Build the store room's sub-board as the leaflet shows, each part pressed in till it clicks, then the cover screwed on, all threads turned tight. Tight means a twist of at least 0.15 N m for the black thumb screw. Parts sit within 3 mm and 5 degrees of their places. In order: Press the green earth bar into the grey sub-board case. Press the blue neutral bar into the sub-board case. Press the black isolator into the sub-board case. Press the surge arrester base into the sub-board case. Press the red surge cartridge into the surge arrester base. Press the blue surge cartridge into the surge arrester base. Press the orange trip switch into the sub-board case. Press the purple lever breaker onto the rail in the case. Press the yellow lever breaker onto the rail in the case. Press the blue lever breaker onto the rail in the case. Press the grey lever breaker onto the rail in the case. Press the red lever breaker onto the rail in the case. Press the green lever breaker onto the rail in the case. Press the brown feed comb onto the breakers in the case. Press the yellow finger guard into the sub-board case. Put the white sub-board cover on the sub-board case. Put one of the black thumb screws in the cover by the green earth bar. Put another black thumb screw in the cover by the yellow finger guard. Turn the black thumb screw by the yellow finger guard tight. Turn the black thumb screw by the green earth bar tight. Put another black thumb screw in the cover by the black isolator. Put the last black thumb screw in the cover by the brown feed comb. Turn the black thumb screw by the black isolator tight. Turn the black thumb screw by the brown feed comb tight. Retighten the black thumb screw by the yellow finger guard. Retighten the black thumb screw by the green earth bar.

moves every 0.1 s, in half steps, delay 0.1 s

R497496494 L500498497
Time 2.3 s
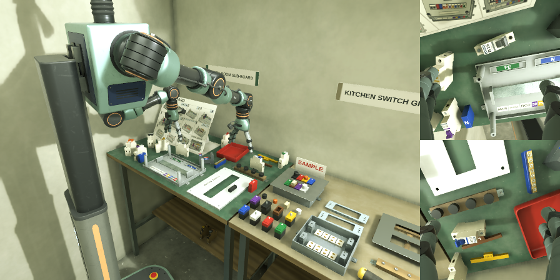C524 R538641553500600500442500581126t500425646i512574647m488574647e498550492 L449641588500600500559500419126t500575645i512426647m488426647e384598544

R499496493500506500500e490526493 L501496499500506500500
R500494489500518500500e482548487 L503492500501518499500
R500494486500526500500e483544485 L504490499501526499500
R502490484500538500500e488532487 L507486499501538499500
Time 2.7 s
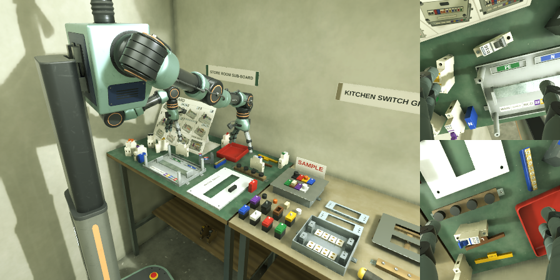C524 R538641552500600500451500587126t500425646i512574647m488574647e495557489 L450640588500600500549500413126t500575645i512426647m488426647e385598544

R506488480500562500500e488530484 L514480500503562497500
R511486473500582500500e489532483 L520476503504582496500
R514484471500592500500 L523474503507592496500
R514482471500596500500 L523472503509596497500
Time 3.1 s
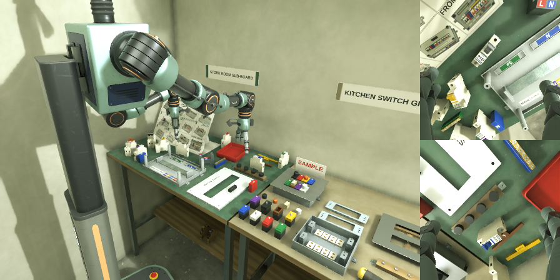C524 R541638548500600500503500600126t500425646i512574647m488574647e492565486 L454636589503600502497502400126t500575645i512426647m488426647e388598545

R512482472500596500500 L523470503507598499500
R511484473499598499500 L521470505508598500500
R512484472499598499500 L521472505510596499500
R512484472500596500500 L521472505510596499500
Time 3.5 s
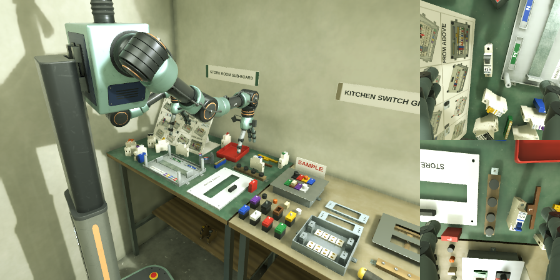C524 R543636543500600500561500579126t500425646i512574647m488574647e491569483 L458631590506600505440507421126t500575645i512426647m488426647e391598545

R512482472500598500500 L521472505511600500500
R512484472500600500500 L523472503513600502500
R512484472500598500500 L523470503513596502500
R512484472500598500500 L523470503514596503500
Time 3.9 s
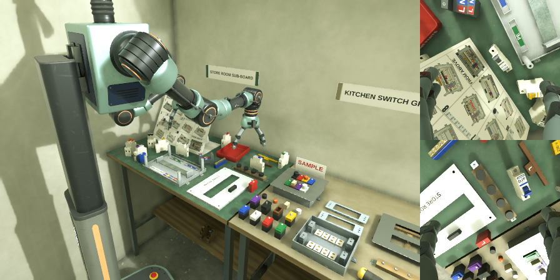C524 R546632538500600500598500520126t500425646i512574647m488574647e491572480 L463625591510599507403511481126t500575645i512426647m488426647e395597546

R512484472500598500500 L521470505515598505500
R513484474500596500500 L521474505515596505500
R513484474500596500500 L521472505517596503500
R512484475500594500500 L520474503517592503500
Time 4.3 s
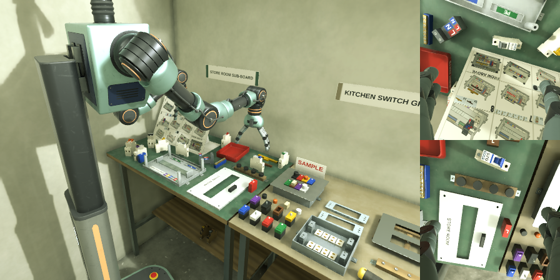C524 R549629532500600500582500443126t500425646i512574647m488574647e492575477 L469619593514599510419506558126t500575645i512426647m488426647e401596547

R509484475500588500500 L520474503515586505500
R508488479500572500500 L517478503514570506500
R506490483500554500500 L510484502511552503500
R505492490500532500500 L506490500507532502500
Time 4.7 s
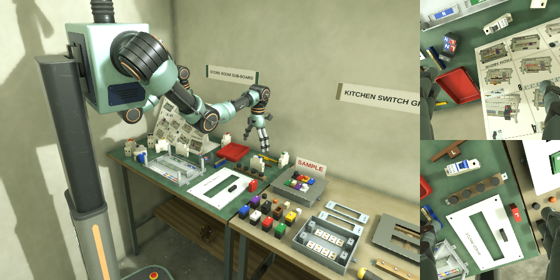C524 R552627528500600500541500409126t500425646i512574647m488574647e492576474 L473615594516598512458496591126t500575645i512426647m488426647e405595548

R500496494499514499500 L501494499
L499496499500504500500
R497498500
hold
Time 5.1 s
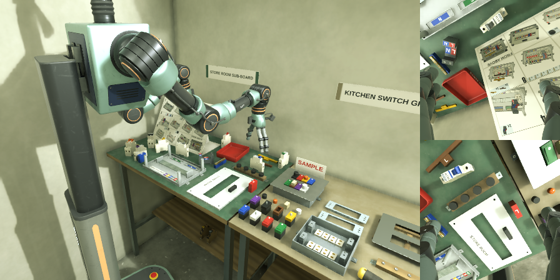C524 R552626527500600500535500406126t500425646i512574647m488574647e492576474 L473614594517598512465495593126t500575645i512426647m488426647e405595548

R493500490501490501500 L493502493500492500500t500492500i500508500m500508500
R482504470501472501500 L484512483496476498500t500488500i500512500m500512500
R468510442500448500500 L471522469490458498500t500489500i500511500m500511500
R451514419500426500500 L456530459486440500500t500491500i500511500m500511500
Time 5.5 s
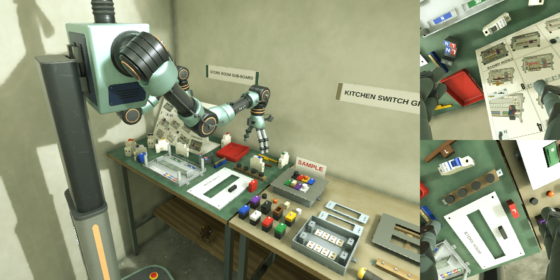C524 R550627524500600500548500412126t500425646i512574647m488574647e491579472 L471616593516598511454497589113t500566646i512436647m488436647e404596546

R438518402500410500500 L445538450484424501500t500493500i500511500m500511500
R431520392500402500500 L439546445484414501500t500494500i500511500m500511500
R430518390500402500500 L441548443484410501500t500494500i500511500m500511500
R428518392499408501500 L441548443486410502500t500494500i500511500m500511500
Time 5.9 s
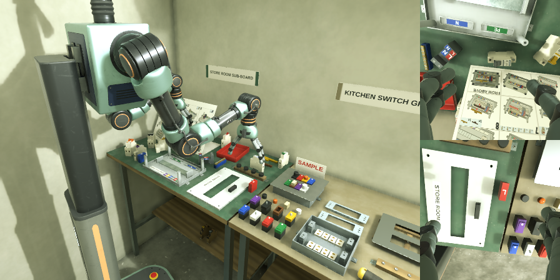C524 R534632500500600501595500467126t500425646i512574647m488574647e472594455 L458626581510599507410506543088t500556646i512450647m488450647e392599535

R424518393499412501500 L439548445487408504500t500493500i500511500m500511500
R422516395499418501500 L439548445487406504500t500492500i500511500m500511500
R422514400500424500500 L441546446490410504500t500491500i500512500m500512500
R426514407500432500500 L446540452493422504500t500491500i500512500m500512500
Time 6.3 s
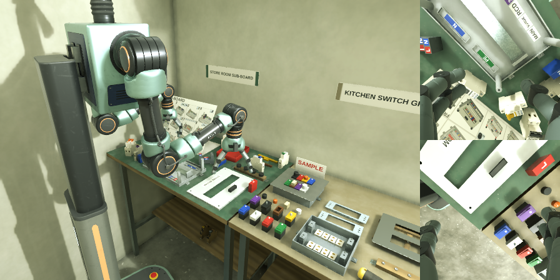C524 R518635479500600500596500527126t500425646i512574647m488574647e455600435 L445637569503600503403504477066t500547646i512464647m488464647e380600524

R437512419499440501500 L456534459494434505500t500491500i500511500m500511500
R456508442499456501500 L470524471496452504500t500490500i500506500m500506500
R474504467499474501500 L481516482497470503500t500489500i500504500m500504500
R488502487 L492506494499486501500t500488500
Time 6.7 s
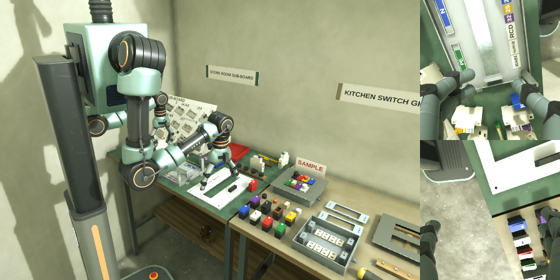C524 R508637466500600500582500557126t500425646i512574647m488574647e447599422 L438642563500600500417500444046t500536646i512473647m488473647e375599518

R497500497500498500500 Lt500489497i500510497m500510497
Lt500497500i500501500m500501500
Lt500499500
Li500496501m500496501
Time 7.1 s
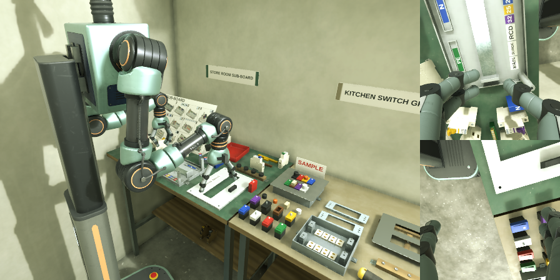C524 R507638465500600500581500559126t500425646i512574647m488574647e445599419 L438643563500600500419500441033t500527645i512477646m488477646e374599517

hold
R499498499 L497498497
R499498499 L497498497
hold
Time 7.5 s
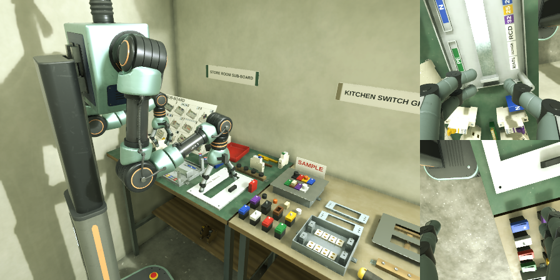C524 R507637465500600500581500559126t500425646i512574647m488574647e446599419 L437643562500600500419500442034t500527645i512475647m488475647e374599517

hold
B500497502
B502487507
B504472514
R504500493500500500500 B506457521
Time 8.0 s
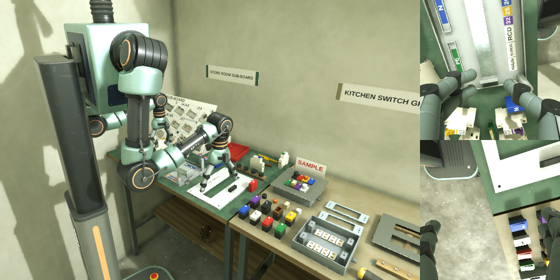C524 R509637465500600499580500560126t500425646i512574647m488574647e447599418 L437643561500600499420500440034t500527645i512475647m488475647e375599515

R510504488 B508447526
B509442529
B509441529
B508448526
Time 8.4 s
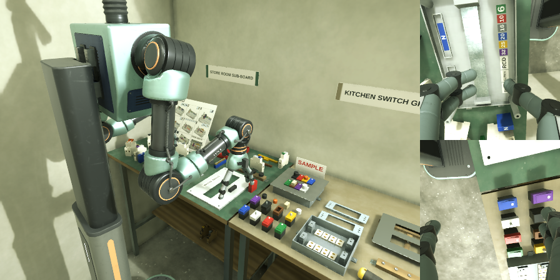C524 R526638455500600500575500566126t500425646i512574647m488574647e466599406 L448642545500600500425500434034t500527645i512475647m488475647e387598497

B507456523
B505470516
B502486508
hold
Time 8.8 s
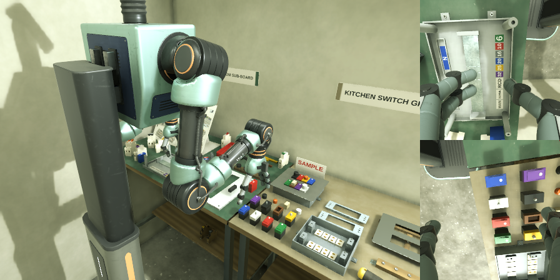C524 R539638450499600500571500570126t500425646i512574647m488574647e483599397 L456642536499600500429500430034t500527645i512475647m488475647e398598483

hold
hold
hold
hold
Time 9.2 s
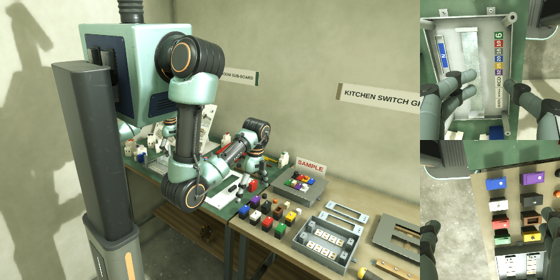C524 R537637451500600499571500570126t500425646i512574647m488574647e484599397 L453643537500600500429500430034t500527645i512475647m488475647e398598482

hold
hold
hold
hold
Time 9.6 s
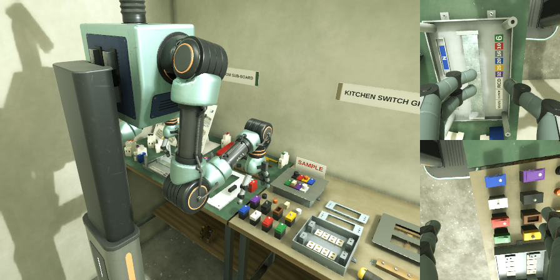C524 R538638451500600500571500570126t500425646i512574647m488574647e484599396 L455643536500600500429500430034t500527645i512475647m488475647e399599482

L481498518
L468498539500498500500
L450500561
L438500577500498500500
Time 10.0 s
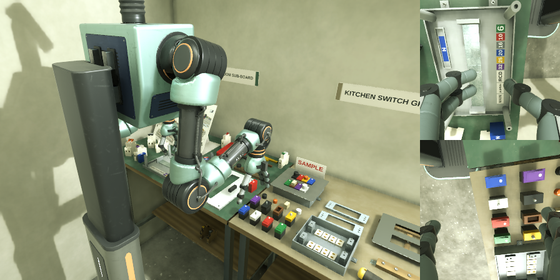C524 R538638451500600500571500570126t500425646i512574647m488574647e484599396 L450642542500600500429500429034t500527645i512475647m488475647e393598489

L427500588500496500500
L427498588
L424498591499496499500
L424498594
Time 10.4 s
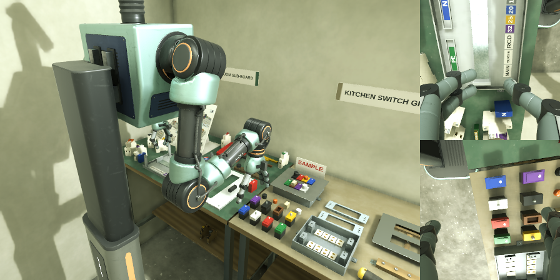C524 R538638451500600500571500570126t500425646i512574647m488574647e484599396 L435643561500600500431500428034t500527645i512475647m488475647e371586515

L424498594501496499500
L422498595
L424496594500496500500
L424496594500496500500
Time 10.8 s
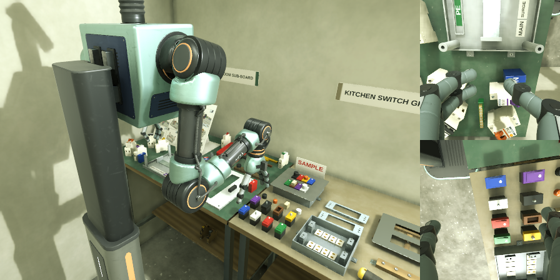C524 R538638451500600500571500570126t500425646i512574647m488574647e484599396 L419643582500600500433500426034t500526645i512475647m488475647e359566534

L428498590
L434498582503498500500
L450498561
L465496541501498501500
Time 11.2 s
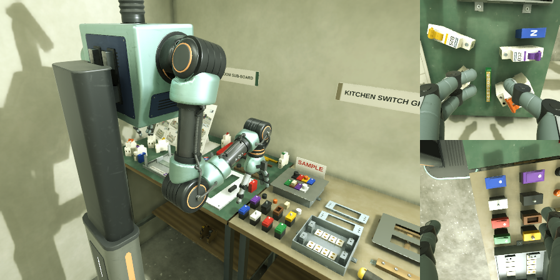C524 R538638451500600499571500570126t500425646i512574647m488574647e484599396 L405643601500600500434500425034t500526645i512475647m488475647e359558541

L481498518
L493498504
hold
hold
hold
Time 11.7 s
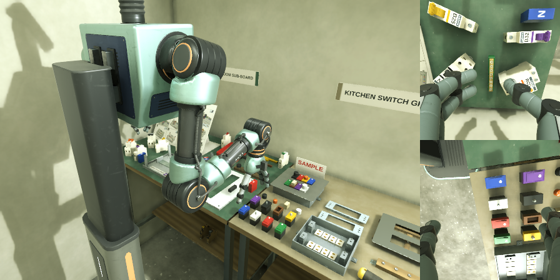C524 R538638451500600500571500570126t500425646i512574647m488574647e484599396 L401643606500600500435500424034t500526645i512475647m488475647e360558543

hold
hold
L502496496
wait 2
L500498497
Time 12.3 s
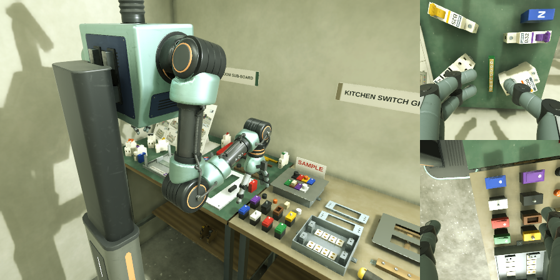C524 R538638451500600500571500570126t500425646i512574647m488574647e484599396 L401643605500600500435500424034t500526645i512475647m488475647e360558542

hold
L507498490t500495500i500505500m500505500
L519498474
L537498452500502500500t500495500i500505500m500505500
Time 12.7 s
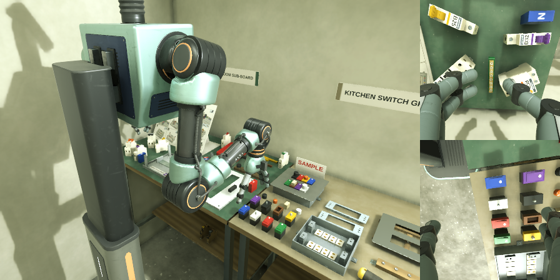C524 R538638451500600499571500570126t500425646i512574647m488574647e484599397 L403643603500600500435500424028t500523645i512478647m488478647e360559542

L554498429t500492497i500506498m500506498
L566500413500502500500t500498500i500502500m500502500
L573502403500504500500
L578502402i500499501m500499501
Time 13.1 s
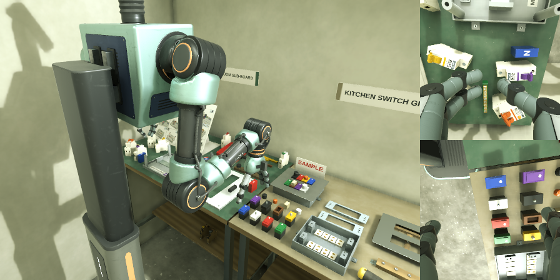C524 R538638451500600499571500570126t500425646i512574647m488574647e484599396 L416644587500600500433500426020t500519645i512481646m488482646e359563537

L579500400499504499500
L579500400
L578502402500504500500
L578502402500504500500
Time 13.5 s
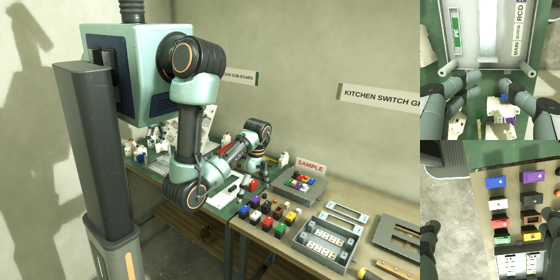C524 R538638451500600499571500570126t500425646i512574647m488574647e484599397 L433644566500600500431500427022t500520645i512481647m488481647e367581522

L578500402500504500500
L575500407500504500500
L570502411
L560502421500502500500
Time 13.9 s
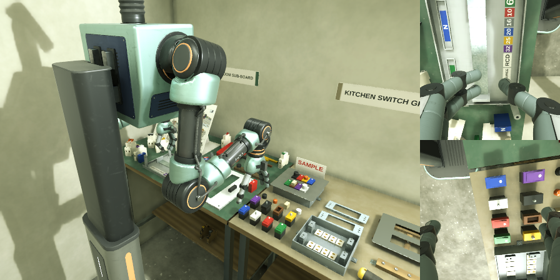C524 R538638451500600499571500570126t500425646i512574647m488574647e484599397 L448645546500600500430500429022t500520645i512481647m488481647e387596497

L546500440500502500500
L529500461
L512500483
L502500496
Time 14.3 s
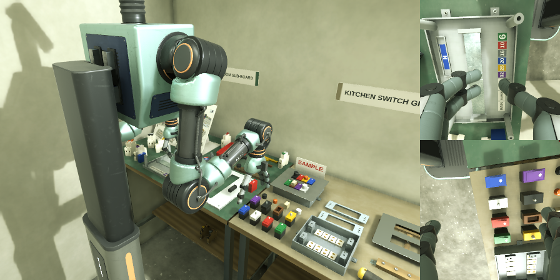C524 R538638451500600500571500570126t500425646i512574647m488574647e484599397 L455645537500600500429500430022t500520645i512481647m488481647e398599484

L497500500
hold
hold
hold
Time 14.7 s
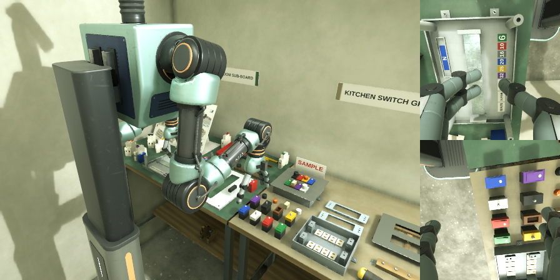C524 R538638451500600500571500570126t500425646i512574647m488574647e484599397 L455645538500600500429500430022t500520645i512481647m488481647e399599483

hold
L497500500
hold
hold
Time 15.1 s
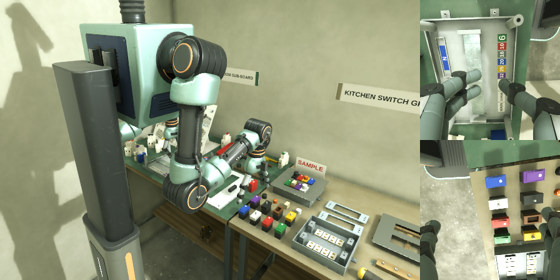C524 R538638451500600500571500570126t500425646i512574647m488574647e484599397 L455645538500600500429500430022t500520645i512481647m488481647e398599483

hold
hold
B498499500
B496498499
hold
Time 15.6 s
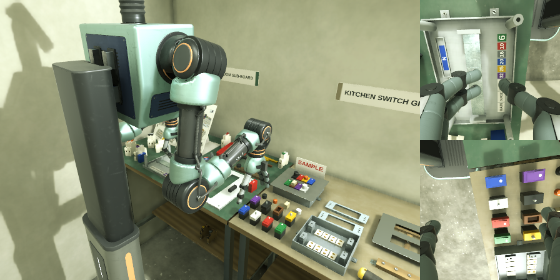C524 R538638450500600499571500570126t500425646i512574647m488574647e484599396 L455645537500600500429500430022t500520645i512481647m488481647e398599483

hold
hold
hold
L490500521
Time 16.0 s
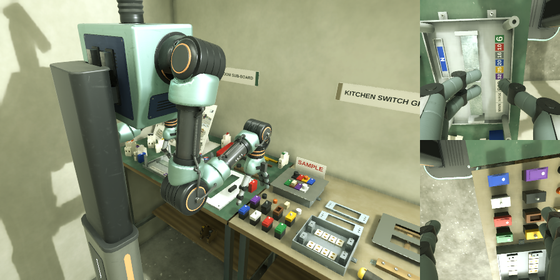C524 R538638449500600500571500570126t500425646i512574647m488574647e483599395 L455645536500600500429500430022t500520645i512481647m488481647e398599482

L475498540500498500500
L457498565501496499500
L447500583501496499500
L441500597501496499500
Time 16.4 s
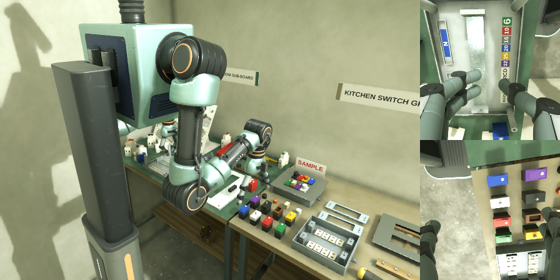C524 R538638449500600500571500570126t500425646i512574647m488574647e483599395 L447645549500600501430501428022t500520645i512481647m488481647e385596501

L439498602501496499500
L433498601501496499500
L432498597501494499500
L428496593503494497500
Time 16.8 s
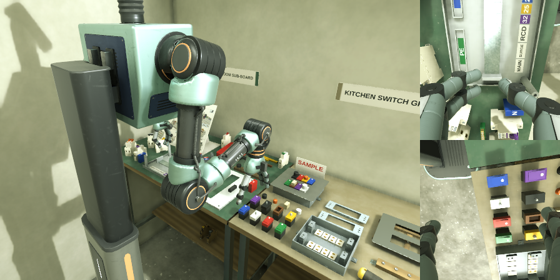C524 R538638450500600500571500570126t500425646i512574647m488574647e483599395 L434646571501600501433501426022t500520645i512481647m488481647e370582523

L423496587503496497500
L414498584501496499500
L410498582501496499500
L411498578503496497500
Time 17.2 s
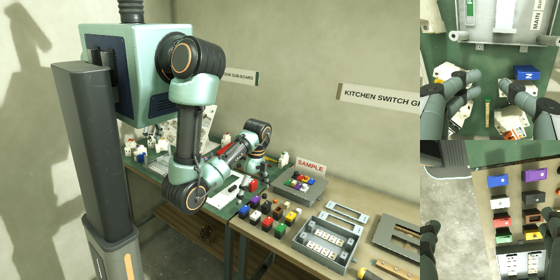C524 R538638450500600500571500570126t500425646i512574647m488574647e483599395 L419646588502600502435503424022t500520645i512481647m488481647e362569533

L414498573504496499500
L423504564503496500500
L438516551503496500500
L461542531
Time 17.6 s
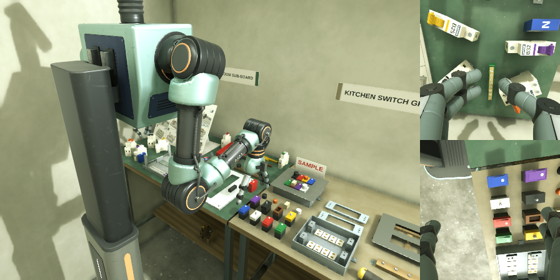C524 R538638450500600500571500570126t500425646i512574647m488574647e483599395 L400647605503600504438505422022t500520645i512481647m488481647e359560540

L484562512
L497560500
L500544497
L502522496
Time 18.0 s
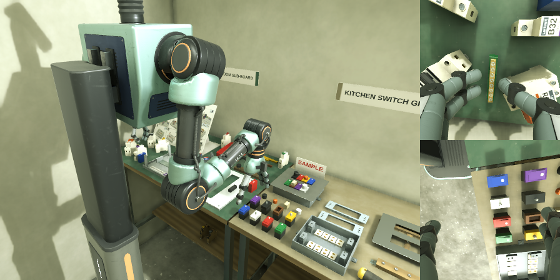C524 R538638450500600499571500570126t500425646i512574647m488574647e483599395 L398659607503600504438505422022t500520645i512481647m488481647e367570538

hold
hold
hold
hold
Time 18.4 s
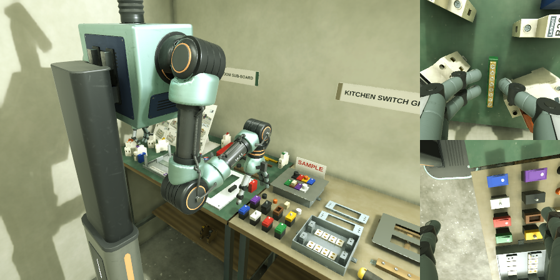C524 R538638450500600499571500570126t500425646i512574647m488574647e483599395 L398661607503600504438505422022t500520645i512481647m488481647e368571537

L500496497
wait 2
L497516494
L497538491
L499544493500502500500
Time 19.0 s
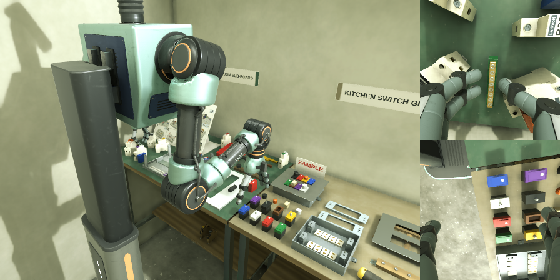C524 R538638450500600499571500570126t500425646i512574647m488574647e483599395 L398663607503600504438505422022t500520645i512481647m488481647e370573537

L502538496
L500522497
hold
hold
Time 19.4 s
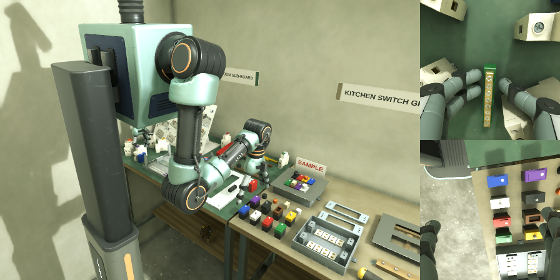C524 R538638450500600499571500570126t500425646i512574647m488574647e483599395 L398670606503600504437505422022t500520645i512481647m488481647e374576536

Lt500496500i500504500m500504500
Lt500495500i500505500m500505500
Lt500495500i500505500m500505500
Lt500495500i500506500m500506500
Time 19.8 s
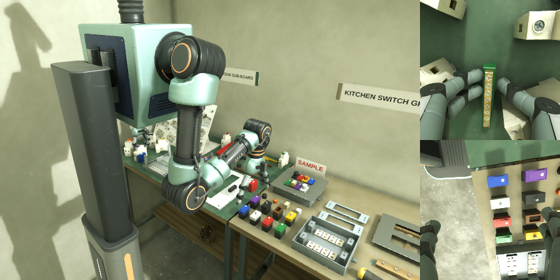C524 R538638450500600500571500570126t500425646i512574647m488574647e483599395 L398670606503600504437505422016t500517645i512484647m488484647e374576536

Lt500500499i500506500m500506500
Lt500492496i500506497m500506497
Lt500476487i500517491m500518491
Lt500463476i500527484m500527484
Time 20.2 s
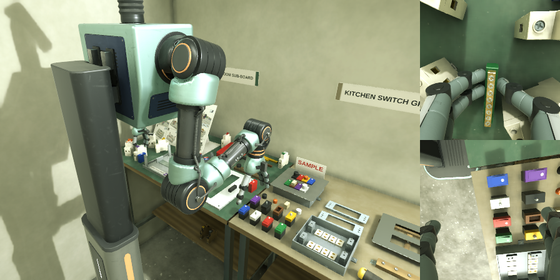C524 R538638450500600499571500570126t500425646i512574647m488574647e483599395 L398670606503600504437505422011t500516645i512488647m488487647e374576536

Lt500461473i500530483m500530483
hold
Lm500530483
Lt500463475i500530483
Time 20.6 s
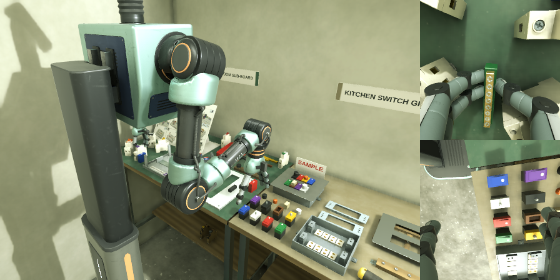C524 R538638450500600499571500570126t500425646i512574647m488574647e483599395 L398670606503600504437505422008t500513644i512488646m488488646e374576536

hold
L500492497
L499472499
L499448499
L499418499
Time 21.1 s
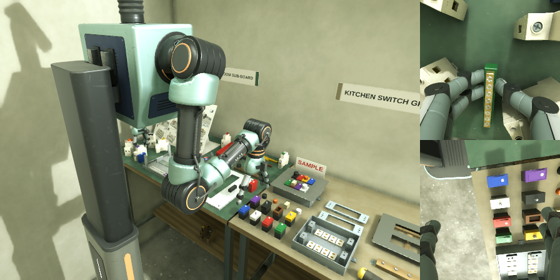C524 R538638450500600499571500570126t500425646i512574647m488574647e483599395 L398668606503600504437505422008t500513644i512488646m488488646e372575536

L500398497
L507400493
L519418485
L545450472
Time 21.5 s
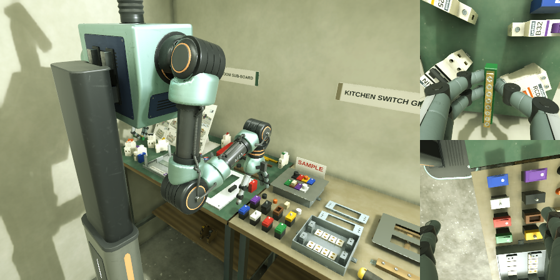C524 R538637450500600499571500570126t500425646i512574647m488574647e483599395 L398650606503600504437505422008t500513644i512488646m488488646e360561540

L568478458
L589494446
L605496436500502500500
L609498432
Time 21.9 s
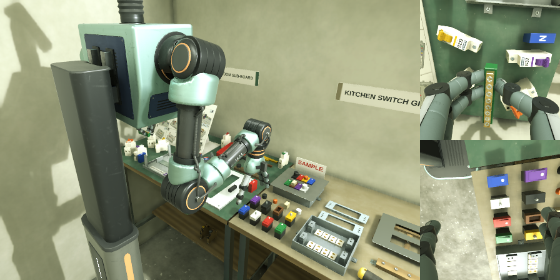C524 R538638450500600499571500570126t500425646i512574647m488574647e483599395 L414644597503600504437505423008t500513644i512488646m488488646e362565537

L612498432499502499500
L611498434
L609498435500502500500
L602498436
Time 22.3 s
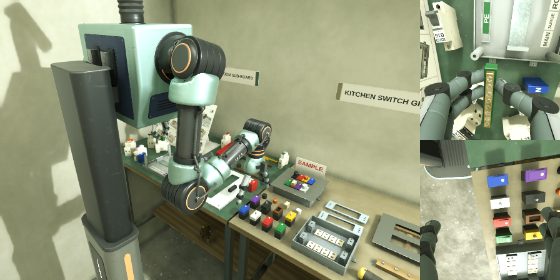C524 R538638450500600499571500570126t500425646i512574647m488574647e483599395 L435644584504600503436505423008t500513644i512488646m488488646e373580530

L592502443
L569526457
L542552471
L517570486
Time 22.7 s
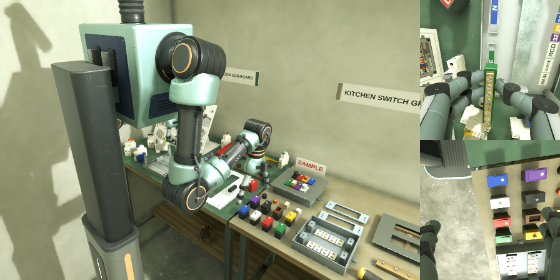C524 R538638450500600500571500570126t500425646i512574647m488574647e483599395 L454646573503600504436505424008t500513644i512488646m488488646e393594518

L504576496m500531482
L497564500
L497546500
L500524497
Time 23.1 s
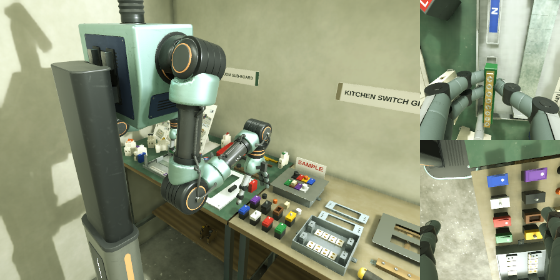C524 R538638450500600500571500570126t500425646i512574647m488574647e483599395 L457662571503600503436505424008t500513644i512488646m488488646e400597513

hold
hold
hold
hold
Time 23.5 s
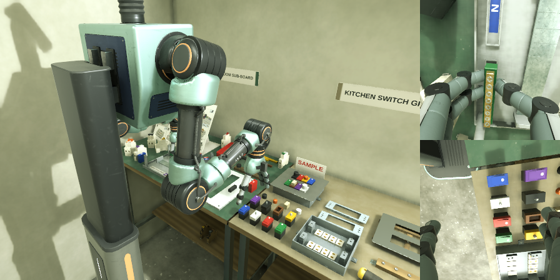C524 R538638450500600500571500570126t500425646i512574647m488574647e483599395 L457664571503600504436505424008t500513644i512488646m488488646e400597512

hold
L497498500
hold
hold
hold
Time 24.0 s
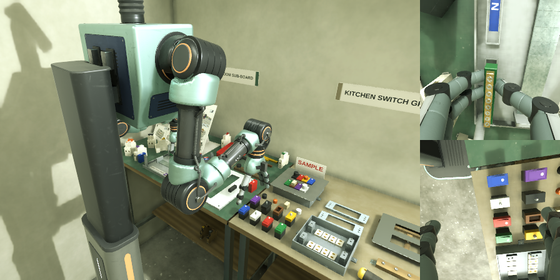C524 R538638450500600500571500570126t500425646i512574647m488574647e483599395 L457664571503600504436505424008t500513644i512488646m488488646e400597512

L499510499508500506500
L499518499515500508500
L500518497511500506500
L500512497t500464476
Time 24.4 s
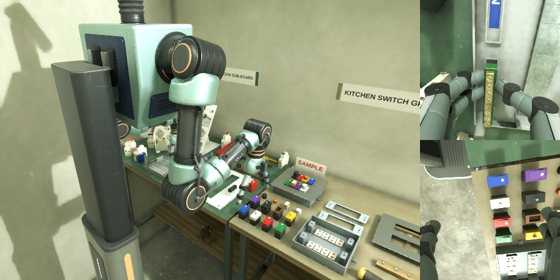C524 R538638450500600499571500570126t500425646i512574647m488574647e483599395 L456667572500600510435508424008t500513644i512488646m488488646e401598510

L504506496
L506502495
L502500496497500494500
L499500499495500491500
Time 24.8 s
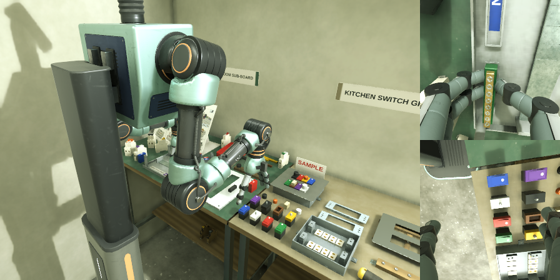C524 R538638450500600500571500570126t500425646i512574647m488574647e483599395 L457669571501600510435508424008t500513644i512488646m488488646e402598509

L497500500495500494500
L497500500496500496500
hold
hold
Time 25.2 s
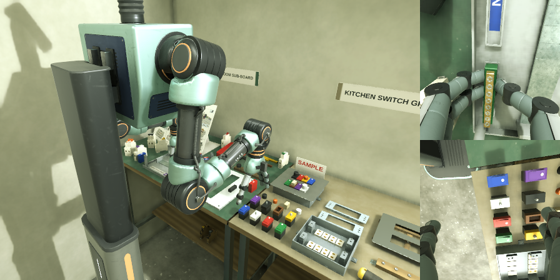C524 R538638450500600500571500570126t500425646i512574647m488574647e483599395 L457669572504600507436508424008t500513644i512488646m488488646e401597510

hold
Lt500472484i500524488m500524487
Lt500490496i500509497m500509497
Lt500501500i500499500m500499500
Lt500502500i500498500m500498500
Lt500503500i500497500m500497500
Lt500503500i500497500m500497500
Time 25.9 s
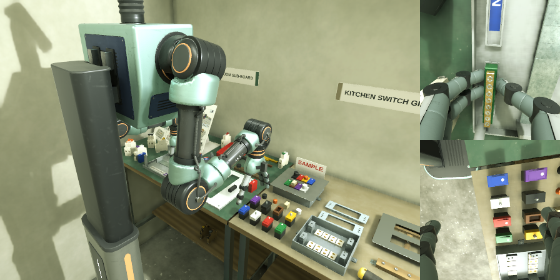C524 R538638450500600500571500570126t500425646i512574647m488574647e483599395 L457669572504600507436508424013t500515645i512486647m488486647e400597511

Lt500506500i500494500m500494500
Lt500504501i500493500m500493500
Li500492500m500493500
Lt500501501m500493501
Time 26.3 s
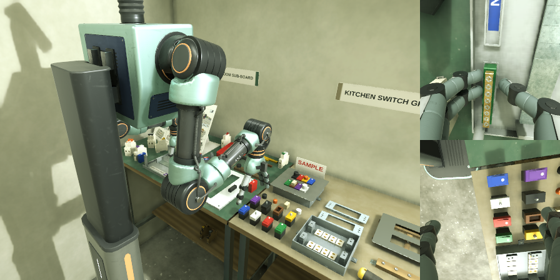C524 R538638449500600500571500570126t500425646i512574647m488574647e483599395 L456669571504600507436508424021t500520645i512483646m488483646e400597510

L500498503t500501500i500493501
L491498508499500501500i500494502m500494501
L484498515497500500500i500494502m500494502
L478498518496502501500
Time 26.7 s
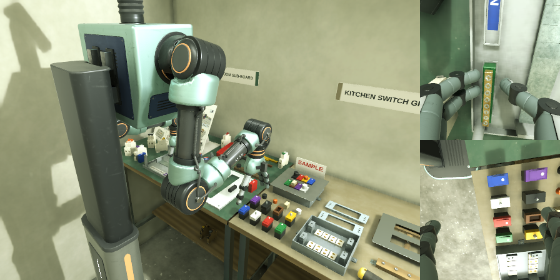C524 R538638449500600500571500570126t500425646i512574647m488574647e483599395 L456669572504600506436507424026t500522645i512479646m488479646e399597512

L480500516i500495502
L486500511
hold
Li500497501m500497501
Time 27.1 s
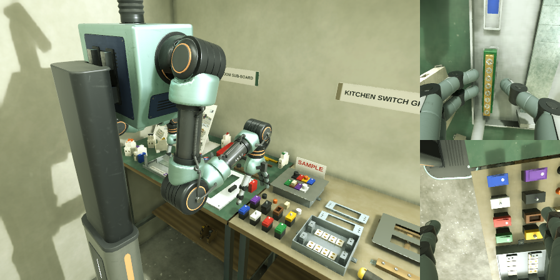C524 R538638449500600500571500570126t500425646i512574647m488574647e483599395 L452668574504600505435506424027t500522645i512477647m488478647e397596514

Lt500496500i500502501m500502501
Li500504500m500504500
Lt500496500i500505500m500505500
Lt500496500i500505500m500506500
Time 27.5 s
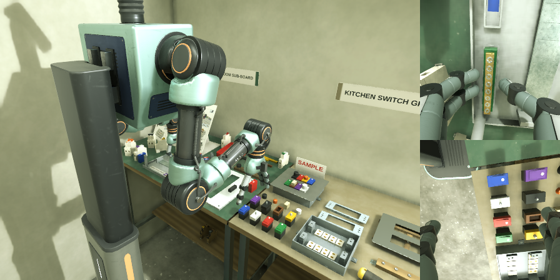C524 R538638449500600500571500570126t500425646i512574647m488574647e483599395 L453668575503600505435506424023t500519645i512479647m488480647e397596514

Lt500496500i500505500m500505500
Lt500496500i500505500m500505500
Lt500496500i500505500m500506500
Lt500493498i500506498m500506498
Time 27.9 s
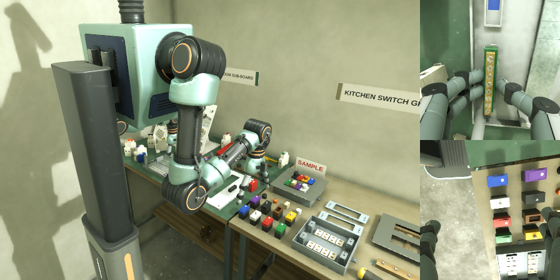C524 R538638450500600500571500570126t500425646i512574647m488574647e483599395 L452669575503600504435506424013t500515646i512485647m488485647e398596514

Lt500478488i500518491m500518491
Lt500466477i500528485m500529484
Lt500463472i500531482m500531481
Lt500463473i500531482m500532481
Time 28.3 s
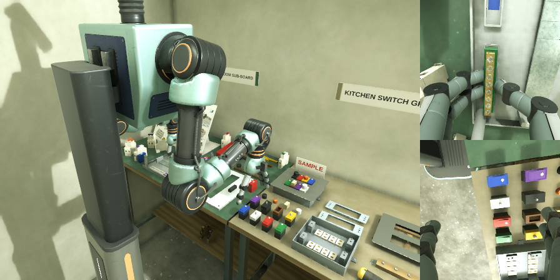C524 R538638450500600500571500570126t500425646i512574647m488574647e483599395 L452669575503600504435505424008t500512644i512487646m488487646e398596514

Lt500464474i500532482
Lt500465475
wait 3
L500498497
hold
hold
L500508497
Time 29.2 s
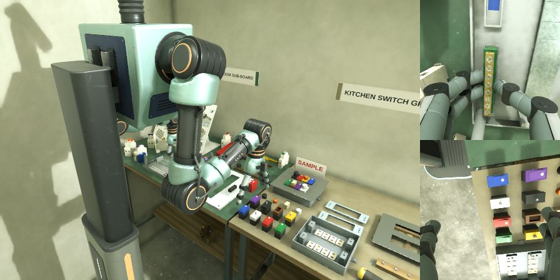C524 R538638450500600500571500570126t500425646i512574647m488574647e483599395 L452669575503600504435506424008t500512644i512487646m488487646e398596514

L500518497
L499522496
L499526496497500500500
L499528496
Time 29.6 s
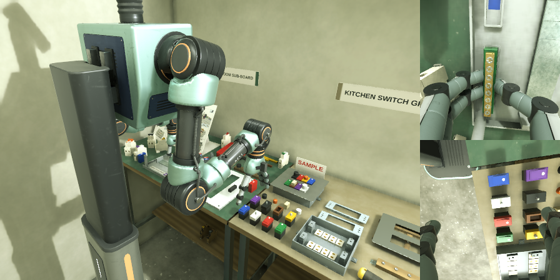C524 R538637449500600500571500570126t500425646i512574647m488574647e483599395 L452670575504600506435507424008t500512644i512487646m488487646e398596514

L499530496
hold
hold
L499514496t500464475m500531483
L499502496
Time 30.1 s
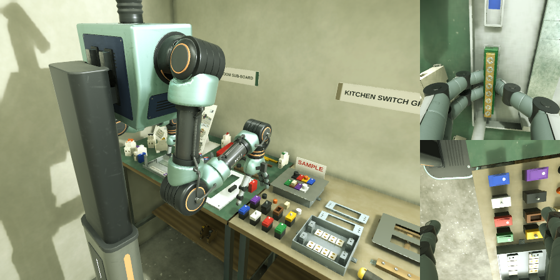C524 R537638449500600500571500570126t500425646i512574647m488574647e483599395 L452670575504600505435507425008t500512643i512487645m488488645e398596515

L500496494
L500494494
L500492494
hold
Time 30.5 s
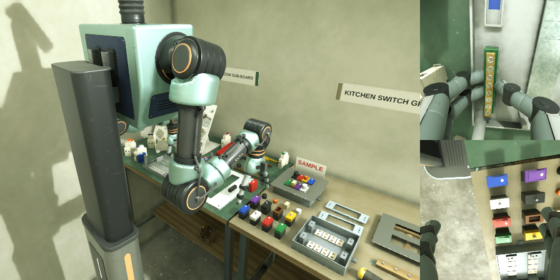C524 R538638450500600499571501570126t500425646i512574647m488574647e483599395 L452669575504600504435505424008t500512643i512487646m488487646e398596515

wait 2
Lt500471483i500524488m500524488
Lt500489496i500509497m500509497
Lt500501500i500499500m500499500
Lt500502500i500498500m500498500
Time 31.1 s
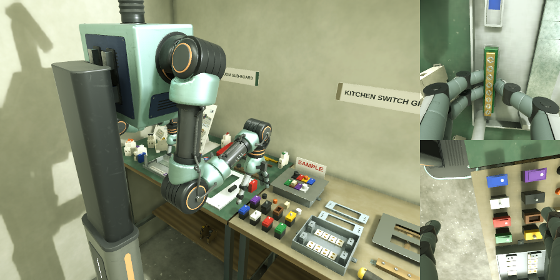C524 R538637450500600499571500570126t500425646i512574647m488574647e483599395 L452669575504600504435505424009t500513644i512487646m488487646e398596515

Lt500503499i500498499m500498499
Li500498499m500498499
hold
hold
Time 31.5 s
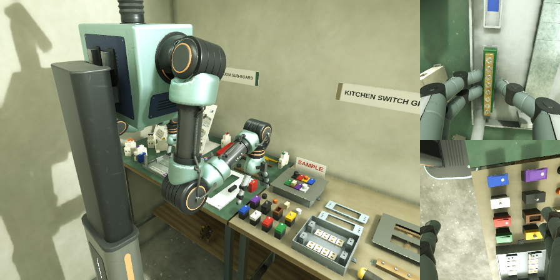C524 R538638450500600500571500570126t500425646i512574647m488574647e483599395 L453669575503600504435505424017t500516643i512483646m488483646e398596515

hold
Lt500502501i500499500m500498500
Lt500503502i500498501m500498501
Lt500503502
Lt500503501
L499496499m500498500
L500476500t500501500i500499500m500498500
L499452499m500499500
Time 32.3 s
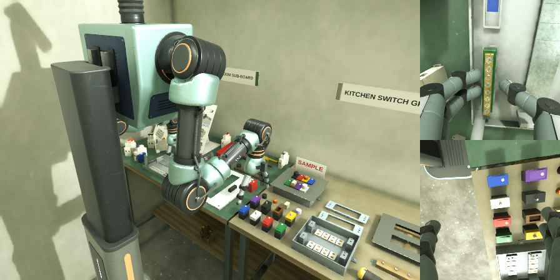C524 R538638450500600500571500570126t500425646i512574647m488574647e483599395 L452669575504600504435505424022t500520645i512481646m488481646e398596515

L499424499
L500408497
L511414495500508500500
L527432494499520501500
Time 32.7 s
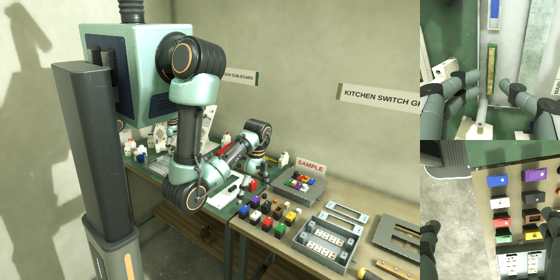C524 R538638450500600500571500570126t500425646i512574647m488574647e483599395 L453652575504600504434505425023t500521645i512480646m488480646e393594518

L555460492499540501500t500496499i500503499m500503499
L582484488500558503500t500500501i500499500m500499500
L604496485500572503500t500495498i500504499m500504499
L615498482500580500500t500501501i500500501m500500501
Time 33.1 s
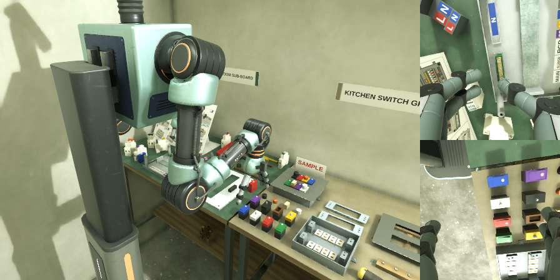C524 R538638450500600499571500570126t500425646i512574647m488574647e483599395 L466645573503600502413504451021t500519645i512481646m488481646e411597516

L619498481500584500500
L619498481500586500500
L619496481499588499500t500501500i500499500
L619498481500586497500
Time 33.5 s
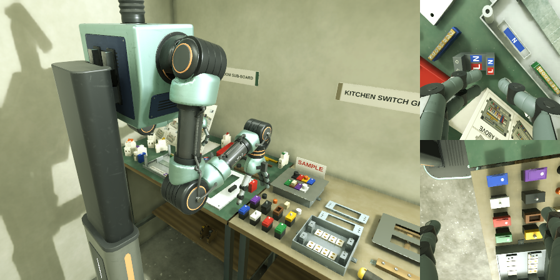C524 R538638449500600500571500570126t500425646i512574647m488574647e483599395 L492645569503600499401504510021t500520646i512481647m488481647e436593514

L605504486502576496500
L584516487500562497500
L554540490500542497500
L524562494501520499500
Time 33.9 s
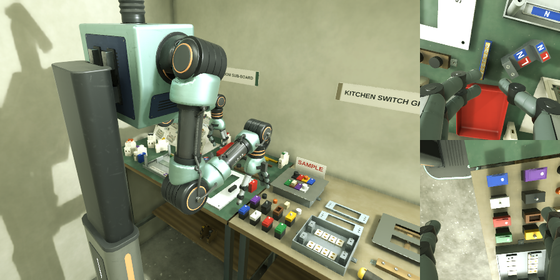C524 R538638449500600500571500570126t500425646i512574647m488574647e483599395 L511647566504600497416505554022t500520646i512481647m488481647e449586516

L503562497501506499500
L497544500
L496526501
hold
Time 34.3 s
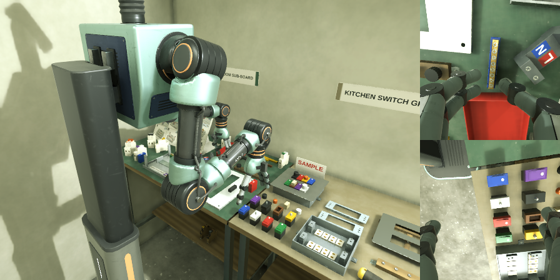C524 R538638449500600500571500570126t500425646i512574647m488574647e483599395 L515659565504600497422505562022t500520646i512481647m488481647e452583518

L499498499
hold
L497502497
L497520497500504500500
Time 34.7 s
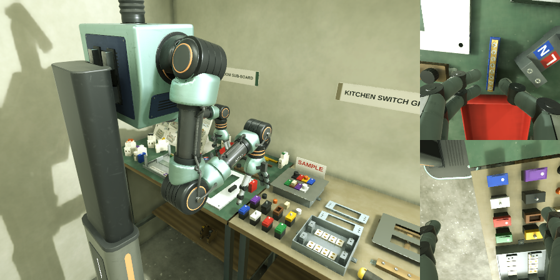C524 R538638449500600500571500570126t500425646i512574647m488574647e483599395 L515660565504600497422505562022t500520646i512481647m488481647e452583518

L496538498500506500500
L497542500500504500500
L496538498500502500500
L499522499
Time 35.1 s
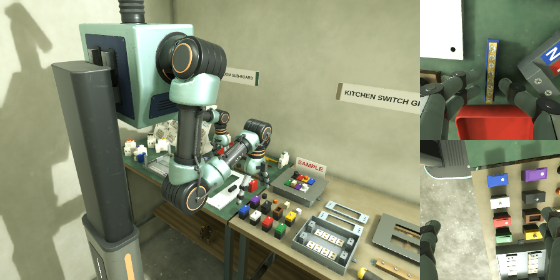C524 R538638450500600500571500570126t500425646i512574647m488574647e483599395 L515669565504600497424505564022t500520646i512481647m488481647e454580522

hold
hold
Lt500496500i500504500m500505500
L496498498t500495500i500505500m500506500
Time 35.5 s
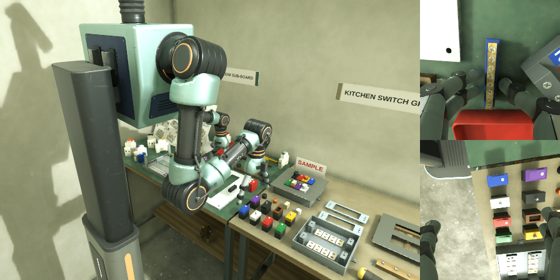C524 R538638449500600500571500570126t500425646i512574647m488574647e483599395 L515670565504600497424505564020t500519646i512481647m488482647e455580522

Lt500495500i500505500m500506500
Lt500495500i500505500m500506500
Lt500499500i500505500m500501500
Lt500492497i500506498m500507497
Lt500477488i500517492m500519491
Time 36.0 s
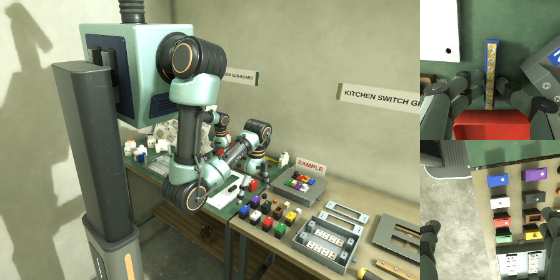C524 R538638449500600500571500570126t500425646i512574647m488574647e483599395 L514670565504600497424505564012t500516646i512486647m488486648e454580522

Lt500464476i500527485m500529484
Lt500461472i500530482m500532481
Lt500462473i500531482
Lt500463474m500533481
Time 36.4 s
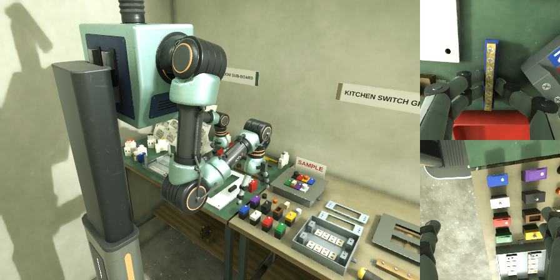C524 R538638450500600500571500570126t500425646i512574647m488574647e483599395 L514670565504600497424505564008t500513644i512488646m488488646e454580522

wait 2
L499474499
L499444499
L500414497
L496398496
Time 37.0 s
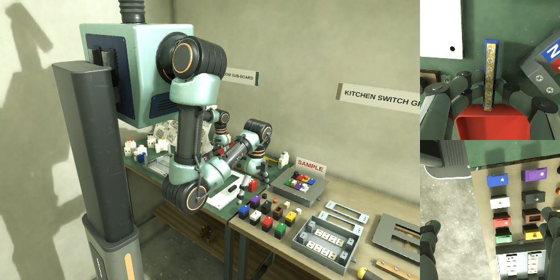C524 R538638450500600500571500570126t500425646i512574647m488574647e483599395 L515665565504600497424505564008t500513644i512488646m488488646e453582520

L490402495500492500500
L480420497499480501500
L458456493499458501500
L438482490500436503500
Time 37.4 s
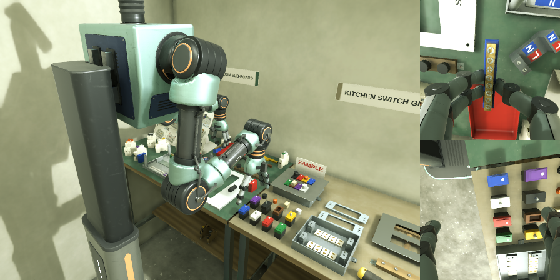C524 R538638449500600500571500570126t500425646i512574647m488574647e483599395 L512644564504600497418505556008t500513644i512488646m488488646e448587514

L417496485500414503500
L409498482501402501500
L403500482501398501500
L406498482500400500500
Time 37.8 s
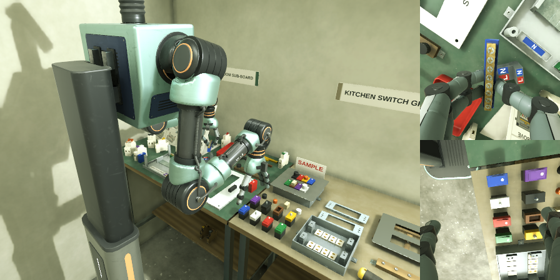C524 R538638450500600500571500570126t500425646i512574647m488574647e483599395 L494644561504600500400504496008t500513644i512488646m488488646e433596506

L410498483500404500500
L418504484499412499500
L437528488501430499500
L459554492501454499500
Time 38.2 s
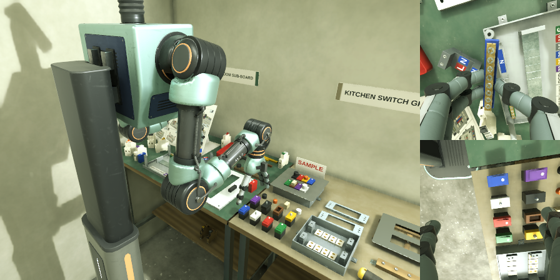C524 R538638449500600500571500570126t500425646i512574647m488574647e483599395 L476644559504600503425505434008t500513644i512488646m488488646e416599501

L480570494500478500500
L493576496
L499564499
L499550499
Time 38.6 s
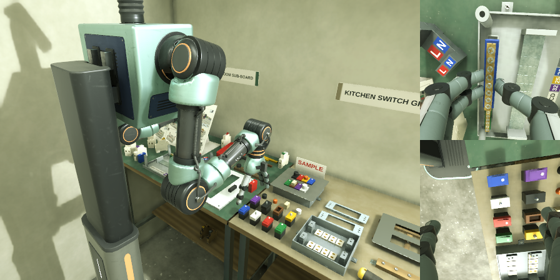C524 R538638450500600500571500570126t500425646i512574647m488574647e483599395 L472658558503600504435505424008t500513644i512488646m488488646e414600500

L499524499
hold
hold
hold
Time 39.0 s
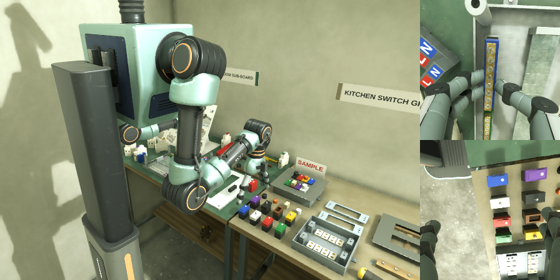C524 R538638450500600500571500570126t500425646i512574647m488574647e483599395 L472665558503600504435505424008t500513644i512488646m488488646e414600500

L502506496497500491500
L504516496495500486500
L502518496496500487500
L499512499
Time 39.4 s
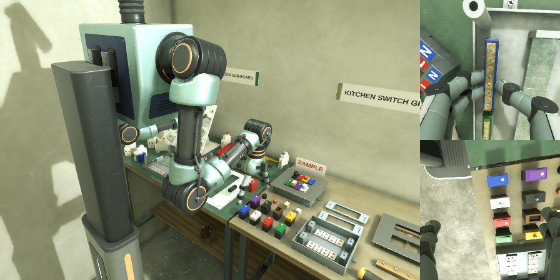C524 R538638449500600500571500570126t500425646i512574647m488574647e483599395 L473666557508600502435507424008t500513644i512488646m488488646e412600500

L496504501t500464475i500532481
L493500504
L496500501504500504500
L499502499507500507500
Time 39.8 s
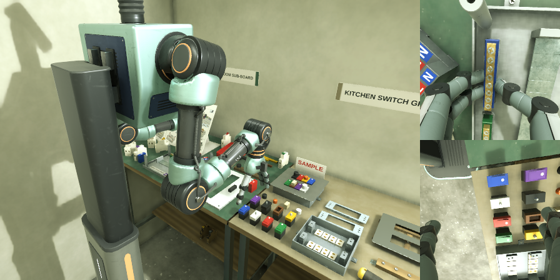C524 R538638450500600500571500570126t500425646i512574647m488574647e483599395 L472668558511599502435508424008t500513644i512488646m488488646e411600501

L502502496507500507500
L503500494
hold
hold
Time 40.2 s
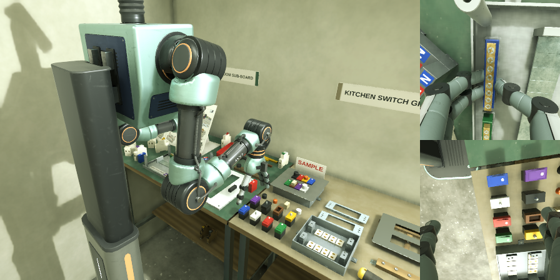C524 R538638450500600500571500570126t500425646i512574647m488574647e483599395 L473669558507600506435509424008t500513644i512488646m488488646e413600499

L500508497
L500518497
L499522496
L499528496499500501500
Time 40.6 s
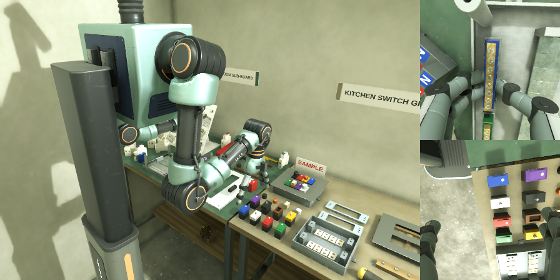C524 R538637449500600500571500570126t500425646i512574647m488574647e483599395 L473670558507600506435509425008t500512644i512488646m488488646e413600499

L500528497t500463475i500531483m500532482
L500530497
hold
hold
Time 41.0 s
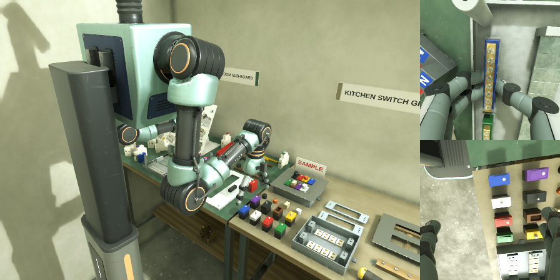C524 R537637449500600500571500570126t500425646i512574647m488574647e483599395 L473670558507600507435510425008t500512644i512488646m488488646e413600500

hold
L500516497
L500502497
L500496497
L502492496
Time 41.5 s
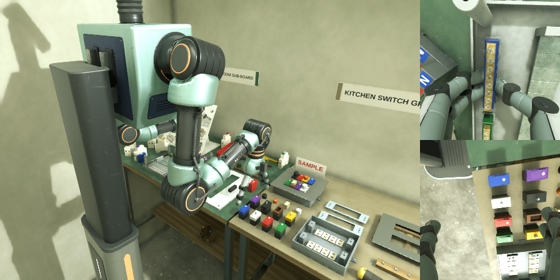C524 R538638449500600500571500570126t500425646i512574647m488574647e483599395 L473670558507600506435509425008t500513644i512488646m488488646e413600499

hold
hold
Lt500470482i500524488m500525488
Lt500489496i500509497m500509497
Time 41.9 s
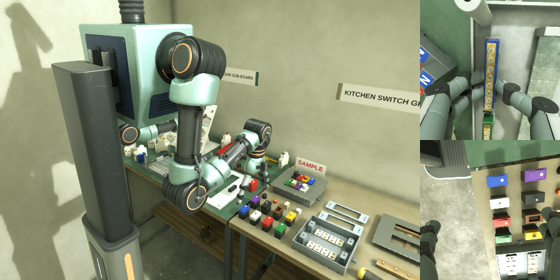C524 R538637450500600499571500570126t500425646i512574647m488574647e483599395 L473669558506600506435508425008t500513644i512488646m488488646e413600499

Lt500501500i500499500m500499500
Lt500502500i500498500m500498500
Lt500503499i500497499m500497499
Lt500503499i500497499m500497499
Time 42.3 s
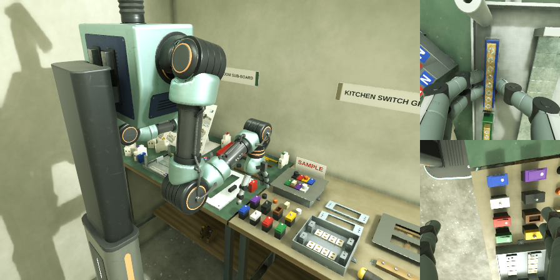C524 R538637450500600500571500570126t500425646i512574647m488574647e483599395 L473669558506600505435508424013t500515645i512485647m488485647e413600499

L499498499t500505501i500495500m500495500
Li500496500m500496500
hold
hold
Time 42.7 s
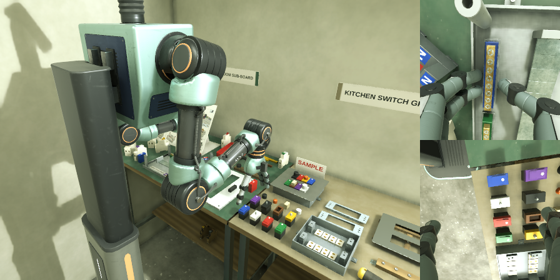C524 R538638449500600500571500570126t500425646i512574647m488574647e483599395 L473669557506600505435508424022t500521645i512481646m488481646e413600499

Li500499501m500498501
Li500499501m500498501
Lm500497501
L499496499i500498501
L499476499
L499452499i500499500
L499422499m500501500
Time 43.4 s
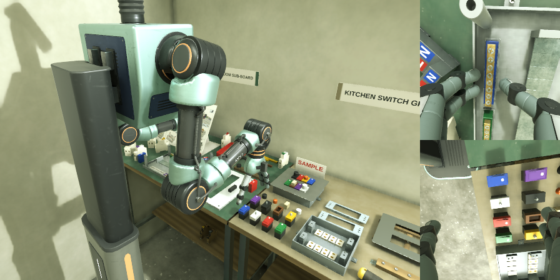C524 R538638450500600500571500570126t500425646i512574647m488574647e483599395 L473665557506600505435508424024t500521645i512479647m488479647e413600499

L497408500i500501500m500501500
L488414508499496501500
L477434522499492501500t500505500i500496500m500496500
L458462543499488501500t500513500i500488500m500488500
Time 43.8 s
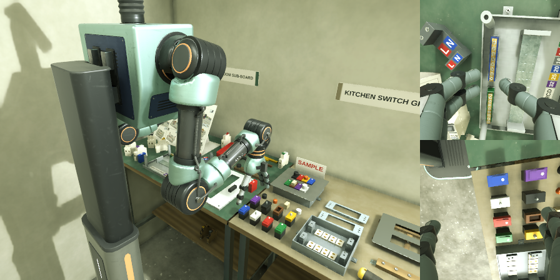C524 R538638449500600500571500570126t500425646i512574647m488574647e483599395 L472648559506600505436508423024t500521645i512480647m488480647e411600500

L439486561499482501500t500520500i500481500m500481500
L423498576497478500500
L414500587497474500500t500509500
L411498589497472500500
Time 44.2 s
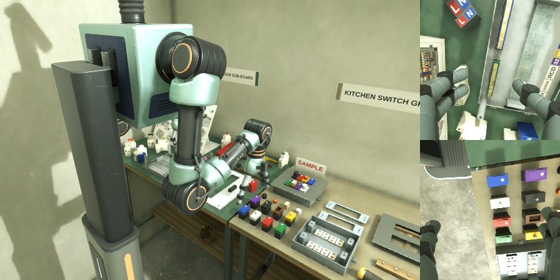C524 R538638450500600500571500570126t500425646i512574647m488574647e483599395 L458645573505600505448507415060t500540646i512463647m488462647e399596514

L413498588499472501500
L411498589499474501500
L414498587499474501500
L414496587499474501500
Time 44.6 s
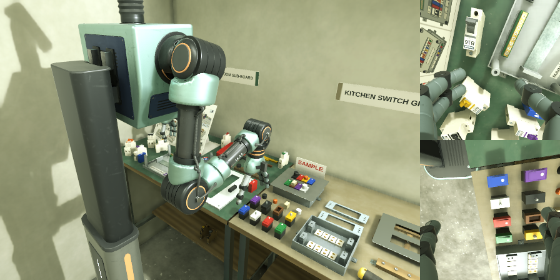C524 R538638450500600500571500570126t500425646i512574647m488574647e483599395 L440645592503600503466504406063t500541646i512461647m488460647e385586531

L413496588499474501500
L413498585500474503500
L416498583501474501500
L424496574501476501500
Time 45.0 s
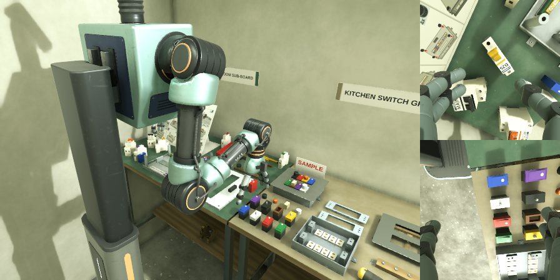C524 R538638450500600500571500570126t500425646i512574647m488574647e483599395 L422645612501600502485503401064t500541646i512461647m488460647e380576541

L437498562501480501500
L458508540501488501500
L478516521501492501500
L491512505
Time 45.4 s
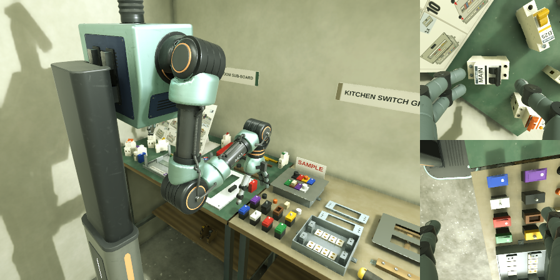C524 R538638450500600500571500570126t500425646i512574647m488574647e483599395 L410647624501600502497502400064t500541646i512461647m488460647e384571548

hold
hold
hold
hold
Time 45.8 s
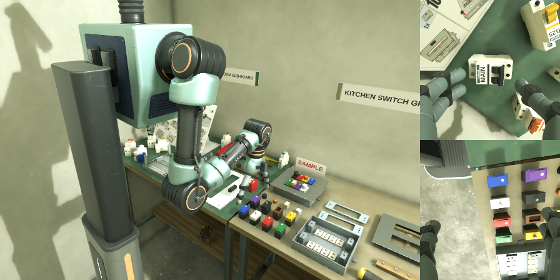C524 R538638450500600500571500570126t500425646i512574647m488574647e483599395 L409648624500600503498503400064t500541646i512461647m488460647e386571549

L500520500500496500500
L500542500500494500500
L502548496500494500500
L502538496
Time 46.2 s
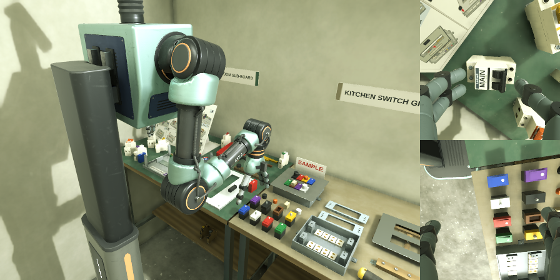C524 R538638450500600499571500570126t500425646i512574647m488574647e483599395 L409654625500600503501503400064t500541646i512461647m488460647e389572549

L502522496
hold
L499498496500500500500
Lt500496500i500504500m500504500
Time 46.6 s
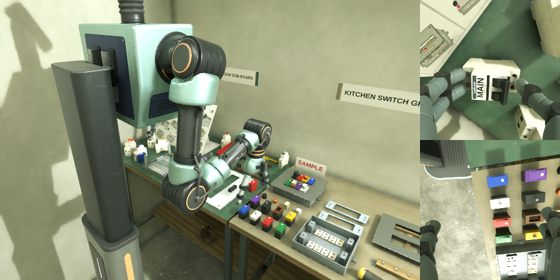C524 R538638450500600499571500570126t500425646i512574647m488574647e483599395 L409658625500600503502503400064t500541646i512461647m488460647e393573549

Lt500495500i500505500m500505500
Lt500495500i500505500m500505500
Lt500495500i500505500m500505500
Lt500495500i500506500m500505500
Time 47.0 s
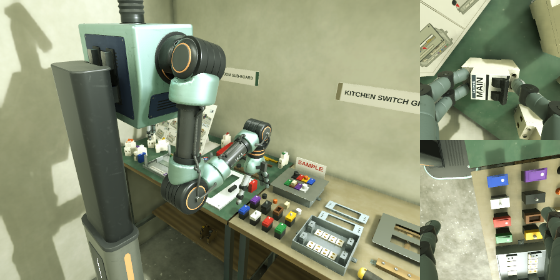C524 R538638450500600499571500570126t500425646i512574647m488574647e483599395 L409658624500600503502503400054t500536646i512465647m488465647e393573549

Lt500495500i500506500m500505500
Lt500501500i500506500m500505500
Lt500492498i500507498m500506499
Lt500474492i500519495m500518495
Lt500458482i500529489m500529490
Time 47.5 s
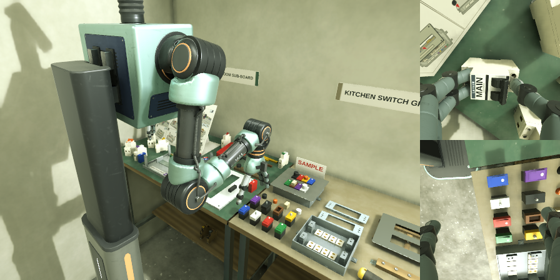C524 R538638450500600499571500570126t500425646i512574647m488574647e483599395 L409658624500600502502502400048t500535646i512470647m488470647e393573549

Lt500454478i500533487m500532488
Lt500459479i500535486m500534487
Lm500534486
hold
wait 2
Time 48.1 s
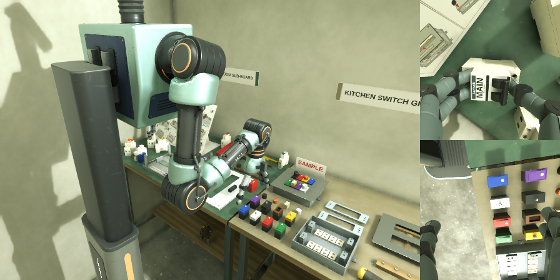C524 R538638450500600499571500570126t500425646i512574647m488574647e483599395 L409658624500600502502502400039t500528644i512472646m488472646e393573549

hold
L500494497
hold
L500494497
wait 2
L499472499
L499446499
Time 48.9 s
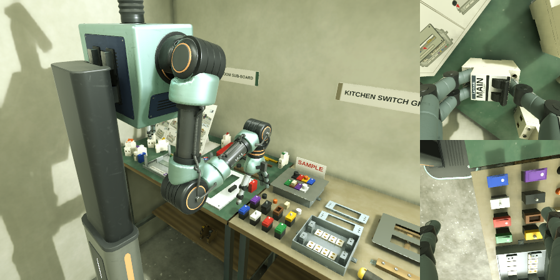C524 R538638450500600499571500570126t500425646i512574647m488574647e483599395 L409658624500600502502502400039t500528644i512472646m488472646e393573549

L500416497
L500400494
L502402490500502500500
L508414482500506500500
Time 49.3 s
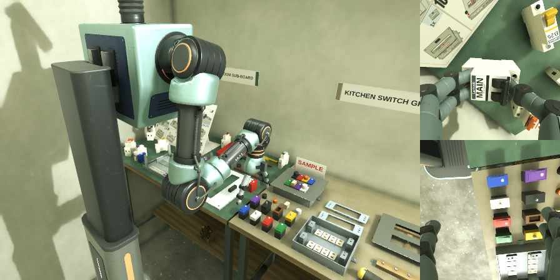C524 R538638450500600499571500570126t500425646i512574647m488574647e483599395 L409641624500600503502503400039t500528644i512472646m488472646e380568549

L520446460500514500500
L530476433499522499500
L541490409499530499500
L547494395500536500500
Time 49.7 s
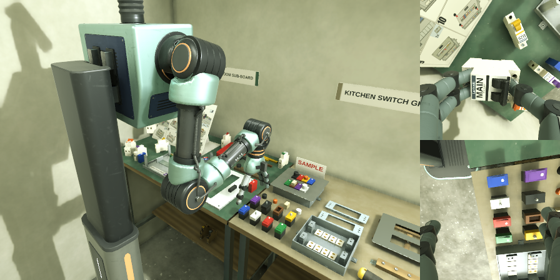C524 R538638450500600499571500570126t500425646i512574647m488574647e483599395 L413631617500600503492503400039t500528644i512472646m488472646e372565547

L553496384499540501500
L554496383497542500500
L554498386499540499500
L554498386499540499500
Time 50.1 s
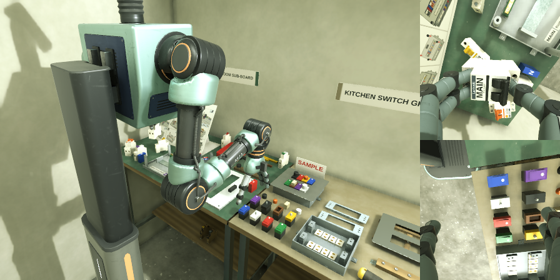C524 R538638450500600499571500570126t500425646i512574647m488574647e483599395 L425631591500600502461502408039t500528644i512472646m488472646e362564539

L551498394499538499500
L547502404499534499500
L533526427500526500500
L521552452500516500500
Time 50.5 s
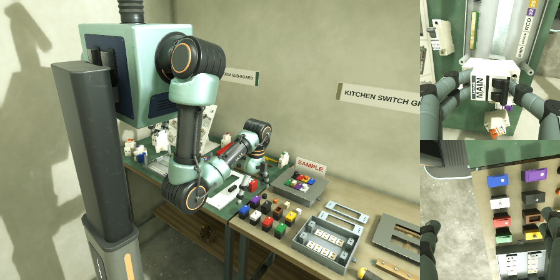C524 R538638450500600499571500570126t500425646i512574647m488574647e483599395 L434632572502600502441503419039t500528644i512472646m488472646e363571532

L509568478
L503570492
L499560499
L499544499500502500500
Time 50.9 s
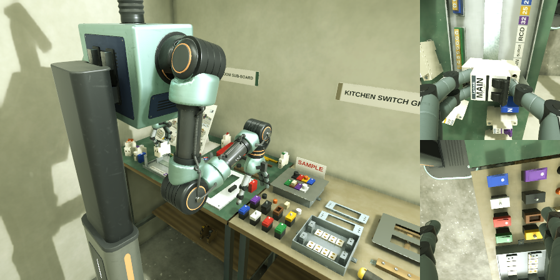C524 R538638450500600500571500570126t500425646i512574647m488574647e483599395 L436645565502600502435502424039t500528644i512472646m488472646e370584519

L499520499
L500504497
hold
hold
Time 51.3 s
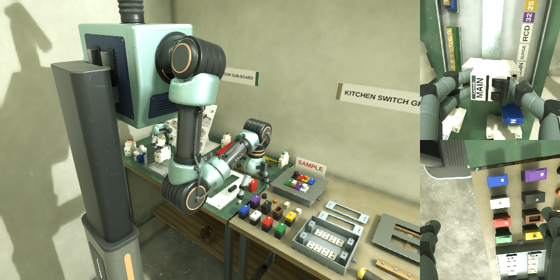C524 R538638450500600500571500570126t500425646i512574647m488574647e483599395 L436651566502600501434502425039t500528644i512472646m488472646e373587516

hold
hold
L499498499
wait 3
L497510500501498499500
L497520503503498497500
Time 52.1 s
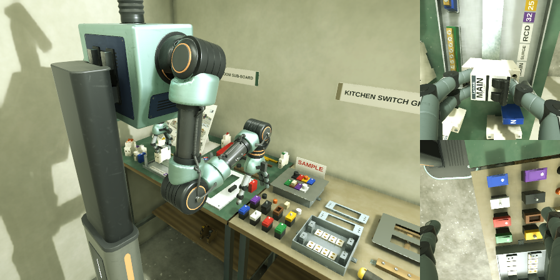C524 R538638450500600499571500570126t500425646i512574647m488574647e483599395 L436652566502600502435502424039t500528644i512472646m488472646e373587516

L494524503
L493516504
L494508503
L497500500
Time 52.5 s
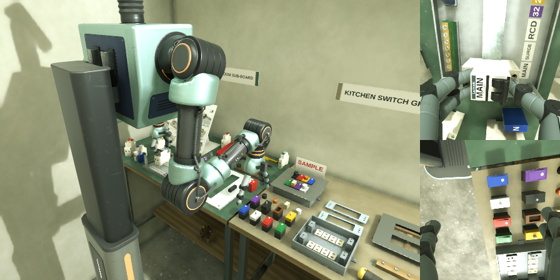C524 R538638450500600500571500570126t500425646i512574647m488574647e483599395 L435657567503600502435504424039t500528644i512472646m488472646e373587515

hold
hold
L500508497
L500516497
L500522497
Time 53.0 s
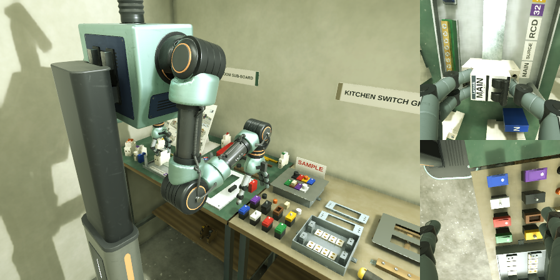C524 R538637449500600500571500570126t500425646i512574647m488574647e483599395 L435657567503600503435504424039t500528644i512472646m488472646e374588515

L499528499
L499530499
L499532499497498500500
hold
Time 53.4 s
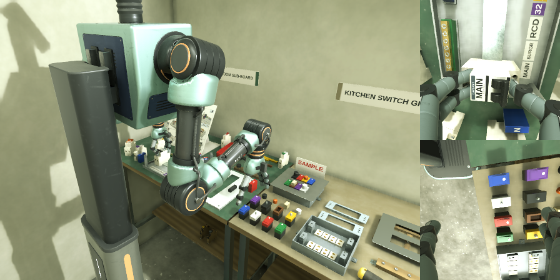C524 R537637449500600500571500570126t500425646i512574647m488574647e483599395 L435657567503600504435505424039t500528644i512472646m488472646e374588515

hold
L499514499
L499500499
L500494497
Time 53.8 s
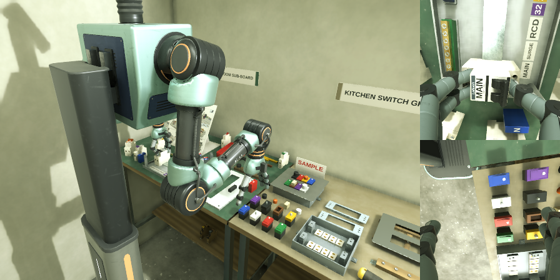C524 R538638449500600500571500570126t500425646i512574647m488574647e483599395 L435657567503600503435504424039t500528644i512472646m488472646e374588515

L500490497
hold
hold
Lt500468486i500526491m500525491
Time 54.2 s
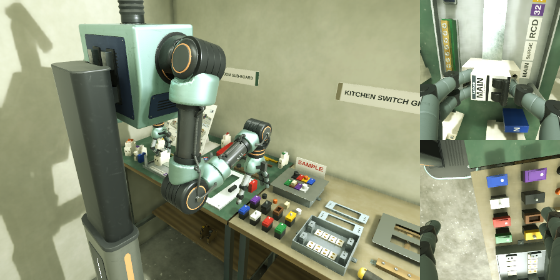C524 R538637450500600499572500570126t500425646i512574647m488574647e483599395 L435657567503600502435504424039t500528644i512473646m488472646e373587515

Lt500488497i500509498m500509498
Lt500501500i500499500m500499500
Lt500502500i500498500m500498500
Lt500503500i500497500m500497500
Lt500503500i500497500m500497500
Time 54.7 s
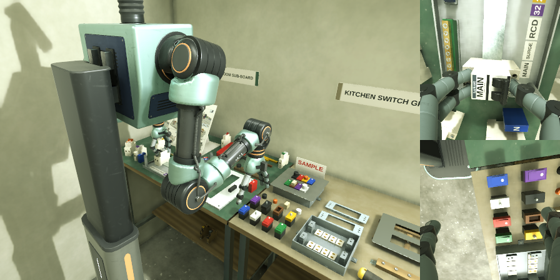C524 R538637450500600500571500570126t500425646i512574647m488574647e483599395 L435656567503600503436504424044t500531644i512470647m488470646e373587515

Lt500505500i500495500m500496500
Lt500503501
Lt500502501m500497500
hold
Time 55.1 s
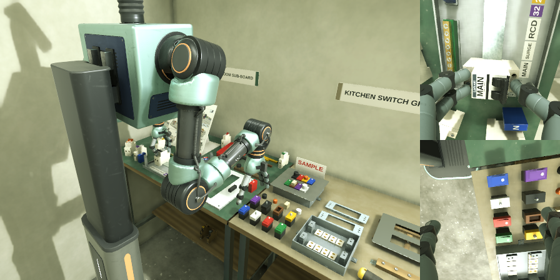C524 R538638450500600499571500570126t500425646i512574647m488574647e483599395 L435656567503600502436504424053t500536645i512465647m488466646e373587515

hold
hold
L500476497
L503454497
L516446499500506500500
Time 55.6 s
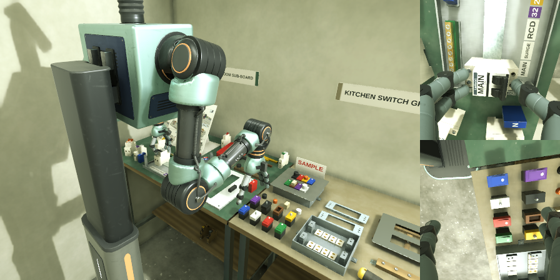C524 R538638450500600500571500570126t500425646i512574647m488574647e483599395 L435653567503600503436504424054t500536645i512465647m488465646e372586516

L534450501500514500500
L562468502501524501500
L586488501500532503500t500504500i500496500m500496500
L607498503499538501500t500513500i500487500m500487500
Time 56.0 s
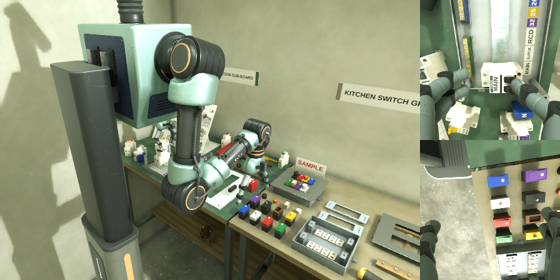C524 R537637450500600499571500570126t500425646i512574647m488574647e483599395 L445645568503600502426504432054t500536645i512465647m488465646e377588518

L619498503500542500500t500520500i500480500m500480500
L623498505501546501500t500517500i500483500m500483500
L623498505501546501500
L614498505501544501500
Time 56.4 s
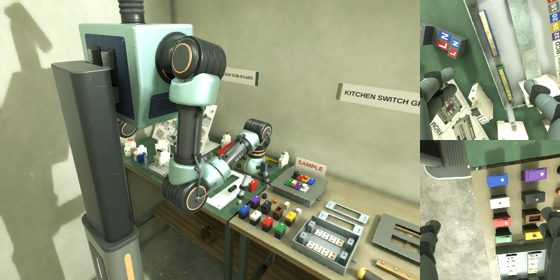C524 R538638450500600499571500570126t500425646i512574647m488574647e483599395 L470645569502600501409502459092t500555646i512446647m488446647e408597513

L605500503500540500500i500498500m500498500
L589514504500534500500
L565530502500526500500
L534538501501514499500
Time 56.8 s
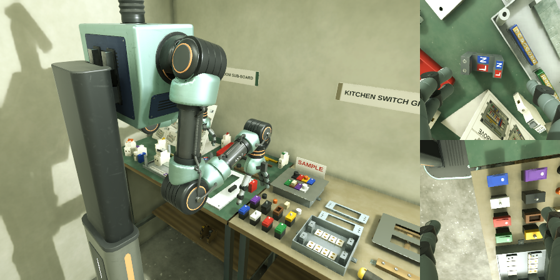C524 R538638449500600500571500570126t500425646i512574647m488574647e483599395 L491648569501600500401501485097t500557646i512443647m488443647e431594514

L510536499
L499522499
hold
L497498500500500500500
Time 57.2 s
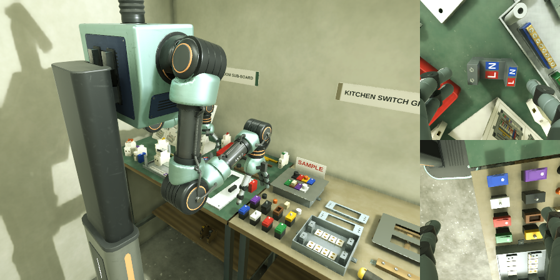C524 R538638449500600500571500570126t500425646i512574647m488574647e483599395 L494654569502600500401502489097t500557646i512443647m488443647e435593514

hold
hold
L496520498500498500500
L494542497
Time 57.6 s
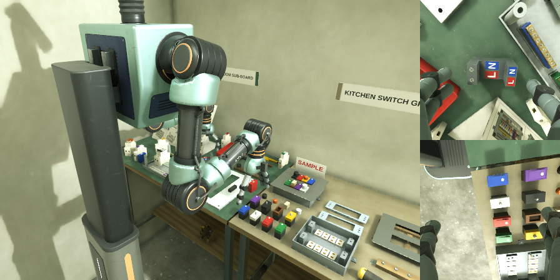C524 R538638449500600500571500570126t500425646i512574647m488574647e483599395 L494655570502600500401502488097t500557646i512443647m488443647e435593514

L494548497500498500500
L496540498
L499522499
L499506499
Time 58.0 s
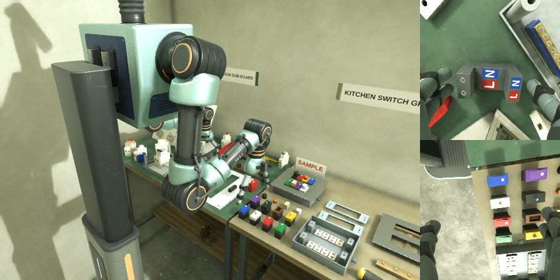C524 R538638450500600500571500570126t500425646i512574647m488574647e483599395 L493664569501600500401501487097t500557646i512443647m488443647e436592515

hold
Lt500495500i500503500m500504500
Lt500494500i500504500m500505500
Lm500505500
Li500504500m500505500
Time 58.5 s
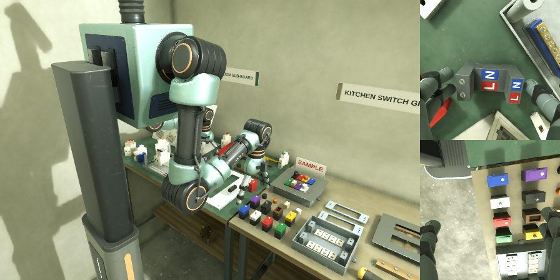C524 R538638449500600500571500570126t500425646i512574647m488574647e483599395 L493664569502600500401502487088t500552646i512447647m488448646e436592515

Li500504500m500505500
Lt500499500i500504500m500505500
Lt500498500i500504500m500505500
Lt500497500i500504500m500505500
Lt500496500i500504500m500505500
Lt500496500i500504500m500505500
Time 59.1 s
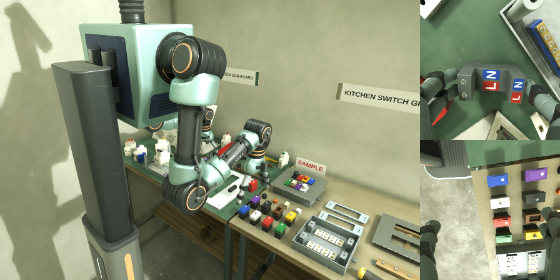C524 R538638450500600500571500570126t500425646i512574647m488574647e483599395 L493664569502600500401502487079t500550646i512453647m488455646e436593515

Lt500501500i500505500m500501500
Li500505500
Lt500499500i500500499
Lt500480499i500511499m500514499
Lt500462493i500525496m500527496
Lt500452485i500536492m500537491
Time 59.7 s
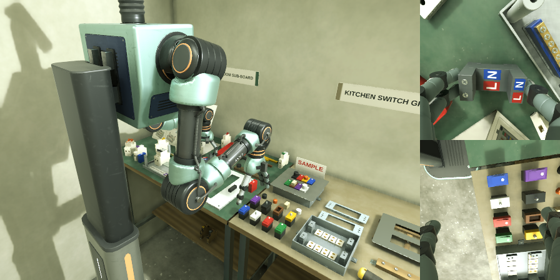C524 R538638449500600500571500570126t500425646i512574647m488574647e483599395 L493664569501600500401501487074t500548646i512456646m488457646e436592515

hold
Lt500453485i500538491m500540490
Li500539491
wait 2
L499474499
L499448499
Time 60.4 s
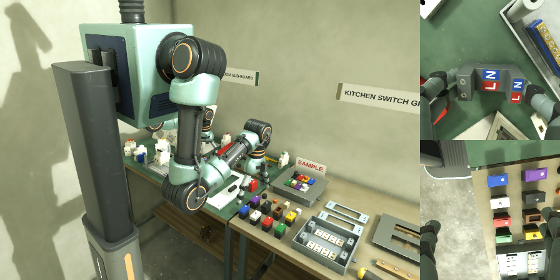C524 R538638450500600500571500570126t500425646i512574647m488574647e483599395 L493662569501600500401501487071t500545645i512457646m488457646e435593515

L499420499
L497404497
L494404497500498500500
L485420495500492500500
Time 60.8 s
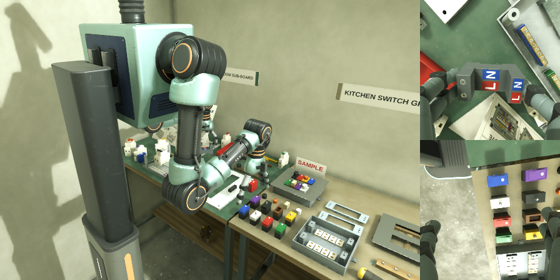C524 R538638449500600500571500570126t500425646i512574647m488574647e483599395 L493646569502600500401502487071t500545645i512457646m488457646e435593514

L458450490500482500500
L428476485500472500500
L402492480500460500500
L387498477500454500500
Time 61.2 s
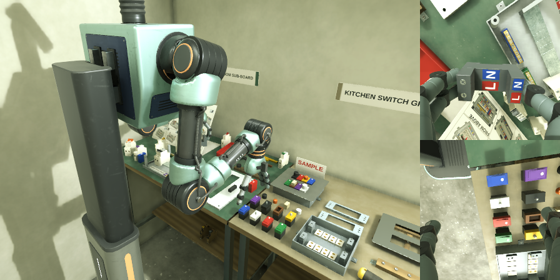C524 R538638450500600500571500570126t500425646i512574647m488574647e483599395 L482637567502600501404502471071t500545645i512457646m488457646e428595513

L380500475499450501500
L380498475497450500500
L387500477499452501500
L399506477500458500500
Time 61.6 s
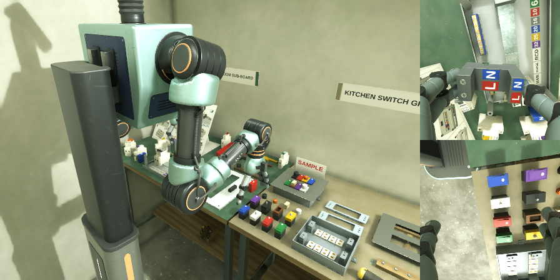C524 R538638449500600500571500570126t500425646i512574647m488574647e483599395 L457637563502600501420502439071t500545645i512457646m488457646e401597512

L427528484500468500500
L452550487500478500500
L479566492499490501500
L494572497
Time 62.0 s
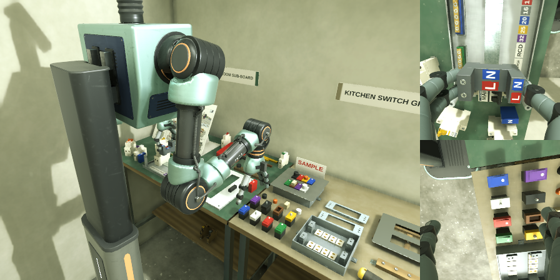C524 R538637450500600500571500570126t500425646i512574647m488574647e483599395 L443647560501600501435502424071t500545645i512457646m488457646e379592511

L501562499
L501542499
L497522497
L497506497
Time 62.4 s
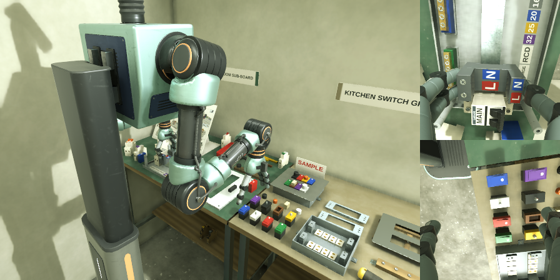C524 R538638450500600500571500570126t500425646i512574647m488574647e483599395 L444657560501600501435501424071t500545645i512457646m488457646e383594508

hold
hold
L501508501501500499500
L500520503
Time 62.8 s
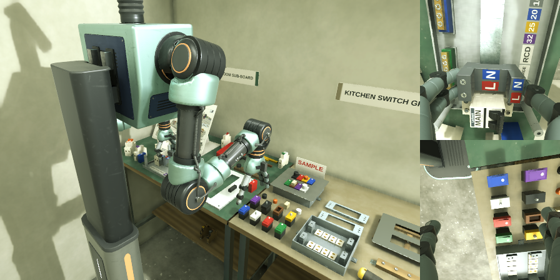C524 R538638450500600500571500570126t500425646i512574647m488574647e483599395 L443658560501600501435501424071t500545645i512457646m488457646e383594507

L496522504
L493516504
L494508503
hold
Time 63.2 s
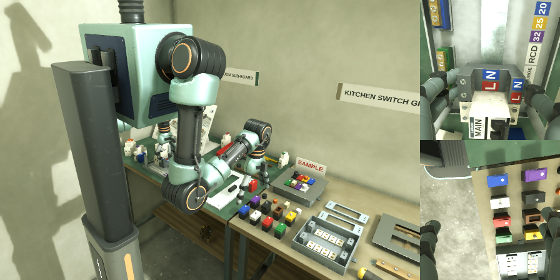C524 R538638450500600500571500570126t500425646i512574647m488574647e483599395 L442662561501600501435502424071t500545645i512457646m488457646e383594507

hold
hold
L499508499
L499518499
L499524499
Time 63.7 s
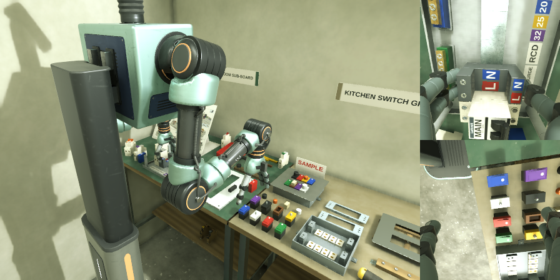C524 R538638449500600500571500570126t500425646i512574647m488574647e483599395 L442662561501600502435502424071t500545645i512457646m488457646e383594507

L499528499t500453485i500538491m500539491
L499530499500500500500
L499532499
hold
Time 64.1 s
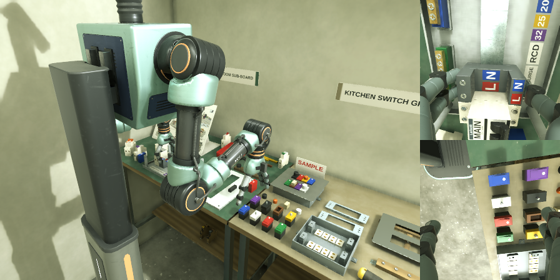C524 R537637449500600500571500570126t500425646i512574647m488574647e483599395 L442663561501600503435503424071t500545645i512457646m488457646e384594507

hold
L499516499
L499502499
L499496499
L500492497
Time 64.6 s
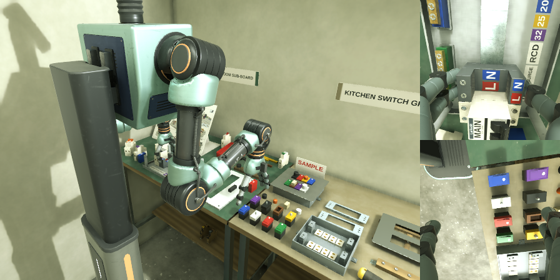C524 R538638449500600500571500570126t500425646i512574647m488574647e483599395 L442663561501600502435502424071t500545645i512457646m488457646e384594507

hold
hold
Lt500463492i500529495m500530495
Lt500487499i500510499m500511499
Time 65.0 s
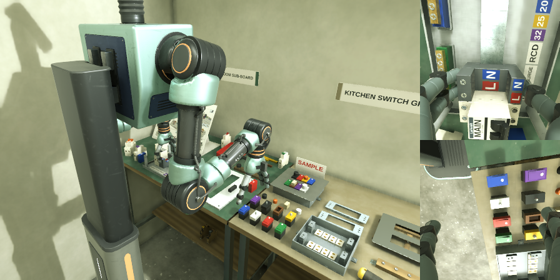C524 R538637450500600500571500570126t500425646i512574647m488574647e483599395 L442663561501600502435502424072t500546645i512456646m488457646e383594507

Lt500501500i500499500m500499500
Lt500502500i500498500m500498500
Lt500503500i500497500m500497500
Lt500503500i500496500m500496500
Lt500506500i500494500m500494500
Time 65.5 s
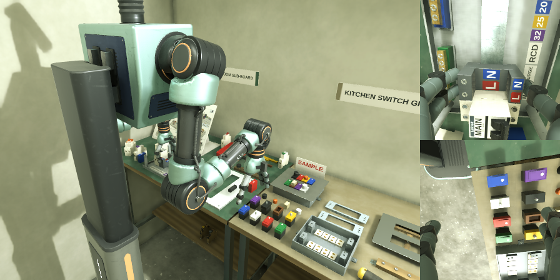C524 R538637450500600500571500570126t500425646i512574647m488574647e483599395 L443662561502600502435503424078t500549645i512454646m488454647e383594507

Lt500504500
hold
Lt500500501
hold
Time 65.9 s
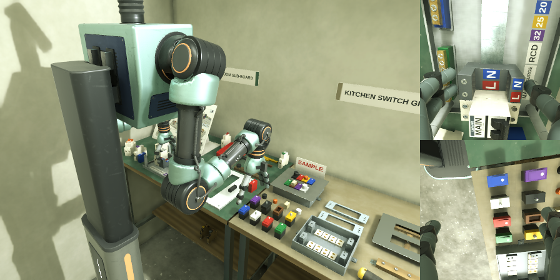C524 R538638450500600500571500570126t500425646i512574647m488574647e483599395 L442662561501600502435502424088t500554645i512448646m488449647e383594507

hold
L499496499
L499480499
L499458499
L499440499
L499432499t500495500i500505500m500504500
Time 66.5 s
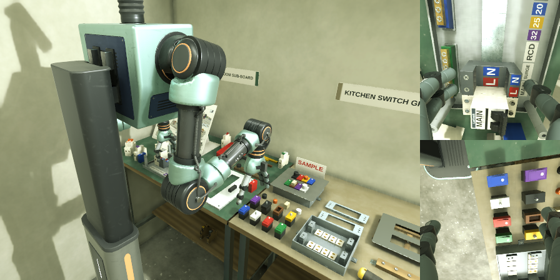C524 R538638450500600500571500570126t500425646i512574647m488574647e483599395 L442658561501600502435502424088t500553646i512448646m488449647e382593508

L499442499t500487500i500512500m500512500
L500458497i500509500m500509500
L500476497t500501500i500502500m500502500
Lt500497500i500503500m500503500
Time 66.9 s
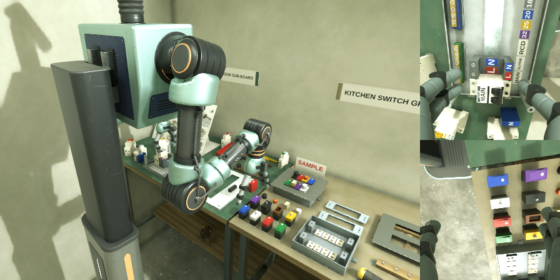C524 R538638450500600500571500570126t500425646i512574647m488574647e483599395 L442646561501600502435502424069t500543646i512457646m488457647e378590513

Lt500490499i500513499m500513499
Lt500501499i500503500m500503500
Lt500495499i500504500m500504500 B500500499
Lt500502500i500496500m500496500 B498500492
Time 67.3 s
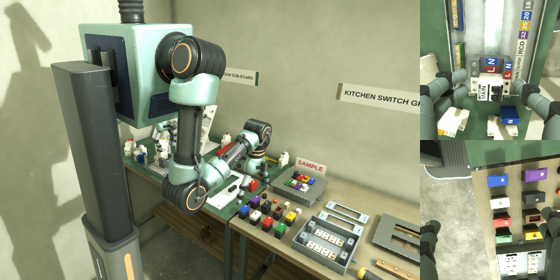C524 R538638450500600500571500570126t500425646i512574647m488574647e483599395 L442645561501600502435502424057t500539645i512464646m488464646e378590513

Li500497500m500497500 B494499480
B490499465
B486499451
B484499440
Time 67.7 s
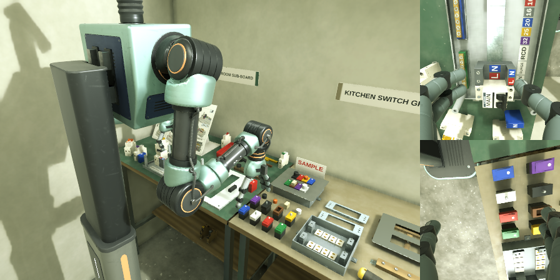C524 R537638443500600499575501566126t500425646i512574647m488574647e479599391 L448645560501600502430502428062t500540645i512461646m488461646e380590515

B481499431
B480499428
B480499427
B481500428
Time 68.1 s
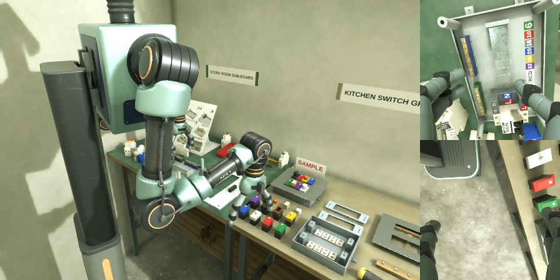C524 R529638414500600500588500548126t500425646i512574647m488574647e460599376 L468645548502600502416502445063t500540645i512461646m488461646e394590520

B482500433
B484499440
B487499452
B490499464
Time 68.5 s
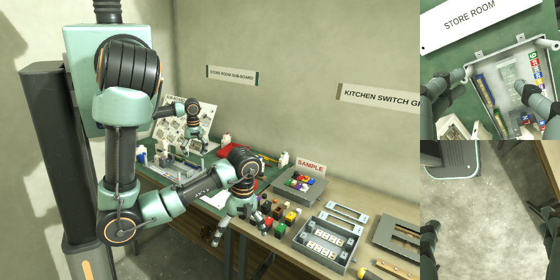C524 R518637393500600500595500530126t500425646i512574647m488574647e444599368 L483645535502600501408502462063t500540645i512461646m488461646e405590522

B494500478
hold
hold
hold
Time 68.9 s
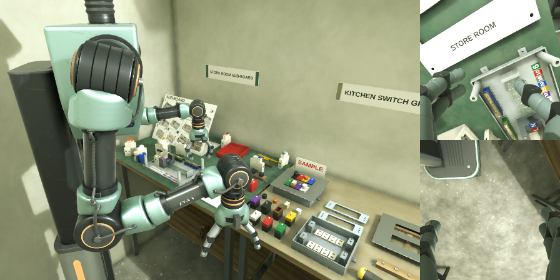C524 R514638386500600500597500525126t500425646i512574647m488574647e440599367 L487645531502600501406502467063t500540645i512461646m488461646e407590522

hold
hold
hold
L512498492500518500500
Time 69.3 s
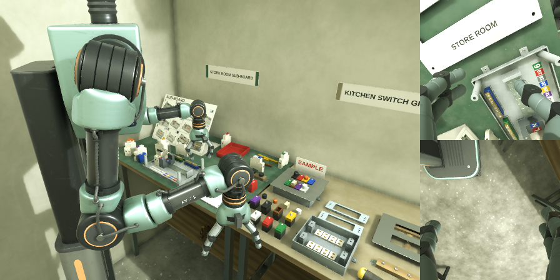C524 R515638387500600500597500525126t500425646i512574647m488574647e440599367 L487645531502600501406502467063t500540645i512461646m488461646e407590522

L527498488500540500500
L546498481501564501500
L560498476501582501500
L569498471501592501500
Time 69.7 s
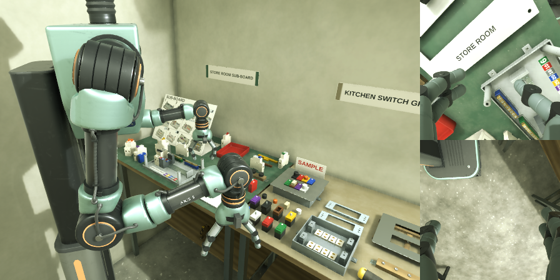C524 R514637387500600500597500525126t500425646i512574647m488574647e440599367 L493645529502600501400502494063t500540645i512461646m488461646e414594517

L570498469501598501500
L569498471501600501500
L569498471500602500500
L569498471500600500500
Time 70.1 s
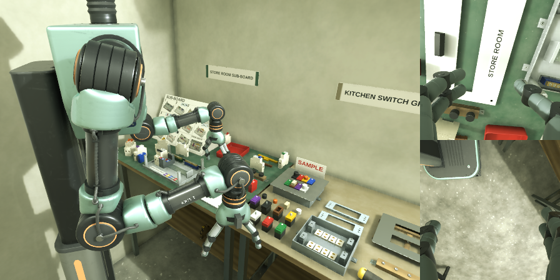C524 R515638387500600500597500525126t500425646i512574647m488574647e440599367 L508645523501600500420500560063t500540645i512461646m488461646e431598505

L572496471500602500500
L569496471500600500500
L572498471499602501500
L572498471499604501500
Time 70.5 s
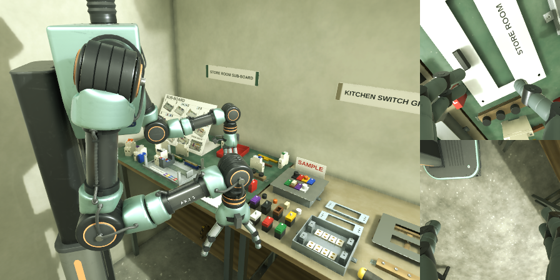C524 R514638387500600500597500525126t500425646i512574647m488574647e440599367 L523645517500600499480501598063t500540645i512461646m488460646e447596497

L570498472499600499500
L567498472497598497500
L563500473499592499500
L552516479499576499500
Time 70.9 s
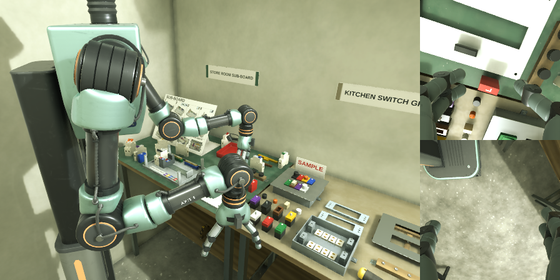C524 R514638387500600500597500525126t500425646i512574647m488574647e440599367 L540645510498600498559502581063t500540645i512461646m488460646e465589492

L537534484499558499500
L517542492499532499500
L504538496
L497524500
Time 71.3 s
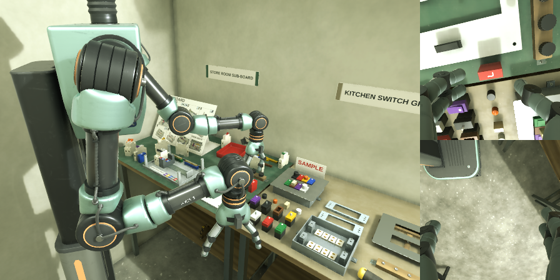C524 R515638387500600500597500525126t500425646i512574647m488574647e440599367 L547651507497600498583503556063t500540645i512461646m488460646e471586492

hold
L497498500
hold
L497502500
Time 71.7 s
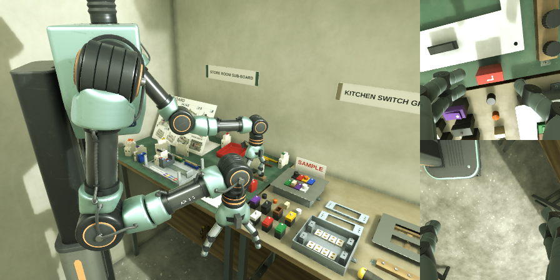C524 R514638387500600500597500525126t500425646i512574647m488574647e440599367 L547655507498600498583503556063t500540645i512461646m488460646e471585492

L497520500500496500500
L499540501501494501500
L499544501500494500500
L499538501
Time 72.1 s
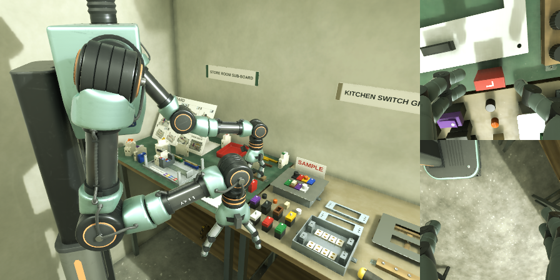C524 R514638387500600500597500525126t500425646i512574647m488574647e440599367 L547661507497600499582503558063t500540645i512461646m488460646e472585493

L497522500
hold
hold
Lt500496500i500504500m500504500
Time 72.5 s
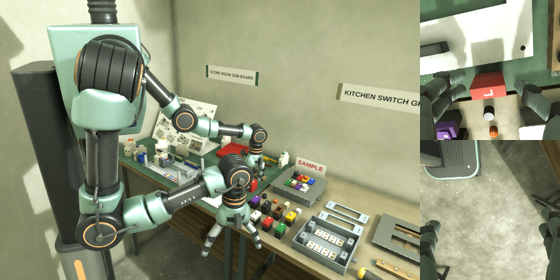C524 R514638387500600500597500525126t500425646i512574647m488574647e440599367 L547665507498600498581503559063t500540645i512461646m488460646e473584494

L497498500t500488500i500512500m500512500
Lt500488500i500512500m500512500
Lt500488500i500512500m500512500
Lt500495499i500504499m500504499
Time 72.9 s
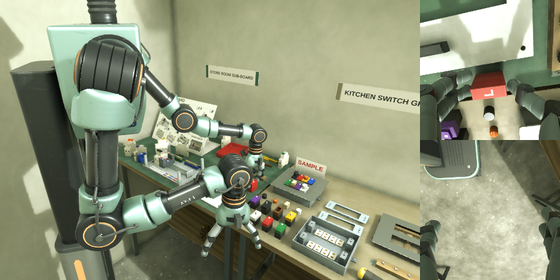C524 R514638387500600500597500525126t500425646i512574647m488574647e440599367 L547665507498600498581503559040t500529646i512472646m488471647e473584494

Lt500482494i500512497m500514496
Lt500467485i500523492m500526491
Lt500461479i500528488m500535486
Lt500466481i500519491m500538484
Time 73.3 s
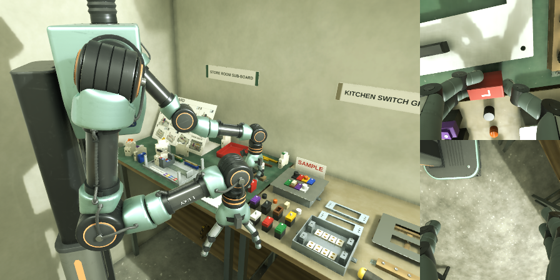C524 R514638387500600500597500525126t500425646i512574647m488574647e440599367 L547665507498600498581503559023t500519643i512494639m488466647e473584494

Lt500469484i500511496m500546481
Lt500473487i500501502
Lt500475488i500498503m500545484
Lt500477490i500496503m500540488
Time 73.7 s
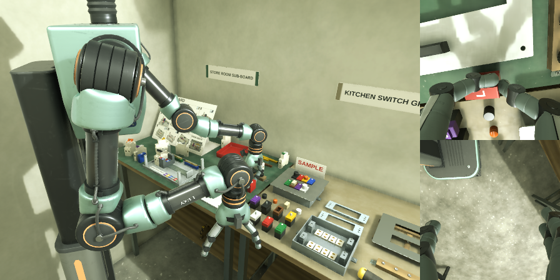C524 R514638387500600500597500525126t500425646i512574647m488574647e440599367 L547665507498600498581503559018t500517642i512501637m488464647e473584494

Lt500480491i500495502m500537489
Lt500483493i500495502m500535490
L497486500t500487496i500495502m500532492
L497462500t500489497i500494503
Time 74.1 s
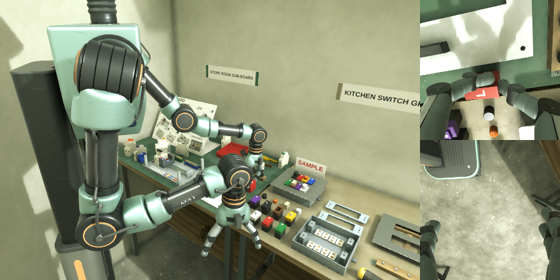C524 R514638387500600500597500525126t500425646i512574647m488574647e440599367 L547664507498600498581503559021t500518643i512496640m488464648e473584494

L499430499m500534490
L499404499t500489496i500496502m500528493
L497398500501494501500t500490496i500496501m500525493
L493408504501486501500t500492497i500495502m500522495
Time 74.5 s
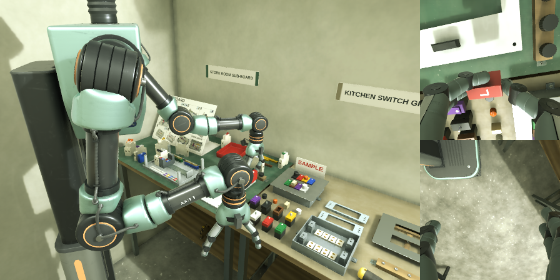C524 R514638387500600500597500525126t500425646i512574647m488574647e440599367 L547649507498600498581502559026t500522645i512491642m488467648e470586492

L490438510500468500500t500492497i500495501m500520495
L484470518500444500500t500490497i500497501m500523494
L478492523501422501500t500486496i500501500m500525493
L474498528503408500500t500482493i500505498m500527491
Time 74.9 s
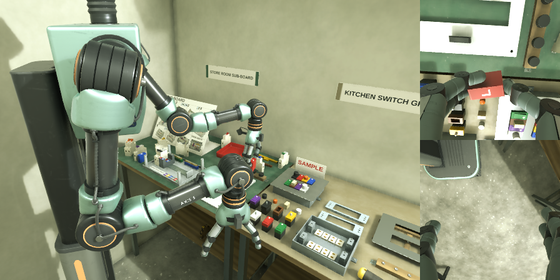C524 R514638387500600500597500525126t500425646i512574647m488574647e440599367 L545638510499600498559502581029t500524645i512487643m488469647e469587493

L472498529503398500500
L471498530501394499500t500481494m500527492
L472498529501398499500t500483494i500501500m500526492
L471498530500396500500t500483495i500500501m500525493
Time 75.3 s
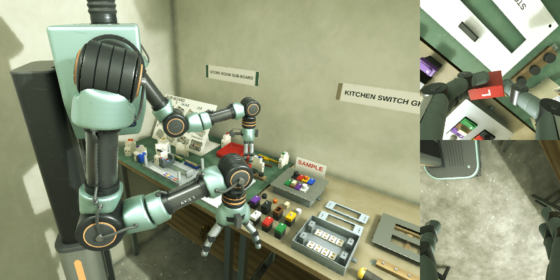C524 R514638387500600500597500525126t500425646i512574647m488574647e440599367 L540638516500600499489501599026t500523645i512491642m488469647e464589496

L471498527499398499500t500484495i500499501m500523494
L471498530501396499500t500486496i500498501m500522494
L472498529501396499500t500487496i500497501m500521494
L472498529499396499500t500489497i500496501m500520495
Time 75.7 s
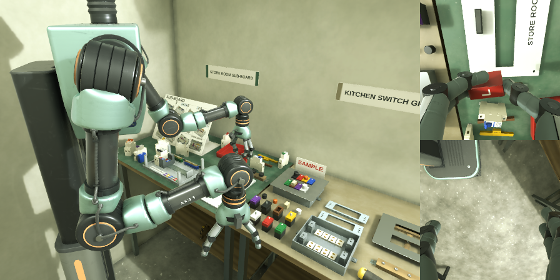C524 R514638387500600500597500525126t500425646i512574647m488574647e440599367 L534638523501600500424500565027t500524645i512490643m488469647e458592501

L472500529499402499500t500490497m500519495
L475498526499406499500i500497501
L478498521500422497500m500521494
L483498516500442497500t500488497i500501500m500523494
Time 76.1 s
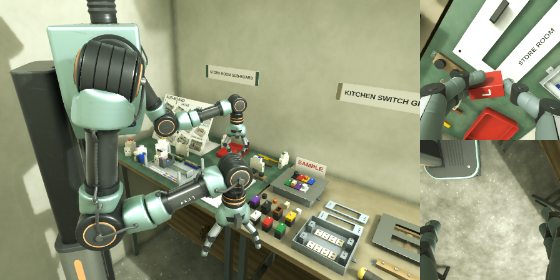C524 R514638387500600500597500525126t500425646i512574647m488574647e440599367 L528638529502600501400502494030t500524646i512486644m488469647e451593508

L490498507499466499500t500487496
L494498503500486500500t500486495i500502499
L497498500t500486496m500520495
L499498499500500500500t500488496i500499500m500519495
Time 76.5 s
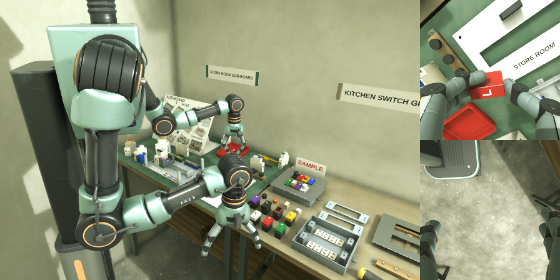C524 R514638387500600500597500525126t500425646i512574647m488574647e440599367 L527638531503600501402503479029t500524646i512488643m488469647e450593509

hold
Lm500520495
Lt500487496m500522494 B498501504
Lt500486496i500501500 B493502515
Lm500523494 B485504531
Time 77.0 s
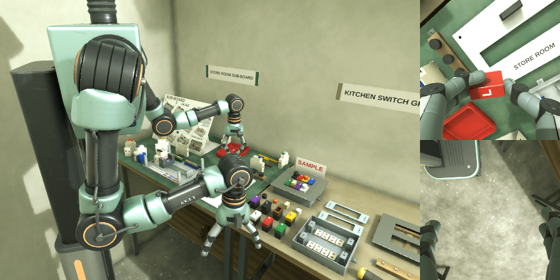C524 R514638387500600500597500525126t500425646i512574647m488574647e440599367 L527638531503600501402503479029t500525646i512487643m488469647e450593509

L493496501 B477506546
Lm500522494 B471508557
Lt500487496m500520495 B467508566
B465508571
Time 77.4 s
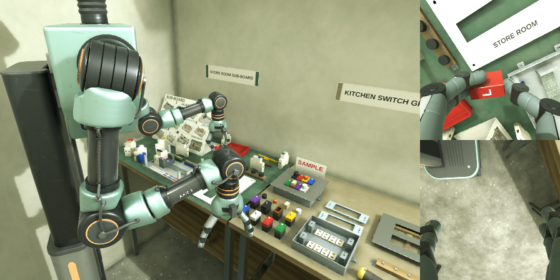C524 R510638399500600500593501537126t500425646i512574647m488574647e438599369 L504638543502600501406503467029t500524646i512488643m488469647e430593512

Lt500488497i500499501m500519495 B465508572
Lt500489497 B468508566
Li500499500 B471507559
Lt500489497i500499500m500518495 B477506548
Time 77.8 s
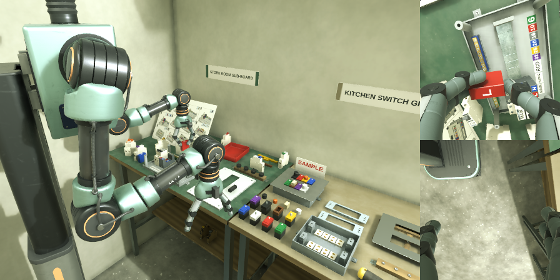C524 R496637418500600499582500557126t500425646i512574647m488574647e433599374 L458638557503600501416503446030t500525646i512487644m488469647e391593510

Lt500490497i500498500 B484504534
Lm500520495 B492502516
Lt500489497i500500499
Lt500487496i500502499m500521494
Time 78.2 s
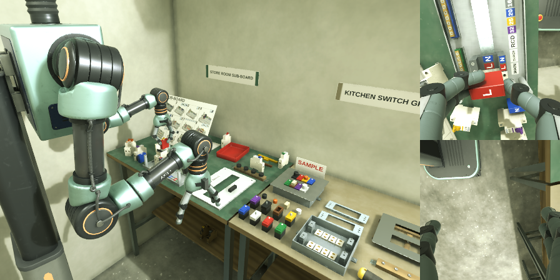C524 R490637424500600499577500564126t500425646i512574647m488574647e432599375 L441638560503600502420503439030t500525646i512485644m488470647e381593507

Lt500485495i500503499m500522493
Lm500523493
hold
hold
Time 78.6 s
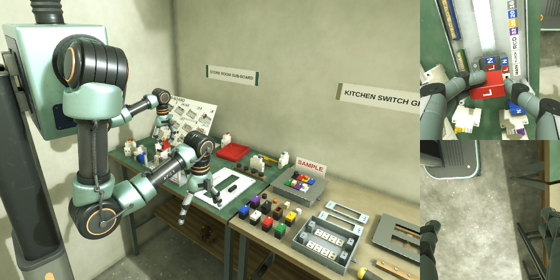C524 R492638424500600499577501564126t500425646i512574647m488574647e432599375 L443638560502600502420503440029t500525646i512487643m488470647e381593507

Lm500522494
hold
hold
L499514499t500486496m500521494
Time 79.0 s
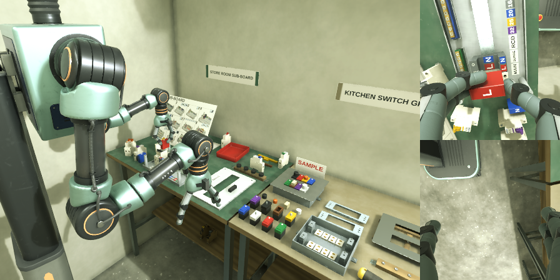C524 R491638424500600500577500564126t500425646i512574647m488574647e432599375 L442638560502600502420503440029t500525646i512488643m488470647e381593507

L496528498
L494536497
L496534498t500487496i500499500
L497522497
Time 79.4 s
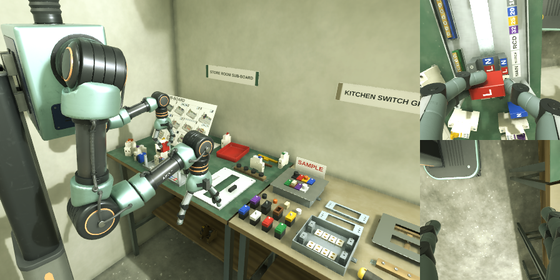C524 R491638424500600500577500564126t500425646i512574647m488574647e432599375 L442643560502600502420503440029t500525646i512488643m488470647e381593506

hold
hold
Lt500486495i500501500m500522493
L499500499
L499508501500498503500
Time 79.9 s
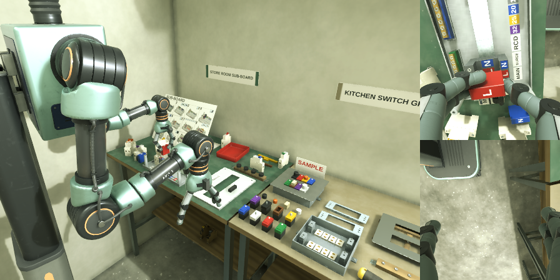C524 R491638424500600500577500564126t500425646i512574647m488574647e432599375 L441647559502600502420503440029t500525646i512487643m488470647e381594506

L500518503498496504500t500484495i500501500m500523493
L498518504i500502500m500524493
L494516505
L494514503i500501500m500523493
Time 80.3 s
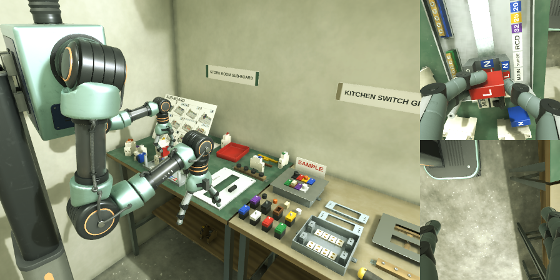C524 R491638424500600500577500564126t500425646i512574647m488574647e432599375 L441650560500600501421501438028t500525646i512489643m488470647e382593506

L497514500t500485496i500499500m500521494
L497510497t500486496i500498500m500520494
Lt500487497m500520495
Lt500488497i500498501m500519495
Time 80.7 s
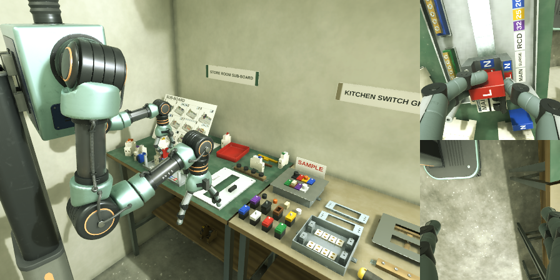C524 R491638424500600500577500564126t500425646i512574647m488574647e432599375 L441652561500600501421501438028t500525646i512489643m488470647e382593507

Lm500522494
hold
L497508500m500520495
L499514499
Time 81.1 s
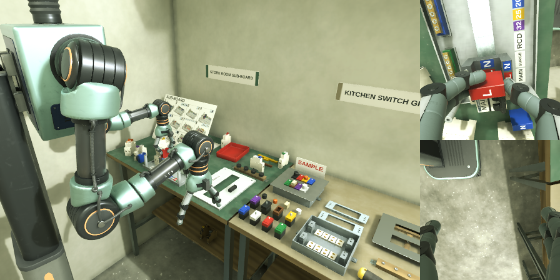C524 R491638424500600500577500564126t500425646i512574647m488574647e432599375 L441652561500600501421501438029t500525646i512487644m488470647e382593507

L499518499t500488497i500499500m500518496
L497518500
L497510500
Lm500520495
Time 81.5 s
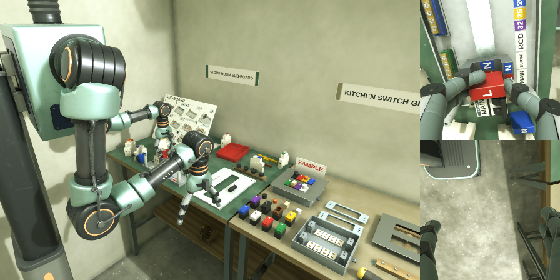C524 R491638424500600500577500564126t500425646i512574647m488574647e432599375 L441654561500600501421501438030t500525646i512486644m488470647e382593507

hold
Lt500487496i500501499m500521494
hold
L497504497
L497498497t500489497i500501500m500517496
Lt500496499i500500501m500506499
Lt500501500i500499500m500499500
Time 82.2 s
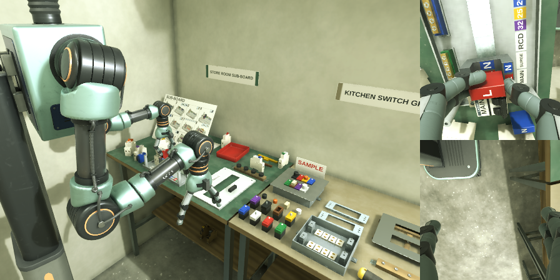C524 R491638424500600500577500564126t500425646i512574647m488574647e432599375 L441654561500600501421501438029t500525646i512487643m488470647e382593507

Lt500502500i500497500m500498500
Lt500503500i500496500m500497500
Lt500504500i500495501m500497500
Lt500509500i500484502m500492500
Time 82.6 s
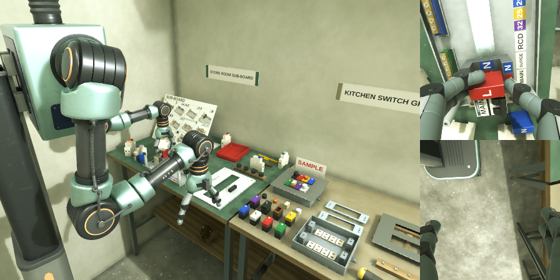C524 R491638424500600500577500564126t500425646i512574647m488574647e432599375 L441655561500600501421501438035t500528646i512484644m488467647e382593506

Lt500507500i500484503m500494500
Li500487502m500498500
Li500493501m500503500
L499494499m500504500
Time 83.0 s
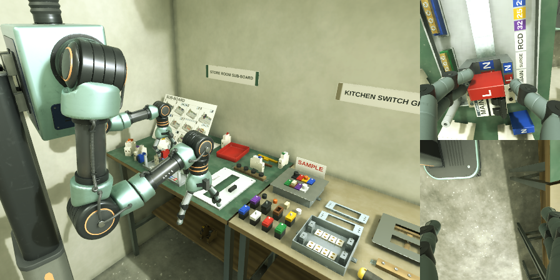C524 R491638424500600500577500564126t500425646i512574647m488574647e432599375 L441655561500600501421501438053t500535646i512470646m488461647e382593506

L499480499i500498500
L500466500
L500464503
L501472504499500501500
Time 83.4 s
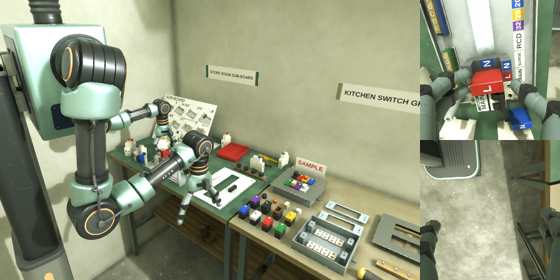C524 R491638424500600500577500564126t500425646i512574647m488574647e432599375 L441651561500600501421501438053t500535646i512466646m488465647e382593507

L501484501
hold
hold
L499498499t500495500i500504500m500504500
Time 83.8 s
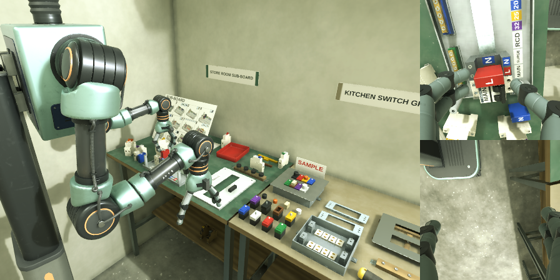C524 R491638424500600500577500564126t500425646i512574647m488574647e432599375 L441647562500600500421500438053t500535646i512466646m488465647e382592508

Lt500487500i500512500m500512500
Lm500512500
Lt500487500i500512500m500513500
Lt500494500i500506500m500511500
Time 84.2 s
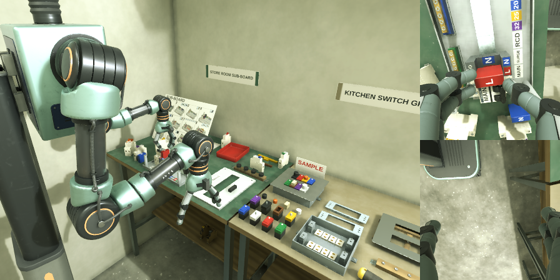C524 R491638424500600500577500564126t500425646i512574647m488574647e432599375 L441647562500600500421500438031t500524646i512476646m488475647e382592508

Lt500494500i500505500m500506500
Lt500498499i500501500m500501499
Lt500491497i500506498m500505498
Lt500499500i500503500m500502500
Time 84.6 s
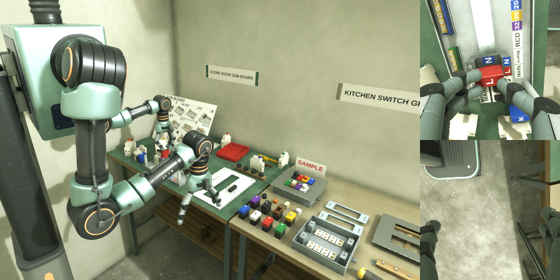C524 R491638424500600500577500564126t500425646i512574647m488574647e432599375 L441647562500600500421500438018t500517645i512482646m488483646e382592508

L499504499t500494498i500504499m500505499
L499510499t500489495i500509497m500509497
L499514499t500503501i500500501m500499501
L499518499
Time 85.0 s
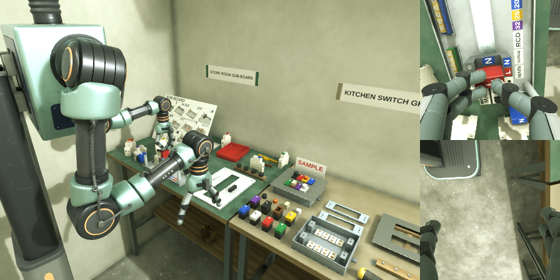C524 R491638424500600500577500564126t500425646i512574647m488574647e432599375 L441649562500600500421500438001t500508642i512489644m488490644e382592508

L499520499m500495502
L497526497t500507503m500495502
L497534497t500507503i500499500m500493502
L497538500t500507503m500491503
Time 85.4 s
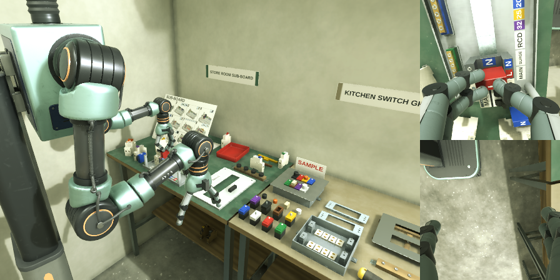C524 R491638423500600500577500564126t500425646i512574647m488574647e432599375 L441651562500600501421501438008t500512643i512485647m488490644e383592508

L497534500t500508504m500491504
Lt500510505m500491504
Lt500510505m500490504
Lt500511505m500489504
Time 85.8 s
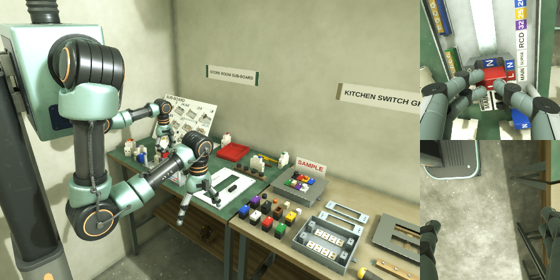C524 R491638423500600500577500564126t500425646i512574647m488574647e432599375 L442652562500600501421501438009t500513643i512485647m488488645e384592508

L494524497t500515505i500497500m500485504
L494504497t500516505m500484504
L492482497t500517505m500483504
R499498501 L474466502t500515503
L454458510t500501500m500499500
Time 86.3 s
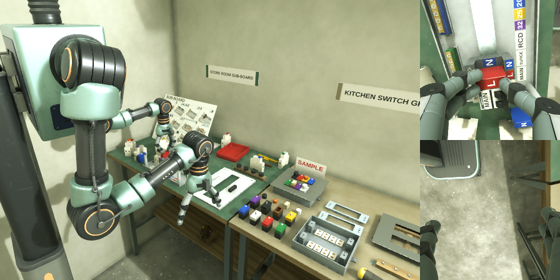C524 R491638424500600500577500564126t500425646i512574647m488574647e432599375 L441651562499600500421500438028t500524648i512482647m488476648e383593508

L423470518501500499500t500493498m500507498
L400486523t500496498i500494500m500504498
L390498527500500497500t500507498i500486500m500493498
L389502531502500496500t500517499i500480500m500483499
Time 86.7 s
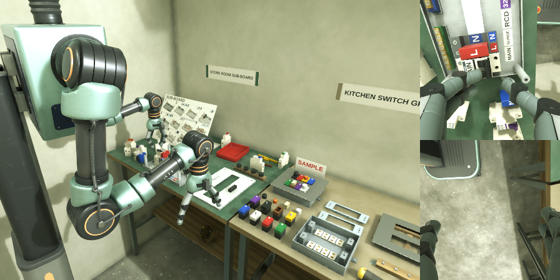C524 R491638424500600500577500564126t500425646i512574647m488574647e432599374 L424645566500600501421501438030t500524647i512479647m488477647e362591514

L409518526i500484500
L437534518
L466544508
L489540500m500499500
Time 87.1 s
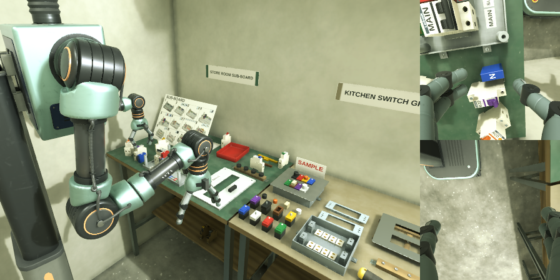C524 R491637424500600499577500564126t500425646i512574647m488574647e432599375 L408649572502600501421502438061t500540646i512462647m488461647e349587517

L500524494
L500506497
hold
hold
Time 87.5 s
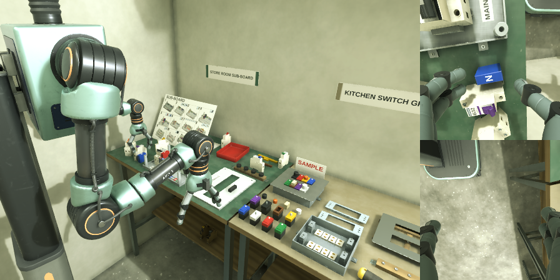C524 R491638424500600500577500564126t500425646i512574647m488574647e432599375 L407655572502600502421502438063t500541646i512461647m488461647e349588516

L499520496500494500500
L499542496500488500500
L500548497
L501538499
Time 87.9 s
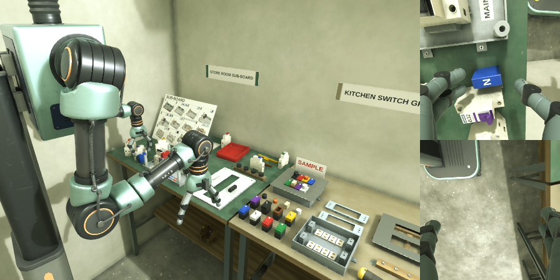C524 R491638424500600500577500564126t500425646i512574647m488574647e432599375 L406660572502600501424502435063t500541646i512461647m488461647e351589514

L500522497501498499500
hold
hold
Lt500496500i500504500m500504500
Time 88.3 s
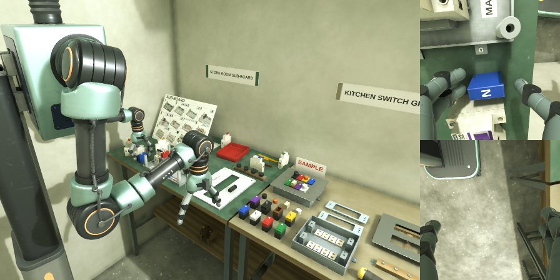C524 R491638424500600500577500564126t500425646i512574647m488574647e432599375 L406665572502600502425503434063t500541646i512461647m488461647e352590513

Lt500488500i500512500m500512500
Lt500488500i500512500m500512500
Lt500488500i500512500m500512500
Lt500494499i500504499m500504499
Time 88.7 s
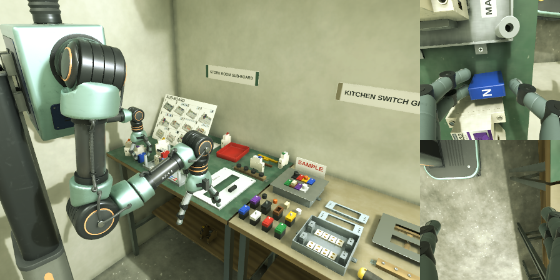C524 R491638424500600500577500564126t500425646i512574647m488574647e432599375 L406665572502600502425503434042t500530646i512471647m488470647e352590513

Lt500481493i500513496m500514496
Lt500467484i500524491m500527490
Lt500461478i500528488m500536485
Lt500466481i500519491m500539484
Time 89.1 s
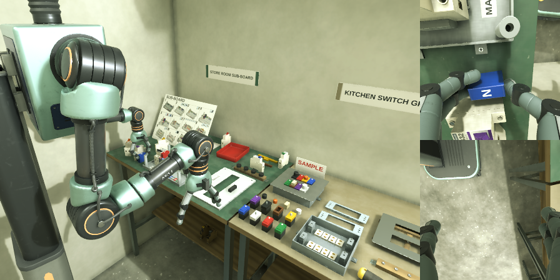C524 R491638424500600500577500564126t500425646i512574647m488574647e432599375 L406665572502600502425503434029t500523644i512485643m488469647e352590513

Lt500469484i500510496m500546481
Lt500473487i500500502m500548482
Lt500475489i500498503m500542486
Lt500477490i500496503m500539488
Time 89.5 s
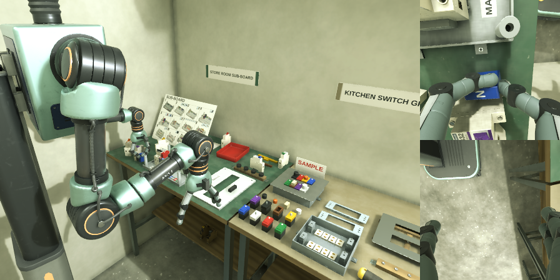C524 R491638424500600500577500564126t500425646i512574647m488574647e432599375 L406665572502600502425503434018t500517642i512501637m488464647e352590513

L500494497t500481492i500495503m500536489
L500476497t500484494i500494503m500534491
L499452499t500487495i500494502m500532491
L499424499t500488496m500530492
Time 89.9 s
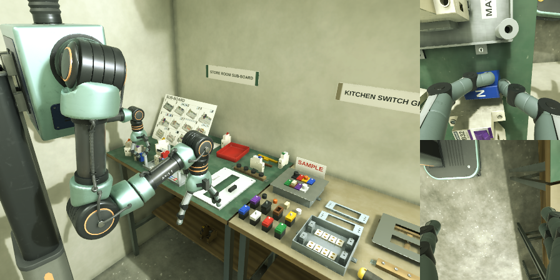C524 R491638424500600500577500564126t500425646i512574647m488574647e432599375 L407663571502600502425503434021t500518643i512497640m488464648e352590513

L500406497t500490497i500495502m500528493
L503406497t500491497
L512418492i500497502m500530492
L536444485499502501500t500490497i500497501m500525494
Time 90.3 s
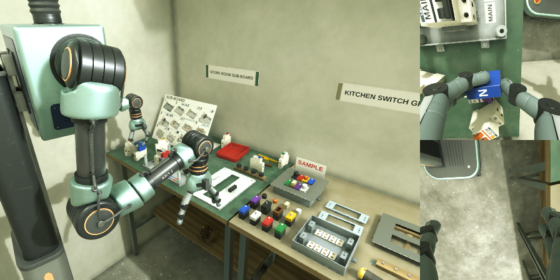C524 R491638424500600500577500564126t500425646i512574647m488574647e432599375 L407643571502600502425503434026t500522645i512491642m488467648e345585519

L560474476499504501500t500490497i500497501m500521495
L587490464500506500500t500490497i500497501
L603496458500506500500t500491497i500497501m500519495
L606498455500506500500m500520494
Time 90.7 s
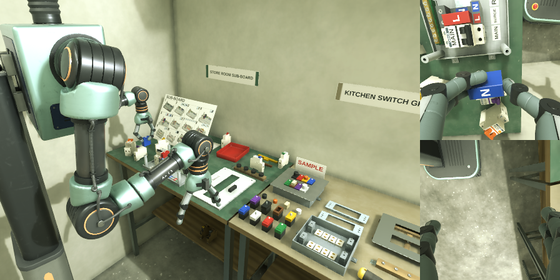C524 R491638424500600499577500564126t500425646i512574647m488574647e432599375 L418638567502600502424503436028t500523645i512488643m488468648e357589516

L602498456m500521494
L582498464503504500500t500487496i500501499m500522494
L563500473501504499500t500483494i500504498m500524493
L533514485t500481493i500505498m500526492
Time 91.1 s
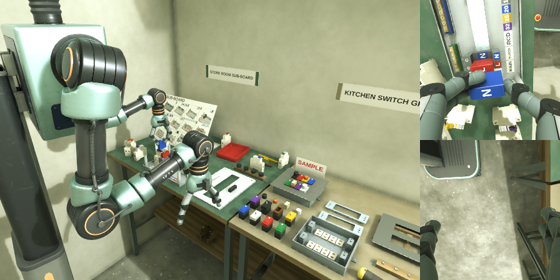C524 R491638424500600500577500564126t500425646i512574647m488574647e432599375 L440638558502600502421503438030t500525645i512486644m488469647e379594506

L516528493t500480493i500505499m500527492
L501536499
L499534499t500481494
L497522497t500484494i500499500m500524493
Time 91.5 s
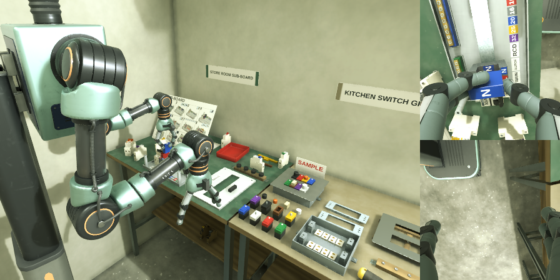C524 R491638424500600500577500564126t500425646i512574647m488574647e432599374 L445645557502600502421503439026t500523645i512492642m488469647e383594504

Lt500486496i500497501m500522494
Lt500489497i500495502m500520495
Lt500490497
L499498499i500496501m500519495
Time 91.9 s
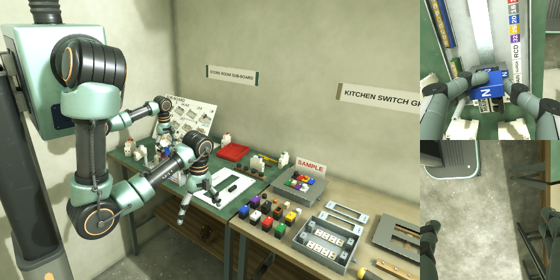C524 R491638424500600500577500564126t500425646i512574647m488574647e432599374 L445647556502600502421503439028t500524646i512490643m488469647e383594503

L499508501503502500500t500490497m500518495
L500518503506504500500m500521494
L496518504t500488496i500501499m500522494
L493514504t500485495i500503499m500524493
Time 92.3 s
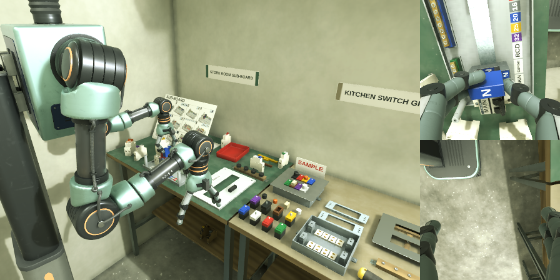C524 R491638424500600500577500564126t500425646i512574647m488574647e432599374 L445649557502600504420504440030t500525646i512486644m488469647e383594503

L494516503t500483494i500504498m500525492
L497516500i500504499
L499508499
Li500501500
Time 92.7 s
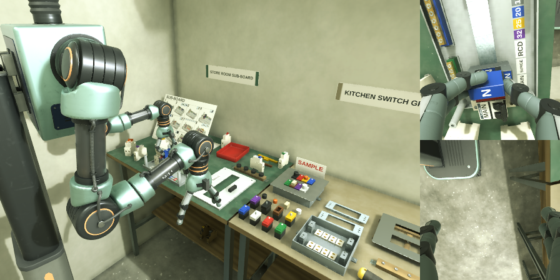C524 R491638424500600500577500564126t500425646i512574647m488574647e432599375 L444653558502600504420504440028t500524645i512489642m488469647e383594503

L499502499t500484495m500523494
hold
Lt500486496i500498501m500521495
L499508499
L499512499t500487496i500498501
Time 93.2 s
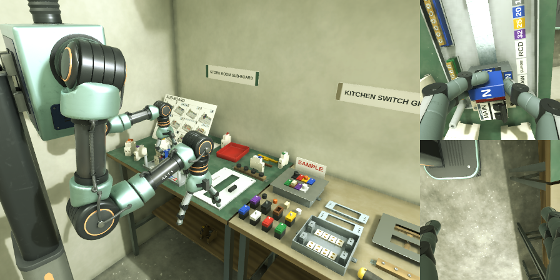C524 R491638424500600500577500564126t500425646i512574647m488574647e432599375 L444653558502600504420505440027t500524645i512490642m488469647e383594503

L499516499m500522494
L497520500i500499500
hold
hold
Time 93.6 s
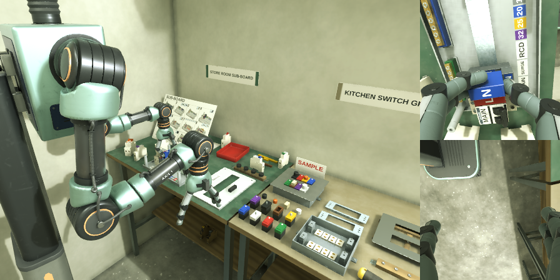C524 R491638424500600500577500564126t500425646i512574647m488574647e432599375 L444655558502600505420505440028t500525645i512489643m488470647e383594503

Lt500482494i500502499m500524493
Lt500481494i500504499m500525493
Lt500480493m500526492
L497502500
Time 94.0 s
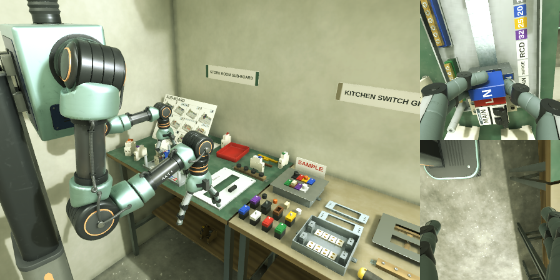C524 R491638424500600500577500564126t500425646i512574647m488574647e432599375 L444655558503600505420505440027t500525645i512491642m488470646e383594503

L497498500t500486496m500519495
Lt500495499i500499500m500507499
Lt500501500i500498500m500499500
Lt500502500i500496501m500498500
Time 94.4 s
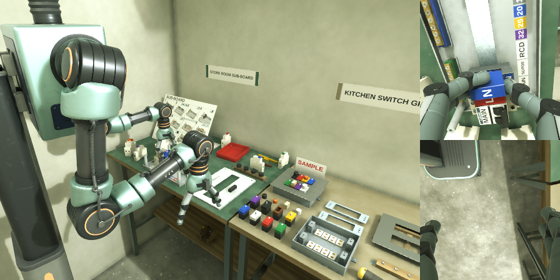C524 R491638424500600500577500564126t500425646i512574647m488574647e432599375 L444655558502600504420504440028t500526646i512492642m488469647e383594503

Lt500503500i500495501m500497500
Lt500504500i500495501m500496500
L499498499t500508500i500482503m500492500
Li500481503m500495500
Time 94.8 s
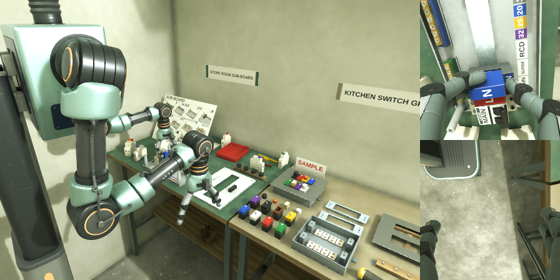C524 R491638424500600500577500564126t500425646i512574647m488574647e432599375 L444655558502600504420504440040t500531646i512483644m488464647e383594503

Li500484502m500499500
Li500491501m500504500
L500494497
L499480499
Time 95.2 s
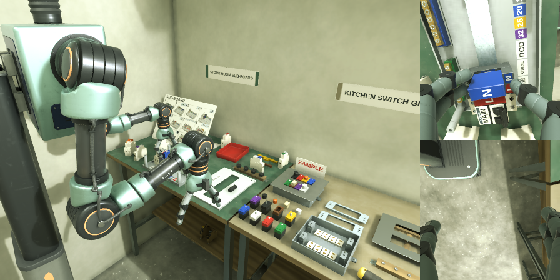C524 R491638424500600500577500564126t500425646i512574647m488574647e432599375 L444655558502600504420504440052t500535646i512468646m488464647e383594503

L500464500m500501500
L503462503494500503500i500499500
L504470504491500505500
L504484504
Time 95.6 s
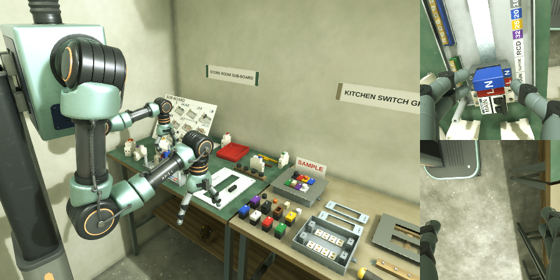C524 R491638424500600500577500564126t500425646i512574647m488574647e432599375 L444648558500600501420501440052t500535646i512466646m488465647e385593505

hold
L499498499
Lt500495500i500504500m500504500
Lt500488500i500512500m500512500
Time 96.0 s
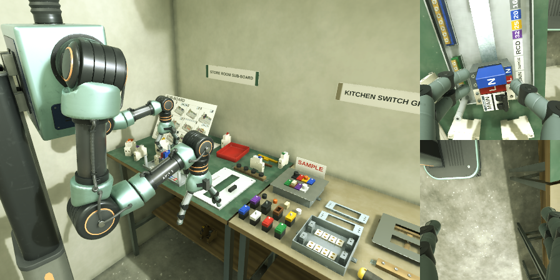C524 R491638424500600500577500564126t500425646i512574647m488574647e432599375 L445647559500600500420500440052t500535646i512466646m488465647e385593506

Lt500488500m500512500
L499498499t500487500i500512500m500512500
Lt500495499i500502500m500503499
Lt500482493i500513496m500514496
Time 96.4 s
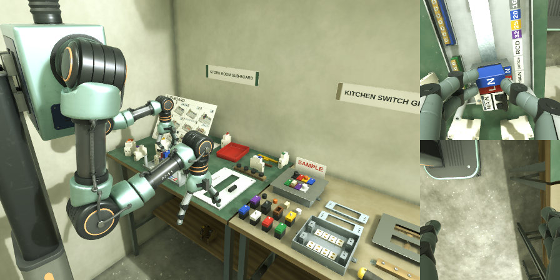C524 R491638424500600500577500564126t500425646i512574647m488574647e432599374 L445647559500600500420500440024t500520646i512479646m488479647e385593506

Lt500496500i500505500m500505500
Li500503501
Lt500497500i500503500m500503500
Lt500480491i500515494m500516494
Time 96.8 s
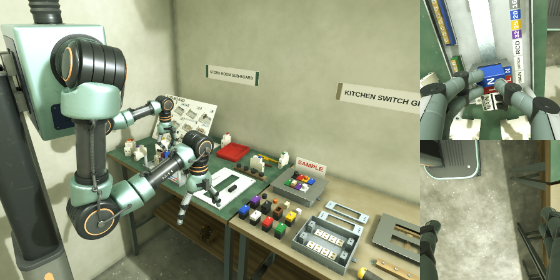C524 R491638424500600500577500564126t500425646i512574647m488574647e432599374 L445647559500600500420500440012t500514645i512485646m488485646e385593506

Lt500503501i500500501m500500501
L499504499m500495502
L499510499
L499514499
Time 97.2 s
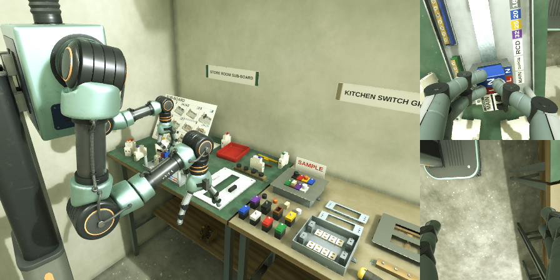C524 R491638424500600500577500564126t500425646i512574647m488574647e432599374 L445648559500600500420500440010t500514645i512487646m488487646e385593506

L499516499
L499520499i500499500
L497528497m500498501
L497536497
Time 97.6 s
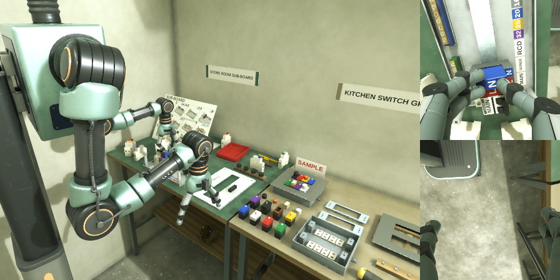C524 R491638423500600500577500564126t500425646i512574647m488574647e432599375 L445650559500600501420501440014t500517645i512485647m488487645e386593506

L497542497m500497502
L496544498t500499500i500501499
Lt500493498i500506498m500501501
Lt500485495i500511496m500507499
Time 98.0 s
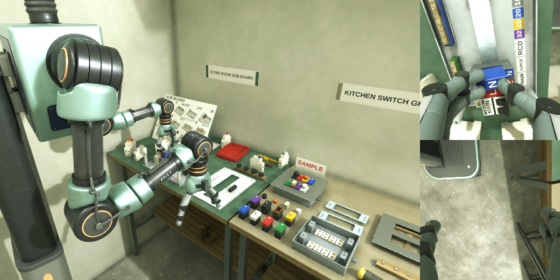C524 R490638423500600500577500564126t500425646i512574647m488574647e432598375 L445650559500600502420501440015t500518644i512485646m488487644e386592506

Lt500477490i500517493m500514496
L497542500t500471485i500518491m500519493
L505538509t500477489i500511494m500512495
L508532512t500490497i500503499m500504500
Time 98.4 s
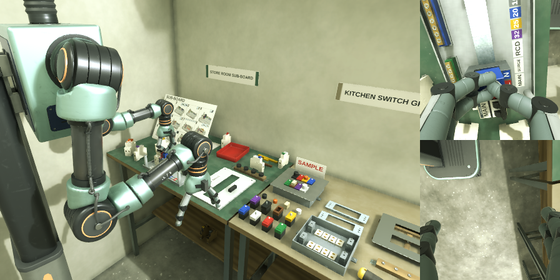C524 R490637423500600500577500564126t500425646i512574647m488574647e432599375 L444652558499600501420500440000t500503637i512499641m488500639e386592506

L500530503t500498502i500499501m500498503
L490528493t500503505i500495503m500494505
L490518493t500506505i500494503m500493505
L494518497t500508505i500494502m500491505
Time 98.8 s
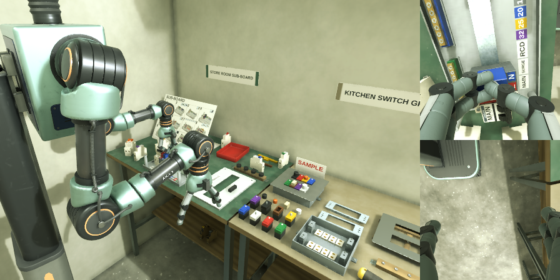C524 R491638424500600500577500564126t500425646i512574647m488574647e432599375 L445653559500600501420501440000t500501638i512495643m488498640e386593505

Lt500510506i500495502
L496520498t500511506i500495501m500490505
Lt500511506i500496501
L494520497t500512506m500490506
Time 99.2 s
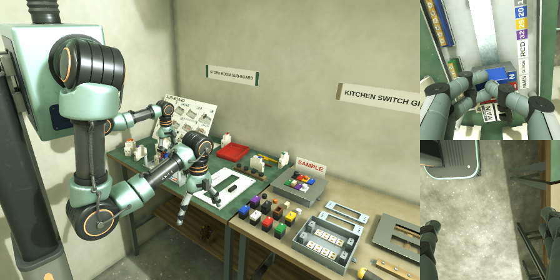C524 R491638424500600500577500564126t500425646i512574647m488574647e432599375 L445653559500600501420501440000t500503639i512489645m488497641e386593506

L494516497
L493496496t500513507i500498501m500489506
L490472498497504500500t500514506i500496501m500487505
L479458509497520500500t500512504i500495501m500488503
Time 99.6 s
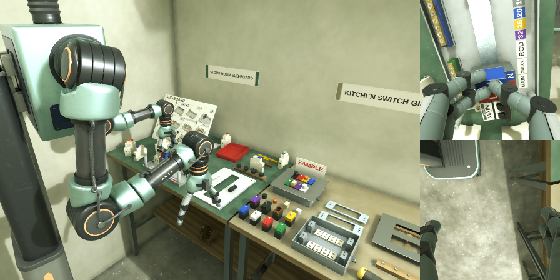C524 R491638424500600500577500564126t500425646i512574647m488574647e432599375 L445651559500600500419500441009t500513644i512486646m488488645e385593506

L464456520500540500500t500506501
L440472532500562500500i500497500
L422488543500582500500t500504500i500495500m500495500
L411498554499596501500t500512500i500488500m500488500
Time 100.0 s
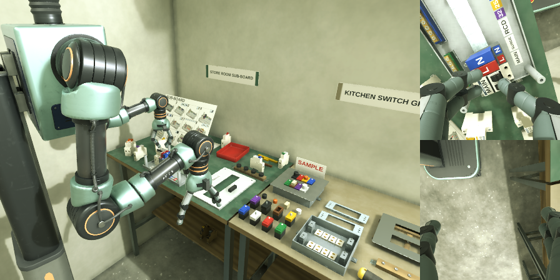C524 R491638424500600500577500564126t500425646i512574647m488574647e432599374 L433645566500600500402500480021t500520645i512481647m488481646e375592512

L409500558499602499500t500520500i500481500m500480500
L406500558499606499500t500518500i500482500m500482500
L406498555499606499500m500488500
L406498555499604499500
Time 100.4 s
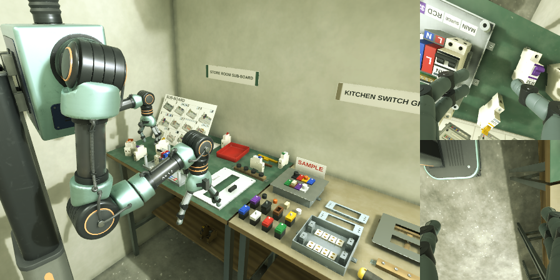C524 R491638424500600500577500564126t500425646i512574647m488574647e432599374 L414645578500600499415501553060t500539645i512462647m488462646e359586521

L408498557499604499500
L412498553500600500500
L415498550501598499500
L421498547500590497500
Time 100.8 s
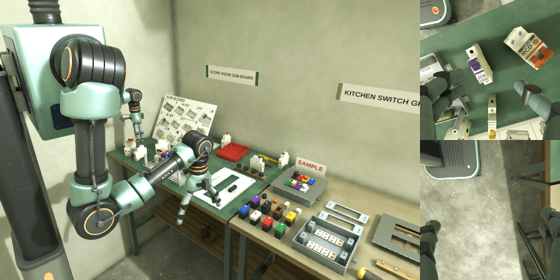C524 R491637424500600500577500564126t500425646i512574647m488574647e432599374 L398645589500600498464502593064t500541645i512460647m488460646e350580527

L428498543499582499500
L448506530500560500500
L468516516500538500500
L487514504500518500500
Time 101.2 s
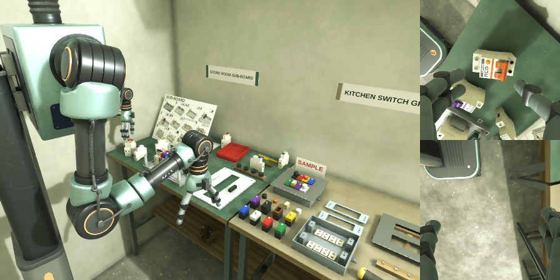C524 R491637424500600499577500564126t500425646i512574647m488574647e432599375 L384647598500600497514503599064t500541645i512460647m488460646e344574532

L497504500
hold
hold
L497520497501498499500
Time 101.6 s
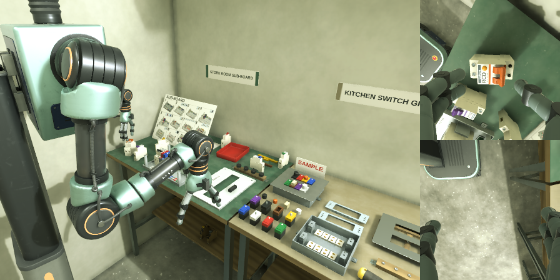C524 R491638424500600500577500564126t500425646i512574647m488574647e432599375 L384648598500600497519503598064t500541645i512460647m488460646e345574532

L496542498501496499500
L499546499501496501500
L500538497
L500522497
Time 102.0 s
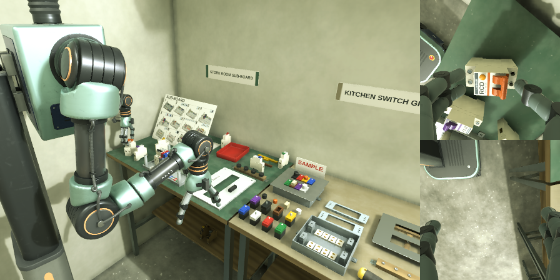C524 R491638424500600499577500564126t500425646i512574647m488574647e432599375 L383656599500600497517503599064t500541645i512460647m488460646e349576531

hold
hold
Lt500496500i500504500m500504500
Lt500495500i500505500m500505500
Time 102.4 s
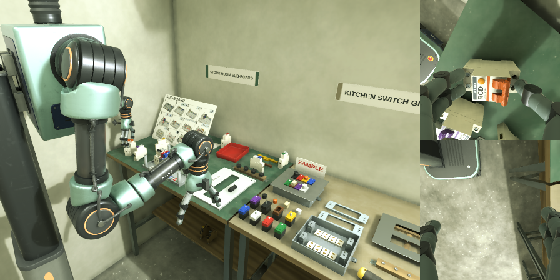C524 R491638424500600500577500564126t500425646i512574647m488574647e432599375 L383658598499600498517502599062t500540645i512461647m488461646e350577531

Lt500495500i500505500m500505500
Lt500495500i500505500m500505500
Lt500495500i500505500m500505500
Lt500495500i500505500m500505500
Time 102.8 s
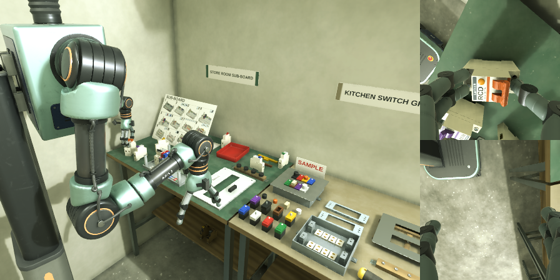C524 R491638424500600499577500564126t500425646i512574647m488574647e432599375 L383658599499600498517502599050t500534645i512467647m488467646e350577531

Lt500495500i500505500m500505500
Lt500495500i500505500m500505500
Lt500501500i500505500m500505500
Lt500492498i500506499m500505499
Lt500475491i500518494m500518495
Lt500460481i500529489m500528489
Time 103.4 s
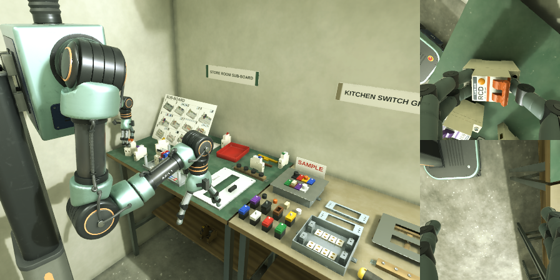C524 R491638424500600500577500564126t500425646i512574647m488574647e432599375 L383658598499600498517502599043t500531646i512472647m488472647e350577531

Lt500458478i500533487m500532487
Lt500458478i500534486m500533487
hold
hold
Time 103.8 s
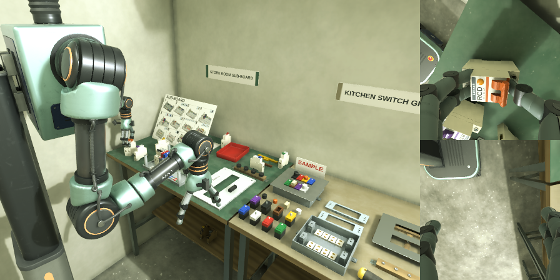C524 R491638424500600499577500564126t500425646i512574647m488574647e432599375 L383658599499600498517503599039t500528644i512472646m488472646e350577531

L499472499
L499446499
L500416497
L502398496500498500500
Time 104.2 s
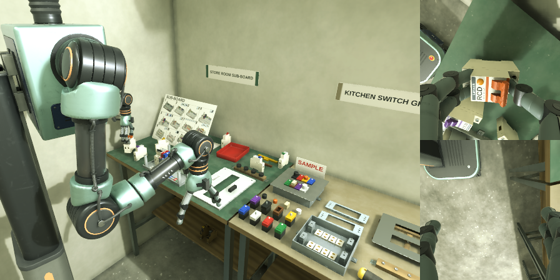C524 R491638424500600499577500564126t500425646i512574647m488574647e432599374 L383649599499600498517502599039t500528644i512472646m488472646e345574532

L504398493500492500500
L515418486499484499500
L535446476500464500500
L555478462500442500500
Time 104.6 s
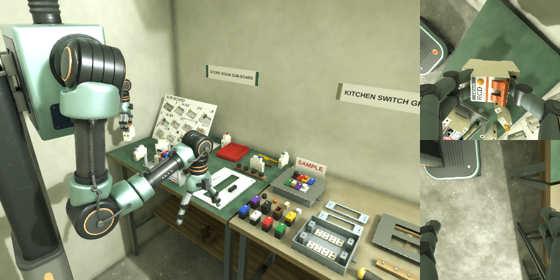C524 R491638424500600499577500564126t500425646i512574647m488574647e432599374 L386632596500600498503502600039t500528644i512472646m488472646e339569534

L572494451500422500500
L581496443501410501500
L588496439501402501500
L588496439500402500500
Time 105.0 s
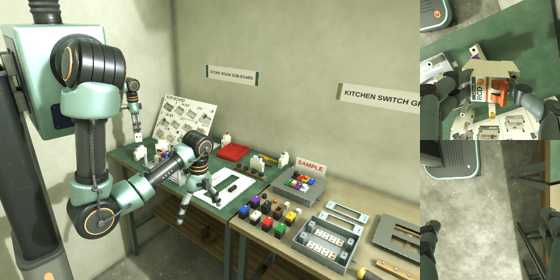C524 R491638424500600499577500564126t500425646i512574647m488574647e432599375 L401632587500600499451501587039t500528644i512472646m488472646e344575531

L589496437501400499500
L591496439501400499500
L592496438500398500500
L592496438500398500500
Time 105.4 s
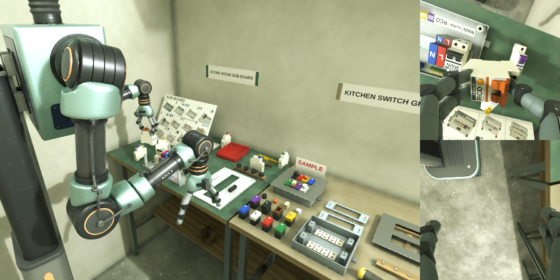C524 R491638424500600499577500564126t500425646i512574647m488574647e432599375 L422631572501600500403501523039t500528644i512472646m488472646e363587521

L588496439501400499500
L587496440500400497500
L585496442500402497500
L576502447500414497500
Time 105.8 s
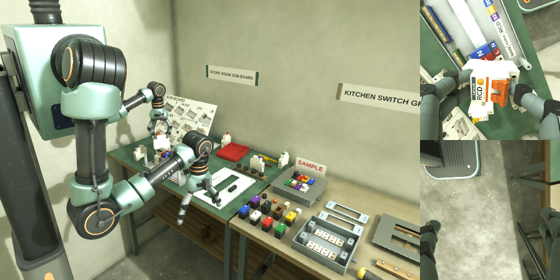C524 R491638424500600499577500564126t500425646i512574647m488574647e432599375 L441631560501600501412502453039t500528644i512472646m488472646e381592510

L559524458500434497500
L538550470500454500500
L516566485500476500500
L503572494
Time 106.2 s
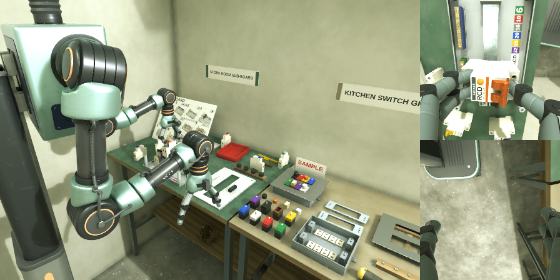C524 R491638424500600500577500564126t500425646i512574647m488574647e432599374 L450641553501600502434502425039t500528644i512472646m488472646e389593502

L497564500
L497548500
L499522499
hold
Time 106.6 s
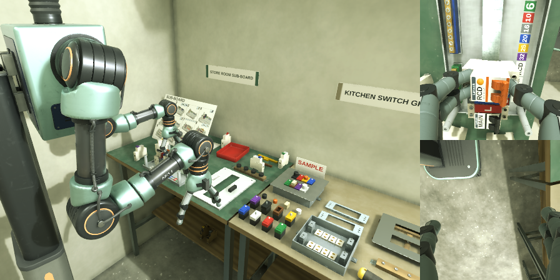C524 R491638424500600500577500564126t500425646i512574647m488574647e432599374 L450652554501600501434502425039t500528644i512472646m488472646e389593501

L499496499
hold
hold
hold
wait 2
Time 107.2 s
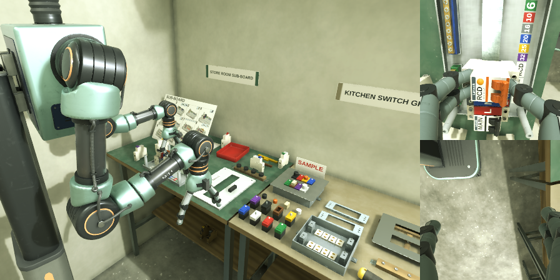C524 R491638424500600500577500564126t500425646i512574647m488574647e432599374 L450652554502600501434502425039t500528644i512472646m488472646e389594501

hold
L499508501503498500500
L497520503
L494522503
L493516504
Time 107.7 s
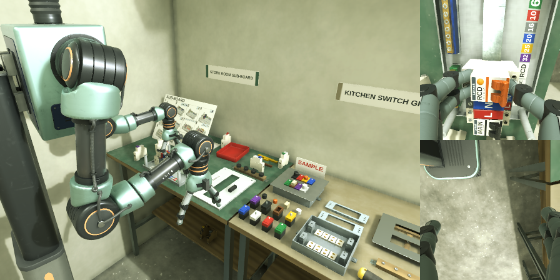C524 R491638424500600500577500564126t500425646i512574647m488574647e432599374 L450655554502600503435503424039t500528644i512472646m488472646e389594501

L494508503
L497500500
Lt500459479m500534486
hold
L499500499
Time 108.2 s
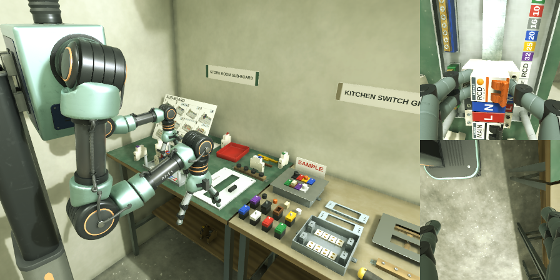C524 R491638424500600500577500564126t500425646i512574647m488574647e432599374 L449657555502600503435503424039t500528644i512472646m488472646e388593501

L499508499
L499516499
L499522499
L497528500
L499528499
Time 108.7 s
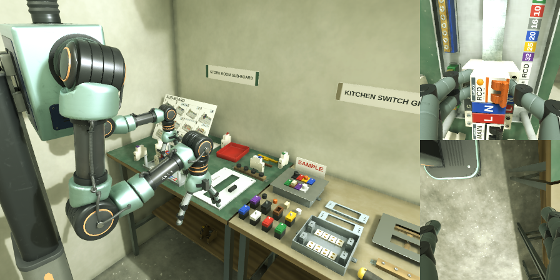C524 R491637423500600500577500564126t500425646i512574647m488574647e432599375 L449657555502600503435504424039t500528644i512472646m488472646e389593502

L499530499
L499532499
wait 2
L499514499
L499500499
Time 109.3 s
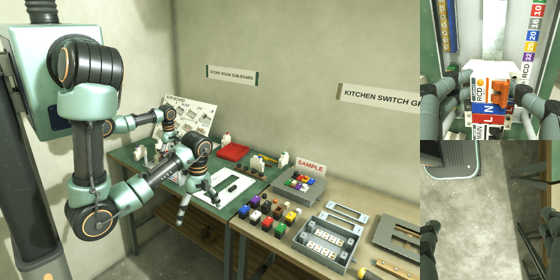C524 R490638423500600500577500564126t500425646i512574647m488574647e432599375 L449657555502600504435504424038t500528644i512472646m488473646e389593502

L499494499
L499492499
L499490499m500532488
hold
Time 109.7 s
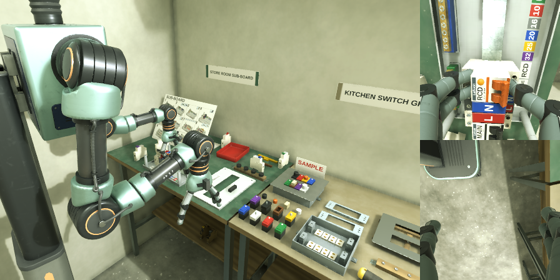C524 R491638424500600499577500564126t500425646i512574647m488574647e432599375 L449657555501600502435503424039t500528644i512473646m488473646e388594501

hold
hold
L500492500t500467486i500526491m500526491
Lt500488497i500509498m500509498
Lt500501500i500499500m500499500
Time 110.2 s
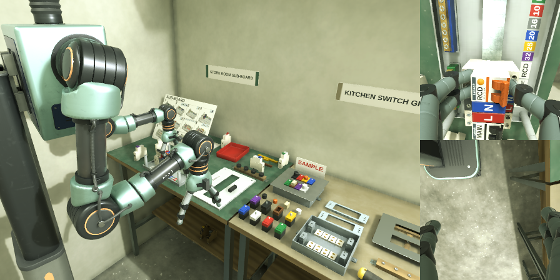C524 R491638424500600500577500564126t500425646i512574647m488574647e432599374 L449657555502600503435503424040t500529645i512472646m488472646e388594501

L499494499t500502500i500498500m500498500
Lt500502500i500497500m500497500
Lt500502500i500496500m500496500
Lt500504500i500495500m500495500
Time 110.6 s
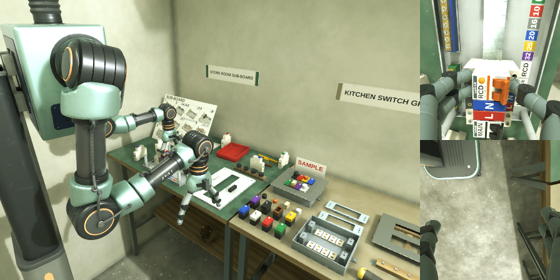C524 R491638424500600500577500564126t500425646i512574647m488574647e432599374 L449656555502600503435503424046t500533645i512469647m488469646e388593501

Lt500504500
hold
hold
hold
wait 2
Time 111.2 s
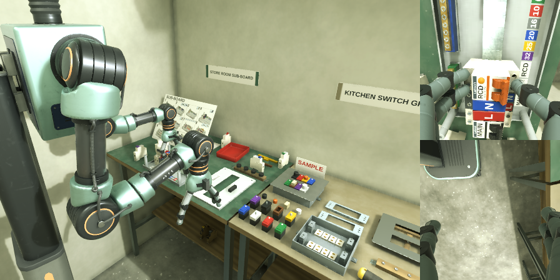C524 R491638424500600500577500564126t500425646i512574647m488574647e432599375 L449656555502600503435503424054t500536645i512465646m488466646e388593501

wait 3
L500476497
L496452498
L481444507501502501500
L461454517
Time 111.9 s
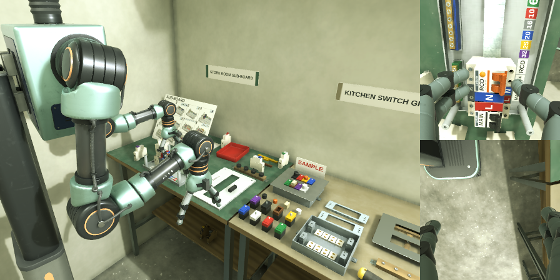C524 R491638424500600500577500564126t500425646i512574647m488574647e432599375 L449650555502600503435503424054t500536645i512465646m488466646e388594501

L437470532500504500500
L415488544499508499500t500504500i500495500m500495500
L398498552499510499500
L391500556499508501500t500504501
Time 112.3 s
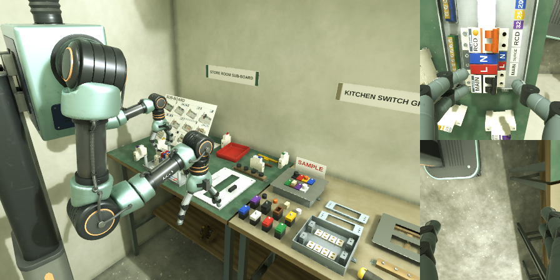C524 R491638424500600500577500564126t500425646i512574647m488574647e432599374 L435645563502600503431503427058t500538645i512463647m488463646e377594507

L388498559499508501500
L391498556500508500500
L402498548500508500500
L423500537500506500500
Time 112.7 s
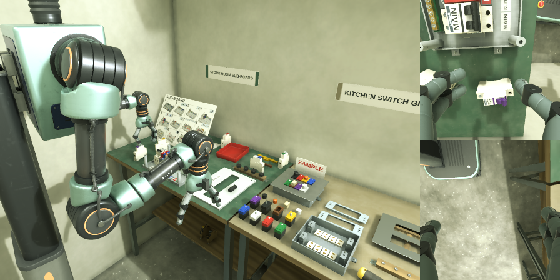C524 R491638424500600500577500564126t500425646i512574647m488574647e432599374 L412645575501600502427503431063t500541646i512461646m488461646e355588518

L445510527500506500500
L471518513
L490514504
L497502500
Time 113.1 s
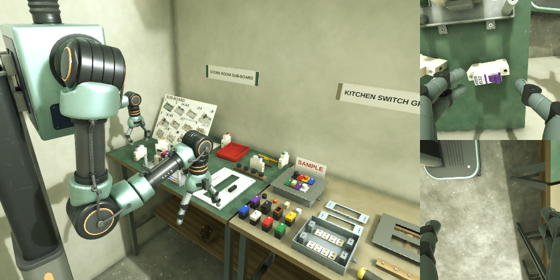C524 R491638424500600499577500564126t500425646i512574647m488574647e432599375 L402648581502600502425502434063t500541646i512461646m488461646e346583522

hold
hold
hold
hold
L500520497500498500500
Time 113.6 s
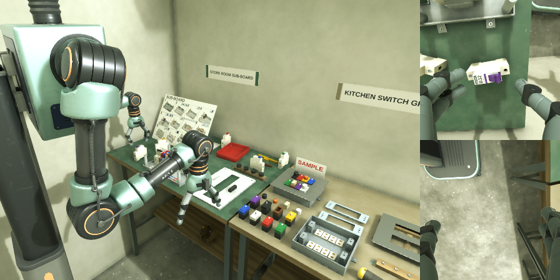C524 R491638424500600500577500564126t500425646i512574647m488574647e432599375 L402648581502600502425502434063t500541646i512461646m488461646e346583522

L502542496500494500500
L503546497
L501538499
L500522497
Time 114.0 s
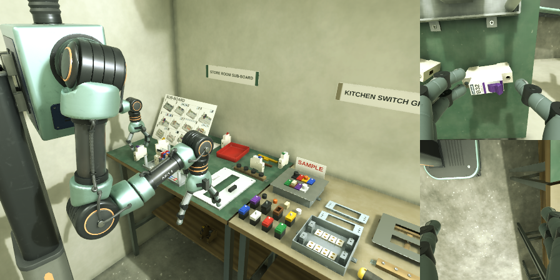C524 R491638424500600500577500564126t500425646i512574647m488574647e432599375 L402656581502600502427502432063t500541646i512461646m488461646e349585521

hold
hold
Lt500496500i500504500m500504500
Lt500488500i500512500m500512500
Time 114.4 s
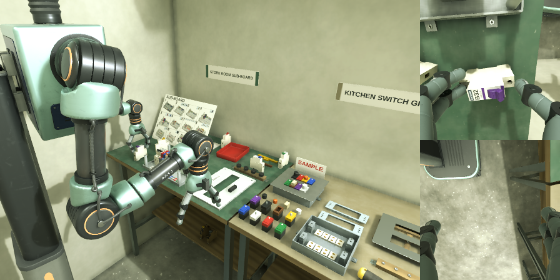C524 R491638424500600500577500564126t500425646i512574647m488574647e432599375 L402658581502600502427502432063t500541646i512461646m488461646e351586520

Lt500488500i500512500m500512500
Lt500488499i500512500m500512500
Lt500492498i500504499m500505499
Lt500476492i500514496m500519495
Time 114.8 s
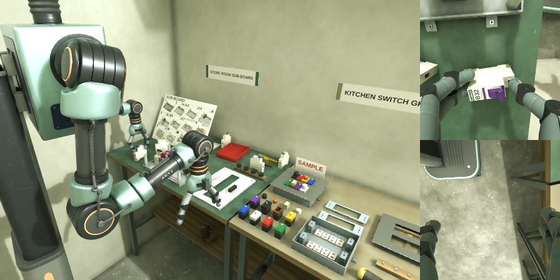C524 R491638424500600500577500564126t500425646i512574647m488574647e432599375 L402658581501600502427502432044t500532646i512474646m488468647e351586520

Lt500461482i500524490m500531489
Lt500459479i500525489m500537486
Lt500459479i500519492m500544484
Lt500463481i500508498m500548483
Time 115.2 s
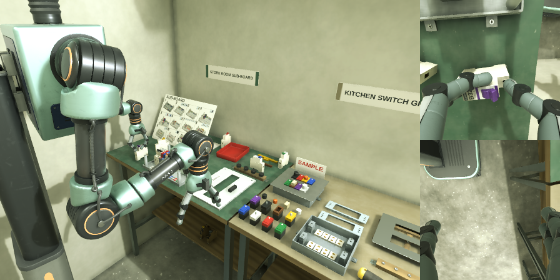C524 R491638424500600499577500564126t500425646i512574647m488574647e432599375 L402658581501600502427502432028t500525644i512499636m488461647e351586520

Lt500463481i500502501m500551481
Lt500463480i500499501m500552480
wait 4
L500496497
hold
hold
hold
L500474497
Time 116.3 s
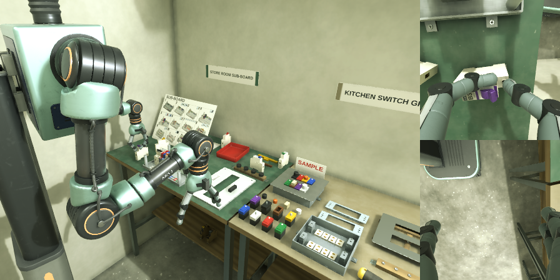C524 R491638424500600499577500564126t500425646i512574647m488574647e432599375 L402658581501600502427502432027t500525644i512500637m488461647e351586520

L500448497
L499420499
L500404497
L504402496
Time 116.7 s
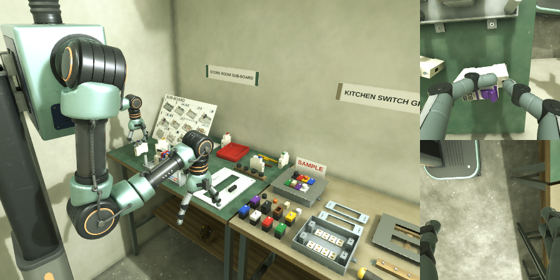C524 R491638424500600499577500564126t500425646i512574647m488574647e432599375 L402649581502600502427502432027t500525644i512500637m488461647e347583522

L512416489
L535446476
L558474462500504500500
L581492449
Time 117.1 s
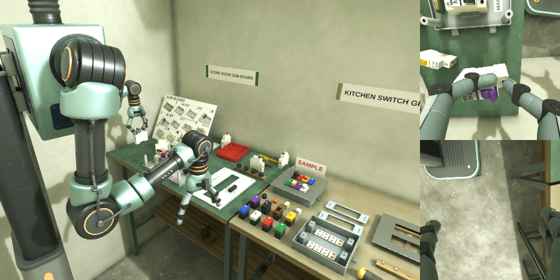C524 R491637424500600499577500564126t500425646i512574647m488574647e432599375 L406632579502600502427503432027t500525644i512500637m488461647e345580526

L598494438500506500500
L605496434500506500500
L604496432500506500500
L605498431500506500500
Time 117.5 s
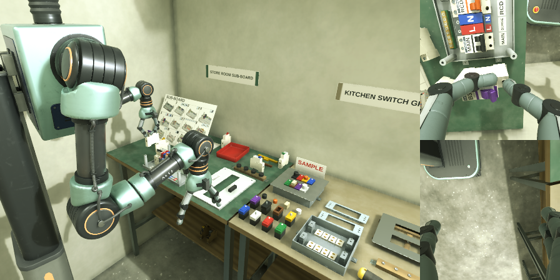C524 R491638424500600499577500564126t500425646i512574647m488574647e432599375 L427632565502600502424502435027t500525644i512500637m488461647e369591513

L602498434500506500500t500463481i500500501
L595498438500504500500
L584504446500504500500
L559528461
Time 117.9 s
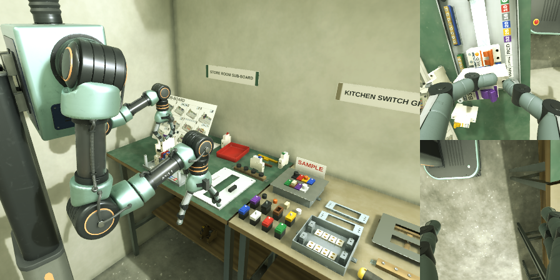C524 R491638424500600500577500564126t500425646i512574647m488574647e432599375 L449632552501600501422502438027t500525644i512500637m488461647e390593500

L535552476501502499500
L513570488
L502572496
L497562500
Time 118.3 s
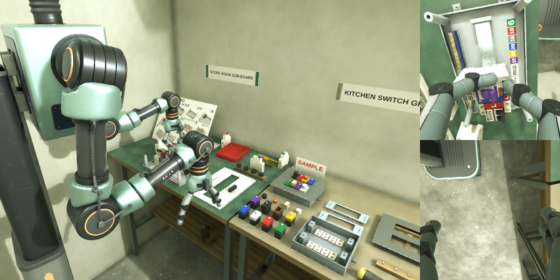C524 R491638424500600500577500564126t500425646i512574647m488574647e432599374 L456641547501600502421502439027t500525644i512500637m488461647e393593496

L499544499
L499520499
L499506499
hold
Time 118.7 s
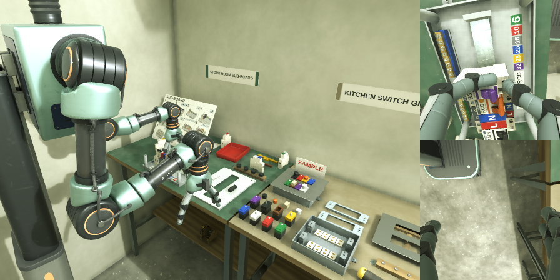C524 R491638424500600500577500564126t500425646i512574647m488574647e432599374 L456652547502600502421502439027t500525644i512500637m488461647e393594496

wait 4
L497496500
hold
Lt500464482i500501499m500551479
hold
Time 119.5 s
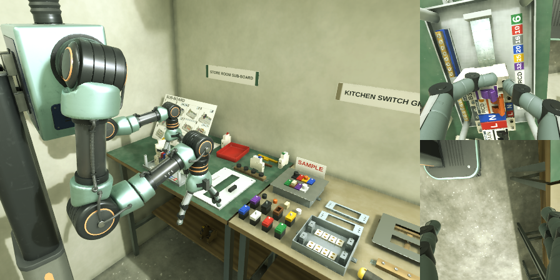C524 R491638424500600500577500564126t500425646i512574647m488574647e432599374 L455652547502600502421503439027t500525644i512500637m488461647e392594496

hold
L495506494503500503500
L490514493506500503500i500500501
L489518494
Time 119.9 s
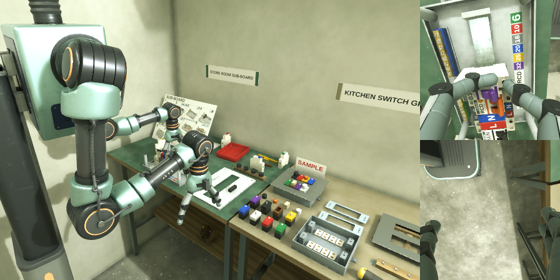C524 R491638424500600500577500564126t500425646i512574647m488574647e432599374 L455653547501600503421502439027t500525644i512501637m488461647e393594495

L490514498504498502500
L490512501
L494510503
L496506504
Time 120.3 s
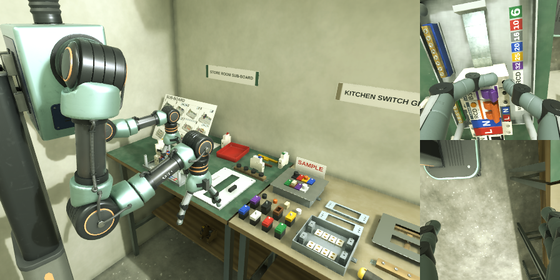C524 R491638424500600500577500564126t500425646i512574647m488574647e432599375 L453656547500600506421503439020t500520643i512501638m488465646e391595494

Lt500465480i500504498m500544485
Lt500469484i500502499m500540488
Lt500474488i500499501m500539489
L497502497t500482492i500495502m500539489
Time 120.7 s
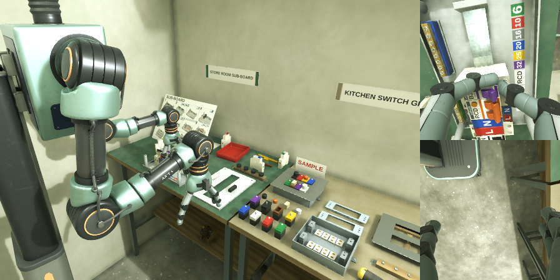C524 R491638424500600500577500564126t500425646i512574647m488574647e432599375 L453657548500600506421503439017t500515642i512501638m488461648e391595494

L497510497t500485494i500494503m500537490
L497518497t500486495m500536491
L497524497i500497501m500539489
L497530497i500501499m500540488
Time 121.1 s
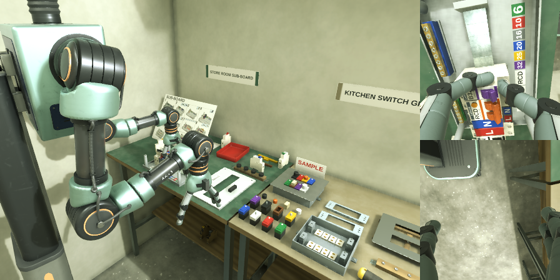C524 R491638423500600500577500564126t500425646i512574647m488574647e432599375 L453657548500600507421504439020t500516642i512496640m488461648e392594494

L494532497t500483493i500499501m500536491
L494532497i500498501
L494534497
hold
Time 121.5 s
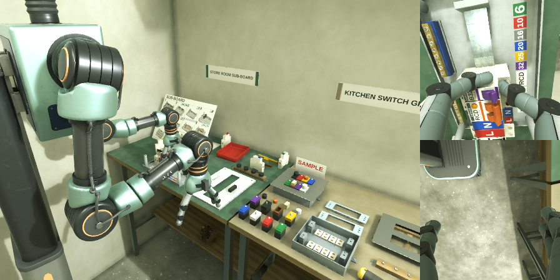C524 R490637423500600500577500564126t500425646i512574647m488574647e432599375 L453657548501600507421505439021t500517642i512495641m488462647e391594494

hold
L494514497t500480491i500502499m500537490
L494498497
L497492497m500538490
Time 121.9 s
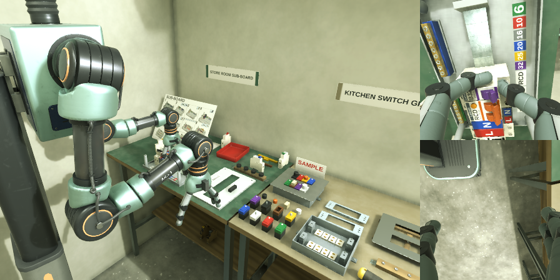C524 R491638423500600500577500564126t500425646i512574647m488574647e432599375 L453657548501600507421505439021t500516642i512495640m488461647e391595494

L497490497
Lt500480491i500499500m500536491
Lt500481492i500498501m500534492
Lt500483492
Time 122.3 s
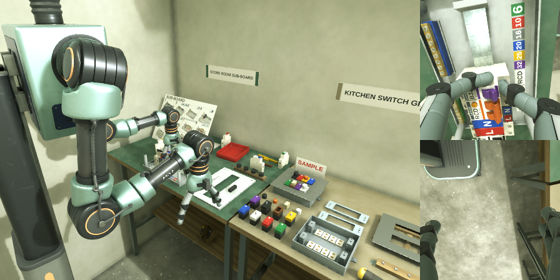C524 R491638424500600499577500564126t500425646i512574647m488574647e432599375 L453657548500600506421503439021t500517643i512496640m488462648e391595494

L497492497t500484493i500498501
Lt500488495m500526495
Lt500496498i500500499m500509499
Lt500501500m500499500
Lt500502500i500499500m500498500
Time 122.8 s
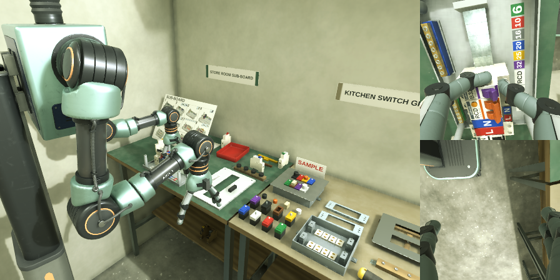C524 R491638424500600500577500564126t500425646i512574647m488574647e432599374 L453657548500600505421503439023t500517643i512494641m488461648e391595494

Lt500503500i500497501m500498500
Lt500504500i500495501m500497500
Lt500513501i500479504m500493499
Lt500514502i500477505
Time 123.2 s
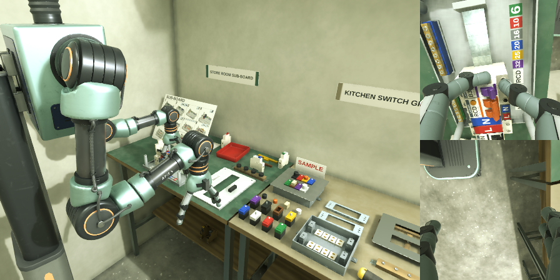C524 R491638424500600500577500564126t500425646i512574647m488574647e432599374 L453656547500600505421503439031t500521643i512491641m488456648e391595494

Li500480504m500498498
Lt500506501i500489502m500503499
L499494499i500494501m500506499
L499474499m500506500
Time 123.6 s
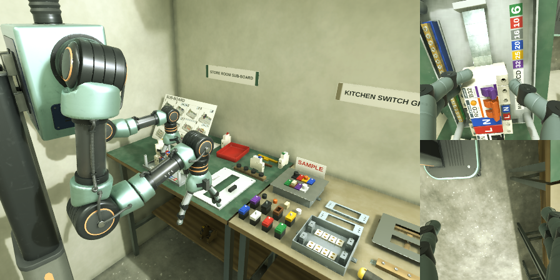C524 R491638424500600500577500564126t500425646i512574647m488574647e432599375 L453656547500600505421503439056t500534645i512469646m488453647e391595494

L496452501t500501500m500507500
L481448512499498499500m500507500
L461456529499494499500i500499500m500507500
L434474549500490500500
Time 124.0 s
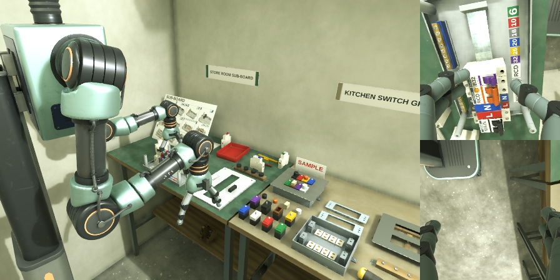C524 R491638424500600500577500564126t500425646i512574647m488574647e432599375 L452648548500600505421503438055t500535645i512466646m488461647e390595495

L413490565500486500500t500505500i500495500m500498500
L402498574499484499500i500494500m500496500
L399498579499484499500
L402498576499484499500t500502500i500498500
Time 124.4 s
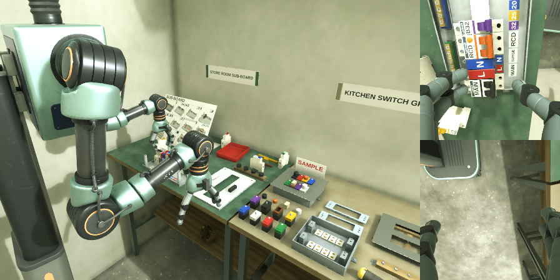C524 R491638424500600500577500564126t500425646i512574647m488574647e432599374 L436645561500600505427503431059t500539645i512463646m488462647e376594506

L413498565499486499500
L432498550500490500500
L454498533500492500500
L478498515
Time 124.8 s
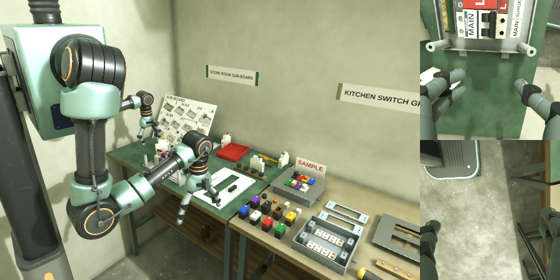C524 R491638424500600500577500564126t500425646i512574647m488574647e432599374 L416645577500600504435503424063t500540645i512461646m488461647e359588519

hold
L500498497
hold
hold
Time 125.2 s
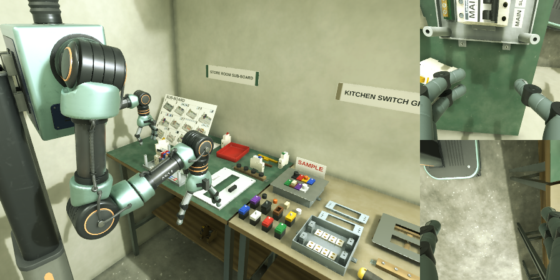C524 R491638424500600500577500564126t500425646i512574647m488574647e432599375 L415645578501600504436503423063t500540645i512461646m488461647e358587520

hold
L500498497
hold
L502498496
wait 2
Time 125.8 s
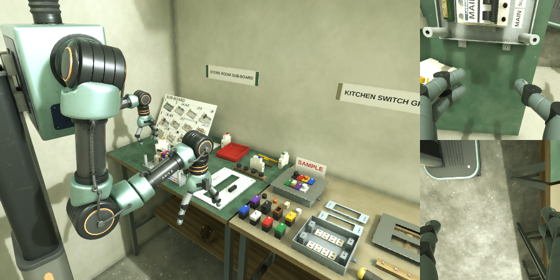C524 R491638424500600500577500564126t500425646i512574647m488574647e432599375 L415645578501600504436503423063t500540645i512461646m488461647e358587520

hold
B500500495
B500500482
B500500464
B500499449
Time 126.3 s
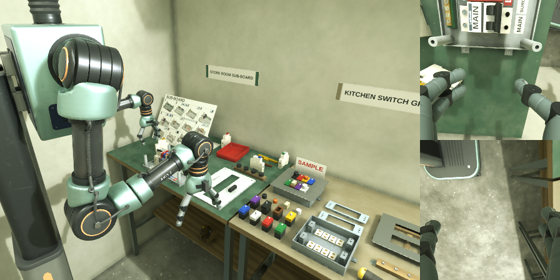C524 R491637421500600499579500561126t500425646i512574647m488574647e431599374 L420645577501600504433503425063t500540645i512461646m488461647e360587520

B500499441
B499499440
B499499446
B500499459
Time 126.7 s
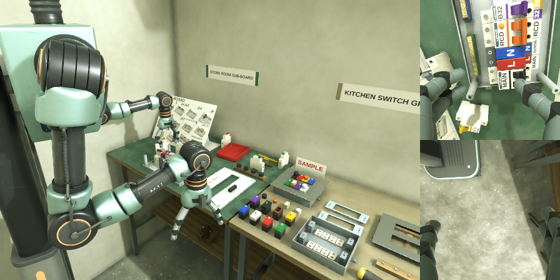C524 R490638403500600500588500547126t500425646i512574647m488574647e423599368 L447645570501600504422503438063t500540645i512461646m488461647e377587524

B500500478
hold
hold
hold
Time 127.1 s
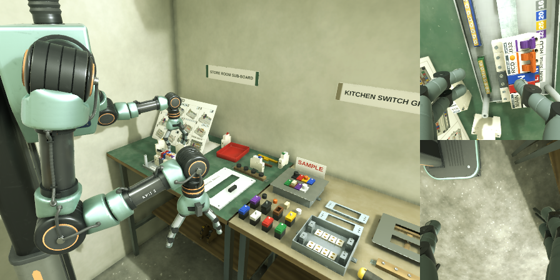C524 R489638398500600500591500542126t500425646i512574647m488574647e419599365 L455645566501600504418503442063t500540645i512461646m488461647e385587524

hold
hold
L497496500
L485498514500498500500
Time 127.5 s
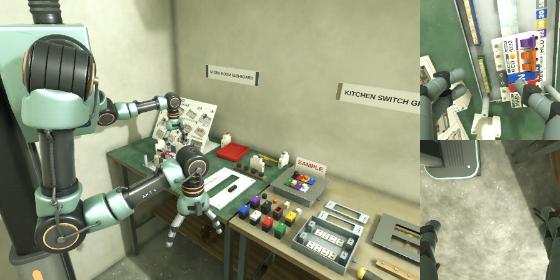C524 R489638398500600500591500542126t500425646i512574647m488574647e419599365 L455645566502600504418503442063t500540645i512461646m488461647e385587524

L472498532500494500500
L457498554500490500500
L446498571499488499500
L437498582499488499500
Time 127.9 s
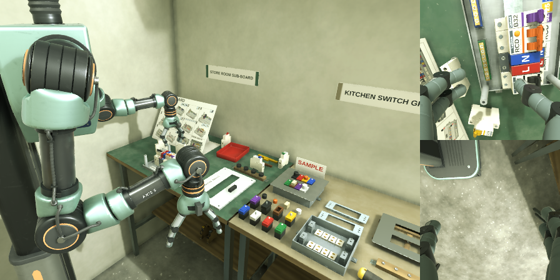C524 R489638398500600500591500542126t500425646i512574647m488574647e419599365 L447645577501600503422503437063t500540645i512461646m488461647e380582531

L430496589499486499500
L431496587500486500500
L432496586500486500500
L443496573500488500500
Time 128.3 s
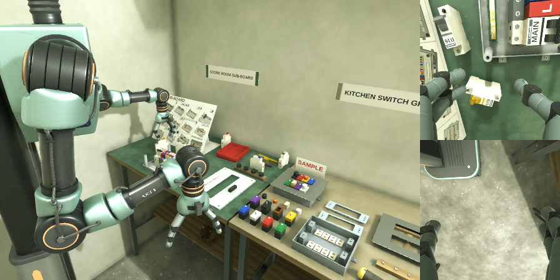C524 R488638398500600500591500542126t500425646i512574647m488574647e419599365 L435645594501600502428503431063t500540645i512461646m488461647e376576538

L454498560500490500500
L471508536500494500500
L484516518
L493514504
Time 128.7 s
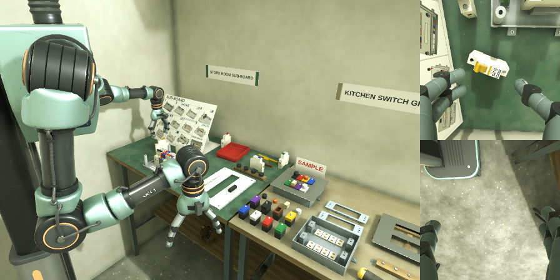C524 R489638398500600500591500542126t500425646i512574647m488574647e419599365 L426647606502600501432502426063t500540645i512461646m488461647e378571543

hold
hold
hold
hold
L501520499501508499500
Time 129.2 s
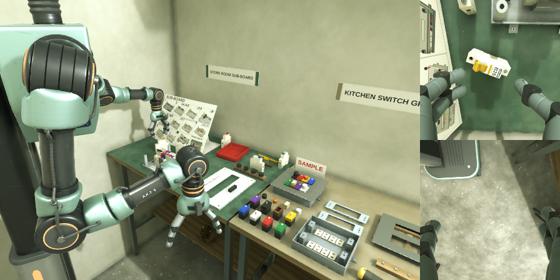C524 R488638398500600500591500542126t500425646i512574647m488574647e419599365 L426648606501600502432502426063t500540645i512461646m488461647e378571543

L503540497501518499500
L502546496500516500500
L500538497
L500522497
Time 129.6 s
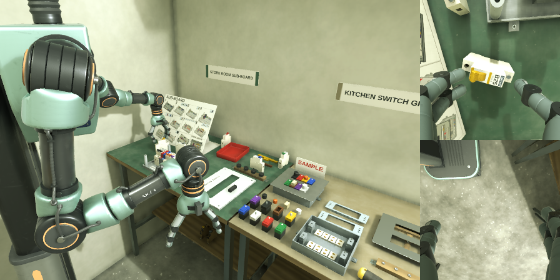C524 R489638398500600500591500542126t500425646i512574647m488574647e419599365 L426656606502600502426503433063t500540645i512461646m488461647e383573541

hold
hold
Lt500496500i500504500m500504500
L499496496500502500500t500488500i500512500m500512500
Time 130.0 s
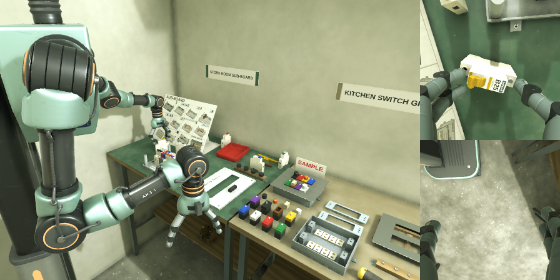C524 R488638398500600500591500542126t500425646i512574647m488574647e419599365 L426658606502600502426503433062t500540645i512461646m488461647e385573541

L500496497t500488500i500512500m500512500
Lt500488500i500512500m500512500
Lt500492498i500506499m500506499
Lt500476492i500518495m500517495
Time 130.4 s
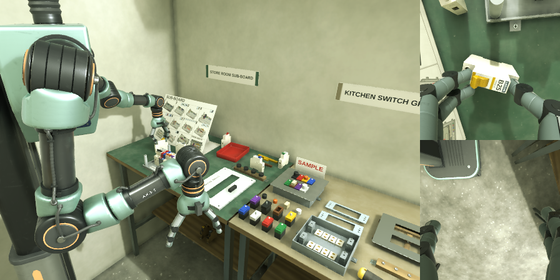C524 R489638398500600500591500542126t500425646i512574647m488574647e419599365 L426658606502600502425502434039t500529646i512471647m488474647e385573541

Lt500463481i500531488m500526489
Lt500462479i500536485m500526488
Lt500464480i500543483m500518492
Lt500469484i500546482m500507499
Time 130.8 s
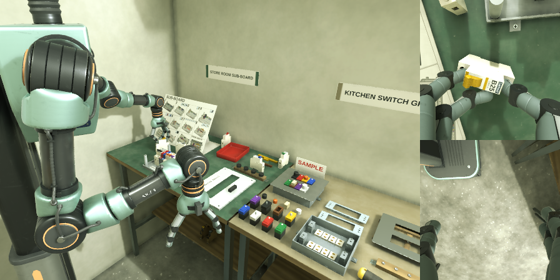C524 R488638398500600500591500542126t500425646i512574647m488574647e419599365 L426658606502600502425503434019t500519642i512464647m488502635e385573541

Lt500471485m500500502
Lt500474488i500540487m500496503
Lt500477490i500537489m500495503
L499494499t500481493i500534491m500493504
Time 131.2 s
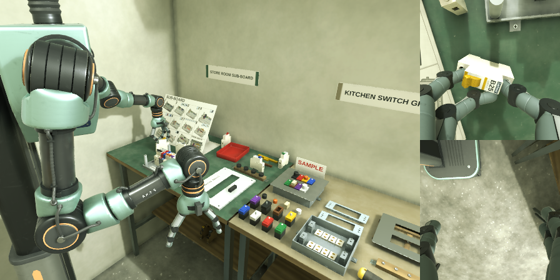C524 R488638398500600500591500542126t500425646i512574647m488574647e419599365 L426658606502600502425503434019t500519643i512464647m488501637e385573541

L499474499t500483494i500533491m500494503
L499446499t500484494i500534490m500495502
L499412499t500485494i500532491m500496501
L499394496t500487495i500529492m500496501
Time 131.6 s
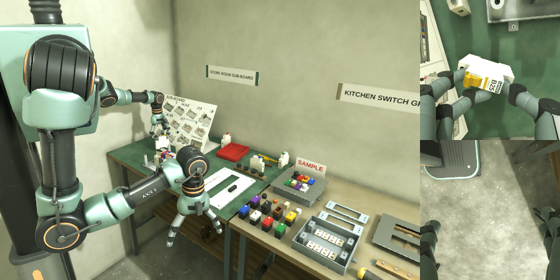C524 R489638398500600499591500542126t500425646i512574647m488574647e419599365 L426648606502600502425503433024t500520644i512465647m488494641e378571543

L503400489500508500500t500488496
L509420480500522500500i500532491m500498501
L519452462500546500500t500485495
L530480447499568501500
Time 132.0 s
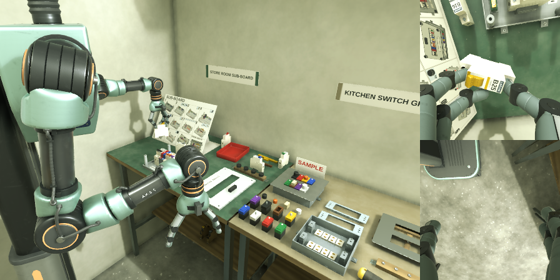C524 R488638398500600500591500542126t500425646i512574647m488574647e419599365 L428632604502600502418503442026t500523645i512467647m488491642e372566546

L537496435500586503500t500485494i500525493
L542498428500596503500t500486495i500524494m500498501
L545496422499602501500t500488496i500523494m500497501
L545496422499602501500i500526493
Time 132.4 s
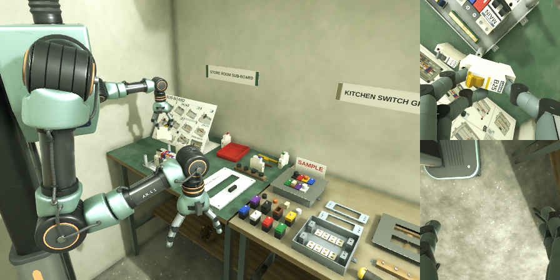C524 R489638398500600499591500542126t500425646i512574647m488574647e419599365 L436632590501600501400501504027t500523645i512467647m488490642e370569543

L543496423499602501500
L545498422499604501500t500487495
L543498423497604500500t500485495i500527492m500501500
L545498422497606500500t500483494i500528492m500503499
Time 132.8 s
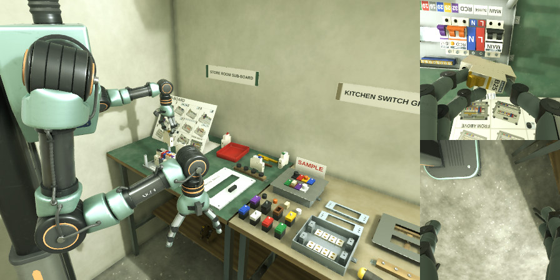C524 R489638398500600499591500542126t500425646i512574647m488574647e419599365 L446632571500600499437501578028t500524645i512468647m488488643e376579535

L545496425499604499500t500482494m500504499
L545496422499604499500i500528491
L542496425497600500500t500483494i500527492m500501500
L539502430497592500500t500485495i500524493m500499500
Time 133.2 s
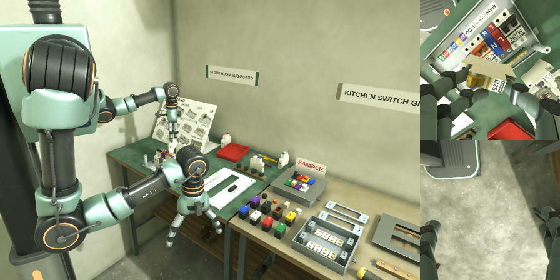C524 R489638398500600499591500542126t500425646i512574647m488574647e419599365 L455632558500600498498502600026t500523645i512468647m488492642e382585527

L533522444499574499500t500486496i500523494m500497501
L522544460499554499500t500487496i500522494
L509566478500530500500i500525493
L500574492500510500500
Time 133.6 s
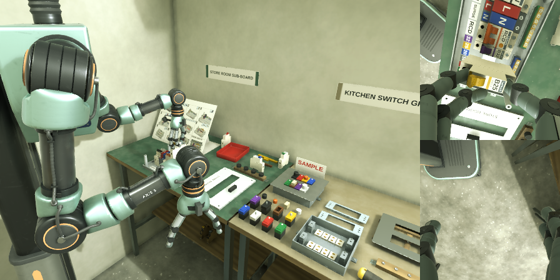C524 R489638398500600500591500542126t500425646i512574647m488574647e419599365 L461640547498600497547503588028t500524645i512468647m488489643e391592514

L497564500
L497546500
L499524499
hold
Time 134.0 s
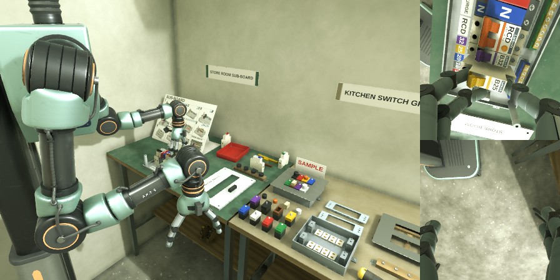C524 R489638398500600500591500542126t500425646i512574647m488574647e419599365 L461652547498600497547503588028t500524645i512468647m488489643e391594512

hold
hold
hold
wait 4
L499508501500498503500
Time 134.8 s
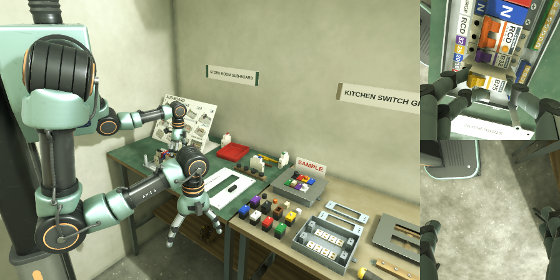C524 R489638398500600500591500542126t500425646i512574647m488574647e419599365 L461652547499600497547503588028t500524645i512468647m488489643e391594512

L497520503501496504500
L496522504
L491518505
hold
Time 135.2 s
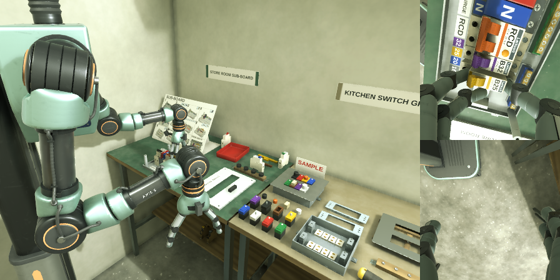C524 R489638398500600500591500542126t500425646i512574647m488574647e419599365 L460656548497600497546504589028t500524645i512468647m488489643e392594511

hold
hold
hold
L499508499
L499518499
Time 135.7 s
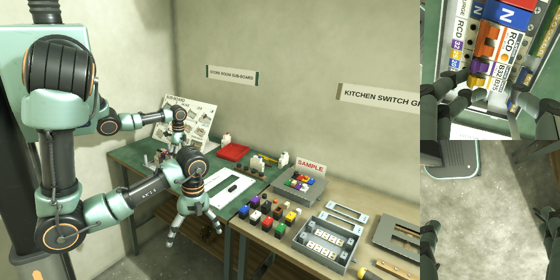C524 R489638398500600500591500542126t500425646i512574647m488574647e419599365 L460656548497600498546504589028t500524645i512468647m488489643e392594511

L496522498
L496526498t500483494i500522495
L496530498t500480492i500525494m500502499
L496532498t500478491i500527493m500504498
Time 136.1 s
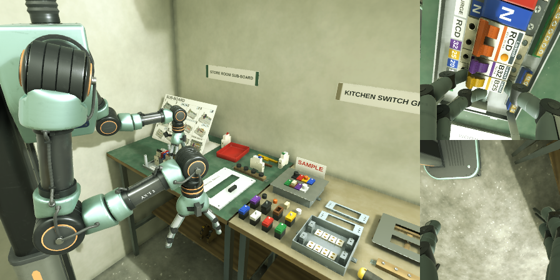C524 R488638397500600500591500542126t500425646i512574647m488574647e419599365 L460657548497600499546502589028t500523645i512467647m488489643e393593511

Lt500476490i500531493m500507498
Lt500473488i500534491m500508497
Lt500472487i500536491m500507497
L495530494t500473488i500535491m500503498
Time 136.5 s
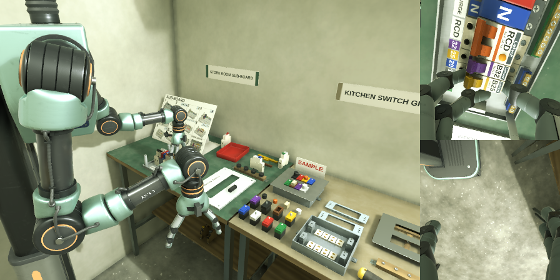C524 R488638397500600500591500542126t500425646i512574647m488574647e419599365 L460657549497600498546503589023t500520643i512465646m488495641e393593512

L495528494t500476489i500534492m500499500
L495514494t500477490i500534492
L493498493t500478490i500533492m500497501
L495492494i500533492m500498501
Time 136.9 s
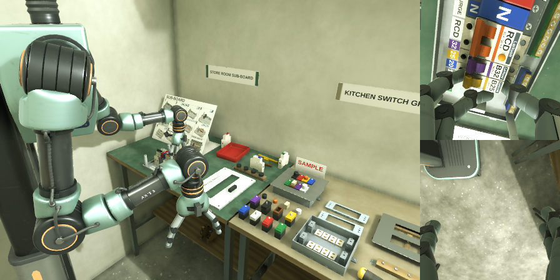C524 R488638397500600500591500542126t500425646i512574647m488574647e419599365 L460657549497600498546503589022t500520643i512465646m488497639e393593512

L495488494t500478490i500532492
hold
L497488494t500478491i500531493m500499501
Lt500479491i500529493m500498501
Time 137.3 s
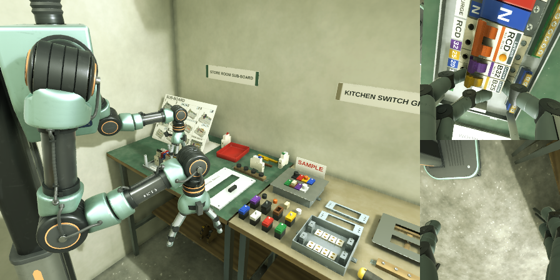C524 R489638398500600499591501542126t500425646i512574647m488574647e419599365 L460657549496600497546504589023t500521644i512466647m488496640e392594512

Lt500481492i500527493m500497501
Lt500486495i500519496m500497501
Lt500495498i500507499m500500501
Lt500501500i500499500m500501500
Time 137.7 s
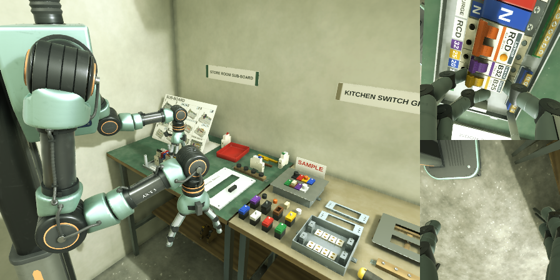C524 R489638398500600499591500542126t500425646i512574647m488574647e419599365 L460657548497600497546504589025t500522645i512466648m488493641e392594511

L497492497t500501500i500498500m500500499
Lt500502500i500497500m500498500
Lt500503500i500496500m500496500
Lt500510500i500492499m500479504
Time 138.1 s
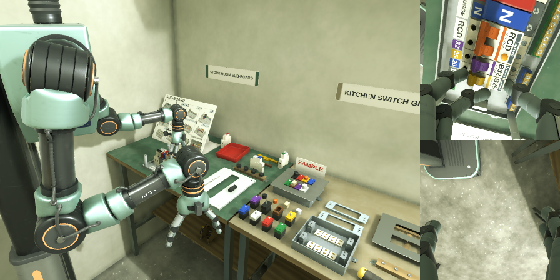C524 R488638398500600500591500542126t500425646i512574647m488574647e419599365 L460656548497600498546504589030t500525645i512464648m488493641e392594512

Lt500511500i500496499m500477505
Lt500507500i500501499m500480504
Li500505499m500489502
L499494499i500506500m500494501
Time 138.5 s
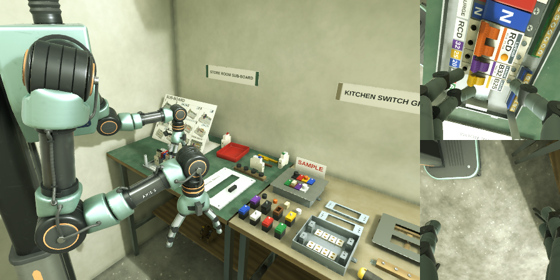C524 R489638398500600500591500542126t500425646i512574647m488574647e419599365 L460656548497600498546504589053t500535645i512459647m488472646e392594512

L499476499i500504500
L499458499500498500500m500498500
L503448500500486500500
L508452500501468501500
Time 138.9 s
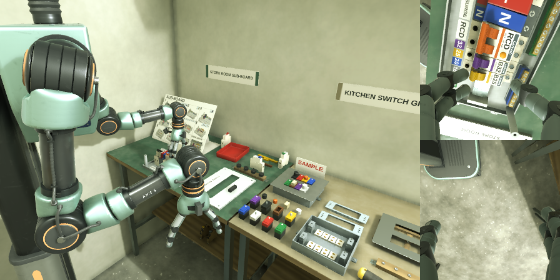C524 R489638398500600500591500542126t500425646i512574647m488574647e419599365 L460651548497600498545504589053t500536645i512465647m488466647e391593512

L513470502501446501500
L517488503503428503500t500504500i500496500m500496500
L520498503503416503500t500505500m500495500
L524498505504410502500i500496500
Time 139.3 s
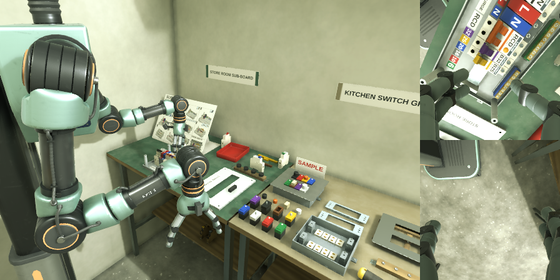C524 R489638398500600500591500542126t500425646i512574647m488574647e419599365 L462645549496600498510503599055t500536645i512464647m488465647e394592514

L523498503504406502500
L524498505506404500500
L523498503506404500500
L523498503503406500500
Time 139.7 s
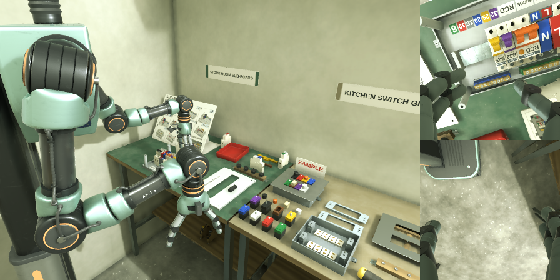C524 R489638398500600500591500542126t500425646i512574647m488574647e419599365 L468645550497600498445499584062t500540645i512461647m488461647e400591513

L524498505503404500500
L524498505504406502500
L520498503504414502500
L517498503504422499500
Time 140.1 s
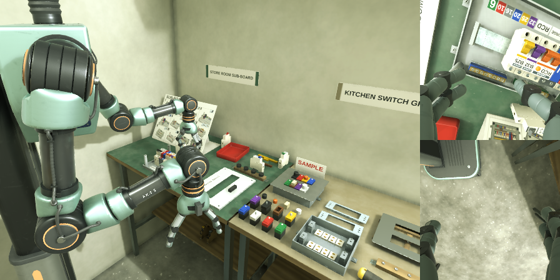C524 R489638398500600500591500542126t500425646i512574647m488574647e419599365 L473645551497600499405497530062t500540645i512461647m488461647e405590513

L513498502501440499500
L508498500501462499500
L503498500501480499500
hold
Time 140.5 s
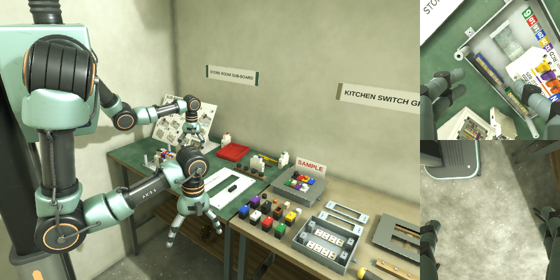C524 R489638398500600500591500542126t500425646i512574647m488574647e419599365 L476645552497600499401497486062t500540645i512461647m488461647e408589513

hold
hold
B503501497
B513504489
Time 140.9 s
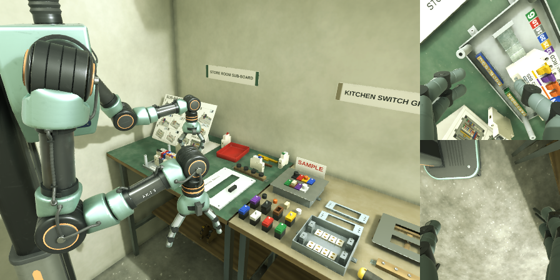C524 R489638398500600500591500542126t500425646i512574647m488574647e419599365 L477645552498600500402498483062t500540645i512461647m488461647e408589513

B527509479
B540513469
B549516461
L510506507 B555517456
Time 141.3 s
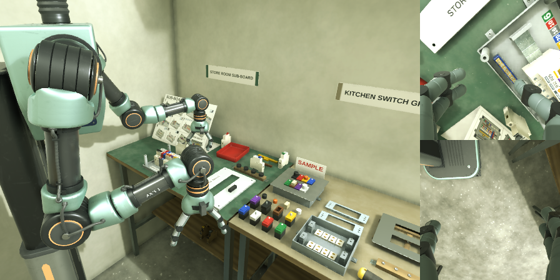C524 R494637398500600500593500536126t500425646i512574647m488574647e424599371 L490644553499600500401499488062t500540645i512461647m488461647e422589519

B557518454
B553517457
B547515461
B535511470
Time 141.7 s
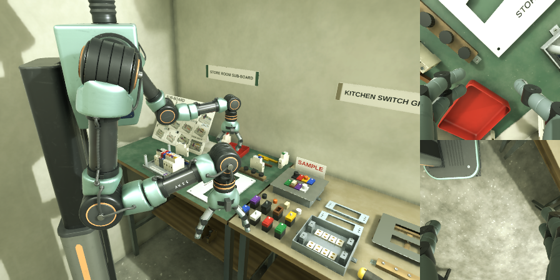C524 R511638403499600499597501524126t500425646i512574647m488574647e436599383 L528646557498600500400498502062t500540645i512461647m488461647e453589531

B523507481
B509503492
L490494495500500500500
hold
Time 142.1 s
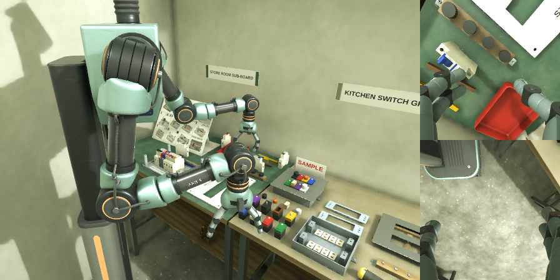C524 R518638403499600500598501518126t500425646i512574647m488574647e441598388 L545645555497600500400497508062t500540645i512461647m488461647e468589534

hold
hold
hold
hold
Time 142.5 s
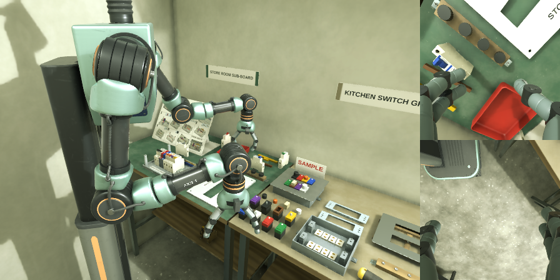C524 R516637402500600500598500518126t500425646i512574647m488574647e441599388 L543645554498600500400498508062t500540645i512461647m488461647e468589534

hold
hold
hold
hold
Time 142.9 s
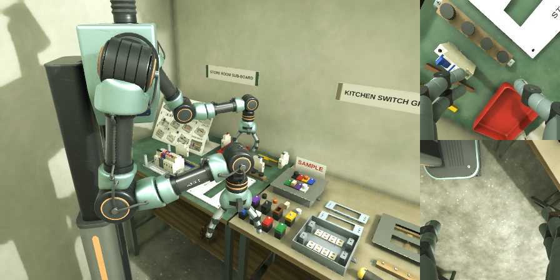C524 R517638402500600500598500518126t500425646i512574647m488574647e441599388 L544645555497600500400497508062t500540645i512461647m488461647e468589534

L504498499500482500500
L511500497501462499500
L518498496503442500500
L521498496503424500500
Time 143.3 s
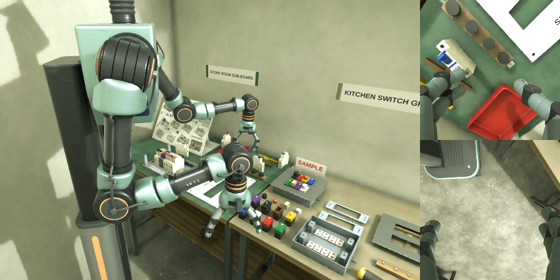C524 R517638402500600500598500518126t500425646i512574647m488574647e441599388 L545645555498600500400498495062t500540645i512461647m488461647e469588534

L524496494504410499500
L526498495504404499500
L526498495503402497500
L526498495503402497500
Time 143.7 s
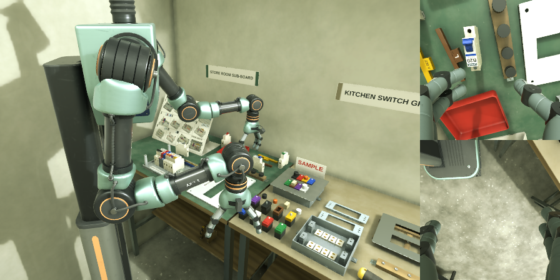C524 R517638402500600500598500518126t500425646i512574647m488574647e441599388 L551645554497600501427499431062t500540645i512461647m488461647e476585532

L526498495503404497500
L524496496503406497500
L524496496503404497500
L526498495503406497500
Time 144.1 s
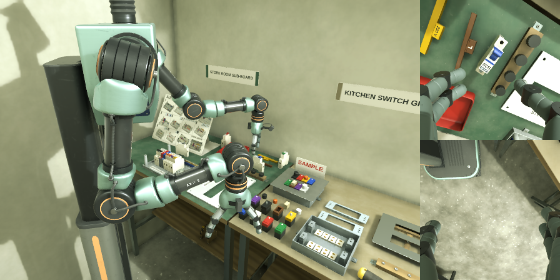C524 R517638402500600500598500518126t500425646i512574647m488574647e441599388 L556645553498600502481501402062t500540645i512461647m488461647e480583531

L523498495501416499500
L518498496501432499500
L510508499501454499500
L504518499501472499500
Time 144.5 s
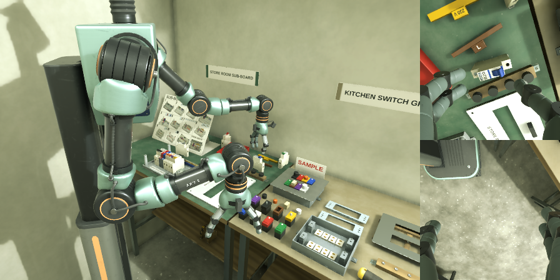C524 R517638402500600500598500518126t500425646i512574647m488574647e441599388 L561645552498600502540502408062t500540645i512461647m488461647e486579530

L500514500501488499500
hold
hold
L497498497500500500500
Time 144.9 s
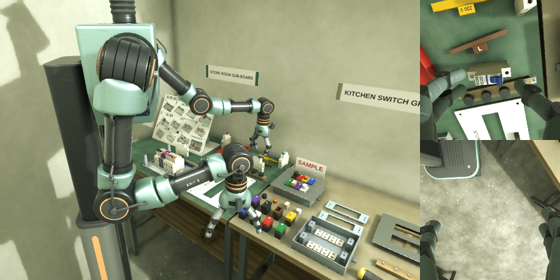C524 R517638402500600500598500518126t500425646i512574647m488574647e441599388 L562648552499600502552503415062t500540645i512461647m488461647e487578529

L497502497
L497520497500502500500
L494538497500504500500
L494544497500504500500
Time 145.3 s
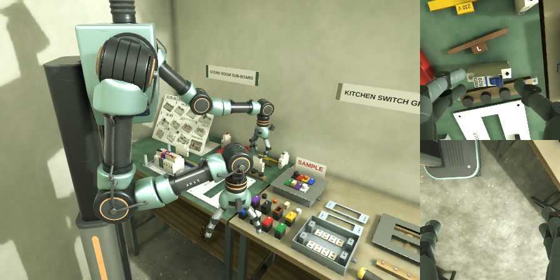C524 R517638402500600500598500518126t500425646i512574647m488574647e441599388 L562651552498600502551503414062t500540645i512461647m488461647e487578529

L496538498
L499520499
L499506499
hold
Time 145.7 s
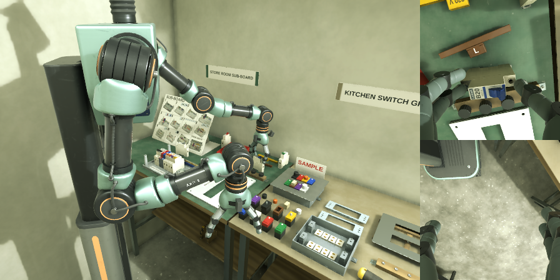C524 R517638402500600500598500518126t500425646i512574647m488574647e441599388 L562658552498600502550503413062t500540645i512461647m488461647e490576529

Lt500496500i500504500m500504500
Lt500488500i500512500m500512500
Lt500488500i500512500m500512500
Lt500488500i500512500m500512500
Lt500498499i500501499m500502499
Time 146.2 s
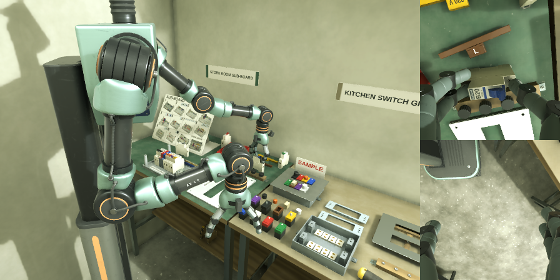C524 R517638402500600500598500518126t500425646i512574647m488574647e441599388 L562658552498600502550503413045t500531645i512469647m488469647e490576529

Lt500483494i500511496m500513496
Lt500468485i500522491m500526490
Lt500463480i500527489m500532487
Lt500468483i500518492m500535486
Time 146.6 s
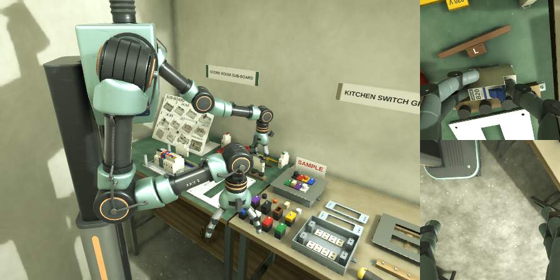C524 R517638402500600500598500518126t500425646i512574647m488574647e441599388 L562658552498600502550503413028t500523643i512488641m488467646e490576529

Lt500467483i500512496m500545483
Lt500467483i500505500m500548481
hold
hold
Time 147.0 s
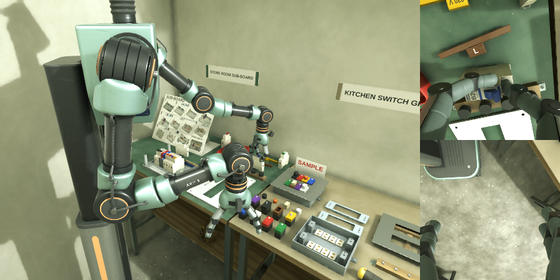C524 R517638402500600500598500518126t500425646i512574647m488574647e441599388 L562658552498600502550503413020t500521643i512501637m488465646e490576529

L497472500t500471485i500499501m500541486
L497442500t500473488i500497502m500538489
L497412500t500475489i500496502m500536489
L496396498500502500500t500477490i500496502m500540487
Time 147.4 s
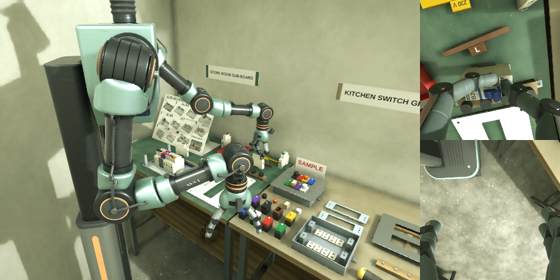C524 R517638402500600500598500518126t500425646i512574647m488574647e441599388 L562651552498600502550503413021t500520643i512500638m488464647e486579529

L487404498500510500500t500480492m500538489
L470424498499522501500t500481492i500497501m500537489
L442456497499544501500t500481493m500534491
L414480496500566500500t500483493i500498501m500530492
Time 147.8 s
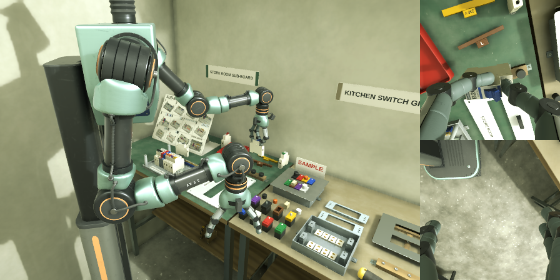C524 R517638402500600500598500518126t500425646i512574647m488574647e441599388 L558632552499600502540502408023t500521644i512496640m488465647e479583531

L386496493500586500500t500484494i500498501
L374496492500596500500t500486495i500495502m500529492
L367498493499604501500t500487495i500495502m500531491
L370498493499602501500
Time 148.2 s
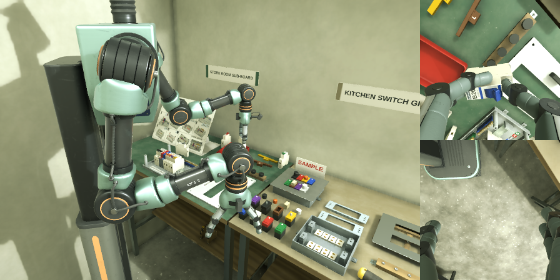C524 R517638402500600500598500518126t500425646i512574647m488574647e441599388 L537632551501600503486503401024t500521644i512494641m488466647e461592534

L376500494500598500500
L387498494500590500500t500484494
L415498495500568500500t500482494i500501500m500530491
L444498496500544500500t500481493i500503499m500531490
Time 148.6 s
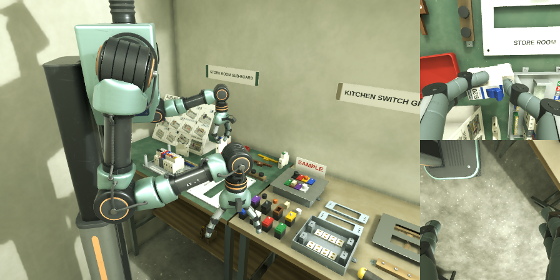C524 R517638402500600500598500518126t500425646i512574647m488574647e441599388 L509631550502600502420503440027t500523645i512491642m488468647e428589549

L472498496501524501500
hold
L500498497499500501500
Lt500483494i500499501m500530491
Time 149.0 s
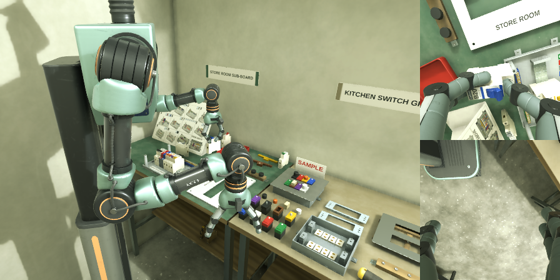C524 R517638402500600500598500518126t500425646i512574647m488574647e442599388 L503632550502600502412503453025t500523645i512493641m488467647e424587551

hold
B499500501
Lt500484495i500499500m500529492 B492496507
Lt500485495i500498500m500527492 B478490518
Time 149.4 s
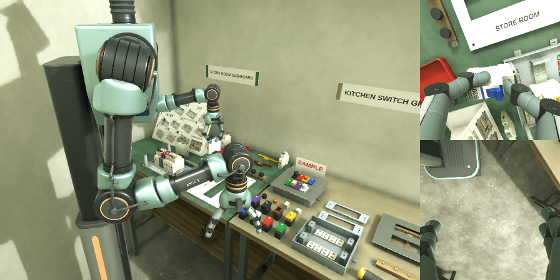C524 R517638403500600500598500518126t500425646i512574647m488574647e441599388 L503632550502600501412502452026t500523645i512492642m488468647e423587551

B464483530
Lt500485495m500527492 B455479538
Lm500528492 B451477541
Lt500484495 B456480537
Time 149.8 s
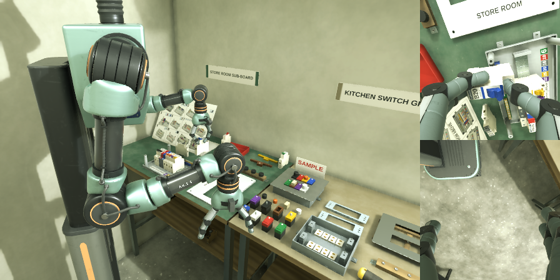C524 R509638402499600499597501525126t500425646i512574647m488574647e434598380 L484632547502600501416502445027t500524645i512491642m488468647e404587543

B466485529
B482492517
hold
hold
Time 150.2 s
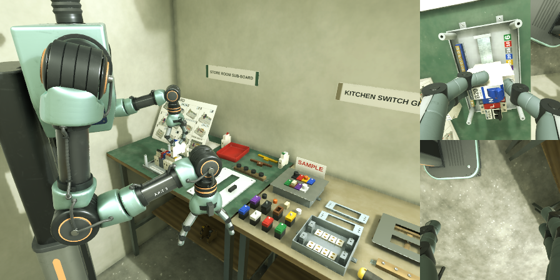C524 R497637397501600500594499534126t500425646i512574647m488574647e427599372 L460631540503600502421504438027t500524645i512491642m488468647e383587531

hold
Lt500485495m500526492
hold
hold
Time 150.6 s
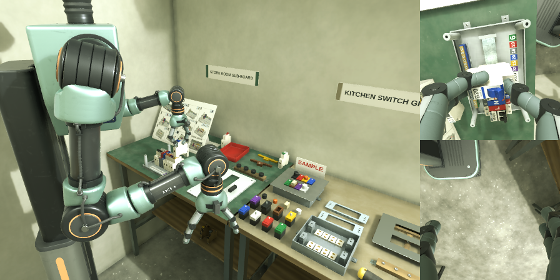C524 R501638400499600499594501534126t500425646i512574647m488574647e428599373 L463632543501600501421502438027t500524645i512491642m488468647e383587531

hold
hold
hold
hold
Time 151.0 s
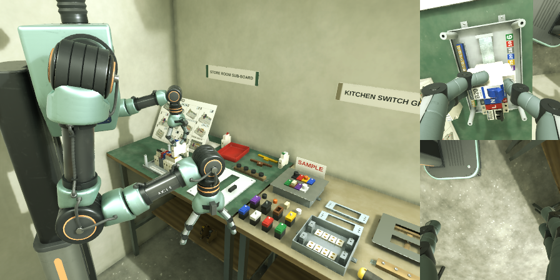C524 R499638399500600500594500534126t500425646i512574647m488574647e427599372 L462631542502600502421503438028t500524645i512491642m488468647e383587531

L500510497
L500524494501502499500
L499544493
L500558497
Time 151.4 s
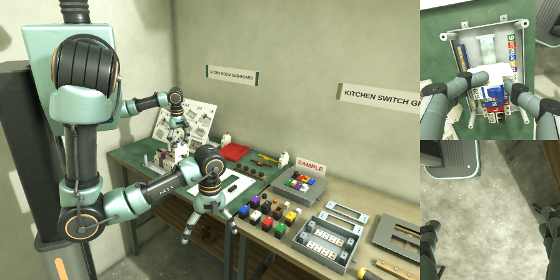C524 R499638399500600500594500534126t500425646i512574647m488574647e427599372 L462635542502600502421503439028t500524645i512491642m488468647e383589527

L499562499
L499556499
L499544499
L499532499
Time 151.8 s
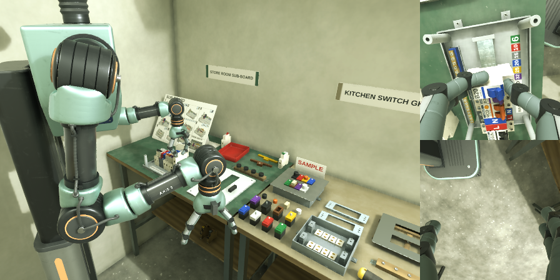C524 R499638399500600500594500534126t500425646i512574647m488574647e427599372 L462647542502600502421503439028t500524645i512491642m488468647e384592522

L497516497
hold
hold
hold
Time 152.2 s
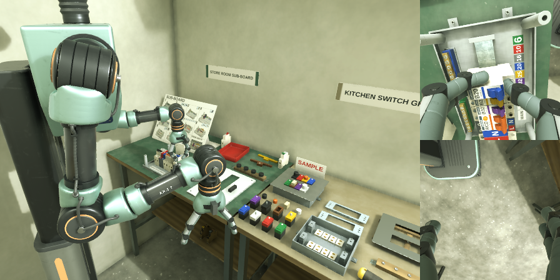C524 R499638399500600500594500534126t500425646i512574647m488574647e427599372 L462652541502600502421503439028t500524645i512491642m488468647e384593519

L499508501503500500500
L496518504506502500500
L493520504
L491514505
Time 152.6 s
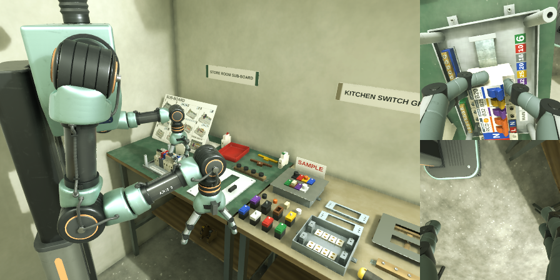C524 R499638399500600500594500534126t500425646i512574647m488574647e427599372 L462654542502600504420504440028t500524645i512491642m488468647e384594518

L494506503
hold
L499498499
hold
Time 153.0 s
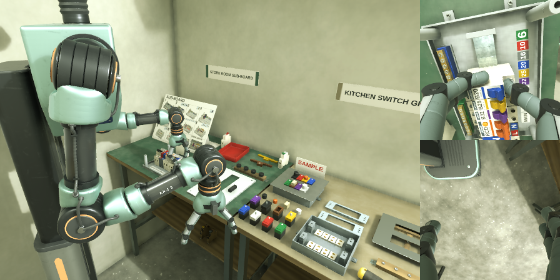C524 R499638399500600500594500534126t500425646i512574647m488574647e427599372 L461656543502600505420504440028t500524645i512491642m488468647e384593518

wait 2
L499508499
L499518499
L499524499
L497528500t500479492i500501500m500524494
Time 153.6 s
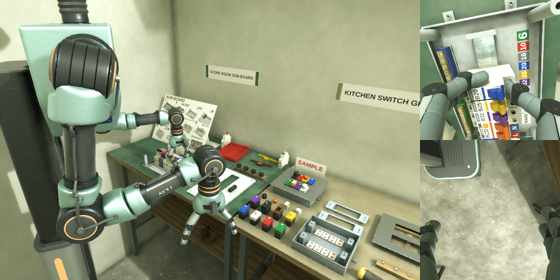C524 R499638398500600500594500534126t500425646i512574647m488574647e427599372 L461657543502600505420505440027t500524645i512491642m488469647e384594518

L499530501t500476490i500504499m500527493
L500530500t500472488i500507497m500531491
L501530501t500471486i500508496m500534490
Lt500470486m500535490
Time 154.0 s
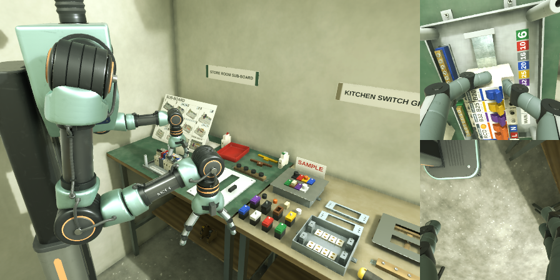C524 R498638398500600500594500534126t500425646i512574647m488574647e427599372 L461658543503600506420506440024t500522643i512495640m488467646e384594517

L503530503i500503499
Li500501500
L503528503t500471487
L503514503
L503498503
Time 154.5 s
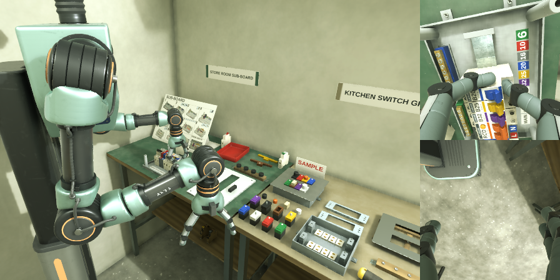C524 R499638398500600500594500534126t500425646i512574647m488574647e427599372 L461657543503600506420506440022t500522643i512499639m488466646e384594517

L503492503
L504488502t500473488i500499501m500534491
Lt500475489i500497502m500531492
Lt500477490i500496502m500530492
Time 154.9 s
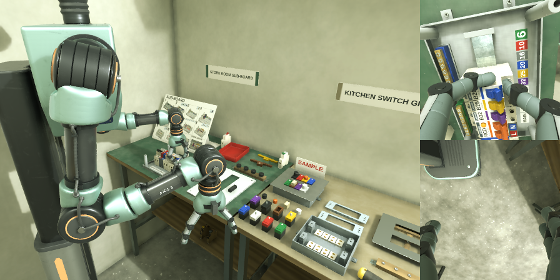C524 R499638399500600500594500534126t500425646i512574647m488574647e427599372 L461657543502600505420504440022t500522644i512498640m488467647e384594518

Lt500480492i500495502m500527493
Lt500482493i500494502m500526494
Lt500487495i500496501m500519496
L503492500t500495498i500501499m500506499
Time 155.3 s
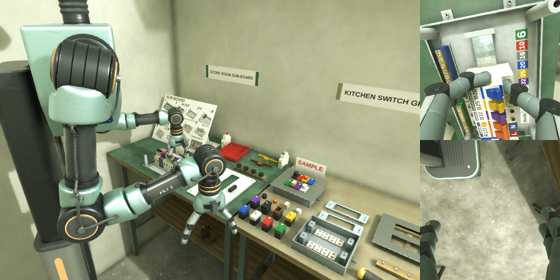C524 R499637399500600500594500534126t500425646i512574647m488574647e427599372 L461657543502600505420504440026t500523645i512493642m488467647e384593518

Lt500500499i500503499m500499500
Lt500501500i500501500m500497500
Lt500501500i500498500m500496500
Lt500502500i500496500m500495500
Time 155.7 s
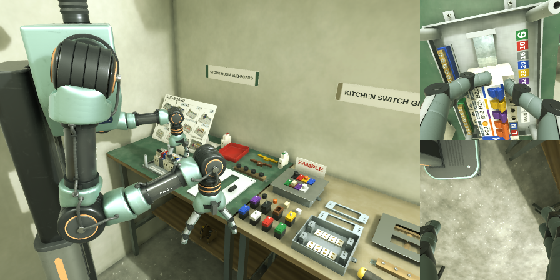C524 R499638399500600500594500534126t500425646i512574647m488574647e427599372 L461656543502600505420505440029t500526645i512494641m488465647e384593518

Lt500509500i500479504m500493500
Lt500511500i500477505m500497499
Lt500507500i500480504m500501499
Li500489501m500505499
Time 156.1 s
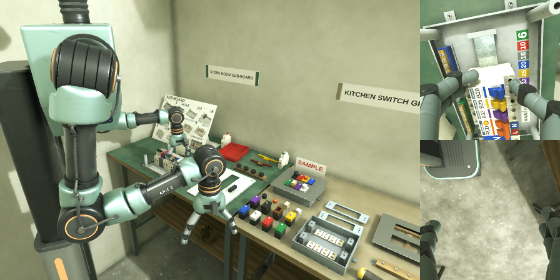C524 R499638399500600500594500534126t500425646i512574647m488574647e427599372 L461656543502600505420504440052t500536645i512472646m488461647e384593518

Li500494501
Lm500503500
hold
Li500499500
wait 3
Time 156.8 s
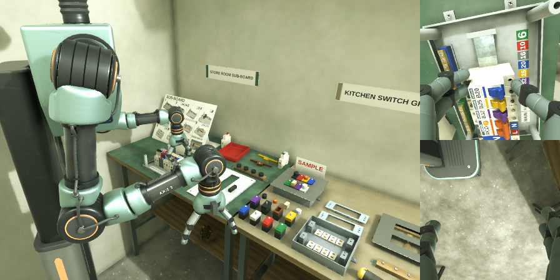C524 R499638399500600500594500534126t500425646i512574647m488574647e427599372 L461656543502600505420504440053t500536645i512466647m488465646e384593518

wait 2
L497500497
hold
L499498499
hold
L499486499
L499466499
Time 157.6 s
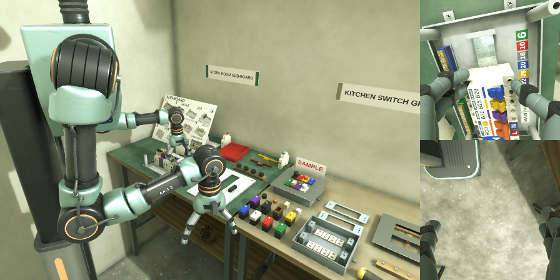C524 R499638399500600500594500534126t500425646i512574647m488574647e427599372 L461656543502600505420504440053t500536645i512466647m488465646e384593518

L497450506500492500500
L497448520500478500500
L499460540499460499500
L498478559497440500500
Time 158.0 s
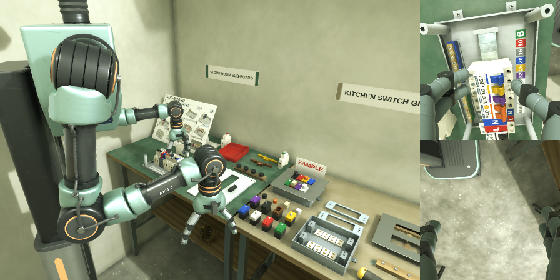C524 R499638399500600500594500534126t500425646i512574647m488574647e427599372 L461648545502600505425505434053t500536645i512466647m488465646e383591523

L496494578497422500500t500505500i500495500m500495500
L496498589497410497500
L497498590499406499500m500496500
L496498592499404499500
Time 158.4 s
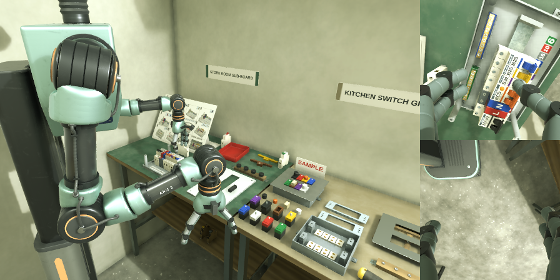C524 R499638399500600500594500534126t500425646i512574647m488574647e427599372 L461645563500600503477503403061t500540645i512462647m488461646e386582539

L497498593501404499500
L497496593501404499500i500499500
L498496585500410500500
L498498571500426500500
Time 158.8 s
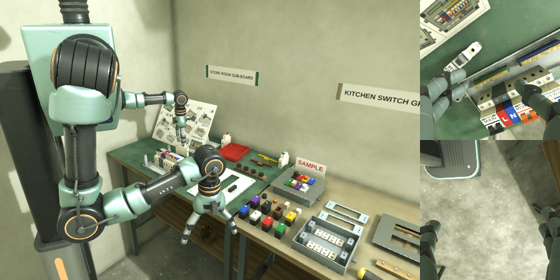C524 R499638399500600500594500534126t500425646i512574647m488574647e427599372 L461645583499600502546502411063t500541645i512461646m488460646e392577546

L497504549501444499500
L496514531503464500500
L497516514503482500500
L500508503
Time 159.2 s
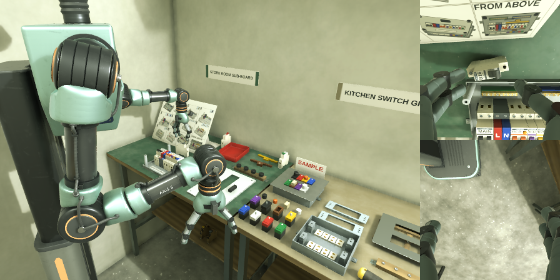C524 R499638399500600500594500534126t500425646i512574647m488574647e427599372 L461647593498600501573502432063t500541645i512461646m488460646e397577547

hold
hold
hold
hold
L497520497
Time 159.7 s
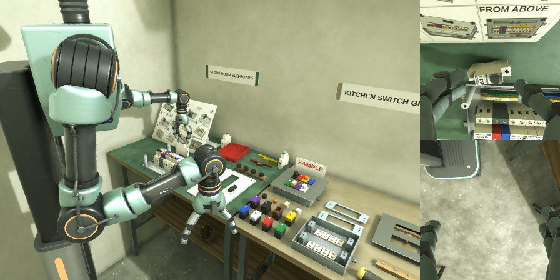C524 R499638399500600500594500534126t500425646i512574647m488574647e427599372 L461648593498600502575503434063t500541645i512461646m488460646e397577547

L497540497
L500546497
L500536497
L499522496
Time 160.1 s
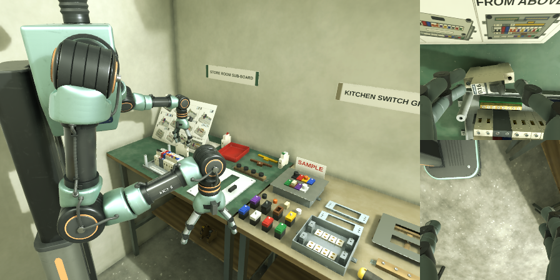C524 R499638399500600500594500534126t500425646i512574647m488574647e427599372 L461657593498600502575503434063t500541645i512461646m488460646e401580544

hold
hold
Lt500496500i500504500m500504500
Lt500488500i500512500m500512500
Lt500488500i500512500m500512500
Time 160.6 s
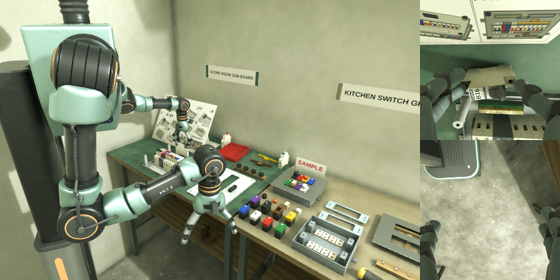C524 R499638399500600500594500534126t500425646i512574647m488574647e427599372 L461658593498600502575503434062t500540645i512461646m488461646e401580544

Lt500488500i500512500m500512500
Lt500494499i500504499m500505499
Lt500479492i500514495m500516495
Lt500465483i500524490m500528489
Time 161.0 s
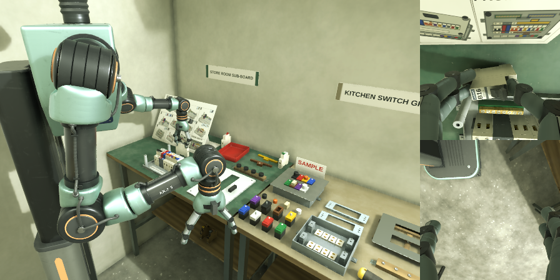C524 R499638399500600500594500534126t500425646i512574647m488574647e427599372 L461658593498600502575503434039t500529645i512474646m488471647e401580544

Lt500464481i500525490m500533487
Lt500465481i500520492m500542483
Lt500467482i500511496m500547481
L499496499t500468484i500502501m500547482
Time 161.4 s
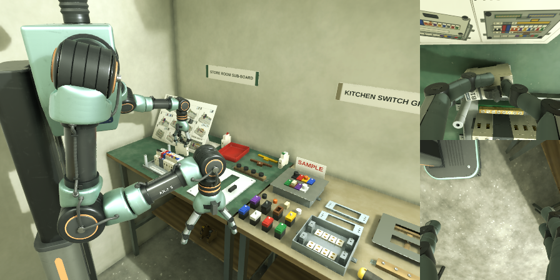C524 R499638399500600500594500534126t500425646i512574647m488574647e427599372 L461658593498600502575503434021t500521643i512500636m488465646e401580544

Lt500473488i500494504m500543485
Lt500479492i500490506m500538488
Lt500481493i500490505m500532492
Lt500483494i500495502m500533491
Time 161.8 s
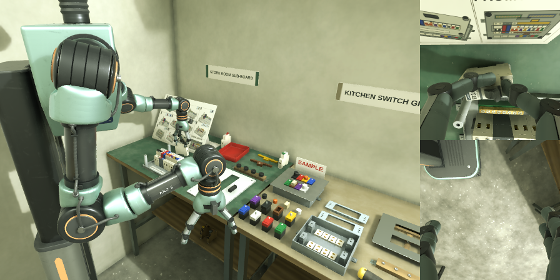C524 R499638399500600500594500534126t500425646i512574647m488574647e427599372 L461658593498600502575503434024t500521644i512495641m488466647e401580544

L499486499t500486495i500497500m500530492
L499464499t500486495i500498500m500529492
L499436499t500486495m500528492
L497408497m500527493
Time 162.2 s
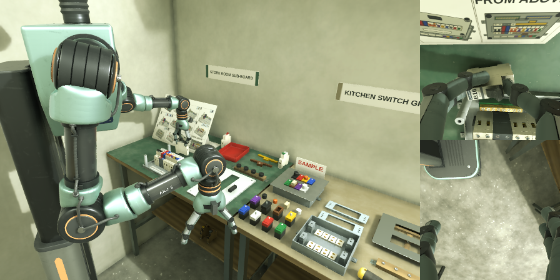C524 R499638399500600500594500534126t500425646i512574647m488574647e427599372 L461655593498600502575503434027t500523644i512491642m488467647e400579545

L499400493500502500500t500483494i500501500m500529492
L500404489499508501500t500479492i500504499m500532490
L502432473499522501500t500476490i500506498m500534489
L504460449499544501500t500477490i500504498
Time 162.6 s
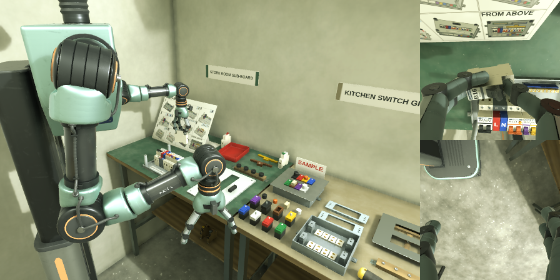C524 R499638399500600500594500534126t500425646i512574647m488574647e427599372 L461637593498600502573503432026t500523644i512491642m488467647e393572551

L505486424497566500500t500478491i500503499
L507494408499582499500t500479492i500500501m500530491
L510496397499594499500t500480493i500499501
L510498394499596499500t500482493i500498501m500528492
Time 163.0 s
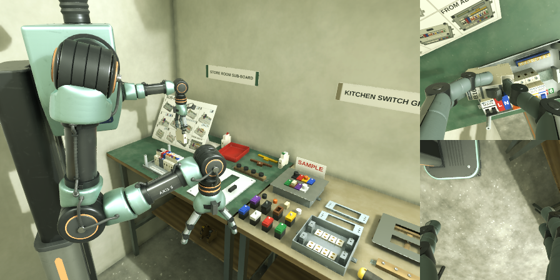C524 R499638399500600499594500534126t500425646i512574647m488574647e427599372 L462632579499600502536502407024t500522644i512495640m488467647e388572550

L509498393499596499500t500483494i500497501m500527493
L510498391500598500500t500485495i500496501m500526493
L509498396500596500500t500486495
L508500407500586500500i500498501m500529492
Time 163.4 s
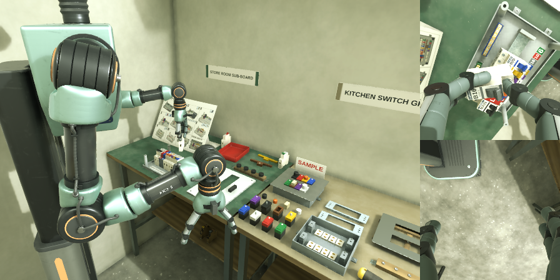C524 R499638399500600499594500534126t500425646i512574647m488574647e427599372 L464632556501600502466502406026t500522645i512492642m488467647e386581540

L506514422500572500500t500484495
L504540446500548500500t500484494i500501500m500530491
L501562469500528500500
L500574486i500501500m500528492
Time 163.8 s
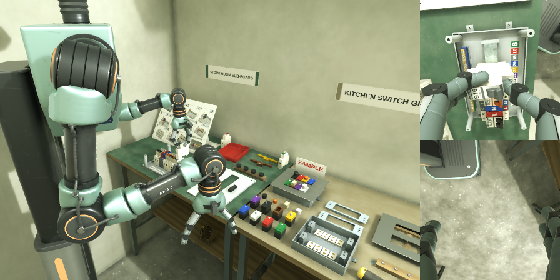C524 R499638399500600500594500534126t500425646i512574647m488574647e427599372 L466636540502600502424503435027t500523645i512491642m488468647e387591525

L499568496t500484495i500499500m500527493
L497552500t500485495m500526493
L497534500t500486495m500525493
Li500499500m500526492
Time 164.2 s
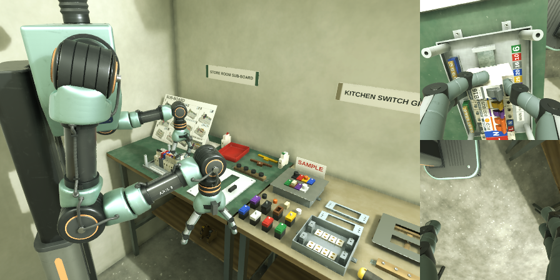C524 R499638399500600500594500534126t500425646i512574647m488574647e427599372 L466651539502600501421502439027t500523645i512491642m488468647e388595516

hold
hold
Lt500484494m500527492
L499500499t500483494i500501500m500528492
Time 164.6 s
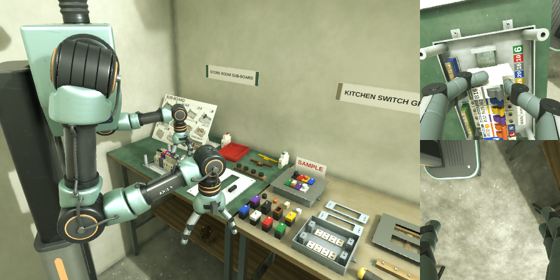C524 R499638399500600500594500534126t500425646i512574647m488574647e427599372 L466652539502600501421503439028t500524645i512490642m488468647e388595516

L497510500503502500500
L497520503504502502500
L493520504504502502500
L491514505
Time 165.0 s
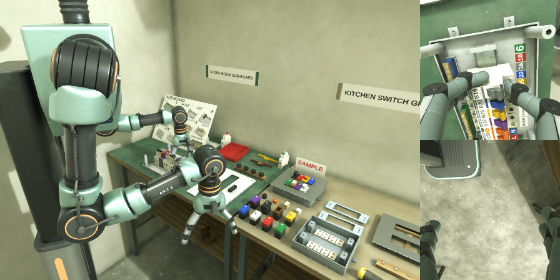C524 R499638399500600500594500534126t500425646i512574647m488574647e427599372 L465655539501600503420503440027t500524645i512491642m488468647e388596514

L491508503
Lt500484495m500527492
hold
hold
L499510499
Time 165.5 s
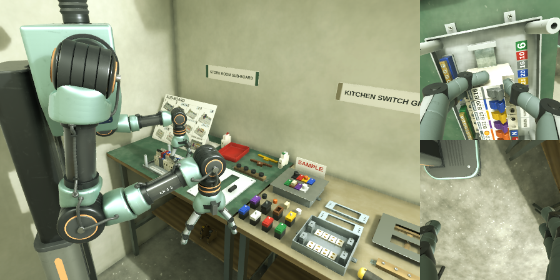C524 R499638399500600500594500534126t500425646i512574647m488574647e427599372 L464657540502600504420504440027t500524645i512491642m488468647e388595514

L499518499
L497524500t500485495i500499500m500526493
L499528499t500482493m500523495
L499530499t500481493i500501500m500525495
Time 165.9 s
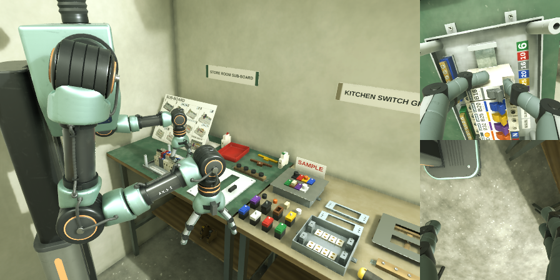C524 R499637398500600500594500534126t500425646i512574647m488574647e427598372 L465657540502600505420505440027t500523645i512491642m488468647e388596514

L497532500t500477491i500504498m500528493
Lt500474488i500507497m500532491
L499532501t500472488i500507497m500534491
Lt500472487i500505498m500535490
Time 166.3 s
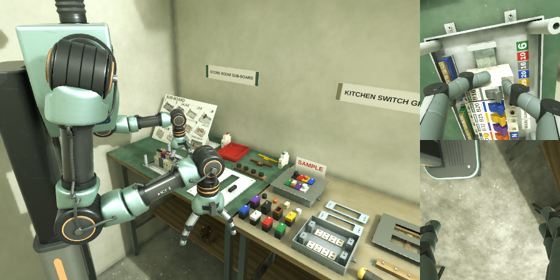C524 R499638398500600500594500534126t500425646i512574647m488574647e427599372 L464657540503600506420505440025t500522643i512494641m488466646e388596513

Lt500471487m500536490
L501528501t500473487m500535490
L501514501t500473488i500501500m500535491
L501498501
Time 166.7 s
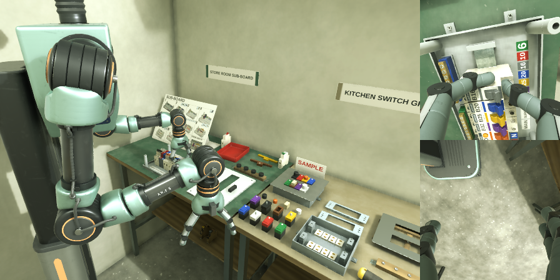C524 R499638398500600500594500534126t500425646i512574647m488574647e427599372 L464657540502600506420505440022t500521643i512498639m488466646e388596513

L501492501
L501490501t500475489i500499500m500534491
L501490501t500476490i500498501m500531492
Lt500478491i500496501m500529492
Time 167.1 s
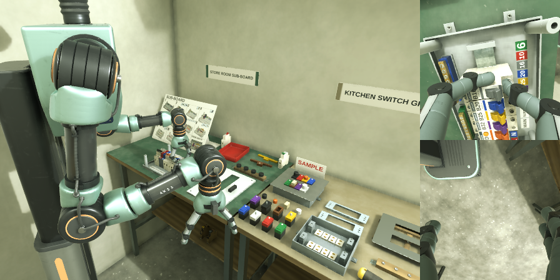C524 R499638399500600500594500534126t500425646i512574647m488574647e427599372 L464657540501600504420504440022t500521644i512497640m488466647e387596514

Lt500480492i500496502m500528493
L503492500t500482493i500496502m500526494
Lt500487495m500520496
Lt500495498i500500499m500507499
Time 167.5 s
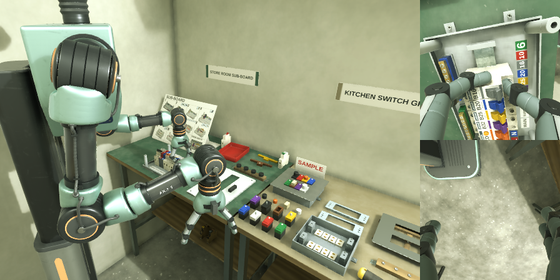C524 R499637399500600500594500534126t500425646i512574647m488574647e427599372 L464657540501600504420503440025t500522645i512493642m488467647e387595514

Lt500500499i500502499m500499500
Lt500501500i500500499m500497500
Lt500501500i500498500m500496500
Lt500502500i500496500m500495500
Lt500510500i500479504m500493500
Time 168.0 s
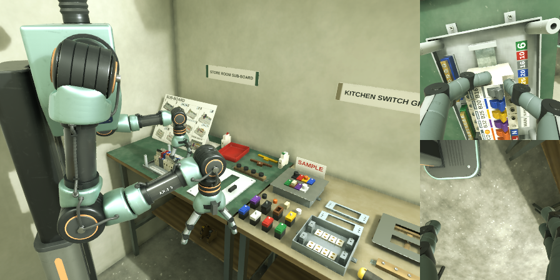C524 R499638399500600500594500534126t500425646i512574647m488574647e427599372 L465656540502600504420504440031t500526645i512493641m488463647e388595514

Lt500512500i500477505m500496499
Lt500508500i500480504m500501499
Lt500502500i500489502m500505499
L497494497i500494501m500506500
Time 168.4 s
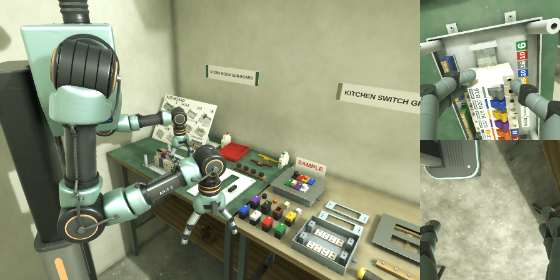C524 R499638399500600500594500534126t500425646i512574647m488574647e427599372 L465656540502600504420504440053t500536645i512472645m488460647e388595514

L497474497m500504500
L497454497t500496500i500504500m500503500
L499448499t500495500m500505500
L497454500i500505500m500505500
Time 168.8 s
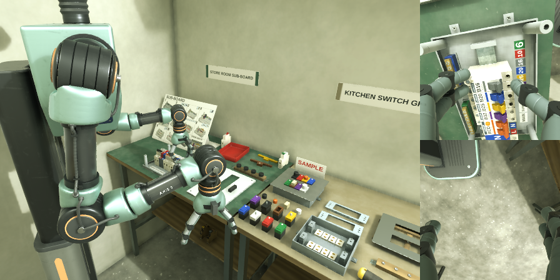C524 R499638399500600500594500534126t500425646i512574647m488574647e427599372 L465650540502600504420504440050t500534645i512469646m488465647e387594517

L499472499t500495500i500504500m500505500
L499490499t500496500m500505500
Lt500499500i500501500m500501500
Lt500490497i500508498m500508498
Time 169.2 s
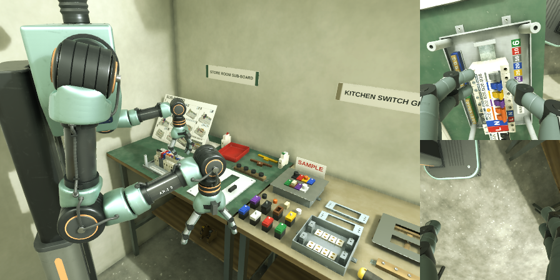C524 R499638399500600500594500534126t500425646i512574647m488574647e427599372 L465645540502600504420504440039t500529645i512473646m488471647e387594519

Lt500499500i500501500m500501500
Lt500490498i500507499m500508499 B508503494
Lt500503502i500497501m500499501 B521508485
B536514475
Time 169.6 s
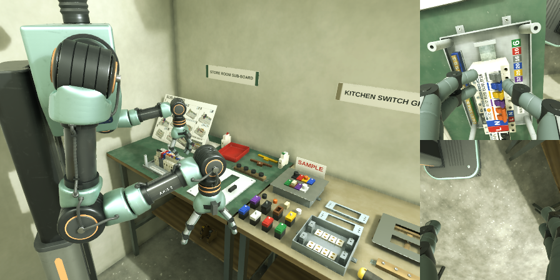C524 R499637399500600500594500533126t500425646i512574647m488574647e428599373 L465645540502600504420504441030t500524644i512477646m488475646e388594519

B546517468
B554520463
Lt500501500 B555520462
B549518465
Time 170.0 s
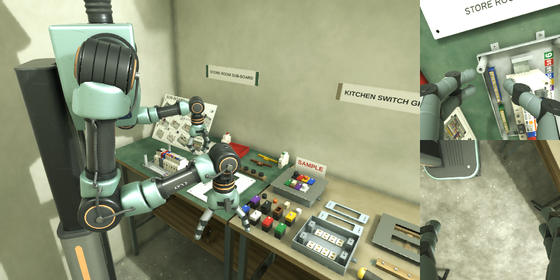C524 R511637403500600500597500525126t500425646i512574647m488574647e438599383 L490645546502600504415504448035t500526646i512474646m488474647e411594533

B541515471
B527510480
B512504491
hold
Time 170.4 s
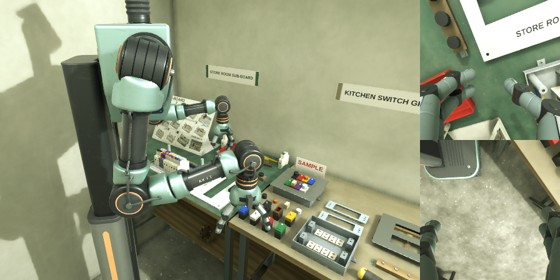C524 R525638406499600499599501516126t500425646i512574647m488574647e448598393 L517646551502600503410503456036t500527646i512474646m488474647e435594544

hold
hold
hold
hold
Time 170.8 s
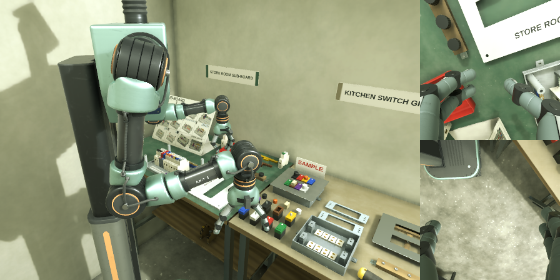C524 R523637405500600500599500516126t500425646i512574647m488574647e448599393 L515645550503600504410504456036t500527646i512474646m488474647e435594544

hold
hold
hold
hold
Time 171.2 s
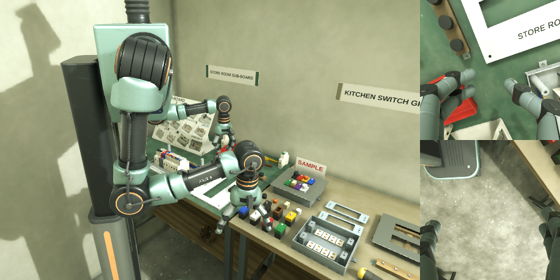C524 R525638406500600500599501516126t500425646i512574647m488574647e449599393 L516645551502600503410503456036t500527646i512474646m488474647e436594544

hold
L505498520501516501500
L514500544503536506500
L521498571504558510500
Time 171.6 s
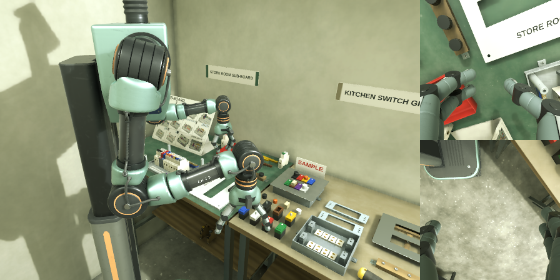C524 R524638406500600500599500516126t500425646i512574647m488574647e449599393 L516645552502600504409503459036t500527646i512474646m488474647e436593545

L526498591504574513500
L528498605501584516500
L528498608501588516500
L527496610500582514500
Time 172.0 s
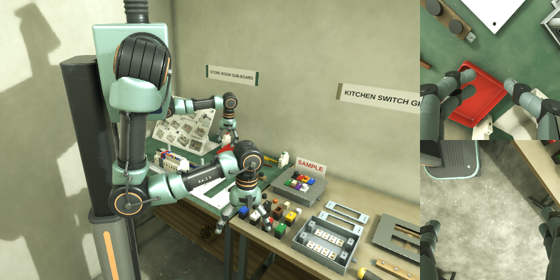C524 R524638406500600500599500516126t500425646i512574647m488574647e449599393 L522645570495600506400495508036t500527646i512474646m488474647e446589555

L525496608498572513500
L521496595500544508500
L517498588501522504500
L512498582
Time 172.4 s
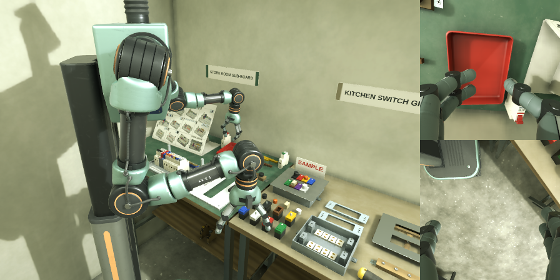C524 R524638406500600500599500516126t500425646i512574647m488574647e448599393 L528645593490599509417487554036t500527646i512474646m488474647e459583562

L508498578
L497502572
L484506562501500499500
L474508552
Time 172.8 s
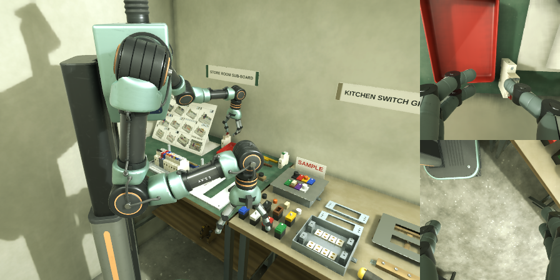C524 R524638406500600500599500516126t500425646i512574647m488574647e448599393 L530646610489599509419486557036t500527646i512474646m488474647e467577566

L469508540
L469508532
L475506526
L485502514
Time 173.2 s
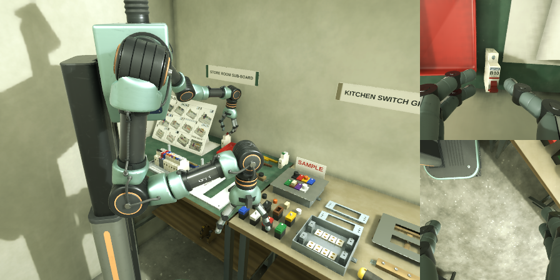C524 R524638406500600500599500516126t500425646i512574647m488574647e448599393 L524648620489599509419486557036t500527646i512474646m488474647e467574569

hold
hold
hold
hold
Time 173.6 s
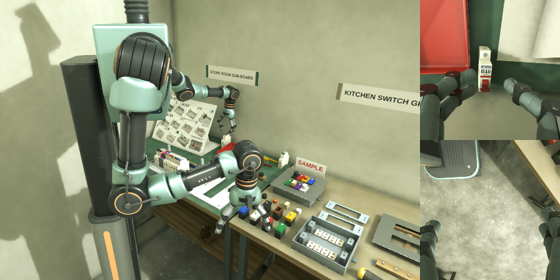C524 R524638406500600500599500516126t500425646i512574647m488574647e448599393 L523649622489599509419486557036t500527646i512474646m488474647e466573570

hold
hold
L499496496
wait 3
L499514499500502500500
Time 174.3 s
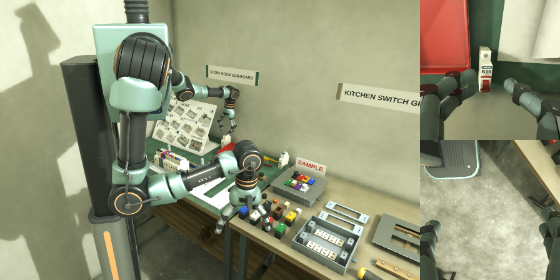C524 R524638406500600500599500516126t500425646i512574647m488574647e448599393 L523649622489599509419486557036t500527646i512474646m488474647e466573570

L500532497500504500500
L502538496
L499532496501502499500
L499526499
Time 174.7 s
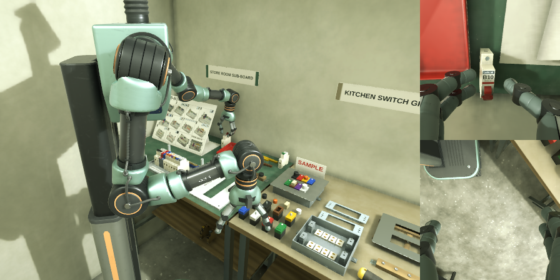C524 R524638406500600500599500516126t500425646i512574647m488574647e448599393 L523654622489599509420486558036t500527646i512474646m488474647e470574568

L497524497
L497512497
L499502499
hold
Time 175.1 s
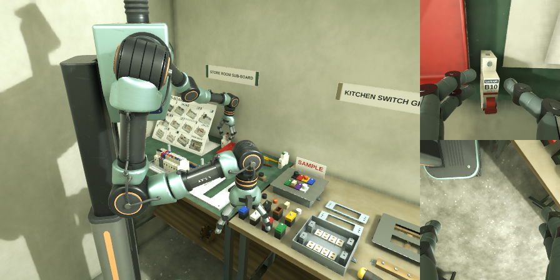C524 R524638406500600500599500516126t500425646i512574647m488574647e448599393 L523660622490599510420486559036t500527646i512474646m488474647e472574567

Lt500495500i500504500m500504500
Lt500494500m500505500
Lt500494500i500505500m500505500
Lt500494500i500504500m500505500
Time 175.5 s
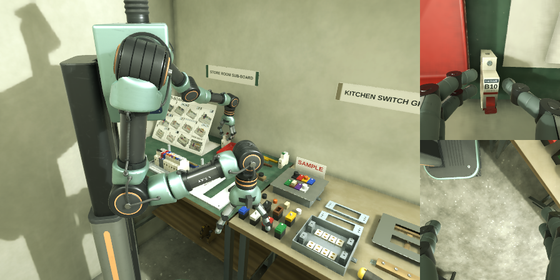C524 R524638406500600500599500516126t500425646i512574647m488574647e448599393 L523660622490599510420486558030t500523646i512477646m488477647e473573567

Lt500494500i500504500m500505500
Lt500494500i500504500m500505500
Lt500494500i500504500m500505500
Lt500497500i500504500m500502500
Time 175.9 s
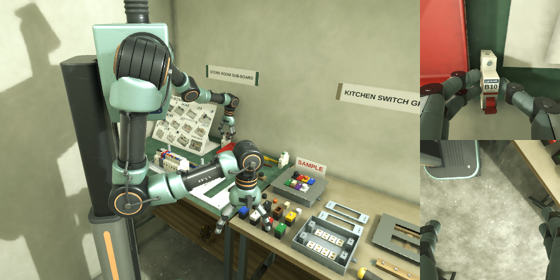C524 R524638406500600500599500516126t500425646i512574647m488574647e448599393 L523660622490599510420486558017t500516646i512481646m488482647e473573567

Lt500498499i500501500
Lt500489495i500507498m500509497
Lt500479489i500514494m500516493
Lt500474485i500520491m500522490
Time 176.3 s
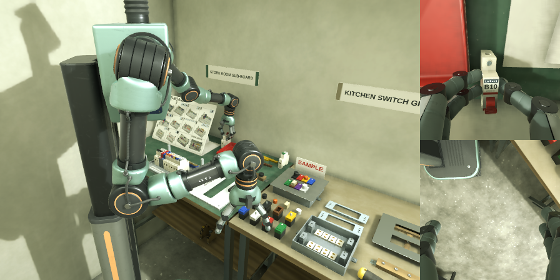C524 R524638406500600500599500516126t500425646i512574647m488574647e448599393 L523660622490599510420486558014t500515646i512483647m488483647e473573567

Lt500475487
Lt500476488
Lt500477488
hold
hold
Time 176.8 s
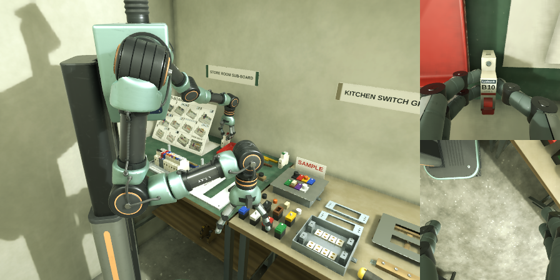C524 R524638406500600500599500516126t500425646i512574647m488574647e448599393 L523660622490599510420486558012t500512644i512483646m488484647e473573567

L497474497
L499452496
L500438494
L506438486
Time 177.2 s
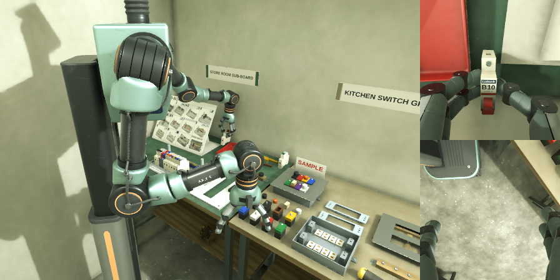C524 R524638406500600500599500516126t500425646i512574647m488574647e448599393 L523654622490599510420486558012t500512644i512483646m488484647e469574568

L522446462
L537454437500496500500
L532458412501484499500
L517452399503470497500
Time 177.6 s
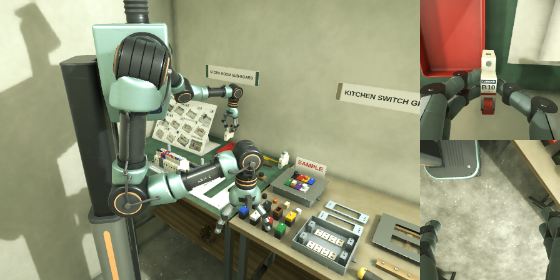C524 R524638406500600500599500516126t500425646i512574647m488574647e448599393 L529642610490599510417486554012t500512644i512483646m488484647e464577567

L493450394503458497500
L477450397504450496500
L475462421504456496500
L483474444502468496500
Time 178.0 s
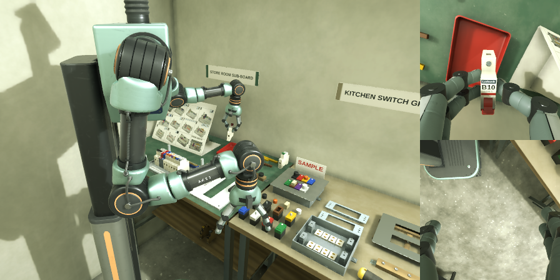C524 R524638406500600500599500516126t500425646i512574647m488574647e448599393 L527634591490599511405487529012t500512644i512483646m488484647e457580565

L494486473
L497494491499496501500
hold
L499498499
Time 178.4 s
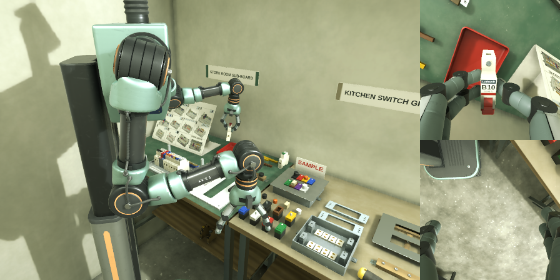C524 R524638406500600500599500516126t500425646i512574647m488574647e449599393 L526631587490599510403488519012t500512644i512483646m488484647e454581565

Li500521491m500522490
hold
L502496490501490499500
L509496478502474496500
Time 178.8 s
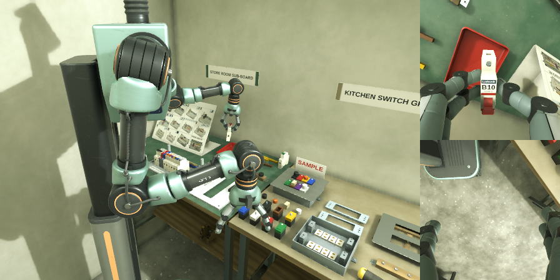C524 R524638406500600500599500516126t500425646i512574647m488574647e448599393 L525632586490599510402488518012t500512644i512483646m488484647e454581565

L521496461504452493500
L528498446506432492500
L534498432505416490500
L537496426505408490500
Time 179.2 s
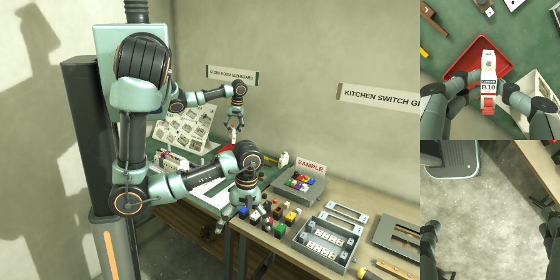C524 R524638406500600500599500516126t500425646i512574647m488574647e448599393 L530632578491599509402493479012t500512644i512483646m488484647e457585559

L539496425506404489500
L539496428505406490500t500478489
L539498425505404490500
L539498425503402492500
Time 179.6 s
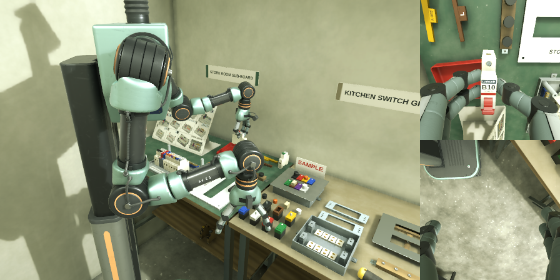C524 R524638406500600500599500516126t500425646i512574647m488574647e448599393 L539632562493600506439501421012t500512645i512483646m488484647e465590547

L537498426503404492500
L539496425502404490500
L537496426500404492500
L539496428500404494500
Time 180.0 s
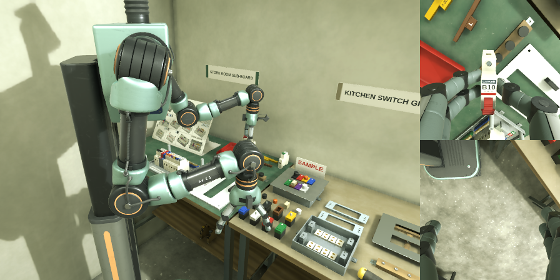C524 R524638406500600500599500516126t500425646i512574647m488574647e448599393 L547632546496600504504504400012t500513645i512484646m488484647e473593532

L540498426500402494500
L540498426500402494500
L536498430500406494500
L533496433499414496500
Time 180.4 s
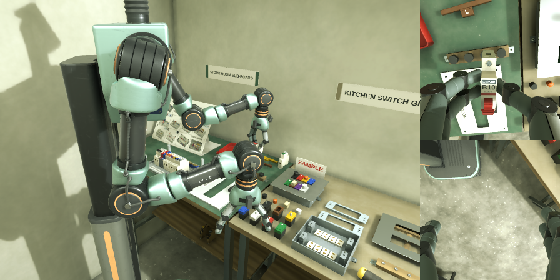C524 R524638406500600500599500516126t500425646i512574647m488574647e448599393 L556632530498600502569503428012t500513645i512484646m488484647e480592519

L526498448499430496500
L518498461497448497500
L510496479499470499500
L503496492499486499500
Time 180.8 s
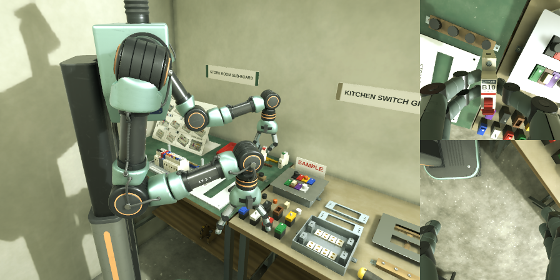C524 R524638405500600500599500516126t500425646i512574647m488574647e448599393 L562632520499600500594501465012t500513645i512484646m488484647e484590510

L499498499
hold
hold
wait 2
L497498503
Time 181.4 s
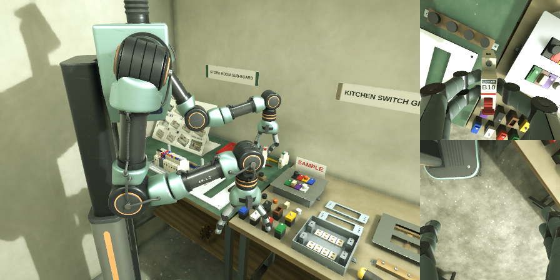C524 R524638405500600500599500516126t500425646i512574647m488574647e448599393 L562632519500600500595500468012t500513645i512484646m488484647e485589510

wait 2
L497498500
hold
B499500500
B492497503
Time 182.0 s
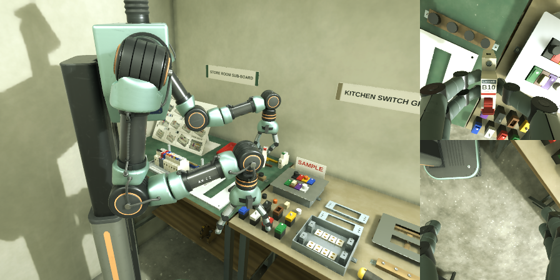C524 R524638405500600500599500516126t500425646i512574647m488574647e448599393 L562632520500600500595500468012t500513645i512484646m488484647e485589510

B479492508
Lt500479490i500521490 B464487513
B453483517
B447481519
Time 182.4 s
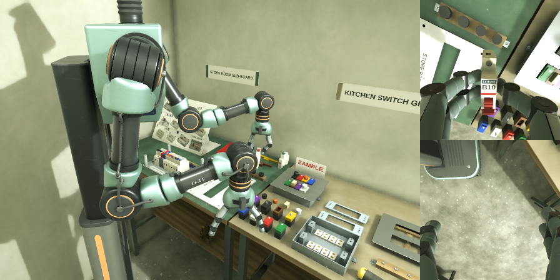C524 R517638403499600499598501519126t500425646i512574647m488574647e442599389 L552633519499600499596501471012t500513645i512484646m488484647e476590507

B446480519
B450482518
B459485515
B473490510
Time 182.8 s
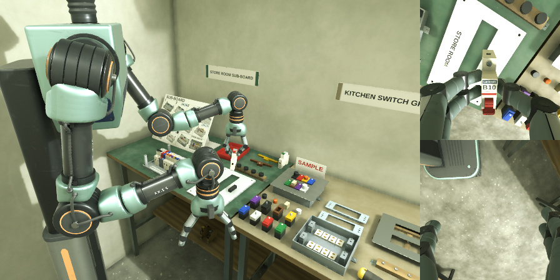C524 R497637395500600500597500524126t500425646i512574647m488574647e425599377 L525631512500600500597500476012t500513645i512484646m488484647e452589497

B487495505
hold
hold
hold
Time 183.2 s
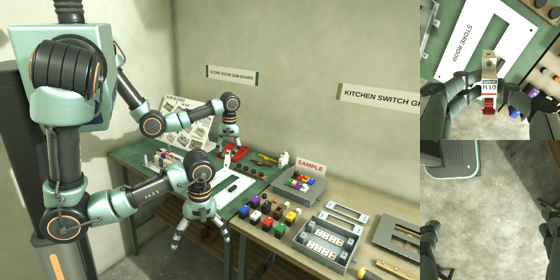C524 R494638393500600500597500525126t500425646i512574647m488574647e420599373 L520631510500600500597500478012t500513645i512484646m488484647e444589493

hold
hold
hold
hold
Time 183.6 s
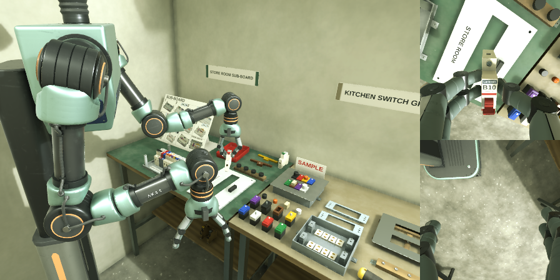C524 R494638393500600500597500525126t500425646i512574647m488574647e419599373 L520631511500600500597500478012t500513645i512484646m488484647e444589493

hold
hold
hold
L488496522500512500500
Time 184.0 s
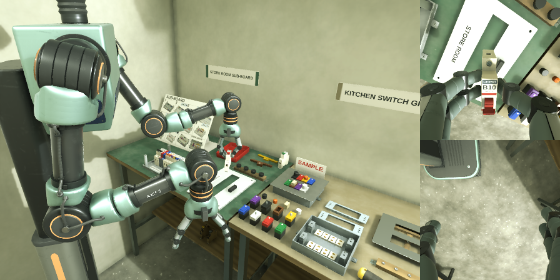C524 R494638393500600500597500525126t500425646i512574647m488574647e420599373 L521632511500600500597500478012t500513645i512484646m488484647e444589493

L477496549500526500500
L468498580497540500500
L462498602497550500500
L456498619497560500500
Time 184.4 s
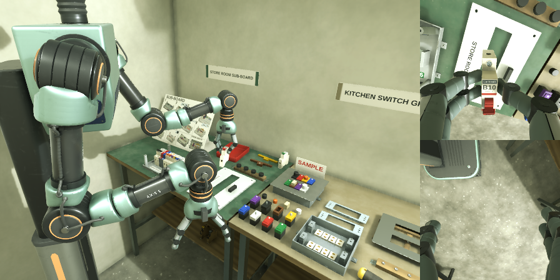C524 R494638393500600500597500525126t500425646i512574647m488574647e419599373 L516632523499600499590500457012t500513645i512484646m488484647e442590501

L453498622497562500500
L454498623497562500500
L454498620497562500500
L457498609497558500500
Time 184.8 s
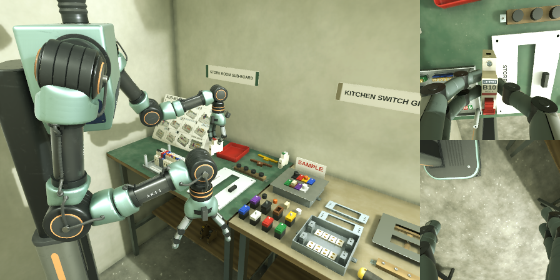C524 R494638394500600500597500525126t500425646i512574647m488574647e420599373 L507632549498600497562499422012t500513645i512484646m488484647e434588523

L462502597499552499500
L474522569499536499500
L483544541499522499500
L491556517500512500500
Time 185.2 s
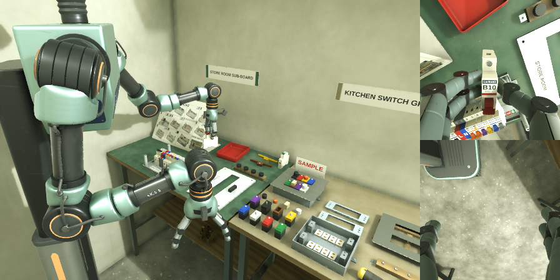C524 R494638394500600500597500525126t500425646i512574647m488574647e420599373 L500637568498600495533496406012t500513645i512484646m488484646e429582537

L496554501
L499552496
L499550496
L499544496
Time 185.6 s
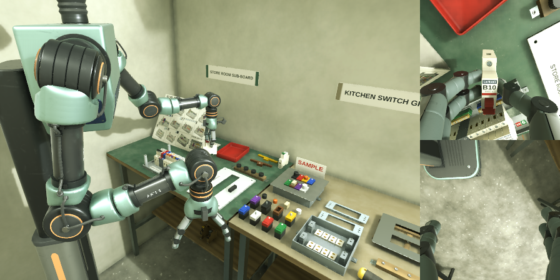C524 R494638393500600500597500525126t500425646i512574647m488574647e420599373 L500648569497600495531496405012t500513645i512484646m488484646e430583536

L499538499
L499522499
hold
hold
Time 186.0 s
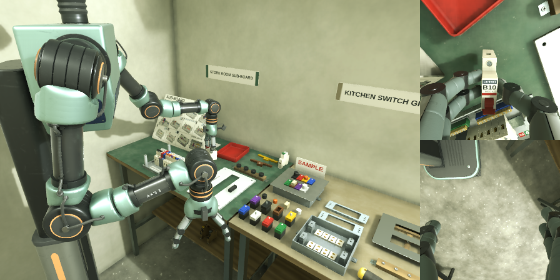C524 R494638394500600500597500525126t500425646i512574647m488574647e420599373 L500655569497600496531497405012t500513645i512484646m488484646e432583534

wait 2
Lm500522489
hold
L499496496
hold
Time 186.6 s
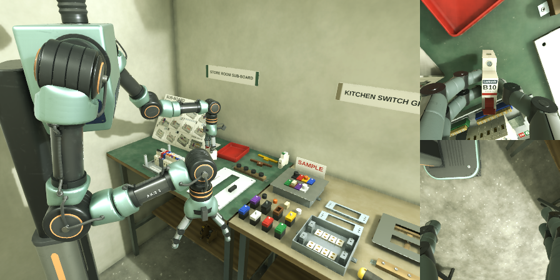C524 R494638394500600500597500525126t500425646i512574647m488574647e420599373 L500655569497600496531497405012t500513645i512484646m488485646e432583534

hold
L499496499
L499498499499500499500
L499510501496498496500
L499520501493498496500
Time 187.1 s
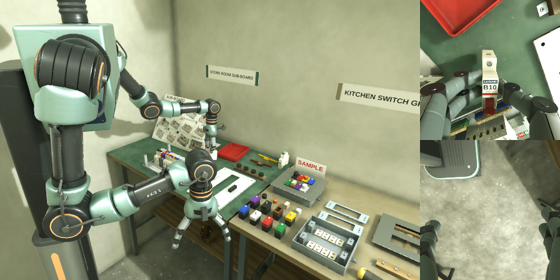C524 R494638394500600500597500525126t500425646i512574647m488574647e420599373 L500655568498600495531496405012t500513645i512484646m488485646e432583534

L499522501
L499516499497500497500
L499508496
hold
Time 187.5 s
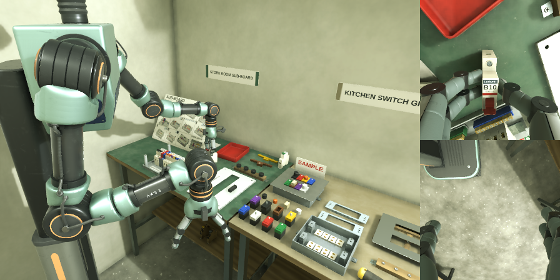C524 R494638394500600500597500525126t500425646i512574647m488574647e420599373 L501660569500600492532492405012t500513645i512484646m488485646e433583534

hold
hold
Lt500483493i500516493m500516493
L499498499t500494498i500506498m500506498
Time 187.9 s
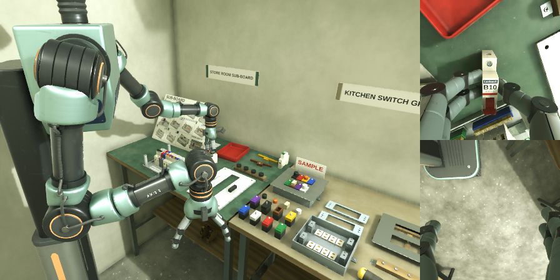C524 R494638393500600500597500525126t500425646i512574647m488574647e420599373 L500660569501600491532492405012t500514645i512484646m488485646e433583534

Lt500501500i500499500m500499500
Lt500502500i500498500m500498500
Lt500503500i500497500m500497500
Lt500504500i500496500m500496500
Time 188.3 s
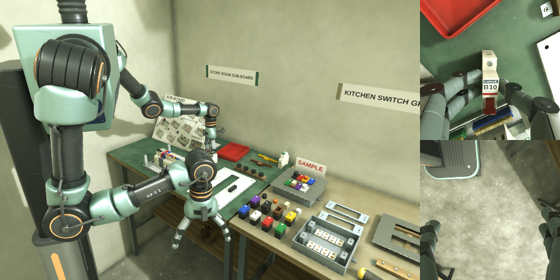C524 R494638393500600500597500525126t500425646i512574647m488574647e420599373 L500660569500600491532492405017t500517646i512482646m488482646e433583534

Lt500508499i500494500m500494500
Li500496500m500496500
Lt500504500
hold
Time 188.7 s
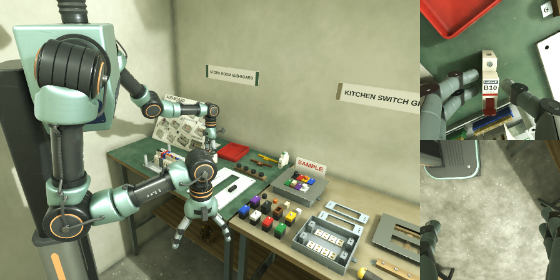C524 R494638394500600500597500525126t500425646i512574647m488574647e420599373 L500660569501600491532492405029t500523645i512477646m488477646e433583534

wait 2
L499474499
L499448499
L496430498501508499500
L496430498501518499500
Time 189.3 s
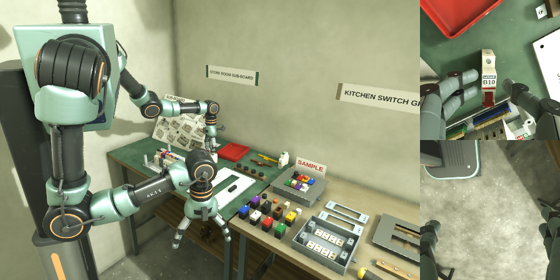C524 R494638394500600500597500525126t500425646i512574647m488574647e420599373 L501653569501600492531492405030t500524645i512477646m488477646e430583536

L496452496503538497500
L496476496504560496500t500505500i500496500m500495500
L495494494503580494500t500513500i500487500m500487500
L495498494504592493500t500516500i500484500m500484500
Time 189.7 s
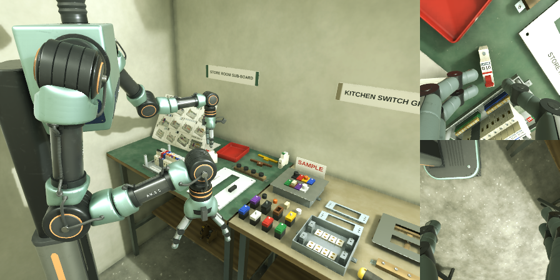C524 R494638393500600500597500525126t500425646i512574647m488574647e420599373 L500645568501600494505494400032t500525646i512476646m488476646e428583537

L496498493506598495500
L495498494506600495500
L496498493506600495500
L493498493507600496500
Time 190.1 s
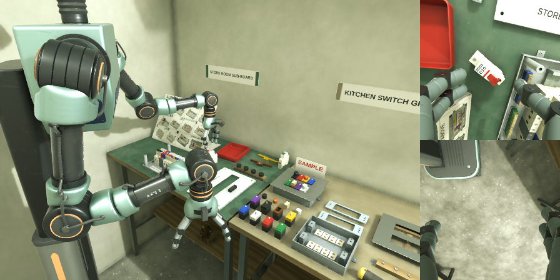C524 R494638394500600500597500525126t500425646i512574647m488574647e420599373 L499645567502600496439498420062t500540646i512461646m488461646e426584536

L495498491506588497500
L495500494504572499500
L497510497504552499500
L497518497503532500500
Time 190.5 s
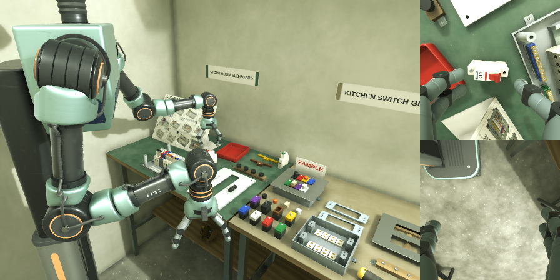C524 R494638393500600500597500525126t500425646i512574647m488574647e420599373 L498645566502600499404502473063t500541646i512460646m488461646e424586535

L497514497
L499502499500504500500
hold
hold
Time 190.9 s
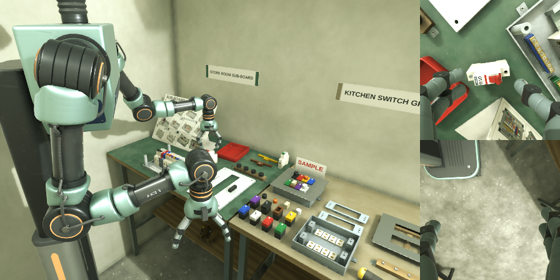C524 R494638394500600500597500525126t500425646i512574647m488574647e420599373 L498648566502600500401502487063t500541646i512460646m488461646e424586534

L499520499
L499542499501500499500
L497548497
L499536499
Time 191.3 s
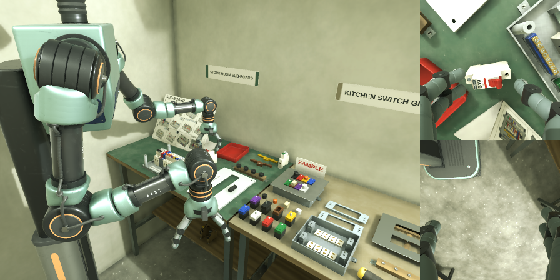C524 R494638394500600500597500525126t500425646i512574647m488574647e420599373 L498653566502600500401502487063t500541646i512460646m488461646e425587533

L499520499
hold
hold
Lt500496500i500504501m500504500
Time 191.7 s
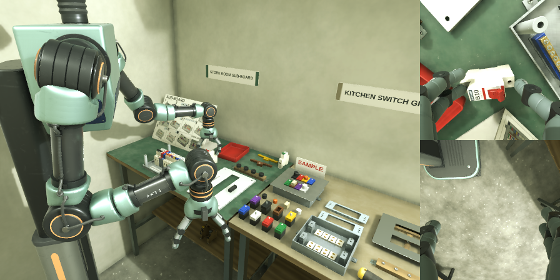C524 R494638394500600500597500525126t500425646i512574647m488574647e420599373 L498658566503600500401503488063t500541646i512460646m488461646e426587532

Lt500488500i500512501m500512500
L499498499t500488500m500512500
Lt500488500i500512500m500512500
Lt500496499i500503499m500503499
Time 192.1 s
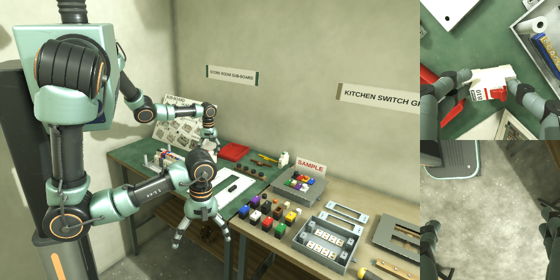C524 R494638393500600500597500525126t500425646i512574647m488574647e420599373 L498658566503600500401503487043t500530646i512471647m488470647e426587532

Lt500483494i500511496m500512496
Lt500468485i500522491m500525491
Lt500462480i500528489m500534487
Lt500467482i500519492m500537486
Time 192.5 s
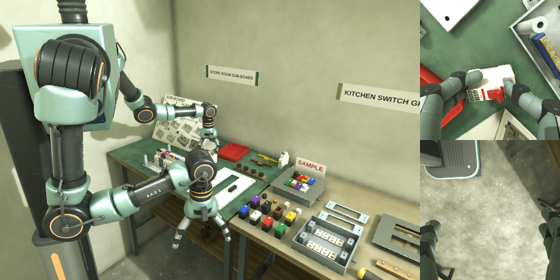C524 R494638394500600500597500525126t500425646i512574647m488574647e420599373 L498658566503600500401503487028t500523643i512488641m488467646e426587532

Lt500466482i500512495m500545482
Lt500467483i500505499m500546482
Lt500468484i500501501
Lt500470485i500499502m500541486
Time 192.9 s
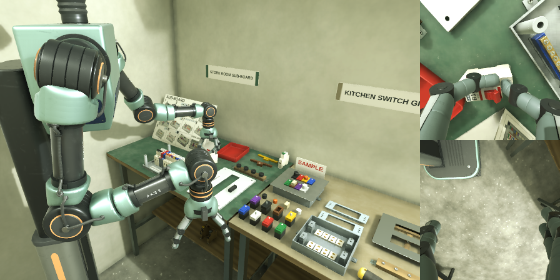C524 R494638394500600500597500525126t500425646i512574647m488574647e420599373 L498658566503600500401503487019t500521643i512503636m488465647e426587532

L499494499t500474488i500496503m500537489
L499474499t500477490i500495503m500534490
L499446499t500481492i500493503m500533491
L499416499t500482494i500494503
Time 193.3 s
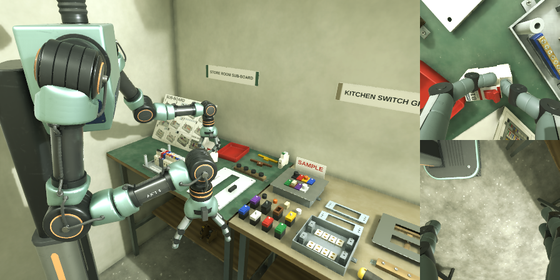C524 R494638394500600500597500525126t500425646i512574647m488574647e420599373 L498653566503600500401503487022t500521643i512498639m488465647e425587533

L497398497t500483494i500495502m500536489
L492400491500496500500m500535489
L482420481500492500500m500530492
L464452462500482500500t500483494i500498501m500527493
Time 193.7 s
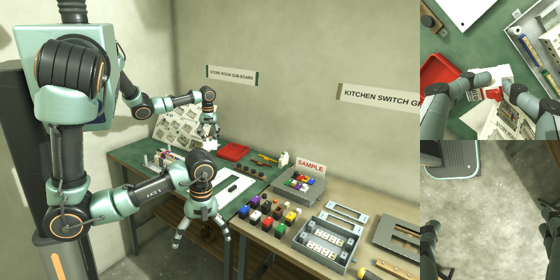C524 R494638394500600500597500525126t500425646i512574647m488574647e420599373 L497634565503600501401503485025t500522645i512493641m488467647e420585538

L445480442499472501500t500485494i500497501m500526493
L427494420499462501500t500486495m500529492
L418496410500456500500
L415498407500456500500
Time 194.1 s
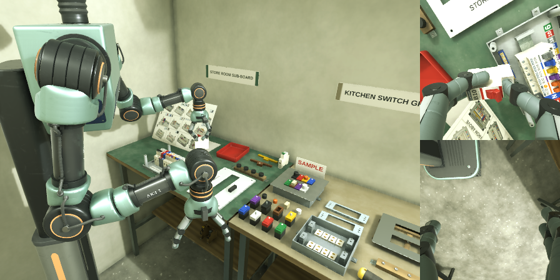C524 R494638394500600500597500525126t500425646i512574647m488574647e420599373 L483631550503600502408503460027t500523645i512491642m488467647e404588536

L422504414500460500500t500484494
L442524436497470500500
L462548456497480500500
L482566481500490500500
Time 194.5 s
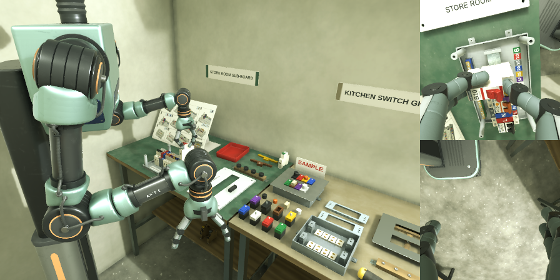C524 R494638393500600500597500525126t500425646i512574647m488574647e420599373 L471635537503600502419503442027t500523645i512491642m488467647e392590531

L493576493
L499564499
L499548499
L499522499500500500500
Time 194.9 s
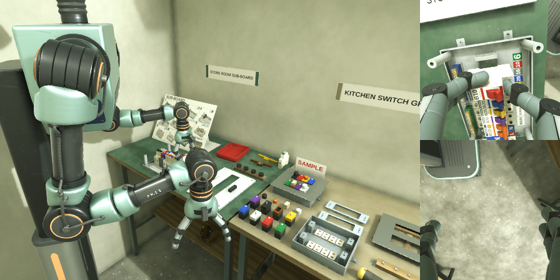C524 R494638393500600500597500525126t500425646i512574647m488574647e420599373 L469651536502600502421503439027t500523645i512491642m488467647e389594521

hold
L499498499
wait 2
L497508500503502497500
L496520501506504497500
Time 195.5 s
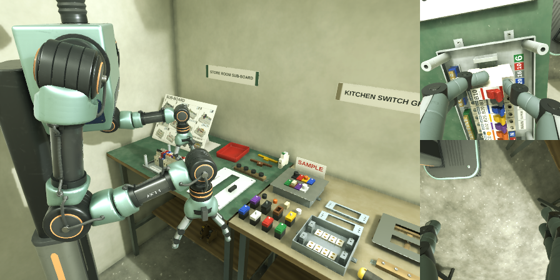C524 R494638394500600500597500525126t500425646i512574647m488574647e420599373 L469652536502600502421503439027t500523645i512491642m488467647e390594521

L491524503
L490518504
L493508504501500499500
hold
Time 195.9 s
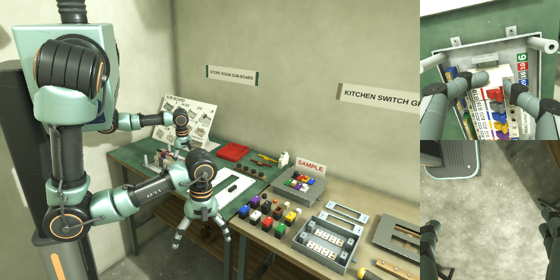C524 R494638393500600500597500525126t500425646i512574647m488574647e420599373 L468656537503600504420505440027t500523645i512491642m488467647e388594519

L497500500
Lt500484495i500501500m500529491
L499502499
L499510499
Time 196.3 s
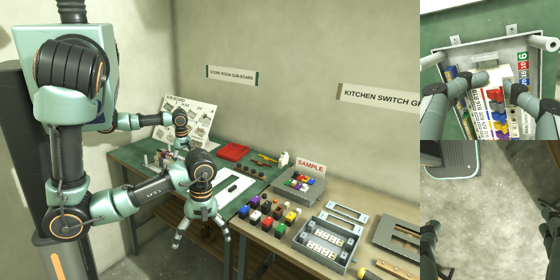C524 R494638393500600500597500525126t500425646i512574647m488574647e420599373 L468657537504600505420506440027t500523645i512491642m488467647e388594519

L499518499
L497524500t500485495i500499500m500527492
L497528503t500482493m500523495
L497530503t500481493m500524495
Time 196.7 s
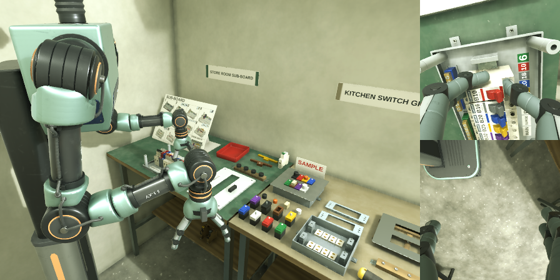C524 R493638393500600500597500525126t500425646i512574647m488574647e420599373 L468657536504600505420507441026t500522644i512491642m488466647e388594518

L499532501t500477491i500504499m500529493
Lt500473487i500508496m500534490
Lt500471486i500509496m500537489
hold
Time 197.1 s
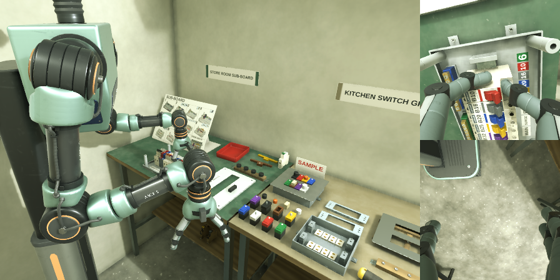C524 R493638393500600500597500525126t500425646i512574647m488574647e420599373 L468658536505600506420507441022t500520643i512497639m488465646e388595518

L501530504t500471486
L501528504i500501500
L501514504
L501498504t500472487i500499501
L503492506t500473488m500537490
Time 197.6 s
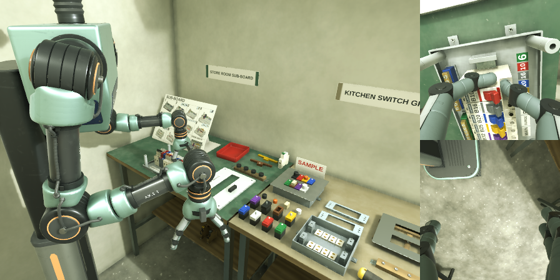C524 R493638393500600500597500525126t500425646i512574647m488574647e420599373 L467658536505600506420507440021t500520643i512500638m488464646e388595518

L503490503t500474488i500498501m500535491
L501490501t500475489i500496502m500532492
Lt500477490i500495502m500530493
Lt500480491i500495502m500528493
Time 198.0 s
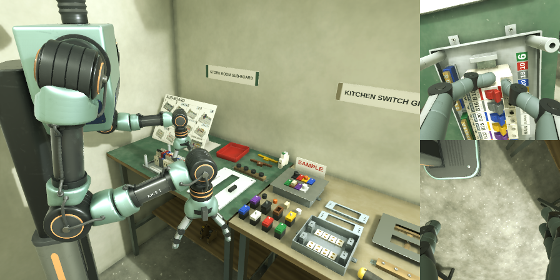C524 R494638393500600500597500525126t500425646i512574647m488574647e420599373 L468657536504600505420506440022t500521644i512497640m488465647e387594519

Lt500482493i500495502m500527494
Lt500487495i500497501m500520496
Lt500495498i500501499m500507499
Lt500500499i500502499m500499500
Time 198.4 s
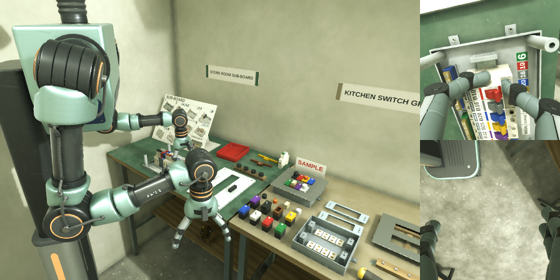C524 R494638393500600500597500525126t500425646i512574647m488574647e420599373 L468657537504600505420506440026t500521644i512492642m488465647e387594519

Lt500501499i500500499m500497500
Lt500502500i500498500m500496500
Lt500502500i500496501m500495500
Lt500510500i500479504m500493499
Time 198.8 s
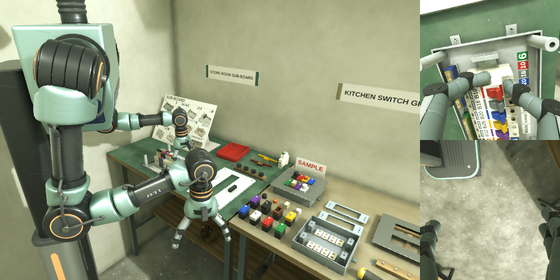C524 R494638393500600500597500525126t500425646i512574647m488574647e420599373 L468656537504600505420506440031t500525644i512492641m488462647e388594519

Lt500513501i500477505m500497500
Lt500509501i500480504m500501500
Lt500503501i500489502m500505500
R500500497t500504500i500496500m500496500 L499496499i500494501m500507499
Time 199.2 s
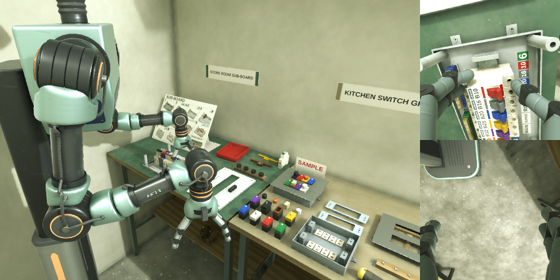C524 R494638393500600500597500525126t500425646i512574647m488574647e420599373 L468656537504600505420506440055t500536645i512470646m488459647e388594519

R515500486500492497500t500512500i500488500m500488500 L499478499
R532502473499482496500 L499458496
R552506459499472493500t500510499i500490499m500490499 L496444484499506501500m500501500
R568508447497466491500t500507500i500489500m500489500 L495440469499514501500
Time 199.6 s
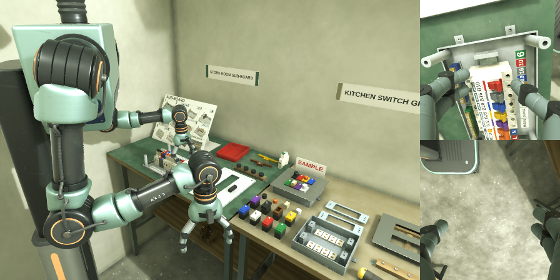C524 R501638389503600499593498537106t500438646i512561647m488561647e426598364 L468649536504600504419506442053t500536646i512466647m488465646e387593522

R580508439496460490500t500506500i500489500m500489500 L493450443498524504500
R585508436496458490500t500506500i500488500m500488500 L490464419497532506500
R580508439496460490500t500506500i500489500m500489500 L490472411496536504500
R569506445496466490500t500507500i500488500m500488500 L490474416496536504500
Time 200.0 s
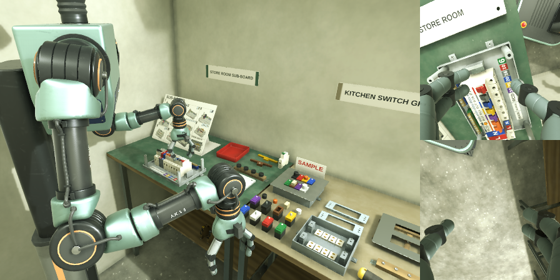C524 R518640376510599498578494562084t500445646i512547647m488547647e439594348 L466640521502600502408502460053t500536646i512466647m488465646e388597508

R548504460496474493500t500508500i500488500m500488500 L490480437497526503500
R532502475496482493500t500509500i500488500m500488500 L491488459497518503500
R514500489t500509500i500488500m500488500 L495494483499510501500
R501498499499498499500t500509500i500489500m500489500 L497498497
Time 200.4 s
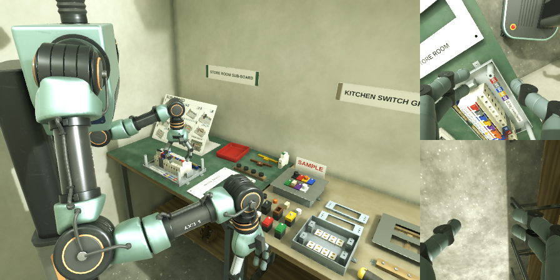C524 R526642369514599497568492573063t500454646i512534647m488534647e443592344 L465638511500600500403500474053t500536646i512466647m488465646e390599495

Rt500509500i500495500m500495500
Rt500512500i500496500m500496500
R499498501t500512500
Rt500505499i500494499m500494499
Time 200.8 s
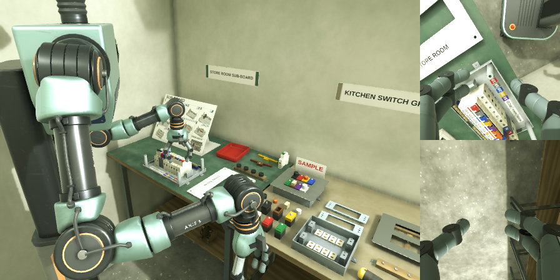C524 R526641369514599497568493573043t500467646i512527647m488527647e444591343 L465638511500600500403500475053t500536646i512466647m488465646e390599494

Rt500518494i500484495m500484495
Rt500503500i500501500m500501500 L499500501
Ri500505501m500505501
L499500501
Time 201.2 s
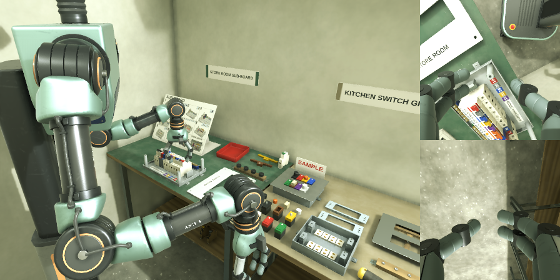C524 R526642369514599497568493573025t500477644i512520645m488520645e444591344 L465638511500600500403500474053t500536646i512466647m488465646e390599494

hold
hold
B500500502
B502500508
B505500518
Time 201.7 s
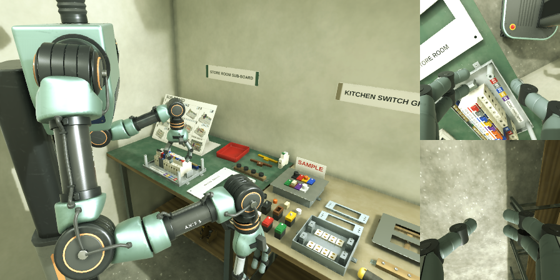C524 R527642370514599497568492573034t500474646i512525646m488525646e445591344 L465638511500600500403500474053t500536646i512466647m488465646e390599494

B508500528
R501498501 B510500537
B513500546
B515500555
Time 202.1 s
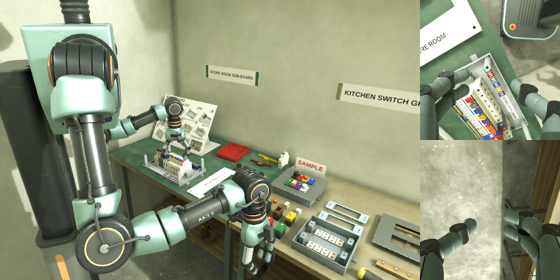C524 R533641379515599498563492578034t500474646i512525646m488525646e453591348 L461638516500600500406500467053t500536646i512466647m488465646e388599494

B516500561
B518500568
B519500571
B520501575
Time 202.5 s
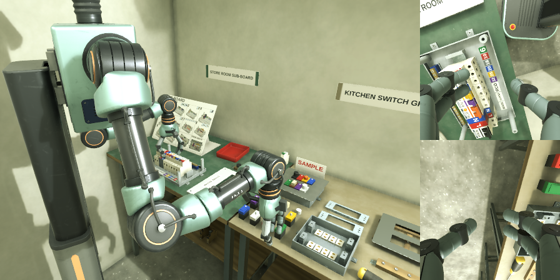C524 R547641406515599501548492588034t500474646i512525646m488525646e474591360 L452638528500600500413500451053t500536646i512466647m488465646e384599492

B522501580
B522501582
B523501584
B522501582
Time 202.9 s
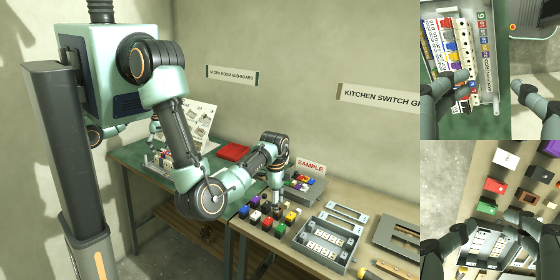C524 R559642448514599504523493597034t500474646i512525646m488525646e502591388 L435638541500600500429500430053t500536646i512466647m488465646e378599488

B521500580
B521500579
B520501574
B519501570
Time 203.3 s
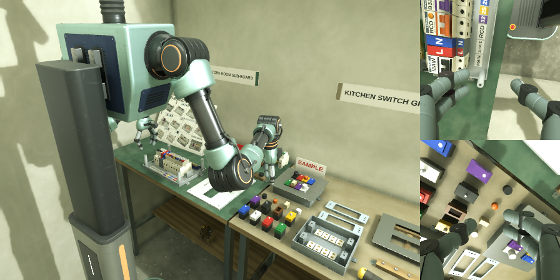C524 R560641483513599507502493600034t500474646i512525646m488525646e515591409 L419638548500600500445500416053t500536646i512466647m488465646e375599485

B517500565
B516500559
B514500550
B511500543
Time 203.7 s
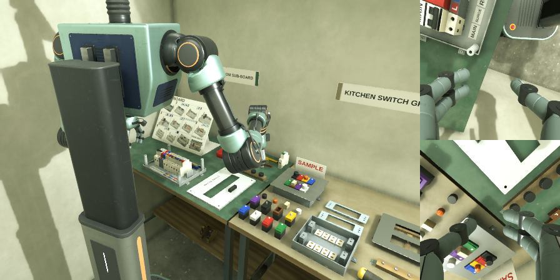C524 R553641518511599509481493598034t500474646i512525646m488525646e526591438 L402638552500600500464500407053t500536646i512466647m488465646e372599480

B508500533
B506500524
B504500514
hold
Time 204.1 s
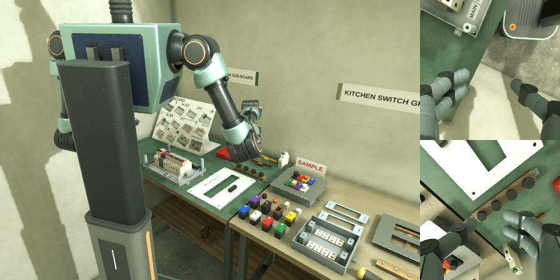C524 R548641532510599510473493596034t500474646i512525646m488525646e528591448 L394638552500600500472500404053t500536646i512466647m488465646e371599478

hold
hold
hold
hold
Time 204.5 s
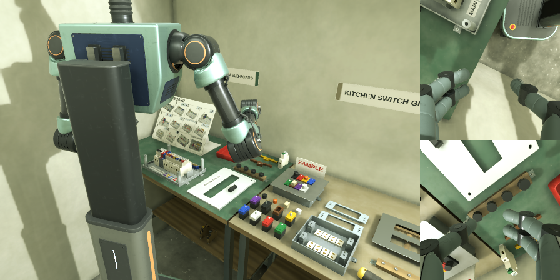C524 R548641532510599511472493596034t500474646i512525646m488525646e528591448 L394638552500600500473500404053t500536646i512466647m488465646e371599478

hold
R521500508500490497500
R548502518502480493500
R577506532503468489500
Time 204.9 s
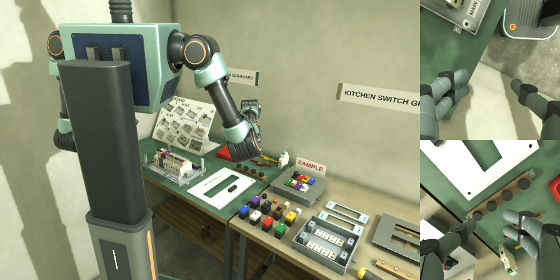C524 R549642533510599511470493595034t500474646i512525646m488525646e529591449 L394638552500600500473500404053t500536646i512466647m488465646e371599478

R596510541505458487500
R609510546505452485500
R613508550503452483500
R607506555502458484500
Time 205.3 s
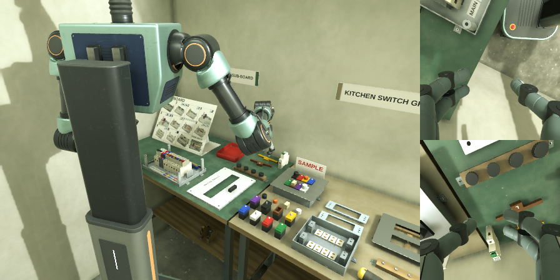C524 R569644541515597517444494582034t500474646i512525646m488525646e537587455 L394638552500600500473500404053t500536646i512466647m488465646e371599478

R597506559502468487500
R579506563502482490500
R560508564
R540516551
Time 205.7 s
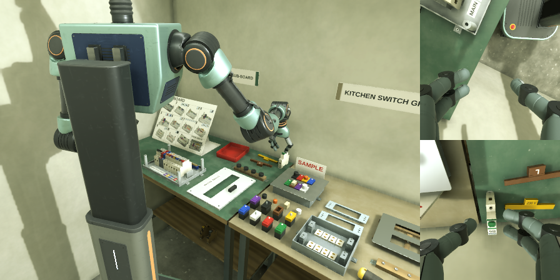C524 R590646554519596522426499567034t500474646i512525646m488525646e541583472 L394638552500600500473500404053t500536646i512466647m488465646e371599478

R523520533
R507514513
hold
hold
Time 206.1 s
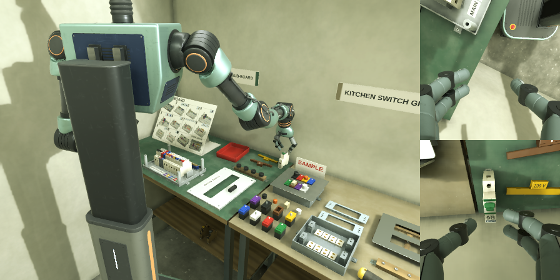C524 R597650562519596522425500567034t500474646i512525646m488525646e540579485 L394638552500600500473500404053t500536646i512466647m488465646e371599478

R497498497
R499502499
R496516498
R494530497
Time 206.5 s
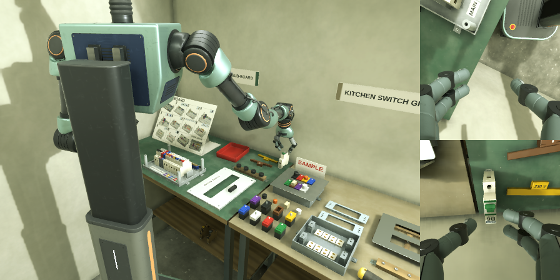C524 R597650561520596522426500567034t500474646i512525646m488525646e540579485 L394638552500600500473500404053t500536646i512466647m488465646e371599478

R494536497
R499532499
R499528499
R497524497
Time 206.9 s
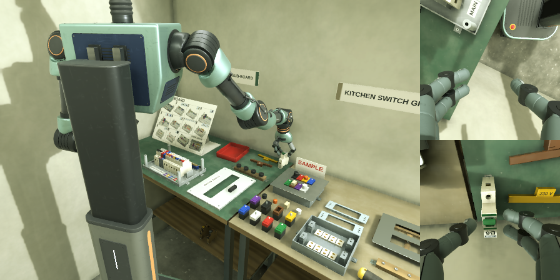C524 R596657561520596522426500567034t500474646i512525646m488525646e539578488 L394638552500600500473500404053t500536646i512466647m488465646e371599478

R497514500
hold
hold
Rt500505500i500496500m500496500
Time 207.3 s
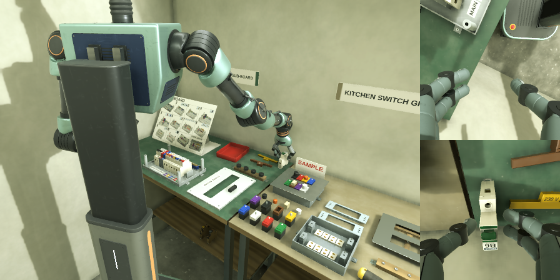C524 R596661562520596522426500567034t500474646i512525646m488525646e538577490 L394638552500600500473500404053t500536646i512466647m488465646e371599478

hold
Rt500505500i500496500m500496500
Rt500505500i500496500m500496500
Rt500505500i500496500m500496500
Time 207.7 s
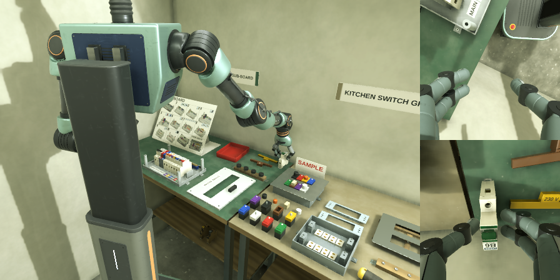C524 R596661561520596522426500567025t500479646i512521646m488521646e538577490 L394638552500600500473500404053t500536646i512466647m488465646e371599478

Rt500505500i500496500m500496500
Rt500505500i500496500m500496500
Rt500505500i500496500m500496500
Rt500501500i500495500m500499500
Rt500510496i500494498m500493498
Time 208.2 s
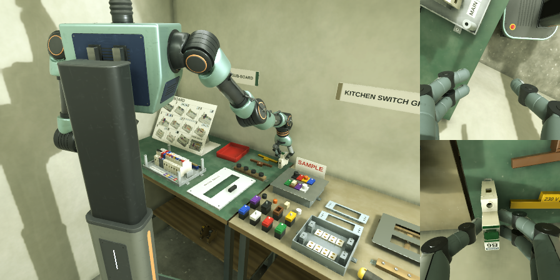C524 R596661561520596522426500567015t500485646i512517647m488517647e538577490 L394638552500600500473500404053t500536646i512466647m488465646e371599478

R497498497t500519490i500487494m500486494
Rt500527485i500481491m500480491
Rt500525486
Ri500480492
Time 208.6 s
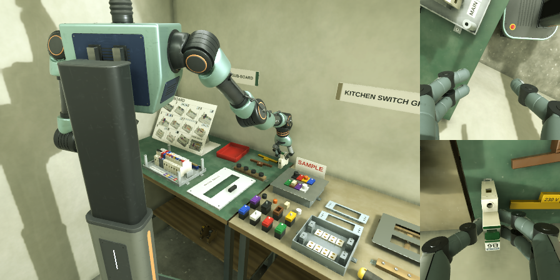C524 R596661561520596522426500567012t500487645i512515646m488516646e538578490 L394638552500600500473500404053t500536646i512466647m488465646e371599478

hold
Rt500524487
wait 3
R497494500
R496494498
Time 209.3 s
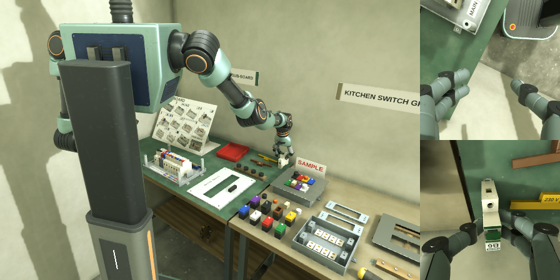C524 R596661561520596522426500567011t500487645i512515646m488516646e538578490 L394638552500600500473500404053t500536646i512466647m488465646e371599478

R496494498
hold
hold
R499476499
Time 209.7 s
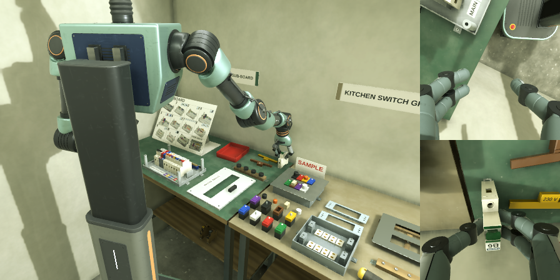C524 R596661561520596522426500567011t500487645i512515646m488516646e538578489 L394638552500600500473500404053t500536646i512466647m488465646e371599478

R499450499
R499422499
R497404497
R497398497
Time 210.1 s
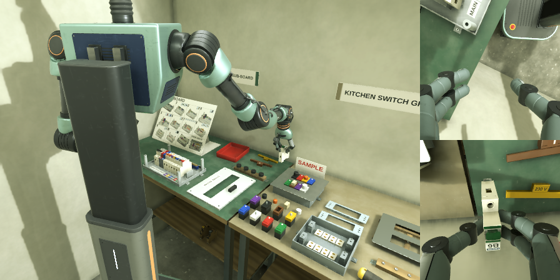C524 R596649562520595522426500567011t500487645i512515646m488516646e539579485 L394638552500600500473500404053t500536646i512466647m488465646e371599478

R492408497500502500500
R473434492499506501500
R452456485499510501500
R426478474500516500500
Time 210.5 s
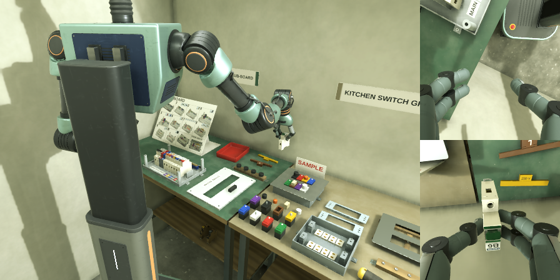C524 R591632560520596521428500570011t500487645i512515646m488516646e542580477 L394638552500600500473500404053t500536646i512466647m488465646e371599478

R407490469500520500500
R402496466500522500500
R410496469500520500500
R429500477501516501500
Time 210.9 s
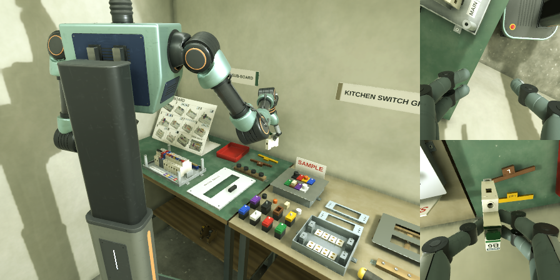C524 R572631553524596518440500580011t500487645i512515646m488516646e535587468 L394638552500600500473500404053t500536646i512466647m488465646e371599478

R454498486501510501500
R478498494
R493498496500502500500t500523488i500480491m500480491
hold
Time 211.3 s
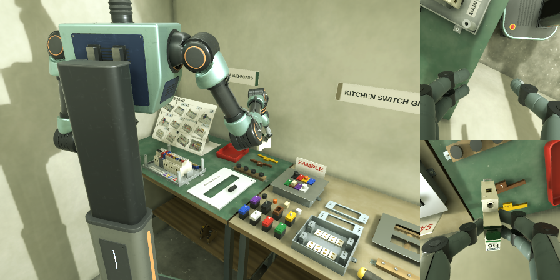C524 R566631552524595517443500582011t500487645i512515646m488516646e531590466 L394638552500600500473500404053t500536646i512466647m488465646e371599478

hold
hold
hold
B498503504
B493513514
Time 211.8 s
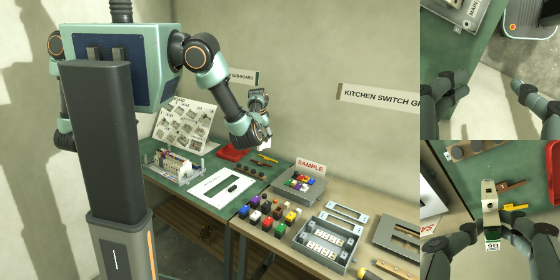C524 R566631552524596517444500583011t500487645i512515646m488516646e531590466 L394638552500600500473500404053t500536646i512466647m488465646e371599478

R496496498 B486527528
B480539540
B474548550
B472551554
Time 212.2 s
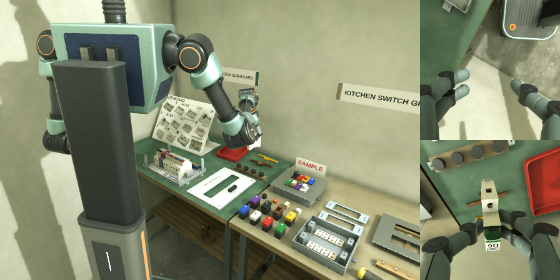C524 R550633559522596519438499578011t500487645i512515646m488516646e519590471 L378638547499600500480500402053t500536646i512466647m488465646e358599471

B472551554
B476545548
B481535538
B487522525
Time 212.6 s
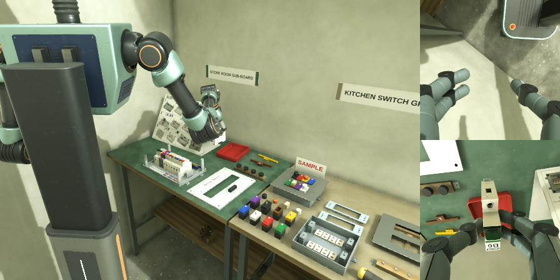C524 R503631570520595522426500567011t500487645i512515646m488516646e488590480 L336638529501600500497500400053t500536646i512466647m488465646e330599451

hold
hold
hold
hold
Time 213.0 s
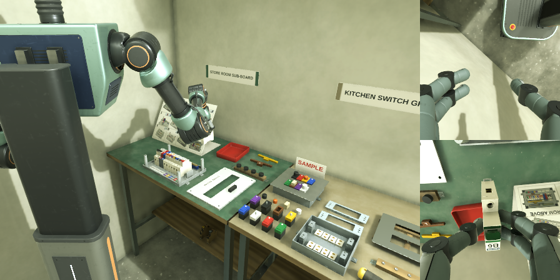C524 R496631571519595523424500565011t500487645i512515646m488516646e486590480 L330638525501600500499500400053t500536646i512466647m488465646e329599449

hold
hold
hold
hold
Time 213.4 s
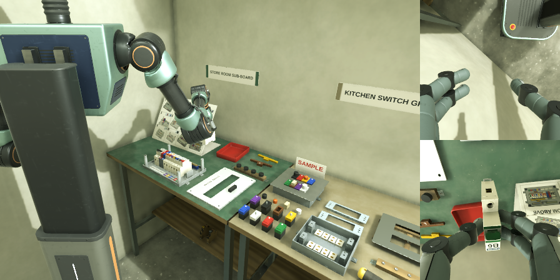C524 R497631572519596523424500565011t500487645i512515646m488516646e486590480 L331638526500600500499500400053t500536646i512466647m488465646e328599449

hold
hold
R501500499i500479490
R504512499
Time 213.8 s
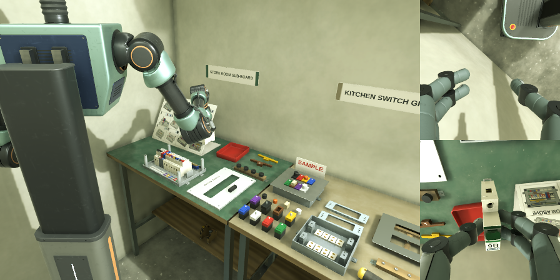C524 R497632572519596523424500565011t500487645i512515646m488516646e486590480 L331638526500600500499500400053t500536646i512466647m488465646e328599449

R508526500
R506538500
R501546499
R499550499
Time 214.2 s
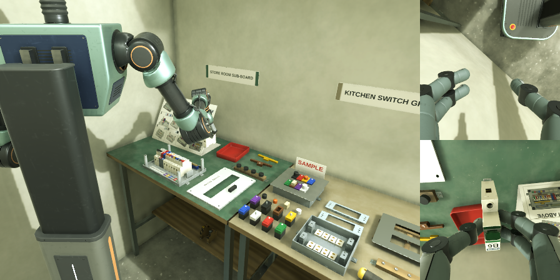C524 R499637572519596523424500565011t500487645i512515646m488516646e485590480 L331638526500600500499500400053t500536646i512466647m488465646e328599449

R499548499
R497546497500500500500
R497546497
R500542497
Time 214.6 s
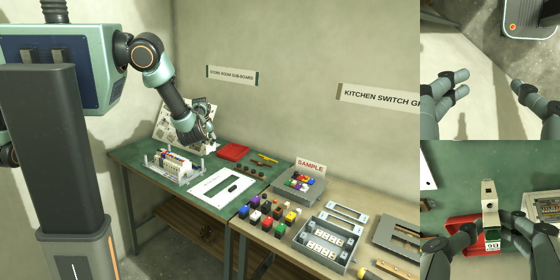C524 R499648572519596522424500565011t500487645i512515646m488516646e482592480 L331638526500600500499500400053t500536646i512466647m488465646e328599449

R499536499
R499520499
R499504499
hold
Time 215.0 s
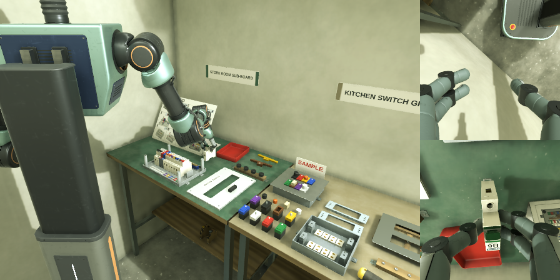C524 R499656572519596522424500565011t500487645i512515646m488516646e479593480 L331638526500600500499500400053t500536646i512466647m488465646e328599449

hold
R502508496503500503500
R504518493505500506500
R504520493
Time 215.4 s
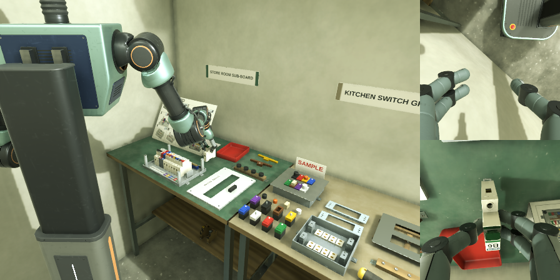C524 R499658572517596524424498565011t500487645i512515646m488516646e480593480 L331638526500600500499500400053t500536646i512466647m488465646e328599449

R503514497503502503500
R499512499
R497508497
R496504498
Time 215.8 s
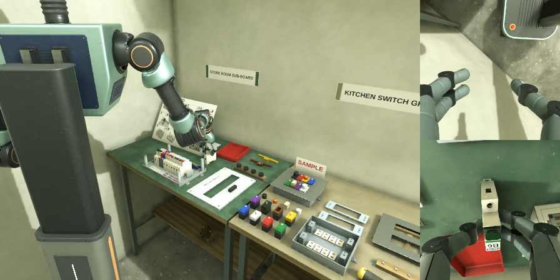C524 R499661572516596525424495565011t500487645i512515646m488516646e480593479 L331638526500600500499500400053t500536646i512466647m488465646e328599449

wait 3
Rt500517492i500484493m500484493
Rt500506498i500494498m500495498
Rt500499500i500501500m500501500
Rt500498500i500502500m500502500
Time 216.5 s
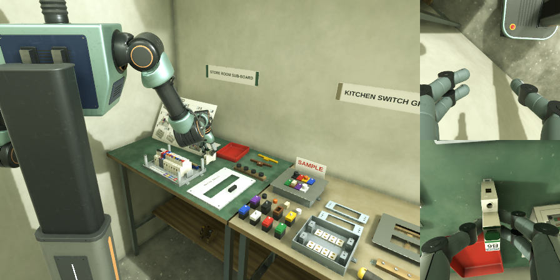C524 R499662572516595525424495565012t500486645i512515646m488516646e480593479 L331638526500600500499500400053t500536646i512466647m488465646e328599449

Rt500497500i500503500m500503500
Rt500496500i500504500m500504500
Rt500493500i500506500m500506500
Rt500494500i500504500m500503500
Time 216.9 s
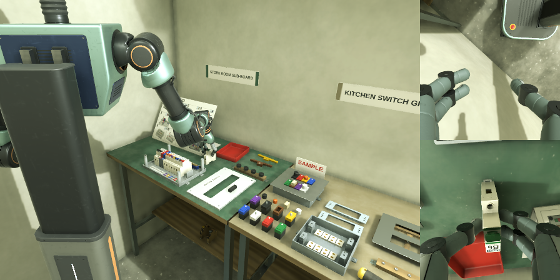C524 R499662572516596525424495565019t500483645i512519646m488519646e480593479 L331638526500600500499500400053t500536646i512466647m488465646e328599449

Rm500502500
Rt500498500
hold
R501498499
hold
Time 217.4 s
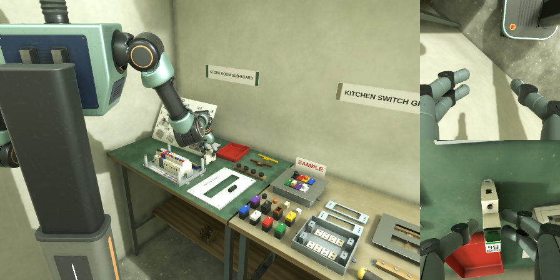C524 R499662572516596525424495565029t500476645i512523646m488523646e480593479 L331638526500600500499500400053t500536646i512466647m488465646e328599449

hold
hold
R499472499
R499446499
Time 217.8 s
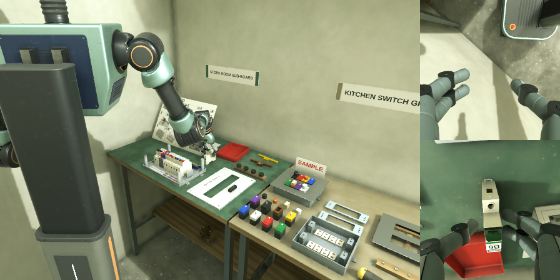C524 R499660572516596525424495565029t500476645i512523646m488523646e481592479 L331638526500600500499500400053t500536646i512466647m488465646e328599449

R500424497501504501500
R499422496501512504500
R500442497500534511500
R500474497498556518500t500495500i500505500m500505500
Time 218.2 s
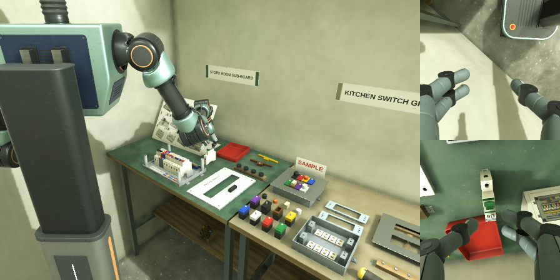C524 R499647572515596525429493570029t500476645i512523646m488523646e485591477 L331638526500600500499500400053t500536646i512466647m488465646e328599449

R500492500499578523500t500487500i500513500m500513500
R501496499498592524500t500484500i500516500m500516500
R500498497496598525500
R502496496497600523500
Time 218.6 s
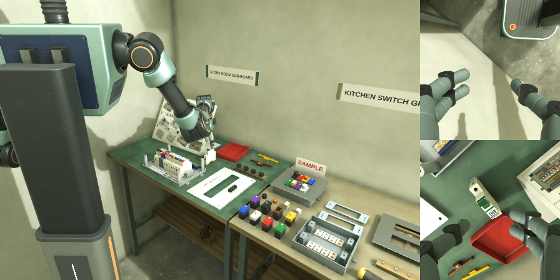C524 R500645571511598516482486598055t500463645i512535646m488536646e486589482 L331638526500600500499500400053t500536646i512466647m488465646e328599449

R502498496495600518500
R502498496494600517500
R500498497494592514500
R501498499493578510500
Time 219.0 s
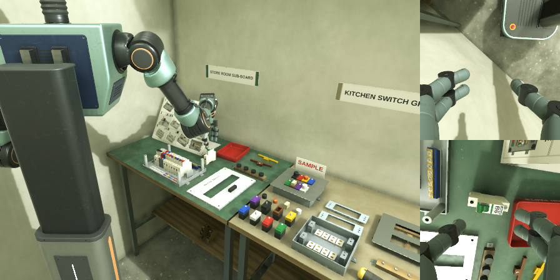C524 R500645571505600506552492585063t500459645i512539646m488539646e486587488 L331638526500600500499500400053t500536646i512466647m488465646e328599449

R499508499494556505500
R499518499497534503500
R499514496499514501500
R500504497
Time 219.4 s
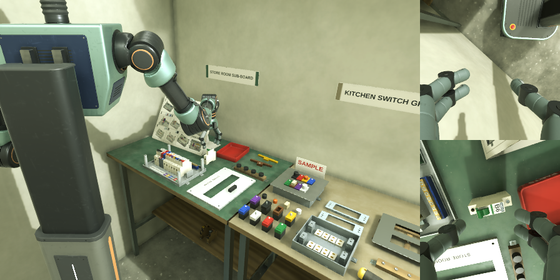C524 R500648571502600501579498561063t500459645i512539646m488539646e485586491 L331638526500600500499500400053t500536646i512466647m488465646e328599449

hold
hold
R497518497
R499540496
R499546496500502500500
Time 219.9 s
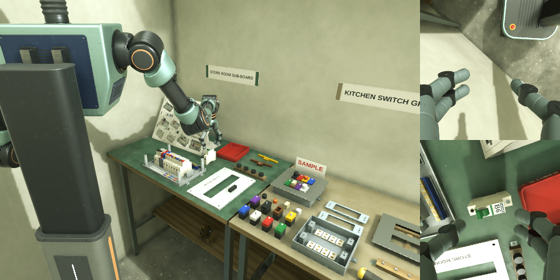C524 R500650571502600501579498561063t500459645i512539646m488539646e485586492 L331638526500600500499500400053t500536646i512466647m488465646e328599449

R499538499
R497522497
hold
hold
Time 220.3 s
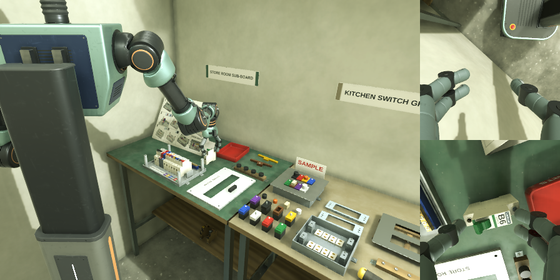C524 R500658570502600501580498560063t500459645i512539646m488539646e482587493 L331638526500600500499500400053t500536646i512466647m488465646e328599449

Rt500504500i500496500m500496500
Rt500512500i500488500m500488500
Rt500512500i500488500
Rt500512500i500488500m500488500
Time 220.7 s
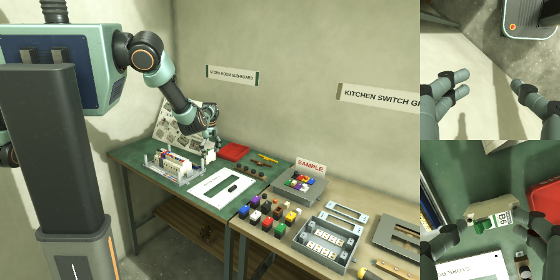C524 R500658570502600501580498560055t500464645i512535646m488535646e482587492 L331638526500600500499500400053t500536646i512466647m488465646e328599449

Rt500504500i500497500m500498500
Rt500516495i500488497m500489497
Rt500531486i500475491m500479492
Rt500539479i500466486m500472488
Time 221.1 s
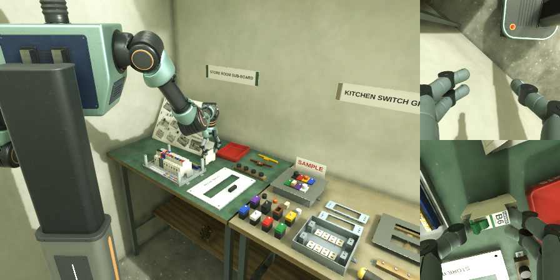C524 R500658570502600501580498560035t500474645i512530647m488522645e482587492 L331638526500600500499500400053t500536646i512466647m488465646e328599449

Rt500534482i500463486m500481492
Rt500534482i500455482m500487496
Ri500453482m500495500
Rt500531484i500454482m500499501
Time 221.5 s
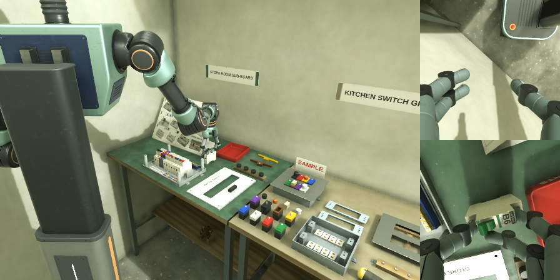C524 R500658570502600501580498560020t500480643i512535647m488499636e482587492 L331638526500600500499500400053t500536646i512466647m488465646e328599449

Rt500526487i500460487m500503502
Rt500522490i500463489m500506503
Rt500519492i500465490m500507504
R500500500t500518493i500466491m500506503
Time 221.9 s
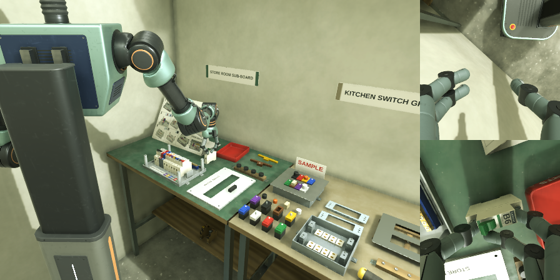C524 R500658570502600501580498560020t500481643i512536647m488501638e482587492 L331638526500600500499500400053t500536646i512466647m488465646e328599449

Rt500517494i500462489
hold
Rt500517494i500466490m500502501
R499500499t500517493i500472492m500503501
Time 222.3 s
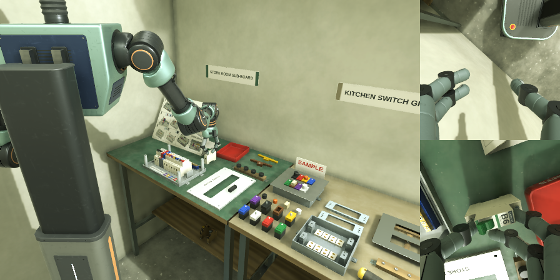C524 R500658570502600501580497560024t500478644i512534647m488505640e482587493 L331638526500600500499500400053t500536646i512466647m488465646e328599449

Rt500515494i500474493m500504501
R500488497t500512496i500476494m500505502
R500464497i500473493
R500432500t500514495i500471492m500502501
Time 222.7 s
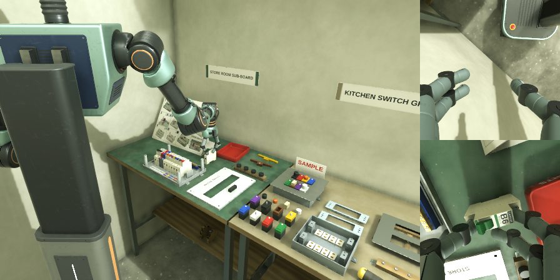C524 R500657570502600501580498560027t500477645i512533647m488510642e483587492 L331638526500600500499500400053t500536646i512466647m488465646e328599449

R499404499t500517494i500470491m500498499
R496398493
R491408484
R477436467
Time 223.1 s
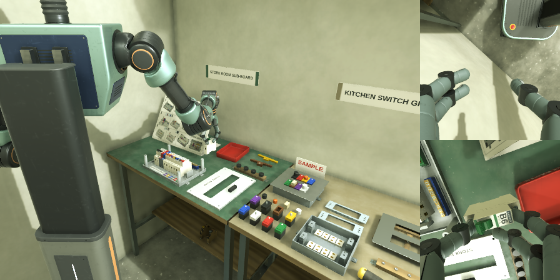C524 R500638570502600501580497560027t500477645i512533647m488509642e489585490 L331638526500600500499500400053t500536646i512466647m488465646e328599449

R462468445t500516495i500472492m500501501
R447488421
R433496403
R428498395t500515495i500475493m500501500
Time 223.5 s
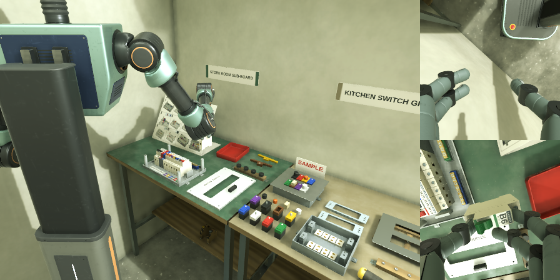C524 R492632560502600501580497560027t500477645i512532647m488509642e491587480 L331638526500600500499500400053t500536646i512466647m488465646e328599449

R428498398t500514495i500477494m500501500
R435502408t500513496m500502500
R448512428i500475493
R467530454i500474493
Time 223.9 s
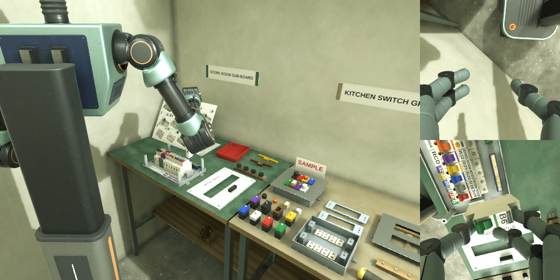C524 R478632539502600502580497560028t500476645i512532647m488511643e489591461 L331638526500600500499500400053t500536646i512466647m488465646e328599449

R484552477t500515495i500473492m500499500
R495560494t500516495
R499554499500498500500
R500534500i500474492
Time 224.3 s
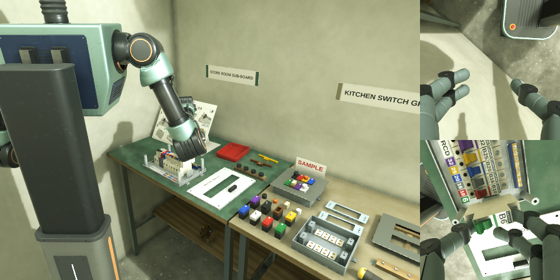C524 R473643533502600501580498560028t500476645i512532647m488511643e480594453 L331638526500600500499500400053t500536646i512466647m488465646e328599449

R500514497t500515495i500477494
Rt500514496m500501501
Rt500513496i500478494m500502501
Ri500477494
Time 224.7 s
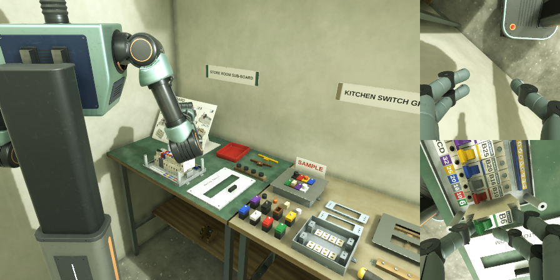C524 R473647533502600501579498561028t500476646i512532647m488511643e480594453 L331638526500600500499500400053t500536646i512466647m488465646e328599449

R499502499t500512496i500479494m500502500
R497510500503502500500i500478494
R496514501i500476493
R493510504503502500500t500514496i500475493m500499500
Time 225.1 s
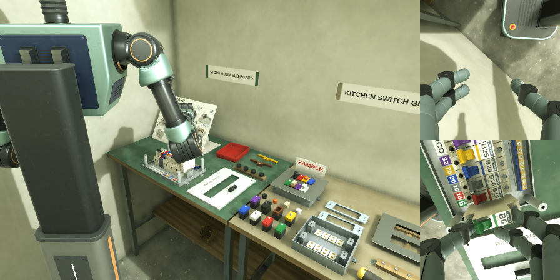C524 R473648533502600502580497560029t500476646i512532647m488513643e479595453 L331638526500600500499500400053t500536646i512466647m488465646e328599449

R491506505t500516494i500473492m500497499
R494508500t500518494m500496499
R499508499t500517494m500498499
Rt500516495i500476493
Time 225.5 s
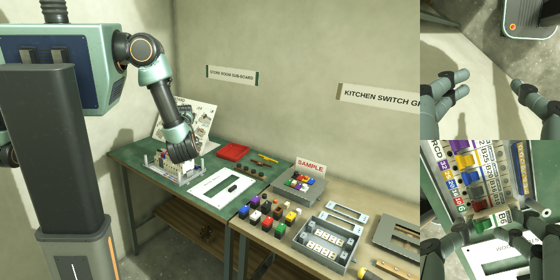C524 R472651534502600503580497560028t500476645i512532647m488510643e476596453 L331638526500600500499500400053t500536646i512466647m488465646e328599449

R499500499t500514495i500477493m500501500
R499498499t500514496i500478494m500502501
Ri500475493
R499502499
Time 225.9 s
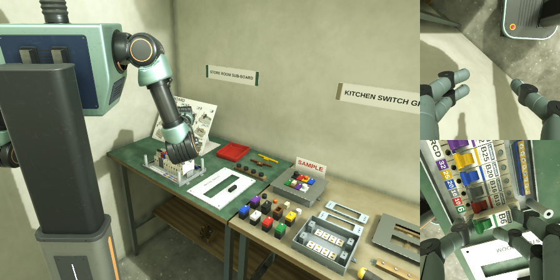C524 R472651534502600503580497560029t500476646i512532647m488511643e476596453 L331638526500600500499500400053t500536646i512466647m488465646e328599449

R499512499
R499520499t500514496i500478494
R497522497
R499516499t500512496i500479494m500501500
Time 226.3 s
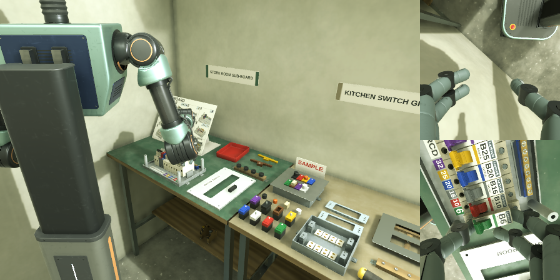C524 R472655534502600503580497560029t500476646i512532647m488511643e475596453 L331638526500600500499500400053t500536646i512466647m488465646e328599449

R499508499
Ri500477494
Rt500514496i500475493
Rt500516495i500474492m500498499
R499504499t500517494i500473492m500497499
R499514499
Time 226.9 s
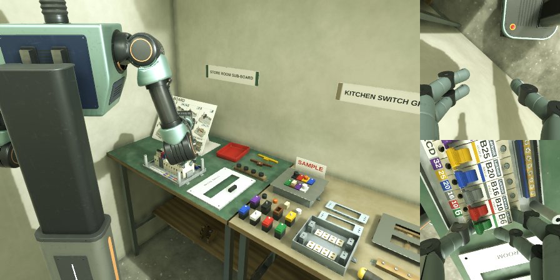C524 R472656534502600503580497560028t500476645i512532647m488511643e474596453 L331638526500600500499500400053t500536646i512466647m488465646e328599449

R499522499t500516495m500499500
R499526499t500519493i500477495
R501530499t500519493i500475495m500499500
R501532499t500521492i500473494m500498499
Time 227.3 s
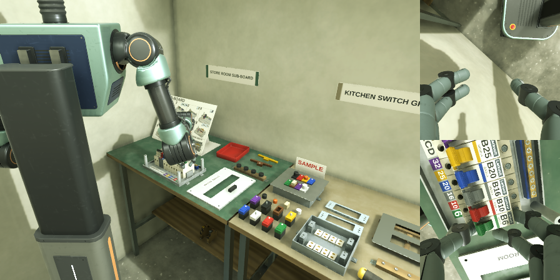C524 R472657534503600505580495560026t500478644i512533647m488510642e474596453 L331638525500600500499501400053t500536646i512466647m488465646e328599449

R503532500t500523491i500470493m500495498
Rt500524490i500469492m500495498
Rt500525489i500467492m500495498
hold
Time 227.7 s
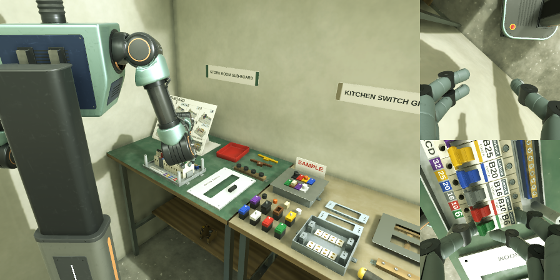C524 R471657533503600505580495560024t500479644i512534646m488505641e474596452 L331638525501600501499501400053t500536646i512466647m488465646e328599449

Ri500467492m500499500
R504522502t500523490i500468492m500501500
R504506502
R504496502
R503490503
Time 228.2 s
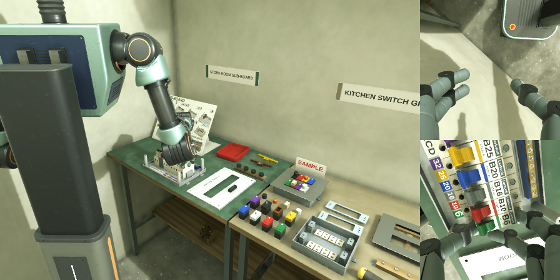C524 R471657533503600505580495560023t500479644i512534646m488504640e474596452 L331638525500600500499500400053t500536646i512466647m488465646e328599449

R501490501
hold
R501492501t500524490i500470493m500501501
hold
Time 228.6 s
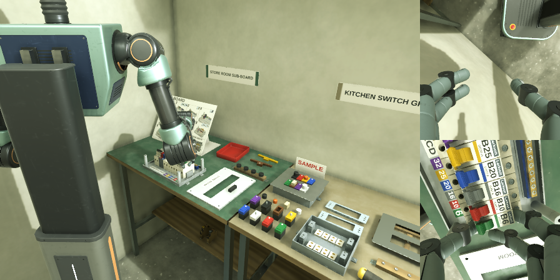C524 R472657534502600503580496560024t500478644i512534647m488505640e474596452 L331638526500600500499500400053t500536646i512466647m488465646e328599449

Rt500523491i500471493m500502501
Rt500512496i500485497m500501500
Rt500500499i500500499m500499500
Rt500499500i500502500m500500499
Rt500498500i500503500m500502500
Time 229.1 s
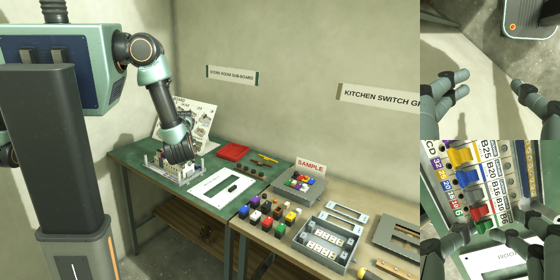C524 R472656534502600503580497560028t500475645i512535647m488505641e474596453 L331638526500600500499500400053t500536646i512466647m488465646e328599449

Rt500498499i500504500m500504500
Rt500493500i500507500m500515503
Rt500490500i500505500m500522505
Ri500501499m500521504
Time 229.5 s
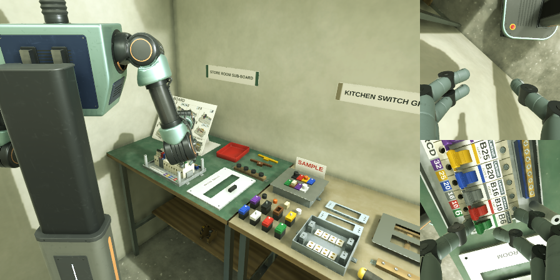C524 R472656534502600503580496560039t500471645i512540647m488514642e474596453 L331638526500600500499500400053t500536646i512466647m488465646e328599449

Ri500496499m500515503
Ri500494499
R500488497m500504501
R500468497m500502500
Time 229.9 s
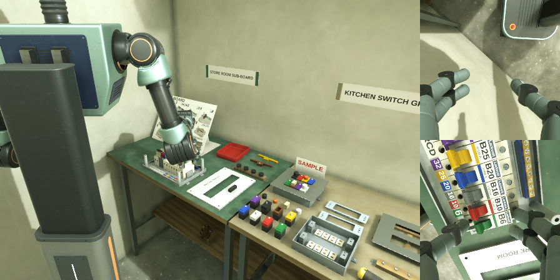C524 R472656534502600503580497560053t500464645i512536646m488533646e475596453 L331638526500600500499500400053t500536646i512466647m488465646e328599449

R506454497500504500500m500502500
R518448499500512500500
R541458503501524501500
R563478506500536503500
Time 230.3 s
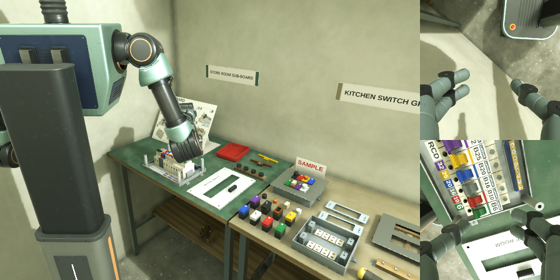C524 R475647534502600503584496555053t500464645i512535646m488534646e480594453 L331638526500600500499500400053t500536646i512466647m488465646e328599449

R586494507500550503500t500503500i500498500m500497500
R600498510500560503500t500516497i500488498m500488498
R604498509500562503500t500506500i500496500m500496500
R596496508500556503500t500517496i500486498m500487498
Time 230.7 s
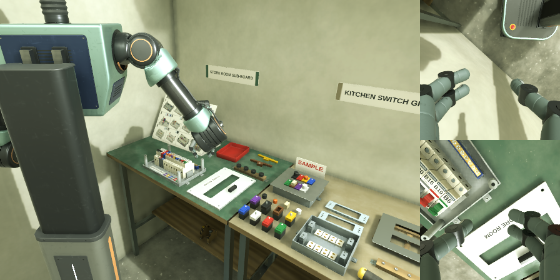C524 R496645536501600502599499515037t500474644i512528645m488527645e503581456 L331638526500600500499500400053t500536646i512466647m488465646e328599449

R576498505500546500500t500493502i500504501m500505501
R551498504500534500500
R530498502500520500500t500489502
hold
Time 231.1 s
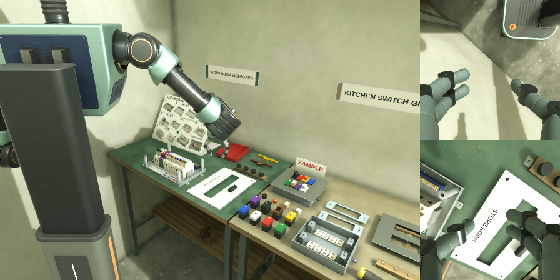C524 R508645537500600501599500490043t500469645i512530646m488530646e510575458 L331638526500600500499500400053t500536646i512466647m488465646e328599449

R502498496
hold
hold
hold
B501499500
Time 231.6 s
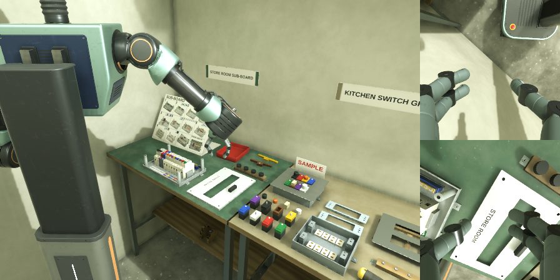C524 R509645537501600501599500488048t500467645i512532646m488532646e511574458 L331638526500600500499500400053t500536646i512466647m488465646e328599449

B507494500
B518484500
B530474500
B538467500
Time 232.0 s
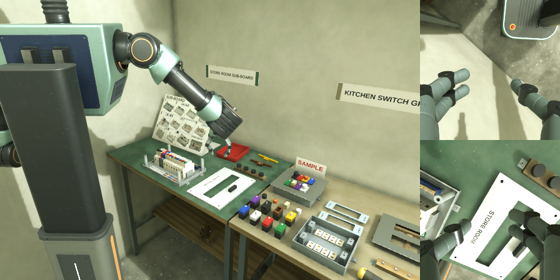C524 R511644539501600502599499488048t500467645i512532646m488532646e513574461 L333638528501600501499501400053t500536646i512466647m488465646e331599452

B539467500
B533472500
B520483500
hold
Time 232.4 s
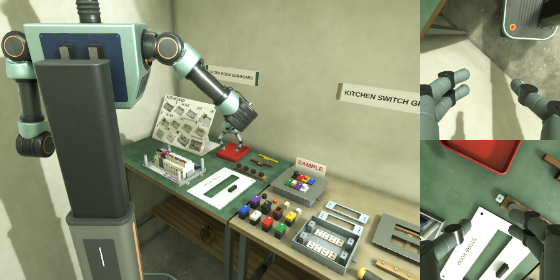C524 R527646557500600501599500488048t500467645i512532646m488532646e527574476 L349638546500600500499500400053t500536646i512466647m488465646e345599467

hold
hold
hold
hold
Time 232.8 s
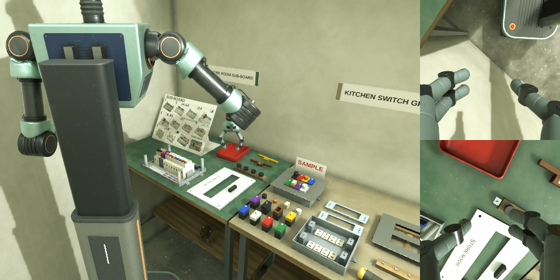C524 R526644556501600502599499489048t500467645i512532646m488532646e529573477 L348638544500600501499501400053t500536646i512466647m488465646e345599468

hold
hold
hold
hold
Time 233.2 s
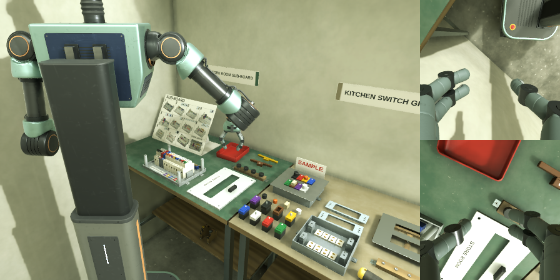C524 R527646558500600501599500488048t500467645i512532646m488532646e528574478 L350638547500600500499500400053t500536646i512466647m488465646e346599469

hold
R520496501500514500500
R549500506500528500500
R578500509499544501500
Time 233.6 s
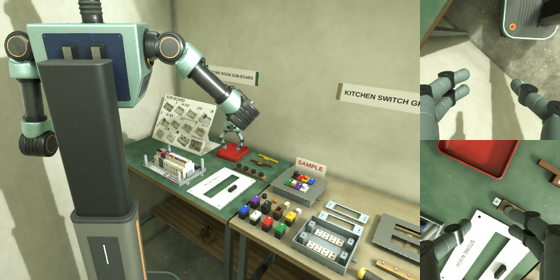C524 R529645557501600501598499482048t500467645i512532646m488532646e530572479 L349638546500600500499500400053t500536646i512466647m488465646e346599469

R596498508499558501500
R607496509500564500500
R607498506500566500500
R592508507500556500500
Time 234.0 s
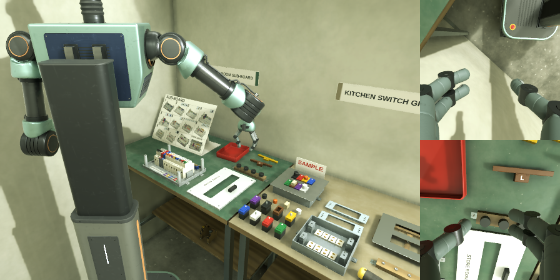C524 R551645559500600500582500443048t500467645i512532646m488532646e534567485 L349638546500600500499500400053t500536646i512466647m488465646e346599469

R571526505499544499500
R541550503500526497500
R514566500
R499564499
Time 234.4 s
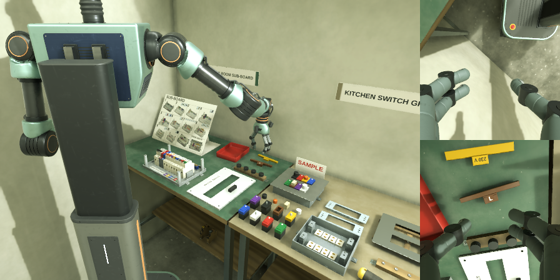C524 R564651560499600500564500423048t500467645i512532646m488532646e531570492 L349638546500600500499500400053t500536646i512466647m488465646e346599469

R494544497
R496522496
R499506496500500500500
R499498499
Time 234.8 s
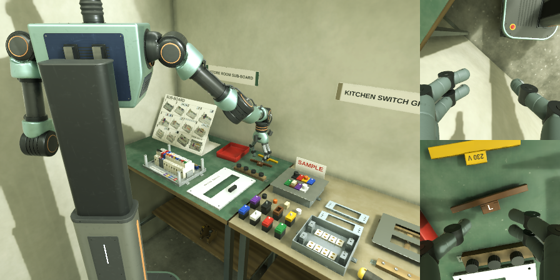C524 R564662560500600500564500423048t500467645i512532646m488532646e526575496 L349638546500600500499500400053t500536646i512466647m488465646e346599469

hold
hold
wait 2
R499496499
hold
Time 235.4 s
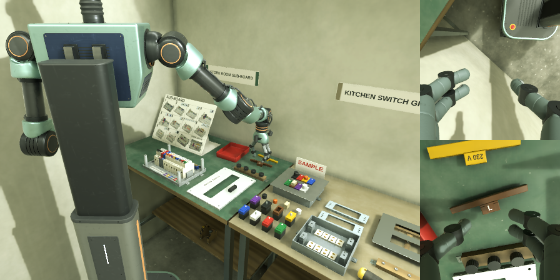C524 R564662560500600500564500423048t500467645i512532646m488532646e526575496 L349638546500600500499500400053t500536646i512466647m488465646e346599469

R499496499
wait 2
R497520497
R497540497501498499500
R496546498
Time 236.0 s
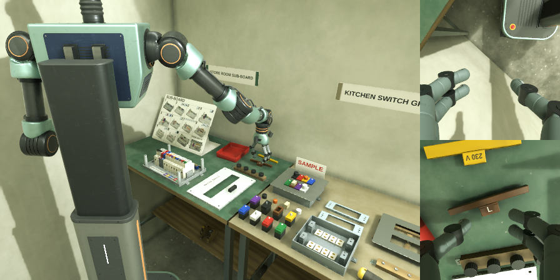C524 R564666560500600500564500423048t500467645i512532646m488532646e524576499 L349638546500600500499500400053t500536646i512466647m488465646e346599469

R497538500
R497522500
hold
hold
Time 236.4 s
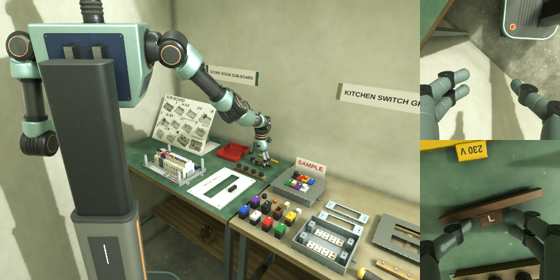C524 R563672561500600500565500424048t500467645i512532646m488532646e521577503 L349638546500600500499500400053t500536646i512466647m488465646e346599469

Rt500504500i500496500m500496500
Rt500512500i500488500m500488500
Rt500512500
Rt500511500i500489500m500488500
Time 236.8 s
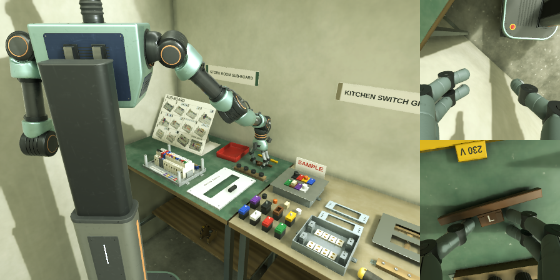C524 R563671561500600500565500424031t500476645i512523646m488524646e521577503 L349638546500600500499500400053t500536646i512466647m488465646e346599469

Rt500508498i500494499m500494499
Rt500523489i500482493m500483493
Rt500536478i500471486m500474487
Rt500536478i500467484m500476488
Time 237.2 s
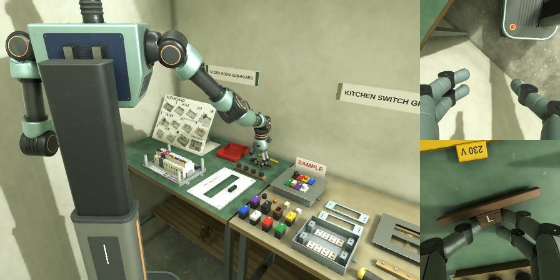C524 R563671561500600500565500424016t500483644i512522646m488511643e521577503 L349638546500600500499500400053t500536646i512466647m488465646e346599469

Ri500462482m500485493
Rt500528483i500458480m500495499
Rt500526485i500459481m500498500
Rt500524487i500462484m500500501
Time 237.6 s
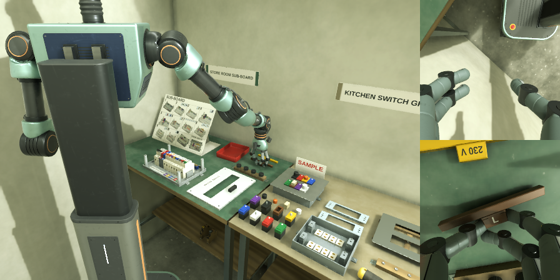C524 R563671561501600500565500424006t500488642i512526647m488496636e521577503 L349638546500600500499500400053t500536646i512466647m488465646e346599469

Rt500522489i500466487m500501501
R500494497t500520491i500468488m500503502
R500474497t500518492i500470489m500504502
R500448497t500516493i500471490m500505503
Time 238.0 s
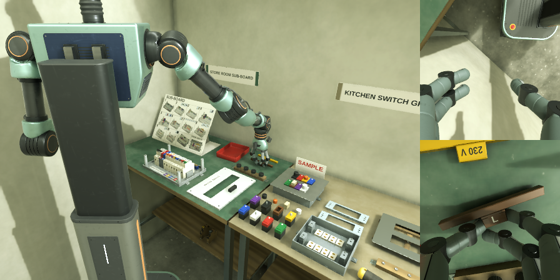C524 R564670561501600500565500424007t500487643i512526647m488498638e522577501 L349638546500600500499500400053t500536646i512466647m488465646e346599469

R499416499t500513494i500472490m500505502
R497396497t500512495i500474491m500505502
R487400495t500510496
R473420495i500472490m500503501
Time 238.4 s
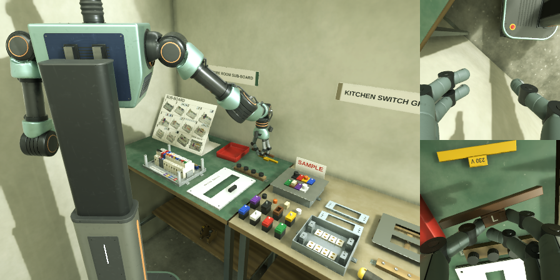C524 R563651560501600500565500424011t500486644i512526647m488503641e531570490 L349638546500600500499500400053t500536646i512466647m488465646e346599469

R446450493499502501500
R418478489t500511495i500474491m500502501
R393496483500502500500i500476491
R377498481500504500500
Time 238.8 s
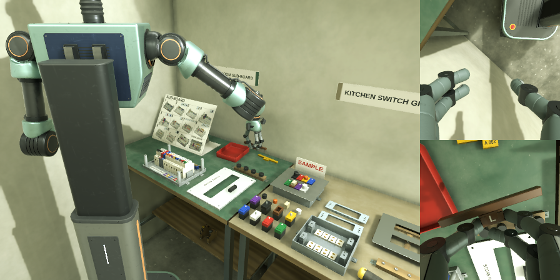C524 R551645559501600500564499423013t500484644i512523647m488505641e534567484 L349638546500600500499500400053t500536646i512466647m488465646e346599469

R370498479
R370498479501504501500t500515494i500475491m500499500
R369498481
R369498481500502500500
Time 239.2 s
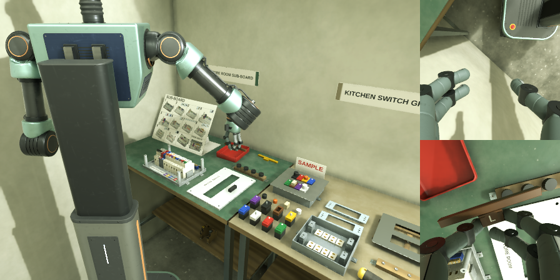C524 R520645555501600501562500421013t500484644i512523647m488505642e526576476 L349638546500600500499500400053t500536646i512466647m488465646e346599469

R372498481500504500500t500514495
R372498481t500513495i500477492
R372498481500502500500t500512496i500479493m500501501
R370498482500502500500t500511496i500480493m500502501
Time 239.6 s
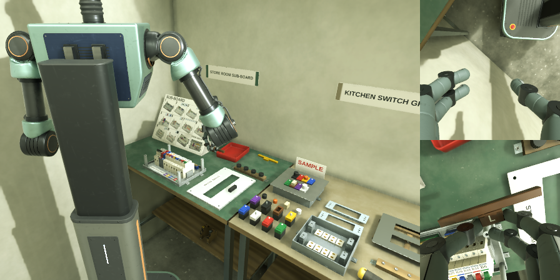C524 R493645551501600501560500420014t500483645i512523647m488505642e502593472 L349638546500600500499500400053t500536646i512466647m488465646e346599469

R379496482500504500500t500510496i500481493m500503501
R389496484t500509497i500482494m500503501
R416498486t500508497i500483494m500503501
R445500491499502499500t500509497i500480493
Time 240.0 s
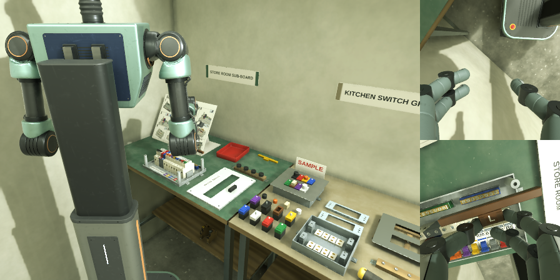C524 R470645549501600501558500419016t500483645i512523647m488508643e469599470 L348638546500600500499500400053t500536646i512466647m488465646e346599469

R475500494
Rt500511496i500480493m500499500
hold
hold
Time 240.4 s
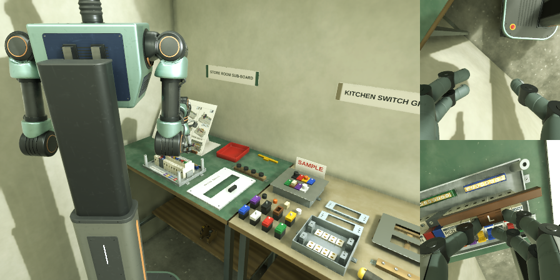C524 R467645548502600500558499418016t500482645i512522647m488508643e463599470 L349638546500600500499500400053t500536646i512466647m488465646e346599469

Rt500510496i500482494
R499498499i500483494m500501500
R499500499t500509497i500484495
Ri500483494m500502500
Ri500482494
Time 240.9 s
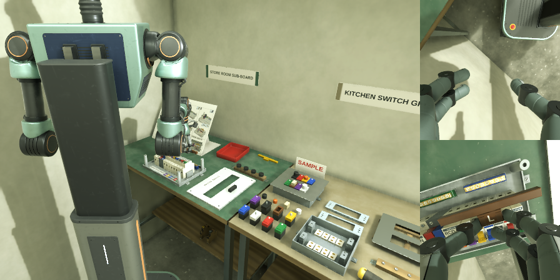C524 R467645548502600500558499418016t500482645i512522647m488508643e463599470 L349638546500600500499500400053t500536646i512466647m488465646e346599469

Rt500510496i500481493m500500501
Rt500512496i500480493m500498500
hold
B498503500
Rt500510497i500483495m500501500 B490513500
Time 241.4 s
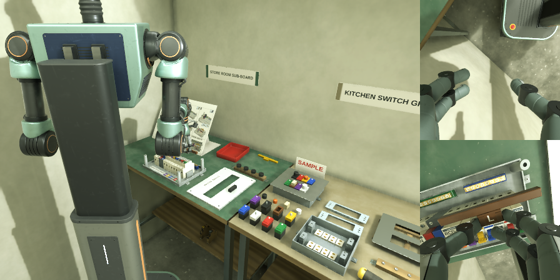C524 R467645548502600500558499418016t500482646i512522647m488508643e463599470 L349638546500600500499500400053t500536646i512466647m488465646e346599469

R497498497t500509497i500484495 B480525500
Rt500508497i500485495m500503500 B472534500
Rt500507498i500486496m500503501 B473534500
B478528500
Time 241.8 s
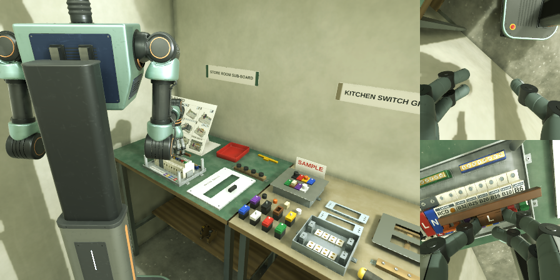C524 R454645538502600500558499418017t500482646i512522647m488510644e450599459 L336638536500600500499500400053t500536646i512466647m488465646e333599459

Rt500509496i500483494m500499500 B489514500
Rt500509497m500499500
Ri500485495
Rt500510496i500483494
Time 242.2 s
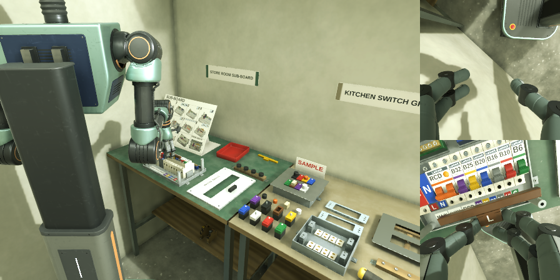C524 R451645536502600500558499418018t500481646i512522647m488510644e447599457 L333638533500600500499500400053t500536646i512466647m488465646e331599456

hold
hold
Rt500511496m500499499
Rt500512496i500482494m500498499
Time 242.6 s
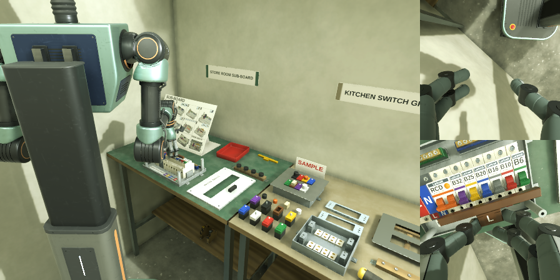C524 R450645536502600500558499418017t500481646i512522647m488510644e447599457 L332638533500600500499500400053t500536646i512466647m488465646e330599456

Rt500513495i500481493m500497499
hold
hold
R503512497
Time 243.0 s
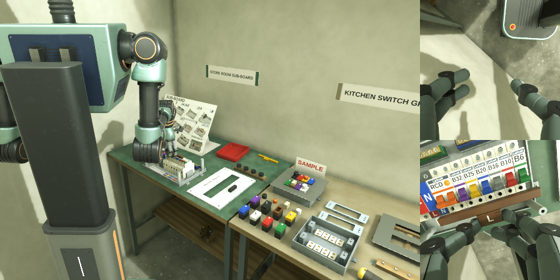C524 R451645536502600500558499418016t500482645i512522647m488507643e447599457 L333638534500600500499500400053t500536646i512466647m488465646e330599456

R503524497501500501500t500512496i500482494m500501500
R502532496
R501534499t500511496i500483494
R501522499
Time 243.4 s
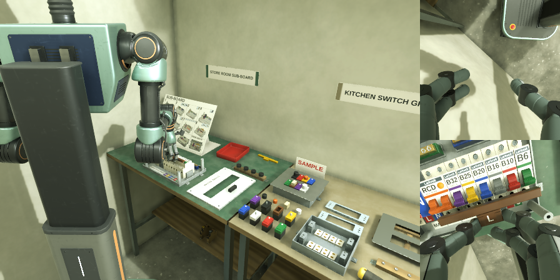C524 R451651536501600500558500418016t500482646i512522647m488508643e449599457 L333638533500600500499500400053t500536646i512466647m488465646e330599456

hold
Ri500482493
hold
hold
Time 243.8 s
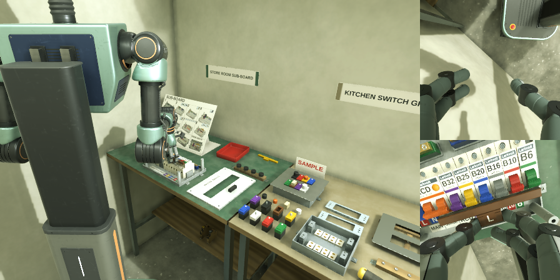C524 R451653536501600500558500418016t500482646i512522647m488508643e449599456 L333638534500600500499500400053t500536646i512466647m488465646e330599456

hold
Rt500513495i500481493m500499500
hold
R500498497
hold
Rt500512496i500483494m500501500
hold
R502504496500500503500t500511497i500484495
R502516493498502507500i500482494
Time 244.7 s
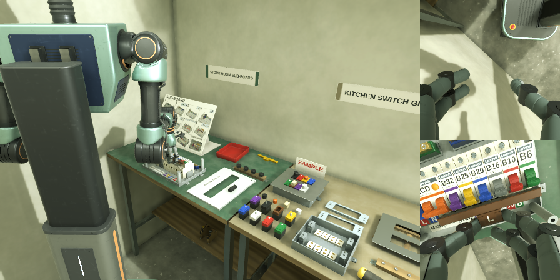C524 R451653536500600500558500418016t500482646i512522647m488508643e450599456 L333638533500600500499500400053t500536646i512466647m488465646e330599456

R503522492498504507500
R502522496t500510497i500484495m500502501
R500514497t500508497i500486495m500503501
R499506499t500507497i500487496m500503501
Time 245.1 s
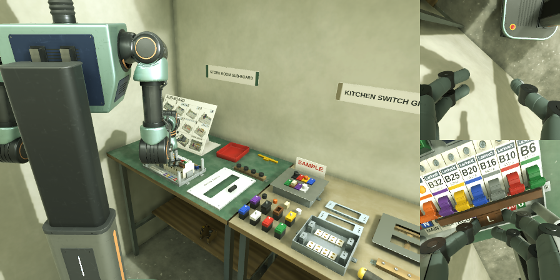C524 R452657535497600500556501417017t500482646i512522647m488510644e452599456 L333638533500600500499500400053t500536646i512466647m488465646e330599456

Rt500506498i500488497m500503502
Rt500508498i500485496m500501501
Rt500513495i500482494m500496499
Rt500506498i500491498m500498499
Rt500499500i500499500m500501500
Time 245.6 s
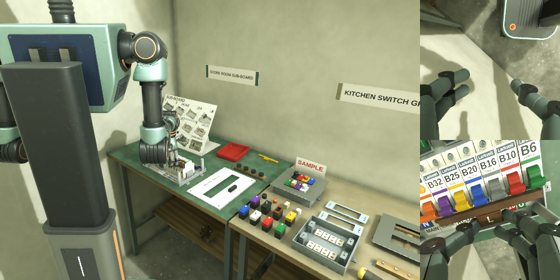C524 R452657535497600500556501417017t500482646i512522647m488510644e452599456 L333638533500600500499500400053t500536646i512466647m488465646e330599456

Rt500498500i500501500m500504500
Rt500497500i500502500m500505500
Rt500496500i500503500m500505501
Rt500492500i500508500m500511502
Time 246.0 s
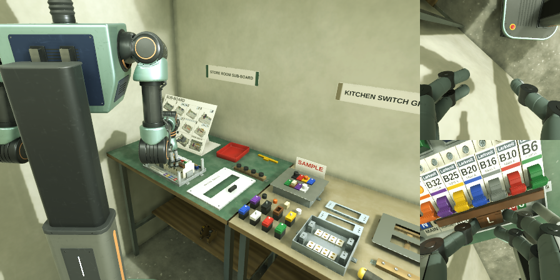C524 R452658535497600500556501417023t500479646i512524647m488514644e452599456 L333638533500600500499500400053t500536646i512466647m488465646e330599456

Ri500506500m500511502
R500498497i500502500m500510501
Ri500498500
hold
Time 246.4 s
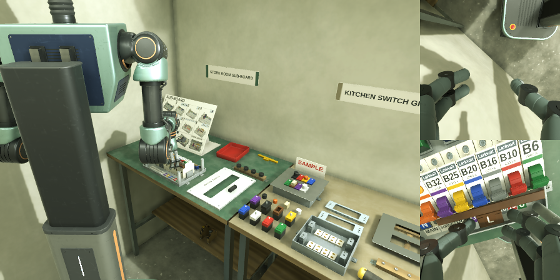C524 R452658535497600500556501417038t500472646i512530647m488524646e452599456 L333638533500600500499500400053t500536646i512466647m488465646e330599456

R500488500
R500470500
R506466503501500499500
R517476509502500496500
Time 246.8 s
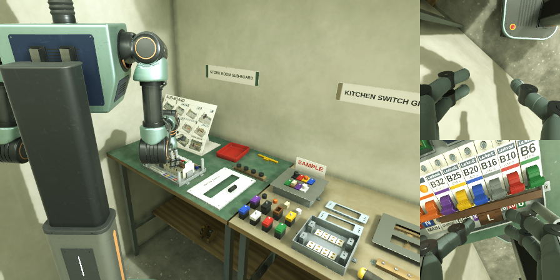C524 R452655535497600500556501417039t500471646i512528647m488527646e452599456 L333638534500600500499500400053t500536646i512466647m488465646e330599456

R518496510499500496500
R511514506
R503524500
R500528497t500499500i500499500m500501500
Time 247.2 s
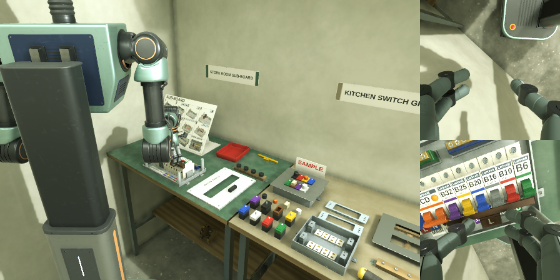C524 R454653537499600500556500417038t500472645i512528647m488527646e455599458 L333638533500600500499500400053t500536646i512466647m488465646e330599456

R502534496
R503542497
R503544497t500500501i500500501m500499500
R503544497496500501500t500506500i500494501m500494499
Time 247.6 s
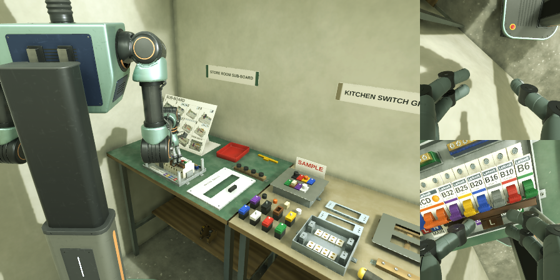C524 R454653537500600502556501417039t500473644i512529645m488528646e454599458 L332638533501600501499501400053t500536646i512466647m488465646e330599456

Rt500515497i500487499m500487497
Rt500523493i500480497m500482495
R504542493t500521493i500480497m500486495
R504526496t500511497i500484499m500492498
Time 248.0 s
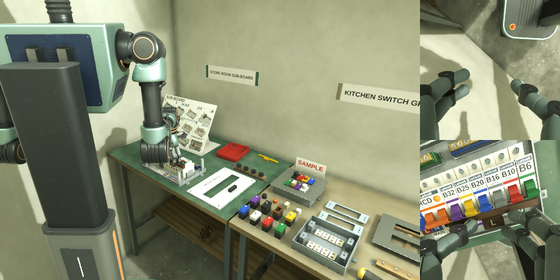C524 R454654537501600502556501417020t500485640i512526643m488518644e454599458 L332638532501600500499500400053t500536646i512466647m488465646e330599456

R503496497t500501502i500493502m500497500
R503482497t500496504i500502504m500500501
R501484499t500491504i500505503m500506502
R500498497t500485504i500510503m500512503
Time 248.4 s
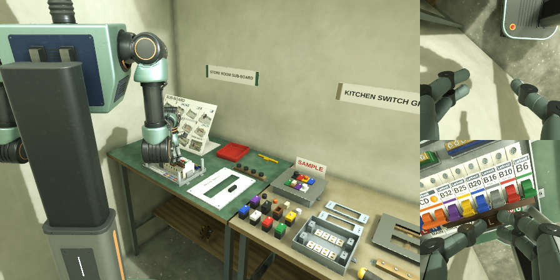C524 R455653537500600500556500417016t500485643i512519645m488516645e454600458 L333638534500600500499500400053t500536646i512466647m488465646e330599457

R499514496m500510502
Ri500505501
R500498500i500503501
R500498500t500495501i500504501
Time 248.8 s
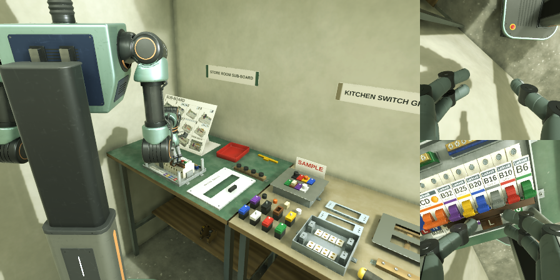C524 R455653537500600500556500417033t500475645i512524646m488527647e454599458 L333638533500600500499500400053t500536646i512466647m488465646e330599457

L501498501
Rt500499500
hold
hold
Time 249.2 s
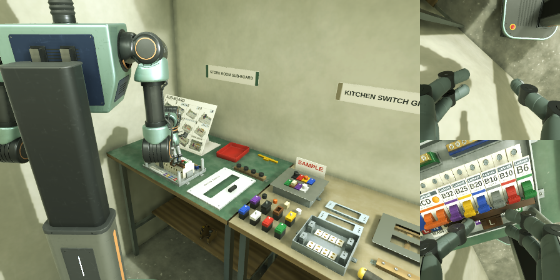C524 R455653537500600500556500417039t500471646i512527647m488527647e454599458 L333638534500600500499500400053t500536646i512466647m488465646e330599457

R500482497
R500460497
R501460499
hold
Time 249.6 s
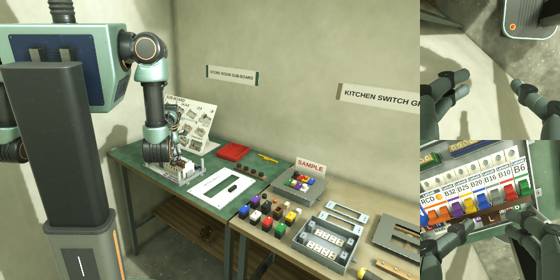C524 R454649537500600500556500417039t500471646i512528647m488527647e455599458 L333638534500600500499500400053t500536646i512466647m488465646e330599457

Ri500499500
hold
hold
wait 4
R499516499
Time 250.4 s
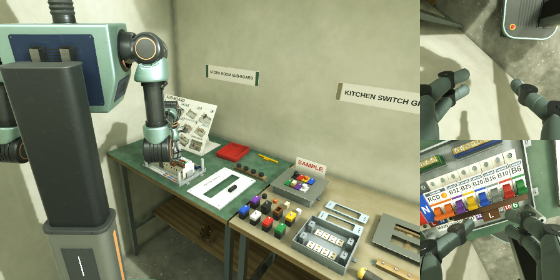C524 R455647537500600500556500417039t500471646i512527647m488527647e455599459 L333638534500600500499500400053t500536646i512466647m488465646e330599457

R500532497
R497524494
R495508491501502499500
R495502494
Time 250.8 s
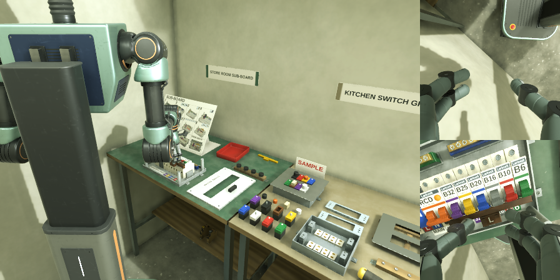C524 R454652537500600499556500417039t500471646i512527647m488527647e454599458 L333638534500600500499500400053t500536646i512466647m488465646e330599457

R499506496
R500514497
R500518497
R500520497
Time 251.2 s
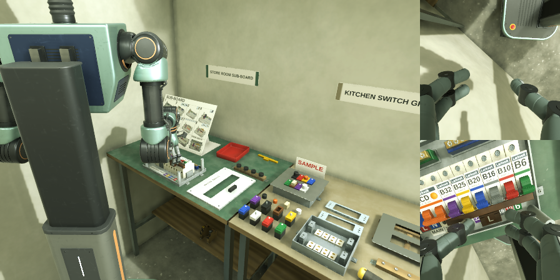C524 R454653536500600500555500417039t500471646i512527647m488527647e453599457 L333638534500600500499500400053t500536646i512466647m488465646e330599457

R502526496
R503534494
R504540493
R506540492t500495503
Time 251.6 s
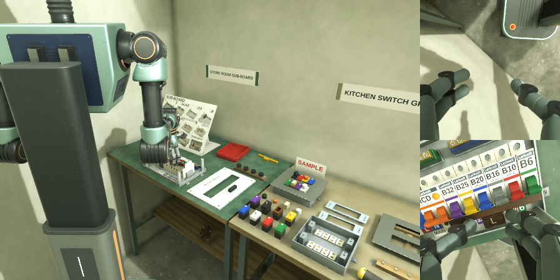C524 R453654537499600503555503417036t500475643i512528647m488527647e453599457 L332638533500600500499500400053t500536646i512466647m488465646e330599457

Ri500499500
Rt500492505
Rt500491506
R507536490t500490506
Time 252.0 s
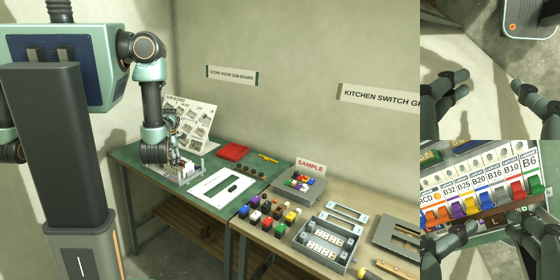C524 R453655538499600505555505417035t500476642i512528647m488527647e454599456 L332638533501600500499500400053t500536646i512466647m488465646e330599456

R506528492t500489506
R504520493t500484505i500503499m500505499
R504510496t500482505i500505500m500505500
R501502499t500482504i500505500
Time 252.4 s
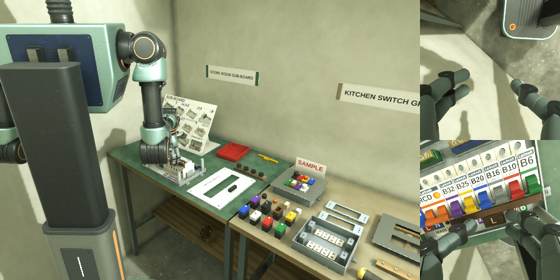C524 R453654537499600504555504417037t500474645i512528647m488528647e454599456 L332638533500600500499500400053t500536646i512466647m488465646e330599457

R497492500t500482503
R496482498494498497500t500487501i500501500
R492474491497496497500t500500499
R489476486499494499500t500509498
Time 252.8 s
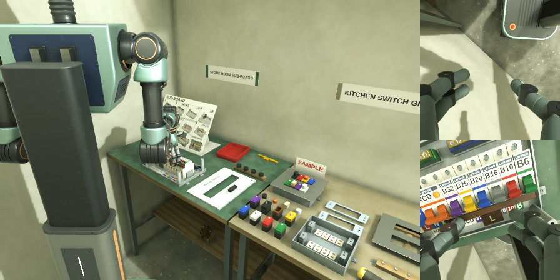C524 R453651537500600501556500417060t500455649i512532647m488532647e451599457 L333638534500600500499500400053t500536646i512466647m488465646e330599457

R493486487t500510497
Rt500507498
hold
hold
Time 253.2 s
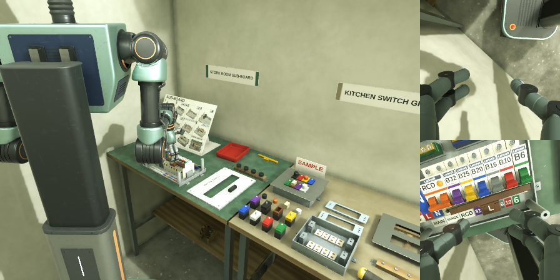C524 R451649535500600500558500419050t500465646i512532647m488532647e449599456 L333637533500600500499500400053t500536646i512466647m488465646e330599457

hold
R500498497t500501500
R500506497
R503518497501496499500
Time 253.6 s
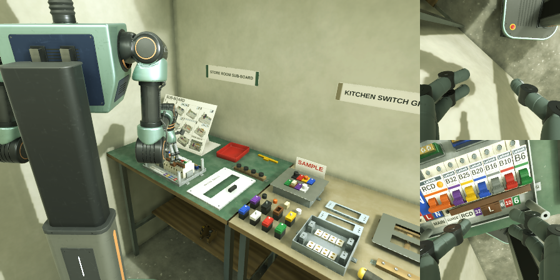C524 R451649535500600500558500419049t500466646i512532647m488532647e449599456 L333638534500600500499500400053t500536646i512466647m488465646e330599457

R503526497
R503528497
R501526499
R500522500
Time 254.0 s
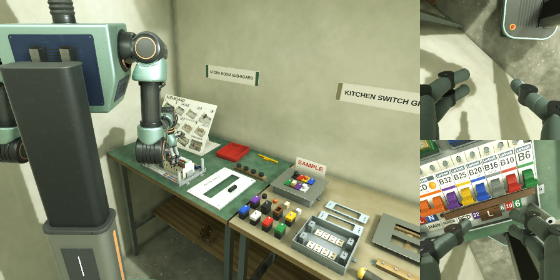C524 R452654535501600500559500420048t500467646i512532647m488532647e450599455 L333638534500600500499500400053t500536646i512466647m488465646e330599457

R500516500
hold
R500500497
hold
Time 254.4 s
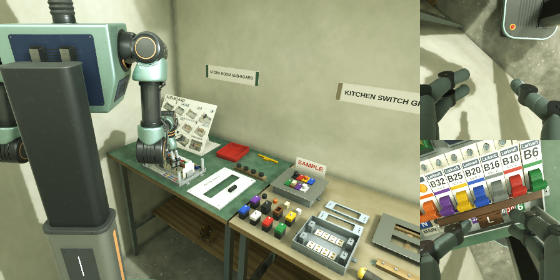C524 R452657535501600500559500420048t500467646i512532647m488532647e450599455 L333638534500600500499500400053t500536646i512466647m488465646e330599457

R500498497500498500500t500509500i500492500m500491500
Rt500512500i500488500m500488500
Rt500513500i500488500m500487500
Rt500505499i500497499m500496499
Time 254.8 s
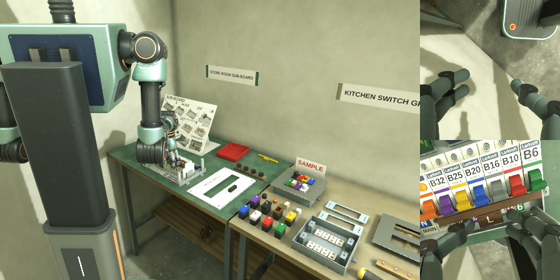C524 R452657535501600500560500420035t500474646i512526647m488525647e450599455 L333638534500600500499500400053t500536646i512466647m488465646e330599457

Rt500518493i500486496m500486495
Rt500531484i500475490m500476490
Rt500538476i500466484m500471485
Rt500533479i500464483m500481490
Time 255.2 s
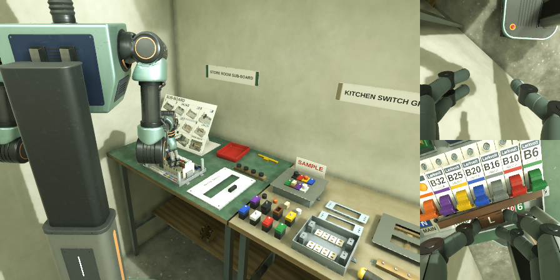C524 R452657535501600500560500420015t500484644i512523647m488509642e450599455 L333638534500600500499500400053t500536646i512466647m488465646e330599457

Rt500527484i500463485m500493498
Rt500523488i500466487m500499502
Rt500520490i500468488m500501502
Rt500518492i500470490m500503502
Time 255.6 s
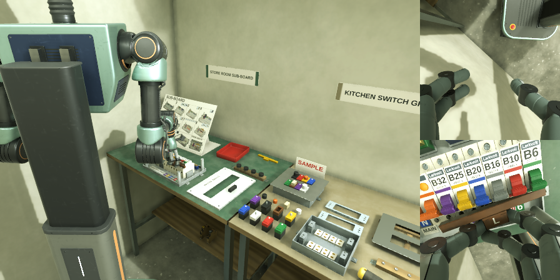C524 R452657535502600500560499420006t500488642i512526647m488496637e450599455 L333638534500600500499500400053t500536646i512466647m488465646e330599457

Rt500515493i500473491m500505502
R499498499501502501500t500511496i500476493m500507504
R497494497500504500500t500509497i500478494m500508504
R496492496499504501500t500508497i500479494
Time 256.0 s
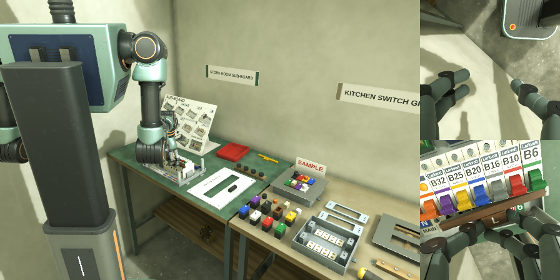C524 R452657535501600500560499420009t500487644i512526647m488500640e450599455 L333638534500600500499500400053t500536646i512466647m488465646e330599457

Rt500507497i500482495m500505502
Rt500505498i500484496m500505502
Rt500505498m500505501
Ri500483495
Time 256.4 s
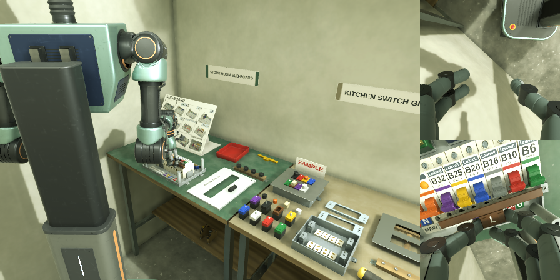C524 R451656535501600500558499419015t500484645i512524647m488507643e449599455 L333638534500600500499500400053t500536646i512466647m488465646e330599457

R500498500
R499498501500504497500t500511496i500483494m500498500
R497498503499506496500t500514495i500481493m500496499
R497500503496506496500t500515494m500495498
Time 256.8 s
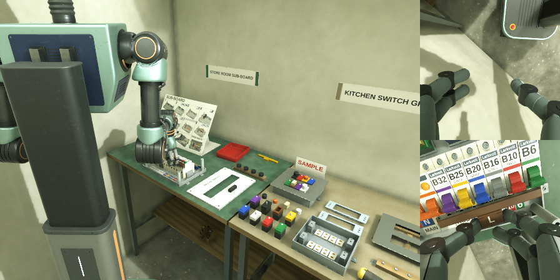C524 R451656535502600499557498418016t500483645i512523647m488509644e448599456 L333638534500600500499500400053t500536646i512466647m488465646e330599457

Ri500480493
R500502500t500512495i500482494m500499500
Rt500511496i500483494m500501501
Rt500510497i500484495m500502502
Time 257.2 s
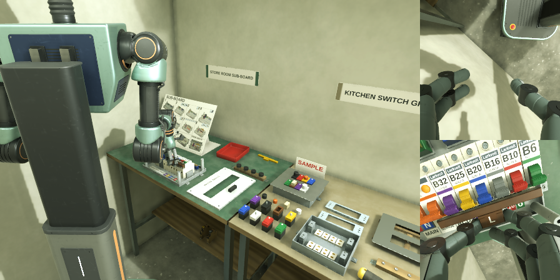C524 R451657536503600497555496417014t500483645i512523647m488505642e447599458 L333638534500600500499500400053t500536646i512466647m488465646e330599457

Rt500509497i500485495m500502501
Rt500508497m500502500
Rt500507498i500487496m500503501
R500498497501500501500t500505498i500488496m500504501
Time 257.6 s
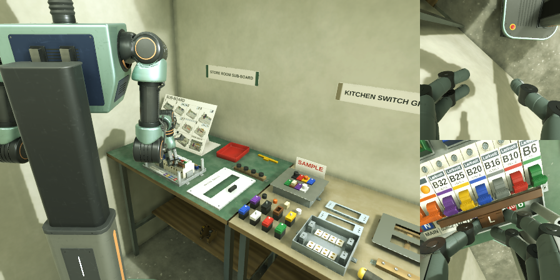C524 R451657536503600498555496417015t500483645i512523647m488508643e447599458 L333638534500600500499500400053t500536646i512466647m488465646e330599457

R502498496503502503500t500506498i500487496m500503501
R502498496503502503500i500486496
Rt500510497i500485495m500498500
R500502497501500501500t500512496i500483494m500497499
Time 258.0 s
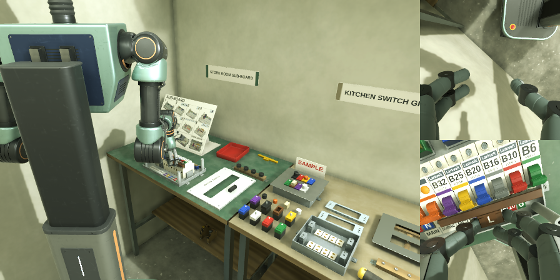C524 R451657536502600499555498416018t500482646i512522647m488511644e448599457 L333638534500600500499500400053t500536646i512466647m488465646e330599457

R500504497m500497499
R500504497t500510496i500485495
R500504497t500508497i500486496m500501500
Rt500507498i500487496m500502501
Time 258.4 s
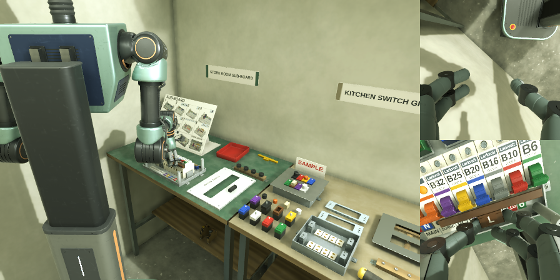C524 R451658535501600499555499416016t500483646i512523647m488508644e449599456 L333638534500600500499500400053t500536646i512466647m488465646e330599457

Rt500506498
hold
Rm500501500
Ri500488496
Rt500503499i500494498
Rt500501500i500499500m500499500
Rt500499500i500501500m500501500
Rt500497500i500502500m500503500
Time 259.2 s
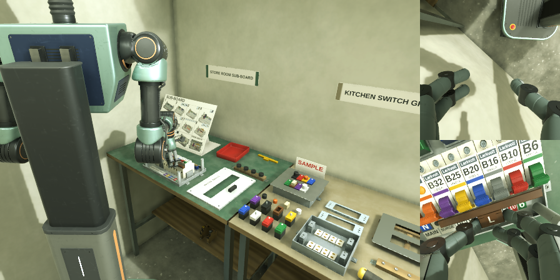C524 R451658535501600499555499416018t500481646i512524647m488510644e449599456 L333638534500600500499500400053t500536646i512466647m488465646e330599457

R501500499t500496500i500504500m500505501
Rt500491499i500507499m500512501
Rm500513501
Ri500501499m500511501
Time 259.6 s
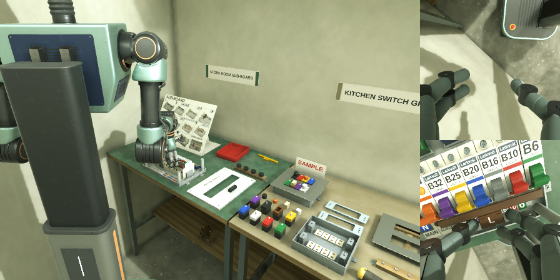C524 R451658535501600499555499416032t500475646i512529647m488518645e449599456 L333638534500600500499500400053t500536646i512466647m488465646e330599457

Rt500498500i500498500
Ri500497500
R499488499t500499501m500502501
R499468499
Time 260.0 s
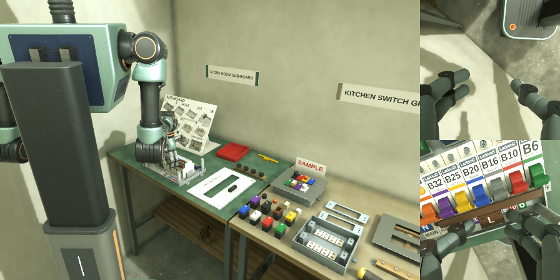C524 R451658535501600499555499416038t500472645i512528647m488526646e449599456 L333638534500600500499500400053t500536646i512466647m488465646e330599457

R507462502
R520472509501500501500
R522488509
hold
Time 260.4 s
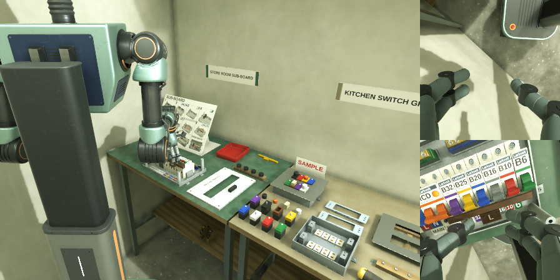C524 R454652537501600500555500416039t500471646i512528646m488527647e451599457 L333638534500600500499500400053t500536646i512466647m488465646e330599457

R503498500
hold
hold
hold
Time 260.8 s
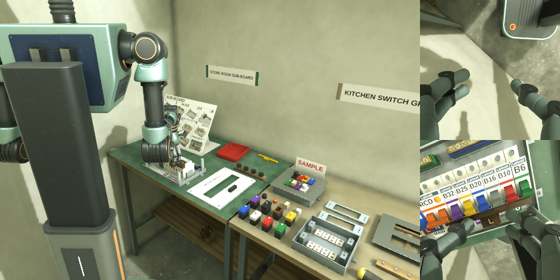C524 R454652537501600500555500416039t500471646i512528646m488527647e454599458 L333638534500600500499500400053t500536646i512466647m488465646e330599457

R500512497
R500526497
R500528497
R500524497
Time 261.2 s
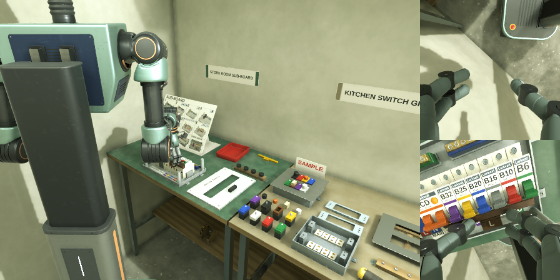C524 R454654537501600501555500416039t500472645i512529646m488527647e454599458 L333638533500600500499500400053t500536646i512466647m488465646e330599457

R502532496499500501500t500499500
R502536496i500498501
R502536496t500498501
Rt500503500i500498501m500496499
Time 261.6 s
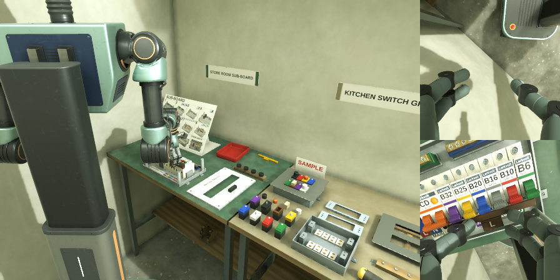C524 R454655537501600502555501416039t500472644i512530645m488527647e454599458 L332638533500600500499500400053t500536646i512466647m488465646e330599457

Rt500510498i500493500m500491498
Rt500518495i500487499m500486496
R503530494t500519495i500484499m500487496
R503510494t500511498i500488500m500493498
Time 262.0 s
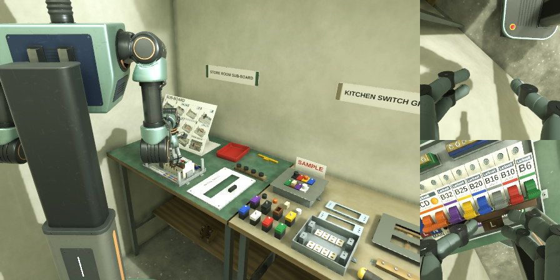C524 R454655537501600502555501416027t500480642i512529644m488520645e454599458 L332638533501600500499500400053t500536646i512466647m488465646e330599456

R500484500t500492503i500498503m500505501
R503454506500492503500t500481505i500506503m500514503
R513436505501482501500t500483504i500508502
R531452504501462501500
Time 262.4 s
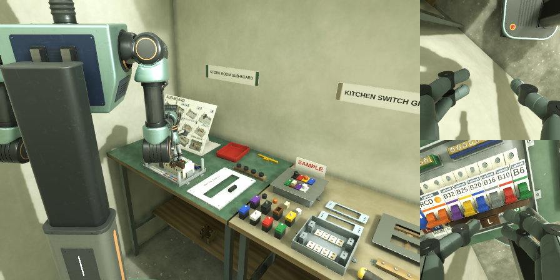C524 R456649538501600500558500419033t500475644i512527646m488525646e454600458 L333638534500600500499500400053t500536646i512466647m488465646e330599457

R551480504499440501500t500495501i500503501m500505501
R571494508499420501500t500497500i500503500m500503500
R580500512500410500500i500502500
R583500515500406500500
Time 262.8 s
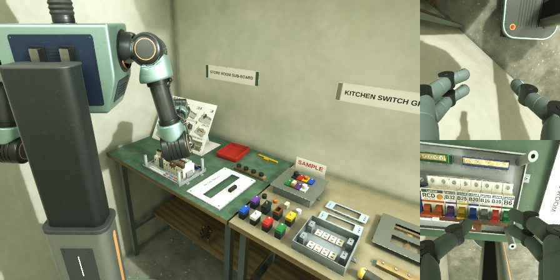C524 R467645539500600500589500454046t500468645i512531647m488531647e470598460 L333638533500600500499500400053t500536646i512466647m488465646e330599457

R580498515500404500500m500501500
R579498514501402501500
R582498511501402501500
R578498509500410500500
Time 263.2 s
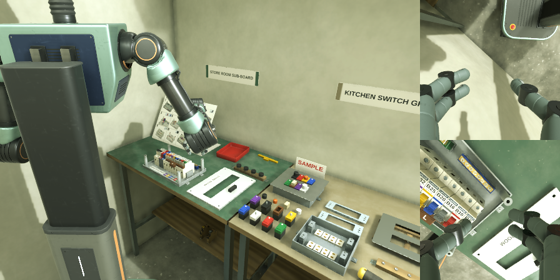C524 R487645543499600500595501532047t500467645i512532647m488532647e496587464 L333638534500600500499500400053t500536646i512466647m488465646e330599457

R568498510500420500500
R549498508501438499500
R532498505501460499500
R516498499500478500500
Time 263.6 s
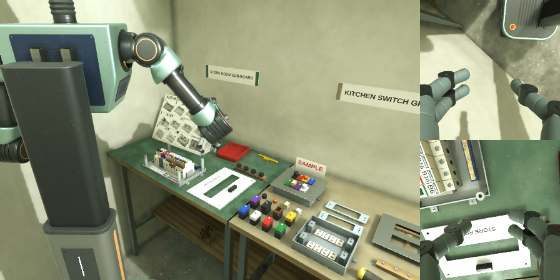C524 R498645545500600500573500569048t500467645i512532647m488532647e504582465 L333638534500600500499500400053t500536646i512466647m488465646e330599457

hold
hold
hold
hold
hold
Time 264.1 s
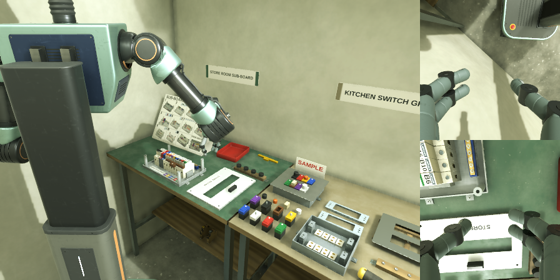C524 R499645545499600500568501573048t500467645i512532647m488532647e505580466 L333638534500600500499500400053t500536646i512466647m488465646e330599457

R497498500
hold
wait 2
B502497500
B509488500
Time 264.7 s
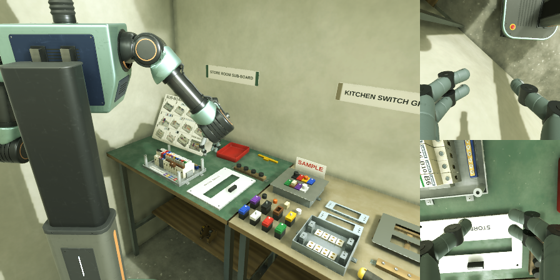C524 R499645545499600500569501573048t500467645i512532647m488532647e505581466 L333638534500600500499500400053t500536646i512466647m488465646e330599457

B518475500
B526464500
B532456500
B535453501
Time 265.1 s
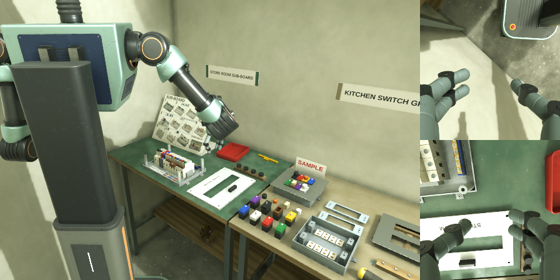C524 R509644552500600500568500573048t500467645i512532647m488532647e519581476 L343638541501600501499501400053t500536646i512466647m488465646e344599466

B534454501
B529460500
B522469500
B514481500
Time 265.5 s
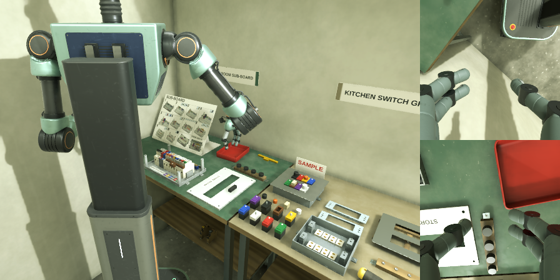C524 R528646566499600499568501573048t500467645i512532647m488532647e533581486 L362638555500600500500500400053t500536646i512466647m488465646e358599477

hold
hold
hold
hold
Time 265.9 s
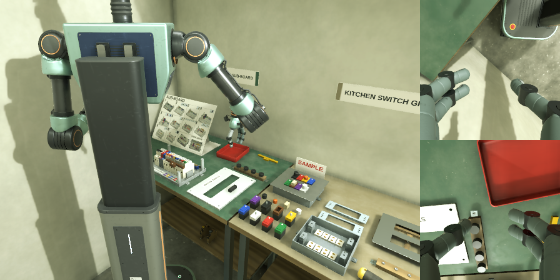C524 R532645569499600500568501573048t500467645i512532647m488532647e538581489 L366637557500600500500500400053t500536646i512466647m488465646e362599480

hold
hold
hold
hold
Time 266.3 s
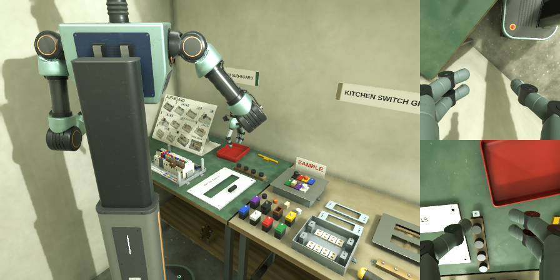C524 R532645569499600500568501573048t500467645i512532647m488532647e538581490 L366638557500600500500500400053t500536646i512466647m488465646e363599480

hold
hold
R513498499500482500500
R534498504500460500500
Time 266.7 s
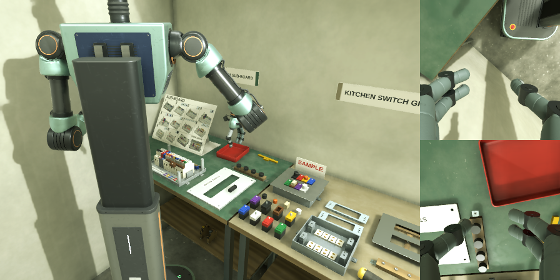C524 R532645569499600500568501573048t500467645i512532647m488532647e538581490 L366638557500600500500500400053t500536646i512466647m488465646e363599480

R554498507500438500500
R566498509500422500500
R575498509503412500500
R576498508503408500500
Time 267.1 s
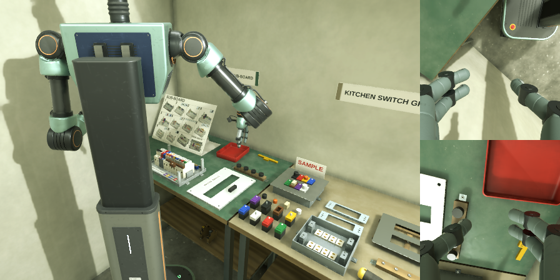C524 R542645570500600499533501594048t500467645i512532647m488532647e543576492 L366638557500600500500500400053t500536646i512466647m488465646e363599480

R578498506501406499500
R572496509500410500500
R572496509500412500500
R572498509501412499500
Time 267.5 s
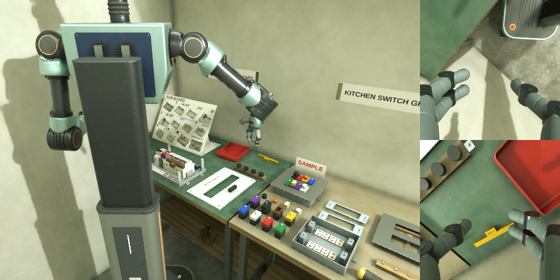C524 R561645573499600500460500592048t500467645i512532647m488532647e549570496 L366638557500600500500500400053t500536646i512466647m488465646e363599480

R568504508501418499500
R558516506501428499500
R540536504500448497500
R520560501500472497500
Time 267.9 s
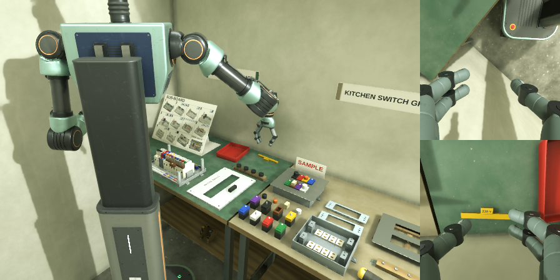C524 R575648574499600500417499556048t500467645i512532647m488532647e547571503 L366638557500600500500500400053t500536646i512466647m488465646e363599480

R501568499
R496556498
R496534498
R497512497
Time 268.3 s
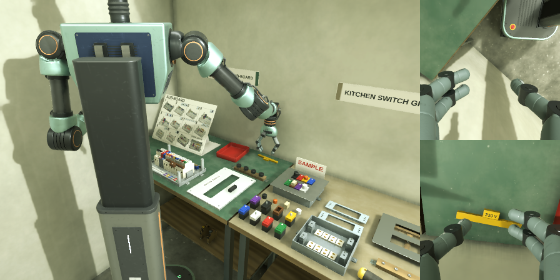C524 R576661575499600500413500550048t500467645i512532647m488532647e541576508 L366638557500600500500500400053t500536646i512466647m488465646e363599480

hold
hold
hold
hold
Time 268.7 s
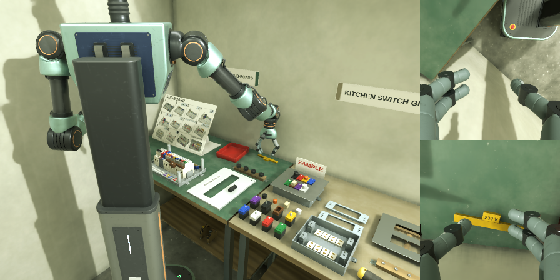C524 R576662574500600500413500550048t500467645i512532647m488532647e541576508 L366638557500600500500500400053t500536646i512466647m488465646e363599480

hold
R499496499
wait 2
R499496499
hold
R499500499
R499520499
R497540500500502500500
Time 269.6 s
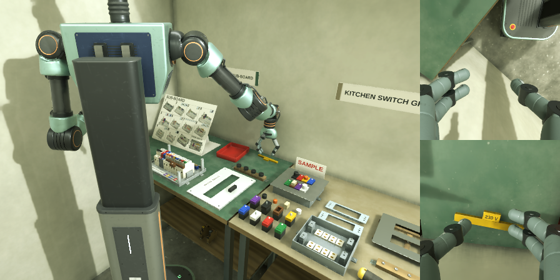C524 R576662574500600500413500550048t500467645i512532647m488532647e541576508 L366638557500600500500500400053t500536646i512466647m488465646e363599480

R496544498
R496538498500502500500
R497522497
hold
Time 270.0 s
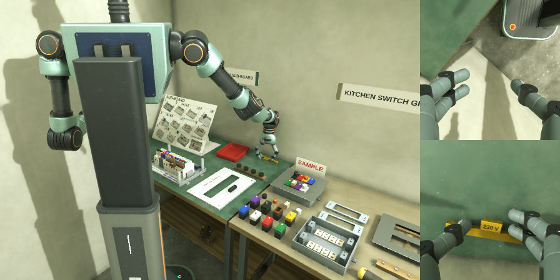C524 R576671575499600500414500551048t500467645i512532647m488532647e537578515 L366638557500600500500500400053t500536646i512466647m488465646e363599480

hold
R500500497t500504500i500496500m500496500
Rt500512500i500488500m500488500
hold
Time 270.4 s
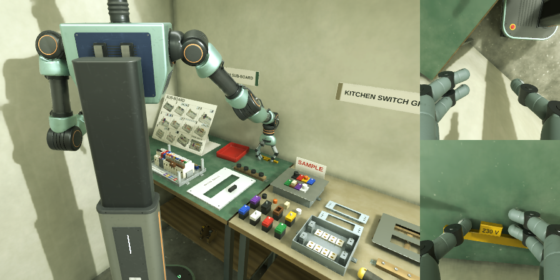C524 R576672575499600500414499551047t500468645i512531646m488532646e536578515 L366638557500600500500500400053t500536646i512466647m488465646e363599480

Rt500511500i500488500m500488500
Rt500508498i500494499m500494499
Rt500523489i500483493m500482493
Rt500535479i500474487m500471486
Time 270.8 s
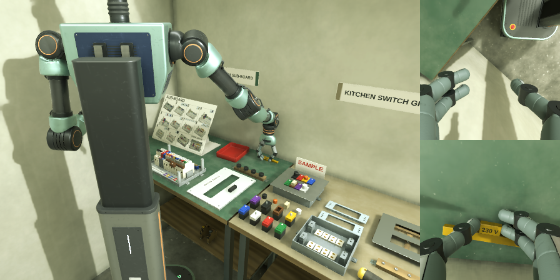C524 R576671575500600500414500551023t500479645i512518646m488522647e536578515 L366638557500600500500500400053t500536646i512466647m488465646e363599480

Rt500535478i500475487m500466484
Rt500533479i500484492m500462482
Rt500530482i500495499m500459481
Rt500528483
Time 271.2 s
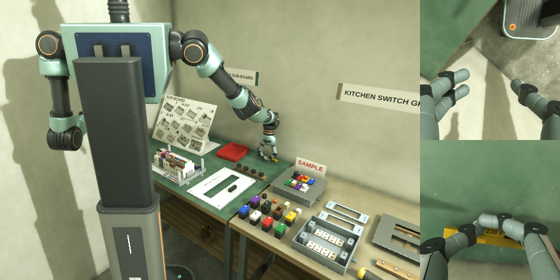C524 R576672575499600500414499551006t500487642i512495635m488525646e537578515 L366638557500600500500500400053t500536646i512466647m488465646e363599480

Rt500527484i500498499m500460482
Rt500526486i500499500m500463484
R497496497t500524488i500501501m500464485
R497476497t500523488
R499450499t500522489i500502501m500467487
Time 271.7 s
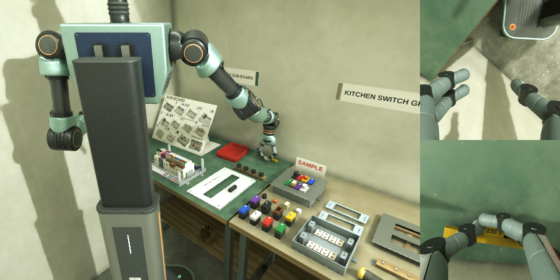C524 R576671575499600500414499551006t500487643i512495637m488525647e537578513 L366638557500600500500500400053t500536646i512466647m488465646e363599480

R500420500t500519491i500503502m500470489
R499402499t500516492i500504502m500471489
R492404497500506500500t500514494i500505503m500471490
R482418504500514500500t500512495
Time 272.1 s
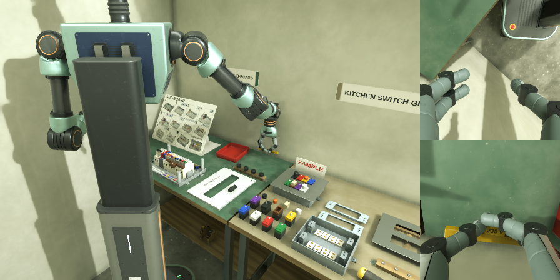C524 R576657575500600500414500551007t500487643i512498638m488526647e543574506 L366638557500600500500500400053t500536646i512466647m488465646e363599480

R459446514500534500500i500503501m500469488
R436474525500556500500t500512495i500502501m500471489
R413492533501578501500t500511495i500503501m500477492
R401496538500590500500t500511495i500503501m500476491
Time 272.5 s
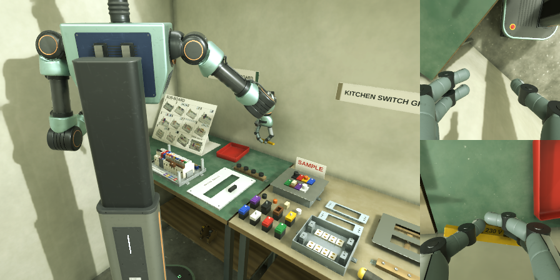C524 R568645578500600500429500570011t500485644i512502641m488525647e546572503 L366638557500600500500500400053t500536646i512466647m488465646e363599480

R394498539500598500500t500511496i500503501m500475491
R393498541500600500500t500513495i500500501m500474490
R401498538500592500500t500514495i500498500m500473490
R411496534500582500500
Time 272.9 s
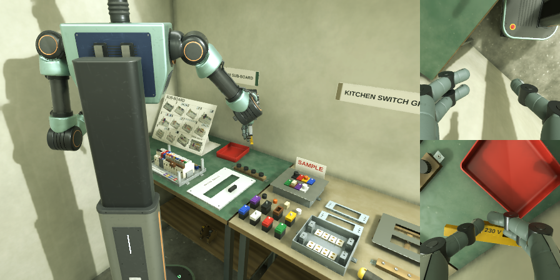C524 R545645588500600500498500600013t500484645i512504642m488524647e531584510 L366638557500600500500500400053t500536646i512466647m488465646e363599480

R433498525500564500500i500499499m500478492
R457498516501542499500t500512495i500502500m500480493
R479498506503522500500t500509497i500504502m500482494
Rt500508497i500505502
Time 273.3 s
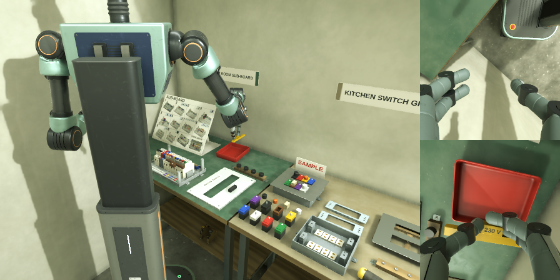C524 R533645593501600500536500593012t500484645i512503641m488523647e524587514 L366638557500600500500500400053t500536646i512466647m488465646e363599480

Rm500483495
R500498497t500508497
Rm500481494
hold
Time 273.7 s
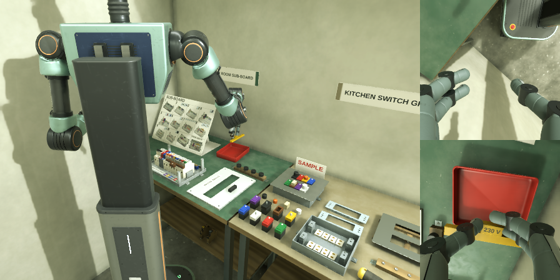C524 R532645593500600501539499592016t500483645i512508643m488523647e524588514 L366638557500600500500500400053t500536646i512466647m488465646e363599480

Rt500511496i500499500m500481493
R499500496t500512496
hold
hold
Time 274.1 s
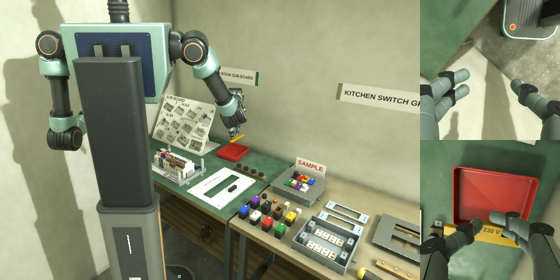C524 R532645593500600500539499592015t500482645i512507643m488522647e524588514 L366638557500600500500500400053t500536646i512466647m488465646e363599480

Rt500511496m500483494
Rt500510496i500501500
Rt500509497i500502501m500484495 B498502499
Rm500485495 B491508495
Rm500483494 B480516489
B470525484
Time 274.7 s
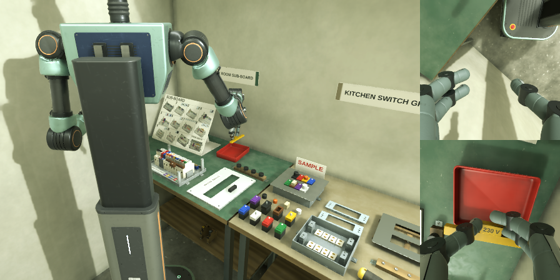C524 R532646592500600500540500592016t500482646i512508644m488522647e523588512 L366638557500600500499500400053t500536646i512466647m488465646e362599479

Rt500509497m500485495 B462531480
B456537477
B452541474
B452542474
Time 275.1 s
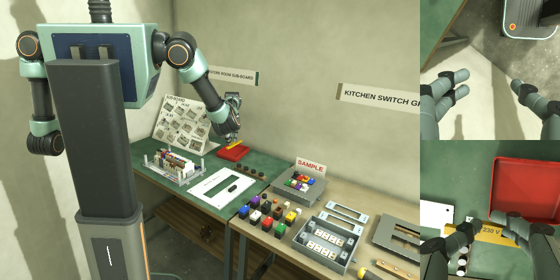C524 R524645566500600501546499589016t500482646i512509644m488522647e508588484 L355637542500600500492500400053t500536646i512466647m488465646e344599464

Rt500508497i500501500 B452542474
B455539476
Rm500484495 B460534478
Rt500510497i500499500 B468526482
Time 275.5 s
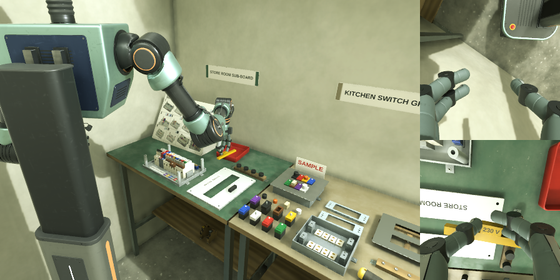C524 R514645543500600500551499586017t500482646i512509644m488522647e494588465 L344638530500600500486500401053t500536646i512466647m488465646e331599454

R503500500t500511496i500498499m500482494 B476519487
B487511493
R507504504497500500500m500483494
Rt500510496
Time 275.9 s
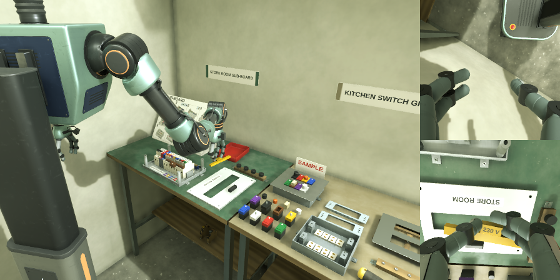C524 R507644527501600501555499584016t500482646i512508643m488522647e485588451 L337637521501600500482501402053t500536646i512466647m488465646e321599447

R504504507499500501500
hold
Rt500512496m500482494
Ri500499499m500481493
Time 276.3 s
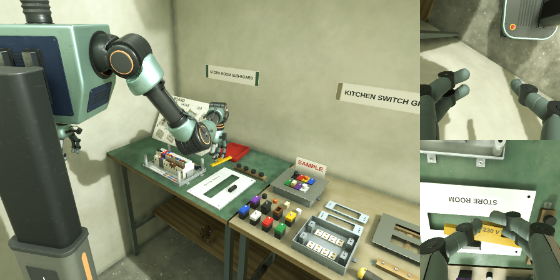C524 R508646530500600499555501584016t500482645i512508643m488522647e485588453 L338638524500600500482500402053t500536646i512466647m488465646e321599448

Rt500513495
Ri500499500
hold
hold
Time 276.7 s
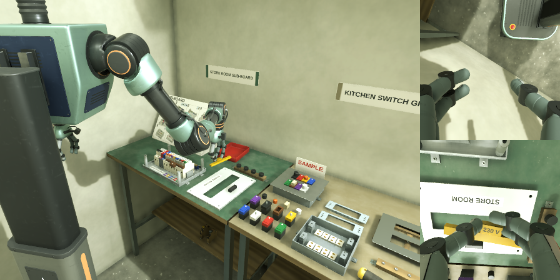C524 R507645528500600500555500584015t500482645i512507643m488522647e485588452 L338638523500600500482500402053t500536646i512466647m488465646e321599447

R480498511500520500500
R458496523500542500500
R434496541501564499500t500511496m500483494
R416498554501584499500
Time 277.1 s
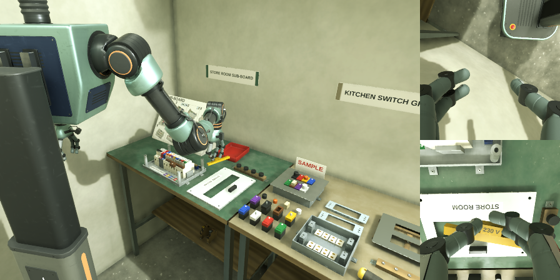C524 R502645532500600500571500571015t500482645i512507643m488522647e479590457 L338637523500600500482500402053t500536646i512466647m488465646e321599447

R408498562500596500500
R403498567500602500500t500510497i500501501
R406498564501600499500
R409498558501594499500i500501500
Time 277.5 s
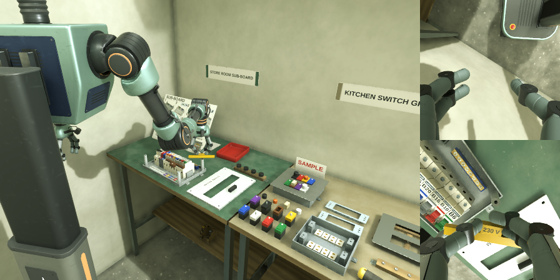C524 R483646546500600500600500509016t500482646i512507643m488522647e462591470 L338638523500600500482500402053t500536646i512466647m488465646e321599447

R427496545500576500500t500510497i500501500m500485495
R448498532500556500500t500509497i500502500
R473506518501532499500t500508497m500486495
R490514507501514499500i500502501
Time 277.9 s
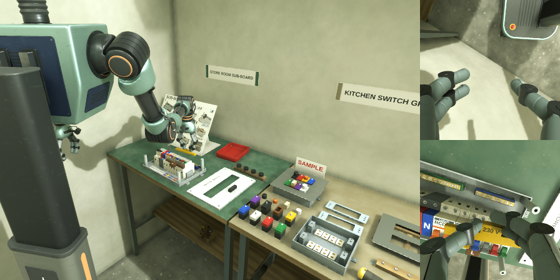C524 R470645555501600499593499462016t500482646i512508644m488522647e454589477 L337638523500600500482500402053t500536646i512466647m488465646e321599447

R499526499501504501500i500501500m500484495
R500532497t500511496i500499500m500483494
R502522496500500500500t500512496i500498499
R500508497t500513495i500497499m500482494
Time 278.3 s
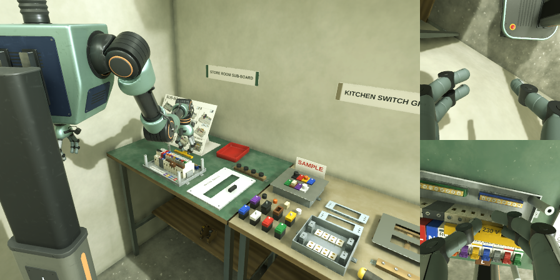C524 R469651556500600500590500456017t500481646i512510644m488522647e453589478 L338638523500600500482500402053t500536646i512466647m488465646e321599447

hold
Rt500512496i500499500
R500498497t500511496m500484494
R503508497501498501500t500510497i500501501m500484495
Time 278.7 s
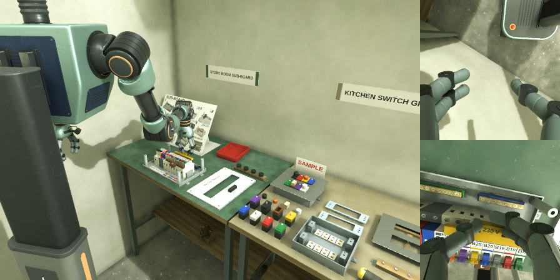C524 R469652556501600500590499456015t500482646i512507643m488522647e453589478 L338638523500600500482500402053t500536646i512466647m488465646e321599447

R504518496
R503522497503500500500t500509497i500501500m500485495
R500520497i500502500
R500510497t500507498m500486496
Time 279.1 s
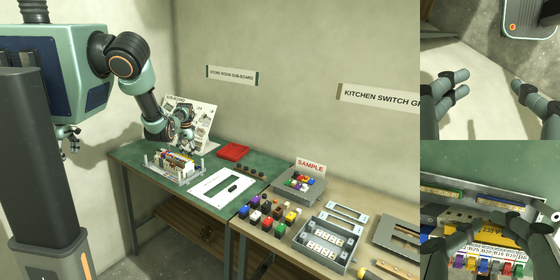C524 R469655556500600501590500457016t500482646i512508644m488522647e454589478 L338638523500600500482500402053t500536646i512466647m488465646e321599447

R499502499i500502501m500487496
Rt500509497i500501500m500484495
Ri500499500
Rt500507497m500488496
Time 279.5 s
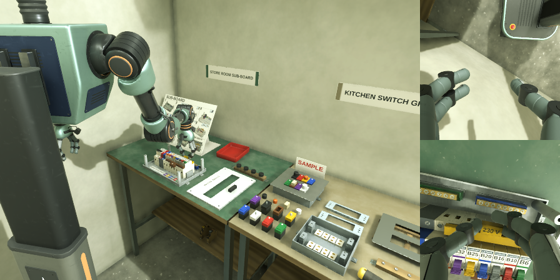C524 R469657556500600501590500457017t500481646i512509644m488523647e454589478 L338638523500600500482500402053t500536646i512466647m488465646e321599447

Rt500502499i500499500m500496499
Rt500499500i500501500m500501500
Rt500498500i500503500m500502500
Rt500496500i500505500m500503500
Rt500495500i500506501m500504500
Rt500492500i500513502m500507500
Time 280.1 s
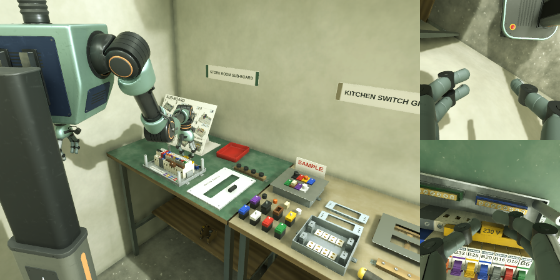C524 R469657556500600501590500457023t500478646i512512644m488525647e453589478 L338638523500600500482500402053t500536646i512466647m488465646e321599447

Ri500513502m500504500
Rm500500499
Ri500506501
R500496497
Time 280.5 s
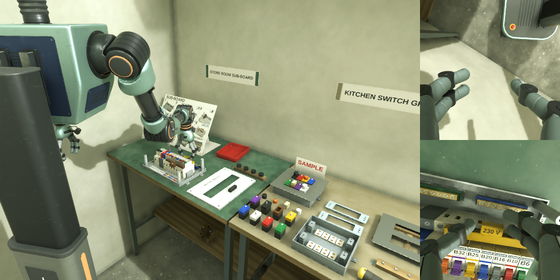C524 R469657556500600501590500457038t500472646i512525646m488529647e453589478 L338638523500600500482500402053t500536646i512466647m488465646e321599447

R499484496m500499500
R499472493
R495476486499500501500
R492488477
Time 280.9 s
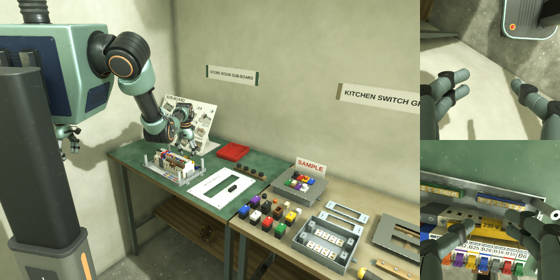C524 R469653555500600501590500457039t500471646i512527647m488528646e453590476 L338638523500600500482500402053t500536646i512466647m488465646e321599447

R492508480497500500500
R496522490
R499522499
R501526499
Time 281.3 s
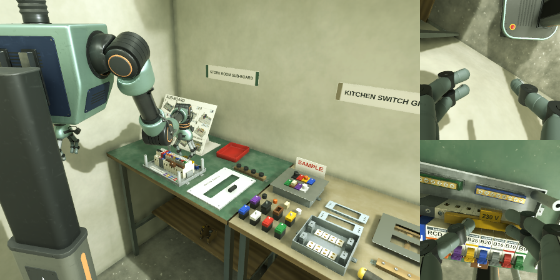C524 R468654553500600500590500457039t500472645i512527647m488528646e452591475 L337637522500600500482500402053t500536646i512466647m488465646e321599447

R501532499
R503538497m500498501
hold
R503536497t500502500i500497499m500498501
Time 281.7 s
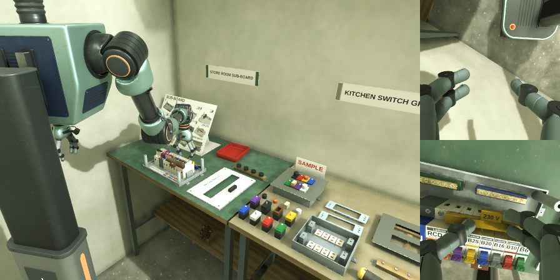C524 R467655553500600501590500457039t500472644i512527647m488529645e453590476 L337637522501600500482501402053t500536646i512466647m488465646e321599447

Rt500508499i500493498m500494500
Rt500514497i500489497m500489499
R504532496t500516496i500489497m500487498
R504518496t500510498i500495499m500490500
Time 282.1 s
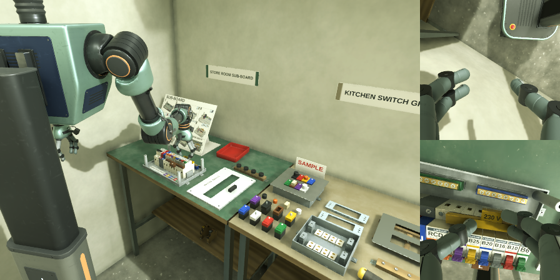C524 R467655553500600500590500457031t500477643i512521645m488530645e453590476 L337638522501600500482500402053t500536646i512466647m488465646e321599447

R500498497t500495502i500505502m500498502
R497474500t500486504i500512503m500504503
R497456500t500486503i500512502m500505502
R497450497
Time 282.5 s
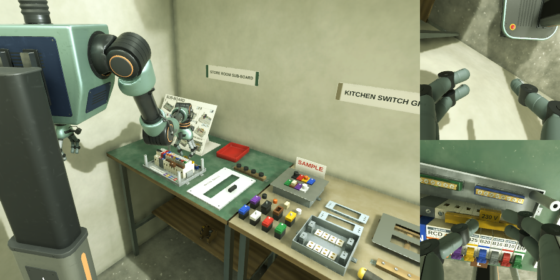C524 R468652553500600499590500457036t500474645i512526646m488528646e452591475 L338638523500600500482500402053t500536646i512466647m488465646e321599447

R499460493
R500476494
R501492499
hold
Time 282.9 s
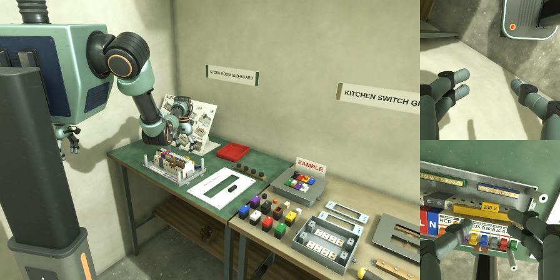C524 R468646552500600500590500457045t500468645i512530646m488530647e453591474 L337637522500600500482500402053t500536646i512466647m488465646e321599447

hold
R499514499
R497528497
R499536496
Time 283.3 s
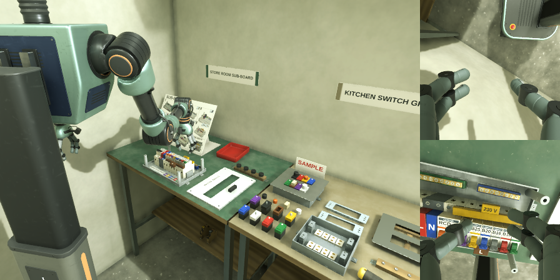C524 R468648553500600500590500457045t500468645i512530646m488530647e453591475 L338638523500600500482500402053t500536646i512466647m488465646e321599447

R500534497
R500530497
R499518499
R499508499
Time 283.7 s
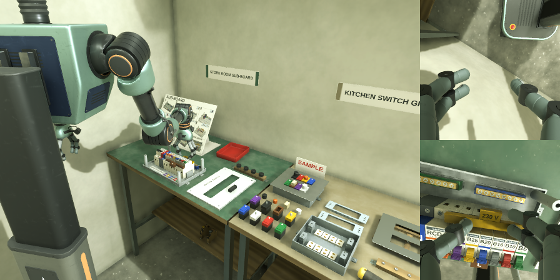C524 R468655553500600500590500457045t500468645i512530646m488530647e452591475 L338638523500600500482500402053t500536646i512466647m488465646e321599447

hold
R500508497501502501500
R500508497501504501500
R500508497500506500500
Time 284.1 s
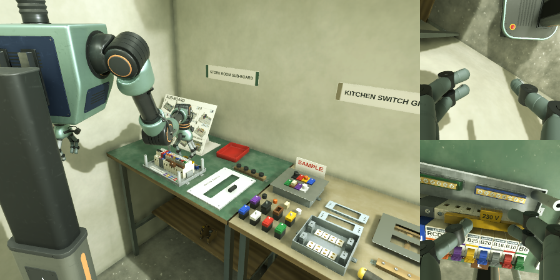C524 R468655553500600500590500456045t500469645i512530646m488531646e452591475 L337638523500600500482500402053t500536646i512466647m488465646e321599447

R499506499500506500500
hold
hold
R499508496500506500500
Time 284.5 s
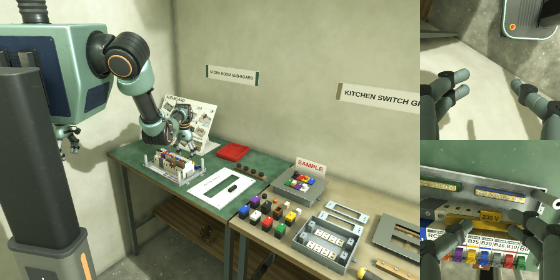C524 R468655553500600500589500454045t500469645i512530646m488531646e452591475 L337638523500600500482500402053t500536646i512466647m488465646e321599447

R499508496500508500500m500499500
R499508496499510501500m500498501
R499508496500510503500t500499501
hold
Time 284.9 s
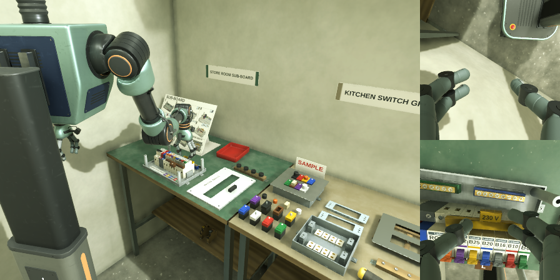C524 R468655553500600500586500449045t500469645i512530646m488531646e452591475 L337638523500600500482500402053t500536646i512466647m488465646e321599447

R499508496500504500500
hold
Rt500499500
R497504494
R497482494
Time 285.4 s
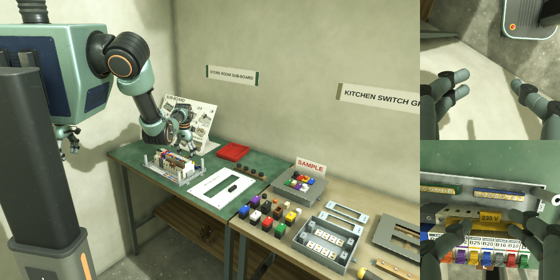C524 R468654553500600500585500448045t500468646i512530646m488531647e453591475 L337638523500600500482500402053t500536646i512466647m488465646e321599447

R502460493m500498500
R519448482t500501500m500500499
R536454463500504500500
R563474441500506500500m500501500
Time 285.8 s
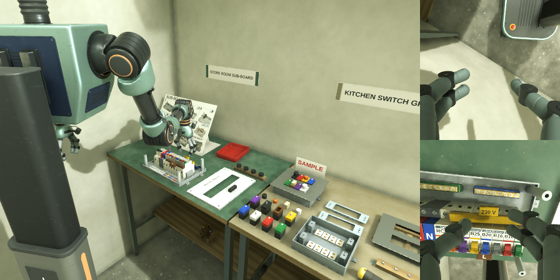C524 R469648552500600500585500447045t500468646i512530646m488529647e453592473 L338638523500600500482500402053t500536646i512466647m488465646e321599447

R583490427500506500500t500505500i500496500m500496500
R594498416499506501500t500506499i500495500
R599500412499506501500t500505500m500495500
R600500411500506500500t500504499
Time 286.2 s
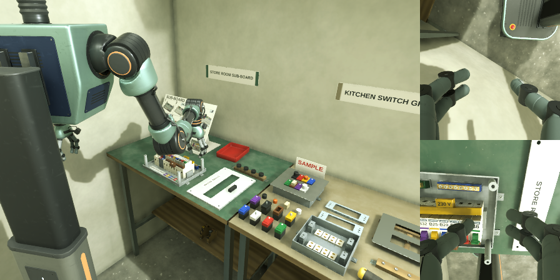C524 R487645535500600500582500443037t500473645i512527646m488526646e473593455 L338638523500600500482500402053t500536646i512466647m488465646e321599447

R600498411500508500500t500514496i500490498m500490498
R600498411500508500500t500504499i500497499m500497499
R599498412500508500500t500497501i500501500m500502500
R591500416500506500500i500504501
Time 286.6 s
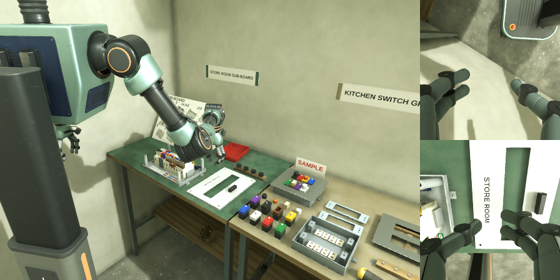C524 R509645516500600500579500439023t500481644i512521645m488520645e494583436 L338638523500600500482500402053t500536646i512466647m488465646e321599447

R580506427500506500500m500503501
R555532448i500501501
R531558471t500499500
R510564488
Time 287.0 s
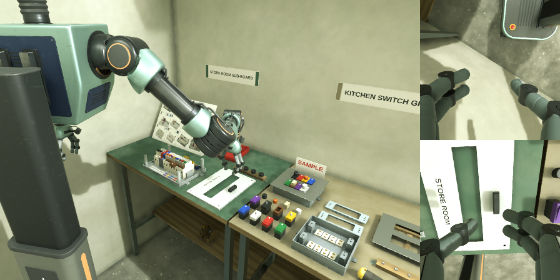C524 R523648503500600500577500436032t500475645i512525646m488524646e502574428 L338637522500600500482500402053t500536646i512466647m488465646e321599447

R500548497
R496526498
hold
R497498497
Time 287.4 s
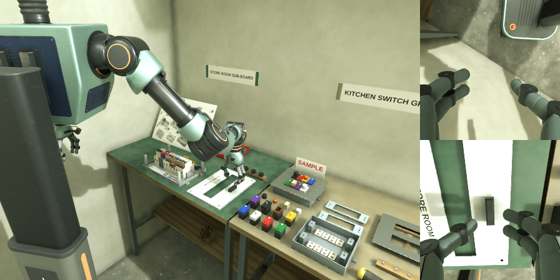C524 R525659502500600500577500436033t500475645i512525647m488524646e498579430 L338638523500600500482500402053t500536646i512466647m488465646e321599447

hold
R499502499
R500520500500502500500
R500538500
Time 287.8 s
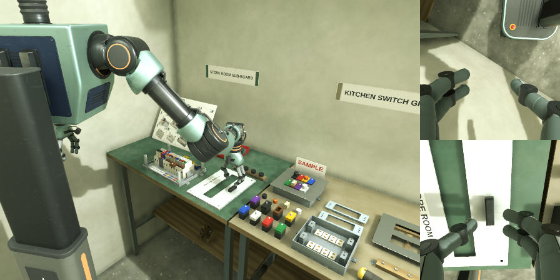C524 R525659502500600500577500436033t500475645i512525647m488524646e498579430 L338638523500600500482500402053t500536646i512466647m488465646e321599447

R500544500500502500500
R499536499
R497522497
hold
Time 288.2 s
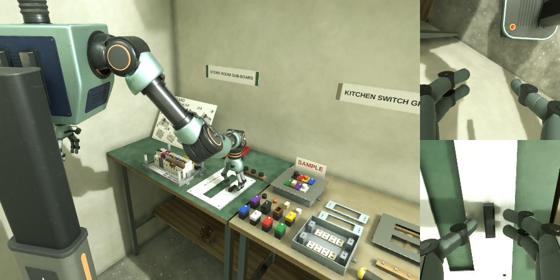C524 R525669502499600500576500435033t500475645i512525647m488524646e493583434 L338638523500600500482500402053t500536646i512466647m488465646e321599447

hold
Rt500504500i500496500m500496500
Ri500495500m500495500
Rt500504500i500495500
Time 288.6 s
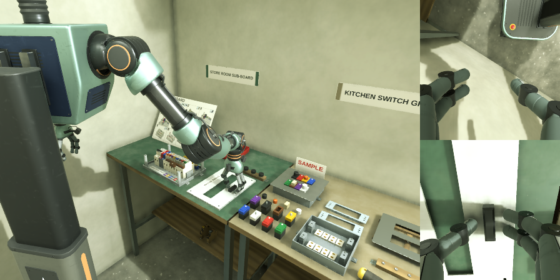C524 R525669502500600500576500435031t500476645i512524647m488524646e493584434 L338638523500600500482500402053t500536646i512466647m488465646e321599447

Rt500504500i500495500m500495500
R499498499t500504500i500495500m500495500
Rt500504500i500495500m500495500
Rt500504500i500495500m500495500
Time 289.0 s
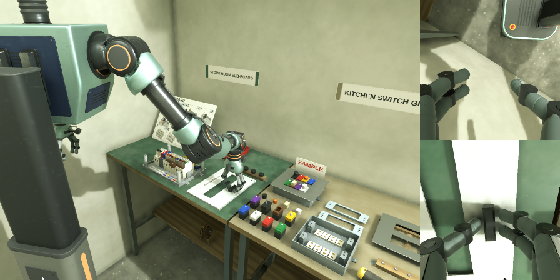C524 R525669502500600500576500435018t500482645i512517647m488517646e493584434 L338638523500600500482500402053t500536646i512466647m488465646e321599447

Rt500504500i500495500m500495500
Rt500504500i500495500m500495500
Rt500499500i500495500m500499500
Rt500508497i500494497m500494497
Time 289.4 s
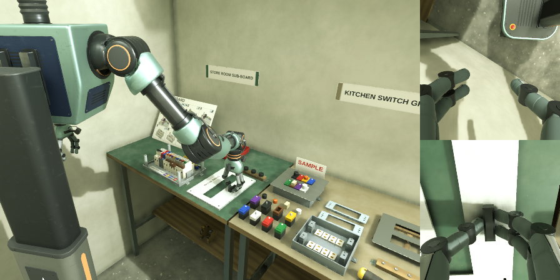C524 R525669502500600500576500435012t500484646i512513647m488513647e493584434 L338638523500600500482500402053t500536646i512466647m488465646e321599447

Rt500524488i500482491m500482491
Rt500537476i500473484m500472485
Rt500538473i500470482m500470483
Ri500469482
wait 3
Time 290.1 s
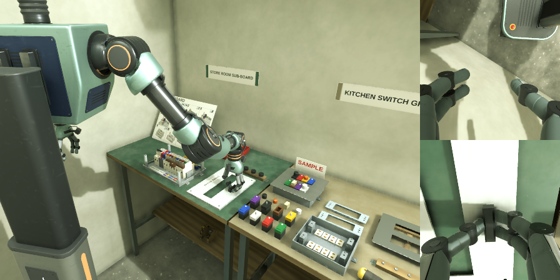C524 R525669502500600500576500435007t500487644i512511646m488511646e493584434 L338638523500600500482500402053t500536646i512466647m488465646e321599447

hold
R497494500
hold
R499496499
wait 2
R499472499
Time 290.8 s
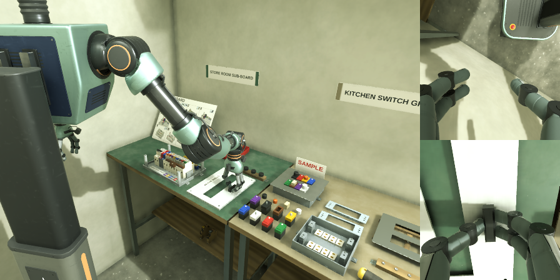C524 R525669502500600499576500435007t500487644i512511646m488511646e493584434 L338638523500600500482500402053t500536646i512466647m488465646e321599447

R499442499
R499412499
R499392499
R494392503501498501500
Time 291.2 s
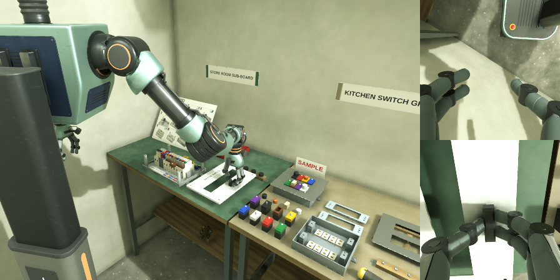C524 R525659502500600500576500435007t500487644i512511646m488511646e498579430 L338638523500600500482500402053t500536646i512466647m488465646e321599447

R484410509501492501500
R465442527500478500500
R445472549500464500500
R423488570500448500500
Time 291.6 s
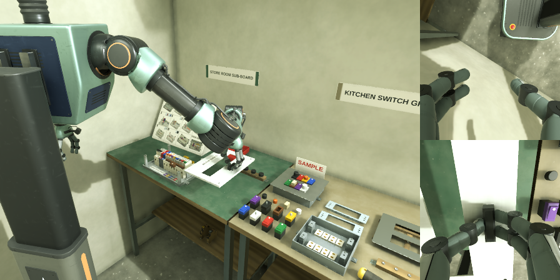C524 R522641505500600500581500441007t500487644i512511646m488511646e505571428 L338637522500600500482500402053t500536646i512466647m488465646e321599447

R411496581500440500500
R404498588500434500500
R404496588500432500500
R406496586500434500500
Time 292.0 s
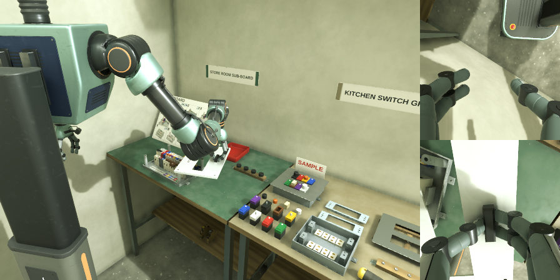C524 R505640522500600500598500479007t500487644i512511646m488511646e488587444 L338638523500600500482500402053t500536646i512466647m488465646e321599447

R403496586500434500500
R401496588501432501500
R407498585500434500500
R409498584500434500500
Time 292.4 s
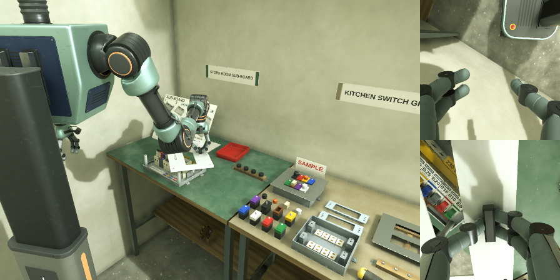C524 R485640541500600500596500528007t500487644i512511646m488511646e467592464 L338638523500600500482500402053t500536646i512466647m488465646e321599447

R409496584500436500500
R424496569500446500500
R442496552501458501500
R465494530501474501500
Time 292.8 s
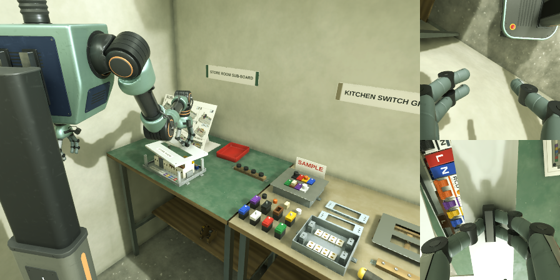C524 R465640560501600499572500570007t500487644i512511646m488511646e450586483 L337638523500600500482500402053t500536646i512466647m488465646e321599447

R483496514501488501500
R496514501500496500500
R500528497
R500522497
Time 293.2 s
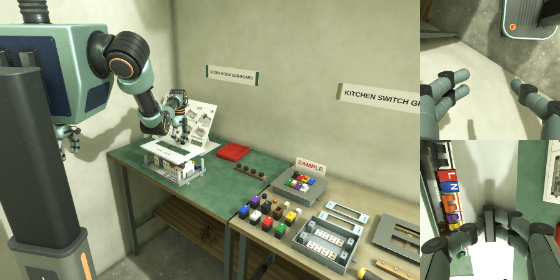C524 R462642564501600500565500576007t500487644i512511646m488511646e448585485 L338638523500600500482500402053t500536646i512466647m488465646e321599447

hold
hold
hold
hold
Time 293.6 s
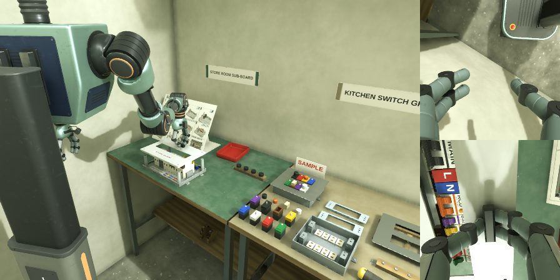C524 R462644564501600500565500576007t500487644i512511646m488511646e449585485 L338638523500600500482500402053t500536646i512466647m488465646e321599447

hold
R502498496
hold
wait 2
R506510500496500507500
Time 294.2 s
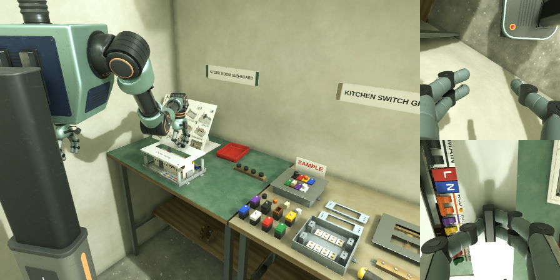C524 R462644563501600500565500576007t500487644i512511646m488511646e449585485 L338638523500600500482500402053t500536646i512466647m488465646e321599447

R511526500494502511500
R511530500495502510500
R503528500
R497518497
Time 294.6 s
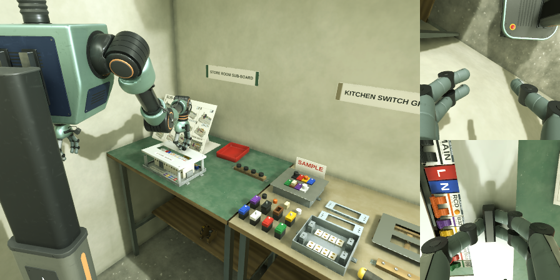C524 R463649564495600497565506575007t500487644i512511646m488511646e452583487 L338638523500600500482500402053t500536646i512466647m488465646e321599447

R492508494
R492502494504500493500
R496502496509500489500
R499502496
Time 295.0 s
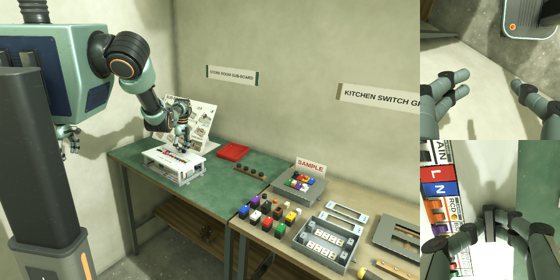C524 R462653563498600499565502576007t500487644i512511646m488511646e450585485 L338638523500600500482500402053t500536646i512466647m488465646e321599447

R500498497503500497500
hold
hold
Rt500529483i500476487m500476488
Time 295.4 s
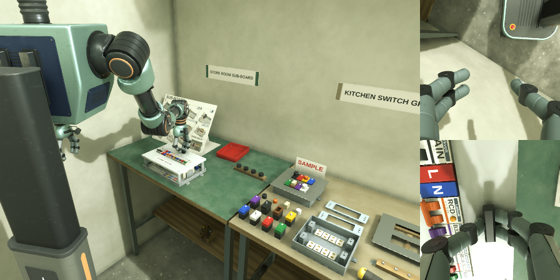C524 R462653563500600501565499576007t500487644i512511646m488511646e449585484 L338638523500600500482500402053t500536646i512466647m488465646e321599447

Rt500511496i500491497m500491497
Rt500499500i500501500m500501500
R500498497t500498500i500502500m500502500
Rt500497499i500503499m500503499
Rt500497500i500503500m500503500
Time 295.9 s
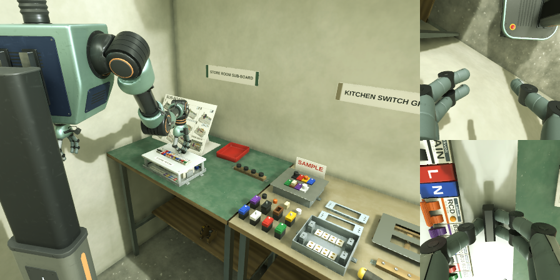C524 R462653563500600501565499576012t500484645i512514646m488514646e450585484 L338638523500600500482500402053t500536646i512466647m488465646e321599447

Rt500498500i500503500m500503500
Ri500504500m500503500
R500494497t500499500m500503500 Lt500496500i500504500m500504500
R499474496t500498500 Lt500495500i500505500m500505500
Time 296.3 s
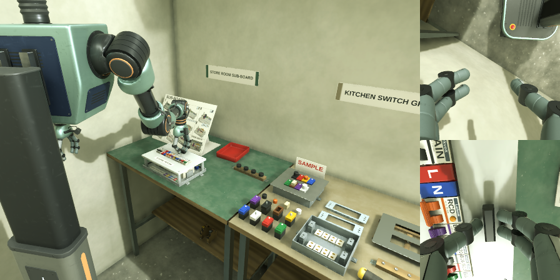C524 R462653563500600501565499576018t500482645i512517646m488517646e450585484 L338638523500600500482500402053t500536646i512466647m488465646e321599447

R499456487500498500500t500498501m500502501 Lt500495500i500505500m500505500
R497456462500490500500 Lt500495499
R495466433500484500500 Lt500484496i500512498m500512498
R493476405500478500500 Lt500499500i500501500m500501500
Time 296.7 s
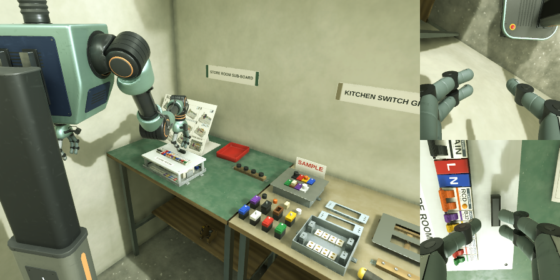C524 R462645558500600501562499579022t500480646i512519646m488519647e449588481 L338638523500600500482500402041t500529645i512471647m488471646e321599447

R492482387497474500500i500501501
R491484374497470500500 Lm500496501
R491484371497470500500
R491486371499470501500
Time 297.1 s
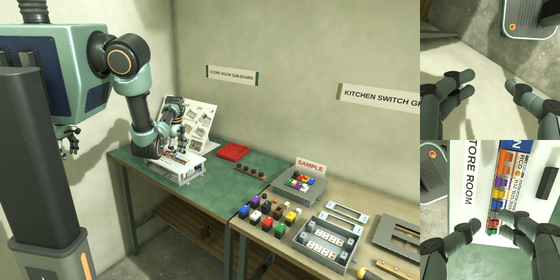C524 R460641535500600501546499589023t500480646i512520647m488520647e446597460 L338638523500600500482500402039t500529645i512473647m488472647e321599447

R491486374499470501500 Lt500501500i500499500
R491486382497472500500
R492486395497476500500
R494490421499482501500
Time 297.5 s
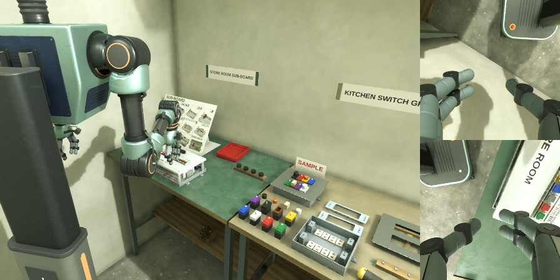C524 R457638507500600500524500597023t500480646i512520647m488519647e443600431 L338638523500600500482500402041t500530645i512472647m488472647e321599447

R497494448499488501500
R499496476
R499498493
R499498499500500500500
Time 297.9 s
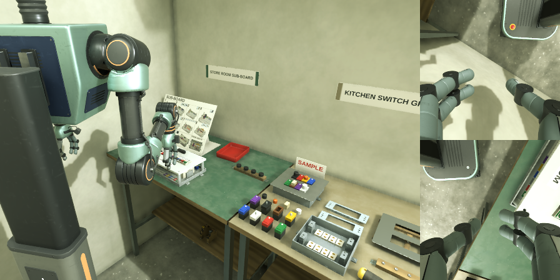C524 R457637500499600500519500598023t500480646i512520647m488519647e444599424 L338638523500600500482500402041t500530645i512472647m488472647e321599447

hold
hold
hold
hold
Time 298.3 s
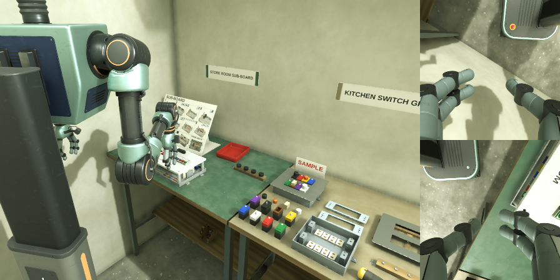C524 R457637500500600500519500598023t500480646i512520647m488519647e444599424 L338638523500600500482500402041t500530645i512472647m488472647e321599447

R500500500
R500502500
hold
hold
hold
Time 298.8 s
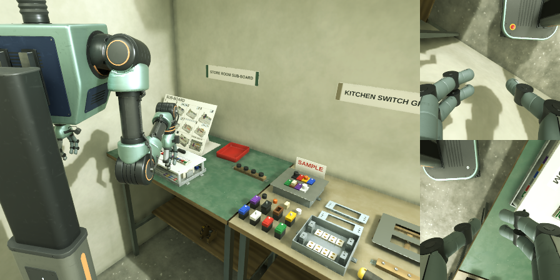C524 R457638500499600500519500598023t500480646i512520647m488519647e444599424 L338638523500600500482500402041t500530645i512472647m488472647e321599447

B501500498
B503499491
B505497481
B508494470
B512493461
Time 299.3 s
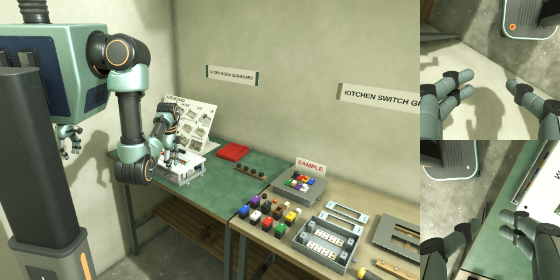C524 R459637499500600500522500598023t500480646i512520647m488519647e445599423 L340638525501600500479500402041t500530645i512472647m488472647e322599450

B515491451
B517490443
B518488437
B520488431
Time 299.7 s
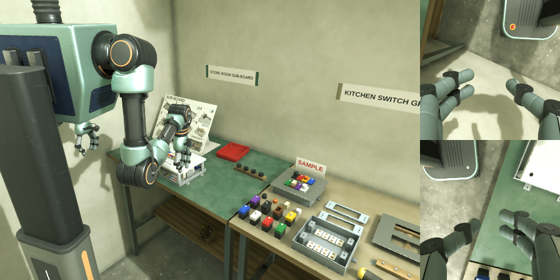C524 R475638491500600500537500593023t500480646i512520647m488519647e449599419 L362638536500600500464500407041t500530645i512472647m488472647e333599467

B521486426
B522485421
B523484418
B523485419
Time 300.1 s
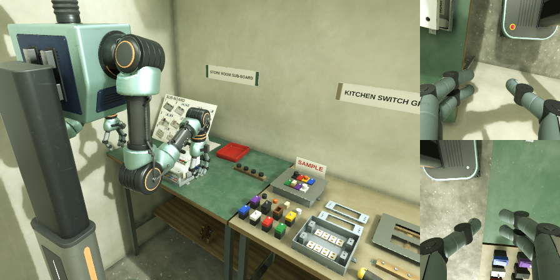C524 R493638477500600500557500582023t500480646i512520647m488519647e452599411 L393638546500600500444500417041t500530645i512472647m488472647e351599485

B523485419
B523486419
B522486423
B521487426
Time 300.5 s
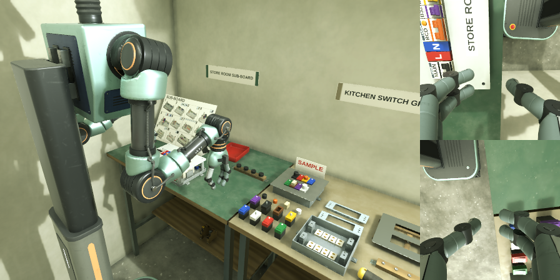C524 R510638457499600500575500567023t500480646i512520647m488519647e453599404 L429638548500600500426500433041t500530645i512472647m488472647e373599499

B520487432
B518489438
B516490446
B513492455
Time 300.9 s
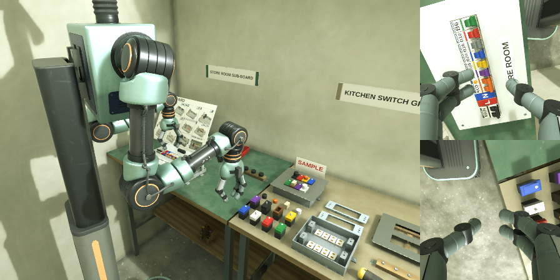C524 R519638439499600500586500551023t500480646i512520647m488519647e454599398 L458638543500600500414500449041t500530645i512472647m488472647e392599506

B510494465
B508496473
B505498484
hold
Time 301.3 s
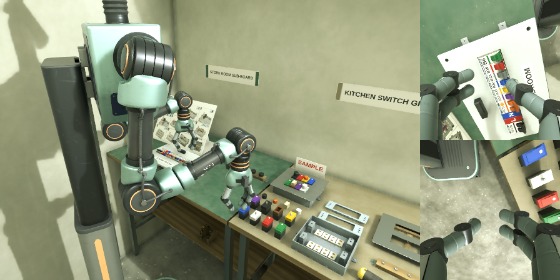C524 R522638429500600501591500542023t500480646i512520647m488519647e453599395 L471638539500600500410500457041t500530645i512472647m488472647e401599509

hold
hold
hold
hold
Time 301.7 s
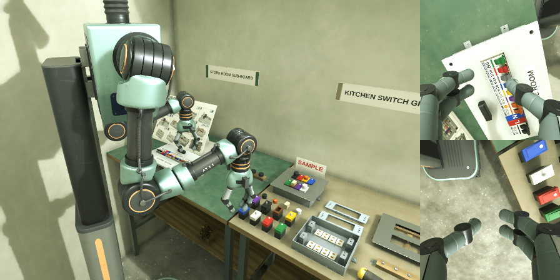C524 R522638429500600500591500542023t500480646i512520647m488519647e453599395 L472638539500600500409500458041t500530645i512472647m488472647e401599509

hold
L520500503500498500500
L544504508500496500500
L570508513500494500500
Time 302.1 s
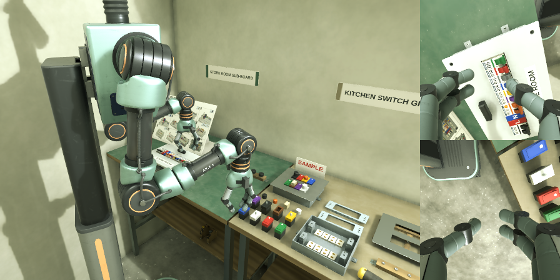C524 R522638429500600500591500542023t500480646i512520647m488519647e453599395 L473638539500600500410500457041t500530645i512472647m488472647e403599509

L590510517500492500500
L604510517500492500500
L610510520500492500500
L613510520501490499500
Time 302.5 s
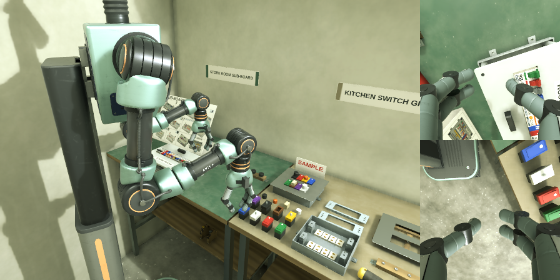C524 R522638429500600500591500542023t500480646i512520647m488519647e453599395 L491640543500600499412499453041t500530645i512472647m488472647e422600510

L611510522501490499500
L610510520501490499500
L607512520501490499500
L600514518501492499500
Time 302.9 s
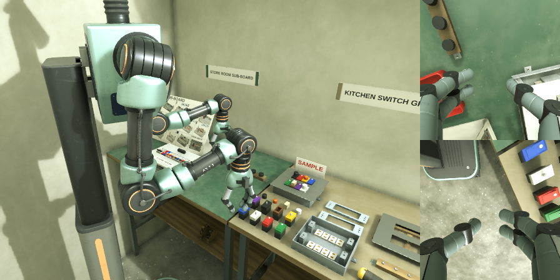C524 R522638429500600500591500542023t500480646i512520647m488519647e453599395 L519643547499600500416499446041t500530645i512472647m488472647e449592517

L587520517500492497500
L556540510
L528558506
L507556502500498500500
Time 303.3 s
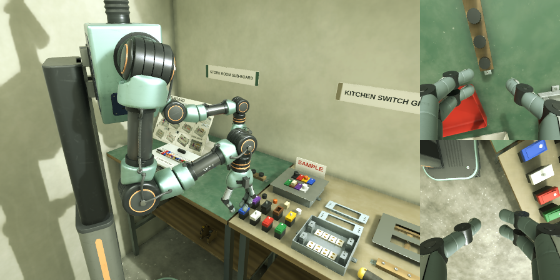C524 R523638429500600500591500542023t500480646i512520647m488519647e453599395 L536650550500600500419500442041t500530645i512472647m488472647e462584523

L497540500
L497522500
hold
hold
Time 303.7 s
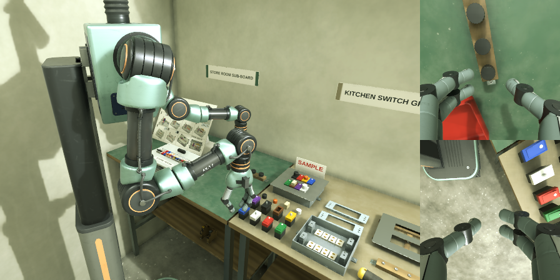C524 R522638429500600500591500542023t500480646i512520647m488519647e453599395 L536658551499600500419500441041t500530645i512472647m488472647e463583524

hold
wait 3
L496496498
hold
L497498500
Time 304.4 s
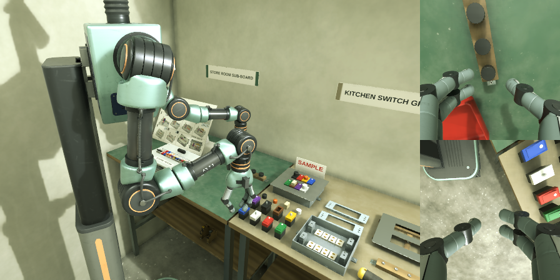C524 R522638429500600500591500542023t500480646i512520647m488519647e453599395 L536658551500600500419500441041t500530645i512472647m488472647e463583524

hold
hold
L497520500
L496540498
L496548498500500497500
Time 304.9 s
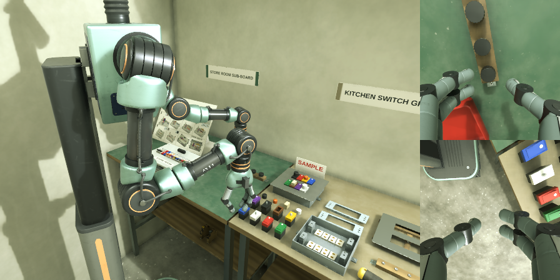C524 R522638429500600500591500542023t500480646i512520647m488519647e453599395 L536661551499600500419499441041t500530645i512472647m488472647e463583524

L499538499
L499520499
L499504499500500500500
hold
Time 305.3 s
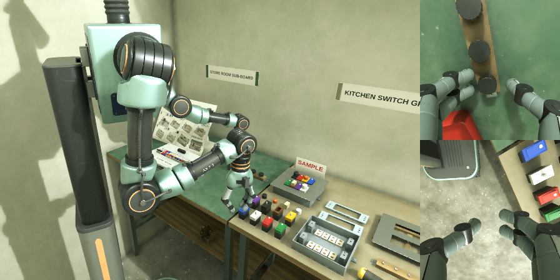C524 R523638429500600500591500542023t500480646i512520647m488519647e453599395 L536668551500600500419500441041t500530645i512472647m488472647e465581525

L497498500t500496500i500504500m500504500
Lt500495500i500505500m500505500
Lt500495500i500505500m500505500
Lt500495500i500505500m500505500
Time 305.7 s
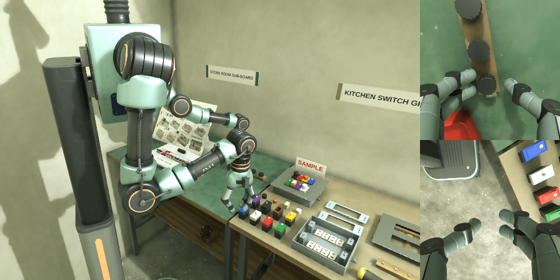C524 R522638429500600500591500542023t500480646i512520647m488519647e453599395 L536668551500600500419500441032t500525645i512476647m488476647e466580526

Lt500495500i500505500m500505500
Lt500495500i500505500m500505500
Lt500495500i500505500m500505500
Lt500495500i500505500m500505500
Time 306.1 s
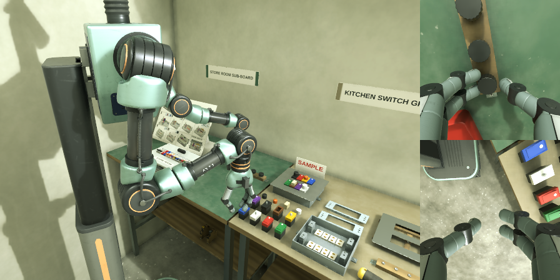C524 R522638429500600500591500542023t500480646i512520647m488519647e453599395 L536668551500600500419500441022t500520645i512481647m488481647e466580526

Lt500495500i500505500m500505500
Lt500499500i500501500m500501500
Lt500492497i500506498m500506498
Lt500484493i500512495m500512495
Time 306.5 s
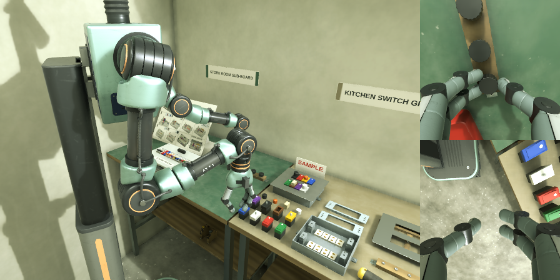C524 R522638429500600500591500542023t500480646i512520647m488519647e453599395 L536668551500600500419500441017t500517646i512483647m488483647e466580526

Lt500479490i500517493m500517493
hold
Li500517493m500517493
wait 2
R523502498500502500500t500492500i500507500m500508500 L499472499
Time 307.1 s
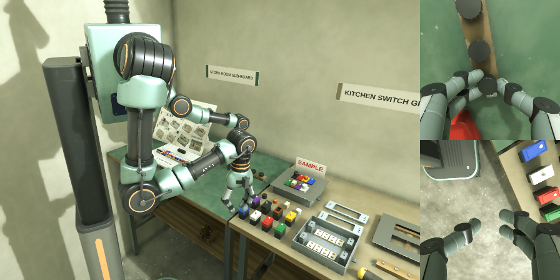C524 R522638429500600500591500542023t500480646i512520647m488519647e453599395 L536668551500600500419500441014t500515645i512484646m488484646e466580526

R552504500500506500500t500491500i500509500m500509500 L499444499
R585508500500510500500 L499420499
R609512499500512500500 L499406499500498500500
R623512499500512500500 L496418498500484500500
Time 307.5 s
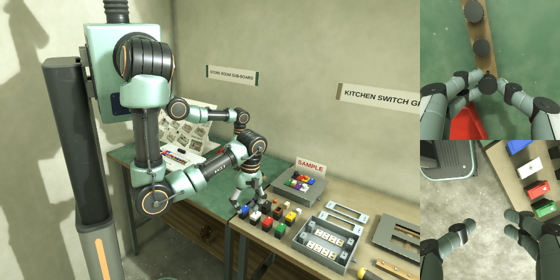C524 R533639429499600500593501538038t500472646i512527647m488527647e464600393 L536658551501600500419500441014t500515645i512484646m488484646e462583523

R629512499500514497500 L493438498500464500500
R629512499500514497500 L489466500499438501500
R626512499500512497500 L486484500499418501500
R619510501501512499500 L484494498499406501500
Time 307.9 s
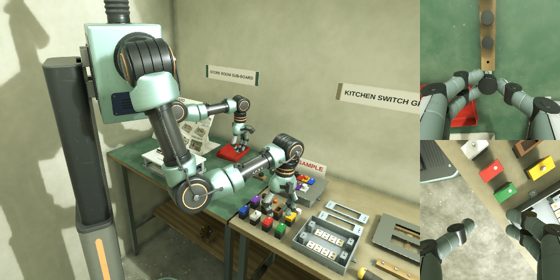C524 R560642428499600500596501529040t500471646i512529647m488528647e489596395 L535645550501600500437501423014t500515645i512484646m488484646e460585521

R605510500500512497500 L484494498500400500500
R579508499500510497500 L484492498500396500500
R552504500499506499500 L483492497500396500500
R524502499 L484492498500398500500
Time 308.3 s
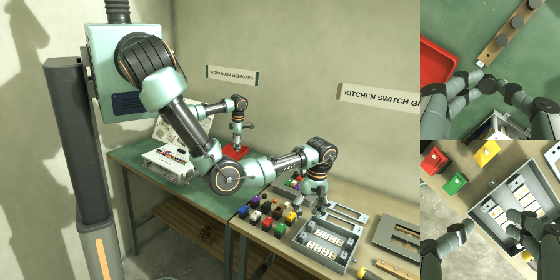C524 R583645428499600500598500520041t500471646i512529647m488528647e508588401 L532644550500600500504500400014t500515645i512484646m488484646e458587520

L484492498500396500500
L483492500499398501500
L483494500499398501500
L486494500500402500500
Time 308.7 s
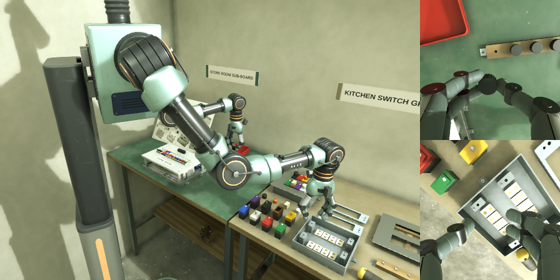C524 R587645428500600500598500519041t500471646i512529647m488528647e511586403 L529642550500600500571500429014t500515645i512484646m488484646e455589519

L487494498501412501500
L490494498501430501500
L493496498500454500500
L494498500500476500500
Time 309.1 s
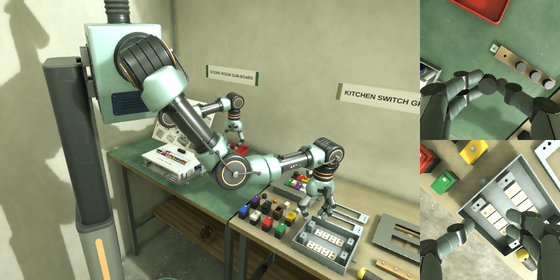C524 R586645428500600500598500519041t500471646i512529647m488528647e510586403 L527641550499600500599501485014t500515645i512484646m488484646e454590519

hold
hold
hold
hold
B500501501
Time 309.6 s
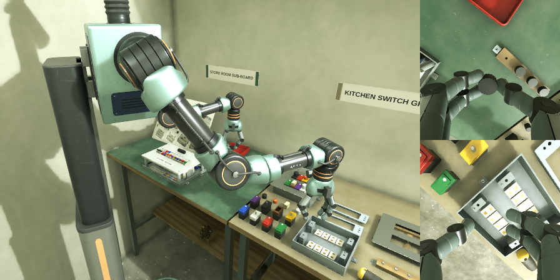C524 R586645428500600500598500519041t500471646i512529647m488528647e510586403 L527641550499600500600501495014t500515645i512484646m488484646e454590519

B500505509
B501514523
L496498504499500499500 B502525539
B502535553
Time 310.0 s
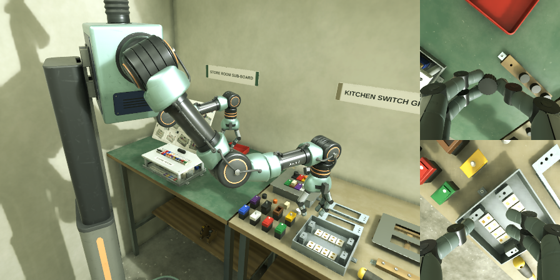C524 R586646437500600501597500524041t500471646i512529647m488528647e511586407 L522641556499600501600501500014t500515645i512484646m488484646e451590522

B501541563
L491502508 B501544569
B501545570
B501542566
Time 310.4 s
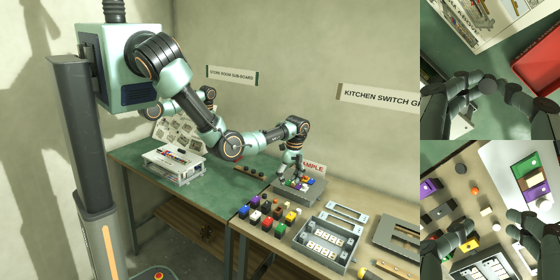C524 R575645493500600499590500544041t500471646i512529647m488528647e509586448 L486642595500600500598501521014t500515645i512484646m488484646e424590545

B501536559
B501529547
B501520533
B501510517
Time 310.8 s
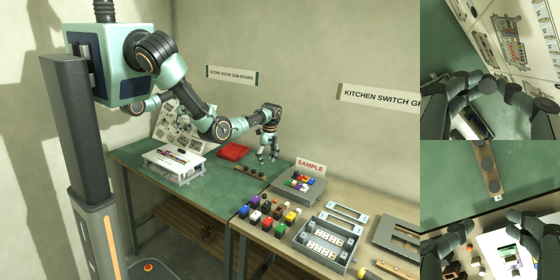C524 R563645524500600499583500556041t500471646i512529647m488528647e504586469 L461642613500600499594500534014t500515645i512484646m488484646e407590555

hold
hold
hold
hold
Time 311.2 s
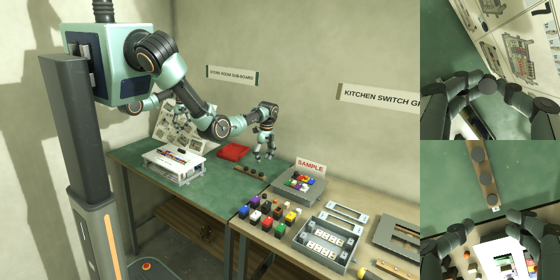C524 R563646526500600500582500557041t500471646i512529647m488528647e503586473 L459641614500600500593500536014t500515645i512484646m488484646e404590557

hold
hold
R496496501
hold
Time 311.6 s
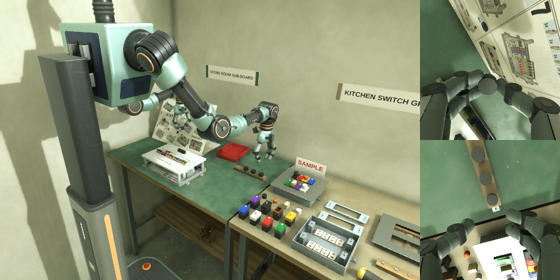C524 R562645527500600500582500557041t500471646i512529647m488528647e503586473 L458641615500600500593500536014t500515645i512484646m488484646e404590557

hold
R496508504500498500500
R490520510500496500500
R491536508
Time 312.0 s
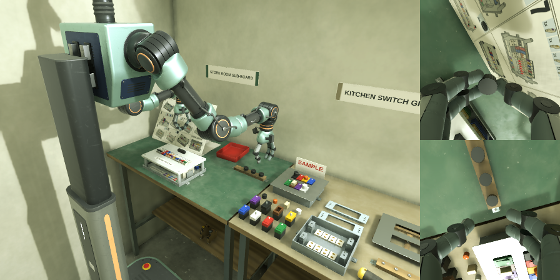C524 R562647528500600500581500558041t500471646i512529647m488528647e502586474 L459641614500600500593500536014t500515645i512484646m488484646e404590557

R497548503
R497546500
R496534498
R499516499
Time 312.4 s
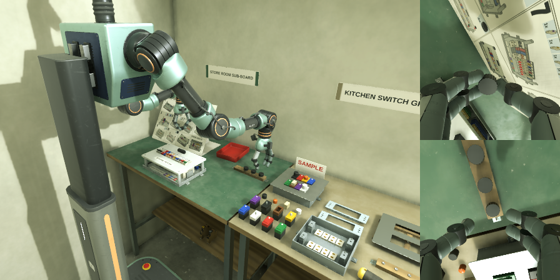C524 R561656529500600499581501559041t500471646i512529647m488528647e502585477 L458641614500600500593500536014t500515645i512484646m488484646e404590557

hold
hold
hold
R497498497
R497502497
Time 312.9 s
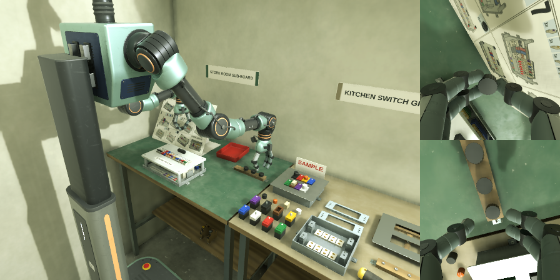C524 R561658529500600500581500559041t500471646i512529647m488528647e502585477 L458641614500600500593500536014t500515645i512484646m488484646e404590557

R497520500
R499538501501500499500
R499544501
R497538500
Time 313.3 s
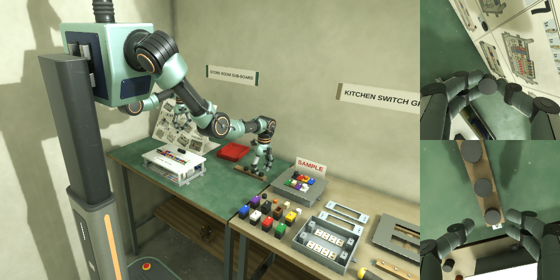C524 R561664529500600500581500559041t500471646i512529647m488528647e502585478 L458641614500600500593500536014t500515645i512484646m488484646e404590557

R497520500
hold
hold
Rt500505500i500495500m500495500
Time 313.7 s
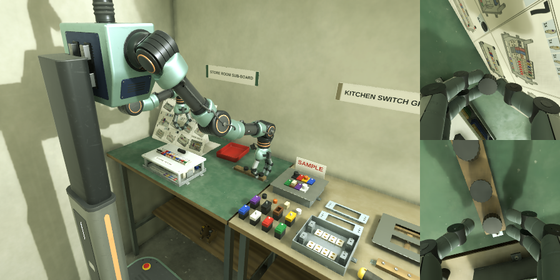C524 R561668529500600500581500559041t500471646i512529647m488528647e503583480 L459641614500600500593500536014t500515645i512484646m488484646e404590557

Ri500494500m500494500
Rt500505500i500494500
Rt500505500i500494500m500494500
Rt500505500i500494500m500499500
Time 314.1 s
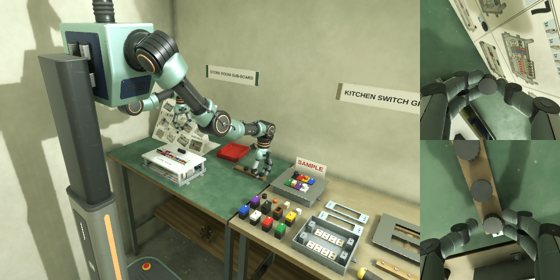C524 R561668529500600500581499559030t500476646i512523647m488524647e503583480 L458641614500600500593500536014t500515645i512484646m488484646e404590557

Rt500505500i500494500
Rt500505500i500494499
Rt500505500i500498499
Rt500505500
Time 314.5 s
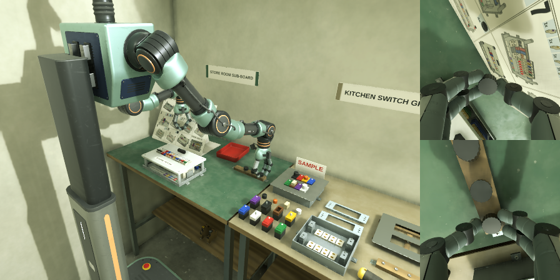C524 R561668529500600500581499559021t500482646i512517647m488524647e503584480 L458641614500600500593500536014t500515645i512484646m488484646e404590557

R497498497t500507497i500493498m500493498
Rt500514493i500486495m500486495
Rt500519490i500480492m500483494
Ri500480492
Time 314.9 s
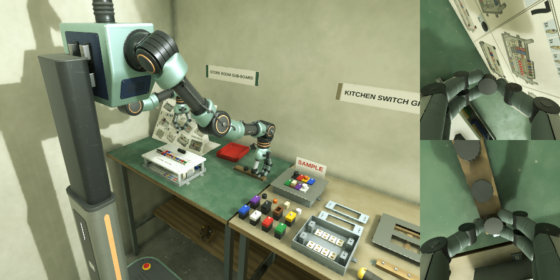C524 R561668529500600500581500559014t500486644i512518647m488518645e503584480 L458641614500600500593500536014t500515645i512484646m488484646e404590557

Rt500512495i500483494m500492498
Rt500511495i500484494m500493498
hold
Ri500485495
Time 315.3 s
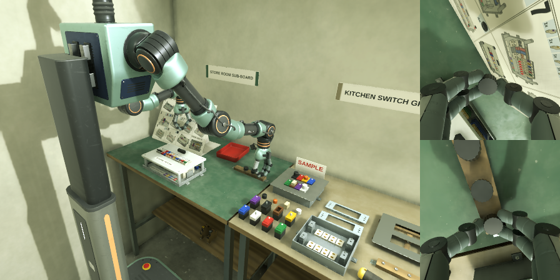C524 R561668529500600500581500559015t500486644i512517647m488517645e503584480 L458641614500600500593500536014t500515645i512484646m488484646e404590557

hold
hold
hold
R497496500
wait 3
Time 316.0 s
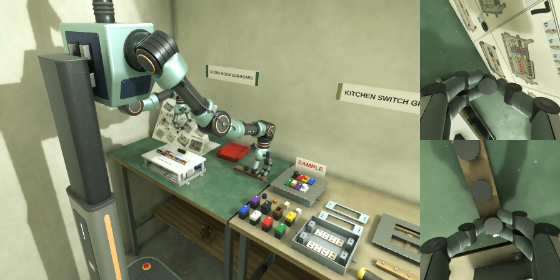C524 R561668529500600500581500559015t500485644i512517647m488517645e503584480 L458641614500600500593500536014t500515645i512484646m488484646e404590557

R496472498
R496442498
R499414499
R499404499500498500500t500514494i500483493m500492497
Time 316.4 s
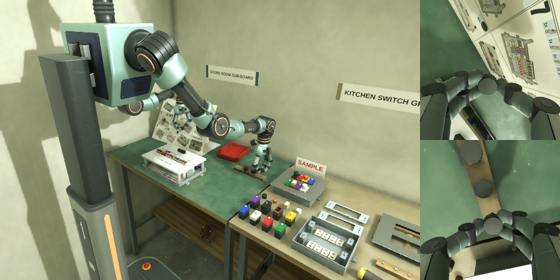C524 R561660529500600500581499559015t500485644i512517647m488517645e502585478 L459641614500600500593500536014t500515645i512484646m488484646e404590557

R491418503500482500500t500516493i500481493m500490497
R481440509499460501500t500518492i500480492m500488496
R473466518499434501500m500489496
R467484523500416500500t500516493i500482493m500491497
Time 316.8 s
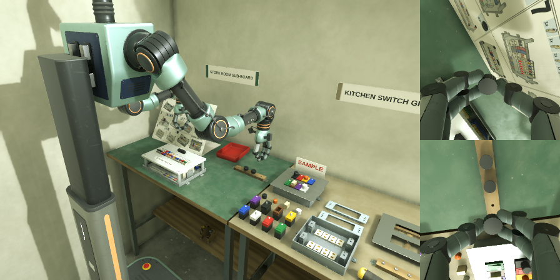C524 R559645530500600500567500574014t500486644i512517647m488517645e501587475 L458641614500600500593500536014t500515645i512484646m488484646e404590557

R463494524500404500500t500513495i500484494m500493498
R457494527500396500500t500515493i500483493m500492497
R457494524500394500500t500517492i500481492m500490496 Lt500482492i500518493m500518493
R458494526500394500500t500518491i500480492m500489496
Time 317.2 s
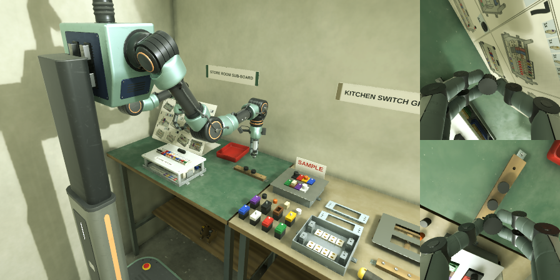C524 R551644536500600500503500600014t500485645i512517647m488517645e496588478 L458641614500600500593500536014t500515645i512484646m488484646e404590557

R460494527500394500500
R460492527500396500500t500518492
R458492526500396500500
R458494526500392500500
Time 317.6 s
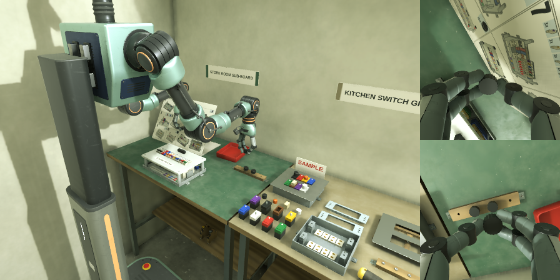C524 R542643543500600500426500567014t500486644i512517647m488517645e488590483 L458641614500600500593500536014t500516645i512485646m488485646e404590557

R458494526500392500500
R458494526500394500500
R463494524500402500500
R465494522500410500500
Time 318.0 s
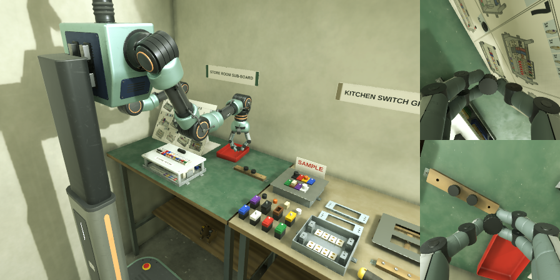C524 R534642548499600500400499506014t500486644i512517647m488517645e484590487 L458641614500600500593500536014t500516645i512485646m488485646e404590557

R471494516500430500500
R481496509500454500500
R490496504500476500500t500512495i500484494m500494498
R497498500500492500500i500485494
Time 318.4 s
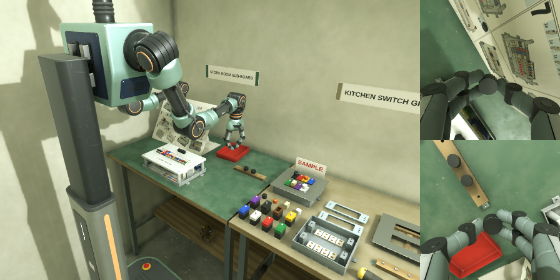C524 R529641552499600500408499461014t500485644i512517647m488517645e479590490 L458641614500600500593500536014t500516645i512485646m488485646e404590557

hold
hold
hold
hold
B496501500
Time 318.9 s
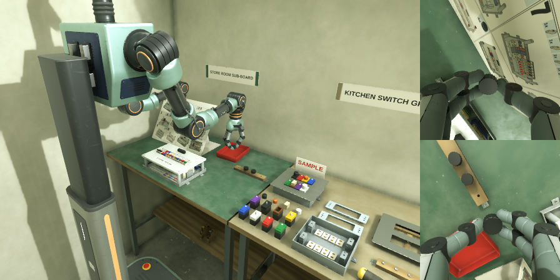C524 R529641552499600500409499460014t500485645i512517647m488517645e479590490 L458641614500600500593500536014t500516645i512485646m488485646e404590557

B486503501
B471506502
B457509503
B447511503
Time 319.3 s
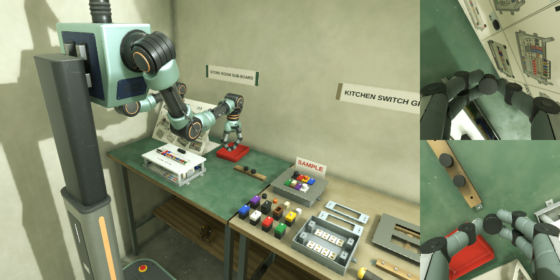C524 R522642547499600499409499459014t500485645i512517647m488517645e470590484 L450642609499600499593501536014t500516645i512485646m488485646e394590550

B442512503
B442512504
B449511504
R508504506500500500500 B459509503
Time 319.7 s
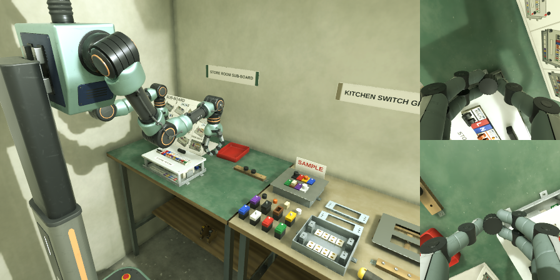C524 R501640533500600500409500458014t500485645i512517647m488517645e455590473 L429641594500600500593500537014t500516645i512485646m488485646e379590538

B471506501
B487503500
hold
hold
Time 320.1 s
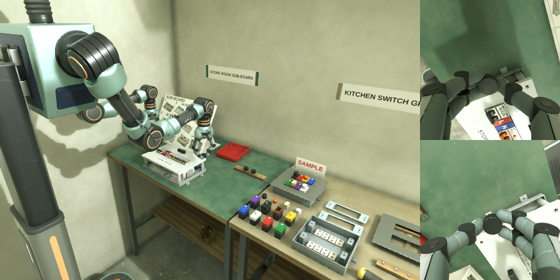C524 R493641527500600500409500458014t500485645i512517647m488517645e444590466 L421641589500600500593500538014t500516645i512485646m488485646e368590531

hold
hold
hold
hold
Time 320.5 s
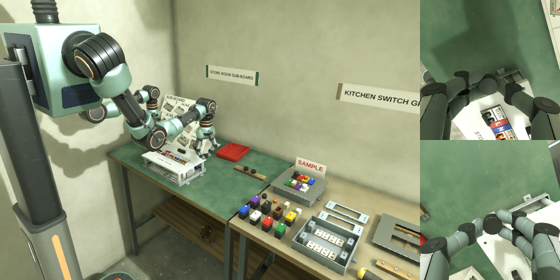C524 R494641528500600500409499458014t500485645i512517647m488517645e444590465 L422642590500600500593501538014t500516645i512485646m488485646e368590531

hold
hold
hold
hold
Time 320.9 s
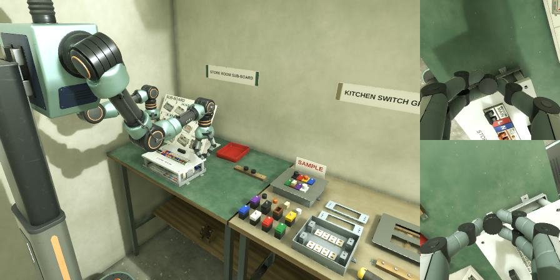C524 R493641528500600500409500458014t500485645i512517647m488517645e444590466 L421641589500600500593500538014t500516645i512485646m488485646e368590531

R495498515500492500500 L516498496
R489500535500484500500 L536500494500498500500
R486502558500476500500 L560502496500496500500
R485504569501472499500 L572504498501496499500
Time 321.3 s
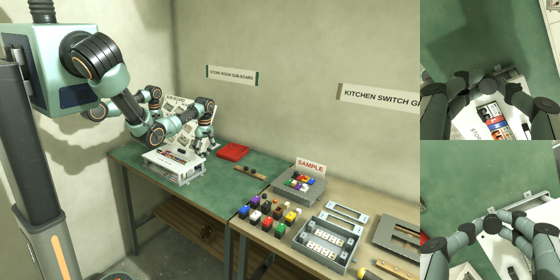C524 R492642533500600500413499451014t500485645i512517647m488517645e445588469 L427642589499600500592501539014t500516645i512485646m488485646e371588531

R487508568501472499500 L572508498501496499500
R489514555500476500500 L560512496500496500500
R491518534500486500500i500483493 L537518495
R494520514501494499500 L516522496
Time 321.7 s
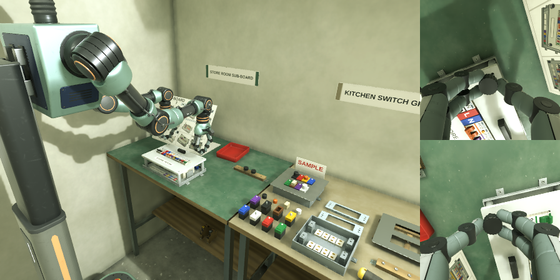C524 R490645547500600499423499436014t500485645i512517647m488517645e447581479 L441644589499600500591501541014t500516645i512485646m488485646e381580535

R496514501t500512495i500484493 L502514496
Rm500494498
Ri500484494
hold
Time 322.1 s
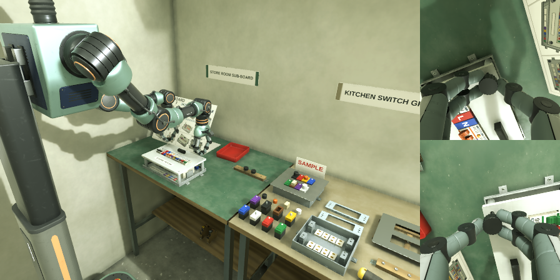C524 R490647548500600500424500435014t500485645i512516646m488517645e447579481 L442647588500600500591500541014t500516645i512485646m488485646e383579536

hold
R500498497
R500498497
R502498496500498500500
L497498497
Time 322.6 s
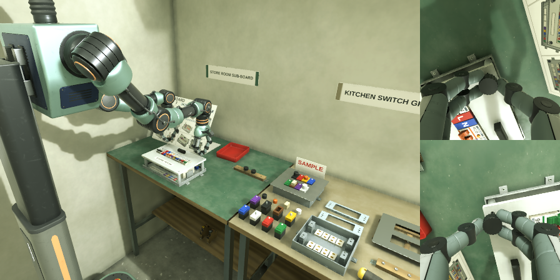C524 R490647548500600500424500435014t500485645i512516647m488517645e448579481 L443647589500600500591500541014t500516645i512485646m488485646e383579536

hold
R497498497
hold
R497506497 L497504497
R494518497 L497518497
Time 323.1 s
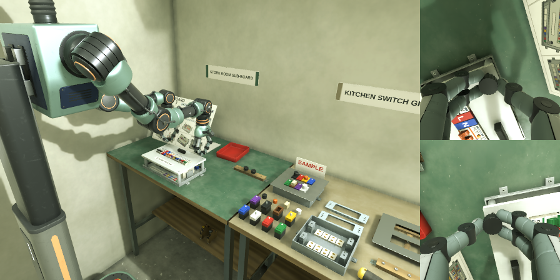C524 R490648548500600500425500434014t500485645i512516647m488517645e448579481 L442647589500600500591500541014t500516645i512485646m488485646e383579536

R496524496 L497524497
R497522497 L497520497
R500514497500526500500 L497514497501524499500
R500504497500570500500 L500504497500570497500
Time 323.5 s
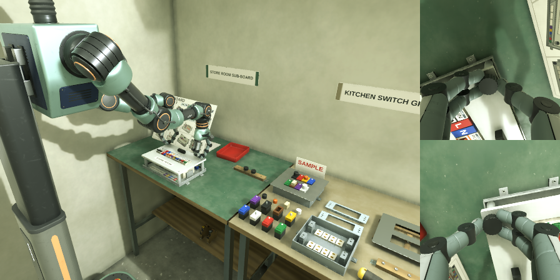C524 R490652548500600500425500434015t500485645i512516646m488517645e448578481 L442652588499600500591501541014t500516645i512485646m488485646e383578537

R499504496501604501500t500516493i500483493m500492497 L500502497500604500500
R499504496501614501500t500518492i500482492m500490496 L499504496500614500500
R499504496500616500500t500519491 L497502497500616500500
R496502496500618500500t500519492m500490497 L496502496500618500500
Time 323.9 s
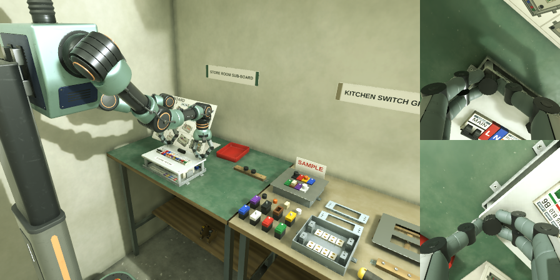C524 R490652547500600500400500502014t500485645i512515646m488516645e449578481 L442652588500600500595500469014t500516645i512485646m488485646e383578537

R495502494500618500500 L495502494500616500500
R495502494500616500500 L495502494500616500500
R495502494500616500500 L495502494500616500500
R496502493500616500500 L495502494500616500500
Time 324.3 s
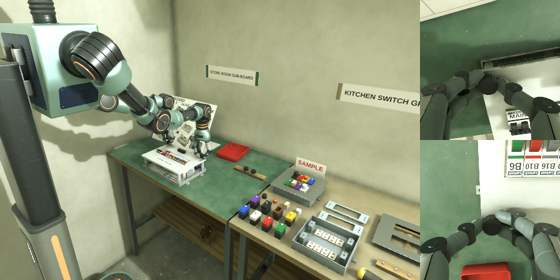C524 R490652547500600500435500576014t500485645i512515646m488516645e448579480 L442652588500600500540500409014t500516645i512485646m488485646e382579536

R496502493500616500500 L495502494500618500500
R496502496499616501500 L496502496499616501500
R496502496499618501500 L497502497500616503500
R497502497500616500500 L496502498500616500500
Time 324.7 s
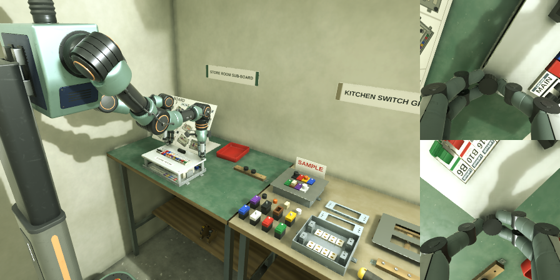C524 R489652547500600500514500599014t500485645i512515646m488517645e448579480 L441652588500600500459500409014t500516645i512485646m488485646e382579536

R496502498500616500500 L494502500500616500500
R496502498500616500500 L494502500500616500500
R496502498500618500500 L494502500500618500500
R496502498500618500500 L496502501500618500500
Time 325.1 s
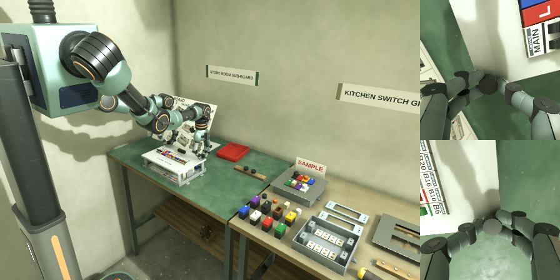C524 R489652547500600500576500565014t500485645i512515646m488517645e447579480 L441652588500600500409500459014t500516645i512485646m488485646e382579536

R497502500500616500500 L497502500501616501500
R497502500499618501500 L497502500501618501500
R499502499499616501500 L499502501500616500500
R499502499500618500500 L499502501500618500500
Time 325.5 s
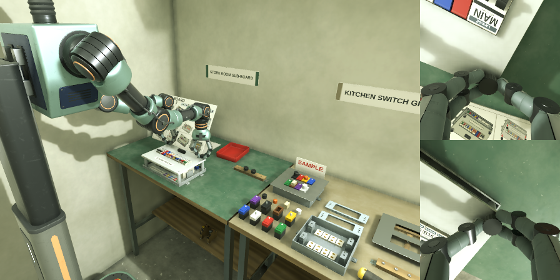C524 R489652547500600500599500486014t500485645i512515646m488517645e448579481 L441652588500600501409500541014t500516645i512485646m488485646e382579536

R499502499500620500500 L500502500500618500500
R499502499500616500500 L500502500500616500500
R500502497499616501500 L500502500500616500500
R500502497499618501500 L500502500500616500500
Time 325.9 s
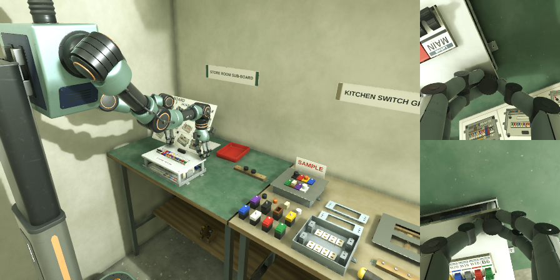C524 R489652548500600500555500417014t500485645i512515646m488517645e448578481 L442652589500600500470500595014t500516645i512485646m488485646e382578537

R500502497500618500500 L500502497500618500500
R500500497500604500500 L500500497500606500500
R499494496500560500500 L499494499500560500500
R497490497 L499490499500520500500
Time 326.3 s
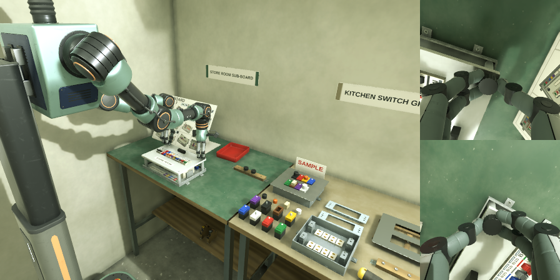C524 R490652548500600500478500403014t500485645i512515646m488516645e449578481 L442652589500600500549500587014t500516645i512485646m488485646e383578538

R497490497500504500500t500517492i500484494m500492497 L499490499501504499500
Rt500519491i500482493m500490496
Rm500489496
L499490499
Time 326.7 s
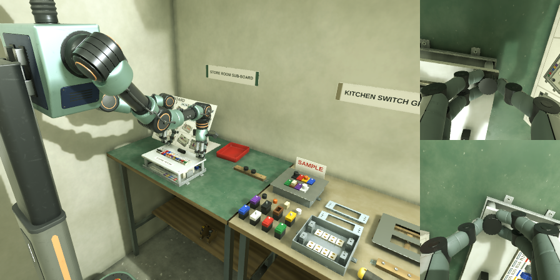C524 R490652548500600500468500405014t500485645i512515646m488517645e448579481 L442652589500600500557500582014t500516645i512484646m488485647e382579537

R497492497t500513495i500488496m500493498 Lt500487495i500511496m500512496
R497494497500498500500t500503499i500497499m500498499 L499494499500498500500t500497499i500503499m500503499
R497498497500496500500t500499500i500501500m500501500 L499496499500496500500t500501500i500499500m500499500
R497498497500494500500t500498500i500502500m500502500 L499498499500494500500t500502500i500498500m500498500
Rt500497500i500503500m500504500 Lt500503499i500497499m500497499
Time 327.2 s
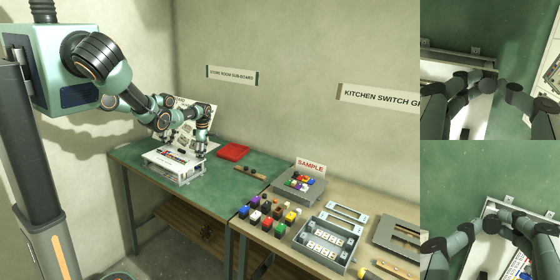C524 R490652548500600500470500405018t500483646i512517647m488518646e448578481 L442652589500600500555500584018t500517645i512482647m488482647e382578537

R497498497500496500500t500495500i500504500m500505500 L497498497500496500500t500505499i500496499m500496499
R499500499500482500500t500495500i500504500 L496498498500482500500t500505500i500496499m500496499
R497500497500442500500m500501501 L494500497500442500500i500497500m500497500
R497498497500404500500m500500501 L494500497500404500500
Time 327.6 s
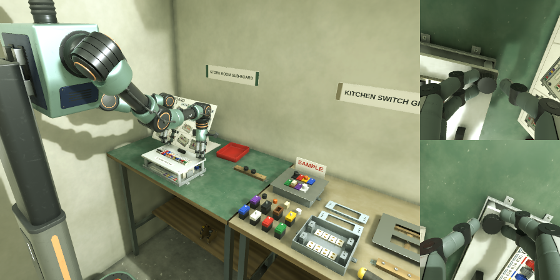C524 R490652548500600500489500401028t500477646i512522647m488522646e448578481 L442652589500600500538500593027t500522645i512478646m488478646e382578537

R494496497500386500500 L494498497500386500500
R494496497500382500500 L494498497500384500500
R495498494500384500500 L494498497500384500500t500501500
R496498496501386501500 L494498497500384500500
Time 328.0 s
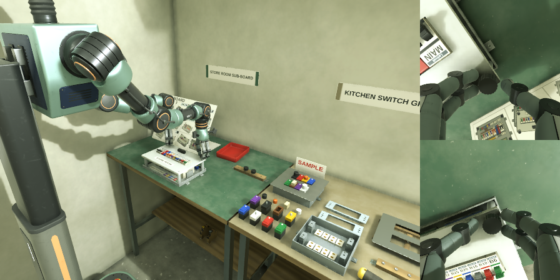C524 R489652548500600500559499419028t500477646i512522647m488522647e448578481 L441652589500600500466500594028t500523645i512477646m488477646e382579537

R496498496501386501500 L497496497500386500500
R499498496500384500500 L496498496500384500500
R497498494500386500500 L497498494500386500500
R499496496500384500500 L497498494500384500500
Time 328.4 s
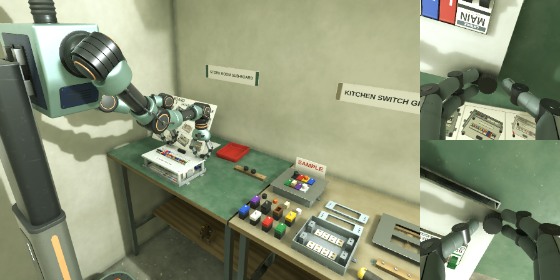C524 R489652547500600500599500489028t500476646i512522647m488522647e447579480 L441652589500600500407500537029t500524645i512477646m488477646e382579536

R500498494500384500500 L497496494500384500500
R500498494500384500500 L497498494500384500500
R500498494500384500500 L499498496500386500500
R500498494500384500500 L499498496500386500500
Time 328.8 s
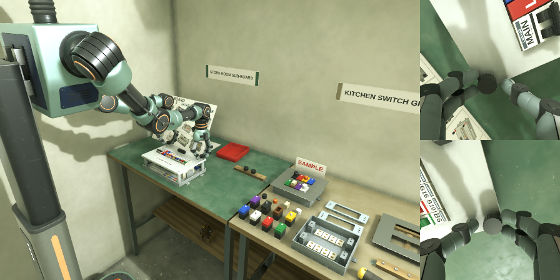C524 R489652547500600500567500574028t500476646i512522647m488522647e447580480 L441652588500600500415500447029t500524645i512477646m488477646e382580536

R502498496500384500500 L502498496500384500500
R500498497500386500500 L502498496500384500500
R500496497500384500500 L502496496500382500500
R500496497500386500500 L500496497500386500500
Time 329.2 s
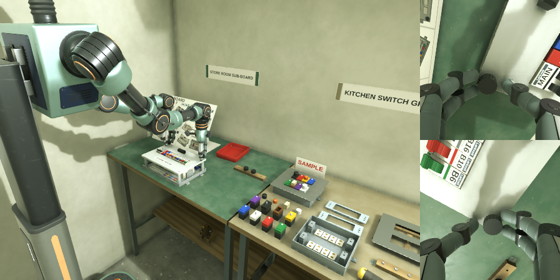C524 R489652546500600500499500600028t500476646i512522647m488522647e447580480 L441652587499600500473500404029t500524645i512477646m488477646e382579536

R501498499500386500500 L501496499501386499500
R501498499500386500500 L500498500501386499500
R500498500500384500500 L501498499500384500500
R500498500500386500500 L500498500500386500500
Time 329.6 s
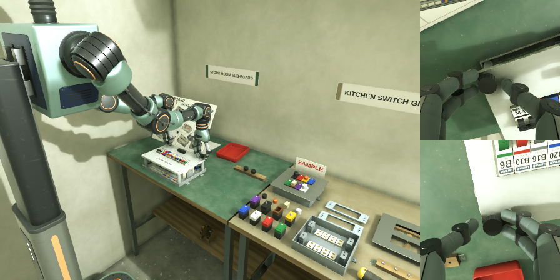C524 R490652546500600500425500567028t500476646i512522647m488522647e448580480 L442652587500600500554500416029t500524645i512477646m488477646e382579536

R501496501500384500500t500506500i500495500m500495500 L500496500500384500500t500496500i500504500m500505500
R500496503500382500500 L499498501500384500500
R499496501500384500500t500506500i500495500m500495500 L499498501500384500500t500496500i500504500m500505500
R497498500500384500500t500506500i500495500m500499500 L499498501500382500500t500496500i500504500m500505500
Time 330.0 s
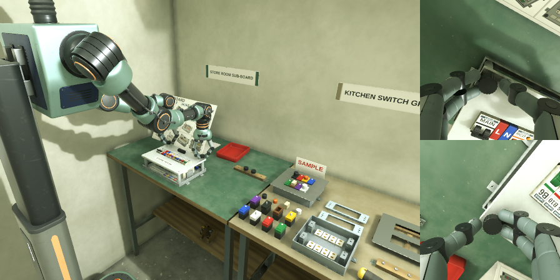C524 R490652547500600500402500479019t500482646i512518647m488518647e448579481 L442652588500600500600500493022t500520645i512481646m488482647e383578537

R497498500500394500500t500506500i500499500m500501500 L497498500500392500500t500496500i500504500m500505500
R497500497500470500500t500504498i500496499m500496499 L499498499501472499500t500496500i500504500m500499500
R497502494500556500500t500511494i500491496m500489496 L499500496501558499500t500498500i500501500m500503499
R497502494500604500500t500516492i500486494m500485494 L500500494500604500500t500490496i500507497m500510496
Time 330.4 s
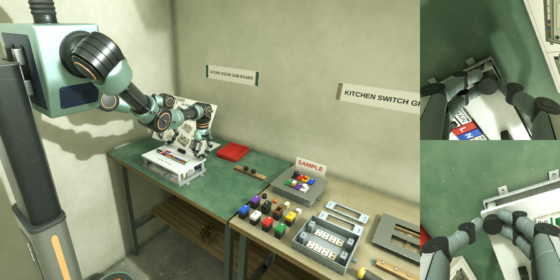C524 R490652548500600500414500448017t500484646i512517647m488518647e449578481 L442652588500600500597499526018t500517645i512483647m488482647e382578537

R497500494500616500500t500515494i500489496m500488496 L497500494500614500500t500483492i500514494m500516494
R497498494500618500500 L497498494500618500500t500481490i500516493m500517493
R497498494500616500500t500515493i500489496m500488496 L497498494500618500500t500481491
R497498494500614500500t500516493i500488496m500487496 L495498494500616500500i500515495
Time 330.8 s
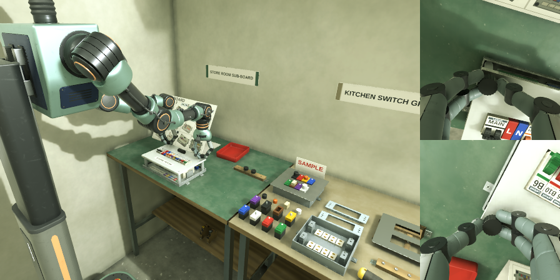C524 R490652547500600500404500528014t500485645i512516646m488516646e448579480 L442652588500600500585500447014t500515644i512484646m488484646e382579537

R496498496501618499500t500517492m500486495 L495496494500618500500m500517494
R496498496501618499500t500518492i500487495m500485495 L495496494500616500500
R496498496500618500500t500520490i500485494m500484493 L494498497500616500500
R496498496500616500500 L494498497500616500500
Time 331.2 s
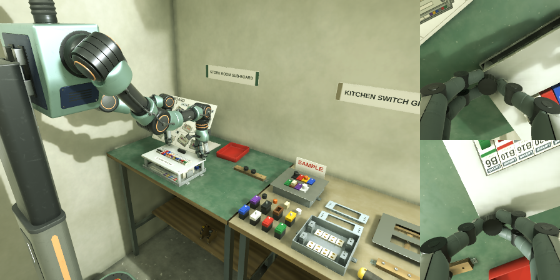C524 R490652547500600500458500591014t500485645i512516646m488516646e447580480 L442652588500600500515500401014t500515644i512484646m488484646e382579536

R494498497500616500500 L493496498500616500500
R496498498500614500500t500519491m500484494 L493496498500614500500
R496498498500618500500 L494498500500618500500
R496496498500616500500 L494498500500616500500
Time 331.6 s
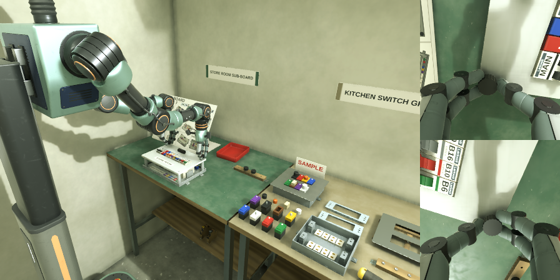C524 R489653547500600500541500591014t500485645i512515646m488516646e447580480 L441652588500600500436500423014t500515644i512484646m488484646e382580536

R496498498500614500500 L496496501500616500500
R496498498500616500500 L496496501500616500500
R497498500500616500500 L496496501500614500500
R499498499500618500500 L497496503500618500500
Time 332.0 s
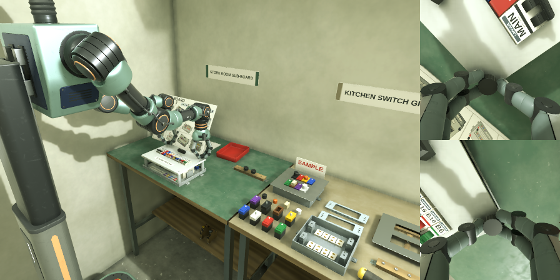C524 R489653547500600500595500530014t500485645i512516646m488516646e447580480 L441652588500600500400500497014t500515644i512484646m488484646e381580536

R499496499500616500500 L499496501500616500500
R499496499500616500500 L499496501501616501500
R499498499500616500500 L500496500501616501500
R499498499500616500500 L500496500500616500500
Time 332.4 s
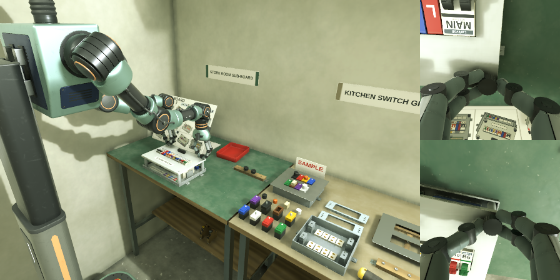C524 R489653548500600500586500449014t500485645i512516646m488516646e447579480 L441653589500600500431500573014t500515644i512484646m488484646e382579537

R500496497500618500500 L500496500501618499500
R500496497500616500500 L501496499501616499500
R500496497500618500500 L501496499500616500500
R499496496500616500500 L501496499500616500500
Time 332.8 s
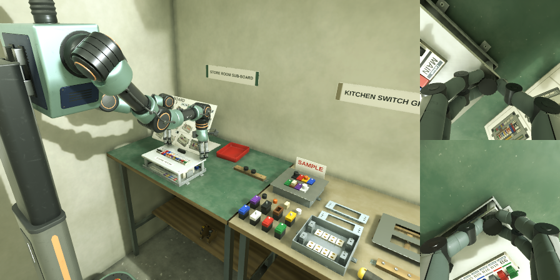C524 R490653548500600500518500402014t500485645i512515646m488516646e448578481 L442653589500600500510500600014t500515644i512484646m488484646e382579537

R499496496500588500500 L500496497501588499500
R497496497500542500500 L500496497501544499500
R497496497500510500500
hold
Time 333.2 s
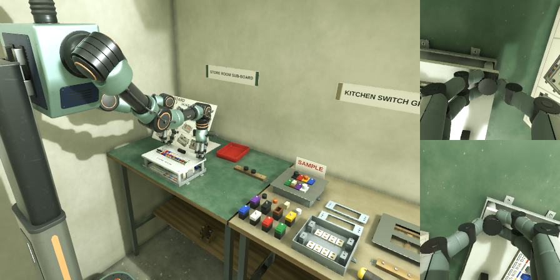C524 R490653548500600500468500405014t500485645i512515646m488516646e448578481 L442653589500600500557500582014t500515644i512484646m488484647e382578537

Ri500486495 Lt500483492m500516493
Rt500509497i500493498m500492498 L499496499500498500500t500491497i500507498m500508498
R497496497501496501500t500499500i500501500m500500501 L499494499500496500500t500501500i500500501m500500501
R497496497501494501500t500498500i500502500m500502500 L499494499501494499500t500502500i500498500m500498500
R497496497500494500500t500498500i500503500m500503500 Lt500502499i500498499m500498499
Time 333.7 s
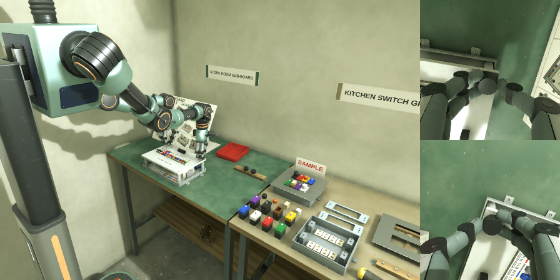C524 R490652548500600500470500405018t500482645i512517646m488517647e449578481 L442652589500600500555500584018t500517645i512482647m488482648e382578537

Rt500497499i500503499m500504499 L497498497500496500500t500503500i500497499m500497499
R496496498500494500500t500495500i500504500m500505500 L497498497500494500500t500505500i500496499m500495499
R496496498500466500500t500495500m500503500 L497498497500466500500t500504501i500496500m500496500
R496498498500424500500t500497500 L496498498500424500500i500498500
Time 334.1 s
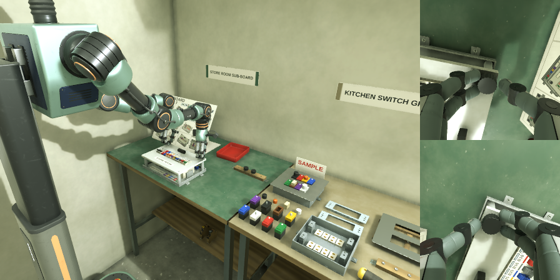C524 R490652548500600500475500403025t500479645i512520646m488522646e448578481 L442652589500600500550500586025t500521645i512479646m488479646e382578537

R497498497501396499500i500502500 L494498497500396500500t500502500
R497496497501386499500 L494498497500388500500t500501500
R496498496500386500500 L494498497500386500500
R496498496500386500500 L496498498500384500500
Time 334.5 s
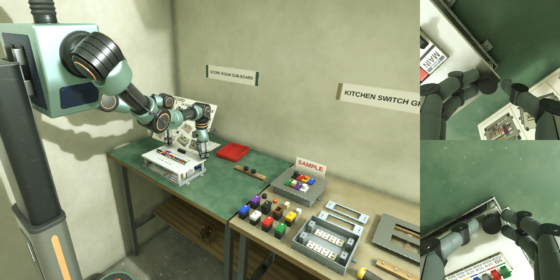C524 R489652548500600500548500412028t500477645i512522646m488522646e448579481 L442652589500600500478500598028t500523645i512478646m488477647e382579537

R496498496500386500500 L494498497500386500500
R496498496500386500500 L496496496500388500500
R499496496500384500500 L496496496500384500500
R499496496500386500500 L497498494500386500500
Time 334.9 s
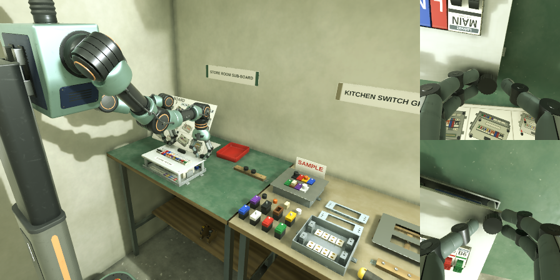C524 R489652547500600500599500488029t500477645i512523646m488522646e447579480 L441652589500600500408500539028t500523645i512478646m488477647e382579536

R499498496500386500500 L497498494500386500500
R499498493500384500500 L497498494500382500500
R500498494500386500500 L499498496500386500500
R500498494500384500500 L499498496500386500500
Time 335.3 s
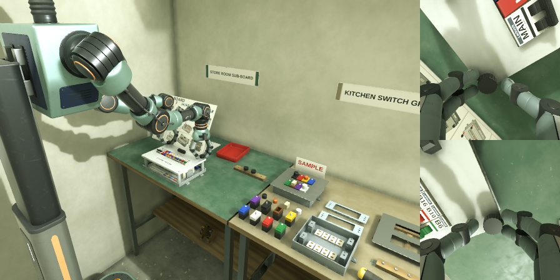C524 R489652547500600500576500565029t500477645i512523646m488522646e447580480 L441652588499600500409500458028t500523645i512478646m488477647e382580536

R502498496500384500500 L500496494500384500500
R502498496500384500500 L502496496500384500500
R500496497500384500500 L502498496500384500500
R501496499500384500500 L500498497500384500500
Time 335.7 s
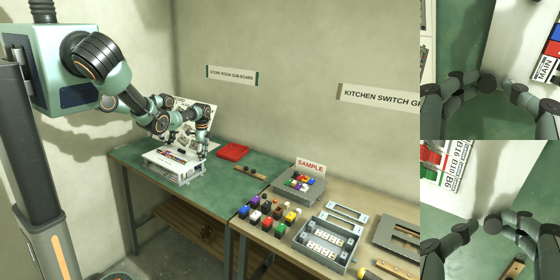C524 R489652546500600500501500600029t500477645i512523646m488522646e447580479 L441652587499600500472500404028t500523645i512478646m488477647e382579536

R501498499500386500500 L500498497501386499500
R501498499500386500500 L501496499501386499500
R500498500500384500500 L501496499500384500500
R500496500500386500500 L500498500500386500500
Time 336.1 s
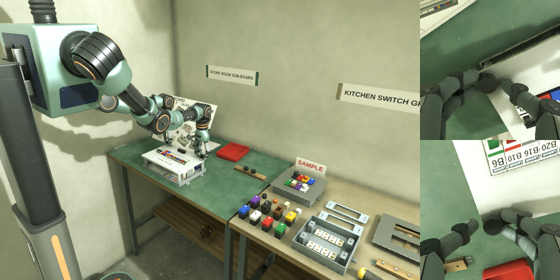C524 R490652546500600500434500575029t500477645i512523646m488522646e448580480 L442652587500600500543500410028t500523645i512478646m488477647e382579536

R500496500500384500500 L500498500500382500500
R500498500500386500500t500504500i500496500m500496500 L500498500500386500500t500496500i500504500m500505500
R499498501500384500500 L499496501500386500500
R499498501500384500500t500504500m500495500 L499498501500384500500t500496500m500505500
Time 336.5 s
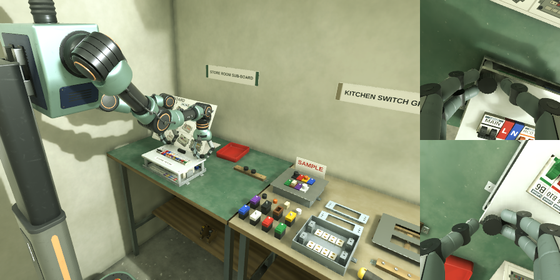C524 R490652547500600500401500490023t500479645i512520646m488520646e449579480 L442652588500600500598500482023t500520645i512480646m488480647e383578537

R496498501500386500500t500504500i500496500m500495500 L499498501500386500500t500496500i500504500m500505500
R496498498500420500500t500504500i500496500m500501500 L497498500500420500500t500496500i500504500m500505500
R499498496500506500500t500504500i500496500m500501500 L497498497500506500500t500496500i500504500m500500499
R500500494500582500500t500501500i500499500m500498500 L499500496500580500500t500495498i500503499m500505498
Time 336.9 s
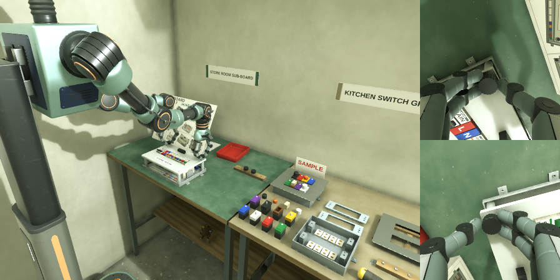C524 R490652548500600500415500447018t500483645i512517647m488518647e449578481 L442652588500600500596500528018t500518646i512483647m488483647e383578537

R500500494501612499500t500509496i500494497m500491497 L500500494501612499500t500487495i500509497m500511496
R497498494501616499500t500514493i500490496m500486495 L497500494501618499500t500480490i500514494m500517493
R497498494500616500500t500514494 L497498494500618500500i500515494
R497498494500618500500t500515494i500490497m500486496 L496498496500618500500t500481491i500515494m500517494
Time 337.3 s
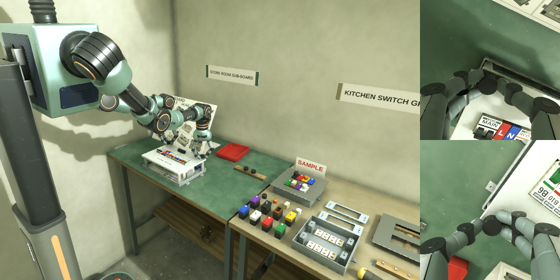C524 R490653547500600500401500516015t500484645i512515645m488517646e448579480 L442653588500600500590500457014t500515645i512484646m488484646e382579537

R497496494500616500500t500517493i500489496m500485495 L496498496500616500500
R496496496500616500500t500519491i500487495m500483494 L494498497500616500500i500515494
R496498496500616500500 L494498497500616500500
R496496496500618500500i500486495 L494498497500618500500
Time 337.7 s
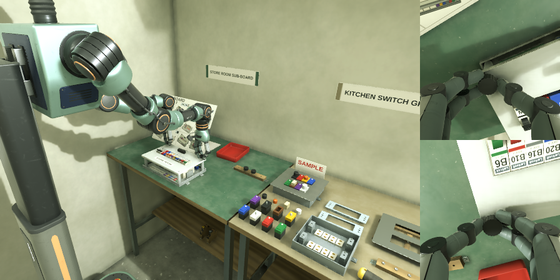C524 R490653547500600500447500585014t500485645i512515646m488517647e448579480 L442653588500600500528500404014t500515645i512484646m488484646e382579536

R496496496500616500500m500483493 L494498497500616500500
R494496497500618500500 L494498500500618500500
R496496498500618500500 L494496500499618499500
R496496498500616500500 L494496500499616499500
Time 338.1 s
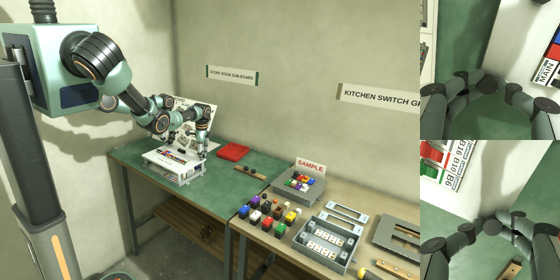C524 R489653547500600500529500596014t500485645i512515646m488517646e447580479 L441653588499600500446500416014t500515645i512484646m488485646e382579536

R496496498500616500500 L494498500500614500500
R496496498500616500500 L497498500500616500500
R496496498500614500500 L497496500500616500500
R497496500500616500500 L497496500500616500500
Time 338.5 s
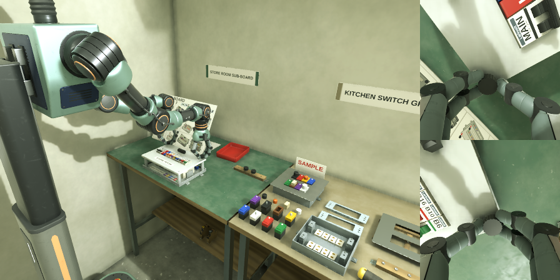C524 R489653547500600500591500542014t500485645i512515646m488517646e447580480 L441653588500600500401500485014t500515645i512484646m488484646e382579536

R499496499500616500500 L499496501500616500500
R499496499500614500500 L499496501500614500500
R499496499500616500500 L500496500501614499500
R499496499500616500500 L500496500501616499500
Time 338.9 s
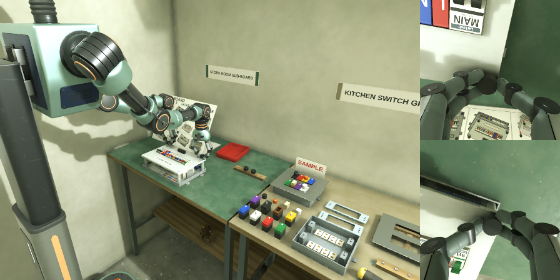C524 R489653548500600500587500451014t500485645i512515646m488516646e447579480 L441653589500600500430500571014t500515644i512484646m488484646e382579537

R499496499500618500500 L500496500500618500500
R500496497500616500500 L501496499500616500500
R500496497500618500500 L500496497500618500500
R500496497500616500500 L500496497501616499500
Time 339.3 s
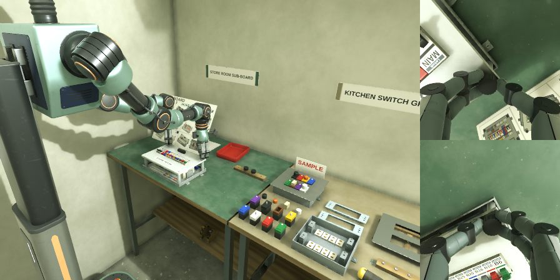C524 R490653548500600500530500405014t500484645i512515646m488516646e448578481 L442653589500600500497500600014t500515644i512484646m488484646e382579537

R500496497501608501500 L500496497501608499500
R499496496501570501500 L500496497500568500500
L499496499500526500500
hold
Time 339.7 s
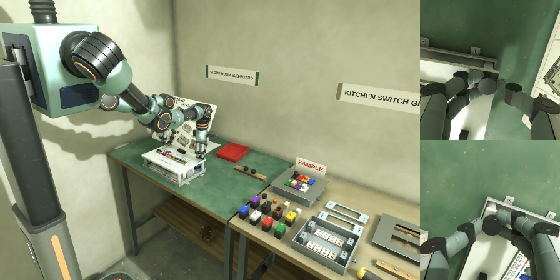C524 R490653548500600500468500405014t500484645i512515646m488516646e449578481 L442653589500600500557500582014t500515644i512484646m488484646e383578537

L497496497
hold
Rt500514494i500490496m500487495 Lt500486494i500512496m500513495
R497494497500498500500t500505498i500497499m500496499 L497496497500496500500t500495498i500504499m500504499
R497494497500496500500t500499500i500501500m500501500 Lt500501500i500499500m500499500
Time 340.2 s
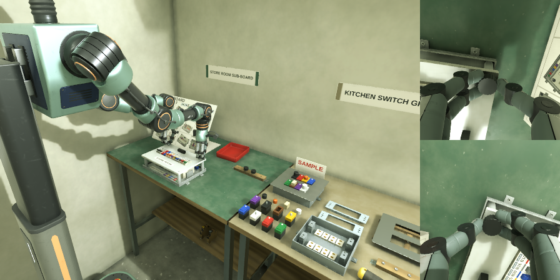C524 R490653548499600500469500405014t500484645i512515646m488516646e449578481 L442653589500600500557500582014t500515645i512484646m488484646e382578537

R496494498500496500500t500498500i500502500m500502500 L499496499500496500500t500502500i500498500m500498500
R496494498501496499500t500498500i500503500m500503500 L499496499500496500500t500503500i500497500m500497500
R499496499501496499500t500497500i500504500m500504500 L497496497501494499500t500504500i500496500m500496500
R497498497500488500500 L497496497501488499500
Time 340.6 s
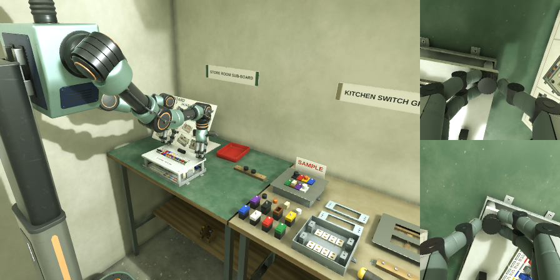C524 R490652548500600500471500404020t500481645i512518646m488519647e448578481 L442652589500600500554500584020t500518645i512481646m488481647e383578538

R497498497500450500500 L497498497500450500500
R496498498500410500500t500498500i500502500 L496498498499410501500t500502500m500498500
R496498498500388500500t500498500 L494498500500388500500
R497498497500384500500 L494498500500384500500
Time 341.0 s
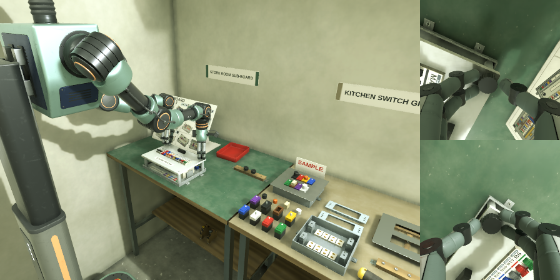C524 R489652548500600500505500400025t500479645i512521646m488522647e448578481 L442652589500600500522500598026t500522645i512478646m488478647e382578537

R496496496500384500500t500499500i500501500 L494498497500384500500t500501500i500499500
R495496494500386500500 L495498494500386500500
R496498496500384500500 L495498494500386500500
R497498494500386500500 L496496496500386500500
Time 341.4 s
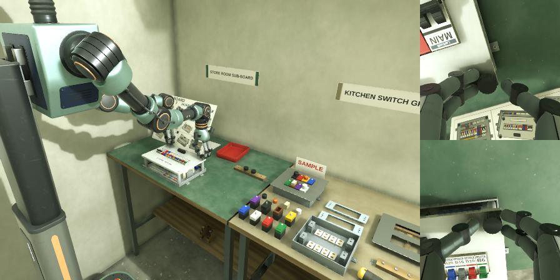C524 R489652548500600499584500446028t500477645i512522646m488522647e448579481 L441653589500600500434500575028t500523645i512478646m488477647e382579536

R499498496501384499500 L497496497500384500500
R497498494500386500500 L499498496500386500500
R499496496500384500500 L497498494500384500500
R500496494500384500500 L497498494500384500500
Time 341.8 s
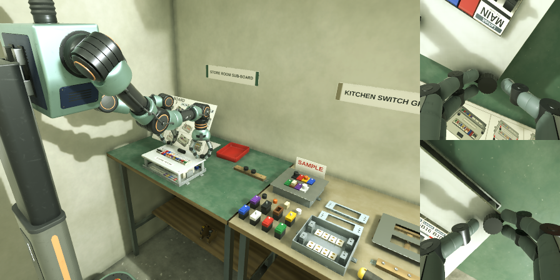C524 R489653547500600500599500517028t500477645i512522646m488522647e447579480 L441652588500600500401500511029t500523645i512477646m488477647e382580536

R500498494500386500500 L499498496500386500500
R500498494500386500500 L500498494500386500500
R502498496500386500500 L500496494500386500500
R502498496500386500500 L500496497500386500500
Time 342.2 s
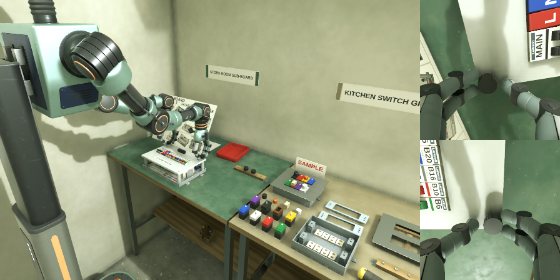C524 R489652547500600500553500585028t500477645i512522646m488522647e447580480 L441652588500600500426500433029t500523645i512477646m488477647e382580536

R501498499500386500500 L500498497500386500500
R501498499500382500500 L500498497500382500500
R501498499500384500500 L501498499500384500500
R501496499500384500500 L501496499501384499500
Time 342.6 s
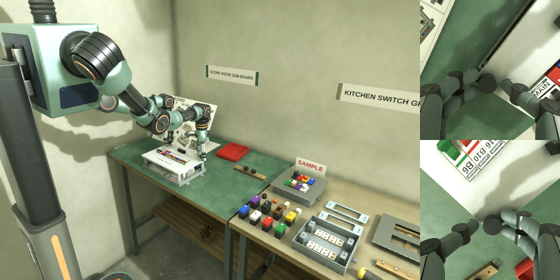C524 R490652546500600500463500593028t500477645i512522646m488522647e447580480 L441652587499600500510500401029t500523645i512477646m488477647e382579536

R500496500500382500500 L501496499501382499500
R500498500500384500500 L501498499500384500500
R500498500500386500500t500503500i500498500m500496500 L500498500500386500500t500498500i500503500m500504499
R499496501500386500500t500504500i500496500m500495500 L499498501500386500500t500496500i500505500m500506499
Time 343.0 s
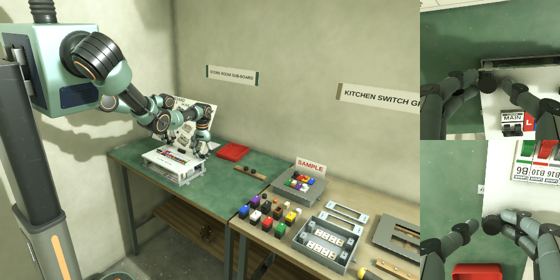C524 R490653547500600500410500543028t500477645i512522646m488522647e448579480 L442652587500600500575500434029t500523645i512477646m488477647e382579536

R499496501500386500500t500504500m500495500 L499498501500386500500m500505500
R497498500500386500500t500504500i500496500m500495500 L499496501500386500500t500496500i500505500m500504500
R497498500500388500500t500504500i500496500m500500499 L497496500500388500500t500496500i500505500m500499500
R499498499500450500500t500504500i500496500 L499498499500450500500t500496501i500499500m500499500
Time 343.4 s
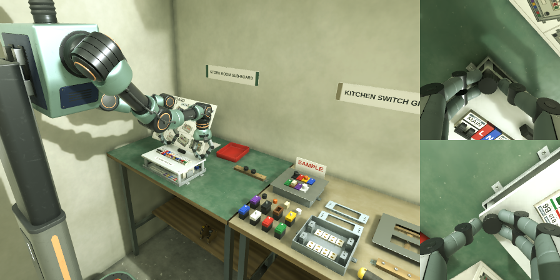C524 R490652547500600500407500462019t500481645i512518646m488518647e449578481 L442652588500600500599500511020t500519645i512482647m488482647e383578537

R499498496500542500500t500501500i500499500m500498500 L499498496500542500500t500500501i500501500m500502500
R500498494500598500500t500509496i500494497m500490497 L499498493500600500500t500493497i500507498m500509498
R497498494501614499500t500514494i500489496m500485496 L497498494500614500500t500485493i500515495m500514495
R497496494501616499500t500515493m500486495 L497498494501614499500t500480490i500518493m500516494
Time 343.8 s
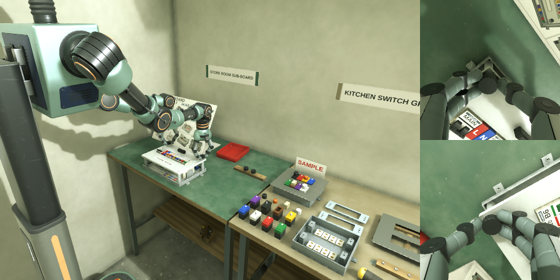C524 R490653547500600500402500482016t500484645i512516646m488517647e448579480 L442652588500600500599500490016t500517645i512483647m488484646e383578537

R497496494500618500500i500490496m500486495 L497496494501616499500m500514494
R497496494500618500500t500516493i500489496m500485495 L497496494500618500500t500480490i500518493m500515494
R497496494500614500500t500518492i500488495m500484494 L496496496500616500500t500480491
R497496494500616500500t500519491i500487495m500483493 L496496496500618500500
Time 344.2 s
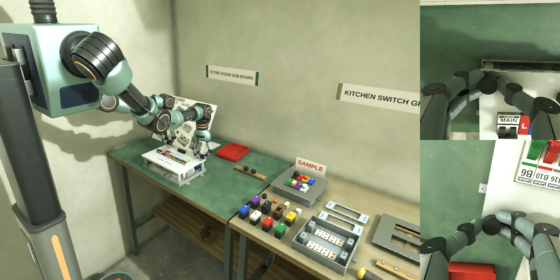C524 R490653547500600500421500562014t500484645i512515646m488516647e448580480 L442653588500600500559500419014t500516645i512484646m488485646e382579536

R497496494500618500500 L494496497500618500500
R496496496500616500500t500519491i500486495m500482493 L494496497500616500500
R496496496500616500500 L494496497500616500500
R496496496500616500500 L494496497500616500500
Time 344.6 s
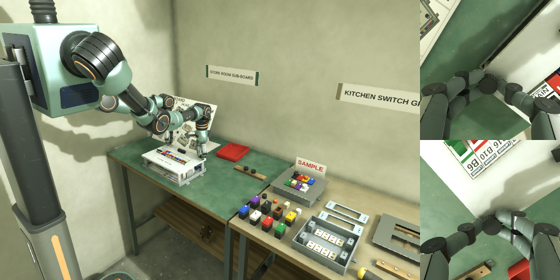C524 R489653547500600500495500600014t500484645i512515646m488516647e447580479 L441653588500600500477500403014t500516645i512485646m488485646e382580535

R496496496500616500500 L494496500500616500500
R494496497500616500500 L494496500500616500500
R494496497500616500500 L494494500500616500500
R496496498500616500500 L496496501500616500500
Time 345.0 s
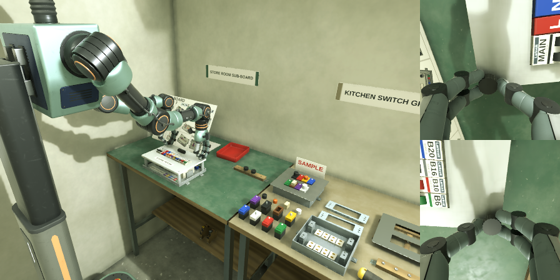C524 R489653547500600500564500577014t500484645i512515646m488516647e447580479 L441653588500600500417500444014t500516645i512485646m488485646e382580536

R496496498499616501500 L497496500500616500500
R496496498499614501500 L497494500500614500500
R496496498500616500500 L499496501500616500500
R496494498500616500500 L499496501500618500500
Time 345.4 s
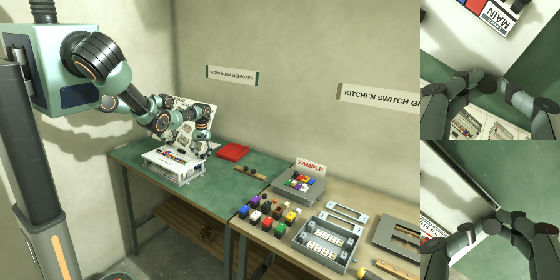C524 R489653547500600500600500494014t500484645i512515646m488516647e447579480 L441653588500600500406500534014t500516645i512484646m488485646e382579536

R499494499500618500500 L500494500501618499500
R499496499500618500500 L500494500501618499500
R499496499500616500500 L500494500501616499500
R499494499500616500500 L501494499500616500500
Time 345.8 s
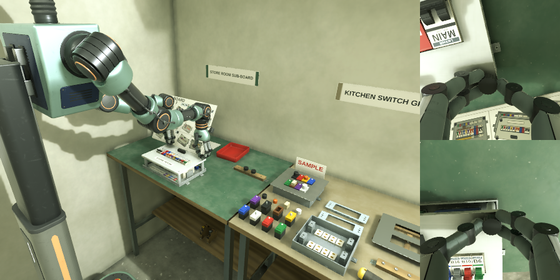C524 R489653548500600500569500427014t500484645i512515646m488516647e448579481 L441653589500600500455500589014t500516645i512484647m488485646e382579537

R499494499500616500500 L501494499500616500500
R500494497500616500500 L500494497501616499500
R500494497501596499500 L500494497501594499500
R497494497501552499500 L500494497501552499500
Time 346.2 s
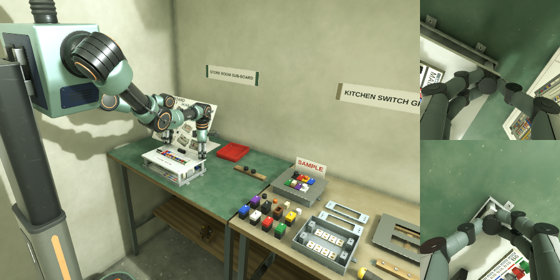C524 R490653548500600499482499402014t500484645i512515646m488516647e448578481 L442653589500600500545500589014t500516645i512484647m488485646e382578537

hold
hold
Rt500516493i500489496m500486495 Lt500484493i500515494m500512496
Rt500506498i500496499m500495499 Lt500494498i500506498m500505499
Rt500499500i500501500m500501500 Lt500501500i500499500m500499500
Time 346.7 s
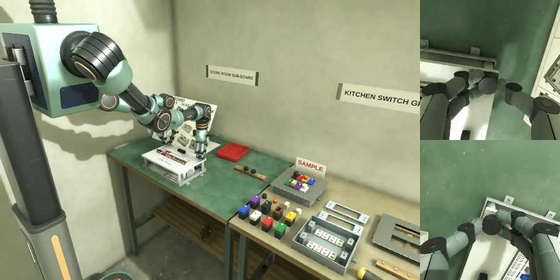C524 R490653548500600500469500405014t500484645i512515646m488516647e448578481 L442653589500600500557500582014t500516645i512484647m488485646e382578537

Rt500498500i500502500m500502500 Lt500502500i500498500m500498500
Rt500497500i500503500m500503500 Lt500503500i500497500m500497500
R499498499t500497499i500503499m500504499 L497498497t500504499i500497499m500497499
Rt500494500i500507500m500506500 Lt500507500i500494499m500493499
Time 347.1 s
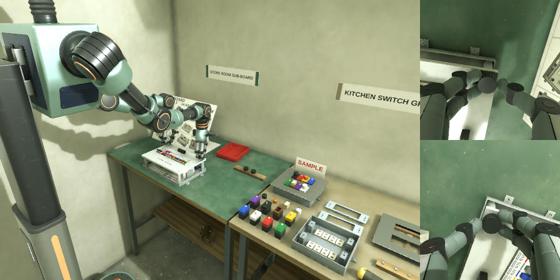C524 R490652548500600500469500405020t500481645i512518647m488518647e448578481 L442652589501600500556500583020t500518645i512481647m488481647e382578537

Ri500506500m500505500 Lm500494500
Rt500496500 Lm500496500
Rt500498500 Li500499500
R499494496 L497494497
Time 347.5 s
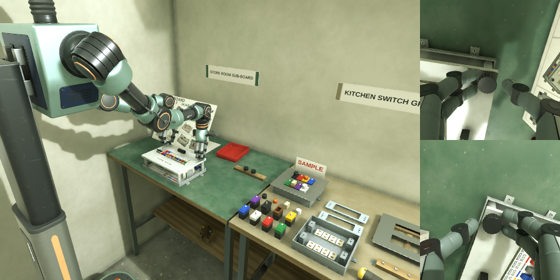C524 R490652548500600500469500405032t500475645i512524646m488524647e448578481 L442652589500600500556500583032t500525645i512475646m488475646e382578537

R497476494500498500500 L494476497500496500500
R499456493500492500500 L489456494500490500500t500501500
R500456483500470500500 L469460488500468500500
R504470472500444500500 L447476482500444500500
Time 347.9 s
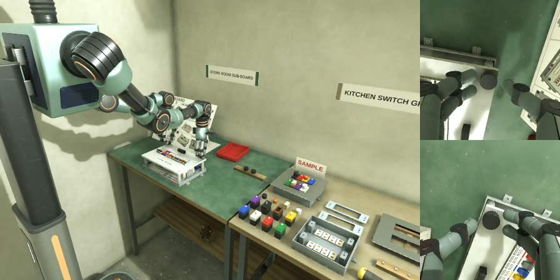C524 R490647547500600500474500403032t500475645i512525646m488524647e446580479 L441647588501600500551500586033t500525645i512475646m488475646e380582534

R505482462500422500500 L426490474499420501500
R507486458500410500500 L415496471499406501500t500504500i500496500m500496500
R506488451500402500500 L409500471501398501500
R504490449500400500500 L410500469501396501500
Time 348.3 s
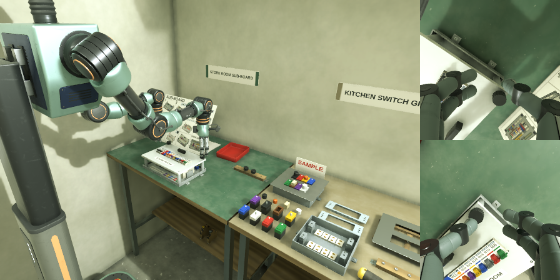C524 R491643539500600500531500405032t500475645i512525646m488524647e445586473 L425645583500600500493500600037t500528645i512474646m488473646e368592524

R499490441500400500500 L410498466499396501500
R489490430499400501500 L416498464499398501500
R476488413499398501500 L416498461500396500500
R465488401500400500500 L423498457500396500500
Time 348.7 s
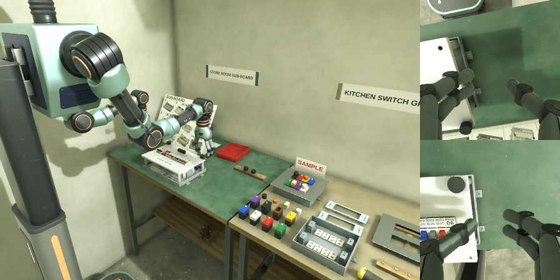C524 R491642528500600500582500443032t500475645i512525646m488524647e442590465 L408645578500600500433500574041t500529645i512471646m488471646e357597517

R455490391500404500500 L428500453499396501500
R448490387500410500500 L432500449499396501500
R447490385499412499500 L435498449500396500500
R448492387499414499500 L438498449500396500500
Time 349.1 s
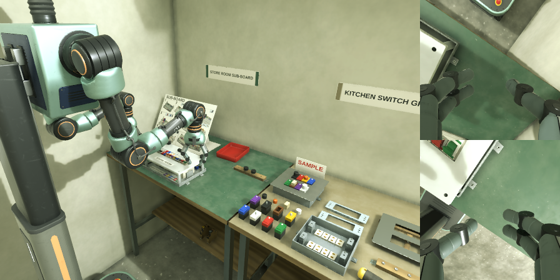C524 R482640506500600500600500509032t500475645i512525646m488524647e431598447 L393645568500600500400500508041t500530645i512471646m488471646e343600508

R449492394499418501500 L439500450500400500500
R453492404499428501500 L443500455499410501500
R465494425499444501500 L459498465499430501500
R479496451499462501500 L472498477500452500500
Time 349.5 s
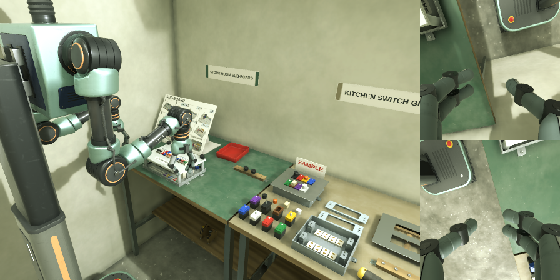C524 R471638484500600500578500563032t500475645i512525646m488524647e420600426 L380645558500600500420500440041t500530645i512471646m488471646e330599498

R489498477500480500500 L486500488500474500500
R496498493
hold
R500500500499500501500
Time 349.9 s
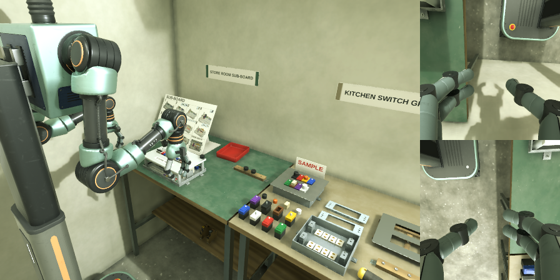C524 R468637477500600500565499576032t500475645i512525646m488524647e418599418 L376645555500600500436500423041t500530645i512471646m488471646e325598495

hold
hold
hold
L499498499
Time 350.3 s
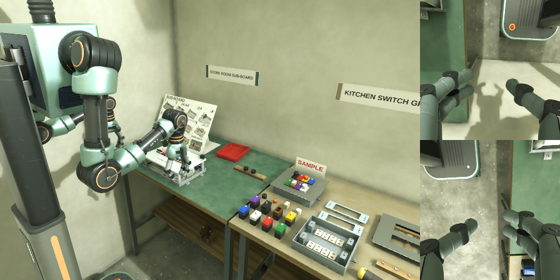C524 R468638477500600500565500576032t500475645i512525646m488524647e419599418 L376645555499600500435499424041t500530645i512471646m488471646e326599495

hold
R497498500
hold
hold
hold
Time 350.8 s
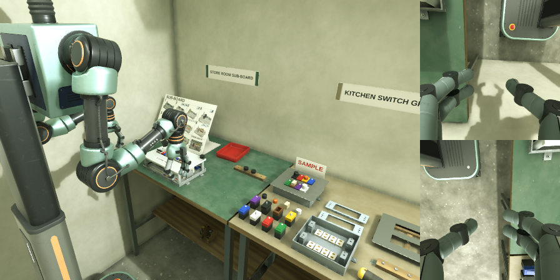C524 R468638477500600500565500576032t500475645i512525646m488524647e418599418 L376645555500600500435499424041t500530645i512471646m488471646e326599495

B502498498
B507492489
B516482477
B524472465
B531463454
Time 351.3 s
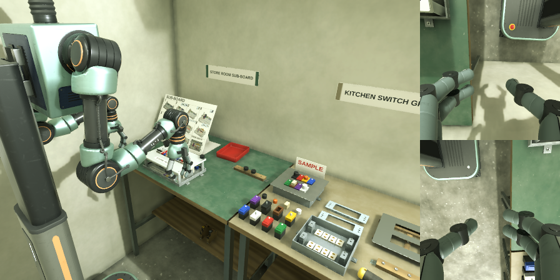C524 R471637474500600500567500574032t500475645i512525646m488524647e422599417 L382645555500600500433500426041t500530645i512471646m488471646e331599497

B536457446
B541451439
B541450438
B539452439
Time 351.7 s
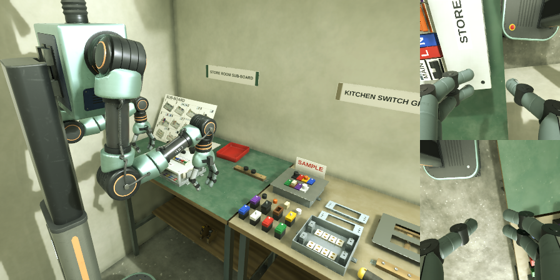C524 R501638455500600500579500561032t500475645i512525646m488524647e443599405 L428645550499600500421499439041t500530645i512471646m488471646e370599502

B538454441
B535458446
B528466456
B521474467
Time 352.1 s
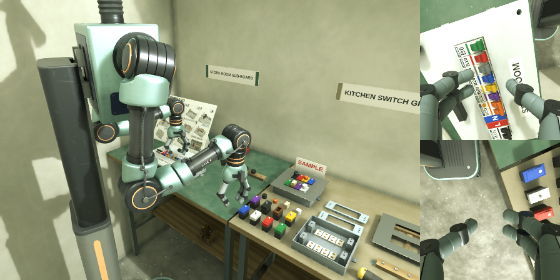C524 R524638431499600500588500547032t500475645i512525646m488524647e457599393 L468645537499600500412499453041t500530645i512471646m488471646e401598500

B514484479
hold
hold
hold
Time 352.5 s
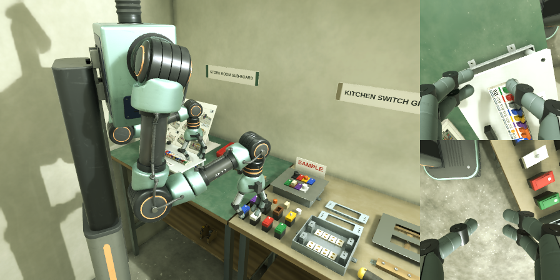C524 R531638423499600500591501542032t500475645i512525646m488524647e460599390 L480645531499600500409499458041t500530645i512471646m488471646e408598499

hold
hold
hold
hold
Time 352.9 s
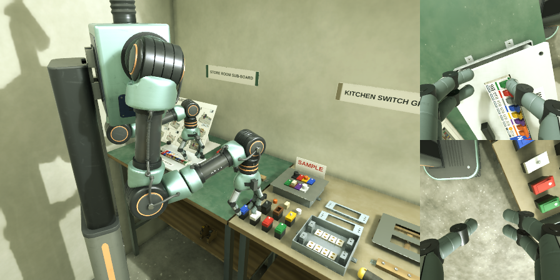C524 R529637424500600500591500542032t500475645i512525646m488524647e460599391 L478645533499600500410499457041t500530645i512471646m488471646e408599499

hold
hold
hold
L501498501
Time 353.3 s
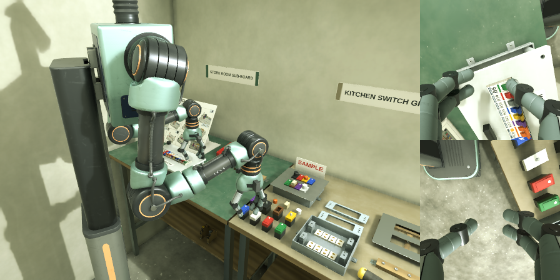C524 R529638424500600500591500542032t500475645i512525646m488524647e460599391 L479645532499600500410499457041t500530645i512471646m488471646e408599499

L521498502500498500500
L544498505500496500500
L572500512500494500500
L593500517500492500500
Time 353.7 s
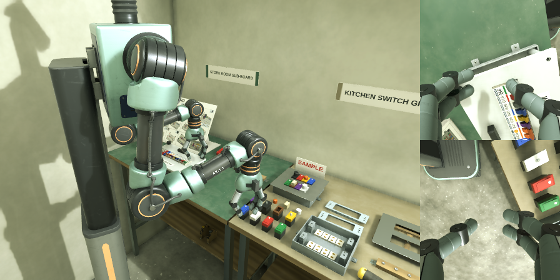C524 R529637424500600500591500542032t500475645i512525646m488524647e460599391 L483645533500600500410500456041t500530645i512471646m488471646e413599499

L606498519500492500500
L613498520501492499500
L613498520501490499500
L615498520501490499500
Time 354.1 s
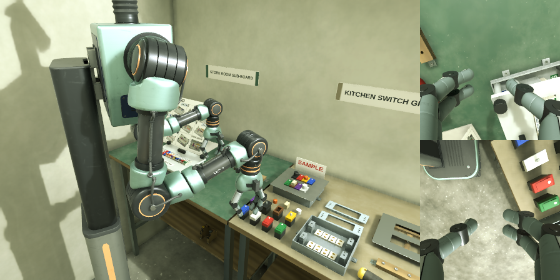C524 R530638424500600500591500542032t500475645i512525646m488524647e460599391 L508645537499600500413499450041t500530645i512471646m488471646e441598504

L613498520500490497500
L610498520500490497500
L600500518501492499500
L586508515501494499500
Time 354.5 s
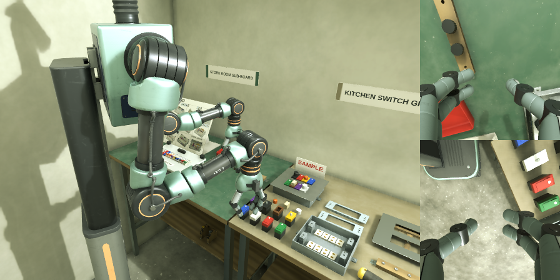C524 R529638424500600500591500542032t500475645i512525646m488524647e460599391 L533645542499600500417500444041t500530645i512471646m488471646e462590512

L558532509499496499500
L530554505499496499500
L507556502
L499542501
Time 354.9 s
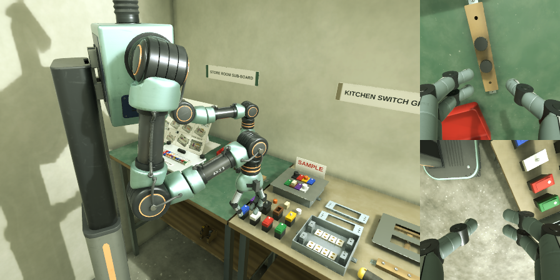C524 R530638424500600500591500542032t500475645i512525646m488524647e460599391 L544652543499600500419499441041t500530645i512471646m488471646e470584516

L496522501
L497506500
hold
hold
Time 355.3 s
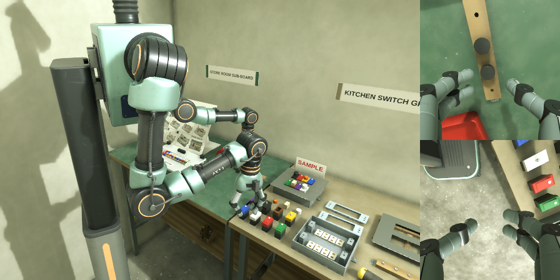C524 R529638424500600500591500542032t500475645i512525646m488524647e460599391 L544658544500600500419500441041t500530645i512471646m488471646e471583517

hold
hold
L497520500
L497540500
L497546500
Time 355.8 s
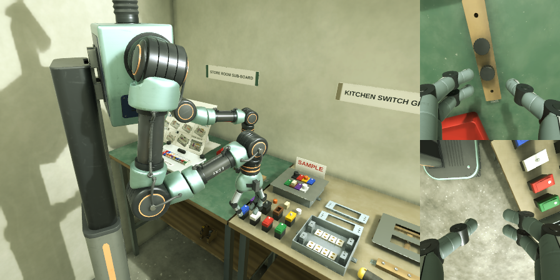C524 R529638424500600500591500542032t500475645i512525646m488524647e460599391 L544659543500600500419500441041t500530645i512471646m488471646e471583517

L499538499501502499500
L499522499
hold
hold
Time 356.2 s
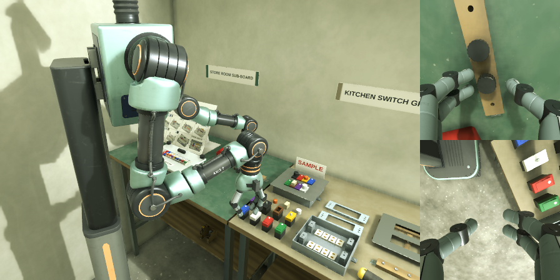C524 R530638424500600500591500542032t500475645i512525646m488524647e460599391 L544668543500600500419500442041t500530645i512471646m488471646e473580519

Lt500496500i500504500m500503500
Lm500504500
Lt500496500i500504500m500504500
Lt500496500i500504500m500504500
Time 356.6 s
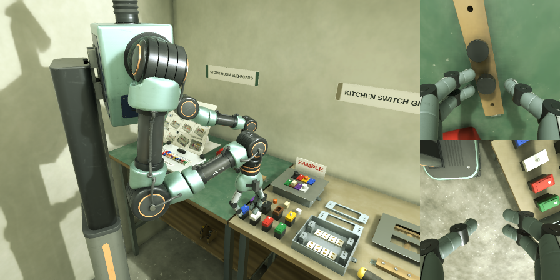C524 R529638424500600500591500542032t500475645i512525646m488524647e460599391 L544668543500600500419500442035t500526645i512474646m488474646e473580519

Lt500496500i500504500m500504500
Lt500496500i500504500m500504500
Lt500496500i500504500m500504500
Lt500496500i500504500m500504500
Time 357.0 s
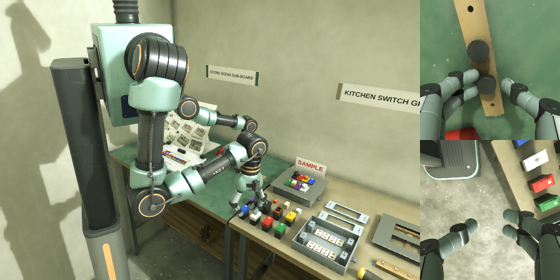C524 R529638424500600500591500542032t500475645i512525646m488524647e460599391 L544668543500600500419500442027t500522645i512478646m488478646e473580519

Lt500496500i500504500m500504500
Lt500496500i500504500m500504500
Lt500496500i500504500m500501500
Lt500501500i500501500
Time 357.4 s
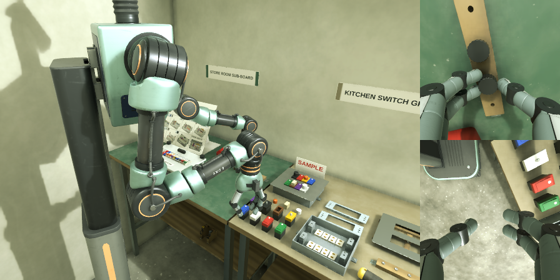C524 R529638424500600500591500542032t500475645i512525646m488524647e460599391 L544668543500600500419500442018t500517645i512482647m488482646e473580519

Lt500493497i500506498m500506498
Lt500485493i500512495m500512495
Lt500480490i500516493m500516494
Lt500482492
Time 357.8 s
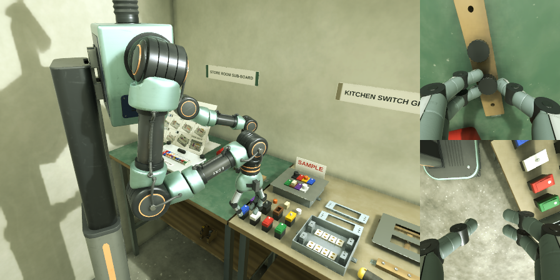C524 R529638424500600500591500542032t500475645i512525646m488524647e460599391 L544668543500600500419500442015t500516644i512483646m488483646e473580519

Lt500482492
hold
hold
R521502508500502500500t500495500i500504500m500504499 L497472500
R548504518500506500500 L497444500
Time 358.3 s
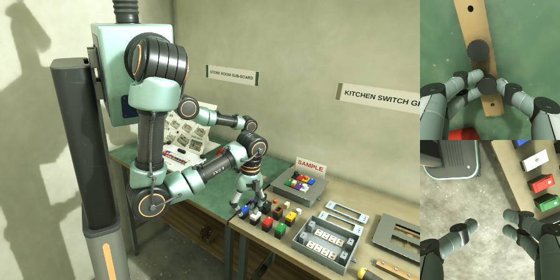C524 R529638424500600500591500542032t500475645i512525646m488524647e460599391 L544668543500600500419500442014t500515644i512484646m488483646e473580519

R578508528500510500500m500504500 L499420499
R601512537500512500500 L499408499500496500500
R615512543501514499500 L497416500500482500500
R619512544500514497500 L493440501499462501500
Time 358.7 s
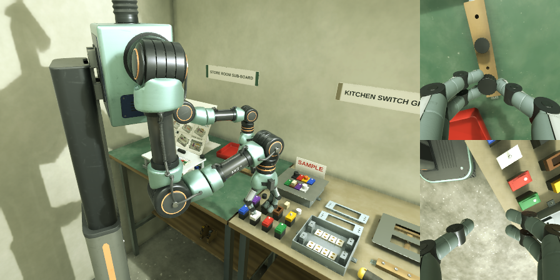C524 R545640429499600500593501537041t500470645i512528646m488528646e476600396 L544653543501600501419501441014t500515644i512484646m488483646e469584516

R620512546500514497500 L489464503499438501500
R618512546501514499500 L484484501499418501500
R612510543501512499500 L482494501500404500500
R598510537500510497500 L483494502500400500500
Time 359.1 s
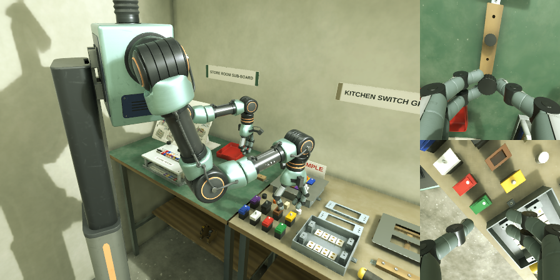C524 R574643440499600500597501525041t500470645i512529646m488528647e505593408 L542644544500600500458500409014t500515644i512484646m488483646e467586514

R574508529500508497500 L483492502500398500500
R549504520500506497500 L482492501500396500500
R521500508 L482494501500396500500
L482492501500398500500
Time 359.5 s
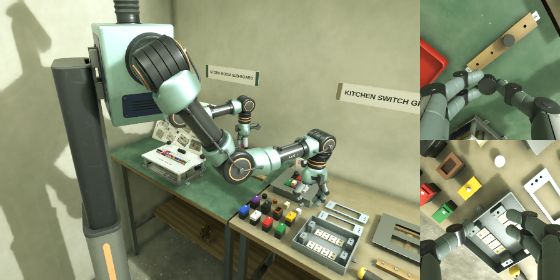C524 R589645445500600500598500520041t500470645i512529646m488528647e516586413 L539643544500600500531500405014t500515644i512484646m488483646e464588514

L482492501499396501500
R497498500500500500500 L482492501499398501500
L486492502500402500500
L486494502501412501500
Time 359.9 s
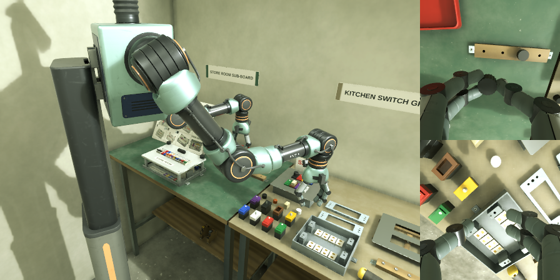C524 R589645445500600500598500520041t500470645i512529646m488528647e516586413 L536642545500600500583500445014t500515644i512484646m488483646e462589514

L487496501501434501500
L490496501500454500500
R496498498 L494496500500476500500
L497498500500492500500
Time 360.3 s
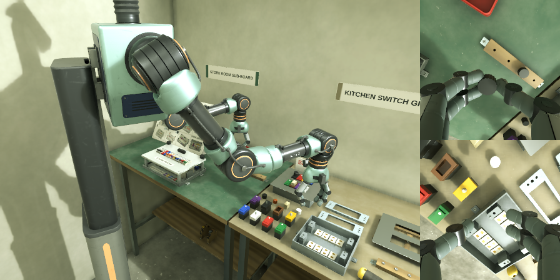C524 R589645445500600500598500520041t500470645i512529646m488528647e516586414 L534641545499600500600501492014t500515644i512484646m488483646e461590514

L499498499
R499498499
hold
hold
B500502504
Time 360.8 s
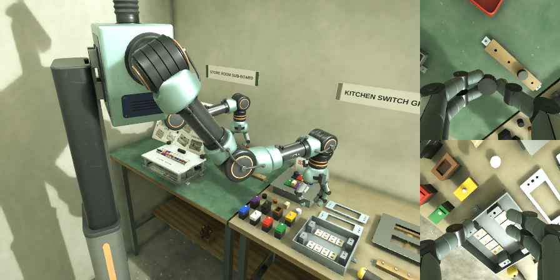C524 R589645445500600500598500520041t500470645i512529646m488528647e516586413 L534641545499600500600501496014t500515644i512484646m488483646e461590514

B499509515
B498519531
B497529547
B496537559
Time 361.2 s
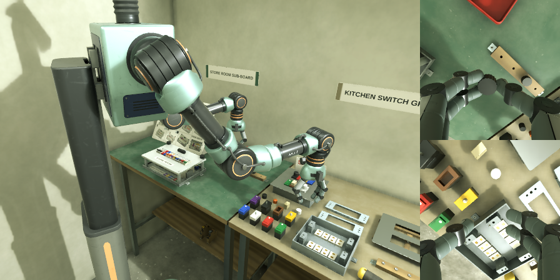C524 R588646454500600500597500524041t500470645i512529646m488528647e515586420 L528641551499600501600501500014t500515644i512484646m488483646e456590518

B495541567
B495543570
B495541568
B495538562
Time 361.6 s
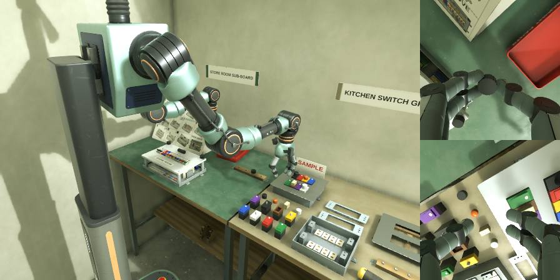C524 R573645500500600499591500542041t500470645i512529646m488528647e509586451 L495642584499600499598501519014t500515644i512484646m488483646e432590536

B496531552
B498522537
B499512522
hold
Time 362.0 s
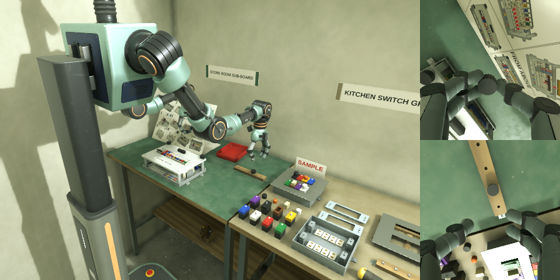C524 R554645532501600499583500556041t500470645i512529646m488528647e499586474 L465641603500600499594500534014t500515644i512484646m488483646e410590546

hold
hold
hold
hold
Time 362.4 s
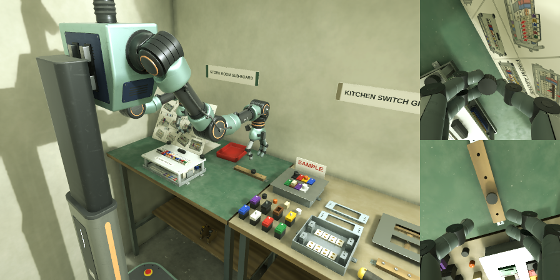C524 R554645533500600500582500557041t500470645i512529646m488528647e499586476 L464641603499600500594501535014t500515644i512484646m488483646e409590546

hold
R487504512500498500500
R484518518500496500500 Lt500483493i500516494m500516494
R490536512
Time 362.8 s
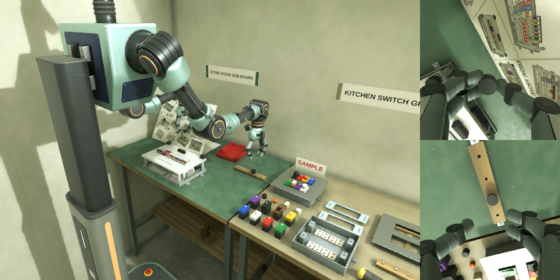C524 R553646535500600500582500558041t500470645i512529646m488528647e498586477 L463641604499600500594501535014t500515644i512484646m488483646e408590546

R496550504
R497546500
R497536500
R499518499
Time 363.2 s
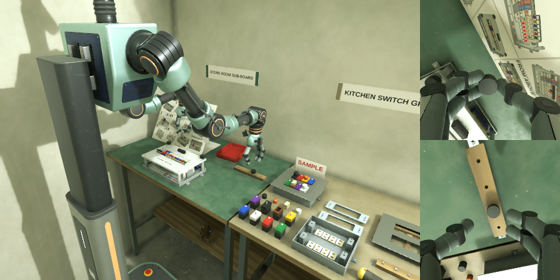C524 R552655537500600499581500558041t500470645i512529646m488528647e498585479 L463641604499600500594501535014t500515645i512484646m488484646e408590547

hold
hold
hold
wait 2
L499498499
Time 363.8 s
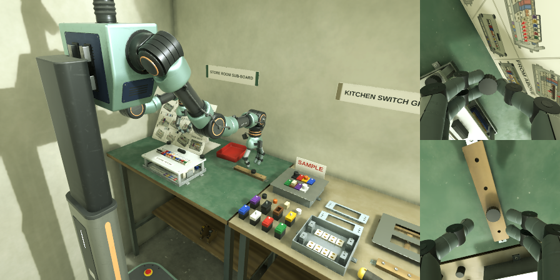C524 R552658537500600500581500558041t500470645i512529646m488528647e498584479 L463641604499600500594501535014t500515645i512484646m488484646e408590546

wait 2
R502518496
R504540493
R503546494
R500540497
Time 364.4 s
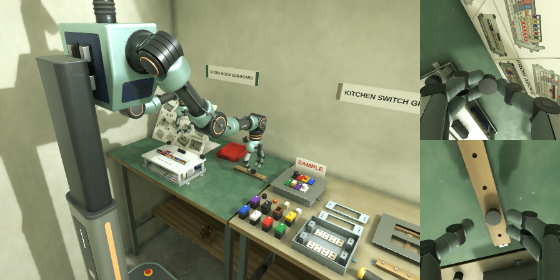C524 R553663536500600499581500558041t500470645i512529646m488528647e499583480 L463641604499600500594501535014t500515645i512484646m488484646e408590546

R497522497
R497506497
hold
Rt500503500i500496500m500496500
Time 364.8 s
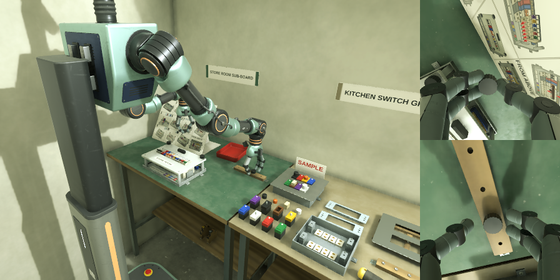C524 R553668536500600500581500558041t500470645i512529646m488528647e501582481 L463641604499600500594501535014t500515645i512484646m488484646e408590546

Rt500504500i500495500m500495500
Rt500504500m500495500
Rt500504500i500495500m500495500
Rt500504500i500495500m500495500
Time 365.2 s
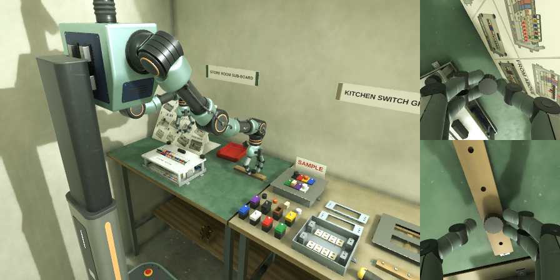C524 R553668536500600500581500558033t500474645i512524646m488524647e501582481 L463641604499600500594501535014t500515645i512484646m488484646e408590546

Rt500504500m500495500
Rt500504500i500495500m500495500
Rt500504500i500496500m500495500
Rt500504500i500495500m500495500
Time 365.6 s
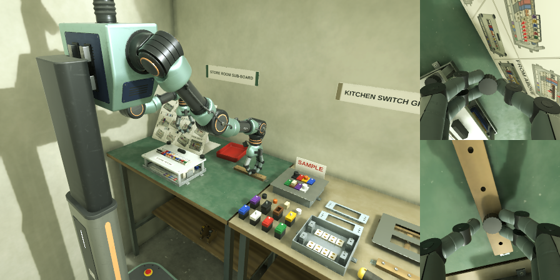C524 R553668536500600500581500558021t500480645i512519647m488518647e501582481 L463641604499600500594501535014t500515645i512484646m488484646e408590546

Rt500504500i500501500m500499500
Rt500504501m500501500
Rt500502499i500496499m500496499
Rt500509496i500488496m500488496
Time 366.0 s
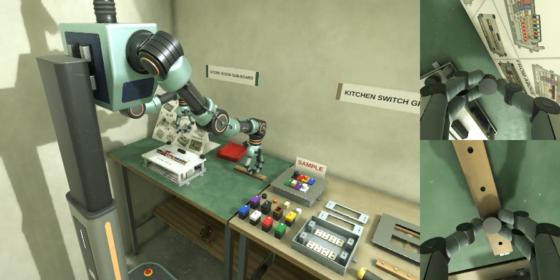C524 R553668536500600500581500558018t500483646i512519647m488518647e501582481 L463641604499600500594501535014t500515645i512484646m488484646e408590546

Rt500515492i500483494m500483493
Rt500516492
R496496498t500518492i500484494m500484494
Rm500484494
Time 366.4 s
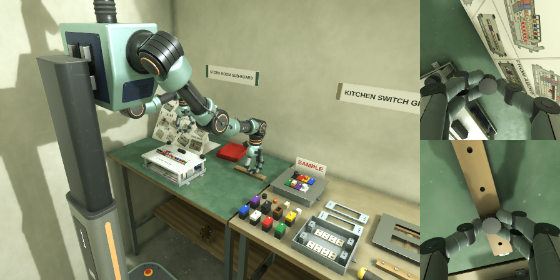C524 R553668536500600500581500558014t500484644i512516646m488515646e501582481 L463641604499600500594501535014t500515645i512484646m488484646e408590546

hold
hold
R497472497
R497442497
R499416499
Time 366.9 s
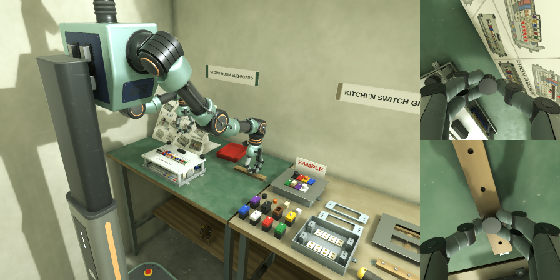C524 R553666536500600500581500559014t500484644i512516646m488515646e500583481 L463641604499600500594501535014t500515645i512484646m488484646e408590546

R499404499500496500500
R494416500500480500500
R489444500500462500500
R484468504500436500500
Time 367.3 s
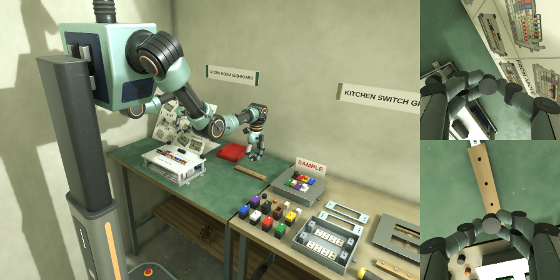C524 R552648536501600500577500563014t500484644i512516646m488514646e498586477 L463641604499600500594501535014t500515645i512484646m488484646e408590546

R480484505500414500500
R476494504499404501500
R476494504500398500500
R474492505500396500500
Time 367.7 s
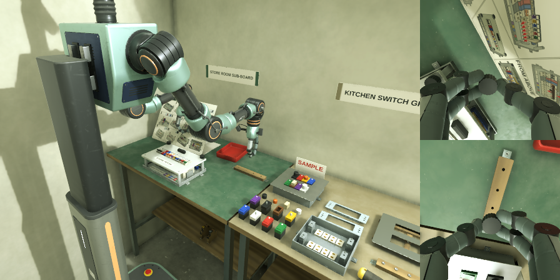C524 R548644537500600500531500595014t500484644i512516646m488514646e495587478 L463641604499600500594501535014t500515645i512484646m488484646e409590547

R474492505500392500500
R474494505500394500500
R474494505500394500500
R474494505500394500500
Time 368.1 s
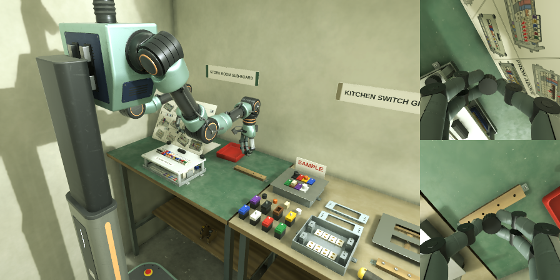C524 R544643539500600500456500590014t500484644i512516646m488514646e491588478 L463641604499600500594501535014t500515645i512484646m488484646e408590546

R476494504500396500500
R476494504500394500500
R474492505500394500500
R476494504500400500500
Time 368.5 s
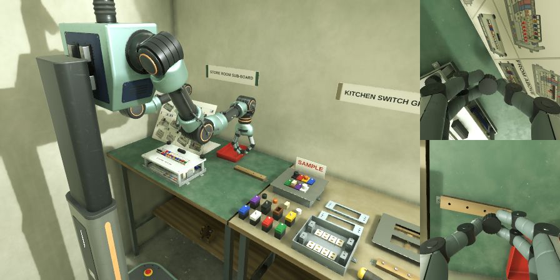C524 R539642540500600500406500533014t500484644i512516646m488514646e487589479 L463641604499600500594501535014t500515645i512484646m488484646e408590546

R479494504500408500500
R483494502500430500500
R489496500500454500500
R493498498500474500500
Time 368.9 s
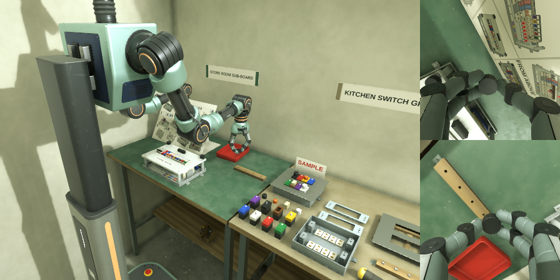C524 R534641541500600500406500466014t500484644i512516646m488514646e483590480 L463641604499600500594501535014t500515645i512484646m488484646e409590547

hold
hold
hold
B494501500
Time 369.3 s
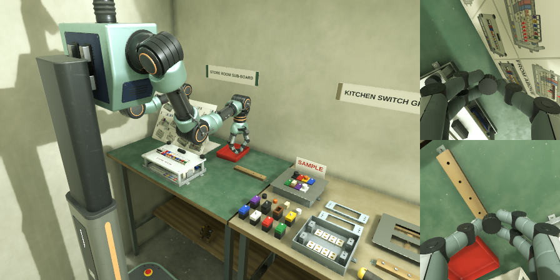C524 R534641541499600500409499460014t500484644i512516646m488514646e483590480 L463641604499600500594501535014t500515645i512484646m488484646e409590547

B484503501
B472506501
R490492493 B462509502
B452511502
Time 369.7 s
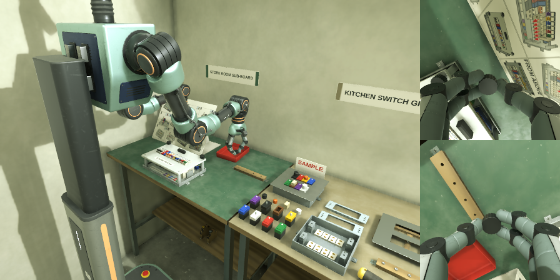C524 R530642538499600499409499460014t500484644i512516646m488514646e478590476 L459642601499600499594501535014t500515645i512484646m488484646e403590542

B444513503
B438515503
B435515504
B435515503
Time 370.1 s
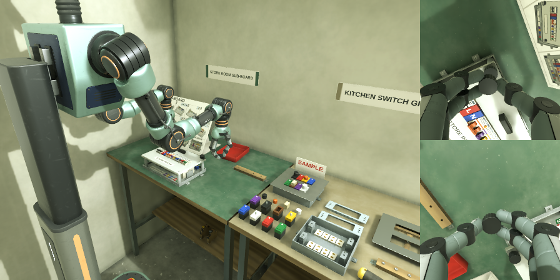C524 R509641525499600500409499459014t500484644i512516646m488514646e459590463 L438641587499600500593501536014t500515645i512484646m488484646e384590529

B436515503
B440514503
B444513503
B450512503
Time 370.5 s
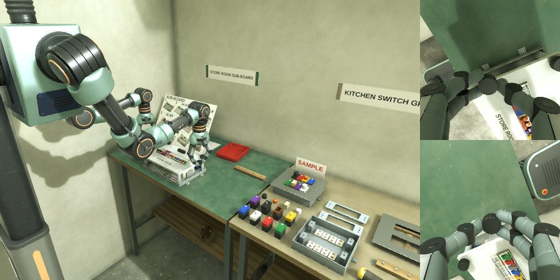C524 R483641508500600500409500458014t500484644i512516646m488514646e431590445 L411641569500600500593501537014t500515645i512484646m488484646e355590510

B460510502
B469507502
B481504501
B492502500
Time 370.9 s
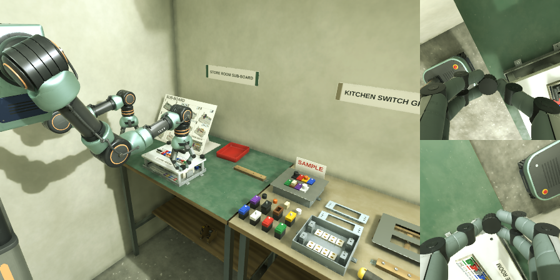C524 R469641500500600500410500457014t500484644i512516646m488514646e421590438 L397641561500600500593500538014t500515645i512484646m488484646e345590502

Lt500482492m500514495
hold
hold
hold
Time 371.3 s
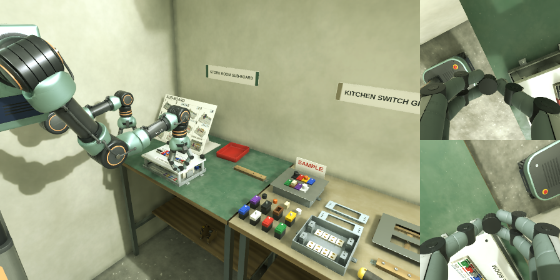C524 R469641499499600500410499457014t500484644i512516646m488514646e420590437 L397642560499600499593501538014t500515645i512484646m488484646e343590501

hold
hold
hold
hold
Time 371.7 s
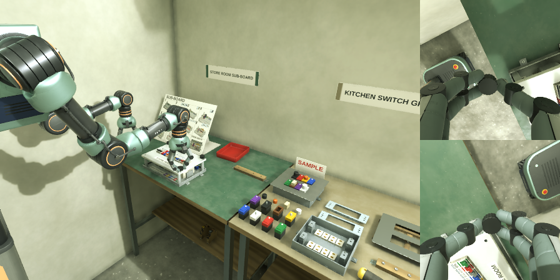C524 R468641499500600500410500457014t500484644i512516646m488514646e419590436 L396641559499600500593501538014t500515645i512484646m488484646e343590501

hold
hold
R491498522500490500500 L514498495
R483502549500478500500 L534500492500498500500
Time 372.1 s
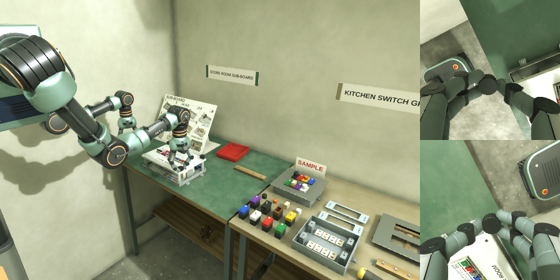C524 R469641499499600500410499457014t500484644i512516646m488514646e419590436 L397641560499600499593501538014t500515645i512484646m488484646e343590501

R478506573501468499500 L557502493501496499500
R478510579501466499500 L569504495501494499500
R483520560500474500500 L569508495500494500500
R489528532500486500500 L558512495500496500500
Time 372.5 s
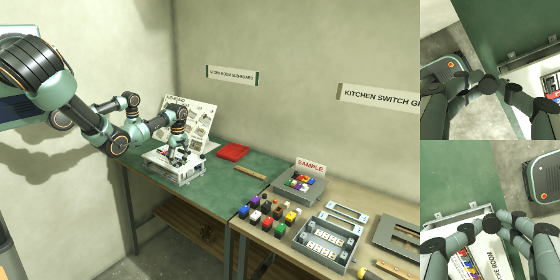C524 R465643512500600500420500440014t500484644i512516646m488514646e420583446 L407642559500600500592500540014t500515645i512484646m488484646e351586502

R494520508501494499500 L534520492501498499500
L513522493501498499500
L502514493
L499502499
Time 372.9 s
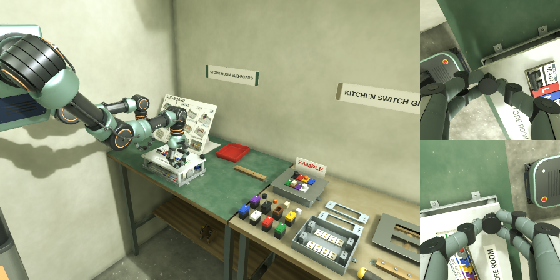C524 R464647517500600500424500435014t500484644i512516646m488514646e421581450 L416647558499600500591501542014t500515645i512484646m488484646e357581504

hold
hold
hold
R500498497
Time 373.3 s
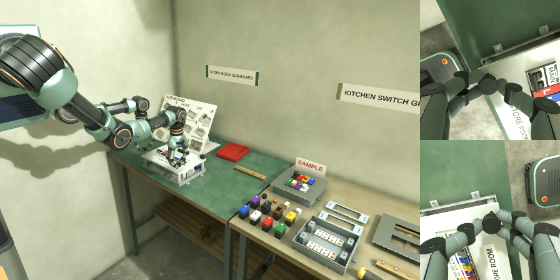C524 R464647517500600500424500435014t500484644i512516646m488514646e421581450 L416647558500600500591500542014t500515645i512484646m488484646e357581505

R499506496 L497504497
R497518497 L496516496
R497526497 L497522497
R497522497 L499522499
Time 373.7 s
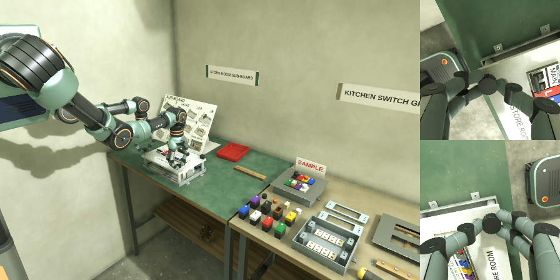C524 R464649517500600500424500435014t500484644i512516646m488514646e421581450 L416649558500600500591500542014t500515645i512484646m488484646e357581505

R500514497500524500500 L499514499500524500500
R502506496500570500500 L499506496500570500500
R502504496500604500500 L500502494500604500500
R500504497500616500500 L499502496500616500500
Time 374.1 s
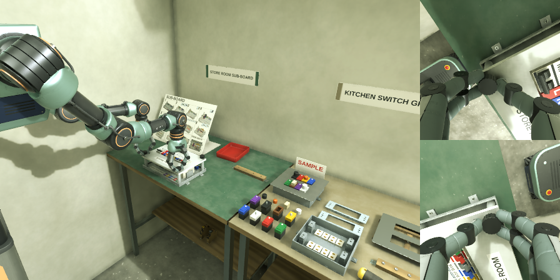C524 R464652517500600500407500462014t500484644i512516646m488514646e422580450 L416652558500600500599500511014t500515644i512484646m488484646e357580506

R499504496500616500500 L497502494500616500500
R497504494500614500500 L495502494500614500500
R497504494500616500500 L495502494500616500500
R496502493500616500500 L493502493500616500500
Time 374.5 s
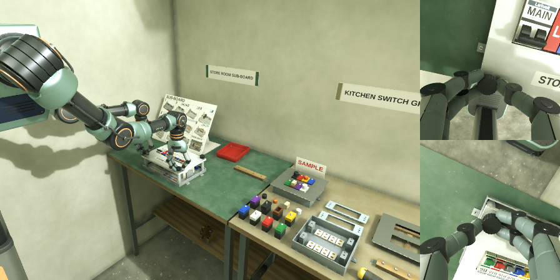C524 R464652517500600500410500544014t500484644i512516646m488514646e422581449 L416652557500600500575500434014t500515644i512484646m488484646e356581505

R496502493500616500500 L493502493499616501500
R496504493499618501500 L493502493499618501500
R497502494500618500500 L495502494500618500500
R497502494500618500500 L495502494500618500500
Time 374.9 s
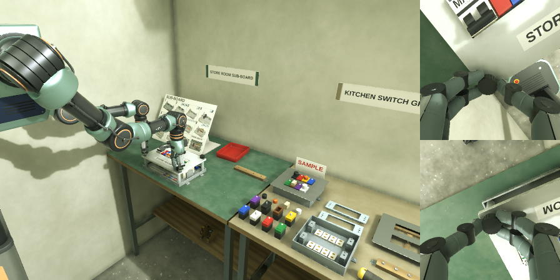C524 R464652516500600500472500596014t500484644i512516646m488514646e421581449 L415652557500600500501500400014t500515644i512484646m488484646e356581504

R496502496500618500500 L494502497500618500500
R497502497500618500500 L494502497499618501500
R496502498500618500500 L493502498500618500500
R496502498500616500500 L494502500500614500500
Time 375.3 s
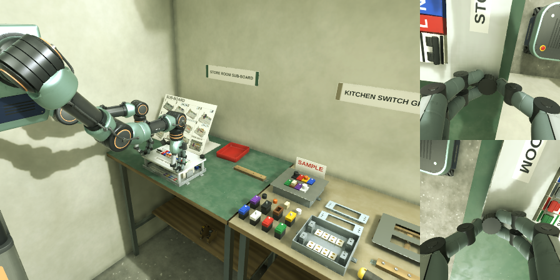C524 R463652516500600500545500589014t500484644i512516646m488514646e421581449 L415652557500600500433500426014t500515644i512484646m488483646e356581504

R496502498500616500500 L494502500501614501500
R497502500500616500500 L496502501501616501500
R497502500500616500500 L496502501500618500500
R497502500500616500500 L497502500499616501500
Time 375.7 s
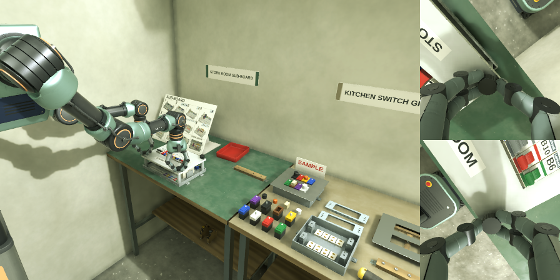C524 R463652516500600500596500526014t500484644i512515646m488514646e421581449 L415652557500600500400500500014t500515644i512484646m488484646e356582504

R499502499500616500500 L497502500500616500500
R500502500500618500500 L499502501500616500500
R500502500500618500500 L500502500501616501500
R500502500500618500500 L500500500501618501500
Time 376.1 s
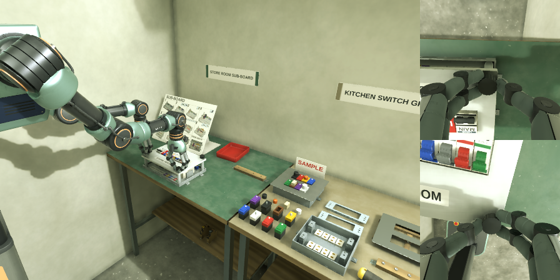C524 R463652517500600500578500437014t500484644i512515646m488514646e421581450 L415652558500600500442500582014t500515644i512484646m488484646e356581506

R501502499500614500500 L501500499500614500500
R501502499500618500500 L500502497500618500500
R501502499500620500500 L500502497500618500500
R500500497500606500500 L500498497500602500500
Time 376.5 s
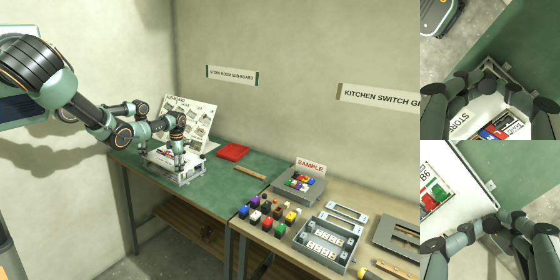C524 R463652517500600500505500400014t500484644i512516646m488514646e422580450 L415652558500600500523500597014t500515644i512484646m488484646e356580506

R500494497500560500500 L500494497500558500500
R500490497 L497490497
L497488497
hold
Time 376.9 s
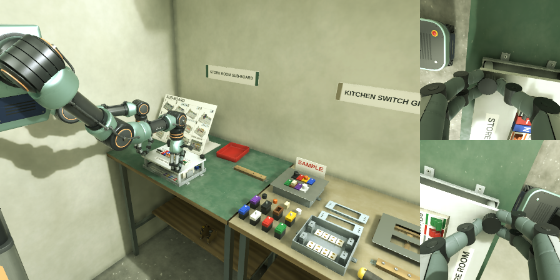C524 R463652517500600500468500405014t500484644i512516646m488515647e421581450 L416652558500600500556500583014t500515645i512484646m488484646e356581505

hold
R499494496t500511495i500490496m500489495 L497492497500498500500t500488495i500511496m500510496
R500498497500496500500t500503499i500498499m500497499 L499496499500496500500t500497499i500502499m500502499
Rt500499500i500501500m500501500 L499496499500496500500t500501500i500499500m500499500
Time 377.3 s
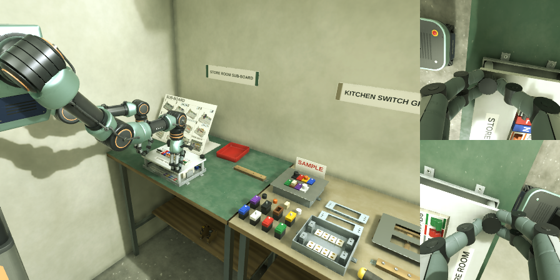C524 R463652517500600500469500405015t500484644i512516646m488515647e421581449 L416652558500600500555500584015t500516645i512484646m488483646e356581505

R499498496500496500500t500498500i500502500m500502500 L497496497500496500500t500502500i500498500m500498500
R499498496500496500500t500497500i500503500m500503500 L497498497500496500500t500503500i500497500m500497500
R497500497500488500500t500496500i500504500m500504500 L497500497500488500500t500503500i500496500m500496500
R497500497500450500500i500503500 L497500497500450500500t500503500m500497500
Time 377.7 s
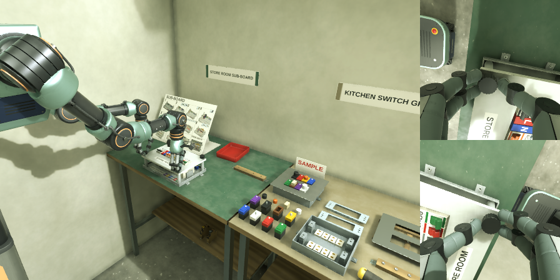C524 R463652517500600500472500404021t500480645i512519646m488518647e422580450 L416652558500600500552500585021t500519645i512481646m488480646e356580506

R496498498500410500500i500502500m500504500 L496498498500410500500t500503500
R494498497500388500500 L493498498500388500500t500503500
R496498496500384500500t500499500i500501500 L493498498500384500500i500499500
R496498496500386500500i500501500 L494498497500386500500
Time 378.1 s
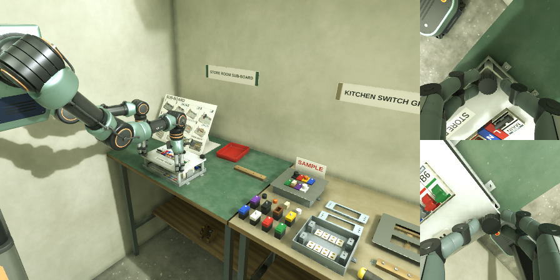C524 R463652517500600500536500407027t500478645i512521646m488522647e421581450 L415652558500600500490500599027t500522645i512478647m488478646e356581505

R497498497500384500500t500499501 L496496496500384500500
R497498497500384500500 L496498496500384500500
R499496496500384500500 L497498494500384500500
R499496496501382501500 L497498494500384500500
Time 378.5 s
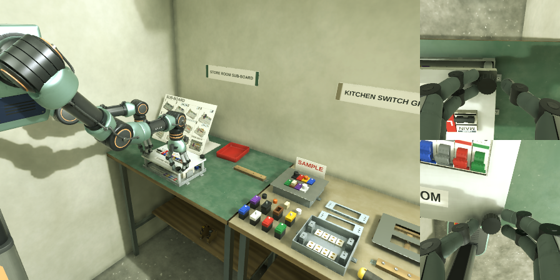C524 R463652516500600499593500464028t500477646i512522646m488522647e421581450 L414652558500600500420500560028t500523645i512478647m488478646e355582505

R499498496501382501500 L497498494500382500500
R499498496500386500500 L497498494500386500500
R500498497500386500500 L499498496500386500500
R500498497500386500500 L500498494500386500500
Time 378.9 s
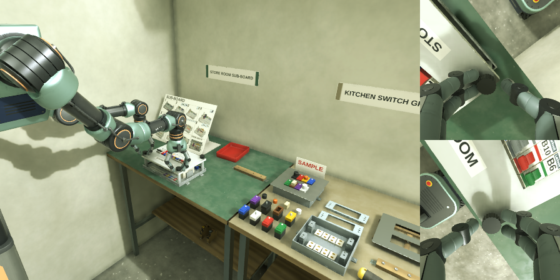C524 R463652516500600500583500555028t500477646i512522646m488522647e421581449 L414652557500600500405500469028t500523645i512478647m488478646e355582504

R502498496500386500500 L502496496500384500500
R500498497500386500500 L500496494499384499500
R500498497500384500500 L502498496499386499500
R500498497500386500500 L500498497500386500500
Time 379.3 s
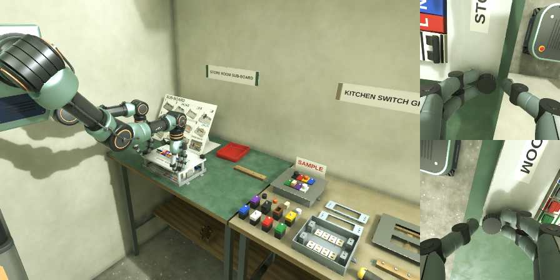C524 R463652516500600500515500599028t500477646i512522646m488522647e421581449 L415652556500600500460500409028t500523645i512478647m488478646e356582504

R501498499500384500500 L501496499501384501500
R500496500500386500500 L501498499500386500500
R500496500500386500500 L501498499500386500500
R499498499500384500500 L501498499500386500500
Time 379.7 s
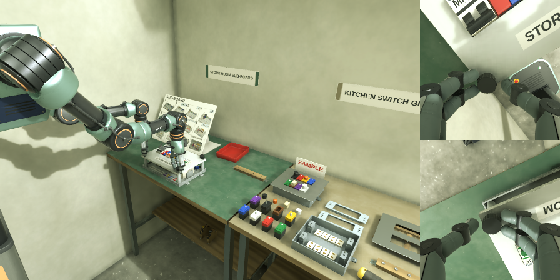C524 R464652516500600500444500583028t500477646i512522646m488522647e421581449 L415652556500600500532500405028t500523645i512478647m488478646e356581504

R499498499501386501500 L501498499500386500500
R499498499501384501500t500504500i500497501m500496500 L500498500500384500500t500497500i500503500m500503500
R500496500500386500500t500506500i500496501m500494500 L500496503500386500500t500496500i500505500m500505500
R499496501501386499500t500506500i500495500 L500496503500386500500t500496500i500505500
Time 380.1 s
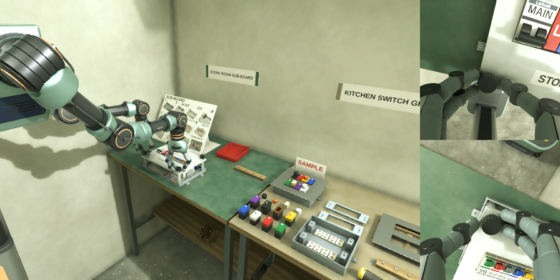C524 R464652516500600500400500504023t500480646i512520647m488519647e422581449 L416652557500600500595500470024t500521645i512480647m488480646e357581505

R497498500501384499500t500506500i500494500m500494500 L499498501500382500500t500496500i500505500m500505500
R496500498500388500500t500506500i500494500m500494500 L497498500500388500500t500496500i500501500m500505500
R497498497500452500500t500503499i500497499m500498499 L499498499500454500500t500496500i500499500m500499500
R499500496500542500500t500511495i500492496m500492496 L499500496500542500500t500496498i500505498m500504498
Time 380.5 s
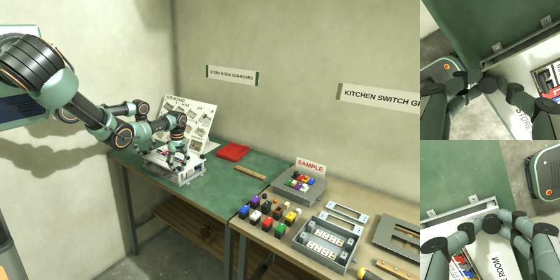C524 R464652517500600500419500441017t500483647i512517648m488516648e422581450 L416652558500600500594500535018t500517646i512482647m488483647e357580505

R499502496500598500500t500519491i500486494m500486494 L499500496501598501500t500489495i500512496m500510496
R499500496500614500500t500522489i500484493m500484493 L497500494501614499500t500487494i500515495m500512496
R499498496500616500500 L497498494501616499500i500513496
R499498496500616500500t500521490i500484494m500483494 L497498494500614500500t500486494i500513495m500511496
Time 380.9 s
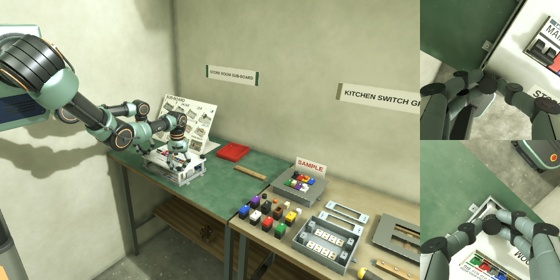C524 R464652516500600500401500515014t500484645i512516646m488515646e422581449 L416652557500600500591500460015t500516645i512484646m488485646e356581505

R497498497500614500500 L497498494500614500500t500483492i500515494m500513495
R497498497500616500500 L496498493500618500500t500487495i500512496m500510497
R497498497500616500500 L495498494500616500500t500485493i500514494m500512495
R497498497500616500500 L495498494500616500500t500483492i500516494m500514495
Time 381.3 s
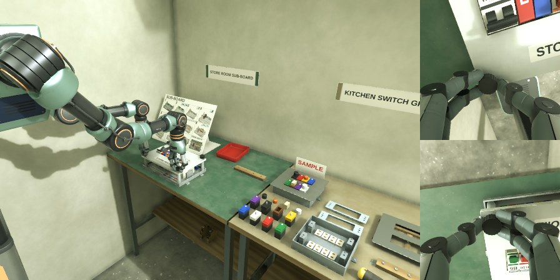C524 R464652516500600500445500584014t500484645i512516646m488515647e421581449 L415652557500600500531500405015t500516644i512484646m488484646e356581504

R497498497500616500500 L495498494500616500500t500482491i500517493m500515494
R497498497500618500500 L494498497499616501500t500482492
R497498497500616500500 L494498497499616501500
R497498497500616500500 L494498497500616500500
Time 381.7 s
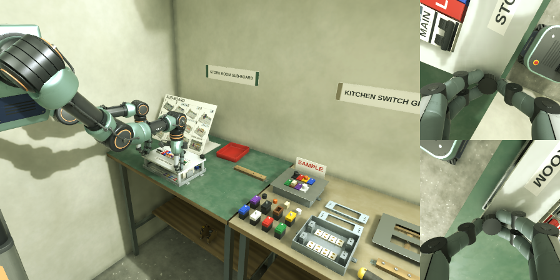C524 R463652516500600500527500596014t500484645i512516646m488515647e421581449 L415652557500600500449500414014t500515644i512484646m488484646e356582504

R497498497500616500500 L494498497500616500500
R499498499500614500500 L494498500499614501500
R499498499499618499500 L494498500499618501500
R499498499499618499500 L494498500500618500500
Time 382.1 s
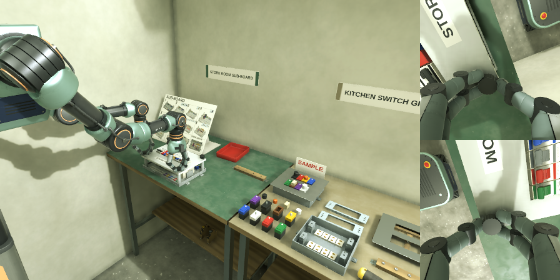C524 R463653516500600500585500553014t500484645i512516646m488515647e421581449 L415652557500600500404500471014t500515644i512484646m488484646e356582504

R499498499500614500500 L496498498500616500500
R499498499501614499500 L497498500500614500500
R499498499500618500500 L497498500501616501500
R500498497500618500500 L497498500501616501500
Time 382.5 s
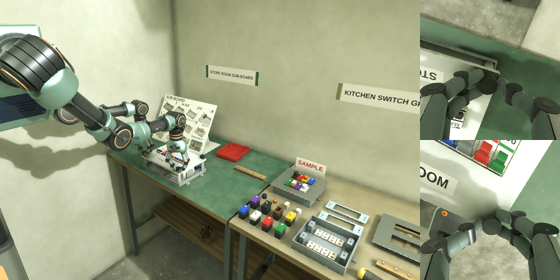C524 R463653517500600500596500471014t500484645i512516646m488515647e421581449 L415652558500600500415501553014t500515644i512484646m488484646e355581505

R500498497500616500500 L499498499500616500500
R500498497500614500500 L499498499500614500500
R500498497500616500500 L499496499501616501500
R500498497500616500500 L500496497501616501500
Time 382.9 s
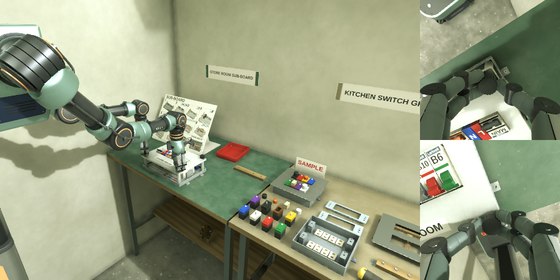C524 R463653517500600500541500409014t500484645i512516646m488515647e421581450 L415652558500600500484500599014t500515644i512484646m488485646e356581505

R500498497500614500500 L500498497500616500500
R499498496501596499500 L500498497500596500500
R499498496501552499500 L499496499501552499500t500484493i500515494m500513495
Lt500488495i500512496m500510497
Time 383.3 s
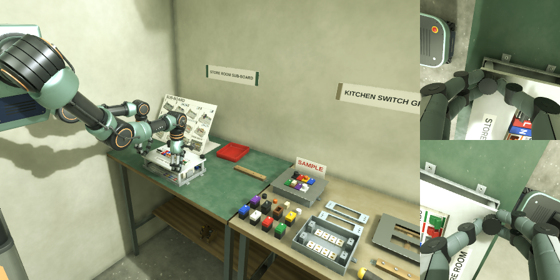C524 R463653517500600500470500405014t500484645i512516646m488515647e422581450 L416652558500600500554500584014t500516644i512484646m488485646e357580506

hold
hold
R497496497500498500500t500512495i500491497m500491497 L499496499500498500500t500493498i500507498m500506498
R497496497500496500500t500501500i500499500m500499500 L499496499500496500500t500499500i500501500m500501500
R497496497500494500500t500499500i500501500m500501500 L499496499500494500500t500501500i500499500m500499500
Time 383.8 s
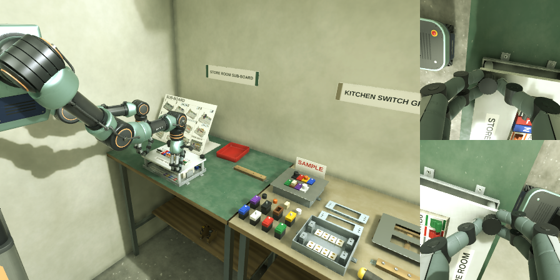C524 R463653517500600500468500405015t500484645i512516647m488515647e422581450 L416652558500600500555500583015t500516645i512484647m488484646e356580505

R497496497500494500500t500498500i500503500m500503500 Lt500502500i500498500m500498500
Rt500497500i500504500m500504500 L499498499500496500500t500503499i500497499m500497499
R499498499500488500500t500495500i500506500m500507500 L497498497500488500500t500504499i500497499m500496499
R499498499500450500500t500495499i500504500m500505500 L496496498500450500500t500503500i500497500
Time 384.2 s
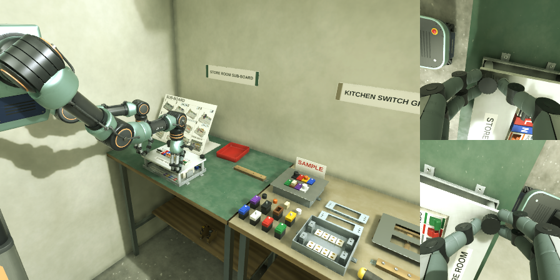C524 R463652517500600500471500404021t500480646i512519647m488518647e422581450 L416652558500600500553500585020t500519645i512481647m488482646e357580506

R497496497500410500500t500497500 L494498497500410500500
R497496497500388500500t500499500 L494498500500388500500t500502501m500498501
R496498498500384500500 L494498497500384500500i500499500
R497498497501386499500 L494496497500386500500
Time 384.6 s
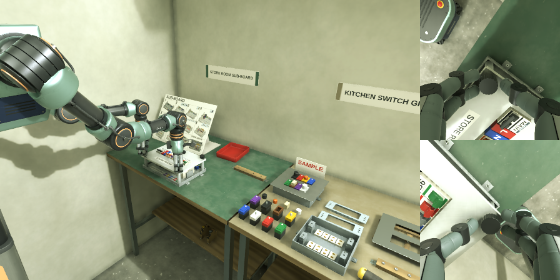C524 R463652517500600500526500403029t500476646i512522647m488522647e422581450 L415652558500600500500500600026t500522645i512478647m488479646e356581505

R496498496500384500500 L496498496500386500500t500501500
R496498496500384500500 L496498496500384500500
R499496499501386501500 L496498496500384500500
R499496496501386501500 L497498494500384500500
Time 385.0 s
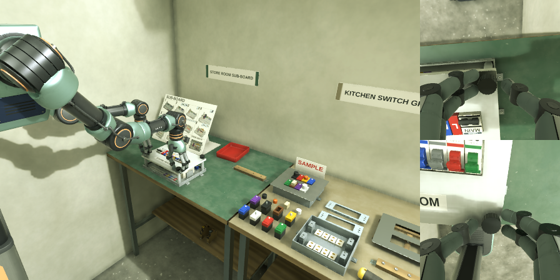C524 R463652516500600500594500465029t500476646i512522647m488523647e421581449 L414652558500600500419500558029t500523645i512478646m488477647e355582505

R500496494500386500500 L497498494500386500500
R500498494500384500500 L497498494500384500500
R500498497500384500500 L499498496500386500500
R500498497500384500500 L500496494500386500500
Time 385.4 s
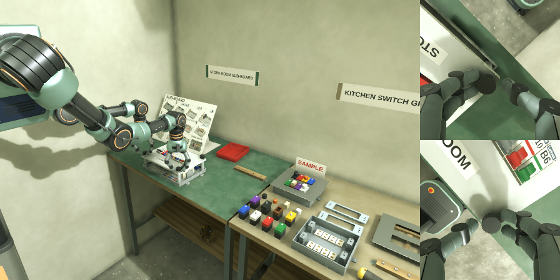C524 R463652516500600500593500536029t500476646i512522647m488523647e421581449 L414652557500600500401500489029t500523645i512478646m488477647e355582504

R500498497500386500500 L500496494500386500500
R500498497500386500500 L500498494500386500500
R500498497500386500500 L502498496500386500500
R501498499500384500500 L503498497500384500500
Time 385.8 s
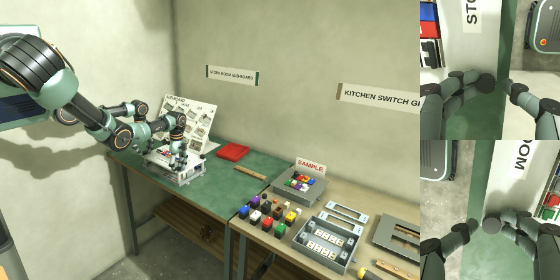C524 R463652516500600500535500594029t500476646i512522647m488523647e421581449 L414652556500600500442500419029t500523645i512478646m488477647e356582504

R501498499500384500500 L501498499500384500500
R500496500501384501500 L501498499500384500500
R499496499501386501500 L501498499500386500500
R499496499500384500500 L501496499501384499500
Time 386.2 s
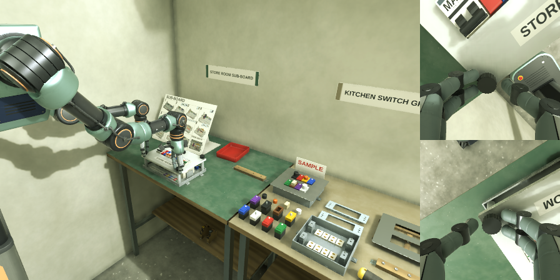C524 R464652516500600500454500589029t500476646i512522647m488523647e422581449 L415652556500600500522500402029t500523645i512478646m488477647e356581504

R499498499501386499500 L500496500501386499500
R499498501501384499500t500504500i500496500m500496500 L500498500500384500500t500497500i500503500m500504500
R499498499500386500500t500506500i500494500m500494500 L499498501500386500500t500495500i500505500m500505500
R497498500500386500500t500506500m500494500 L500498503500384500500m500505500
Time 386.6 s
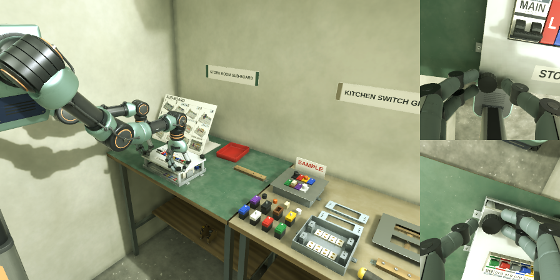C524 R464652516500600500403500524028t500477646i512522647m488522647e422581449 L416652557500600500587500451027t500523645i512478646m488478647e356581504

R497498500500386500500t500506500i500494500m500494500 L499498501500386500500t500495500i500505500m500505500
R497498500500388500500t500506500i500494500m500494500 L499496501500388500500t500495500i500499500m500505500
R499498499500450500500t500503499i500498499m500498499 L499498499500452500500i500499500m500501500
R499500496500540500500t500510495i500491496m500493496 L497500497500542500500t500495498i500505498m500505498
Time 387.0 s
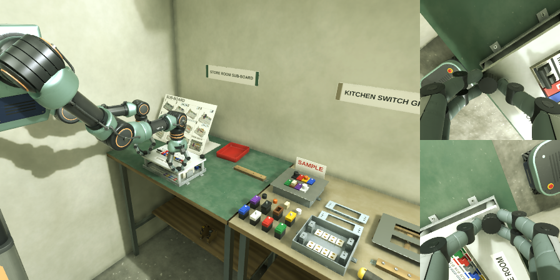C524 R464652517500600500417500445017t500483646i512517648m488516647e422580450 L416652557500600500595500532018t500517646i512482647m488483647e357580505

R500500494500598500500t500518491i500486493m500487494 L499500496500598500500t500490495i500512496m500510496
R500500494500616500500t500522489i500483493m500484493 L497500494500614500500t500486493i500514495m500512495
R500498494500618500500m500485494 L497498494501616499500t500487494i500512496
R497498494500614500500 L497498494501614499500
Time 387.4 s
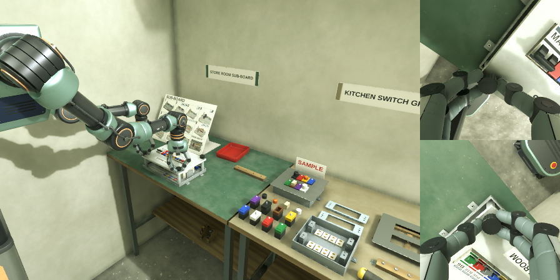C524 R464653517500600500400500504014t500484645i512516646m488514646e422581449 L416652557500600500595500470014t500516645i512483646m488485646e356581505

R497498494500616500500 L497498494500616500500
R497498494500618500500 L496496496500618500500
R496498496500614500500 L496496496500616500500t500485494i500513496m500512496
R496496496500616500500 L496498496500616500500t500484493i500514495m500513495
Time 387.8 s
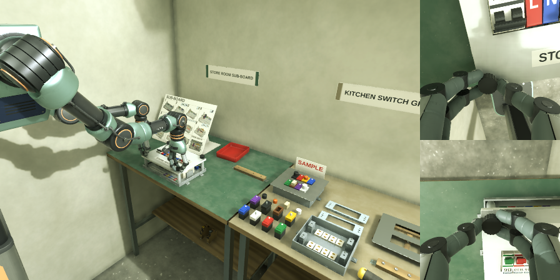C524 R464653516500600500429500570014t500484645i512516646m488514646e422581449 L415652557500600500550500414014t500516645i512483646m488485646e356581504

R496496496500618500500 L496498496500616500500
R496498496500616500500 L494496497499618499500i500515495
R496498498500618500500 L494496497499620499500t500482491i500517494m500515494
R496496498500616500500 L494498497500614500500
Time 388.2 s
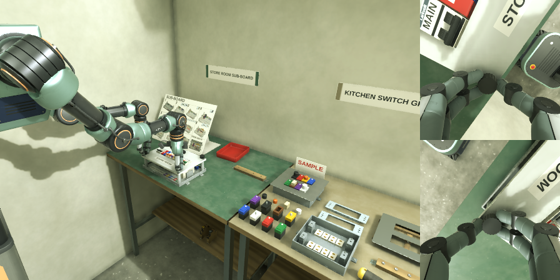C524 R463653516500600500506500600014t500484645i512516646m488514646e421582449 L415652557500600500468500405014t500515645i512483646m488485646e356582504

R496496498500618500500 L496498498500618500500
R496496498500616500500 L496496498500616500500
R497496500500616500500 L496496498500616500500
R497496500500614500500 L496496498501616501500
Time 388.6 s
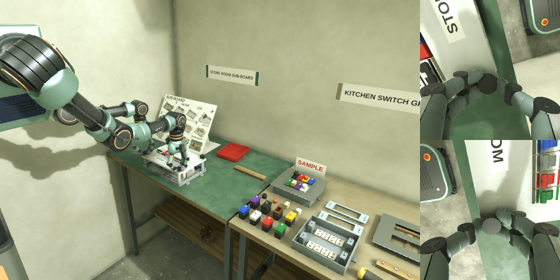C524 R463653516500600500579500561014t500484645i512516646m488514646e421581449 L415652557500600500408500462014t500515644i512484646m488485646e355582504

R497496500500618500500 L496496498501618501500
R499496499501618499500 L499496499500618500500
R499496499501616499500 L499496499499616501500
R500496500500616500500 L497496497501616501500
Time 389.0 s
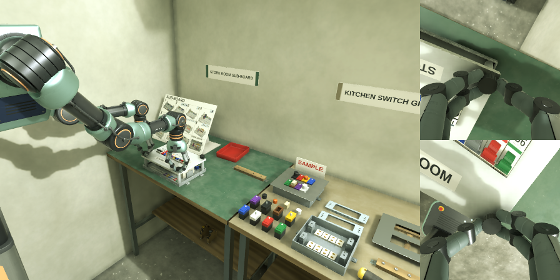C524 R463653516500600500596500471014t500484645i512516646m488514646e421581449 L415653558501600500415501553014t500515644i512484646m488485646e356581505

R500496500500616500500 L499496499501616501500
R501496499500618500500 L499496499500618500500
R501496499500616500500 L499496499500614500500
R501496499500616500500 L499496499500616500500
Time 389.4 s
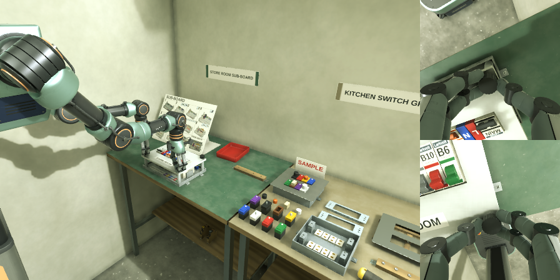C524 R463653517500600500541500409014t500484645i512516646m488514646e421580450 L415653558500600500484500599014t500515644i512484646m488485646e356581505

R500496497501616499500 L499496499501616501500
R502496496501596499500 L497496497503596500500
R500496497500552500500 L497496497501552499500
hold
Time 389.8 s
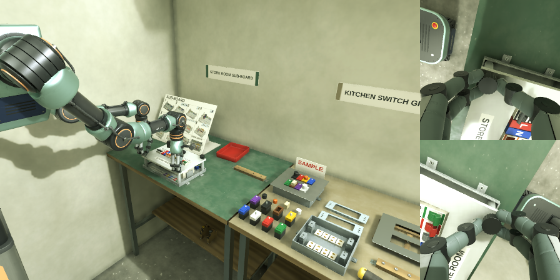C524 R463653517500600500474500403014t500484645i512516646m488514646e421581450 L416653558500600500550500586014t500515644i512484646m488485646e356580505

hold
R499496496500496500500t500516493i500486495m500488496 L497496500500498500500t500485494i500513495m500511496
R499494496t500506498i500495499m500495499 L497494500500496500500t500494498i500505499m500504499
R499494496500496500500t500499500i500501500m500501500 L496494498500494500500t500501500i500499500m500499500
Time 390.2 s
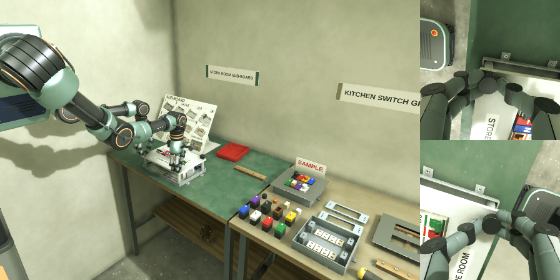C524 R463653517500600500469500405014t500484645i512516646m488514646e422580450 L416653558500600499555500583014t500516645i512484646m488485646e357580506

R499496496500494500500t500498500i500502500m500502500 L496496498503494500500t500502500i500498500m500498500
R500496497501494499500t500498499i500503499m500503499 L497496500503494500500t500503500i500497500m500497500
R499496499501488499500t500497500i500504500m500504500 L497496500500488500500t500503500i500496500m500497500
R497498497500450500500t500496500i500504500m500506500 L496496498500452500500t500503500
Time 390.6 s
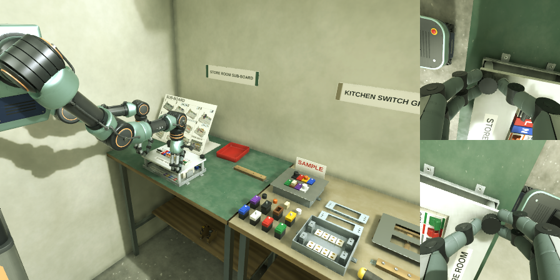C524 R463652517500600500472500404019t500481645i512518646m488517646e422581450 L416652558500600501552500585020t500519645i512482647m488482647e356581505

R496498498500410500500 L496498498500410500500m500498499
R496498498500390500500i500502500m500503500 L496500498500390500500m500499499
R494498497500386500500t500499500 L496498498500388500500t500501500i500499500m500498500
R496498496500384500500t500499500 L496496496500384500500t500502500
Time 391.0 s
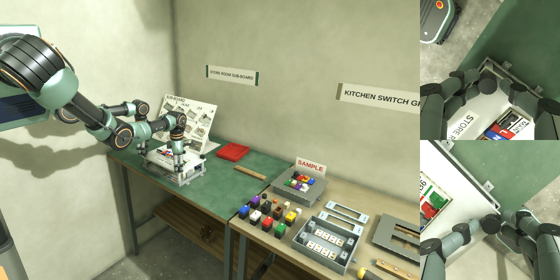C524 R463652517500600500526500403028t500477645i512522646m488522646e421581450 L415652558500600500500500600025t500521645i512479647m488480646e356581505

R497498494500386500500 L495496494500386500500
R499498496500386500500 L496498496500386500500
R499498496500384500500 L496498496500384500500m500499500
R499496496500384500500 L496498496500384500500
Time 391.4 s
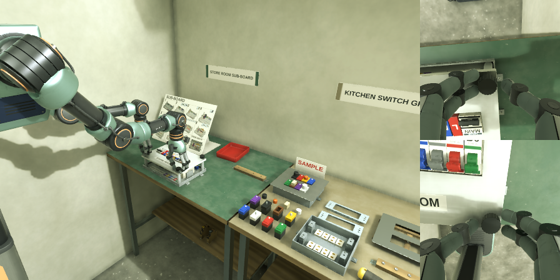C524 R463653516500600500593500464029t500476645i512522646m488522646e421581449 L414652558499600500419500559028t500523645i512478647m488478646e356581505

R499496496500384500500 L497498494500384500500
R497498497500384500500 L499498493500384500500
R499498499500386500500 L499498493500386500500
R500498497500386500500 L499498496500386500500
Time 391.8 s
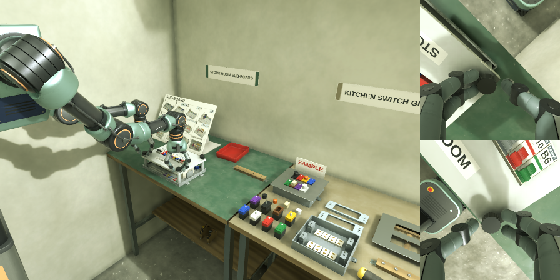C524 R463652516500600499593500537029t500476645i512522646m488522646e421581449 L414652557500600500401500489028t500523645i512478647m488478646e356582504

R500498497501388501500 L500498497500386500500
R500498497501384501500 L502496496500384500500
R500498497500384500500 L502496496500386500500
R500498497500384500500 L502498496500386500500
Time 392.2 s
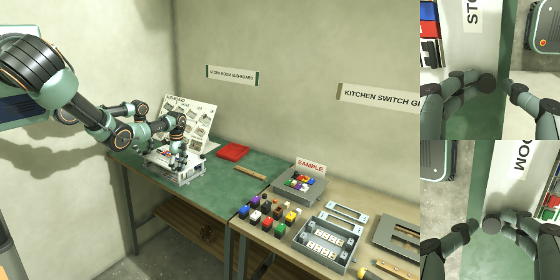C524 R463652516500600500535500594029t500476645i512522646m488522646e421581449 L415652557500600499442499419028t500523645i512478647m488478646e356582504

R500496497500386500500 L500498497500386500500
R501496499500384500500 L501498499500382500500
R501498499500386500500 L501498499501384501500
R500498500501386499500 L501498499501386501500
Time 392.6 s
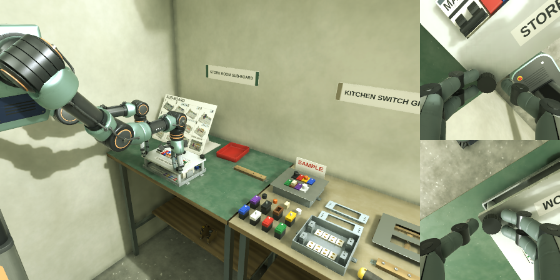C524 R464652516500600500453500588029t500476645i512522646m488522646e421581449 L415652556500600499522499403028t500523645i512478647m488478646e356581504

R500498500501384499500 L503496500500384500500
R497498500500386500500t500503500i500497500m500497500 L501496501501386499500t500498500i500504500m500503500
R497496500500384500500t500505500i500495500m500495500 L499498501500384500500t500496500i500505500m500505500
R497496500500386500500t500505500 L499498501500386500500i500505500
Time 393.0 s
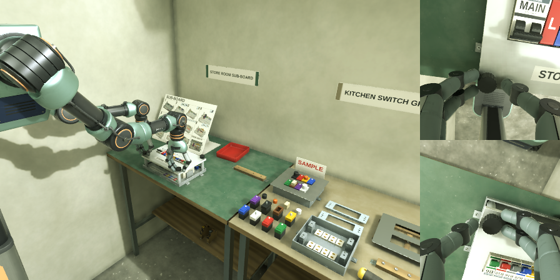C524 R464653517500600500401500514026t500478645i512521646m488521646e422581449 L416652557500600500592500461026t500522645i512480647m488479646e357581505

R497498500500384500500t500505500i500495500m500495500 L499496501500384500500t500496500i500501500m500505500
R497498500500388500500t500505500i500495500m500495500 L497498500500390500500t500496500m500505500
R497498497500450500500t500501500i500499500m500495500 L499498499500452500500t500496501m500505500
R499498496500542500500t500502499i500498499m500499500 L499498496500542500500t500500501i500502499m500501499
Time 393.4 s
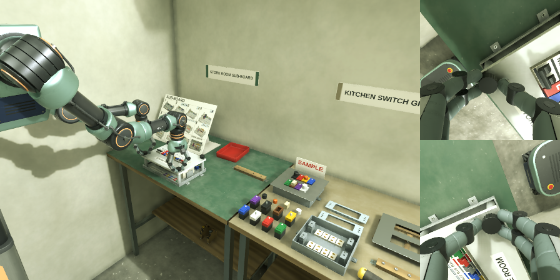C524 R464652517500600500420500439017t500482646i512517647m488516647e422580450 L416652557500600500593500537018t500518645i512481647m488483647e357580505

R499498496500600500500t500511496i500492497m500494497 L499498496500598500500t500492497i500508497m500507497
R502498496500616500500t500518492i500487495m500488495 L499498496500616500500t500484492i500514495m500512495
R499498496500618500500t500516493i500489496m500489495 L499496496501618499500t500486493i500513496m500510496
R499496496500616500500t500516492i500488495m500488495 L497496497501614499500t500486494i500513496
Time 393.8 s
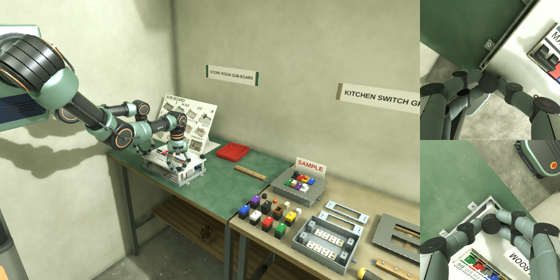C524 R464653517500600500400500494015t500484645i512516646m488516646e422581449 L416652557500600499598500480015t500516645i512483646m488486646e357580505

R497496494500618500500t500514494i500489496m500489496 L496494496501618499500t500484492i500515494m500512495
R497496494500616500500t500516493i500488496m500488496 L496494496500616500500t500482491i500516494m500514495
R496496496500616500500t500515494i500489496m500489496 L497496497500616500500m500513495
R496496496500616500500t500517493i500487496m500487495 L496494496499616499500t500488494i500512496m500508497
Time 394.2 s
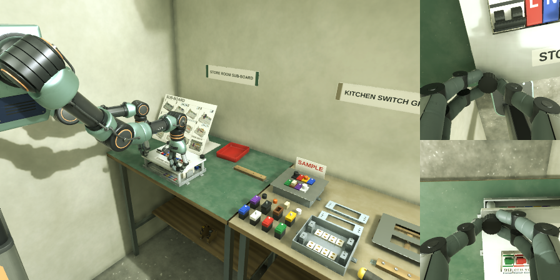C524 R464653516500600500437500578014t500484645i512516646m488515646e421581449 L415653557499600500541500409014t500515645i512483646m488486646e356581504

R497496497500616500500t500515493i500488496m500488495 L496494496499616499500t500485493i500514495m500510496
R497496497500616500500t500516493m500487495 L496496496500618500500t500483492i500516494m500512495
R497496497500614500500t500514494i500490496m500490496 L496496496500616500500t500482491i500517494m500513495
R497496497500616500500 L496494496500616500500
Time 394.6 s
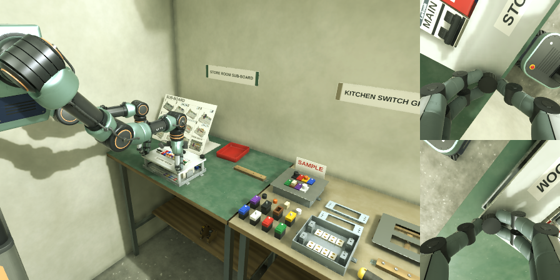C524 R463653516500600500506500600014t500484645i512515646m488515646e421581449 L415652557500600500468500405014t500515645i512483646m488486646e356582504

R496496498500618500500 L497494497500618500500
R496496498499620499500 L497494497500618500500
R497496497500616500500t500517492i500488495m500487495 L497494497499616501500
R499496499501616499500t500519491i500486495m500486494 L497494497499618501500
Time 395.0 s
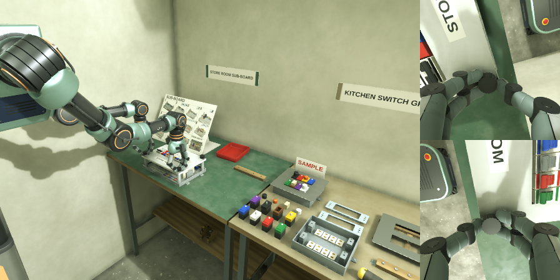C524 R463653516500600500579500562014t500484645i512515646m488515646e421581449 L414652557500600501408500461014t500515644i512483646m488486646e355582504

R499496499501616499500i500487495 L497494497499616501500
R499496499500616500500t500515493i500490496m500489496 L497494497500614500500
R499496499500618500500t500517492i500488495m500487495 L497494497500618500500
R499494499500614500500t500520491i500486495m500485494 L497494497500616500500
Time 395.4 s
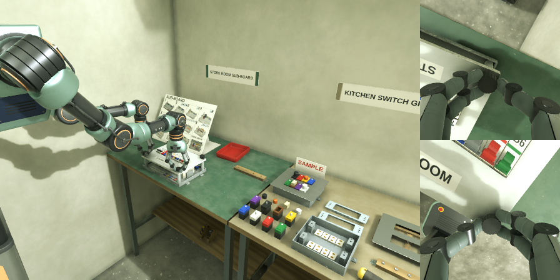C524 R463653516500600500598500481014t500484645i512515646m488515646e421581449 L415652558500600500410500544014t500515644i512483646m488486646e356581505

R499494499500614500500m500486494 L497494497501614501500
R499496499500616500500t500515494i500490497m500489496 L497494497501616501500
R500496497500614500500 L497494497501614501500
R500494497500616500500i500489496 L497494497500616500500
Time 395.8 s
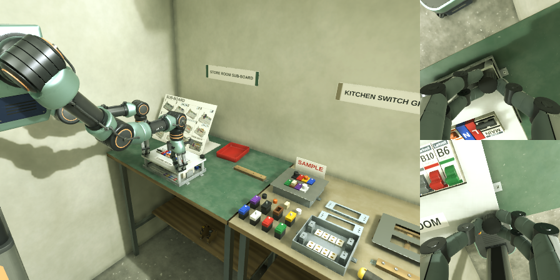C524 R463653517499600500551500414014t500484645i512515646m488515646e421581449 L416653558500600500473500596014t500515644i512483646m488486646e356581505

R500496497499618499500t500514494i500490496m500490496 L497494497500618500500
R500496497499594499500 L497494497501594501500
R500496497501552499500t500515493i500489496m500489495 L496494498501552501500
Rt500514494i500490497m500489496
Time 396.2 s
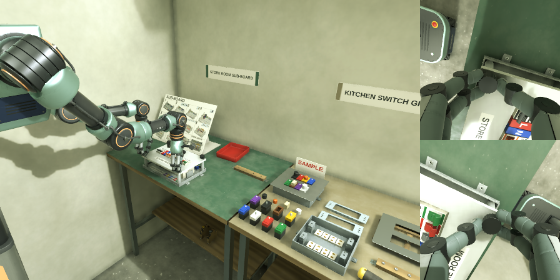C524 R463653517500600499475499403015t500484645i512516646m488515646e422580450 L416653558500600500549500587013t500516645i512483646m488486646e356580505

R499494496500502500500t500515493i500489496
Rt500517492i500488495m500487495
Rt500519491i500486494m500485494
Rt500511496i500492497m500492497 Lt500489496i500509497m500507498
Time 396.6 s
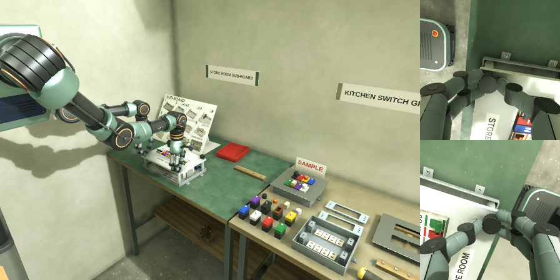C524 R463653517500600500468500405014t500484645i512515646m488515646e422581450 L416653558500600499556501583013t500516644i512483646m488486646e357580505

R497496497500496500500t500501500i500499500m500499500 L494494500501496499500t500499500i500501500m500501500
Rt500498500i500502500m500502500 L494496500501494499500t500501500i500499500m500499500
R497496497500496500500t500497500i500503500m500503500 L496496501500494500500t500502500i500498500m500498500
R497498497500494500500t500497500i500504500m500504500 L496496501500494500500t500503499i500497499m500496499
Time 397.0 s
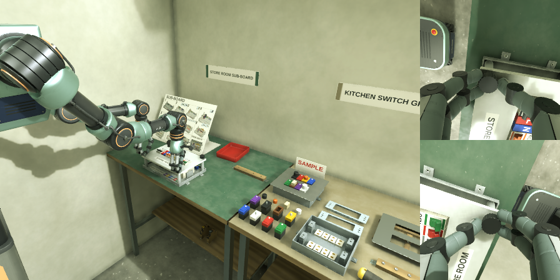C524 R463652517500600500470500405018t500482646i512517646m488517646e422580450 L416652558500600500554500584017t500518645i512482647m488485646e356581505

R499498499500494500500t500496500i500504500m500504500 L497498500500494500500t500503499i500496499m500496499
R499498499500474500500i500504500m500504500 L496500498500474500500i500497500
R497498497500434500500 L496498498500434500500m500498500
R496498496500400500500t500499500 L494498497500400500500m500499500
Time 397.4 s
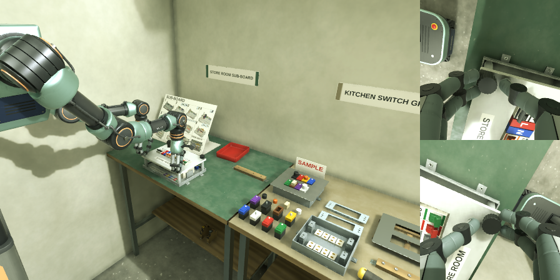C524 R463653517500600500494500400027t500477646i512522646m488522646e422580450 L416652558500600500532500595025t500521644i512478646m488480646e356580506

R494498497500388500500t500499500 L494498497500386500500m500499500
R494498497500386500500 L494498497500386500500t500502501m500498501
R496498496501382501500 L494496497500384500500
R497496497501384501500 L494496497500384500500t500502501m500498501
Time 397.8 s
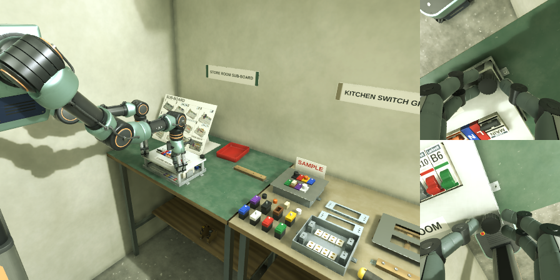C524 R463653517500600499562499421029t500477646i512523646m488522646e421580450 L415652558500600500461500592026t500522645i512478647m488479646e356581505

R499496496500386500500 L496498496500386500500
R499498496501384499500 L497498494499384501500
R499498496500384500500 L497498494500384500500
R500498497500384500500 L497496494500384500500
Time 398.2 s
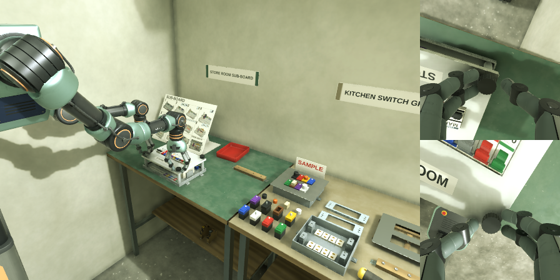C524 R463653516500600500600500504029t500476646i512523646m488522646e421581449 L414652558500600500403500522028t500523645i512478647m488478647e355582504

R500496497500386500500 L497498494500386500500
R499498496500386500500 L500498494500386500500
R500498497500384500500 L500498494500384500500
R500498497500382500500 L500498494500384500500
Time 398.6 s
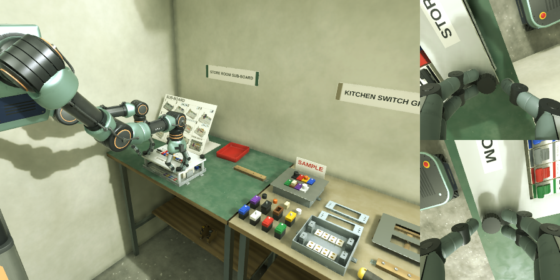C524 R463653516500600500572500569029t500476646i512523646m488522646e421581449 L414652557500600500412500452028t500523645i512478647m488478647e355582504

R500496497500384500500 L502498496500384500500
R500498497500388500500 L502498496500386500500
R500498497500384500500 L503496497500382500500
R501498499500386500500 L501496499500386500500
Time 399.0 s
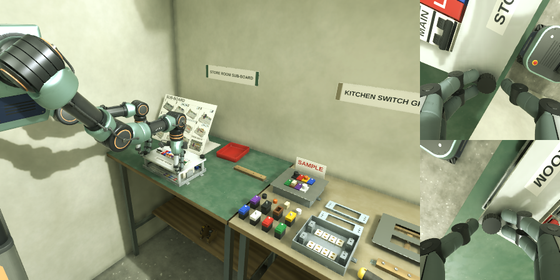C524 R463653516500600500496500600029t500476646i512523646m488522646e421581449 L415652556500600500478500402028t500523645i512478647m488478647e356582504

R500496500500384500500 L501496499501384499500
R500496500500384500500 L501498499501384499500
R499496499500384500500 L501498499500386500500
R499498499500384500500 L500498500500384500500
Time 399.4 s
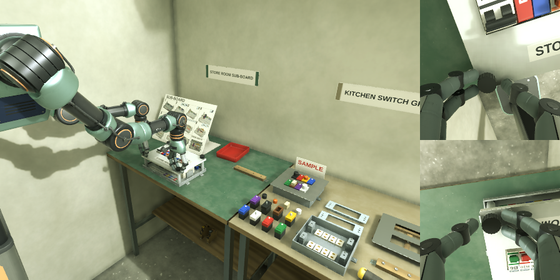C524 R464652516500600500416500555029t500476646i512523646m488522646e422581449 L416652556500600500567500425028t500523645i512478647m488478647e356581504

R499498499500386500500t500505500i500495500m500495500 L500498503500386500500t500495500i500505500m500505500
R500498500500384500500 L499498501500384500500
R497498500500386500500t500505500i500495500 L499496501500386500500t500495500i500505500m500505500
R497498500500386500500t500505500i500495500m500495500 L499498501500386500500t500495500i500505500m500505500
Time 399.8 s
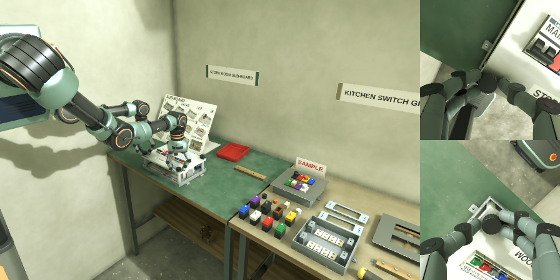C524 R464653517500600500401500485021t500481646i512519646m488519646e422581449 L416652557500600500599500489020t500519645i512481647m488482647e357581505

R496498498500406500500t500505500i500495500m500495500 L499498501500406500500t500495500i500500499m500505500
R497496497500486500500t500501500i500500499m500499500 L497496497500486500500t500494498i500505498m500506498
R499498496500568500500t500512495i500491497m500493497 L499496496500568500500t500485493i500513495m500514494
R499498496500608500500t500521490i500485494m500486494 L499498493500608500500t500479489i500518493m500518492
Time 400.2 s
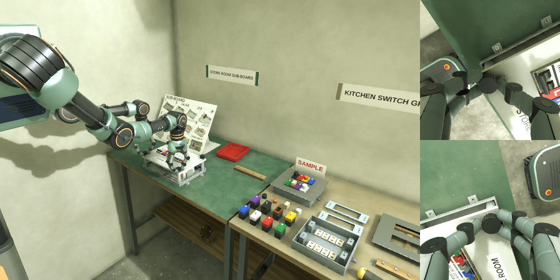C524 R464652517500600500413500451018t500482646i512517647m488516647e422580450 L416652558500600500597500525016t500517646i512483646m488484647e357580505

R499498496500616500500t500524488i500482493m500483493 L499496493500618500500
R499496496500616500500t500524487i500482492 L497496494501616499500t500477488i500519493m500519492
R497496494500614500500t500526486i500480491m500482492 L496496493501614499500t500474485i500522491m500522490
R497496494501618499500 L496496493500618500500t500478488i500519492m500519491
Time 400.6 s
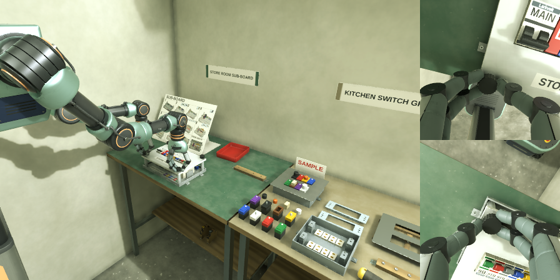C524 R464653516499600500405500532014t500484645i512516646m488515646e422581449 L416653557500600500583500445014t500515645i512484646m488485646e356581505

R496496496499618499500t500527485i500479491m500481491 L495496494500618500500
R496494496500618500500t500529484i500477490m500479490 L495494494499618499500t500475486i500521491m500522490
R496494496500616500500 L495494494499616499500t500473484i500523490m500523489
R496494496500616500500 L493496496500616500500
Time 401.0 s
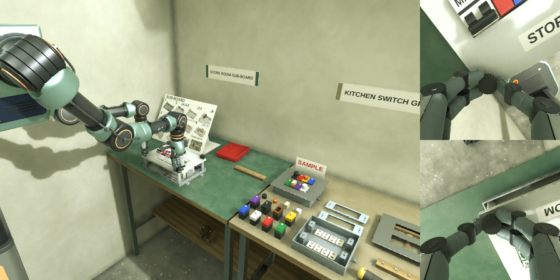C524 R464653516500600500471500596013t500485645i512515646m488514646e421581449 L415653557500600500503500400013t500515645i512484646m488485646e356582504

R496494498499616499500 L493494496500616500500
R496494498501616499500 L494494497500616500500t500473485
R496494498501616499500 L493494498500616500500
R496494498500616500500 L493494498500616500500
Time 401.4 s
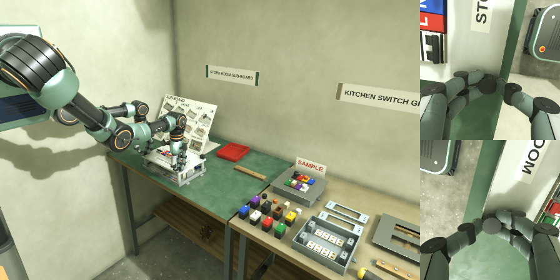C524 R463653516500600500543500590013t500484645i512515646m488514646e421582449 L415653557500600500435500424013t500515644i512484646m488484646e355582503

R497494500500614500500 L494494500500616500500
R497494500500616500500 L494494500499616501500
R497494500500618500500 L497494500501616501500
R499494499500616500500 L497494500501616501500
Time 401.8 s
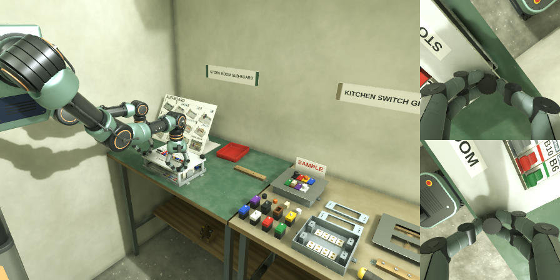C524 R463653516500600500596500528013t500484645i512515646m488514646e421581449 L415653557500600500400500499013t500515644i512484646m488484646e355582504

R499494499500614500500 L497494500500616500500
R500494500499616499500 L497494500500616500500
R500494500499616499500 L499494499501616501500
R500494497501616499500 L500494500501616501500
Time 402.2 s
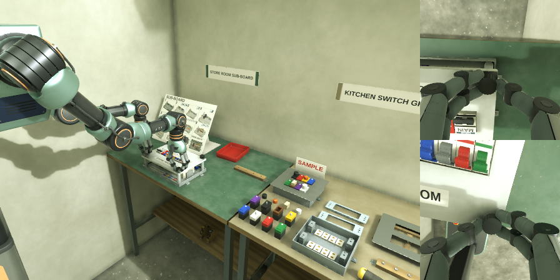C524 R463653517500600499579500438013t500484645i512515646m488514646e421581450 L415653558500600500441500580013t500515644i512485646m488485646e356581505

R500494497501616499500 L500494500500616500500
R500494497500618500500 L501494499500618500500
R500494497500616500500 L500494497501616499500
R500494497500612500500 L500494497501612499500
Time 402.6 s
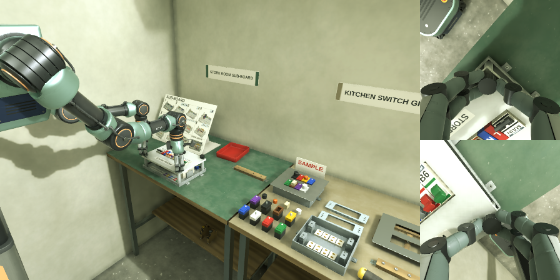C524 R463653517500600500506500400013t500485645i512514646m488515646e421581450 L415653558500600499520501598013t500515644i512485646m488485646e356581506

R499494496500578500500 L500494497501578499500
L499494496501536501500
R496494496500508500500 L499494496500510500500
L497494497
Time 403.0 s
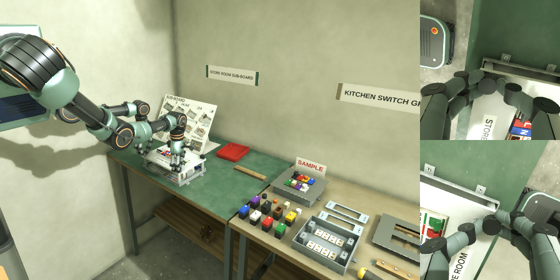C524 R464653517500600500473500404013t500485645i512514646m488515646e422580450 L416653558499600500552501585013t500515644i512485646m488485646e356580506

L497494497501502499500
hold
hold
Ri500480491m500477490
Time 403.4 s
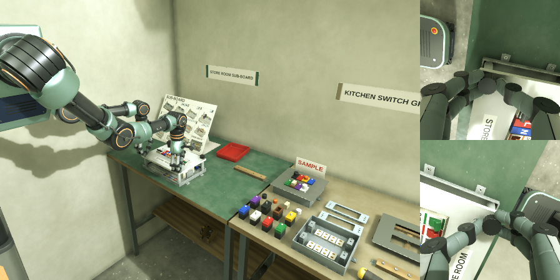C524 R464653517500600500473500404013t500485645i512514646m488515646e422581450 L416653558500600500552500585013t500515644i512484646m488485646e356580505

hold
L497492497
L496490496
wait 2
Rt500525487i500483492m500480491
Rt500511496i500493497m500491497
R496496496t500499500i500501500m500501500
Rt500498500i500502500m500502500
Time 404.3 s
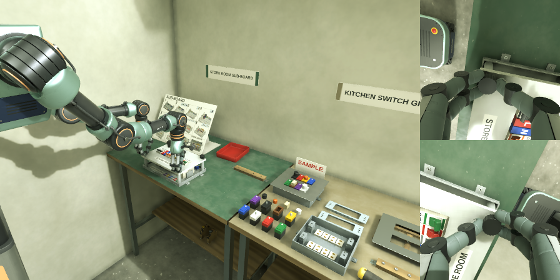C524 R464653517500600499473499404014t500484645i512514646m488516646e421581450 L416653558500600500552500586013t500515645i512485646m488485646e356581505

Rt500497500i500503500m500502500
Rt500497500i500503500m500503500
R497496497t500495500i500505500m500505500
Ri500505500m500503500
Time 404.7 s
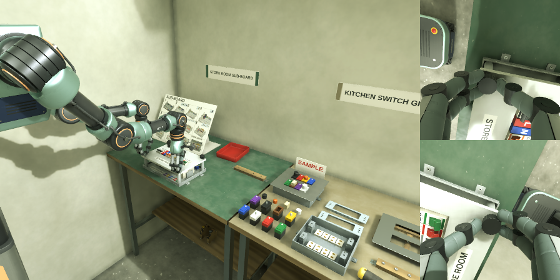C524 R463653517500600500472499404022t500480645i512518646m488519646e422581450 L416653558500600500552500586013t500515645i512485646m488485646e356581505

Rm500502500
hold
R499496496501498499500
R496496496501462499500
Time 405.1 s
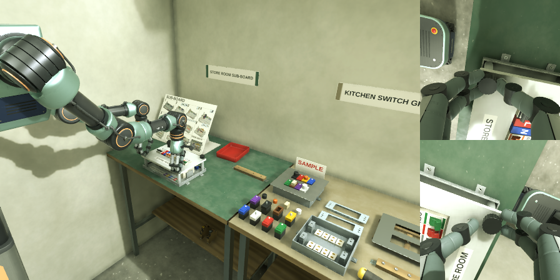C524 R463653517500600500472500404029t500477645i512523646m488522646e421581450 L416653558500600500552500585013t500515645i512485646m488485646e356581505

R496498496500416500500
R496496496500392500500
R496496496500390500500t500502500i500498500m500498500
R496496496500424500500t500505500i500496500m500495500
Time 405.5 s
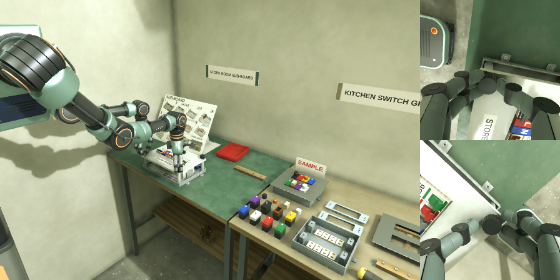C524 R463653517500600500522500402029t500477645i512523646m488522646e421581450 L416653558500600500552500585013t500515645i512485646m488485646e356581505

R496496496500468500500
Rt500505500i500496500m500495500
Rt500505500i500496500m500495500
Rt500499500i500496500m500495500
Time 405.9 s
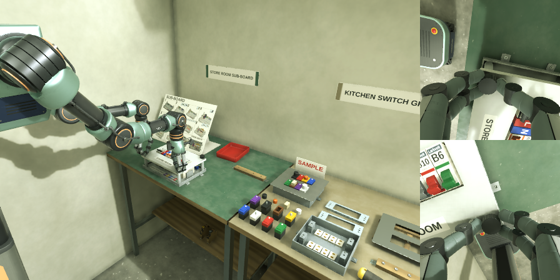C524 R463653517500600500553500415020t500481645i512519646m488518647e421581449 L416653558500600500552500585013t500515645i512485646m488485646e356581505

Rt500499500i500496500m500500499
Rt500510496i500494498m500493497
Rt500523491i500487495m500485494
Rt500527487i500482492m500480492
R499496496500502500500t500522490i500485494m500484494
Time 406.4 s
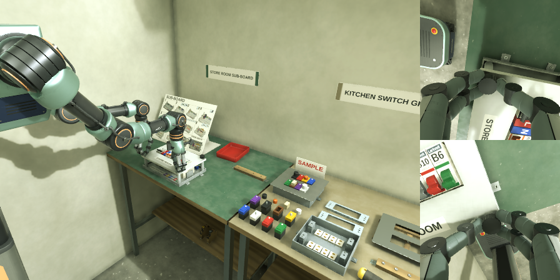C524 R463653517500600500553500415014t500484645i512516646m488515646e421581449 L416653558500600500552500585013t500515645i512485646m488485646e356581505

R500496497500536500500
R500496497500582500500
R502496496501608499500t500523488i500483492m500482492
R499496496501618499500t500526486i500482492m500478490
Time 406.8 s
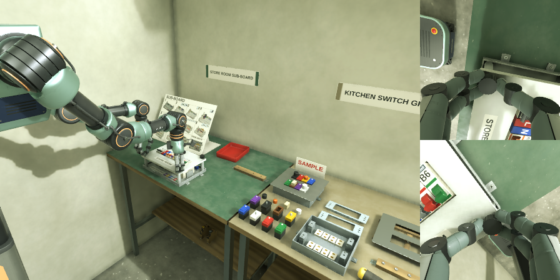C524 R464653517500600500508500400013t500485645i512513645m488517647e422580450 L416653558500600500552500585013t500515645i512485646m488485646e356581505

R495496494500588500500t500529483i500482491m500473487
R490496495501544501500t500528484i500487494m500471487
R489496497501512501500m500469486
hold
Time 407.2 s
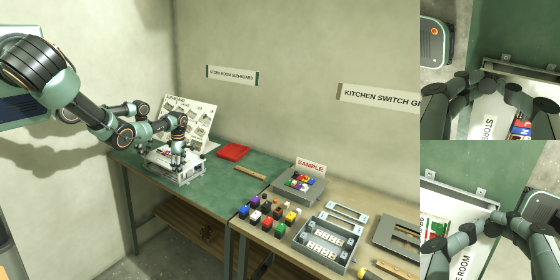C524 R465653517500600500469500405011t500486644i512508644m488519647e422581450 L416653558500600500552500585013t500515645i512485646m488485646e356581505

Rt500527485i500490495m500470487 Lt500474486i500521490
Rt500514494i500495498m500485495 Lt500487494i500510496m500511495
Rt500499500i500501500m500500501 Lt500501500i500500501m500500501
Rt500498500i500502500m500501500 Lt500501500i500499500m500498500
Rt500498500i500503500m500502500 Lt500502500i500497500m500497500
Rt500498499i500503499m500504499 Lt500503499i500497499m500497499
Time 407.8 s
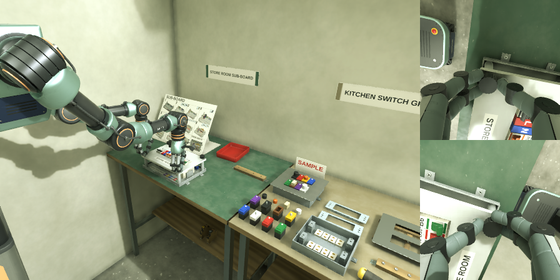C524 R464653517500600500468500405016t500482645i512511645m488520647e422581449 L416652558500600500553500585018t500518645i512483647m488483647e356581505

Rt500494500i500510501m500506500 Lt500506500i500493500m500493500
Rt500492500i500513501m500503499 Lt500507500i500494500
Ri500514502m500501500
Rt500497500i500507501 Lt500502500
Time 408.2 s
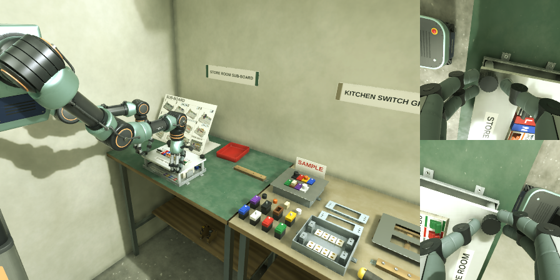C524 R463653517500600500468500405028t500477645i512519645m488525647e422581450 L416652558500600500553500585029t500523645i512477647m488477647e356581505

Ri500502501 L499498499
R500482497i500499501 L500482497
R500458497 L500458497
R499444499500488500500i500499500 L497446497500488500500
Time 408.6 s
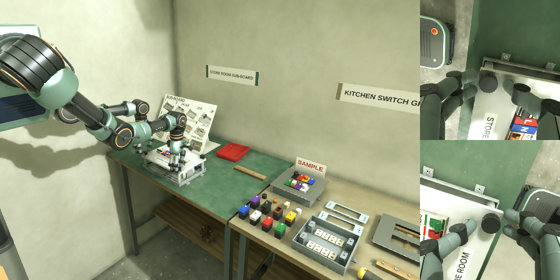C524 R463652517500600500468500405034t500474645i512526647m488525647e421581450 L416651558500600500553500585033t500525645i512475647m488476647e356581505

R497448497500470500500 L497450497500470500500
R499464499500448500500 L499464496500448500500
R500482500500424500500t500499501i500501500m500501500 L500482497500424500500t500501500i500499500m500499500
R503494500500410500500t500498501i500502500m500503500 L501496499499410501500t500503500i500498500m500497500
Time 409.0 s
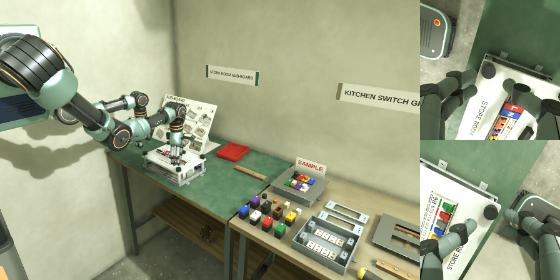C524 R463642517500600500489500401033t500474645i512525647m488524647e420581450 L416641558500600500534499594033t500525645i512475647m488476647e357581503

R501498499500402500500t500498500 L503498500500402500500i500498500
R501498499500396500500 L500498500500396500500
R500498500500394500500 L500498497500396500500
R501496499500396500500 L500498497500396500500
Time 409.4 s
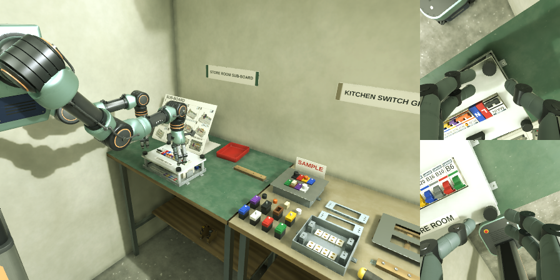C524 R464642517500600500563500423038t500472645i512526647m488527647e421580450 L416641558500600500456500590038t500528645i512473647m488473647e357581504

R501496499500398500500 L501496499500398500500
R501498499500394500500 L500496500500394500500
R503498500501394499500 L500498500500394500500
R501498499500396500500 L501500499500396500500
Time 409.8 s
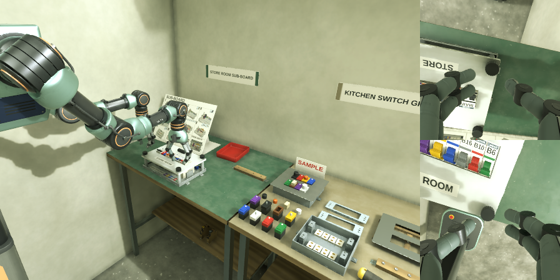C524 R465641517500600499598500478038t500472645i512527647m488527647e421580450 L417641558500600500410500544038t500528645i512473647m488473647e358580504

R501498499500396500500 L501498499500396500500
R501498499500400500500 L500496497500400500500
R501498499500406500500 L500496497500408500500
R499498499500424500500 L501498499500424500500
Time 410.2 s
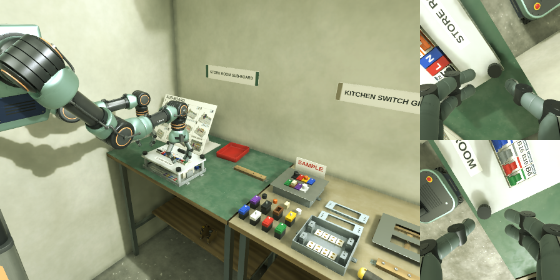C524 R466641518500600500586500550038t500472645i512527647m488527647e422580450 L417641558499600500404499471038t500528645i512473647m488473647e358580505

R499498499500446500500 L500498500500446500500
R499498499500468500500 L499498499501468499500
hold
L497498497500498500500
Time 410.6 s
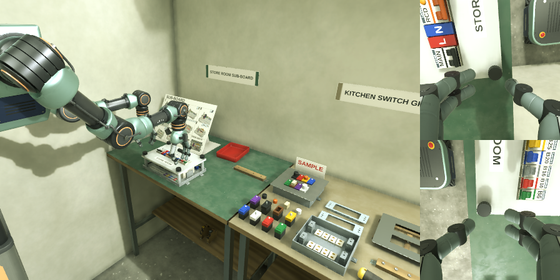C524 R466642518500600500557500582038t500472645i512527647m488527647e422580451 L418641558500600500425500433038t500528645i512473647m488473647e358580505

R499496499500500500500
hold
B504500500
B513500500
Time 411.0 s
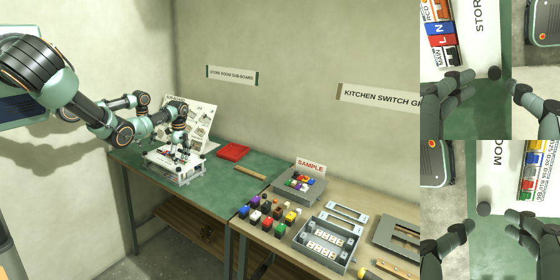C524 R466641518500600500557500582038t500472645i512527647m488527647e422579451 L418641558500600500425500433038t500528645i512473647m488473647e358579505

B526501500
B537501500
R505504506 B546502500
B550502500
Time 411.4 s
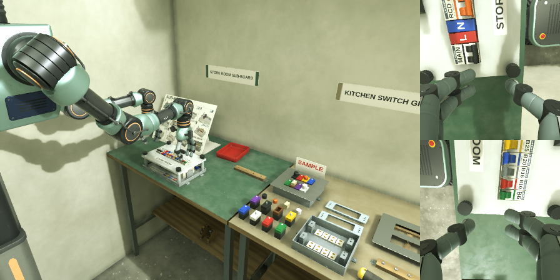C524 R473641526501600500557500582038t500472645i512527647m488527647e428579459 L424640567500600500425500433038t500528645i512473647m488473647e364579513

B551502500
B546501500
B539501500
B527501500
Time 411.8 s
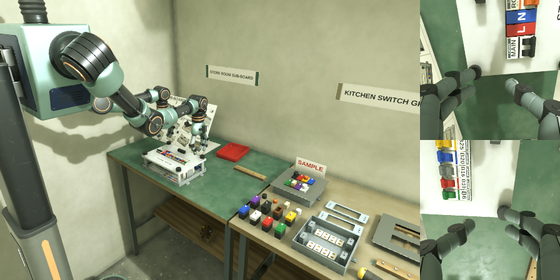C524 R487642544500600499557501582038t500472645i512527647m488527647e441580475 L439641585499600499425499433038t500528645i512473647m488473647e377579529

B515501500
hold
hold
hold
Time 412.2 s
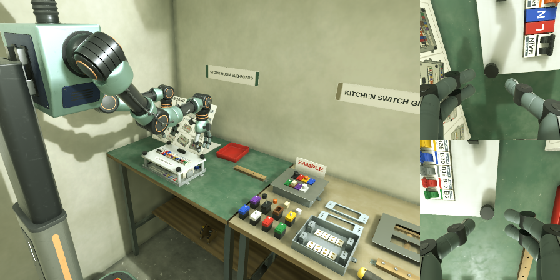C524 R490641548500600499557500582038t500472645i512527647m488527647e445580481 L442641589500600499425499433038t500528645i512473647m488473647e382580535

hold
hold
hold
hold
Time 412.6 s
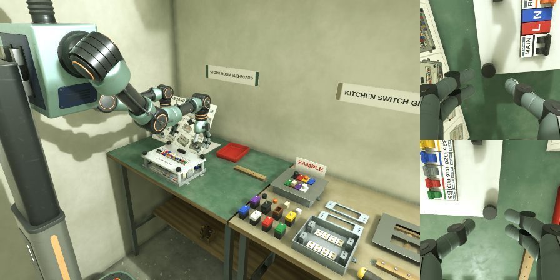C524 R489641548500600500557500582038t500472645i512527647m488527647e446579481 L441641588500600500425499433038t500528645i512473647m488473647e382579535

hold
hold
hold
R499498499500480500500 L499498499500480500500
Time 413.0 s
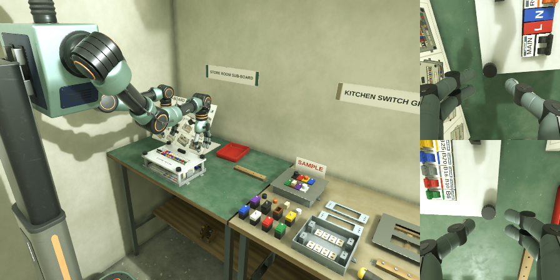C524 R489641548500600500557500582038t500472645i512527647m488527647e446580481 L441641588500600500425500433038t500528645i512473647m488473647e382579535

R499500499500458500500 L500502500500458500500
R500502497500436500500 L500502500500436500500
R500504497500416500500 L497502497500416500500
R499504496500404500500 L497502497500404500500
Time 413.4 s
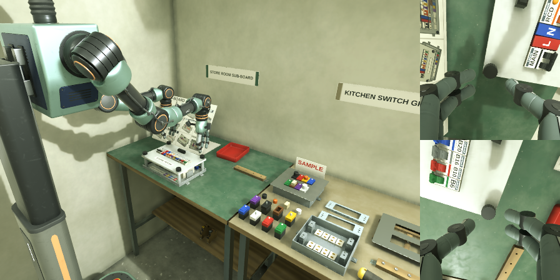C524 R490642548500600500525500597038t500472645i512527647m488527647e446580481 L442641589500600499453499412038t500528645i512473647m488473647e382579535

R497502497500398500500 L497504497501398501500
R497502497500396500500 L497504497501396501500
R497502497500396500500 L499504496500398500500
R499504496500394500500 L500504497501396499500
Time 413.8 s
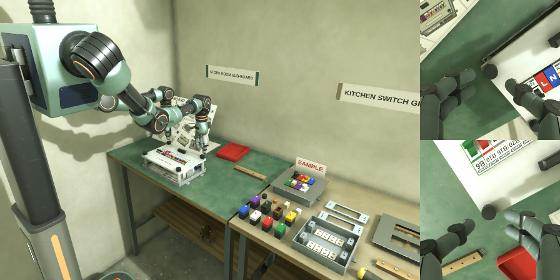C524 R490643548500600500453500588038t500472645i512527647m488527647e446580481 L441643588499600500525500403038t500528645i512473647m488473647e382579535

R500504497500398500500 L499504499501398499500
R499504496500398500500 L500504497500398500500
R499502496500396500500 L497504497500398500500
R497504497500396500500 L499504499500396500500
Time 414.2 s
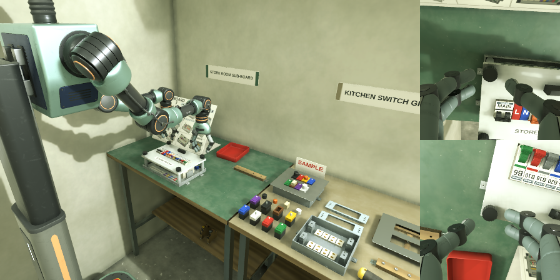C524 R490644547500600500402500522038t500472645i512527647m488527647e446580480 L442644588500600500589500455038t500528645i512473647m488473647e382579535

R497504497500400500500 L497504497500400500500
R497502497500404500500 L499502499500404500500
R500502497500412500500 L500502497500412500500
R500500497500434500500 L500502497500434500500
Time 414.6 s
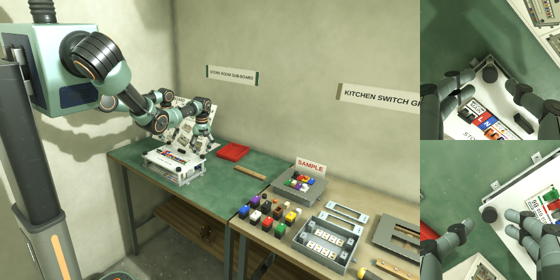C524 R489645547500600500408500461038t500472645i512527647m488527647e446580480 L442645588500600500599500515038t500528645i512473647m488473647e382579535

R499500499500454500500 L497500497500456500500
R497498497500476500500 L497498497500478500500
R497498497
L499498499
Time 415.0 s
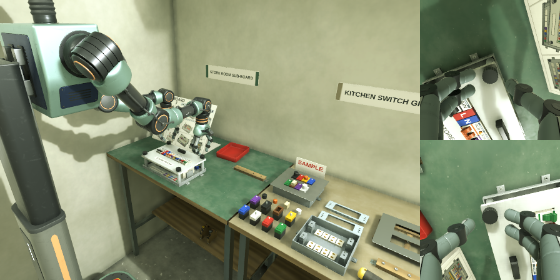C524 R490646547500600500423500436038t500472645i512527647m488527647e446580480 L442646588500600500591500542038t500528645i512473647m488473647e382579535

hold
R499500499 L499500499
R499510499500498500500 L499508499501504499500
R500520500501496499500 L499518499503506500500
R499524499 L497524497
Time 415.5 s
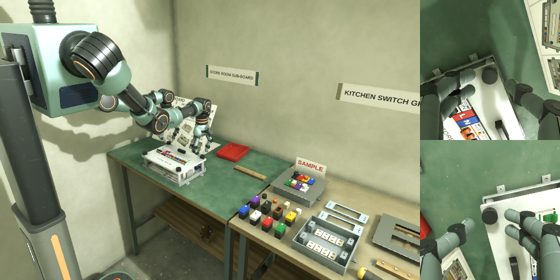C524 R490647547500600500423500436038t500472645i512527647m488527647e447580480 L442647588500600500591500541038t500528645i512473647m488473647e382579536

R499522499 L499522499500502500500
R499516499500500500500 L499516499
R499508499t500504500i500495500m500495500 L499508499t500497500i500504500m500505500
Rm500494500 Lt500496500i500505500
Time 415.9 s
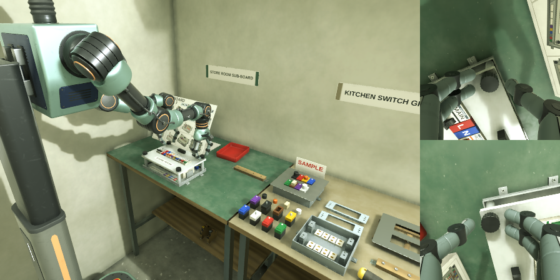C524 R490652548500600500424500435038t500472645i512527647m488527647e448579481 L442652588500600500592500539038t500528645i512473647m488473647e382578537

Rt500504500i500494500m500494500 Lt500496500i500505500m500505500
Rt500504500i500494500m500494500 L497498497t500496501i500505500m500505500
Rt500504500i500494500m500494500 Lt500496501i500505500m500505500
Rt500504501i500494500m500494500 Lt500495500i500505500m500505500
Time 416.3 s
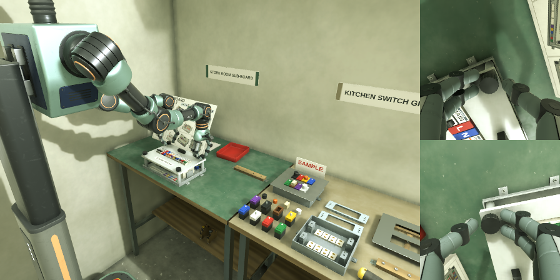C524 R490652547500600500424500435027t500477645i512520647m488521647e448579481 L442652588500600500592500539028t500524645i512479647m488479647e382578537

Rt500504501i500494500m500494500 Lt500494500i500505500m500505500
Rt500505500i500494500m500494500 Lt500494500i500505500m500505500
Rt500506499i500499499m500499499 Lt500499500i500505500m500505500
Rt500512495i500490496m500491496 Lt500494497i500505498m500505498
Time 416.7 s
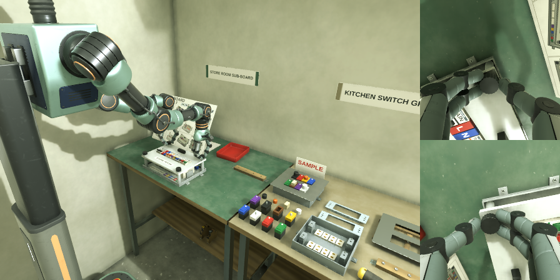C524 R490652547500600500424500435017t500481646i512515648m488515648e448579481 L442652588500600500592500539018t500519646i512484647m488484647e382578537

Rt500523489i500482492m500482492 Lt500482491i500513494m500513494
Rt500531483i500474488m500475488 Lt500471485i500521490m500520490
R499496499500508500500 L497496497500508500500t500469483i500523489m500522489
R497496497500546500500t500525487i500479490m500480491 L497496497500546500500
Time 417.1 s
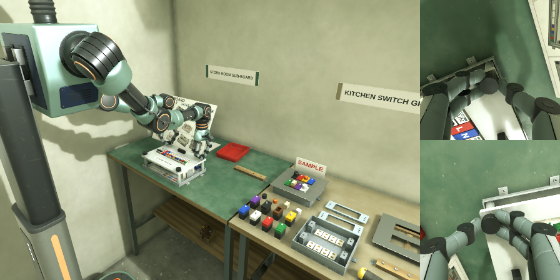C524 R490653548500600500424500435013t500483645i512514647m488513646e448579481 L442653588500600500592500539014t500517645i512486646m488486646e382578537

R499496496500588500500t500521490i500482492m500483493 L497496497500588500500
R499496496500610500500 L496496496501610499500t500471484
R499496496500616500500 L496496496501616499500
R499496496500616497500 L496496496500616500500
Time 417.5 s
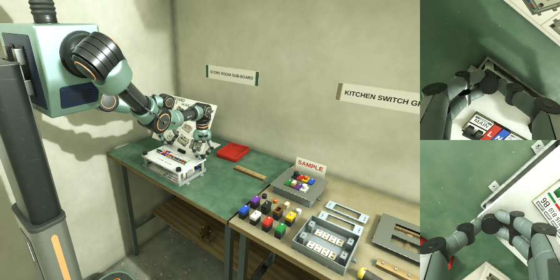C524 R490653547499600500400499503014t500483645i512514647m488514646e448579481 L442653588500600501595500467013t500517645i512486646m488487646e382579536

R496496496499618499500 L496496498500616500500
R496496496500616500500t500522489i500481491m500482492 L496494498500616500500
R496496496500614500500t500525487i500479490m500480491 L494494497500614500500
R496496496500614500500t500524488i500480491 L496496498500612500500
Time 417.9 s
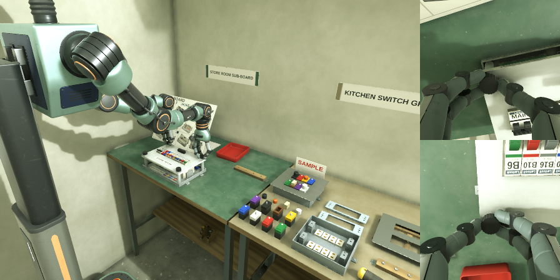C524 R490653547500600500437500577013t500483645i512514647m488514646e448579480 L442653588500600500537500407013t500516645i512486646m488486646e382579536

R496496496500614500500t500523489m500482492 L496494498499612499500
R494496497500618500500t500521490i500482492m500483493 L496494498499616499500
R494496497500616500500t500524488i500479491m500480491 L496496498500616500500
R494496497500616500500t500525487i500479490 L496494498501616499500
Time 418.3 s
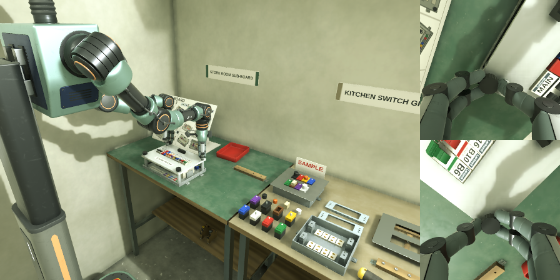C524 R490653547500600500504500600013t500483645i512514647m488514646e448579480 L441653588500600499467500405013t500516645i512486646m488486646e382579536

R494496497500616500500i500478490m500479491 L496494498500616500500
R493496498500616500500t500527486i500477489m500478490 L496494498500616500500
R494496500500616500500 L496494498500616500500
R494494500500616500500t500529484i500475488m500476489 L496494498500616500500
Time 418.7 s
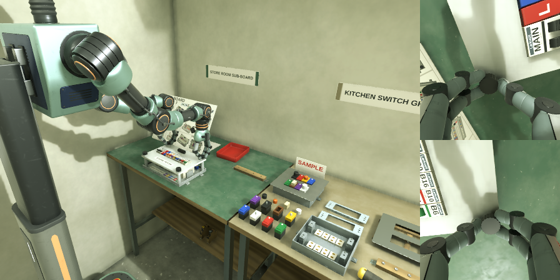C524 R489653547500600500578500563013t500483645i512514647m488513646e447580480 L441653588500600500408500462013t500516645i512486646m488486646e381579536

R494494500500616500500 L497494497500614500500
R494496500500618500500 L497494497500616500500
R496494501500618500500 L497494497500618500500
R497494500500616500500 L497494497500616500500
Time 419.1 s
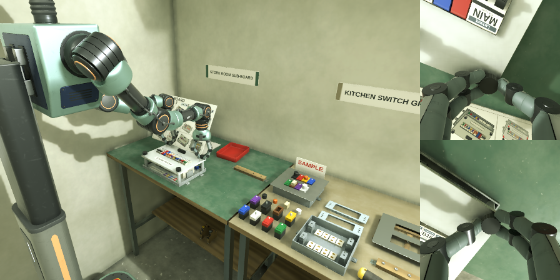C524 R489653547500600500596500472013t500484645i512514647m488513646e447580480 L441653588500600500415500553013t500516645i512486646m488486646e382579537

R497494500501614499500 L497494497500614500500
R497494500501614499500 L497494497500614500500
R497494500500616500500t500526486i500477489m500479490 L497494497500616500500
R499494499500614500500t500529484i500475488m500476489 L497494497500614500500
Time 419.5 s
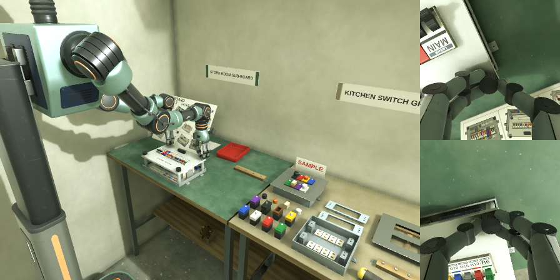C524 R489653547500600500545500411013t500484645i512514647m488513646e447579481 L442653589500600500480500598013t500516645i512486646m488487646e382578537

R499494499501618499500 L497494497500618500500
R499494499501614499500 L496494496501614499500i500524488m500520490
R499494499500586500500 L494494497501586499500
R499494499500540500500
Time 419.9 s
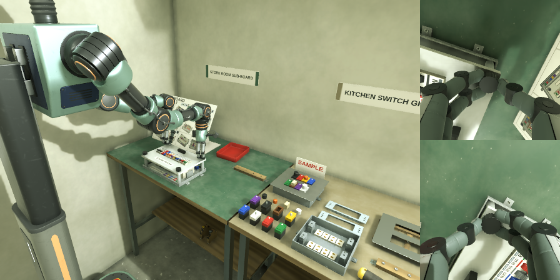C524 R489653548500600500476500403013t500484645i512514646m488513646e447579481 L442653588500600500549500587013t500516645i512484646m488488645e382578537

L493494498501512501500
Li500526487m500518491
L492494500500502500500
hold
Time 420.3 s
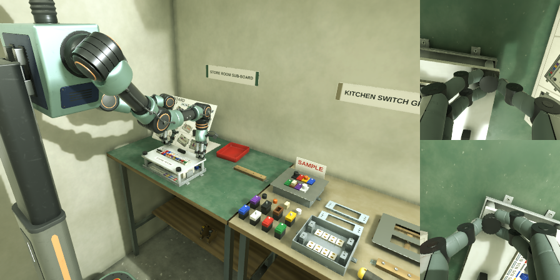C524 R490653548500600500469499405013t500484645i512514646m488513647e448579481 L442653588500600500557500582013t500516645i512484646m488489645e382578537

R497494497501504499500t500526486i500477489m500479489 Lt500474487i500524489m500516493
Rt500512495i500489496m500490496 Lt500488495i500511496m500507497
Rt500499500i500501500m500501500 Lt500501500i500500501m500499500
Rt500498500i500502500m500501500 Lt500502500i500499500m500498500
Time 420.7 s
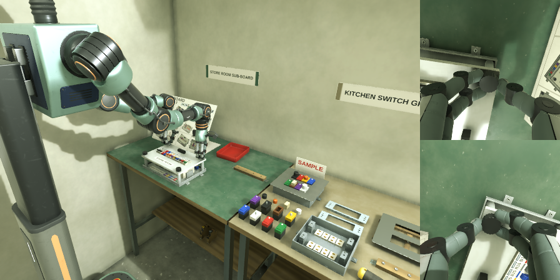C524 R490653548500600500468500405014t500483645i512514647m488514647e447579481 L442653588500600500557500582014t500517645i512483647m488489646e382578537

Rt500498500i500503500m500502500 L492496500t500502500i500498500m500497500
Rt500497500i500503500m500503500 Lt500503499i500497499m500497499
Rt500493500i500509500m500510500 Lt500506500i500493500m500491500
Ri500509500 Lt500507500i500494500m500489500
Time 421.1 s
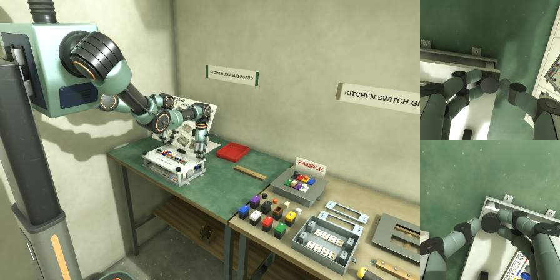C524 R489652548500600500467500405022t500479645i512518647m488517647e447579481 L442652588500600500557500582022t500521645i512481647m488484646e382578537

Rt500497500i500506500m500506500 Lt500504501
Ri500502500 Lm500497501
hold
R499480496 L497480497
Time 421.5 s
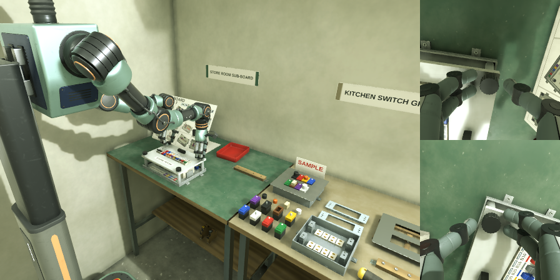C524 R489652548500600500467500406033t500474645i512525647m488525647e447579481 L442652588500600500557500582034t500526646i512475647m488475647e382578537

R499456496500498500500 L497456497500498500500
R499446479500482500500 L479446498500484500500
R503450453500460500500 L453450497500462500500
R511456424500436500500 L421456498500434500500
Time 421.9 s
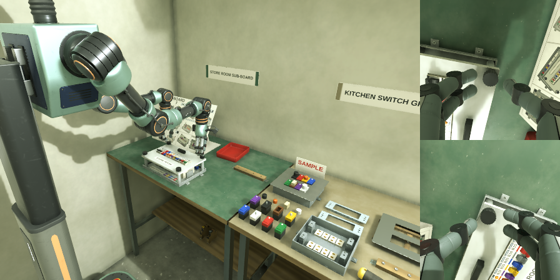C524 R490644545500600500476500403033t500474645i512525647m488525647e446581479 L439644589500600500550500587034t500526646i512475647m488475647e381580535

R513460403499414501500t500499500i500501500m500501500 L397458498500414500500t500501500i500499500m500499500
R513462391499404501500t500490500i500509500m500509500 L385462498499404501500t500509500i500490500m500490500
R514464399500408500500t500486500i500513500m500513500 L392464500499408501500t500513500i500487500m500487500
R512472417500422500500t500489500 L411472502499424501500
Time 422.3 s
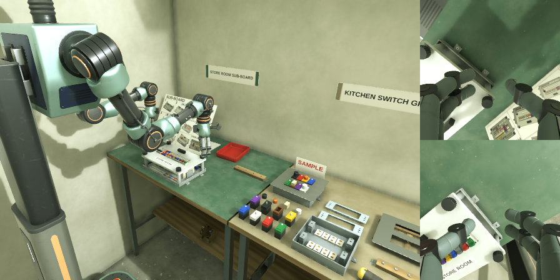C524 R493635522500600501544501410048t500467646i512532647m488532647e443592461 L415635589500600500482500598048t500533646i512468647m488468647e363592530

R507480444499446501500 L439480500500448500500
R504488469499470501500 L466490499500470500500
L487496501499488501500
R500498497499498499500
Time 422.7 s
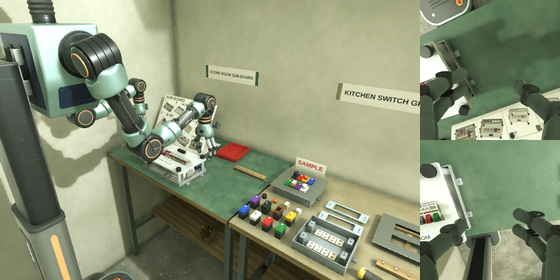C524 R494632514500600500565501424059t500461646i512538647m488538647e444594455 L407632589500600500458500591059t500539646i512463647m488463647e357594530

hold
R499498499500500500500
hold
hold
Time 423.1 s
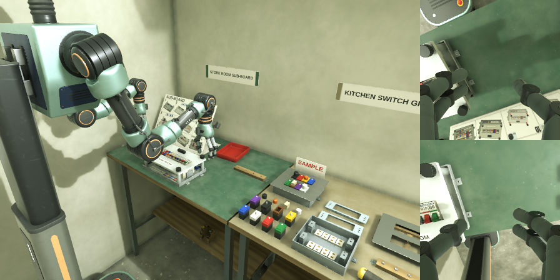C524 R494633514500600500566500425059t500461646i512538647m488538647e444594455 L407633589500600499457500590059t500539646i512463647m488463647e357594531

hold
hold
L500502500
hold
R499500499
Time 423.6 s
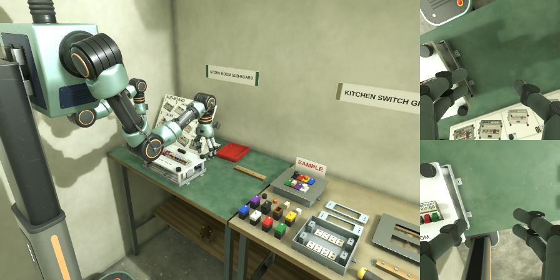C524 R494633514500600500566500424059t500461646i512538647m488538647e444594455 L407633589500600499457500590059t500539646i512463647m488463647e357594531

hold
R499498499
hold
hold
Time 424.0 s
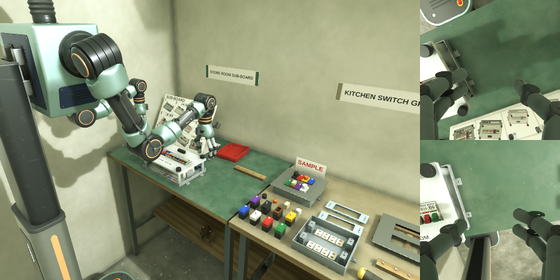C524 R494633515500600500566500424059t500461646i512538647m488538647e444594455 L407633589500600499457500590059t500539646i512463647m488463647e357594531

hold
hold
hold
hold
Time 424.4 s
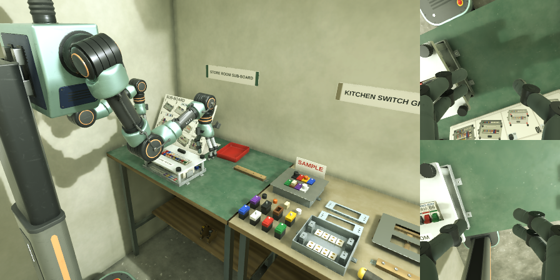C524 R494633515500600500566500424059t500461646i512538647m488538647e444594456 L407633589500600499457500590059t500539646i512463647m488463647e357594531

done
